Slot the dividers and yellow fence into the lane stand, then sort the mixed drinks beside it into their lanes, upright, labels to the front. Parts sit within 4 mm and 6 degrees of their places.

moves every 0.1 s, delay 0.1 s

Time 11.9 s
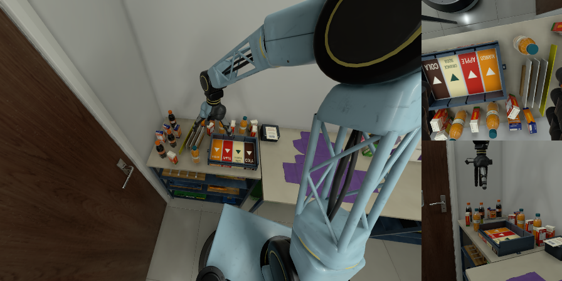C554 R502650386500600500406500535152t500408676i530590678m500590678r470590678e548513304

hold
R501497500t500503500i500497500m500497500r500497500
R501494500t500507500i500493500m500493500r500493500
R500493500t500510500i500490500m500490500r500490500
Rt500510499i500490499m500490499r500490499
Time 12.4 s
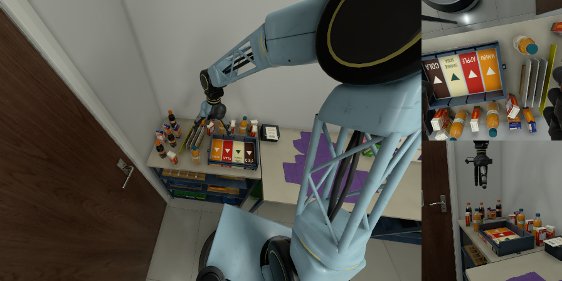C554 R502649386500600500406500535148t500413677i530585679m500585679r470585679e548513303

Rt500509499i500490499m500490499r500490499
Rt500507500i500490500m500490500r500490500
Rt500507500i500490500m500490500r500490500
Rt500507500i500489500m500489500r500489500
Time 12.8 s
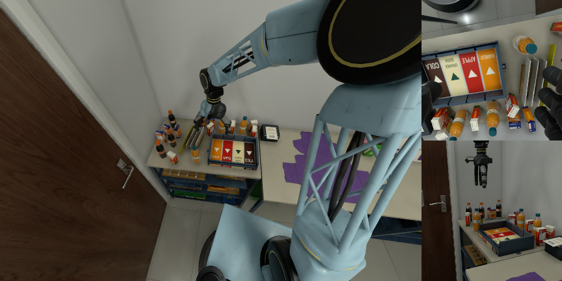C554 R502648386500600500406500535125t500423676i530572678m500572678r470572678e548512303

Rt500507500i500489500m500489500r500489500
Rt500508499i500489500m500489500r500489500
Rt500508499i500489500m500489500r500489500
R501500500t500509499i500488500m500488500r500488500
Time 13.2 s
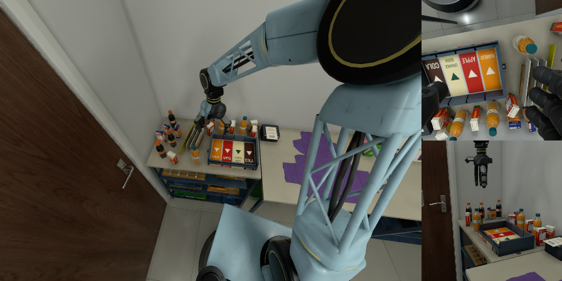C554 R502648386500600500406500535103t500432676i530558678m500558678r470558678e548512303

R502500500t500509500i500488500m500488500r500488500 B500500501
Rt500510500i500488500m500488500r500488500 B500500502
R501500500t500511500i500488500m500488500r500488500 B500500503
R501500501t500510500i500489500m500489500r500489500 B500500504
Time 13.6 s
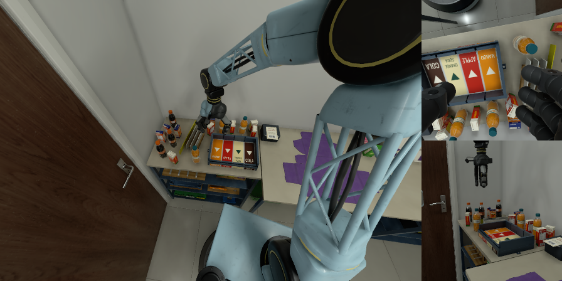C554 R503648386500600500406500535079t500442676i530544678m500544678r470544678e548512303

R503500501500501500500t500510500i500489500m500489500r500489500 B500500505
R504500501t500511500i500488500m500488500r500488500 B500500505
R505499501500501500500t500512500i500488500m500488500r500488500 B500500506
R506499502500501500500t500512500i500488500m500488500r500488500 B500500507
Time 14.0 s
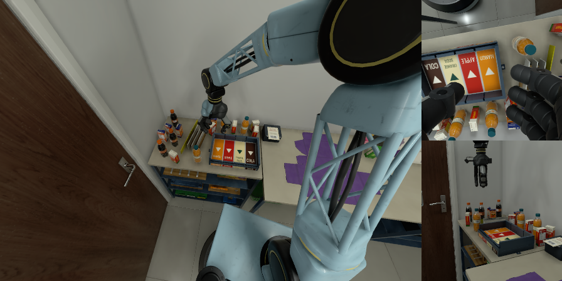C554 R504648387500600500407500536053t500454676i530530678m500530678r470530678e548512303

R506500502500501500500t500512500i500489500m500489500r500489500 B500500508
R507500502500501500500t500512500i500495500m500495500r500495500 B500500509
R508500502500502500500t500512500i500496500m500496500r500496500 B500500510
R509500502500502500500t500512500 B500500511
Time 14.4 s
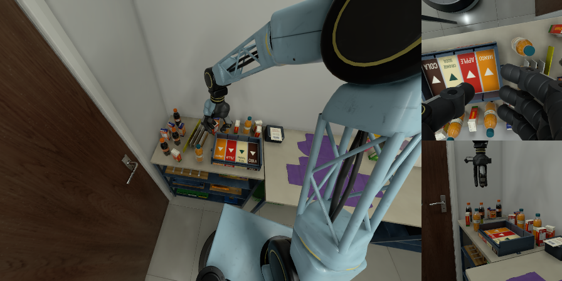C554 R507648388500600500407500538029t500467676i530519678m500519678r470519678e549512303

R510500502500502500500t500512500 B500500512
R511499503500502500500t500506498i500495499m500495499r500495499 B500500512
R513499503500502500500t500501500i500499500m500499500r500499500 B500500513
R514500504500502500500t500502500 B500500514
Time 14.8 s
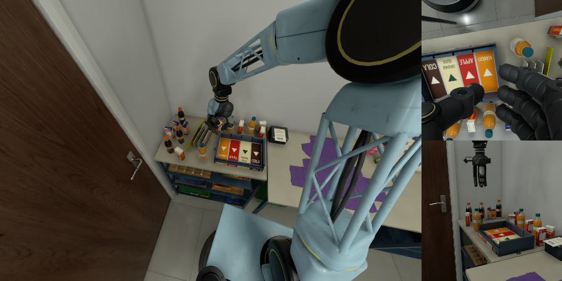C554 R511648389500600500409500541014t500479675i530516678m500516678r470516678e551512303

R514500504500503500500t500506499i500498499m500498499r500498499 B500500515
R515500504500503500500t500515494i500493497m500493497r500493497 B500500515
R516500503500503500500t500501500i500501500m500501500r500501500 B500500516
R517500503500503500500t500497502 B500500516
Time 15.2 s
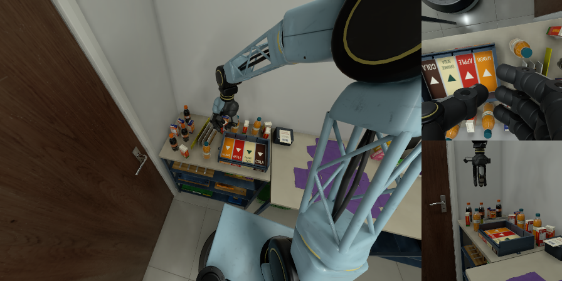C554 R517648391499600500410499544003t500486673i530512676m500512676r470512676e553512303

R517500503500503500500i500505502m500505502r500505502 B500500517
R518500504500503500500 B500500518
R519500503500503500500 B500500519
R519499503500504499500 B500500519
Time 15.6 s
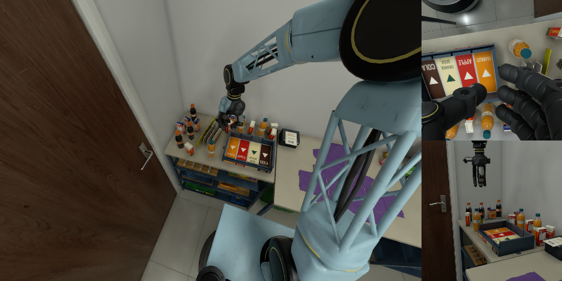C554 R525648392499600500412499548012t500481676i530517678m500517678r470517678e555512302

R520500503500504499500 B500500520
R521500503500504500500 B500500521
R522500502500504500500 B500500521
R523500502500504500500 B500500521
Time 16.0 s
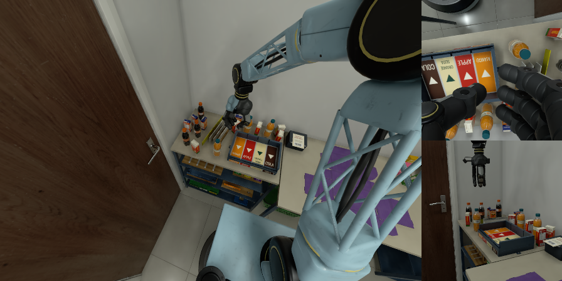C554 R533648393500600500415500553013t500481676i530517678m500517678r470517678e557512302

R524500502500504500500 B500500522
R524500502500504500500 B500500523
R524500501500504500500 B500500523
R525500500500505500500 B500500523
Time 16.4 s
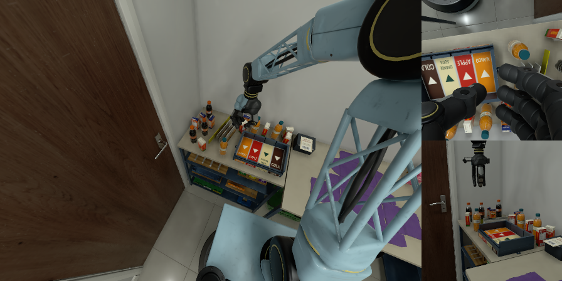C554 R543648394499600500419499558013t500481676i530517678m500517678r470517678e560511301

R526500500500505500500 B500500524
R526500500500505499500 B500500524
R526500500500504499500 B500500524
R527499499500504500500 B500500525
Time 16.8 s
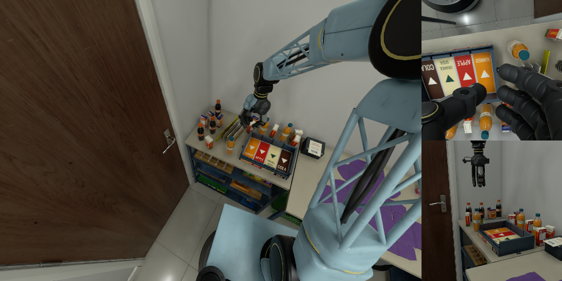C554 R554648394500600500423500564013t500481676i530517678m500517678r470517678e563511301

R528499499500505500500 B500500525
R527500498500505500500 B500500525
R527500498500505500500 B500500526
R528500497500505500500 B500500526
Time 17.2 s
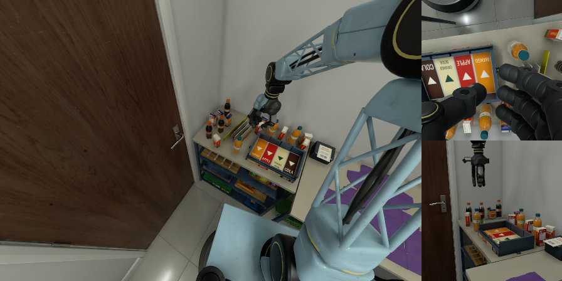C554 R566648394499600500427499569013t500481676i530517678m500517678r470517678e566511300

R528500496500505500500 B500500526
R529500496500505499500 B500500526
R529499496500505499500 B500500526
R528499495500505500500 B500500526
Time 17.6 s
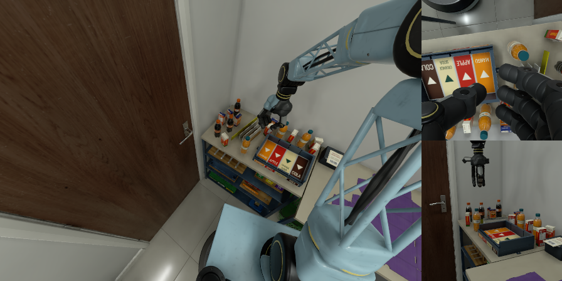C554 R578648392500600500433500574013t500481676i530517678m500517678r470517678e570511299

R529500494500506500500 B500500526
R528500494500506500500 B500500526
R528500494500505500500 B500500526
R528500493500505500500 B500500526
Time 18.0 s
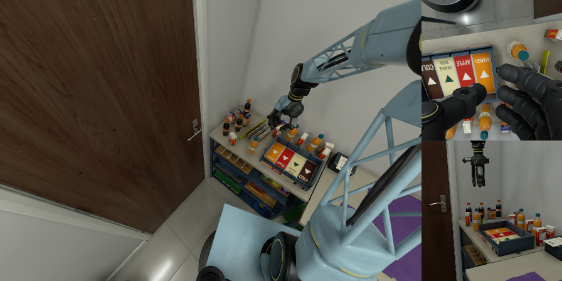C554 R590648390500600500439499579013t500481676i530517678m500517678r470517678e573511297

R528500492500505500500 B500500526
R528500491500505499500 B500500526
R527500491500505499500 B500500525
R527500491500505500500 B500500525
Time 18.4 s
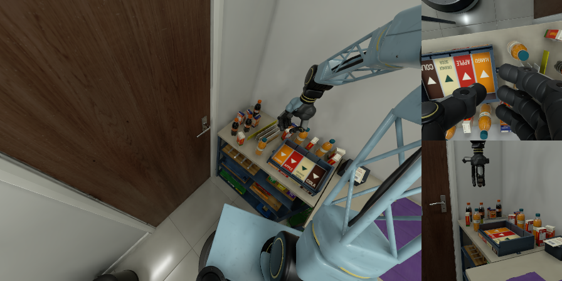C554 R602648386500600501445500584013t500481676i530517678m500517678r470517678e576511296

R527500490500505500500 B500500525
R527500490500505500500 B500500525
R525499490500505500500 B500500525
R525500489500505500500 B500500525
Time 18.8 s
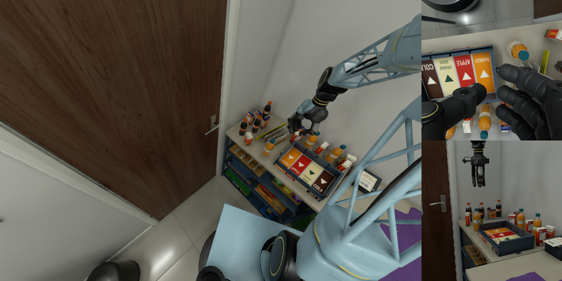C554 R613648382500600501452499587013t500481676i530517678m500517678r470517678e579510295

R525500489500505500500 B500500524
R525500488500505499500 B500500523
R525500488500505499500 B500500523
R523500488500505500500 B500500523
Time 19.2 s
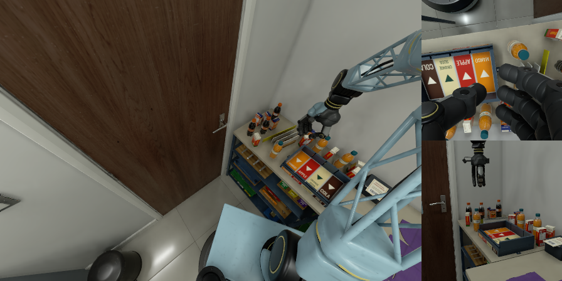C554 R624648377500600501458499591013t500481676i530517678m500517678r470517678e582510293

R523500488500505500500 B500500522
R522500487499505500500 B500500522
R521500487499504500500 B500500521
R520500488500504500500 B500500521
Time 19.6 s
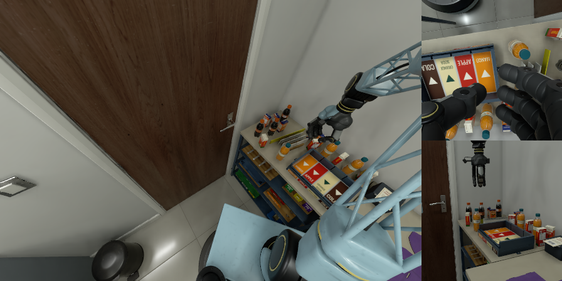C554 R633648372500600500465500594013t500481676i530517678m500517678r470517678e584511292

R521500487500504500500 B500500520
R520499487500504500500 B500500520
R519499488500504500500 B500500519
R518500488500504499500 B500500518
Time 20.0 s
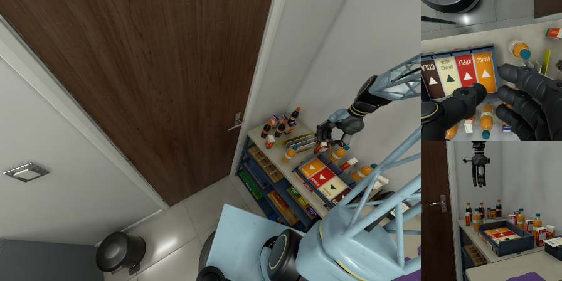C554 R642648366500600501470499596013t500481676i530517678m500517678r470517678e587511290

R517500487500504499500 B500500517
R516500487500504500500 B500500517
R516500488500504500500 B500500517
R515500489500503500500 B500500516
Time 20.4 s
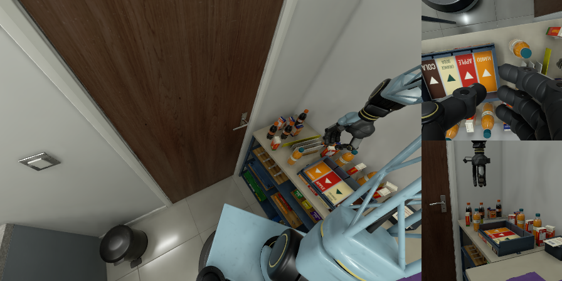C554 R649648361500600501476499597013t500481676i530517678m500517678r470517678e589511289

R514500489500503500500 B500500515
R513500488500503500500 B500500514
R513500489500503500500 B500500513
R512500490500503500500 B500500512
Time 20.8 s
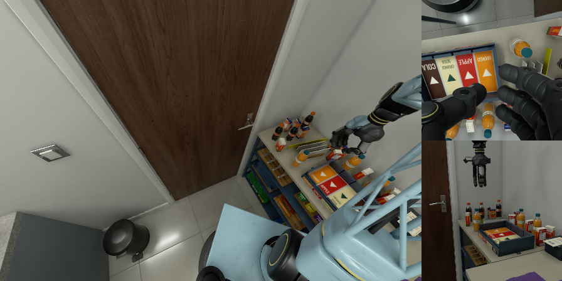C554 R655648356500600501480499598013t500481676i530517678m500517678r470517678e590511288

R512500490500503500500 B500500512
R510500490500503500500 B500500511
R509500491 B500500510
R509500492499502500500 B500500509
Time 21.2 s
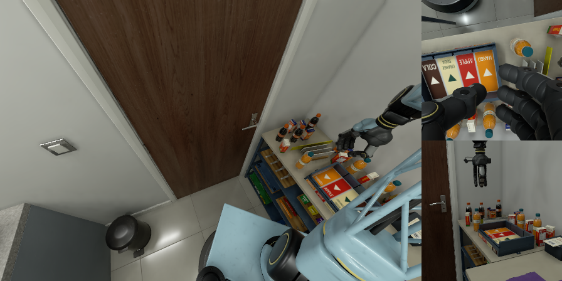C554 R660648352500600501485499599013t500481676i530517678m500517678r470517678e592511287

R509500492499502500500 B500500509
R508500493500502500500 B500500508
R507499494500502499500 B500500507
R506499494 B500500505
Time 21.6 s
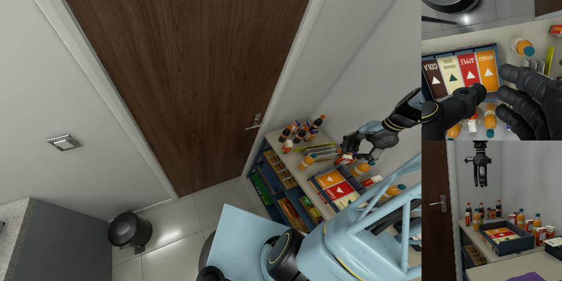C554 R663648349500600500487500599013t500481676i530517678m500517678r470517678e593511286

R505500495500501500500 B500500505
R505500495 B500500504
R504500496500501500500 B500500503
R503500496500501500500 B500500502
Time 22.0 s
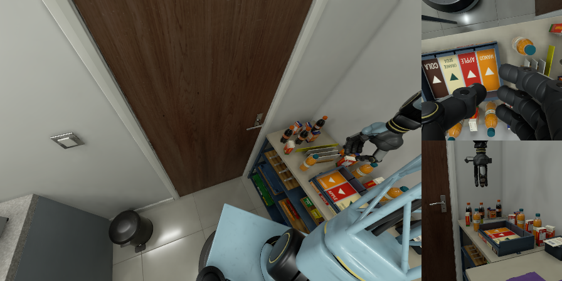C554 R666648347500600500489500599013t500481676i530517678m500517678r470517678e594511286

R503500497500501500500
R501500498
R499500498 B501500500
R498500496 B503500500
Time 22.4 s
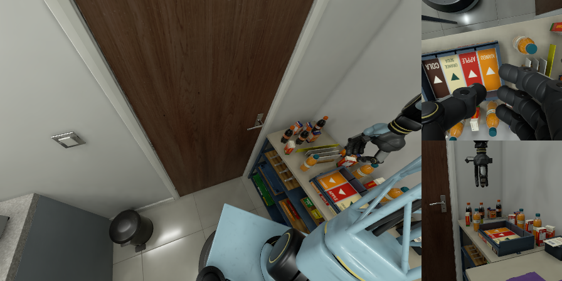C554 R666648346500600500490500599013t500481676i530517678m500517678r470517678e594511286

R498500494 B506500500
R498500493 B508500500
R497500492 B510500500
R496500490 B511500500
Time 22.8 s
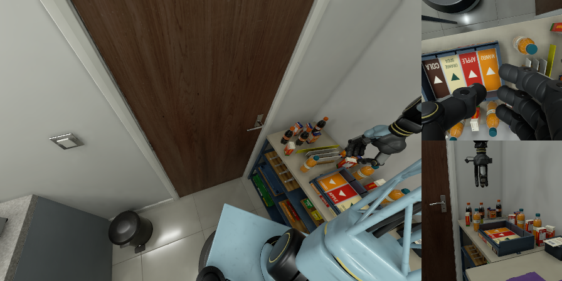C554 R665648343500600500490500599013t500481676i530517678m500517678r470517678e593510284

R496500488 B513500500
R495500486 B514500500
R495499486 B515500500
R494500485 B516500500
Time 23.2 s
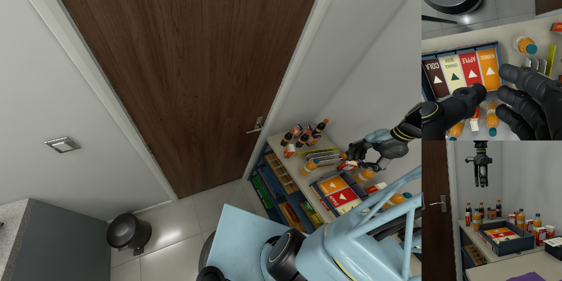C554 R663648338500600501490499599013t500481676i530517678m500517678r470517678e591509280

R495500485 B517500500
R495500485 B517500500
R495500485 B516500500
R494500485 B515500500
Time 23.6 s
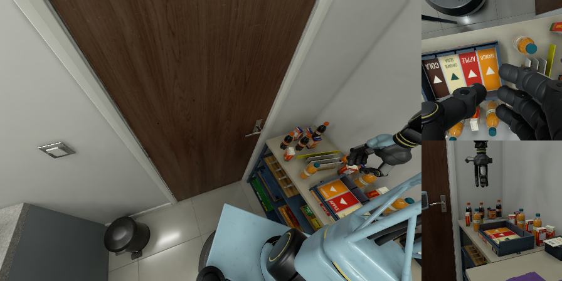C554 R661648331500600501490499599013t500481676i530517678m500517678r470517678e588507276

R494500486 B514500500
R495499488 B513500500
R496500489 B512500500
R497500490 B511500500
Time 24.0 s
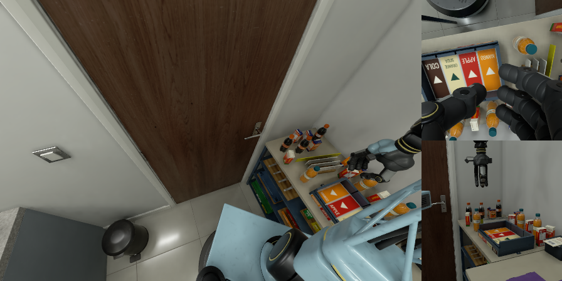C554 R659648326500600501490500599013t500481676i530517678m500517678r470517678e586506273

R497500492 B509500500
R497500494 B507500500
R498499495 B505500500
hold
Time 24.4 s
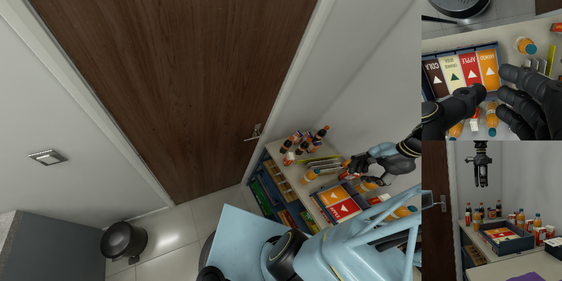C554 R658648323500600500490500599013t500481676i530517678m500517678r470517678e584505272

hold
R500500501 B500500499
R499500501 B500500498
B500500496
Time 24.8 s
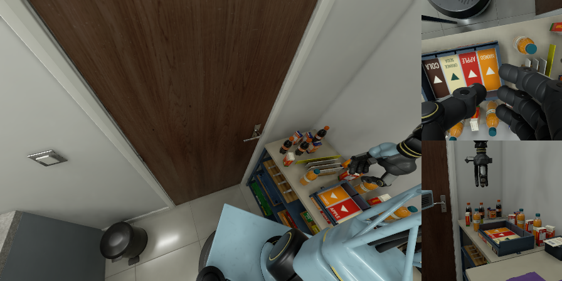C554 R658648322500600500490500599013t500481676i530517678m500517678r470517678e584505272

R499500501 B500500495
R499500502 B500500494
R497500503500499500500 B500500493
R496500504 B500500491
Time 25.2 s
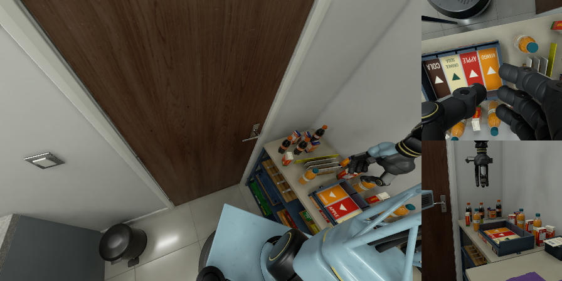C554 R657648323500600500490500599013t500481676i530517678m500517678r470517678e584505272

R496500504500498500500 B500500490
R496500506 B500500489
R494500507500498500500 B500500489
R493500508500498500500 B500500488
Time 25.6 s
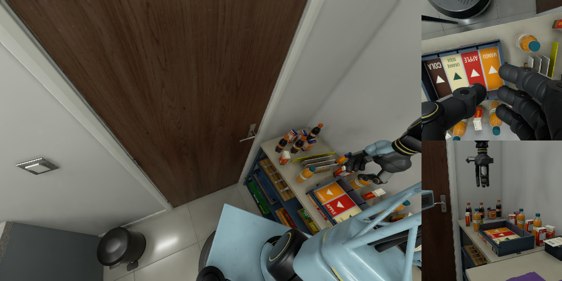C554 R655648325500600500488500599013t500481676i530517678m500517678r470517678e583505272

R492500508500498500500 B500500486
R493500508500498500500 B500500485
R492500508500497500500 B500500484
R491500509500497500500 B500500484
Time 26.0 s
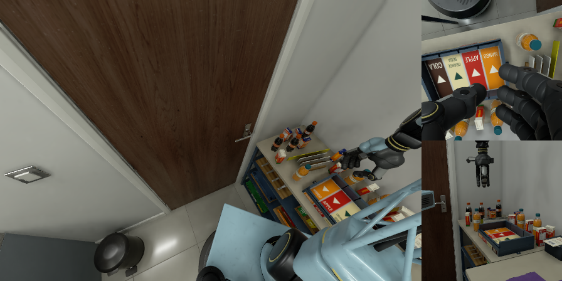C554 R652648329500600500484500599013t500481676i530517678m500517678r470517678e583505273

R490500510500497500500 B500500483
R489500511500497500500 B500500482
R488500511500497500500 B500500481
R488499511501497500500 B500500480
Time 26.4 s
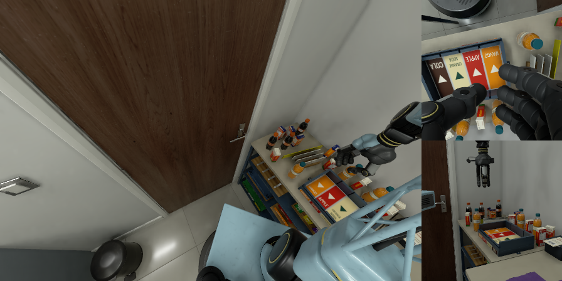C554 R648648333501600500480500598013t500481676i530517678m500517678r470517678e581505274

R488500511501496501500 B500500479
R487500512500496501500 B500500478
R486500513500496500500 B500500478
R484500513500496500500 B500500478
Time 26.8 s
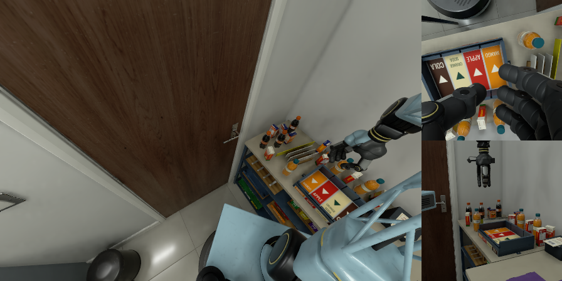C554 R642648338500600500475500597013t500481676i530517678m500517678r470517678e580505275

R484500512500496500500 B500500477
R484500512500495500500 B500500476
R484500513500495500500 B500500476
R482500513500496500500 B500500476
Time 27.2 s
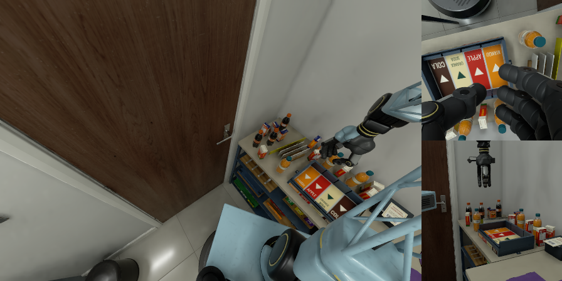C554 R636648343500600500468500595013t500481676i530517678m500517678r470517678e578504275

R481500513500496500500 B500500475
R482500512500495500500 B500500474
R482500512500495501500 B500500474
R481500513500495501500 B500500475
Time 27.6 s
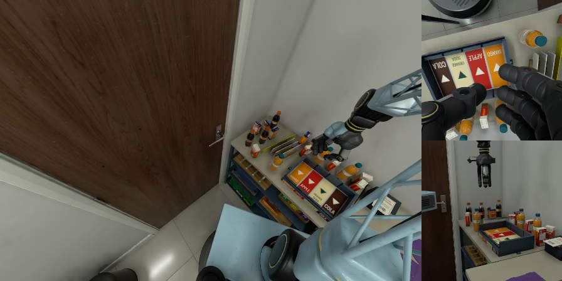C554 R628648349501600500462500592013t500481676i530517678m500517678r470517678e577504277

R479500513500495500500 B500500475
R479500512500495500500 B500500474
R479499511501495500500 B500500474
R480499511501495500500 B500500474
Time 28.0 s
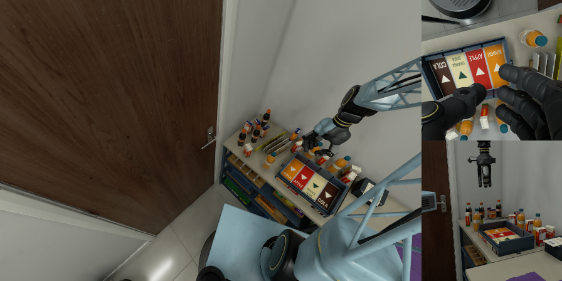C554 R619648354500600500455500589013t500481676i530517678m500517678r470517678e575504278

R479500511500495500500 B500500474
R479500511500495501500 B500500474
R478500510500495501500 B500500475
R478500509500495500500 B500500475
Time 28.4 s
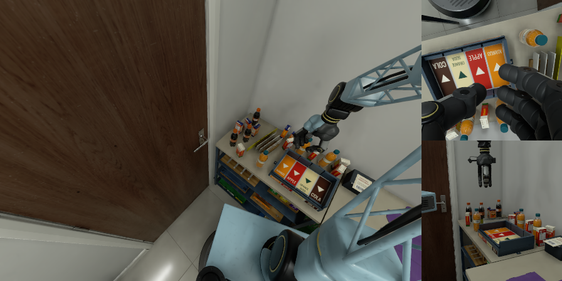C554 R610648359500600500449500586013t500481676i530517678m500517678r470517678e573504278

R478500509500495500500 B500500475
R478500509500495500500 B500500476
R479500508500496500500 B500500476
R479500507500496500500 B500500477
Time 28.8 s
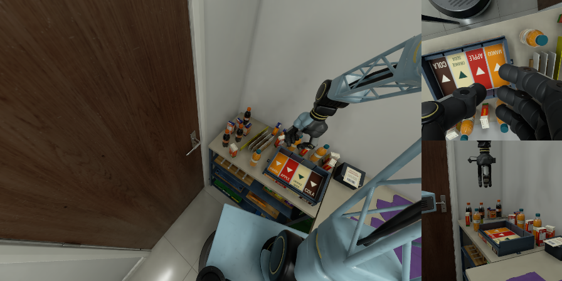C554 R601648363500600500442500582013t500481676i530517678m500517678r470517678e571504279

R480500507500495501500 B500500477
R480500507500495501500 B500500478
R480500506500495500500 B500500478
R480500505500496500500 B500500479
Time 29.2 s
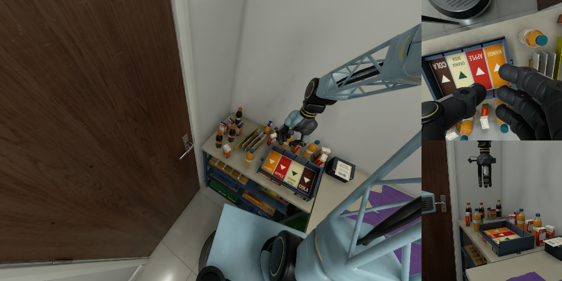C554 R592648366500600500437500578013t500481676i530517678m500517678r470517678e570504280

R480500505500496500500 B500500479
R481500505500496500500 B500500480
R482500505500496500500 B500500481
R482499504500496501500 B500500482
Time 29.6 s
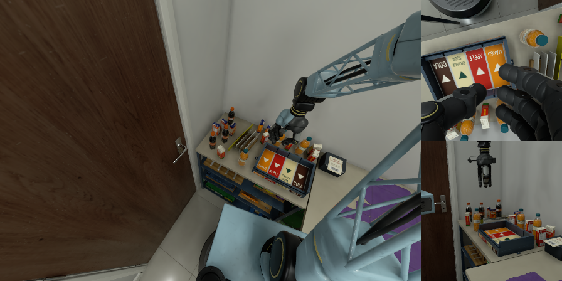C554 R584648368501600500432500574013t500481676i530517678m500517678r470517678e568504281

R482500503500496501500 B500500483
R483500503501497500500 B500500484
R484500503500497500500 B500500485
R485500502500497500500 B500500485
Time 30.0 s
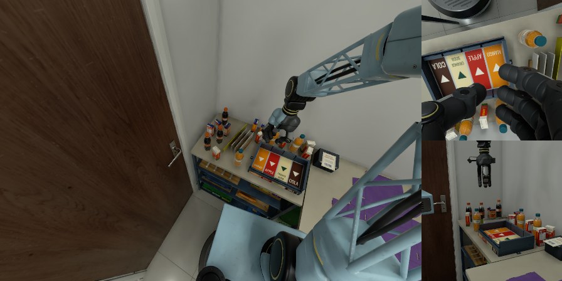C554 R576648370500600501429500570013t500481676i530517678m500517678r470517678e567504282

R487500502500497500500 B500500486
R487500502500497500500 B500500488
R487499502500497501500 B500500489
R488500502500497501500 B500500490
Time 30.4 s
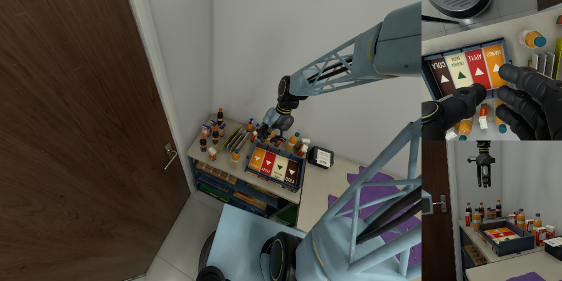C554 R570648371500600500426500567013t500481676i530517678m500517678r470517678e565504282

R490500501500498500500 B500500491
R491500500500498500500 B500500492
R491500500 B500500493
R493500501500499500500 B500500494
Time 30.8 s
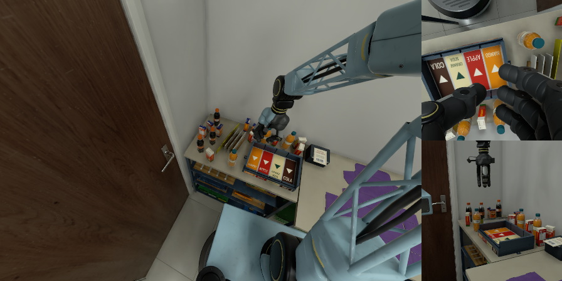C554 R566648371500600500423500564013t500481676i530517678m500517678r470517678e565504282

R494500501500498500500 B500500495
R494500501
R495500500 B500500498
R496500500500499500500
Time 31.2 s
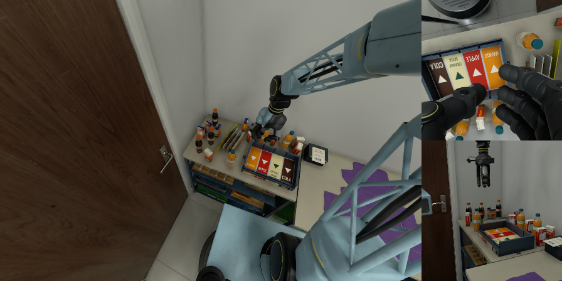C554 R563648372500600500422500563013t500481676i530517678m500517678r470517678e564505283

R497500500
R497500500
hold
hold
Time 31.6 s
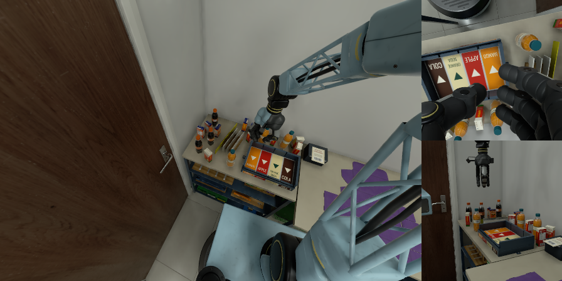C554 R562648372500600500422500562013t500481676i530517678m500517678r470517678e564505283

hold
R498501504
R496504509
R492512517500499500500
R489521525
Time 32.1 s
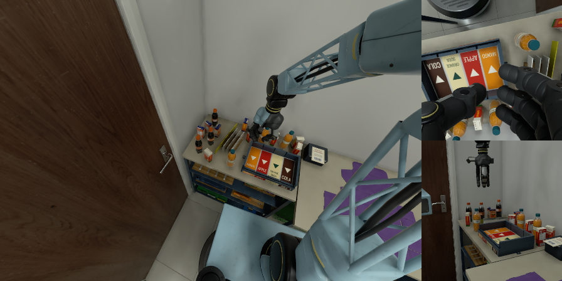C554 R561649373500600500422500562013t500481676i530517678m500517678r470517678e564505285

R485530531500499500500
R484535535
R483537536501499500500
R484537536501498500500
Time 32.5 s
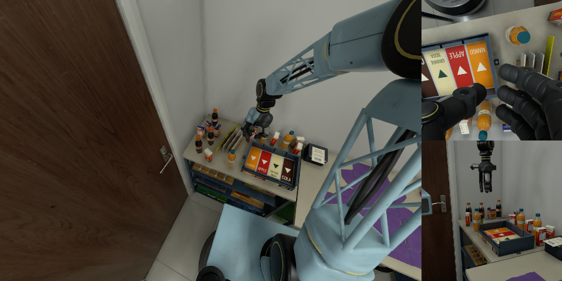C554 R555661386500600499421500561013t500481676i530517678m500517678r470517678e566512302

R483536535
R483537536501499500500
R483537536501499500500
R484537535501498500500
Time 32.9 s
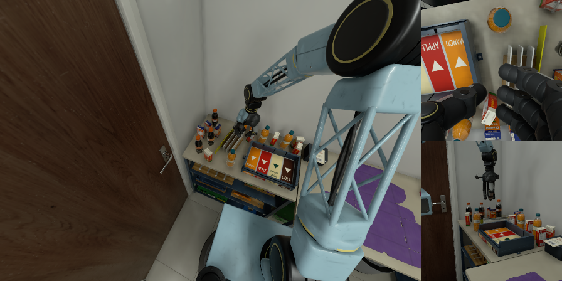C554 R548676401500600499420500560013t500481676i530517678m500517678r470517678e564524322

R484537535
R483538535502499501500
R484539534502499501500
R485539533501498500500
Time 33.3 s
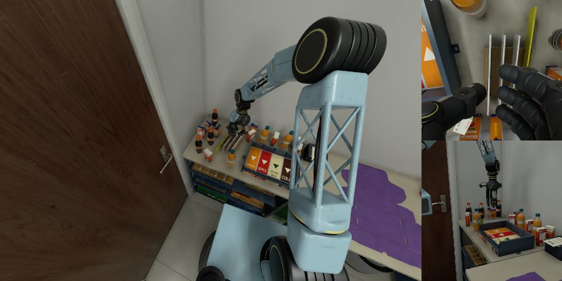C554 R541692416500600499419500558013t500481676i530517678m500517678r470517678e561539339

R488538528
R490536522
R494527513
R498517507
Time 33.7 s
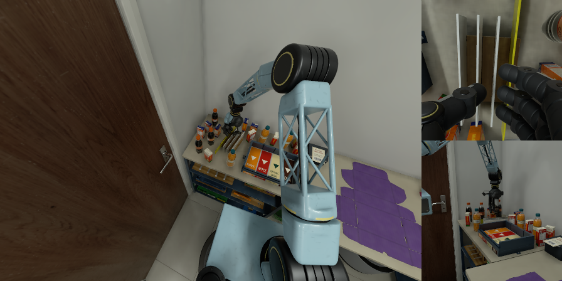C554 R536709428500600499418501557013t500481676i530517678m500517678r470517678e557555352

R499507502
R500502500
hold
hold
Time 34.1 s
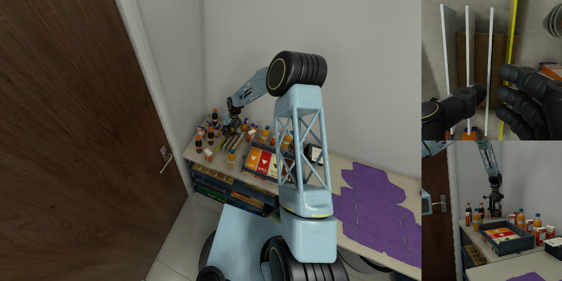C554 R535714430500600500418500557013t500481676i530517678m500517678r470517678e556559354

hold
R500504499
R499508498501500500500
R499513499
R499514499
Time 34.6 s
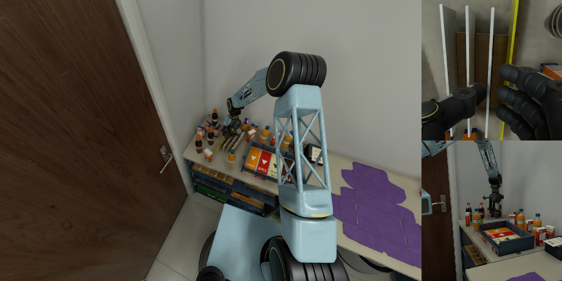C554 R535715429500600501418499557013t500481676i530517678m500517678r470517678e556559355

R500513499
R501510500
R501505500
hold
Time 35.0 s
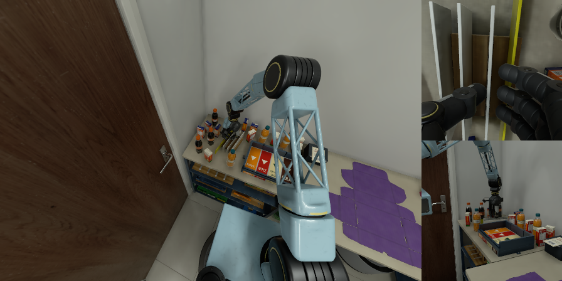C554 R535721429500600501418499557013t500481676i530517678m500517678r470517678e555563357

hold
hold
hold
hold
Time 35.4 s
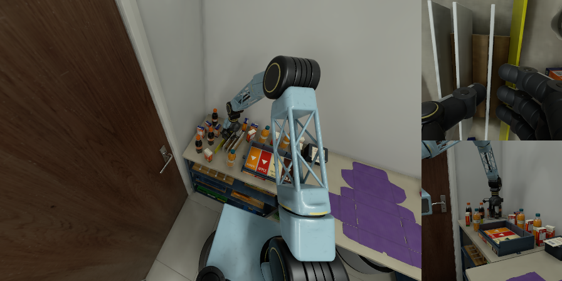C554 R535721429500600501418499557013t500481676i530517678m500517678r470517678e555563357

hold
hold
Rt500503500i500496500m500496500r500496500
Rt500505500i500495500m500495500r500495500
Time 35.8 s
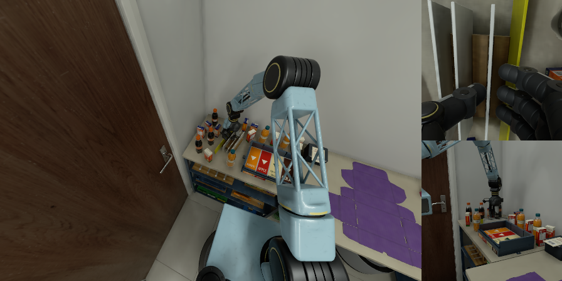C554 R535721429500600501418499557013t500481676i530517678m500517678r470517678e555563357

Ri500495500m500495500r500495500
Rt500505500i500495500m500495500r500495500
Rt500505500i500495500m500495500r500495500
Rt500502500i500495500m500495500r500495500
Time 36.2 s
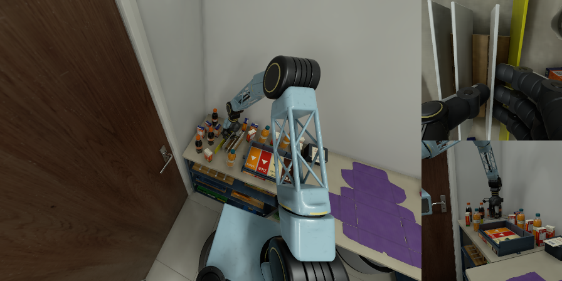C554 R535721429500600501418499557002t500486676i530511678m500511678r470511678e555563357

Rt500510496i500495498m500495498r500495498
Rt500520489i500490495m500490495r500491495
Rt500529483i500486492m500486492r500487492
Rt500527484i500487493m500487493r500487493
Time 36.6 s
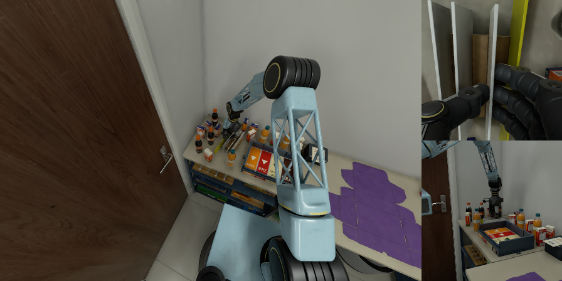C554 R535721429500600501418499557000t500488675i530509678m500509678r470509678e556563357

R500497500t500527485i500485494m500485494r500485494
R500491500i500485494m500485494
R501481499
R502470498
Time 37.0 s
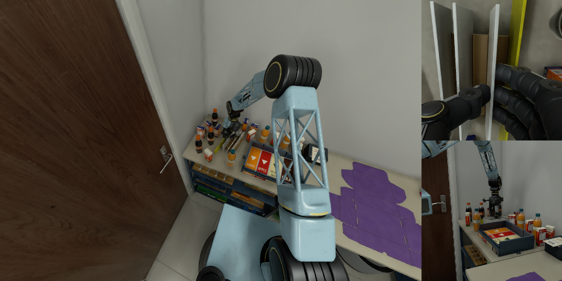C554 R535719429500600501418499557000t500488675i530509678m500509678r470509678e556562356

R506462495
R512457490500499500500
R521457485500498501500
R531462478500498501500
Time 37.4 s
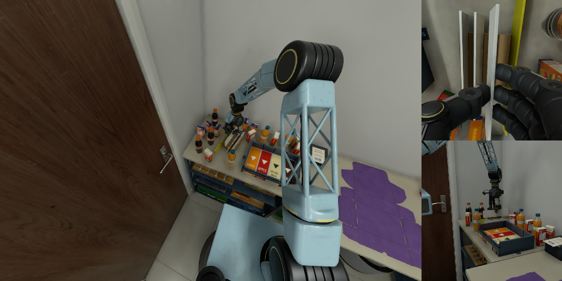C554 R539702426500600502417499556000t500488675i530509678m500509678r470509678e558551349

R538470473500498501500
R540478470500497502500
R542484469500497502500
R545489468500497502500
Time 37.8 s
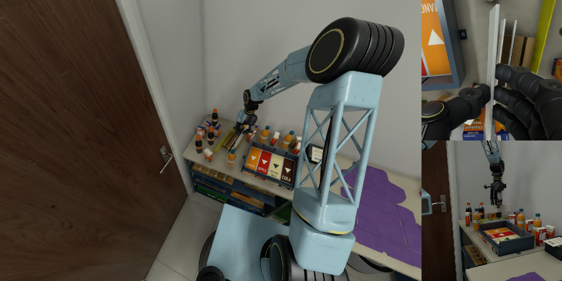C554 R554691415498600503415496553000t500488675i530509678m500509678r470509678e569537337

R544493467500497502500
R545496467500498501500
R545498467500498501500
R545500467500497502500
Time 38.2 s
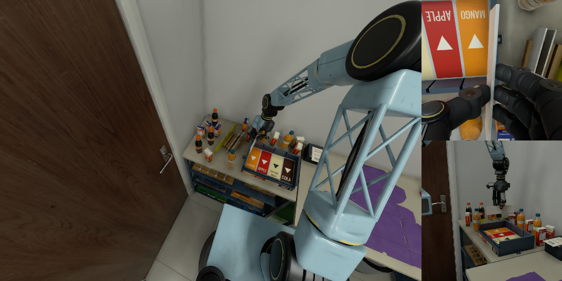C554 R573688401495600504413494549000t500488675i530509678m500509678r470509678e582530326

R545501467500497502500
R545503467500497502500
R544504468501497501500
R544505468501497501500
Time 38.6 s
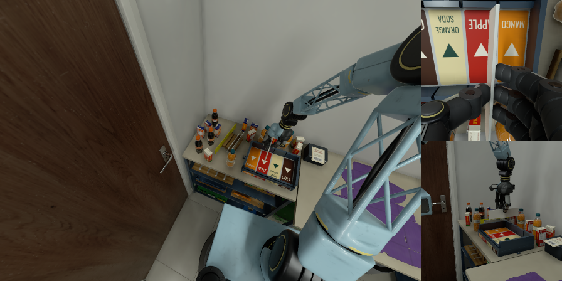C554 R592689387492600504411491545000t500488675i530509678m500509678r470509678e595527316

R544507468500497502500
R542511469500498502500
R535516474500498501500
R526519481
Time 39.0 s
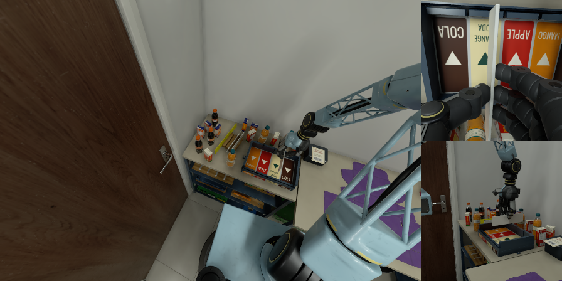C554 R610693373490599505410489542000t500488675i530509678m500509678r470509678e608527307

R515520489500499500500
R507517495
R501510498
R499504500
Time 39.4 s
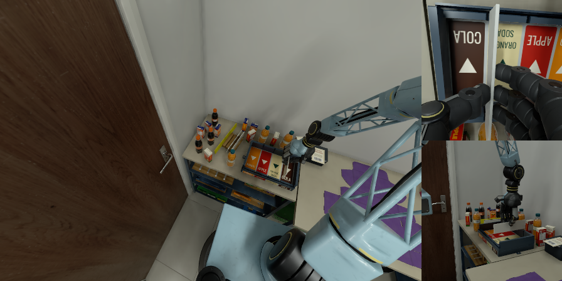C554 R616700369489599505409488541000t500488675i530509678m500509678r470509678e616531307

hold
hold
hold
R500500499
R500502498
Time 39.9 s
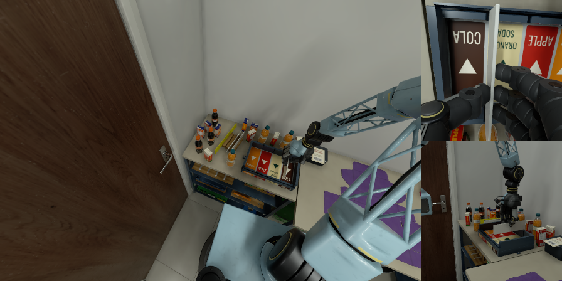C554 R616701369490599505409489541000t500488675i530509678m500509678r470509678e616532308

R500505498
R500509499
R500514500
R500517500501500500500
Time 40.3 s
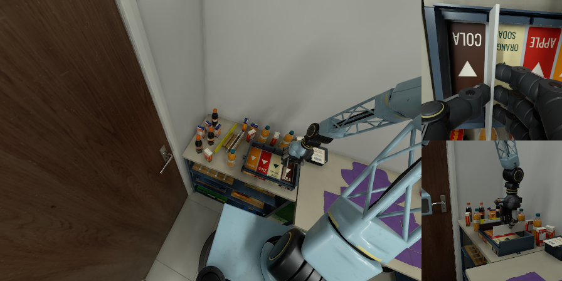C554 R616704369490599505409489541000t500488675i530509678m500509678r470509678e617533309

R500519500
R500518501
R500517501
R501515501
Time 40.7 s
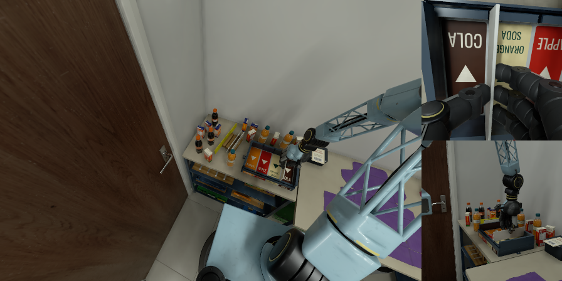C554 R616712369490599506409488541000t500488675i530509678m500509678r470509678e619538314

R500512500
R500508500
R500504500
hold
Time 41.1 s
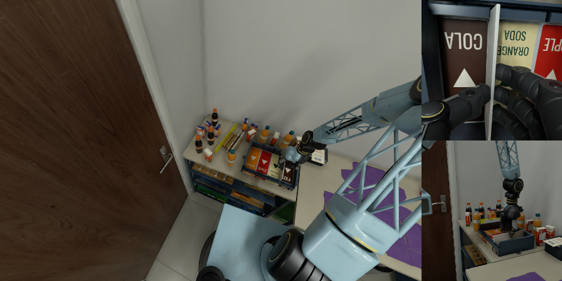C554 R616716369490599506409488541000t500488675i530509678m500509678r470509678e620542317

hold
Rt500514494i500492497m500492497r500492497
Rt500499500i500499500m500499500r500499500
Ri500501500m500501500r500501500
hold
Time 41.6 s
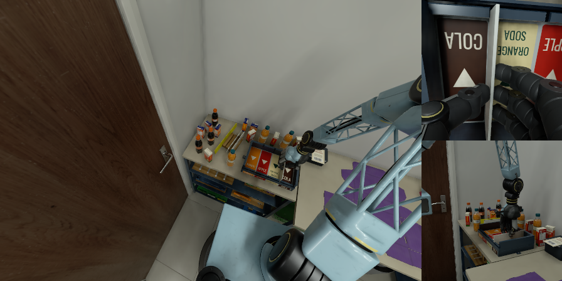C554 R616716369490599506409488541000t500487675i530510678m500510678r470510678e620542317

Rt500500499i500501500m500501500r500501500
Rt500499500i500501500m500501500r500501500
Rt500495500i500505500m500505500r500505500
Rt500493500i500507499m500507499r500507499
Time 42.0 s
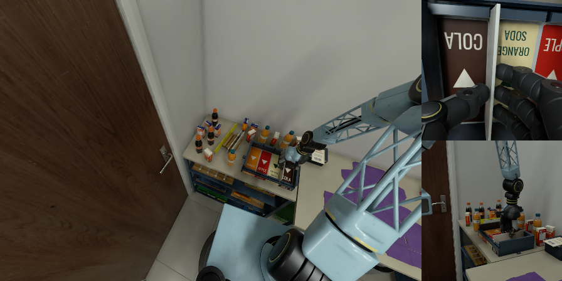C554 R616716369490599506409488541003t500485675i530512678m500512678r470511678e620542317

Ri500505500m500505500r500505500
Rt500498500
R500496500
R500490500t500501501e495492496
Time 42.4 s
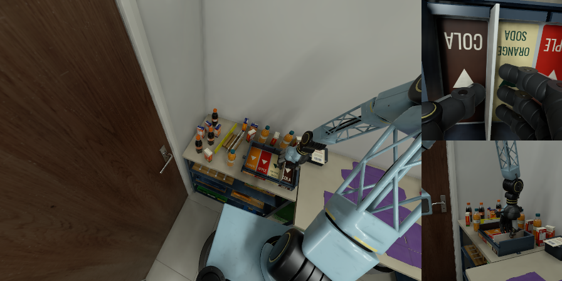C554 R616716369490599506409488541014t500480675i530517678m500517678r470517678e620542318

R499482501e492487492
R497474503
R489472508499501500500
R477475517499502499500
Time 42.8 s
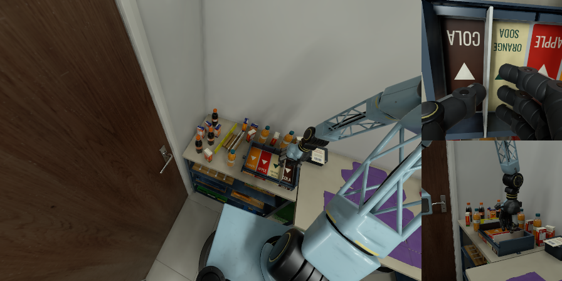C554 R615708370490599506409488541013t500481676i530517678m500517678r470517678e617537314

R465483525499502499500
R458489531499503498500
R456494533499503498500
R454498535499503498500
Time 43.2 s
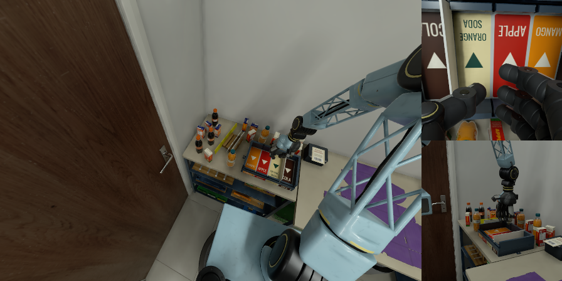C554 R600701381492600505411491544013t500481676i530517678m500517678r470517678e605532318

R453501534499503498500
R453503534499503498500
R454503534499503499500
R454504534499503499500
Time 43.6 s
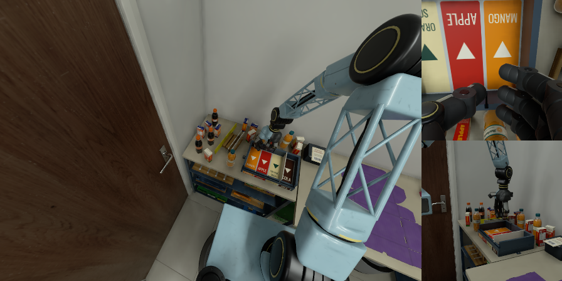C554 R580702396495600503413494548013t500481676i530517678m500517678r470517678e589535329

R455504534500503498500
R454504534500503498500
R454505534500503498500
R455509534499503498500
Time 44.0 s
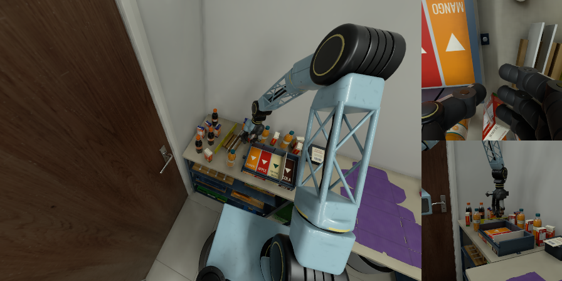C554 R561703410497600502415497553013t500481676i530517678m500517678r470517678e574540339

R457513532499503499500
R462518528500503499500
R473519520500502499500
R485517511
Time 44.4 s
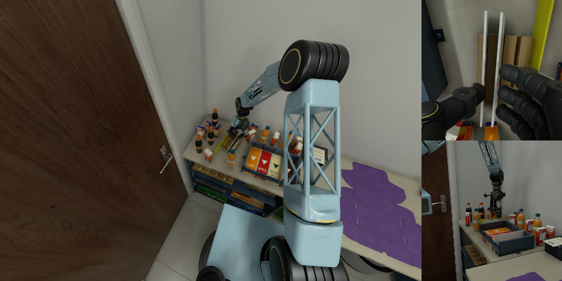C554 R544710423500600500417500556013t500481676i530517678m500517678r470517678e561550349

R495512504
hold
hold
hold
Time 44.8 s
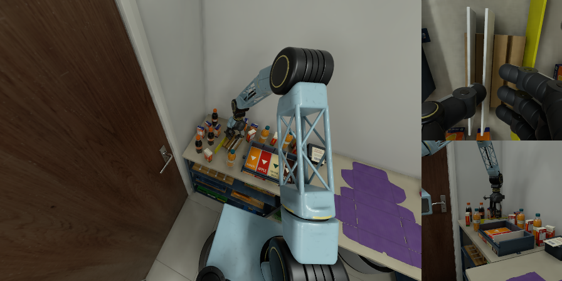C554 R541714425500600500418500557013t500481676i530517678m500517678r470517678e557556352

R500500500
R501502499
R503506498
R504511497
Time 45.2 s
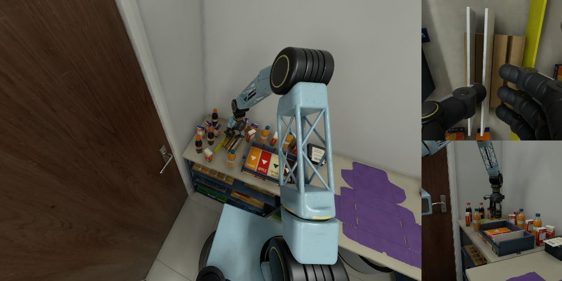C554 R542714425500600501417500556013t500481676i530517678m500517678r470517678e557556352

R503514497
R502513498
R501511499
R501508500
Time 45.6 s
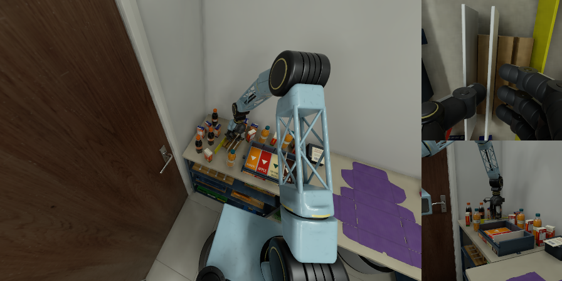C554 R543720424500600501417500556013t500481676i530517678m500517678r470517678e558558354

Rt500499500
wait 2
Rt500497501
R500500500t500502501i500496500m500496500r500496500
R498500501t500503501i500495500m500495500r500495500
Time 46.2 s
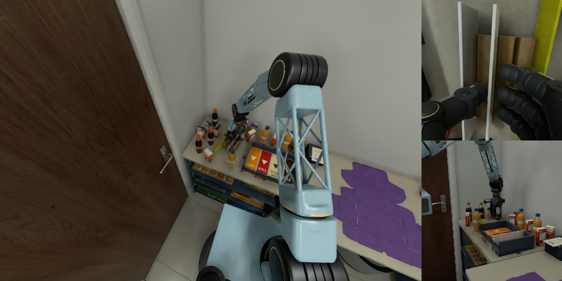C554 R543721424500600500417500556011t500483675i530517678m500517678r470517678e558560355

R496500502t500504501i500495500m500495500r500495500
R495500503t500505500i500495500m500495500r500495500
R496499503t500506500i500495500m500495500r500495500
Rt500501500i500494500m500495500r500495500
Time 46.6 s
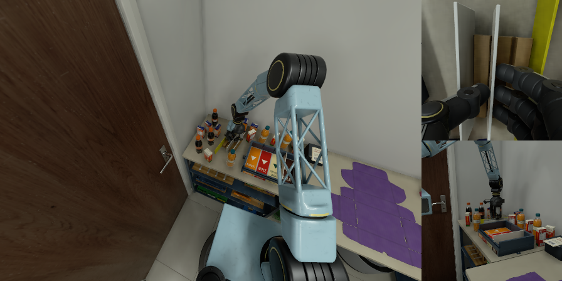C554 R541721425500600500417500556003t500486676i530512678m500512678r470512678e557560355

R500497500t500511495i500495497m500495497r500495497
R500492499t500521489i500490495m500490495r500490495
R500482500t500530483i500486493m500486493r500486493
R501470499t500528484e499480487
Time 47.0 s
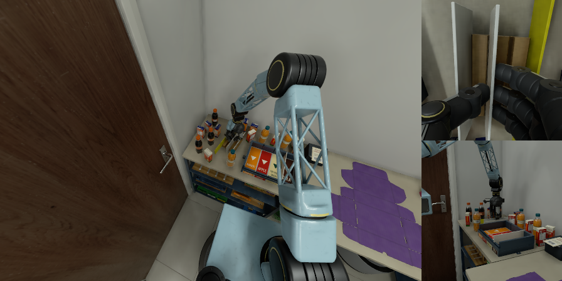C554 R541720425500600500417500556000t500488676i530510678m500510678r470510678e557559355

R505459497t500528484i500485493m500485493
R509452492r500485493
R517453486500499501500
R525460480501498501500
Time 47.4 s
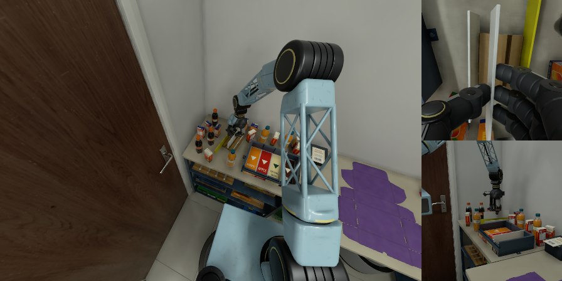C554 R543704423500600501417499556000t500489676i530510678m500510678r470510678e558548347

R532469475501497502500
R537477470500496502500
R541486466500496502500
R542494465500496502500
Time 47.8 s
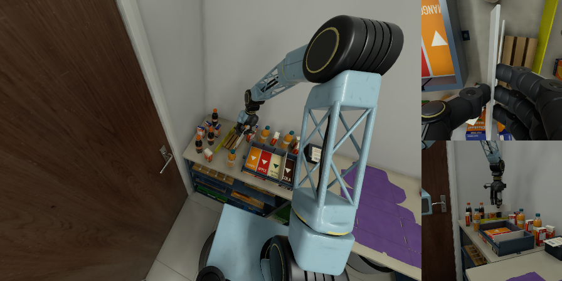C554 R555690413498600503415497553000t500489676i530510678m500510678r470510678e568535335

R543500464500496502500
R543504465501496503500
R543507465501497503500
R543510465500497502500
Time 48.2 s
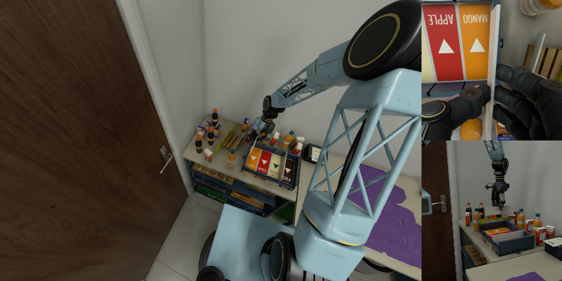C554 R573689398494600504412493547000t500489676i530510678m500510678r470510678e582529324

R541512466500496502500
R539513467500496502500
R535514471500497502500
R527514478500498501500
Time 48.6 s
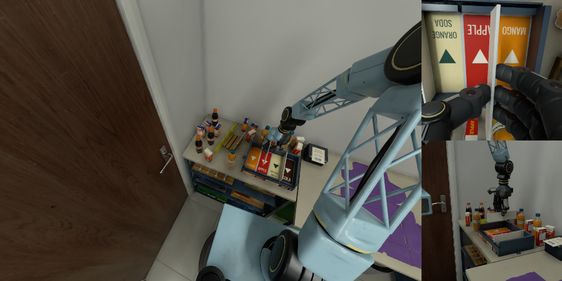C554 R590694384491599505410490543000t500489676i530510678m500510678r470510678e596528317

R517514486500499501500
R508512494500499500500
R502509498
hold
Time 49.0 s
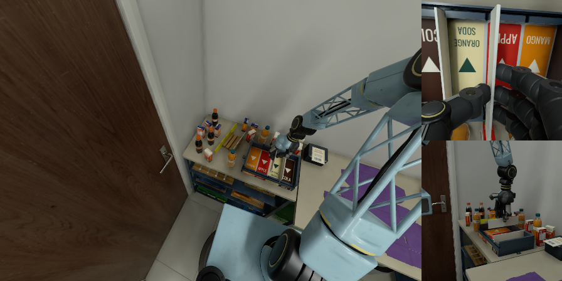C554 R599700377489599505409488541000t500489676i530510678m500510678r470510678e604531316

hold
hold
hold
R499501498
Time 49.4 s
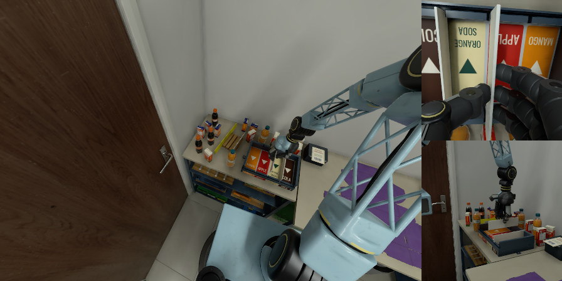C554 R599701377489599505409488540000t500489676i530510678m500510678r470510678e604531317

R499502497501500499500
R499505497
R499509499500500499500
R500514500
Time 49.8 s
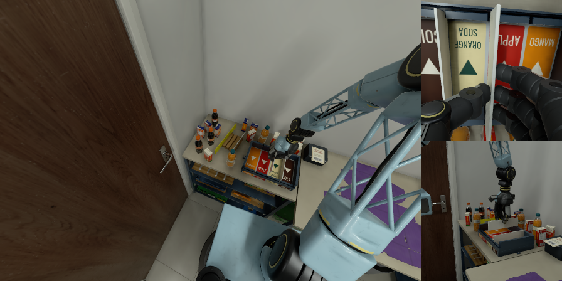C554 R598702376490599506409489540000t500489676i530510678m500510678r470510678e604531317

R501517501
R501518500
R500518501
R500517501
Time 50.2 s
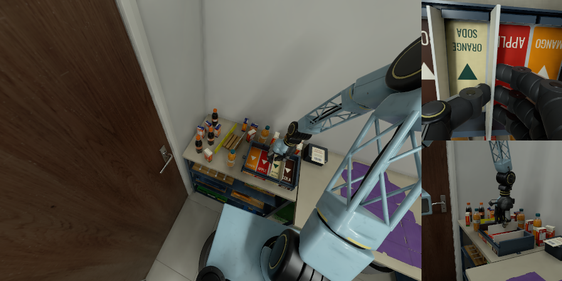C554 R598709376491599505409489540000t500489676i530510678m500510678r470510678e604536322

R500516500
R500512500
R500509500
hold
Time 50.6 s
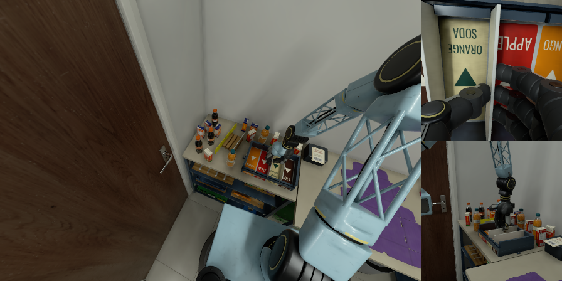C554 R598716377491599505409489540000t500489676i530510678m500510678r470509678e606541327

R500502500
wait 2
Rt500514493i500492497m500493497r500493497
Rt500501500i500499500m500499500r500499500
Rt500499500i500501500m500501500r500501500
hold
Rt500500499i500501500m500501500r500501500
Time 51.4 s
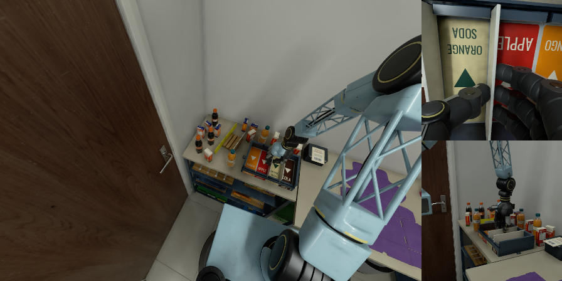C554 R598716377491599505409489540000t500487676i530511678m500511678r470511678e606541328

Rt500499500m500501500r500501500
Rt500495500i500505500m500505500r500505500
Rt500493500i500506500m500506500r500506500
Ri500505500m500504500
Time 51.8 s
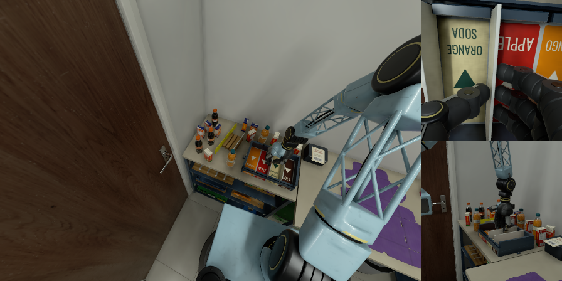C554 R598717377491599505409490540004t500485676i530513678m500513678r470513678e606541328

Rt500497500i500502500r500502500
R500496500
R500490500
R499483501
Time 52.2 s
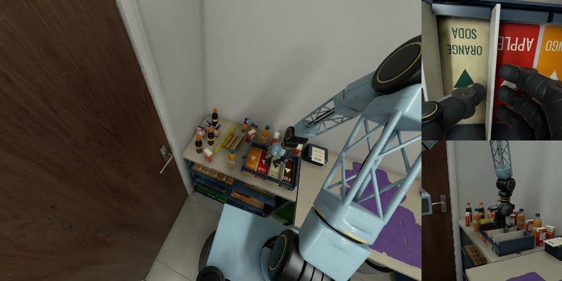C554 R598716377491599505409490540013t500480676i530517678m500517678r470517678e606541327

R497477502
R490476508500501500500
R480480517499503499500e475489501
R469488527499503498500e465496513
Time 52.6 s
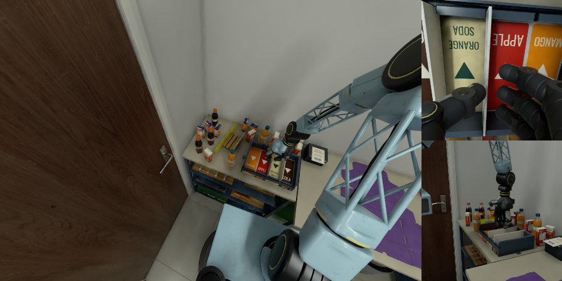C554 R597708378491599506409490541013t500480676i530517678m500517678r470517678e603535323

R461495534499504498500e460502521
R457500536499504498500
R457502536498504498500
R457502537499504498500
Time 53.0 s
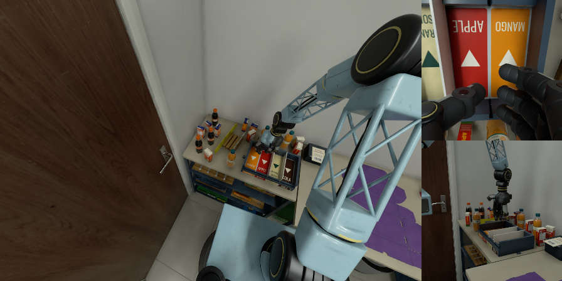C554 R582704391494600504412492546013t500480676i530517678m500517678r470517678e587535330

R457503537499505498500
R457503537499505497500
R457505537499504497500
R459509534500504498500
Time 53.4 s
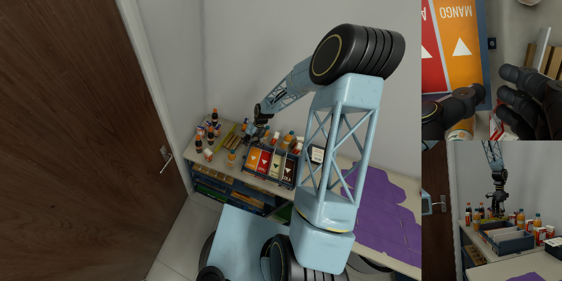C554 R563706407497600502415497552013t500480676i530517678m500517678r470517678e571541340

R465514529500504499500
R476516521500503499500
R487516512
R495512504
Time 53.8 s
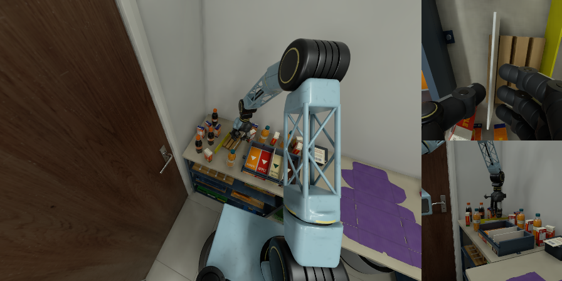C554 R549711419500600500418499557013t500480676i530517678m500517678r470517678e559550348

hold
hold
hold
hold
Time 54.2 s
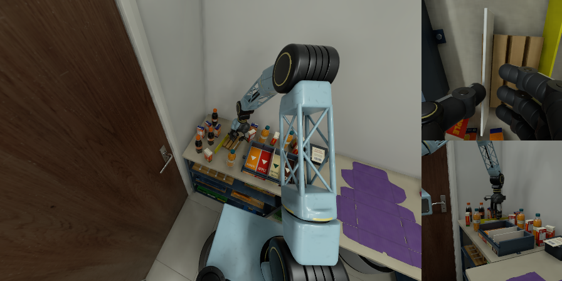C554 R547714421500600501418499557013t500480676i530517678m500517678r470517678e558553350

R502504499
R504508498
R504512497
R503514498
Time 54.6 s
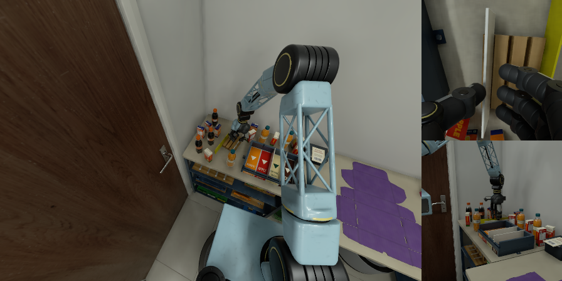C554 R548716420500600501418499557013t500480676i530517678m500517678r470517678e558553351

R502513498
R501510499
R500505500
hold
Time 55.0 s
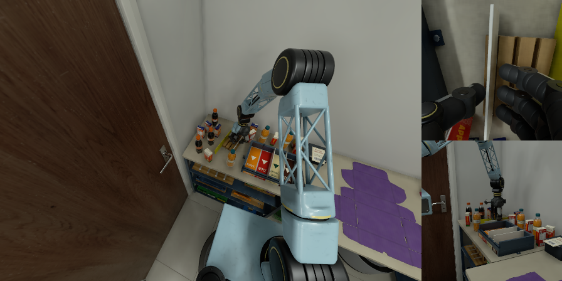C554 R549721419500600501418499557013t500480676i530517678m500517678r470517678e559557353

hold
hold
hold
R499500501t500503500i500496500m500497500r500497500
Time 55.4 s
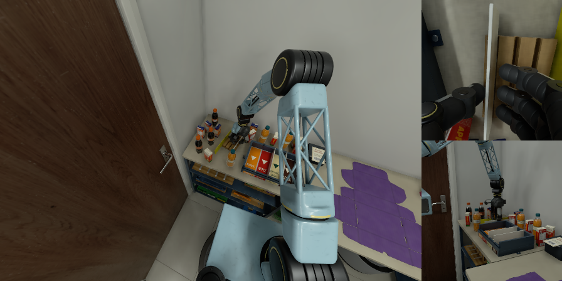C554 R549721420500600501418499557013t500480676i530517678m500517678r470517678e558557353

R497500502t500505500i500495500m500495500r500495500
R495500503i500495500r500495500
R495500503t500505500i500495500m500495500r500495500
Rt500505500i500495500m500495500r500495500
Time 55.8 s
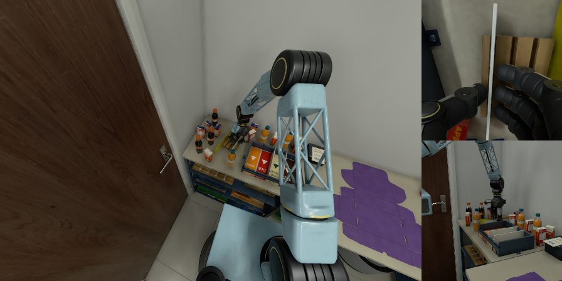C554 R548721420500600501418499557006t500484676i530513678m500513678r470513678e558557354

R500499500t500505500i500495500m500495500r500495500
R500495500t500505498i500497499m500498499r500498499
R500489500t500515492i500493496m500493496r500493496
R500478500t500525485i500487493m500488493r500488493
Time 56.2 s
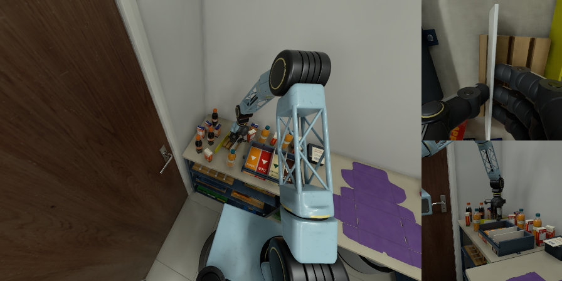C554 R547721421500600501418499557001t500486677i530510679m500510679r470510679e557557353

R501468499t500526485i500486493m500486493r500486493
R503459496t500526486i500485494m500485494r500485494
R507454493500499500500
R512455488500498501500
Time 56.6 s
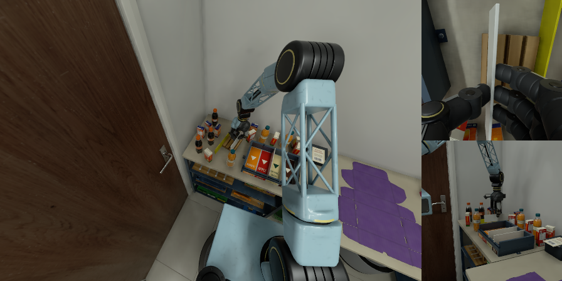C554 R547708420500600501418499557000t500488675i530509678m500509677r470509677e558549347

R516460484500497502500
R521470478500497502500
R525478474501496502500e518476474
R530489468501495503500
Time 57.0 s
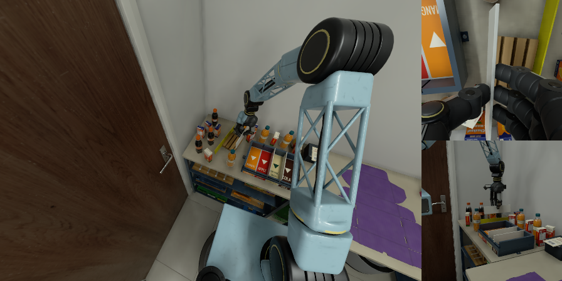C554 R554691414498600502416497554000t500488675i530509678m500509678r470509678e565536336

R534498464501495503500
R537506463501495503500
R535511464501495503500
R532515466501495503500
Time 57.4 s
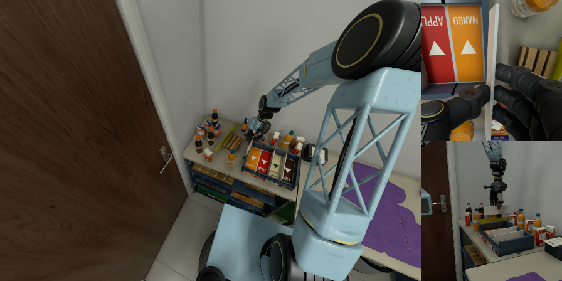C554 R567690399494600505412492547000t500488675i530509678m500509678r470509678e576529326

R528516471500496503500
R522516477500497502500
R514515484500498501500
R507513492
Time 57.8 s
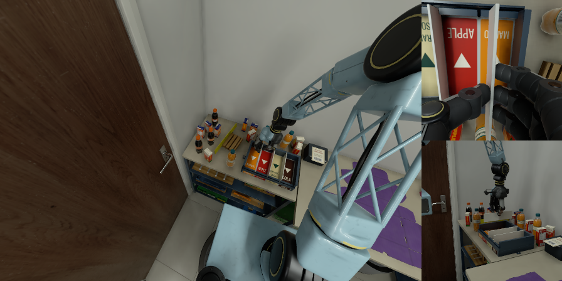C554 R579696387490599505410488541000t500488675i530509678m500509678r470509678e589529322

R503511497
hold
R500502500
R500500500
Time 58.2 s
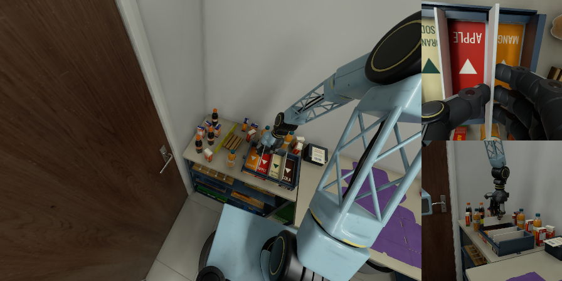C554 R581701385489599505409488541000t500488675i530509678m500509678r470509678e592531324

hold
hold
R499500499
R499501498501500501500
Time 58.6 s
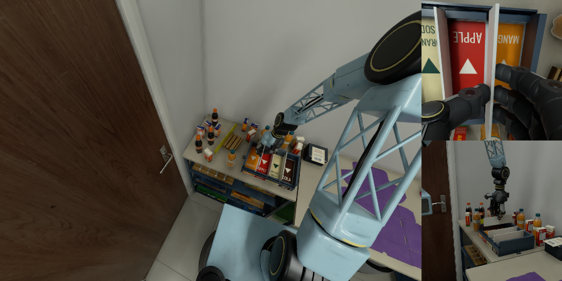C554 R581701385489599505409488541000t500488675i530509678m500509678r470509678e591531324

R499505498
R500510499
R500514500
R500517501
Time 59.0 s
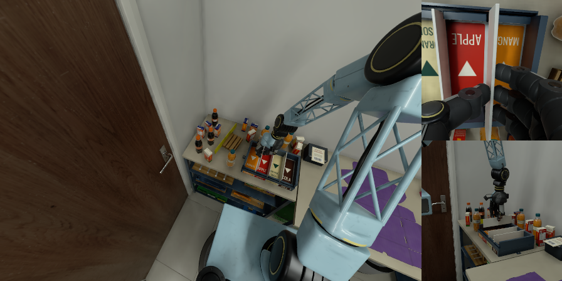C554 R581703384489599506410487541000t500488675i530509678m500509678r470509678e592533325

R501518500
R501518501
R500517501
R500516501
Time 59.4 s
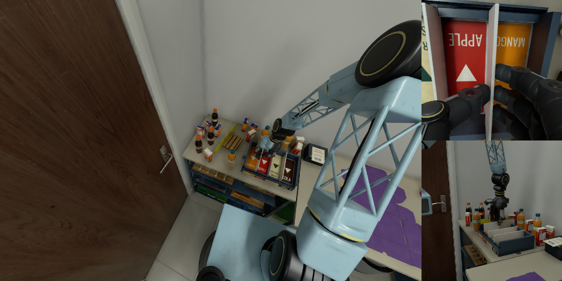C554 R581711384489599506410487541000t500488675i530509678m500509678r470509678e594538330

R500512500
R500508499
R500504500
hold
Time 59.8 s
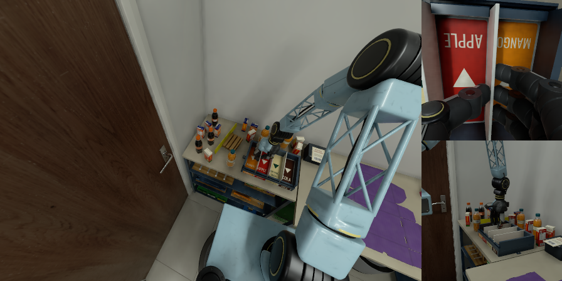C554 R581716385489599506410487541000t500488675i530509678m500509678r470509678e595542334

hold
Rt500513494i500492497m500493497r500493497
Rt500501500i500499500m500499500r500499500
Rt500499500i500501500m500501500r500501500
hold
Rt500500499i500501500m500501500r500501500
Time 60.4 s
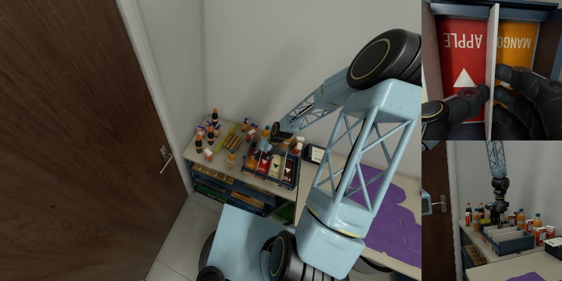C554 R581716385489599506410487541001t500486675i530510678m500510678r470511678e595542334

Rt500499500i500501500m500501500r500501500
Rt500495500i500505500m500505500r500505500
Rt500493501i500507500m500506500r500506500
Rt500494500
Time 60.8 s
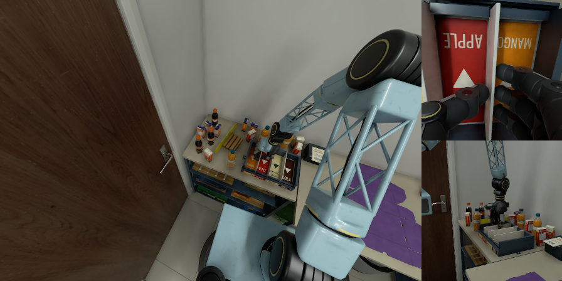C554 R581717385489599506410487541006t500484675i530513678m500513678r470513678e595542334

Rt500498500i500503500
R500497499
R500491499
R499484500
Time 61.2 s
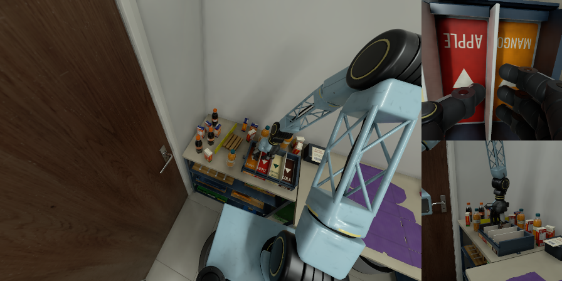C554 R581716385489599506410487541014t500480676i530517678m500517678r470517678e595542334

R499476502
R494475507
R487478514500501501500
R478485523500503501500
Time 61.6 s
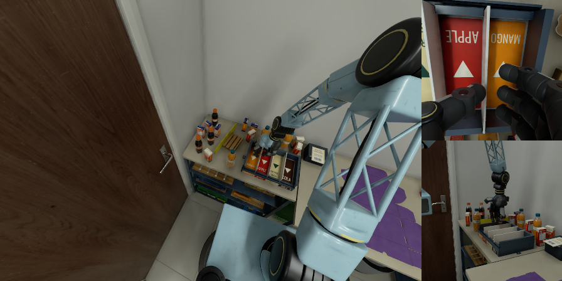C554 R579707387489599506410487541014t500480675i530517678m500517678r470517678e593536329

R471491532500504501500
R466496537501504502500
R465501539501503502500e479512520
R466505538501503502500e477515522
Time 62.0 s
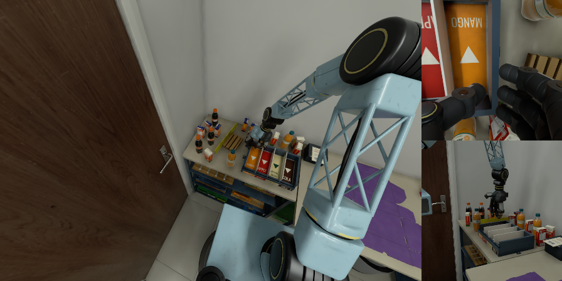C554 R567703400487599508412485546014t500480675i530517678m500517678r470517678e586537332

R465507538501504502500e478517522
R465509538502504502500e480519521
R466509538502504501500e480520521
R466510537502504501500e479521521
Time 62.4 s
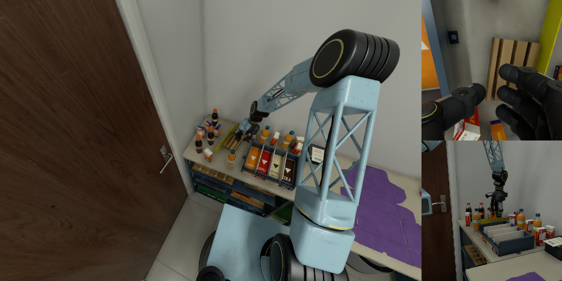C554 R552706417485598509415482550014t500480675i530517678m500517678r470517678e576544342

R466512537502504502500e479523521
R469515534502503502500
R473517530501503501500
R480516522501502501500
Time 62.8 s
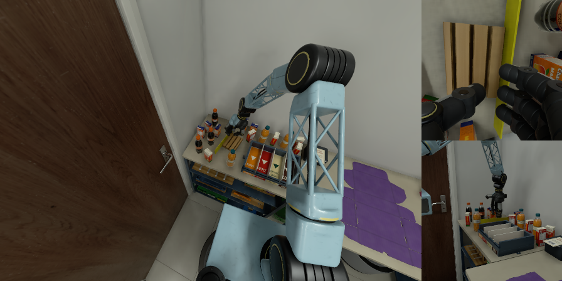C554 R538712432483598511418480554014t500480675i530517678m500517678r470517678e568554351

R489514512
R497510504
R500504501501501500500
hold
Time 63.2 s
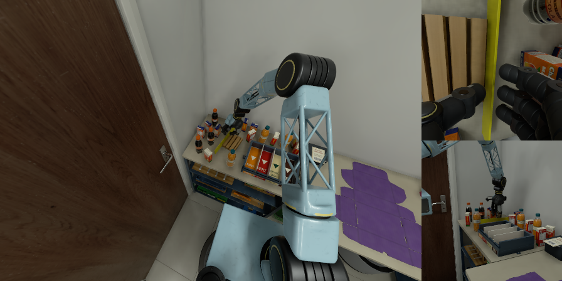C554 R534717437483598512419479555014t500480675i530517678m500517678r470517678e564561356

hold
hold
hold
R499503500
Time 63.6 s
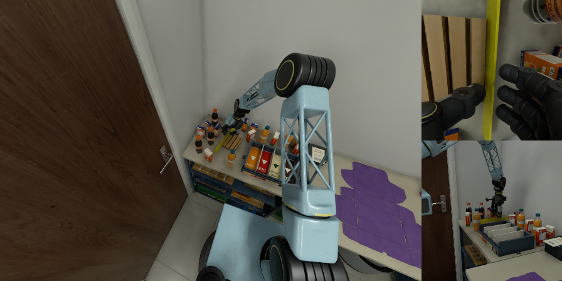C554 R534717437483598512420479556014t500480675i530517678m500517678r470517678e563561356

R498507501
R497511502
R498513502
R500512500
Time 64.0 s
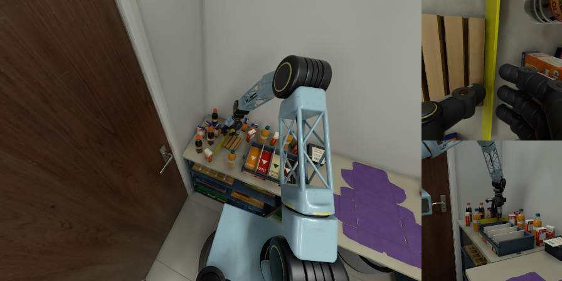C554 R533721437483598512420479556014t500480675i530517678m500517678r470517678e563563357

R503509498
R504507497
R503506497
R502503498
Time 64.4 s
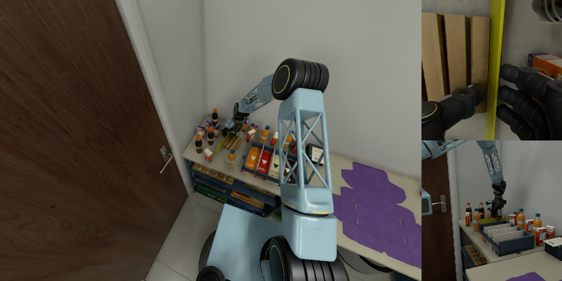C554 R534725437483598512420479556014t500480675i530517678m500517678r470517678e563566358

hold
Rt500499501
hold
Rt500500501i500498500m500498500r500498500
R500501500t500503501i500495500m500495500r500495500
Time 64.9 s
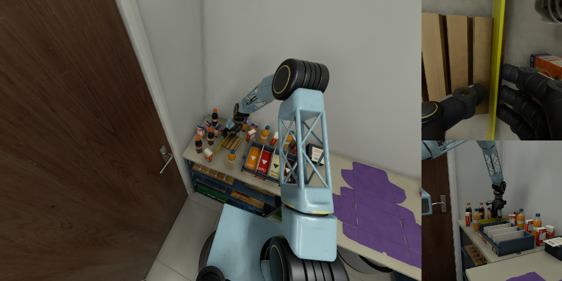C554 R534725436483598512420479556013t500481675i530517678m500517678r470517678e564566358

Rt500504500i500495500m500495500r500495500
Rt500505500i500494500m500495500r500495500
Rt500505500i500494500m500495500r500495500
Rt500504500i500494500m500495500r500495500
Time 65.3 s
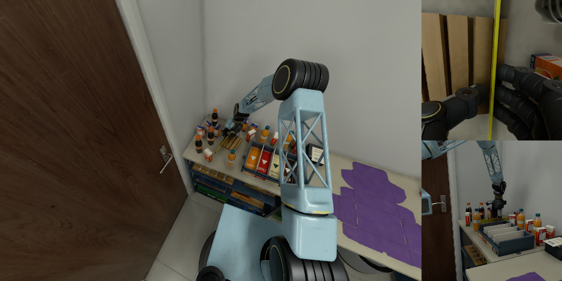C554 R534725436483598512420479556004t500485676i530513678m500512678r470512678e564566359

R500499500t500500499i500499500m500499500r500499500
R501495500t500510495i500494497m500495497r500495497
R501488500t500521489i500489494m500490494r500490494
R500475500t500528485i500485492m500486493r500486493
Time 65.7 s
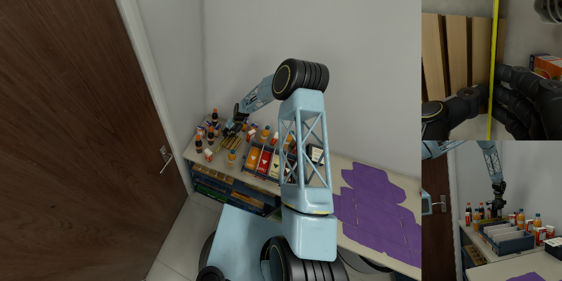C554 R534724436483598512420479556001t500486675i530510679m500510678r470510678e564566358

R500464499t500526486i500486493
R500454500
R501448500500499500500
R502447498500498500500
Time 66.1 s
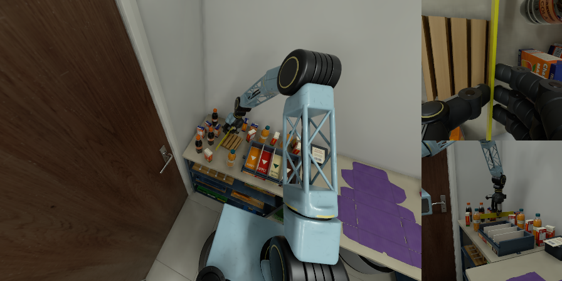C554 R534711436483598513420479556000t500488675i530509678m500509677r470509677e564556353

R504450493499496500500
R508455487499492500500
R513461480499487500500
R519468471499482499500
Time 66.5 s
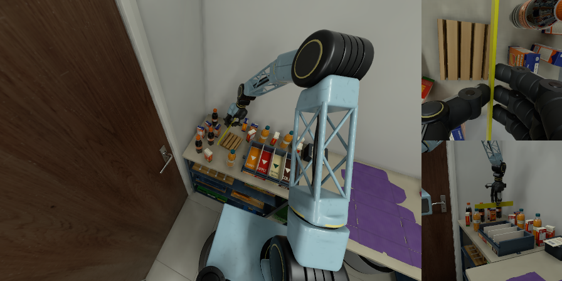C554 R536689433482598512416479550000t500488675i530509678m500509677r470509677e567543342

R524473464499477499500
R526481458499473499500e526479473
R528487455499471499500
R529494453499470498500
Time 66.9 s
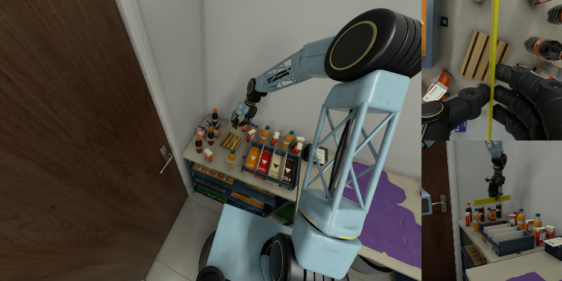C554 R545678419481598506404481522000t500488675i530509678m500509677r470509677e577533331

R530497453499470498500
R530500453499470499500
R529503453499470499500
R528505453499470498500
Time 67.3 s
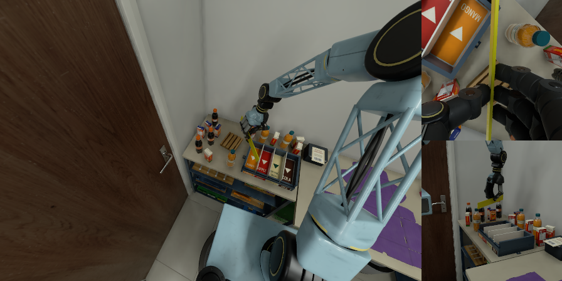C554 R557676399483599498404483479000t500488675i530509678m500509677r470509677e587527320

R528506453499471498500
R528508454500471499500
R528511455500471499500
R526517456500472499500
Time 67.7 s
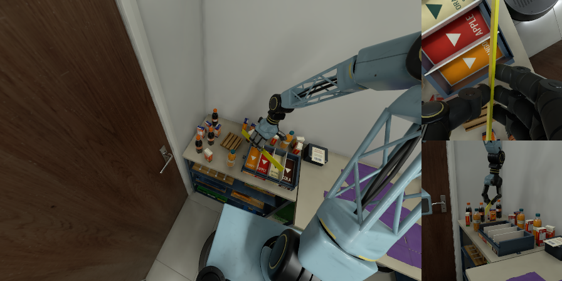C554 R569678379488599493421486440000t500488675i530509678m500509677r470509677e595523310

R524522459500474499500
R521528464500478499500
R517533471500482499500
R511536481500488499500
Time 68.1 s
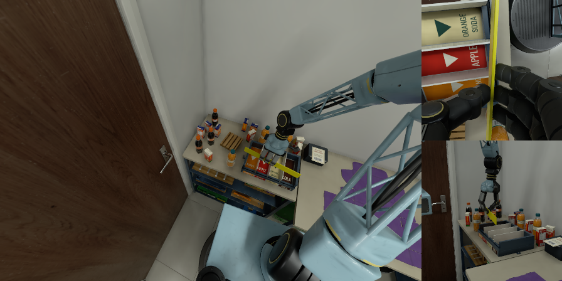C554 R580688362493599490449488415000t500488675i530509678m500509677r470509677e602523306

R506534489500493500500
R502526495
R501516498
R500507500
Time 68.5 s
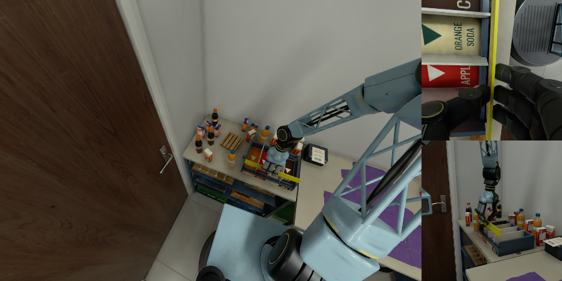C554 R583702356494599489460488409000t500488675i530509678m500509677r470509677e606530313

hold
hold
hold
hold
R499501497501500499500
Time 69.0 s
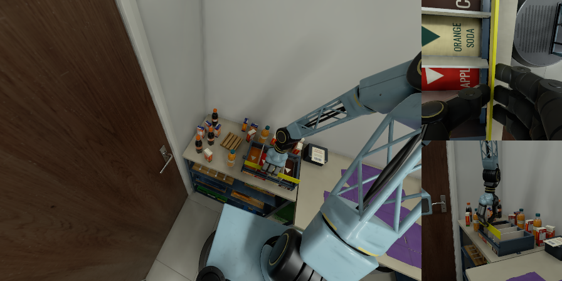C554 R583704356494599489460488409000t500488675i530509678m500509677r470509677e606531315

R498502494501501499500
R498507494500501498500e488500508
R501513497e489506515
R501516500499500498500e491509517
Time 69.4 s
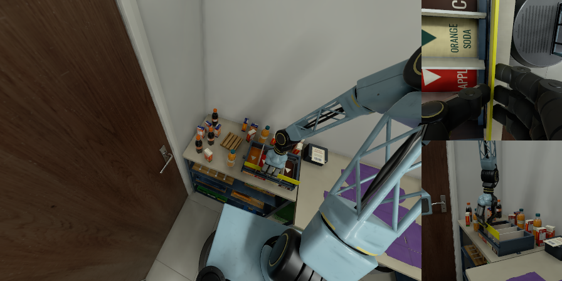C554 R582705354496599490459489410000t500488675i530509678m500509677r470509677e603531317

R502514501499500498500
R502512502499500498500
R502511503
R501511503500500499500
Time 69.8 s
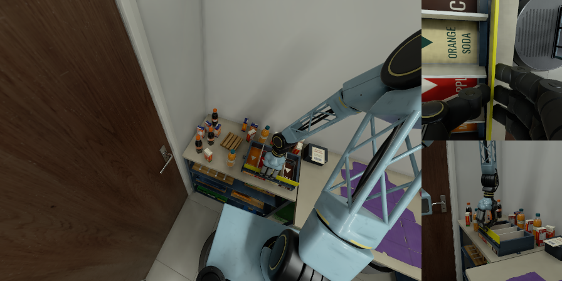C554 R583711355498599489458489410000t500488675i530509678m500509677r470509677e601535323

R500511502
R497508504i500485493
R494505505
R496505504501500501500
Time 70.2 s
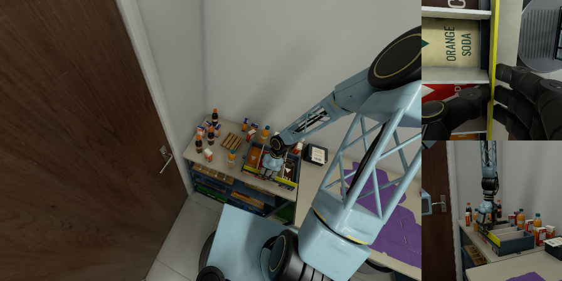C554 R583716355499599488458489410000t500489674i530510678m500510677r470510677e600538328

R500507502501500502500
R501509501502500503500
R502510500
R501506500501500501500
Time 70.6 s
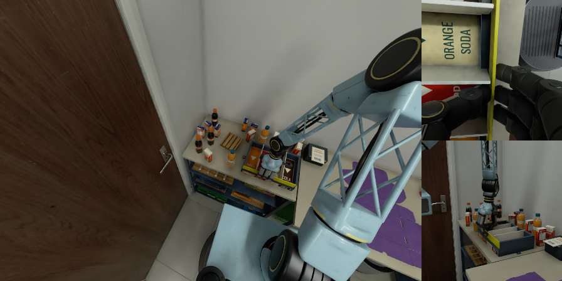C554 R582719355496599489459489410000t500489674i530510678m500510677r470510677e602540329

hold
R500500500
hold
Rt500518491i500488495m500489496r500489496
Rt500506498i500496499m500496499r500496499
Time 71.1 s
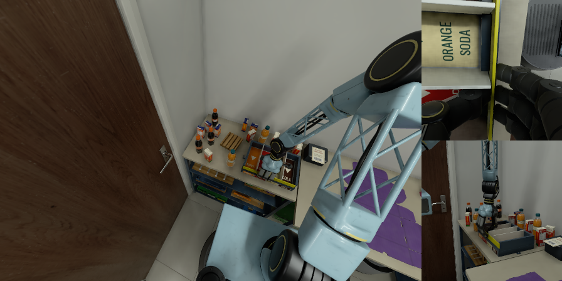C554 R582720355495599490459489410000t500489674i530510678m500510677r470510677e602541330

Rt500499500i500501500m500501500r500501500
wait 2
Rt500499499i500500499m500500499r500500499
Rt500497500i500502500m500503500r500502500
Rt500491501i500509500m500508500r500508500
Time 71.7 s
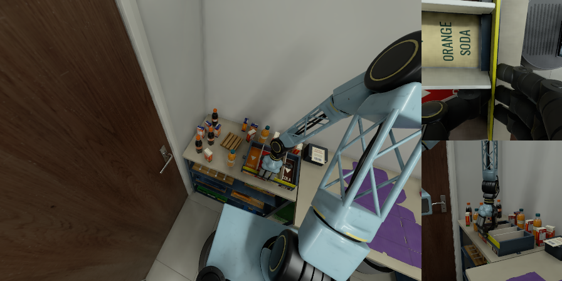C554 R582720355495599490459489410002t500487675i530512678m500512678r470512678e602541330

Rt500485501i500513500m500511500r500511500
Rt500483501i500513500m500512500r500512500
Ri500510500m500510500r500510500
R500500500t500494500
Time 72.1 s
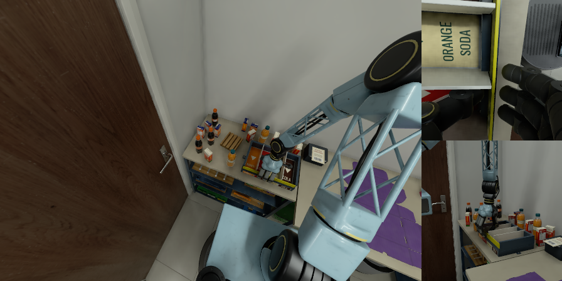C554 R582720355495599490459489410024t500475675i530523678m500522678r470522678e602541330

hold
hold
R500499500
R500493500
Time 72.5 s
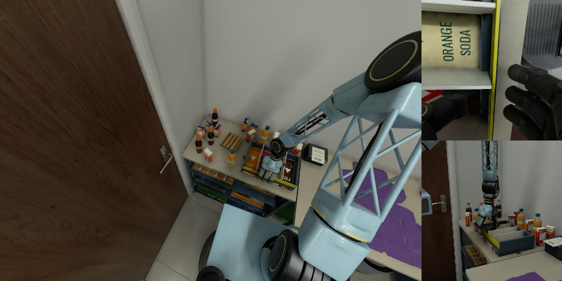C554 R582720355495599490459489410036t500469675i530528678m500528678r470528678e602541330

R500486500
R499479502500501500500
R496474506500503501500
R490473517500506501500
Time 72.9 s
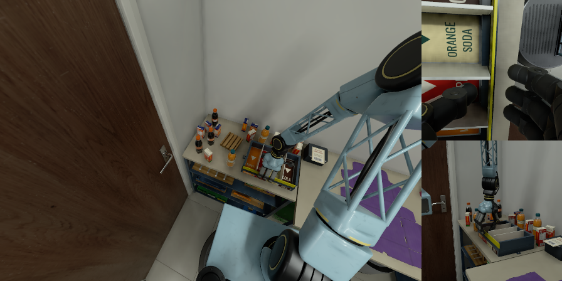C554 R582713356495599490458489410036t500469675i530529678m500528678r470528678e603538325

R483475528500511500500
R476480539499515500500
R472484544499517501500
R472487546499517501500
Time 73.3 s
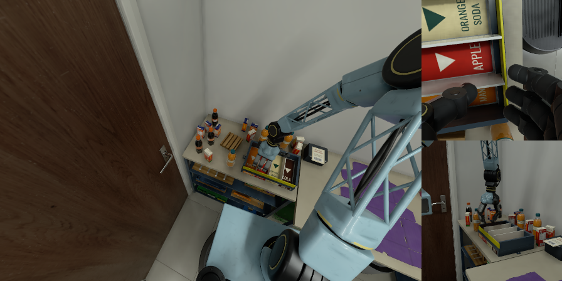C554 R574703369493599491443489419036t500469675i530529678m500528678r470528678e601533322

R472489547500517500500
R471491547500518500500
R471491547500518501500e479508518
R472491547500518501500e478509518
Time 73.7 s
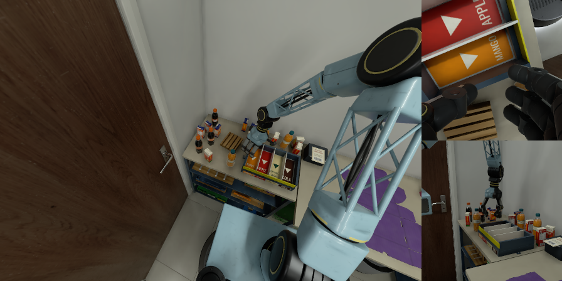C554 R562699389490599492424487437036t500469675i530529678m500528678r470528678e594536329

R471491548501518500500
R471491547501518500500
R471491547501518501500
R471491547501518501500
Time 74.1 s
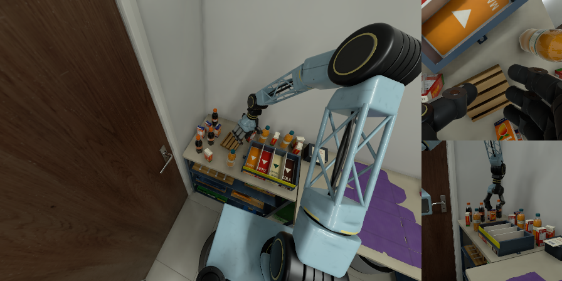C554 R550695409488599495410487459036t500469675i530529678m500528678r470528678e584541337

R471491547500518501500
R471491547500518500500
R471491547501517500500
R471491547501517501500
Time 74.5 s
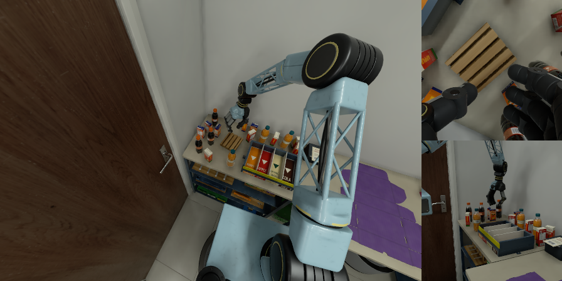C554 R537691429486599497402486485036t500469675i530529678m500528678r470528678e575547345

R471491547501518501500
R472491547501518500500
R470490547501518500500
R470491547501518501500
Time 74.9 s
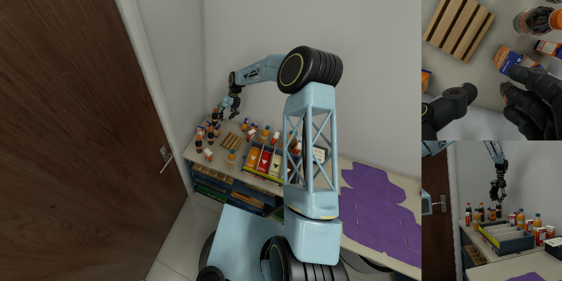C554 R525687449485599501402485510036t500469675i530529678m500528678r470528678e564556353

R471493546502518501500
R475497542502516500500
R478500535501513500500
R486505524501509500500
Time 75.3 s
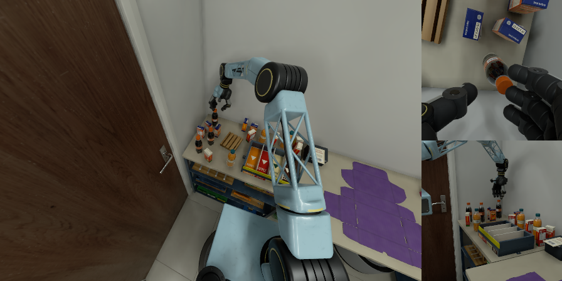C554 R513684468485599505407485534036t500469675i530529678m500528678r470528678e552569360

R493507513501505500500
R497505504
R500501501
hold
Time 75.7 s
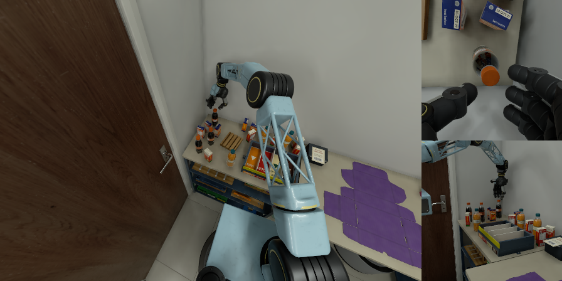C554 R510686473486599506410484540036t500469675i530529678m500528678r470528678e547578364

hold
hold
hold
R500504500
R501509500
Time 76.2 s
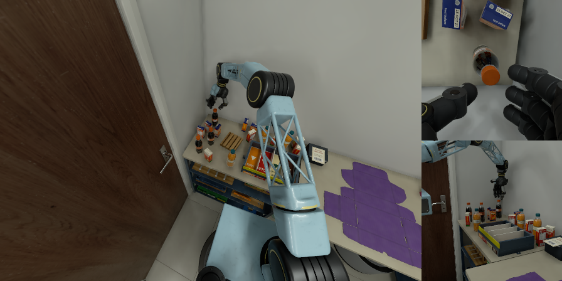C554 R510686473486599507410484540036t500469675i530529678m500528678r470528678e547577363

R501515500
R501517500
R500515500
R500510500
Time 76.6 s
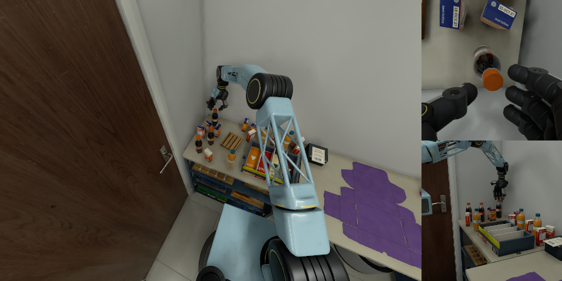C554 R511692473486599507410484540036t500469675i530529678m500528678r470528678e547580365

R500504500
hold
hold
hold
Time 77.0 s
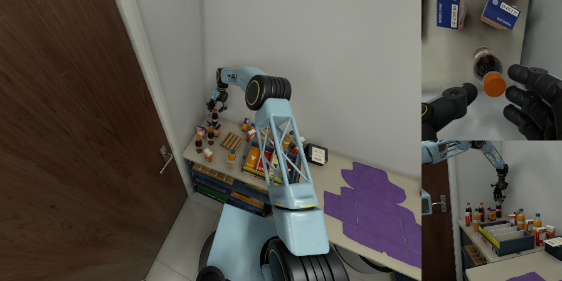C554 R511694473486599507410484540036t500469675i530529678m500528678r470528678e547582365

Rt500501500i500498500m500499500r500499500
Rt500504500i500495500m500495500r500495500
Rt500508500i500491500m500492500r500492500
Rt500510500i500489500m500490500r500490500
Rt500511500i500489500m500489500r500489500
Rt500509500i500495500m500501500r500495500
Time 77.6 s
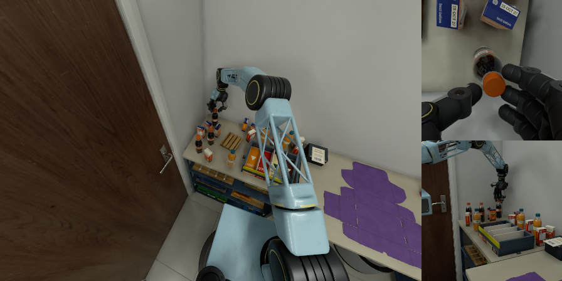C554 R510694473486599507410484540020t500477675i530519678m500520678r470520678e547582365

Rt500499500i500496500r500495500
Rt500506497i500496498m500494498r500498499
Rt500513494i500491496m500489497r500494497
Rt500509496i500495497m500492498r500498498
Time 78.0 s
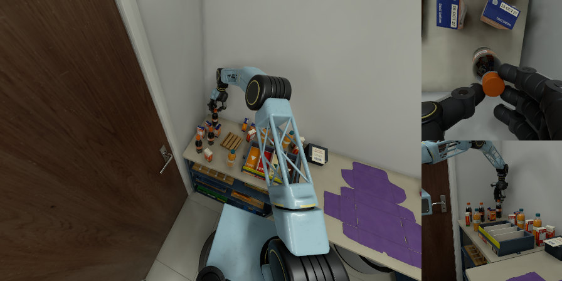C554 R510694473486599507410484540016t500480675i530516678m500519678r470514677e547582365

Rt500510496i500494498m500493498r500498499
R500498500t500512495i500493497m500492497r500498499
R501496500500501500500t500513495i500492497m500491497
R501490499i500491497m500490497r500497499
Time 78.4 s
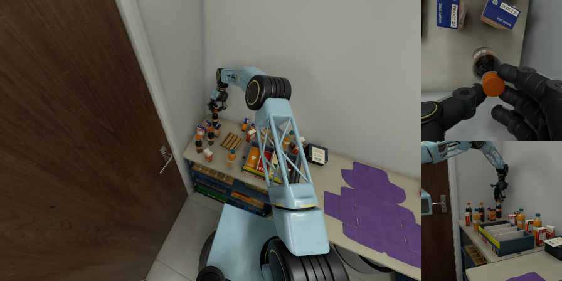C554 R510694473486599507410484540014t500482674i530515678m500519678r470511675e547582365

R502483497500501500500t500513495
R505474495500503500500t500514495i500490497m500489497
R510467492500507500500t500516493i500489496m500488496r500498499
R516462487500511500500t500518492i500488495m500486495r500497499
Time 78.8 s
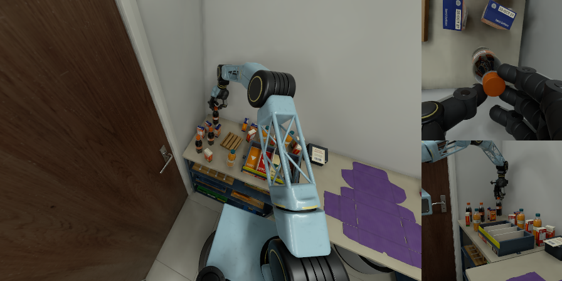C554 R512687472486599508411484544013t500483675i530515678m500519678r470508675e548577363

R521462482500515500500i500487495r500497499
R528465476500519500500t500519491i500486494m500484494r500497499
R534469472499523500500
R538474468499526500500
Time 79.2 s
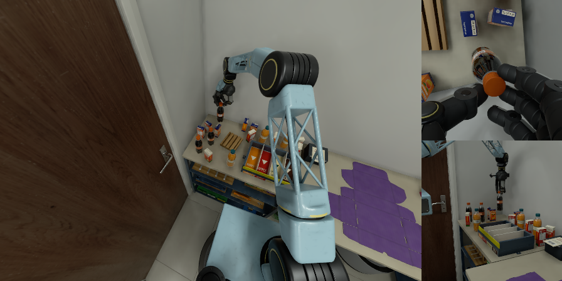C554 R522672464488599512425484564012t500483674i530515678m500519678r470505674e551559354

R541480466499528500500
R542485465499530500500e499463469
R543488464499530500500
R543491464499530500500
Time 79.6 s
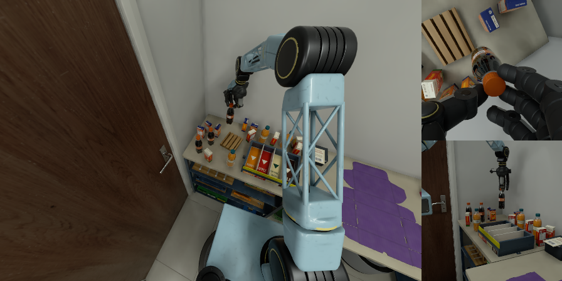C554 R539664450493599515458483589012t500483674i530515678m500519678r470505673e553541341

R543494464499531500500
R543496464499531499500
R543498464499530499500
R543498464499530500500
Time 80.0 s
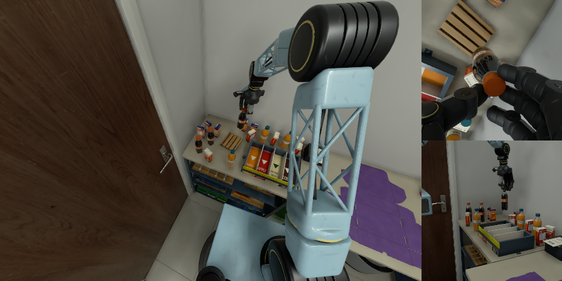C554 R557663434500599516501484599012t500483674i530515678m500519678r470505673e552529329

R544499464499531500500
R543499464499531500500
R543499465499531499500
R544499465499531499500
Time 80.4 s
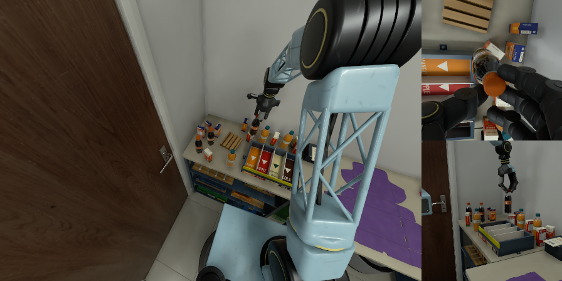C554 R576663419506599514545484588012t500483674i530515678m500519678r470505673e552523321

R543499465499530500500
R543499464499530500500
R544499464499531500500
R544499465499531500500
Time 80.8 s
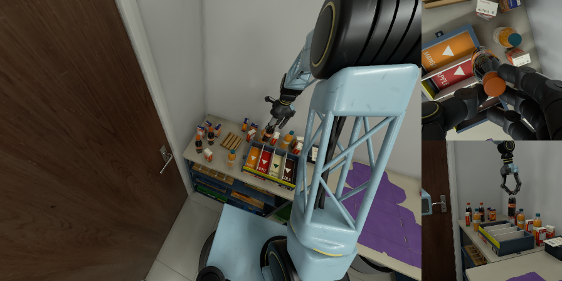C554 R595662404511599509579485560012t500483674i530515678m500519678r470505673e552520316

R544499465499531500500
R543501466499530500500e500500501
R541502467500529499500
R537505470500526499500t500518492m500484494
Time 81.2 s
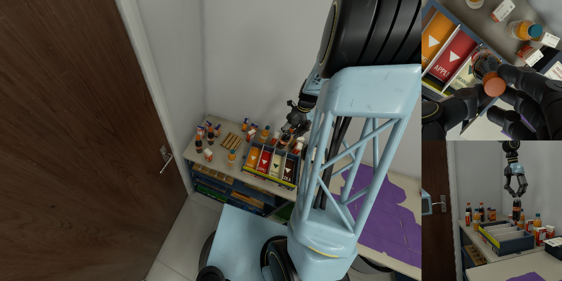C554 R613663389513599503597486519012t500483674i530515678m500519678r470505673e553519315

R533508474499523500500
R527511479499519500500
R520512485500514499500
R511512490500508499500
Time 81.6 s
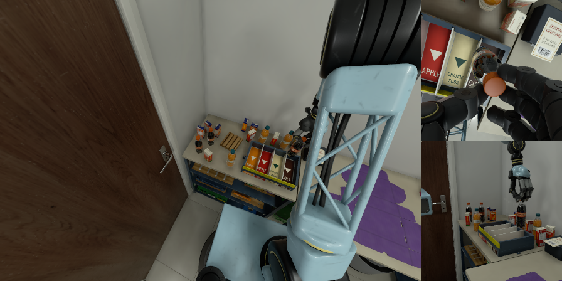C554 R626667378514599498598486487012t500483674i530515678m500518678r470505673e556521317

R507510494500504500500
R503507498
R501503500
R499500500500500499500
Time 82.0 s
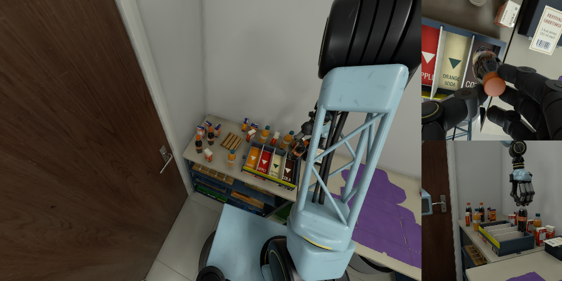C554 R629671376513599497597486482012t500483674i530515678m500518678r470505673e557523321

hold
hold
hold
R500505500
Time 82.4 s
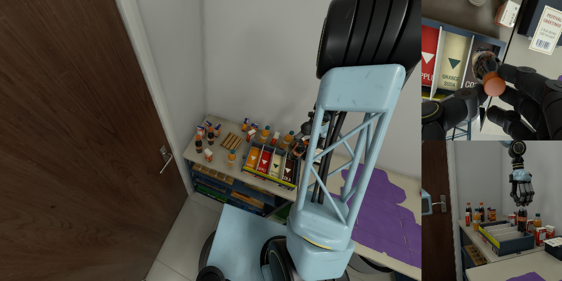C554 R629671376514599497597486482012t500483674i530515678m500518678r470505673e557523321

R500511500
R501518499500499500500
R501522499
R501524498501499500500
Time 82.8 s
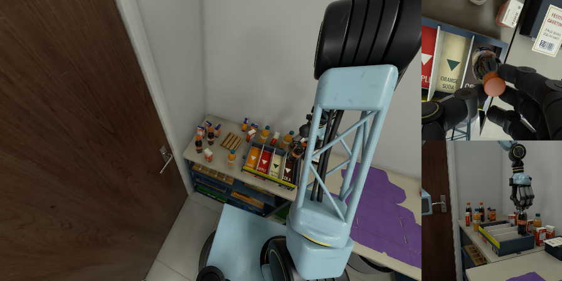C554 R629677376514599497597486483012t500483674i530515678m500518678r470505673e558525324

R501522499501498500500
R501515499
R500509499t500517492m500483493
R500504499
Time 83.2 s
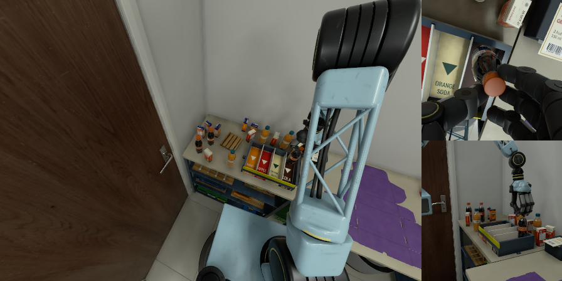C554 R629686376514599498598486484012t500483674i530515678m500518678r470505673e561529329

hold
hold
hold
Rt500513495i500489496m500487495
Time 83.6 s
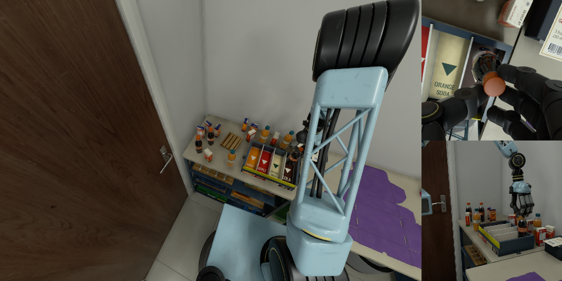C554 R629687376514599498598486484011t500483674i530515678m500518678r470505673e562530329

Rt500504499i500496499m500496499
Rt500499500i500501500m500501500
Rr500501500
Rt500500499i500501500r500502500
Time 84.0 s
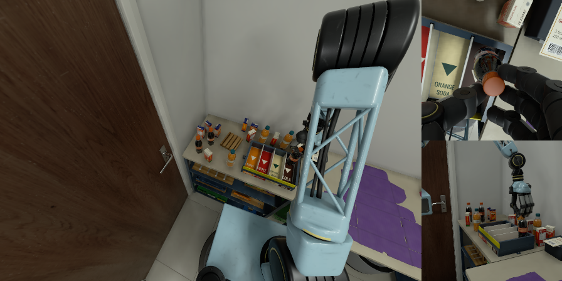C554 R629687376514599498598486484016t500481675i530517679m500520678r470505673e562529329

Rm500500499
Rt500498499i500502499m500503499r500504500
Rt500493500i500509499m500507500r500512502
Rt500487500i500513499m500511500r500518503
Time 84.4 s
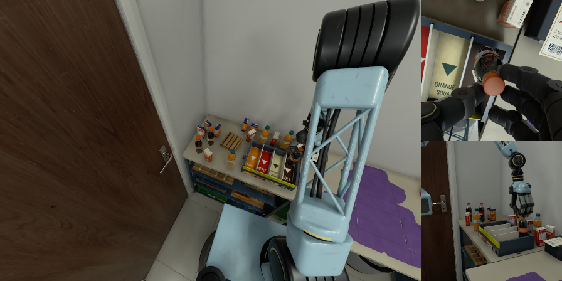C554 R629687376514599498598486484019t500479675i530519678m500522678r470508673e562529329

Rt500488501i500512500m500510500r500519504
Rt500493501i500507500m500505500r500513503
Ri500502500m500501500r500508501
Rm500499500
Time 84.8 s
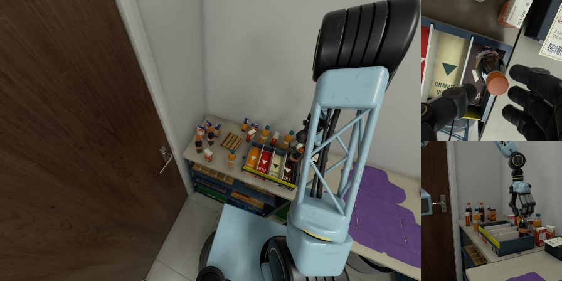C554 R629686376514599498598486484040t500468676i530531678m500532678r470527678e562529329

R500495500r500502500
R500488500
R500478500
R501473501
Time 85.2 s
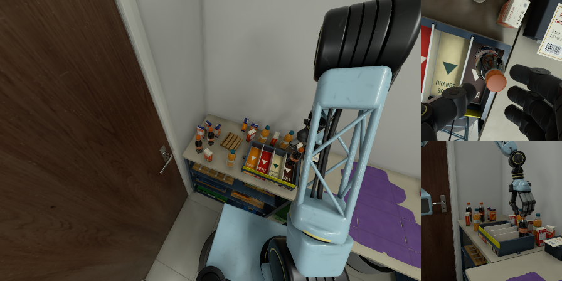C554 R629683376514599498598486484040t500468676i530531678m500531678r470530678e561528328

R504477505500502501500
R508487511502504501500
R514500520504507501500
R519510526505510500500
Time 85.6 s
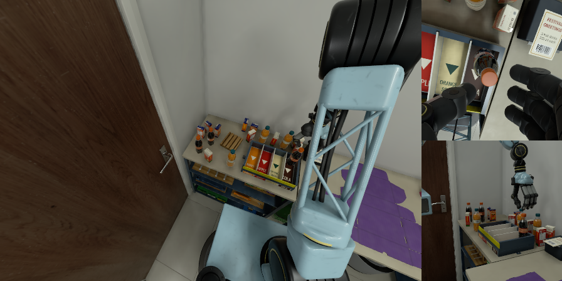C554 R632675379513599500597487480040t500468676i530531678m500531678r470530678e560525324

R523520531506513500500
R524527533507514500500
R524533532507513500500
R521536529507511500500
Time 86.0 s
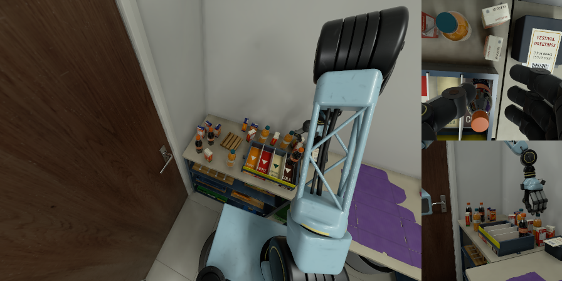C554 R641684392513599505592490461040t500468676i530531678m500531678r470530678e566534333

R516538522506509499500
R510536515504506499500
R505527507503503499500
R502517503
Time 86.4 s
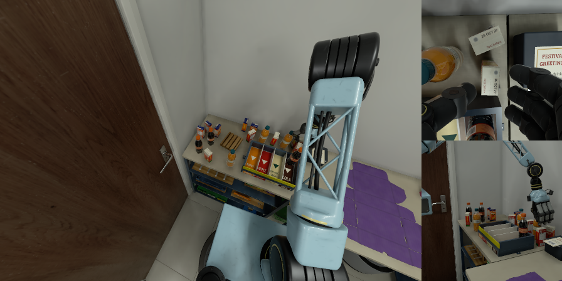C554 R647700401515598510586492450040t500468676i530531678m500531678r470530678e574546344

R500508499
R499503500
hold
hold
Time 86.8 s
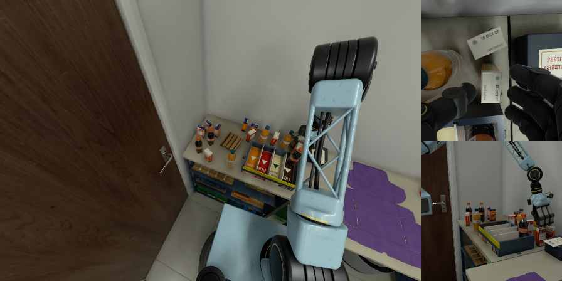C554 R648703401515598511586492450040t500468676i530531678m500531678r470530678e576549346

R500502499
R500506499500499500500
R500509499500498500500
R501510499500498500500
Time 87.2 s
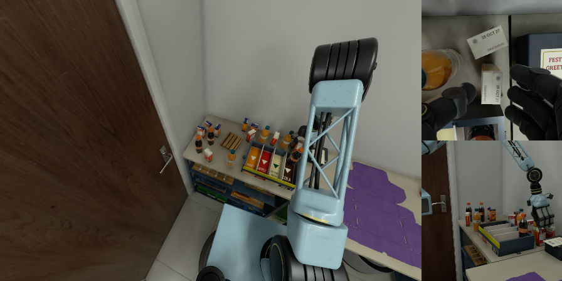C554 R647704401515598511587492451040t500468676i530531678m500531678r470530678e576549346

R501513499
R500515500
R500513500
R500508500
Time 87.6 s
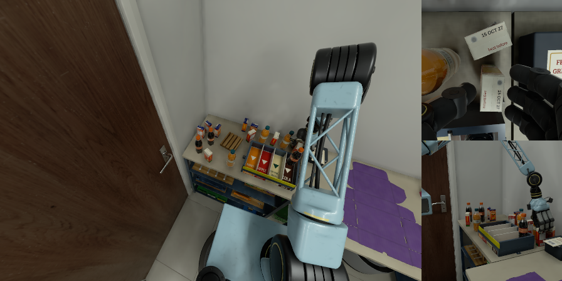C554 R648710401515598511587492452040t500468676i530531678m500531678r470530678e579552347

R500504500
hold
hold
hold
Rt500502500i500499500m500499500r500499500
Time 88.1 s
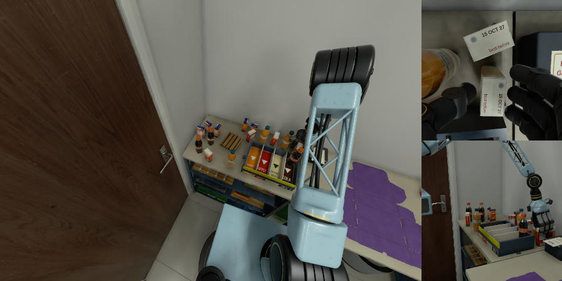C554 R648712401515598511587492452040t500468676i530531678m500531678r470530678e580553348

Rt500505500i500495500m500495500r500496500
Rt500505500i500492500m500492500r500492500
Rt500505500i500490500m500494500r500491500
Rt500505500i500496500m500495500r500496500
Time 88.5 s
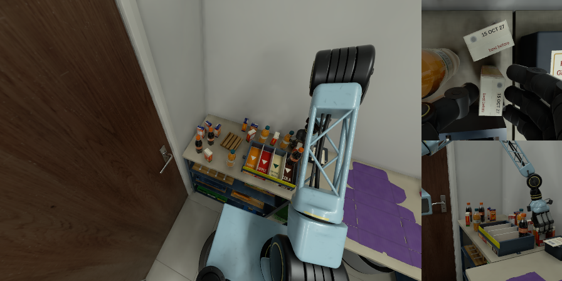C554 R648712401515598511587492452031t500472676i530525678m500526678r470525678e580553348

Rt500505500i500496500m500495500r500497500
Rt500501499i500500501m500499499r500500501
Rt500504499i500498500m500497499r500498500
R500499499t500505498i500498499m500497499
R500494499r500498499
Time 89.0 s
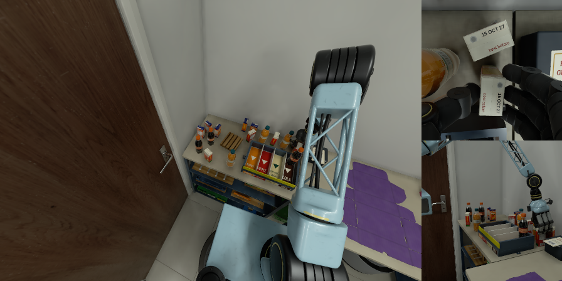C554 R648712401515598511587492452027t500474676i530521678m500524678r470522678e580553348

R499488500500499500500t500504499
R498478500500498500500i500499500
R496469500500496500500
R490462499500491500500
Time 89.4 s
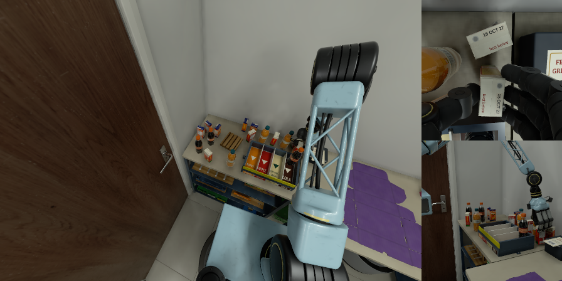C554 R647707401515598511588492453025t500475676i530520677m500524678r470521678e578550346

R484460498500485500500
R477463497500479500500
R472468496500473500500
R467475496499469500500
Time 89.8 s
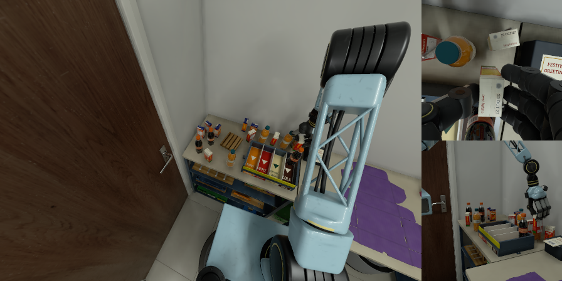C554 R641691400513598515596492472025t500476676i530520678m500524678r470521678e576538336

R465481496499467500500
R464487497499466501500
R464491496500465501500
R465494496500465501500
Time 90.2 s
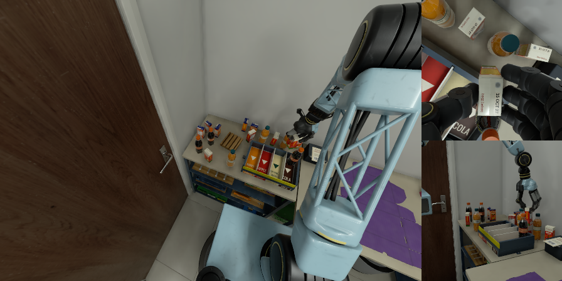C554 R626683399505598518598491519025t500476676i530520678m500524678r470521678e577528324

R464496496500466501500
R464498497500466501500e508495490
R465500497500467501500
R469503497500470501500
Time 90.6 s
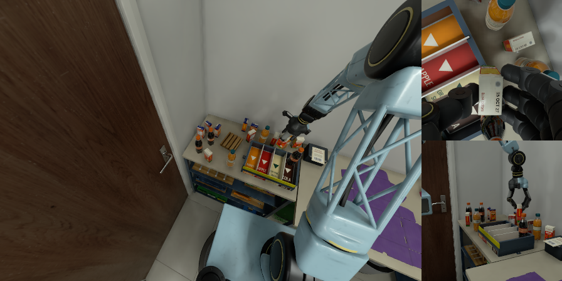C554 R610681397496598519576491565025t500476676i530520678m500524678r470521678e581524318

R473507497499474501500
R480512498499481501500
R487515499500487500500
R494514500
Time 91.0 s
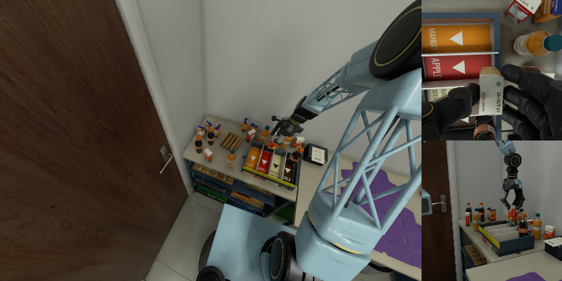C554 R599684396489598515546492588025t500476676i530520678m500524678r470521678e584525318

R498511500500498501500
R499506500
R500502500
hold
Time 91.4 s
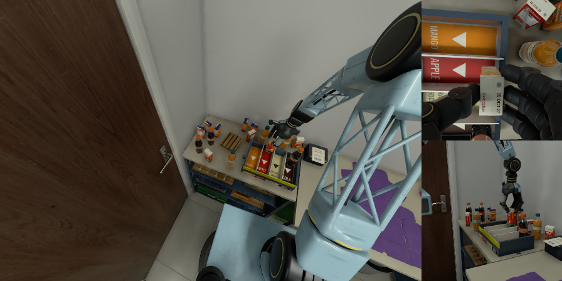C554 R597689396488598514540492591025t500476676i530520678m500524678r470521678e586527321

R500499499
hold
hold
hold
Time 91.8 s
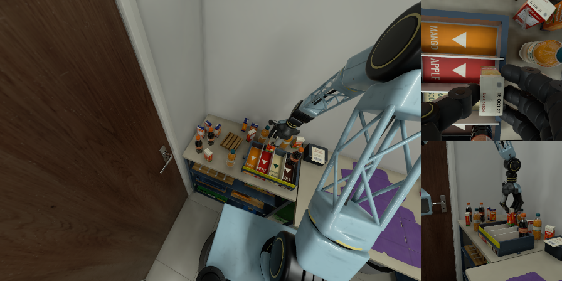C554 R597689396488598514541492591025t500476676i530520678m500524678r470521678e586527321

hold
hold
hold
hold
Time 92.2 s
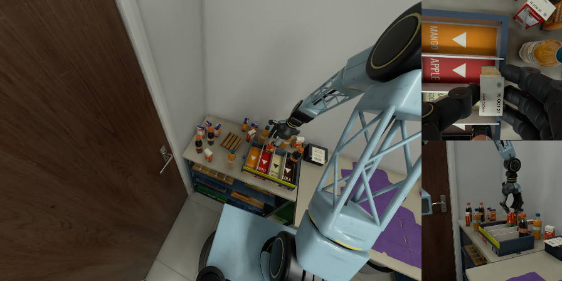C554 R597689396488598514541492591025t500476676i530520678m500524678r470521678e586527321

hold
hold
hold
hold
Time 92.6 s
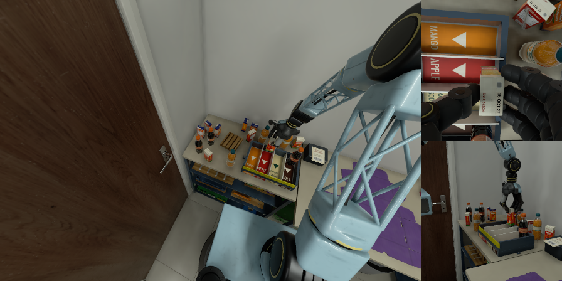C554 R597689396488598514541492591025t500476676i530520678m500524678r470521678e586527321

hold
hold
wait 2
R500503501
R499508501
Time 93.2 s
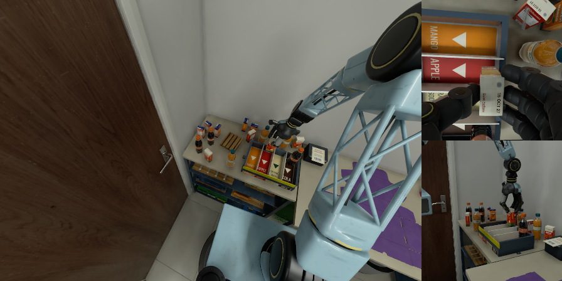C554 R597689396488598514541492591025t500476676i530520678m500524678r470521678e586527321

R499514501499501500500
R500519501
R500523501500500500500
R501523502
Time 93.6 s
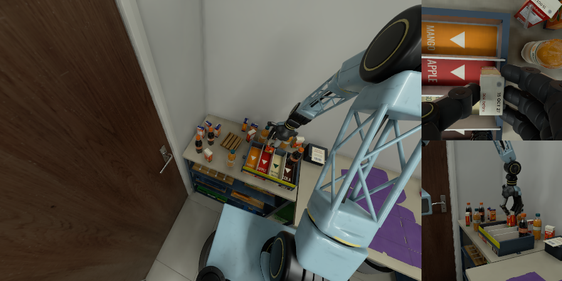C554 R597695397488598514541493591025t500476676i530520678m500524678r470521678e588531325

R501518501
R501512501
R501507500
R501505500
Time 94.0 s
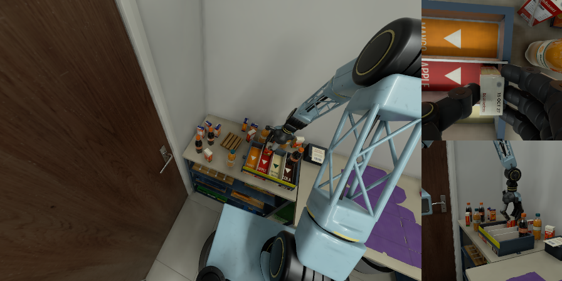C554 R597703397488598514541492591025t500476676i530520678m500524678r470521678e591536329

hold
hold
Rr500499500
hold
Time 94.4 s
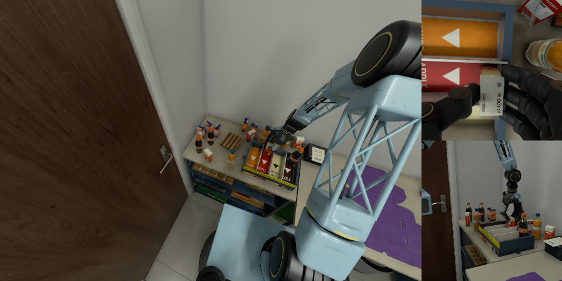C554 R597704397488598514541492591025t500476676i530520678m500524678r470520677e591537330

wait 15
Rt500501499i500501500m500498499r500501500
Rt500497500i500505500m500501500r500504500
Rt500494500i500508500m500504500r500507500
Rt500494500i500508500m500504500r500507500
Rm500504500
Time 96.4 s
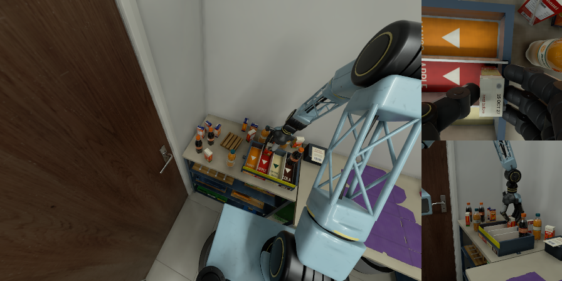C554 R597704397488598514541492591030t500472676i530525678m500526678r470525678e591537330

Rm500502500
R500496500
R500490500
R500479499
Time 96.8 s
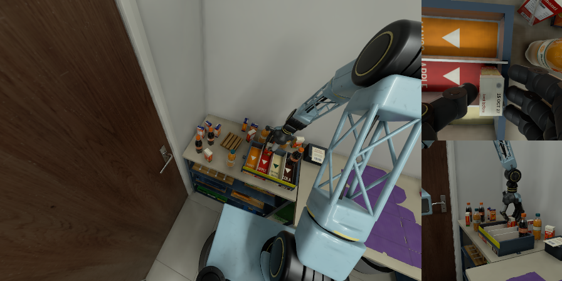C554 R597703397488598514541492591036t500469675i530529678m500529678r470528678e591536330

R501468499
R506462497500500499500
R512463493500500498500
R522467488500500497500
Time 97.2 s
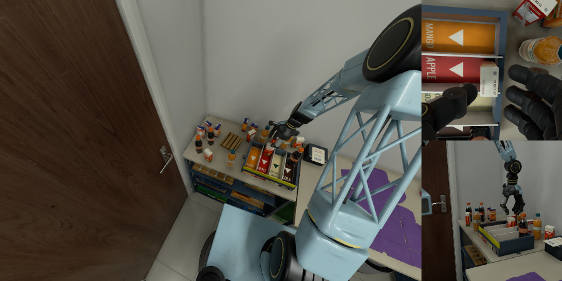C554 R599690396489598514541491591036t500469675i530529678m500529678r470528678e587529323

R532472483500500495500
R538479479500500494500
R541485477500500494500
R543490476500500494500
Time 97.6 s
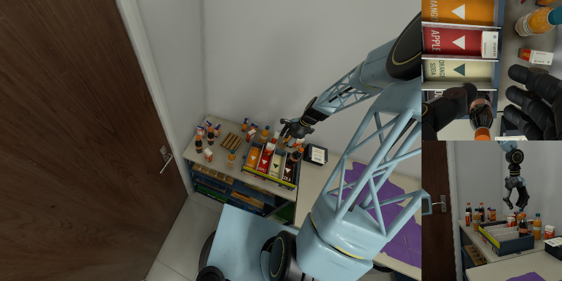C554 R613679389496599515540488591036t500469675i530529678m500529678r470528678e585521313

R543494476500500493500
R538498479500500494500
R531501483499500495500
R522504488499500496500
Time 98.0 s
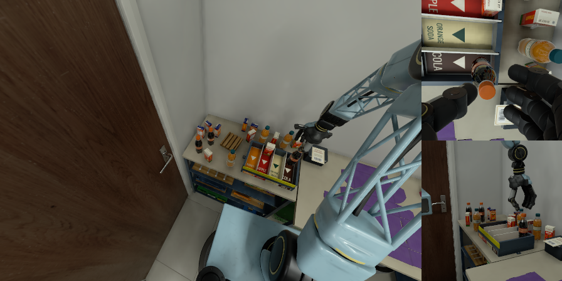C554 R630677379504599515539484591036t500469675i530529678m500529678r470528678e588519307

R511507493
R504506498500500499500
R501503500
R500500500
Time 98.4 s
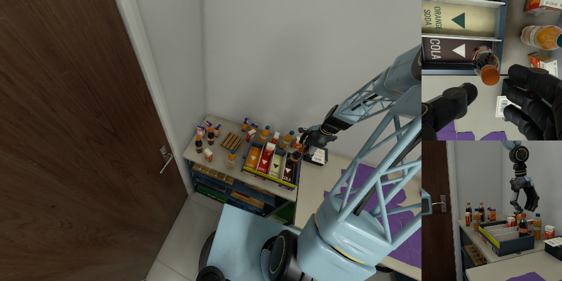C554 R635679377507599515539484591036t500469675i530529678m500529678r470528678e590519307

hold
R500500500
R500504500
R500508499
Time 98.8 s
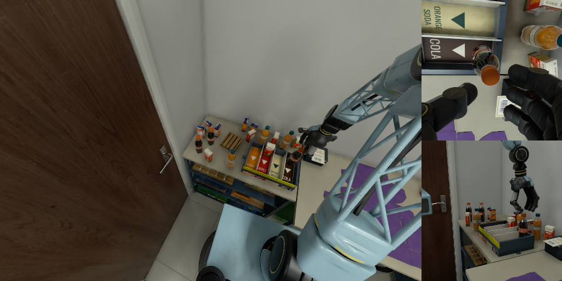C554 R634679377507599515539484591036t500469675i530529678m500529678r470528678e590519307

R500512499
R500516500
R500515500
R500511500
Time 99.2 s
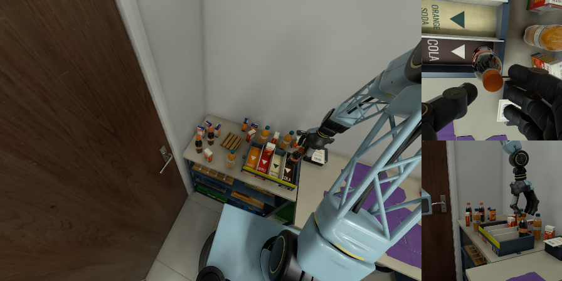C554 R634685377507599515539484591036t500469675i530529678m500529678r470528678e592522310

R500505500
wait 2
Rm500499500
Rt500504500i500496500m500495500r500496500
Rt500507500i500493500m500492500r500493500
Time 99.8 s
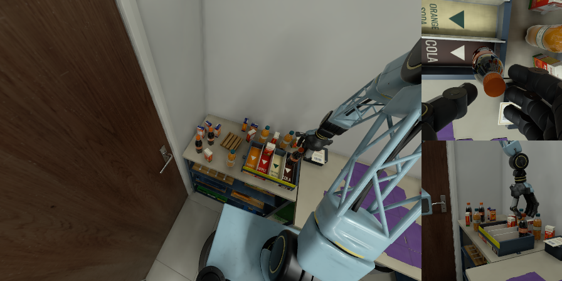C554 R634687377507599515539484591036t500469675i530529678m500529678r470528678e593523312

Rt500510500i500490500m500489500r500490500
Rt500511500i500489500m500489500r500489500
Rt500502500i500501500m500499499r500501500
Rt500503498i500500499m500499498r500501499
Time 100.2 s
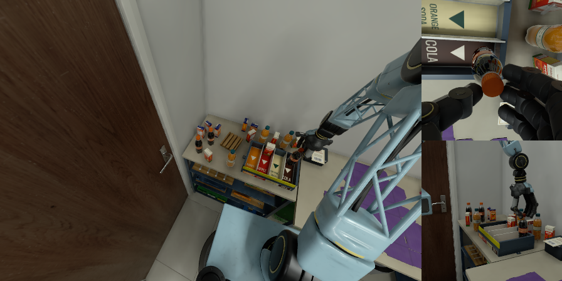C554 R634687377507599515539484591018t500478676i530520678m500519679r470519678e593523312

Rt500509495i500498498m500495497r500498498
Rt500513494i500494498m500492497r500494498
R500498500i500495498m500492497
R500497499t500512496i500494499m500488497r500494499
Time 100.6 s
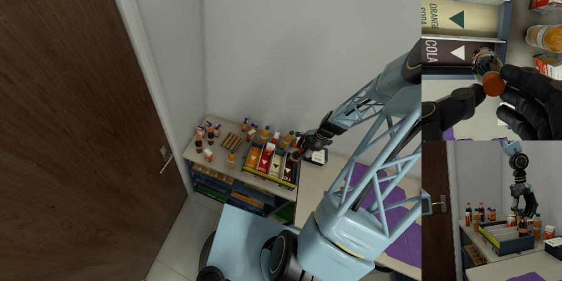C554 R634687376507599515539484591015t500481674i530518676m500520678r470517676e593523312

R500496499t500510497
R500497500t500509497
R499498501t500510497i500493498m500487496
R498498500500501500500t500512496i500492498m500487496r500498500
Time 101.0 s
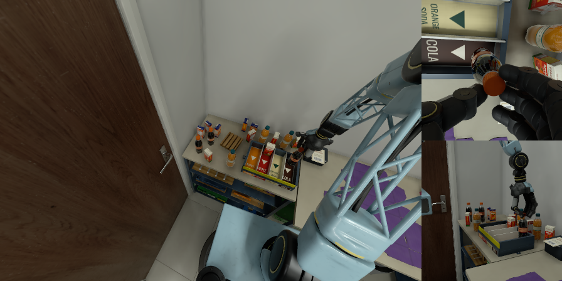C554 R634686376507599515539484591013t500482674i530517677m500519678r470512675e592523311

R497498500t500515494i500492497m500486495r500497499
R497499500500501500500t500517493i500491497m500485495r500496499
R498499500500501500500t500518492i500490496m500484494
R499500500t500519492i500489496m500483494r500497499
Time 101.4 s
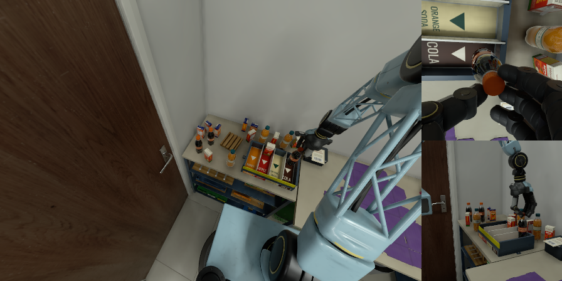C554 R633686377507599515540484590012t500483674i530516677m500518678r470509675e591522312

R499500499r500497499
R499501499
R500500500
Ri500487495m500482493
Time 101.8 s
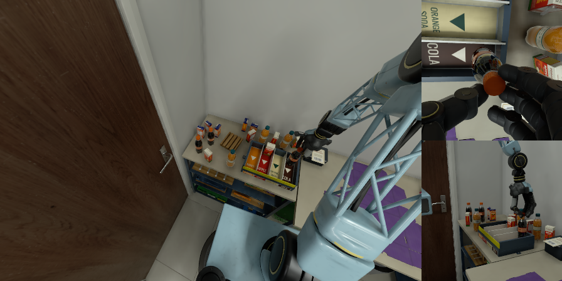C554 R633686376507599515540484590011t500484674i530516677m500519679r470506674e591523312

hold
hold
R500500500t500511496i500492497m500489496
Rt500502499i500499499m500498499
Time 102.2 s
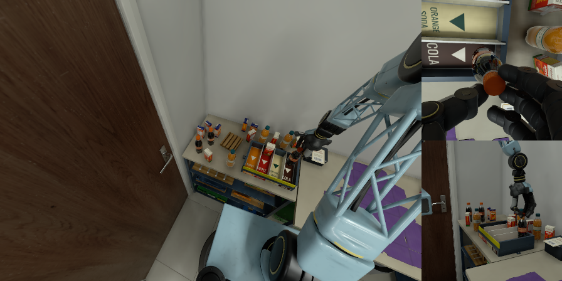C554 R633686377507599515540484590011t500484674i530516677m500519679r470505674e591523312

Rt500499500i500501500m500501500r500501500
hold
Rt500500499i500501500m500500499r500502500
Rt500500499m500501500
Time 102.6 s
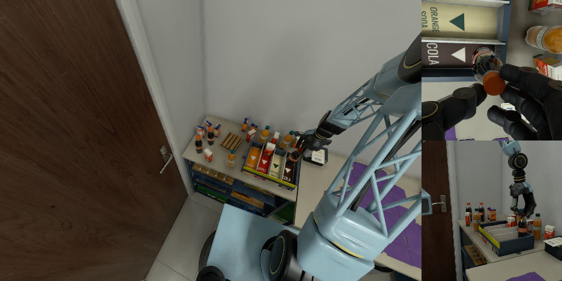C554 R633687377507599515540484590016t500481675i530518678m500521679r470506674e591523312

Rt500497500i500504500m500504500r500505501
Rt500491501i500509500m500507500r500514503
Rt500485501i500513500m500510499r500519503
Rt500485501i500512500m500510499r500520503
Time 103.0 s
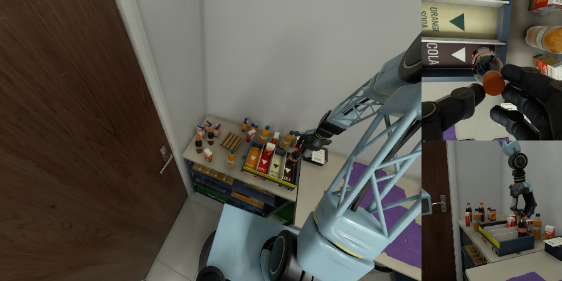C554 R633687377507599515540484590023t500478675i530522678m500524679r470511675e591523312

Rt500487500i500511500m500510499r500518502
Rt500488500i500511500m500510500r500515501
Rt500492500i500507500
Rm500504500r500506500
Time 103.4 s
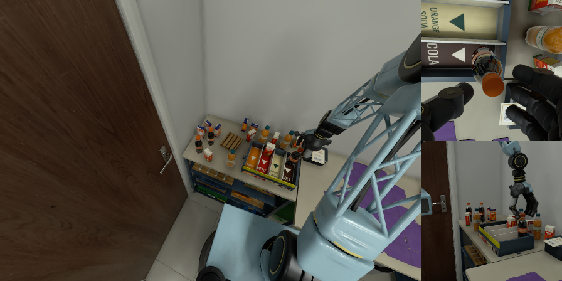C554 R633686377507599515540484590051t500462676i530536678m500536678r470534678e591523312

Rt500498500
hold
R500498500
R500492500
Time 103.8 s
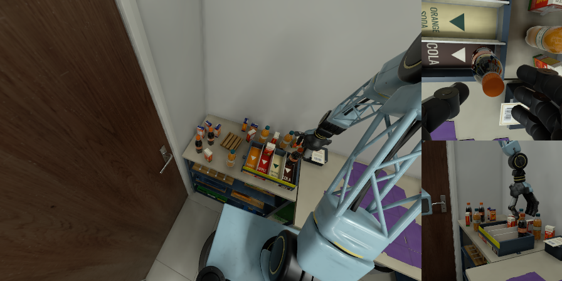C554 R633687377507599515540484590059t500458676i530540678m500540678r470540678e591523312

R500484500
R499476500
R498475504
R496480512499499500500
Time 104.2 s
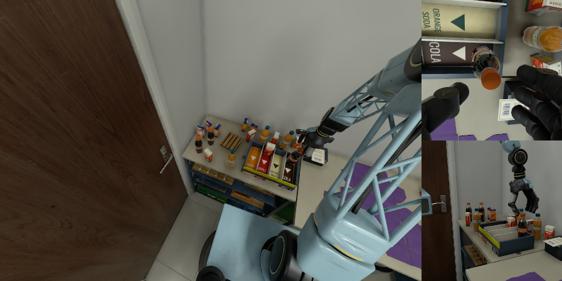C554 R633680377507599515540484590059t500458676i530540678m500540678r470540678e589520308

R492489523499497500500
R487499537498496501500
R484506546498495501500
R482512550497494501500
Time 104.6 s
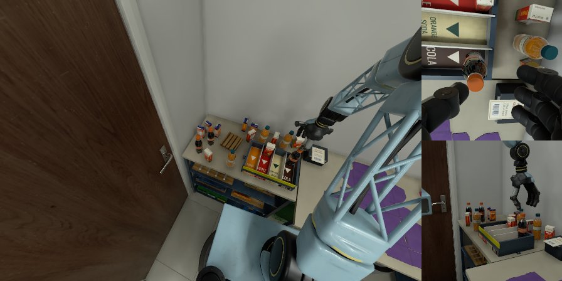C554 R630675386506599514537485592059t500458676i530540678m500540678r470540678e586520311

R482515549498494501500
R482519548498495501500
R484523546498495500500
R485529544499495500500
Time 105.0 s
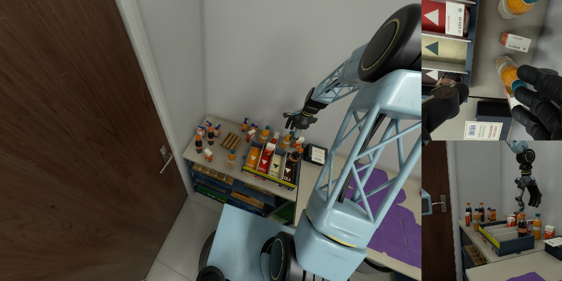C554 R622681407503599510530490595059t500458676i530540678m500540678r470540678e585530326

R487534538499496500500
R491538526500497500500
R494535517500498500500
R497526508
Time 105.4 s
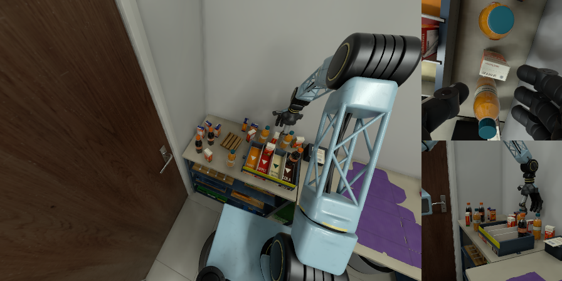C554 R617695422503600507524493597059t500458676i530540678m500540678r470540678e585545340

R499515502
R500507499
hold
hold
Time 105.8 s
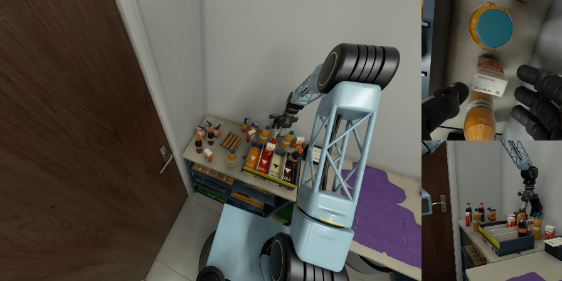C554 R616703425503600507523493597059t500458676i530540678m500540678r470540678e585550345

hold
R500504499500499500500
R501510499
R501516499
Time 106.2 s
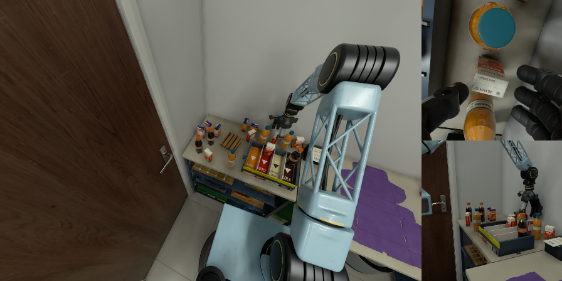C554 R616704424503600507522493597059t500458676i530540678m500540678r470540678e586551345

R500518499
R500516499501499500500
R500511500
R500506500
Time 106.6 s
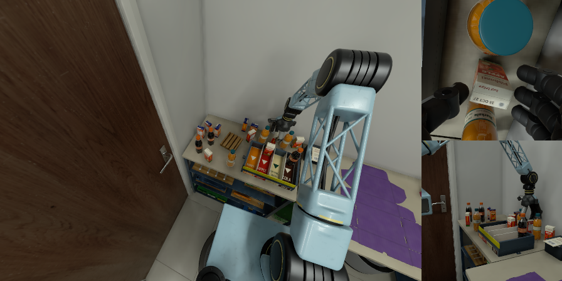C554 R616711424503600508522492597059t500458676i530540678m500540678r470540678e587555347

hold
R500500500
hold
hold
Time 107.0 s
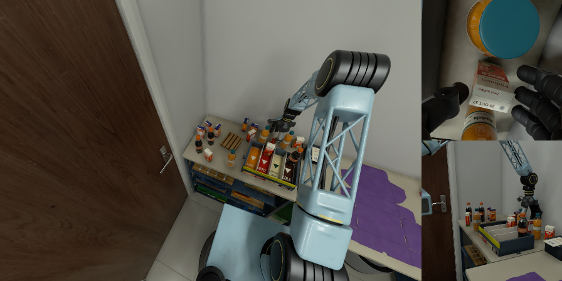C554 R616712424503600508521492597059t500458676i530540678m500540678r470540678e587556348

hold
Rt500503500i500497500m500497500r500497500
Rt500507500i500493500m500493500r500493500
Rt500510500i500490500m500490500r500490500
Rt500502500i500499500m500499500r500499500
Rt500505499i500499500m500498500r500499500
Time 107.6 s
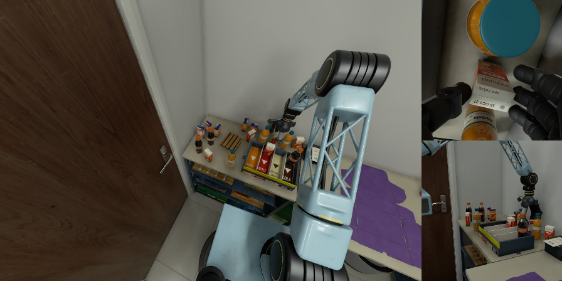C554 R616712424503600508521492597049t500463676i530534678m500535678r470534678e587555348

Rt500505499i500499500m500497499r500499500
R500497500
R500491500
R500482499
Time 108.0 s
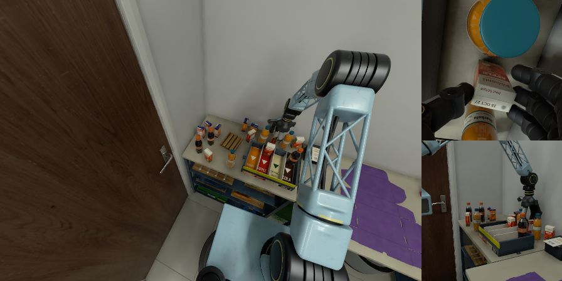C554 R616712424503600508521492597046t500466676i530532678m500535678r470532678e587555348

R499472498500499500500i500499500m500496500r500499500
R497462496500495500500e494476483
R495455493499491501500e495471478
R493451488499486501500t500503499i500499500m500496499r500499500
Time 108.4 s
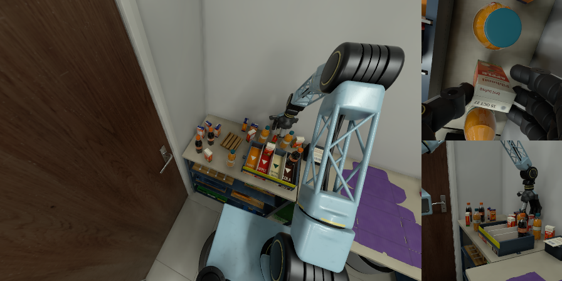C554 R615701423503600508518492598045t500466676i530531678m500534678r470531678e586548343

R490452483500480500500
R487458478500473500500
R485464476500469500500t500503500
R484472474499467501500
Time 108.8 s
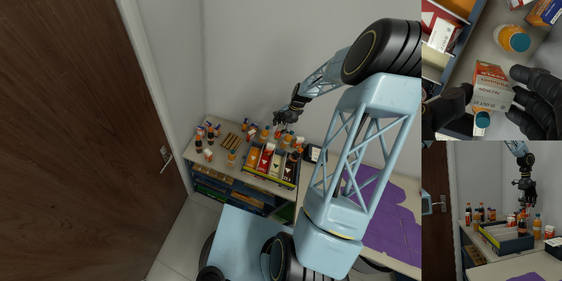C554 R611682417500600509490491599044t500467675i530531678m500534678r470530678e586534330

R483479473499465501500
R482484472499465501500t500504499i500499500m500496499r500499500
R482488473499465500500
R482492473499465500500
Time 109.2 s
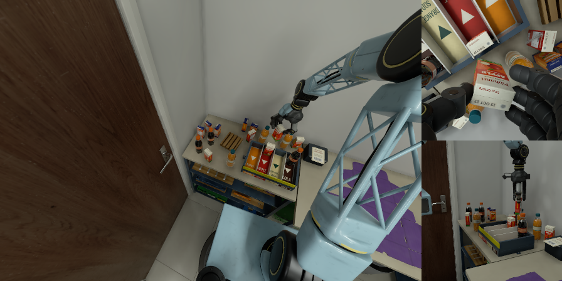C554 R604672406496600508443492582043t500467676i530530678m500534678r470530678e589525316

R482495473499465501500
R484497475499468501500
R486499478500471501500
R488504482500477501500
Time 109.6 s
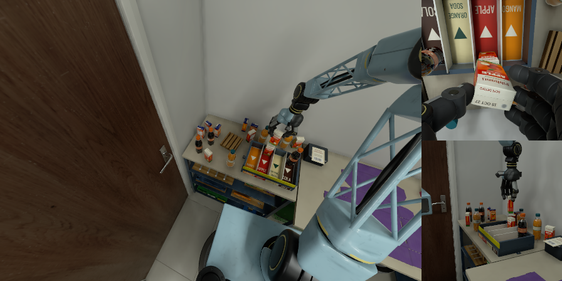C554 R596669394494600504411492544042t500468675i530530678m500533678r470530678e592520308

R492509487499484501500
R495512493499491501500
R497513497
R499509499500499500500
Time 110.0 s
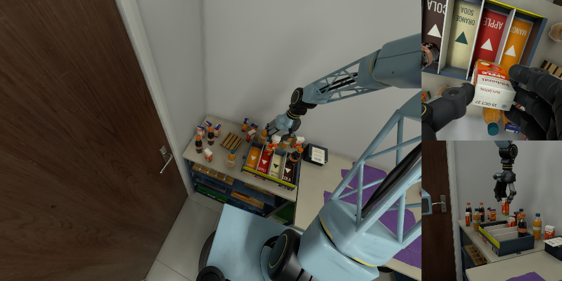C554 R592673388492600502402492520042t500468675i530530678m500533678r470530678e594520306

hold
hold
hold
hold
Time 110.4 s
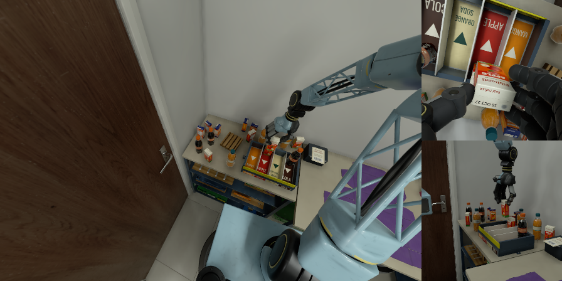C554 R592675388492600502402492519042t500468675i530530678m500533678r470530678e595522308

hold
hold
hold
hold
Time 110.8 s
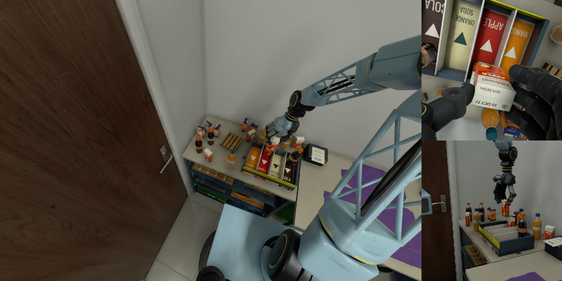C554 R592675388492600502402492519042t500468675i530530678m500533678r470530678e595521308

R500500500
hold
hold
hold
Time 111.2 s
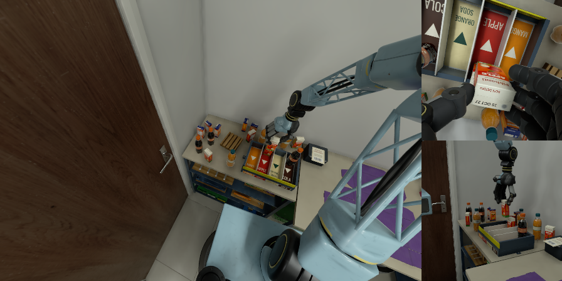C554 R592675388492600502402492519042t500468675i530530678m500533678r470530678e595522308

hold
hold
hold
hold
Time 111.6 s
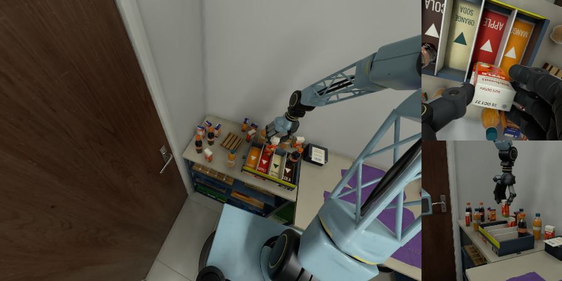C554 R592675388492600502402492519042t500468675i530530678m500533678r470530678e595522308

hold
hold
R501503498500499501500
R502507497
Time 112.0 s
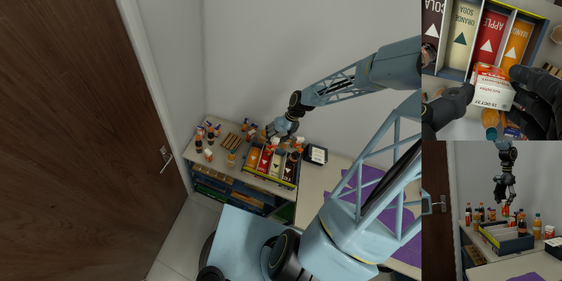C554 R592675388492600502402492519042t500468675i530530678m500533678r470530678e595522308

R503512497500499501500
R501516498501499501500
R500524498
R500531499
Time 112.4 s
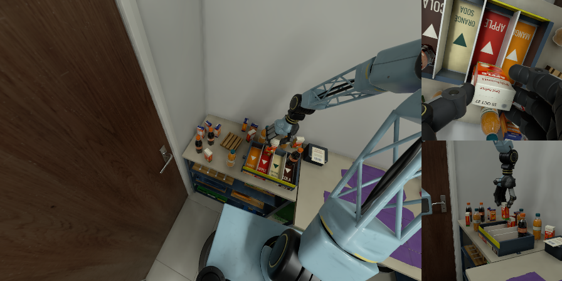C554 R593680387490599502402490518042t500468675i530530678m500533678r470530678e598524310

R500533500
R500533501
R501530501500500500500
R501526501
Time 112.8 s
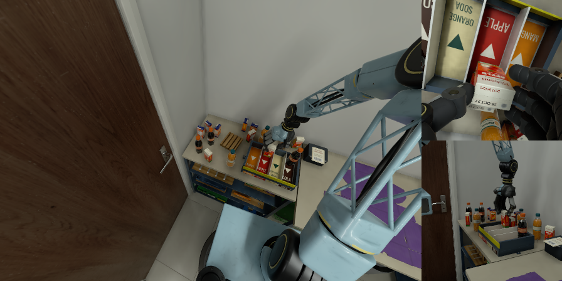C554 R593694387490599502402490518042t500468675i530530678m500533678r470530678e601531318

R503518501
R503511500
R502507499
R501505499
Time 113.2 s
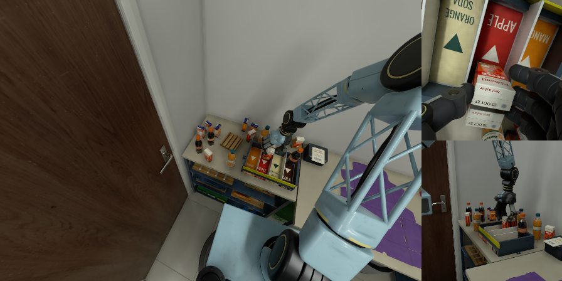C554 R594703388490599502402490517042t500468675i530530678m500533678r470530678e604536324

hold
R500500501
hold
hold
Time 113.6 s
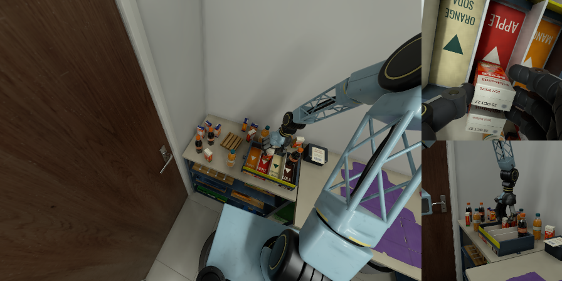C554 R594704388490599502402490517042t500468675i530530678m500533678r470530678e604537325

hold
hold
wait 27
Rt500501500i500502500m500498500r500502500
Rt500496500i500505500m500501500r500505500
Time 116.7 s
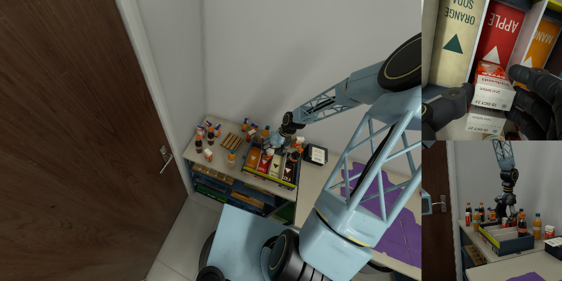C554 R594704388490599503402490517042t500468675i530530678m500533678r470530678e604537325

Rt500494501i500507501m500503500r500507501
Rt500493500i500505500r500505500
Rt500496500i500503500r500503500
hold
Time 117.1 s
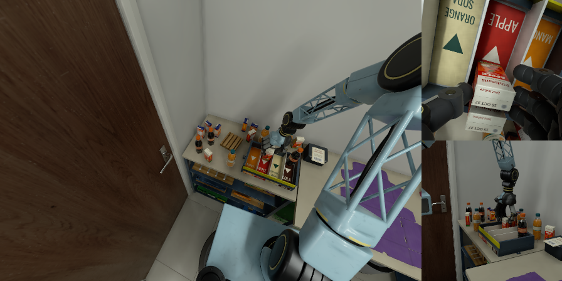C554 R594704388490599503402490517050t500462676i530536678m500536678r470536678e604537325

hold
R500499499
R500493499
R500486500
R499476500
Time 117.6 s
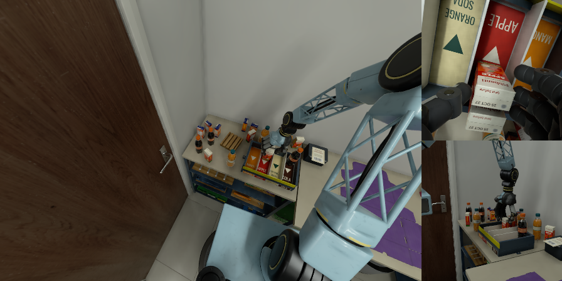C554 R594703388490599503402490517051t500462676i530536678m500536678r470536678e604537324

R496471501
R487470506
R475475510
R462481516500500501500
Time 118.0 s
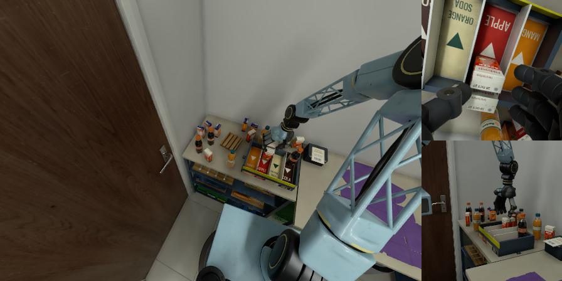C554 R592692389490599503402490517052t500461676i530536678m500536678r470536678e600530318

R455486520
R451491521
R449495521500499501500
R449497521
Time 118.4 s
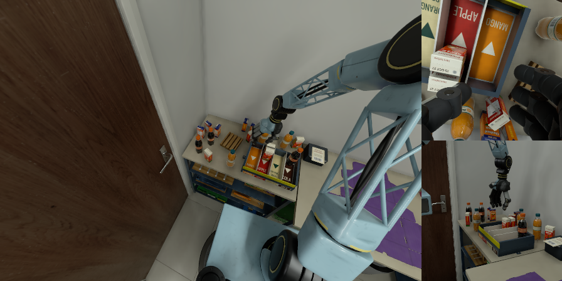C554 R574686396489599503402489517052t500461676i530536678m500536678r470536678e591528320

R450498521500500502500e475507517
R450499522
R449500521
R450500521501499501500
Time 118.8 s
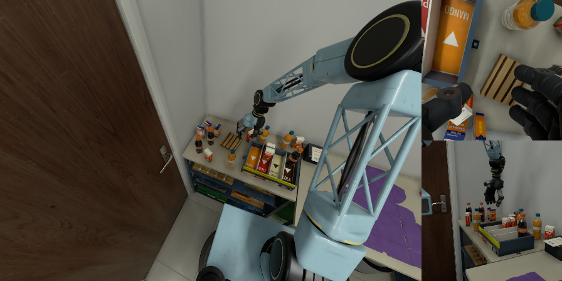C554 R552684406487599502402487517052t500461676i530536678m500536678r470536678e580531328

R450499521
R450499521
R449500522500500501500
R449500522500500502500
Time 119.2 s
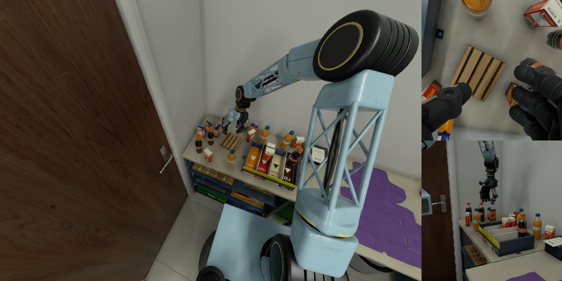C554 R531684415487599503402486516052t500461676i530536678m500536678r470536678e569535335

R451501521
R454501519501500501500
R460503516
R473505511501500501500
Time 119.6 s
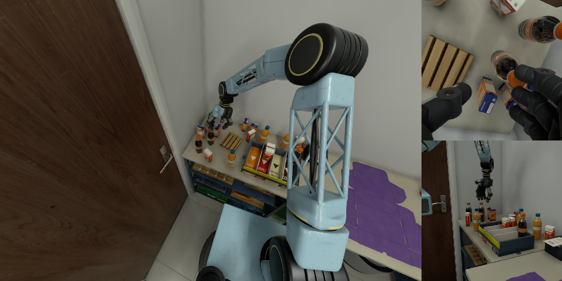C554 R510685424485599502402485516052t500461676i530537678m500536678r470536678e559542342

R485505507
R494503503
hold
hold
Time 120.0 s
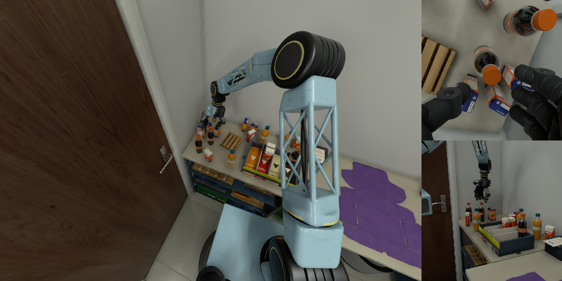C554 R501687427485599503403484516052t500461676i530537678m500536678r470536678e554546345

hold
hold
Rm500499500
R500504500t500503500i500496500m500496500r500496500
R500508500t500505500i500495500m500495500r500495500
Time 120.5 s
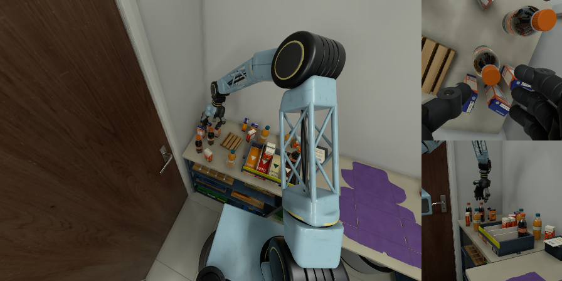C554 R502687427484599503403484516052t500461676i530537678m500536678r470536678e555546345

R500514500m500495500
R500516500t500505500i500495500m500495500r500495500
R500515500t500500501i500500501m500499500r500500501
R500510500t500505499i500497499m500497499r500497499
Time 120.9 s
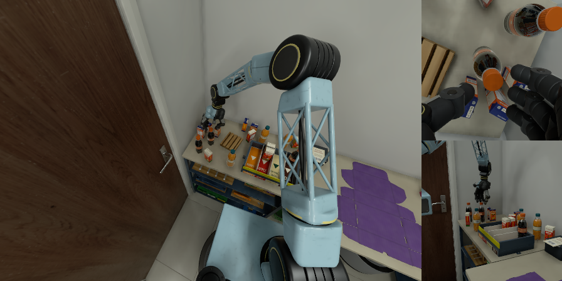C554 R501692427484599503403484516041t500466676i530531678m500531678r470531678e554549347

R500504500t500501500i500499500m500499500r500499500
Rt500504499i500498499m500498499r500498499
Rt500509498i500495499m500495499r500495499
Rt500501500i500500501m500499500r500500501
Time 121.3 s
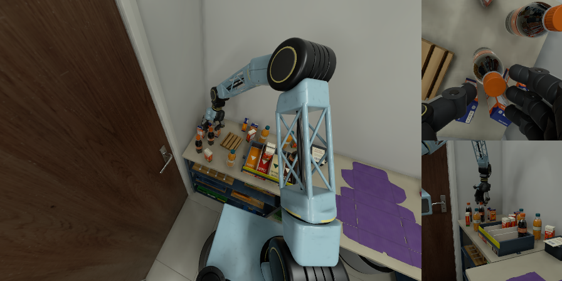C554 R501694428484599503403484516037t500468675i530530678m500529678r470530678e554550349

Rt500505499i500497500m500497500r500497500
Rt500500501i500499501m500499501r500499501
Rt500503501i500495500m500496501r500495500
Rt500506501i500493500m500493500r500493500
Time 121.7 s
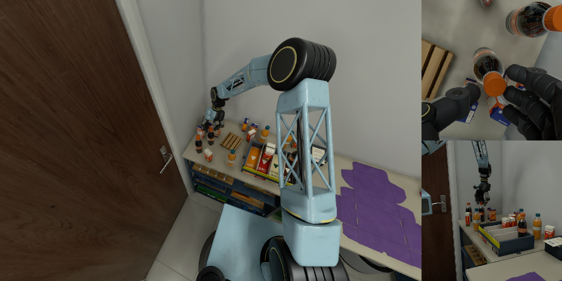C554 R501694428484599503403484516029t500473675i530527678m500525678r470527678e554550349

Rt500509501i500490500m500490500r500490500
Rt500509500i500490500m500495500r500490500
Rt500505500i500495500m500502500r500495500
Ri500499500m500497499r500499500
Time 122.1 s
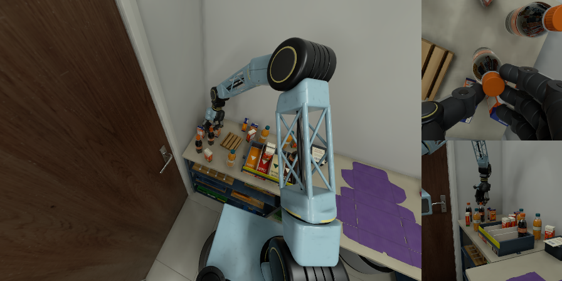C554 R501694428484599503403484516016t500480676i530517678m500520679r470516678e554550349

Rt500510496i500495498m500491497r500497498
Rt500516493i500491496m500487496r500493497
hold
R500498500t500515493i500491496m500488496r500495498
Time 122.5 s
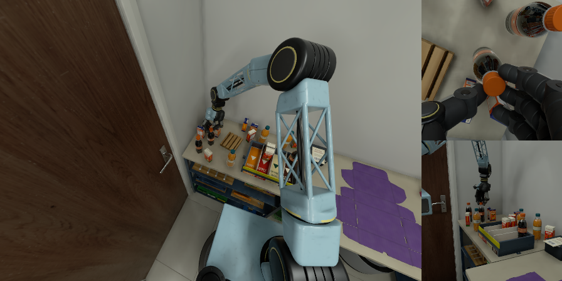C554 R501694428484599503403484516013t500483675i530516678m500519678r470512676e554550348

R501496500t500514494i500491497
R502491499
R505485497500502500500
R511477494500504500500t500515494i500490496m500487496r500499500
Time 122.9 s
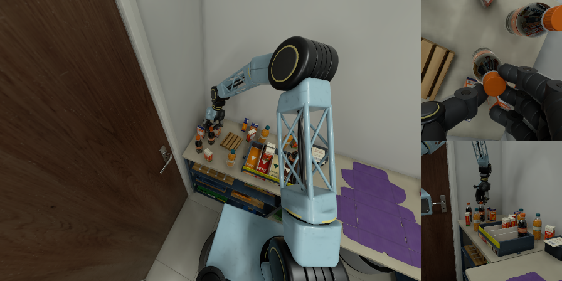C554 R502692427484599503403484516012t500483675i530517678m500519678r470508675e554549348

R517472491500507500500t500517492i500488495m500486495r500498499
R526469487500511500500t500519491i500487495m500485495r500497499
R534469483499514500500t500520490m500484494r500497499
R540471479499516500500t500520491i500487495
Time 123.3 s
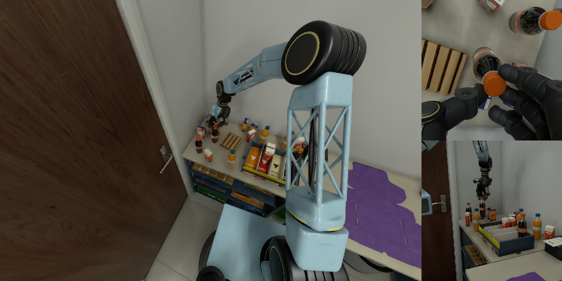C554 R510681423485599506406484529011t500484675i530516678m500519678r470506674e557540340

R544474478499518500500
R545477476499520500500
R547479476499520500500
R548481475499520499500
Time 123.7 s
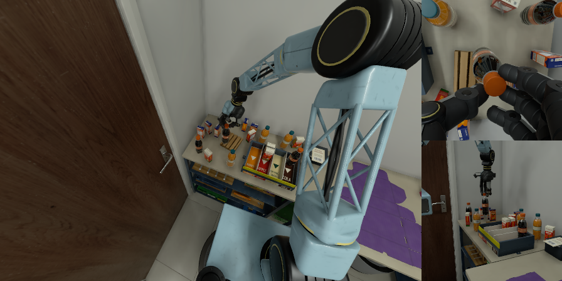C554 R529671413487599509417484553011t500484675i530517678m500519678r470505674e563527326

R548482475499520499500
R548483475499520499500
R548483476500520500500
R549483476500521500500
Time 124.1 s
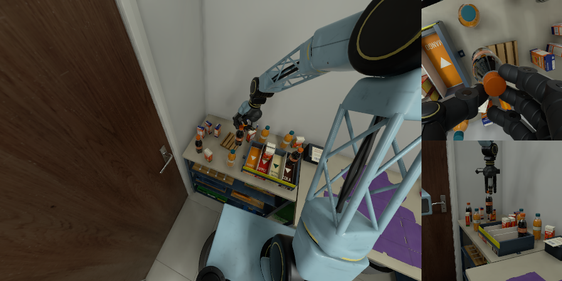C554 R549663403490599512436484575011t500484675i530517678m500519678r470505674e567517312

R548483475499521500500
R547483475499520499500
R548484475499520499500
R548483475499520500500
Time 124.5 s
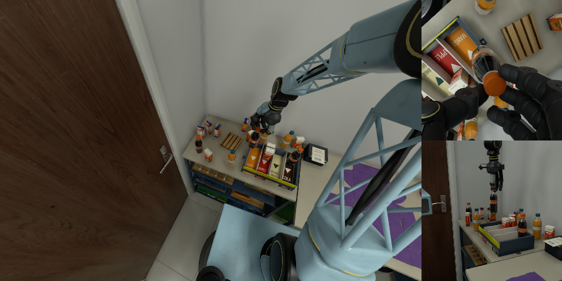C554 R570657392494599515461484591011t500484675i530517678m500519678r470505674e569511298

R548483476499520500500
R548484475499520500500
R547484476499521499500
R548485476499521499500
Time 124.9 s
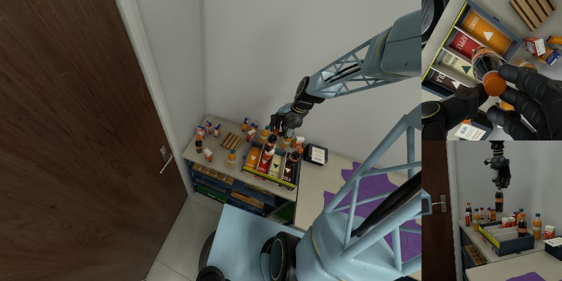C554 R590650382498599515490484598011t500484675i530517678m500519678r470505674e570506287

R548486476499520500500
R547489476499520500500
R546493476499520500500
R541499479499518499500
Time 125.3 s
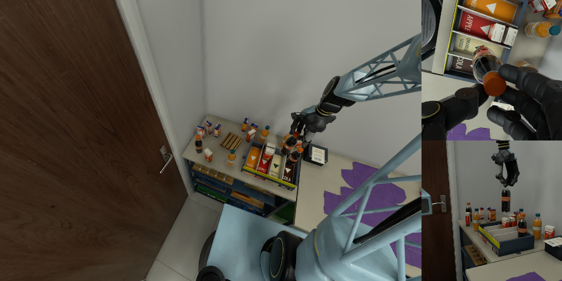C554 R610645371503599514520485597011t500484675i530517678m500519678r470505674e570504280

R536504482500515499500t500518492i500486494m500483494
R527509487500511499500
R520512490500508500500
R511513495500505500500
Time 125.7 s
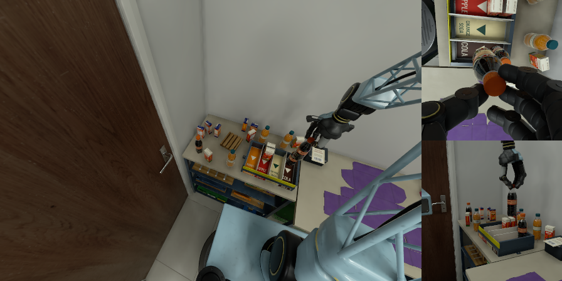C554 R625648364506599513539485591011t500484675i530517678m500518678r470505674e573504279

R506512497500503500500
R502508498
R501504499
hold
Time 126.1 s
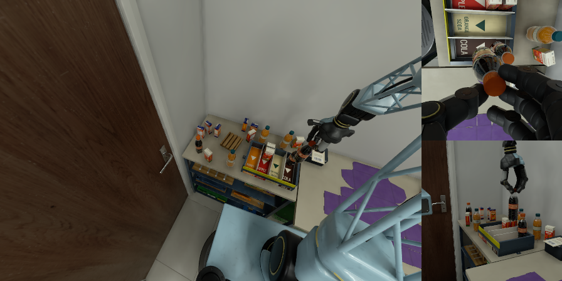C554 R627652363506599513543486589011t500484675i530516678m500518678r470505674e575506282

hold
hold
hold
hold
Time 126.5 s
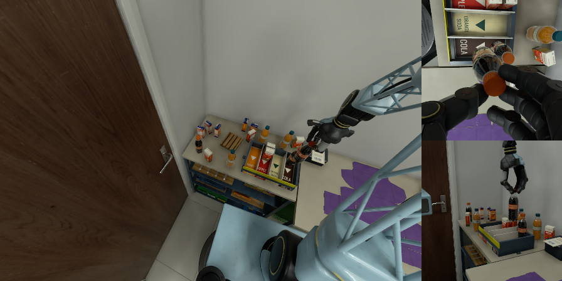C554 R627652363506599513543485589011t500484675i530516678m500518678r470505674e576506283

hold
hold
R500504499
R500510499
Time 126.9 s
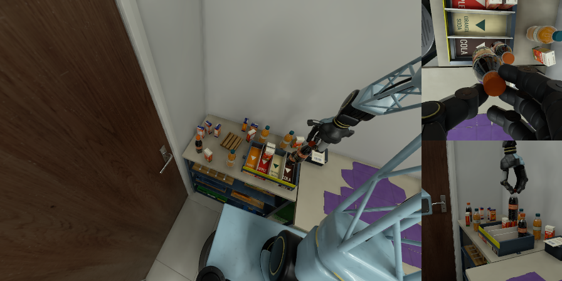C554 R627653363506599513543485589011t500484675i530516678m500518678r470505674e575506283

R500519500
R500525500
R500530500
R500531499
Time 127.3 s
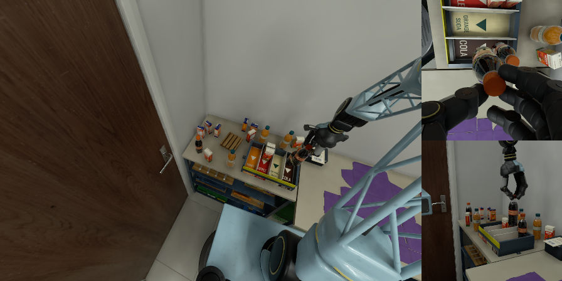C554 R627662363506599513543486589011t500484675i530516678m500518678r470505674e578508288

R500532499
R499532499
R499531500
R500529500
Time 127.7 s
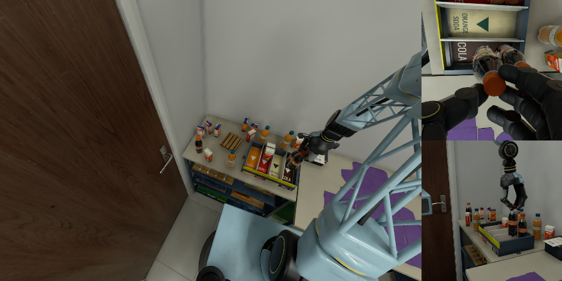C554 R627676363506599513543486589011t500484675i530516678m500518678r470505674e584513297

R500523499
R500517499
R500510500
R500506500
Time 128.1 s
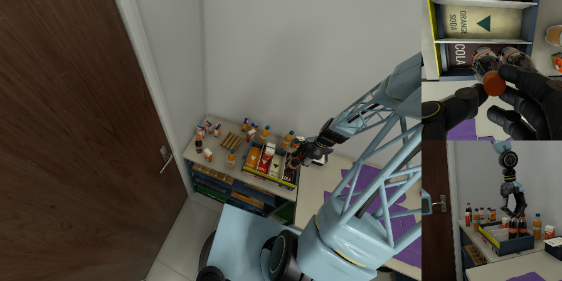C554 R627686363506599513543486589011t500484675i530516678m500518678r470505674e589517304

R500502500
hold
hold
hold
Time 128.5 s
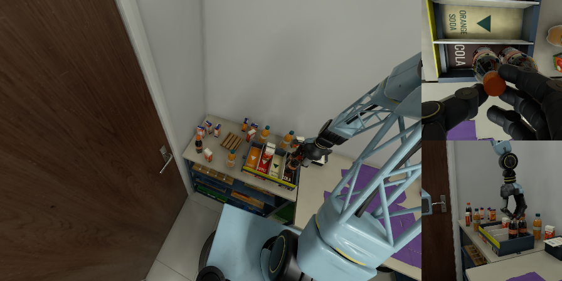C554 R627687363506599513543486589011t500484675i530516678m500518678r470505674e590518305

hold
hold
hold
hold
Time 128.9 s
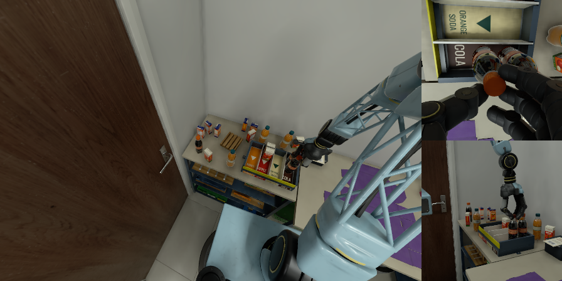C554 R627687363506599513543485589011t500484675i530516678m500518678r470505674e590518305

hold
hold
R500500500t500512495i500491497m500488496
Rt500503499i500498499m500497499
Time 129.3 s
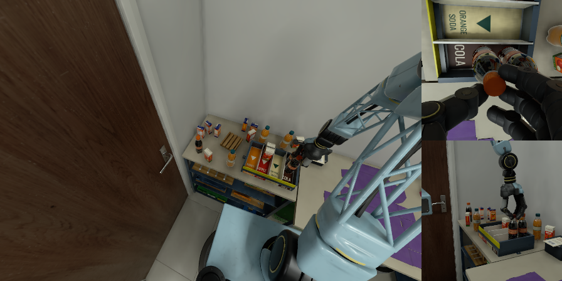C554 R627687363506599513543485589011t500484675i530516678m500518678r470505674e590518305

Rt500499500i500501500m500501500
Rr500501500
Rt500500499r500502500
Rt500500499i500501499m500500499
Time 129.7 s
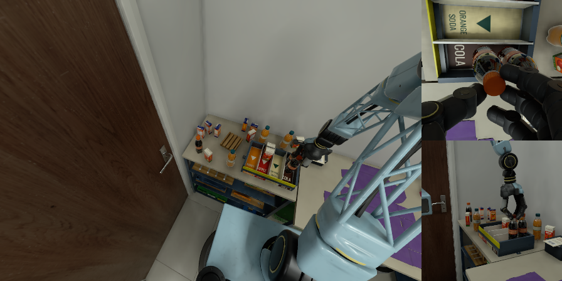C554 R627687363506599513543485589016t500481676i530518678m500520679r470505674e590518305

Rt500497499i500504499m500503499r500504500
Rt500492500i500508500m500508500r500513503
Rt500487500i500513500m500511499r500518503
Rt500490500i500508500m500507500r500517503
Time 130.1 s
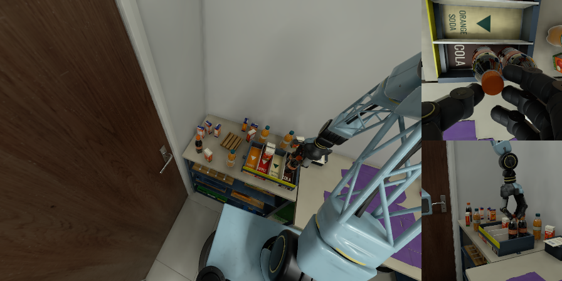C554 R627687363506599513543485589025t500477675i530524678m500525678r470513675e590518305

Rt500494500i500503500m500502500r500511502
hold
R500498500r500503501
R500492500m500499500
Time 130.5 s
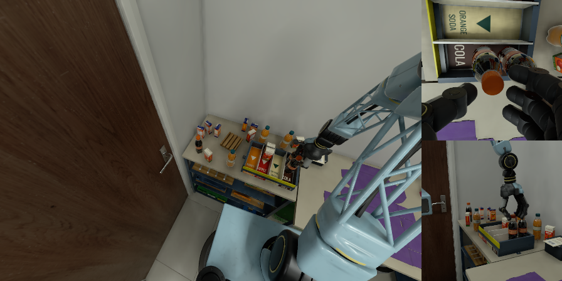C554 R627687363506599513543485589037t500469675i530529678m500529678r470527678e590518305

R500484500
R499477500
R500474505499499500500
R503478516500498500500
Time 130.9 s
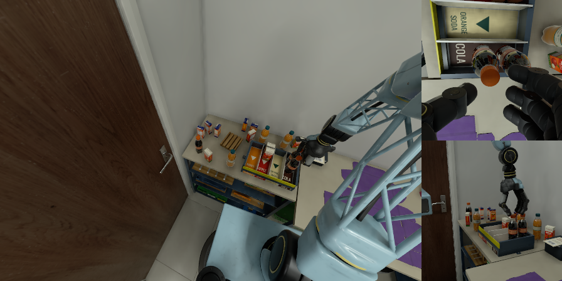C554 R627679363506599513543485589037t500469675i530529678m500529678r470528678e587515301

R506486530500497499500
R508494543500496499500e499511522
R508500553500495500500
R509505556501495500500
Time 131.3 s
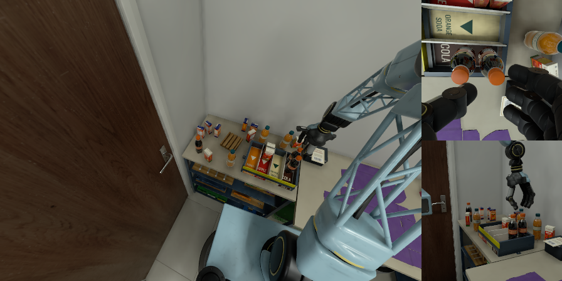C554 R630674377506599513538485591037t500469675i530529678m500529678r470528678e585516304

R510507556501495500500
R510510555501495499500
R509513554501495499500
R508518548502496499500
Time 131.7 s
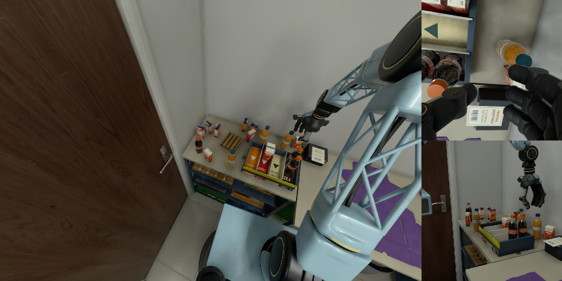C554 R634677401505599514531485594037t500469675i530529678m500529678r470528678e589526318

R507520539502496500500
R503518524
R501514511
hold
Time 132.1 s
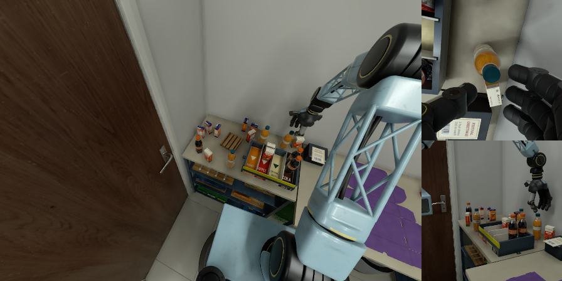C554 R636685415504599515527485595037t500469675i530529678m500529678r470528678e593537329

hold
hold
hold
R500505500
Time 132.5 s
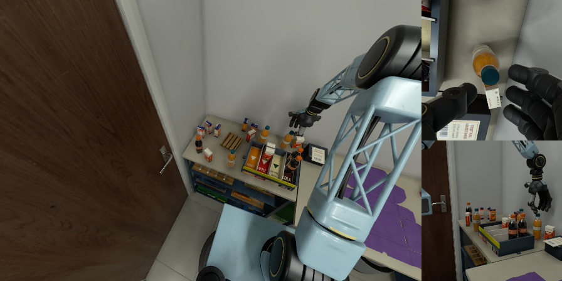C554 R636686415505599516527484595037t500469675i530529678m500529678r470528678e594538330

R501509499500500499500
R501514499
R500516499
R500515499
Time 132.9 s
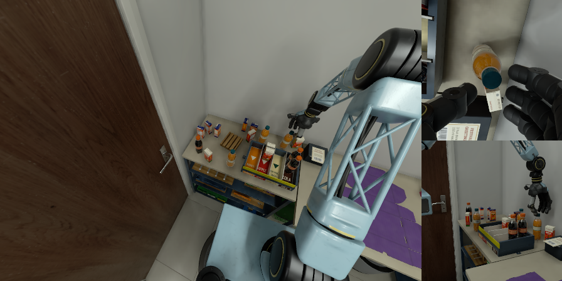C554 R636690415506599516527484595037t500469675i530529678m500529678r470528678e594539332

R500511500
R500505500
hold
hold
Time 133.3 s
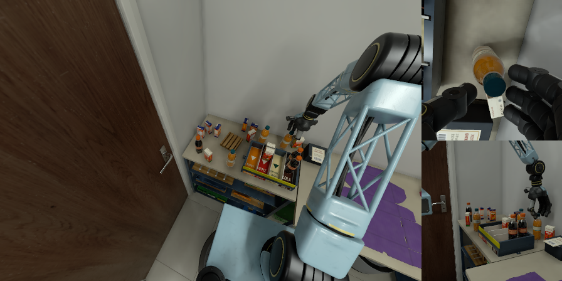C554 R636694415506599516527483595037t500469675i530529678m500529678r470528678e595542334

hold
Ri500499500m500499500r500498500
Rt500504500i500496500m500495500r500495500
Rt500507500i500492500m500492500r500492500
Rt500510500i500490500m500489500r500490500
Rt500511500i500489500m500489500r500490500
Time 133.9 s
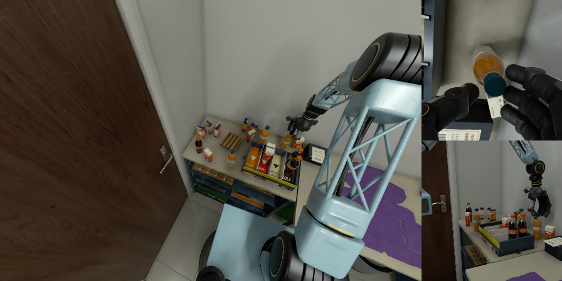C554 R636694415506599516527483595027t500473675i530524678m500523678r470523678e595542334

Rt500510500i500496500m500501500r500495500
Rt500499500i500496500m500504500r500496500
Rt500502499i500499499m500495498r500498499
Rt500510496i500493498m500489498r500494498
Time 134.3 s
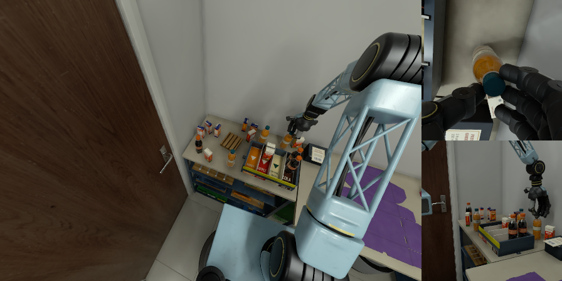C554 R636694415506599516527483595019t500479676i530517678m500522678r470515678e595542334

Rt500513495m500489497
Rt500514495i500493498r500495498
R500498500t500513494m500490496r500496498
R500496500t500514494i500491497m500488496r500496498
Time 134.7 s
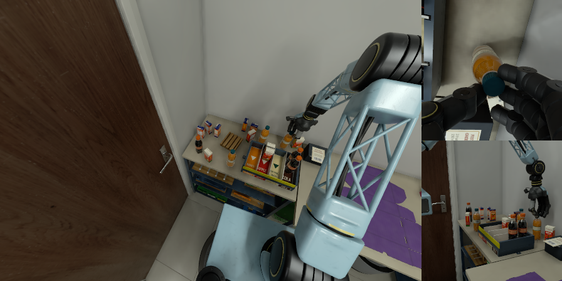C554 R636695415506599516527483595013t500482675i530516678m500518678r470510676e595542334

R499491499500499500500r500497499
R499484499500497500500t500515494i500490497m500487496r500497500
R498476497500494500500t500517492i500489495m500486495r500497499
R496470495500491500500t500519491i500488495m500484494r500497499
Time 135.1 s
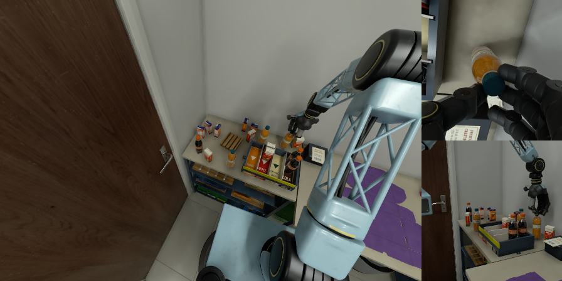C554 R636690415505599516524484596012t500483674i530516678m500518678r470506675e595540332

R493467491500485501500
R491466488500479501500i500487495r500498499
R489469485499473501500
R486473483499468500500
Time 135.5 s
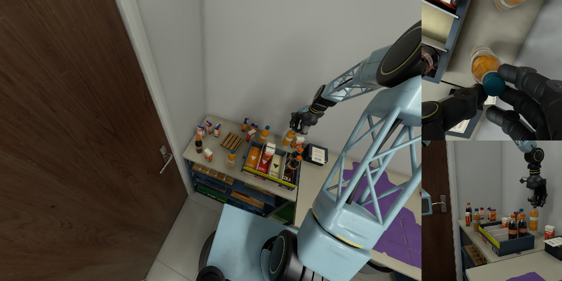C554 R633677411501599517499483599012t500483674i530515678m500518678r470503674e596532322

R484479482499465500500
R484483482499464501500
R485487481499464501500
R485491481499464501500
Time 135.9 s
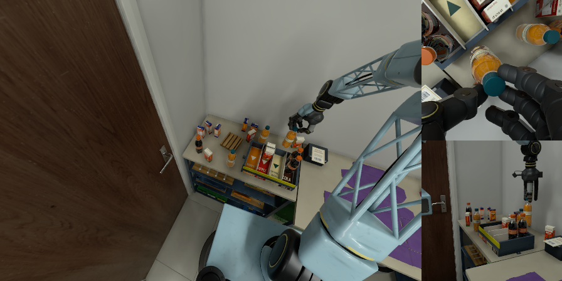C554 R626668403494599514451485586011t500483674i530516678m500518678r470503673e601526311

R484493482499464501500
R484495483499465501500
R486498484499467500500
R487502485499471500500
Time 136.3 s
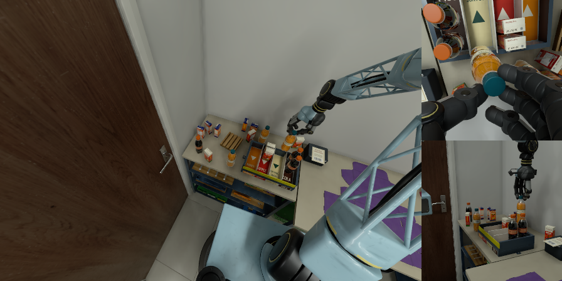C554 R619666395488599509415485550011t500483674i530516678m500518678r470503673e605524304

R489505488499477500500
R492508491499483501500
R495509495499490501500
R498509498499495500500t500518492m500483493
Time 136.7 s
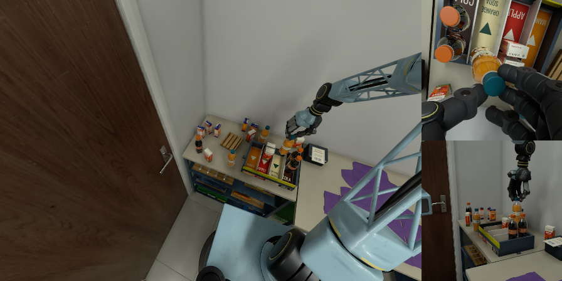C554 R615669391486599504403486522011t500483674i530516678m500518678r470503673e608524302

R499506499500498500500
R499503499
R500501499500500500500
hold
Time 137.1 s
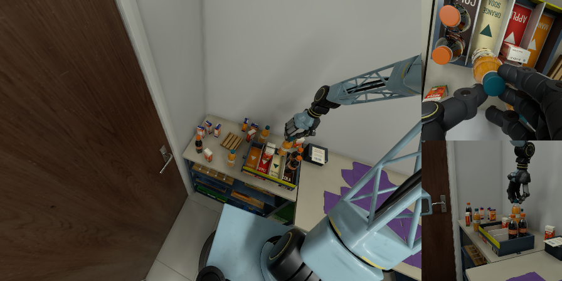C554 R614671390486599503403486519011t500483674i530516678m500518678r470503673e610525303

hold
hold
R500502500
R500507500
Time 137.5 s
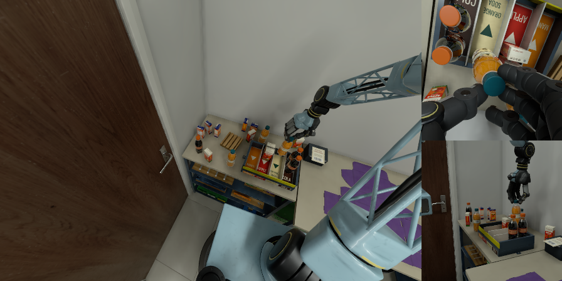C554 R615672390486599503403486518011t500483674i530516678m500518678r470503673e610526303

R500513500500501500500
R500516500500503500500
R500517499500504500500
R500517499500504500500
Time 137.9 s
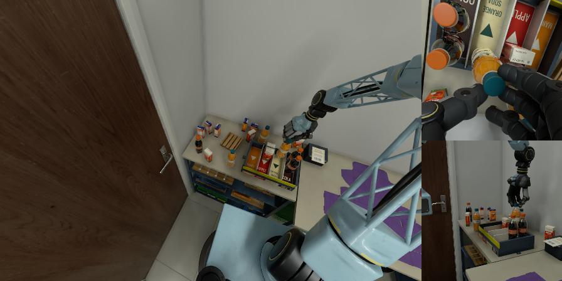C554 R614678390486599503403486521011t500483674i530516678m500518678r470503673e611528306

R500517499500503500500
R500516499500502500500
R500513500
R500508500500501500500
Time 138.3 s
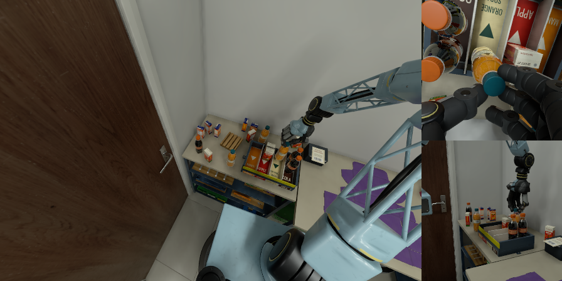C554 R615685390486599504404486525011t500483674i530516678m500518678r470503673e613531309

R500503500
hold
hold
hold
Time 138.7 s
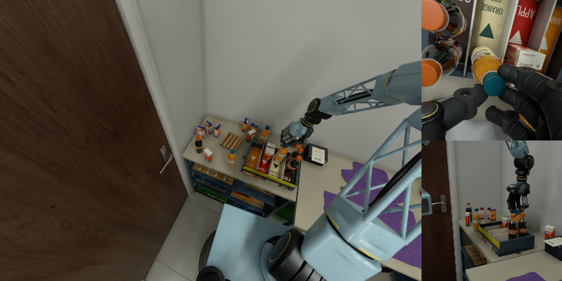C554 R615687390486599504404486526011t500483674i530516678m500518678r470503673e614532311

R500500500t500509497i500493498m500491497
Rt500501500i500499500m500499500
Rt500499500i500501500m500501500r500501500
hold
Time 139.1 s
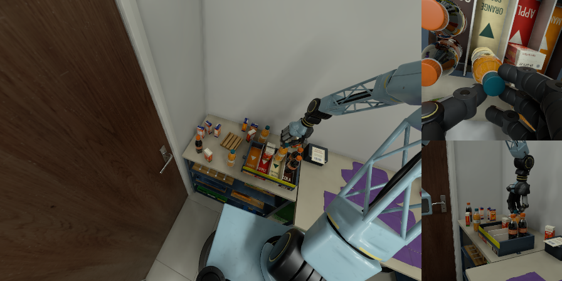C554 R615687390486599504404486526014t500482675i530516678m500519679r470503673e614532311

Rt500500499i500501499m500500499r500502500
Rt500500499m500501499r500502500
Rt500496500i500505500m500504500r500506501
Rt500489500i500511500m500509500r500517503
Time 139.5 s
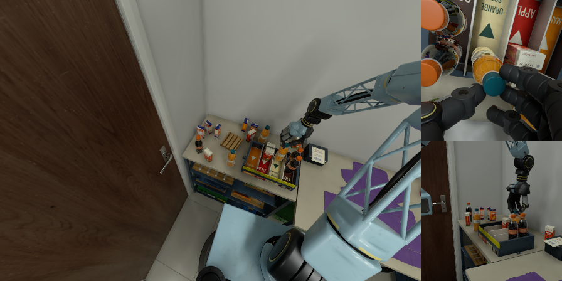C554 R615687390486599504404486526017t500480675i530518678m500521678r470505673e614532311

Rt500483501i500515500m500512500r500522504
Rt500480500i500513500m500511500r500522503
Rt500486501i500511500m500510500r500518502
Rt500490500i500509500m500509500r500515501
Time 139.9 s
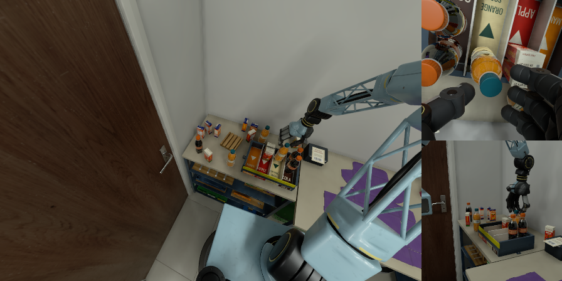C554 R615687390486599504404486526046t500463675i530533678m500533678r470528677e614532311

Rt500496501
Rt500499500
hold
hold
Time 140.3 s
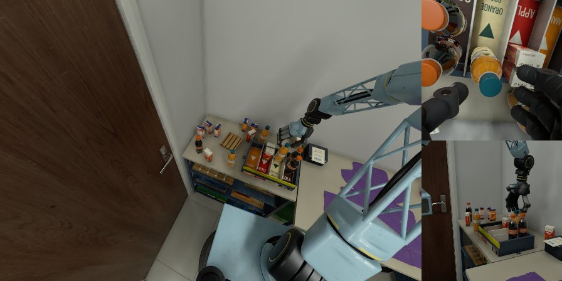C554 R615687390486599504404486526059t500457676i530540678m500540678r470539678e614532311

R500496500
R500491500
R500483500e491490493
R500475500
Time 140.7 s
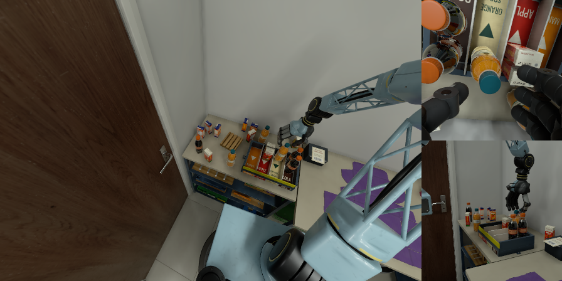C554 R615684390486599504404486526059t500458676i530540678m500540678r470539678e613532310

R503475502500499499500
R510481506501497499500
R519492512502494499500
R529501520503491498500
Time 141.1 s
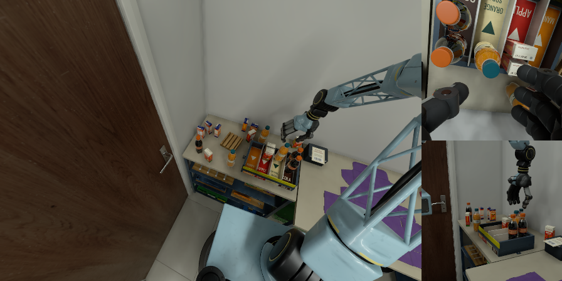C554 R617675392487599505404487523059t500458676i530540678m500540678r470539678e610527306

R536509524504489498500
R539515526505488498500
R540520526506487498500
R540523526506487498500
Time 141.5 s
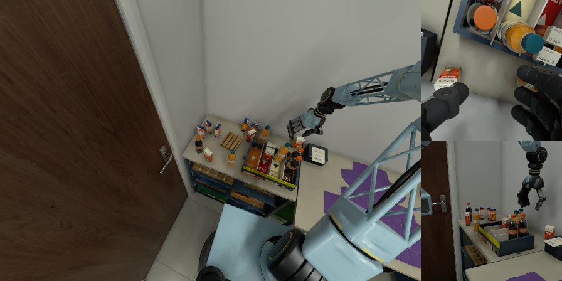C554 R632679402489599508401488506059t500458676i530540678m500540678r470539678e619535309

R539526526506488498500
R537529525506489498500
R532532521505490498500
R524534516504492498500
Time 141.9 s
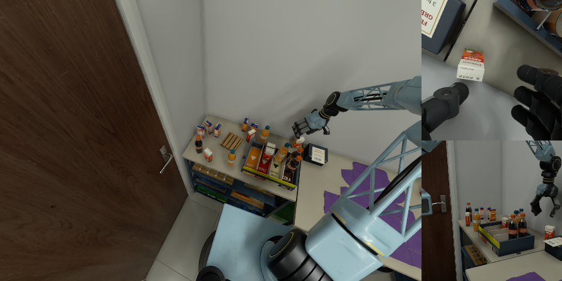C554 R649691413489598514401491487059t500458676i530540678m500540678r470539678e632550314

R515530510503495499500
R506522505
R502512502
R499505500
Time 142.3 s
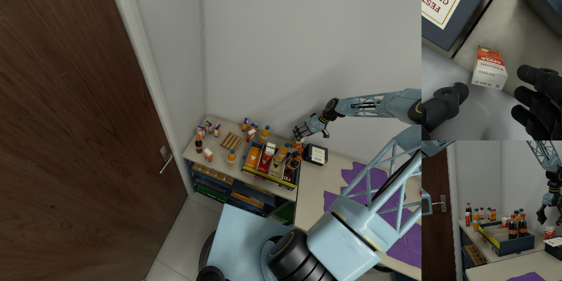C554 R654702416489598516402492481059t500458676i530540678m500540678r470539678e639561318

hold
hold
hold
R501505500
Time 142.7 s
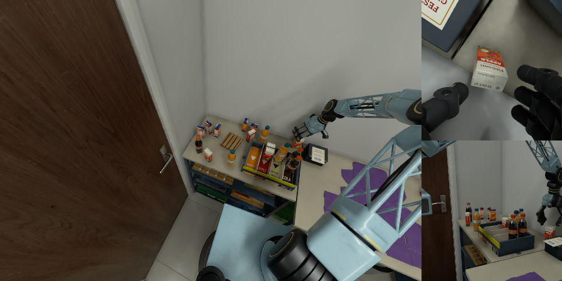C554 R654703416489598516402492481059t500458676i530540678m500540678r470539678e639562318

R502511499500499500500
R502517499
R501519499
R500517500
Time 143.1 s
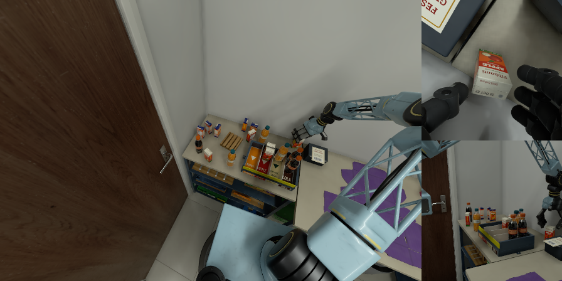C554 R655708416489598516402492480059t500458676i530540678m500540678r470539678e640565319

R500512500
hold
hold
R500500500
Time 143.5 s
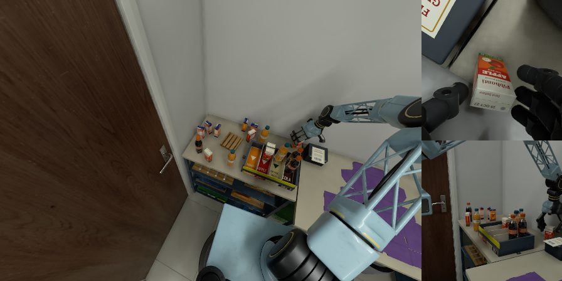C554 R655712416489598516402492480059t500458676i530540678m500540678r470539678e641568321

hold
R500500500
hold
R500499500
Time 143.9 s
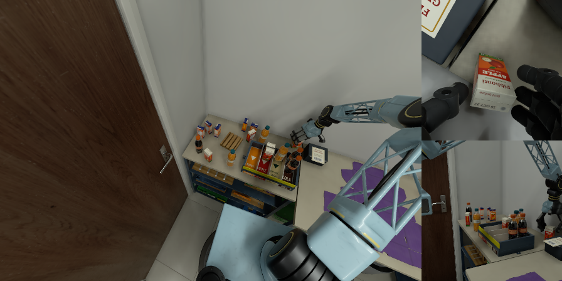C554 R655712416489598516402492480059t500458676i530540678m500540678r470539678e641568321

R500499500
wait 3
Rt500503500i500497500m500496500r500497500
Rt500507500i500493500m500493500r500493500
Rt500510500i500490500m500495500r500495500
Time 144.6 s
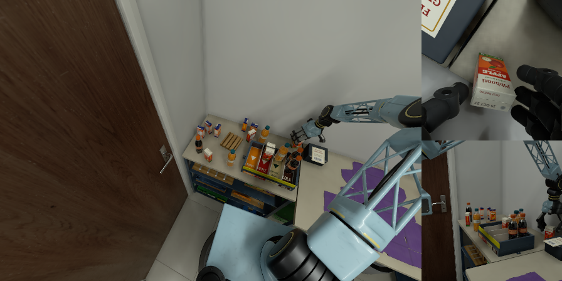C554 R655712416489598516402492480057t500459676i530539678m500539678r470538678e641568321

Rt500505500i500495500m500495500r500495500
Rt500505500i500495500m500494500r500495500
Rt500504500
Rt500503499i500499500m500498499r500499500
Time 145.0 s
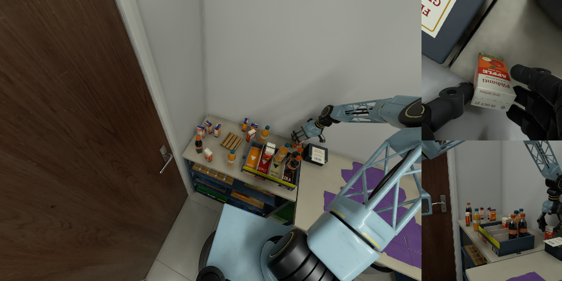C554 R655712416489598516402492480046t500465676i530531678m500534679r470531678e641568321

Rt500505499i500498500m500497499r500499500
R500497500t500505499
R500490500
R499480499
R499470499t500504499i500499500m500496499
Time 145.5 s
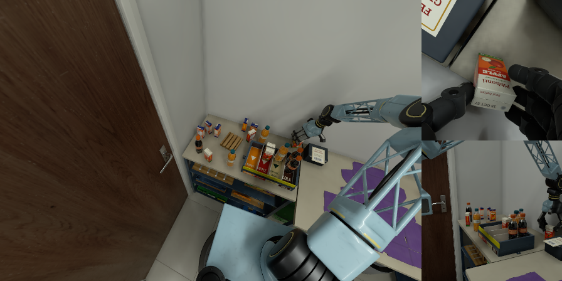C554 R655710416489598516402492480043t500467676i530529678m500534678r470530678e641567320

R497460498500501500500
R494451496
R489446494500502500500
R485447492500502500500
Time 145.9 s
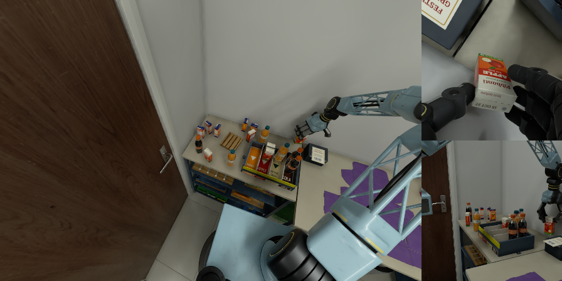C554 R654695415489598516402492481043t500468676i530528678m500534678r470530678e637556315

R480450489500503500500
R475453486500504501500r500499500
R469457482499505501500
R464462479499506501500
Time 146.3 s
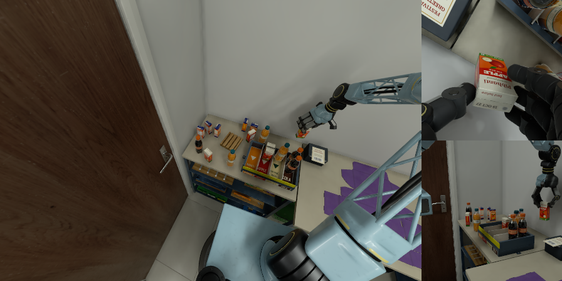C554 R646673411490598518401493486043t500468676i530528678m500534678r470530678e628540306

R460469478499507500500
R457475476500507500500
R454481474500507501500
R453486473499508501500
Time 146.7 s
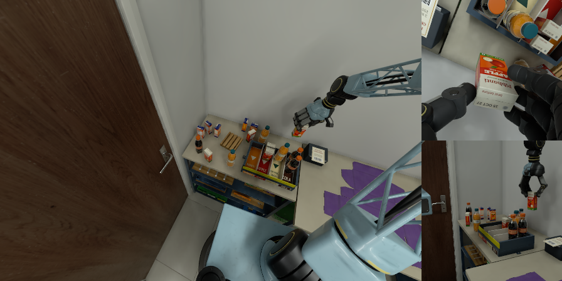C554 R629660402492598518400493495042t500468676i530528678m500534678r470529678e614525297

R453491472499508501500
R452496473499508501500
R453501473499508501500
R455506474500507501500
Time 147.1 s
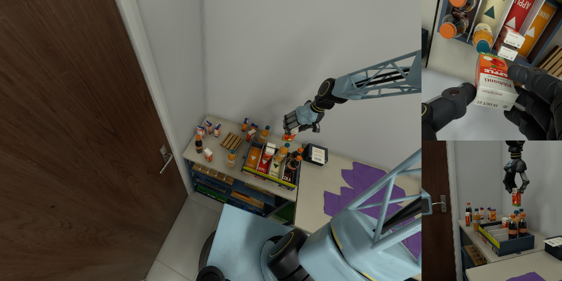C554 R609656390494598519401492507042t500468676i530528678m500534678r470529678e599514289

R461513477500506501500
R469521481499505501500
R479529488499504500500
R487534493500502500500
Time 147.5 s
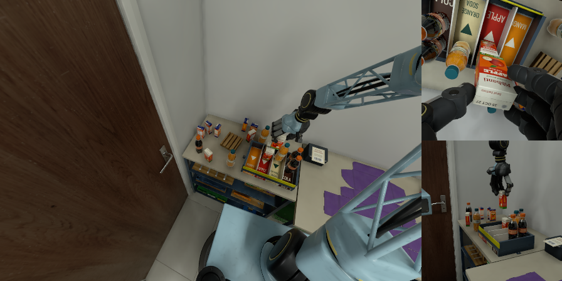C554 R592661381495598519402492517042t500468675i530528678m500534678r470529678e590510287

R492530496
R497521498
R500511499
R500504499
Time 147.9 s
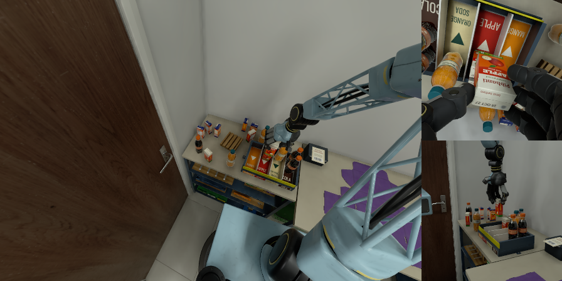C554 R588674379495598519402492519042t500468675i530528678m500534678r470529678e590514295

R500500500
hold
hold
hold
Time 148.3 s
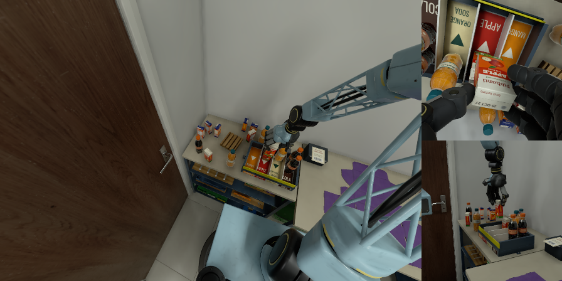C554 R588675379495598520402492519042t500468675i530528678m500534678r470529678e591514296

hold
hold
hold
hold
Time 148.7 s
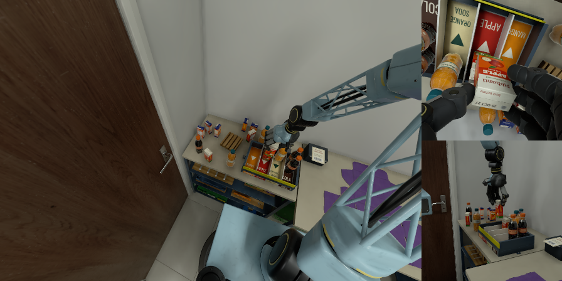C554 R588675379495598520402492519042t500468675i530528678m500534678r470529678e591514296

hold
hold
hold
hold
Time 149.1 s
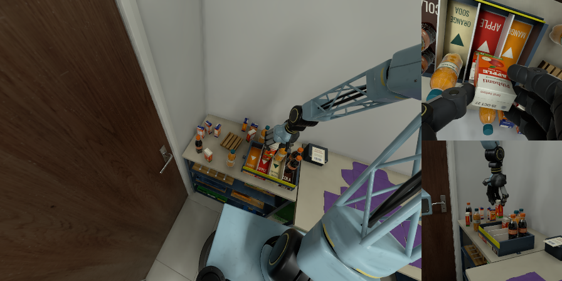C554 R588675379495598520402492519042t500468675i530528678m500534678r470529678e591514296

hold
hold
hold
hold
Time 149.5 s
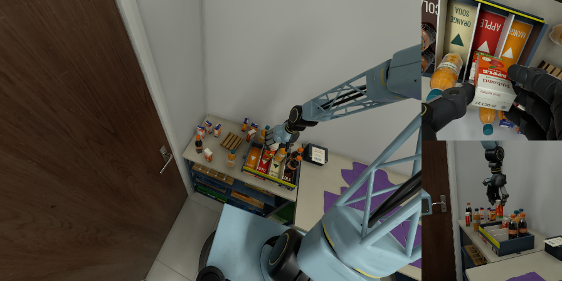C554 R588675379495598520402492519042t500468675i530528678m500534678r470529678e591514296

R501503500500499500500
R502507500500498501500
R502511500500498501500
R502516500500498501500
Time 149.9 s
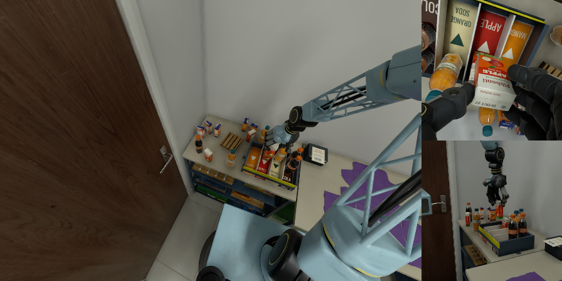C554 R589676379495598519402491517042t500468675i530528678m500534678r470529678e593515297

R500524500
R500532500
R501535500
R501534501
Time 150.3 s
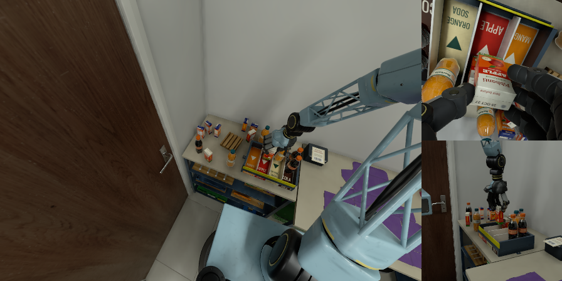C554 R589686379493598519402490516042t500468675i530528678m500534678r470529678e596520305

R501530502
R501527502
R503519501
R504512500
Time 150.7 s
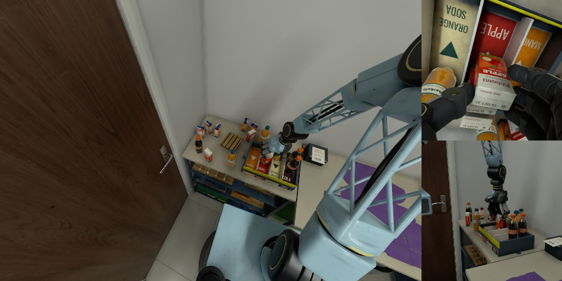C554 R589700380493598519402490516042t500468675i530528678m500534678r470529678e598528316

R503506500
R501504500
R500502500
hold
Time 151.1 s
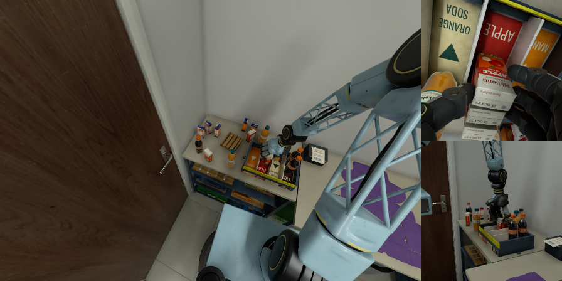C554 R590704380494598519402490516042t500468675i530528678m500534678r470529678e599531319

hold
hold
R500500500
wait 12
Rr500501500
Rt500499500i500504500m500499500r500503500
Rt500494500i500507500m500502499r500506500
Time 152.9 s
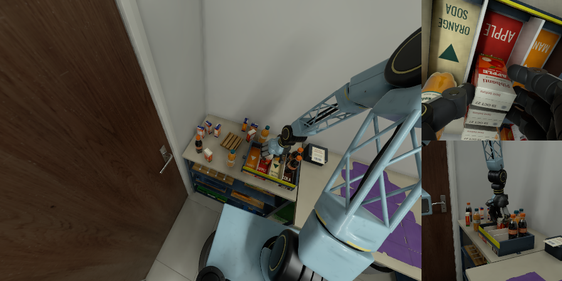C554 R590704380494598519402490516042t500468675i530528678m500534678r470529678e598531320

Rt500493500i500508500m500503499r500507500
Rm500503500
hold
R500497500
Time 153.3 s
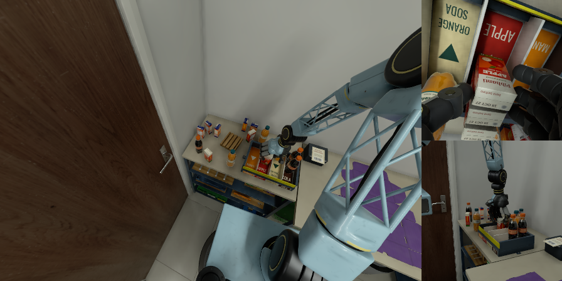C554 R590704380494598519402490516050t500462675i530535678m500536678r470536678e598531320

R500491500
R500480500
R501468500
R503458501499500500500e498478467
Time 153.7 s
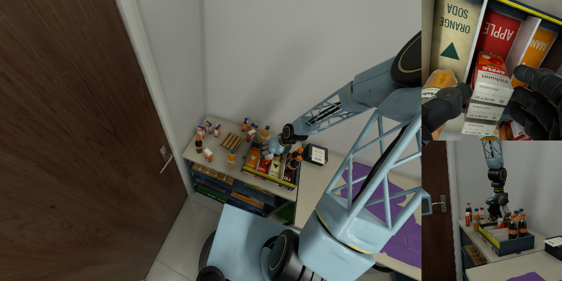C554 R590700380494598519402491516053t500461675i530536678m500537678r470537678e598528316

R509453503498500501500e502479464
R517456508497500502500
R526464511495500503500
R534475515493500504500
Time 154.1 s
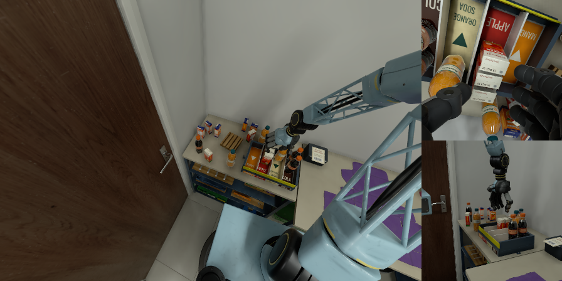C554 R594682381493598517402490516053t500461675i530536678m500537678r470537678e599520302

R541486519492500505500
R540495518493500505500
R533503514494500504500
R521508509496500503500
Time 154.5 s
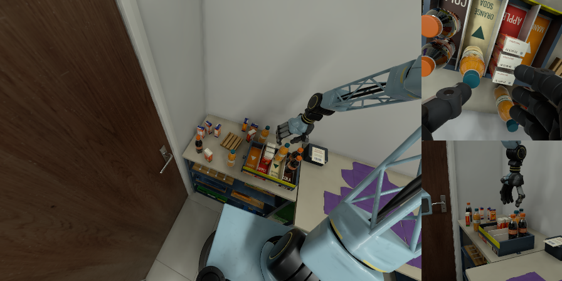C554 R609675387487599507403486517053t500461675i530536678m500537678r470537678e610524301

R511512505
R505510502
hold
R500501500
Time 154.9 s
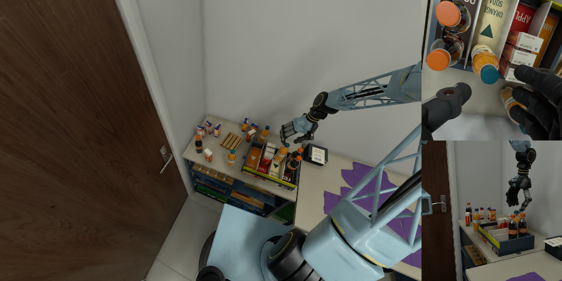C554 R615679390484599504403483518053t500461675i530536678m500537678r470537678e616530305

hold
hold
hold
hold
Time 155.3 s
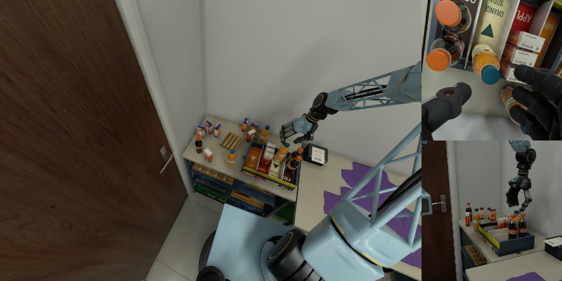C554 R616679390484599504403484518053t500461675i530536678m500537678r470537678e616530305

hold
R500504500t500501500i500499500m500498500r500499500
R500508499t500504500i500495500m500495500r500495500
R500514499m500495500
R501516500t500504500i500495500m500495500r500495500
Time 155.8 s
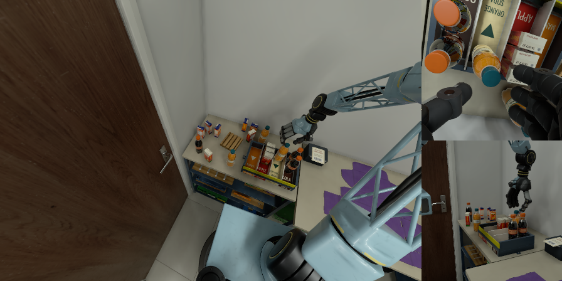C554 R616681390484599504403484518048t500463675i530534678m500534678r470534678e616531306

R500514500t500504500i500496500m500495500r500496500
R500510500t500504500r500496500
R499505499500501500500t500501500i500499500m500499500r500499500
Rt500507498i500496499m500496499r500497499
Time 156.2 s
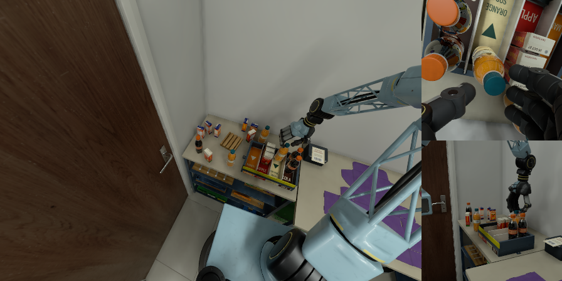C554 R616687390484599504403484518038t500467675i530529678m500529678r470529678e618534308

R500499500t500502500i500499500m500499500r500499500
Rt500505499i500498500m500497499r500498500
Rt500499502i500500501m500499501r500500501
Rt500502501i500496500m500496500r500497500
Rt500505501i500493500m500493500r500494500
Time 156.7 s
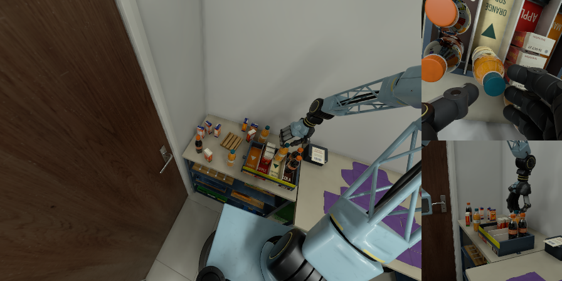C554 R616687390484599504403484518032t500471675i530528678m500527678r470528678e618534309

Rt500509500i500490500m500490500r500490500
Rt500511500i500489500m500490500r500489500
Rt500501500i500501500m500500499r500501500
Rt500505497i500500499m500499498r500500499
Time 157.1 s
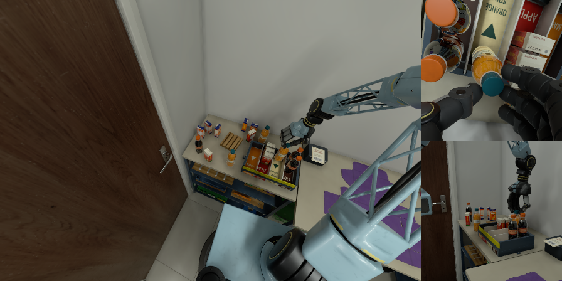C554 R616687390484599504403484518018t500478676i530518678m500518678r470519678e618534309

Rt500511495i500498498m500495497r500498498
Rt500513494i500495498m500493498r500495498
R500498500t500513495i500493498m500490498r500493498
R500497500t500511496i500493498m500490497
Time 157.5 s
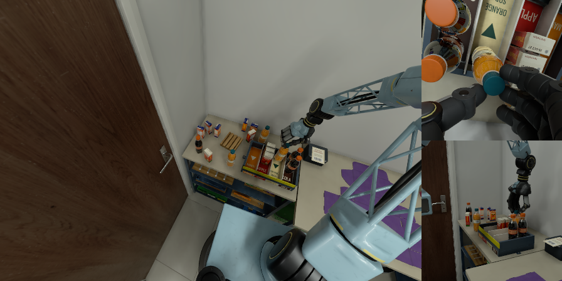C554 R616687390484599504403484518014t500482674i530518677m500519677r470517676e618534309

R500496500500498500500i500492498m500489497
R499497500500495500500r500498500
R499498500500491500500
R498499501500487500500t500512495i500491497m500489496r500498499
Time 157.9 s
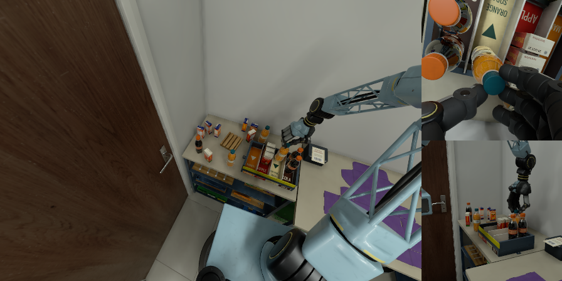C554 R616686390484599503403484515012t500483674i530517677m500518678r470512675e618534308

R498499501500486500500t500515494i500490496m500488495r500497499
R498499500500486500500t500517493i500489496m500486495r500496499
R498500500500489500500t500517493
R499500500499494500500t500517493i500487496m500485495
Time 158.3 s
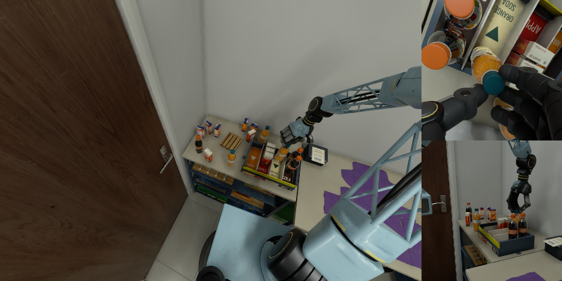C554 R615686390484599500401484496011t500484674i530517677m500518678r470510674e620535308

R500500500499497500500r500498500
R500500500t500517493i500486495
hold
hold
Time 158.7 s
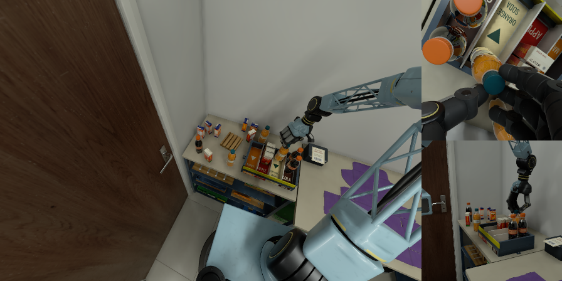C554 R614686390484599499402484490010t500484674i530517678m500517678r470507674e621536309

hold
R500500500t500509497i500493498m500492498
Rt500499500i500499500m500499500
Ri500501500m500501500r500501500
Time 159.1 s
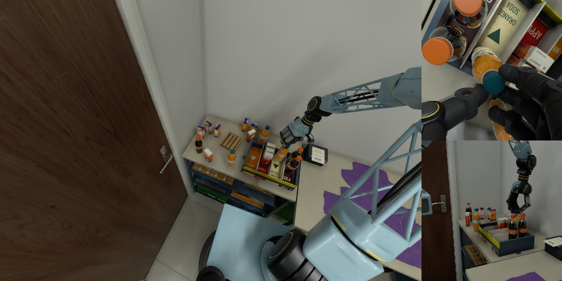C554 R614686390484599499402484490011t500484675i530517678m500518678r470507674e621536309

hold
R500500499t500500499i500501499m500500499r500502500
Rm500500499r500502500
Rt500496500i500505500m500504500r500506501
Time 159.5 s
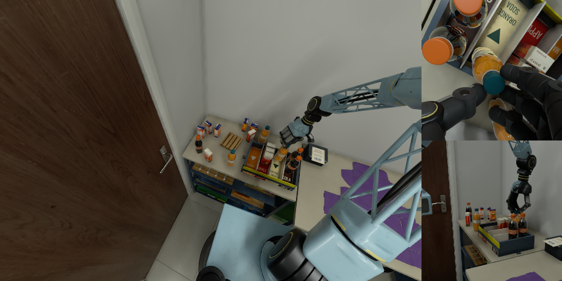C554 R614686390484599499402484490015t500481675i530519678m500520678r470508674e621536309

Rt500490501i500509500m500509500r500514503
Rt500484501i500513500m500512500r500518503
Rt500485501i500512500m500512500r500519503
Rt500487500i500511500m500511500r500517501
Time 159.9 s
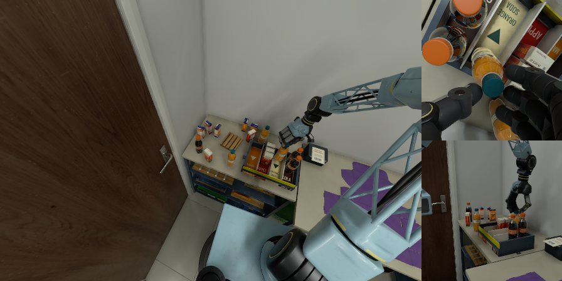C554 R614686390484599499402484490031t500473675i530527678m500527678r470520677e621536309

Rt500490500i500509500m500509500r500514501
Rm500505500r500509500
Ri500503500
hold
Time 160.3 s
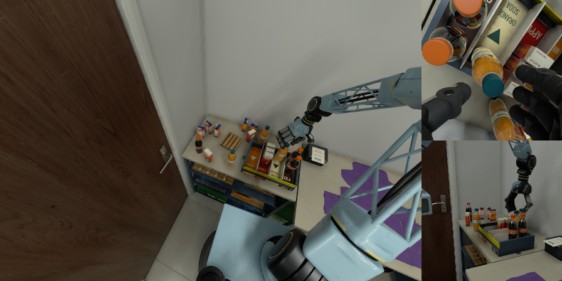C554 R614686390484599499402484490055t500460676i530539678m500539678r470538678e621536309

hold
R500496500
R500490500
R500483500
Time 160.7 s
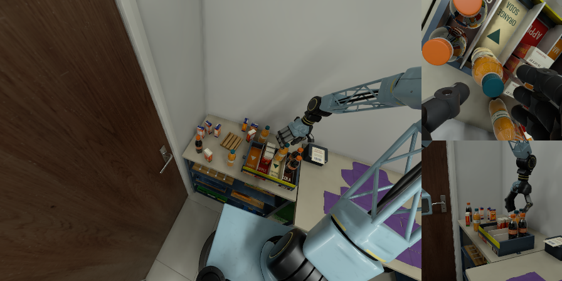C554 R614686390484599499402484490057t500459676i530539678m500539678r470539678e621536309

R499476500501501500500
R496475499503503500500
R491479497506507499500
R484485496511512498500
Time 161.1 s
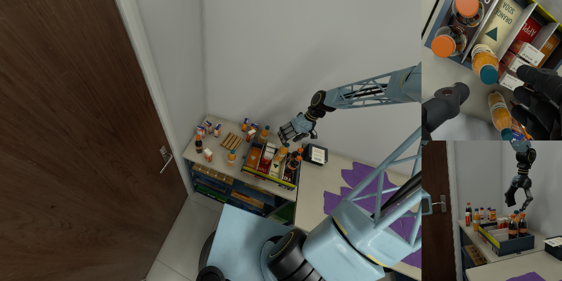C554 R614677390484599501402484491057t500459676i530539678m500539678r470539678e618531304

R475489494517517497500
R474493493518518497500
R480498495513513497500
R487502498508509497500
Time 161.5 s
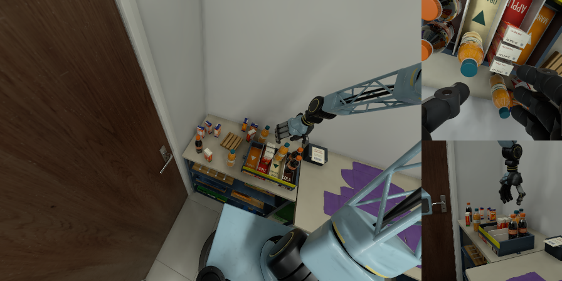C554 R605672389491597524401488510057t500459676i530539678m500539678r470539678e607519295

R490504499507507498500
R489503497507507498500
R489503496507507497500
R490505498506507497500
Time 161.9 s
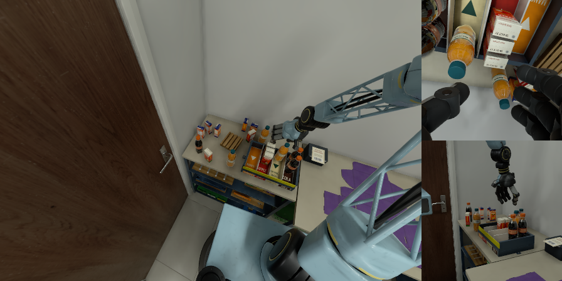C554 R600673388498593536403490521057t500459676i530539678m500539678r470539678e597515295

R491508499505506498500
R493511499504505498500
R494512498504504498500
R493511499504504498500
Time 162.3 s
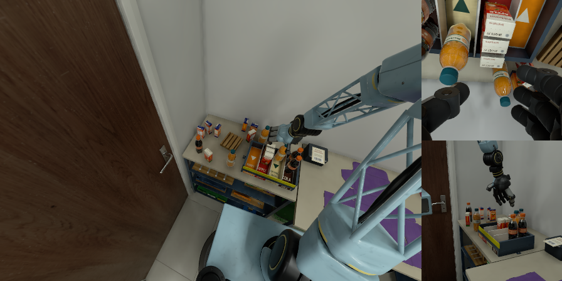C554 R597676387504590543405491529057t500459676i530539678m500539678r470539678e585514300

R494512498503504498500
R495522499503504497500
R496534499503504497500
R497533500502503498500e492520534
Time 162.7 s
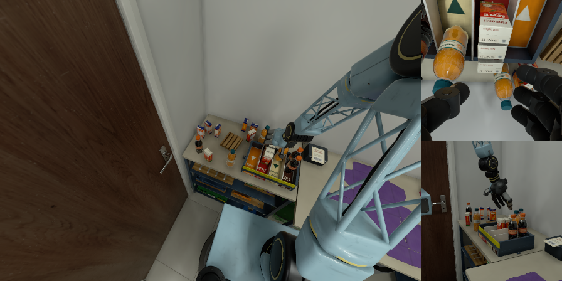C553 R594683387509588547406492534057t500459676i530540678m500539678r470539678e576517309

R499522500
R500510498
R499504499
hold
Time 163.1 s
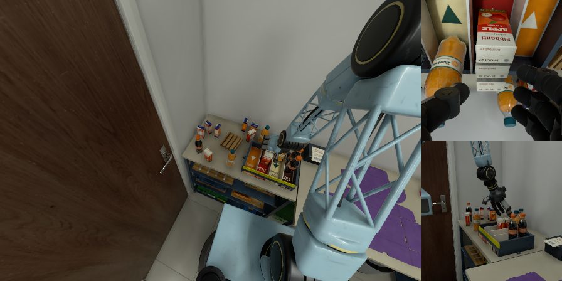C554 R593693387512587548407493536057t500459676i530539678m500539678r470539678e574523319

hold
hold
hold
hold
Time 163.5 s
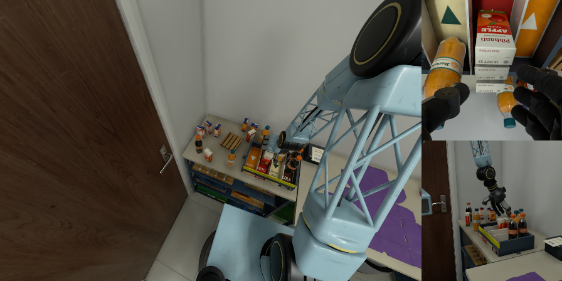C554 R593693387512587548407493536057t500459676i530540678m500539678r470539678e574523319

R500503500
R499507500
R499513500
R499517500500501500500
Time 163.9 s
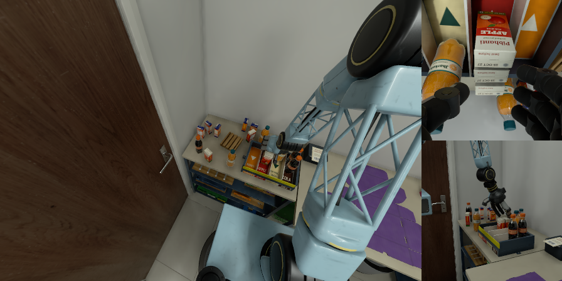C554 R593695387512587548407493536057t500459676i530540678m500539678r470539678e575524320

R500517500
R500516500
R500512499
R500509499
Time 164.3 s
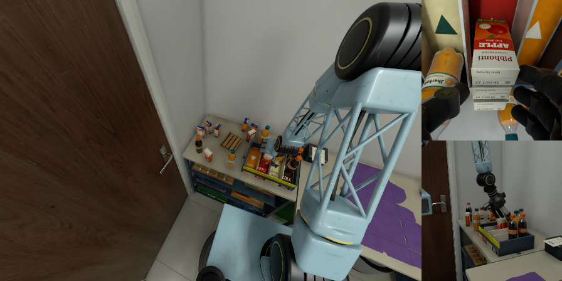C554 R593702387512587548407493537057t500459676i530539678m500539678r470539678e575529327

hold
hold
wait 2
Rt500503500i500497500m500496500r500497500
Rt500505500i500493500m500495500r500493500
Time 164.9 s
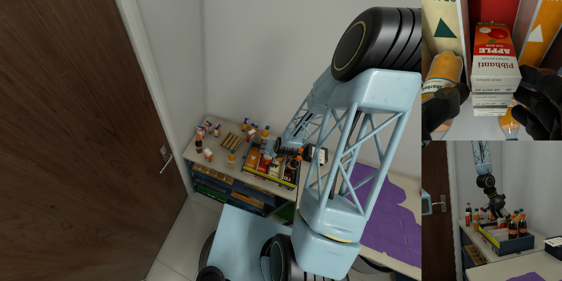C554 R593704387512587548407493537057t500459676i530539678m500539678r470539678e575531329

Ri500495500m500495500r500495500
Rt500505500i500495500m500494500r500495500
Rt500505500i500495500m500495500r500495500
Rt500505500
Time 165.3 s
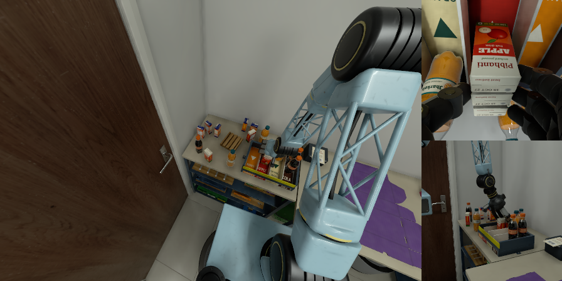C554 R593704387512587548407493537046t500463676i530534678m500533678r470533678e575531329

Rt500501500i500499500m500498500r500499500
Rt500504499i500498500m500496499r500498500
R500498500t500504499m500495499
R500494500
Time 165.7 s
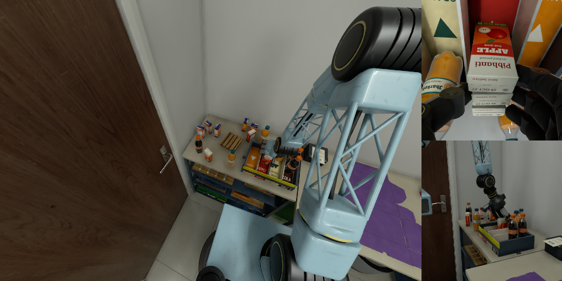C554 R593704387512587548407493537044t500465676i530531678m500532679r470531678e575531329

R500485500t500504499
R500476500
R500468500t500504499i500499499
R500463500
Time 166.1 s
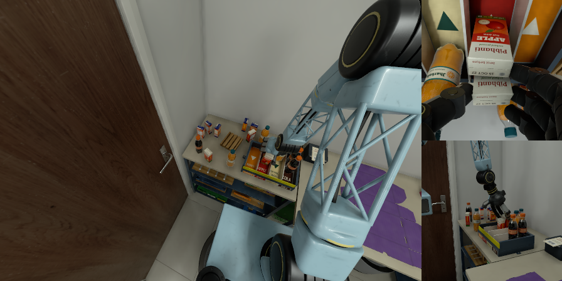C554 R593696387512587548407493537042t500466676i530530678m500532679r470529678e574526324

R501462500
R500464499
R500470500
R499478502500501501500
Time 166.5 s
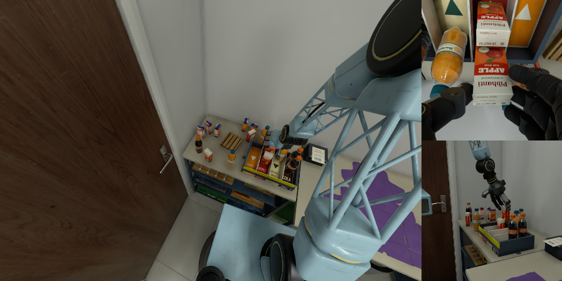C554 R593681387512587548407493537042t500467675i530529677m500532679r470529678e571516309

R499485503500502501500
R499489503500503501500
R498492502
hold
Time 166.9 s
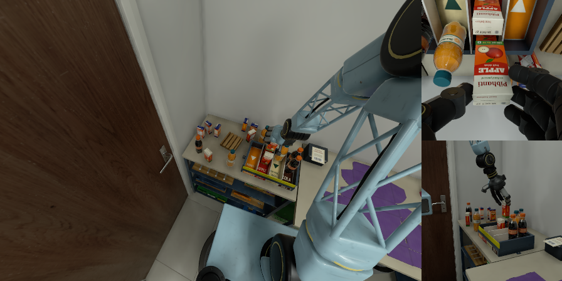C554 R592675388513587548409491540042t500467675i530529677m500532679r470529678e569513303

hold
hold
hold
hold
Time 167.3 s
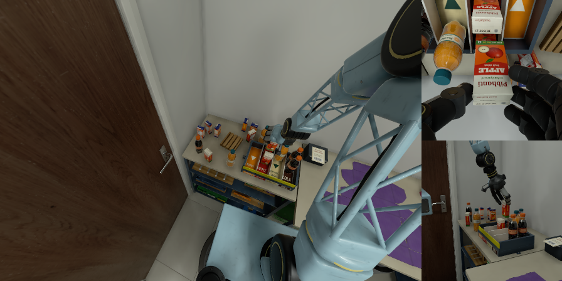C554 R592675388513587548409491540042t500467675i530529677m500532679r470529678e568512302

hold
R500500500
hold
hold
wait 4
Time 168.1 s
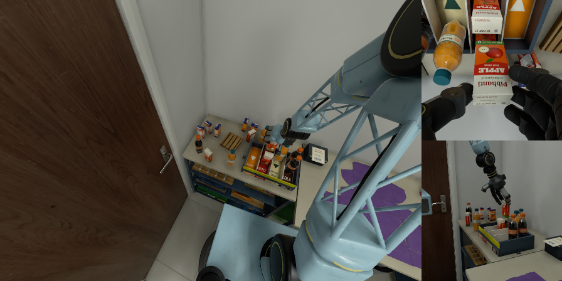C554 R592675388513587548409491540042t500467675i530529677m500532679r470529678e568512302

hold
hold
hold
hold
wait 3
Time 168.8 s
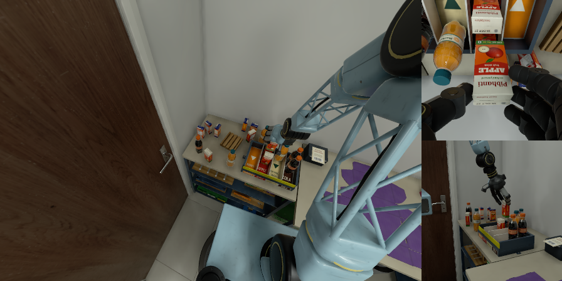C554 R592675388513587548409491540042t500467675i530529677m500532679r470529678e568512302

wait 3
R501504500500501499500
R502510500
R501518501500500499500
R501525500
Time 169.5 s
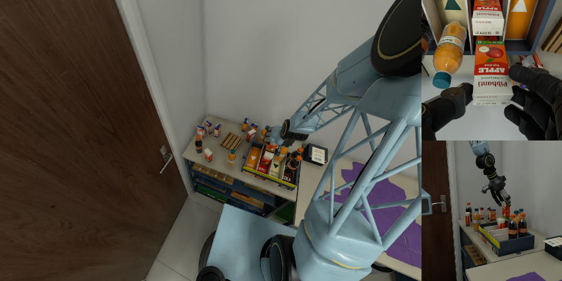C554 R593677388514587548409492541042t500467675i530529677m500532679r470529678e568513305

R500530500
R499533500
R497534501e506522532
R497531501e504521530
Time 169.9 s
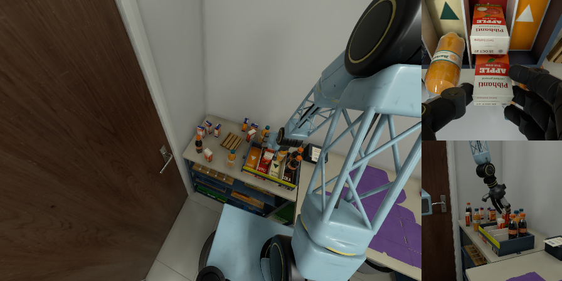C554 R593691388514587548409493541041t500467675i530529677m500532679r470529678e569520316

R498524500e504518523
R501518499e505514517
R505513497e507510510
R506509497e507507506
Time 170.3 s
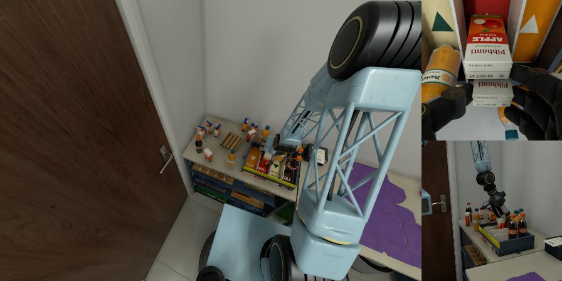C554 R592701389514587548409493541041t500467675i530529677m500531678r470529678e571528327

R504507498e505505505
R502504500i500499500e502504504
R500502499e501502503
R500501499e500501501
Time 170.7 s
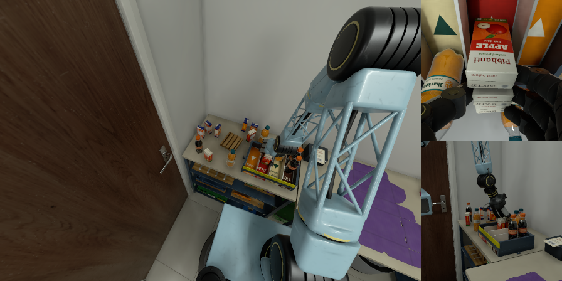C554 R594703388514587548409492540041t500467675i530530677m500531678r470529678e573531329

hold
hold
Rr500499500
hold
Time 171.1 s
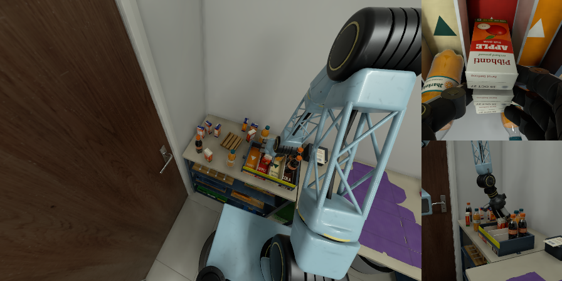C554 R594703388514587548409492541041t500467675i530529677m500531678r470529678e573531329

hold
hold
hold
hold
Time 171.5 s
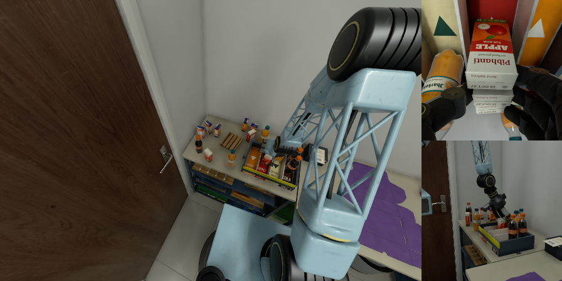C554 R594703388514587548409492541041t500467675i530529677m500531678r470529678e573531329

hold
hold
hold
hold
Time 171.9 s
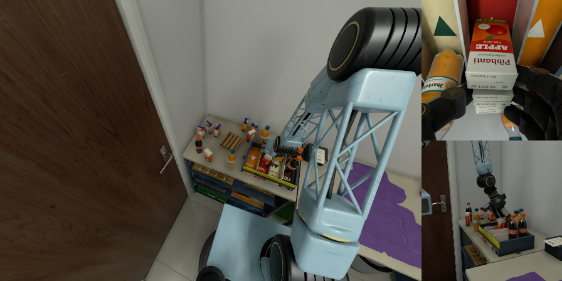C554 R594703388514587548409492541041t500467675i530529677m500531678r470529678e573531329

hold
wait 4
Rt500501500i500501500m500497499r500501500
Rt500497501i500505501m500502500r500505500
Rt500492501i500509501m500507500r500510500
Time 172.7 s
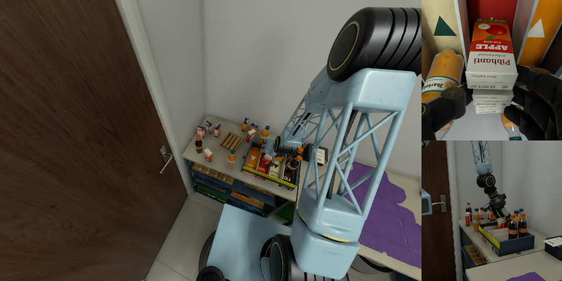C554 R594703388514587548409492541041t500467675i530530677m500532678r470530678e573531329

Rt500491500i500509500m500508499r500510500
Rm500507499r500509500
Ri500503500r500506500
Rm500501500r500504500
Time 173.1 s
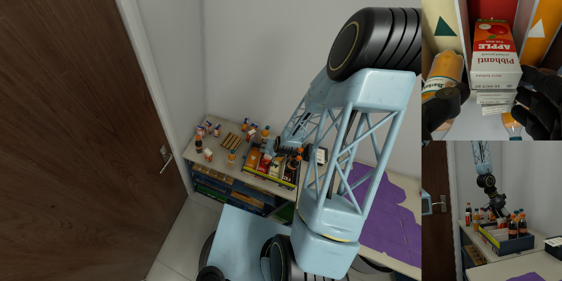C554 R594703388514587548409493541058t500459676i530539678m500540678r470540678e573531329

hold
R500497500r500499500
R500491500r500498500
R500481500
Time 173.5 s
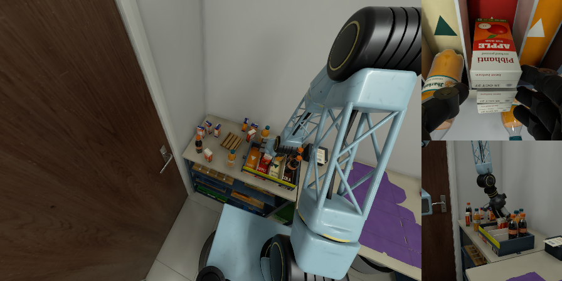C554 R594703388514587548409493541059t500458676i530540678m500540678r470542678e573531329

R499471500
R493467500499501501500
R483469500498501502500
R470474501496501503500
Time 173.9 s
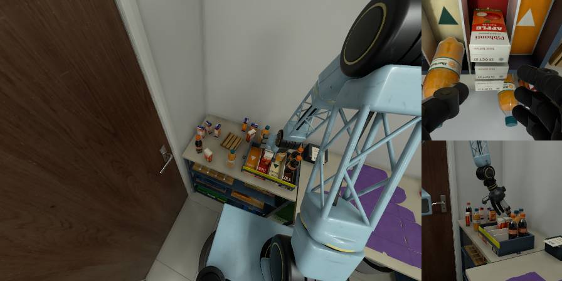C554 R591691388514587547409492541059t500458676i530540678m500540678r470541678e570523320

R459480501494501503500
R451485502494501504500
R448489502494501505500
R448493501494501506500
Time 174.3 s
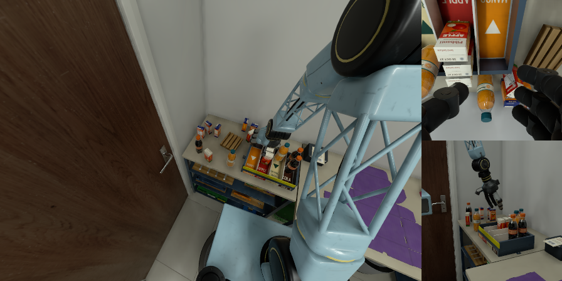C554 R574683388509591540410490543059t500458676i530540678m500540678r470541678e558516311

R448496502493501505500
R447498502493501505500
R447499502494501506500
R448500501494501506500
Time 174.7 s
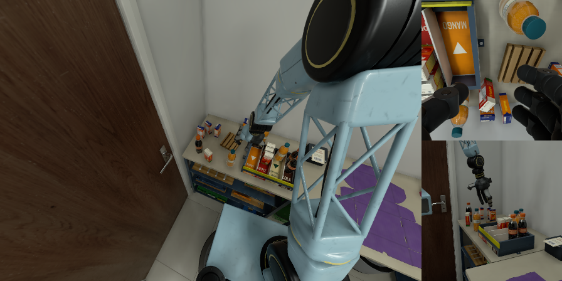C554 R551681389503595531412488546059t500458676i530540678m500540678r470541678e546515308

R449501501494500506500e481504503
R447503502494500506500e482506506
R447505502494501506500e485508509
R449508501494501506500
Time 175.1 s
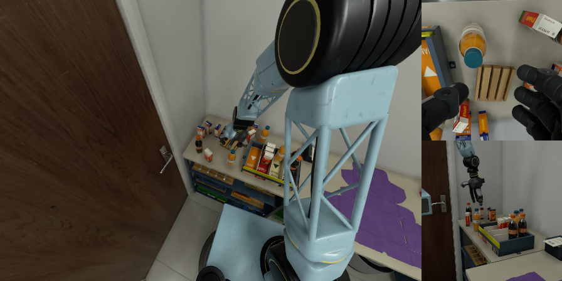C554 R528682389495597523414485548059t500458676i530540678m500540678r470541678e538517310

R450510501494501506500
R451516501495501506500
R454522502495501506500
R463528502496501505500
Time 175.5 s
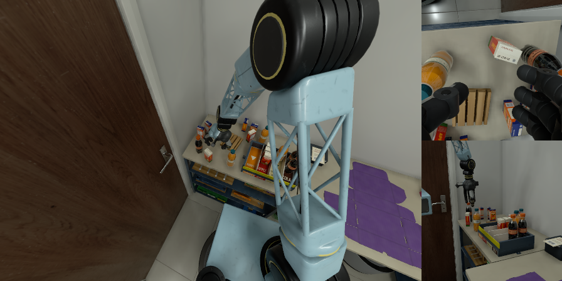C554 R507688390488598515416482551059t500458676i530540678m500540678r470541678e531522316

R474532501497500504500
R485529500
R494521500
R499511499
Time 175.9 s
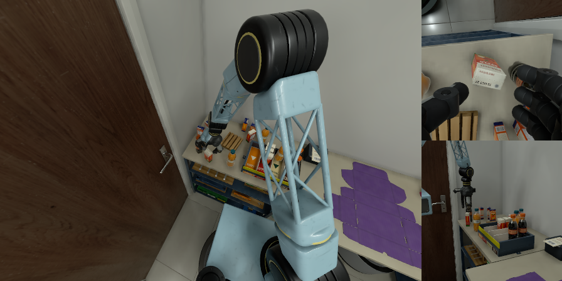C554 R496700390484598511417481552059t500458676i530540678m500540678r470541678e527531326

R501504500
hold
hold
hold
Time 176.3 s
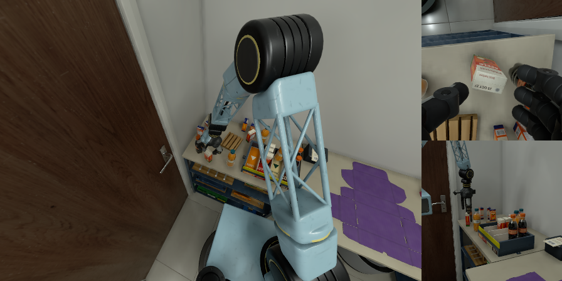C554 R496702390484598511417480552059t500458676i530540678m500540678r470541678e528533329

R500503500
R499508500
R499512500499499500500
R499515500
R500517501
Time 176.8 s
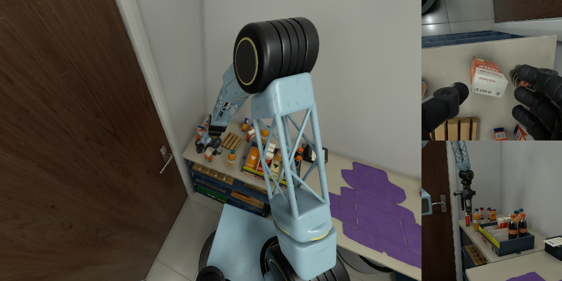C554 R496705390484598511416481551059t500458676i530540678m500540678r470541678e528535331

R500518500
R500515500
R500510500
hold
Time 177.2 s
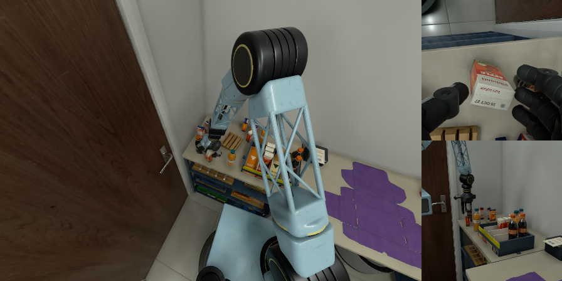C554 R496712390484598510416481551059t500458676i530540678m500540678r470541678e527540336

hold
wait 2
Rt500501500i500498500m500499500r500498500
Rt500505500i500495500m500495500r500495500
Rt500508500i500492500m500492500r500492500
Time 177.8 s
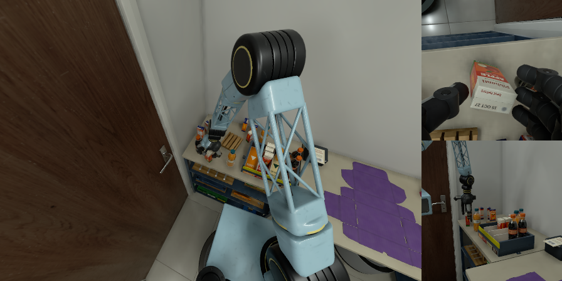C554 R496713390484598510416481551059t500458676i530540678m500540678r470540678e528541337

Rt500506500i500495500m500495500r500495500
Rt500505500i500495500m500495500r500495500
Rt500505500i500496500m500495500r500495500
Rt500505500
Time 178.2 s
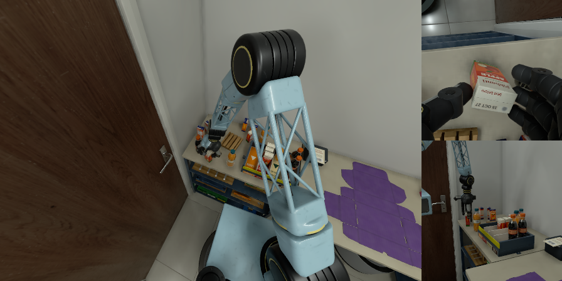C554 R496713390484598510416481551048t500463676i530533678m500535678r470534678e528541337

Rt500503500i500499500m500499500r500499500
Rt500505499i500498500m500497500r500499500
R501493499r500499500
R501485499
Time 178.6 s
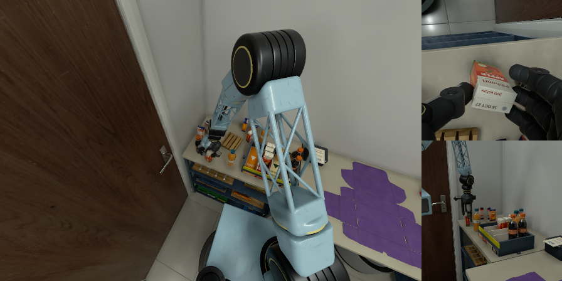C554 R496713390484598510416481551045t500466676i530530678m500534679r470530678e528541336

R501473500t500505499i500498500m500495499r500499500e499482481
R503463499500499500500r500499500e500476475
R507453498e505470468
R512447497500499500500r500499500e510468464
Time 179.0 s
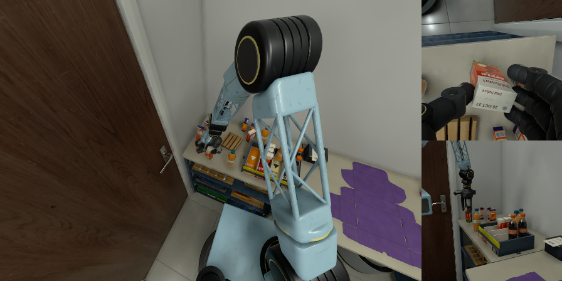C554 R497700390484598511416480550044t500467676i530528678m500534679r470529678e528534329

R518446496500498500500e516468463
R524448495500497500500i500499500m500495499r500499500e520470464
R532453493499496500500e523474466
R538458492499496500500
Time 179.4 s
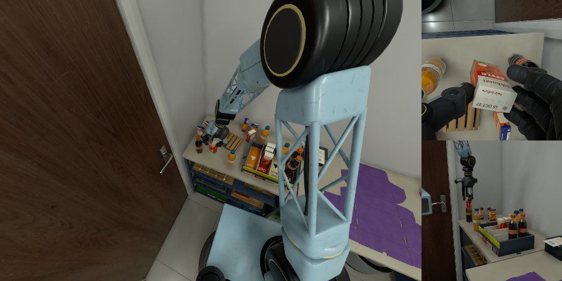C554 R505678388483598511414480548043t500467676i530527678m500534679r470528678e535521314

R545466491499495500500t500505499
R549473490499494499500t500504499
R553480490500494499500
R555486489500494500500
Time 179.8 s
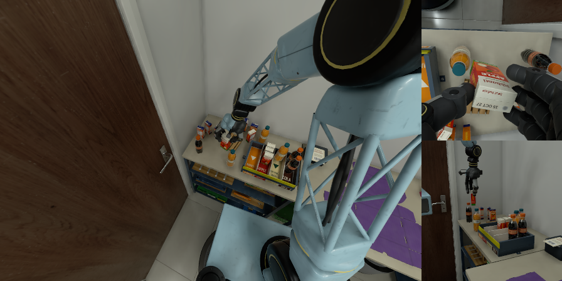C554 R524665384482598509411480541043t500468676i530527678m500534679r470528678e546512301

R556492488499494500500t500503499
R557496488499494500500i500501500
R556500489499494499500t500502500
R556503489500494499500
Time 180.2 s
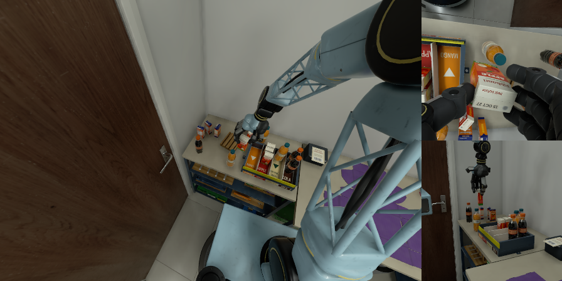C554 R548662379481598507408480533043t500467676i530527678m500534679r470528678e557509295

R556506488500494499500t500503499e517502502
R555508488499494500500e517503505
R551511489499494500500t500503499
R547514491500495499500
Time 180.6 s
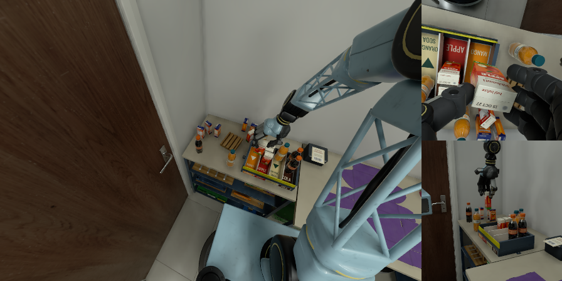C554 R571664374481598505405480524043t500467676i530527678m500533679r470528678e565509296

R535519493500496499500t500504499i500499500
R522522495m500495499
R510521498500499499500
R503515499
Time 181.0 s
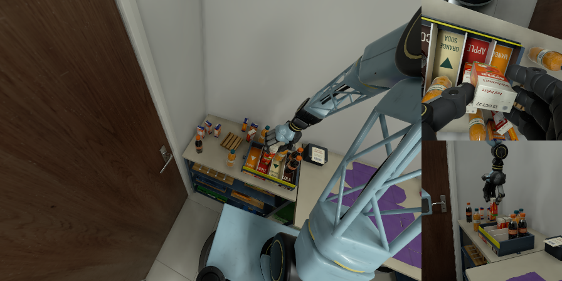C554 R585673371481598504404480519043t500467676i530527678m500533679r470528678e573512301

R500507499
hold
Rt500503499
Rm500496499
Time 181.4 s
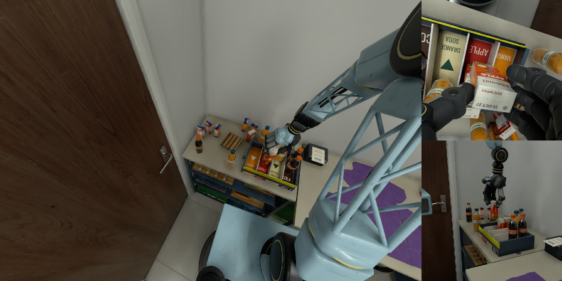C554 R585676371481598504404481519043t500467676i530527678m500533679r470528678e575514304

hold
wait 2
Rt500504499m500495499
R500500500
hold
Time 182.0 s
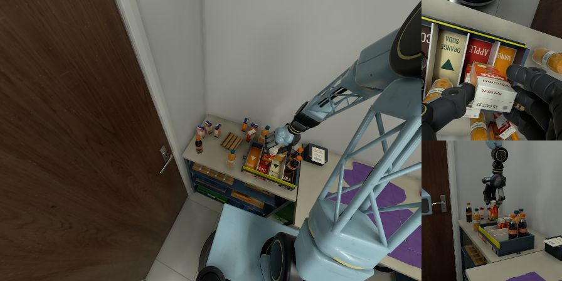C554 R585676371482598504404481519043t500467676i530527678m500533679r470528678e574514304

hold
hold
hold
hold
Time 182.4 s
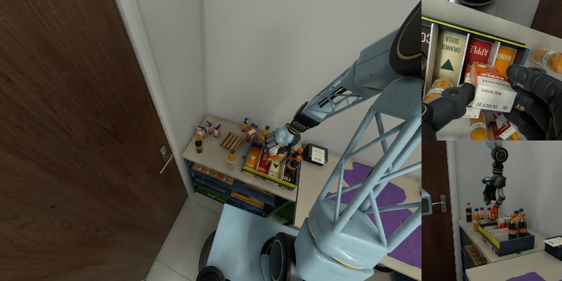C554 R585676371482598504404481519042t500467676i530527678m500533679r470528678e574514304

Rm500496499
hold
hold
hold
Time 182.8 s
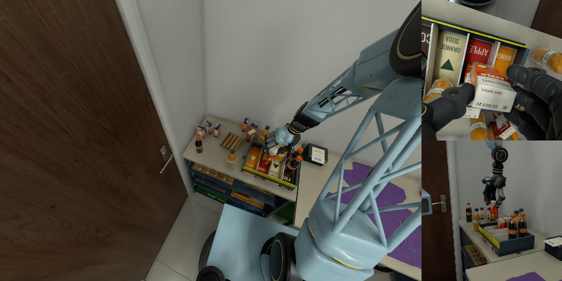C554 R585676371482598504404481519042t500467676i530527678m500533679r470528678e574514304

hold
R501503500500499501500
R502507499500498501500
R502512499500498501500t500503500
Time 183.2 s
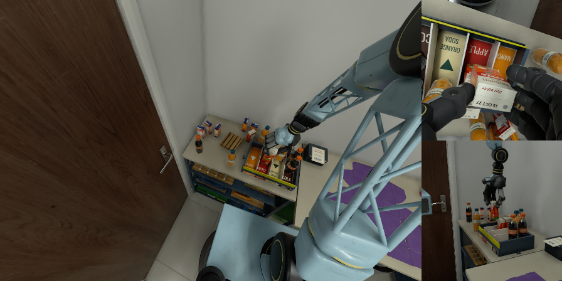C554 R585677371481598504404480518042t500467676i530527678m500533679r470528678e575514305

R501517499
R501526499500499501500
R501533500e512517524
R500536501
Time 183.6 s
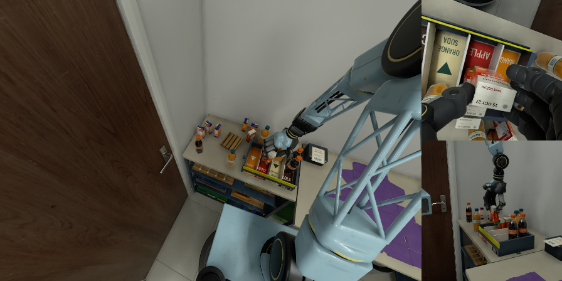C554 R586686371480598504404479516042t500467676i530527678m500533679r470528678e579518310

R499534502t500502499i500501500
R500529501
R502524501
R503517500r500501500
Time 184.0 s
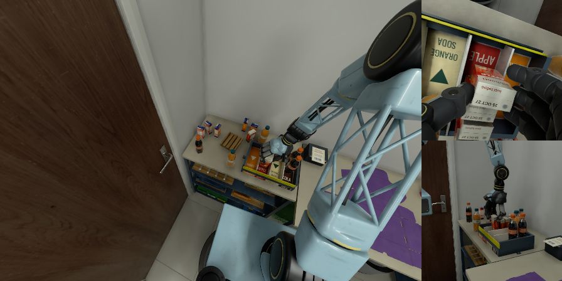C554 R585700371479598504404479516043t500467676i530527678m500533679r470528678e585527321

R504510499t500503499
R503506499t500504499i500499500m500496499r500499500
R502504500t500505499m500495499
hold
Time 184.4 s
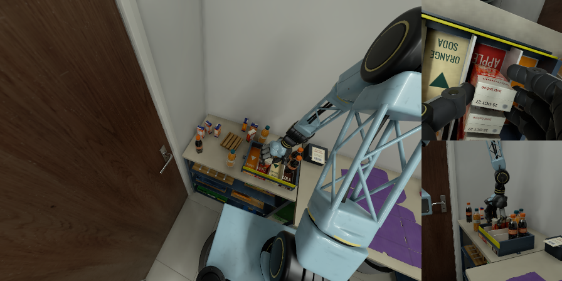C554 R587705371479598504404479516042t500467676i530527678m500533678r470528678e588530324

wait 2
Rt500503499m500496499
Rt500502500r500500499
Ri500501500r500501500
hold
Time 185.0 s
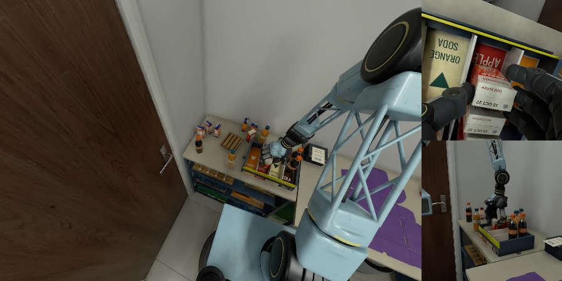C554 R587705371479598504404479516041t500468676i530527678m500532678r470528678e589531324

Rm500497500
Rt500502499
hold
hold
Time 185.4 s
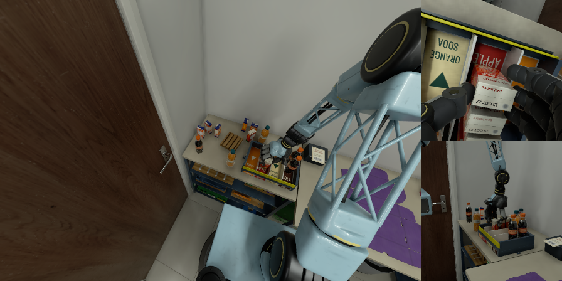C554 R587705371479598504404479516042t500467676i530527678m500533679r470529678e589531324

Rr500499500
Rt500503499m500496499
Rt500504499i500499500r500498500
hold
Rm500496499
hold
Rt500503500
Rt500502500
Ri500501500r500501500
hold
Rm500497499
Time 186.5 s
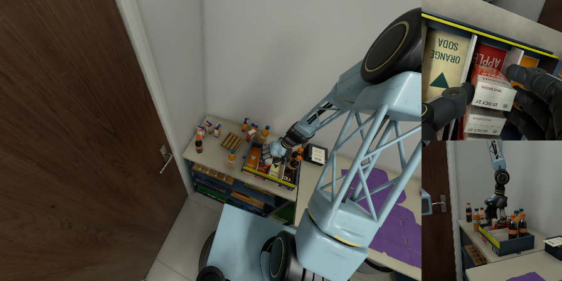C554 R587705371479598504404479516041t500467676i530527678m500532678r470528678e589531324

hold
Rt500502500r500499500
Rm500497500
hold
Rt500502499
hold
R500501500
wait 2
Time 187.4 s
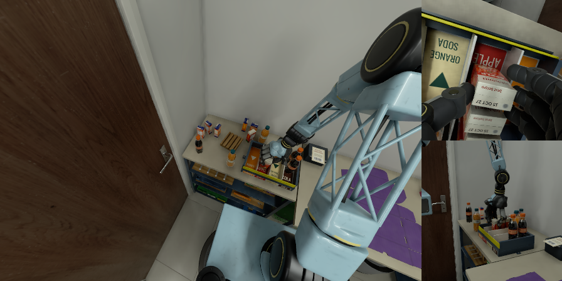C554 R587705371479598504404479516042t500467676i530527678m500532679r470529678e589531325

hold
Rt500503500
hold
hold
Rt500502499
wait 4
Rm500496499
Rt500503500i500499500r500499500
hold
hold
hold
Rt500502499
hold
Ri500501500
hold
hold
Rt500502500
hold
hold
hold
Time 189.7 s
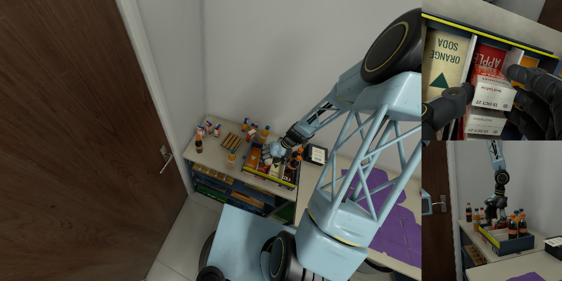C554 R587705371479598504404479516041t500467676i530527678m500532678r470529678e589531325

hold
hold
hold
hold
hold
Rm500497500
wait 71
R500498499
R499497498
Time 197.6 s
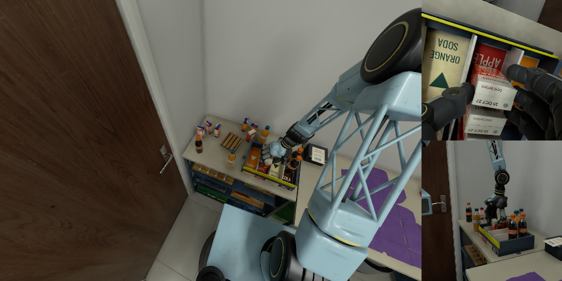C554 R587705371479598504404479516042t500467676i530527678m500532679r470529678e589531325

R498495498
R497493499
R496491499
R497491499
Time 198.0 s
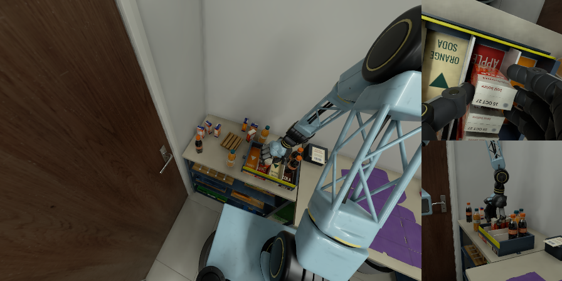C554 R586703371479598504404479517042t500467676i530527678m500532679r470528678e588529323

R498491500
R500492500
R500494500
R500496500
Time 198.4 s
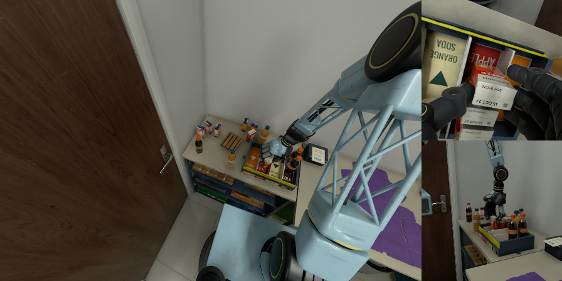C554 R585700371480598504404479517042t500467676i530527678m500532679r470528678e586527321

hold
hold
hold
hold
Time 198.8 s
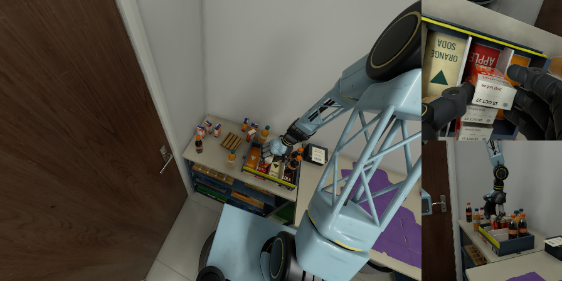C554 R585699371479598504404479517042t500467676i530527678m500532679r470528678e585526320

hold
hold
hold
hold
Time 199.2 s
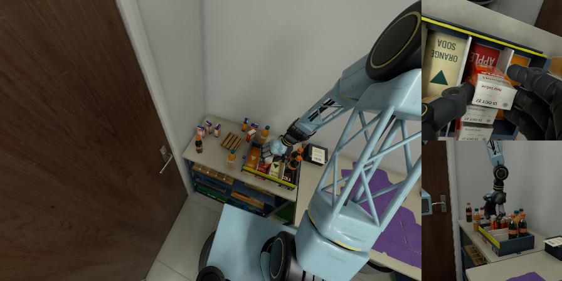C554 R585699371479598504404479516042t500467676i530527678m500532679r470528678e585526320

hold
hold
hold
hold
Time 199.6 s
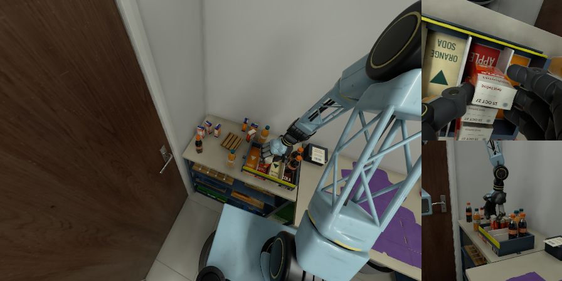C554 R585699371479598504404479516042t500467676i530527678m500532679r470528678e585526320

hold
hold
hold
hold
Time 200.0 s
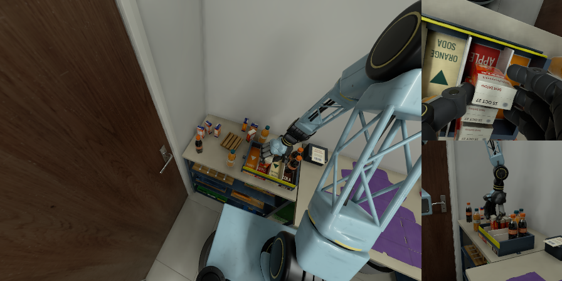C554 R585699371479598504404479516042t500467676i530527678m500532679r470528678e585526320

hold
hold
hold
hold
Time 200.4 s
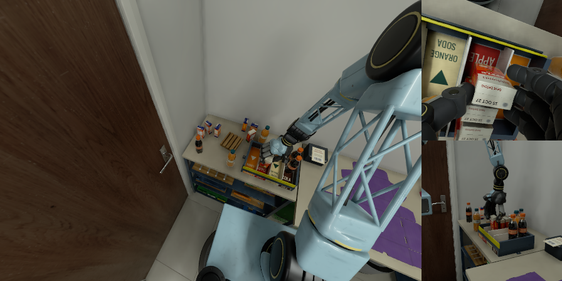C554 R585699371479598504404479516042t500467676i530527678m500532679r470528678e585526320

hold
hold
hold
hold
hold
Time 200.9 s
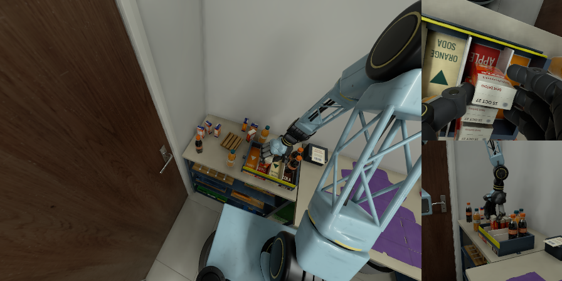C554 R585699371479598504404479516042t500467676i530527678m500532679r470528678e585526320

hold
hold
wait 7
R500499500499500499500
R500499501498500499500e488500505
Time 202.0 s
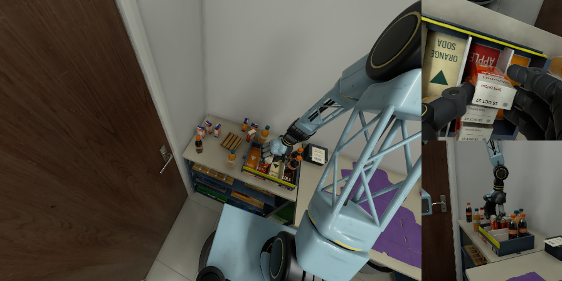C554 R585699371479598504404479516042t500467676i530527678m500532679r470528678e585526320

R499500502497500498500
R499500502497500498500
R500500502497500498500
R501499502497500499500
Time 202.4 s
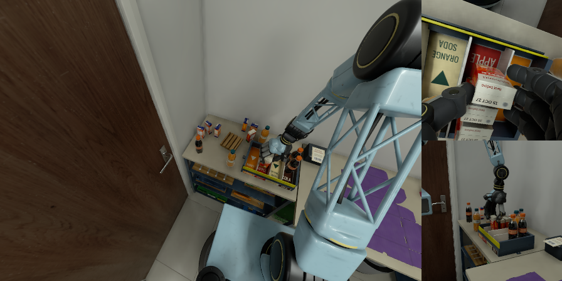C554 R585699371482598500403482517042t500467676i530527678m500532679r470528678e580527323

hold
hold
hold
hold
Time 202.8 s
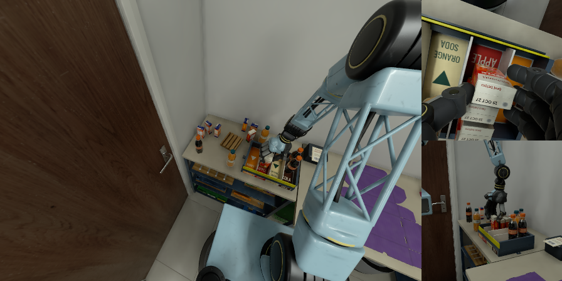C554 R585699372483598498403483518042t500467676i530527678m500532679r470528678e578528324

hold
hold
hold
hold
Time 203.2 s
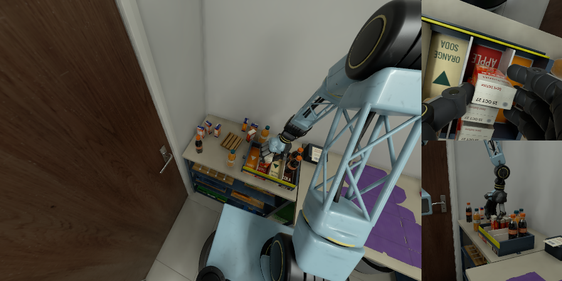C554 R585699372483598498403483518042t500467676i530527678m500532679r470528678e578528324

hold
hold
hold
hold
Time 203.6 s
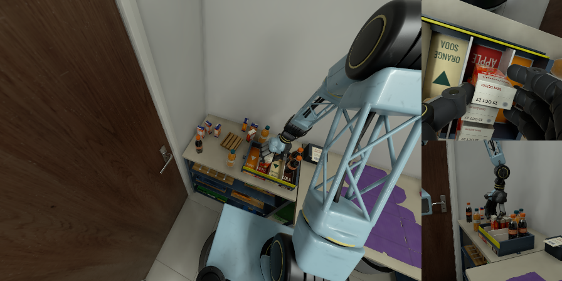C554 R585699372483598498403483518042t500467676i530527678m500532679r470528678e578528324

hold
hold
hold
hold
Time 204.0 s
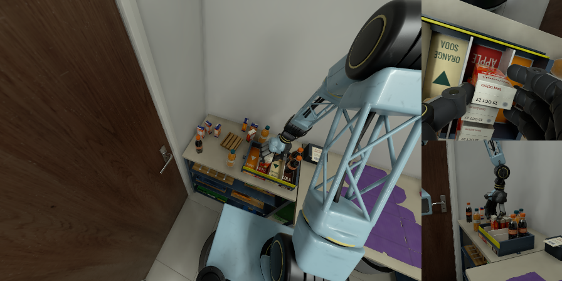C554 R585699372483598498403483518042t500467676i530527678m500532679r470528678e578528324

hold
hold
hold
hold
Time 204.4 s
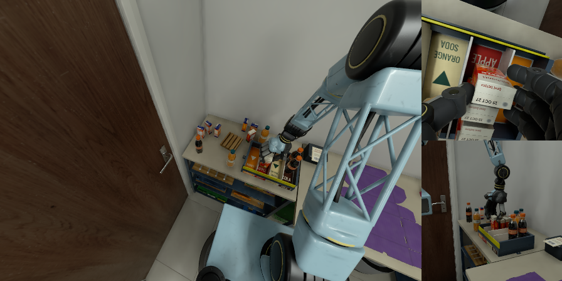C554 R585699372483598498403483518042t500467676i530527678m500532679r470528678e578528324

hold
hold
hold
hold
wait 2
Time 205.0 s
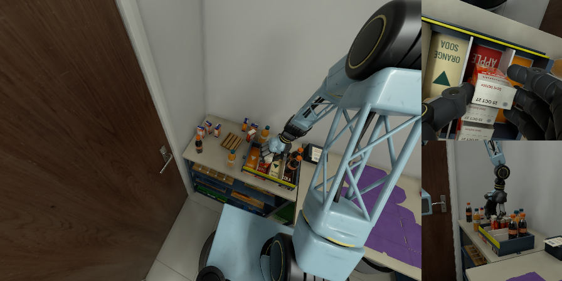C554 R585699372483598498403483518042t500467676i530527678m500532679r470528678e578528324

hold
hold
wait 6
R500502500
R501505499
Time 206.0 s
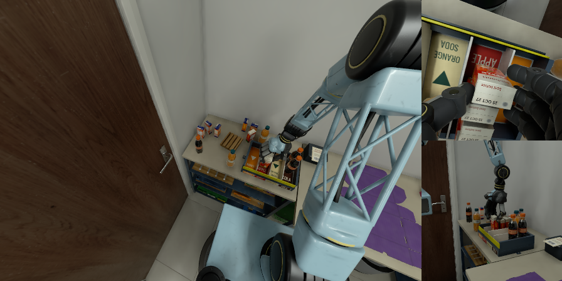C554 R585699372483598498403483518042t500467676i530527678m500532679r470528678e578528324

R502508499
R503508499
R503507499
R503505499
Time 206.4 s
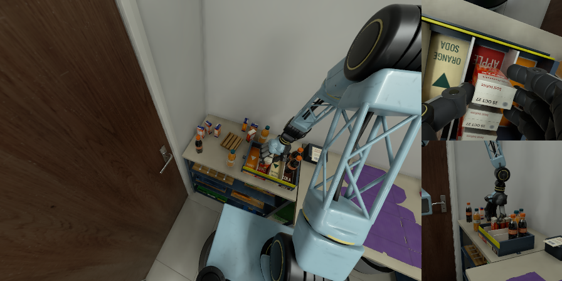C554 R586702371483598498403483518042t500467676i530527678m500532679r470528678e580529326

R502505499
R501504500
hold
hold
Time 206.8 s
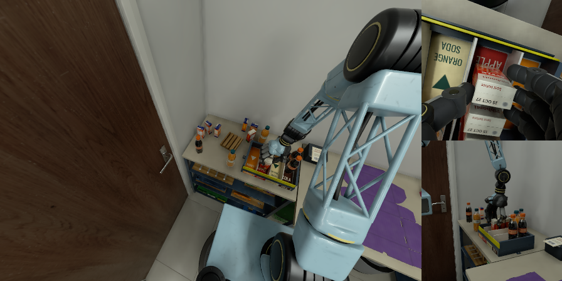C554 R587705371482598498403483518042t500467676i530527678m500532679r470528678e581531327

R500500500
hold
hold
hold
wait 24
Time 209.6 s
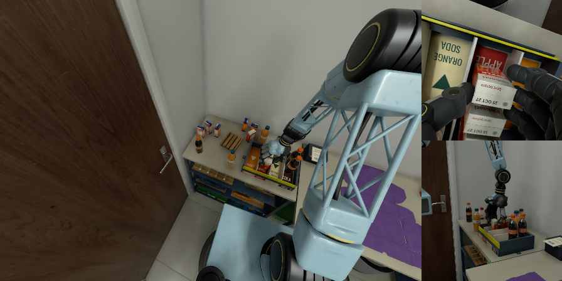C554 R587705371483598498403483518042t500467676i530527678m500532679r470528678e581531328

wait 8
Rt500501499i500501500m500498499r500501500
Rt500498499i500504500m500500499r500504500
Rt500495500i500508500m500503499r500507500
Rt500495500i500508500m500504499r500507500
Rt500496500
Rm500502500
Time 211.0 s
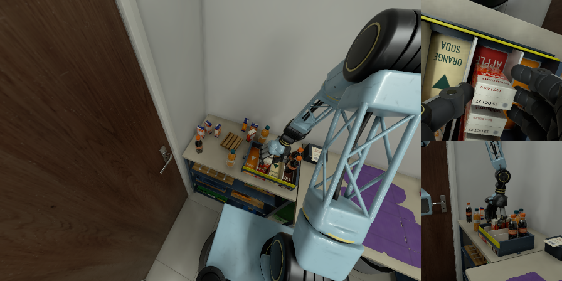C554 R587705371483598498403483518048t500464676i530534678m500535678r470534678e581531328

hold
hold
R500497500
R500491500
R500482500
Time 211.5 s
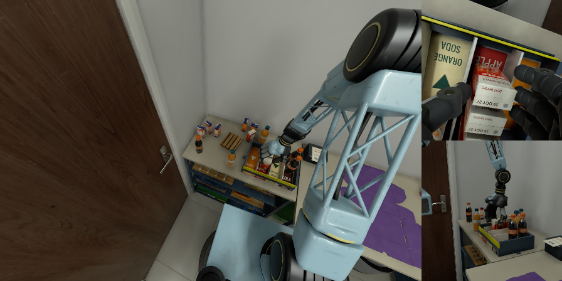C554 R587704371483598498403483518052t500461676i530536678m500537678r470536678e581531327

R500475500
R498474507501501499500
R496479518501501497500
R492487532501502496500
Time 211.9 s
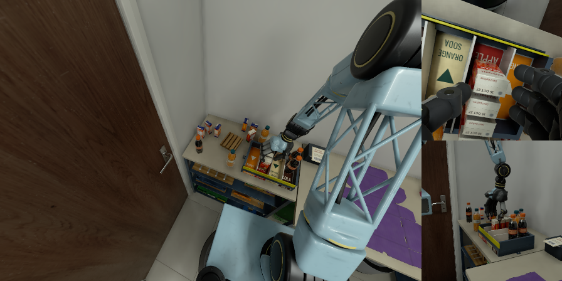C554 R586695373483599499403484518052t500461676i530536678m500537678r470536678e578525322

R489493545502503495500e471506514
R487498551503504494500
R486501554503504493500
R487504555503504492500
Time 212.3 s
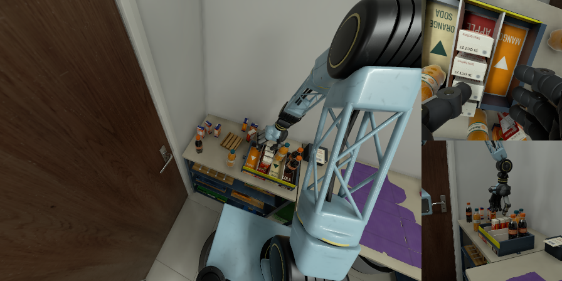C554 R582691390490599502403490522052t500461676i530536678m500537678r470536678e567527326

R487505555503504492500
R486506555503503493500
R487506554503503493500e465526524
R488506554504504492500
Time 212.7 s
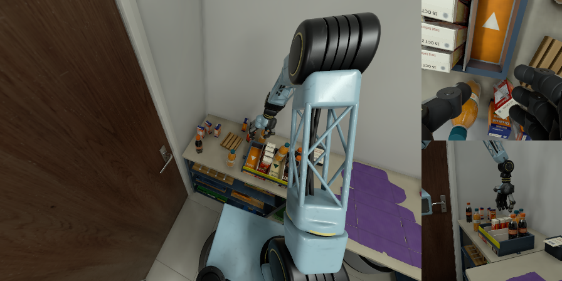C554 R577693413500600505404499527052t500461676i530536678m500537678r470536678e554536337

R486505555504504492500
R486506555503504492500
R488507555503504493500
R488508552503503493500
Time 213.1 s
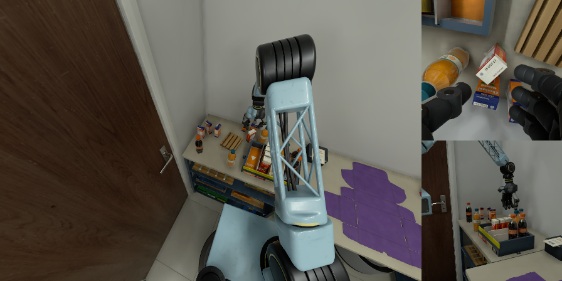C554 R572695436511599508406508532052t500461676i530536678m500537678r470536678e540550347

R489509547503503493500
R492510537502502494500e480536516
R495510523e487526511
R498508511501501499500e494514506
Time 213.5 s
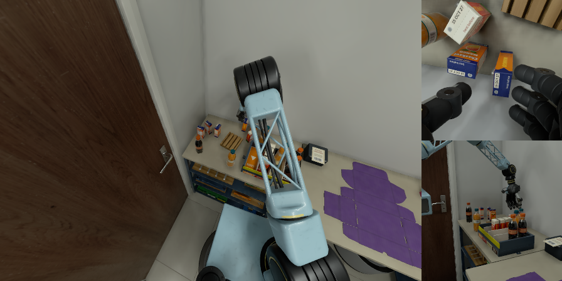C554 R567699456521597509408516537052t500461676i530536678m500537678r470536678e531566355

Re499504502
hold
hold
hold
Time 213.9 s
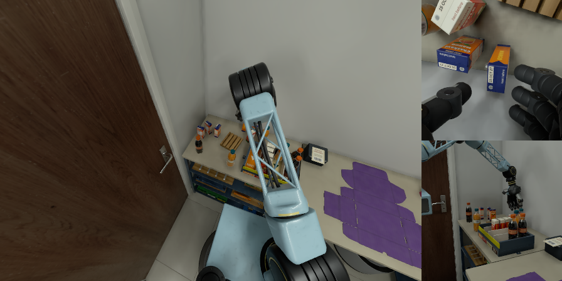C554 R567701459522597510409517538052t500461676i530536678m500537678r470536678e529570357

R500503500t500504500i500496500m500496500r500496500
R500508501t500505500i500495500m500495500r500495500
R499516501t500505500i500495500m500495500r500495500
R500521500i500499500m500499500r500498500
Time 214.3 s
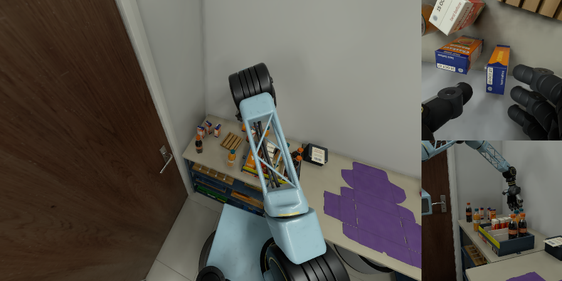C554 R566702459522597510409517538047t500464676i530534678m500534678r470533678e529571358

R500521499t500509498i500496499m500496499r500495499
R500517499t500502500i500499500m500499500r500499500
R500513499m500499500
R500509500
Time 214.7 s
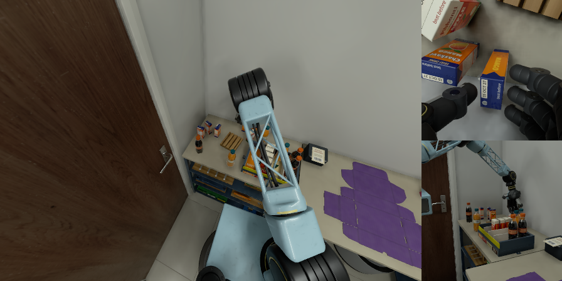C554 R566711459522597510409517538037t500470675i530530678m500530678r470529678e530576360

R500504500t500498500
hold
Rt500499500
R500500500
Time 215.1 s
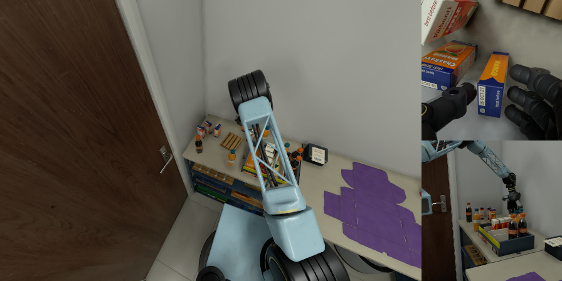C554 R566713459522597510409517538040t500468676i530531678m500531678r470530678e530577361

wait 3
Rr500499500
Rt500503500i500496500m500497500r500496500
Rt500507500i500493500m500493500r500495500
Rt500510500i500490500m500490500r500495500
Rt500505500i500495500m500496500r500495500
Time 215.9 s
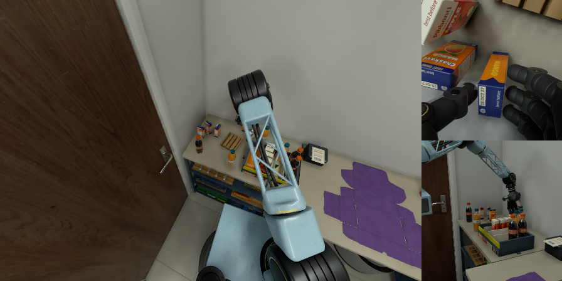C554 R566713459522597510409517538032t500471676i530526678m500527678r470526678e530577361

Rt500505500i500495500m500495500r500495500
Rt500502500i500498500m500498500r500499500
Rt500505498i500497499m500497499r500499499
Rt500506498i500497499m500496499r500499499
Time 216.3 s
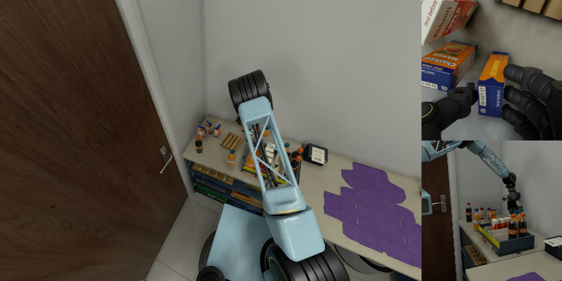C554 R566713459522597510409517538027t500474676i530523679m500524679r470522678e530577361

R500497500
R500492500i500497499
R500482500t500504499
R500471499
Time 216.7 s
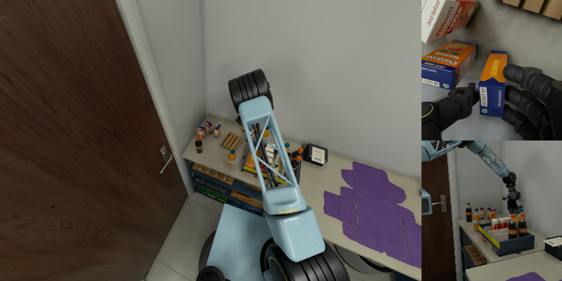C554 R566711459522597510409517538025t500476676i530523678m500524679r470521677e530577360

R500460499
R501453499500499500500e498473485
R502452496500496500500
R503457491500493500500
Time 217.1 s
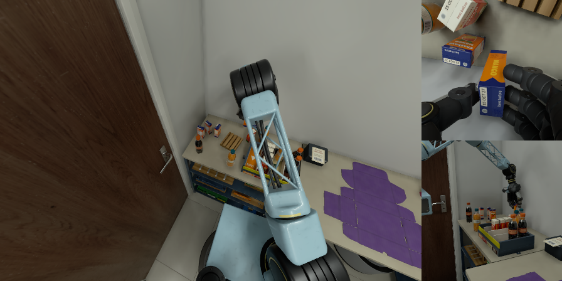C554 R566694458522597511408516536025t500476676i530523678m500524679r470521677e530567356

R504463483500488500500
R507469476500482501500
R508475468500475501500
R511482462499470501500
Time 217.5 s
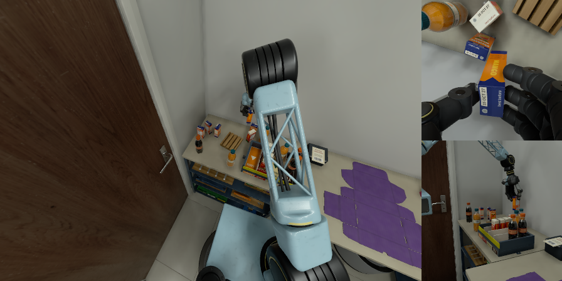C554 R569679451518597516403516516025t500476676i530523678m500524679r470521677e534551346

R511489459499468502500
R511495460499468502500e543467473
R511499461499468502500e542474476
R509502464499470502500
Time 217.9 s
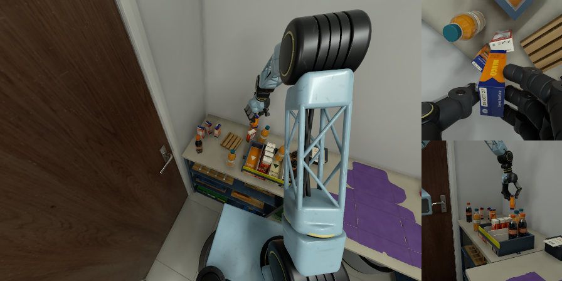C554 R572676434508597522406515470025t500476676i530522678m500524679r470521677e549534334

R509504466499472502500
R510505467498473502500
R510506467498473501500
R509508468498473501500
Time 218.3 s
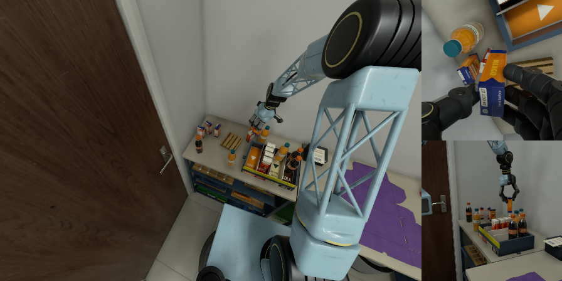C554 R576678419497598522426513434025t500476676i530522678m500524679r470521677e567527326

R508512468498474502500
R508515472499477502500
R507518479499483501500
R504519487499489501500e525510503
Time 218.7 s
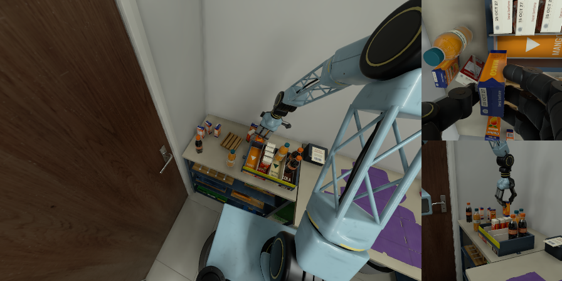C554 R579683407489598518453511412025t500476676i530522678m500524679r470521677e582526321

R501517494e520511505
R501511498e512508505
R500505500500500500500e505504503
hold
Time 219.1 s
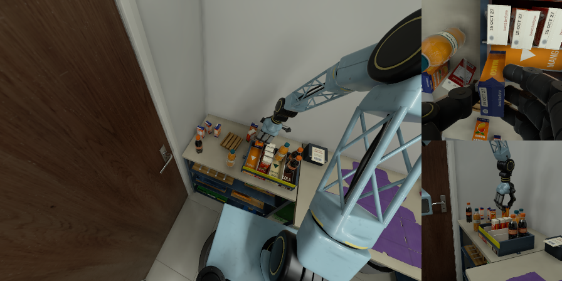C554 R580689404487598516459510409025t500476676i530522678m500524679r470521677e590530322

R500499500
hold
hold
hold
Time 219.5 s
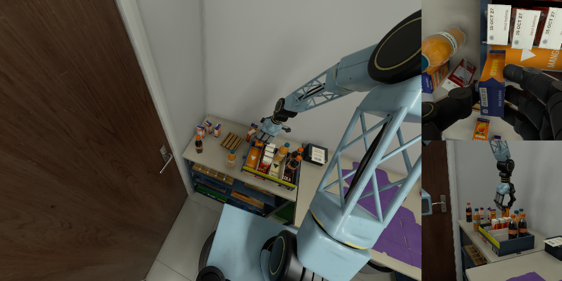C554 R580689404488598516459510409025t500476676i530522678m500524679r470521677e591530322

hold
hold
hold
hold
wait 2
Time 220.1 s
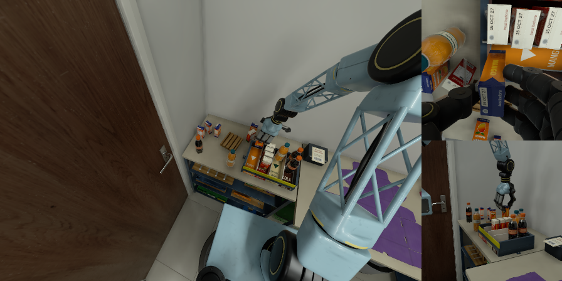C554 R580689404488598516459510409025t500476676i530522678m500524679r470521677e591530322

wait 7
R500501500500501500500
R499504500500503500500e501503503
R498506501499505500500e501504504
R498507501499505500500e501504505
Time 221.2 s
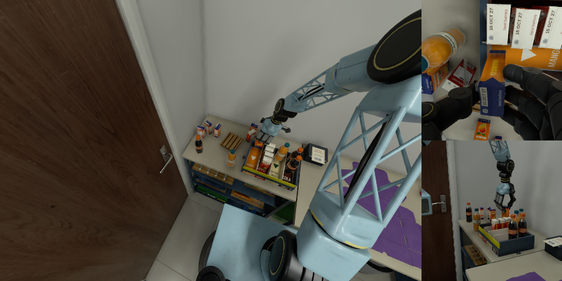C554 R580690405488598517458510410025t500476676i530522678m500524679r470521677e591530323

R498511501500503500500e505507507
R499517500e510511509
R501522501e512515512
R501524501e512517513
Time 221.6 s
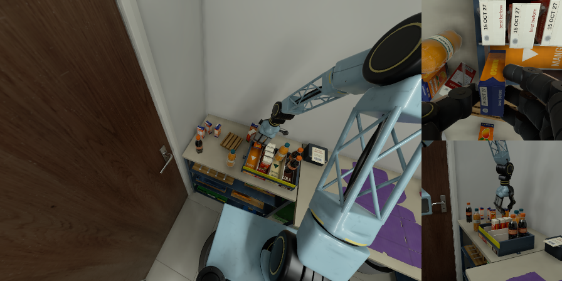C554 R579695405489598517453509412025t500476676i530522678m500524679r470521677e593534326

R500519502
R500513500
R501507500
R500505500
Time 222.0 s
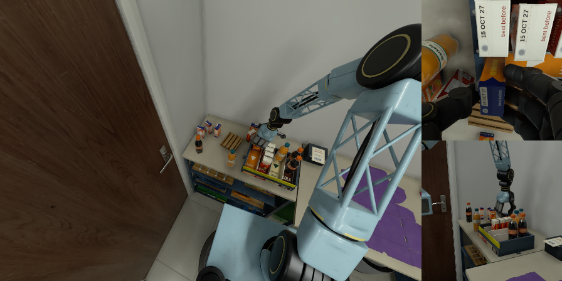C554 R579704406489598516453509412025t500476676i530522678m500524679r470521677e597539331

hold
hold
R500499499
hold
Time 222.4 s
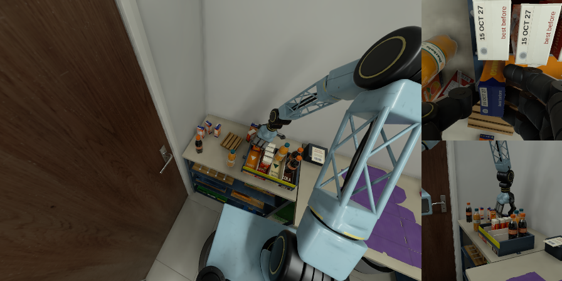C554 R579705406489598517453509412025t500476676i530522678m500524679r470521677e597540332

R500500500
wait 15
Rt500503499m500497499
Rt500497500i500503500m500502500r500505501
Rt500488500i500512500m500511500r500513501
Rt500483501i500517500m500515500r500518501
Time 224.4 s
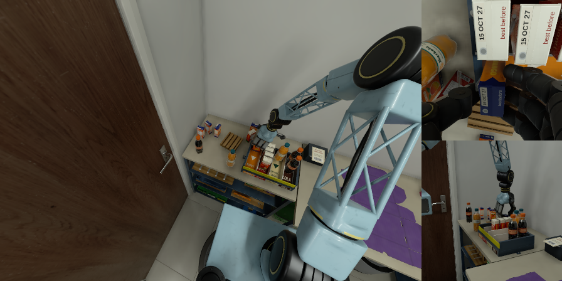C554 R579705406489598517453510412026t500475676i530523678m500524679r470522677e597540332

Rt500485500m500513499
hold
hold
hold
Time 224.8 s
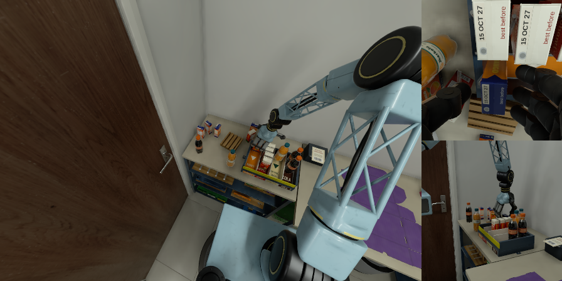C554 R579705406489598517453510412056t500460676i530539678m500539678r470539678e597540332

R500499500
R500493500
R500486500
R499477500
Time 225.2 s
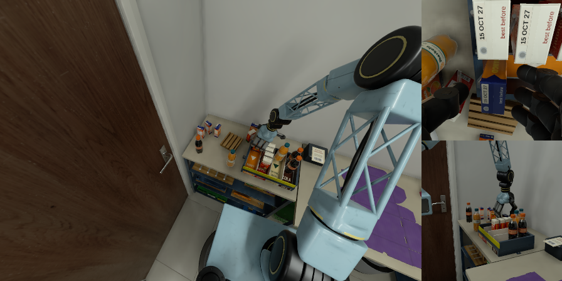C554 R579704406489598517453509412059t500458676i530540678m500540678r470540678e597540331

R497473502
R489476507499499499500
R478483513498497497500
R465492521497496495500e472502514
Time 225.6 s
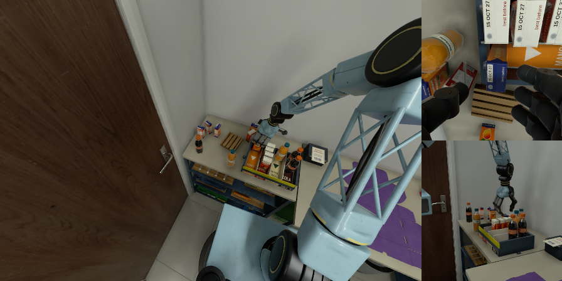C554 R577694407489598516454510412059t500458676i530540678m500540678r470540678e594534326

R455498526496496494500
R452504527496495494500
R451505528496494494500
R451507528497495493500
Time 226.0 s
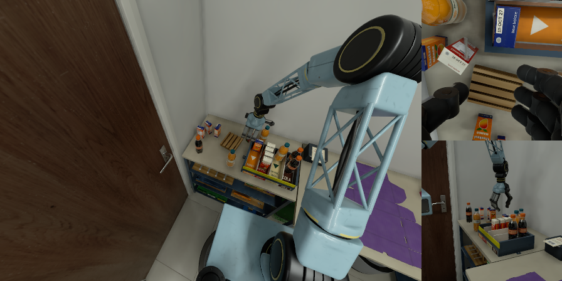C554 R560693417495599511460508409059t500458676i530540678m500540678r470540678e581537334

R451506529497495493500
R451507528497495493500
R451507528498495493500
R452507528498495493500
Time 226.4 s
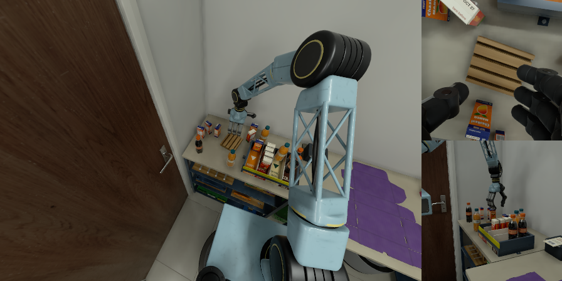C554 R540695429504600505468506405059t500458676i530540678m500540678r470540678e564547346

R452506528498494493500e457530520
R456508525498495494500e459531518
R462509521499496495500
R475509514500497496500
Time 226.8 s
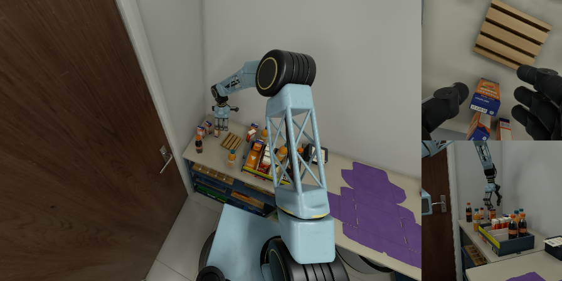C554 R520698440514599501476505403059t500458676i530540678m500540678r470540678e547560354

R487508508500498498500
R495505503
hold
hold
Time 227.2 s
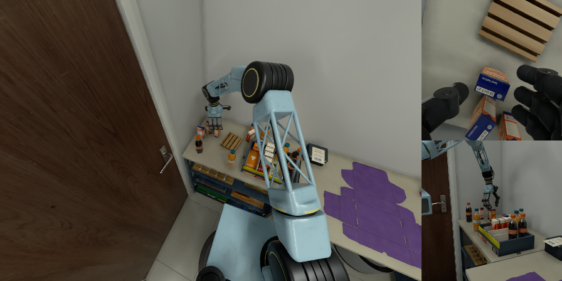C554 R513702444518598501479504402059t500458676i530540678m500540678r470540678e540567358

hold
hold
R500503500500501500500
R500506500500502500500
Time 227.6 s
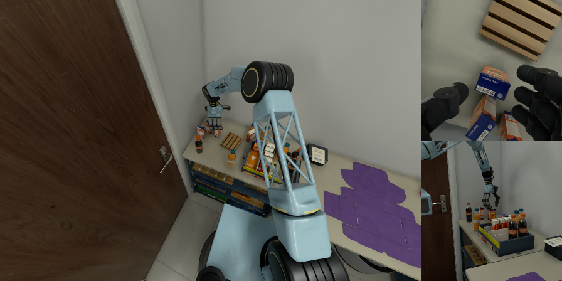C554 R513702444517598501479505402059t500458676i530540678m500540678r470540678e540567358

R500509500500503500500
R500511500
R500515500500501500500
R500518500
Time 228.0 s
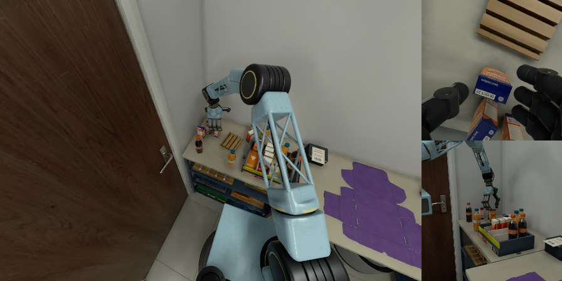C554 R513706445517598500476505403059t500458676i530540678m500540678r470540678e539569359

R500516500
R500511500
R500505500
hold
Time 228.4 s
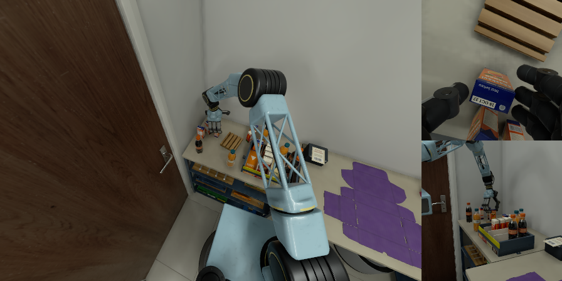C554 R513712445517598500476505403059t500458676i530540678m500540678r470540678e539573361

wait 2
Rt500503500i500496500m500497500r500496500
Rt500507500i500493500m500494500r500495500
Rt500510500i500495500m500490500r500495500
Rt500505500i500494500m500496500r500494500
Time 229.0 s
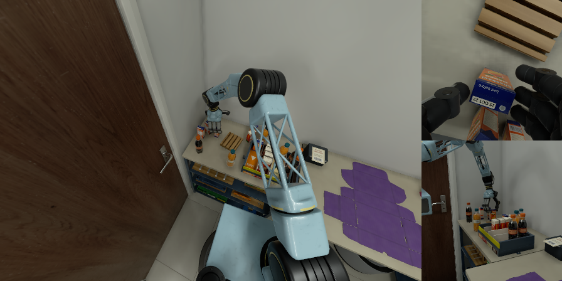C554 R512712445517598500476505403054t500460676i530537678m500537678r470537678e538574361

Rt500505500i500495500m500495500r500494500
Rt500502500i500499500m500499500r500499500
Rt500505499i500498499m500497499r500499499
Rt500505499m500496499r500499499
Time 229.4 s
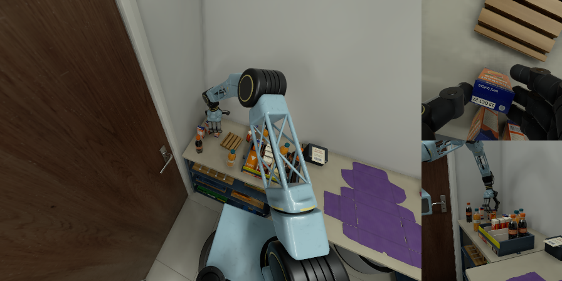C554 R512712445517598500476505403046t500465676i530531678m500534678r470531678e538574361

R500497499
R501491499
R503482497500502500500
R508473494500506500500
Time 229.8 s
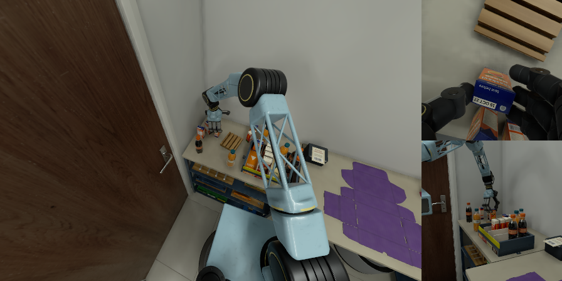C554 R513711444517598500476505403044t500467676i530530677m500534678r470531677e539572360

R515466488500511500500
R525462482500517500500
R532464476499522500500
R537468473499525500500t500503499
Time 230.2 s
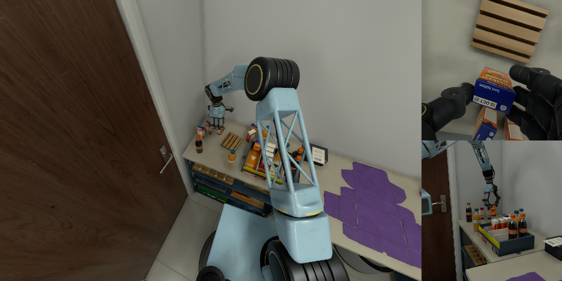C554 R519698440517599498461505408044t500467676i530530677m500534678r470531677e543561355

R539472471499527500500
R541475469499528501500
R542477468499529501500e516471478
R542478468498530500500
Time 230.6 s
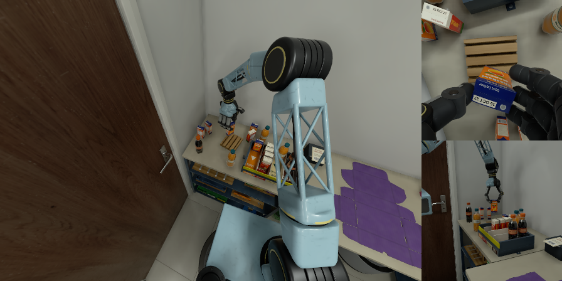C554 R535686428514599492429505429043t500468675i530530677m500534678r470531677e551546345

R542479468498530500500
R543479468499529500500
R544479468499529500500
R543480468499529501500
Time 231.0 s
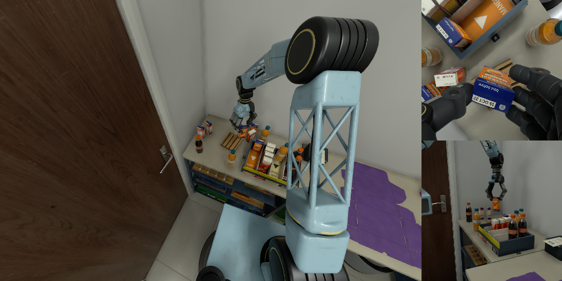C554 R552677414509599486406504465043t500468675i530530677m500534678r470531677e557535335

R540485470499528501500
R536490473499525500500
R528496478499520500500
R520503484499514500500
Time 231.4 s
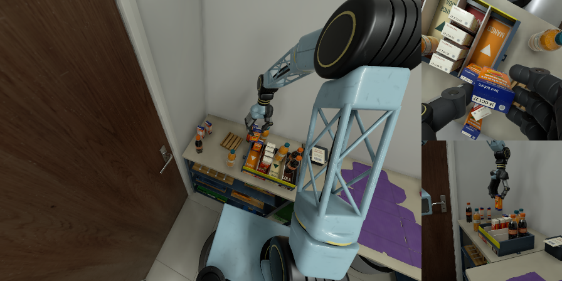C554 R568671401502599484400502505043t500468675i530530677m500534678r470531677e564526325

R512509490499508500500
R506511496
R502509499500501500500
hold
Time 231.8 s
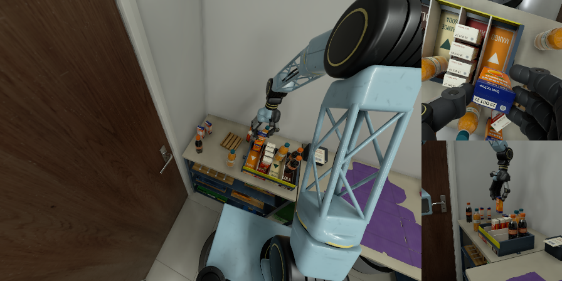C554 R574674396499599483402502519043t500468675i530530677m500534678r470531677e567526324

hold
hold
hold
hold
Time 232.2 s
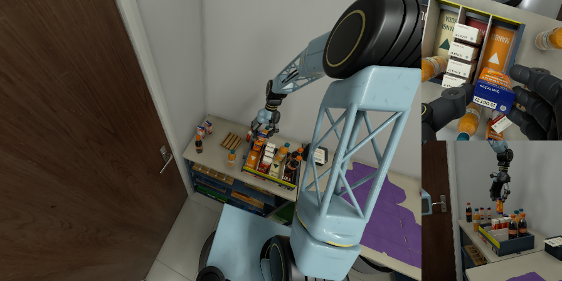C554 R575675396499599483402502520043t500468675i530530677m500534678r470531677e567526325

hold
hold
hold
hold
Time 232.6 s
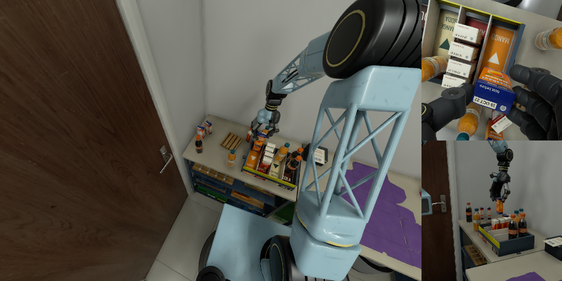C554 R575675396499599483402502520043t500468675i530530677m500534678r470531677e567526325

hold
hold
hold
hold
hold
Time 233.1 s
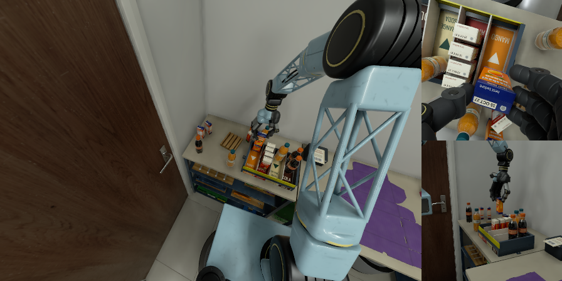C554 R575675396499599483402502520043t500468675i530530677m500534678r470531677e567526325

hold
hold
hold
R501502500500499500500
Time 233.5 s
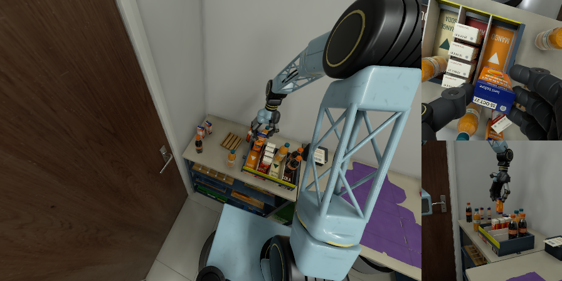C554 R575675396499599483402502520043t500468675i530530677m500534678r470531677e567526325

R501505500500497500500
R502507499500496500500
R502508499500497500500
R502514499500498500500e499507508
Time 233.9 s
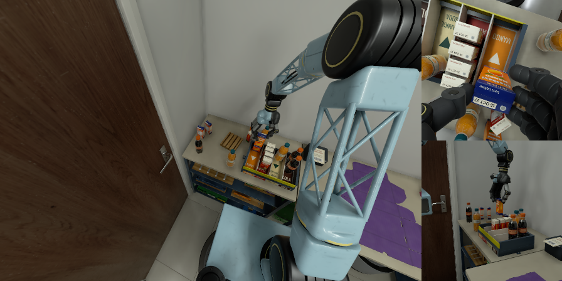C554 R575677396499599483401502516043t500468675i530530677m500534678r470531677e567527326

R501521500e499510512
R500528500e501513516
R500531500e502515517
R501531500e502517517
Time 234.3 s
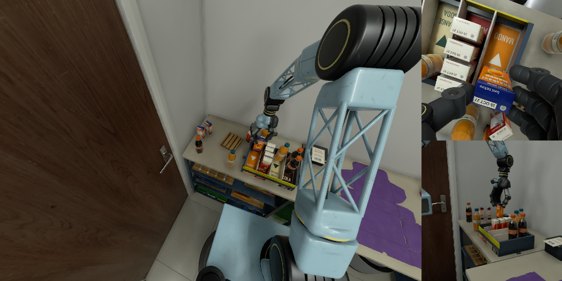C554 R576685396500599483401502514043t500468675i530530677m500534678r470531677e568531331

R501529501e502516516
R501526502e502515515
R501523502e502514513
R501517502e501511510
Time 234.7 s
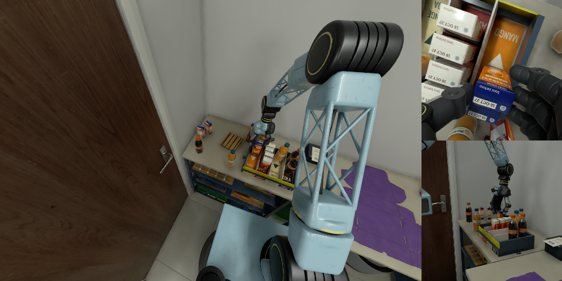C554 R576698397500598483401502514043t500468675i530530677m500534678r470531677e568538338

R501511501e501507506
R501506500e501504503
R501505500e501503502
Re500501502
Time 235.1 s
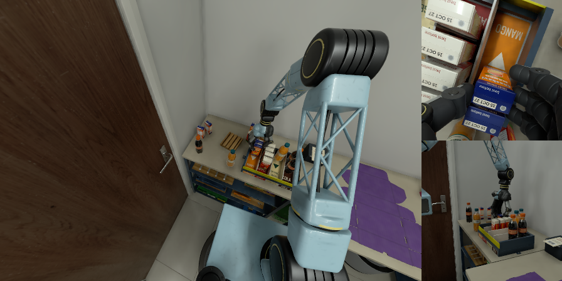C554 R576704397500599483401502514043t500468675i530530677m500534678r470531677e569542341

hold
hold
hold
hold
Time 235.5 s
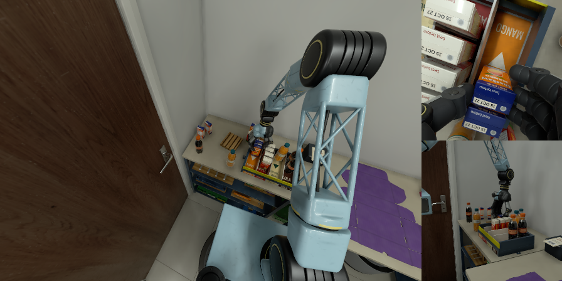C554 R576705397500599483401502514043t500468675i530530677m500534678r470531677e569543342

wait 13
Rt500501500i500501500m500497500r500501500
Rt500496501i500504501m500501500r500504501
Rt500494501i500506501m500502500r500506501
Rt500494500
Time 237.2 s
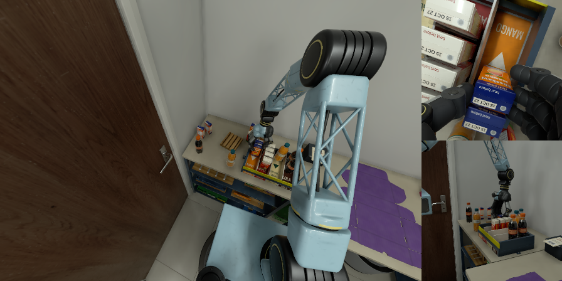C554 R576705397500599483401502514045t500466676i530532678m500535678r470533678e569543342

R500501500t500494500i500503500
hold
Rt500496500
R500499500
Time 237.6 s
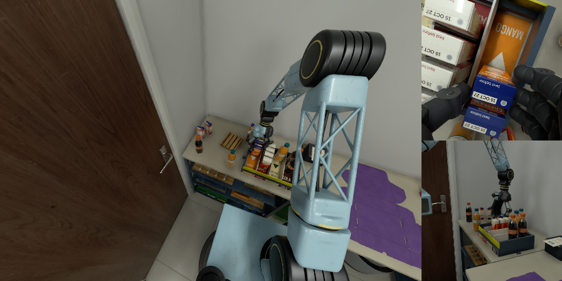C554 R576705397500599483401502514052t500461676i530536678m500536678r470536678e569543342

R500494499t500498500
R500487500t500499500
R501476500
R501468502t500501500
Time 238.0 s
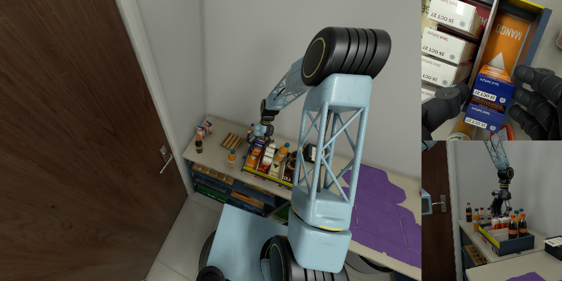C554 R576702397500599483401502514054t500459676i530536678m500536678r470536678e569541340

R501467509501500500500
R501471518502501499500t500502500
R502479532502501497500
R503485542503501495500
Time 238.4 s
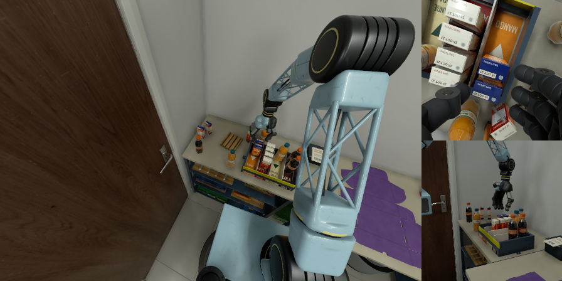C554 R577688403501599485401503515053t500460676i530536678m500536678r470536678e568535335

R503493549504501495500e486516516
R503499551504501495500
R504504551504501494500
R504508551505501494500
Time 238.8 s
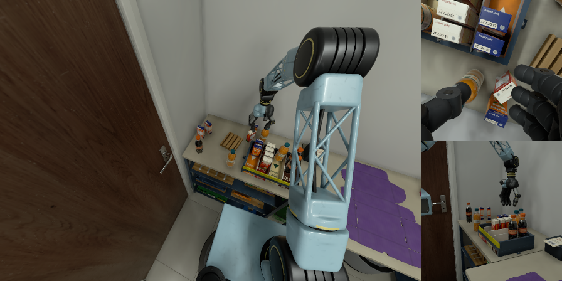C554 R578685423508599490402509517052t500461676i530536678m500536678r470536678e564541341

R504515548505501495500
R503521544505501495500
R503527534504501496500
R502530523503501497500
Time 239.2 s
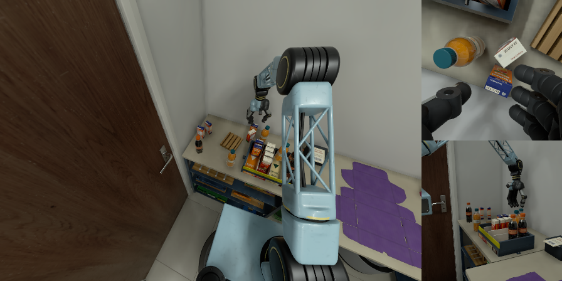C554 R580692443515599495403515519052t500461676i530536678m500536678r470536678e560554351

R501525511
R500517504
R500508500
hold
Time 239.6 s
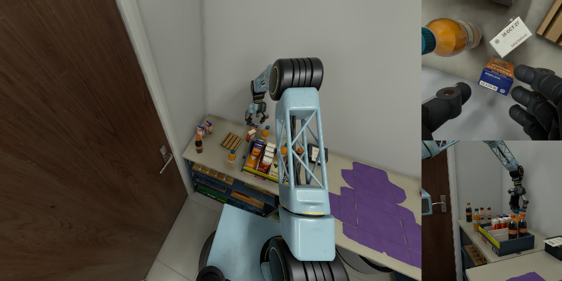C554 R581701448517599496404517520052t500461676i530536678m500536678r470536678e559564357

hold
R500500500
hold
R500499500t500499500i500502500m500502500r500502500
R500493500t500497500i500503500m500503500r500503500
R500486499501502500500
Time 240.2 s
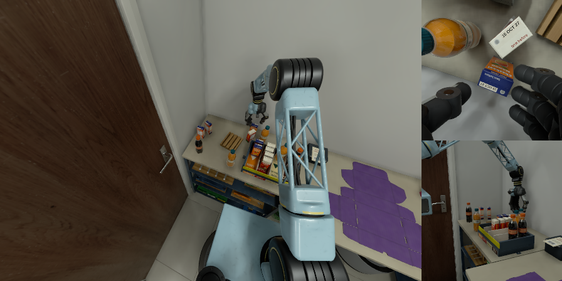C554 R581702448517599497404517520052t500461676i530537678m500537678r470537678e559564357

R500478495501509501500t500498500
R499474490502517502500
R499476486503526503500e494480488
R499481482503532504500e493480487
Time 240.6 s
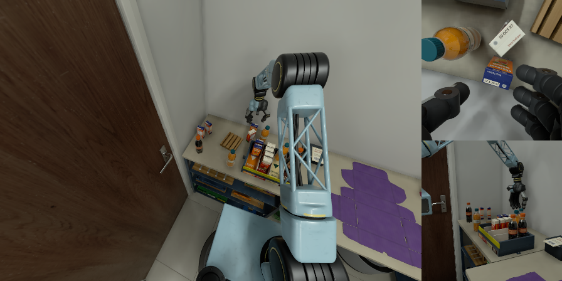C554 R580693446515599497407515533057t500459676i530539678m500539678r470539678e558558354

R499487480504535504500
R499492480504536503500
R499495480505537502500
R498498480505537501500
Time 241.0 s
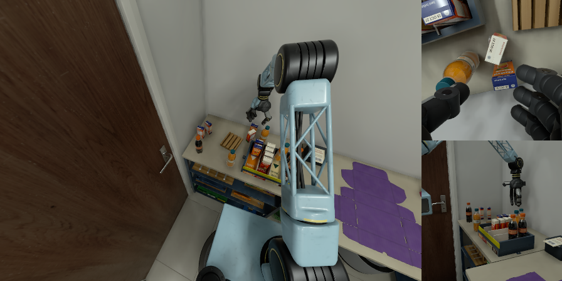C554 R579688438508600497433507574057t500459676i530539678m500539678r470539678e555550348

R498499480505536501500
R498499480505536500500
R498500479505536499500
R497500479505536498500
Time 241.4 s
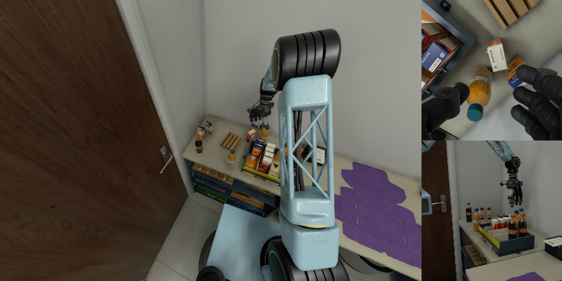C554 R579687430506600502482499598057t500459676i530539678m500539678r470539678e549543343

R497500480505536497500e467494489
R498500481505536496500e464498491
R497499481504536496500e462500491
R497499481503536496500
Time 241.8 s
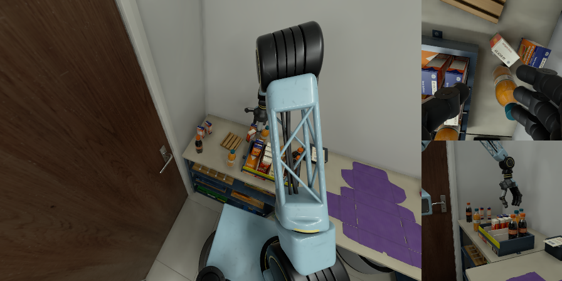C554 R578687421512599505534491594057t500459676i530539678m500539678r470539678e537540338

R497500481503536495500
R497501481502536494500
R497500481501536494500
R497500482500536494500
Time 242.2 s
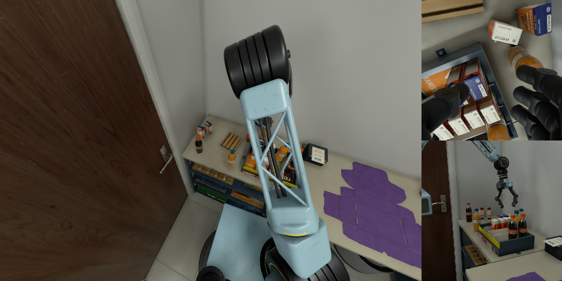C554 R576687413519598501576484562057t500459676i530539678m500539678r470539678e521543336

R498501482500537494500
R498501482499536493500
R498502482498536494500e469527505
R498504483498536494500
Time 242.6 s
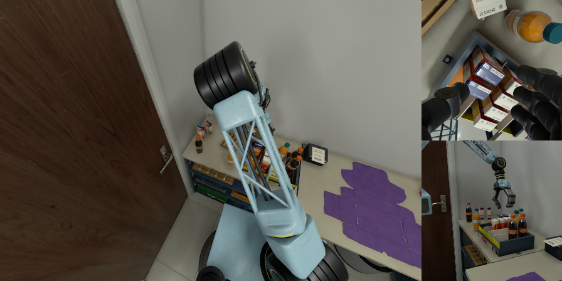C554 R576687405525596489596476515057t500459676i530539678m500539678r470539678e506550335

R499508485497533495500
R499511487497527496500
R500512491498518498500
R500512494499509499500
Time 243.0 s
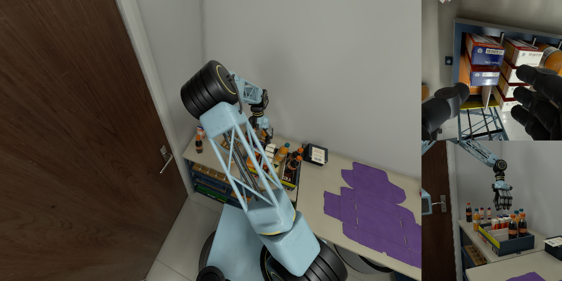C554 R575690398523594474590469470057t500459676i530539678m500539678r470539678e498562339

R500507498499504500500
R500503499
hold
hold
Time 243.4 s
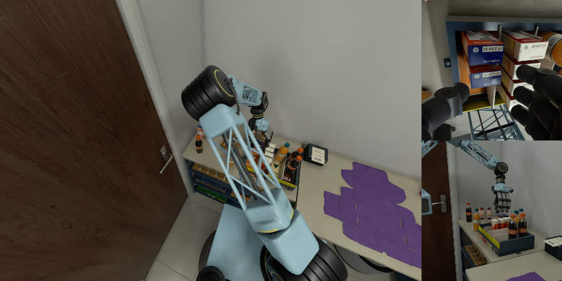C554 R574693396521593471587468462057t500459676i530539678m500539678r470539678e498565341

hold
R500503501
R500508500500499500500
R500516500
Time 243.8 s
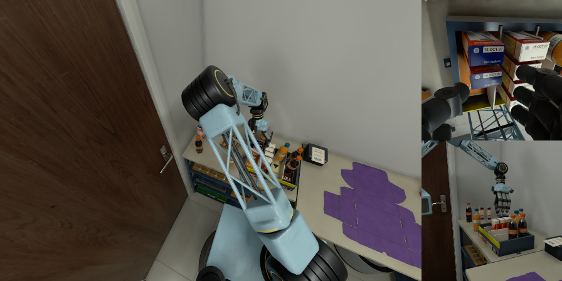C554 R574694397521593471587468463057t500459676i530539678m500539678r470539678e498565341

R500521500
R500522500
R500519500
R500514500
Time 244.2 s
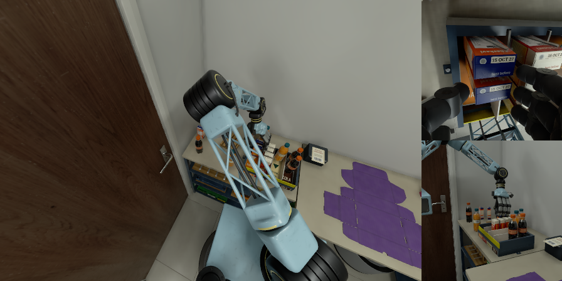C554 R574703396522593471587468463057t500459676i530539678m500539678r470539678e499570344

R500509500e498507502
hold
R500501499
hold
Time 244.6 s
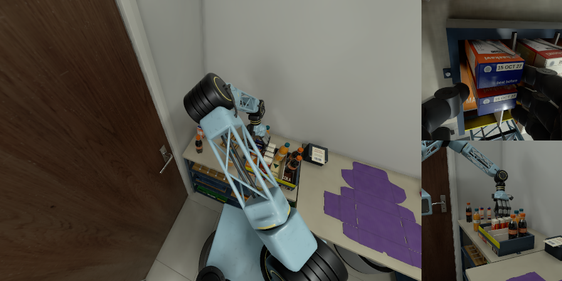C554 R574706397522593471587468463057t500459676i530539678m500539678r470539678e498573346

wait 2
R500500500
hold
Rt500501500i500499500m500499500r500499500
R501500500t500504500i500495500m500495500r500495500
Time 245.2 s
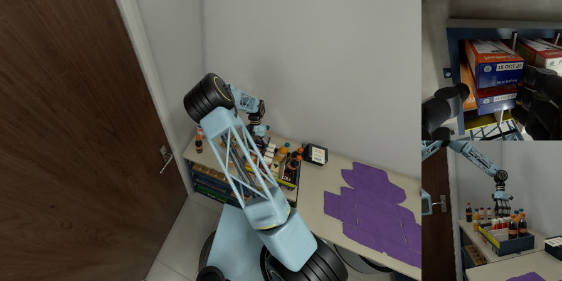C554 R574706397522593471587468463057t500459676i530539678m500539678r470539678e498572346

R502500499t500505500
R502500499t500505500i500495500m500495500r500494500
R502500499t500505500i500495500m500495500r500494500
R501496499t500505500i500495500m500495500
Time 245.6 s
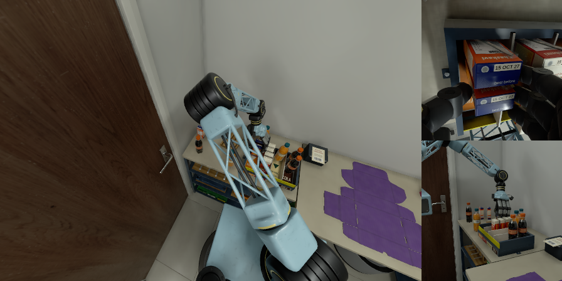C554 R575706396522593471587468463049t500463676i530534678m500535678r470533678e498572346

R501492499t500505500m500495500
R500483500t500503499i500499499m500498499
R500475500t500505499i500498499m500497499r500497499
R500466500t500505499
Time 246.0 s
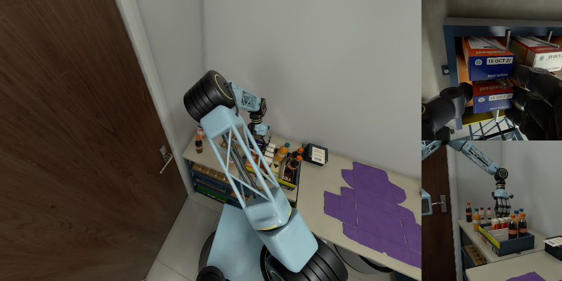C554 R575701396522593471587468463044t500465676i530530678m500533678r470530678e499570344

R500462500
R500462500e499481487
R501465500i500499500m500496499e499483488
R501471500500500501500e501485490
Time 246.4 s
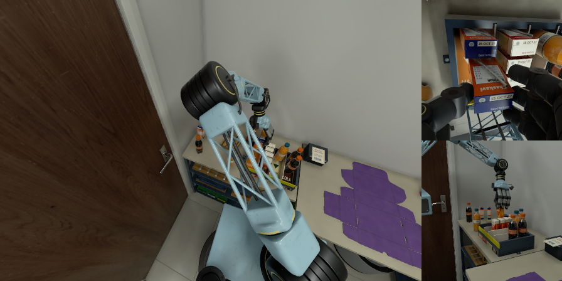C554 R575686396522593472587469463043t500467676i530529677m500533678r470528677e499561339

R502478499500501501500r500499500e503488493
R502485499500501501500
R501489499500501502500t500504499
R501493499
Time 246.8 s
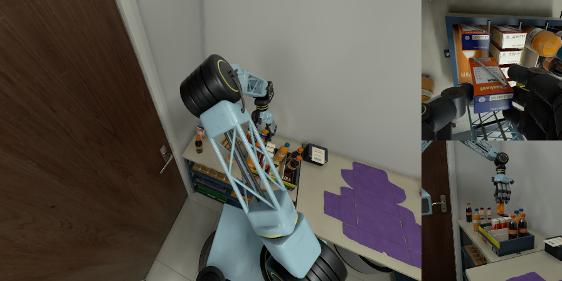C554 R575677396520594472588470462042t500467676i530528677m500532678r470527677e499556335

hold
R500500500500501500500
hold
hold
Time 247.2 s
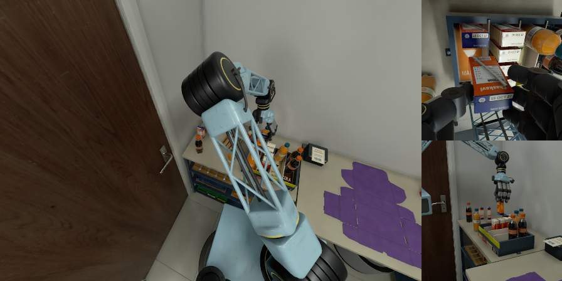C554 R576676396519594472587471461042t500467676i530528677m500532678r470527677e501554335

hold
hold
hold
hold
hold
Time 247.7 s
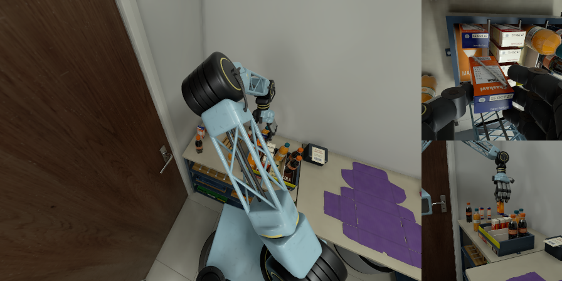C554 R575676396519594472587471461042t500467676i530528677m500532678r470527677e501554335

hold
hold
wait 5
R501502499501499501500
R501504499502499503500
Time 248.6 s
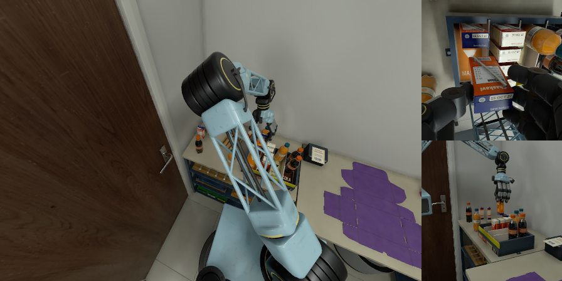C554 R575677396518594472588471461042t500467676i530528677m500532678r470527677e501554335

R502506499502499504500
R502508499502500504500
R501515500501500503500
R500521500
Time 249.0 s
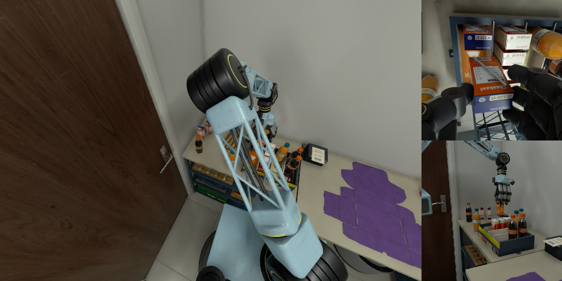C554 R576680396514596475589477461042t500467676i530528677m500532678r470527677e504553336

R500528500
R500532500
R503532500
R504530500e500519513
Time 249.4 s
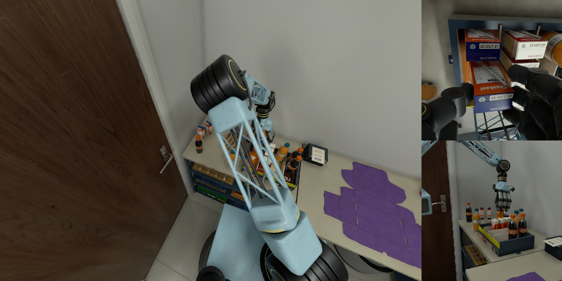C554 R576693396513596474589477461042t500467676i530528677m500532678r470527677e505558341

R502525501
R499519502
R497512503
R497508503
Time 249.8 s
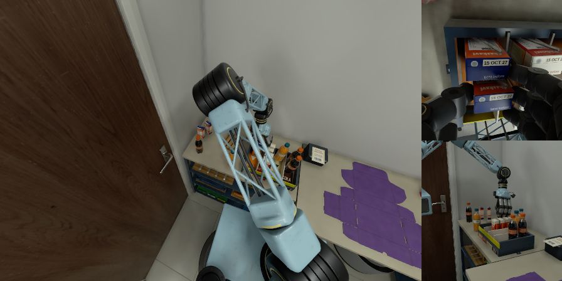C554 R577703396513596474589477461042t500467676i530528677m500532678r470527677e505565345

R497505502i500499500
R499504501
R500502500
hold
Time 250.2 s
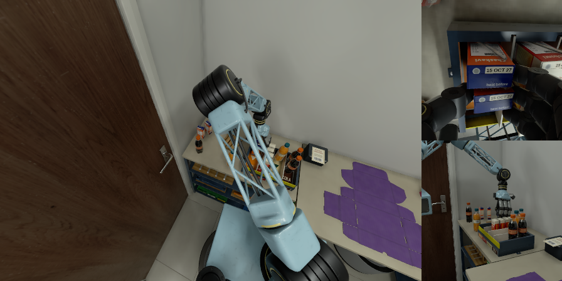C554 R576705397513596475589477461042t500467676i530528677m500532678r470527677e505567347

hold
hold
hold
R500500500
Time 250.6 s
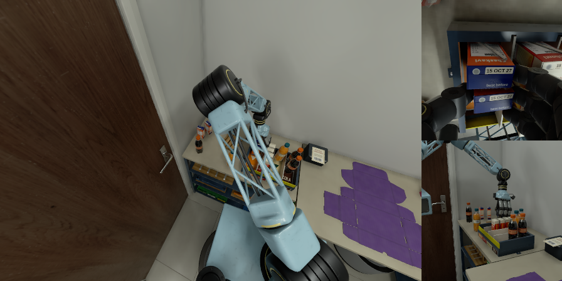C554 R576705397513596475589477461042t500467676i530528677m500532678r470527677e505568347

hold
hold
hold
hold
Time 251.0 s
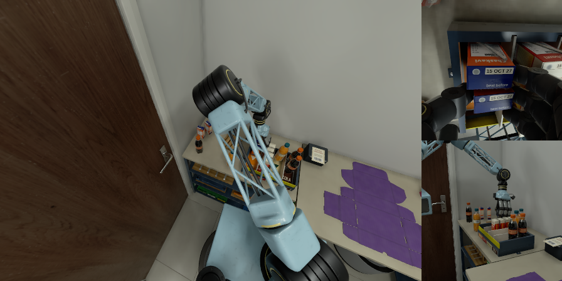C554 R576705397513596475589477461042t500467676i530528677m500532678r470527677e505568347

hold
hold
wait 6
Rt500502499i500501500m500497499r500501500
Rt500498500i500504501m500501500r500505501
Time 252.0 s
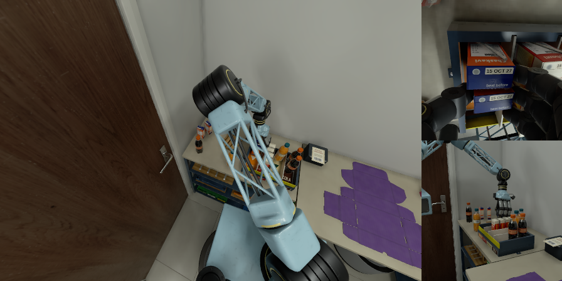C554 R576705397513596475589477461042t500467676i530528677m500532678r470527677e505568347

Rt500495500i500507501m500504500r500509501
Rt500495500i500507500m500504500r500509500
Rt500496500i500506500m500504500r500506500
Ri500505500
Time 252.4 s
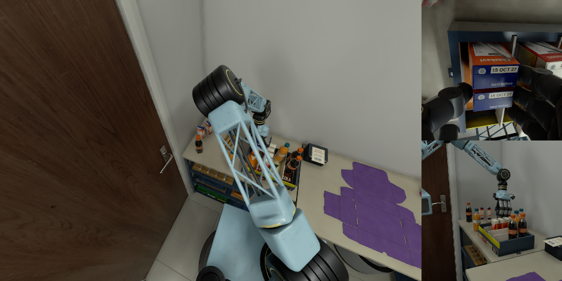C554 R576705397513596475589477461049t500463676i530535678m500535678r470535678e505568347

hold
hold
R500496499
R500489499
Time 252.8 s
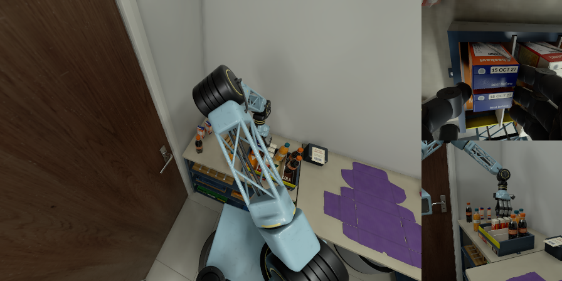C554 R576705397513596475589477461052t500461676i530538678m500537678r470536678e505568347

R500477499500499500500i500499500
R499467499
R493463496501494500500
R485466492502488500500i500499500e488471471
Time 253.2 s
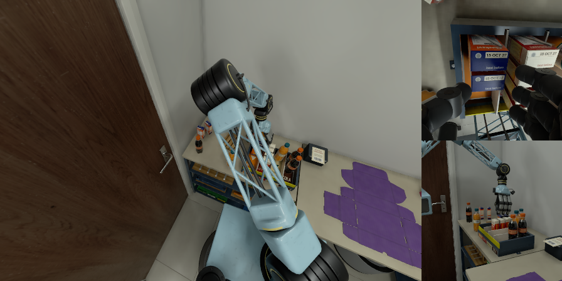C554 R575694397514596475590478463052t500461676i530538678m500537678r470536678e505562343

R473472487503480500500e482467462
R463478482504472500500e482462454
R456485478505466501500e488458449
R454491476505463502500e495459450
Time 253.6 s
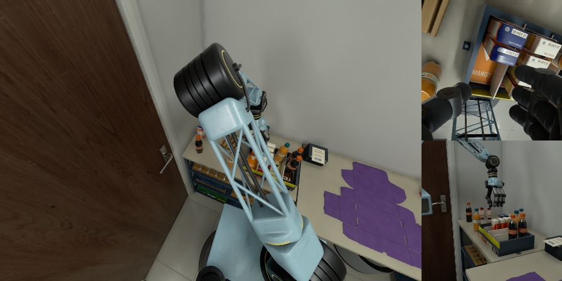C554 R563683391520597487598479493052t500461676i530537678m500537678r470537678e499547327

R454497477505463503500e504463455
R455501477504464504500
R460504479503468504500
R467506483502473503500
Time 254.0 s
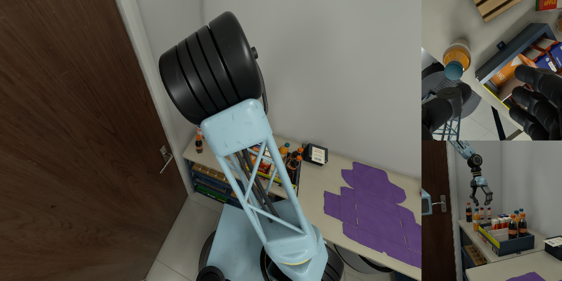C554 R543682382518598504588482544052t500461676i530537678m500537678r470537678e500531308

R477509489502482503500
R487510494501490502500
R496507497500496501500
R499503499
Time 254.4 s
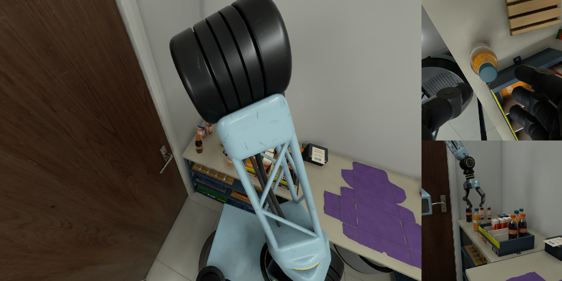C554 R534686378514599510576483563052t500461676i530537678m500537678r470537678e505525303

hold
hold
hold
R499504501500500501500t500501500r500499500
R498509501t500504500i500496500m500496500r500496500
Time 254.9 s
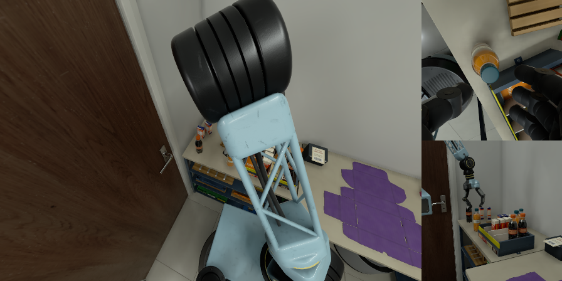C554 R534686378513599510576483563052t500461676i530537678m500537678r470537678e505525304

R499514501t500505500i500495500m500495500r500495500
R499516501t500505500i500495500r500495500
R499514500t500505500i500495500m500495500r500495500
R501510499t500501500i500499500m500499500r500499500
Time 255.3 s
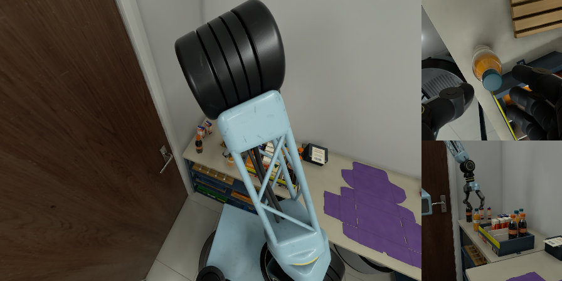C554 R533692378513599510576484563044t500465676i530533678m500533678r470532678e505528308

Rt500505499i500497500m500497500r500497500
R500501500t500501500i500499500m500499500r500499500
Rt500503500i500498500
R500500500t500510498i500495499m500495499r500495499
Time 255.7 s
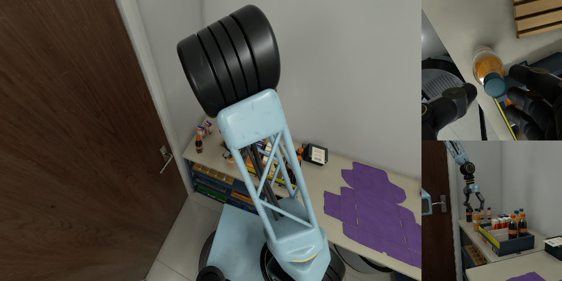C554 R534694378513599510576484563038t500469675i530530678m500530678r470529678e505529310

Rt500502500i500497500m500497500r500498500
Rt500503500i500495500m500495500r500495500
Rt500504501i500493500m500493500r500493500
Rt500508501i500490500m500490500r500490500
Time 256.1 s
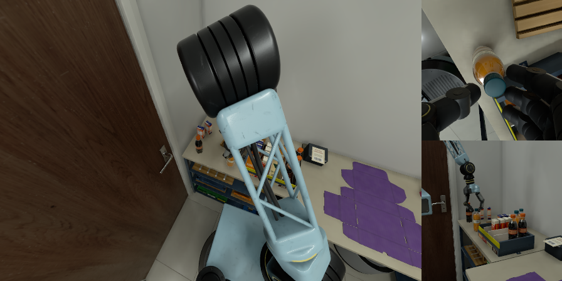C554 R534694378513599510576484563030t500473675i530526678m500527678r470526678e505529310

Rt500510500i500490500m500489500r500490500
Rt500503499i500500499m500500499r500500499
Rt500508495i500499498m500498497r500499498
Rt500511494i500498498m500495497r500499498
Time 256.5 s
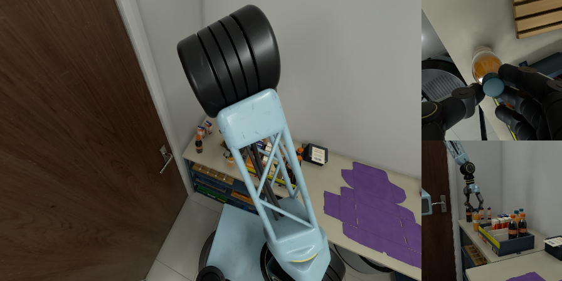C554 R534694378513599510576484563017t500479676i530517678m500520678r470516678e505529310

Rt500505497i500499499m500496498r500500499
R500498500i500498499m500495499
R500495500500499500500t500505498i500497499m500494498r500499500
R501490500t500507497i500496499
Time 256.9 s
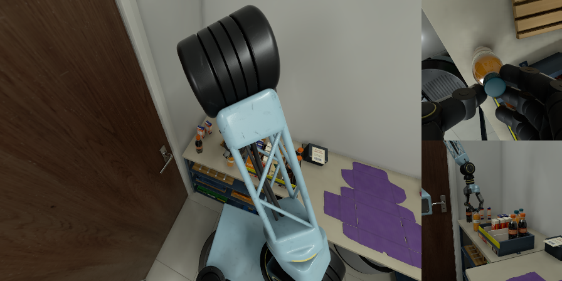C554 R534694378513599510576484563016t500482674i530518677m500521677r470517676e505529310

R502485500500498500500t500510497i500493499m500491498r500495500
R504476499500496500500t500511496i500493498r500495499
R507469499500494500500t500513495i500492497m500490497
R512463499500489500500t500515494i500491496m500488496r500496498
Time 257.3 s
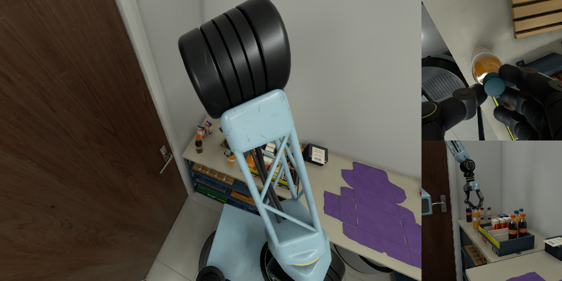C554 R534688378512599510574484566014t500483674i530517677m500520677r470513676e507526306

R518461499500483500500
R524461499500477500500t500516493i500489496m500486495r500496499
R529464499500473500500i500488496
R531469499499470500500
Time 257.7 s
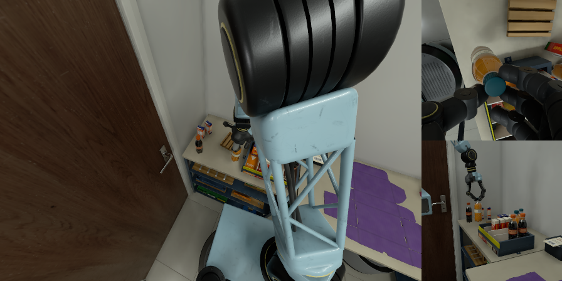C554 R541673378510599513556483581012t500484673i530517677m500520677r470509674e520515296

R532474499499470500500m500485495r500498500
R531479499500470500500
R530483499500471500500e531492492
R530486500499472500500e525495495
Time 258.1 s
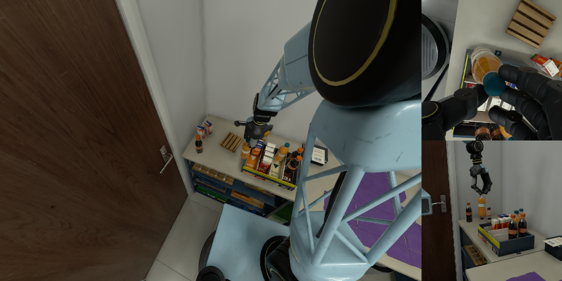C554 R554661377503599516516484597012t500484673i530517677m500519677r470507674e539508289

R529488500499472500500e524497497
R530490500500471500500t500516493i500487495e523498498
R531490500500470501500
R531491500499470500500
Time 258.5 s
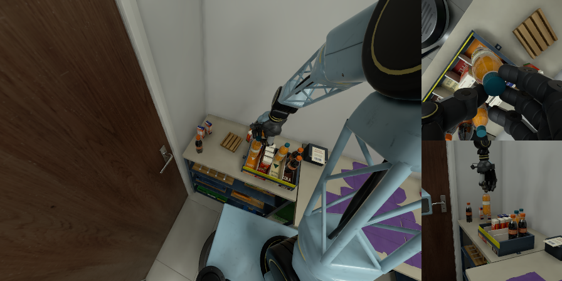C554 R567656377497599515475484595012t500484674i530516677m500519678r470506674e549506287

R532492500499469500500
R533493500500468500500
R534493499500468500500
R535494500500467500500
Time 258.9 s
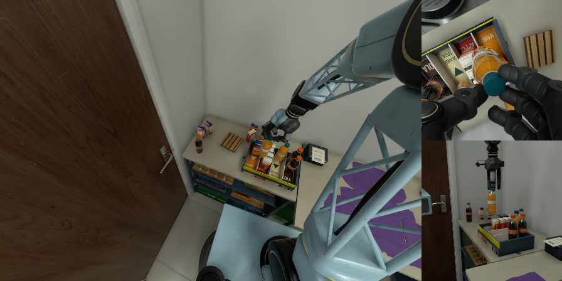C554 R580653377490599512435485575012t500484674i530516677m500519677r470506674e558506289

R535495500499466500500
R535497500499466500500
R533500501500468500500
R529504500500471500500e513508516
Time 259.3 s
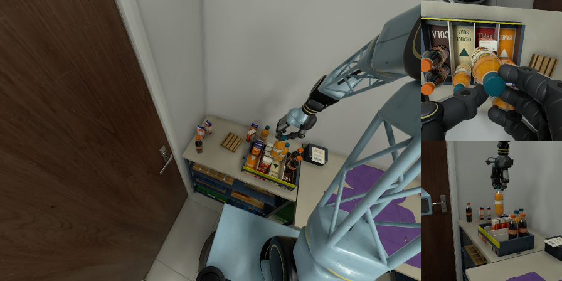C554 R595651377486599505407485535012t500484674i530516677m500519677r470506674e565508293

R524508500500476499500
R518511500500482499500
R512511500500488499500
R507511500500493500500
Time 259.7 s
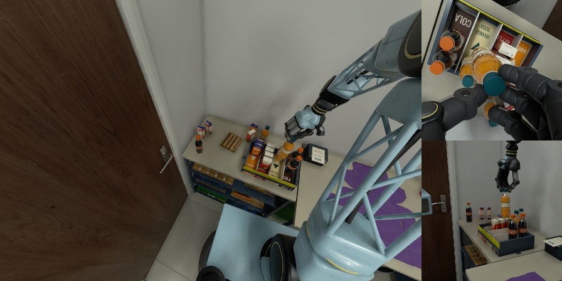C554 R606655376486599500401486500012t500484674i530516677m500519677r470506674e571511300

R503509500500496500500
R501505500t500516494i500487495
R500502499
R500500499
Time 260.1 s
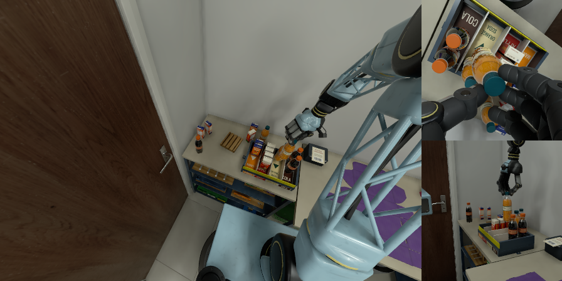C554 R608659377486599499401486492012t500483674i530516677m500519677r470506674e573513303

hold
hold
hold
hold
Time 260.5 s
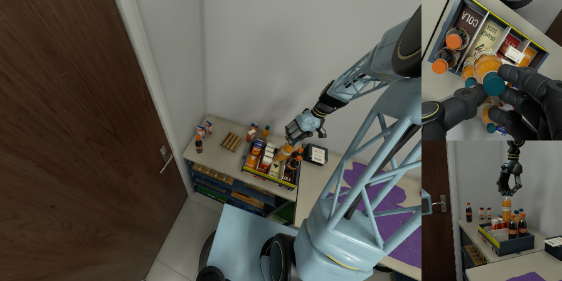C554 R608659377486599499401486493012t500483675i530516677m500519677r470506674e573513303

hold
hold
hold
R500504500
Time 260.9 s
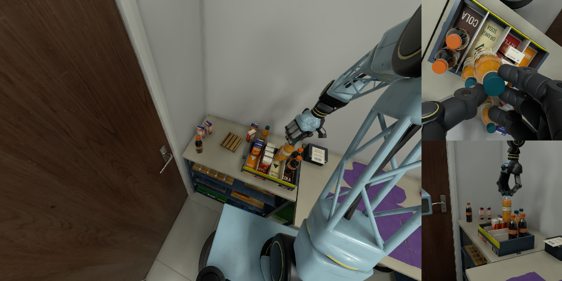C554 R608659377486599499401486493012t500483675i530516677m500519677r470506674e573513303

R500509500
R500518500
R501525499
R501531499
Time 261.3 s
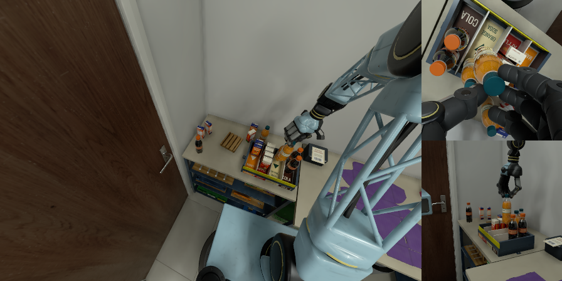C554 R608663377486599499401486493012t500483675i530516677m500519677r470506674e574515305

R501532499
R501531499e506513520
R501529499
R500524499
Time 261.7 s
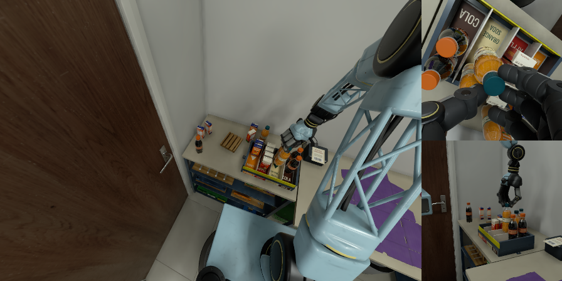C554 R608677376486599499401486493012t500483675i530516677m500519677r470506674e577520314

R500518500
R501511500
R500507500
hold
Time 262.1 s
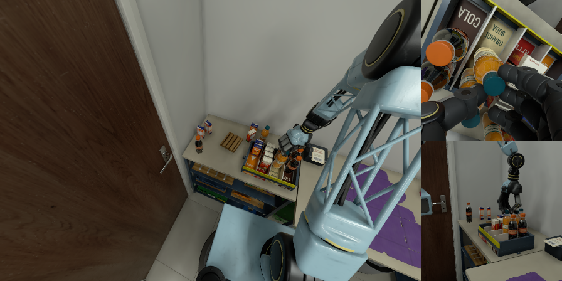C554 R608686376486599499401486493012t500483675i530516677m500519677r470506674e580524319

hold
hold
hold
Ri500486494
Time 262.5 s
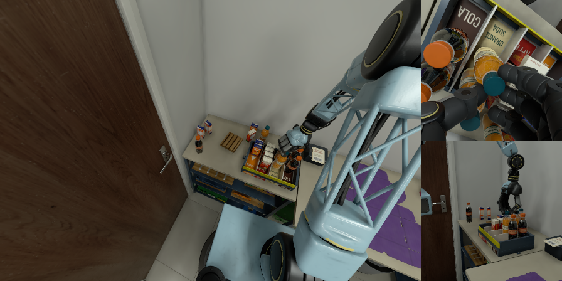C554 R608687376486599499401486493012t500483675i530516677m500519677r470506674e581525319

hold
hold
hold
hold
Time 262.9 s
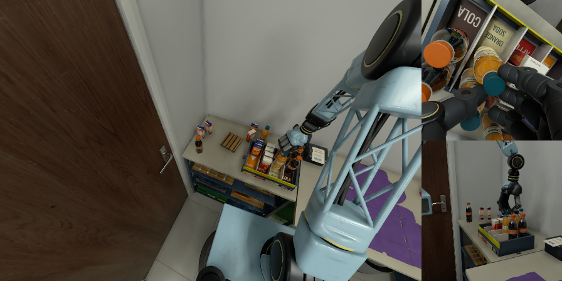C554 R608687376486599499401486493012t500483675i530516677m500519677r470506674e581525319

hold
hold
R500500499t500511496i500490496m500490496
Rt500503499i500497499m500497499
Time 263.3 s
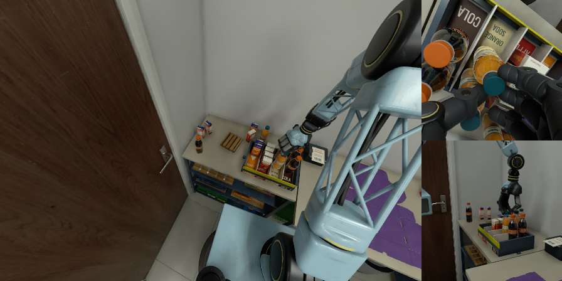C554 R608687376486599499401486493012t500483675i530516677m500518677r470506674e580525319

Rt500499500i500501500m500501500
Rr500501500
Rt500500499i500501500m500501500r500502500
Rt500500499
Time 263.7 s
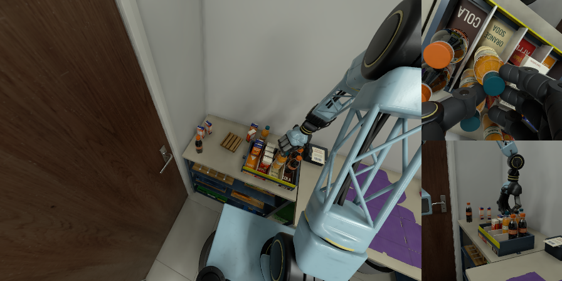C554 R608687376486599499401486493016t500481675i530518677m500520678r470506674e581525319

Rt500497499i500503499m500503499r500504500
Rt500492500i500508500m500507500r500512502
Rt500487500i500514500m500513500r500518503
Rt500487501i500514501m500512500r500520503
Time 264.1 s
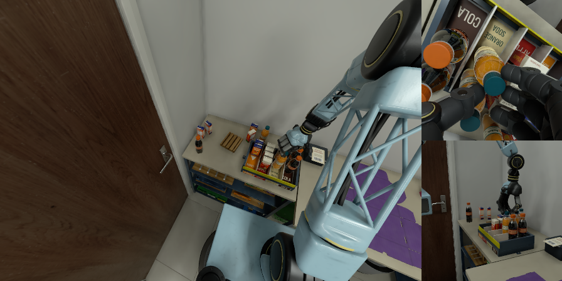C554 R608687376486599499401486493022t500478675i530521677m500524677r470512674e581525319

Rt500487501i500512501m500511500r500518502
Rt500488501i500511501m500510501r500516502
Ri500507500m500507500
Rm500503500
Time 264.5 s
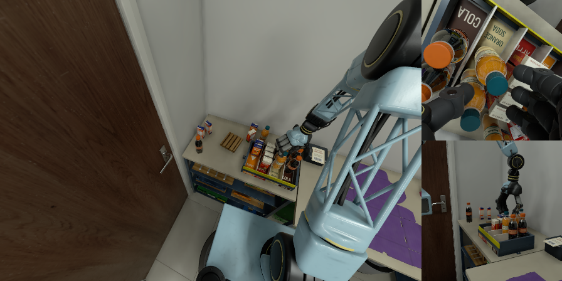C554 R608687376486599499401486493051t500463676i530537678m500538678r470534678e581525319

Ri500501500
Rm500499500
R500498500
R500493500
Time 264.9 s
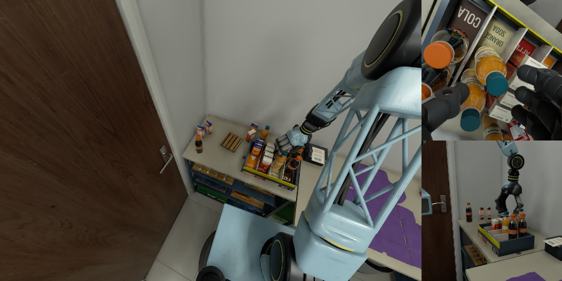C554 R608687376486599499401486493059t500459676i530540678m500541678r470540678e581525319

R500486500
R500477501
R498472503500501499500
R495475511500502498500
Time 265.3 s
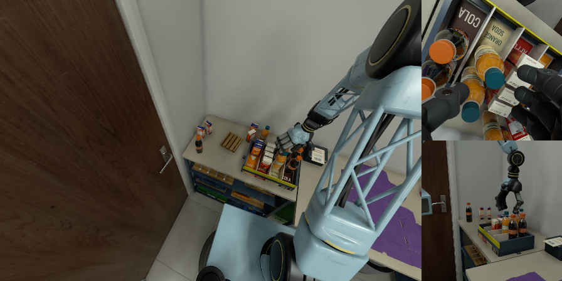C554 R608681376486599499401486493058t500458676i530540678m500540678r470540678e579522316

R492482520500503498500
R487492534500504496500e480505513
R483500544500505495500e476512523
R479506549500505494500
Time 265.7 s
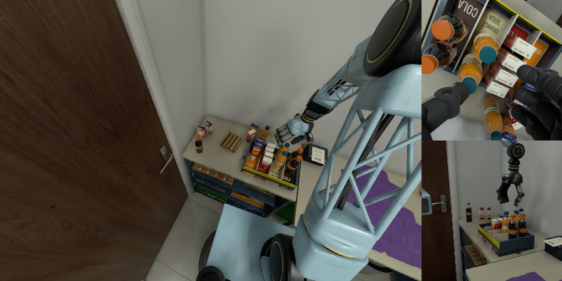C554 R605673385489599500401489497058t500458676i530540678m500540678r470540678e572520315

R480510550500506493500
R481512550500506493500
R480512550501506493500
R480513550501506493500
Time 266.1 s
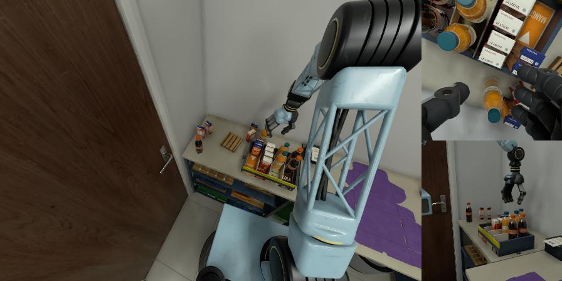C554 R597676406498600500400498505058t500458676i530540678m500540678r470540678e562529328

R480514549500506494500e470532532
R481516549500506494500
R481519549500506493500
R482523546500505494500
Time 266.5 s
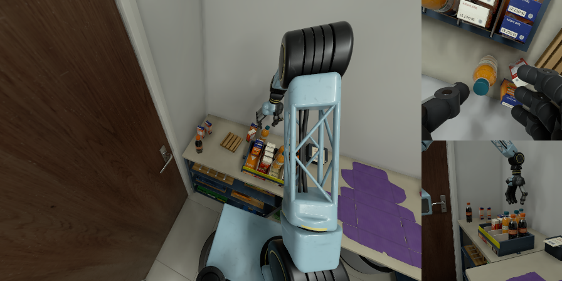C554 R589682427507600499401507514058t500458676i530540678m500540678r470540678e551542342

R483528542500505494500
R487532533500504495500
R491533523501503497500
R496526513
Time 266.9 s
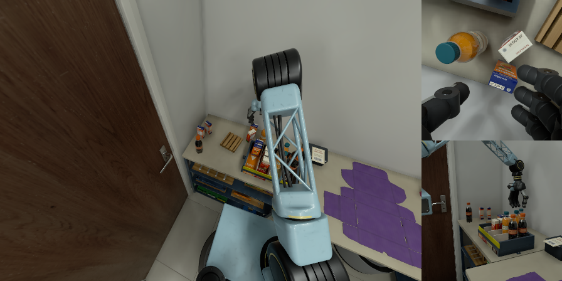C554 R582693444516599496404516522058t500458676i530540678m500540678r470540678e542561354

R500517505501500500500e496514507
R500508501e497506503
hold
hold
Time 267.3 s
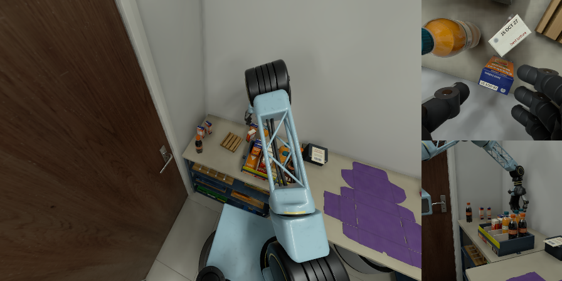C554 R580702448516599497404517523058t500458676i530540678m500540678r470540678e541568359

hold
hold
hold
hold
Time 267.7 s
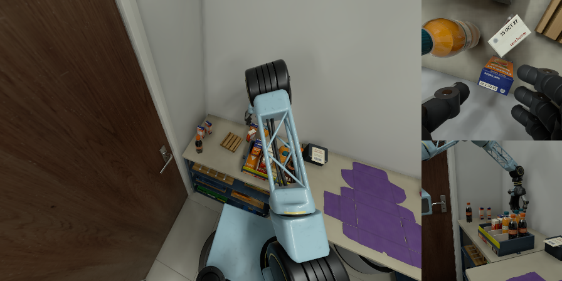C554 R581702448516599497404517523058t500458676i530540678m500540678r470540678e541568358

R501505498
R501512498
R501520499
R500523500
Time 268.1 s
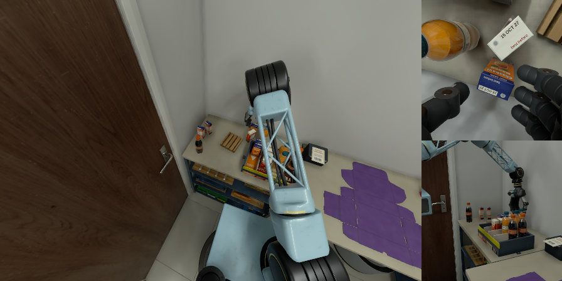C554 R581705447516599497404517523058t500458676i530540678m500540678r470540678e541569359

R500520500
R500514500
R500506500
hold
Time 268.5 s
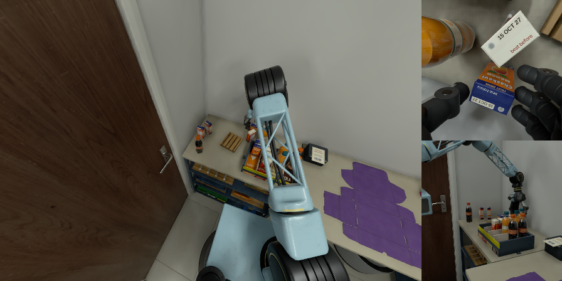C554 R581713447516599497404517523058t500458676i530540678m500540678r470540678e542574361

hold
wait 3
Rt500502500i500498500m500498500r500498500
Rt500505500i500495500m500495500r500495500
Ri500492500m500492500r500495500
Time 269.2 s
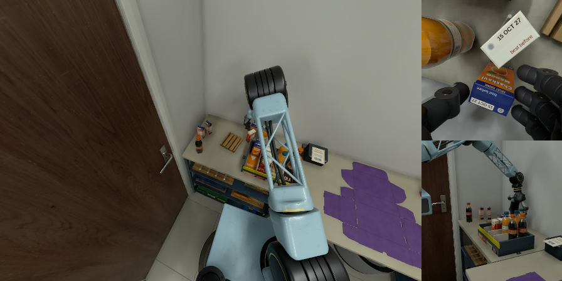C554 R581713447516599497404517523057t500459676i530539678m500539678r470539678e542574362

Rt500505500i500495500m500495500r500494500
Rt500505500i500495500m500495500r500494500
Rt500505500i500496500m500495500r500495500
Rt500502500i500499500m500499500r500499500
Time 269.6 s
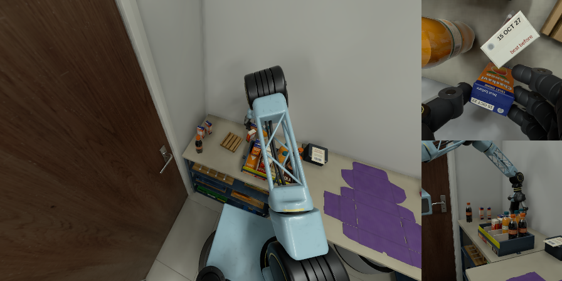C554 R581713447516599497404517523048t500464676i530533678m500535678r470532678e542574362

Rt500505499i500498500m500497499r500498499
R500499500t500505499m500496499r500498499
R500495500
R500488500i500499500
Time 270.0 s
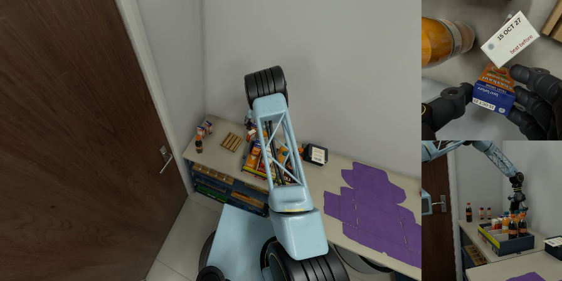C554 R581713447516599497404517523045t500467676i530530678m500535678r470529678e542574361

R500476500t500504499i500499500m500495499r500499500
R500465500
R500455499i500499500r500499500e496476487
R500450498
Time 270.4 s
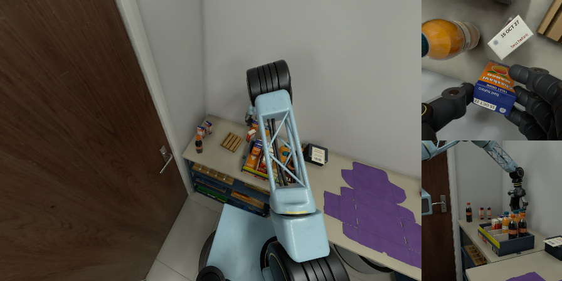C554 R581702447516599497404517523043t500468676i530529678m500534678r470528677e542568359

R498450493r500499500
R498454486
R497461474500500501500
R495467465
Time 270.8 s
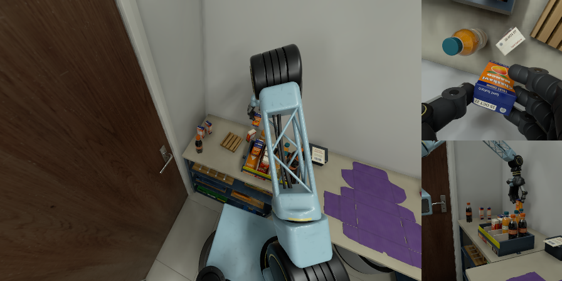C554 R580681443516599498404516523043t500468675i530529678m500534678r470528677e540555351

R493475457500499501500e493462468
R492482452499499502500e494464467
R492488448499499502500e497466466
R493492447e499468466
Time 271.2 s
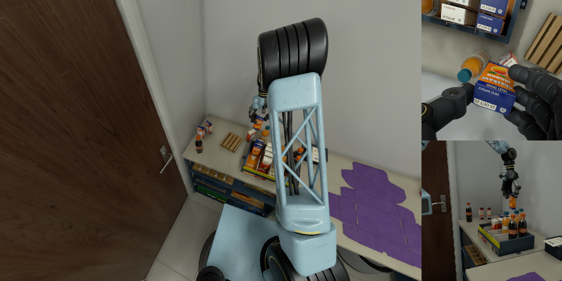C554 R577672425514599499403514521043t500468675i530529678m500534678r470527677e539539337

R492497446499499502500e500471467
R491500447e501474469
R492502449499499502500e502478471
R493502454500499502500e502481474
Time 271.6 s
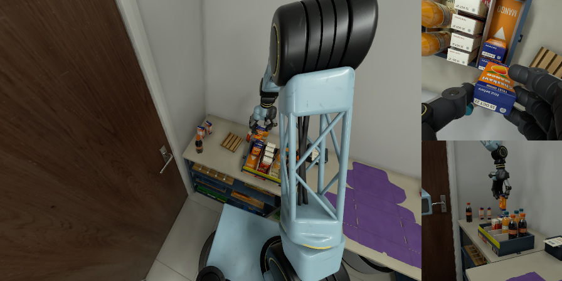C554 R573671402512599499403512520043t500468675i530529678m500534678r470527677e539526323

R495505463
R496507474
R498510487
R499509496
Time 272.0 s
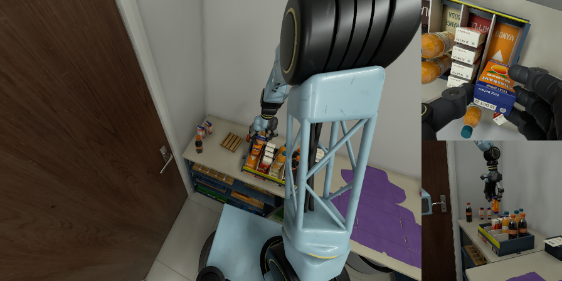C554 R571674388510599500402510519043t500468675i530529678m500534678r470527677e539520314

R500506499499500501500
hold
hold
hold
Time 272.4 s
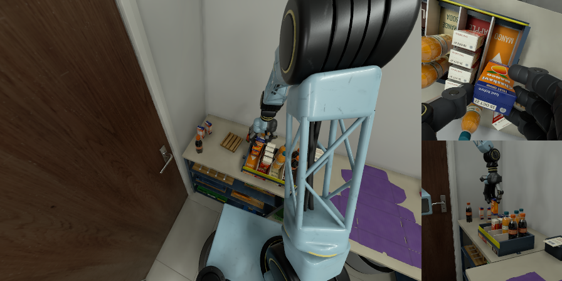C554 R571676388510600499402510519043t500468675i530529678m500534678r470527677e540521316

hold
hold
hold
hold
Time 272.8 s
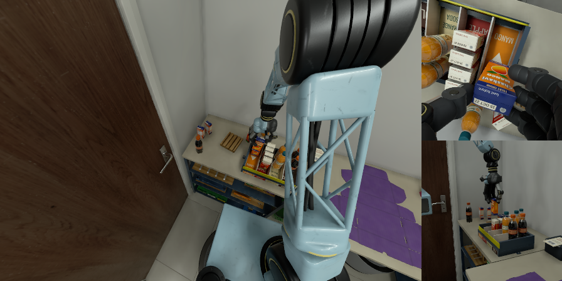C554 R571676388510600499402510519043t500468675i530529678m500534678r470527677e540521316

hold
hold
hold
hold
hold
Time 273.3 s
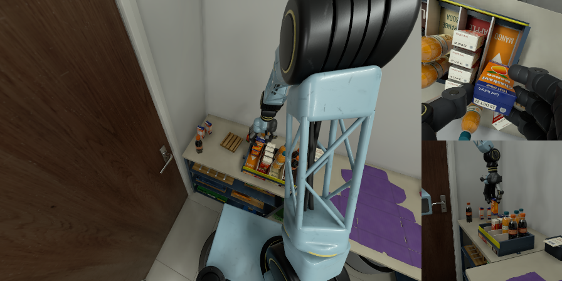C554 R571676388510600499402510519043t500468675i530529678m500534678r470527677e540521316

hold
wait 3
R500502500500500499500
R500505501500499498500
R500508501500499497500
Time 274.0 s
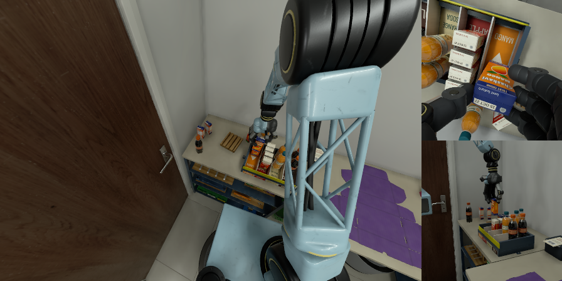C554 R571676388510599499402510519043t500468675i530529678m500534678r470527677e539521316

R500510501500499497500
R500517500
R500524499
R500529500
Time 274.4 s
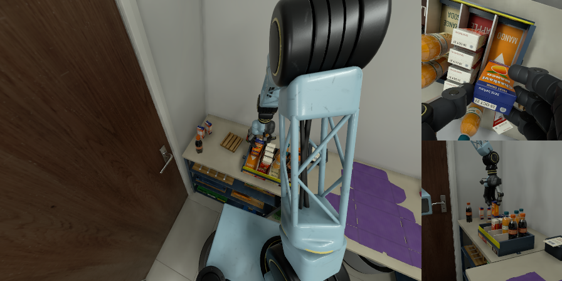C554 R571681388514599499403514518043t500468675i530529678m500534678r470527677e537524320

R500530500
R499531501500500500500e497519521
R499529502e496519520
R499524502
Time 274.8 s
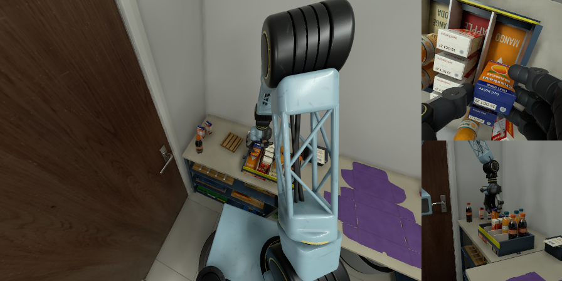C554 R571694388514599498403514518043t500468675i530529678m500534678r470527677e536531328

R502517501
R504512499
R505507499
R503505499
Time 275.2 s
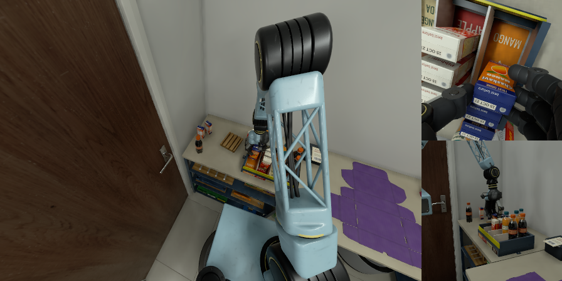C554 R571703389514599498403514518043t500468675i530529678m500534678r470527677e536536334

R501504499
hold
hold
hold
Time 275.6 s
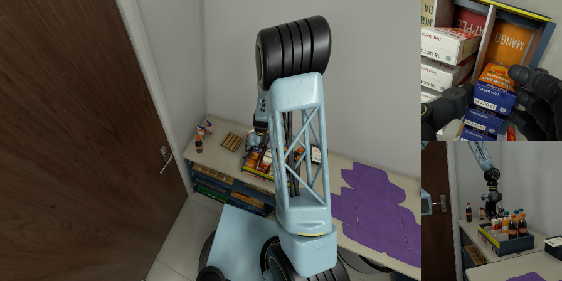C554 R572705388514599498403514518043t500468675i530529678m500534678r470528677e537537335

R501500500
hold
hold
hold
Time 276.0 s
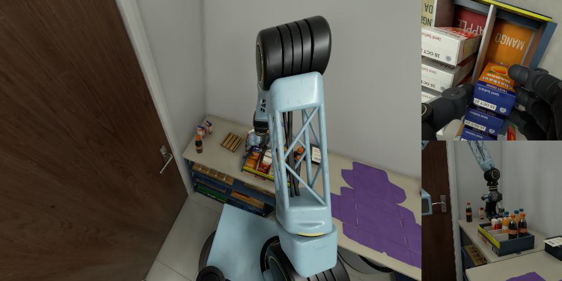C554 R572705389514599498403514518043t500468675i530529678m500534678r470528677e538537335

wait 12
Rm500495499
Rt500501500i500501500m500496499r500501500
Rt500497500i500504500m500499499r500505500
Rt500494500i500507500m500502499r500508500
Rt500494500i500507500r500507500
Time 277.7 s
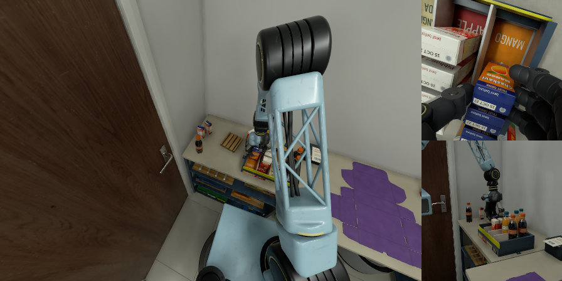C554 R572705389514599498403514518045t500466676i530531678m500535678r470530677e538537335

Rt500495500m500502500
Ri500502500
R500495500t500499500
R500488500
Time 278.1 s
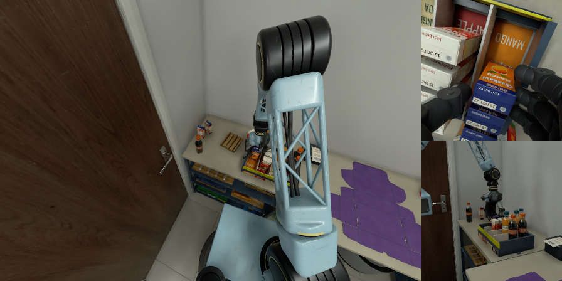C554 R572705389514599498403514518052t500461676i530536678m500537678r470536678e538537335

R500478499
R501469498500501500500
R505465497500507501500
R511467495500514502500e504482480
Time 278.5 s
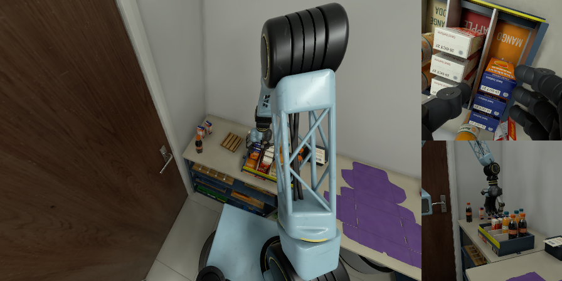C554 R573694388514599499403514519052t500461676i530536678m500537678r470536678e538532330

R518472493501522504500e508485484
R523476490502529505500
R527481487503534505500
R529486487503535505500
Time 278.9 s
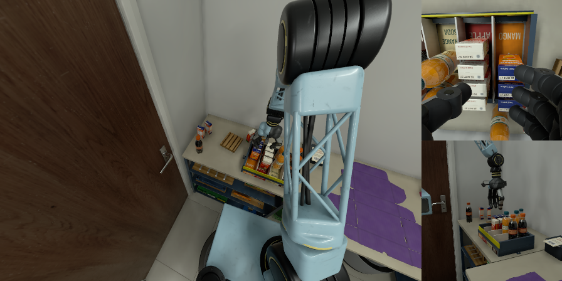C554 R581683385507600498415507552052t500461676i530536678m500537678r470536678e541525322

R528491487504535505500
R528494487505535504500e512494493
R527495486505535503500e509495492
R526495487506535503500e509494492
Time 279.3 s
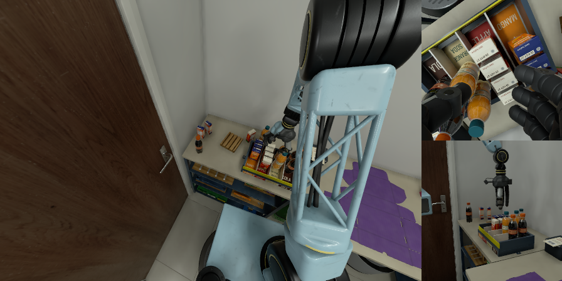C554 R592679379500600503453498588052t500461676i530536678m500537678r470536678e548521318

R527496486506535502500
R527496487506535501500
R524498488506532500500
R520500489505528499500
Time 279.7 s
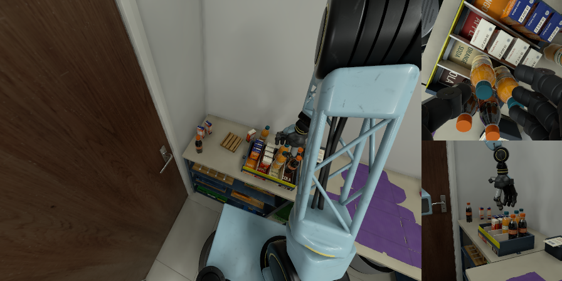C554 R603677374501599512503488599052t500461676i530536678m500537678r470536678e551519315

R515503492503520499500
R509505495502512499500
R504504498
hold
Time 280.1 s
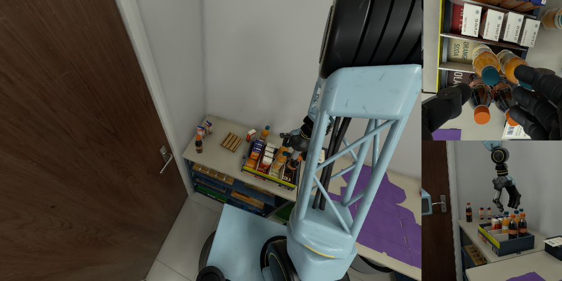C554 R609679371505599516528484594052t500461676i530536678m500537678r470536678e553518314

R500500500500500500500
hold
Rt500501500i500499500m500499500
R500503500t500504500i500496500m500496500r500496500
R500508499t500505500i500495500m500495500
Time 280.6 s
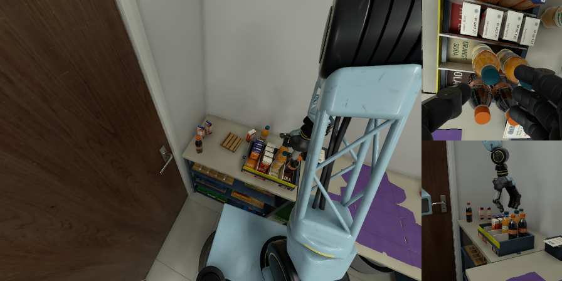C554 R609679371505599516528483594052t500462676i530536678m500537678r470536678e553518314

R501513499i500495500m500495500
R500517500t500504500i500495500m500495500r500496500e505508512
R500515500t500504500m500496500
R499511500i500499500m500499500r500499501
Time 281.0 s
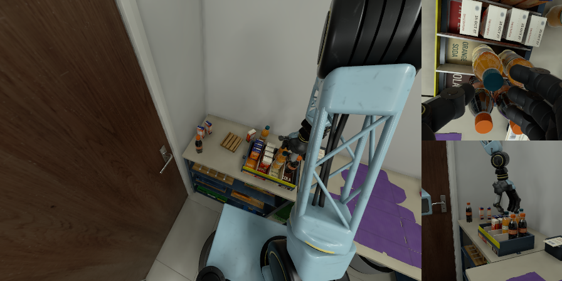C554 R609685371505599516528484594041t500467676i530530678m500531678r470531677e555520318

R500505500t500500501
Rt500501500i500499500m500499500
R500500500t500507498i500496499m500495499r500496499
Rt500501500i500500501m500500501r500499500
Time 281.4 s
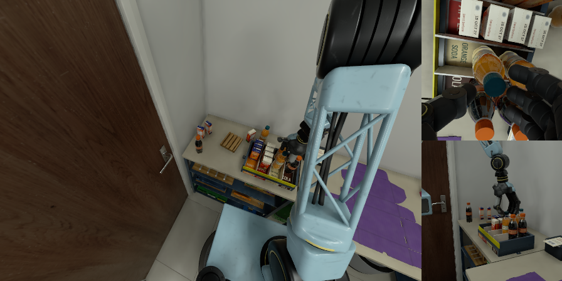C554 R609687371505599516528483594038t500468676i530529678m500529678r470531678e556522320

Ri500500501m500500501r500499500
Rt500502501i500497500m500497500r500497500
Rt500506501i500493500m500493500r500493500
Rt500510500i500490500m500490500r500490500
Rt500511500i500489500m500489500r500489500
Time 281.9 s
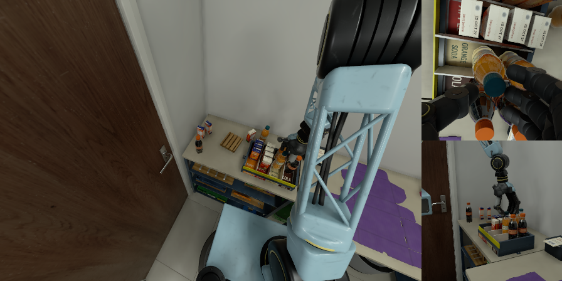C554 R609687371505599516528483594030t500472676i530525678m500525678r470526678e556522320

Rt500502499i500499499m500498499r500499499
Rt500506497i500498498m500498498r500499499
Rt500510495i500497498m500495497r500498498
hold
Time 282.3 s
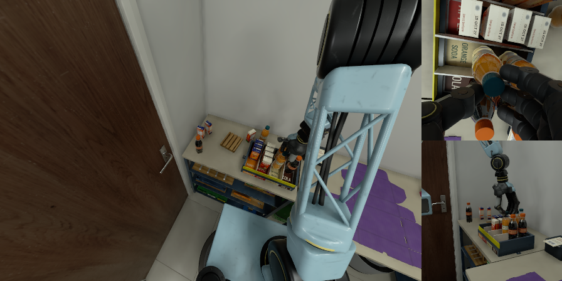C554 R609687371505599516528483594018t500479676i530519677m500520678r470520677e556522320

R500498500t500512495i500494498m500491497r500495498
R500497500t500512496i500493498m500490497r500495499
R501496500500499500500
R501497500500498500500i500492498m500489497
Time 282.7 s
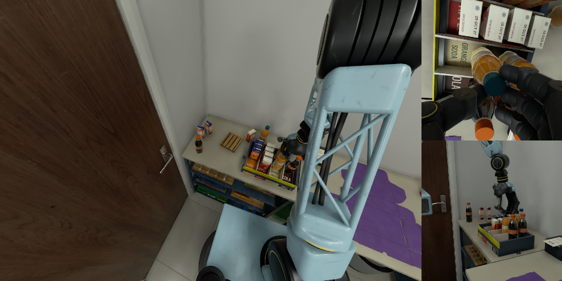C554 R609687371505599516528484594013t500483674i530517677m500520678r470515676e556522319

R501498500500497500500t500511496i500491497r500498500
R501498500500495500500t500513495i500490497m500488496r500498500
R501498500500493500500t500515493i500489496m500487495r500497499
R501499500500493500500t500517492i500489496m500486495r500496499
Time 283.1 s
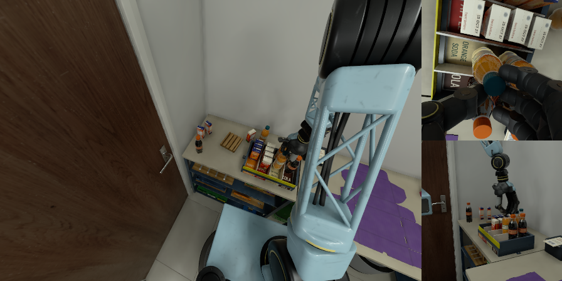C554 R610686371505599516524484596013t500483674i530517677m500519678r470512675e557521319

R501500500500495500500t500518492i500488496
R501500500500497500500t500518492i500487495m500485495r500497499
R500500500500498500500t500518492
R500500500
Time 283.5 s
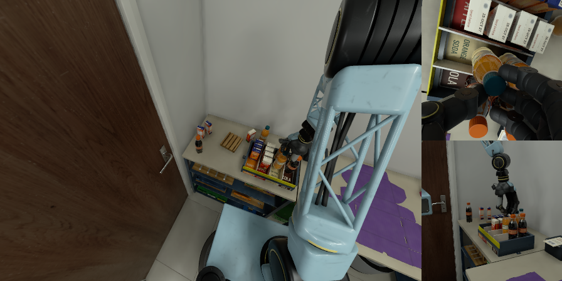C554 R610686371504599516516484597011t500484674i530517677m500519678r470508674e559521318

R500500500
hold
hold
Ri500486495m500484495
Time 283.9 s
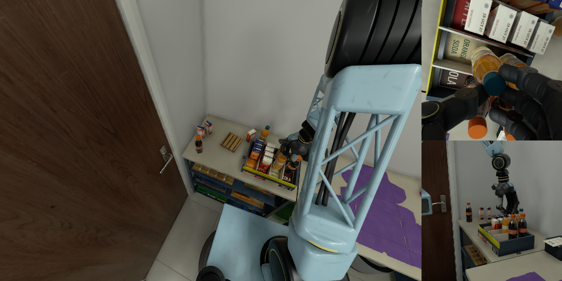C554 R610687371504599516515484597011t500484674i530517677m500519678r470508674e559521318

hold
hold
hold
hold
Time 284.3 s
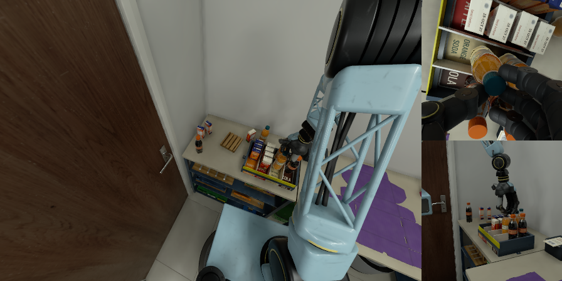C554 R610687371504599516515484597011t500484674i530517678m500519679r470508674e559521318

R500499501
R500500503
R500500503t500517493i500485494m500484494
R501499503
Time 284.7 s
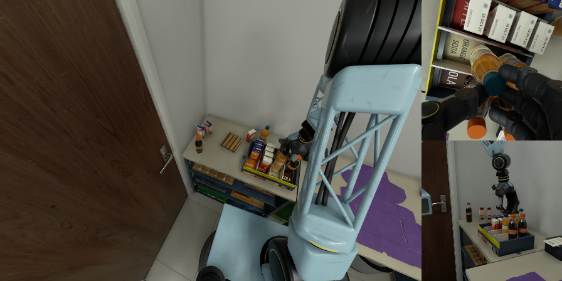C554 R610687372504599516515484597011t500484674i530517678m500519679r470508674e559521319

hold
R500499500
hold
hold
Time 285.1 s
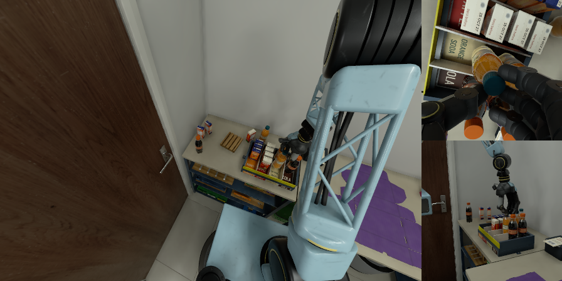C554 R610687372504599516515484597011t500484675i530516678m500518679r470508674e559522319

R500499500
hold
hold
hold
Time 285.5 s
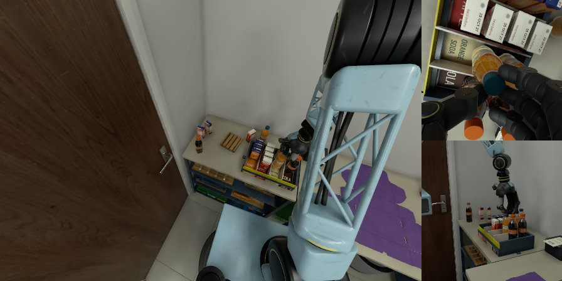C554 R610687373504599516515484597011t500484675i530516678m500518679r470508674e559522319

hold
hold
hold
hold
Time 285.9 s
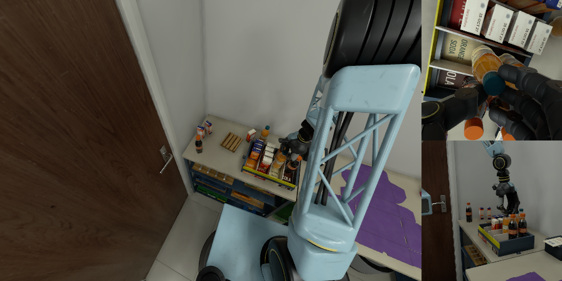C554 R610687373504599516515484597011t500484675i530516678m500518679r470508674e559522319

R500500500t500514494i500488495m500487495
Rt500505498i500495498m500495498
Rt500499500i500501500m500501500
Rr500501500
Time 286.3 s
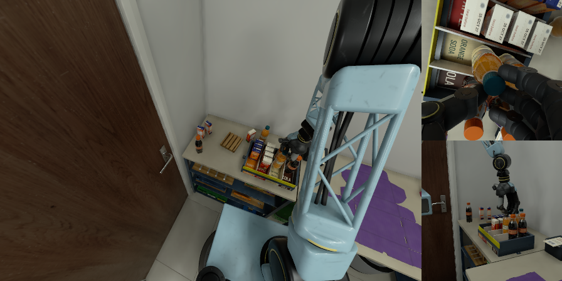C554 R610687373504599516516484597012t500483675i530516678m500519679r470508674e559522320

Ri500501500r500502500
Rt500500499m500501500
Rt500498500i500502500m500502500r500503501
Rt500493500i500507500m500506499r500509502
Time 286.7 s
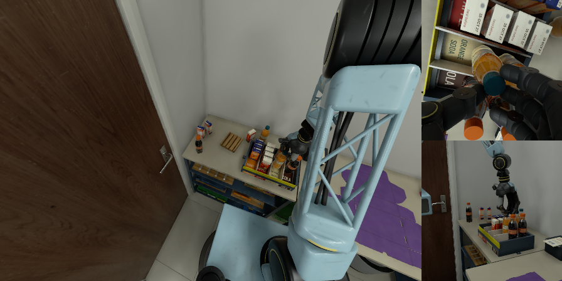C554 R610687373504599516515484597016t500481675i530518678m500521679r470509674e559522319

Rt500488501i500512500m500509499r500515503
Rt500487500i500509500m500507499r500515503
Rt500493500r500511502
Ri500501500m500501500r500507501
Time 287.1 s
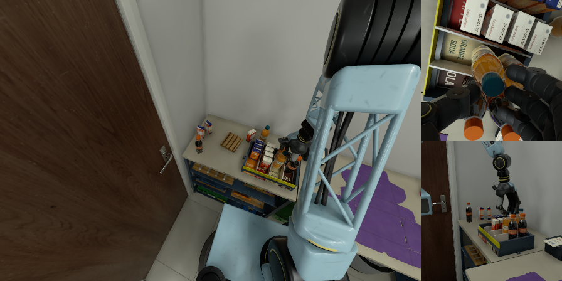C554 R610687373504599516515484597033t500471676i530528678m500528678r470522677e559522319

R500499500
R500494500
R500488499
R500479500
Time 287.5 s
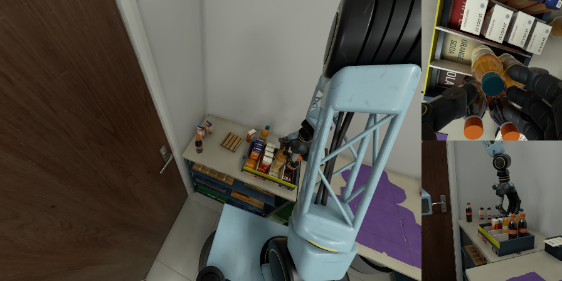C554 R610686373504599516516484597037t500469675i530529678m500529678r470528678e559521319

R499472501
R495472508500502500500
R490478515499505500500e477498496
R483487528498508500500e470507509
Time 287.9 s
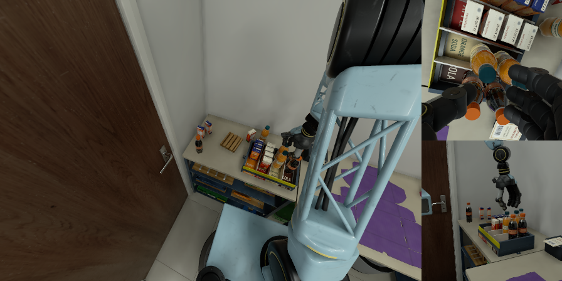C554 R609675374504599516517483597037t500469675i530529678m500529678r470528678e554517312

R477494539498511500500e466515518
R473499544498512500500e465521523
R472502546499513501500e465524525
R472505546499513501500
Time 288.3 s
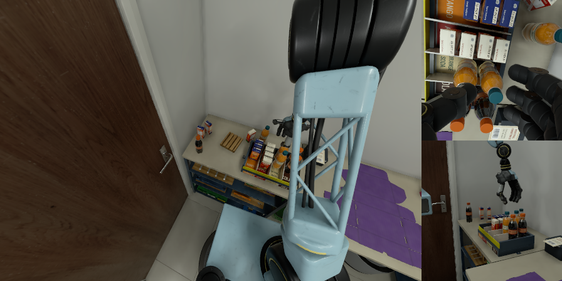C554 R600672388505599513531486594037t500469675i530529678m500529678r470528678e541522318

R472508546499513501500
R473510545499513501500
R474513544499513501500
R474519542499512501500
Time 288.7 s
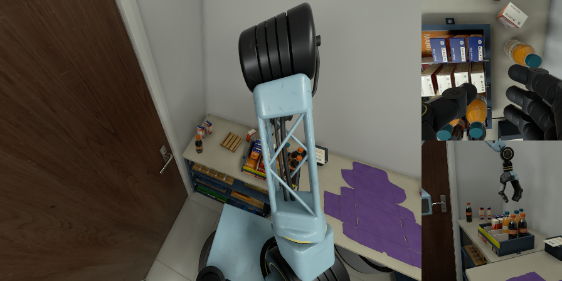C554 R589675408506599509549489587037t500469675i530529678m500529678r470528678e528534330

R475524540499512501500e479538528
R478531536500510501500e483540528
R481536531500509501500
R488540522500507501500
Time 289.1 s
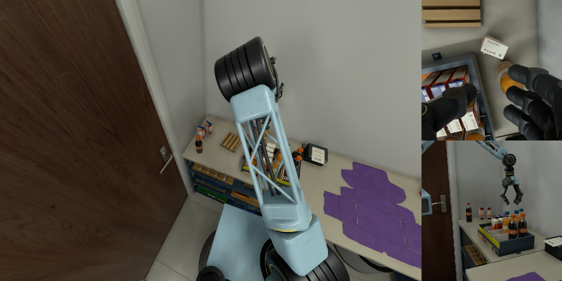C554 R578685425506600506563492577037t500469675i530529678m500529678r470528678e519551342

R493539514
R497531507501501500500
R499519502
R500509500
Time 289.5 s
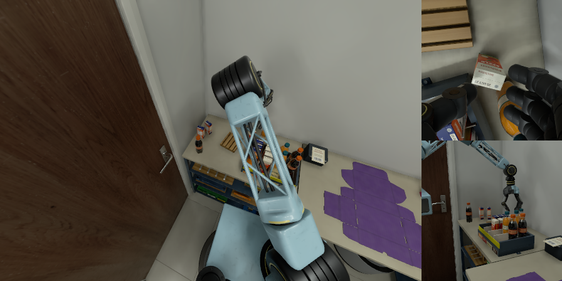C554 R574701432506600504568493573037t500469675i530529678m500529678r470528678e518564350

hold
hold
hold
R500500499t500496500i500504500m500504500r500504500
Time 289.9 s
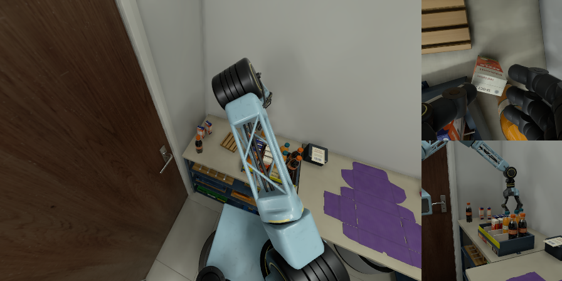C554 R574703432506600505568492573037t500469675i530529678m500529678r470528678e518565351

R500501499t500493500i500507500m500507500r500508500
R500502499t500490500i500510500m500510500r500511500
Ri500508500
R500502500
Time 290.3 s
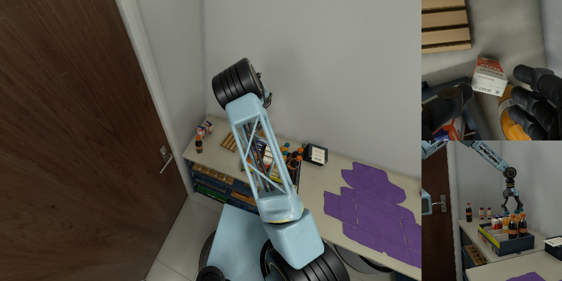C554 R574704432506600505568492573052t500462676i530537678m500537678r470537678e518565351

hold
R500502499
R500502499500499500500
R499505499e499503501
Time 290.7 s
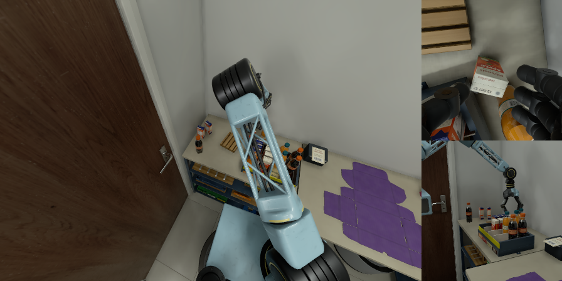C554 R574704432506600505568492573058t500459675i530540678m500540678r470540678e518565351

R499509499500498500500e499505502
R499514499e500507504
R500515499e501508505
R501512500e501507504
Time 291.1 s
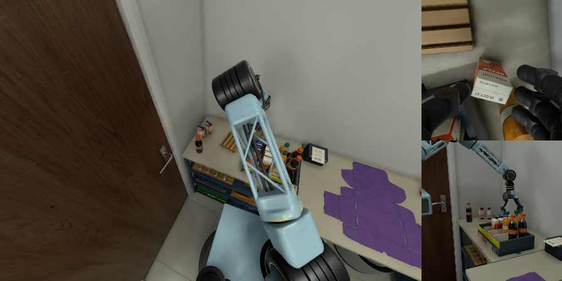C554 R573709431506600505566492574058t500458675i530540678m500540678r470540678e518567352

R501508500e501505503
R500504500e501502502
hold
hold
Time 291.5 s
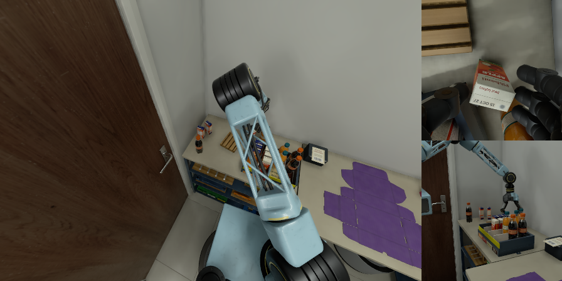C554 R573712431506600505566492574058t500458675i530540678m500540678r470540678e518570354

hold
Rt500503500i500497500m500496500r500497500
Rt500506500i500493500m500493500r500493500
Rt500510500i500490500m500495500r500490500
Rt500504500i500495500m500495500r500495500
Rt500504500i500495500m500495500r500495500
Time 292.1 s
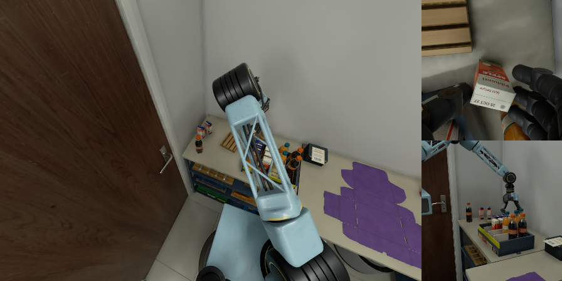C554 R573712431506600505566492574048t500464676i530533678m500535678r470533678e519569354

Rt500501500i500499500m500498500r500499500
Rt500504499i500498500m500497499r500499500
Rt500505499r500499500
R501496500
R501490499
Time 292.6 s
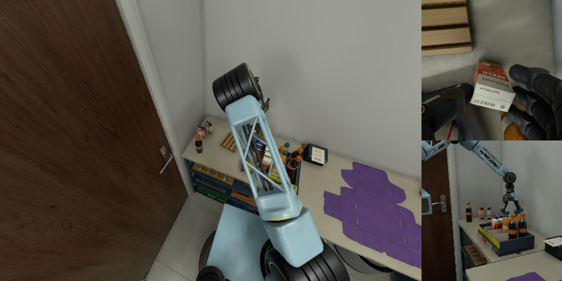C554 R573712431506600505566492574045t500466675i530530678m500534678r470530678e519569354

R500479499i500499500
R500468498500498500500m500496500r500499500e497481488
R500457495500496500500e498474483
R501450491500493500500e500467478
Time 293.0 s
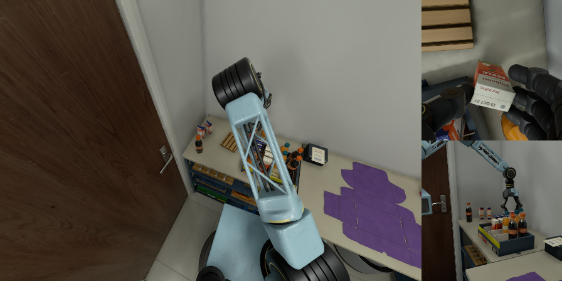C554 R574702431506600506565492576044t500467675i530529678m500534678r470529678e518564351

R502446486500489500500t500504500i500499500m500496499e503461474
R503446481500484500500e507458471
R502450475499478500500r500499500e512455467
R503455468499472500500t500504499i500499500m500495499e517454463
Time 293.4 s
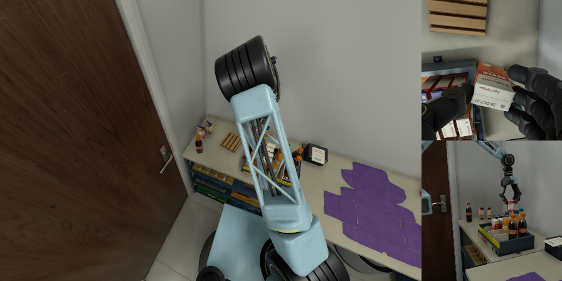C554 R574680424505600507549491587043t500467676i530528678m500534679r470529678e519548339

R505461462499468500500e522455461
R505468459499465500500i500499500r500499500e526458460
R505476458499463500500e528462462
R505483457499462500500e529467464
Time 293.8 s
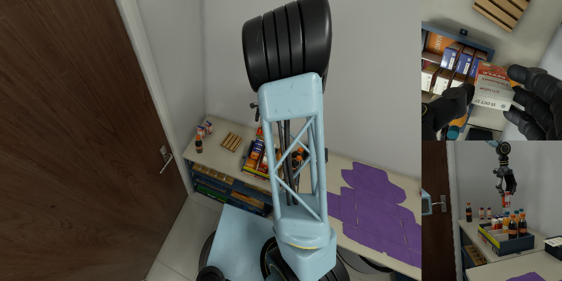C554 R576664408501600509504491600042t500468676i530527678m500533679r470528678e528528323

R505488457499462500500i500499500e529472466
R505492457499463500500e528476468
R505495457499463500500e526480470
R505498457499462501500e524483472
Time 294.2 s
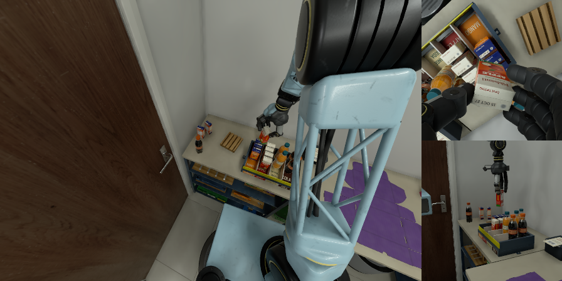C554 R578660390497600508450491586042t500468676i530527678m500533679r470528678e540516307

R505500458499462501500
R505503458499463500500
R505509461499466500500t500502500i500501500m500496499
R504515467499471500500
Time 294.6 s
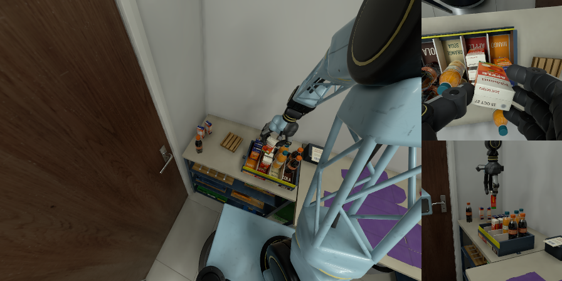C554 R580661372493600505412492547042t500468676i530527678m500533679r470528678e550509296

R503522476499478500500
R502528484499486500500
R501527491500493500500
R501520497500497500500t500502499r500501500
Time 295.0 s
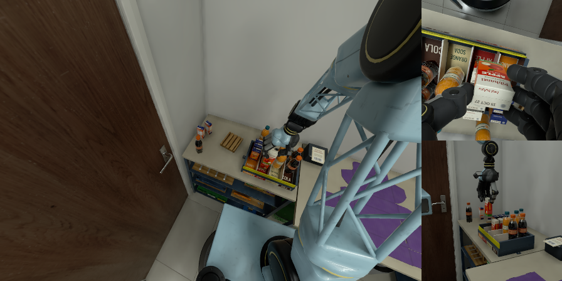C554 R581671363492600502403492521042t500468676i530527678m500533678r470528678e555509297

R500511498
R500504500e497502505
hold
Rt500504499i500499500m500495499r500499500
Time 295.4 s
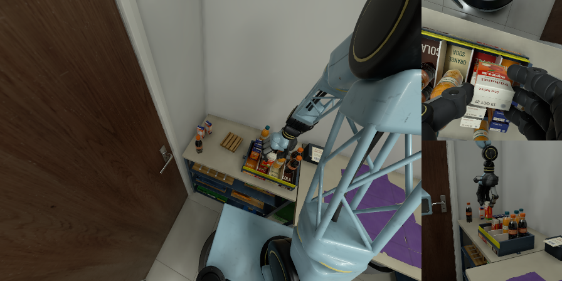C554 R581675362492600502402492519042t500467676i530527678m500533678r470528678e556511301

hold
hold
Rt500504499r500499500
hold
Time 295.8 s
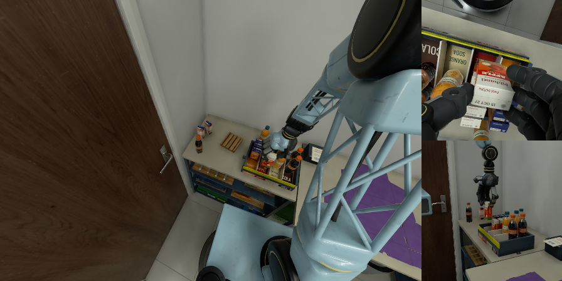C554 R581675362492600502402492519041t500468676i530527678m500533678r470528678e555511302

Rm500496499
Rt500503499
Ri500501500r500501500
Rt500502500
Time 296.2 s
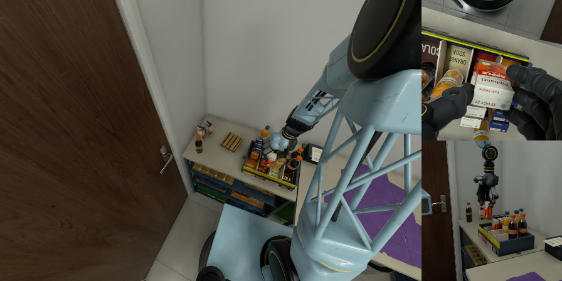C554 R581675362492600502402492519041t500468676i530527678m500533678r470527678e555511302

Rm500497499
Rm500496499
Rt500503499
hold
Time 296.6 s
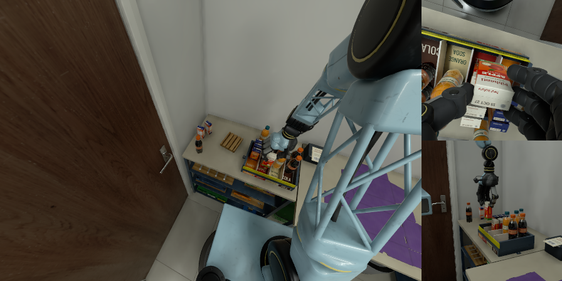C554 R581675362492600502402492519042t500467676i530527678m500532678r470528678e555511302

hold
hold
Rr500499500
R500500500t500504499i500499500
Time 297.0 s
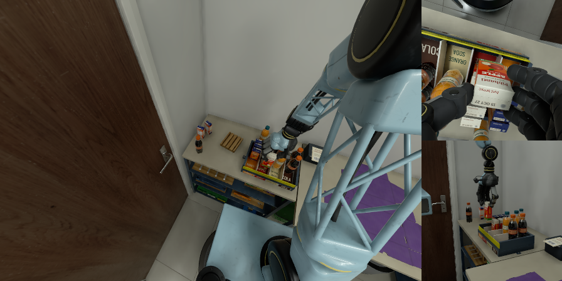C554 R581675362492600502402492519041t500468676i530527678m500532678r470528678e555511302

R500502500500501500500
R500505500500503499500
R500507500500504498500t500503499
R499509499500503498500
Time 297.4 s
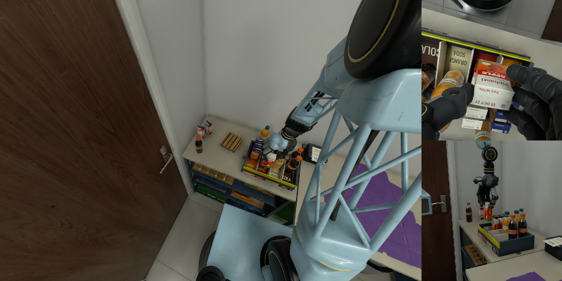C554 R581677362493600502403493522041t500468676i530527678m500533678r470527678e555512303

R500514499t500502499i500501500r500501500
R501521500t500502500
R501527500
R500528501t500504499i500499500r500499500
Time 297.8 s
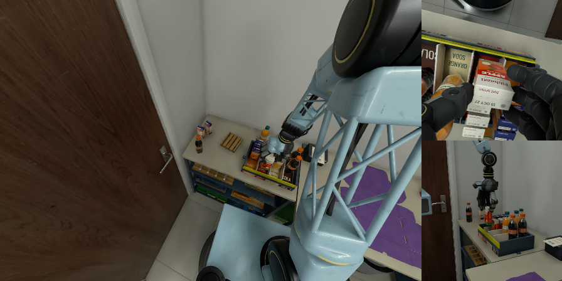C554 R581684362495600502403494524042t500467676i530527678m500532678r470528678e555515308

R499525501500500500500
R500521503
R501519505t500503499
R502518505i500501500r500501500e504512517
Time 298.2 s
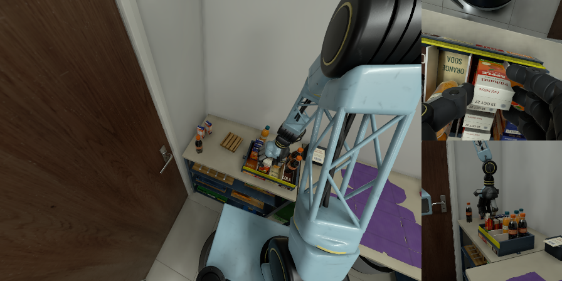C554 R581695363495600502403494524041t500468676i530526678m500533678r470527678e559521318

R502516501t500502500m500497500e504511515
R502513499t500501500e507508510
R503509497t500502500e509505506
R504506497e507504504
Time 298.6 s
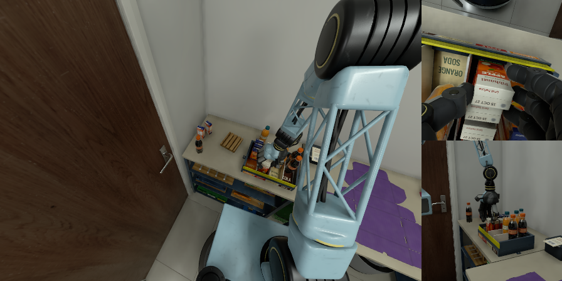C554 R582702364495600502403494524042t500467676i530527678m500533679r470528678e561525324

R502505498e505503504
R500504500t500502499e503503503
R500502500e502502502
Re501500500
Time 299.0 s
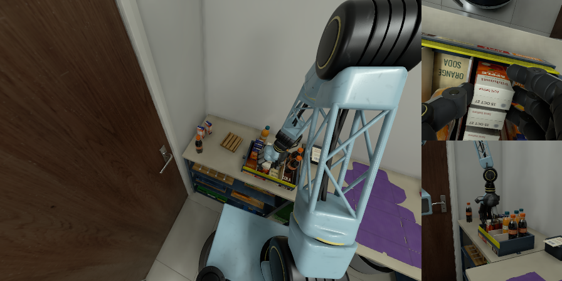C554 R582704363495600502403494524042t500468676i530527678m500533679r470528678e563527326

hold
Rt500503500m500496499
Rt500504499i500499500m500495499r500499500
hold
Rt500503499m500496499
hold
Rt500502500i500501500
Rm500497499r500501500
Rt500501500
hold
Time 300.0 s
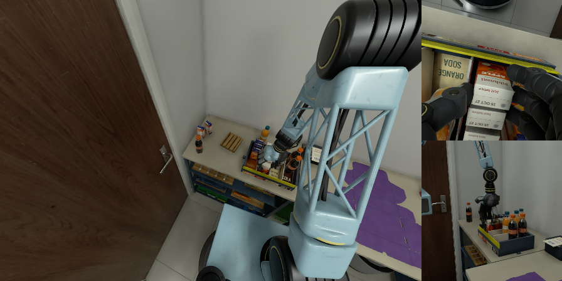C554 R582704363495600502403494524041t500468676i530527678m500532679r470528678e563527326

hold
Rt500502499r500499500
Rt500503499
Rm500496499
Rt500504499i500499500r500499500
hold
Rr500499500
hold
hold
Rt500503499
Ri500501500
Rt500502500
Rm500497500
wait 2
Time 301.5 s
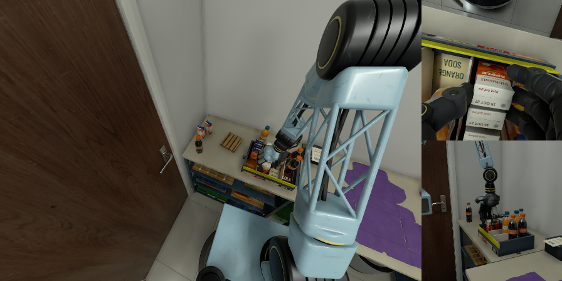C554 R582704363495600502403494524042t500468676i530527678m500533679r470528678e563527326

hold
Rr500501500
Rm500497499
Rt500502499
hold
R500500500
Rr500499500
Rt500504499i500499500m500496499r500498500
Rt500505499
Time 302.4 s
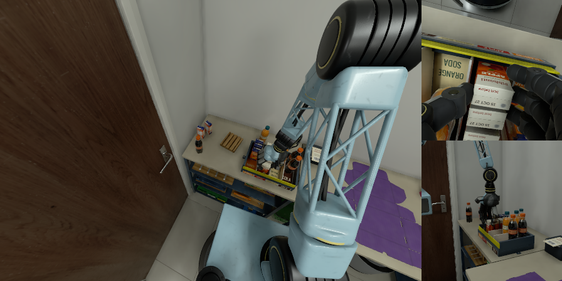C554 R582704363495600502403494524042t500467676i530527678m500532679r470528678e563527326

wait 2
Rt500503499
hold
Rt500502500i500501500r500501500
Rt500501500m500497499
hold
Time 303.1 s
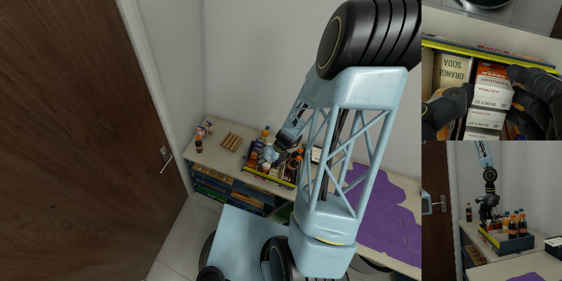C554 R582704363495600502403494524041t500468676i530527678m500532678r470528678e563527326

hold
hold
hold
hold
Rr500499500
hold
hold
hold
hold
hold
hold
hold
hold
hold
Rm500497500
hold
hold
hold
hold
hold
hold
Rt500501500
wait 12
Rr500501500
hold
hold
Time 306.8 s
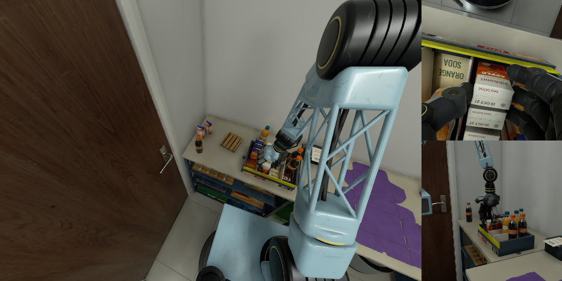C554 R582704363495600502403494524042t500467676i530527678m500532679r470528678e563527326

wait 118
Rt500500499i500502500m500499499r500501500
Rt500497499i500506500m500501499r500504500
Rt500495499i500508500m500504499r500507500
Rt500495500i500507500m500504500
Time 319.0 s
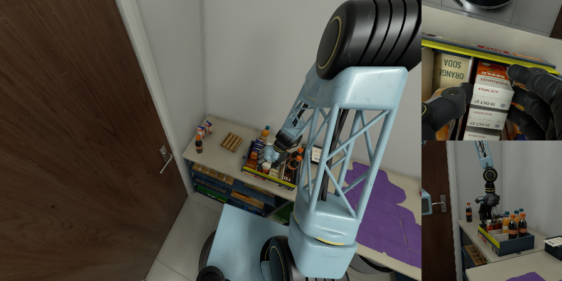C554 R582704363495600502403494524043t500466676i530529678m500533678r470530678e563527326

Rr500504500
hold
R500495500
R500489500
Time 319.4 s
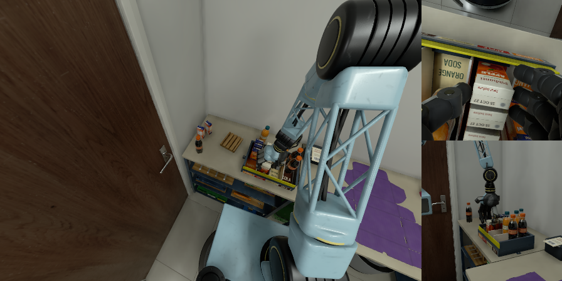C554 R582704363495600502403494524051t500462676i530536678m500536678r470536678e563527326

R500476500
R501464500500501500500
R506457504500504500500
R511458508500508501500
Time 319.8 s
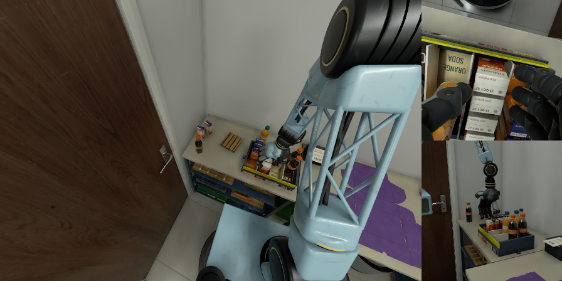C554 R583694363495600503403494524051t500462676i530536678m500536678r470536678e559521318

R520463515500513502500
R529470521500518502500e499496492
R537479526501523503500e503504505
R541488530502527503500
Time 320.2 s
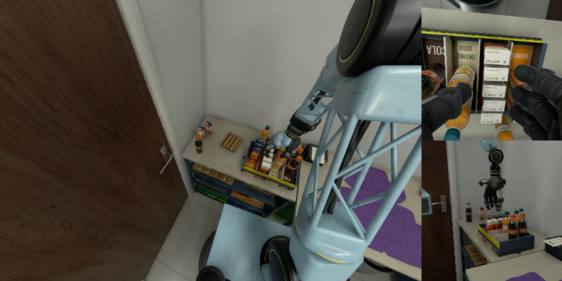C554 R590678369493600504409492541051t500462676i530536678m500536678r470536678e557516310

R543495531502528503500
R542500530502527502500
R537504526503524502500
R529506521503519501500
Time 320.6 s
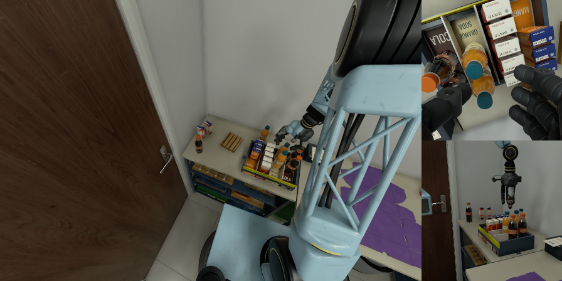C554 R608675382491599510433487573051t500462676i530536678m500536678r470536678e562520317

R519508513502512500500
R510509507501507500500
R503507503
hold
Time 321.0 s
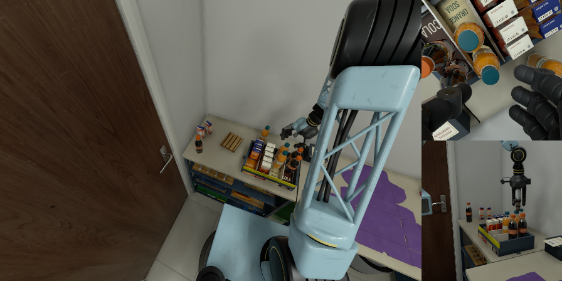C554 R617678388492599514449484585051t500462676i530536678m500536678r470536678e566525323

hold
hold
R500504500t500501500i500499500m500499500r500499500
R501509499t500504500i500496500m500495500r500496500e501504506
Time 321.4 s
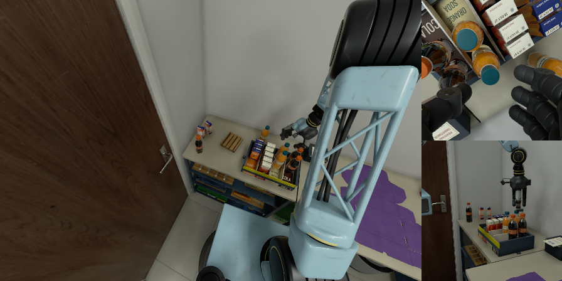C554 R617679388492599514450484585051t500462676i530536678m500536678r470536678e566525324

R501514499t500505500i500495500r500495500e503507509
R500517500t500505500i500495500m500495500r500495500e505508509
R500515500t500505500i500495500m500496500r500495500e505507507
R500510500t500503500i500499500m500498500r500499500e504504505
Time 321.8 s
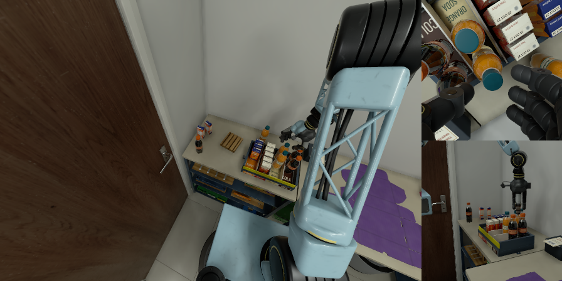C554 R617684388492599514450484585043t500466676i530532678m500532678r470532678e567528327

R500504500t500509498i500496499m500495499r500496499e502501502
Rt500501500i500500501m500499500r500499500
Rt500506498i500496499m500496499r500496499
Rt500498501i500500501m500501501r500500501
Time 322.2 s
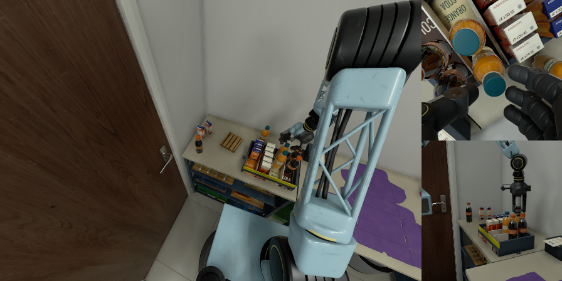C554 R617687388492599514450484585033t500472675i530529678m500528678r470528678e568529328

Rt500500501i500499500m500499500r500500501
Rt500502501i500496500m500496500r500497500
Rt500507501i500492500m500492500r500493500
Rt500510500i500489500m500490500r500490500
Rt500511500i500489500m500490500r500489500
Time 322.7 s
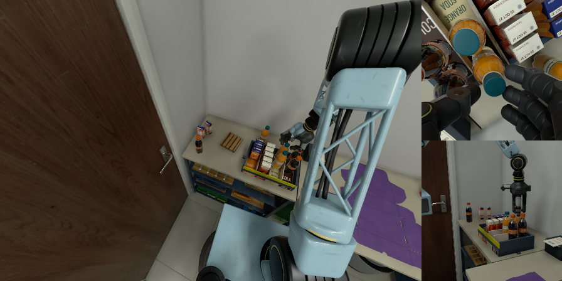C554 R617687388492599514450484585024t500475676i530523678m500523678r470524678e568529328

Rt500504498i500499499m500499499r500499499
Rt500509496i500499498m500497498r500498498
Rt500512493i500497497m500494496r500498497
Ri500495498
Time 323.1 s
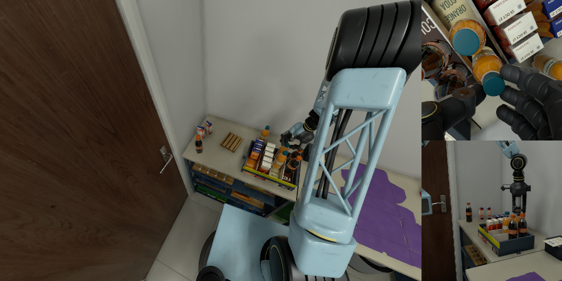C554 R617687388492599514450484585015t500482675i530518677m500520678r470518677e568529328

R500498500t500512495i500492498m500489497r500494499
R500496500t500510497
R500496499501501500500r500497500
R500497499501502500500t500511496i500492497
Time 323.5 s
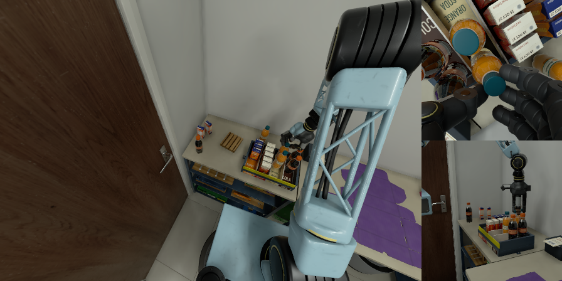C554 R617686388492599514450484585012t500483674i530517677m500519678r470512675e568529328

R500498498500505500500r500499500
R499499498500508500500t500515494i500491497m500489496r500498499
R499499497500509500500t500517493i500489497m500487496r500496499
R499499497500508500500t500518492i500488496m500486495r500496499
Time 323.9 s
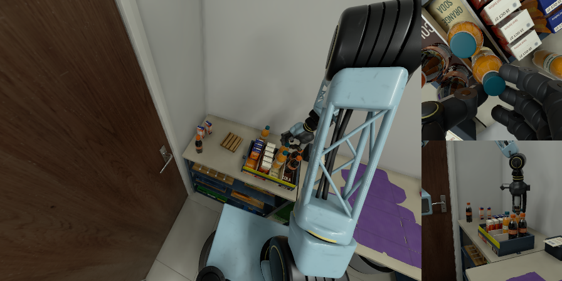C554 R617686388494599516457483589011t500484674i530517677m500518678r470511675e567528327

R500500497500506500500t500515493i500489496m500487495r500498499
R499500498500504500500t500517492i500487494m500485494r500498499
R500500499i500487495
R500500500t500518492i500486495m500484494
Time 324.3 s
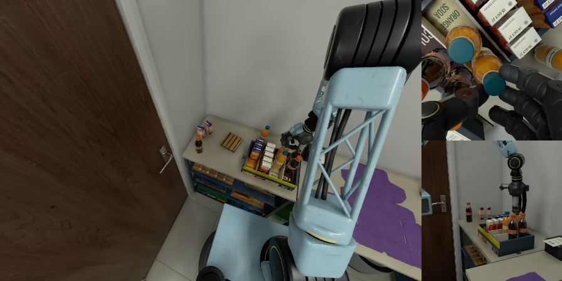C554 R617686387495599516464483592010t500485674i530517678m500518678r470507674e566528327

Rr500499500
hold
hold
R500500500t500513494i500489496m500488496
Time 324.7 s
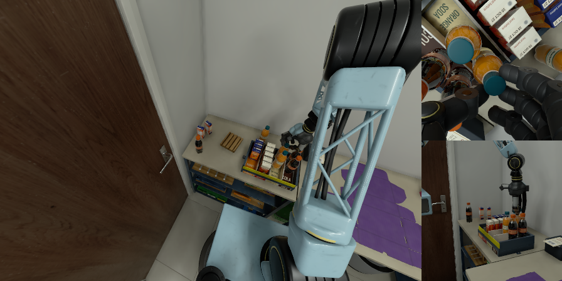C554 R617687387495599516464483592010t500485674i530517678m500518678r470506674e566528327

Rt500505498i500496499m500496499
Rt500499500i500501500m500501500r500501500
hold
Rr500502500
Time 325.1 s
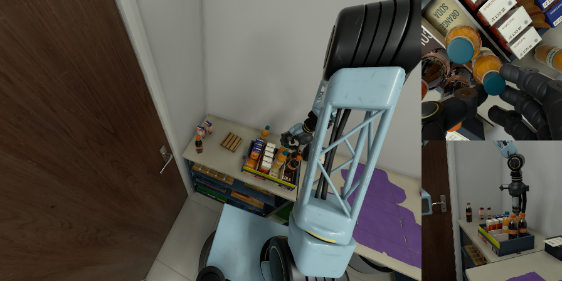C554 R617687387495599516464483592014t500483675i530519678m500520678r470507674e566528327

Rt500500499i500500499m500500499r500502500
Rt500498499i500503499m500502499r500504500
Rt500492500i500507500m500507500r500511502
Rt500487501i500511500m500511500r500516503
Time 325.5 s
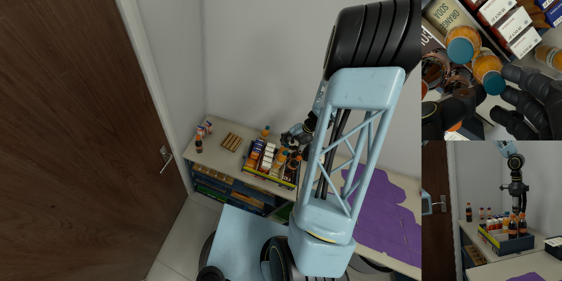C554 R617687387495599516464483592017t500481674i530521678m500521678r470510674e566528327

Ri500507500m500507500r500515503
Rt500493501i500503500m500502500r500510502
Rr500506501
R500499499r500503501
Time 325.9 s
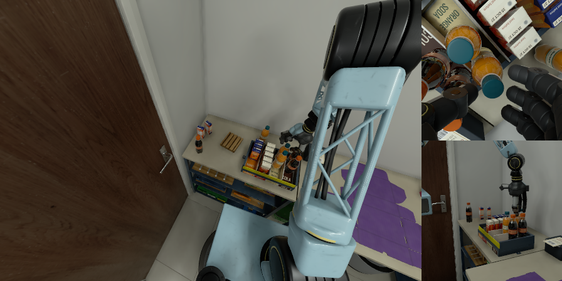C554 R617687387495599516464483592036t500470675i530529678m500529678r470526677e566528327

R500494499r500502501e494499499
R500488500e492496496
R499480501
R500474502500501500500
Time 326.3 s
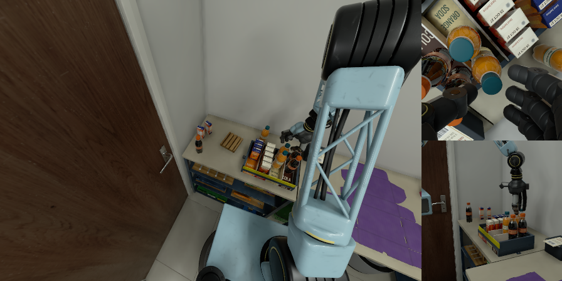C554 R617683387495599516464483592036t500469676i530529678m500528678r470528678e564527326

R498476507500502500500
R493483515499503500500
R488493527499505500500
R484500538500507500500
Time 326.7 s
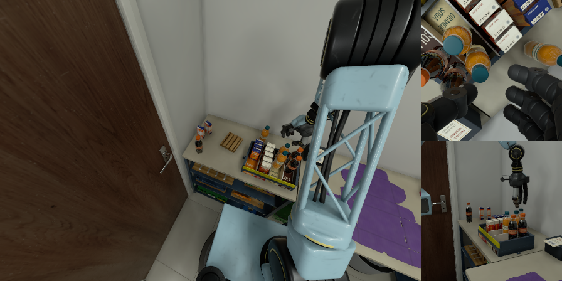C554 R615674391496599516468483593036t500469676i530529678m500528678r470528678e560524323

R481507543500509500500e479520524
R480511545500509500500e478524527
R479514546500509500500e479526527
R481515545501509500500e482527526
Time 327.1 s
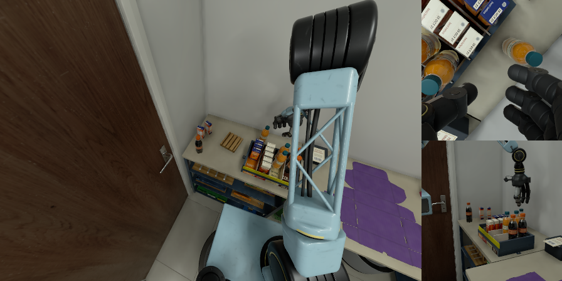C554 R607678410497599516480484597036t500469676i530529678m500528678r470528678e552532332

R483516540501508500500
R486516533501506500500
R490514523501504500500
R495510512501503500500
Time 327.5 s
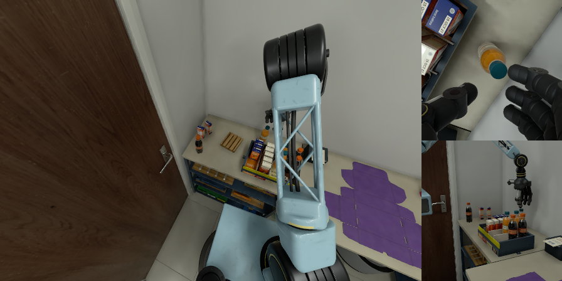C554 R600684425499599516490484598036t500469676i530529678m500528678r470528678e545543342

R499505504
hold
hold
hold
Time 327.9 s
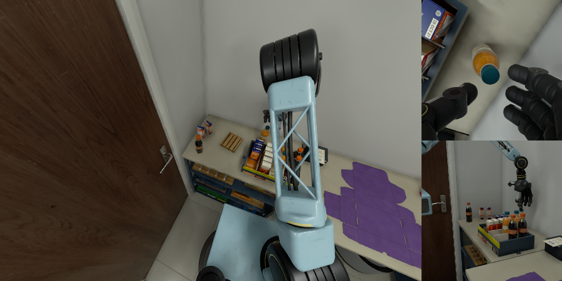C554 R599686428499599516492484598036t500469676i530529678m500528678r470528678e544546345

R500504499
R500509499
R500515499
R500517500
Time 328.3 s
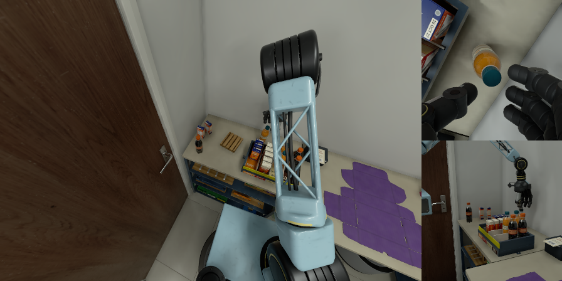C554 R599689427499599516492484598036t500469676i530529678m500528678r470528678e545546345

R500515500
R500510500
hold
hold
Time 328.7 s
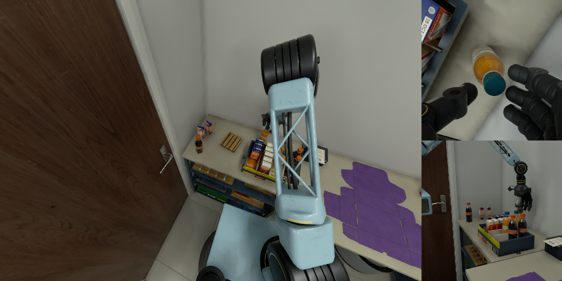C554 R599694427499599516492484598036t500469676i530529678m500528678r470528678e546549347

hold
Rt500503500i500497500m500497500r500497500
Rt500506500i500494500m500493500r500493500
Rt500510500i500491500m500490500r500490500
Rt500511500i500489500m500489500r500489500
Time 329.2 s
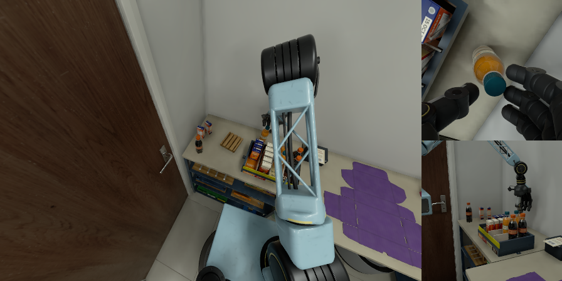C554 R599694427499599516492484598028t500473676i530525678m500524678r470524678e546549347

Rt500502500i500501500m500500499r500500499
Rt500502498i500501499m500500499r500500499
Rt500508496i500498498m500497498r500498498
Rt500514495i500491498m500491498r500492498
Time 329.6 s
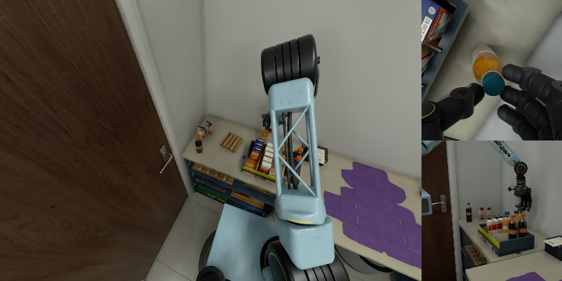C554 R599694427499599516492484598019t500479675i530521677m500521677r470520677e546549347

Rt500511497i500493499
Rt500507498r500496499
Rt500508497i500494498m500492497r500498500
R500498500t500510496i500493498m500490497r500498500
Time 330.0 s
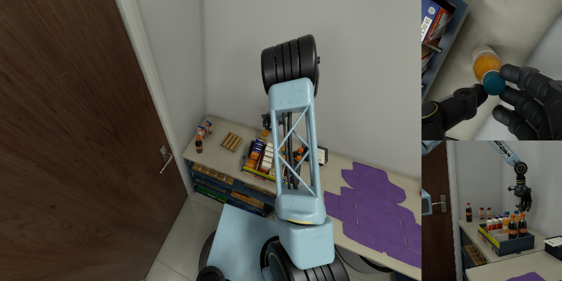C554 R599694427499599517492483598013t500483674i530518677m500519678r470513676e546549347

R500493499
R500486499t500511496i500492498m500490497r500497500e494494495
R500477498t500514494i500491497m500489496r500497499
R500468497t500516493i500490496m500488496r500496498
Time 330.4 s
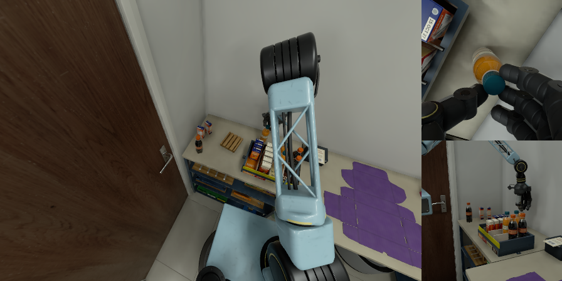C554 R599691427499599517492483598012t500483674i530518678m500518678r470510676e545548346

R501460493500501500500t500518492i500488495m500486495r500496498
R501453489500503500500t500517492e491475476
R500450484500504500500t500517492i500487495m500485495r500497499e489474473
R501448481499504500500r500498500e490472470
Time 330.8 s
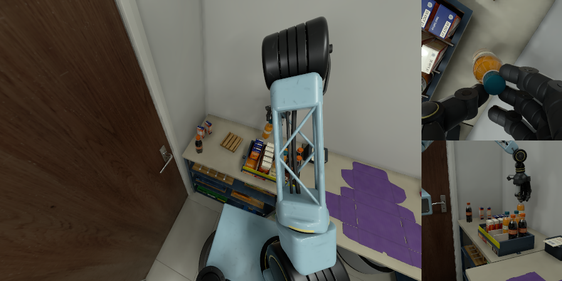C554 R599674424500599517494483598010t500485674i530518677m500518678r470506674e542539338

R502449475499505500500e492471467
R503452469499507500500e493471463
R502456464499508500500e494472461
R502460460499508500500e495472459
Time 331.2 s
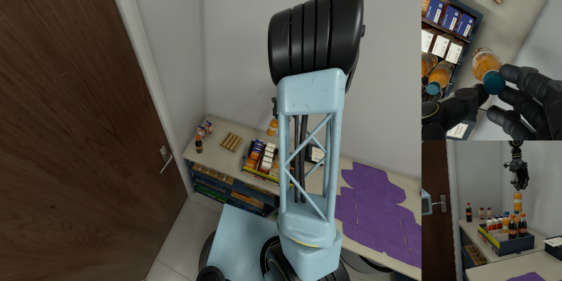C554 R600653413502599517503483599010t500484674i530518677m500518678r470505674e539527324

R503464456499509500500e496473457
R503468453499510501500e498475455
R503473451499511501500
R504478449498512500500
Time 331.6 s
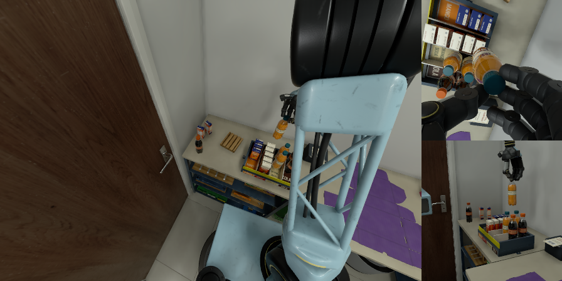C554 R601638394503599517516483597010t500484674i530518677m500518678r470505674e537515305

R504485448498511500500
R503492449498511500500
R503503454498510500500e508488464
R502513459499509500500e506493476
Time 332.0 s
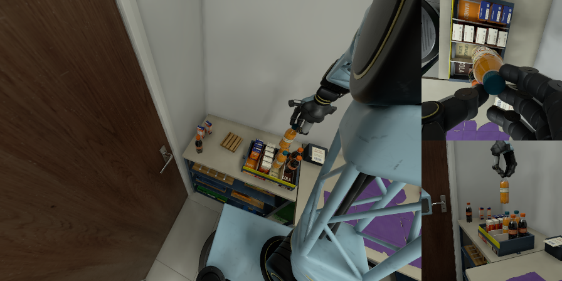C554 R602633373505599515532484593010t500484674i530518678m500518678r470505674e541506284

R501524467499507500500e503497490
R502532474499506500500
R502535481499504500500
R501535488499503500500
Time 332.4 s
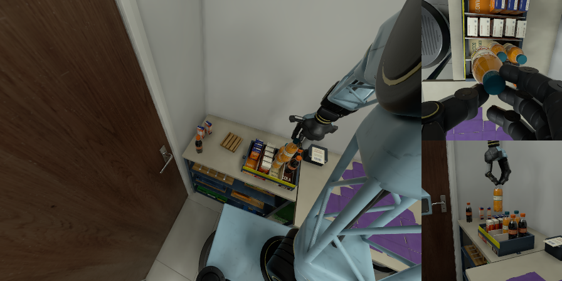C554 R603645359506599514541485590010t500484674i530518677m500518678r470505674e543504278

R500530493
R500523497
R500515498
R500508498
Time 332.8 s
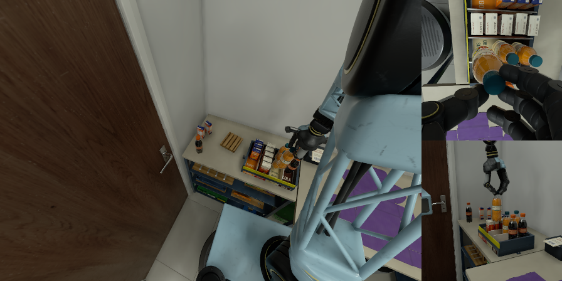C554 R603657357507599513543486589010t500484674i530518677m500518678r470505674e542507288

R500502500
hold
R500499500
hold
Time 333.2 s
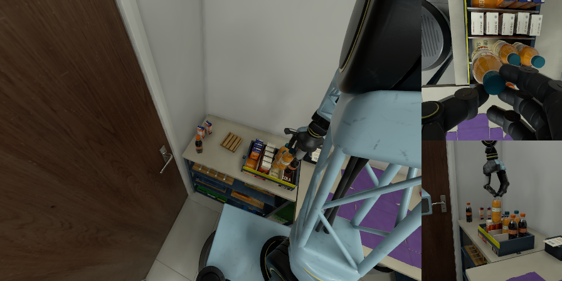C554 R603658357507599513543486589010t500484674i530518677m500518678r470505674e542507290

hold
hold
hold
Rt500516493i500486495m500485494
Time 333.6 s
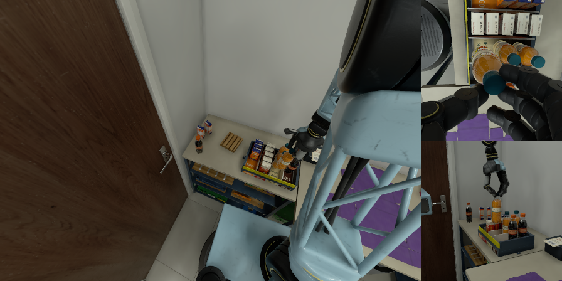C554 R603658357507599513543486589010t500484674i530518677m500518678r470505674e542507290

hold
hold
hold
R500504500
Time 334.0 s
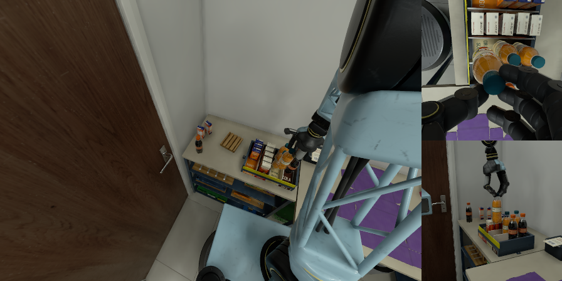C554 R603658357507599513543486589010t500484674i530517678m500517678r470505674e542507290

R500510500
R501516500500499500500
R501520500500498500500e503508519
R501524500500497500500e505509523
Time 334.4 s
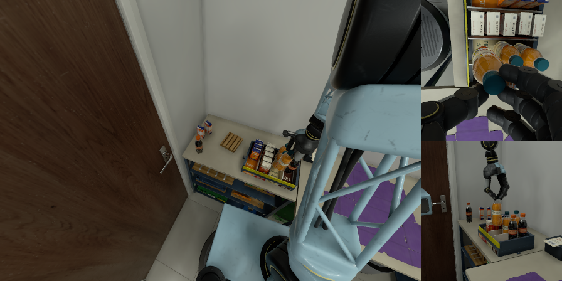C554 R604664357507599513542486590010t500484674i530517678m500517678r470505674e542509293

R500528500500497500500e509510525
R500532500e514512527
R501534500501499500500e516513527
R501529500501499500500
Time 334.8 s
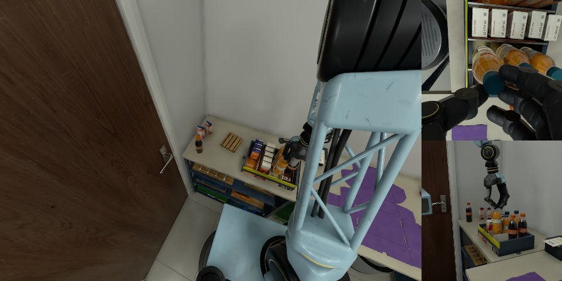C554 R604677357506599512539486591010t500484674i530517678m500517678r470505674e545513305

R500522499
R500514499
R500508499
R500503500
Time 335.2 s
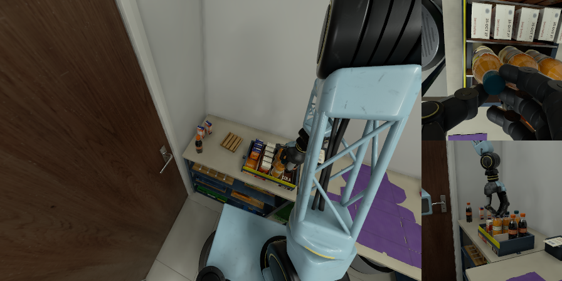C554 R604686357506599513538486591010t500484674i530517678m500517678r470505674e551518313

hold
hold
hold
R500500500t500508497i500493497m500493497
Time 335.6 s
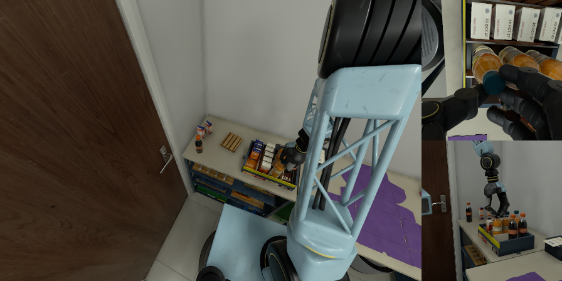C554 R604687357506599513538486591010t500484674i530517678m500517678r470505674e552518314

Rt500499500i500499500m500499500
Ri500501500m500501500r500501500
hold
Rt500500499i500501499m500501499r500502500
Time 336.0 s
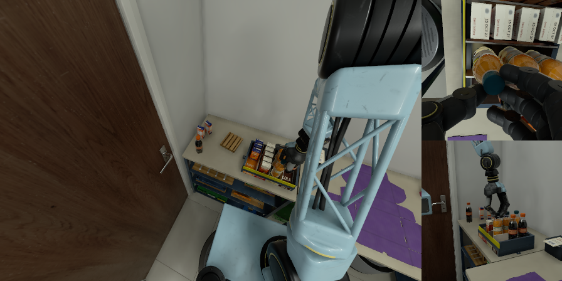C554 R604687357506599513538486591014t500482675i530519678m500519678r470505674e552518314

Rr500502500
Rt500495500i500505500m500504500r500506501
Rt500489501i500510500m500509500r500516503
Rt500486501i500512500m500511500r500519503
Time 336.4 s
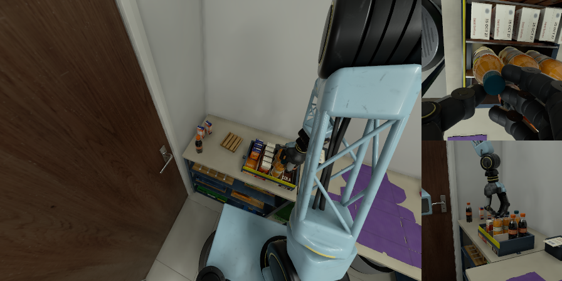C554 R604687357506599513538486591019t500479674i530522678m500522678r470509674e552518314

Rt500491501i500506500m500506500
Rt500496501i500501501r500509502
Rm500499500
R500497499
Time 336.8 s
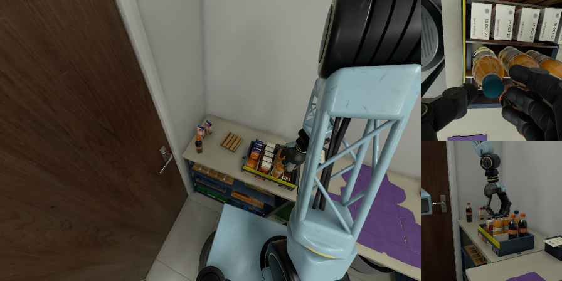C554 R604687357506599513538486591037t500469676i530530678m500530678r470527678e552518314

R500492499i500499500
R500485500r500501500
R500479500
R501478503500499500500
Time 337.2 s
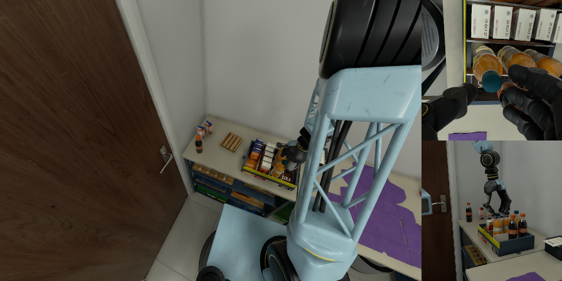C554 R604682357506599513538485591036t500469676i530529678m500529678r470528678e551516311

R504482508500498500500
R509488518500496500500
R514493529500493500500e500508514
R518498537500491500500e504513523
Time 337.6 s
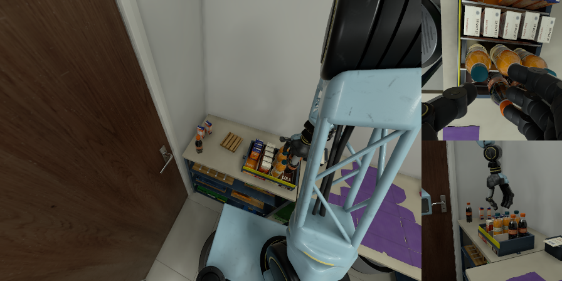C554 R606675362505599514534485593036t500469676i530529678m500529678r470528678e548514307

R520501542501490499500e510516527
R521504541501490499500e513516527
R518506536502491500500e514516524
R513508526502493500500e513513519
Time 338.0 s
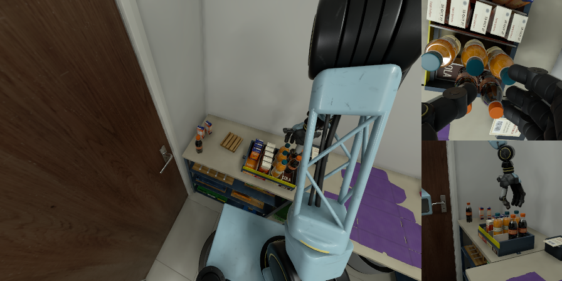C554 R614676379504599514520485597036t500469676i530529678m500529678r470528678e551521318

R508508515501496500500
R504506507501498500500
hold
hold
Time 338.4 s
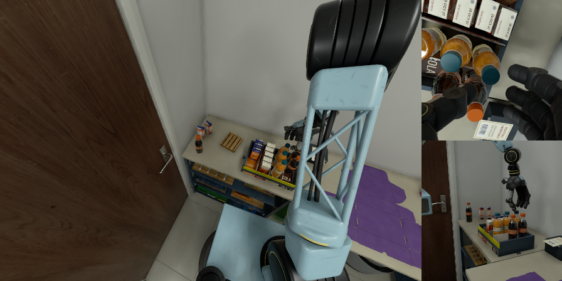C554 R617679385503599516514484598036t500469676i530529678m500529678r470528678e555525324

hold
hold
R500504499
R500509499
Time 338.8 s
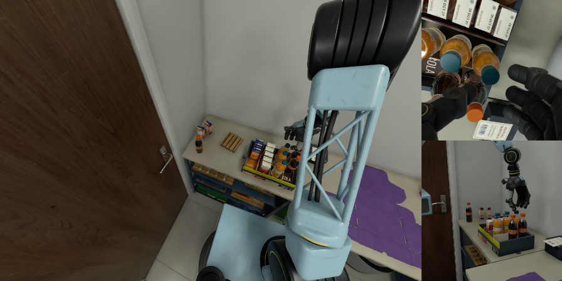C554 R617679385503599516514484598036t500469676i530529678m500529678r470528678e555525324

R500514500
R500517500
R500515499
R500510500
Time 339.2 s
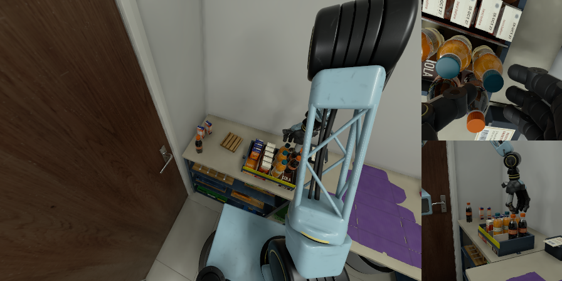C554 R617685385503599516515484598036t500469676i530529678m500529678r470528678e557527327

R501504500
hold
hold
hold
Rt500504500i500496500m500497500r500496500
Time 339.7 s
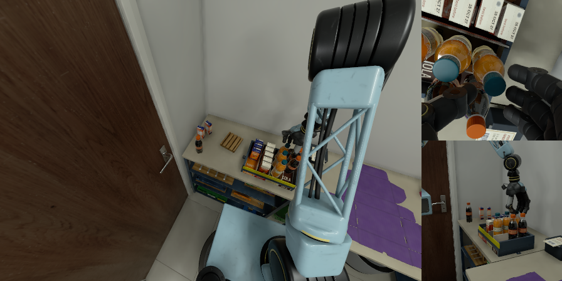C554 R618687385503599516515483598036t500469676i530529678m500529678r470528678e559528328

Rt500507500i500492500m500494500r500493500
Rt500510500i500490500m500491500r500490500
Rt500511500i500489500m500489500r500489500
Rt500505500i500494500m500490500r500495500
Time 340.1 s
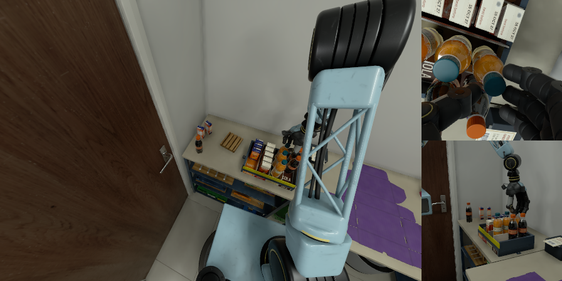C554 R617687385503599516515483598023t500476676i530520678m500522678r470521678e559528328

Rt500505500i500495500m500495500r500495500
Rt500505498i500497499m500499499r500498499
Rt500514494i500493497m500495497r500494497
Rt500522490i500489495m500489495r500490496
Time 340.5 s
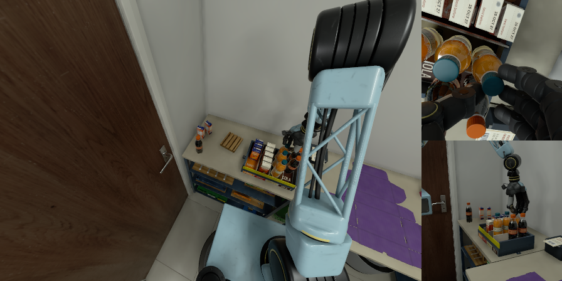C554 R617687385503599516515483598016t500480676i530516679m500519678r470515678e559528328

Rt500517492i500491496m500490496r500494497
Rt500514494i500490496m500490497r500497499
R500497500
R500496500
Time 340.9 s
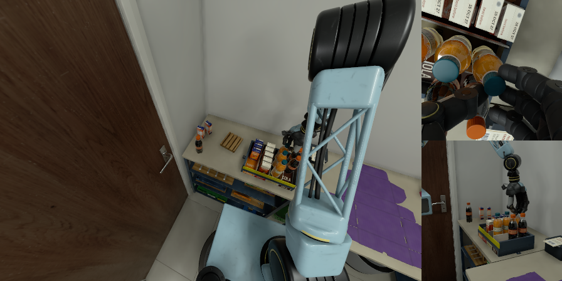C554 R617687385503599516515484598012t500484675i530517678m500519678r470508675e559529328

Rt500512495m500489496
R499498499
R498498500
R498498500500501500500t500515494i500488496m500488496r500498500
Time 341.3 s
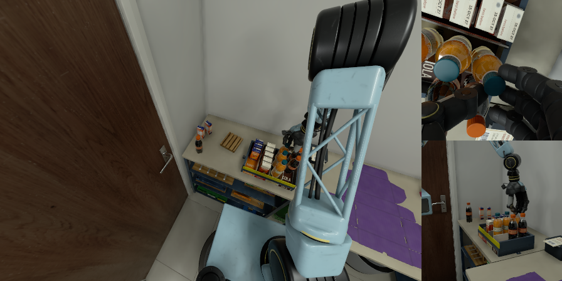C554 R617686385503599516514484598012t500483675i530516678m500519678r470508675e558528328

R498499499t500517492i500487495m500487495r500497499
R498500499t500519491i500485494m500486495r500496499
hold
R499500500t500519491m500485494
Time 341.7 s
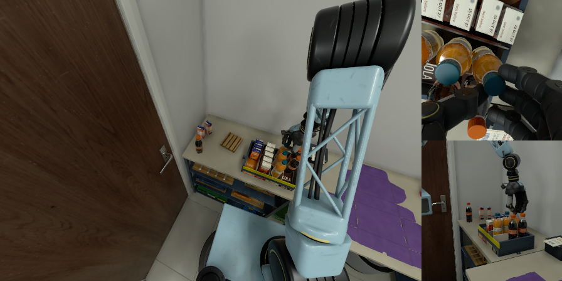C554 R616686385503599516515484597011t500484674i530516678m500518678r470505674e557528327

hold
R500500500
hold
hold
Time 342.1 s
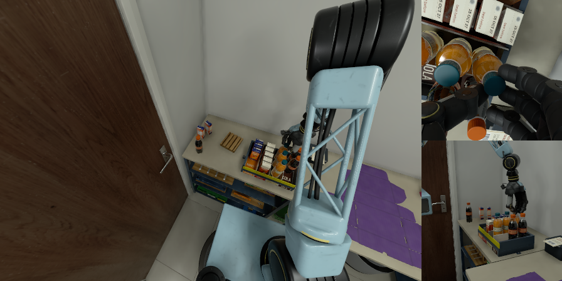C554 R616687385503599516515484597011t500484674i530516678m500518678r470504674e557528328

hold
R500500499t500510496i500492497m500492498
Rt500499500i500499500m500499500
Ri500501500m500501500r500501500
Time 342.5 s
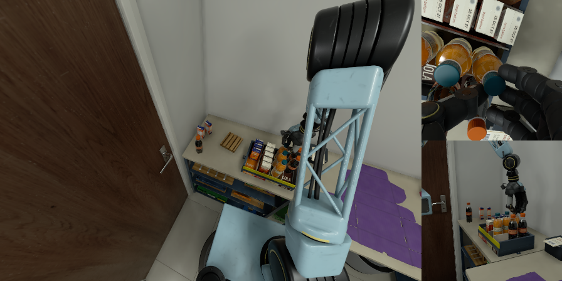C554 R616687385503599516515484597012t500484675i530517678m500519678r470504674e558528328

hold
Rt500500499i500501499m500501499r500502500
Rr500502500
Rt500496500i500505500m500505500r500506501
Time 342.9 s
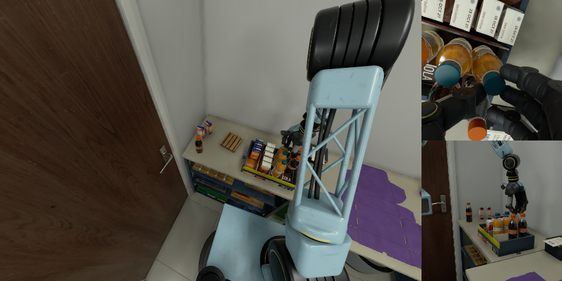C554 R616687385503599516515484597016t500481675i530519678m500520678r470505674e558528328

Rt500490500i500509500m500509500r500516503
Rt500485500i500512499m500511500r500520503
Rt500486501i500511500m500511500r500521503
Rt500490501i500509500m500509500r500516502
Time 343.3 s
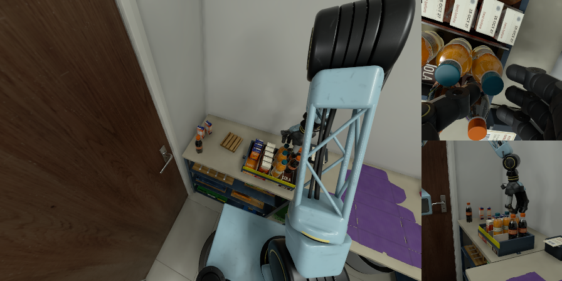C554 R616687385503599516515483597036t500471675i530528678m500530678r470522677e558528328

Rm500505500r500510501
Rm500501500
Ri500501500
R501497500t500499500r500501500
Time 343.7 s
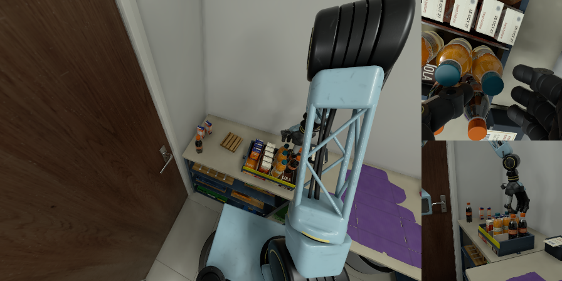C554 R616687385503599516515484597049t500464676i530535678m500536678r470534678e558528328

R501491500
R500482500
R499475500500501500500
R494474503500502500500e482492488
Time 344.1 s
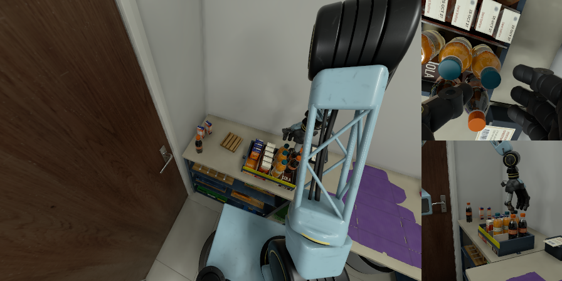C554 R616682385503599516515483597049t500463676i530535678m500535678r470534678e557526325

R488479507499505500500e476496493
R478487513498510501500e471502500
R467495519497515502500
R459502523497519503500
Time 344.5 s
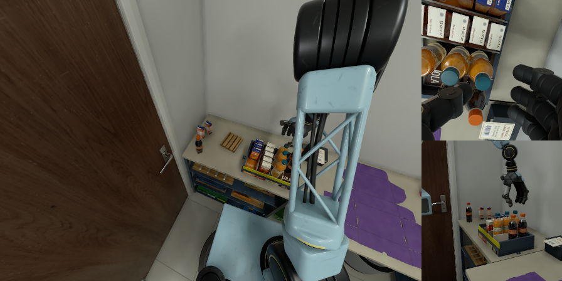C554 R609674389503599514526485595049t500463676i530535678m500535678r470535678e548524322

R455507525497521503500
R453509526498521503500e458521513
R453509526498521503500
R453509526498521504500
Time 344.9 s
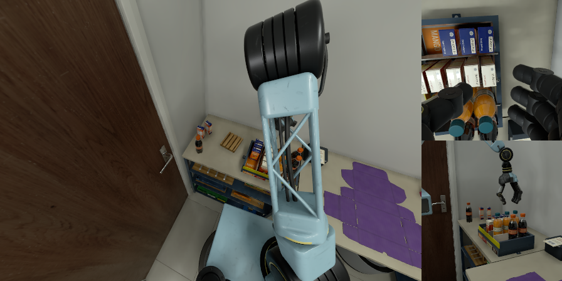C554 R590677399503600509554491584049t500463676i530535678m500535678r470535678e531531327

R454510526499521504500
R454510526499522504500e468522509
R453509526500522504500e469523508
R453509526500521505500e472522506
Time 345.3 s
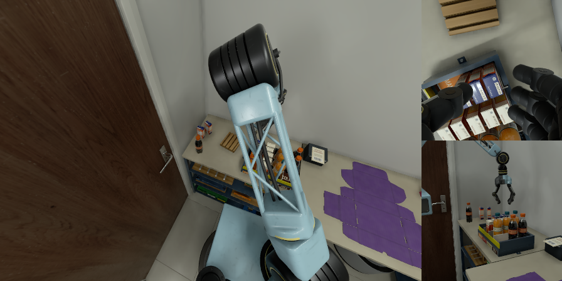C554 R570681411500600506578496562049t500463676i530535678m500535678r470535678e516541331

R454510525500521505500
R455510526501521504500
R454509526501521504500
R453509525502521505500e477520502
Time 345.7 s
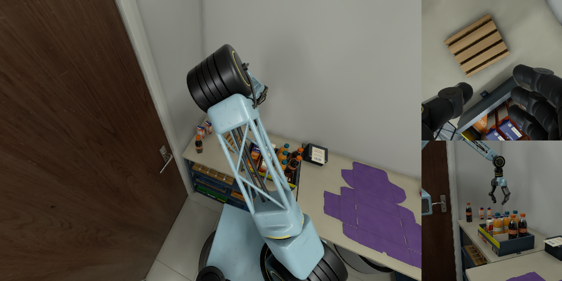C554 R550685422496600507594501535049t500463676i530535678m500535678r470535678e504550334

R454509525502522505500e476521501
R454510525502522504500e477521501
R453510526502521504500e478521500
R454510526503521504500e478522499
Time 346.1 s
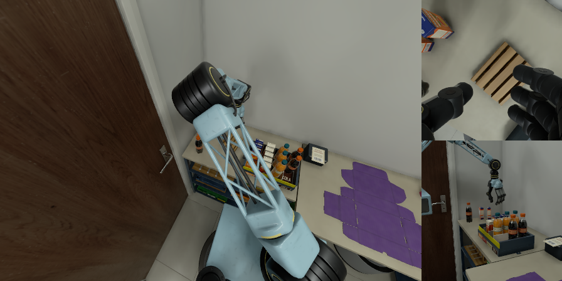C554 R530689433493599511600507504049t500463676i530535678m500535678r470535678e494560335

R453509525504521504500e477523497
R453509525504521504500e478523497
R453509525504521503500e478525497
R458511523504520503500e479525497
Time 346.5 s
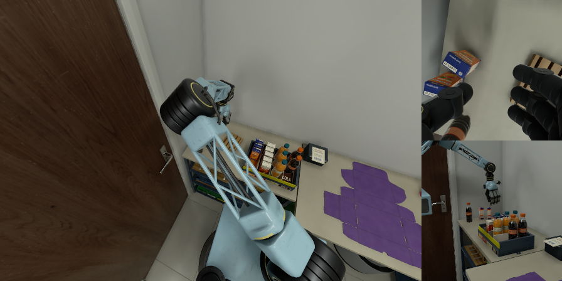C554 R510693444492598517596512474049t500463676i530535678m500535678r470535678e485570334

R464514519503517503500e482525498
R474515514503512502500
R487514508502506501500
R496509503
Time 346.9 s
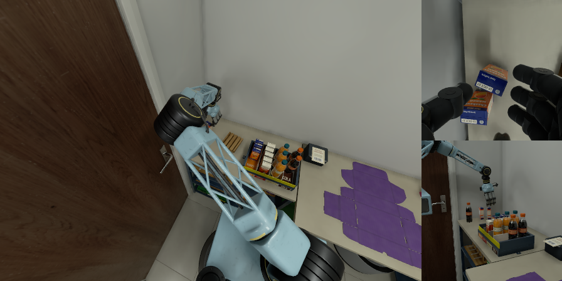C554 R496699451494597522587516454049t500463676i530535678m500535678r470535678e477581334

R500504501501501500500
hold
R500500499
hold
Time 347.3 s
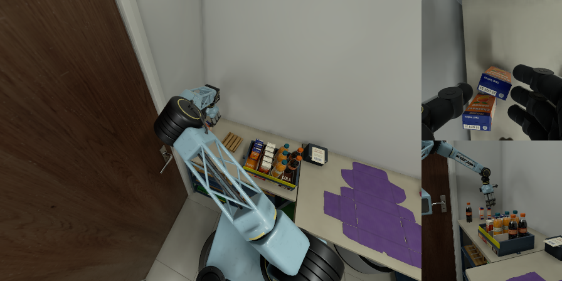C554 R496701452494597523587516453049t500463676i530535678m500535678r470535678e476583334

hold
R499504499t500498500i500502500m500501500r500502500
R498509499t500495500i500505500m500505500r500505500
R499515500t500495500r500505500
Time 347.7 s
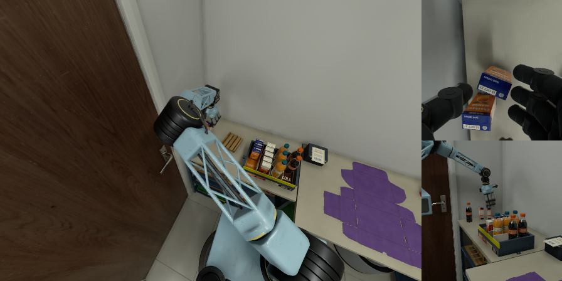C554 R495702451494597523587517453050t500462676i530536678m500536678r470535678e476583334

R499519500
R500522500
R500521500e500512505
R501516500e499511504
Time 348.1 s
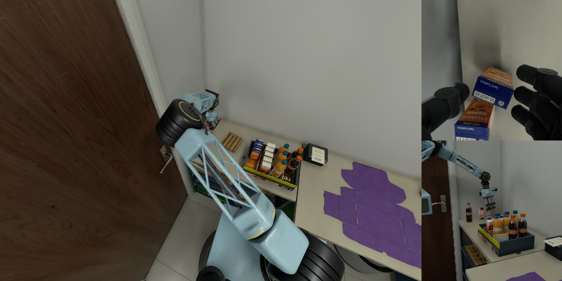C554 R495710451494597523587516453058t500458676i530540678m500540678r470539678e476587336

R500510500e499507502
R500504500e500503501
Re500501500
hold
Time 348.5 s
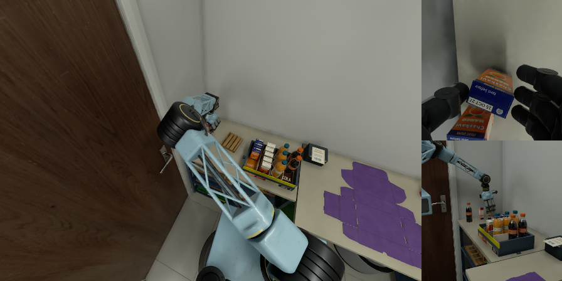C554 R495714451494597523587516453058t500458676i530540678m500540678r470540678e476590337

hold
Rt500504500i500496500m500497500r500497500
Rt500505500i500493500m500493500r500493500
Rt500505500i500495500m500490500r500495500
Rt500505500i500495500m500495500r500495500
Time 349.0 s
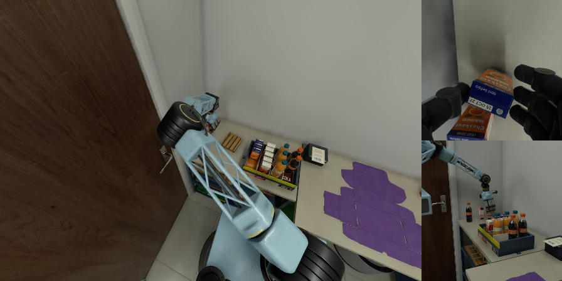C554 R495714451494597523587517453051t500461676i530535678m500536678r470536678e476590337

Rt500505500i500495500m500495500r500495500
Rt500505500m500495500
Rt500502500i500499500m500498500r500499500
Rt500505499i500498500m500496499r500499500
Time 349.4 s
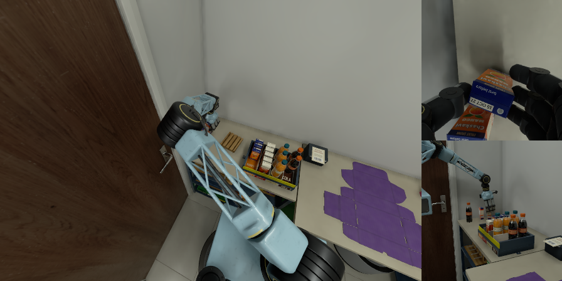C554 R495714451494597523587517453046t500464676i530530678m500534679r470530678e476590337

R500497499t500505499r500499500
R500492499
R502483498500497501500m500495499r500498500
R505474496500494500500t500504499i500499500
R510467492500488500500e507473494
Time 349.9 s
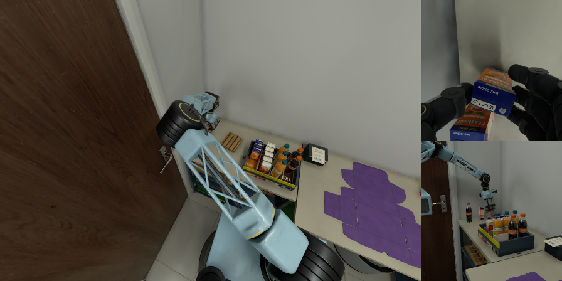C554 R495711451493597523587517454044t500467676i530529678m500534679r470529678e477587336

R514465485499481500500t500504499m500495499
R520467480499474500500i500499500r500499500
R525472478499470499500
R526476477499467499500e527465500
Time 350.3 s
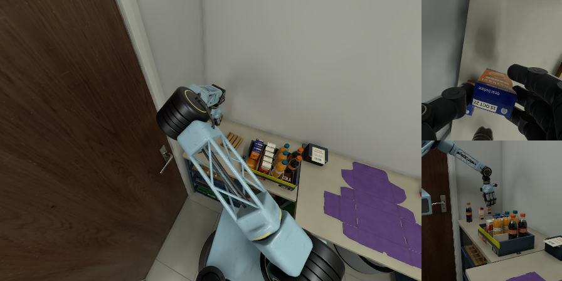C554 R501697445488597520596517478042t500468675i530528678m500533679r470528678e482573334

R526481475499465499500m500494499e527470501
R527484475499464500500e528473502
R527487474499464500500i500499500
R528489475500465499500
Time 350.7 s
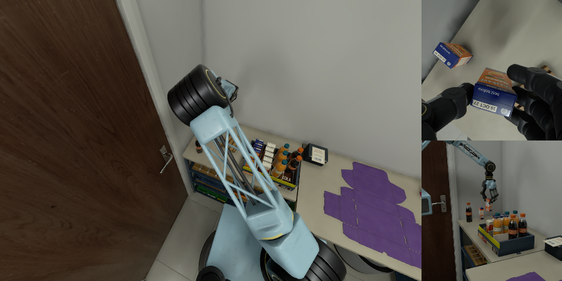C554 R511689435481597513595515527041t500468675i530527678m500533679r470528678e493559334

R527490475500465499500
R526490475499464499500e523484501
R527490475499464499500e521486500
R527490475499464500500t500502500i500501500m500496499e520486499
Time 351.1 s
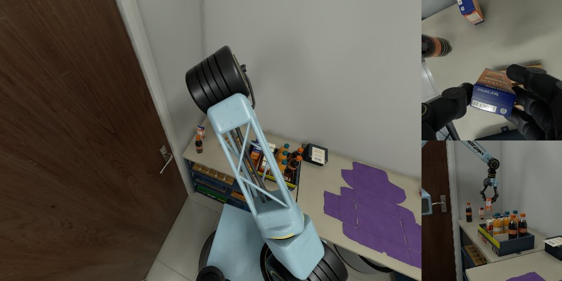C554 R522685424478598503569513571041t500468675i530527678m500532679r470528678e504550334

R527489475500464500500e520486498
R527489475500464500500
R526490475500465499500
R526490475500465499500t500502500
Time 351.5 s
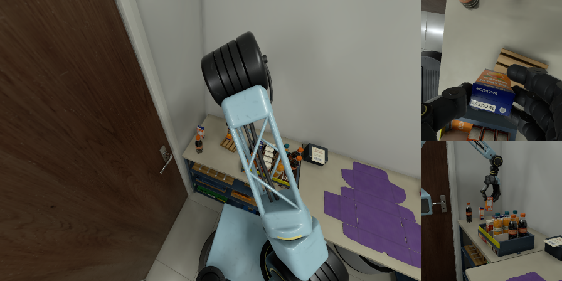C554 R533680413480598492523512597041t500468676i530527678m500532679r470528678e513543332

R526490475500464500500t500501500r500501500e514486493
R526490475500464500500
R526490475500465499500
R526490475500465499500
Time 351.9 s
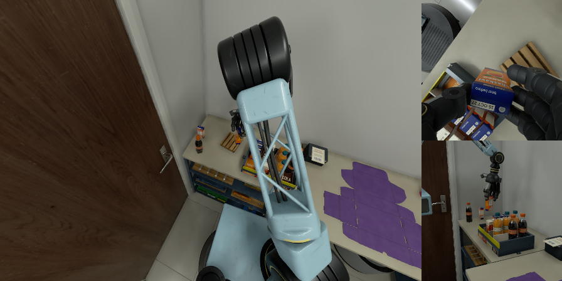C554 R545676402487598485472511595042t500467676i530528678m500532679r470528678e520536329

R525490474499464500500
R525490475499464500500e513484486
R525491475500465500500e512484484
R524494475500466500500e513485484
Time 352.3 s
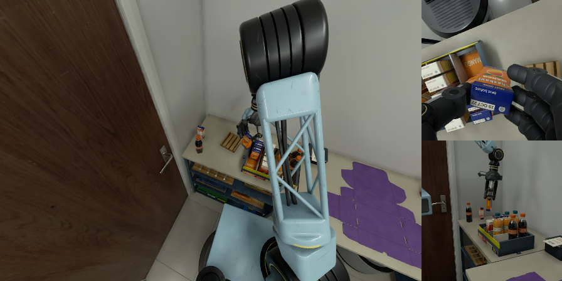C554 R556673392496598481428511568042t500467676i530528678m500532679r470528678e527529323

R522498478500469500500e513488487
R519503482500475500500e510492492
R513508487500482500500
R508512491500488500500
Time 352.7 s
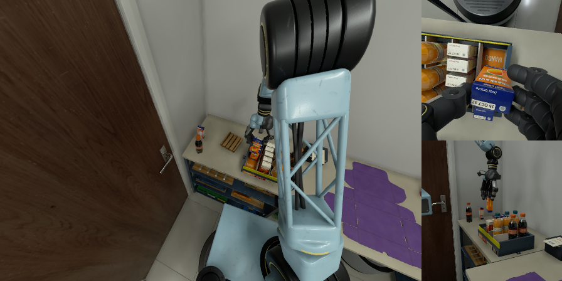C554 R565672382504598482405510530042t500467676i530528678m500532679r470528678e533523317

R504512496
R501509499
R500504500
R500501500
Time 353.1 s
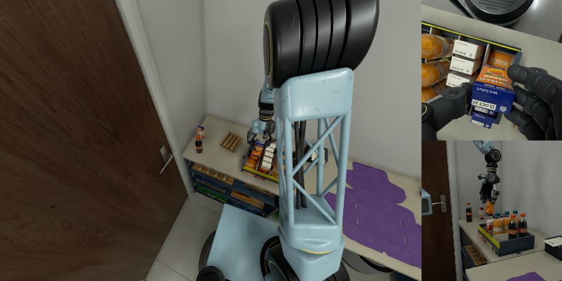C554 R567677380506598482402510520042t500467676i530528678m500532679r470528678e534524319

R500499500500500500500
hold
hold
hold
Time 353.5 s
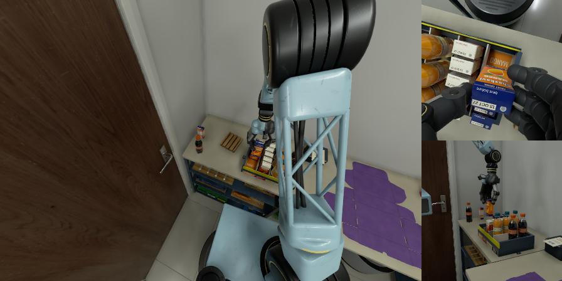C554 R567677380506598482402510520042t500467676i530528678m500532679r470528678e534524319

hold
hold
hold
hold
hold
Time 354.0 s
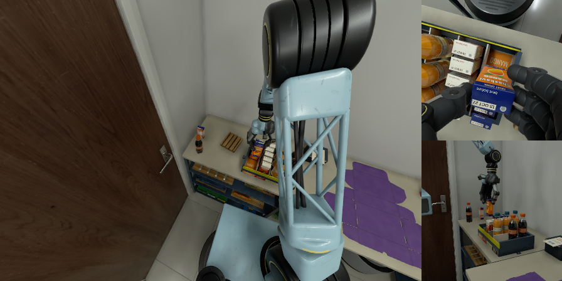C554 R567677380506598482402510520042t500467676i530528678m500532679r470528678e534524319

hold
hold
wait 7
R500502500501501500500
R500504501502502500500
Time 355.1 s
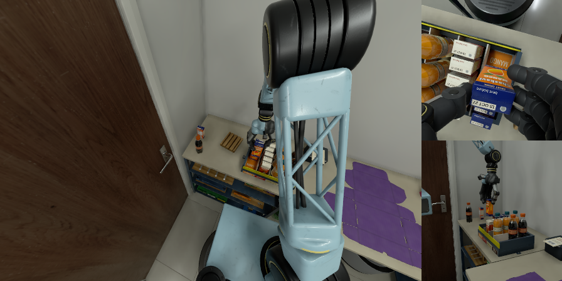C554 R567677380506598482402510520042t500467676i530528678m500532679r470528678e534524319

R500506501502503500500
R500507501503504500500
R500513500
R500519500
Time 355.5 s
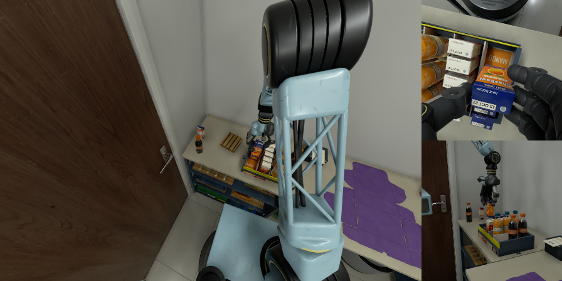C554 R567680381506599486404509525042t500467676i530528678m500532679r470528678e534524320

R500526500
R500531501e498517521
R500533501e498519523
R500532502e500519522
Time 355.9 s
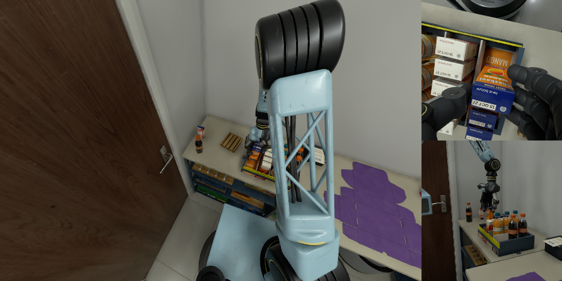C554 R567692381506599485404509525042t500467676i530528678m500532679r470528678e534530327

R500527502e502516517
R501520500e502513513
R504513499e503508509
R505508499e504505506
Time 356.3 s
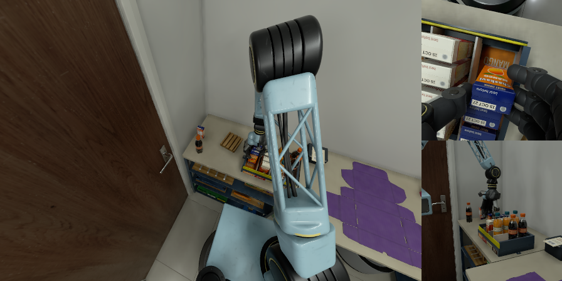C554 R567703381506599485404509525042t500467676i530528678m500532679r470528678e534537335

R503505499e504503504
R501504499e502503503
Re501502502
R501501500
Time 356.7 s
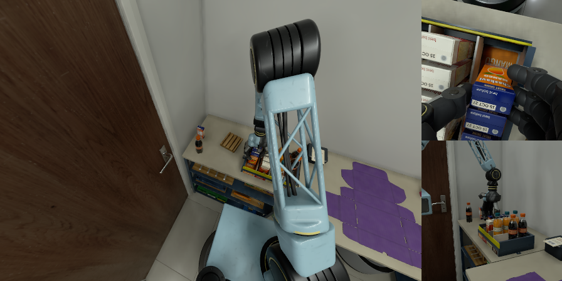C554 R568706381505599486404509525042t500467676i530528678m500532679r470529678e535539337

hold
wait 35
Rt500499500i500503500m500499500r500502500
Rt500496500i500506500m500502500r500505500
Rt500494500i500508500m500504500r500507500
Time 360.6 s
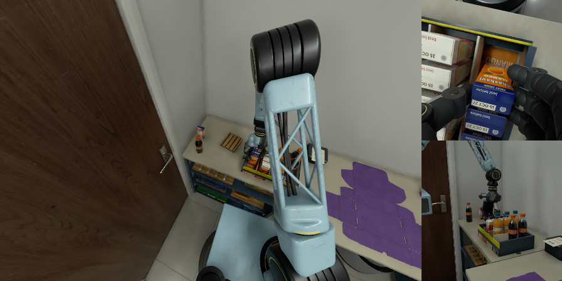C554 R569706381505599486404509525042t500467676i530528678m500532679r470529678e535539337

Rm500504499r500506500
Ri500504500
Rm500501500
hold
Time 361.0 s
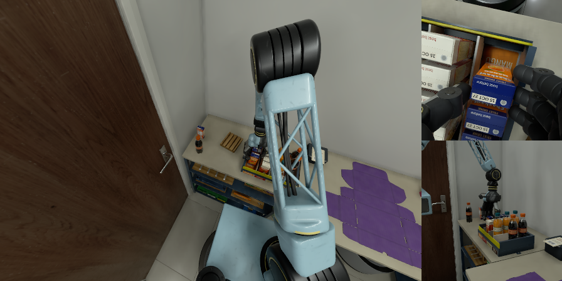C554 R569706381505599486404509525051t500462676i530536678m500536678r470536678e535539337

R500499500
R500494500
R500487499
R501474499500500501500
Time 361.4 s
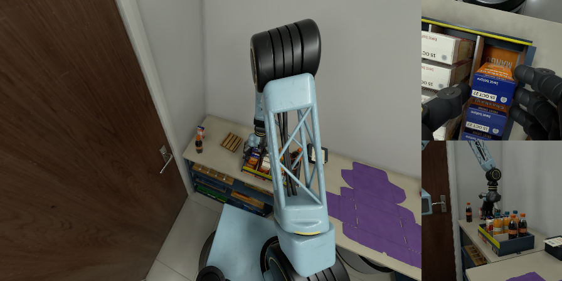C554 R569705381505599486404509525052t500461676i530536678m500536678r470536678e535539336

R502463500e500479477
R510458502501500501500e505477474
R519460503502499502500e515478476
R533465506503498504500e528480481
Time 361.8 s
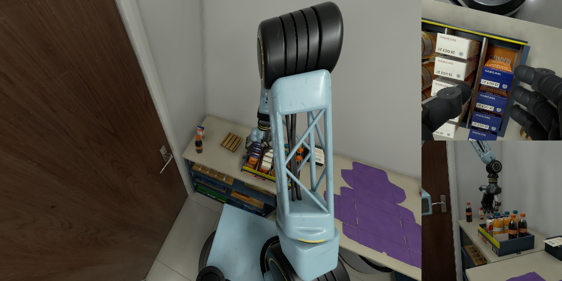C554 R570691381504599487403508525052t500461676i530536678m500536678r470536678e536530328

R543471507505497506500e536484487
R548480508505497507500e540490493
R549486508505497507500e541496497
R550492509506497507500e537501502
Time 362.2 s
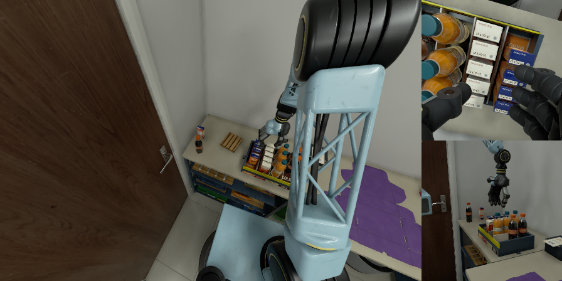C554 R586678384497600493402499521052t500461676i530536678m500536678r470536678e550523321

R551495509506497507500
R545500507505497506500
R539503506504498505500
R526506505503499503500
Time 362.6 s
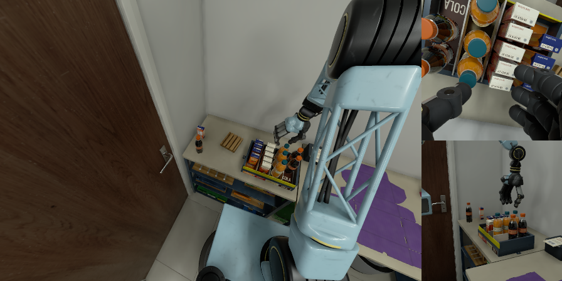C554 R607676388487599500402488516052t500461676i530536678m500536678r470536678e566525323

R513509502502500502500
R504508501
hold
hold
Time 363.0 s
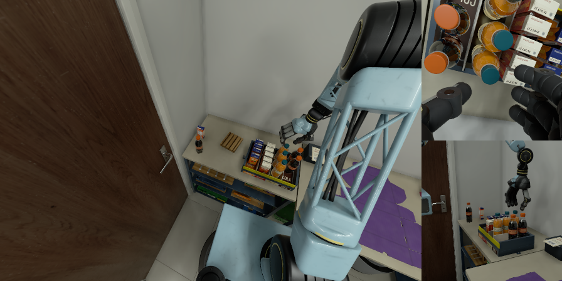C554 R614679389484599503403484515052t500461676i530536678m500536678r470536678e574527325

hold
hold
R500504499t500504500i500497500m500497500r500497500
R500508499t500506500i500495500m500495500r500495500
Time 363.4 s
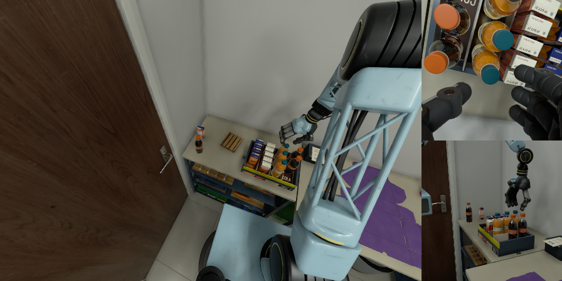C554 R614679389484599503402484515052t500461676i530536678m500536678r470536678e574527325

R500513499m500495500e501506508
R501516500t500506500i500495500m500495500r500495500e501508509
R500515500t500503499i500499500m500499500r500499500
R500510500t500509498i500496499m500495499r500496499
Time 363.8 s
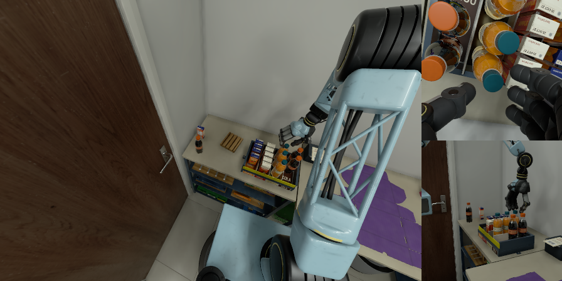C554 R614685389484599503402484515040t500468676i530531678m500531678r470531678e575530328

Rt500501500i500498500m500498500r500498500
Rt500505499i500497500m500497500r500497500
Rt500498501i500499501m500500501r500500501
hold
Rt500500501i500499500m500498500r500499500
Rt500505501i500495500m500494500r500495500
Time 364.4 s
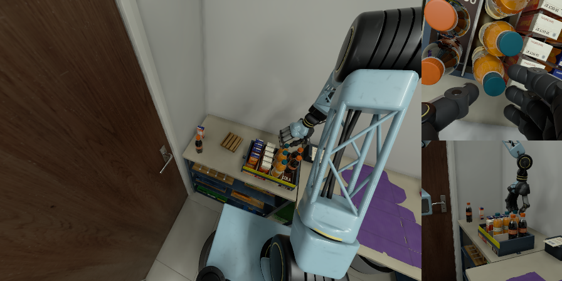C554 R614687389484599503402484515034t500471676i530528678m500528679r470529678e575531329

Rt500509500i500492500m500491500r500491500
Rt500511500i500490500m500489500r500489500
Rt500506500i500489500m500494500r500489500
Rt500506500i500494500m500499500r500494500
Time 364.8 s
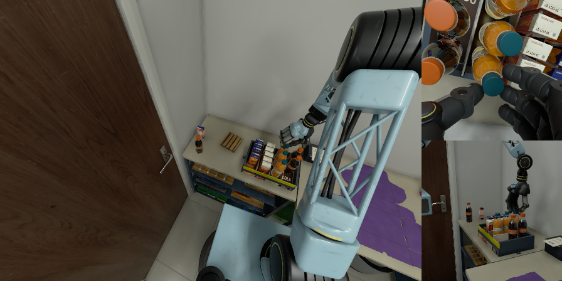C554 R614686389484599503402484515018t500479676i530520678m500520679r470519678e575531329

Rt500502499i500499500m500496499r500499500
Rt500510496i500497498m500491497r500497498
Rt500516492i500493496m500487495r500494496
Rt500516493i500492497r500494497
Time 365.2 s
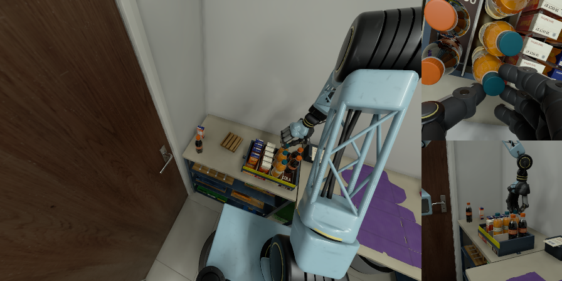C554 R614687389484599503402484515015t500481676i530516678m500519679r470514677e575531329

Rt500516493i500492497m500487495r500495498
R500498500
R500497500t500515494
R501497500
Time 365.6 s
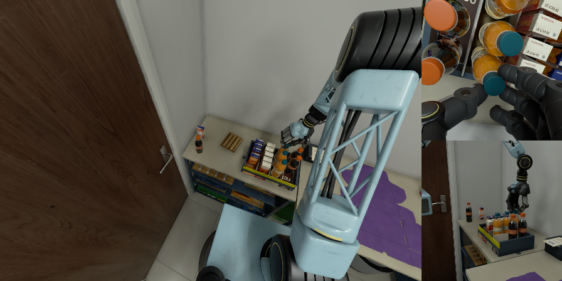C554 R614686389484599503403484515013t500483675i530516678m500519679r470509675e575531329

R501497500
hold
R501498501
R501499502t500516494i500491497m500486495
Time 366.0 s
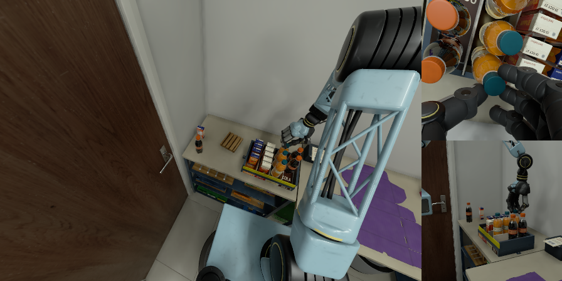C554 R614686389484599503402484515013t500483675i530516678m500519679r470508675e575531328

R502499502t500518492i500490496m500484494r500498499
R501500501t500520491i500489496m500483494r500497499
R501500500t500521490i500488495r500497499
Rm500482493
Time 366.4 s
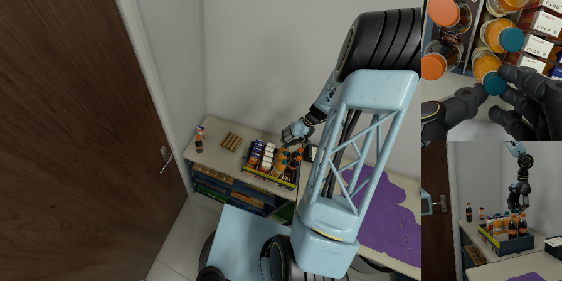C554 R615686390484599503402484515012t500484675i530516678m500519679r470506674e576531329

R500500500
hold
hold
Rt500519491
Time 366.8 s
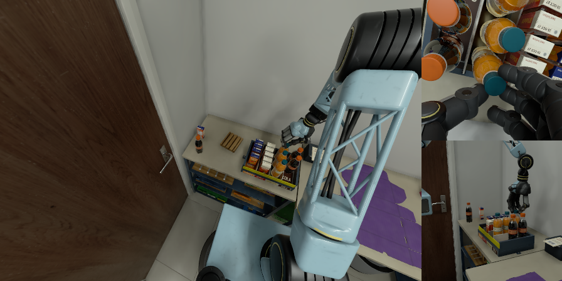C554 R615686390484599503402484515012t500484675i530516678m500519679r470505674e576531329

hold
R500500499t500515494i500491497m500486495
Rt500505498i500497499m500495499
Rt500499500i500501500m500501500
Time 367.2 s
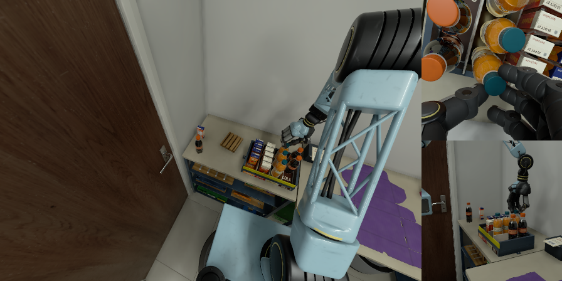C554 R615686390484599503402484515012t500484675i530516678m500519679r470505674e576531329

Rr500501500
Rt500500499r500502500
Rt500500499i500500499m500500499
Rt500498499i500503499m500502499r500504500
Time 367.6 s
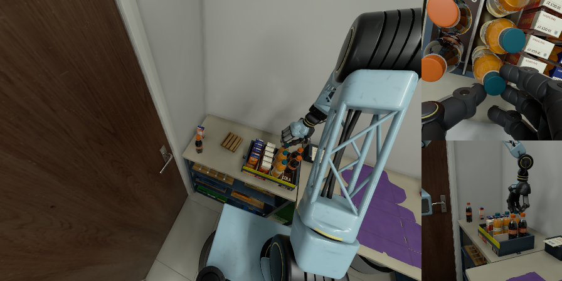C554 R615686390484599503402484515017t500481676i530518678m500521679r470506674e576531329

Rt500494500i500507500m500506499r500511502
Rt500488500i500512500m500510499r500517503
Rt500487501i500512501m500510500r500519504
Rt500487500i500511500m500510500r500518502
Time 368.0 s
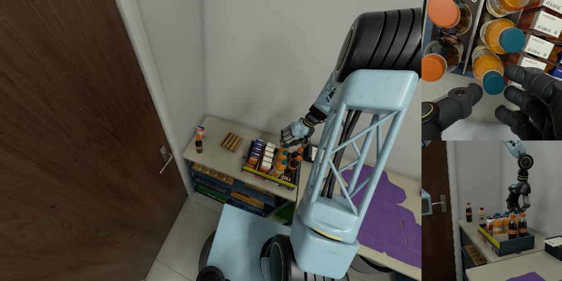C554 R615686390484599503402484515031t500474675i530527678m500528678r470519676e576531329

Rt500488500i500510500m500509500r500515501
Rt500490500i500509500m500508500r500512501
hold
Ri500503500m500502500
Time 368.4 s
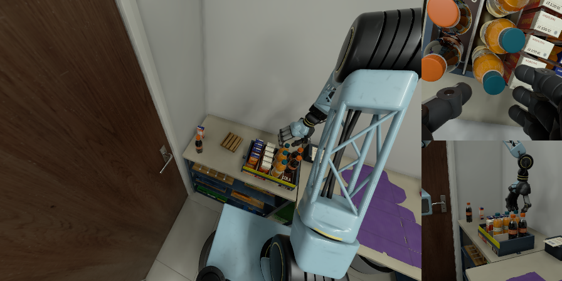C554 R615686390484599503402484515055t500461676i530538678m500539678r470537678e576531329

Rr500502500
R500499500
R500493500
R500486500
R500478500
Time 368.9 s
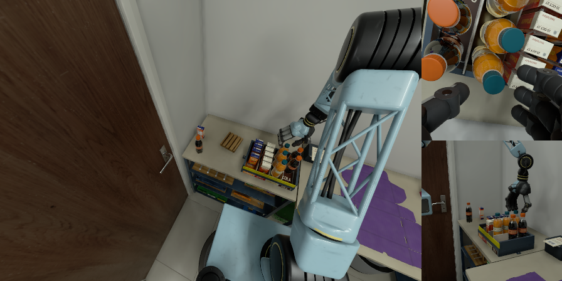C554 R615685390484599503403484515058t500459676i530540678m500540678r470540678e576531328

R497475499500500499500
R488479498499500498500
R476487495497500496500
R463497492494500493500e472491493
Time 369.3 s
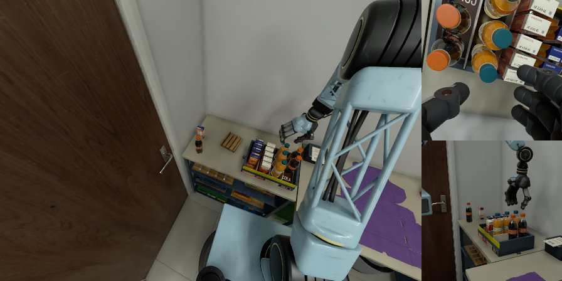C554 R613676389485599503402485515058t500458676i530540678m500540678r470540678e572526323

R453504490493499491500e474492492
R447510489493499490500e478495495
R446514489493499490500e479499499
R447518489493499491500e479503505
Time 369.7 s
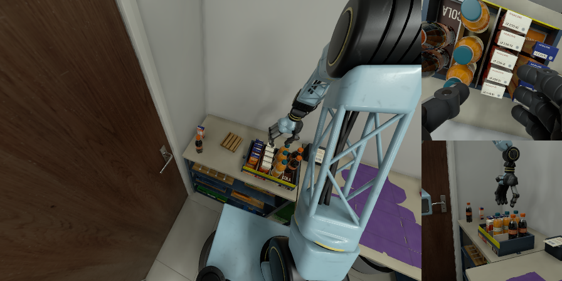C554 R595677385497600494401498515058t500458676i530540678m500540678r470540678e561522320

R449521489493500491500e479508510
R455523491494500492500e475512515
R463525492495500493500
R476522495496499496500
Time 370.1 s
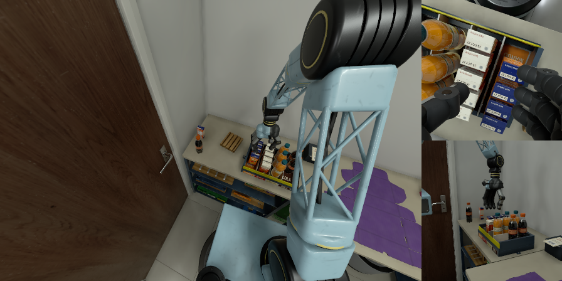C554 R574686381510598485402513514058t500458676i530540678m500540678r470540678e552525324

R489517497
R498508499500500500500
hold
hold
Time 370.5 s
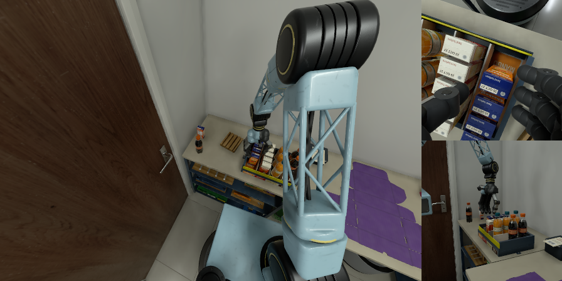C554 R567693379514597481402517513058t500458676i530540678m500540678r470540678e545530329

R500500500
hold
hold
hold
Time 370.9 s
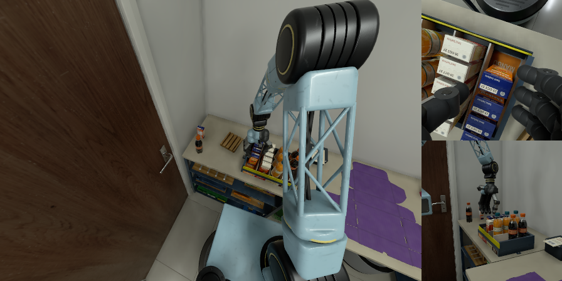C554 R567693379514597482402517513058t500458676i530540678m500540678r470540678e545529329

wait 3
R500504500
R500509500500501500500
R500515500
R500518500
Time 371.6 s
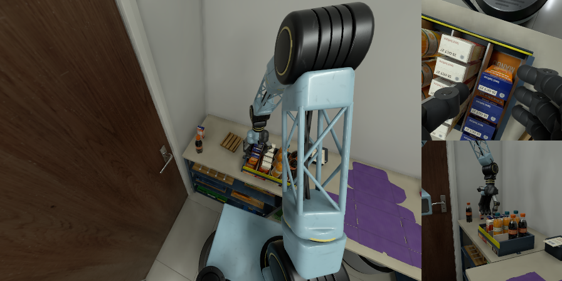C554 R567696379514597482402517514058t500458676i530540678m500540678r470540678e545531330

R500521499
R501520500
R501516500
R500511500
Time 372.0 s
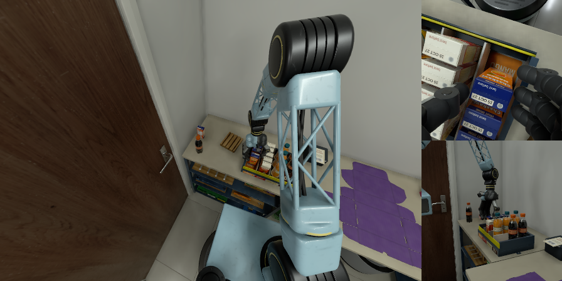C554 R567704379514597481402517514058t500458676i530540678m500540678r470540678e545536335

hold
hold
hold
hold
hold
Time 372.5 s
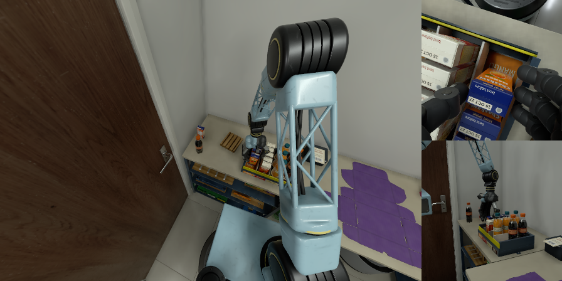C554 R567706379514597482402517514058t500458676i530540678m500540678r470540678e545537337

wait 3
Rt500502500i500497500m500497500r500497500
Rt500506500i500494500m500494500r500493500
Rt500505500i500491500m500495500r500495500
Rt500505500i500495500m500495500r500495500
Rt500505500i500495500m500495500r500495500
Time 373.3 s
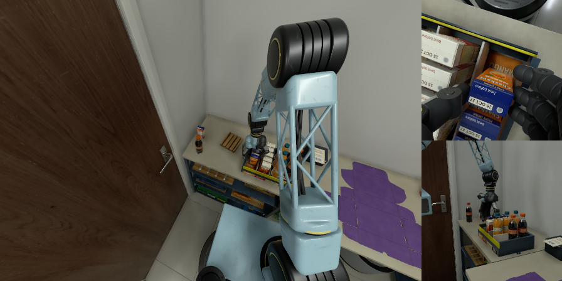C554 R567706379514597482402517514049t500463676i530534678m500535678r470535678e545537337

Rt500505500i500497500m500495500r500495500
Rt500501500i500499500m500499500r500499500
Rt500504499i500498499m500496499r500498499
R501499500t500504499
R501495500i500498500
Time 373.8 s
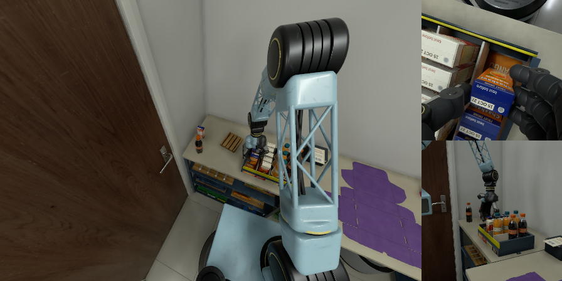C554 R567706379514597482402517514045t500465676i530530678m500534679r470530678e545537337

R501489500
R500481499
R500473499
R500466500t500503499
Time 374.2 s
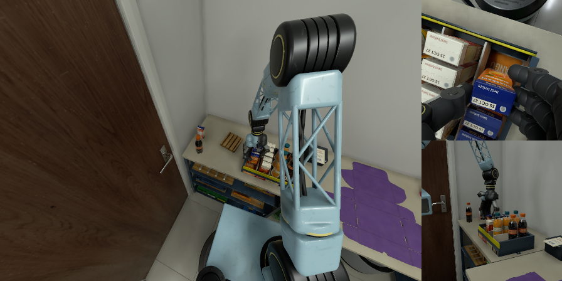C554 R568702379514597482402517514043t500467675i530529678m500534679r470529677e546535334

R501464500r500499500e499481478
R500464500
R500468500499501500500
R500475500
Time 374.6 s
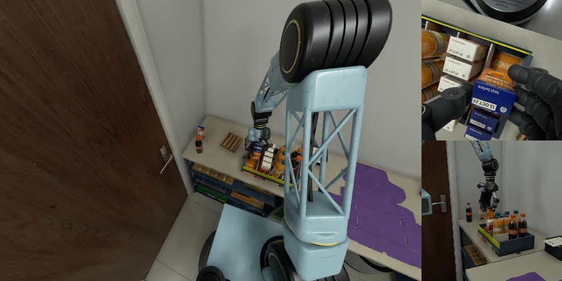C554 R568687379514597482402517514043t500467675i530528678m500534679r470529677e546526325

R500483501500501501500
R499489502500502504500
R500491502500503505500
R501493502501503504500
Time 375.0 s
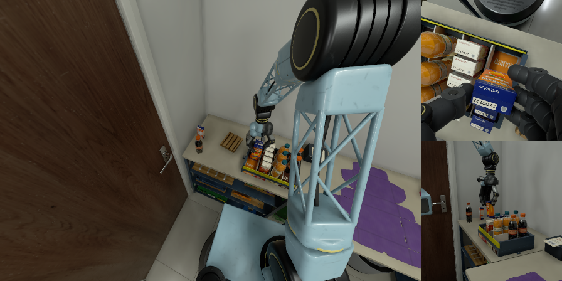C554 R567679379511598482402514516043t500468675i530528678m500534679r470528677e548522319

R500494501501502503500
hold
hold
hold
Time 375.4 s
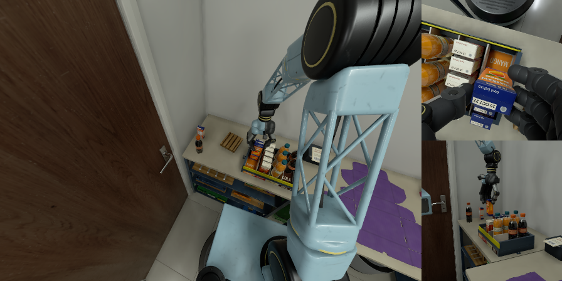C554 R567677380506598482402510519043t500468675i530528678m500534679r470528677e551521318

hold
hold
hold
hold
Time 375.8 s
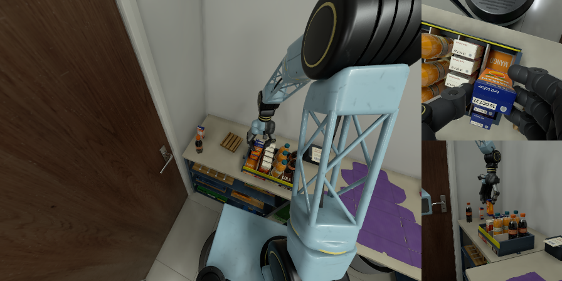C554 R567677380506598482402510519043t500468675i530528678m500534679r470528677e551521318

hold
hold
hold
hold
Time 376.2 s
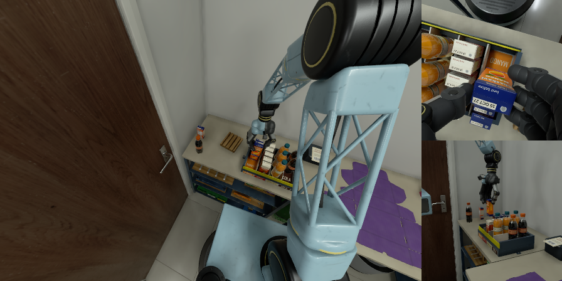C554 R567677380506598482402510519043t500468675i530528678m500534679r470528677e551521318

hold
hold
hold
hold
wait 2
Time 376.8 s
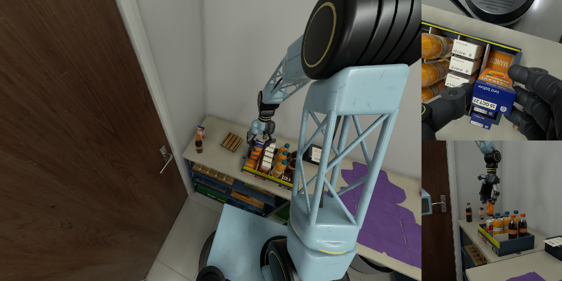C554 R567677380506598482402510519043t500468675i530528678m500534679r470528677e551521318

hold
R500504499500501500500
R500509499500501501500
R500517500
R500523500
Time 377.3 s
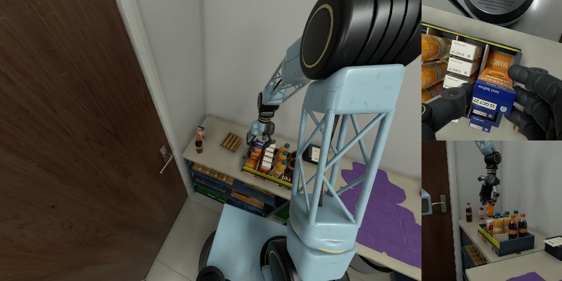C554 R567680380506598482402509520043t500468675i530528678m500534679r470528677e551522319

R500529500
R500532500
R500533501
R499531502e497519521
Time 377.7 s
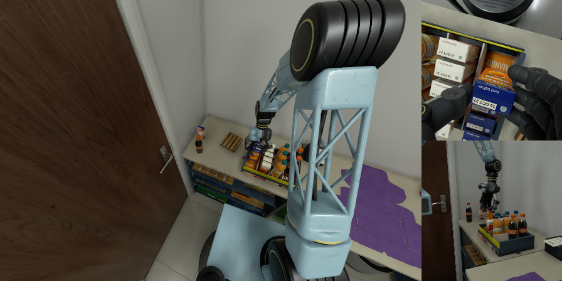C554 R567693380505598482402509520043t500468675i530528678m500534679r470528677e552528327

R499526502e497517518
R501520501e499513513
R504513499
R505509498
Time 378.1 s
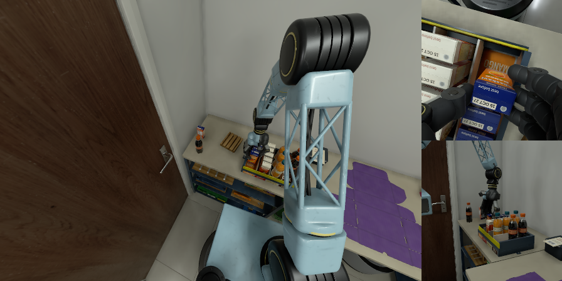C554 R567703381505598482402509520043t500468675i530528678m500534679r470528677e551535335

R504505499
R502504500
R500502500
hold
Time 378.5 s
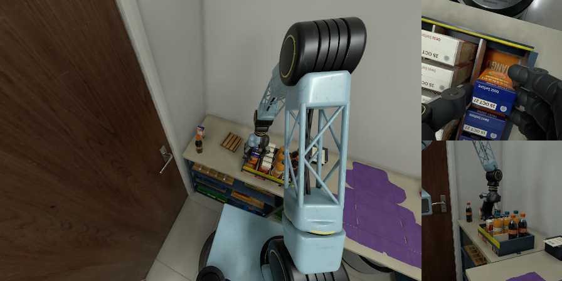C554 R569706380505598482402509520042t500468675i530528678m500533678r470528677e552537337

Rt500502500m500496499
hold
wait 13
R500501500
Rt500501500i500502500m500498499r500502500
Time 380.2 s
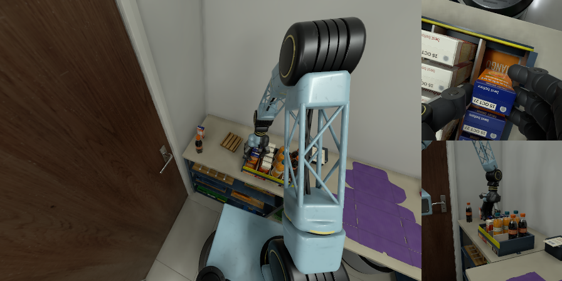C554 R568706380505598482402509520042t500468675i530528678m500533678r470528677e552537337

Rt500496501i500505501m500501500r500505501
Rt500494501i500508500m500503500r500508501
Rt500494501m500503500
Rt500496500
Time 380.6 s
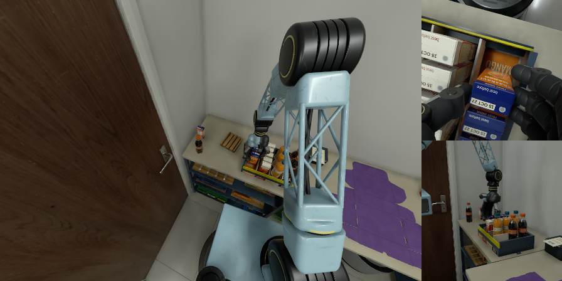C554 R568706380505598482402509520047t500464676i530534678m500535678r470534678e552537337

hold
hold
R501499500
R501494500
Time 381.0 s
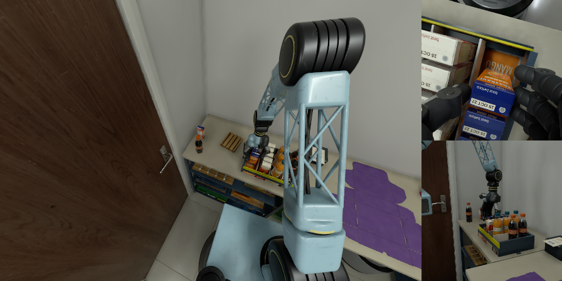C554 R568706380505598482402509520051t500462676i530536678m500536678r470536678e552537337

R500487500
R499477500
R498471501
R491472506501501501500
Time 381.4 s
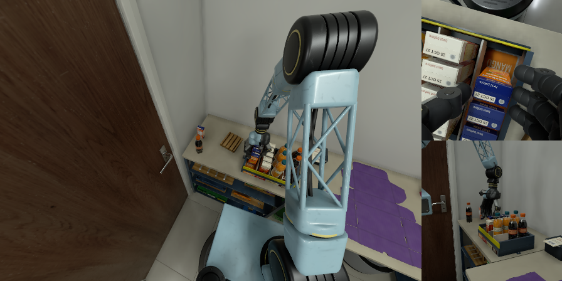C554 R568699381505598482402509520052t500461676i530536678m500536678r470536678e552534334

R481477513502502502500
R470483521504503503500
R461488526506503504500
R458493528506504505500e489501500
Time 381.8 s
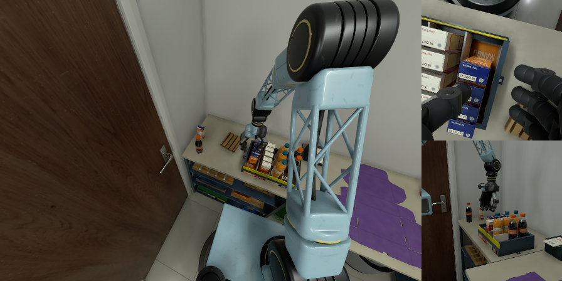C554 R559690387502599487403505523052t500461676i530536678m500536678r470536678e551528328

R457496530506504505500
R456499530507504505500
R456501530507504505500
R456501530507504505500
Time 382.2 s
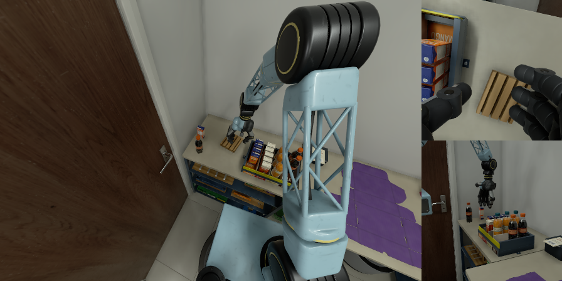C554 R540688400495600496404496529052t500461676i530537678m500536678r470536678e546530329

R456502530507504505500
R456502530508504505500e485509507
R456502530508503505500
R456502529508503504500
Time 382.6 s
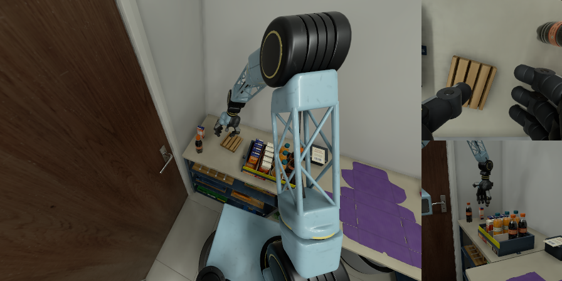C554 R521689413488599506407487534052t500461676i530537678m500536678r470536678e540533332

R456502530507504504500
R456503530508504504500
R457505530508504504500
R457508530508504504500
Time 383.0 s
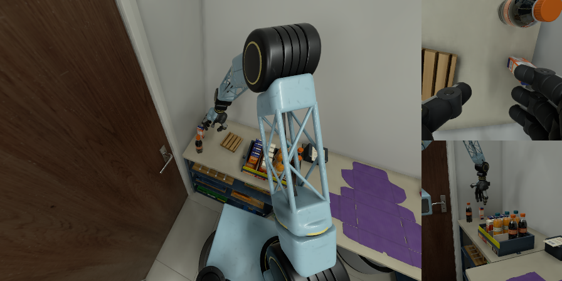C554 R502690426484597517410479537052t500461676i530537678m500536678r470536678e533539336

R458511529508504504500
R463516524507503503500
R472519519506502503500e482521512
R483519512504501502500e489517510
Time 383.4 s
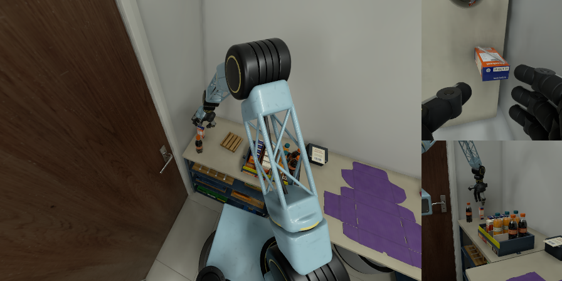C554 R485695438480594526413471539052t500461676i530537678m500536678r470536678e524547341

R494515506
R499509501
R501503500
hold
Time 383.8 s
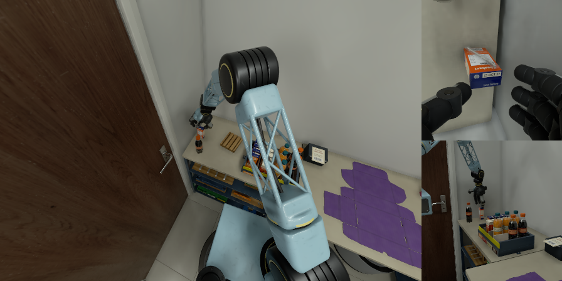C554 R482701440479594529413469539052t500461676i530537678m500536678r470536678e521552344

hold
R500504500500501500500t500498500i500502500m500502500r500502500
R499509501t500497500i500503500m500503500r500503500
R499516501
R500519501
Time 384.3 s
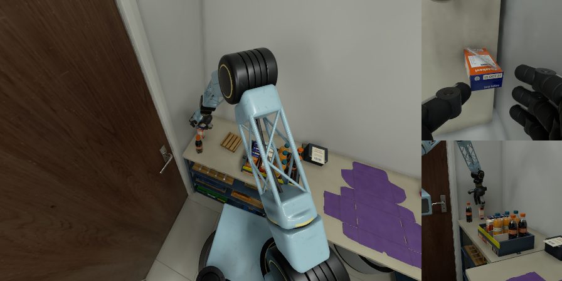C554 R482703440480594529414469540054t500460676i530538678m500538678r470538678e521554345

R500521500
R500520500
R500516500
R501511500
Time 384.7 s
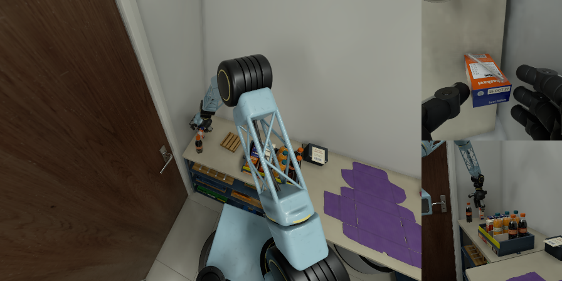C554 R482711441480594529414469540057t500459676i530539678m500539678r470539678e520559348

R501505500
hold
hold
hold
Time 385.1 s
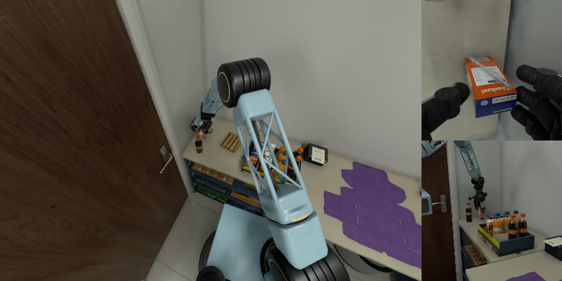C554 R482714441480593529414469540057t500459676i530539678m500539678r470539678e521561350

Rt500503500i500497500m500496500r500496500
Rt500505500i500493500m500495500r500495500
Ri500495500m500495500r500495500
Rt500505500i500495500m500495500r500495500
Rt500505500i500495500m500495500r500495500
Rt500505500m500495500
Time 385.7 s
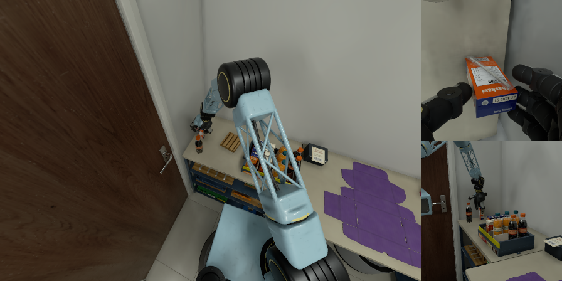C554 R482714441480593529414469540049t500463676i530534678m500535678r470534678e521561350

Rt500502500i500500501m500498500r500499500
Rt500505499i500499500m500496499r500498499
R501497499500501500500t500505499
R501491499
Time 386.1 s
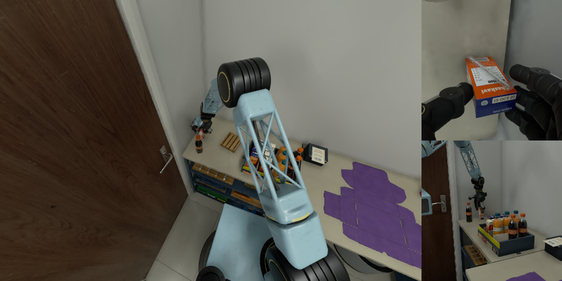C554 R482714441480593529414469540045t500465676i530531678m500533678r470530678e521561350

R503483497500504500500r500499500
R508476493500509500500i500499500
R515473486500516500500t500504499
R522474479500524500500m500496499r500499500
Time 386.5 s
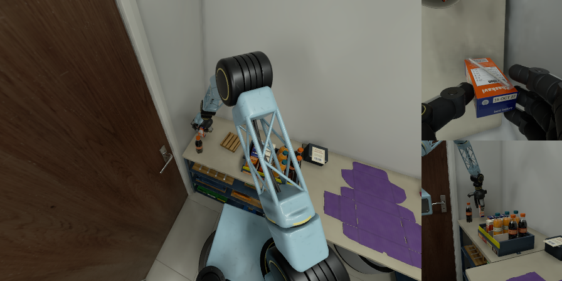C554 R484707438482593531418469548044t500466676i530530678m500533678r470529677e519556346

R527478476500530499500t500504499
R529482474500533499500e460482463
R529486474500534499500i500499500e463487465
R530486474500533499500t500504499e465491467
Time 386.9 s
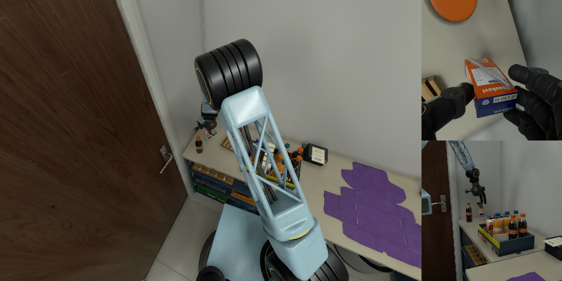C554 R496699428496593536446468578043t500466676i530529678m500533678r470528677e508546332

R530486474499533498500e466495469
R529486474499534498500
R531486474500535499500
R532486473500536499500t500504499
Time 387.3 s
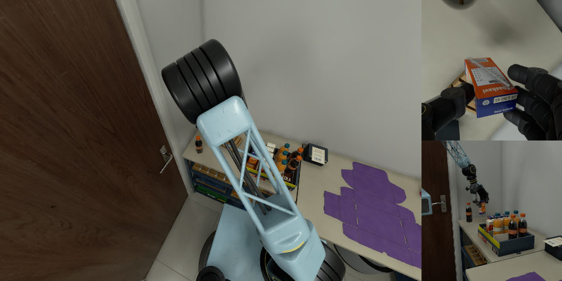C554 R508693417513594532489469594043t500466676i530528678m500533678r470528677e495542319

R533485472499537499500
R534485472499538498500
R534484473499538498500
R534485472499538499500
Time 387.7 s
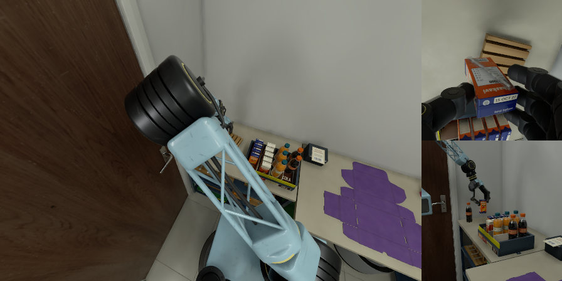C554 R523687405528594520539470587043t500467676i530528678m500533678r470528677e483544308

R535485472499538499500e481513492
R536485472499538499500e484514497
R535485472499538499500
R536485472499538499500
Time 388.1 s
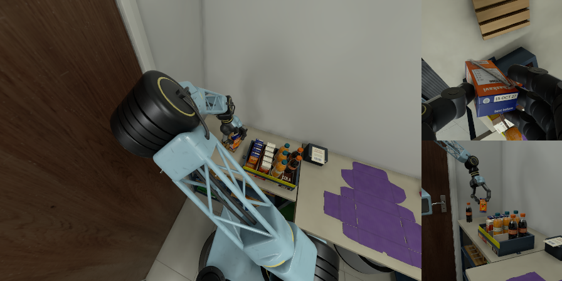C554 R537681393534594503579470554042t500467676i530528678m500533678r470528677e476548305

R536485472499538500500
R536485472499538500500
R536485472499538500500e504508515
R534489474499535499500
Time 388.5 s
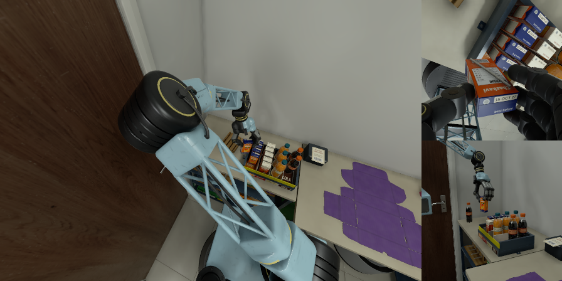C554 R552674381529594484596471504042t500467676i530528678m500533678r470528677e476550308

R529494477499531500500
R523501483499524500500
R517508488499516500500
R510513493499509499500
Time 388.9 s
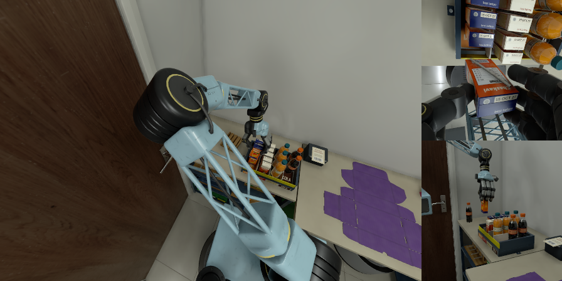C554 R563673372520594474590471466042t500467676i530528678m500533678r470528677e479552314

R504513497
R501509499
R500503499500500500500
hold
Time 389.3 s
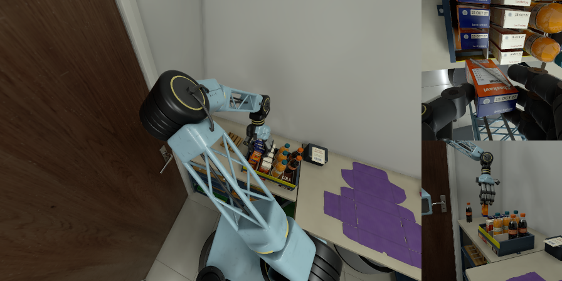C554 R565678370519594472587470461042t500467676i530528678m500533678r470528677e480556318

hold
hold
hold
hold
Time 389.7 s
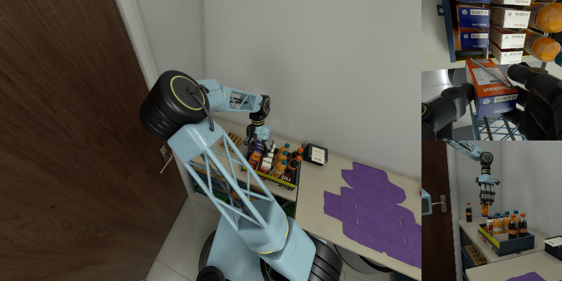C554 R565678370519594472587471461042t500467676i530528678m500533678r470528677e480556318

hold
hold
hold
hold
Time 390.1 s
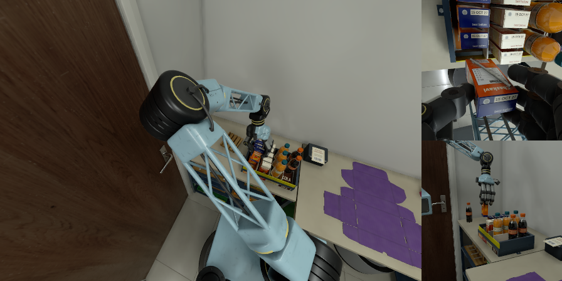C554 R565678370519594472587471461042t500467676i530528678m500533678r470528677e480556318

hold
hold
hold
hold
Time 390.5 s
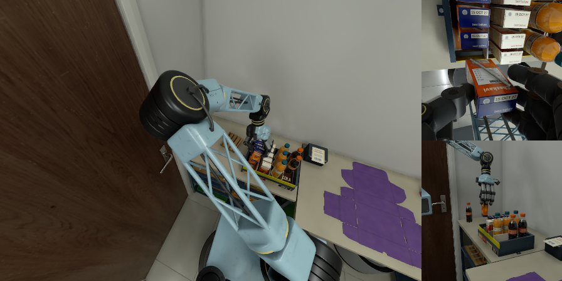C554 R565678370519594472587471461042t500467676i530528678m500533678r470528677e480556318

hold
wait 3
R500502501500499500500
R500504501500497499500
R499505502499496497500
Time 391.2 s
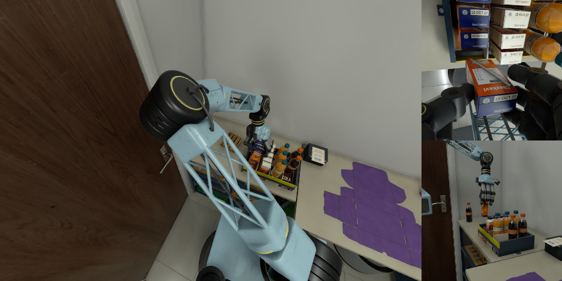C554 R564678371519594472588471462042t500467676i530528678m500533678r470528677e480556319

R498507501499496497500
R499511501499497498500
R501516500500498499500e495512505
R501524500
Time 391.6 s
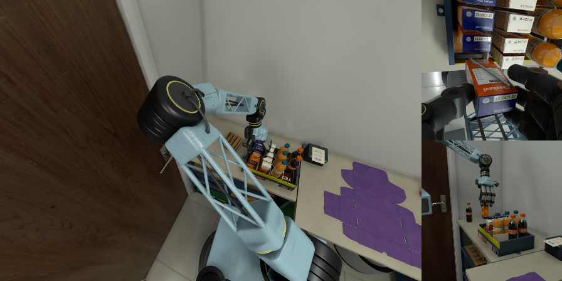C554 R564682371524593472588467467042t500467676i530528678m500533678r470528677e478559319

R500530500
R501529500
R503525500
R504522501
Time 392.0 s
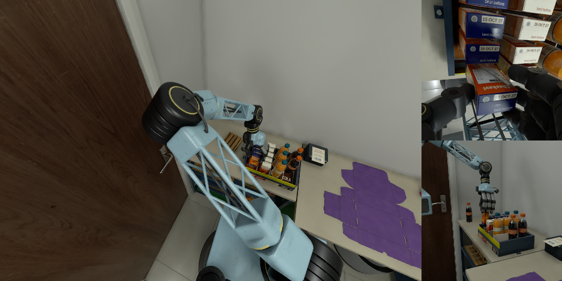C554 R564693371525593472588467467042t500467676i530528678m500533678r470528677e477566324

R504522502e501515512
R502519502
R498515501
R495510501
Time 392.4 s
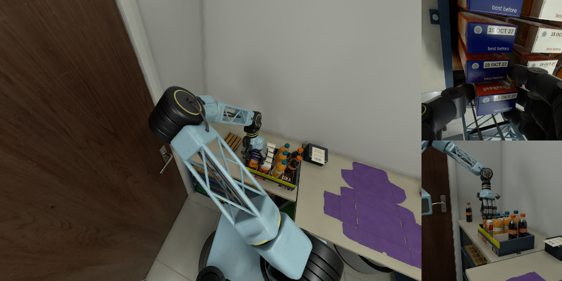C554 R566703372525593472588467467042t500467676i530528678m500533678r470528677e477572329

R495506502
R496504502
R498505500
hold
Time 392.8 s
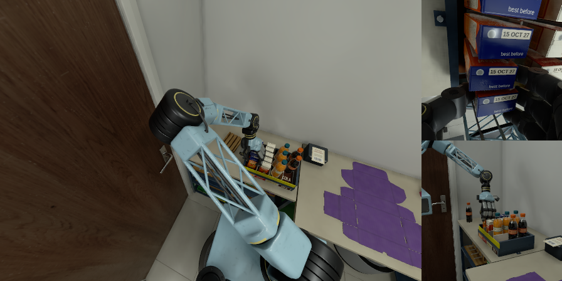C554 R564706373525593472588467467042t500467676i530529678m500533678r470528677e476574329

hold
hold
hold
hold
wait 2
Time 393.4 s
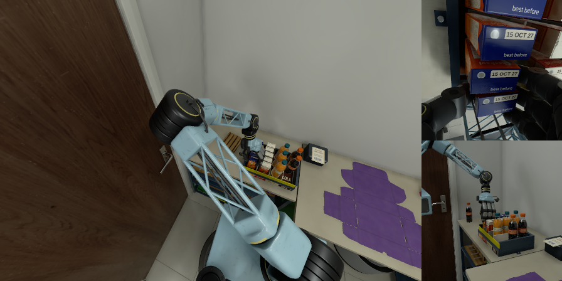C554 R564707372525593472588467467042t500467676i530529678m500533678r470528677e477574330

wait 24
Rt500500499i500502500m500499500r500503501
Rt500496500i500506500m500502500r500507501
Rt500494500i500507500m500504500r500508500
Ri500506500r500506500
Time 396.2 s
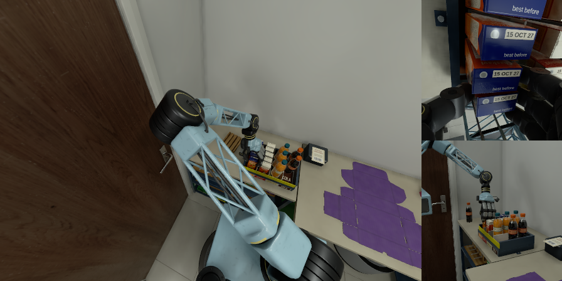C554 R564707372524593472589467467045t500465675i530533678m500534678r470532678e477574330

Ri500504500
hold
Ri500501500
R501498500i500499500
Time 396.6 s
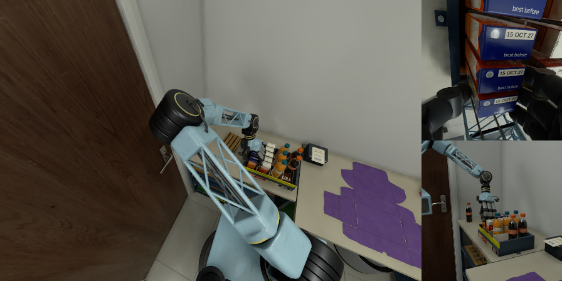C554 R564707373525593472589467467052t500462675i530537678m500537678r470536678e477574330

R501492500i500499500
R500483500
R498471500
R493464502500499500500e496481482
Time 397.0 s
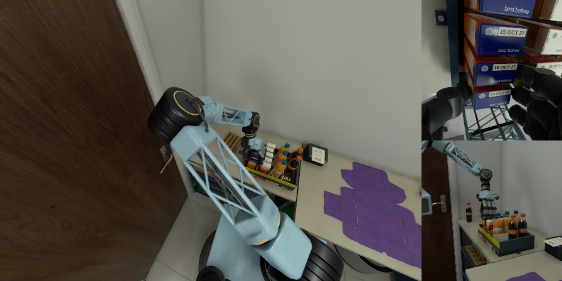C554 R564702373525593472589467467052t500462675i530537678m500537678r470536678e477572328

R484465505501497501500e492481477
R472471509502495501500
R460478514502492501500
R452484517503490502500
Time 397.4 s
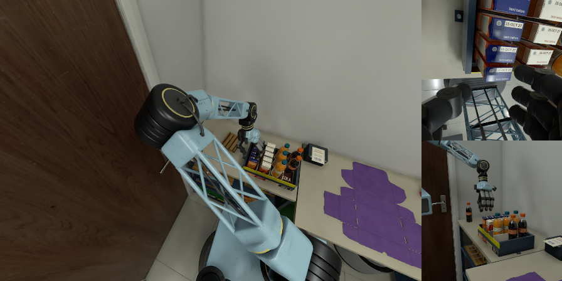C554 R555688376525594476591469471052t500461675i530537678m500537678r470536678e474563319

R448490518503490502500e486493474
R448495518503490502500e486498477
R448498519503490503500e488499481
R448499519504490503500e490499483
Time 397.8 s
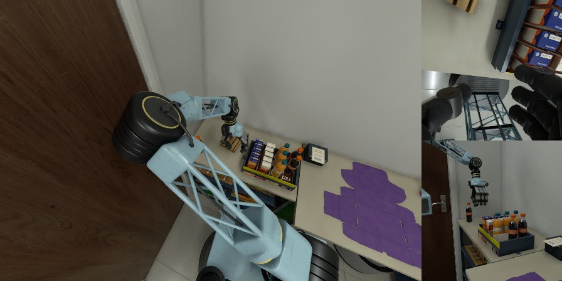C554 R533684384525595484595472484052t500461675i530537678m500537678r470536678e468560308

R448500518504489504500e491499485
R447500518504489504500
R447500519503490504500
R448500519503490503500
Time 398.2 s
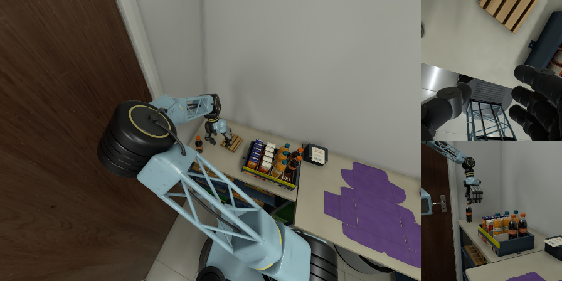C554 R510684392523597493597477498052t500461675i530537678m500537678r470536678e464560301

R448499519503490504500e493505493
R449500518503490504500
R455501516503491504500
R463503514502492503500
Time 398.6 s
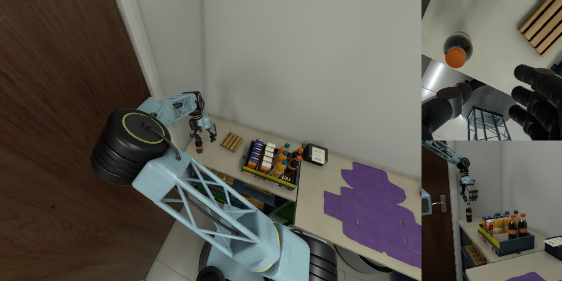C554 R488684400519598499597481512052t500461675i530537678m500537678r470536678e461562299

R476505509502495503500
R488507505501498502500
hold
R500501500
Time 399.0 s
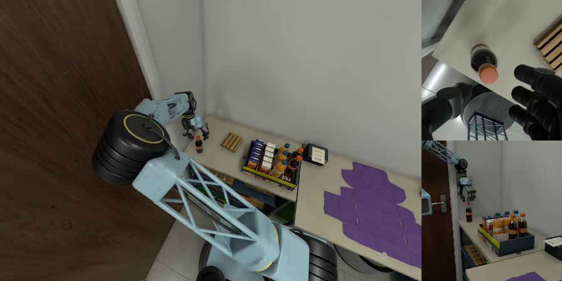C554 R479687403517599502597483517052t500461675i530537678m500537678r470536678e460564299

hold
hold
R500504500t500502500i500497500m500497500r500497500
R499509500t500504500i500495500m500495500r500495500
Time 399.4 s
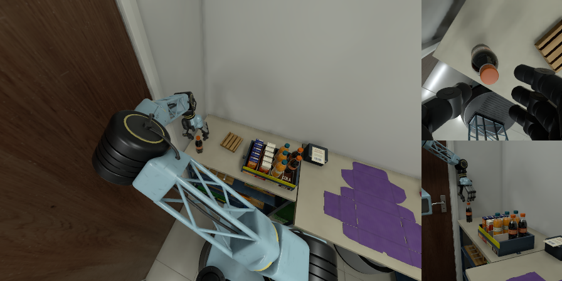C554 R479687403516599502597484517052t500461675i530537678m500537678r470536678e460564299

R498514500i500495500m500495500e495510502
R499515500t500504500i500495500m500495500r500495500
R500513500t500504500i500496500m500496500
R501510500t500504500
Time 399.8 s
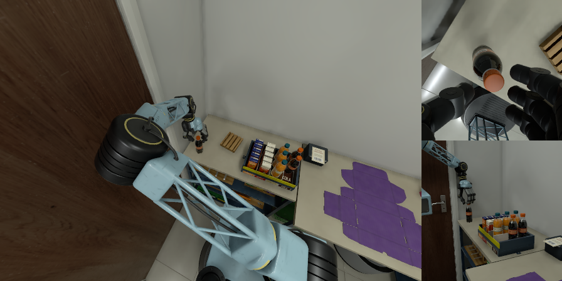C554 R478693403516599502597484517042t500465675i530531678m500531678r470530678e459568300

Rt500504499i500498499m500497499r500498499
Rt500500501i500499500m500499500r500499500
Rt500501500i500499500m500499500
Rt500507498i500496499m500496499r500496499
R500500500t500502500i500499500m500499500r500498500
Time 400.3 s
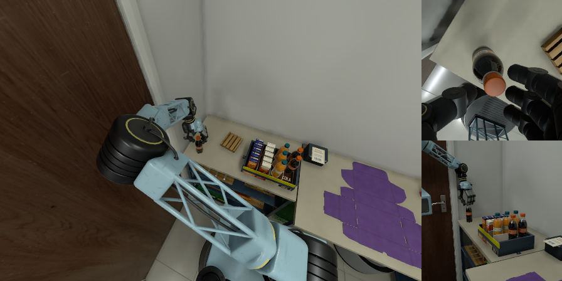C554 R478695404516599502597484517037t500468676i530528678m500528678r470528678e458569301

Rt500504500i500496500m500496500r500496500
Rt500506501i500494501m500494501r500494501
Rt500509501i500490501m500490501r500490501
Rt500511500i500489500m500489500r500489500
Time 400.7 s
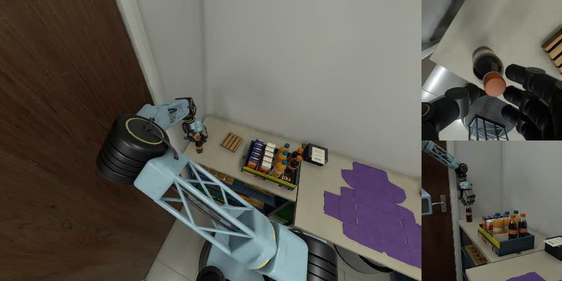C554 R478695404516599502597484517028t500473675i530524678m500524678r470524678e458569301

Rt500501499i500500499m500499499r500500499
Rt500506496i500499498m500498497r500500498
Rt500511494i500497497m500494496r500498497
hold
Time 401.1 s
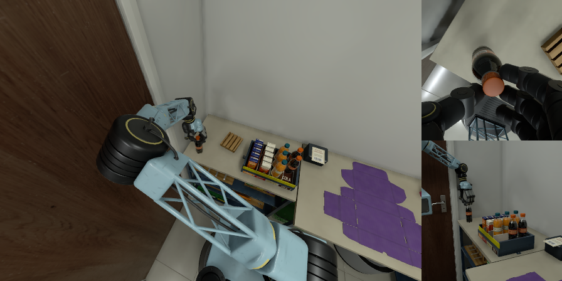C554 R478695403516599502597484517017t500479675i530518677m500520678r470518677e458569301

R500498500t500512496i500493498m500490497r500494499
R501495499t500510497r500496500
R503490499
R506484498t500510497i500493498r500498500
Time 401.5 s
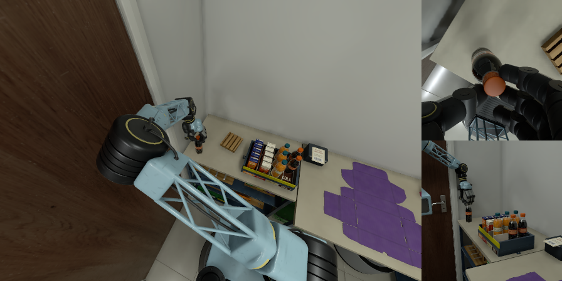C554 R478694403516599502597484517013t500483674i530517677m500519677r470513675e458569301

R511476495t500511496i500492498m500490497
R518470492500501500500t500513495i500491497m500489497r500498499
R527466489500502500500t500515494i500490497m500487496r500497499e510476488
R534466486500503500500t500517492i500489495m500486495r500496498e512474487
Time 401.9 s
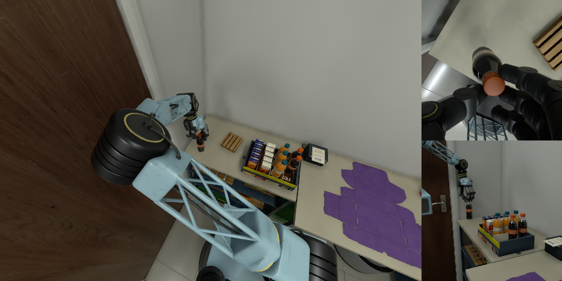C554 R483685402516599502597484517013t500483674i530516677m500519678r470511675e461562298

R539468484500503500500i500489496r500497499e515472488
R544470482500503500500t500518492i500487495m500485495r500497499e517471489
R547472481500504500500e518473490
R548474481500504500500
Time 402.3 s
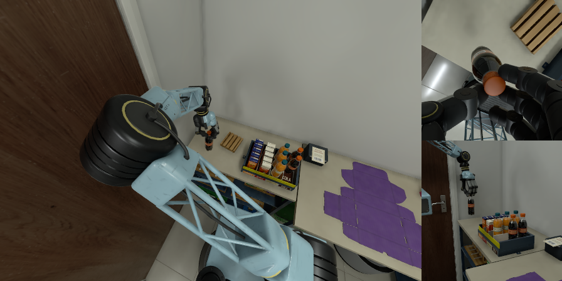C554 R499672395515599502598484513011t500484674i530516677m500518678r470507674e467549293

R549476481499504499500
R550477481499504499500
R549479481499504499500e518480493
R549479480500504500500e518481493
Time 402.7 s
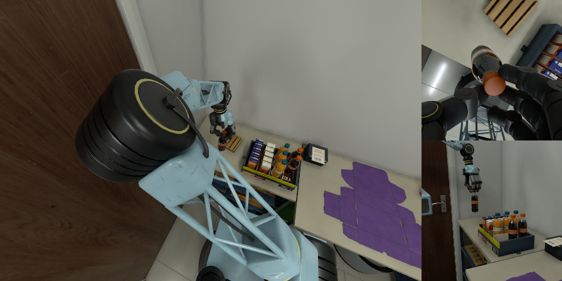C554 R519662387515599501599485507011t500484674i530516677m500518678r470506673e477538289

R549479480500504500500
R550478480500504499500
R550479481499504499500
R550479481499503499500
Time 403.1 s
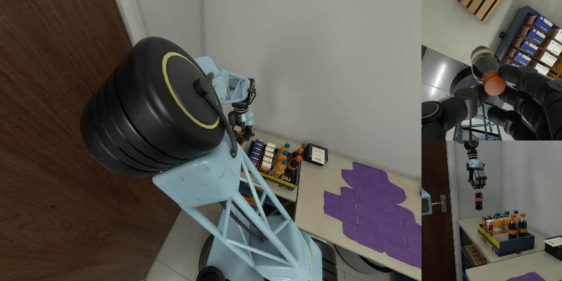C554 R540653378515599500599485501011t500484674i530516677m500518678r470506673e486529286

R550480481500503500500t500516493i500486494e521485496
R550480480500504500500e520486497
R550481480500504499500
R550482481500504499500
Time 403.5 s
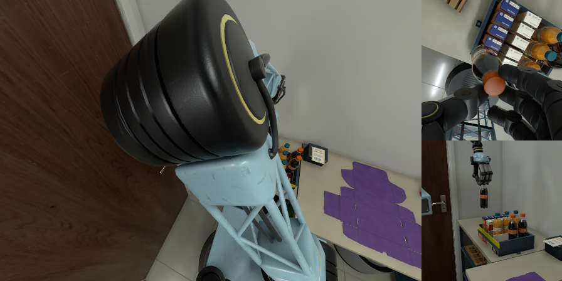C554 R561645370514599500599486496011t500484674i530516677m500518678r470506673e496521285

R551484481500504499500
R552486480499504499500
R552490480499504500500
R552494480500504500500
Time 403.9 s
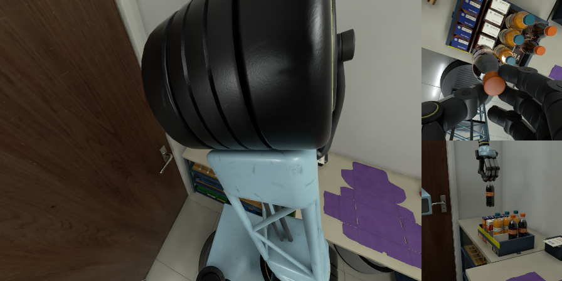C554 R583639361514599499598486490011t500483674i530516677m500518678r470506673e506516284

R550499481500504499500
R546505482500504499500
R539513484500503499500
R534519487500502499500
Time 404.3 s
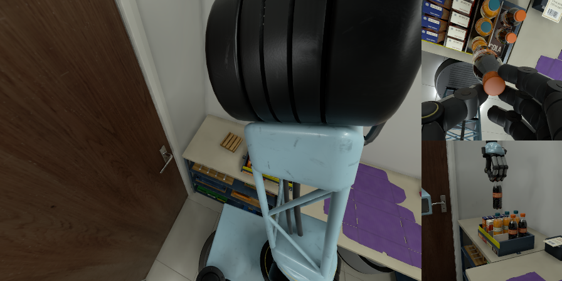C554 R604638353514599498598486485011t500483674i530516677m500518678r470506673e518513289

R525523490500502500500
R516525494
R508522497
R503516499
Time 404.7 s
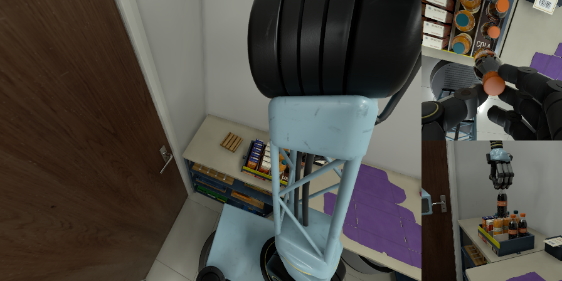C554 R615648348513599497597487482011t500483674i530516677m500518678r470506673e527514298

R501509499
R501504500
R500501500
hold
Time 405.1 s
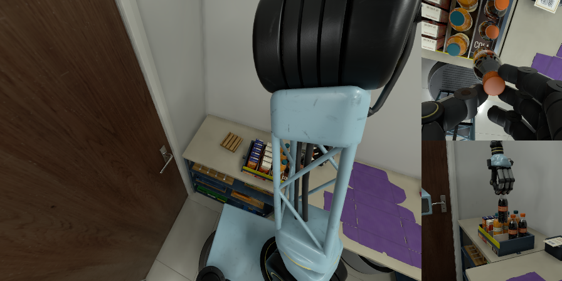C554 R617653348514599497597486482011t500483674i530516677m500518678r470506673e528515302

hold
hold
R501504500e497503504
R501509499e499505508
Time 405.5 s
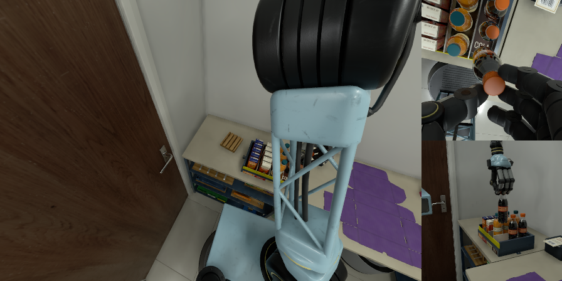C554 R616654348514599497597486482011t500483674i530516677m500518678r470506673e528515302

R501516499e503505511
R501521500
R501526499501499499500
R501530499501498499500
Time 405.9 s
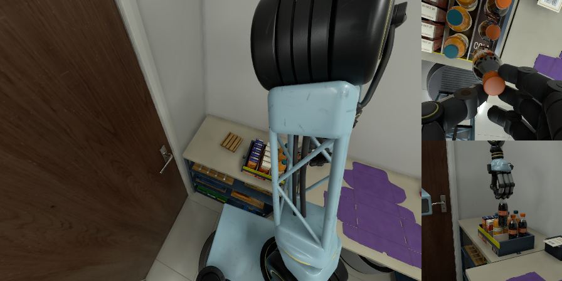C554 R617660348514599497597486482011t500483674i530516677m500518678r470506673e529518307

R501531499
R501531500500499500500
R500531500
R499529499
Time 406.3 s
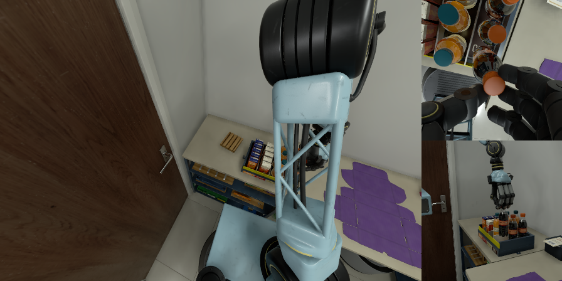C554 R617674348514599497598485484011t500483674i530516677m500518678r470506673e534522316

R500523499
R501517499
R500511500
R500506500t500516494i500485494m500485494
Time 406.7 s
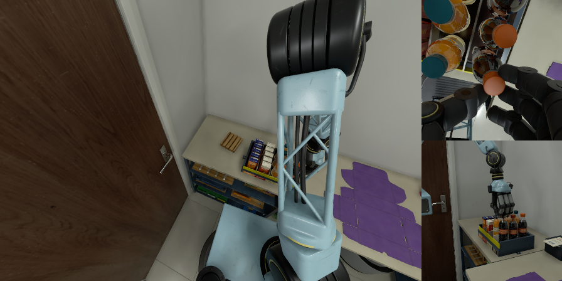C554 R617685348514599497598485484011t500483674i530516677m500518678r470506673e539526323

R500502500
hold
hold
R498499500
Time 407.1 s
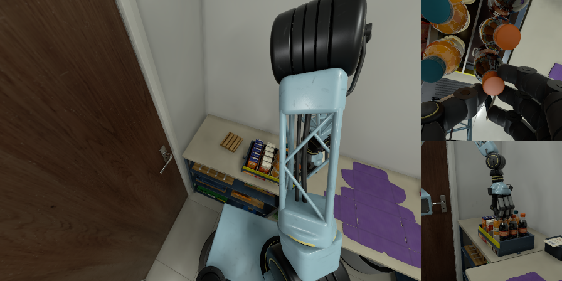C554 R617687348514599497598485484011t500483675i530515677m500517678r470506673e541526324

R496499500
R496499500
R497499499
hold
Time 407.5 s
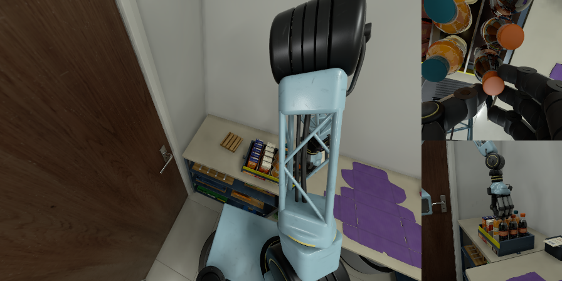C554 R616686348514599498598485484011t500483675i530515677m500517678r470506673e540526324

hold
hold
R500500500t500509496i500493497m500493497
Rt500500499i500499500m500499500
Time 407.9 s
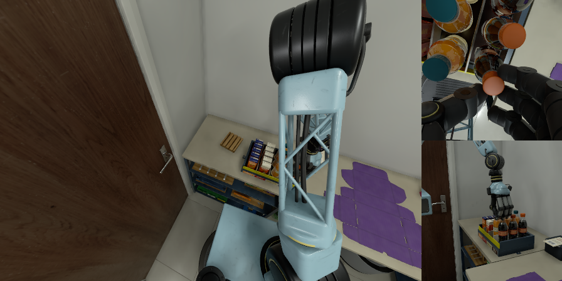C554 R616686348514599497598485484011t500483675i530515677m500517678r470506673e540526323

Rt500499500i500501500m500501500r500501500
hold
Rt500500499i500501500m500501500r500502500
Rt500500499r500502500
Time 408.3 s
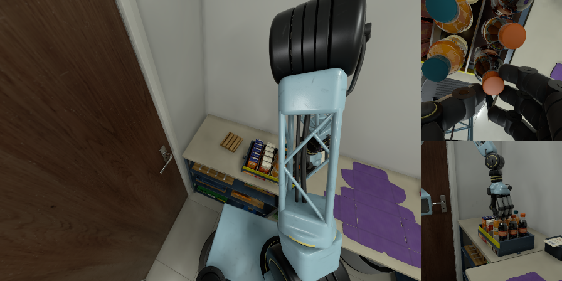C554 R616687348514599498598485484016t500480675i530517677m500519678r470506673e540526324

Rt500496500i500505500m500504500r500506501
Rt500490500i500510500m500509499r500514503
Rt500487501i500516500m500514499r500519504
Rt500488500i500514500m500513499r500519503
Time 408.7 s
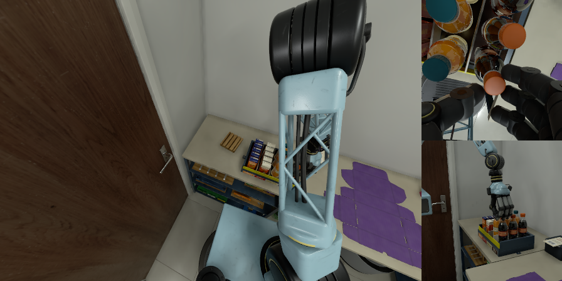C554 R616687348514599498598485484023t500477675i530522677m500523678r470513674e540526324

Rt500492500i500507500m500506500r500513502
Rt500496500
Rr500504501
hold
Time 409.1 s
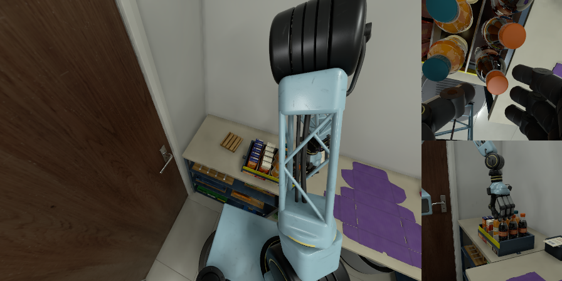C554 R616687348514599498598485484045t500465675i530534678m500534678r470531678e540526323

R500497500m500499500r500501500
R500491500e493498496
R500482499e489494489
R500474499e487489482
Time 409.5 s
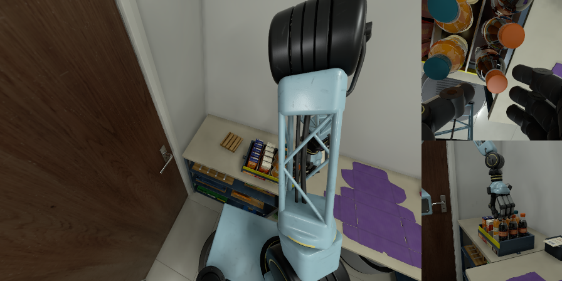C554 R616685348514599498598486484045t500465676i530534678m500533678r470533678e539526323

R497468494e486485473
R494466485e484481466
R490467478e485480460
R488471474e492478455
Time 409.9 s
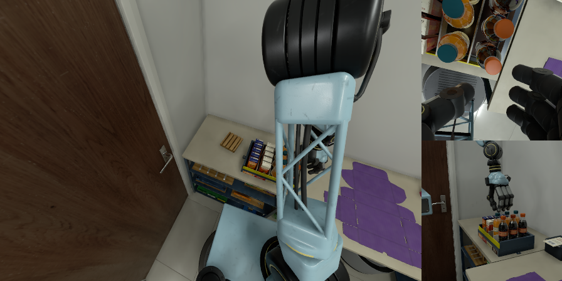C554 R614672345514599498598486484045t500465676i530534678m500533678r470533678e533519311

R488475472e503475448
R489480473e506478451
R491485477e506484459
R491489481e508487464
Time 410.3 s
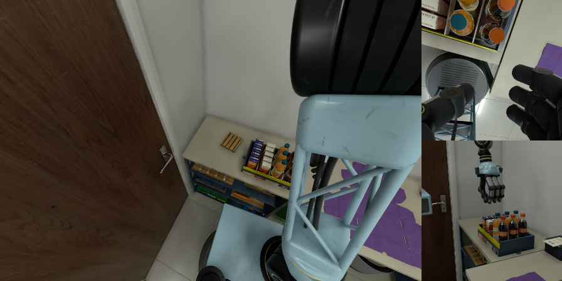C554 R610661334514599498598486484045t500465676i530534678m500533678r470533678e533509290

R493495486e507492475
R496500490e503497490
R498502496e500500499
Re500501501
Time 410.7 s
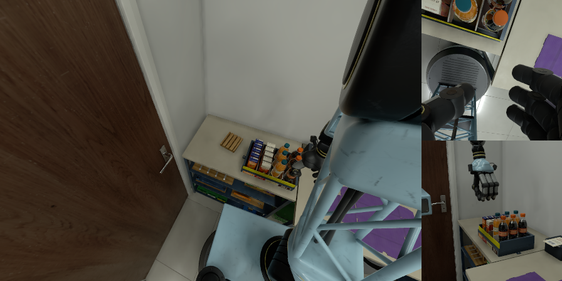C553 R607659328514599498598485484045t500465676i530534678m500533678r470533678e536505279

hold
hold
hold
hold
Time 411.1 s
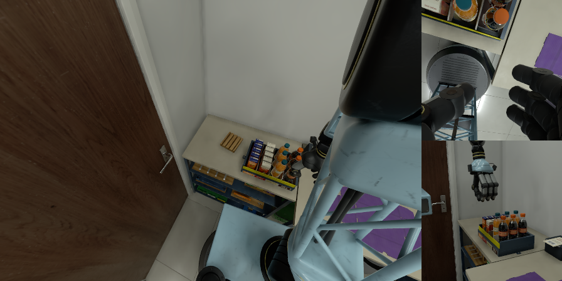C554 R606659327514599498598485484045t500465676i530534678m500533678r470533678e536505279

hold
hold
hold
hold
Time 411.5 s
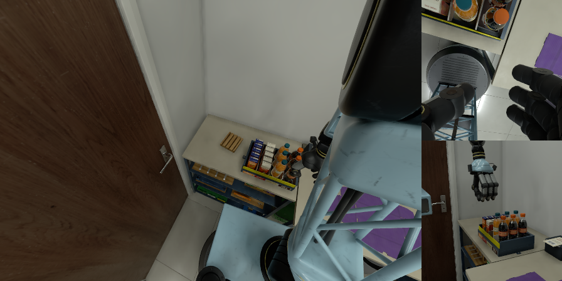C554 R606659327514599498598485484045t500465676i530534678m500533678r470533678e536505279

hold
hold
hold
hold
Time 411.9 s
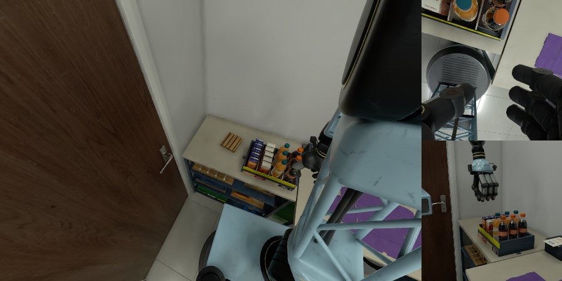C554 R606659327514599498598485484045t500465676i530534678m500533678r470533678e536505279

done
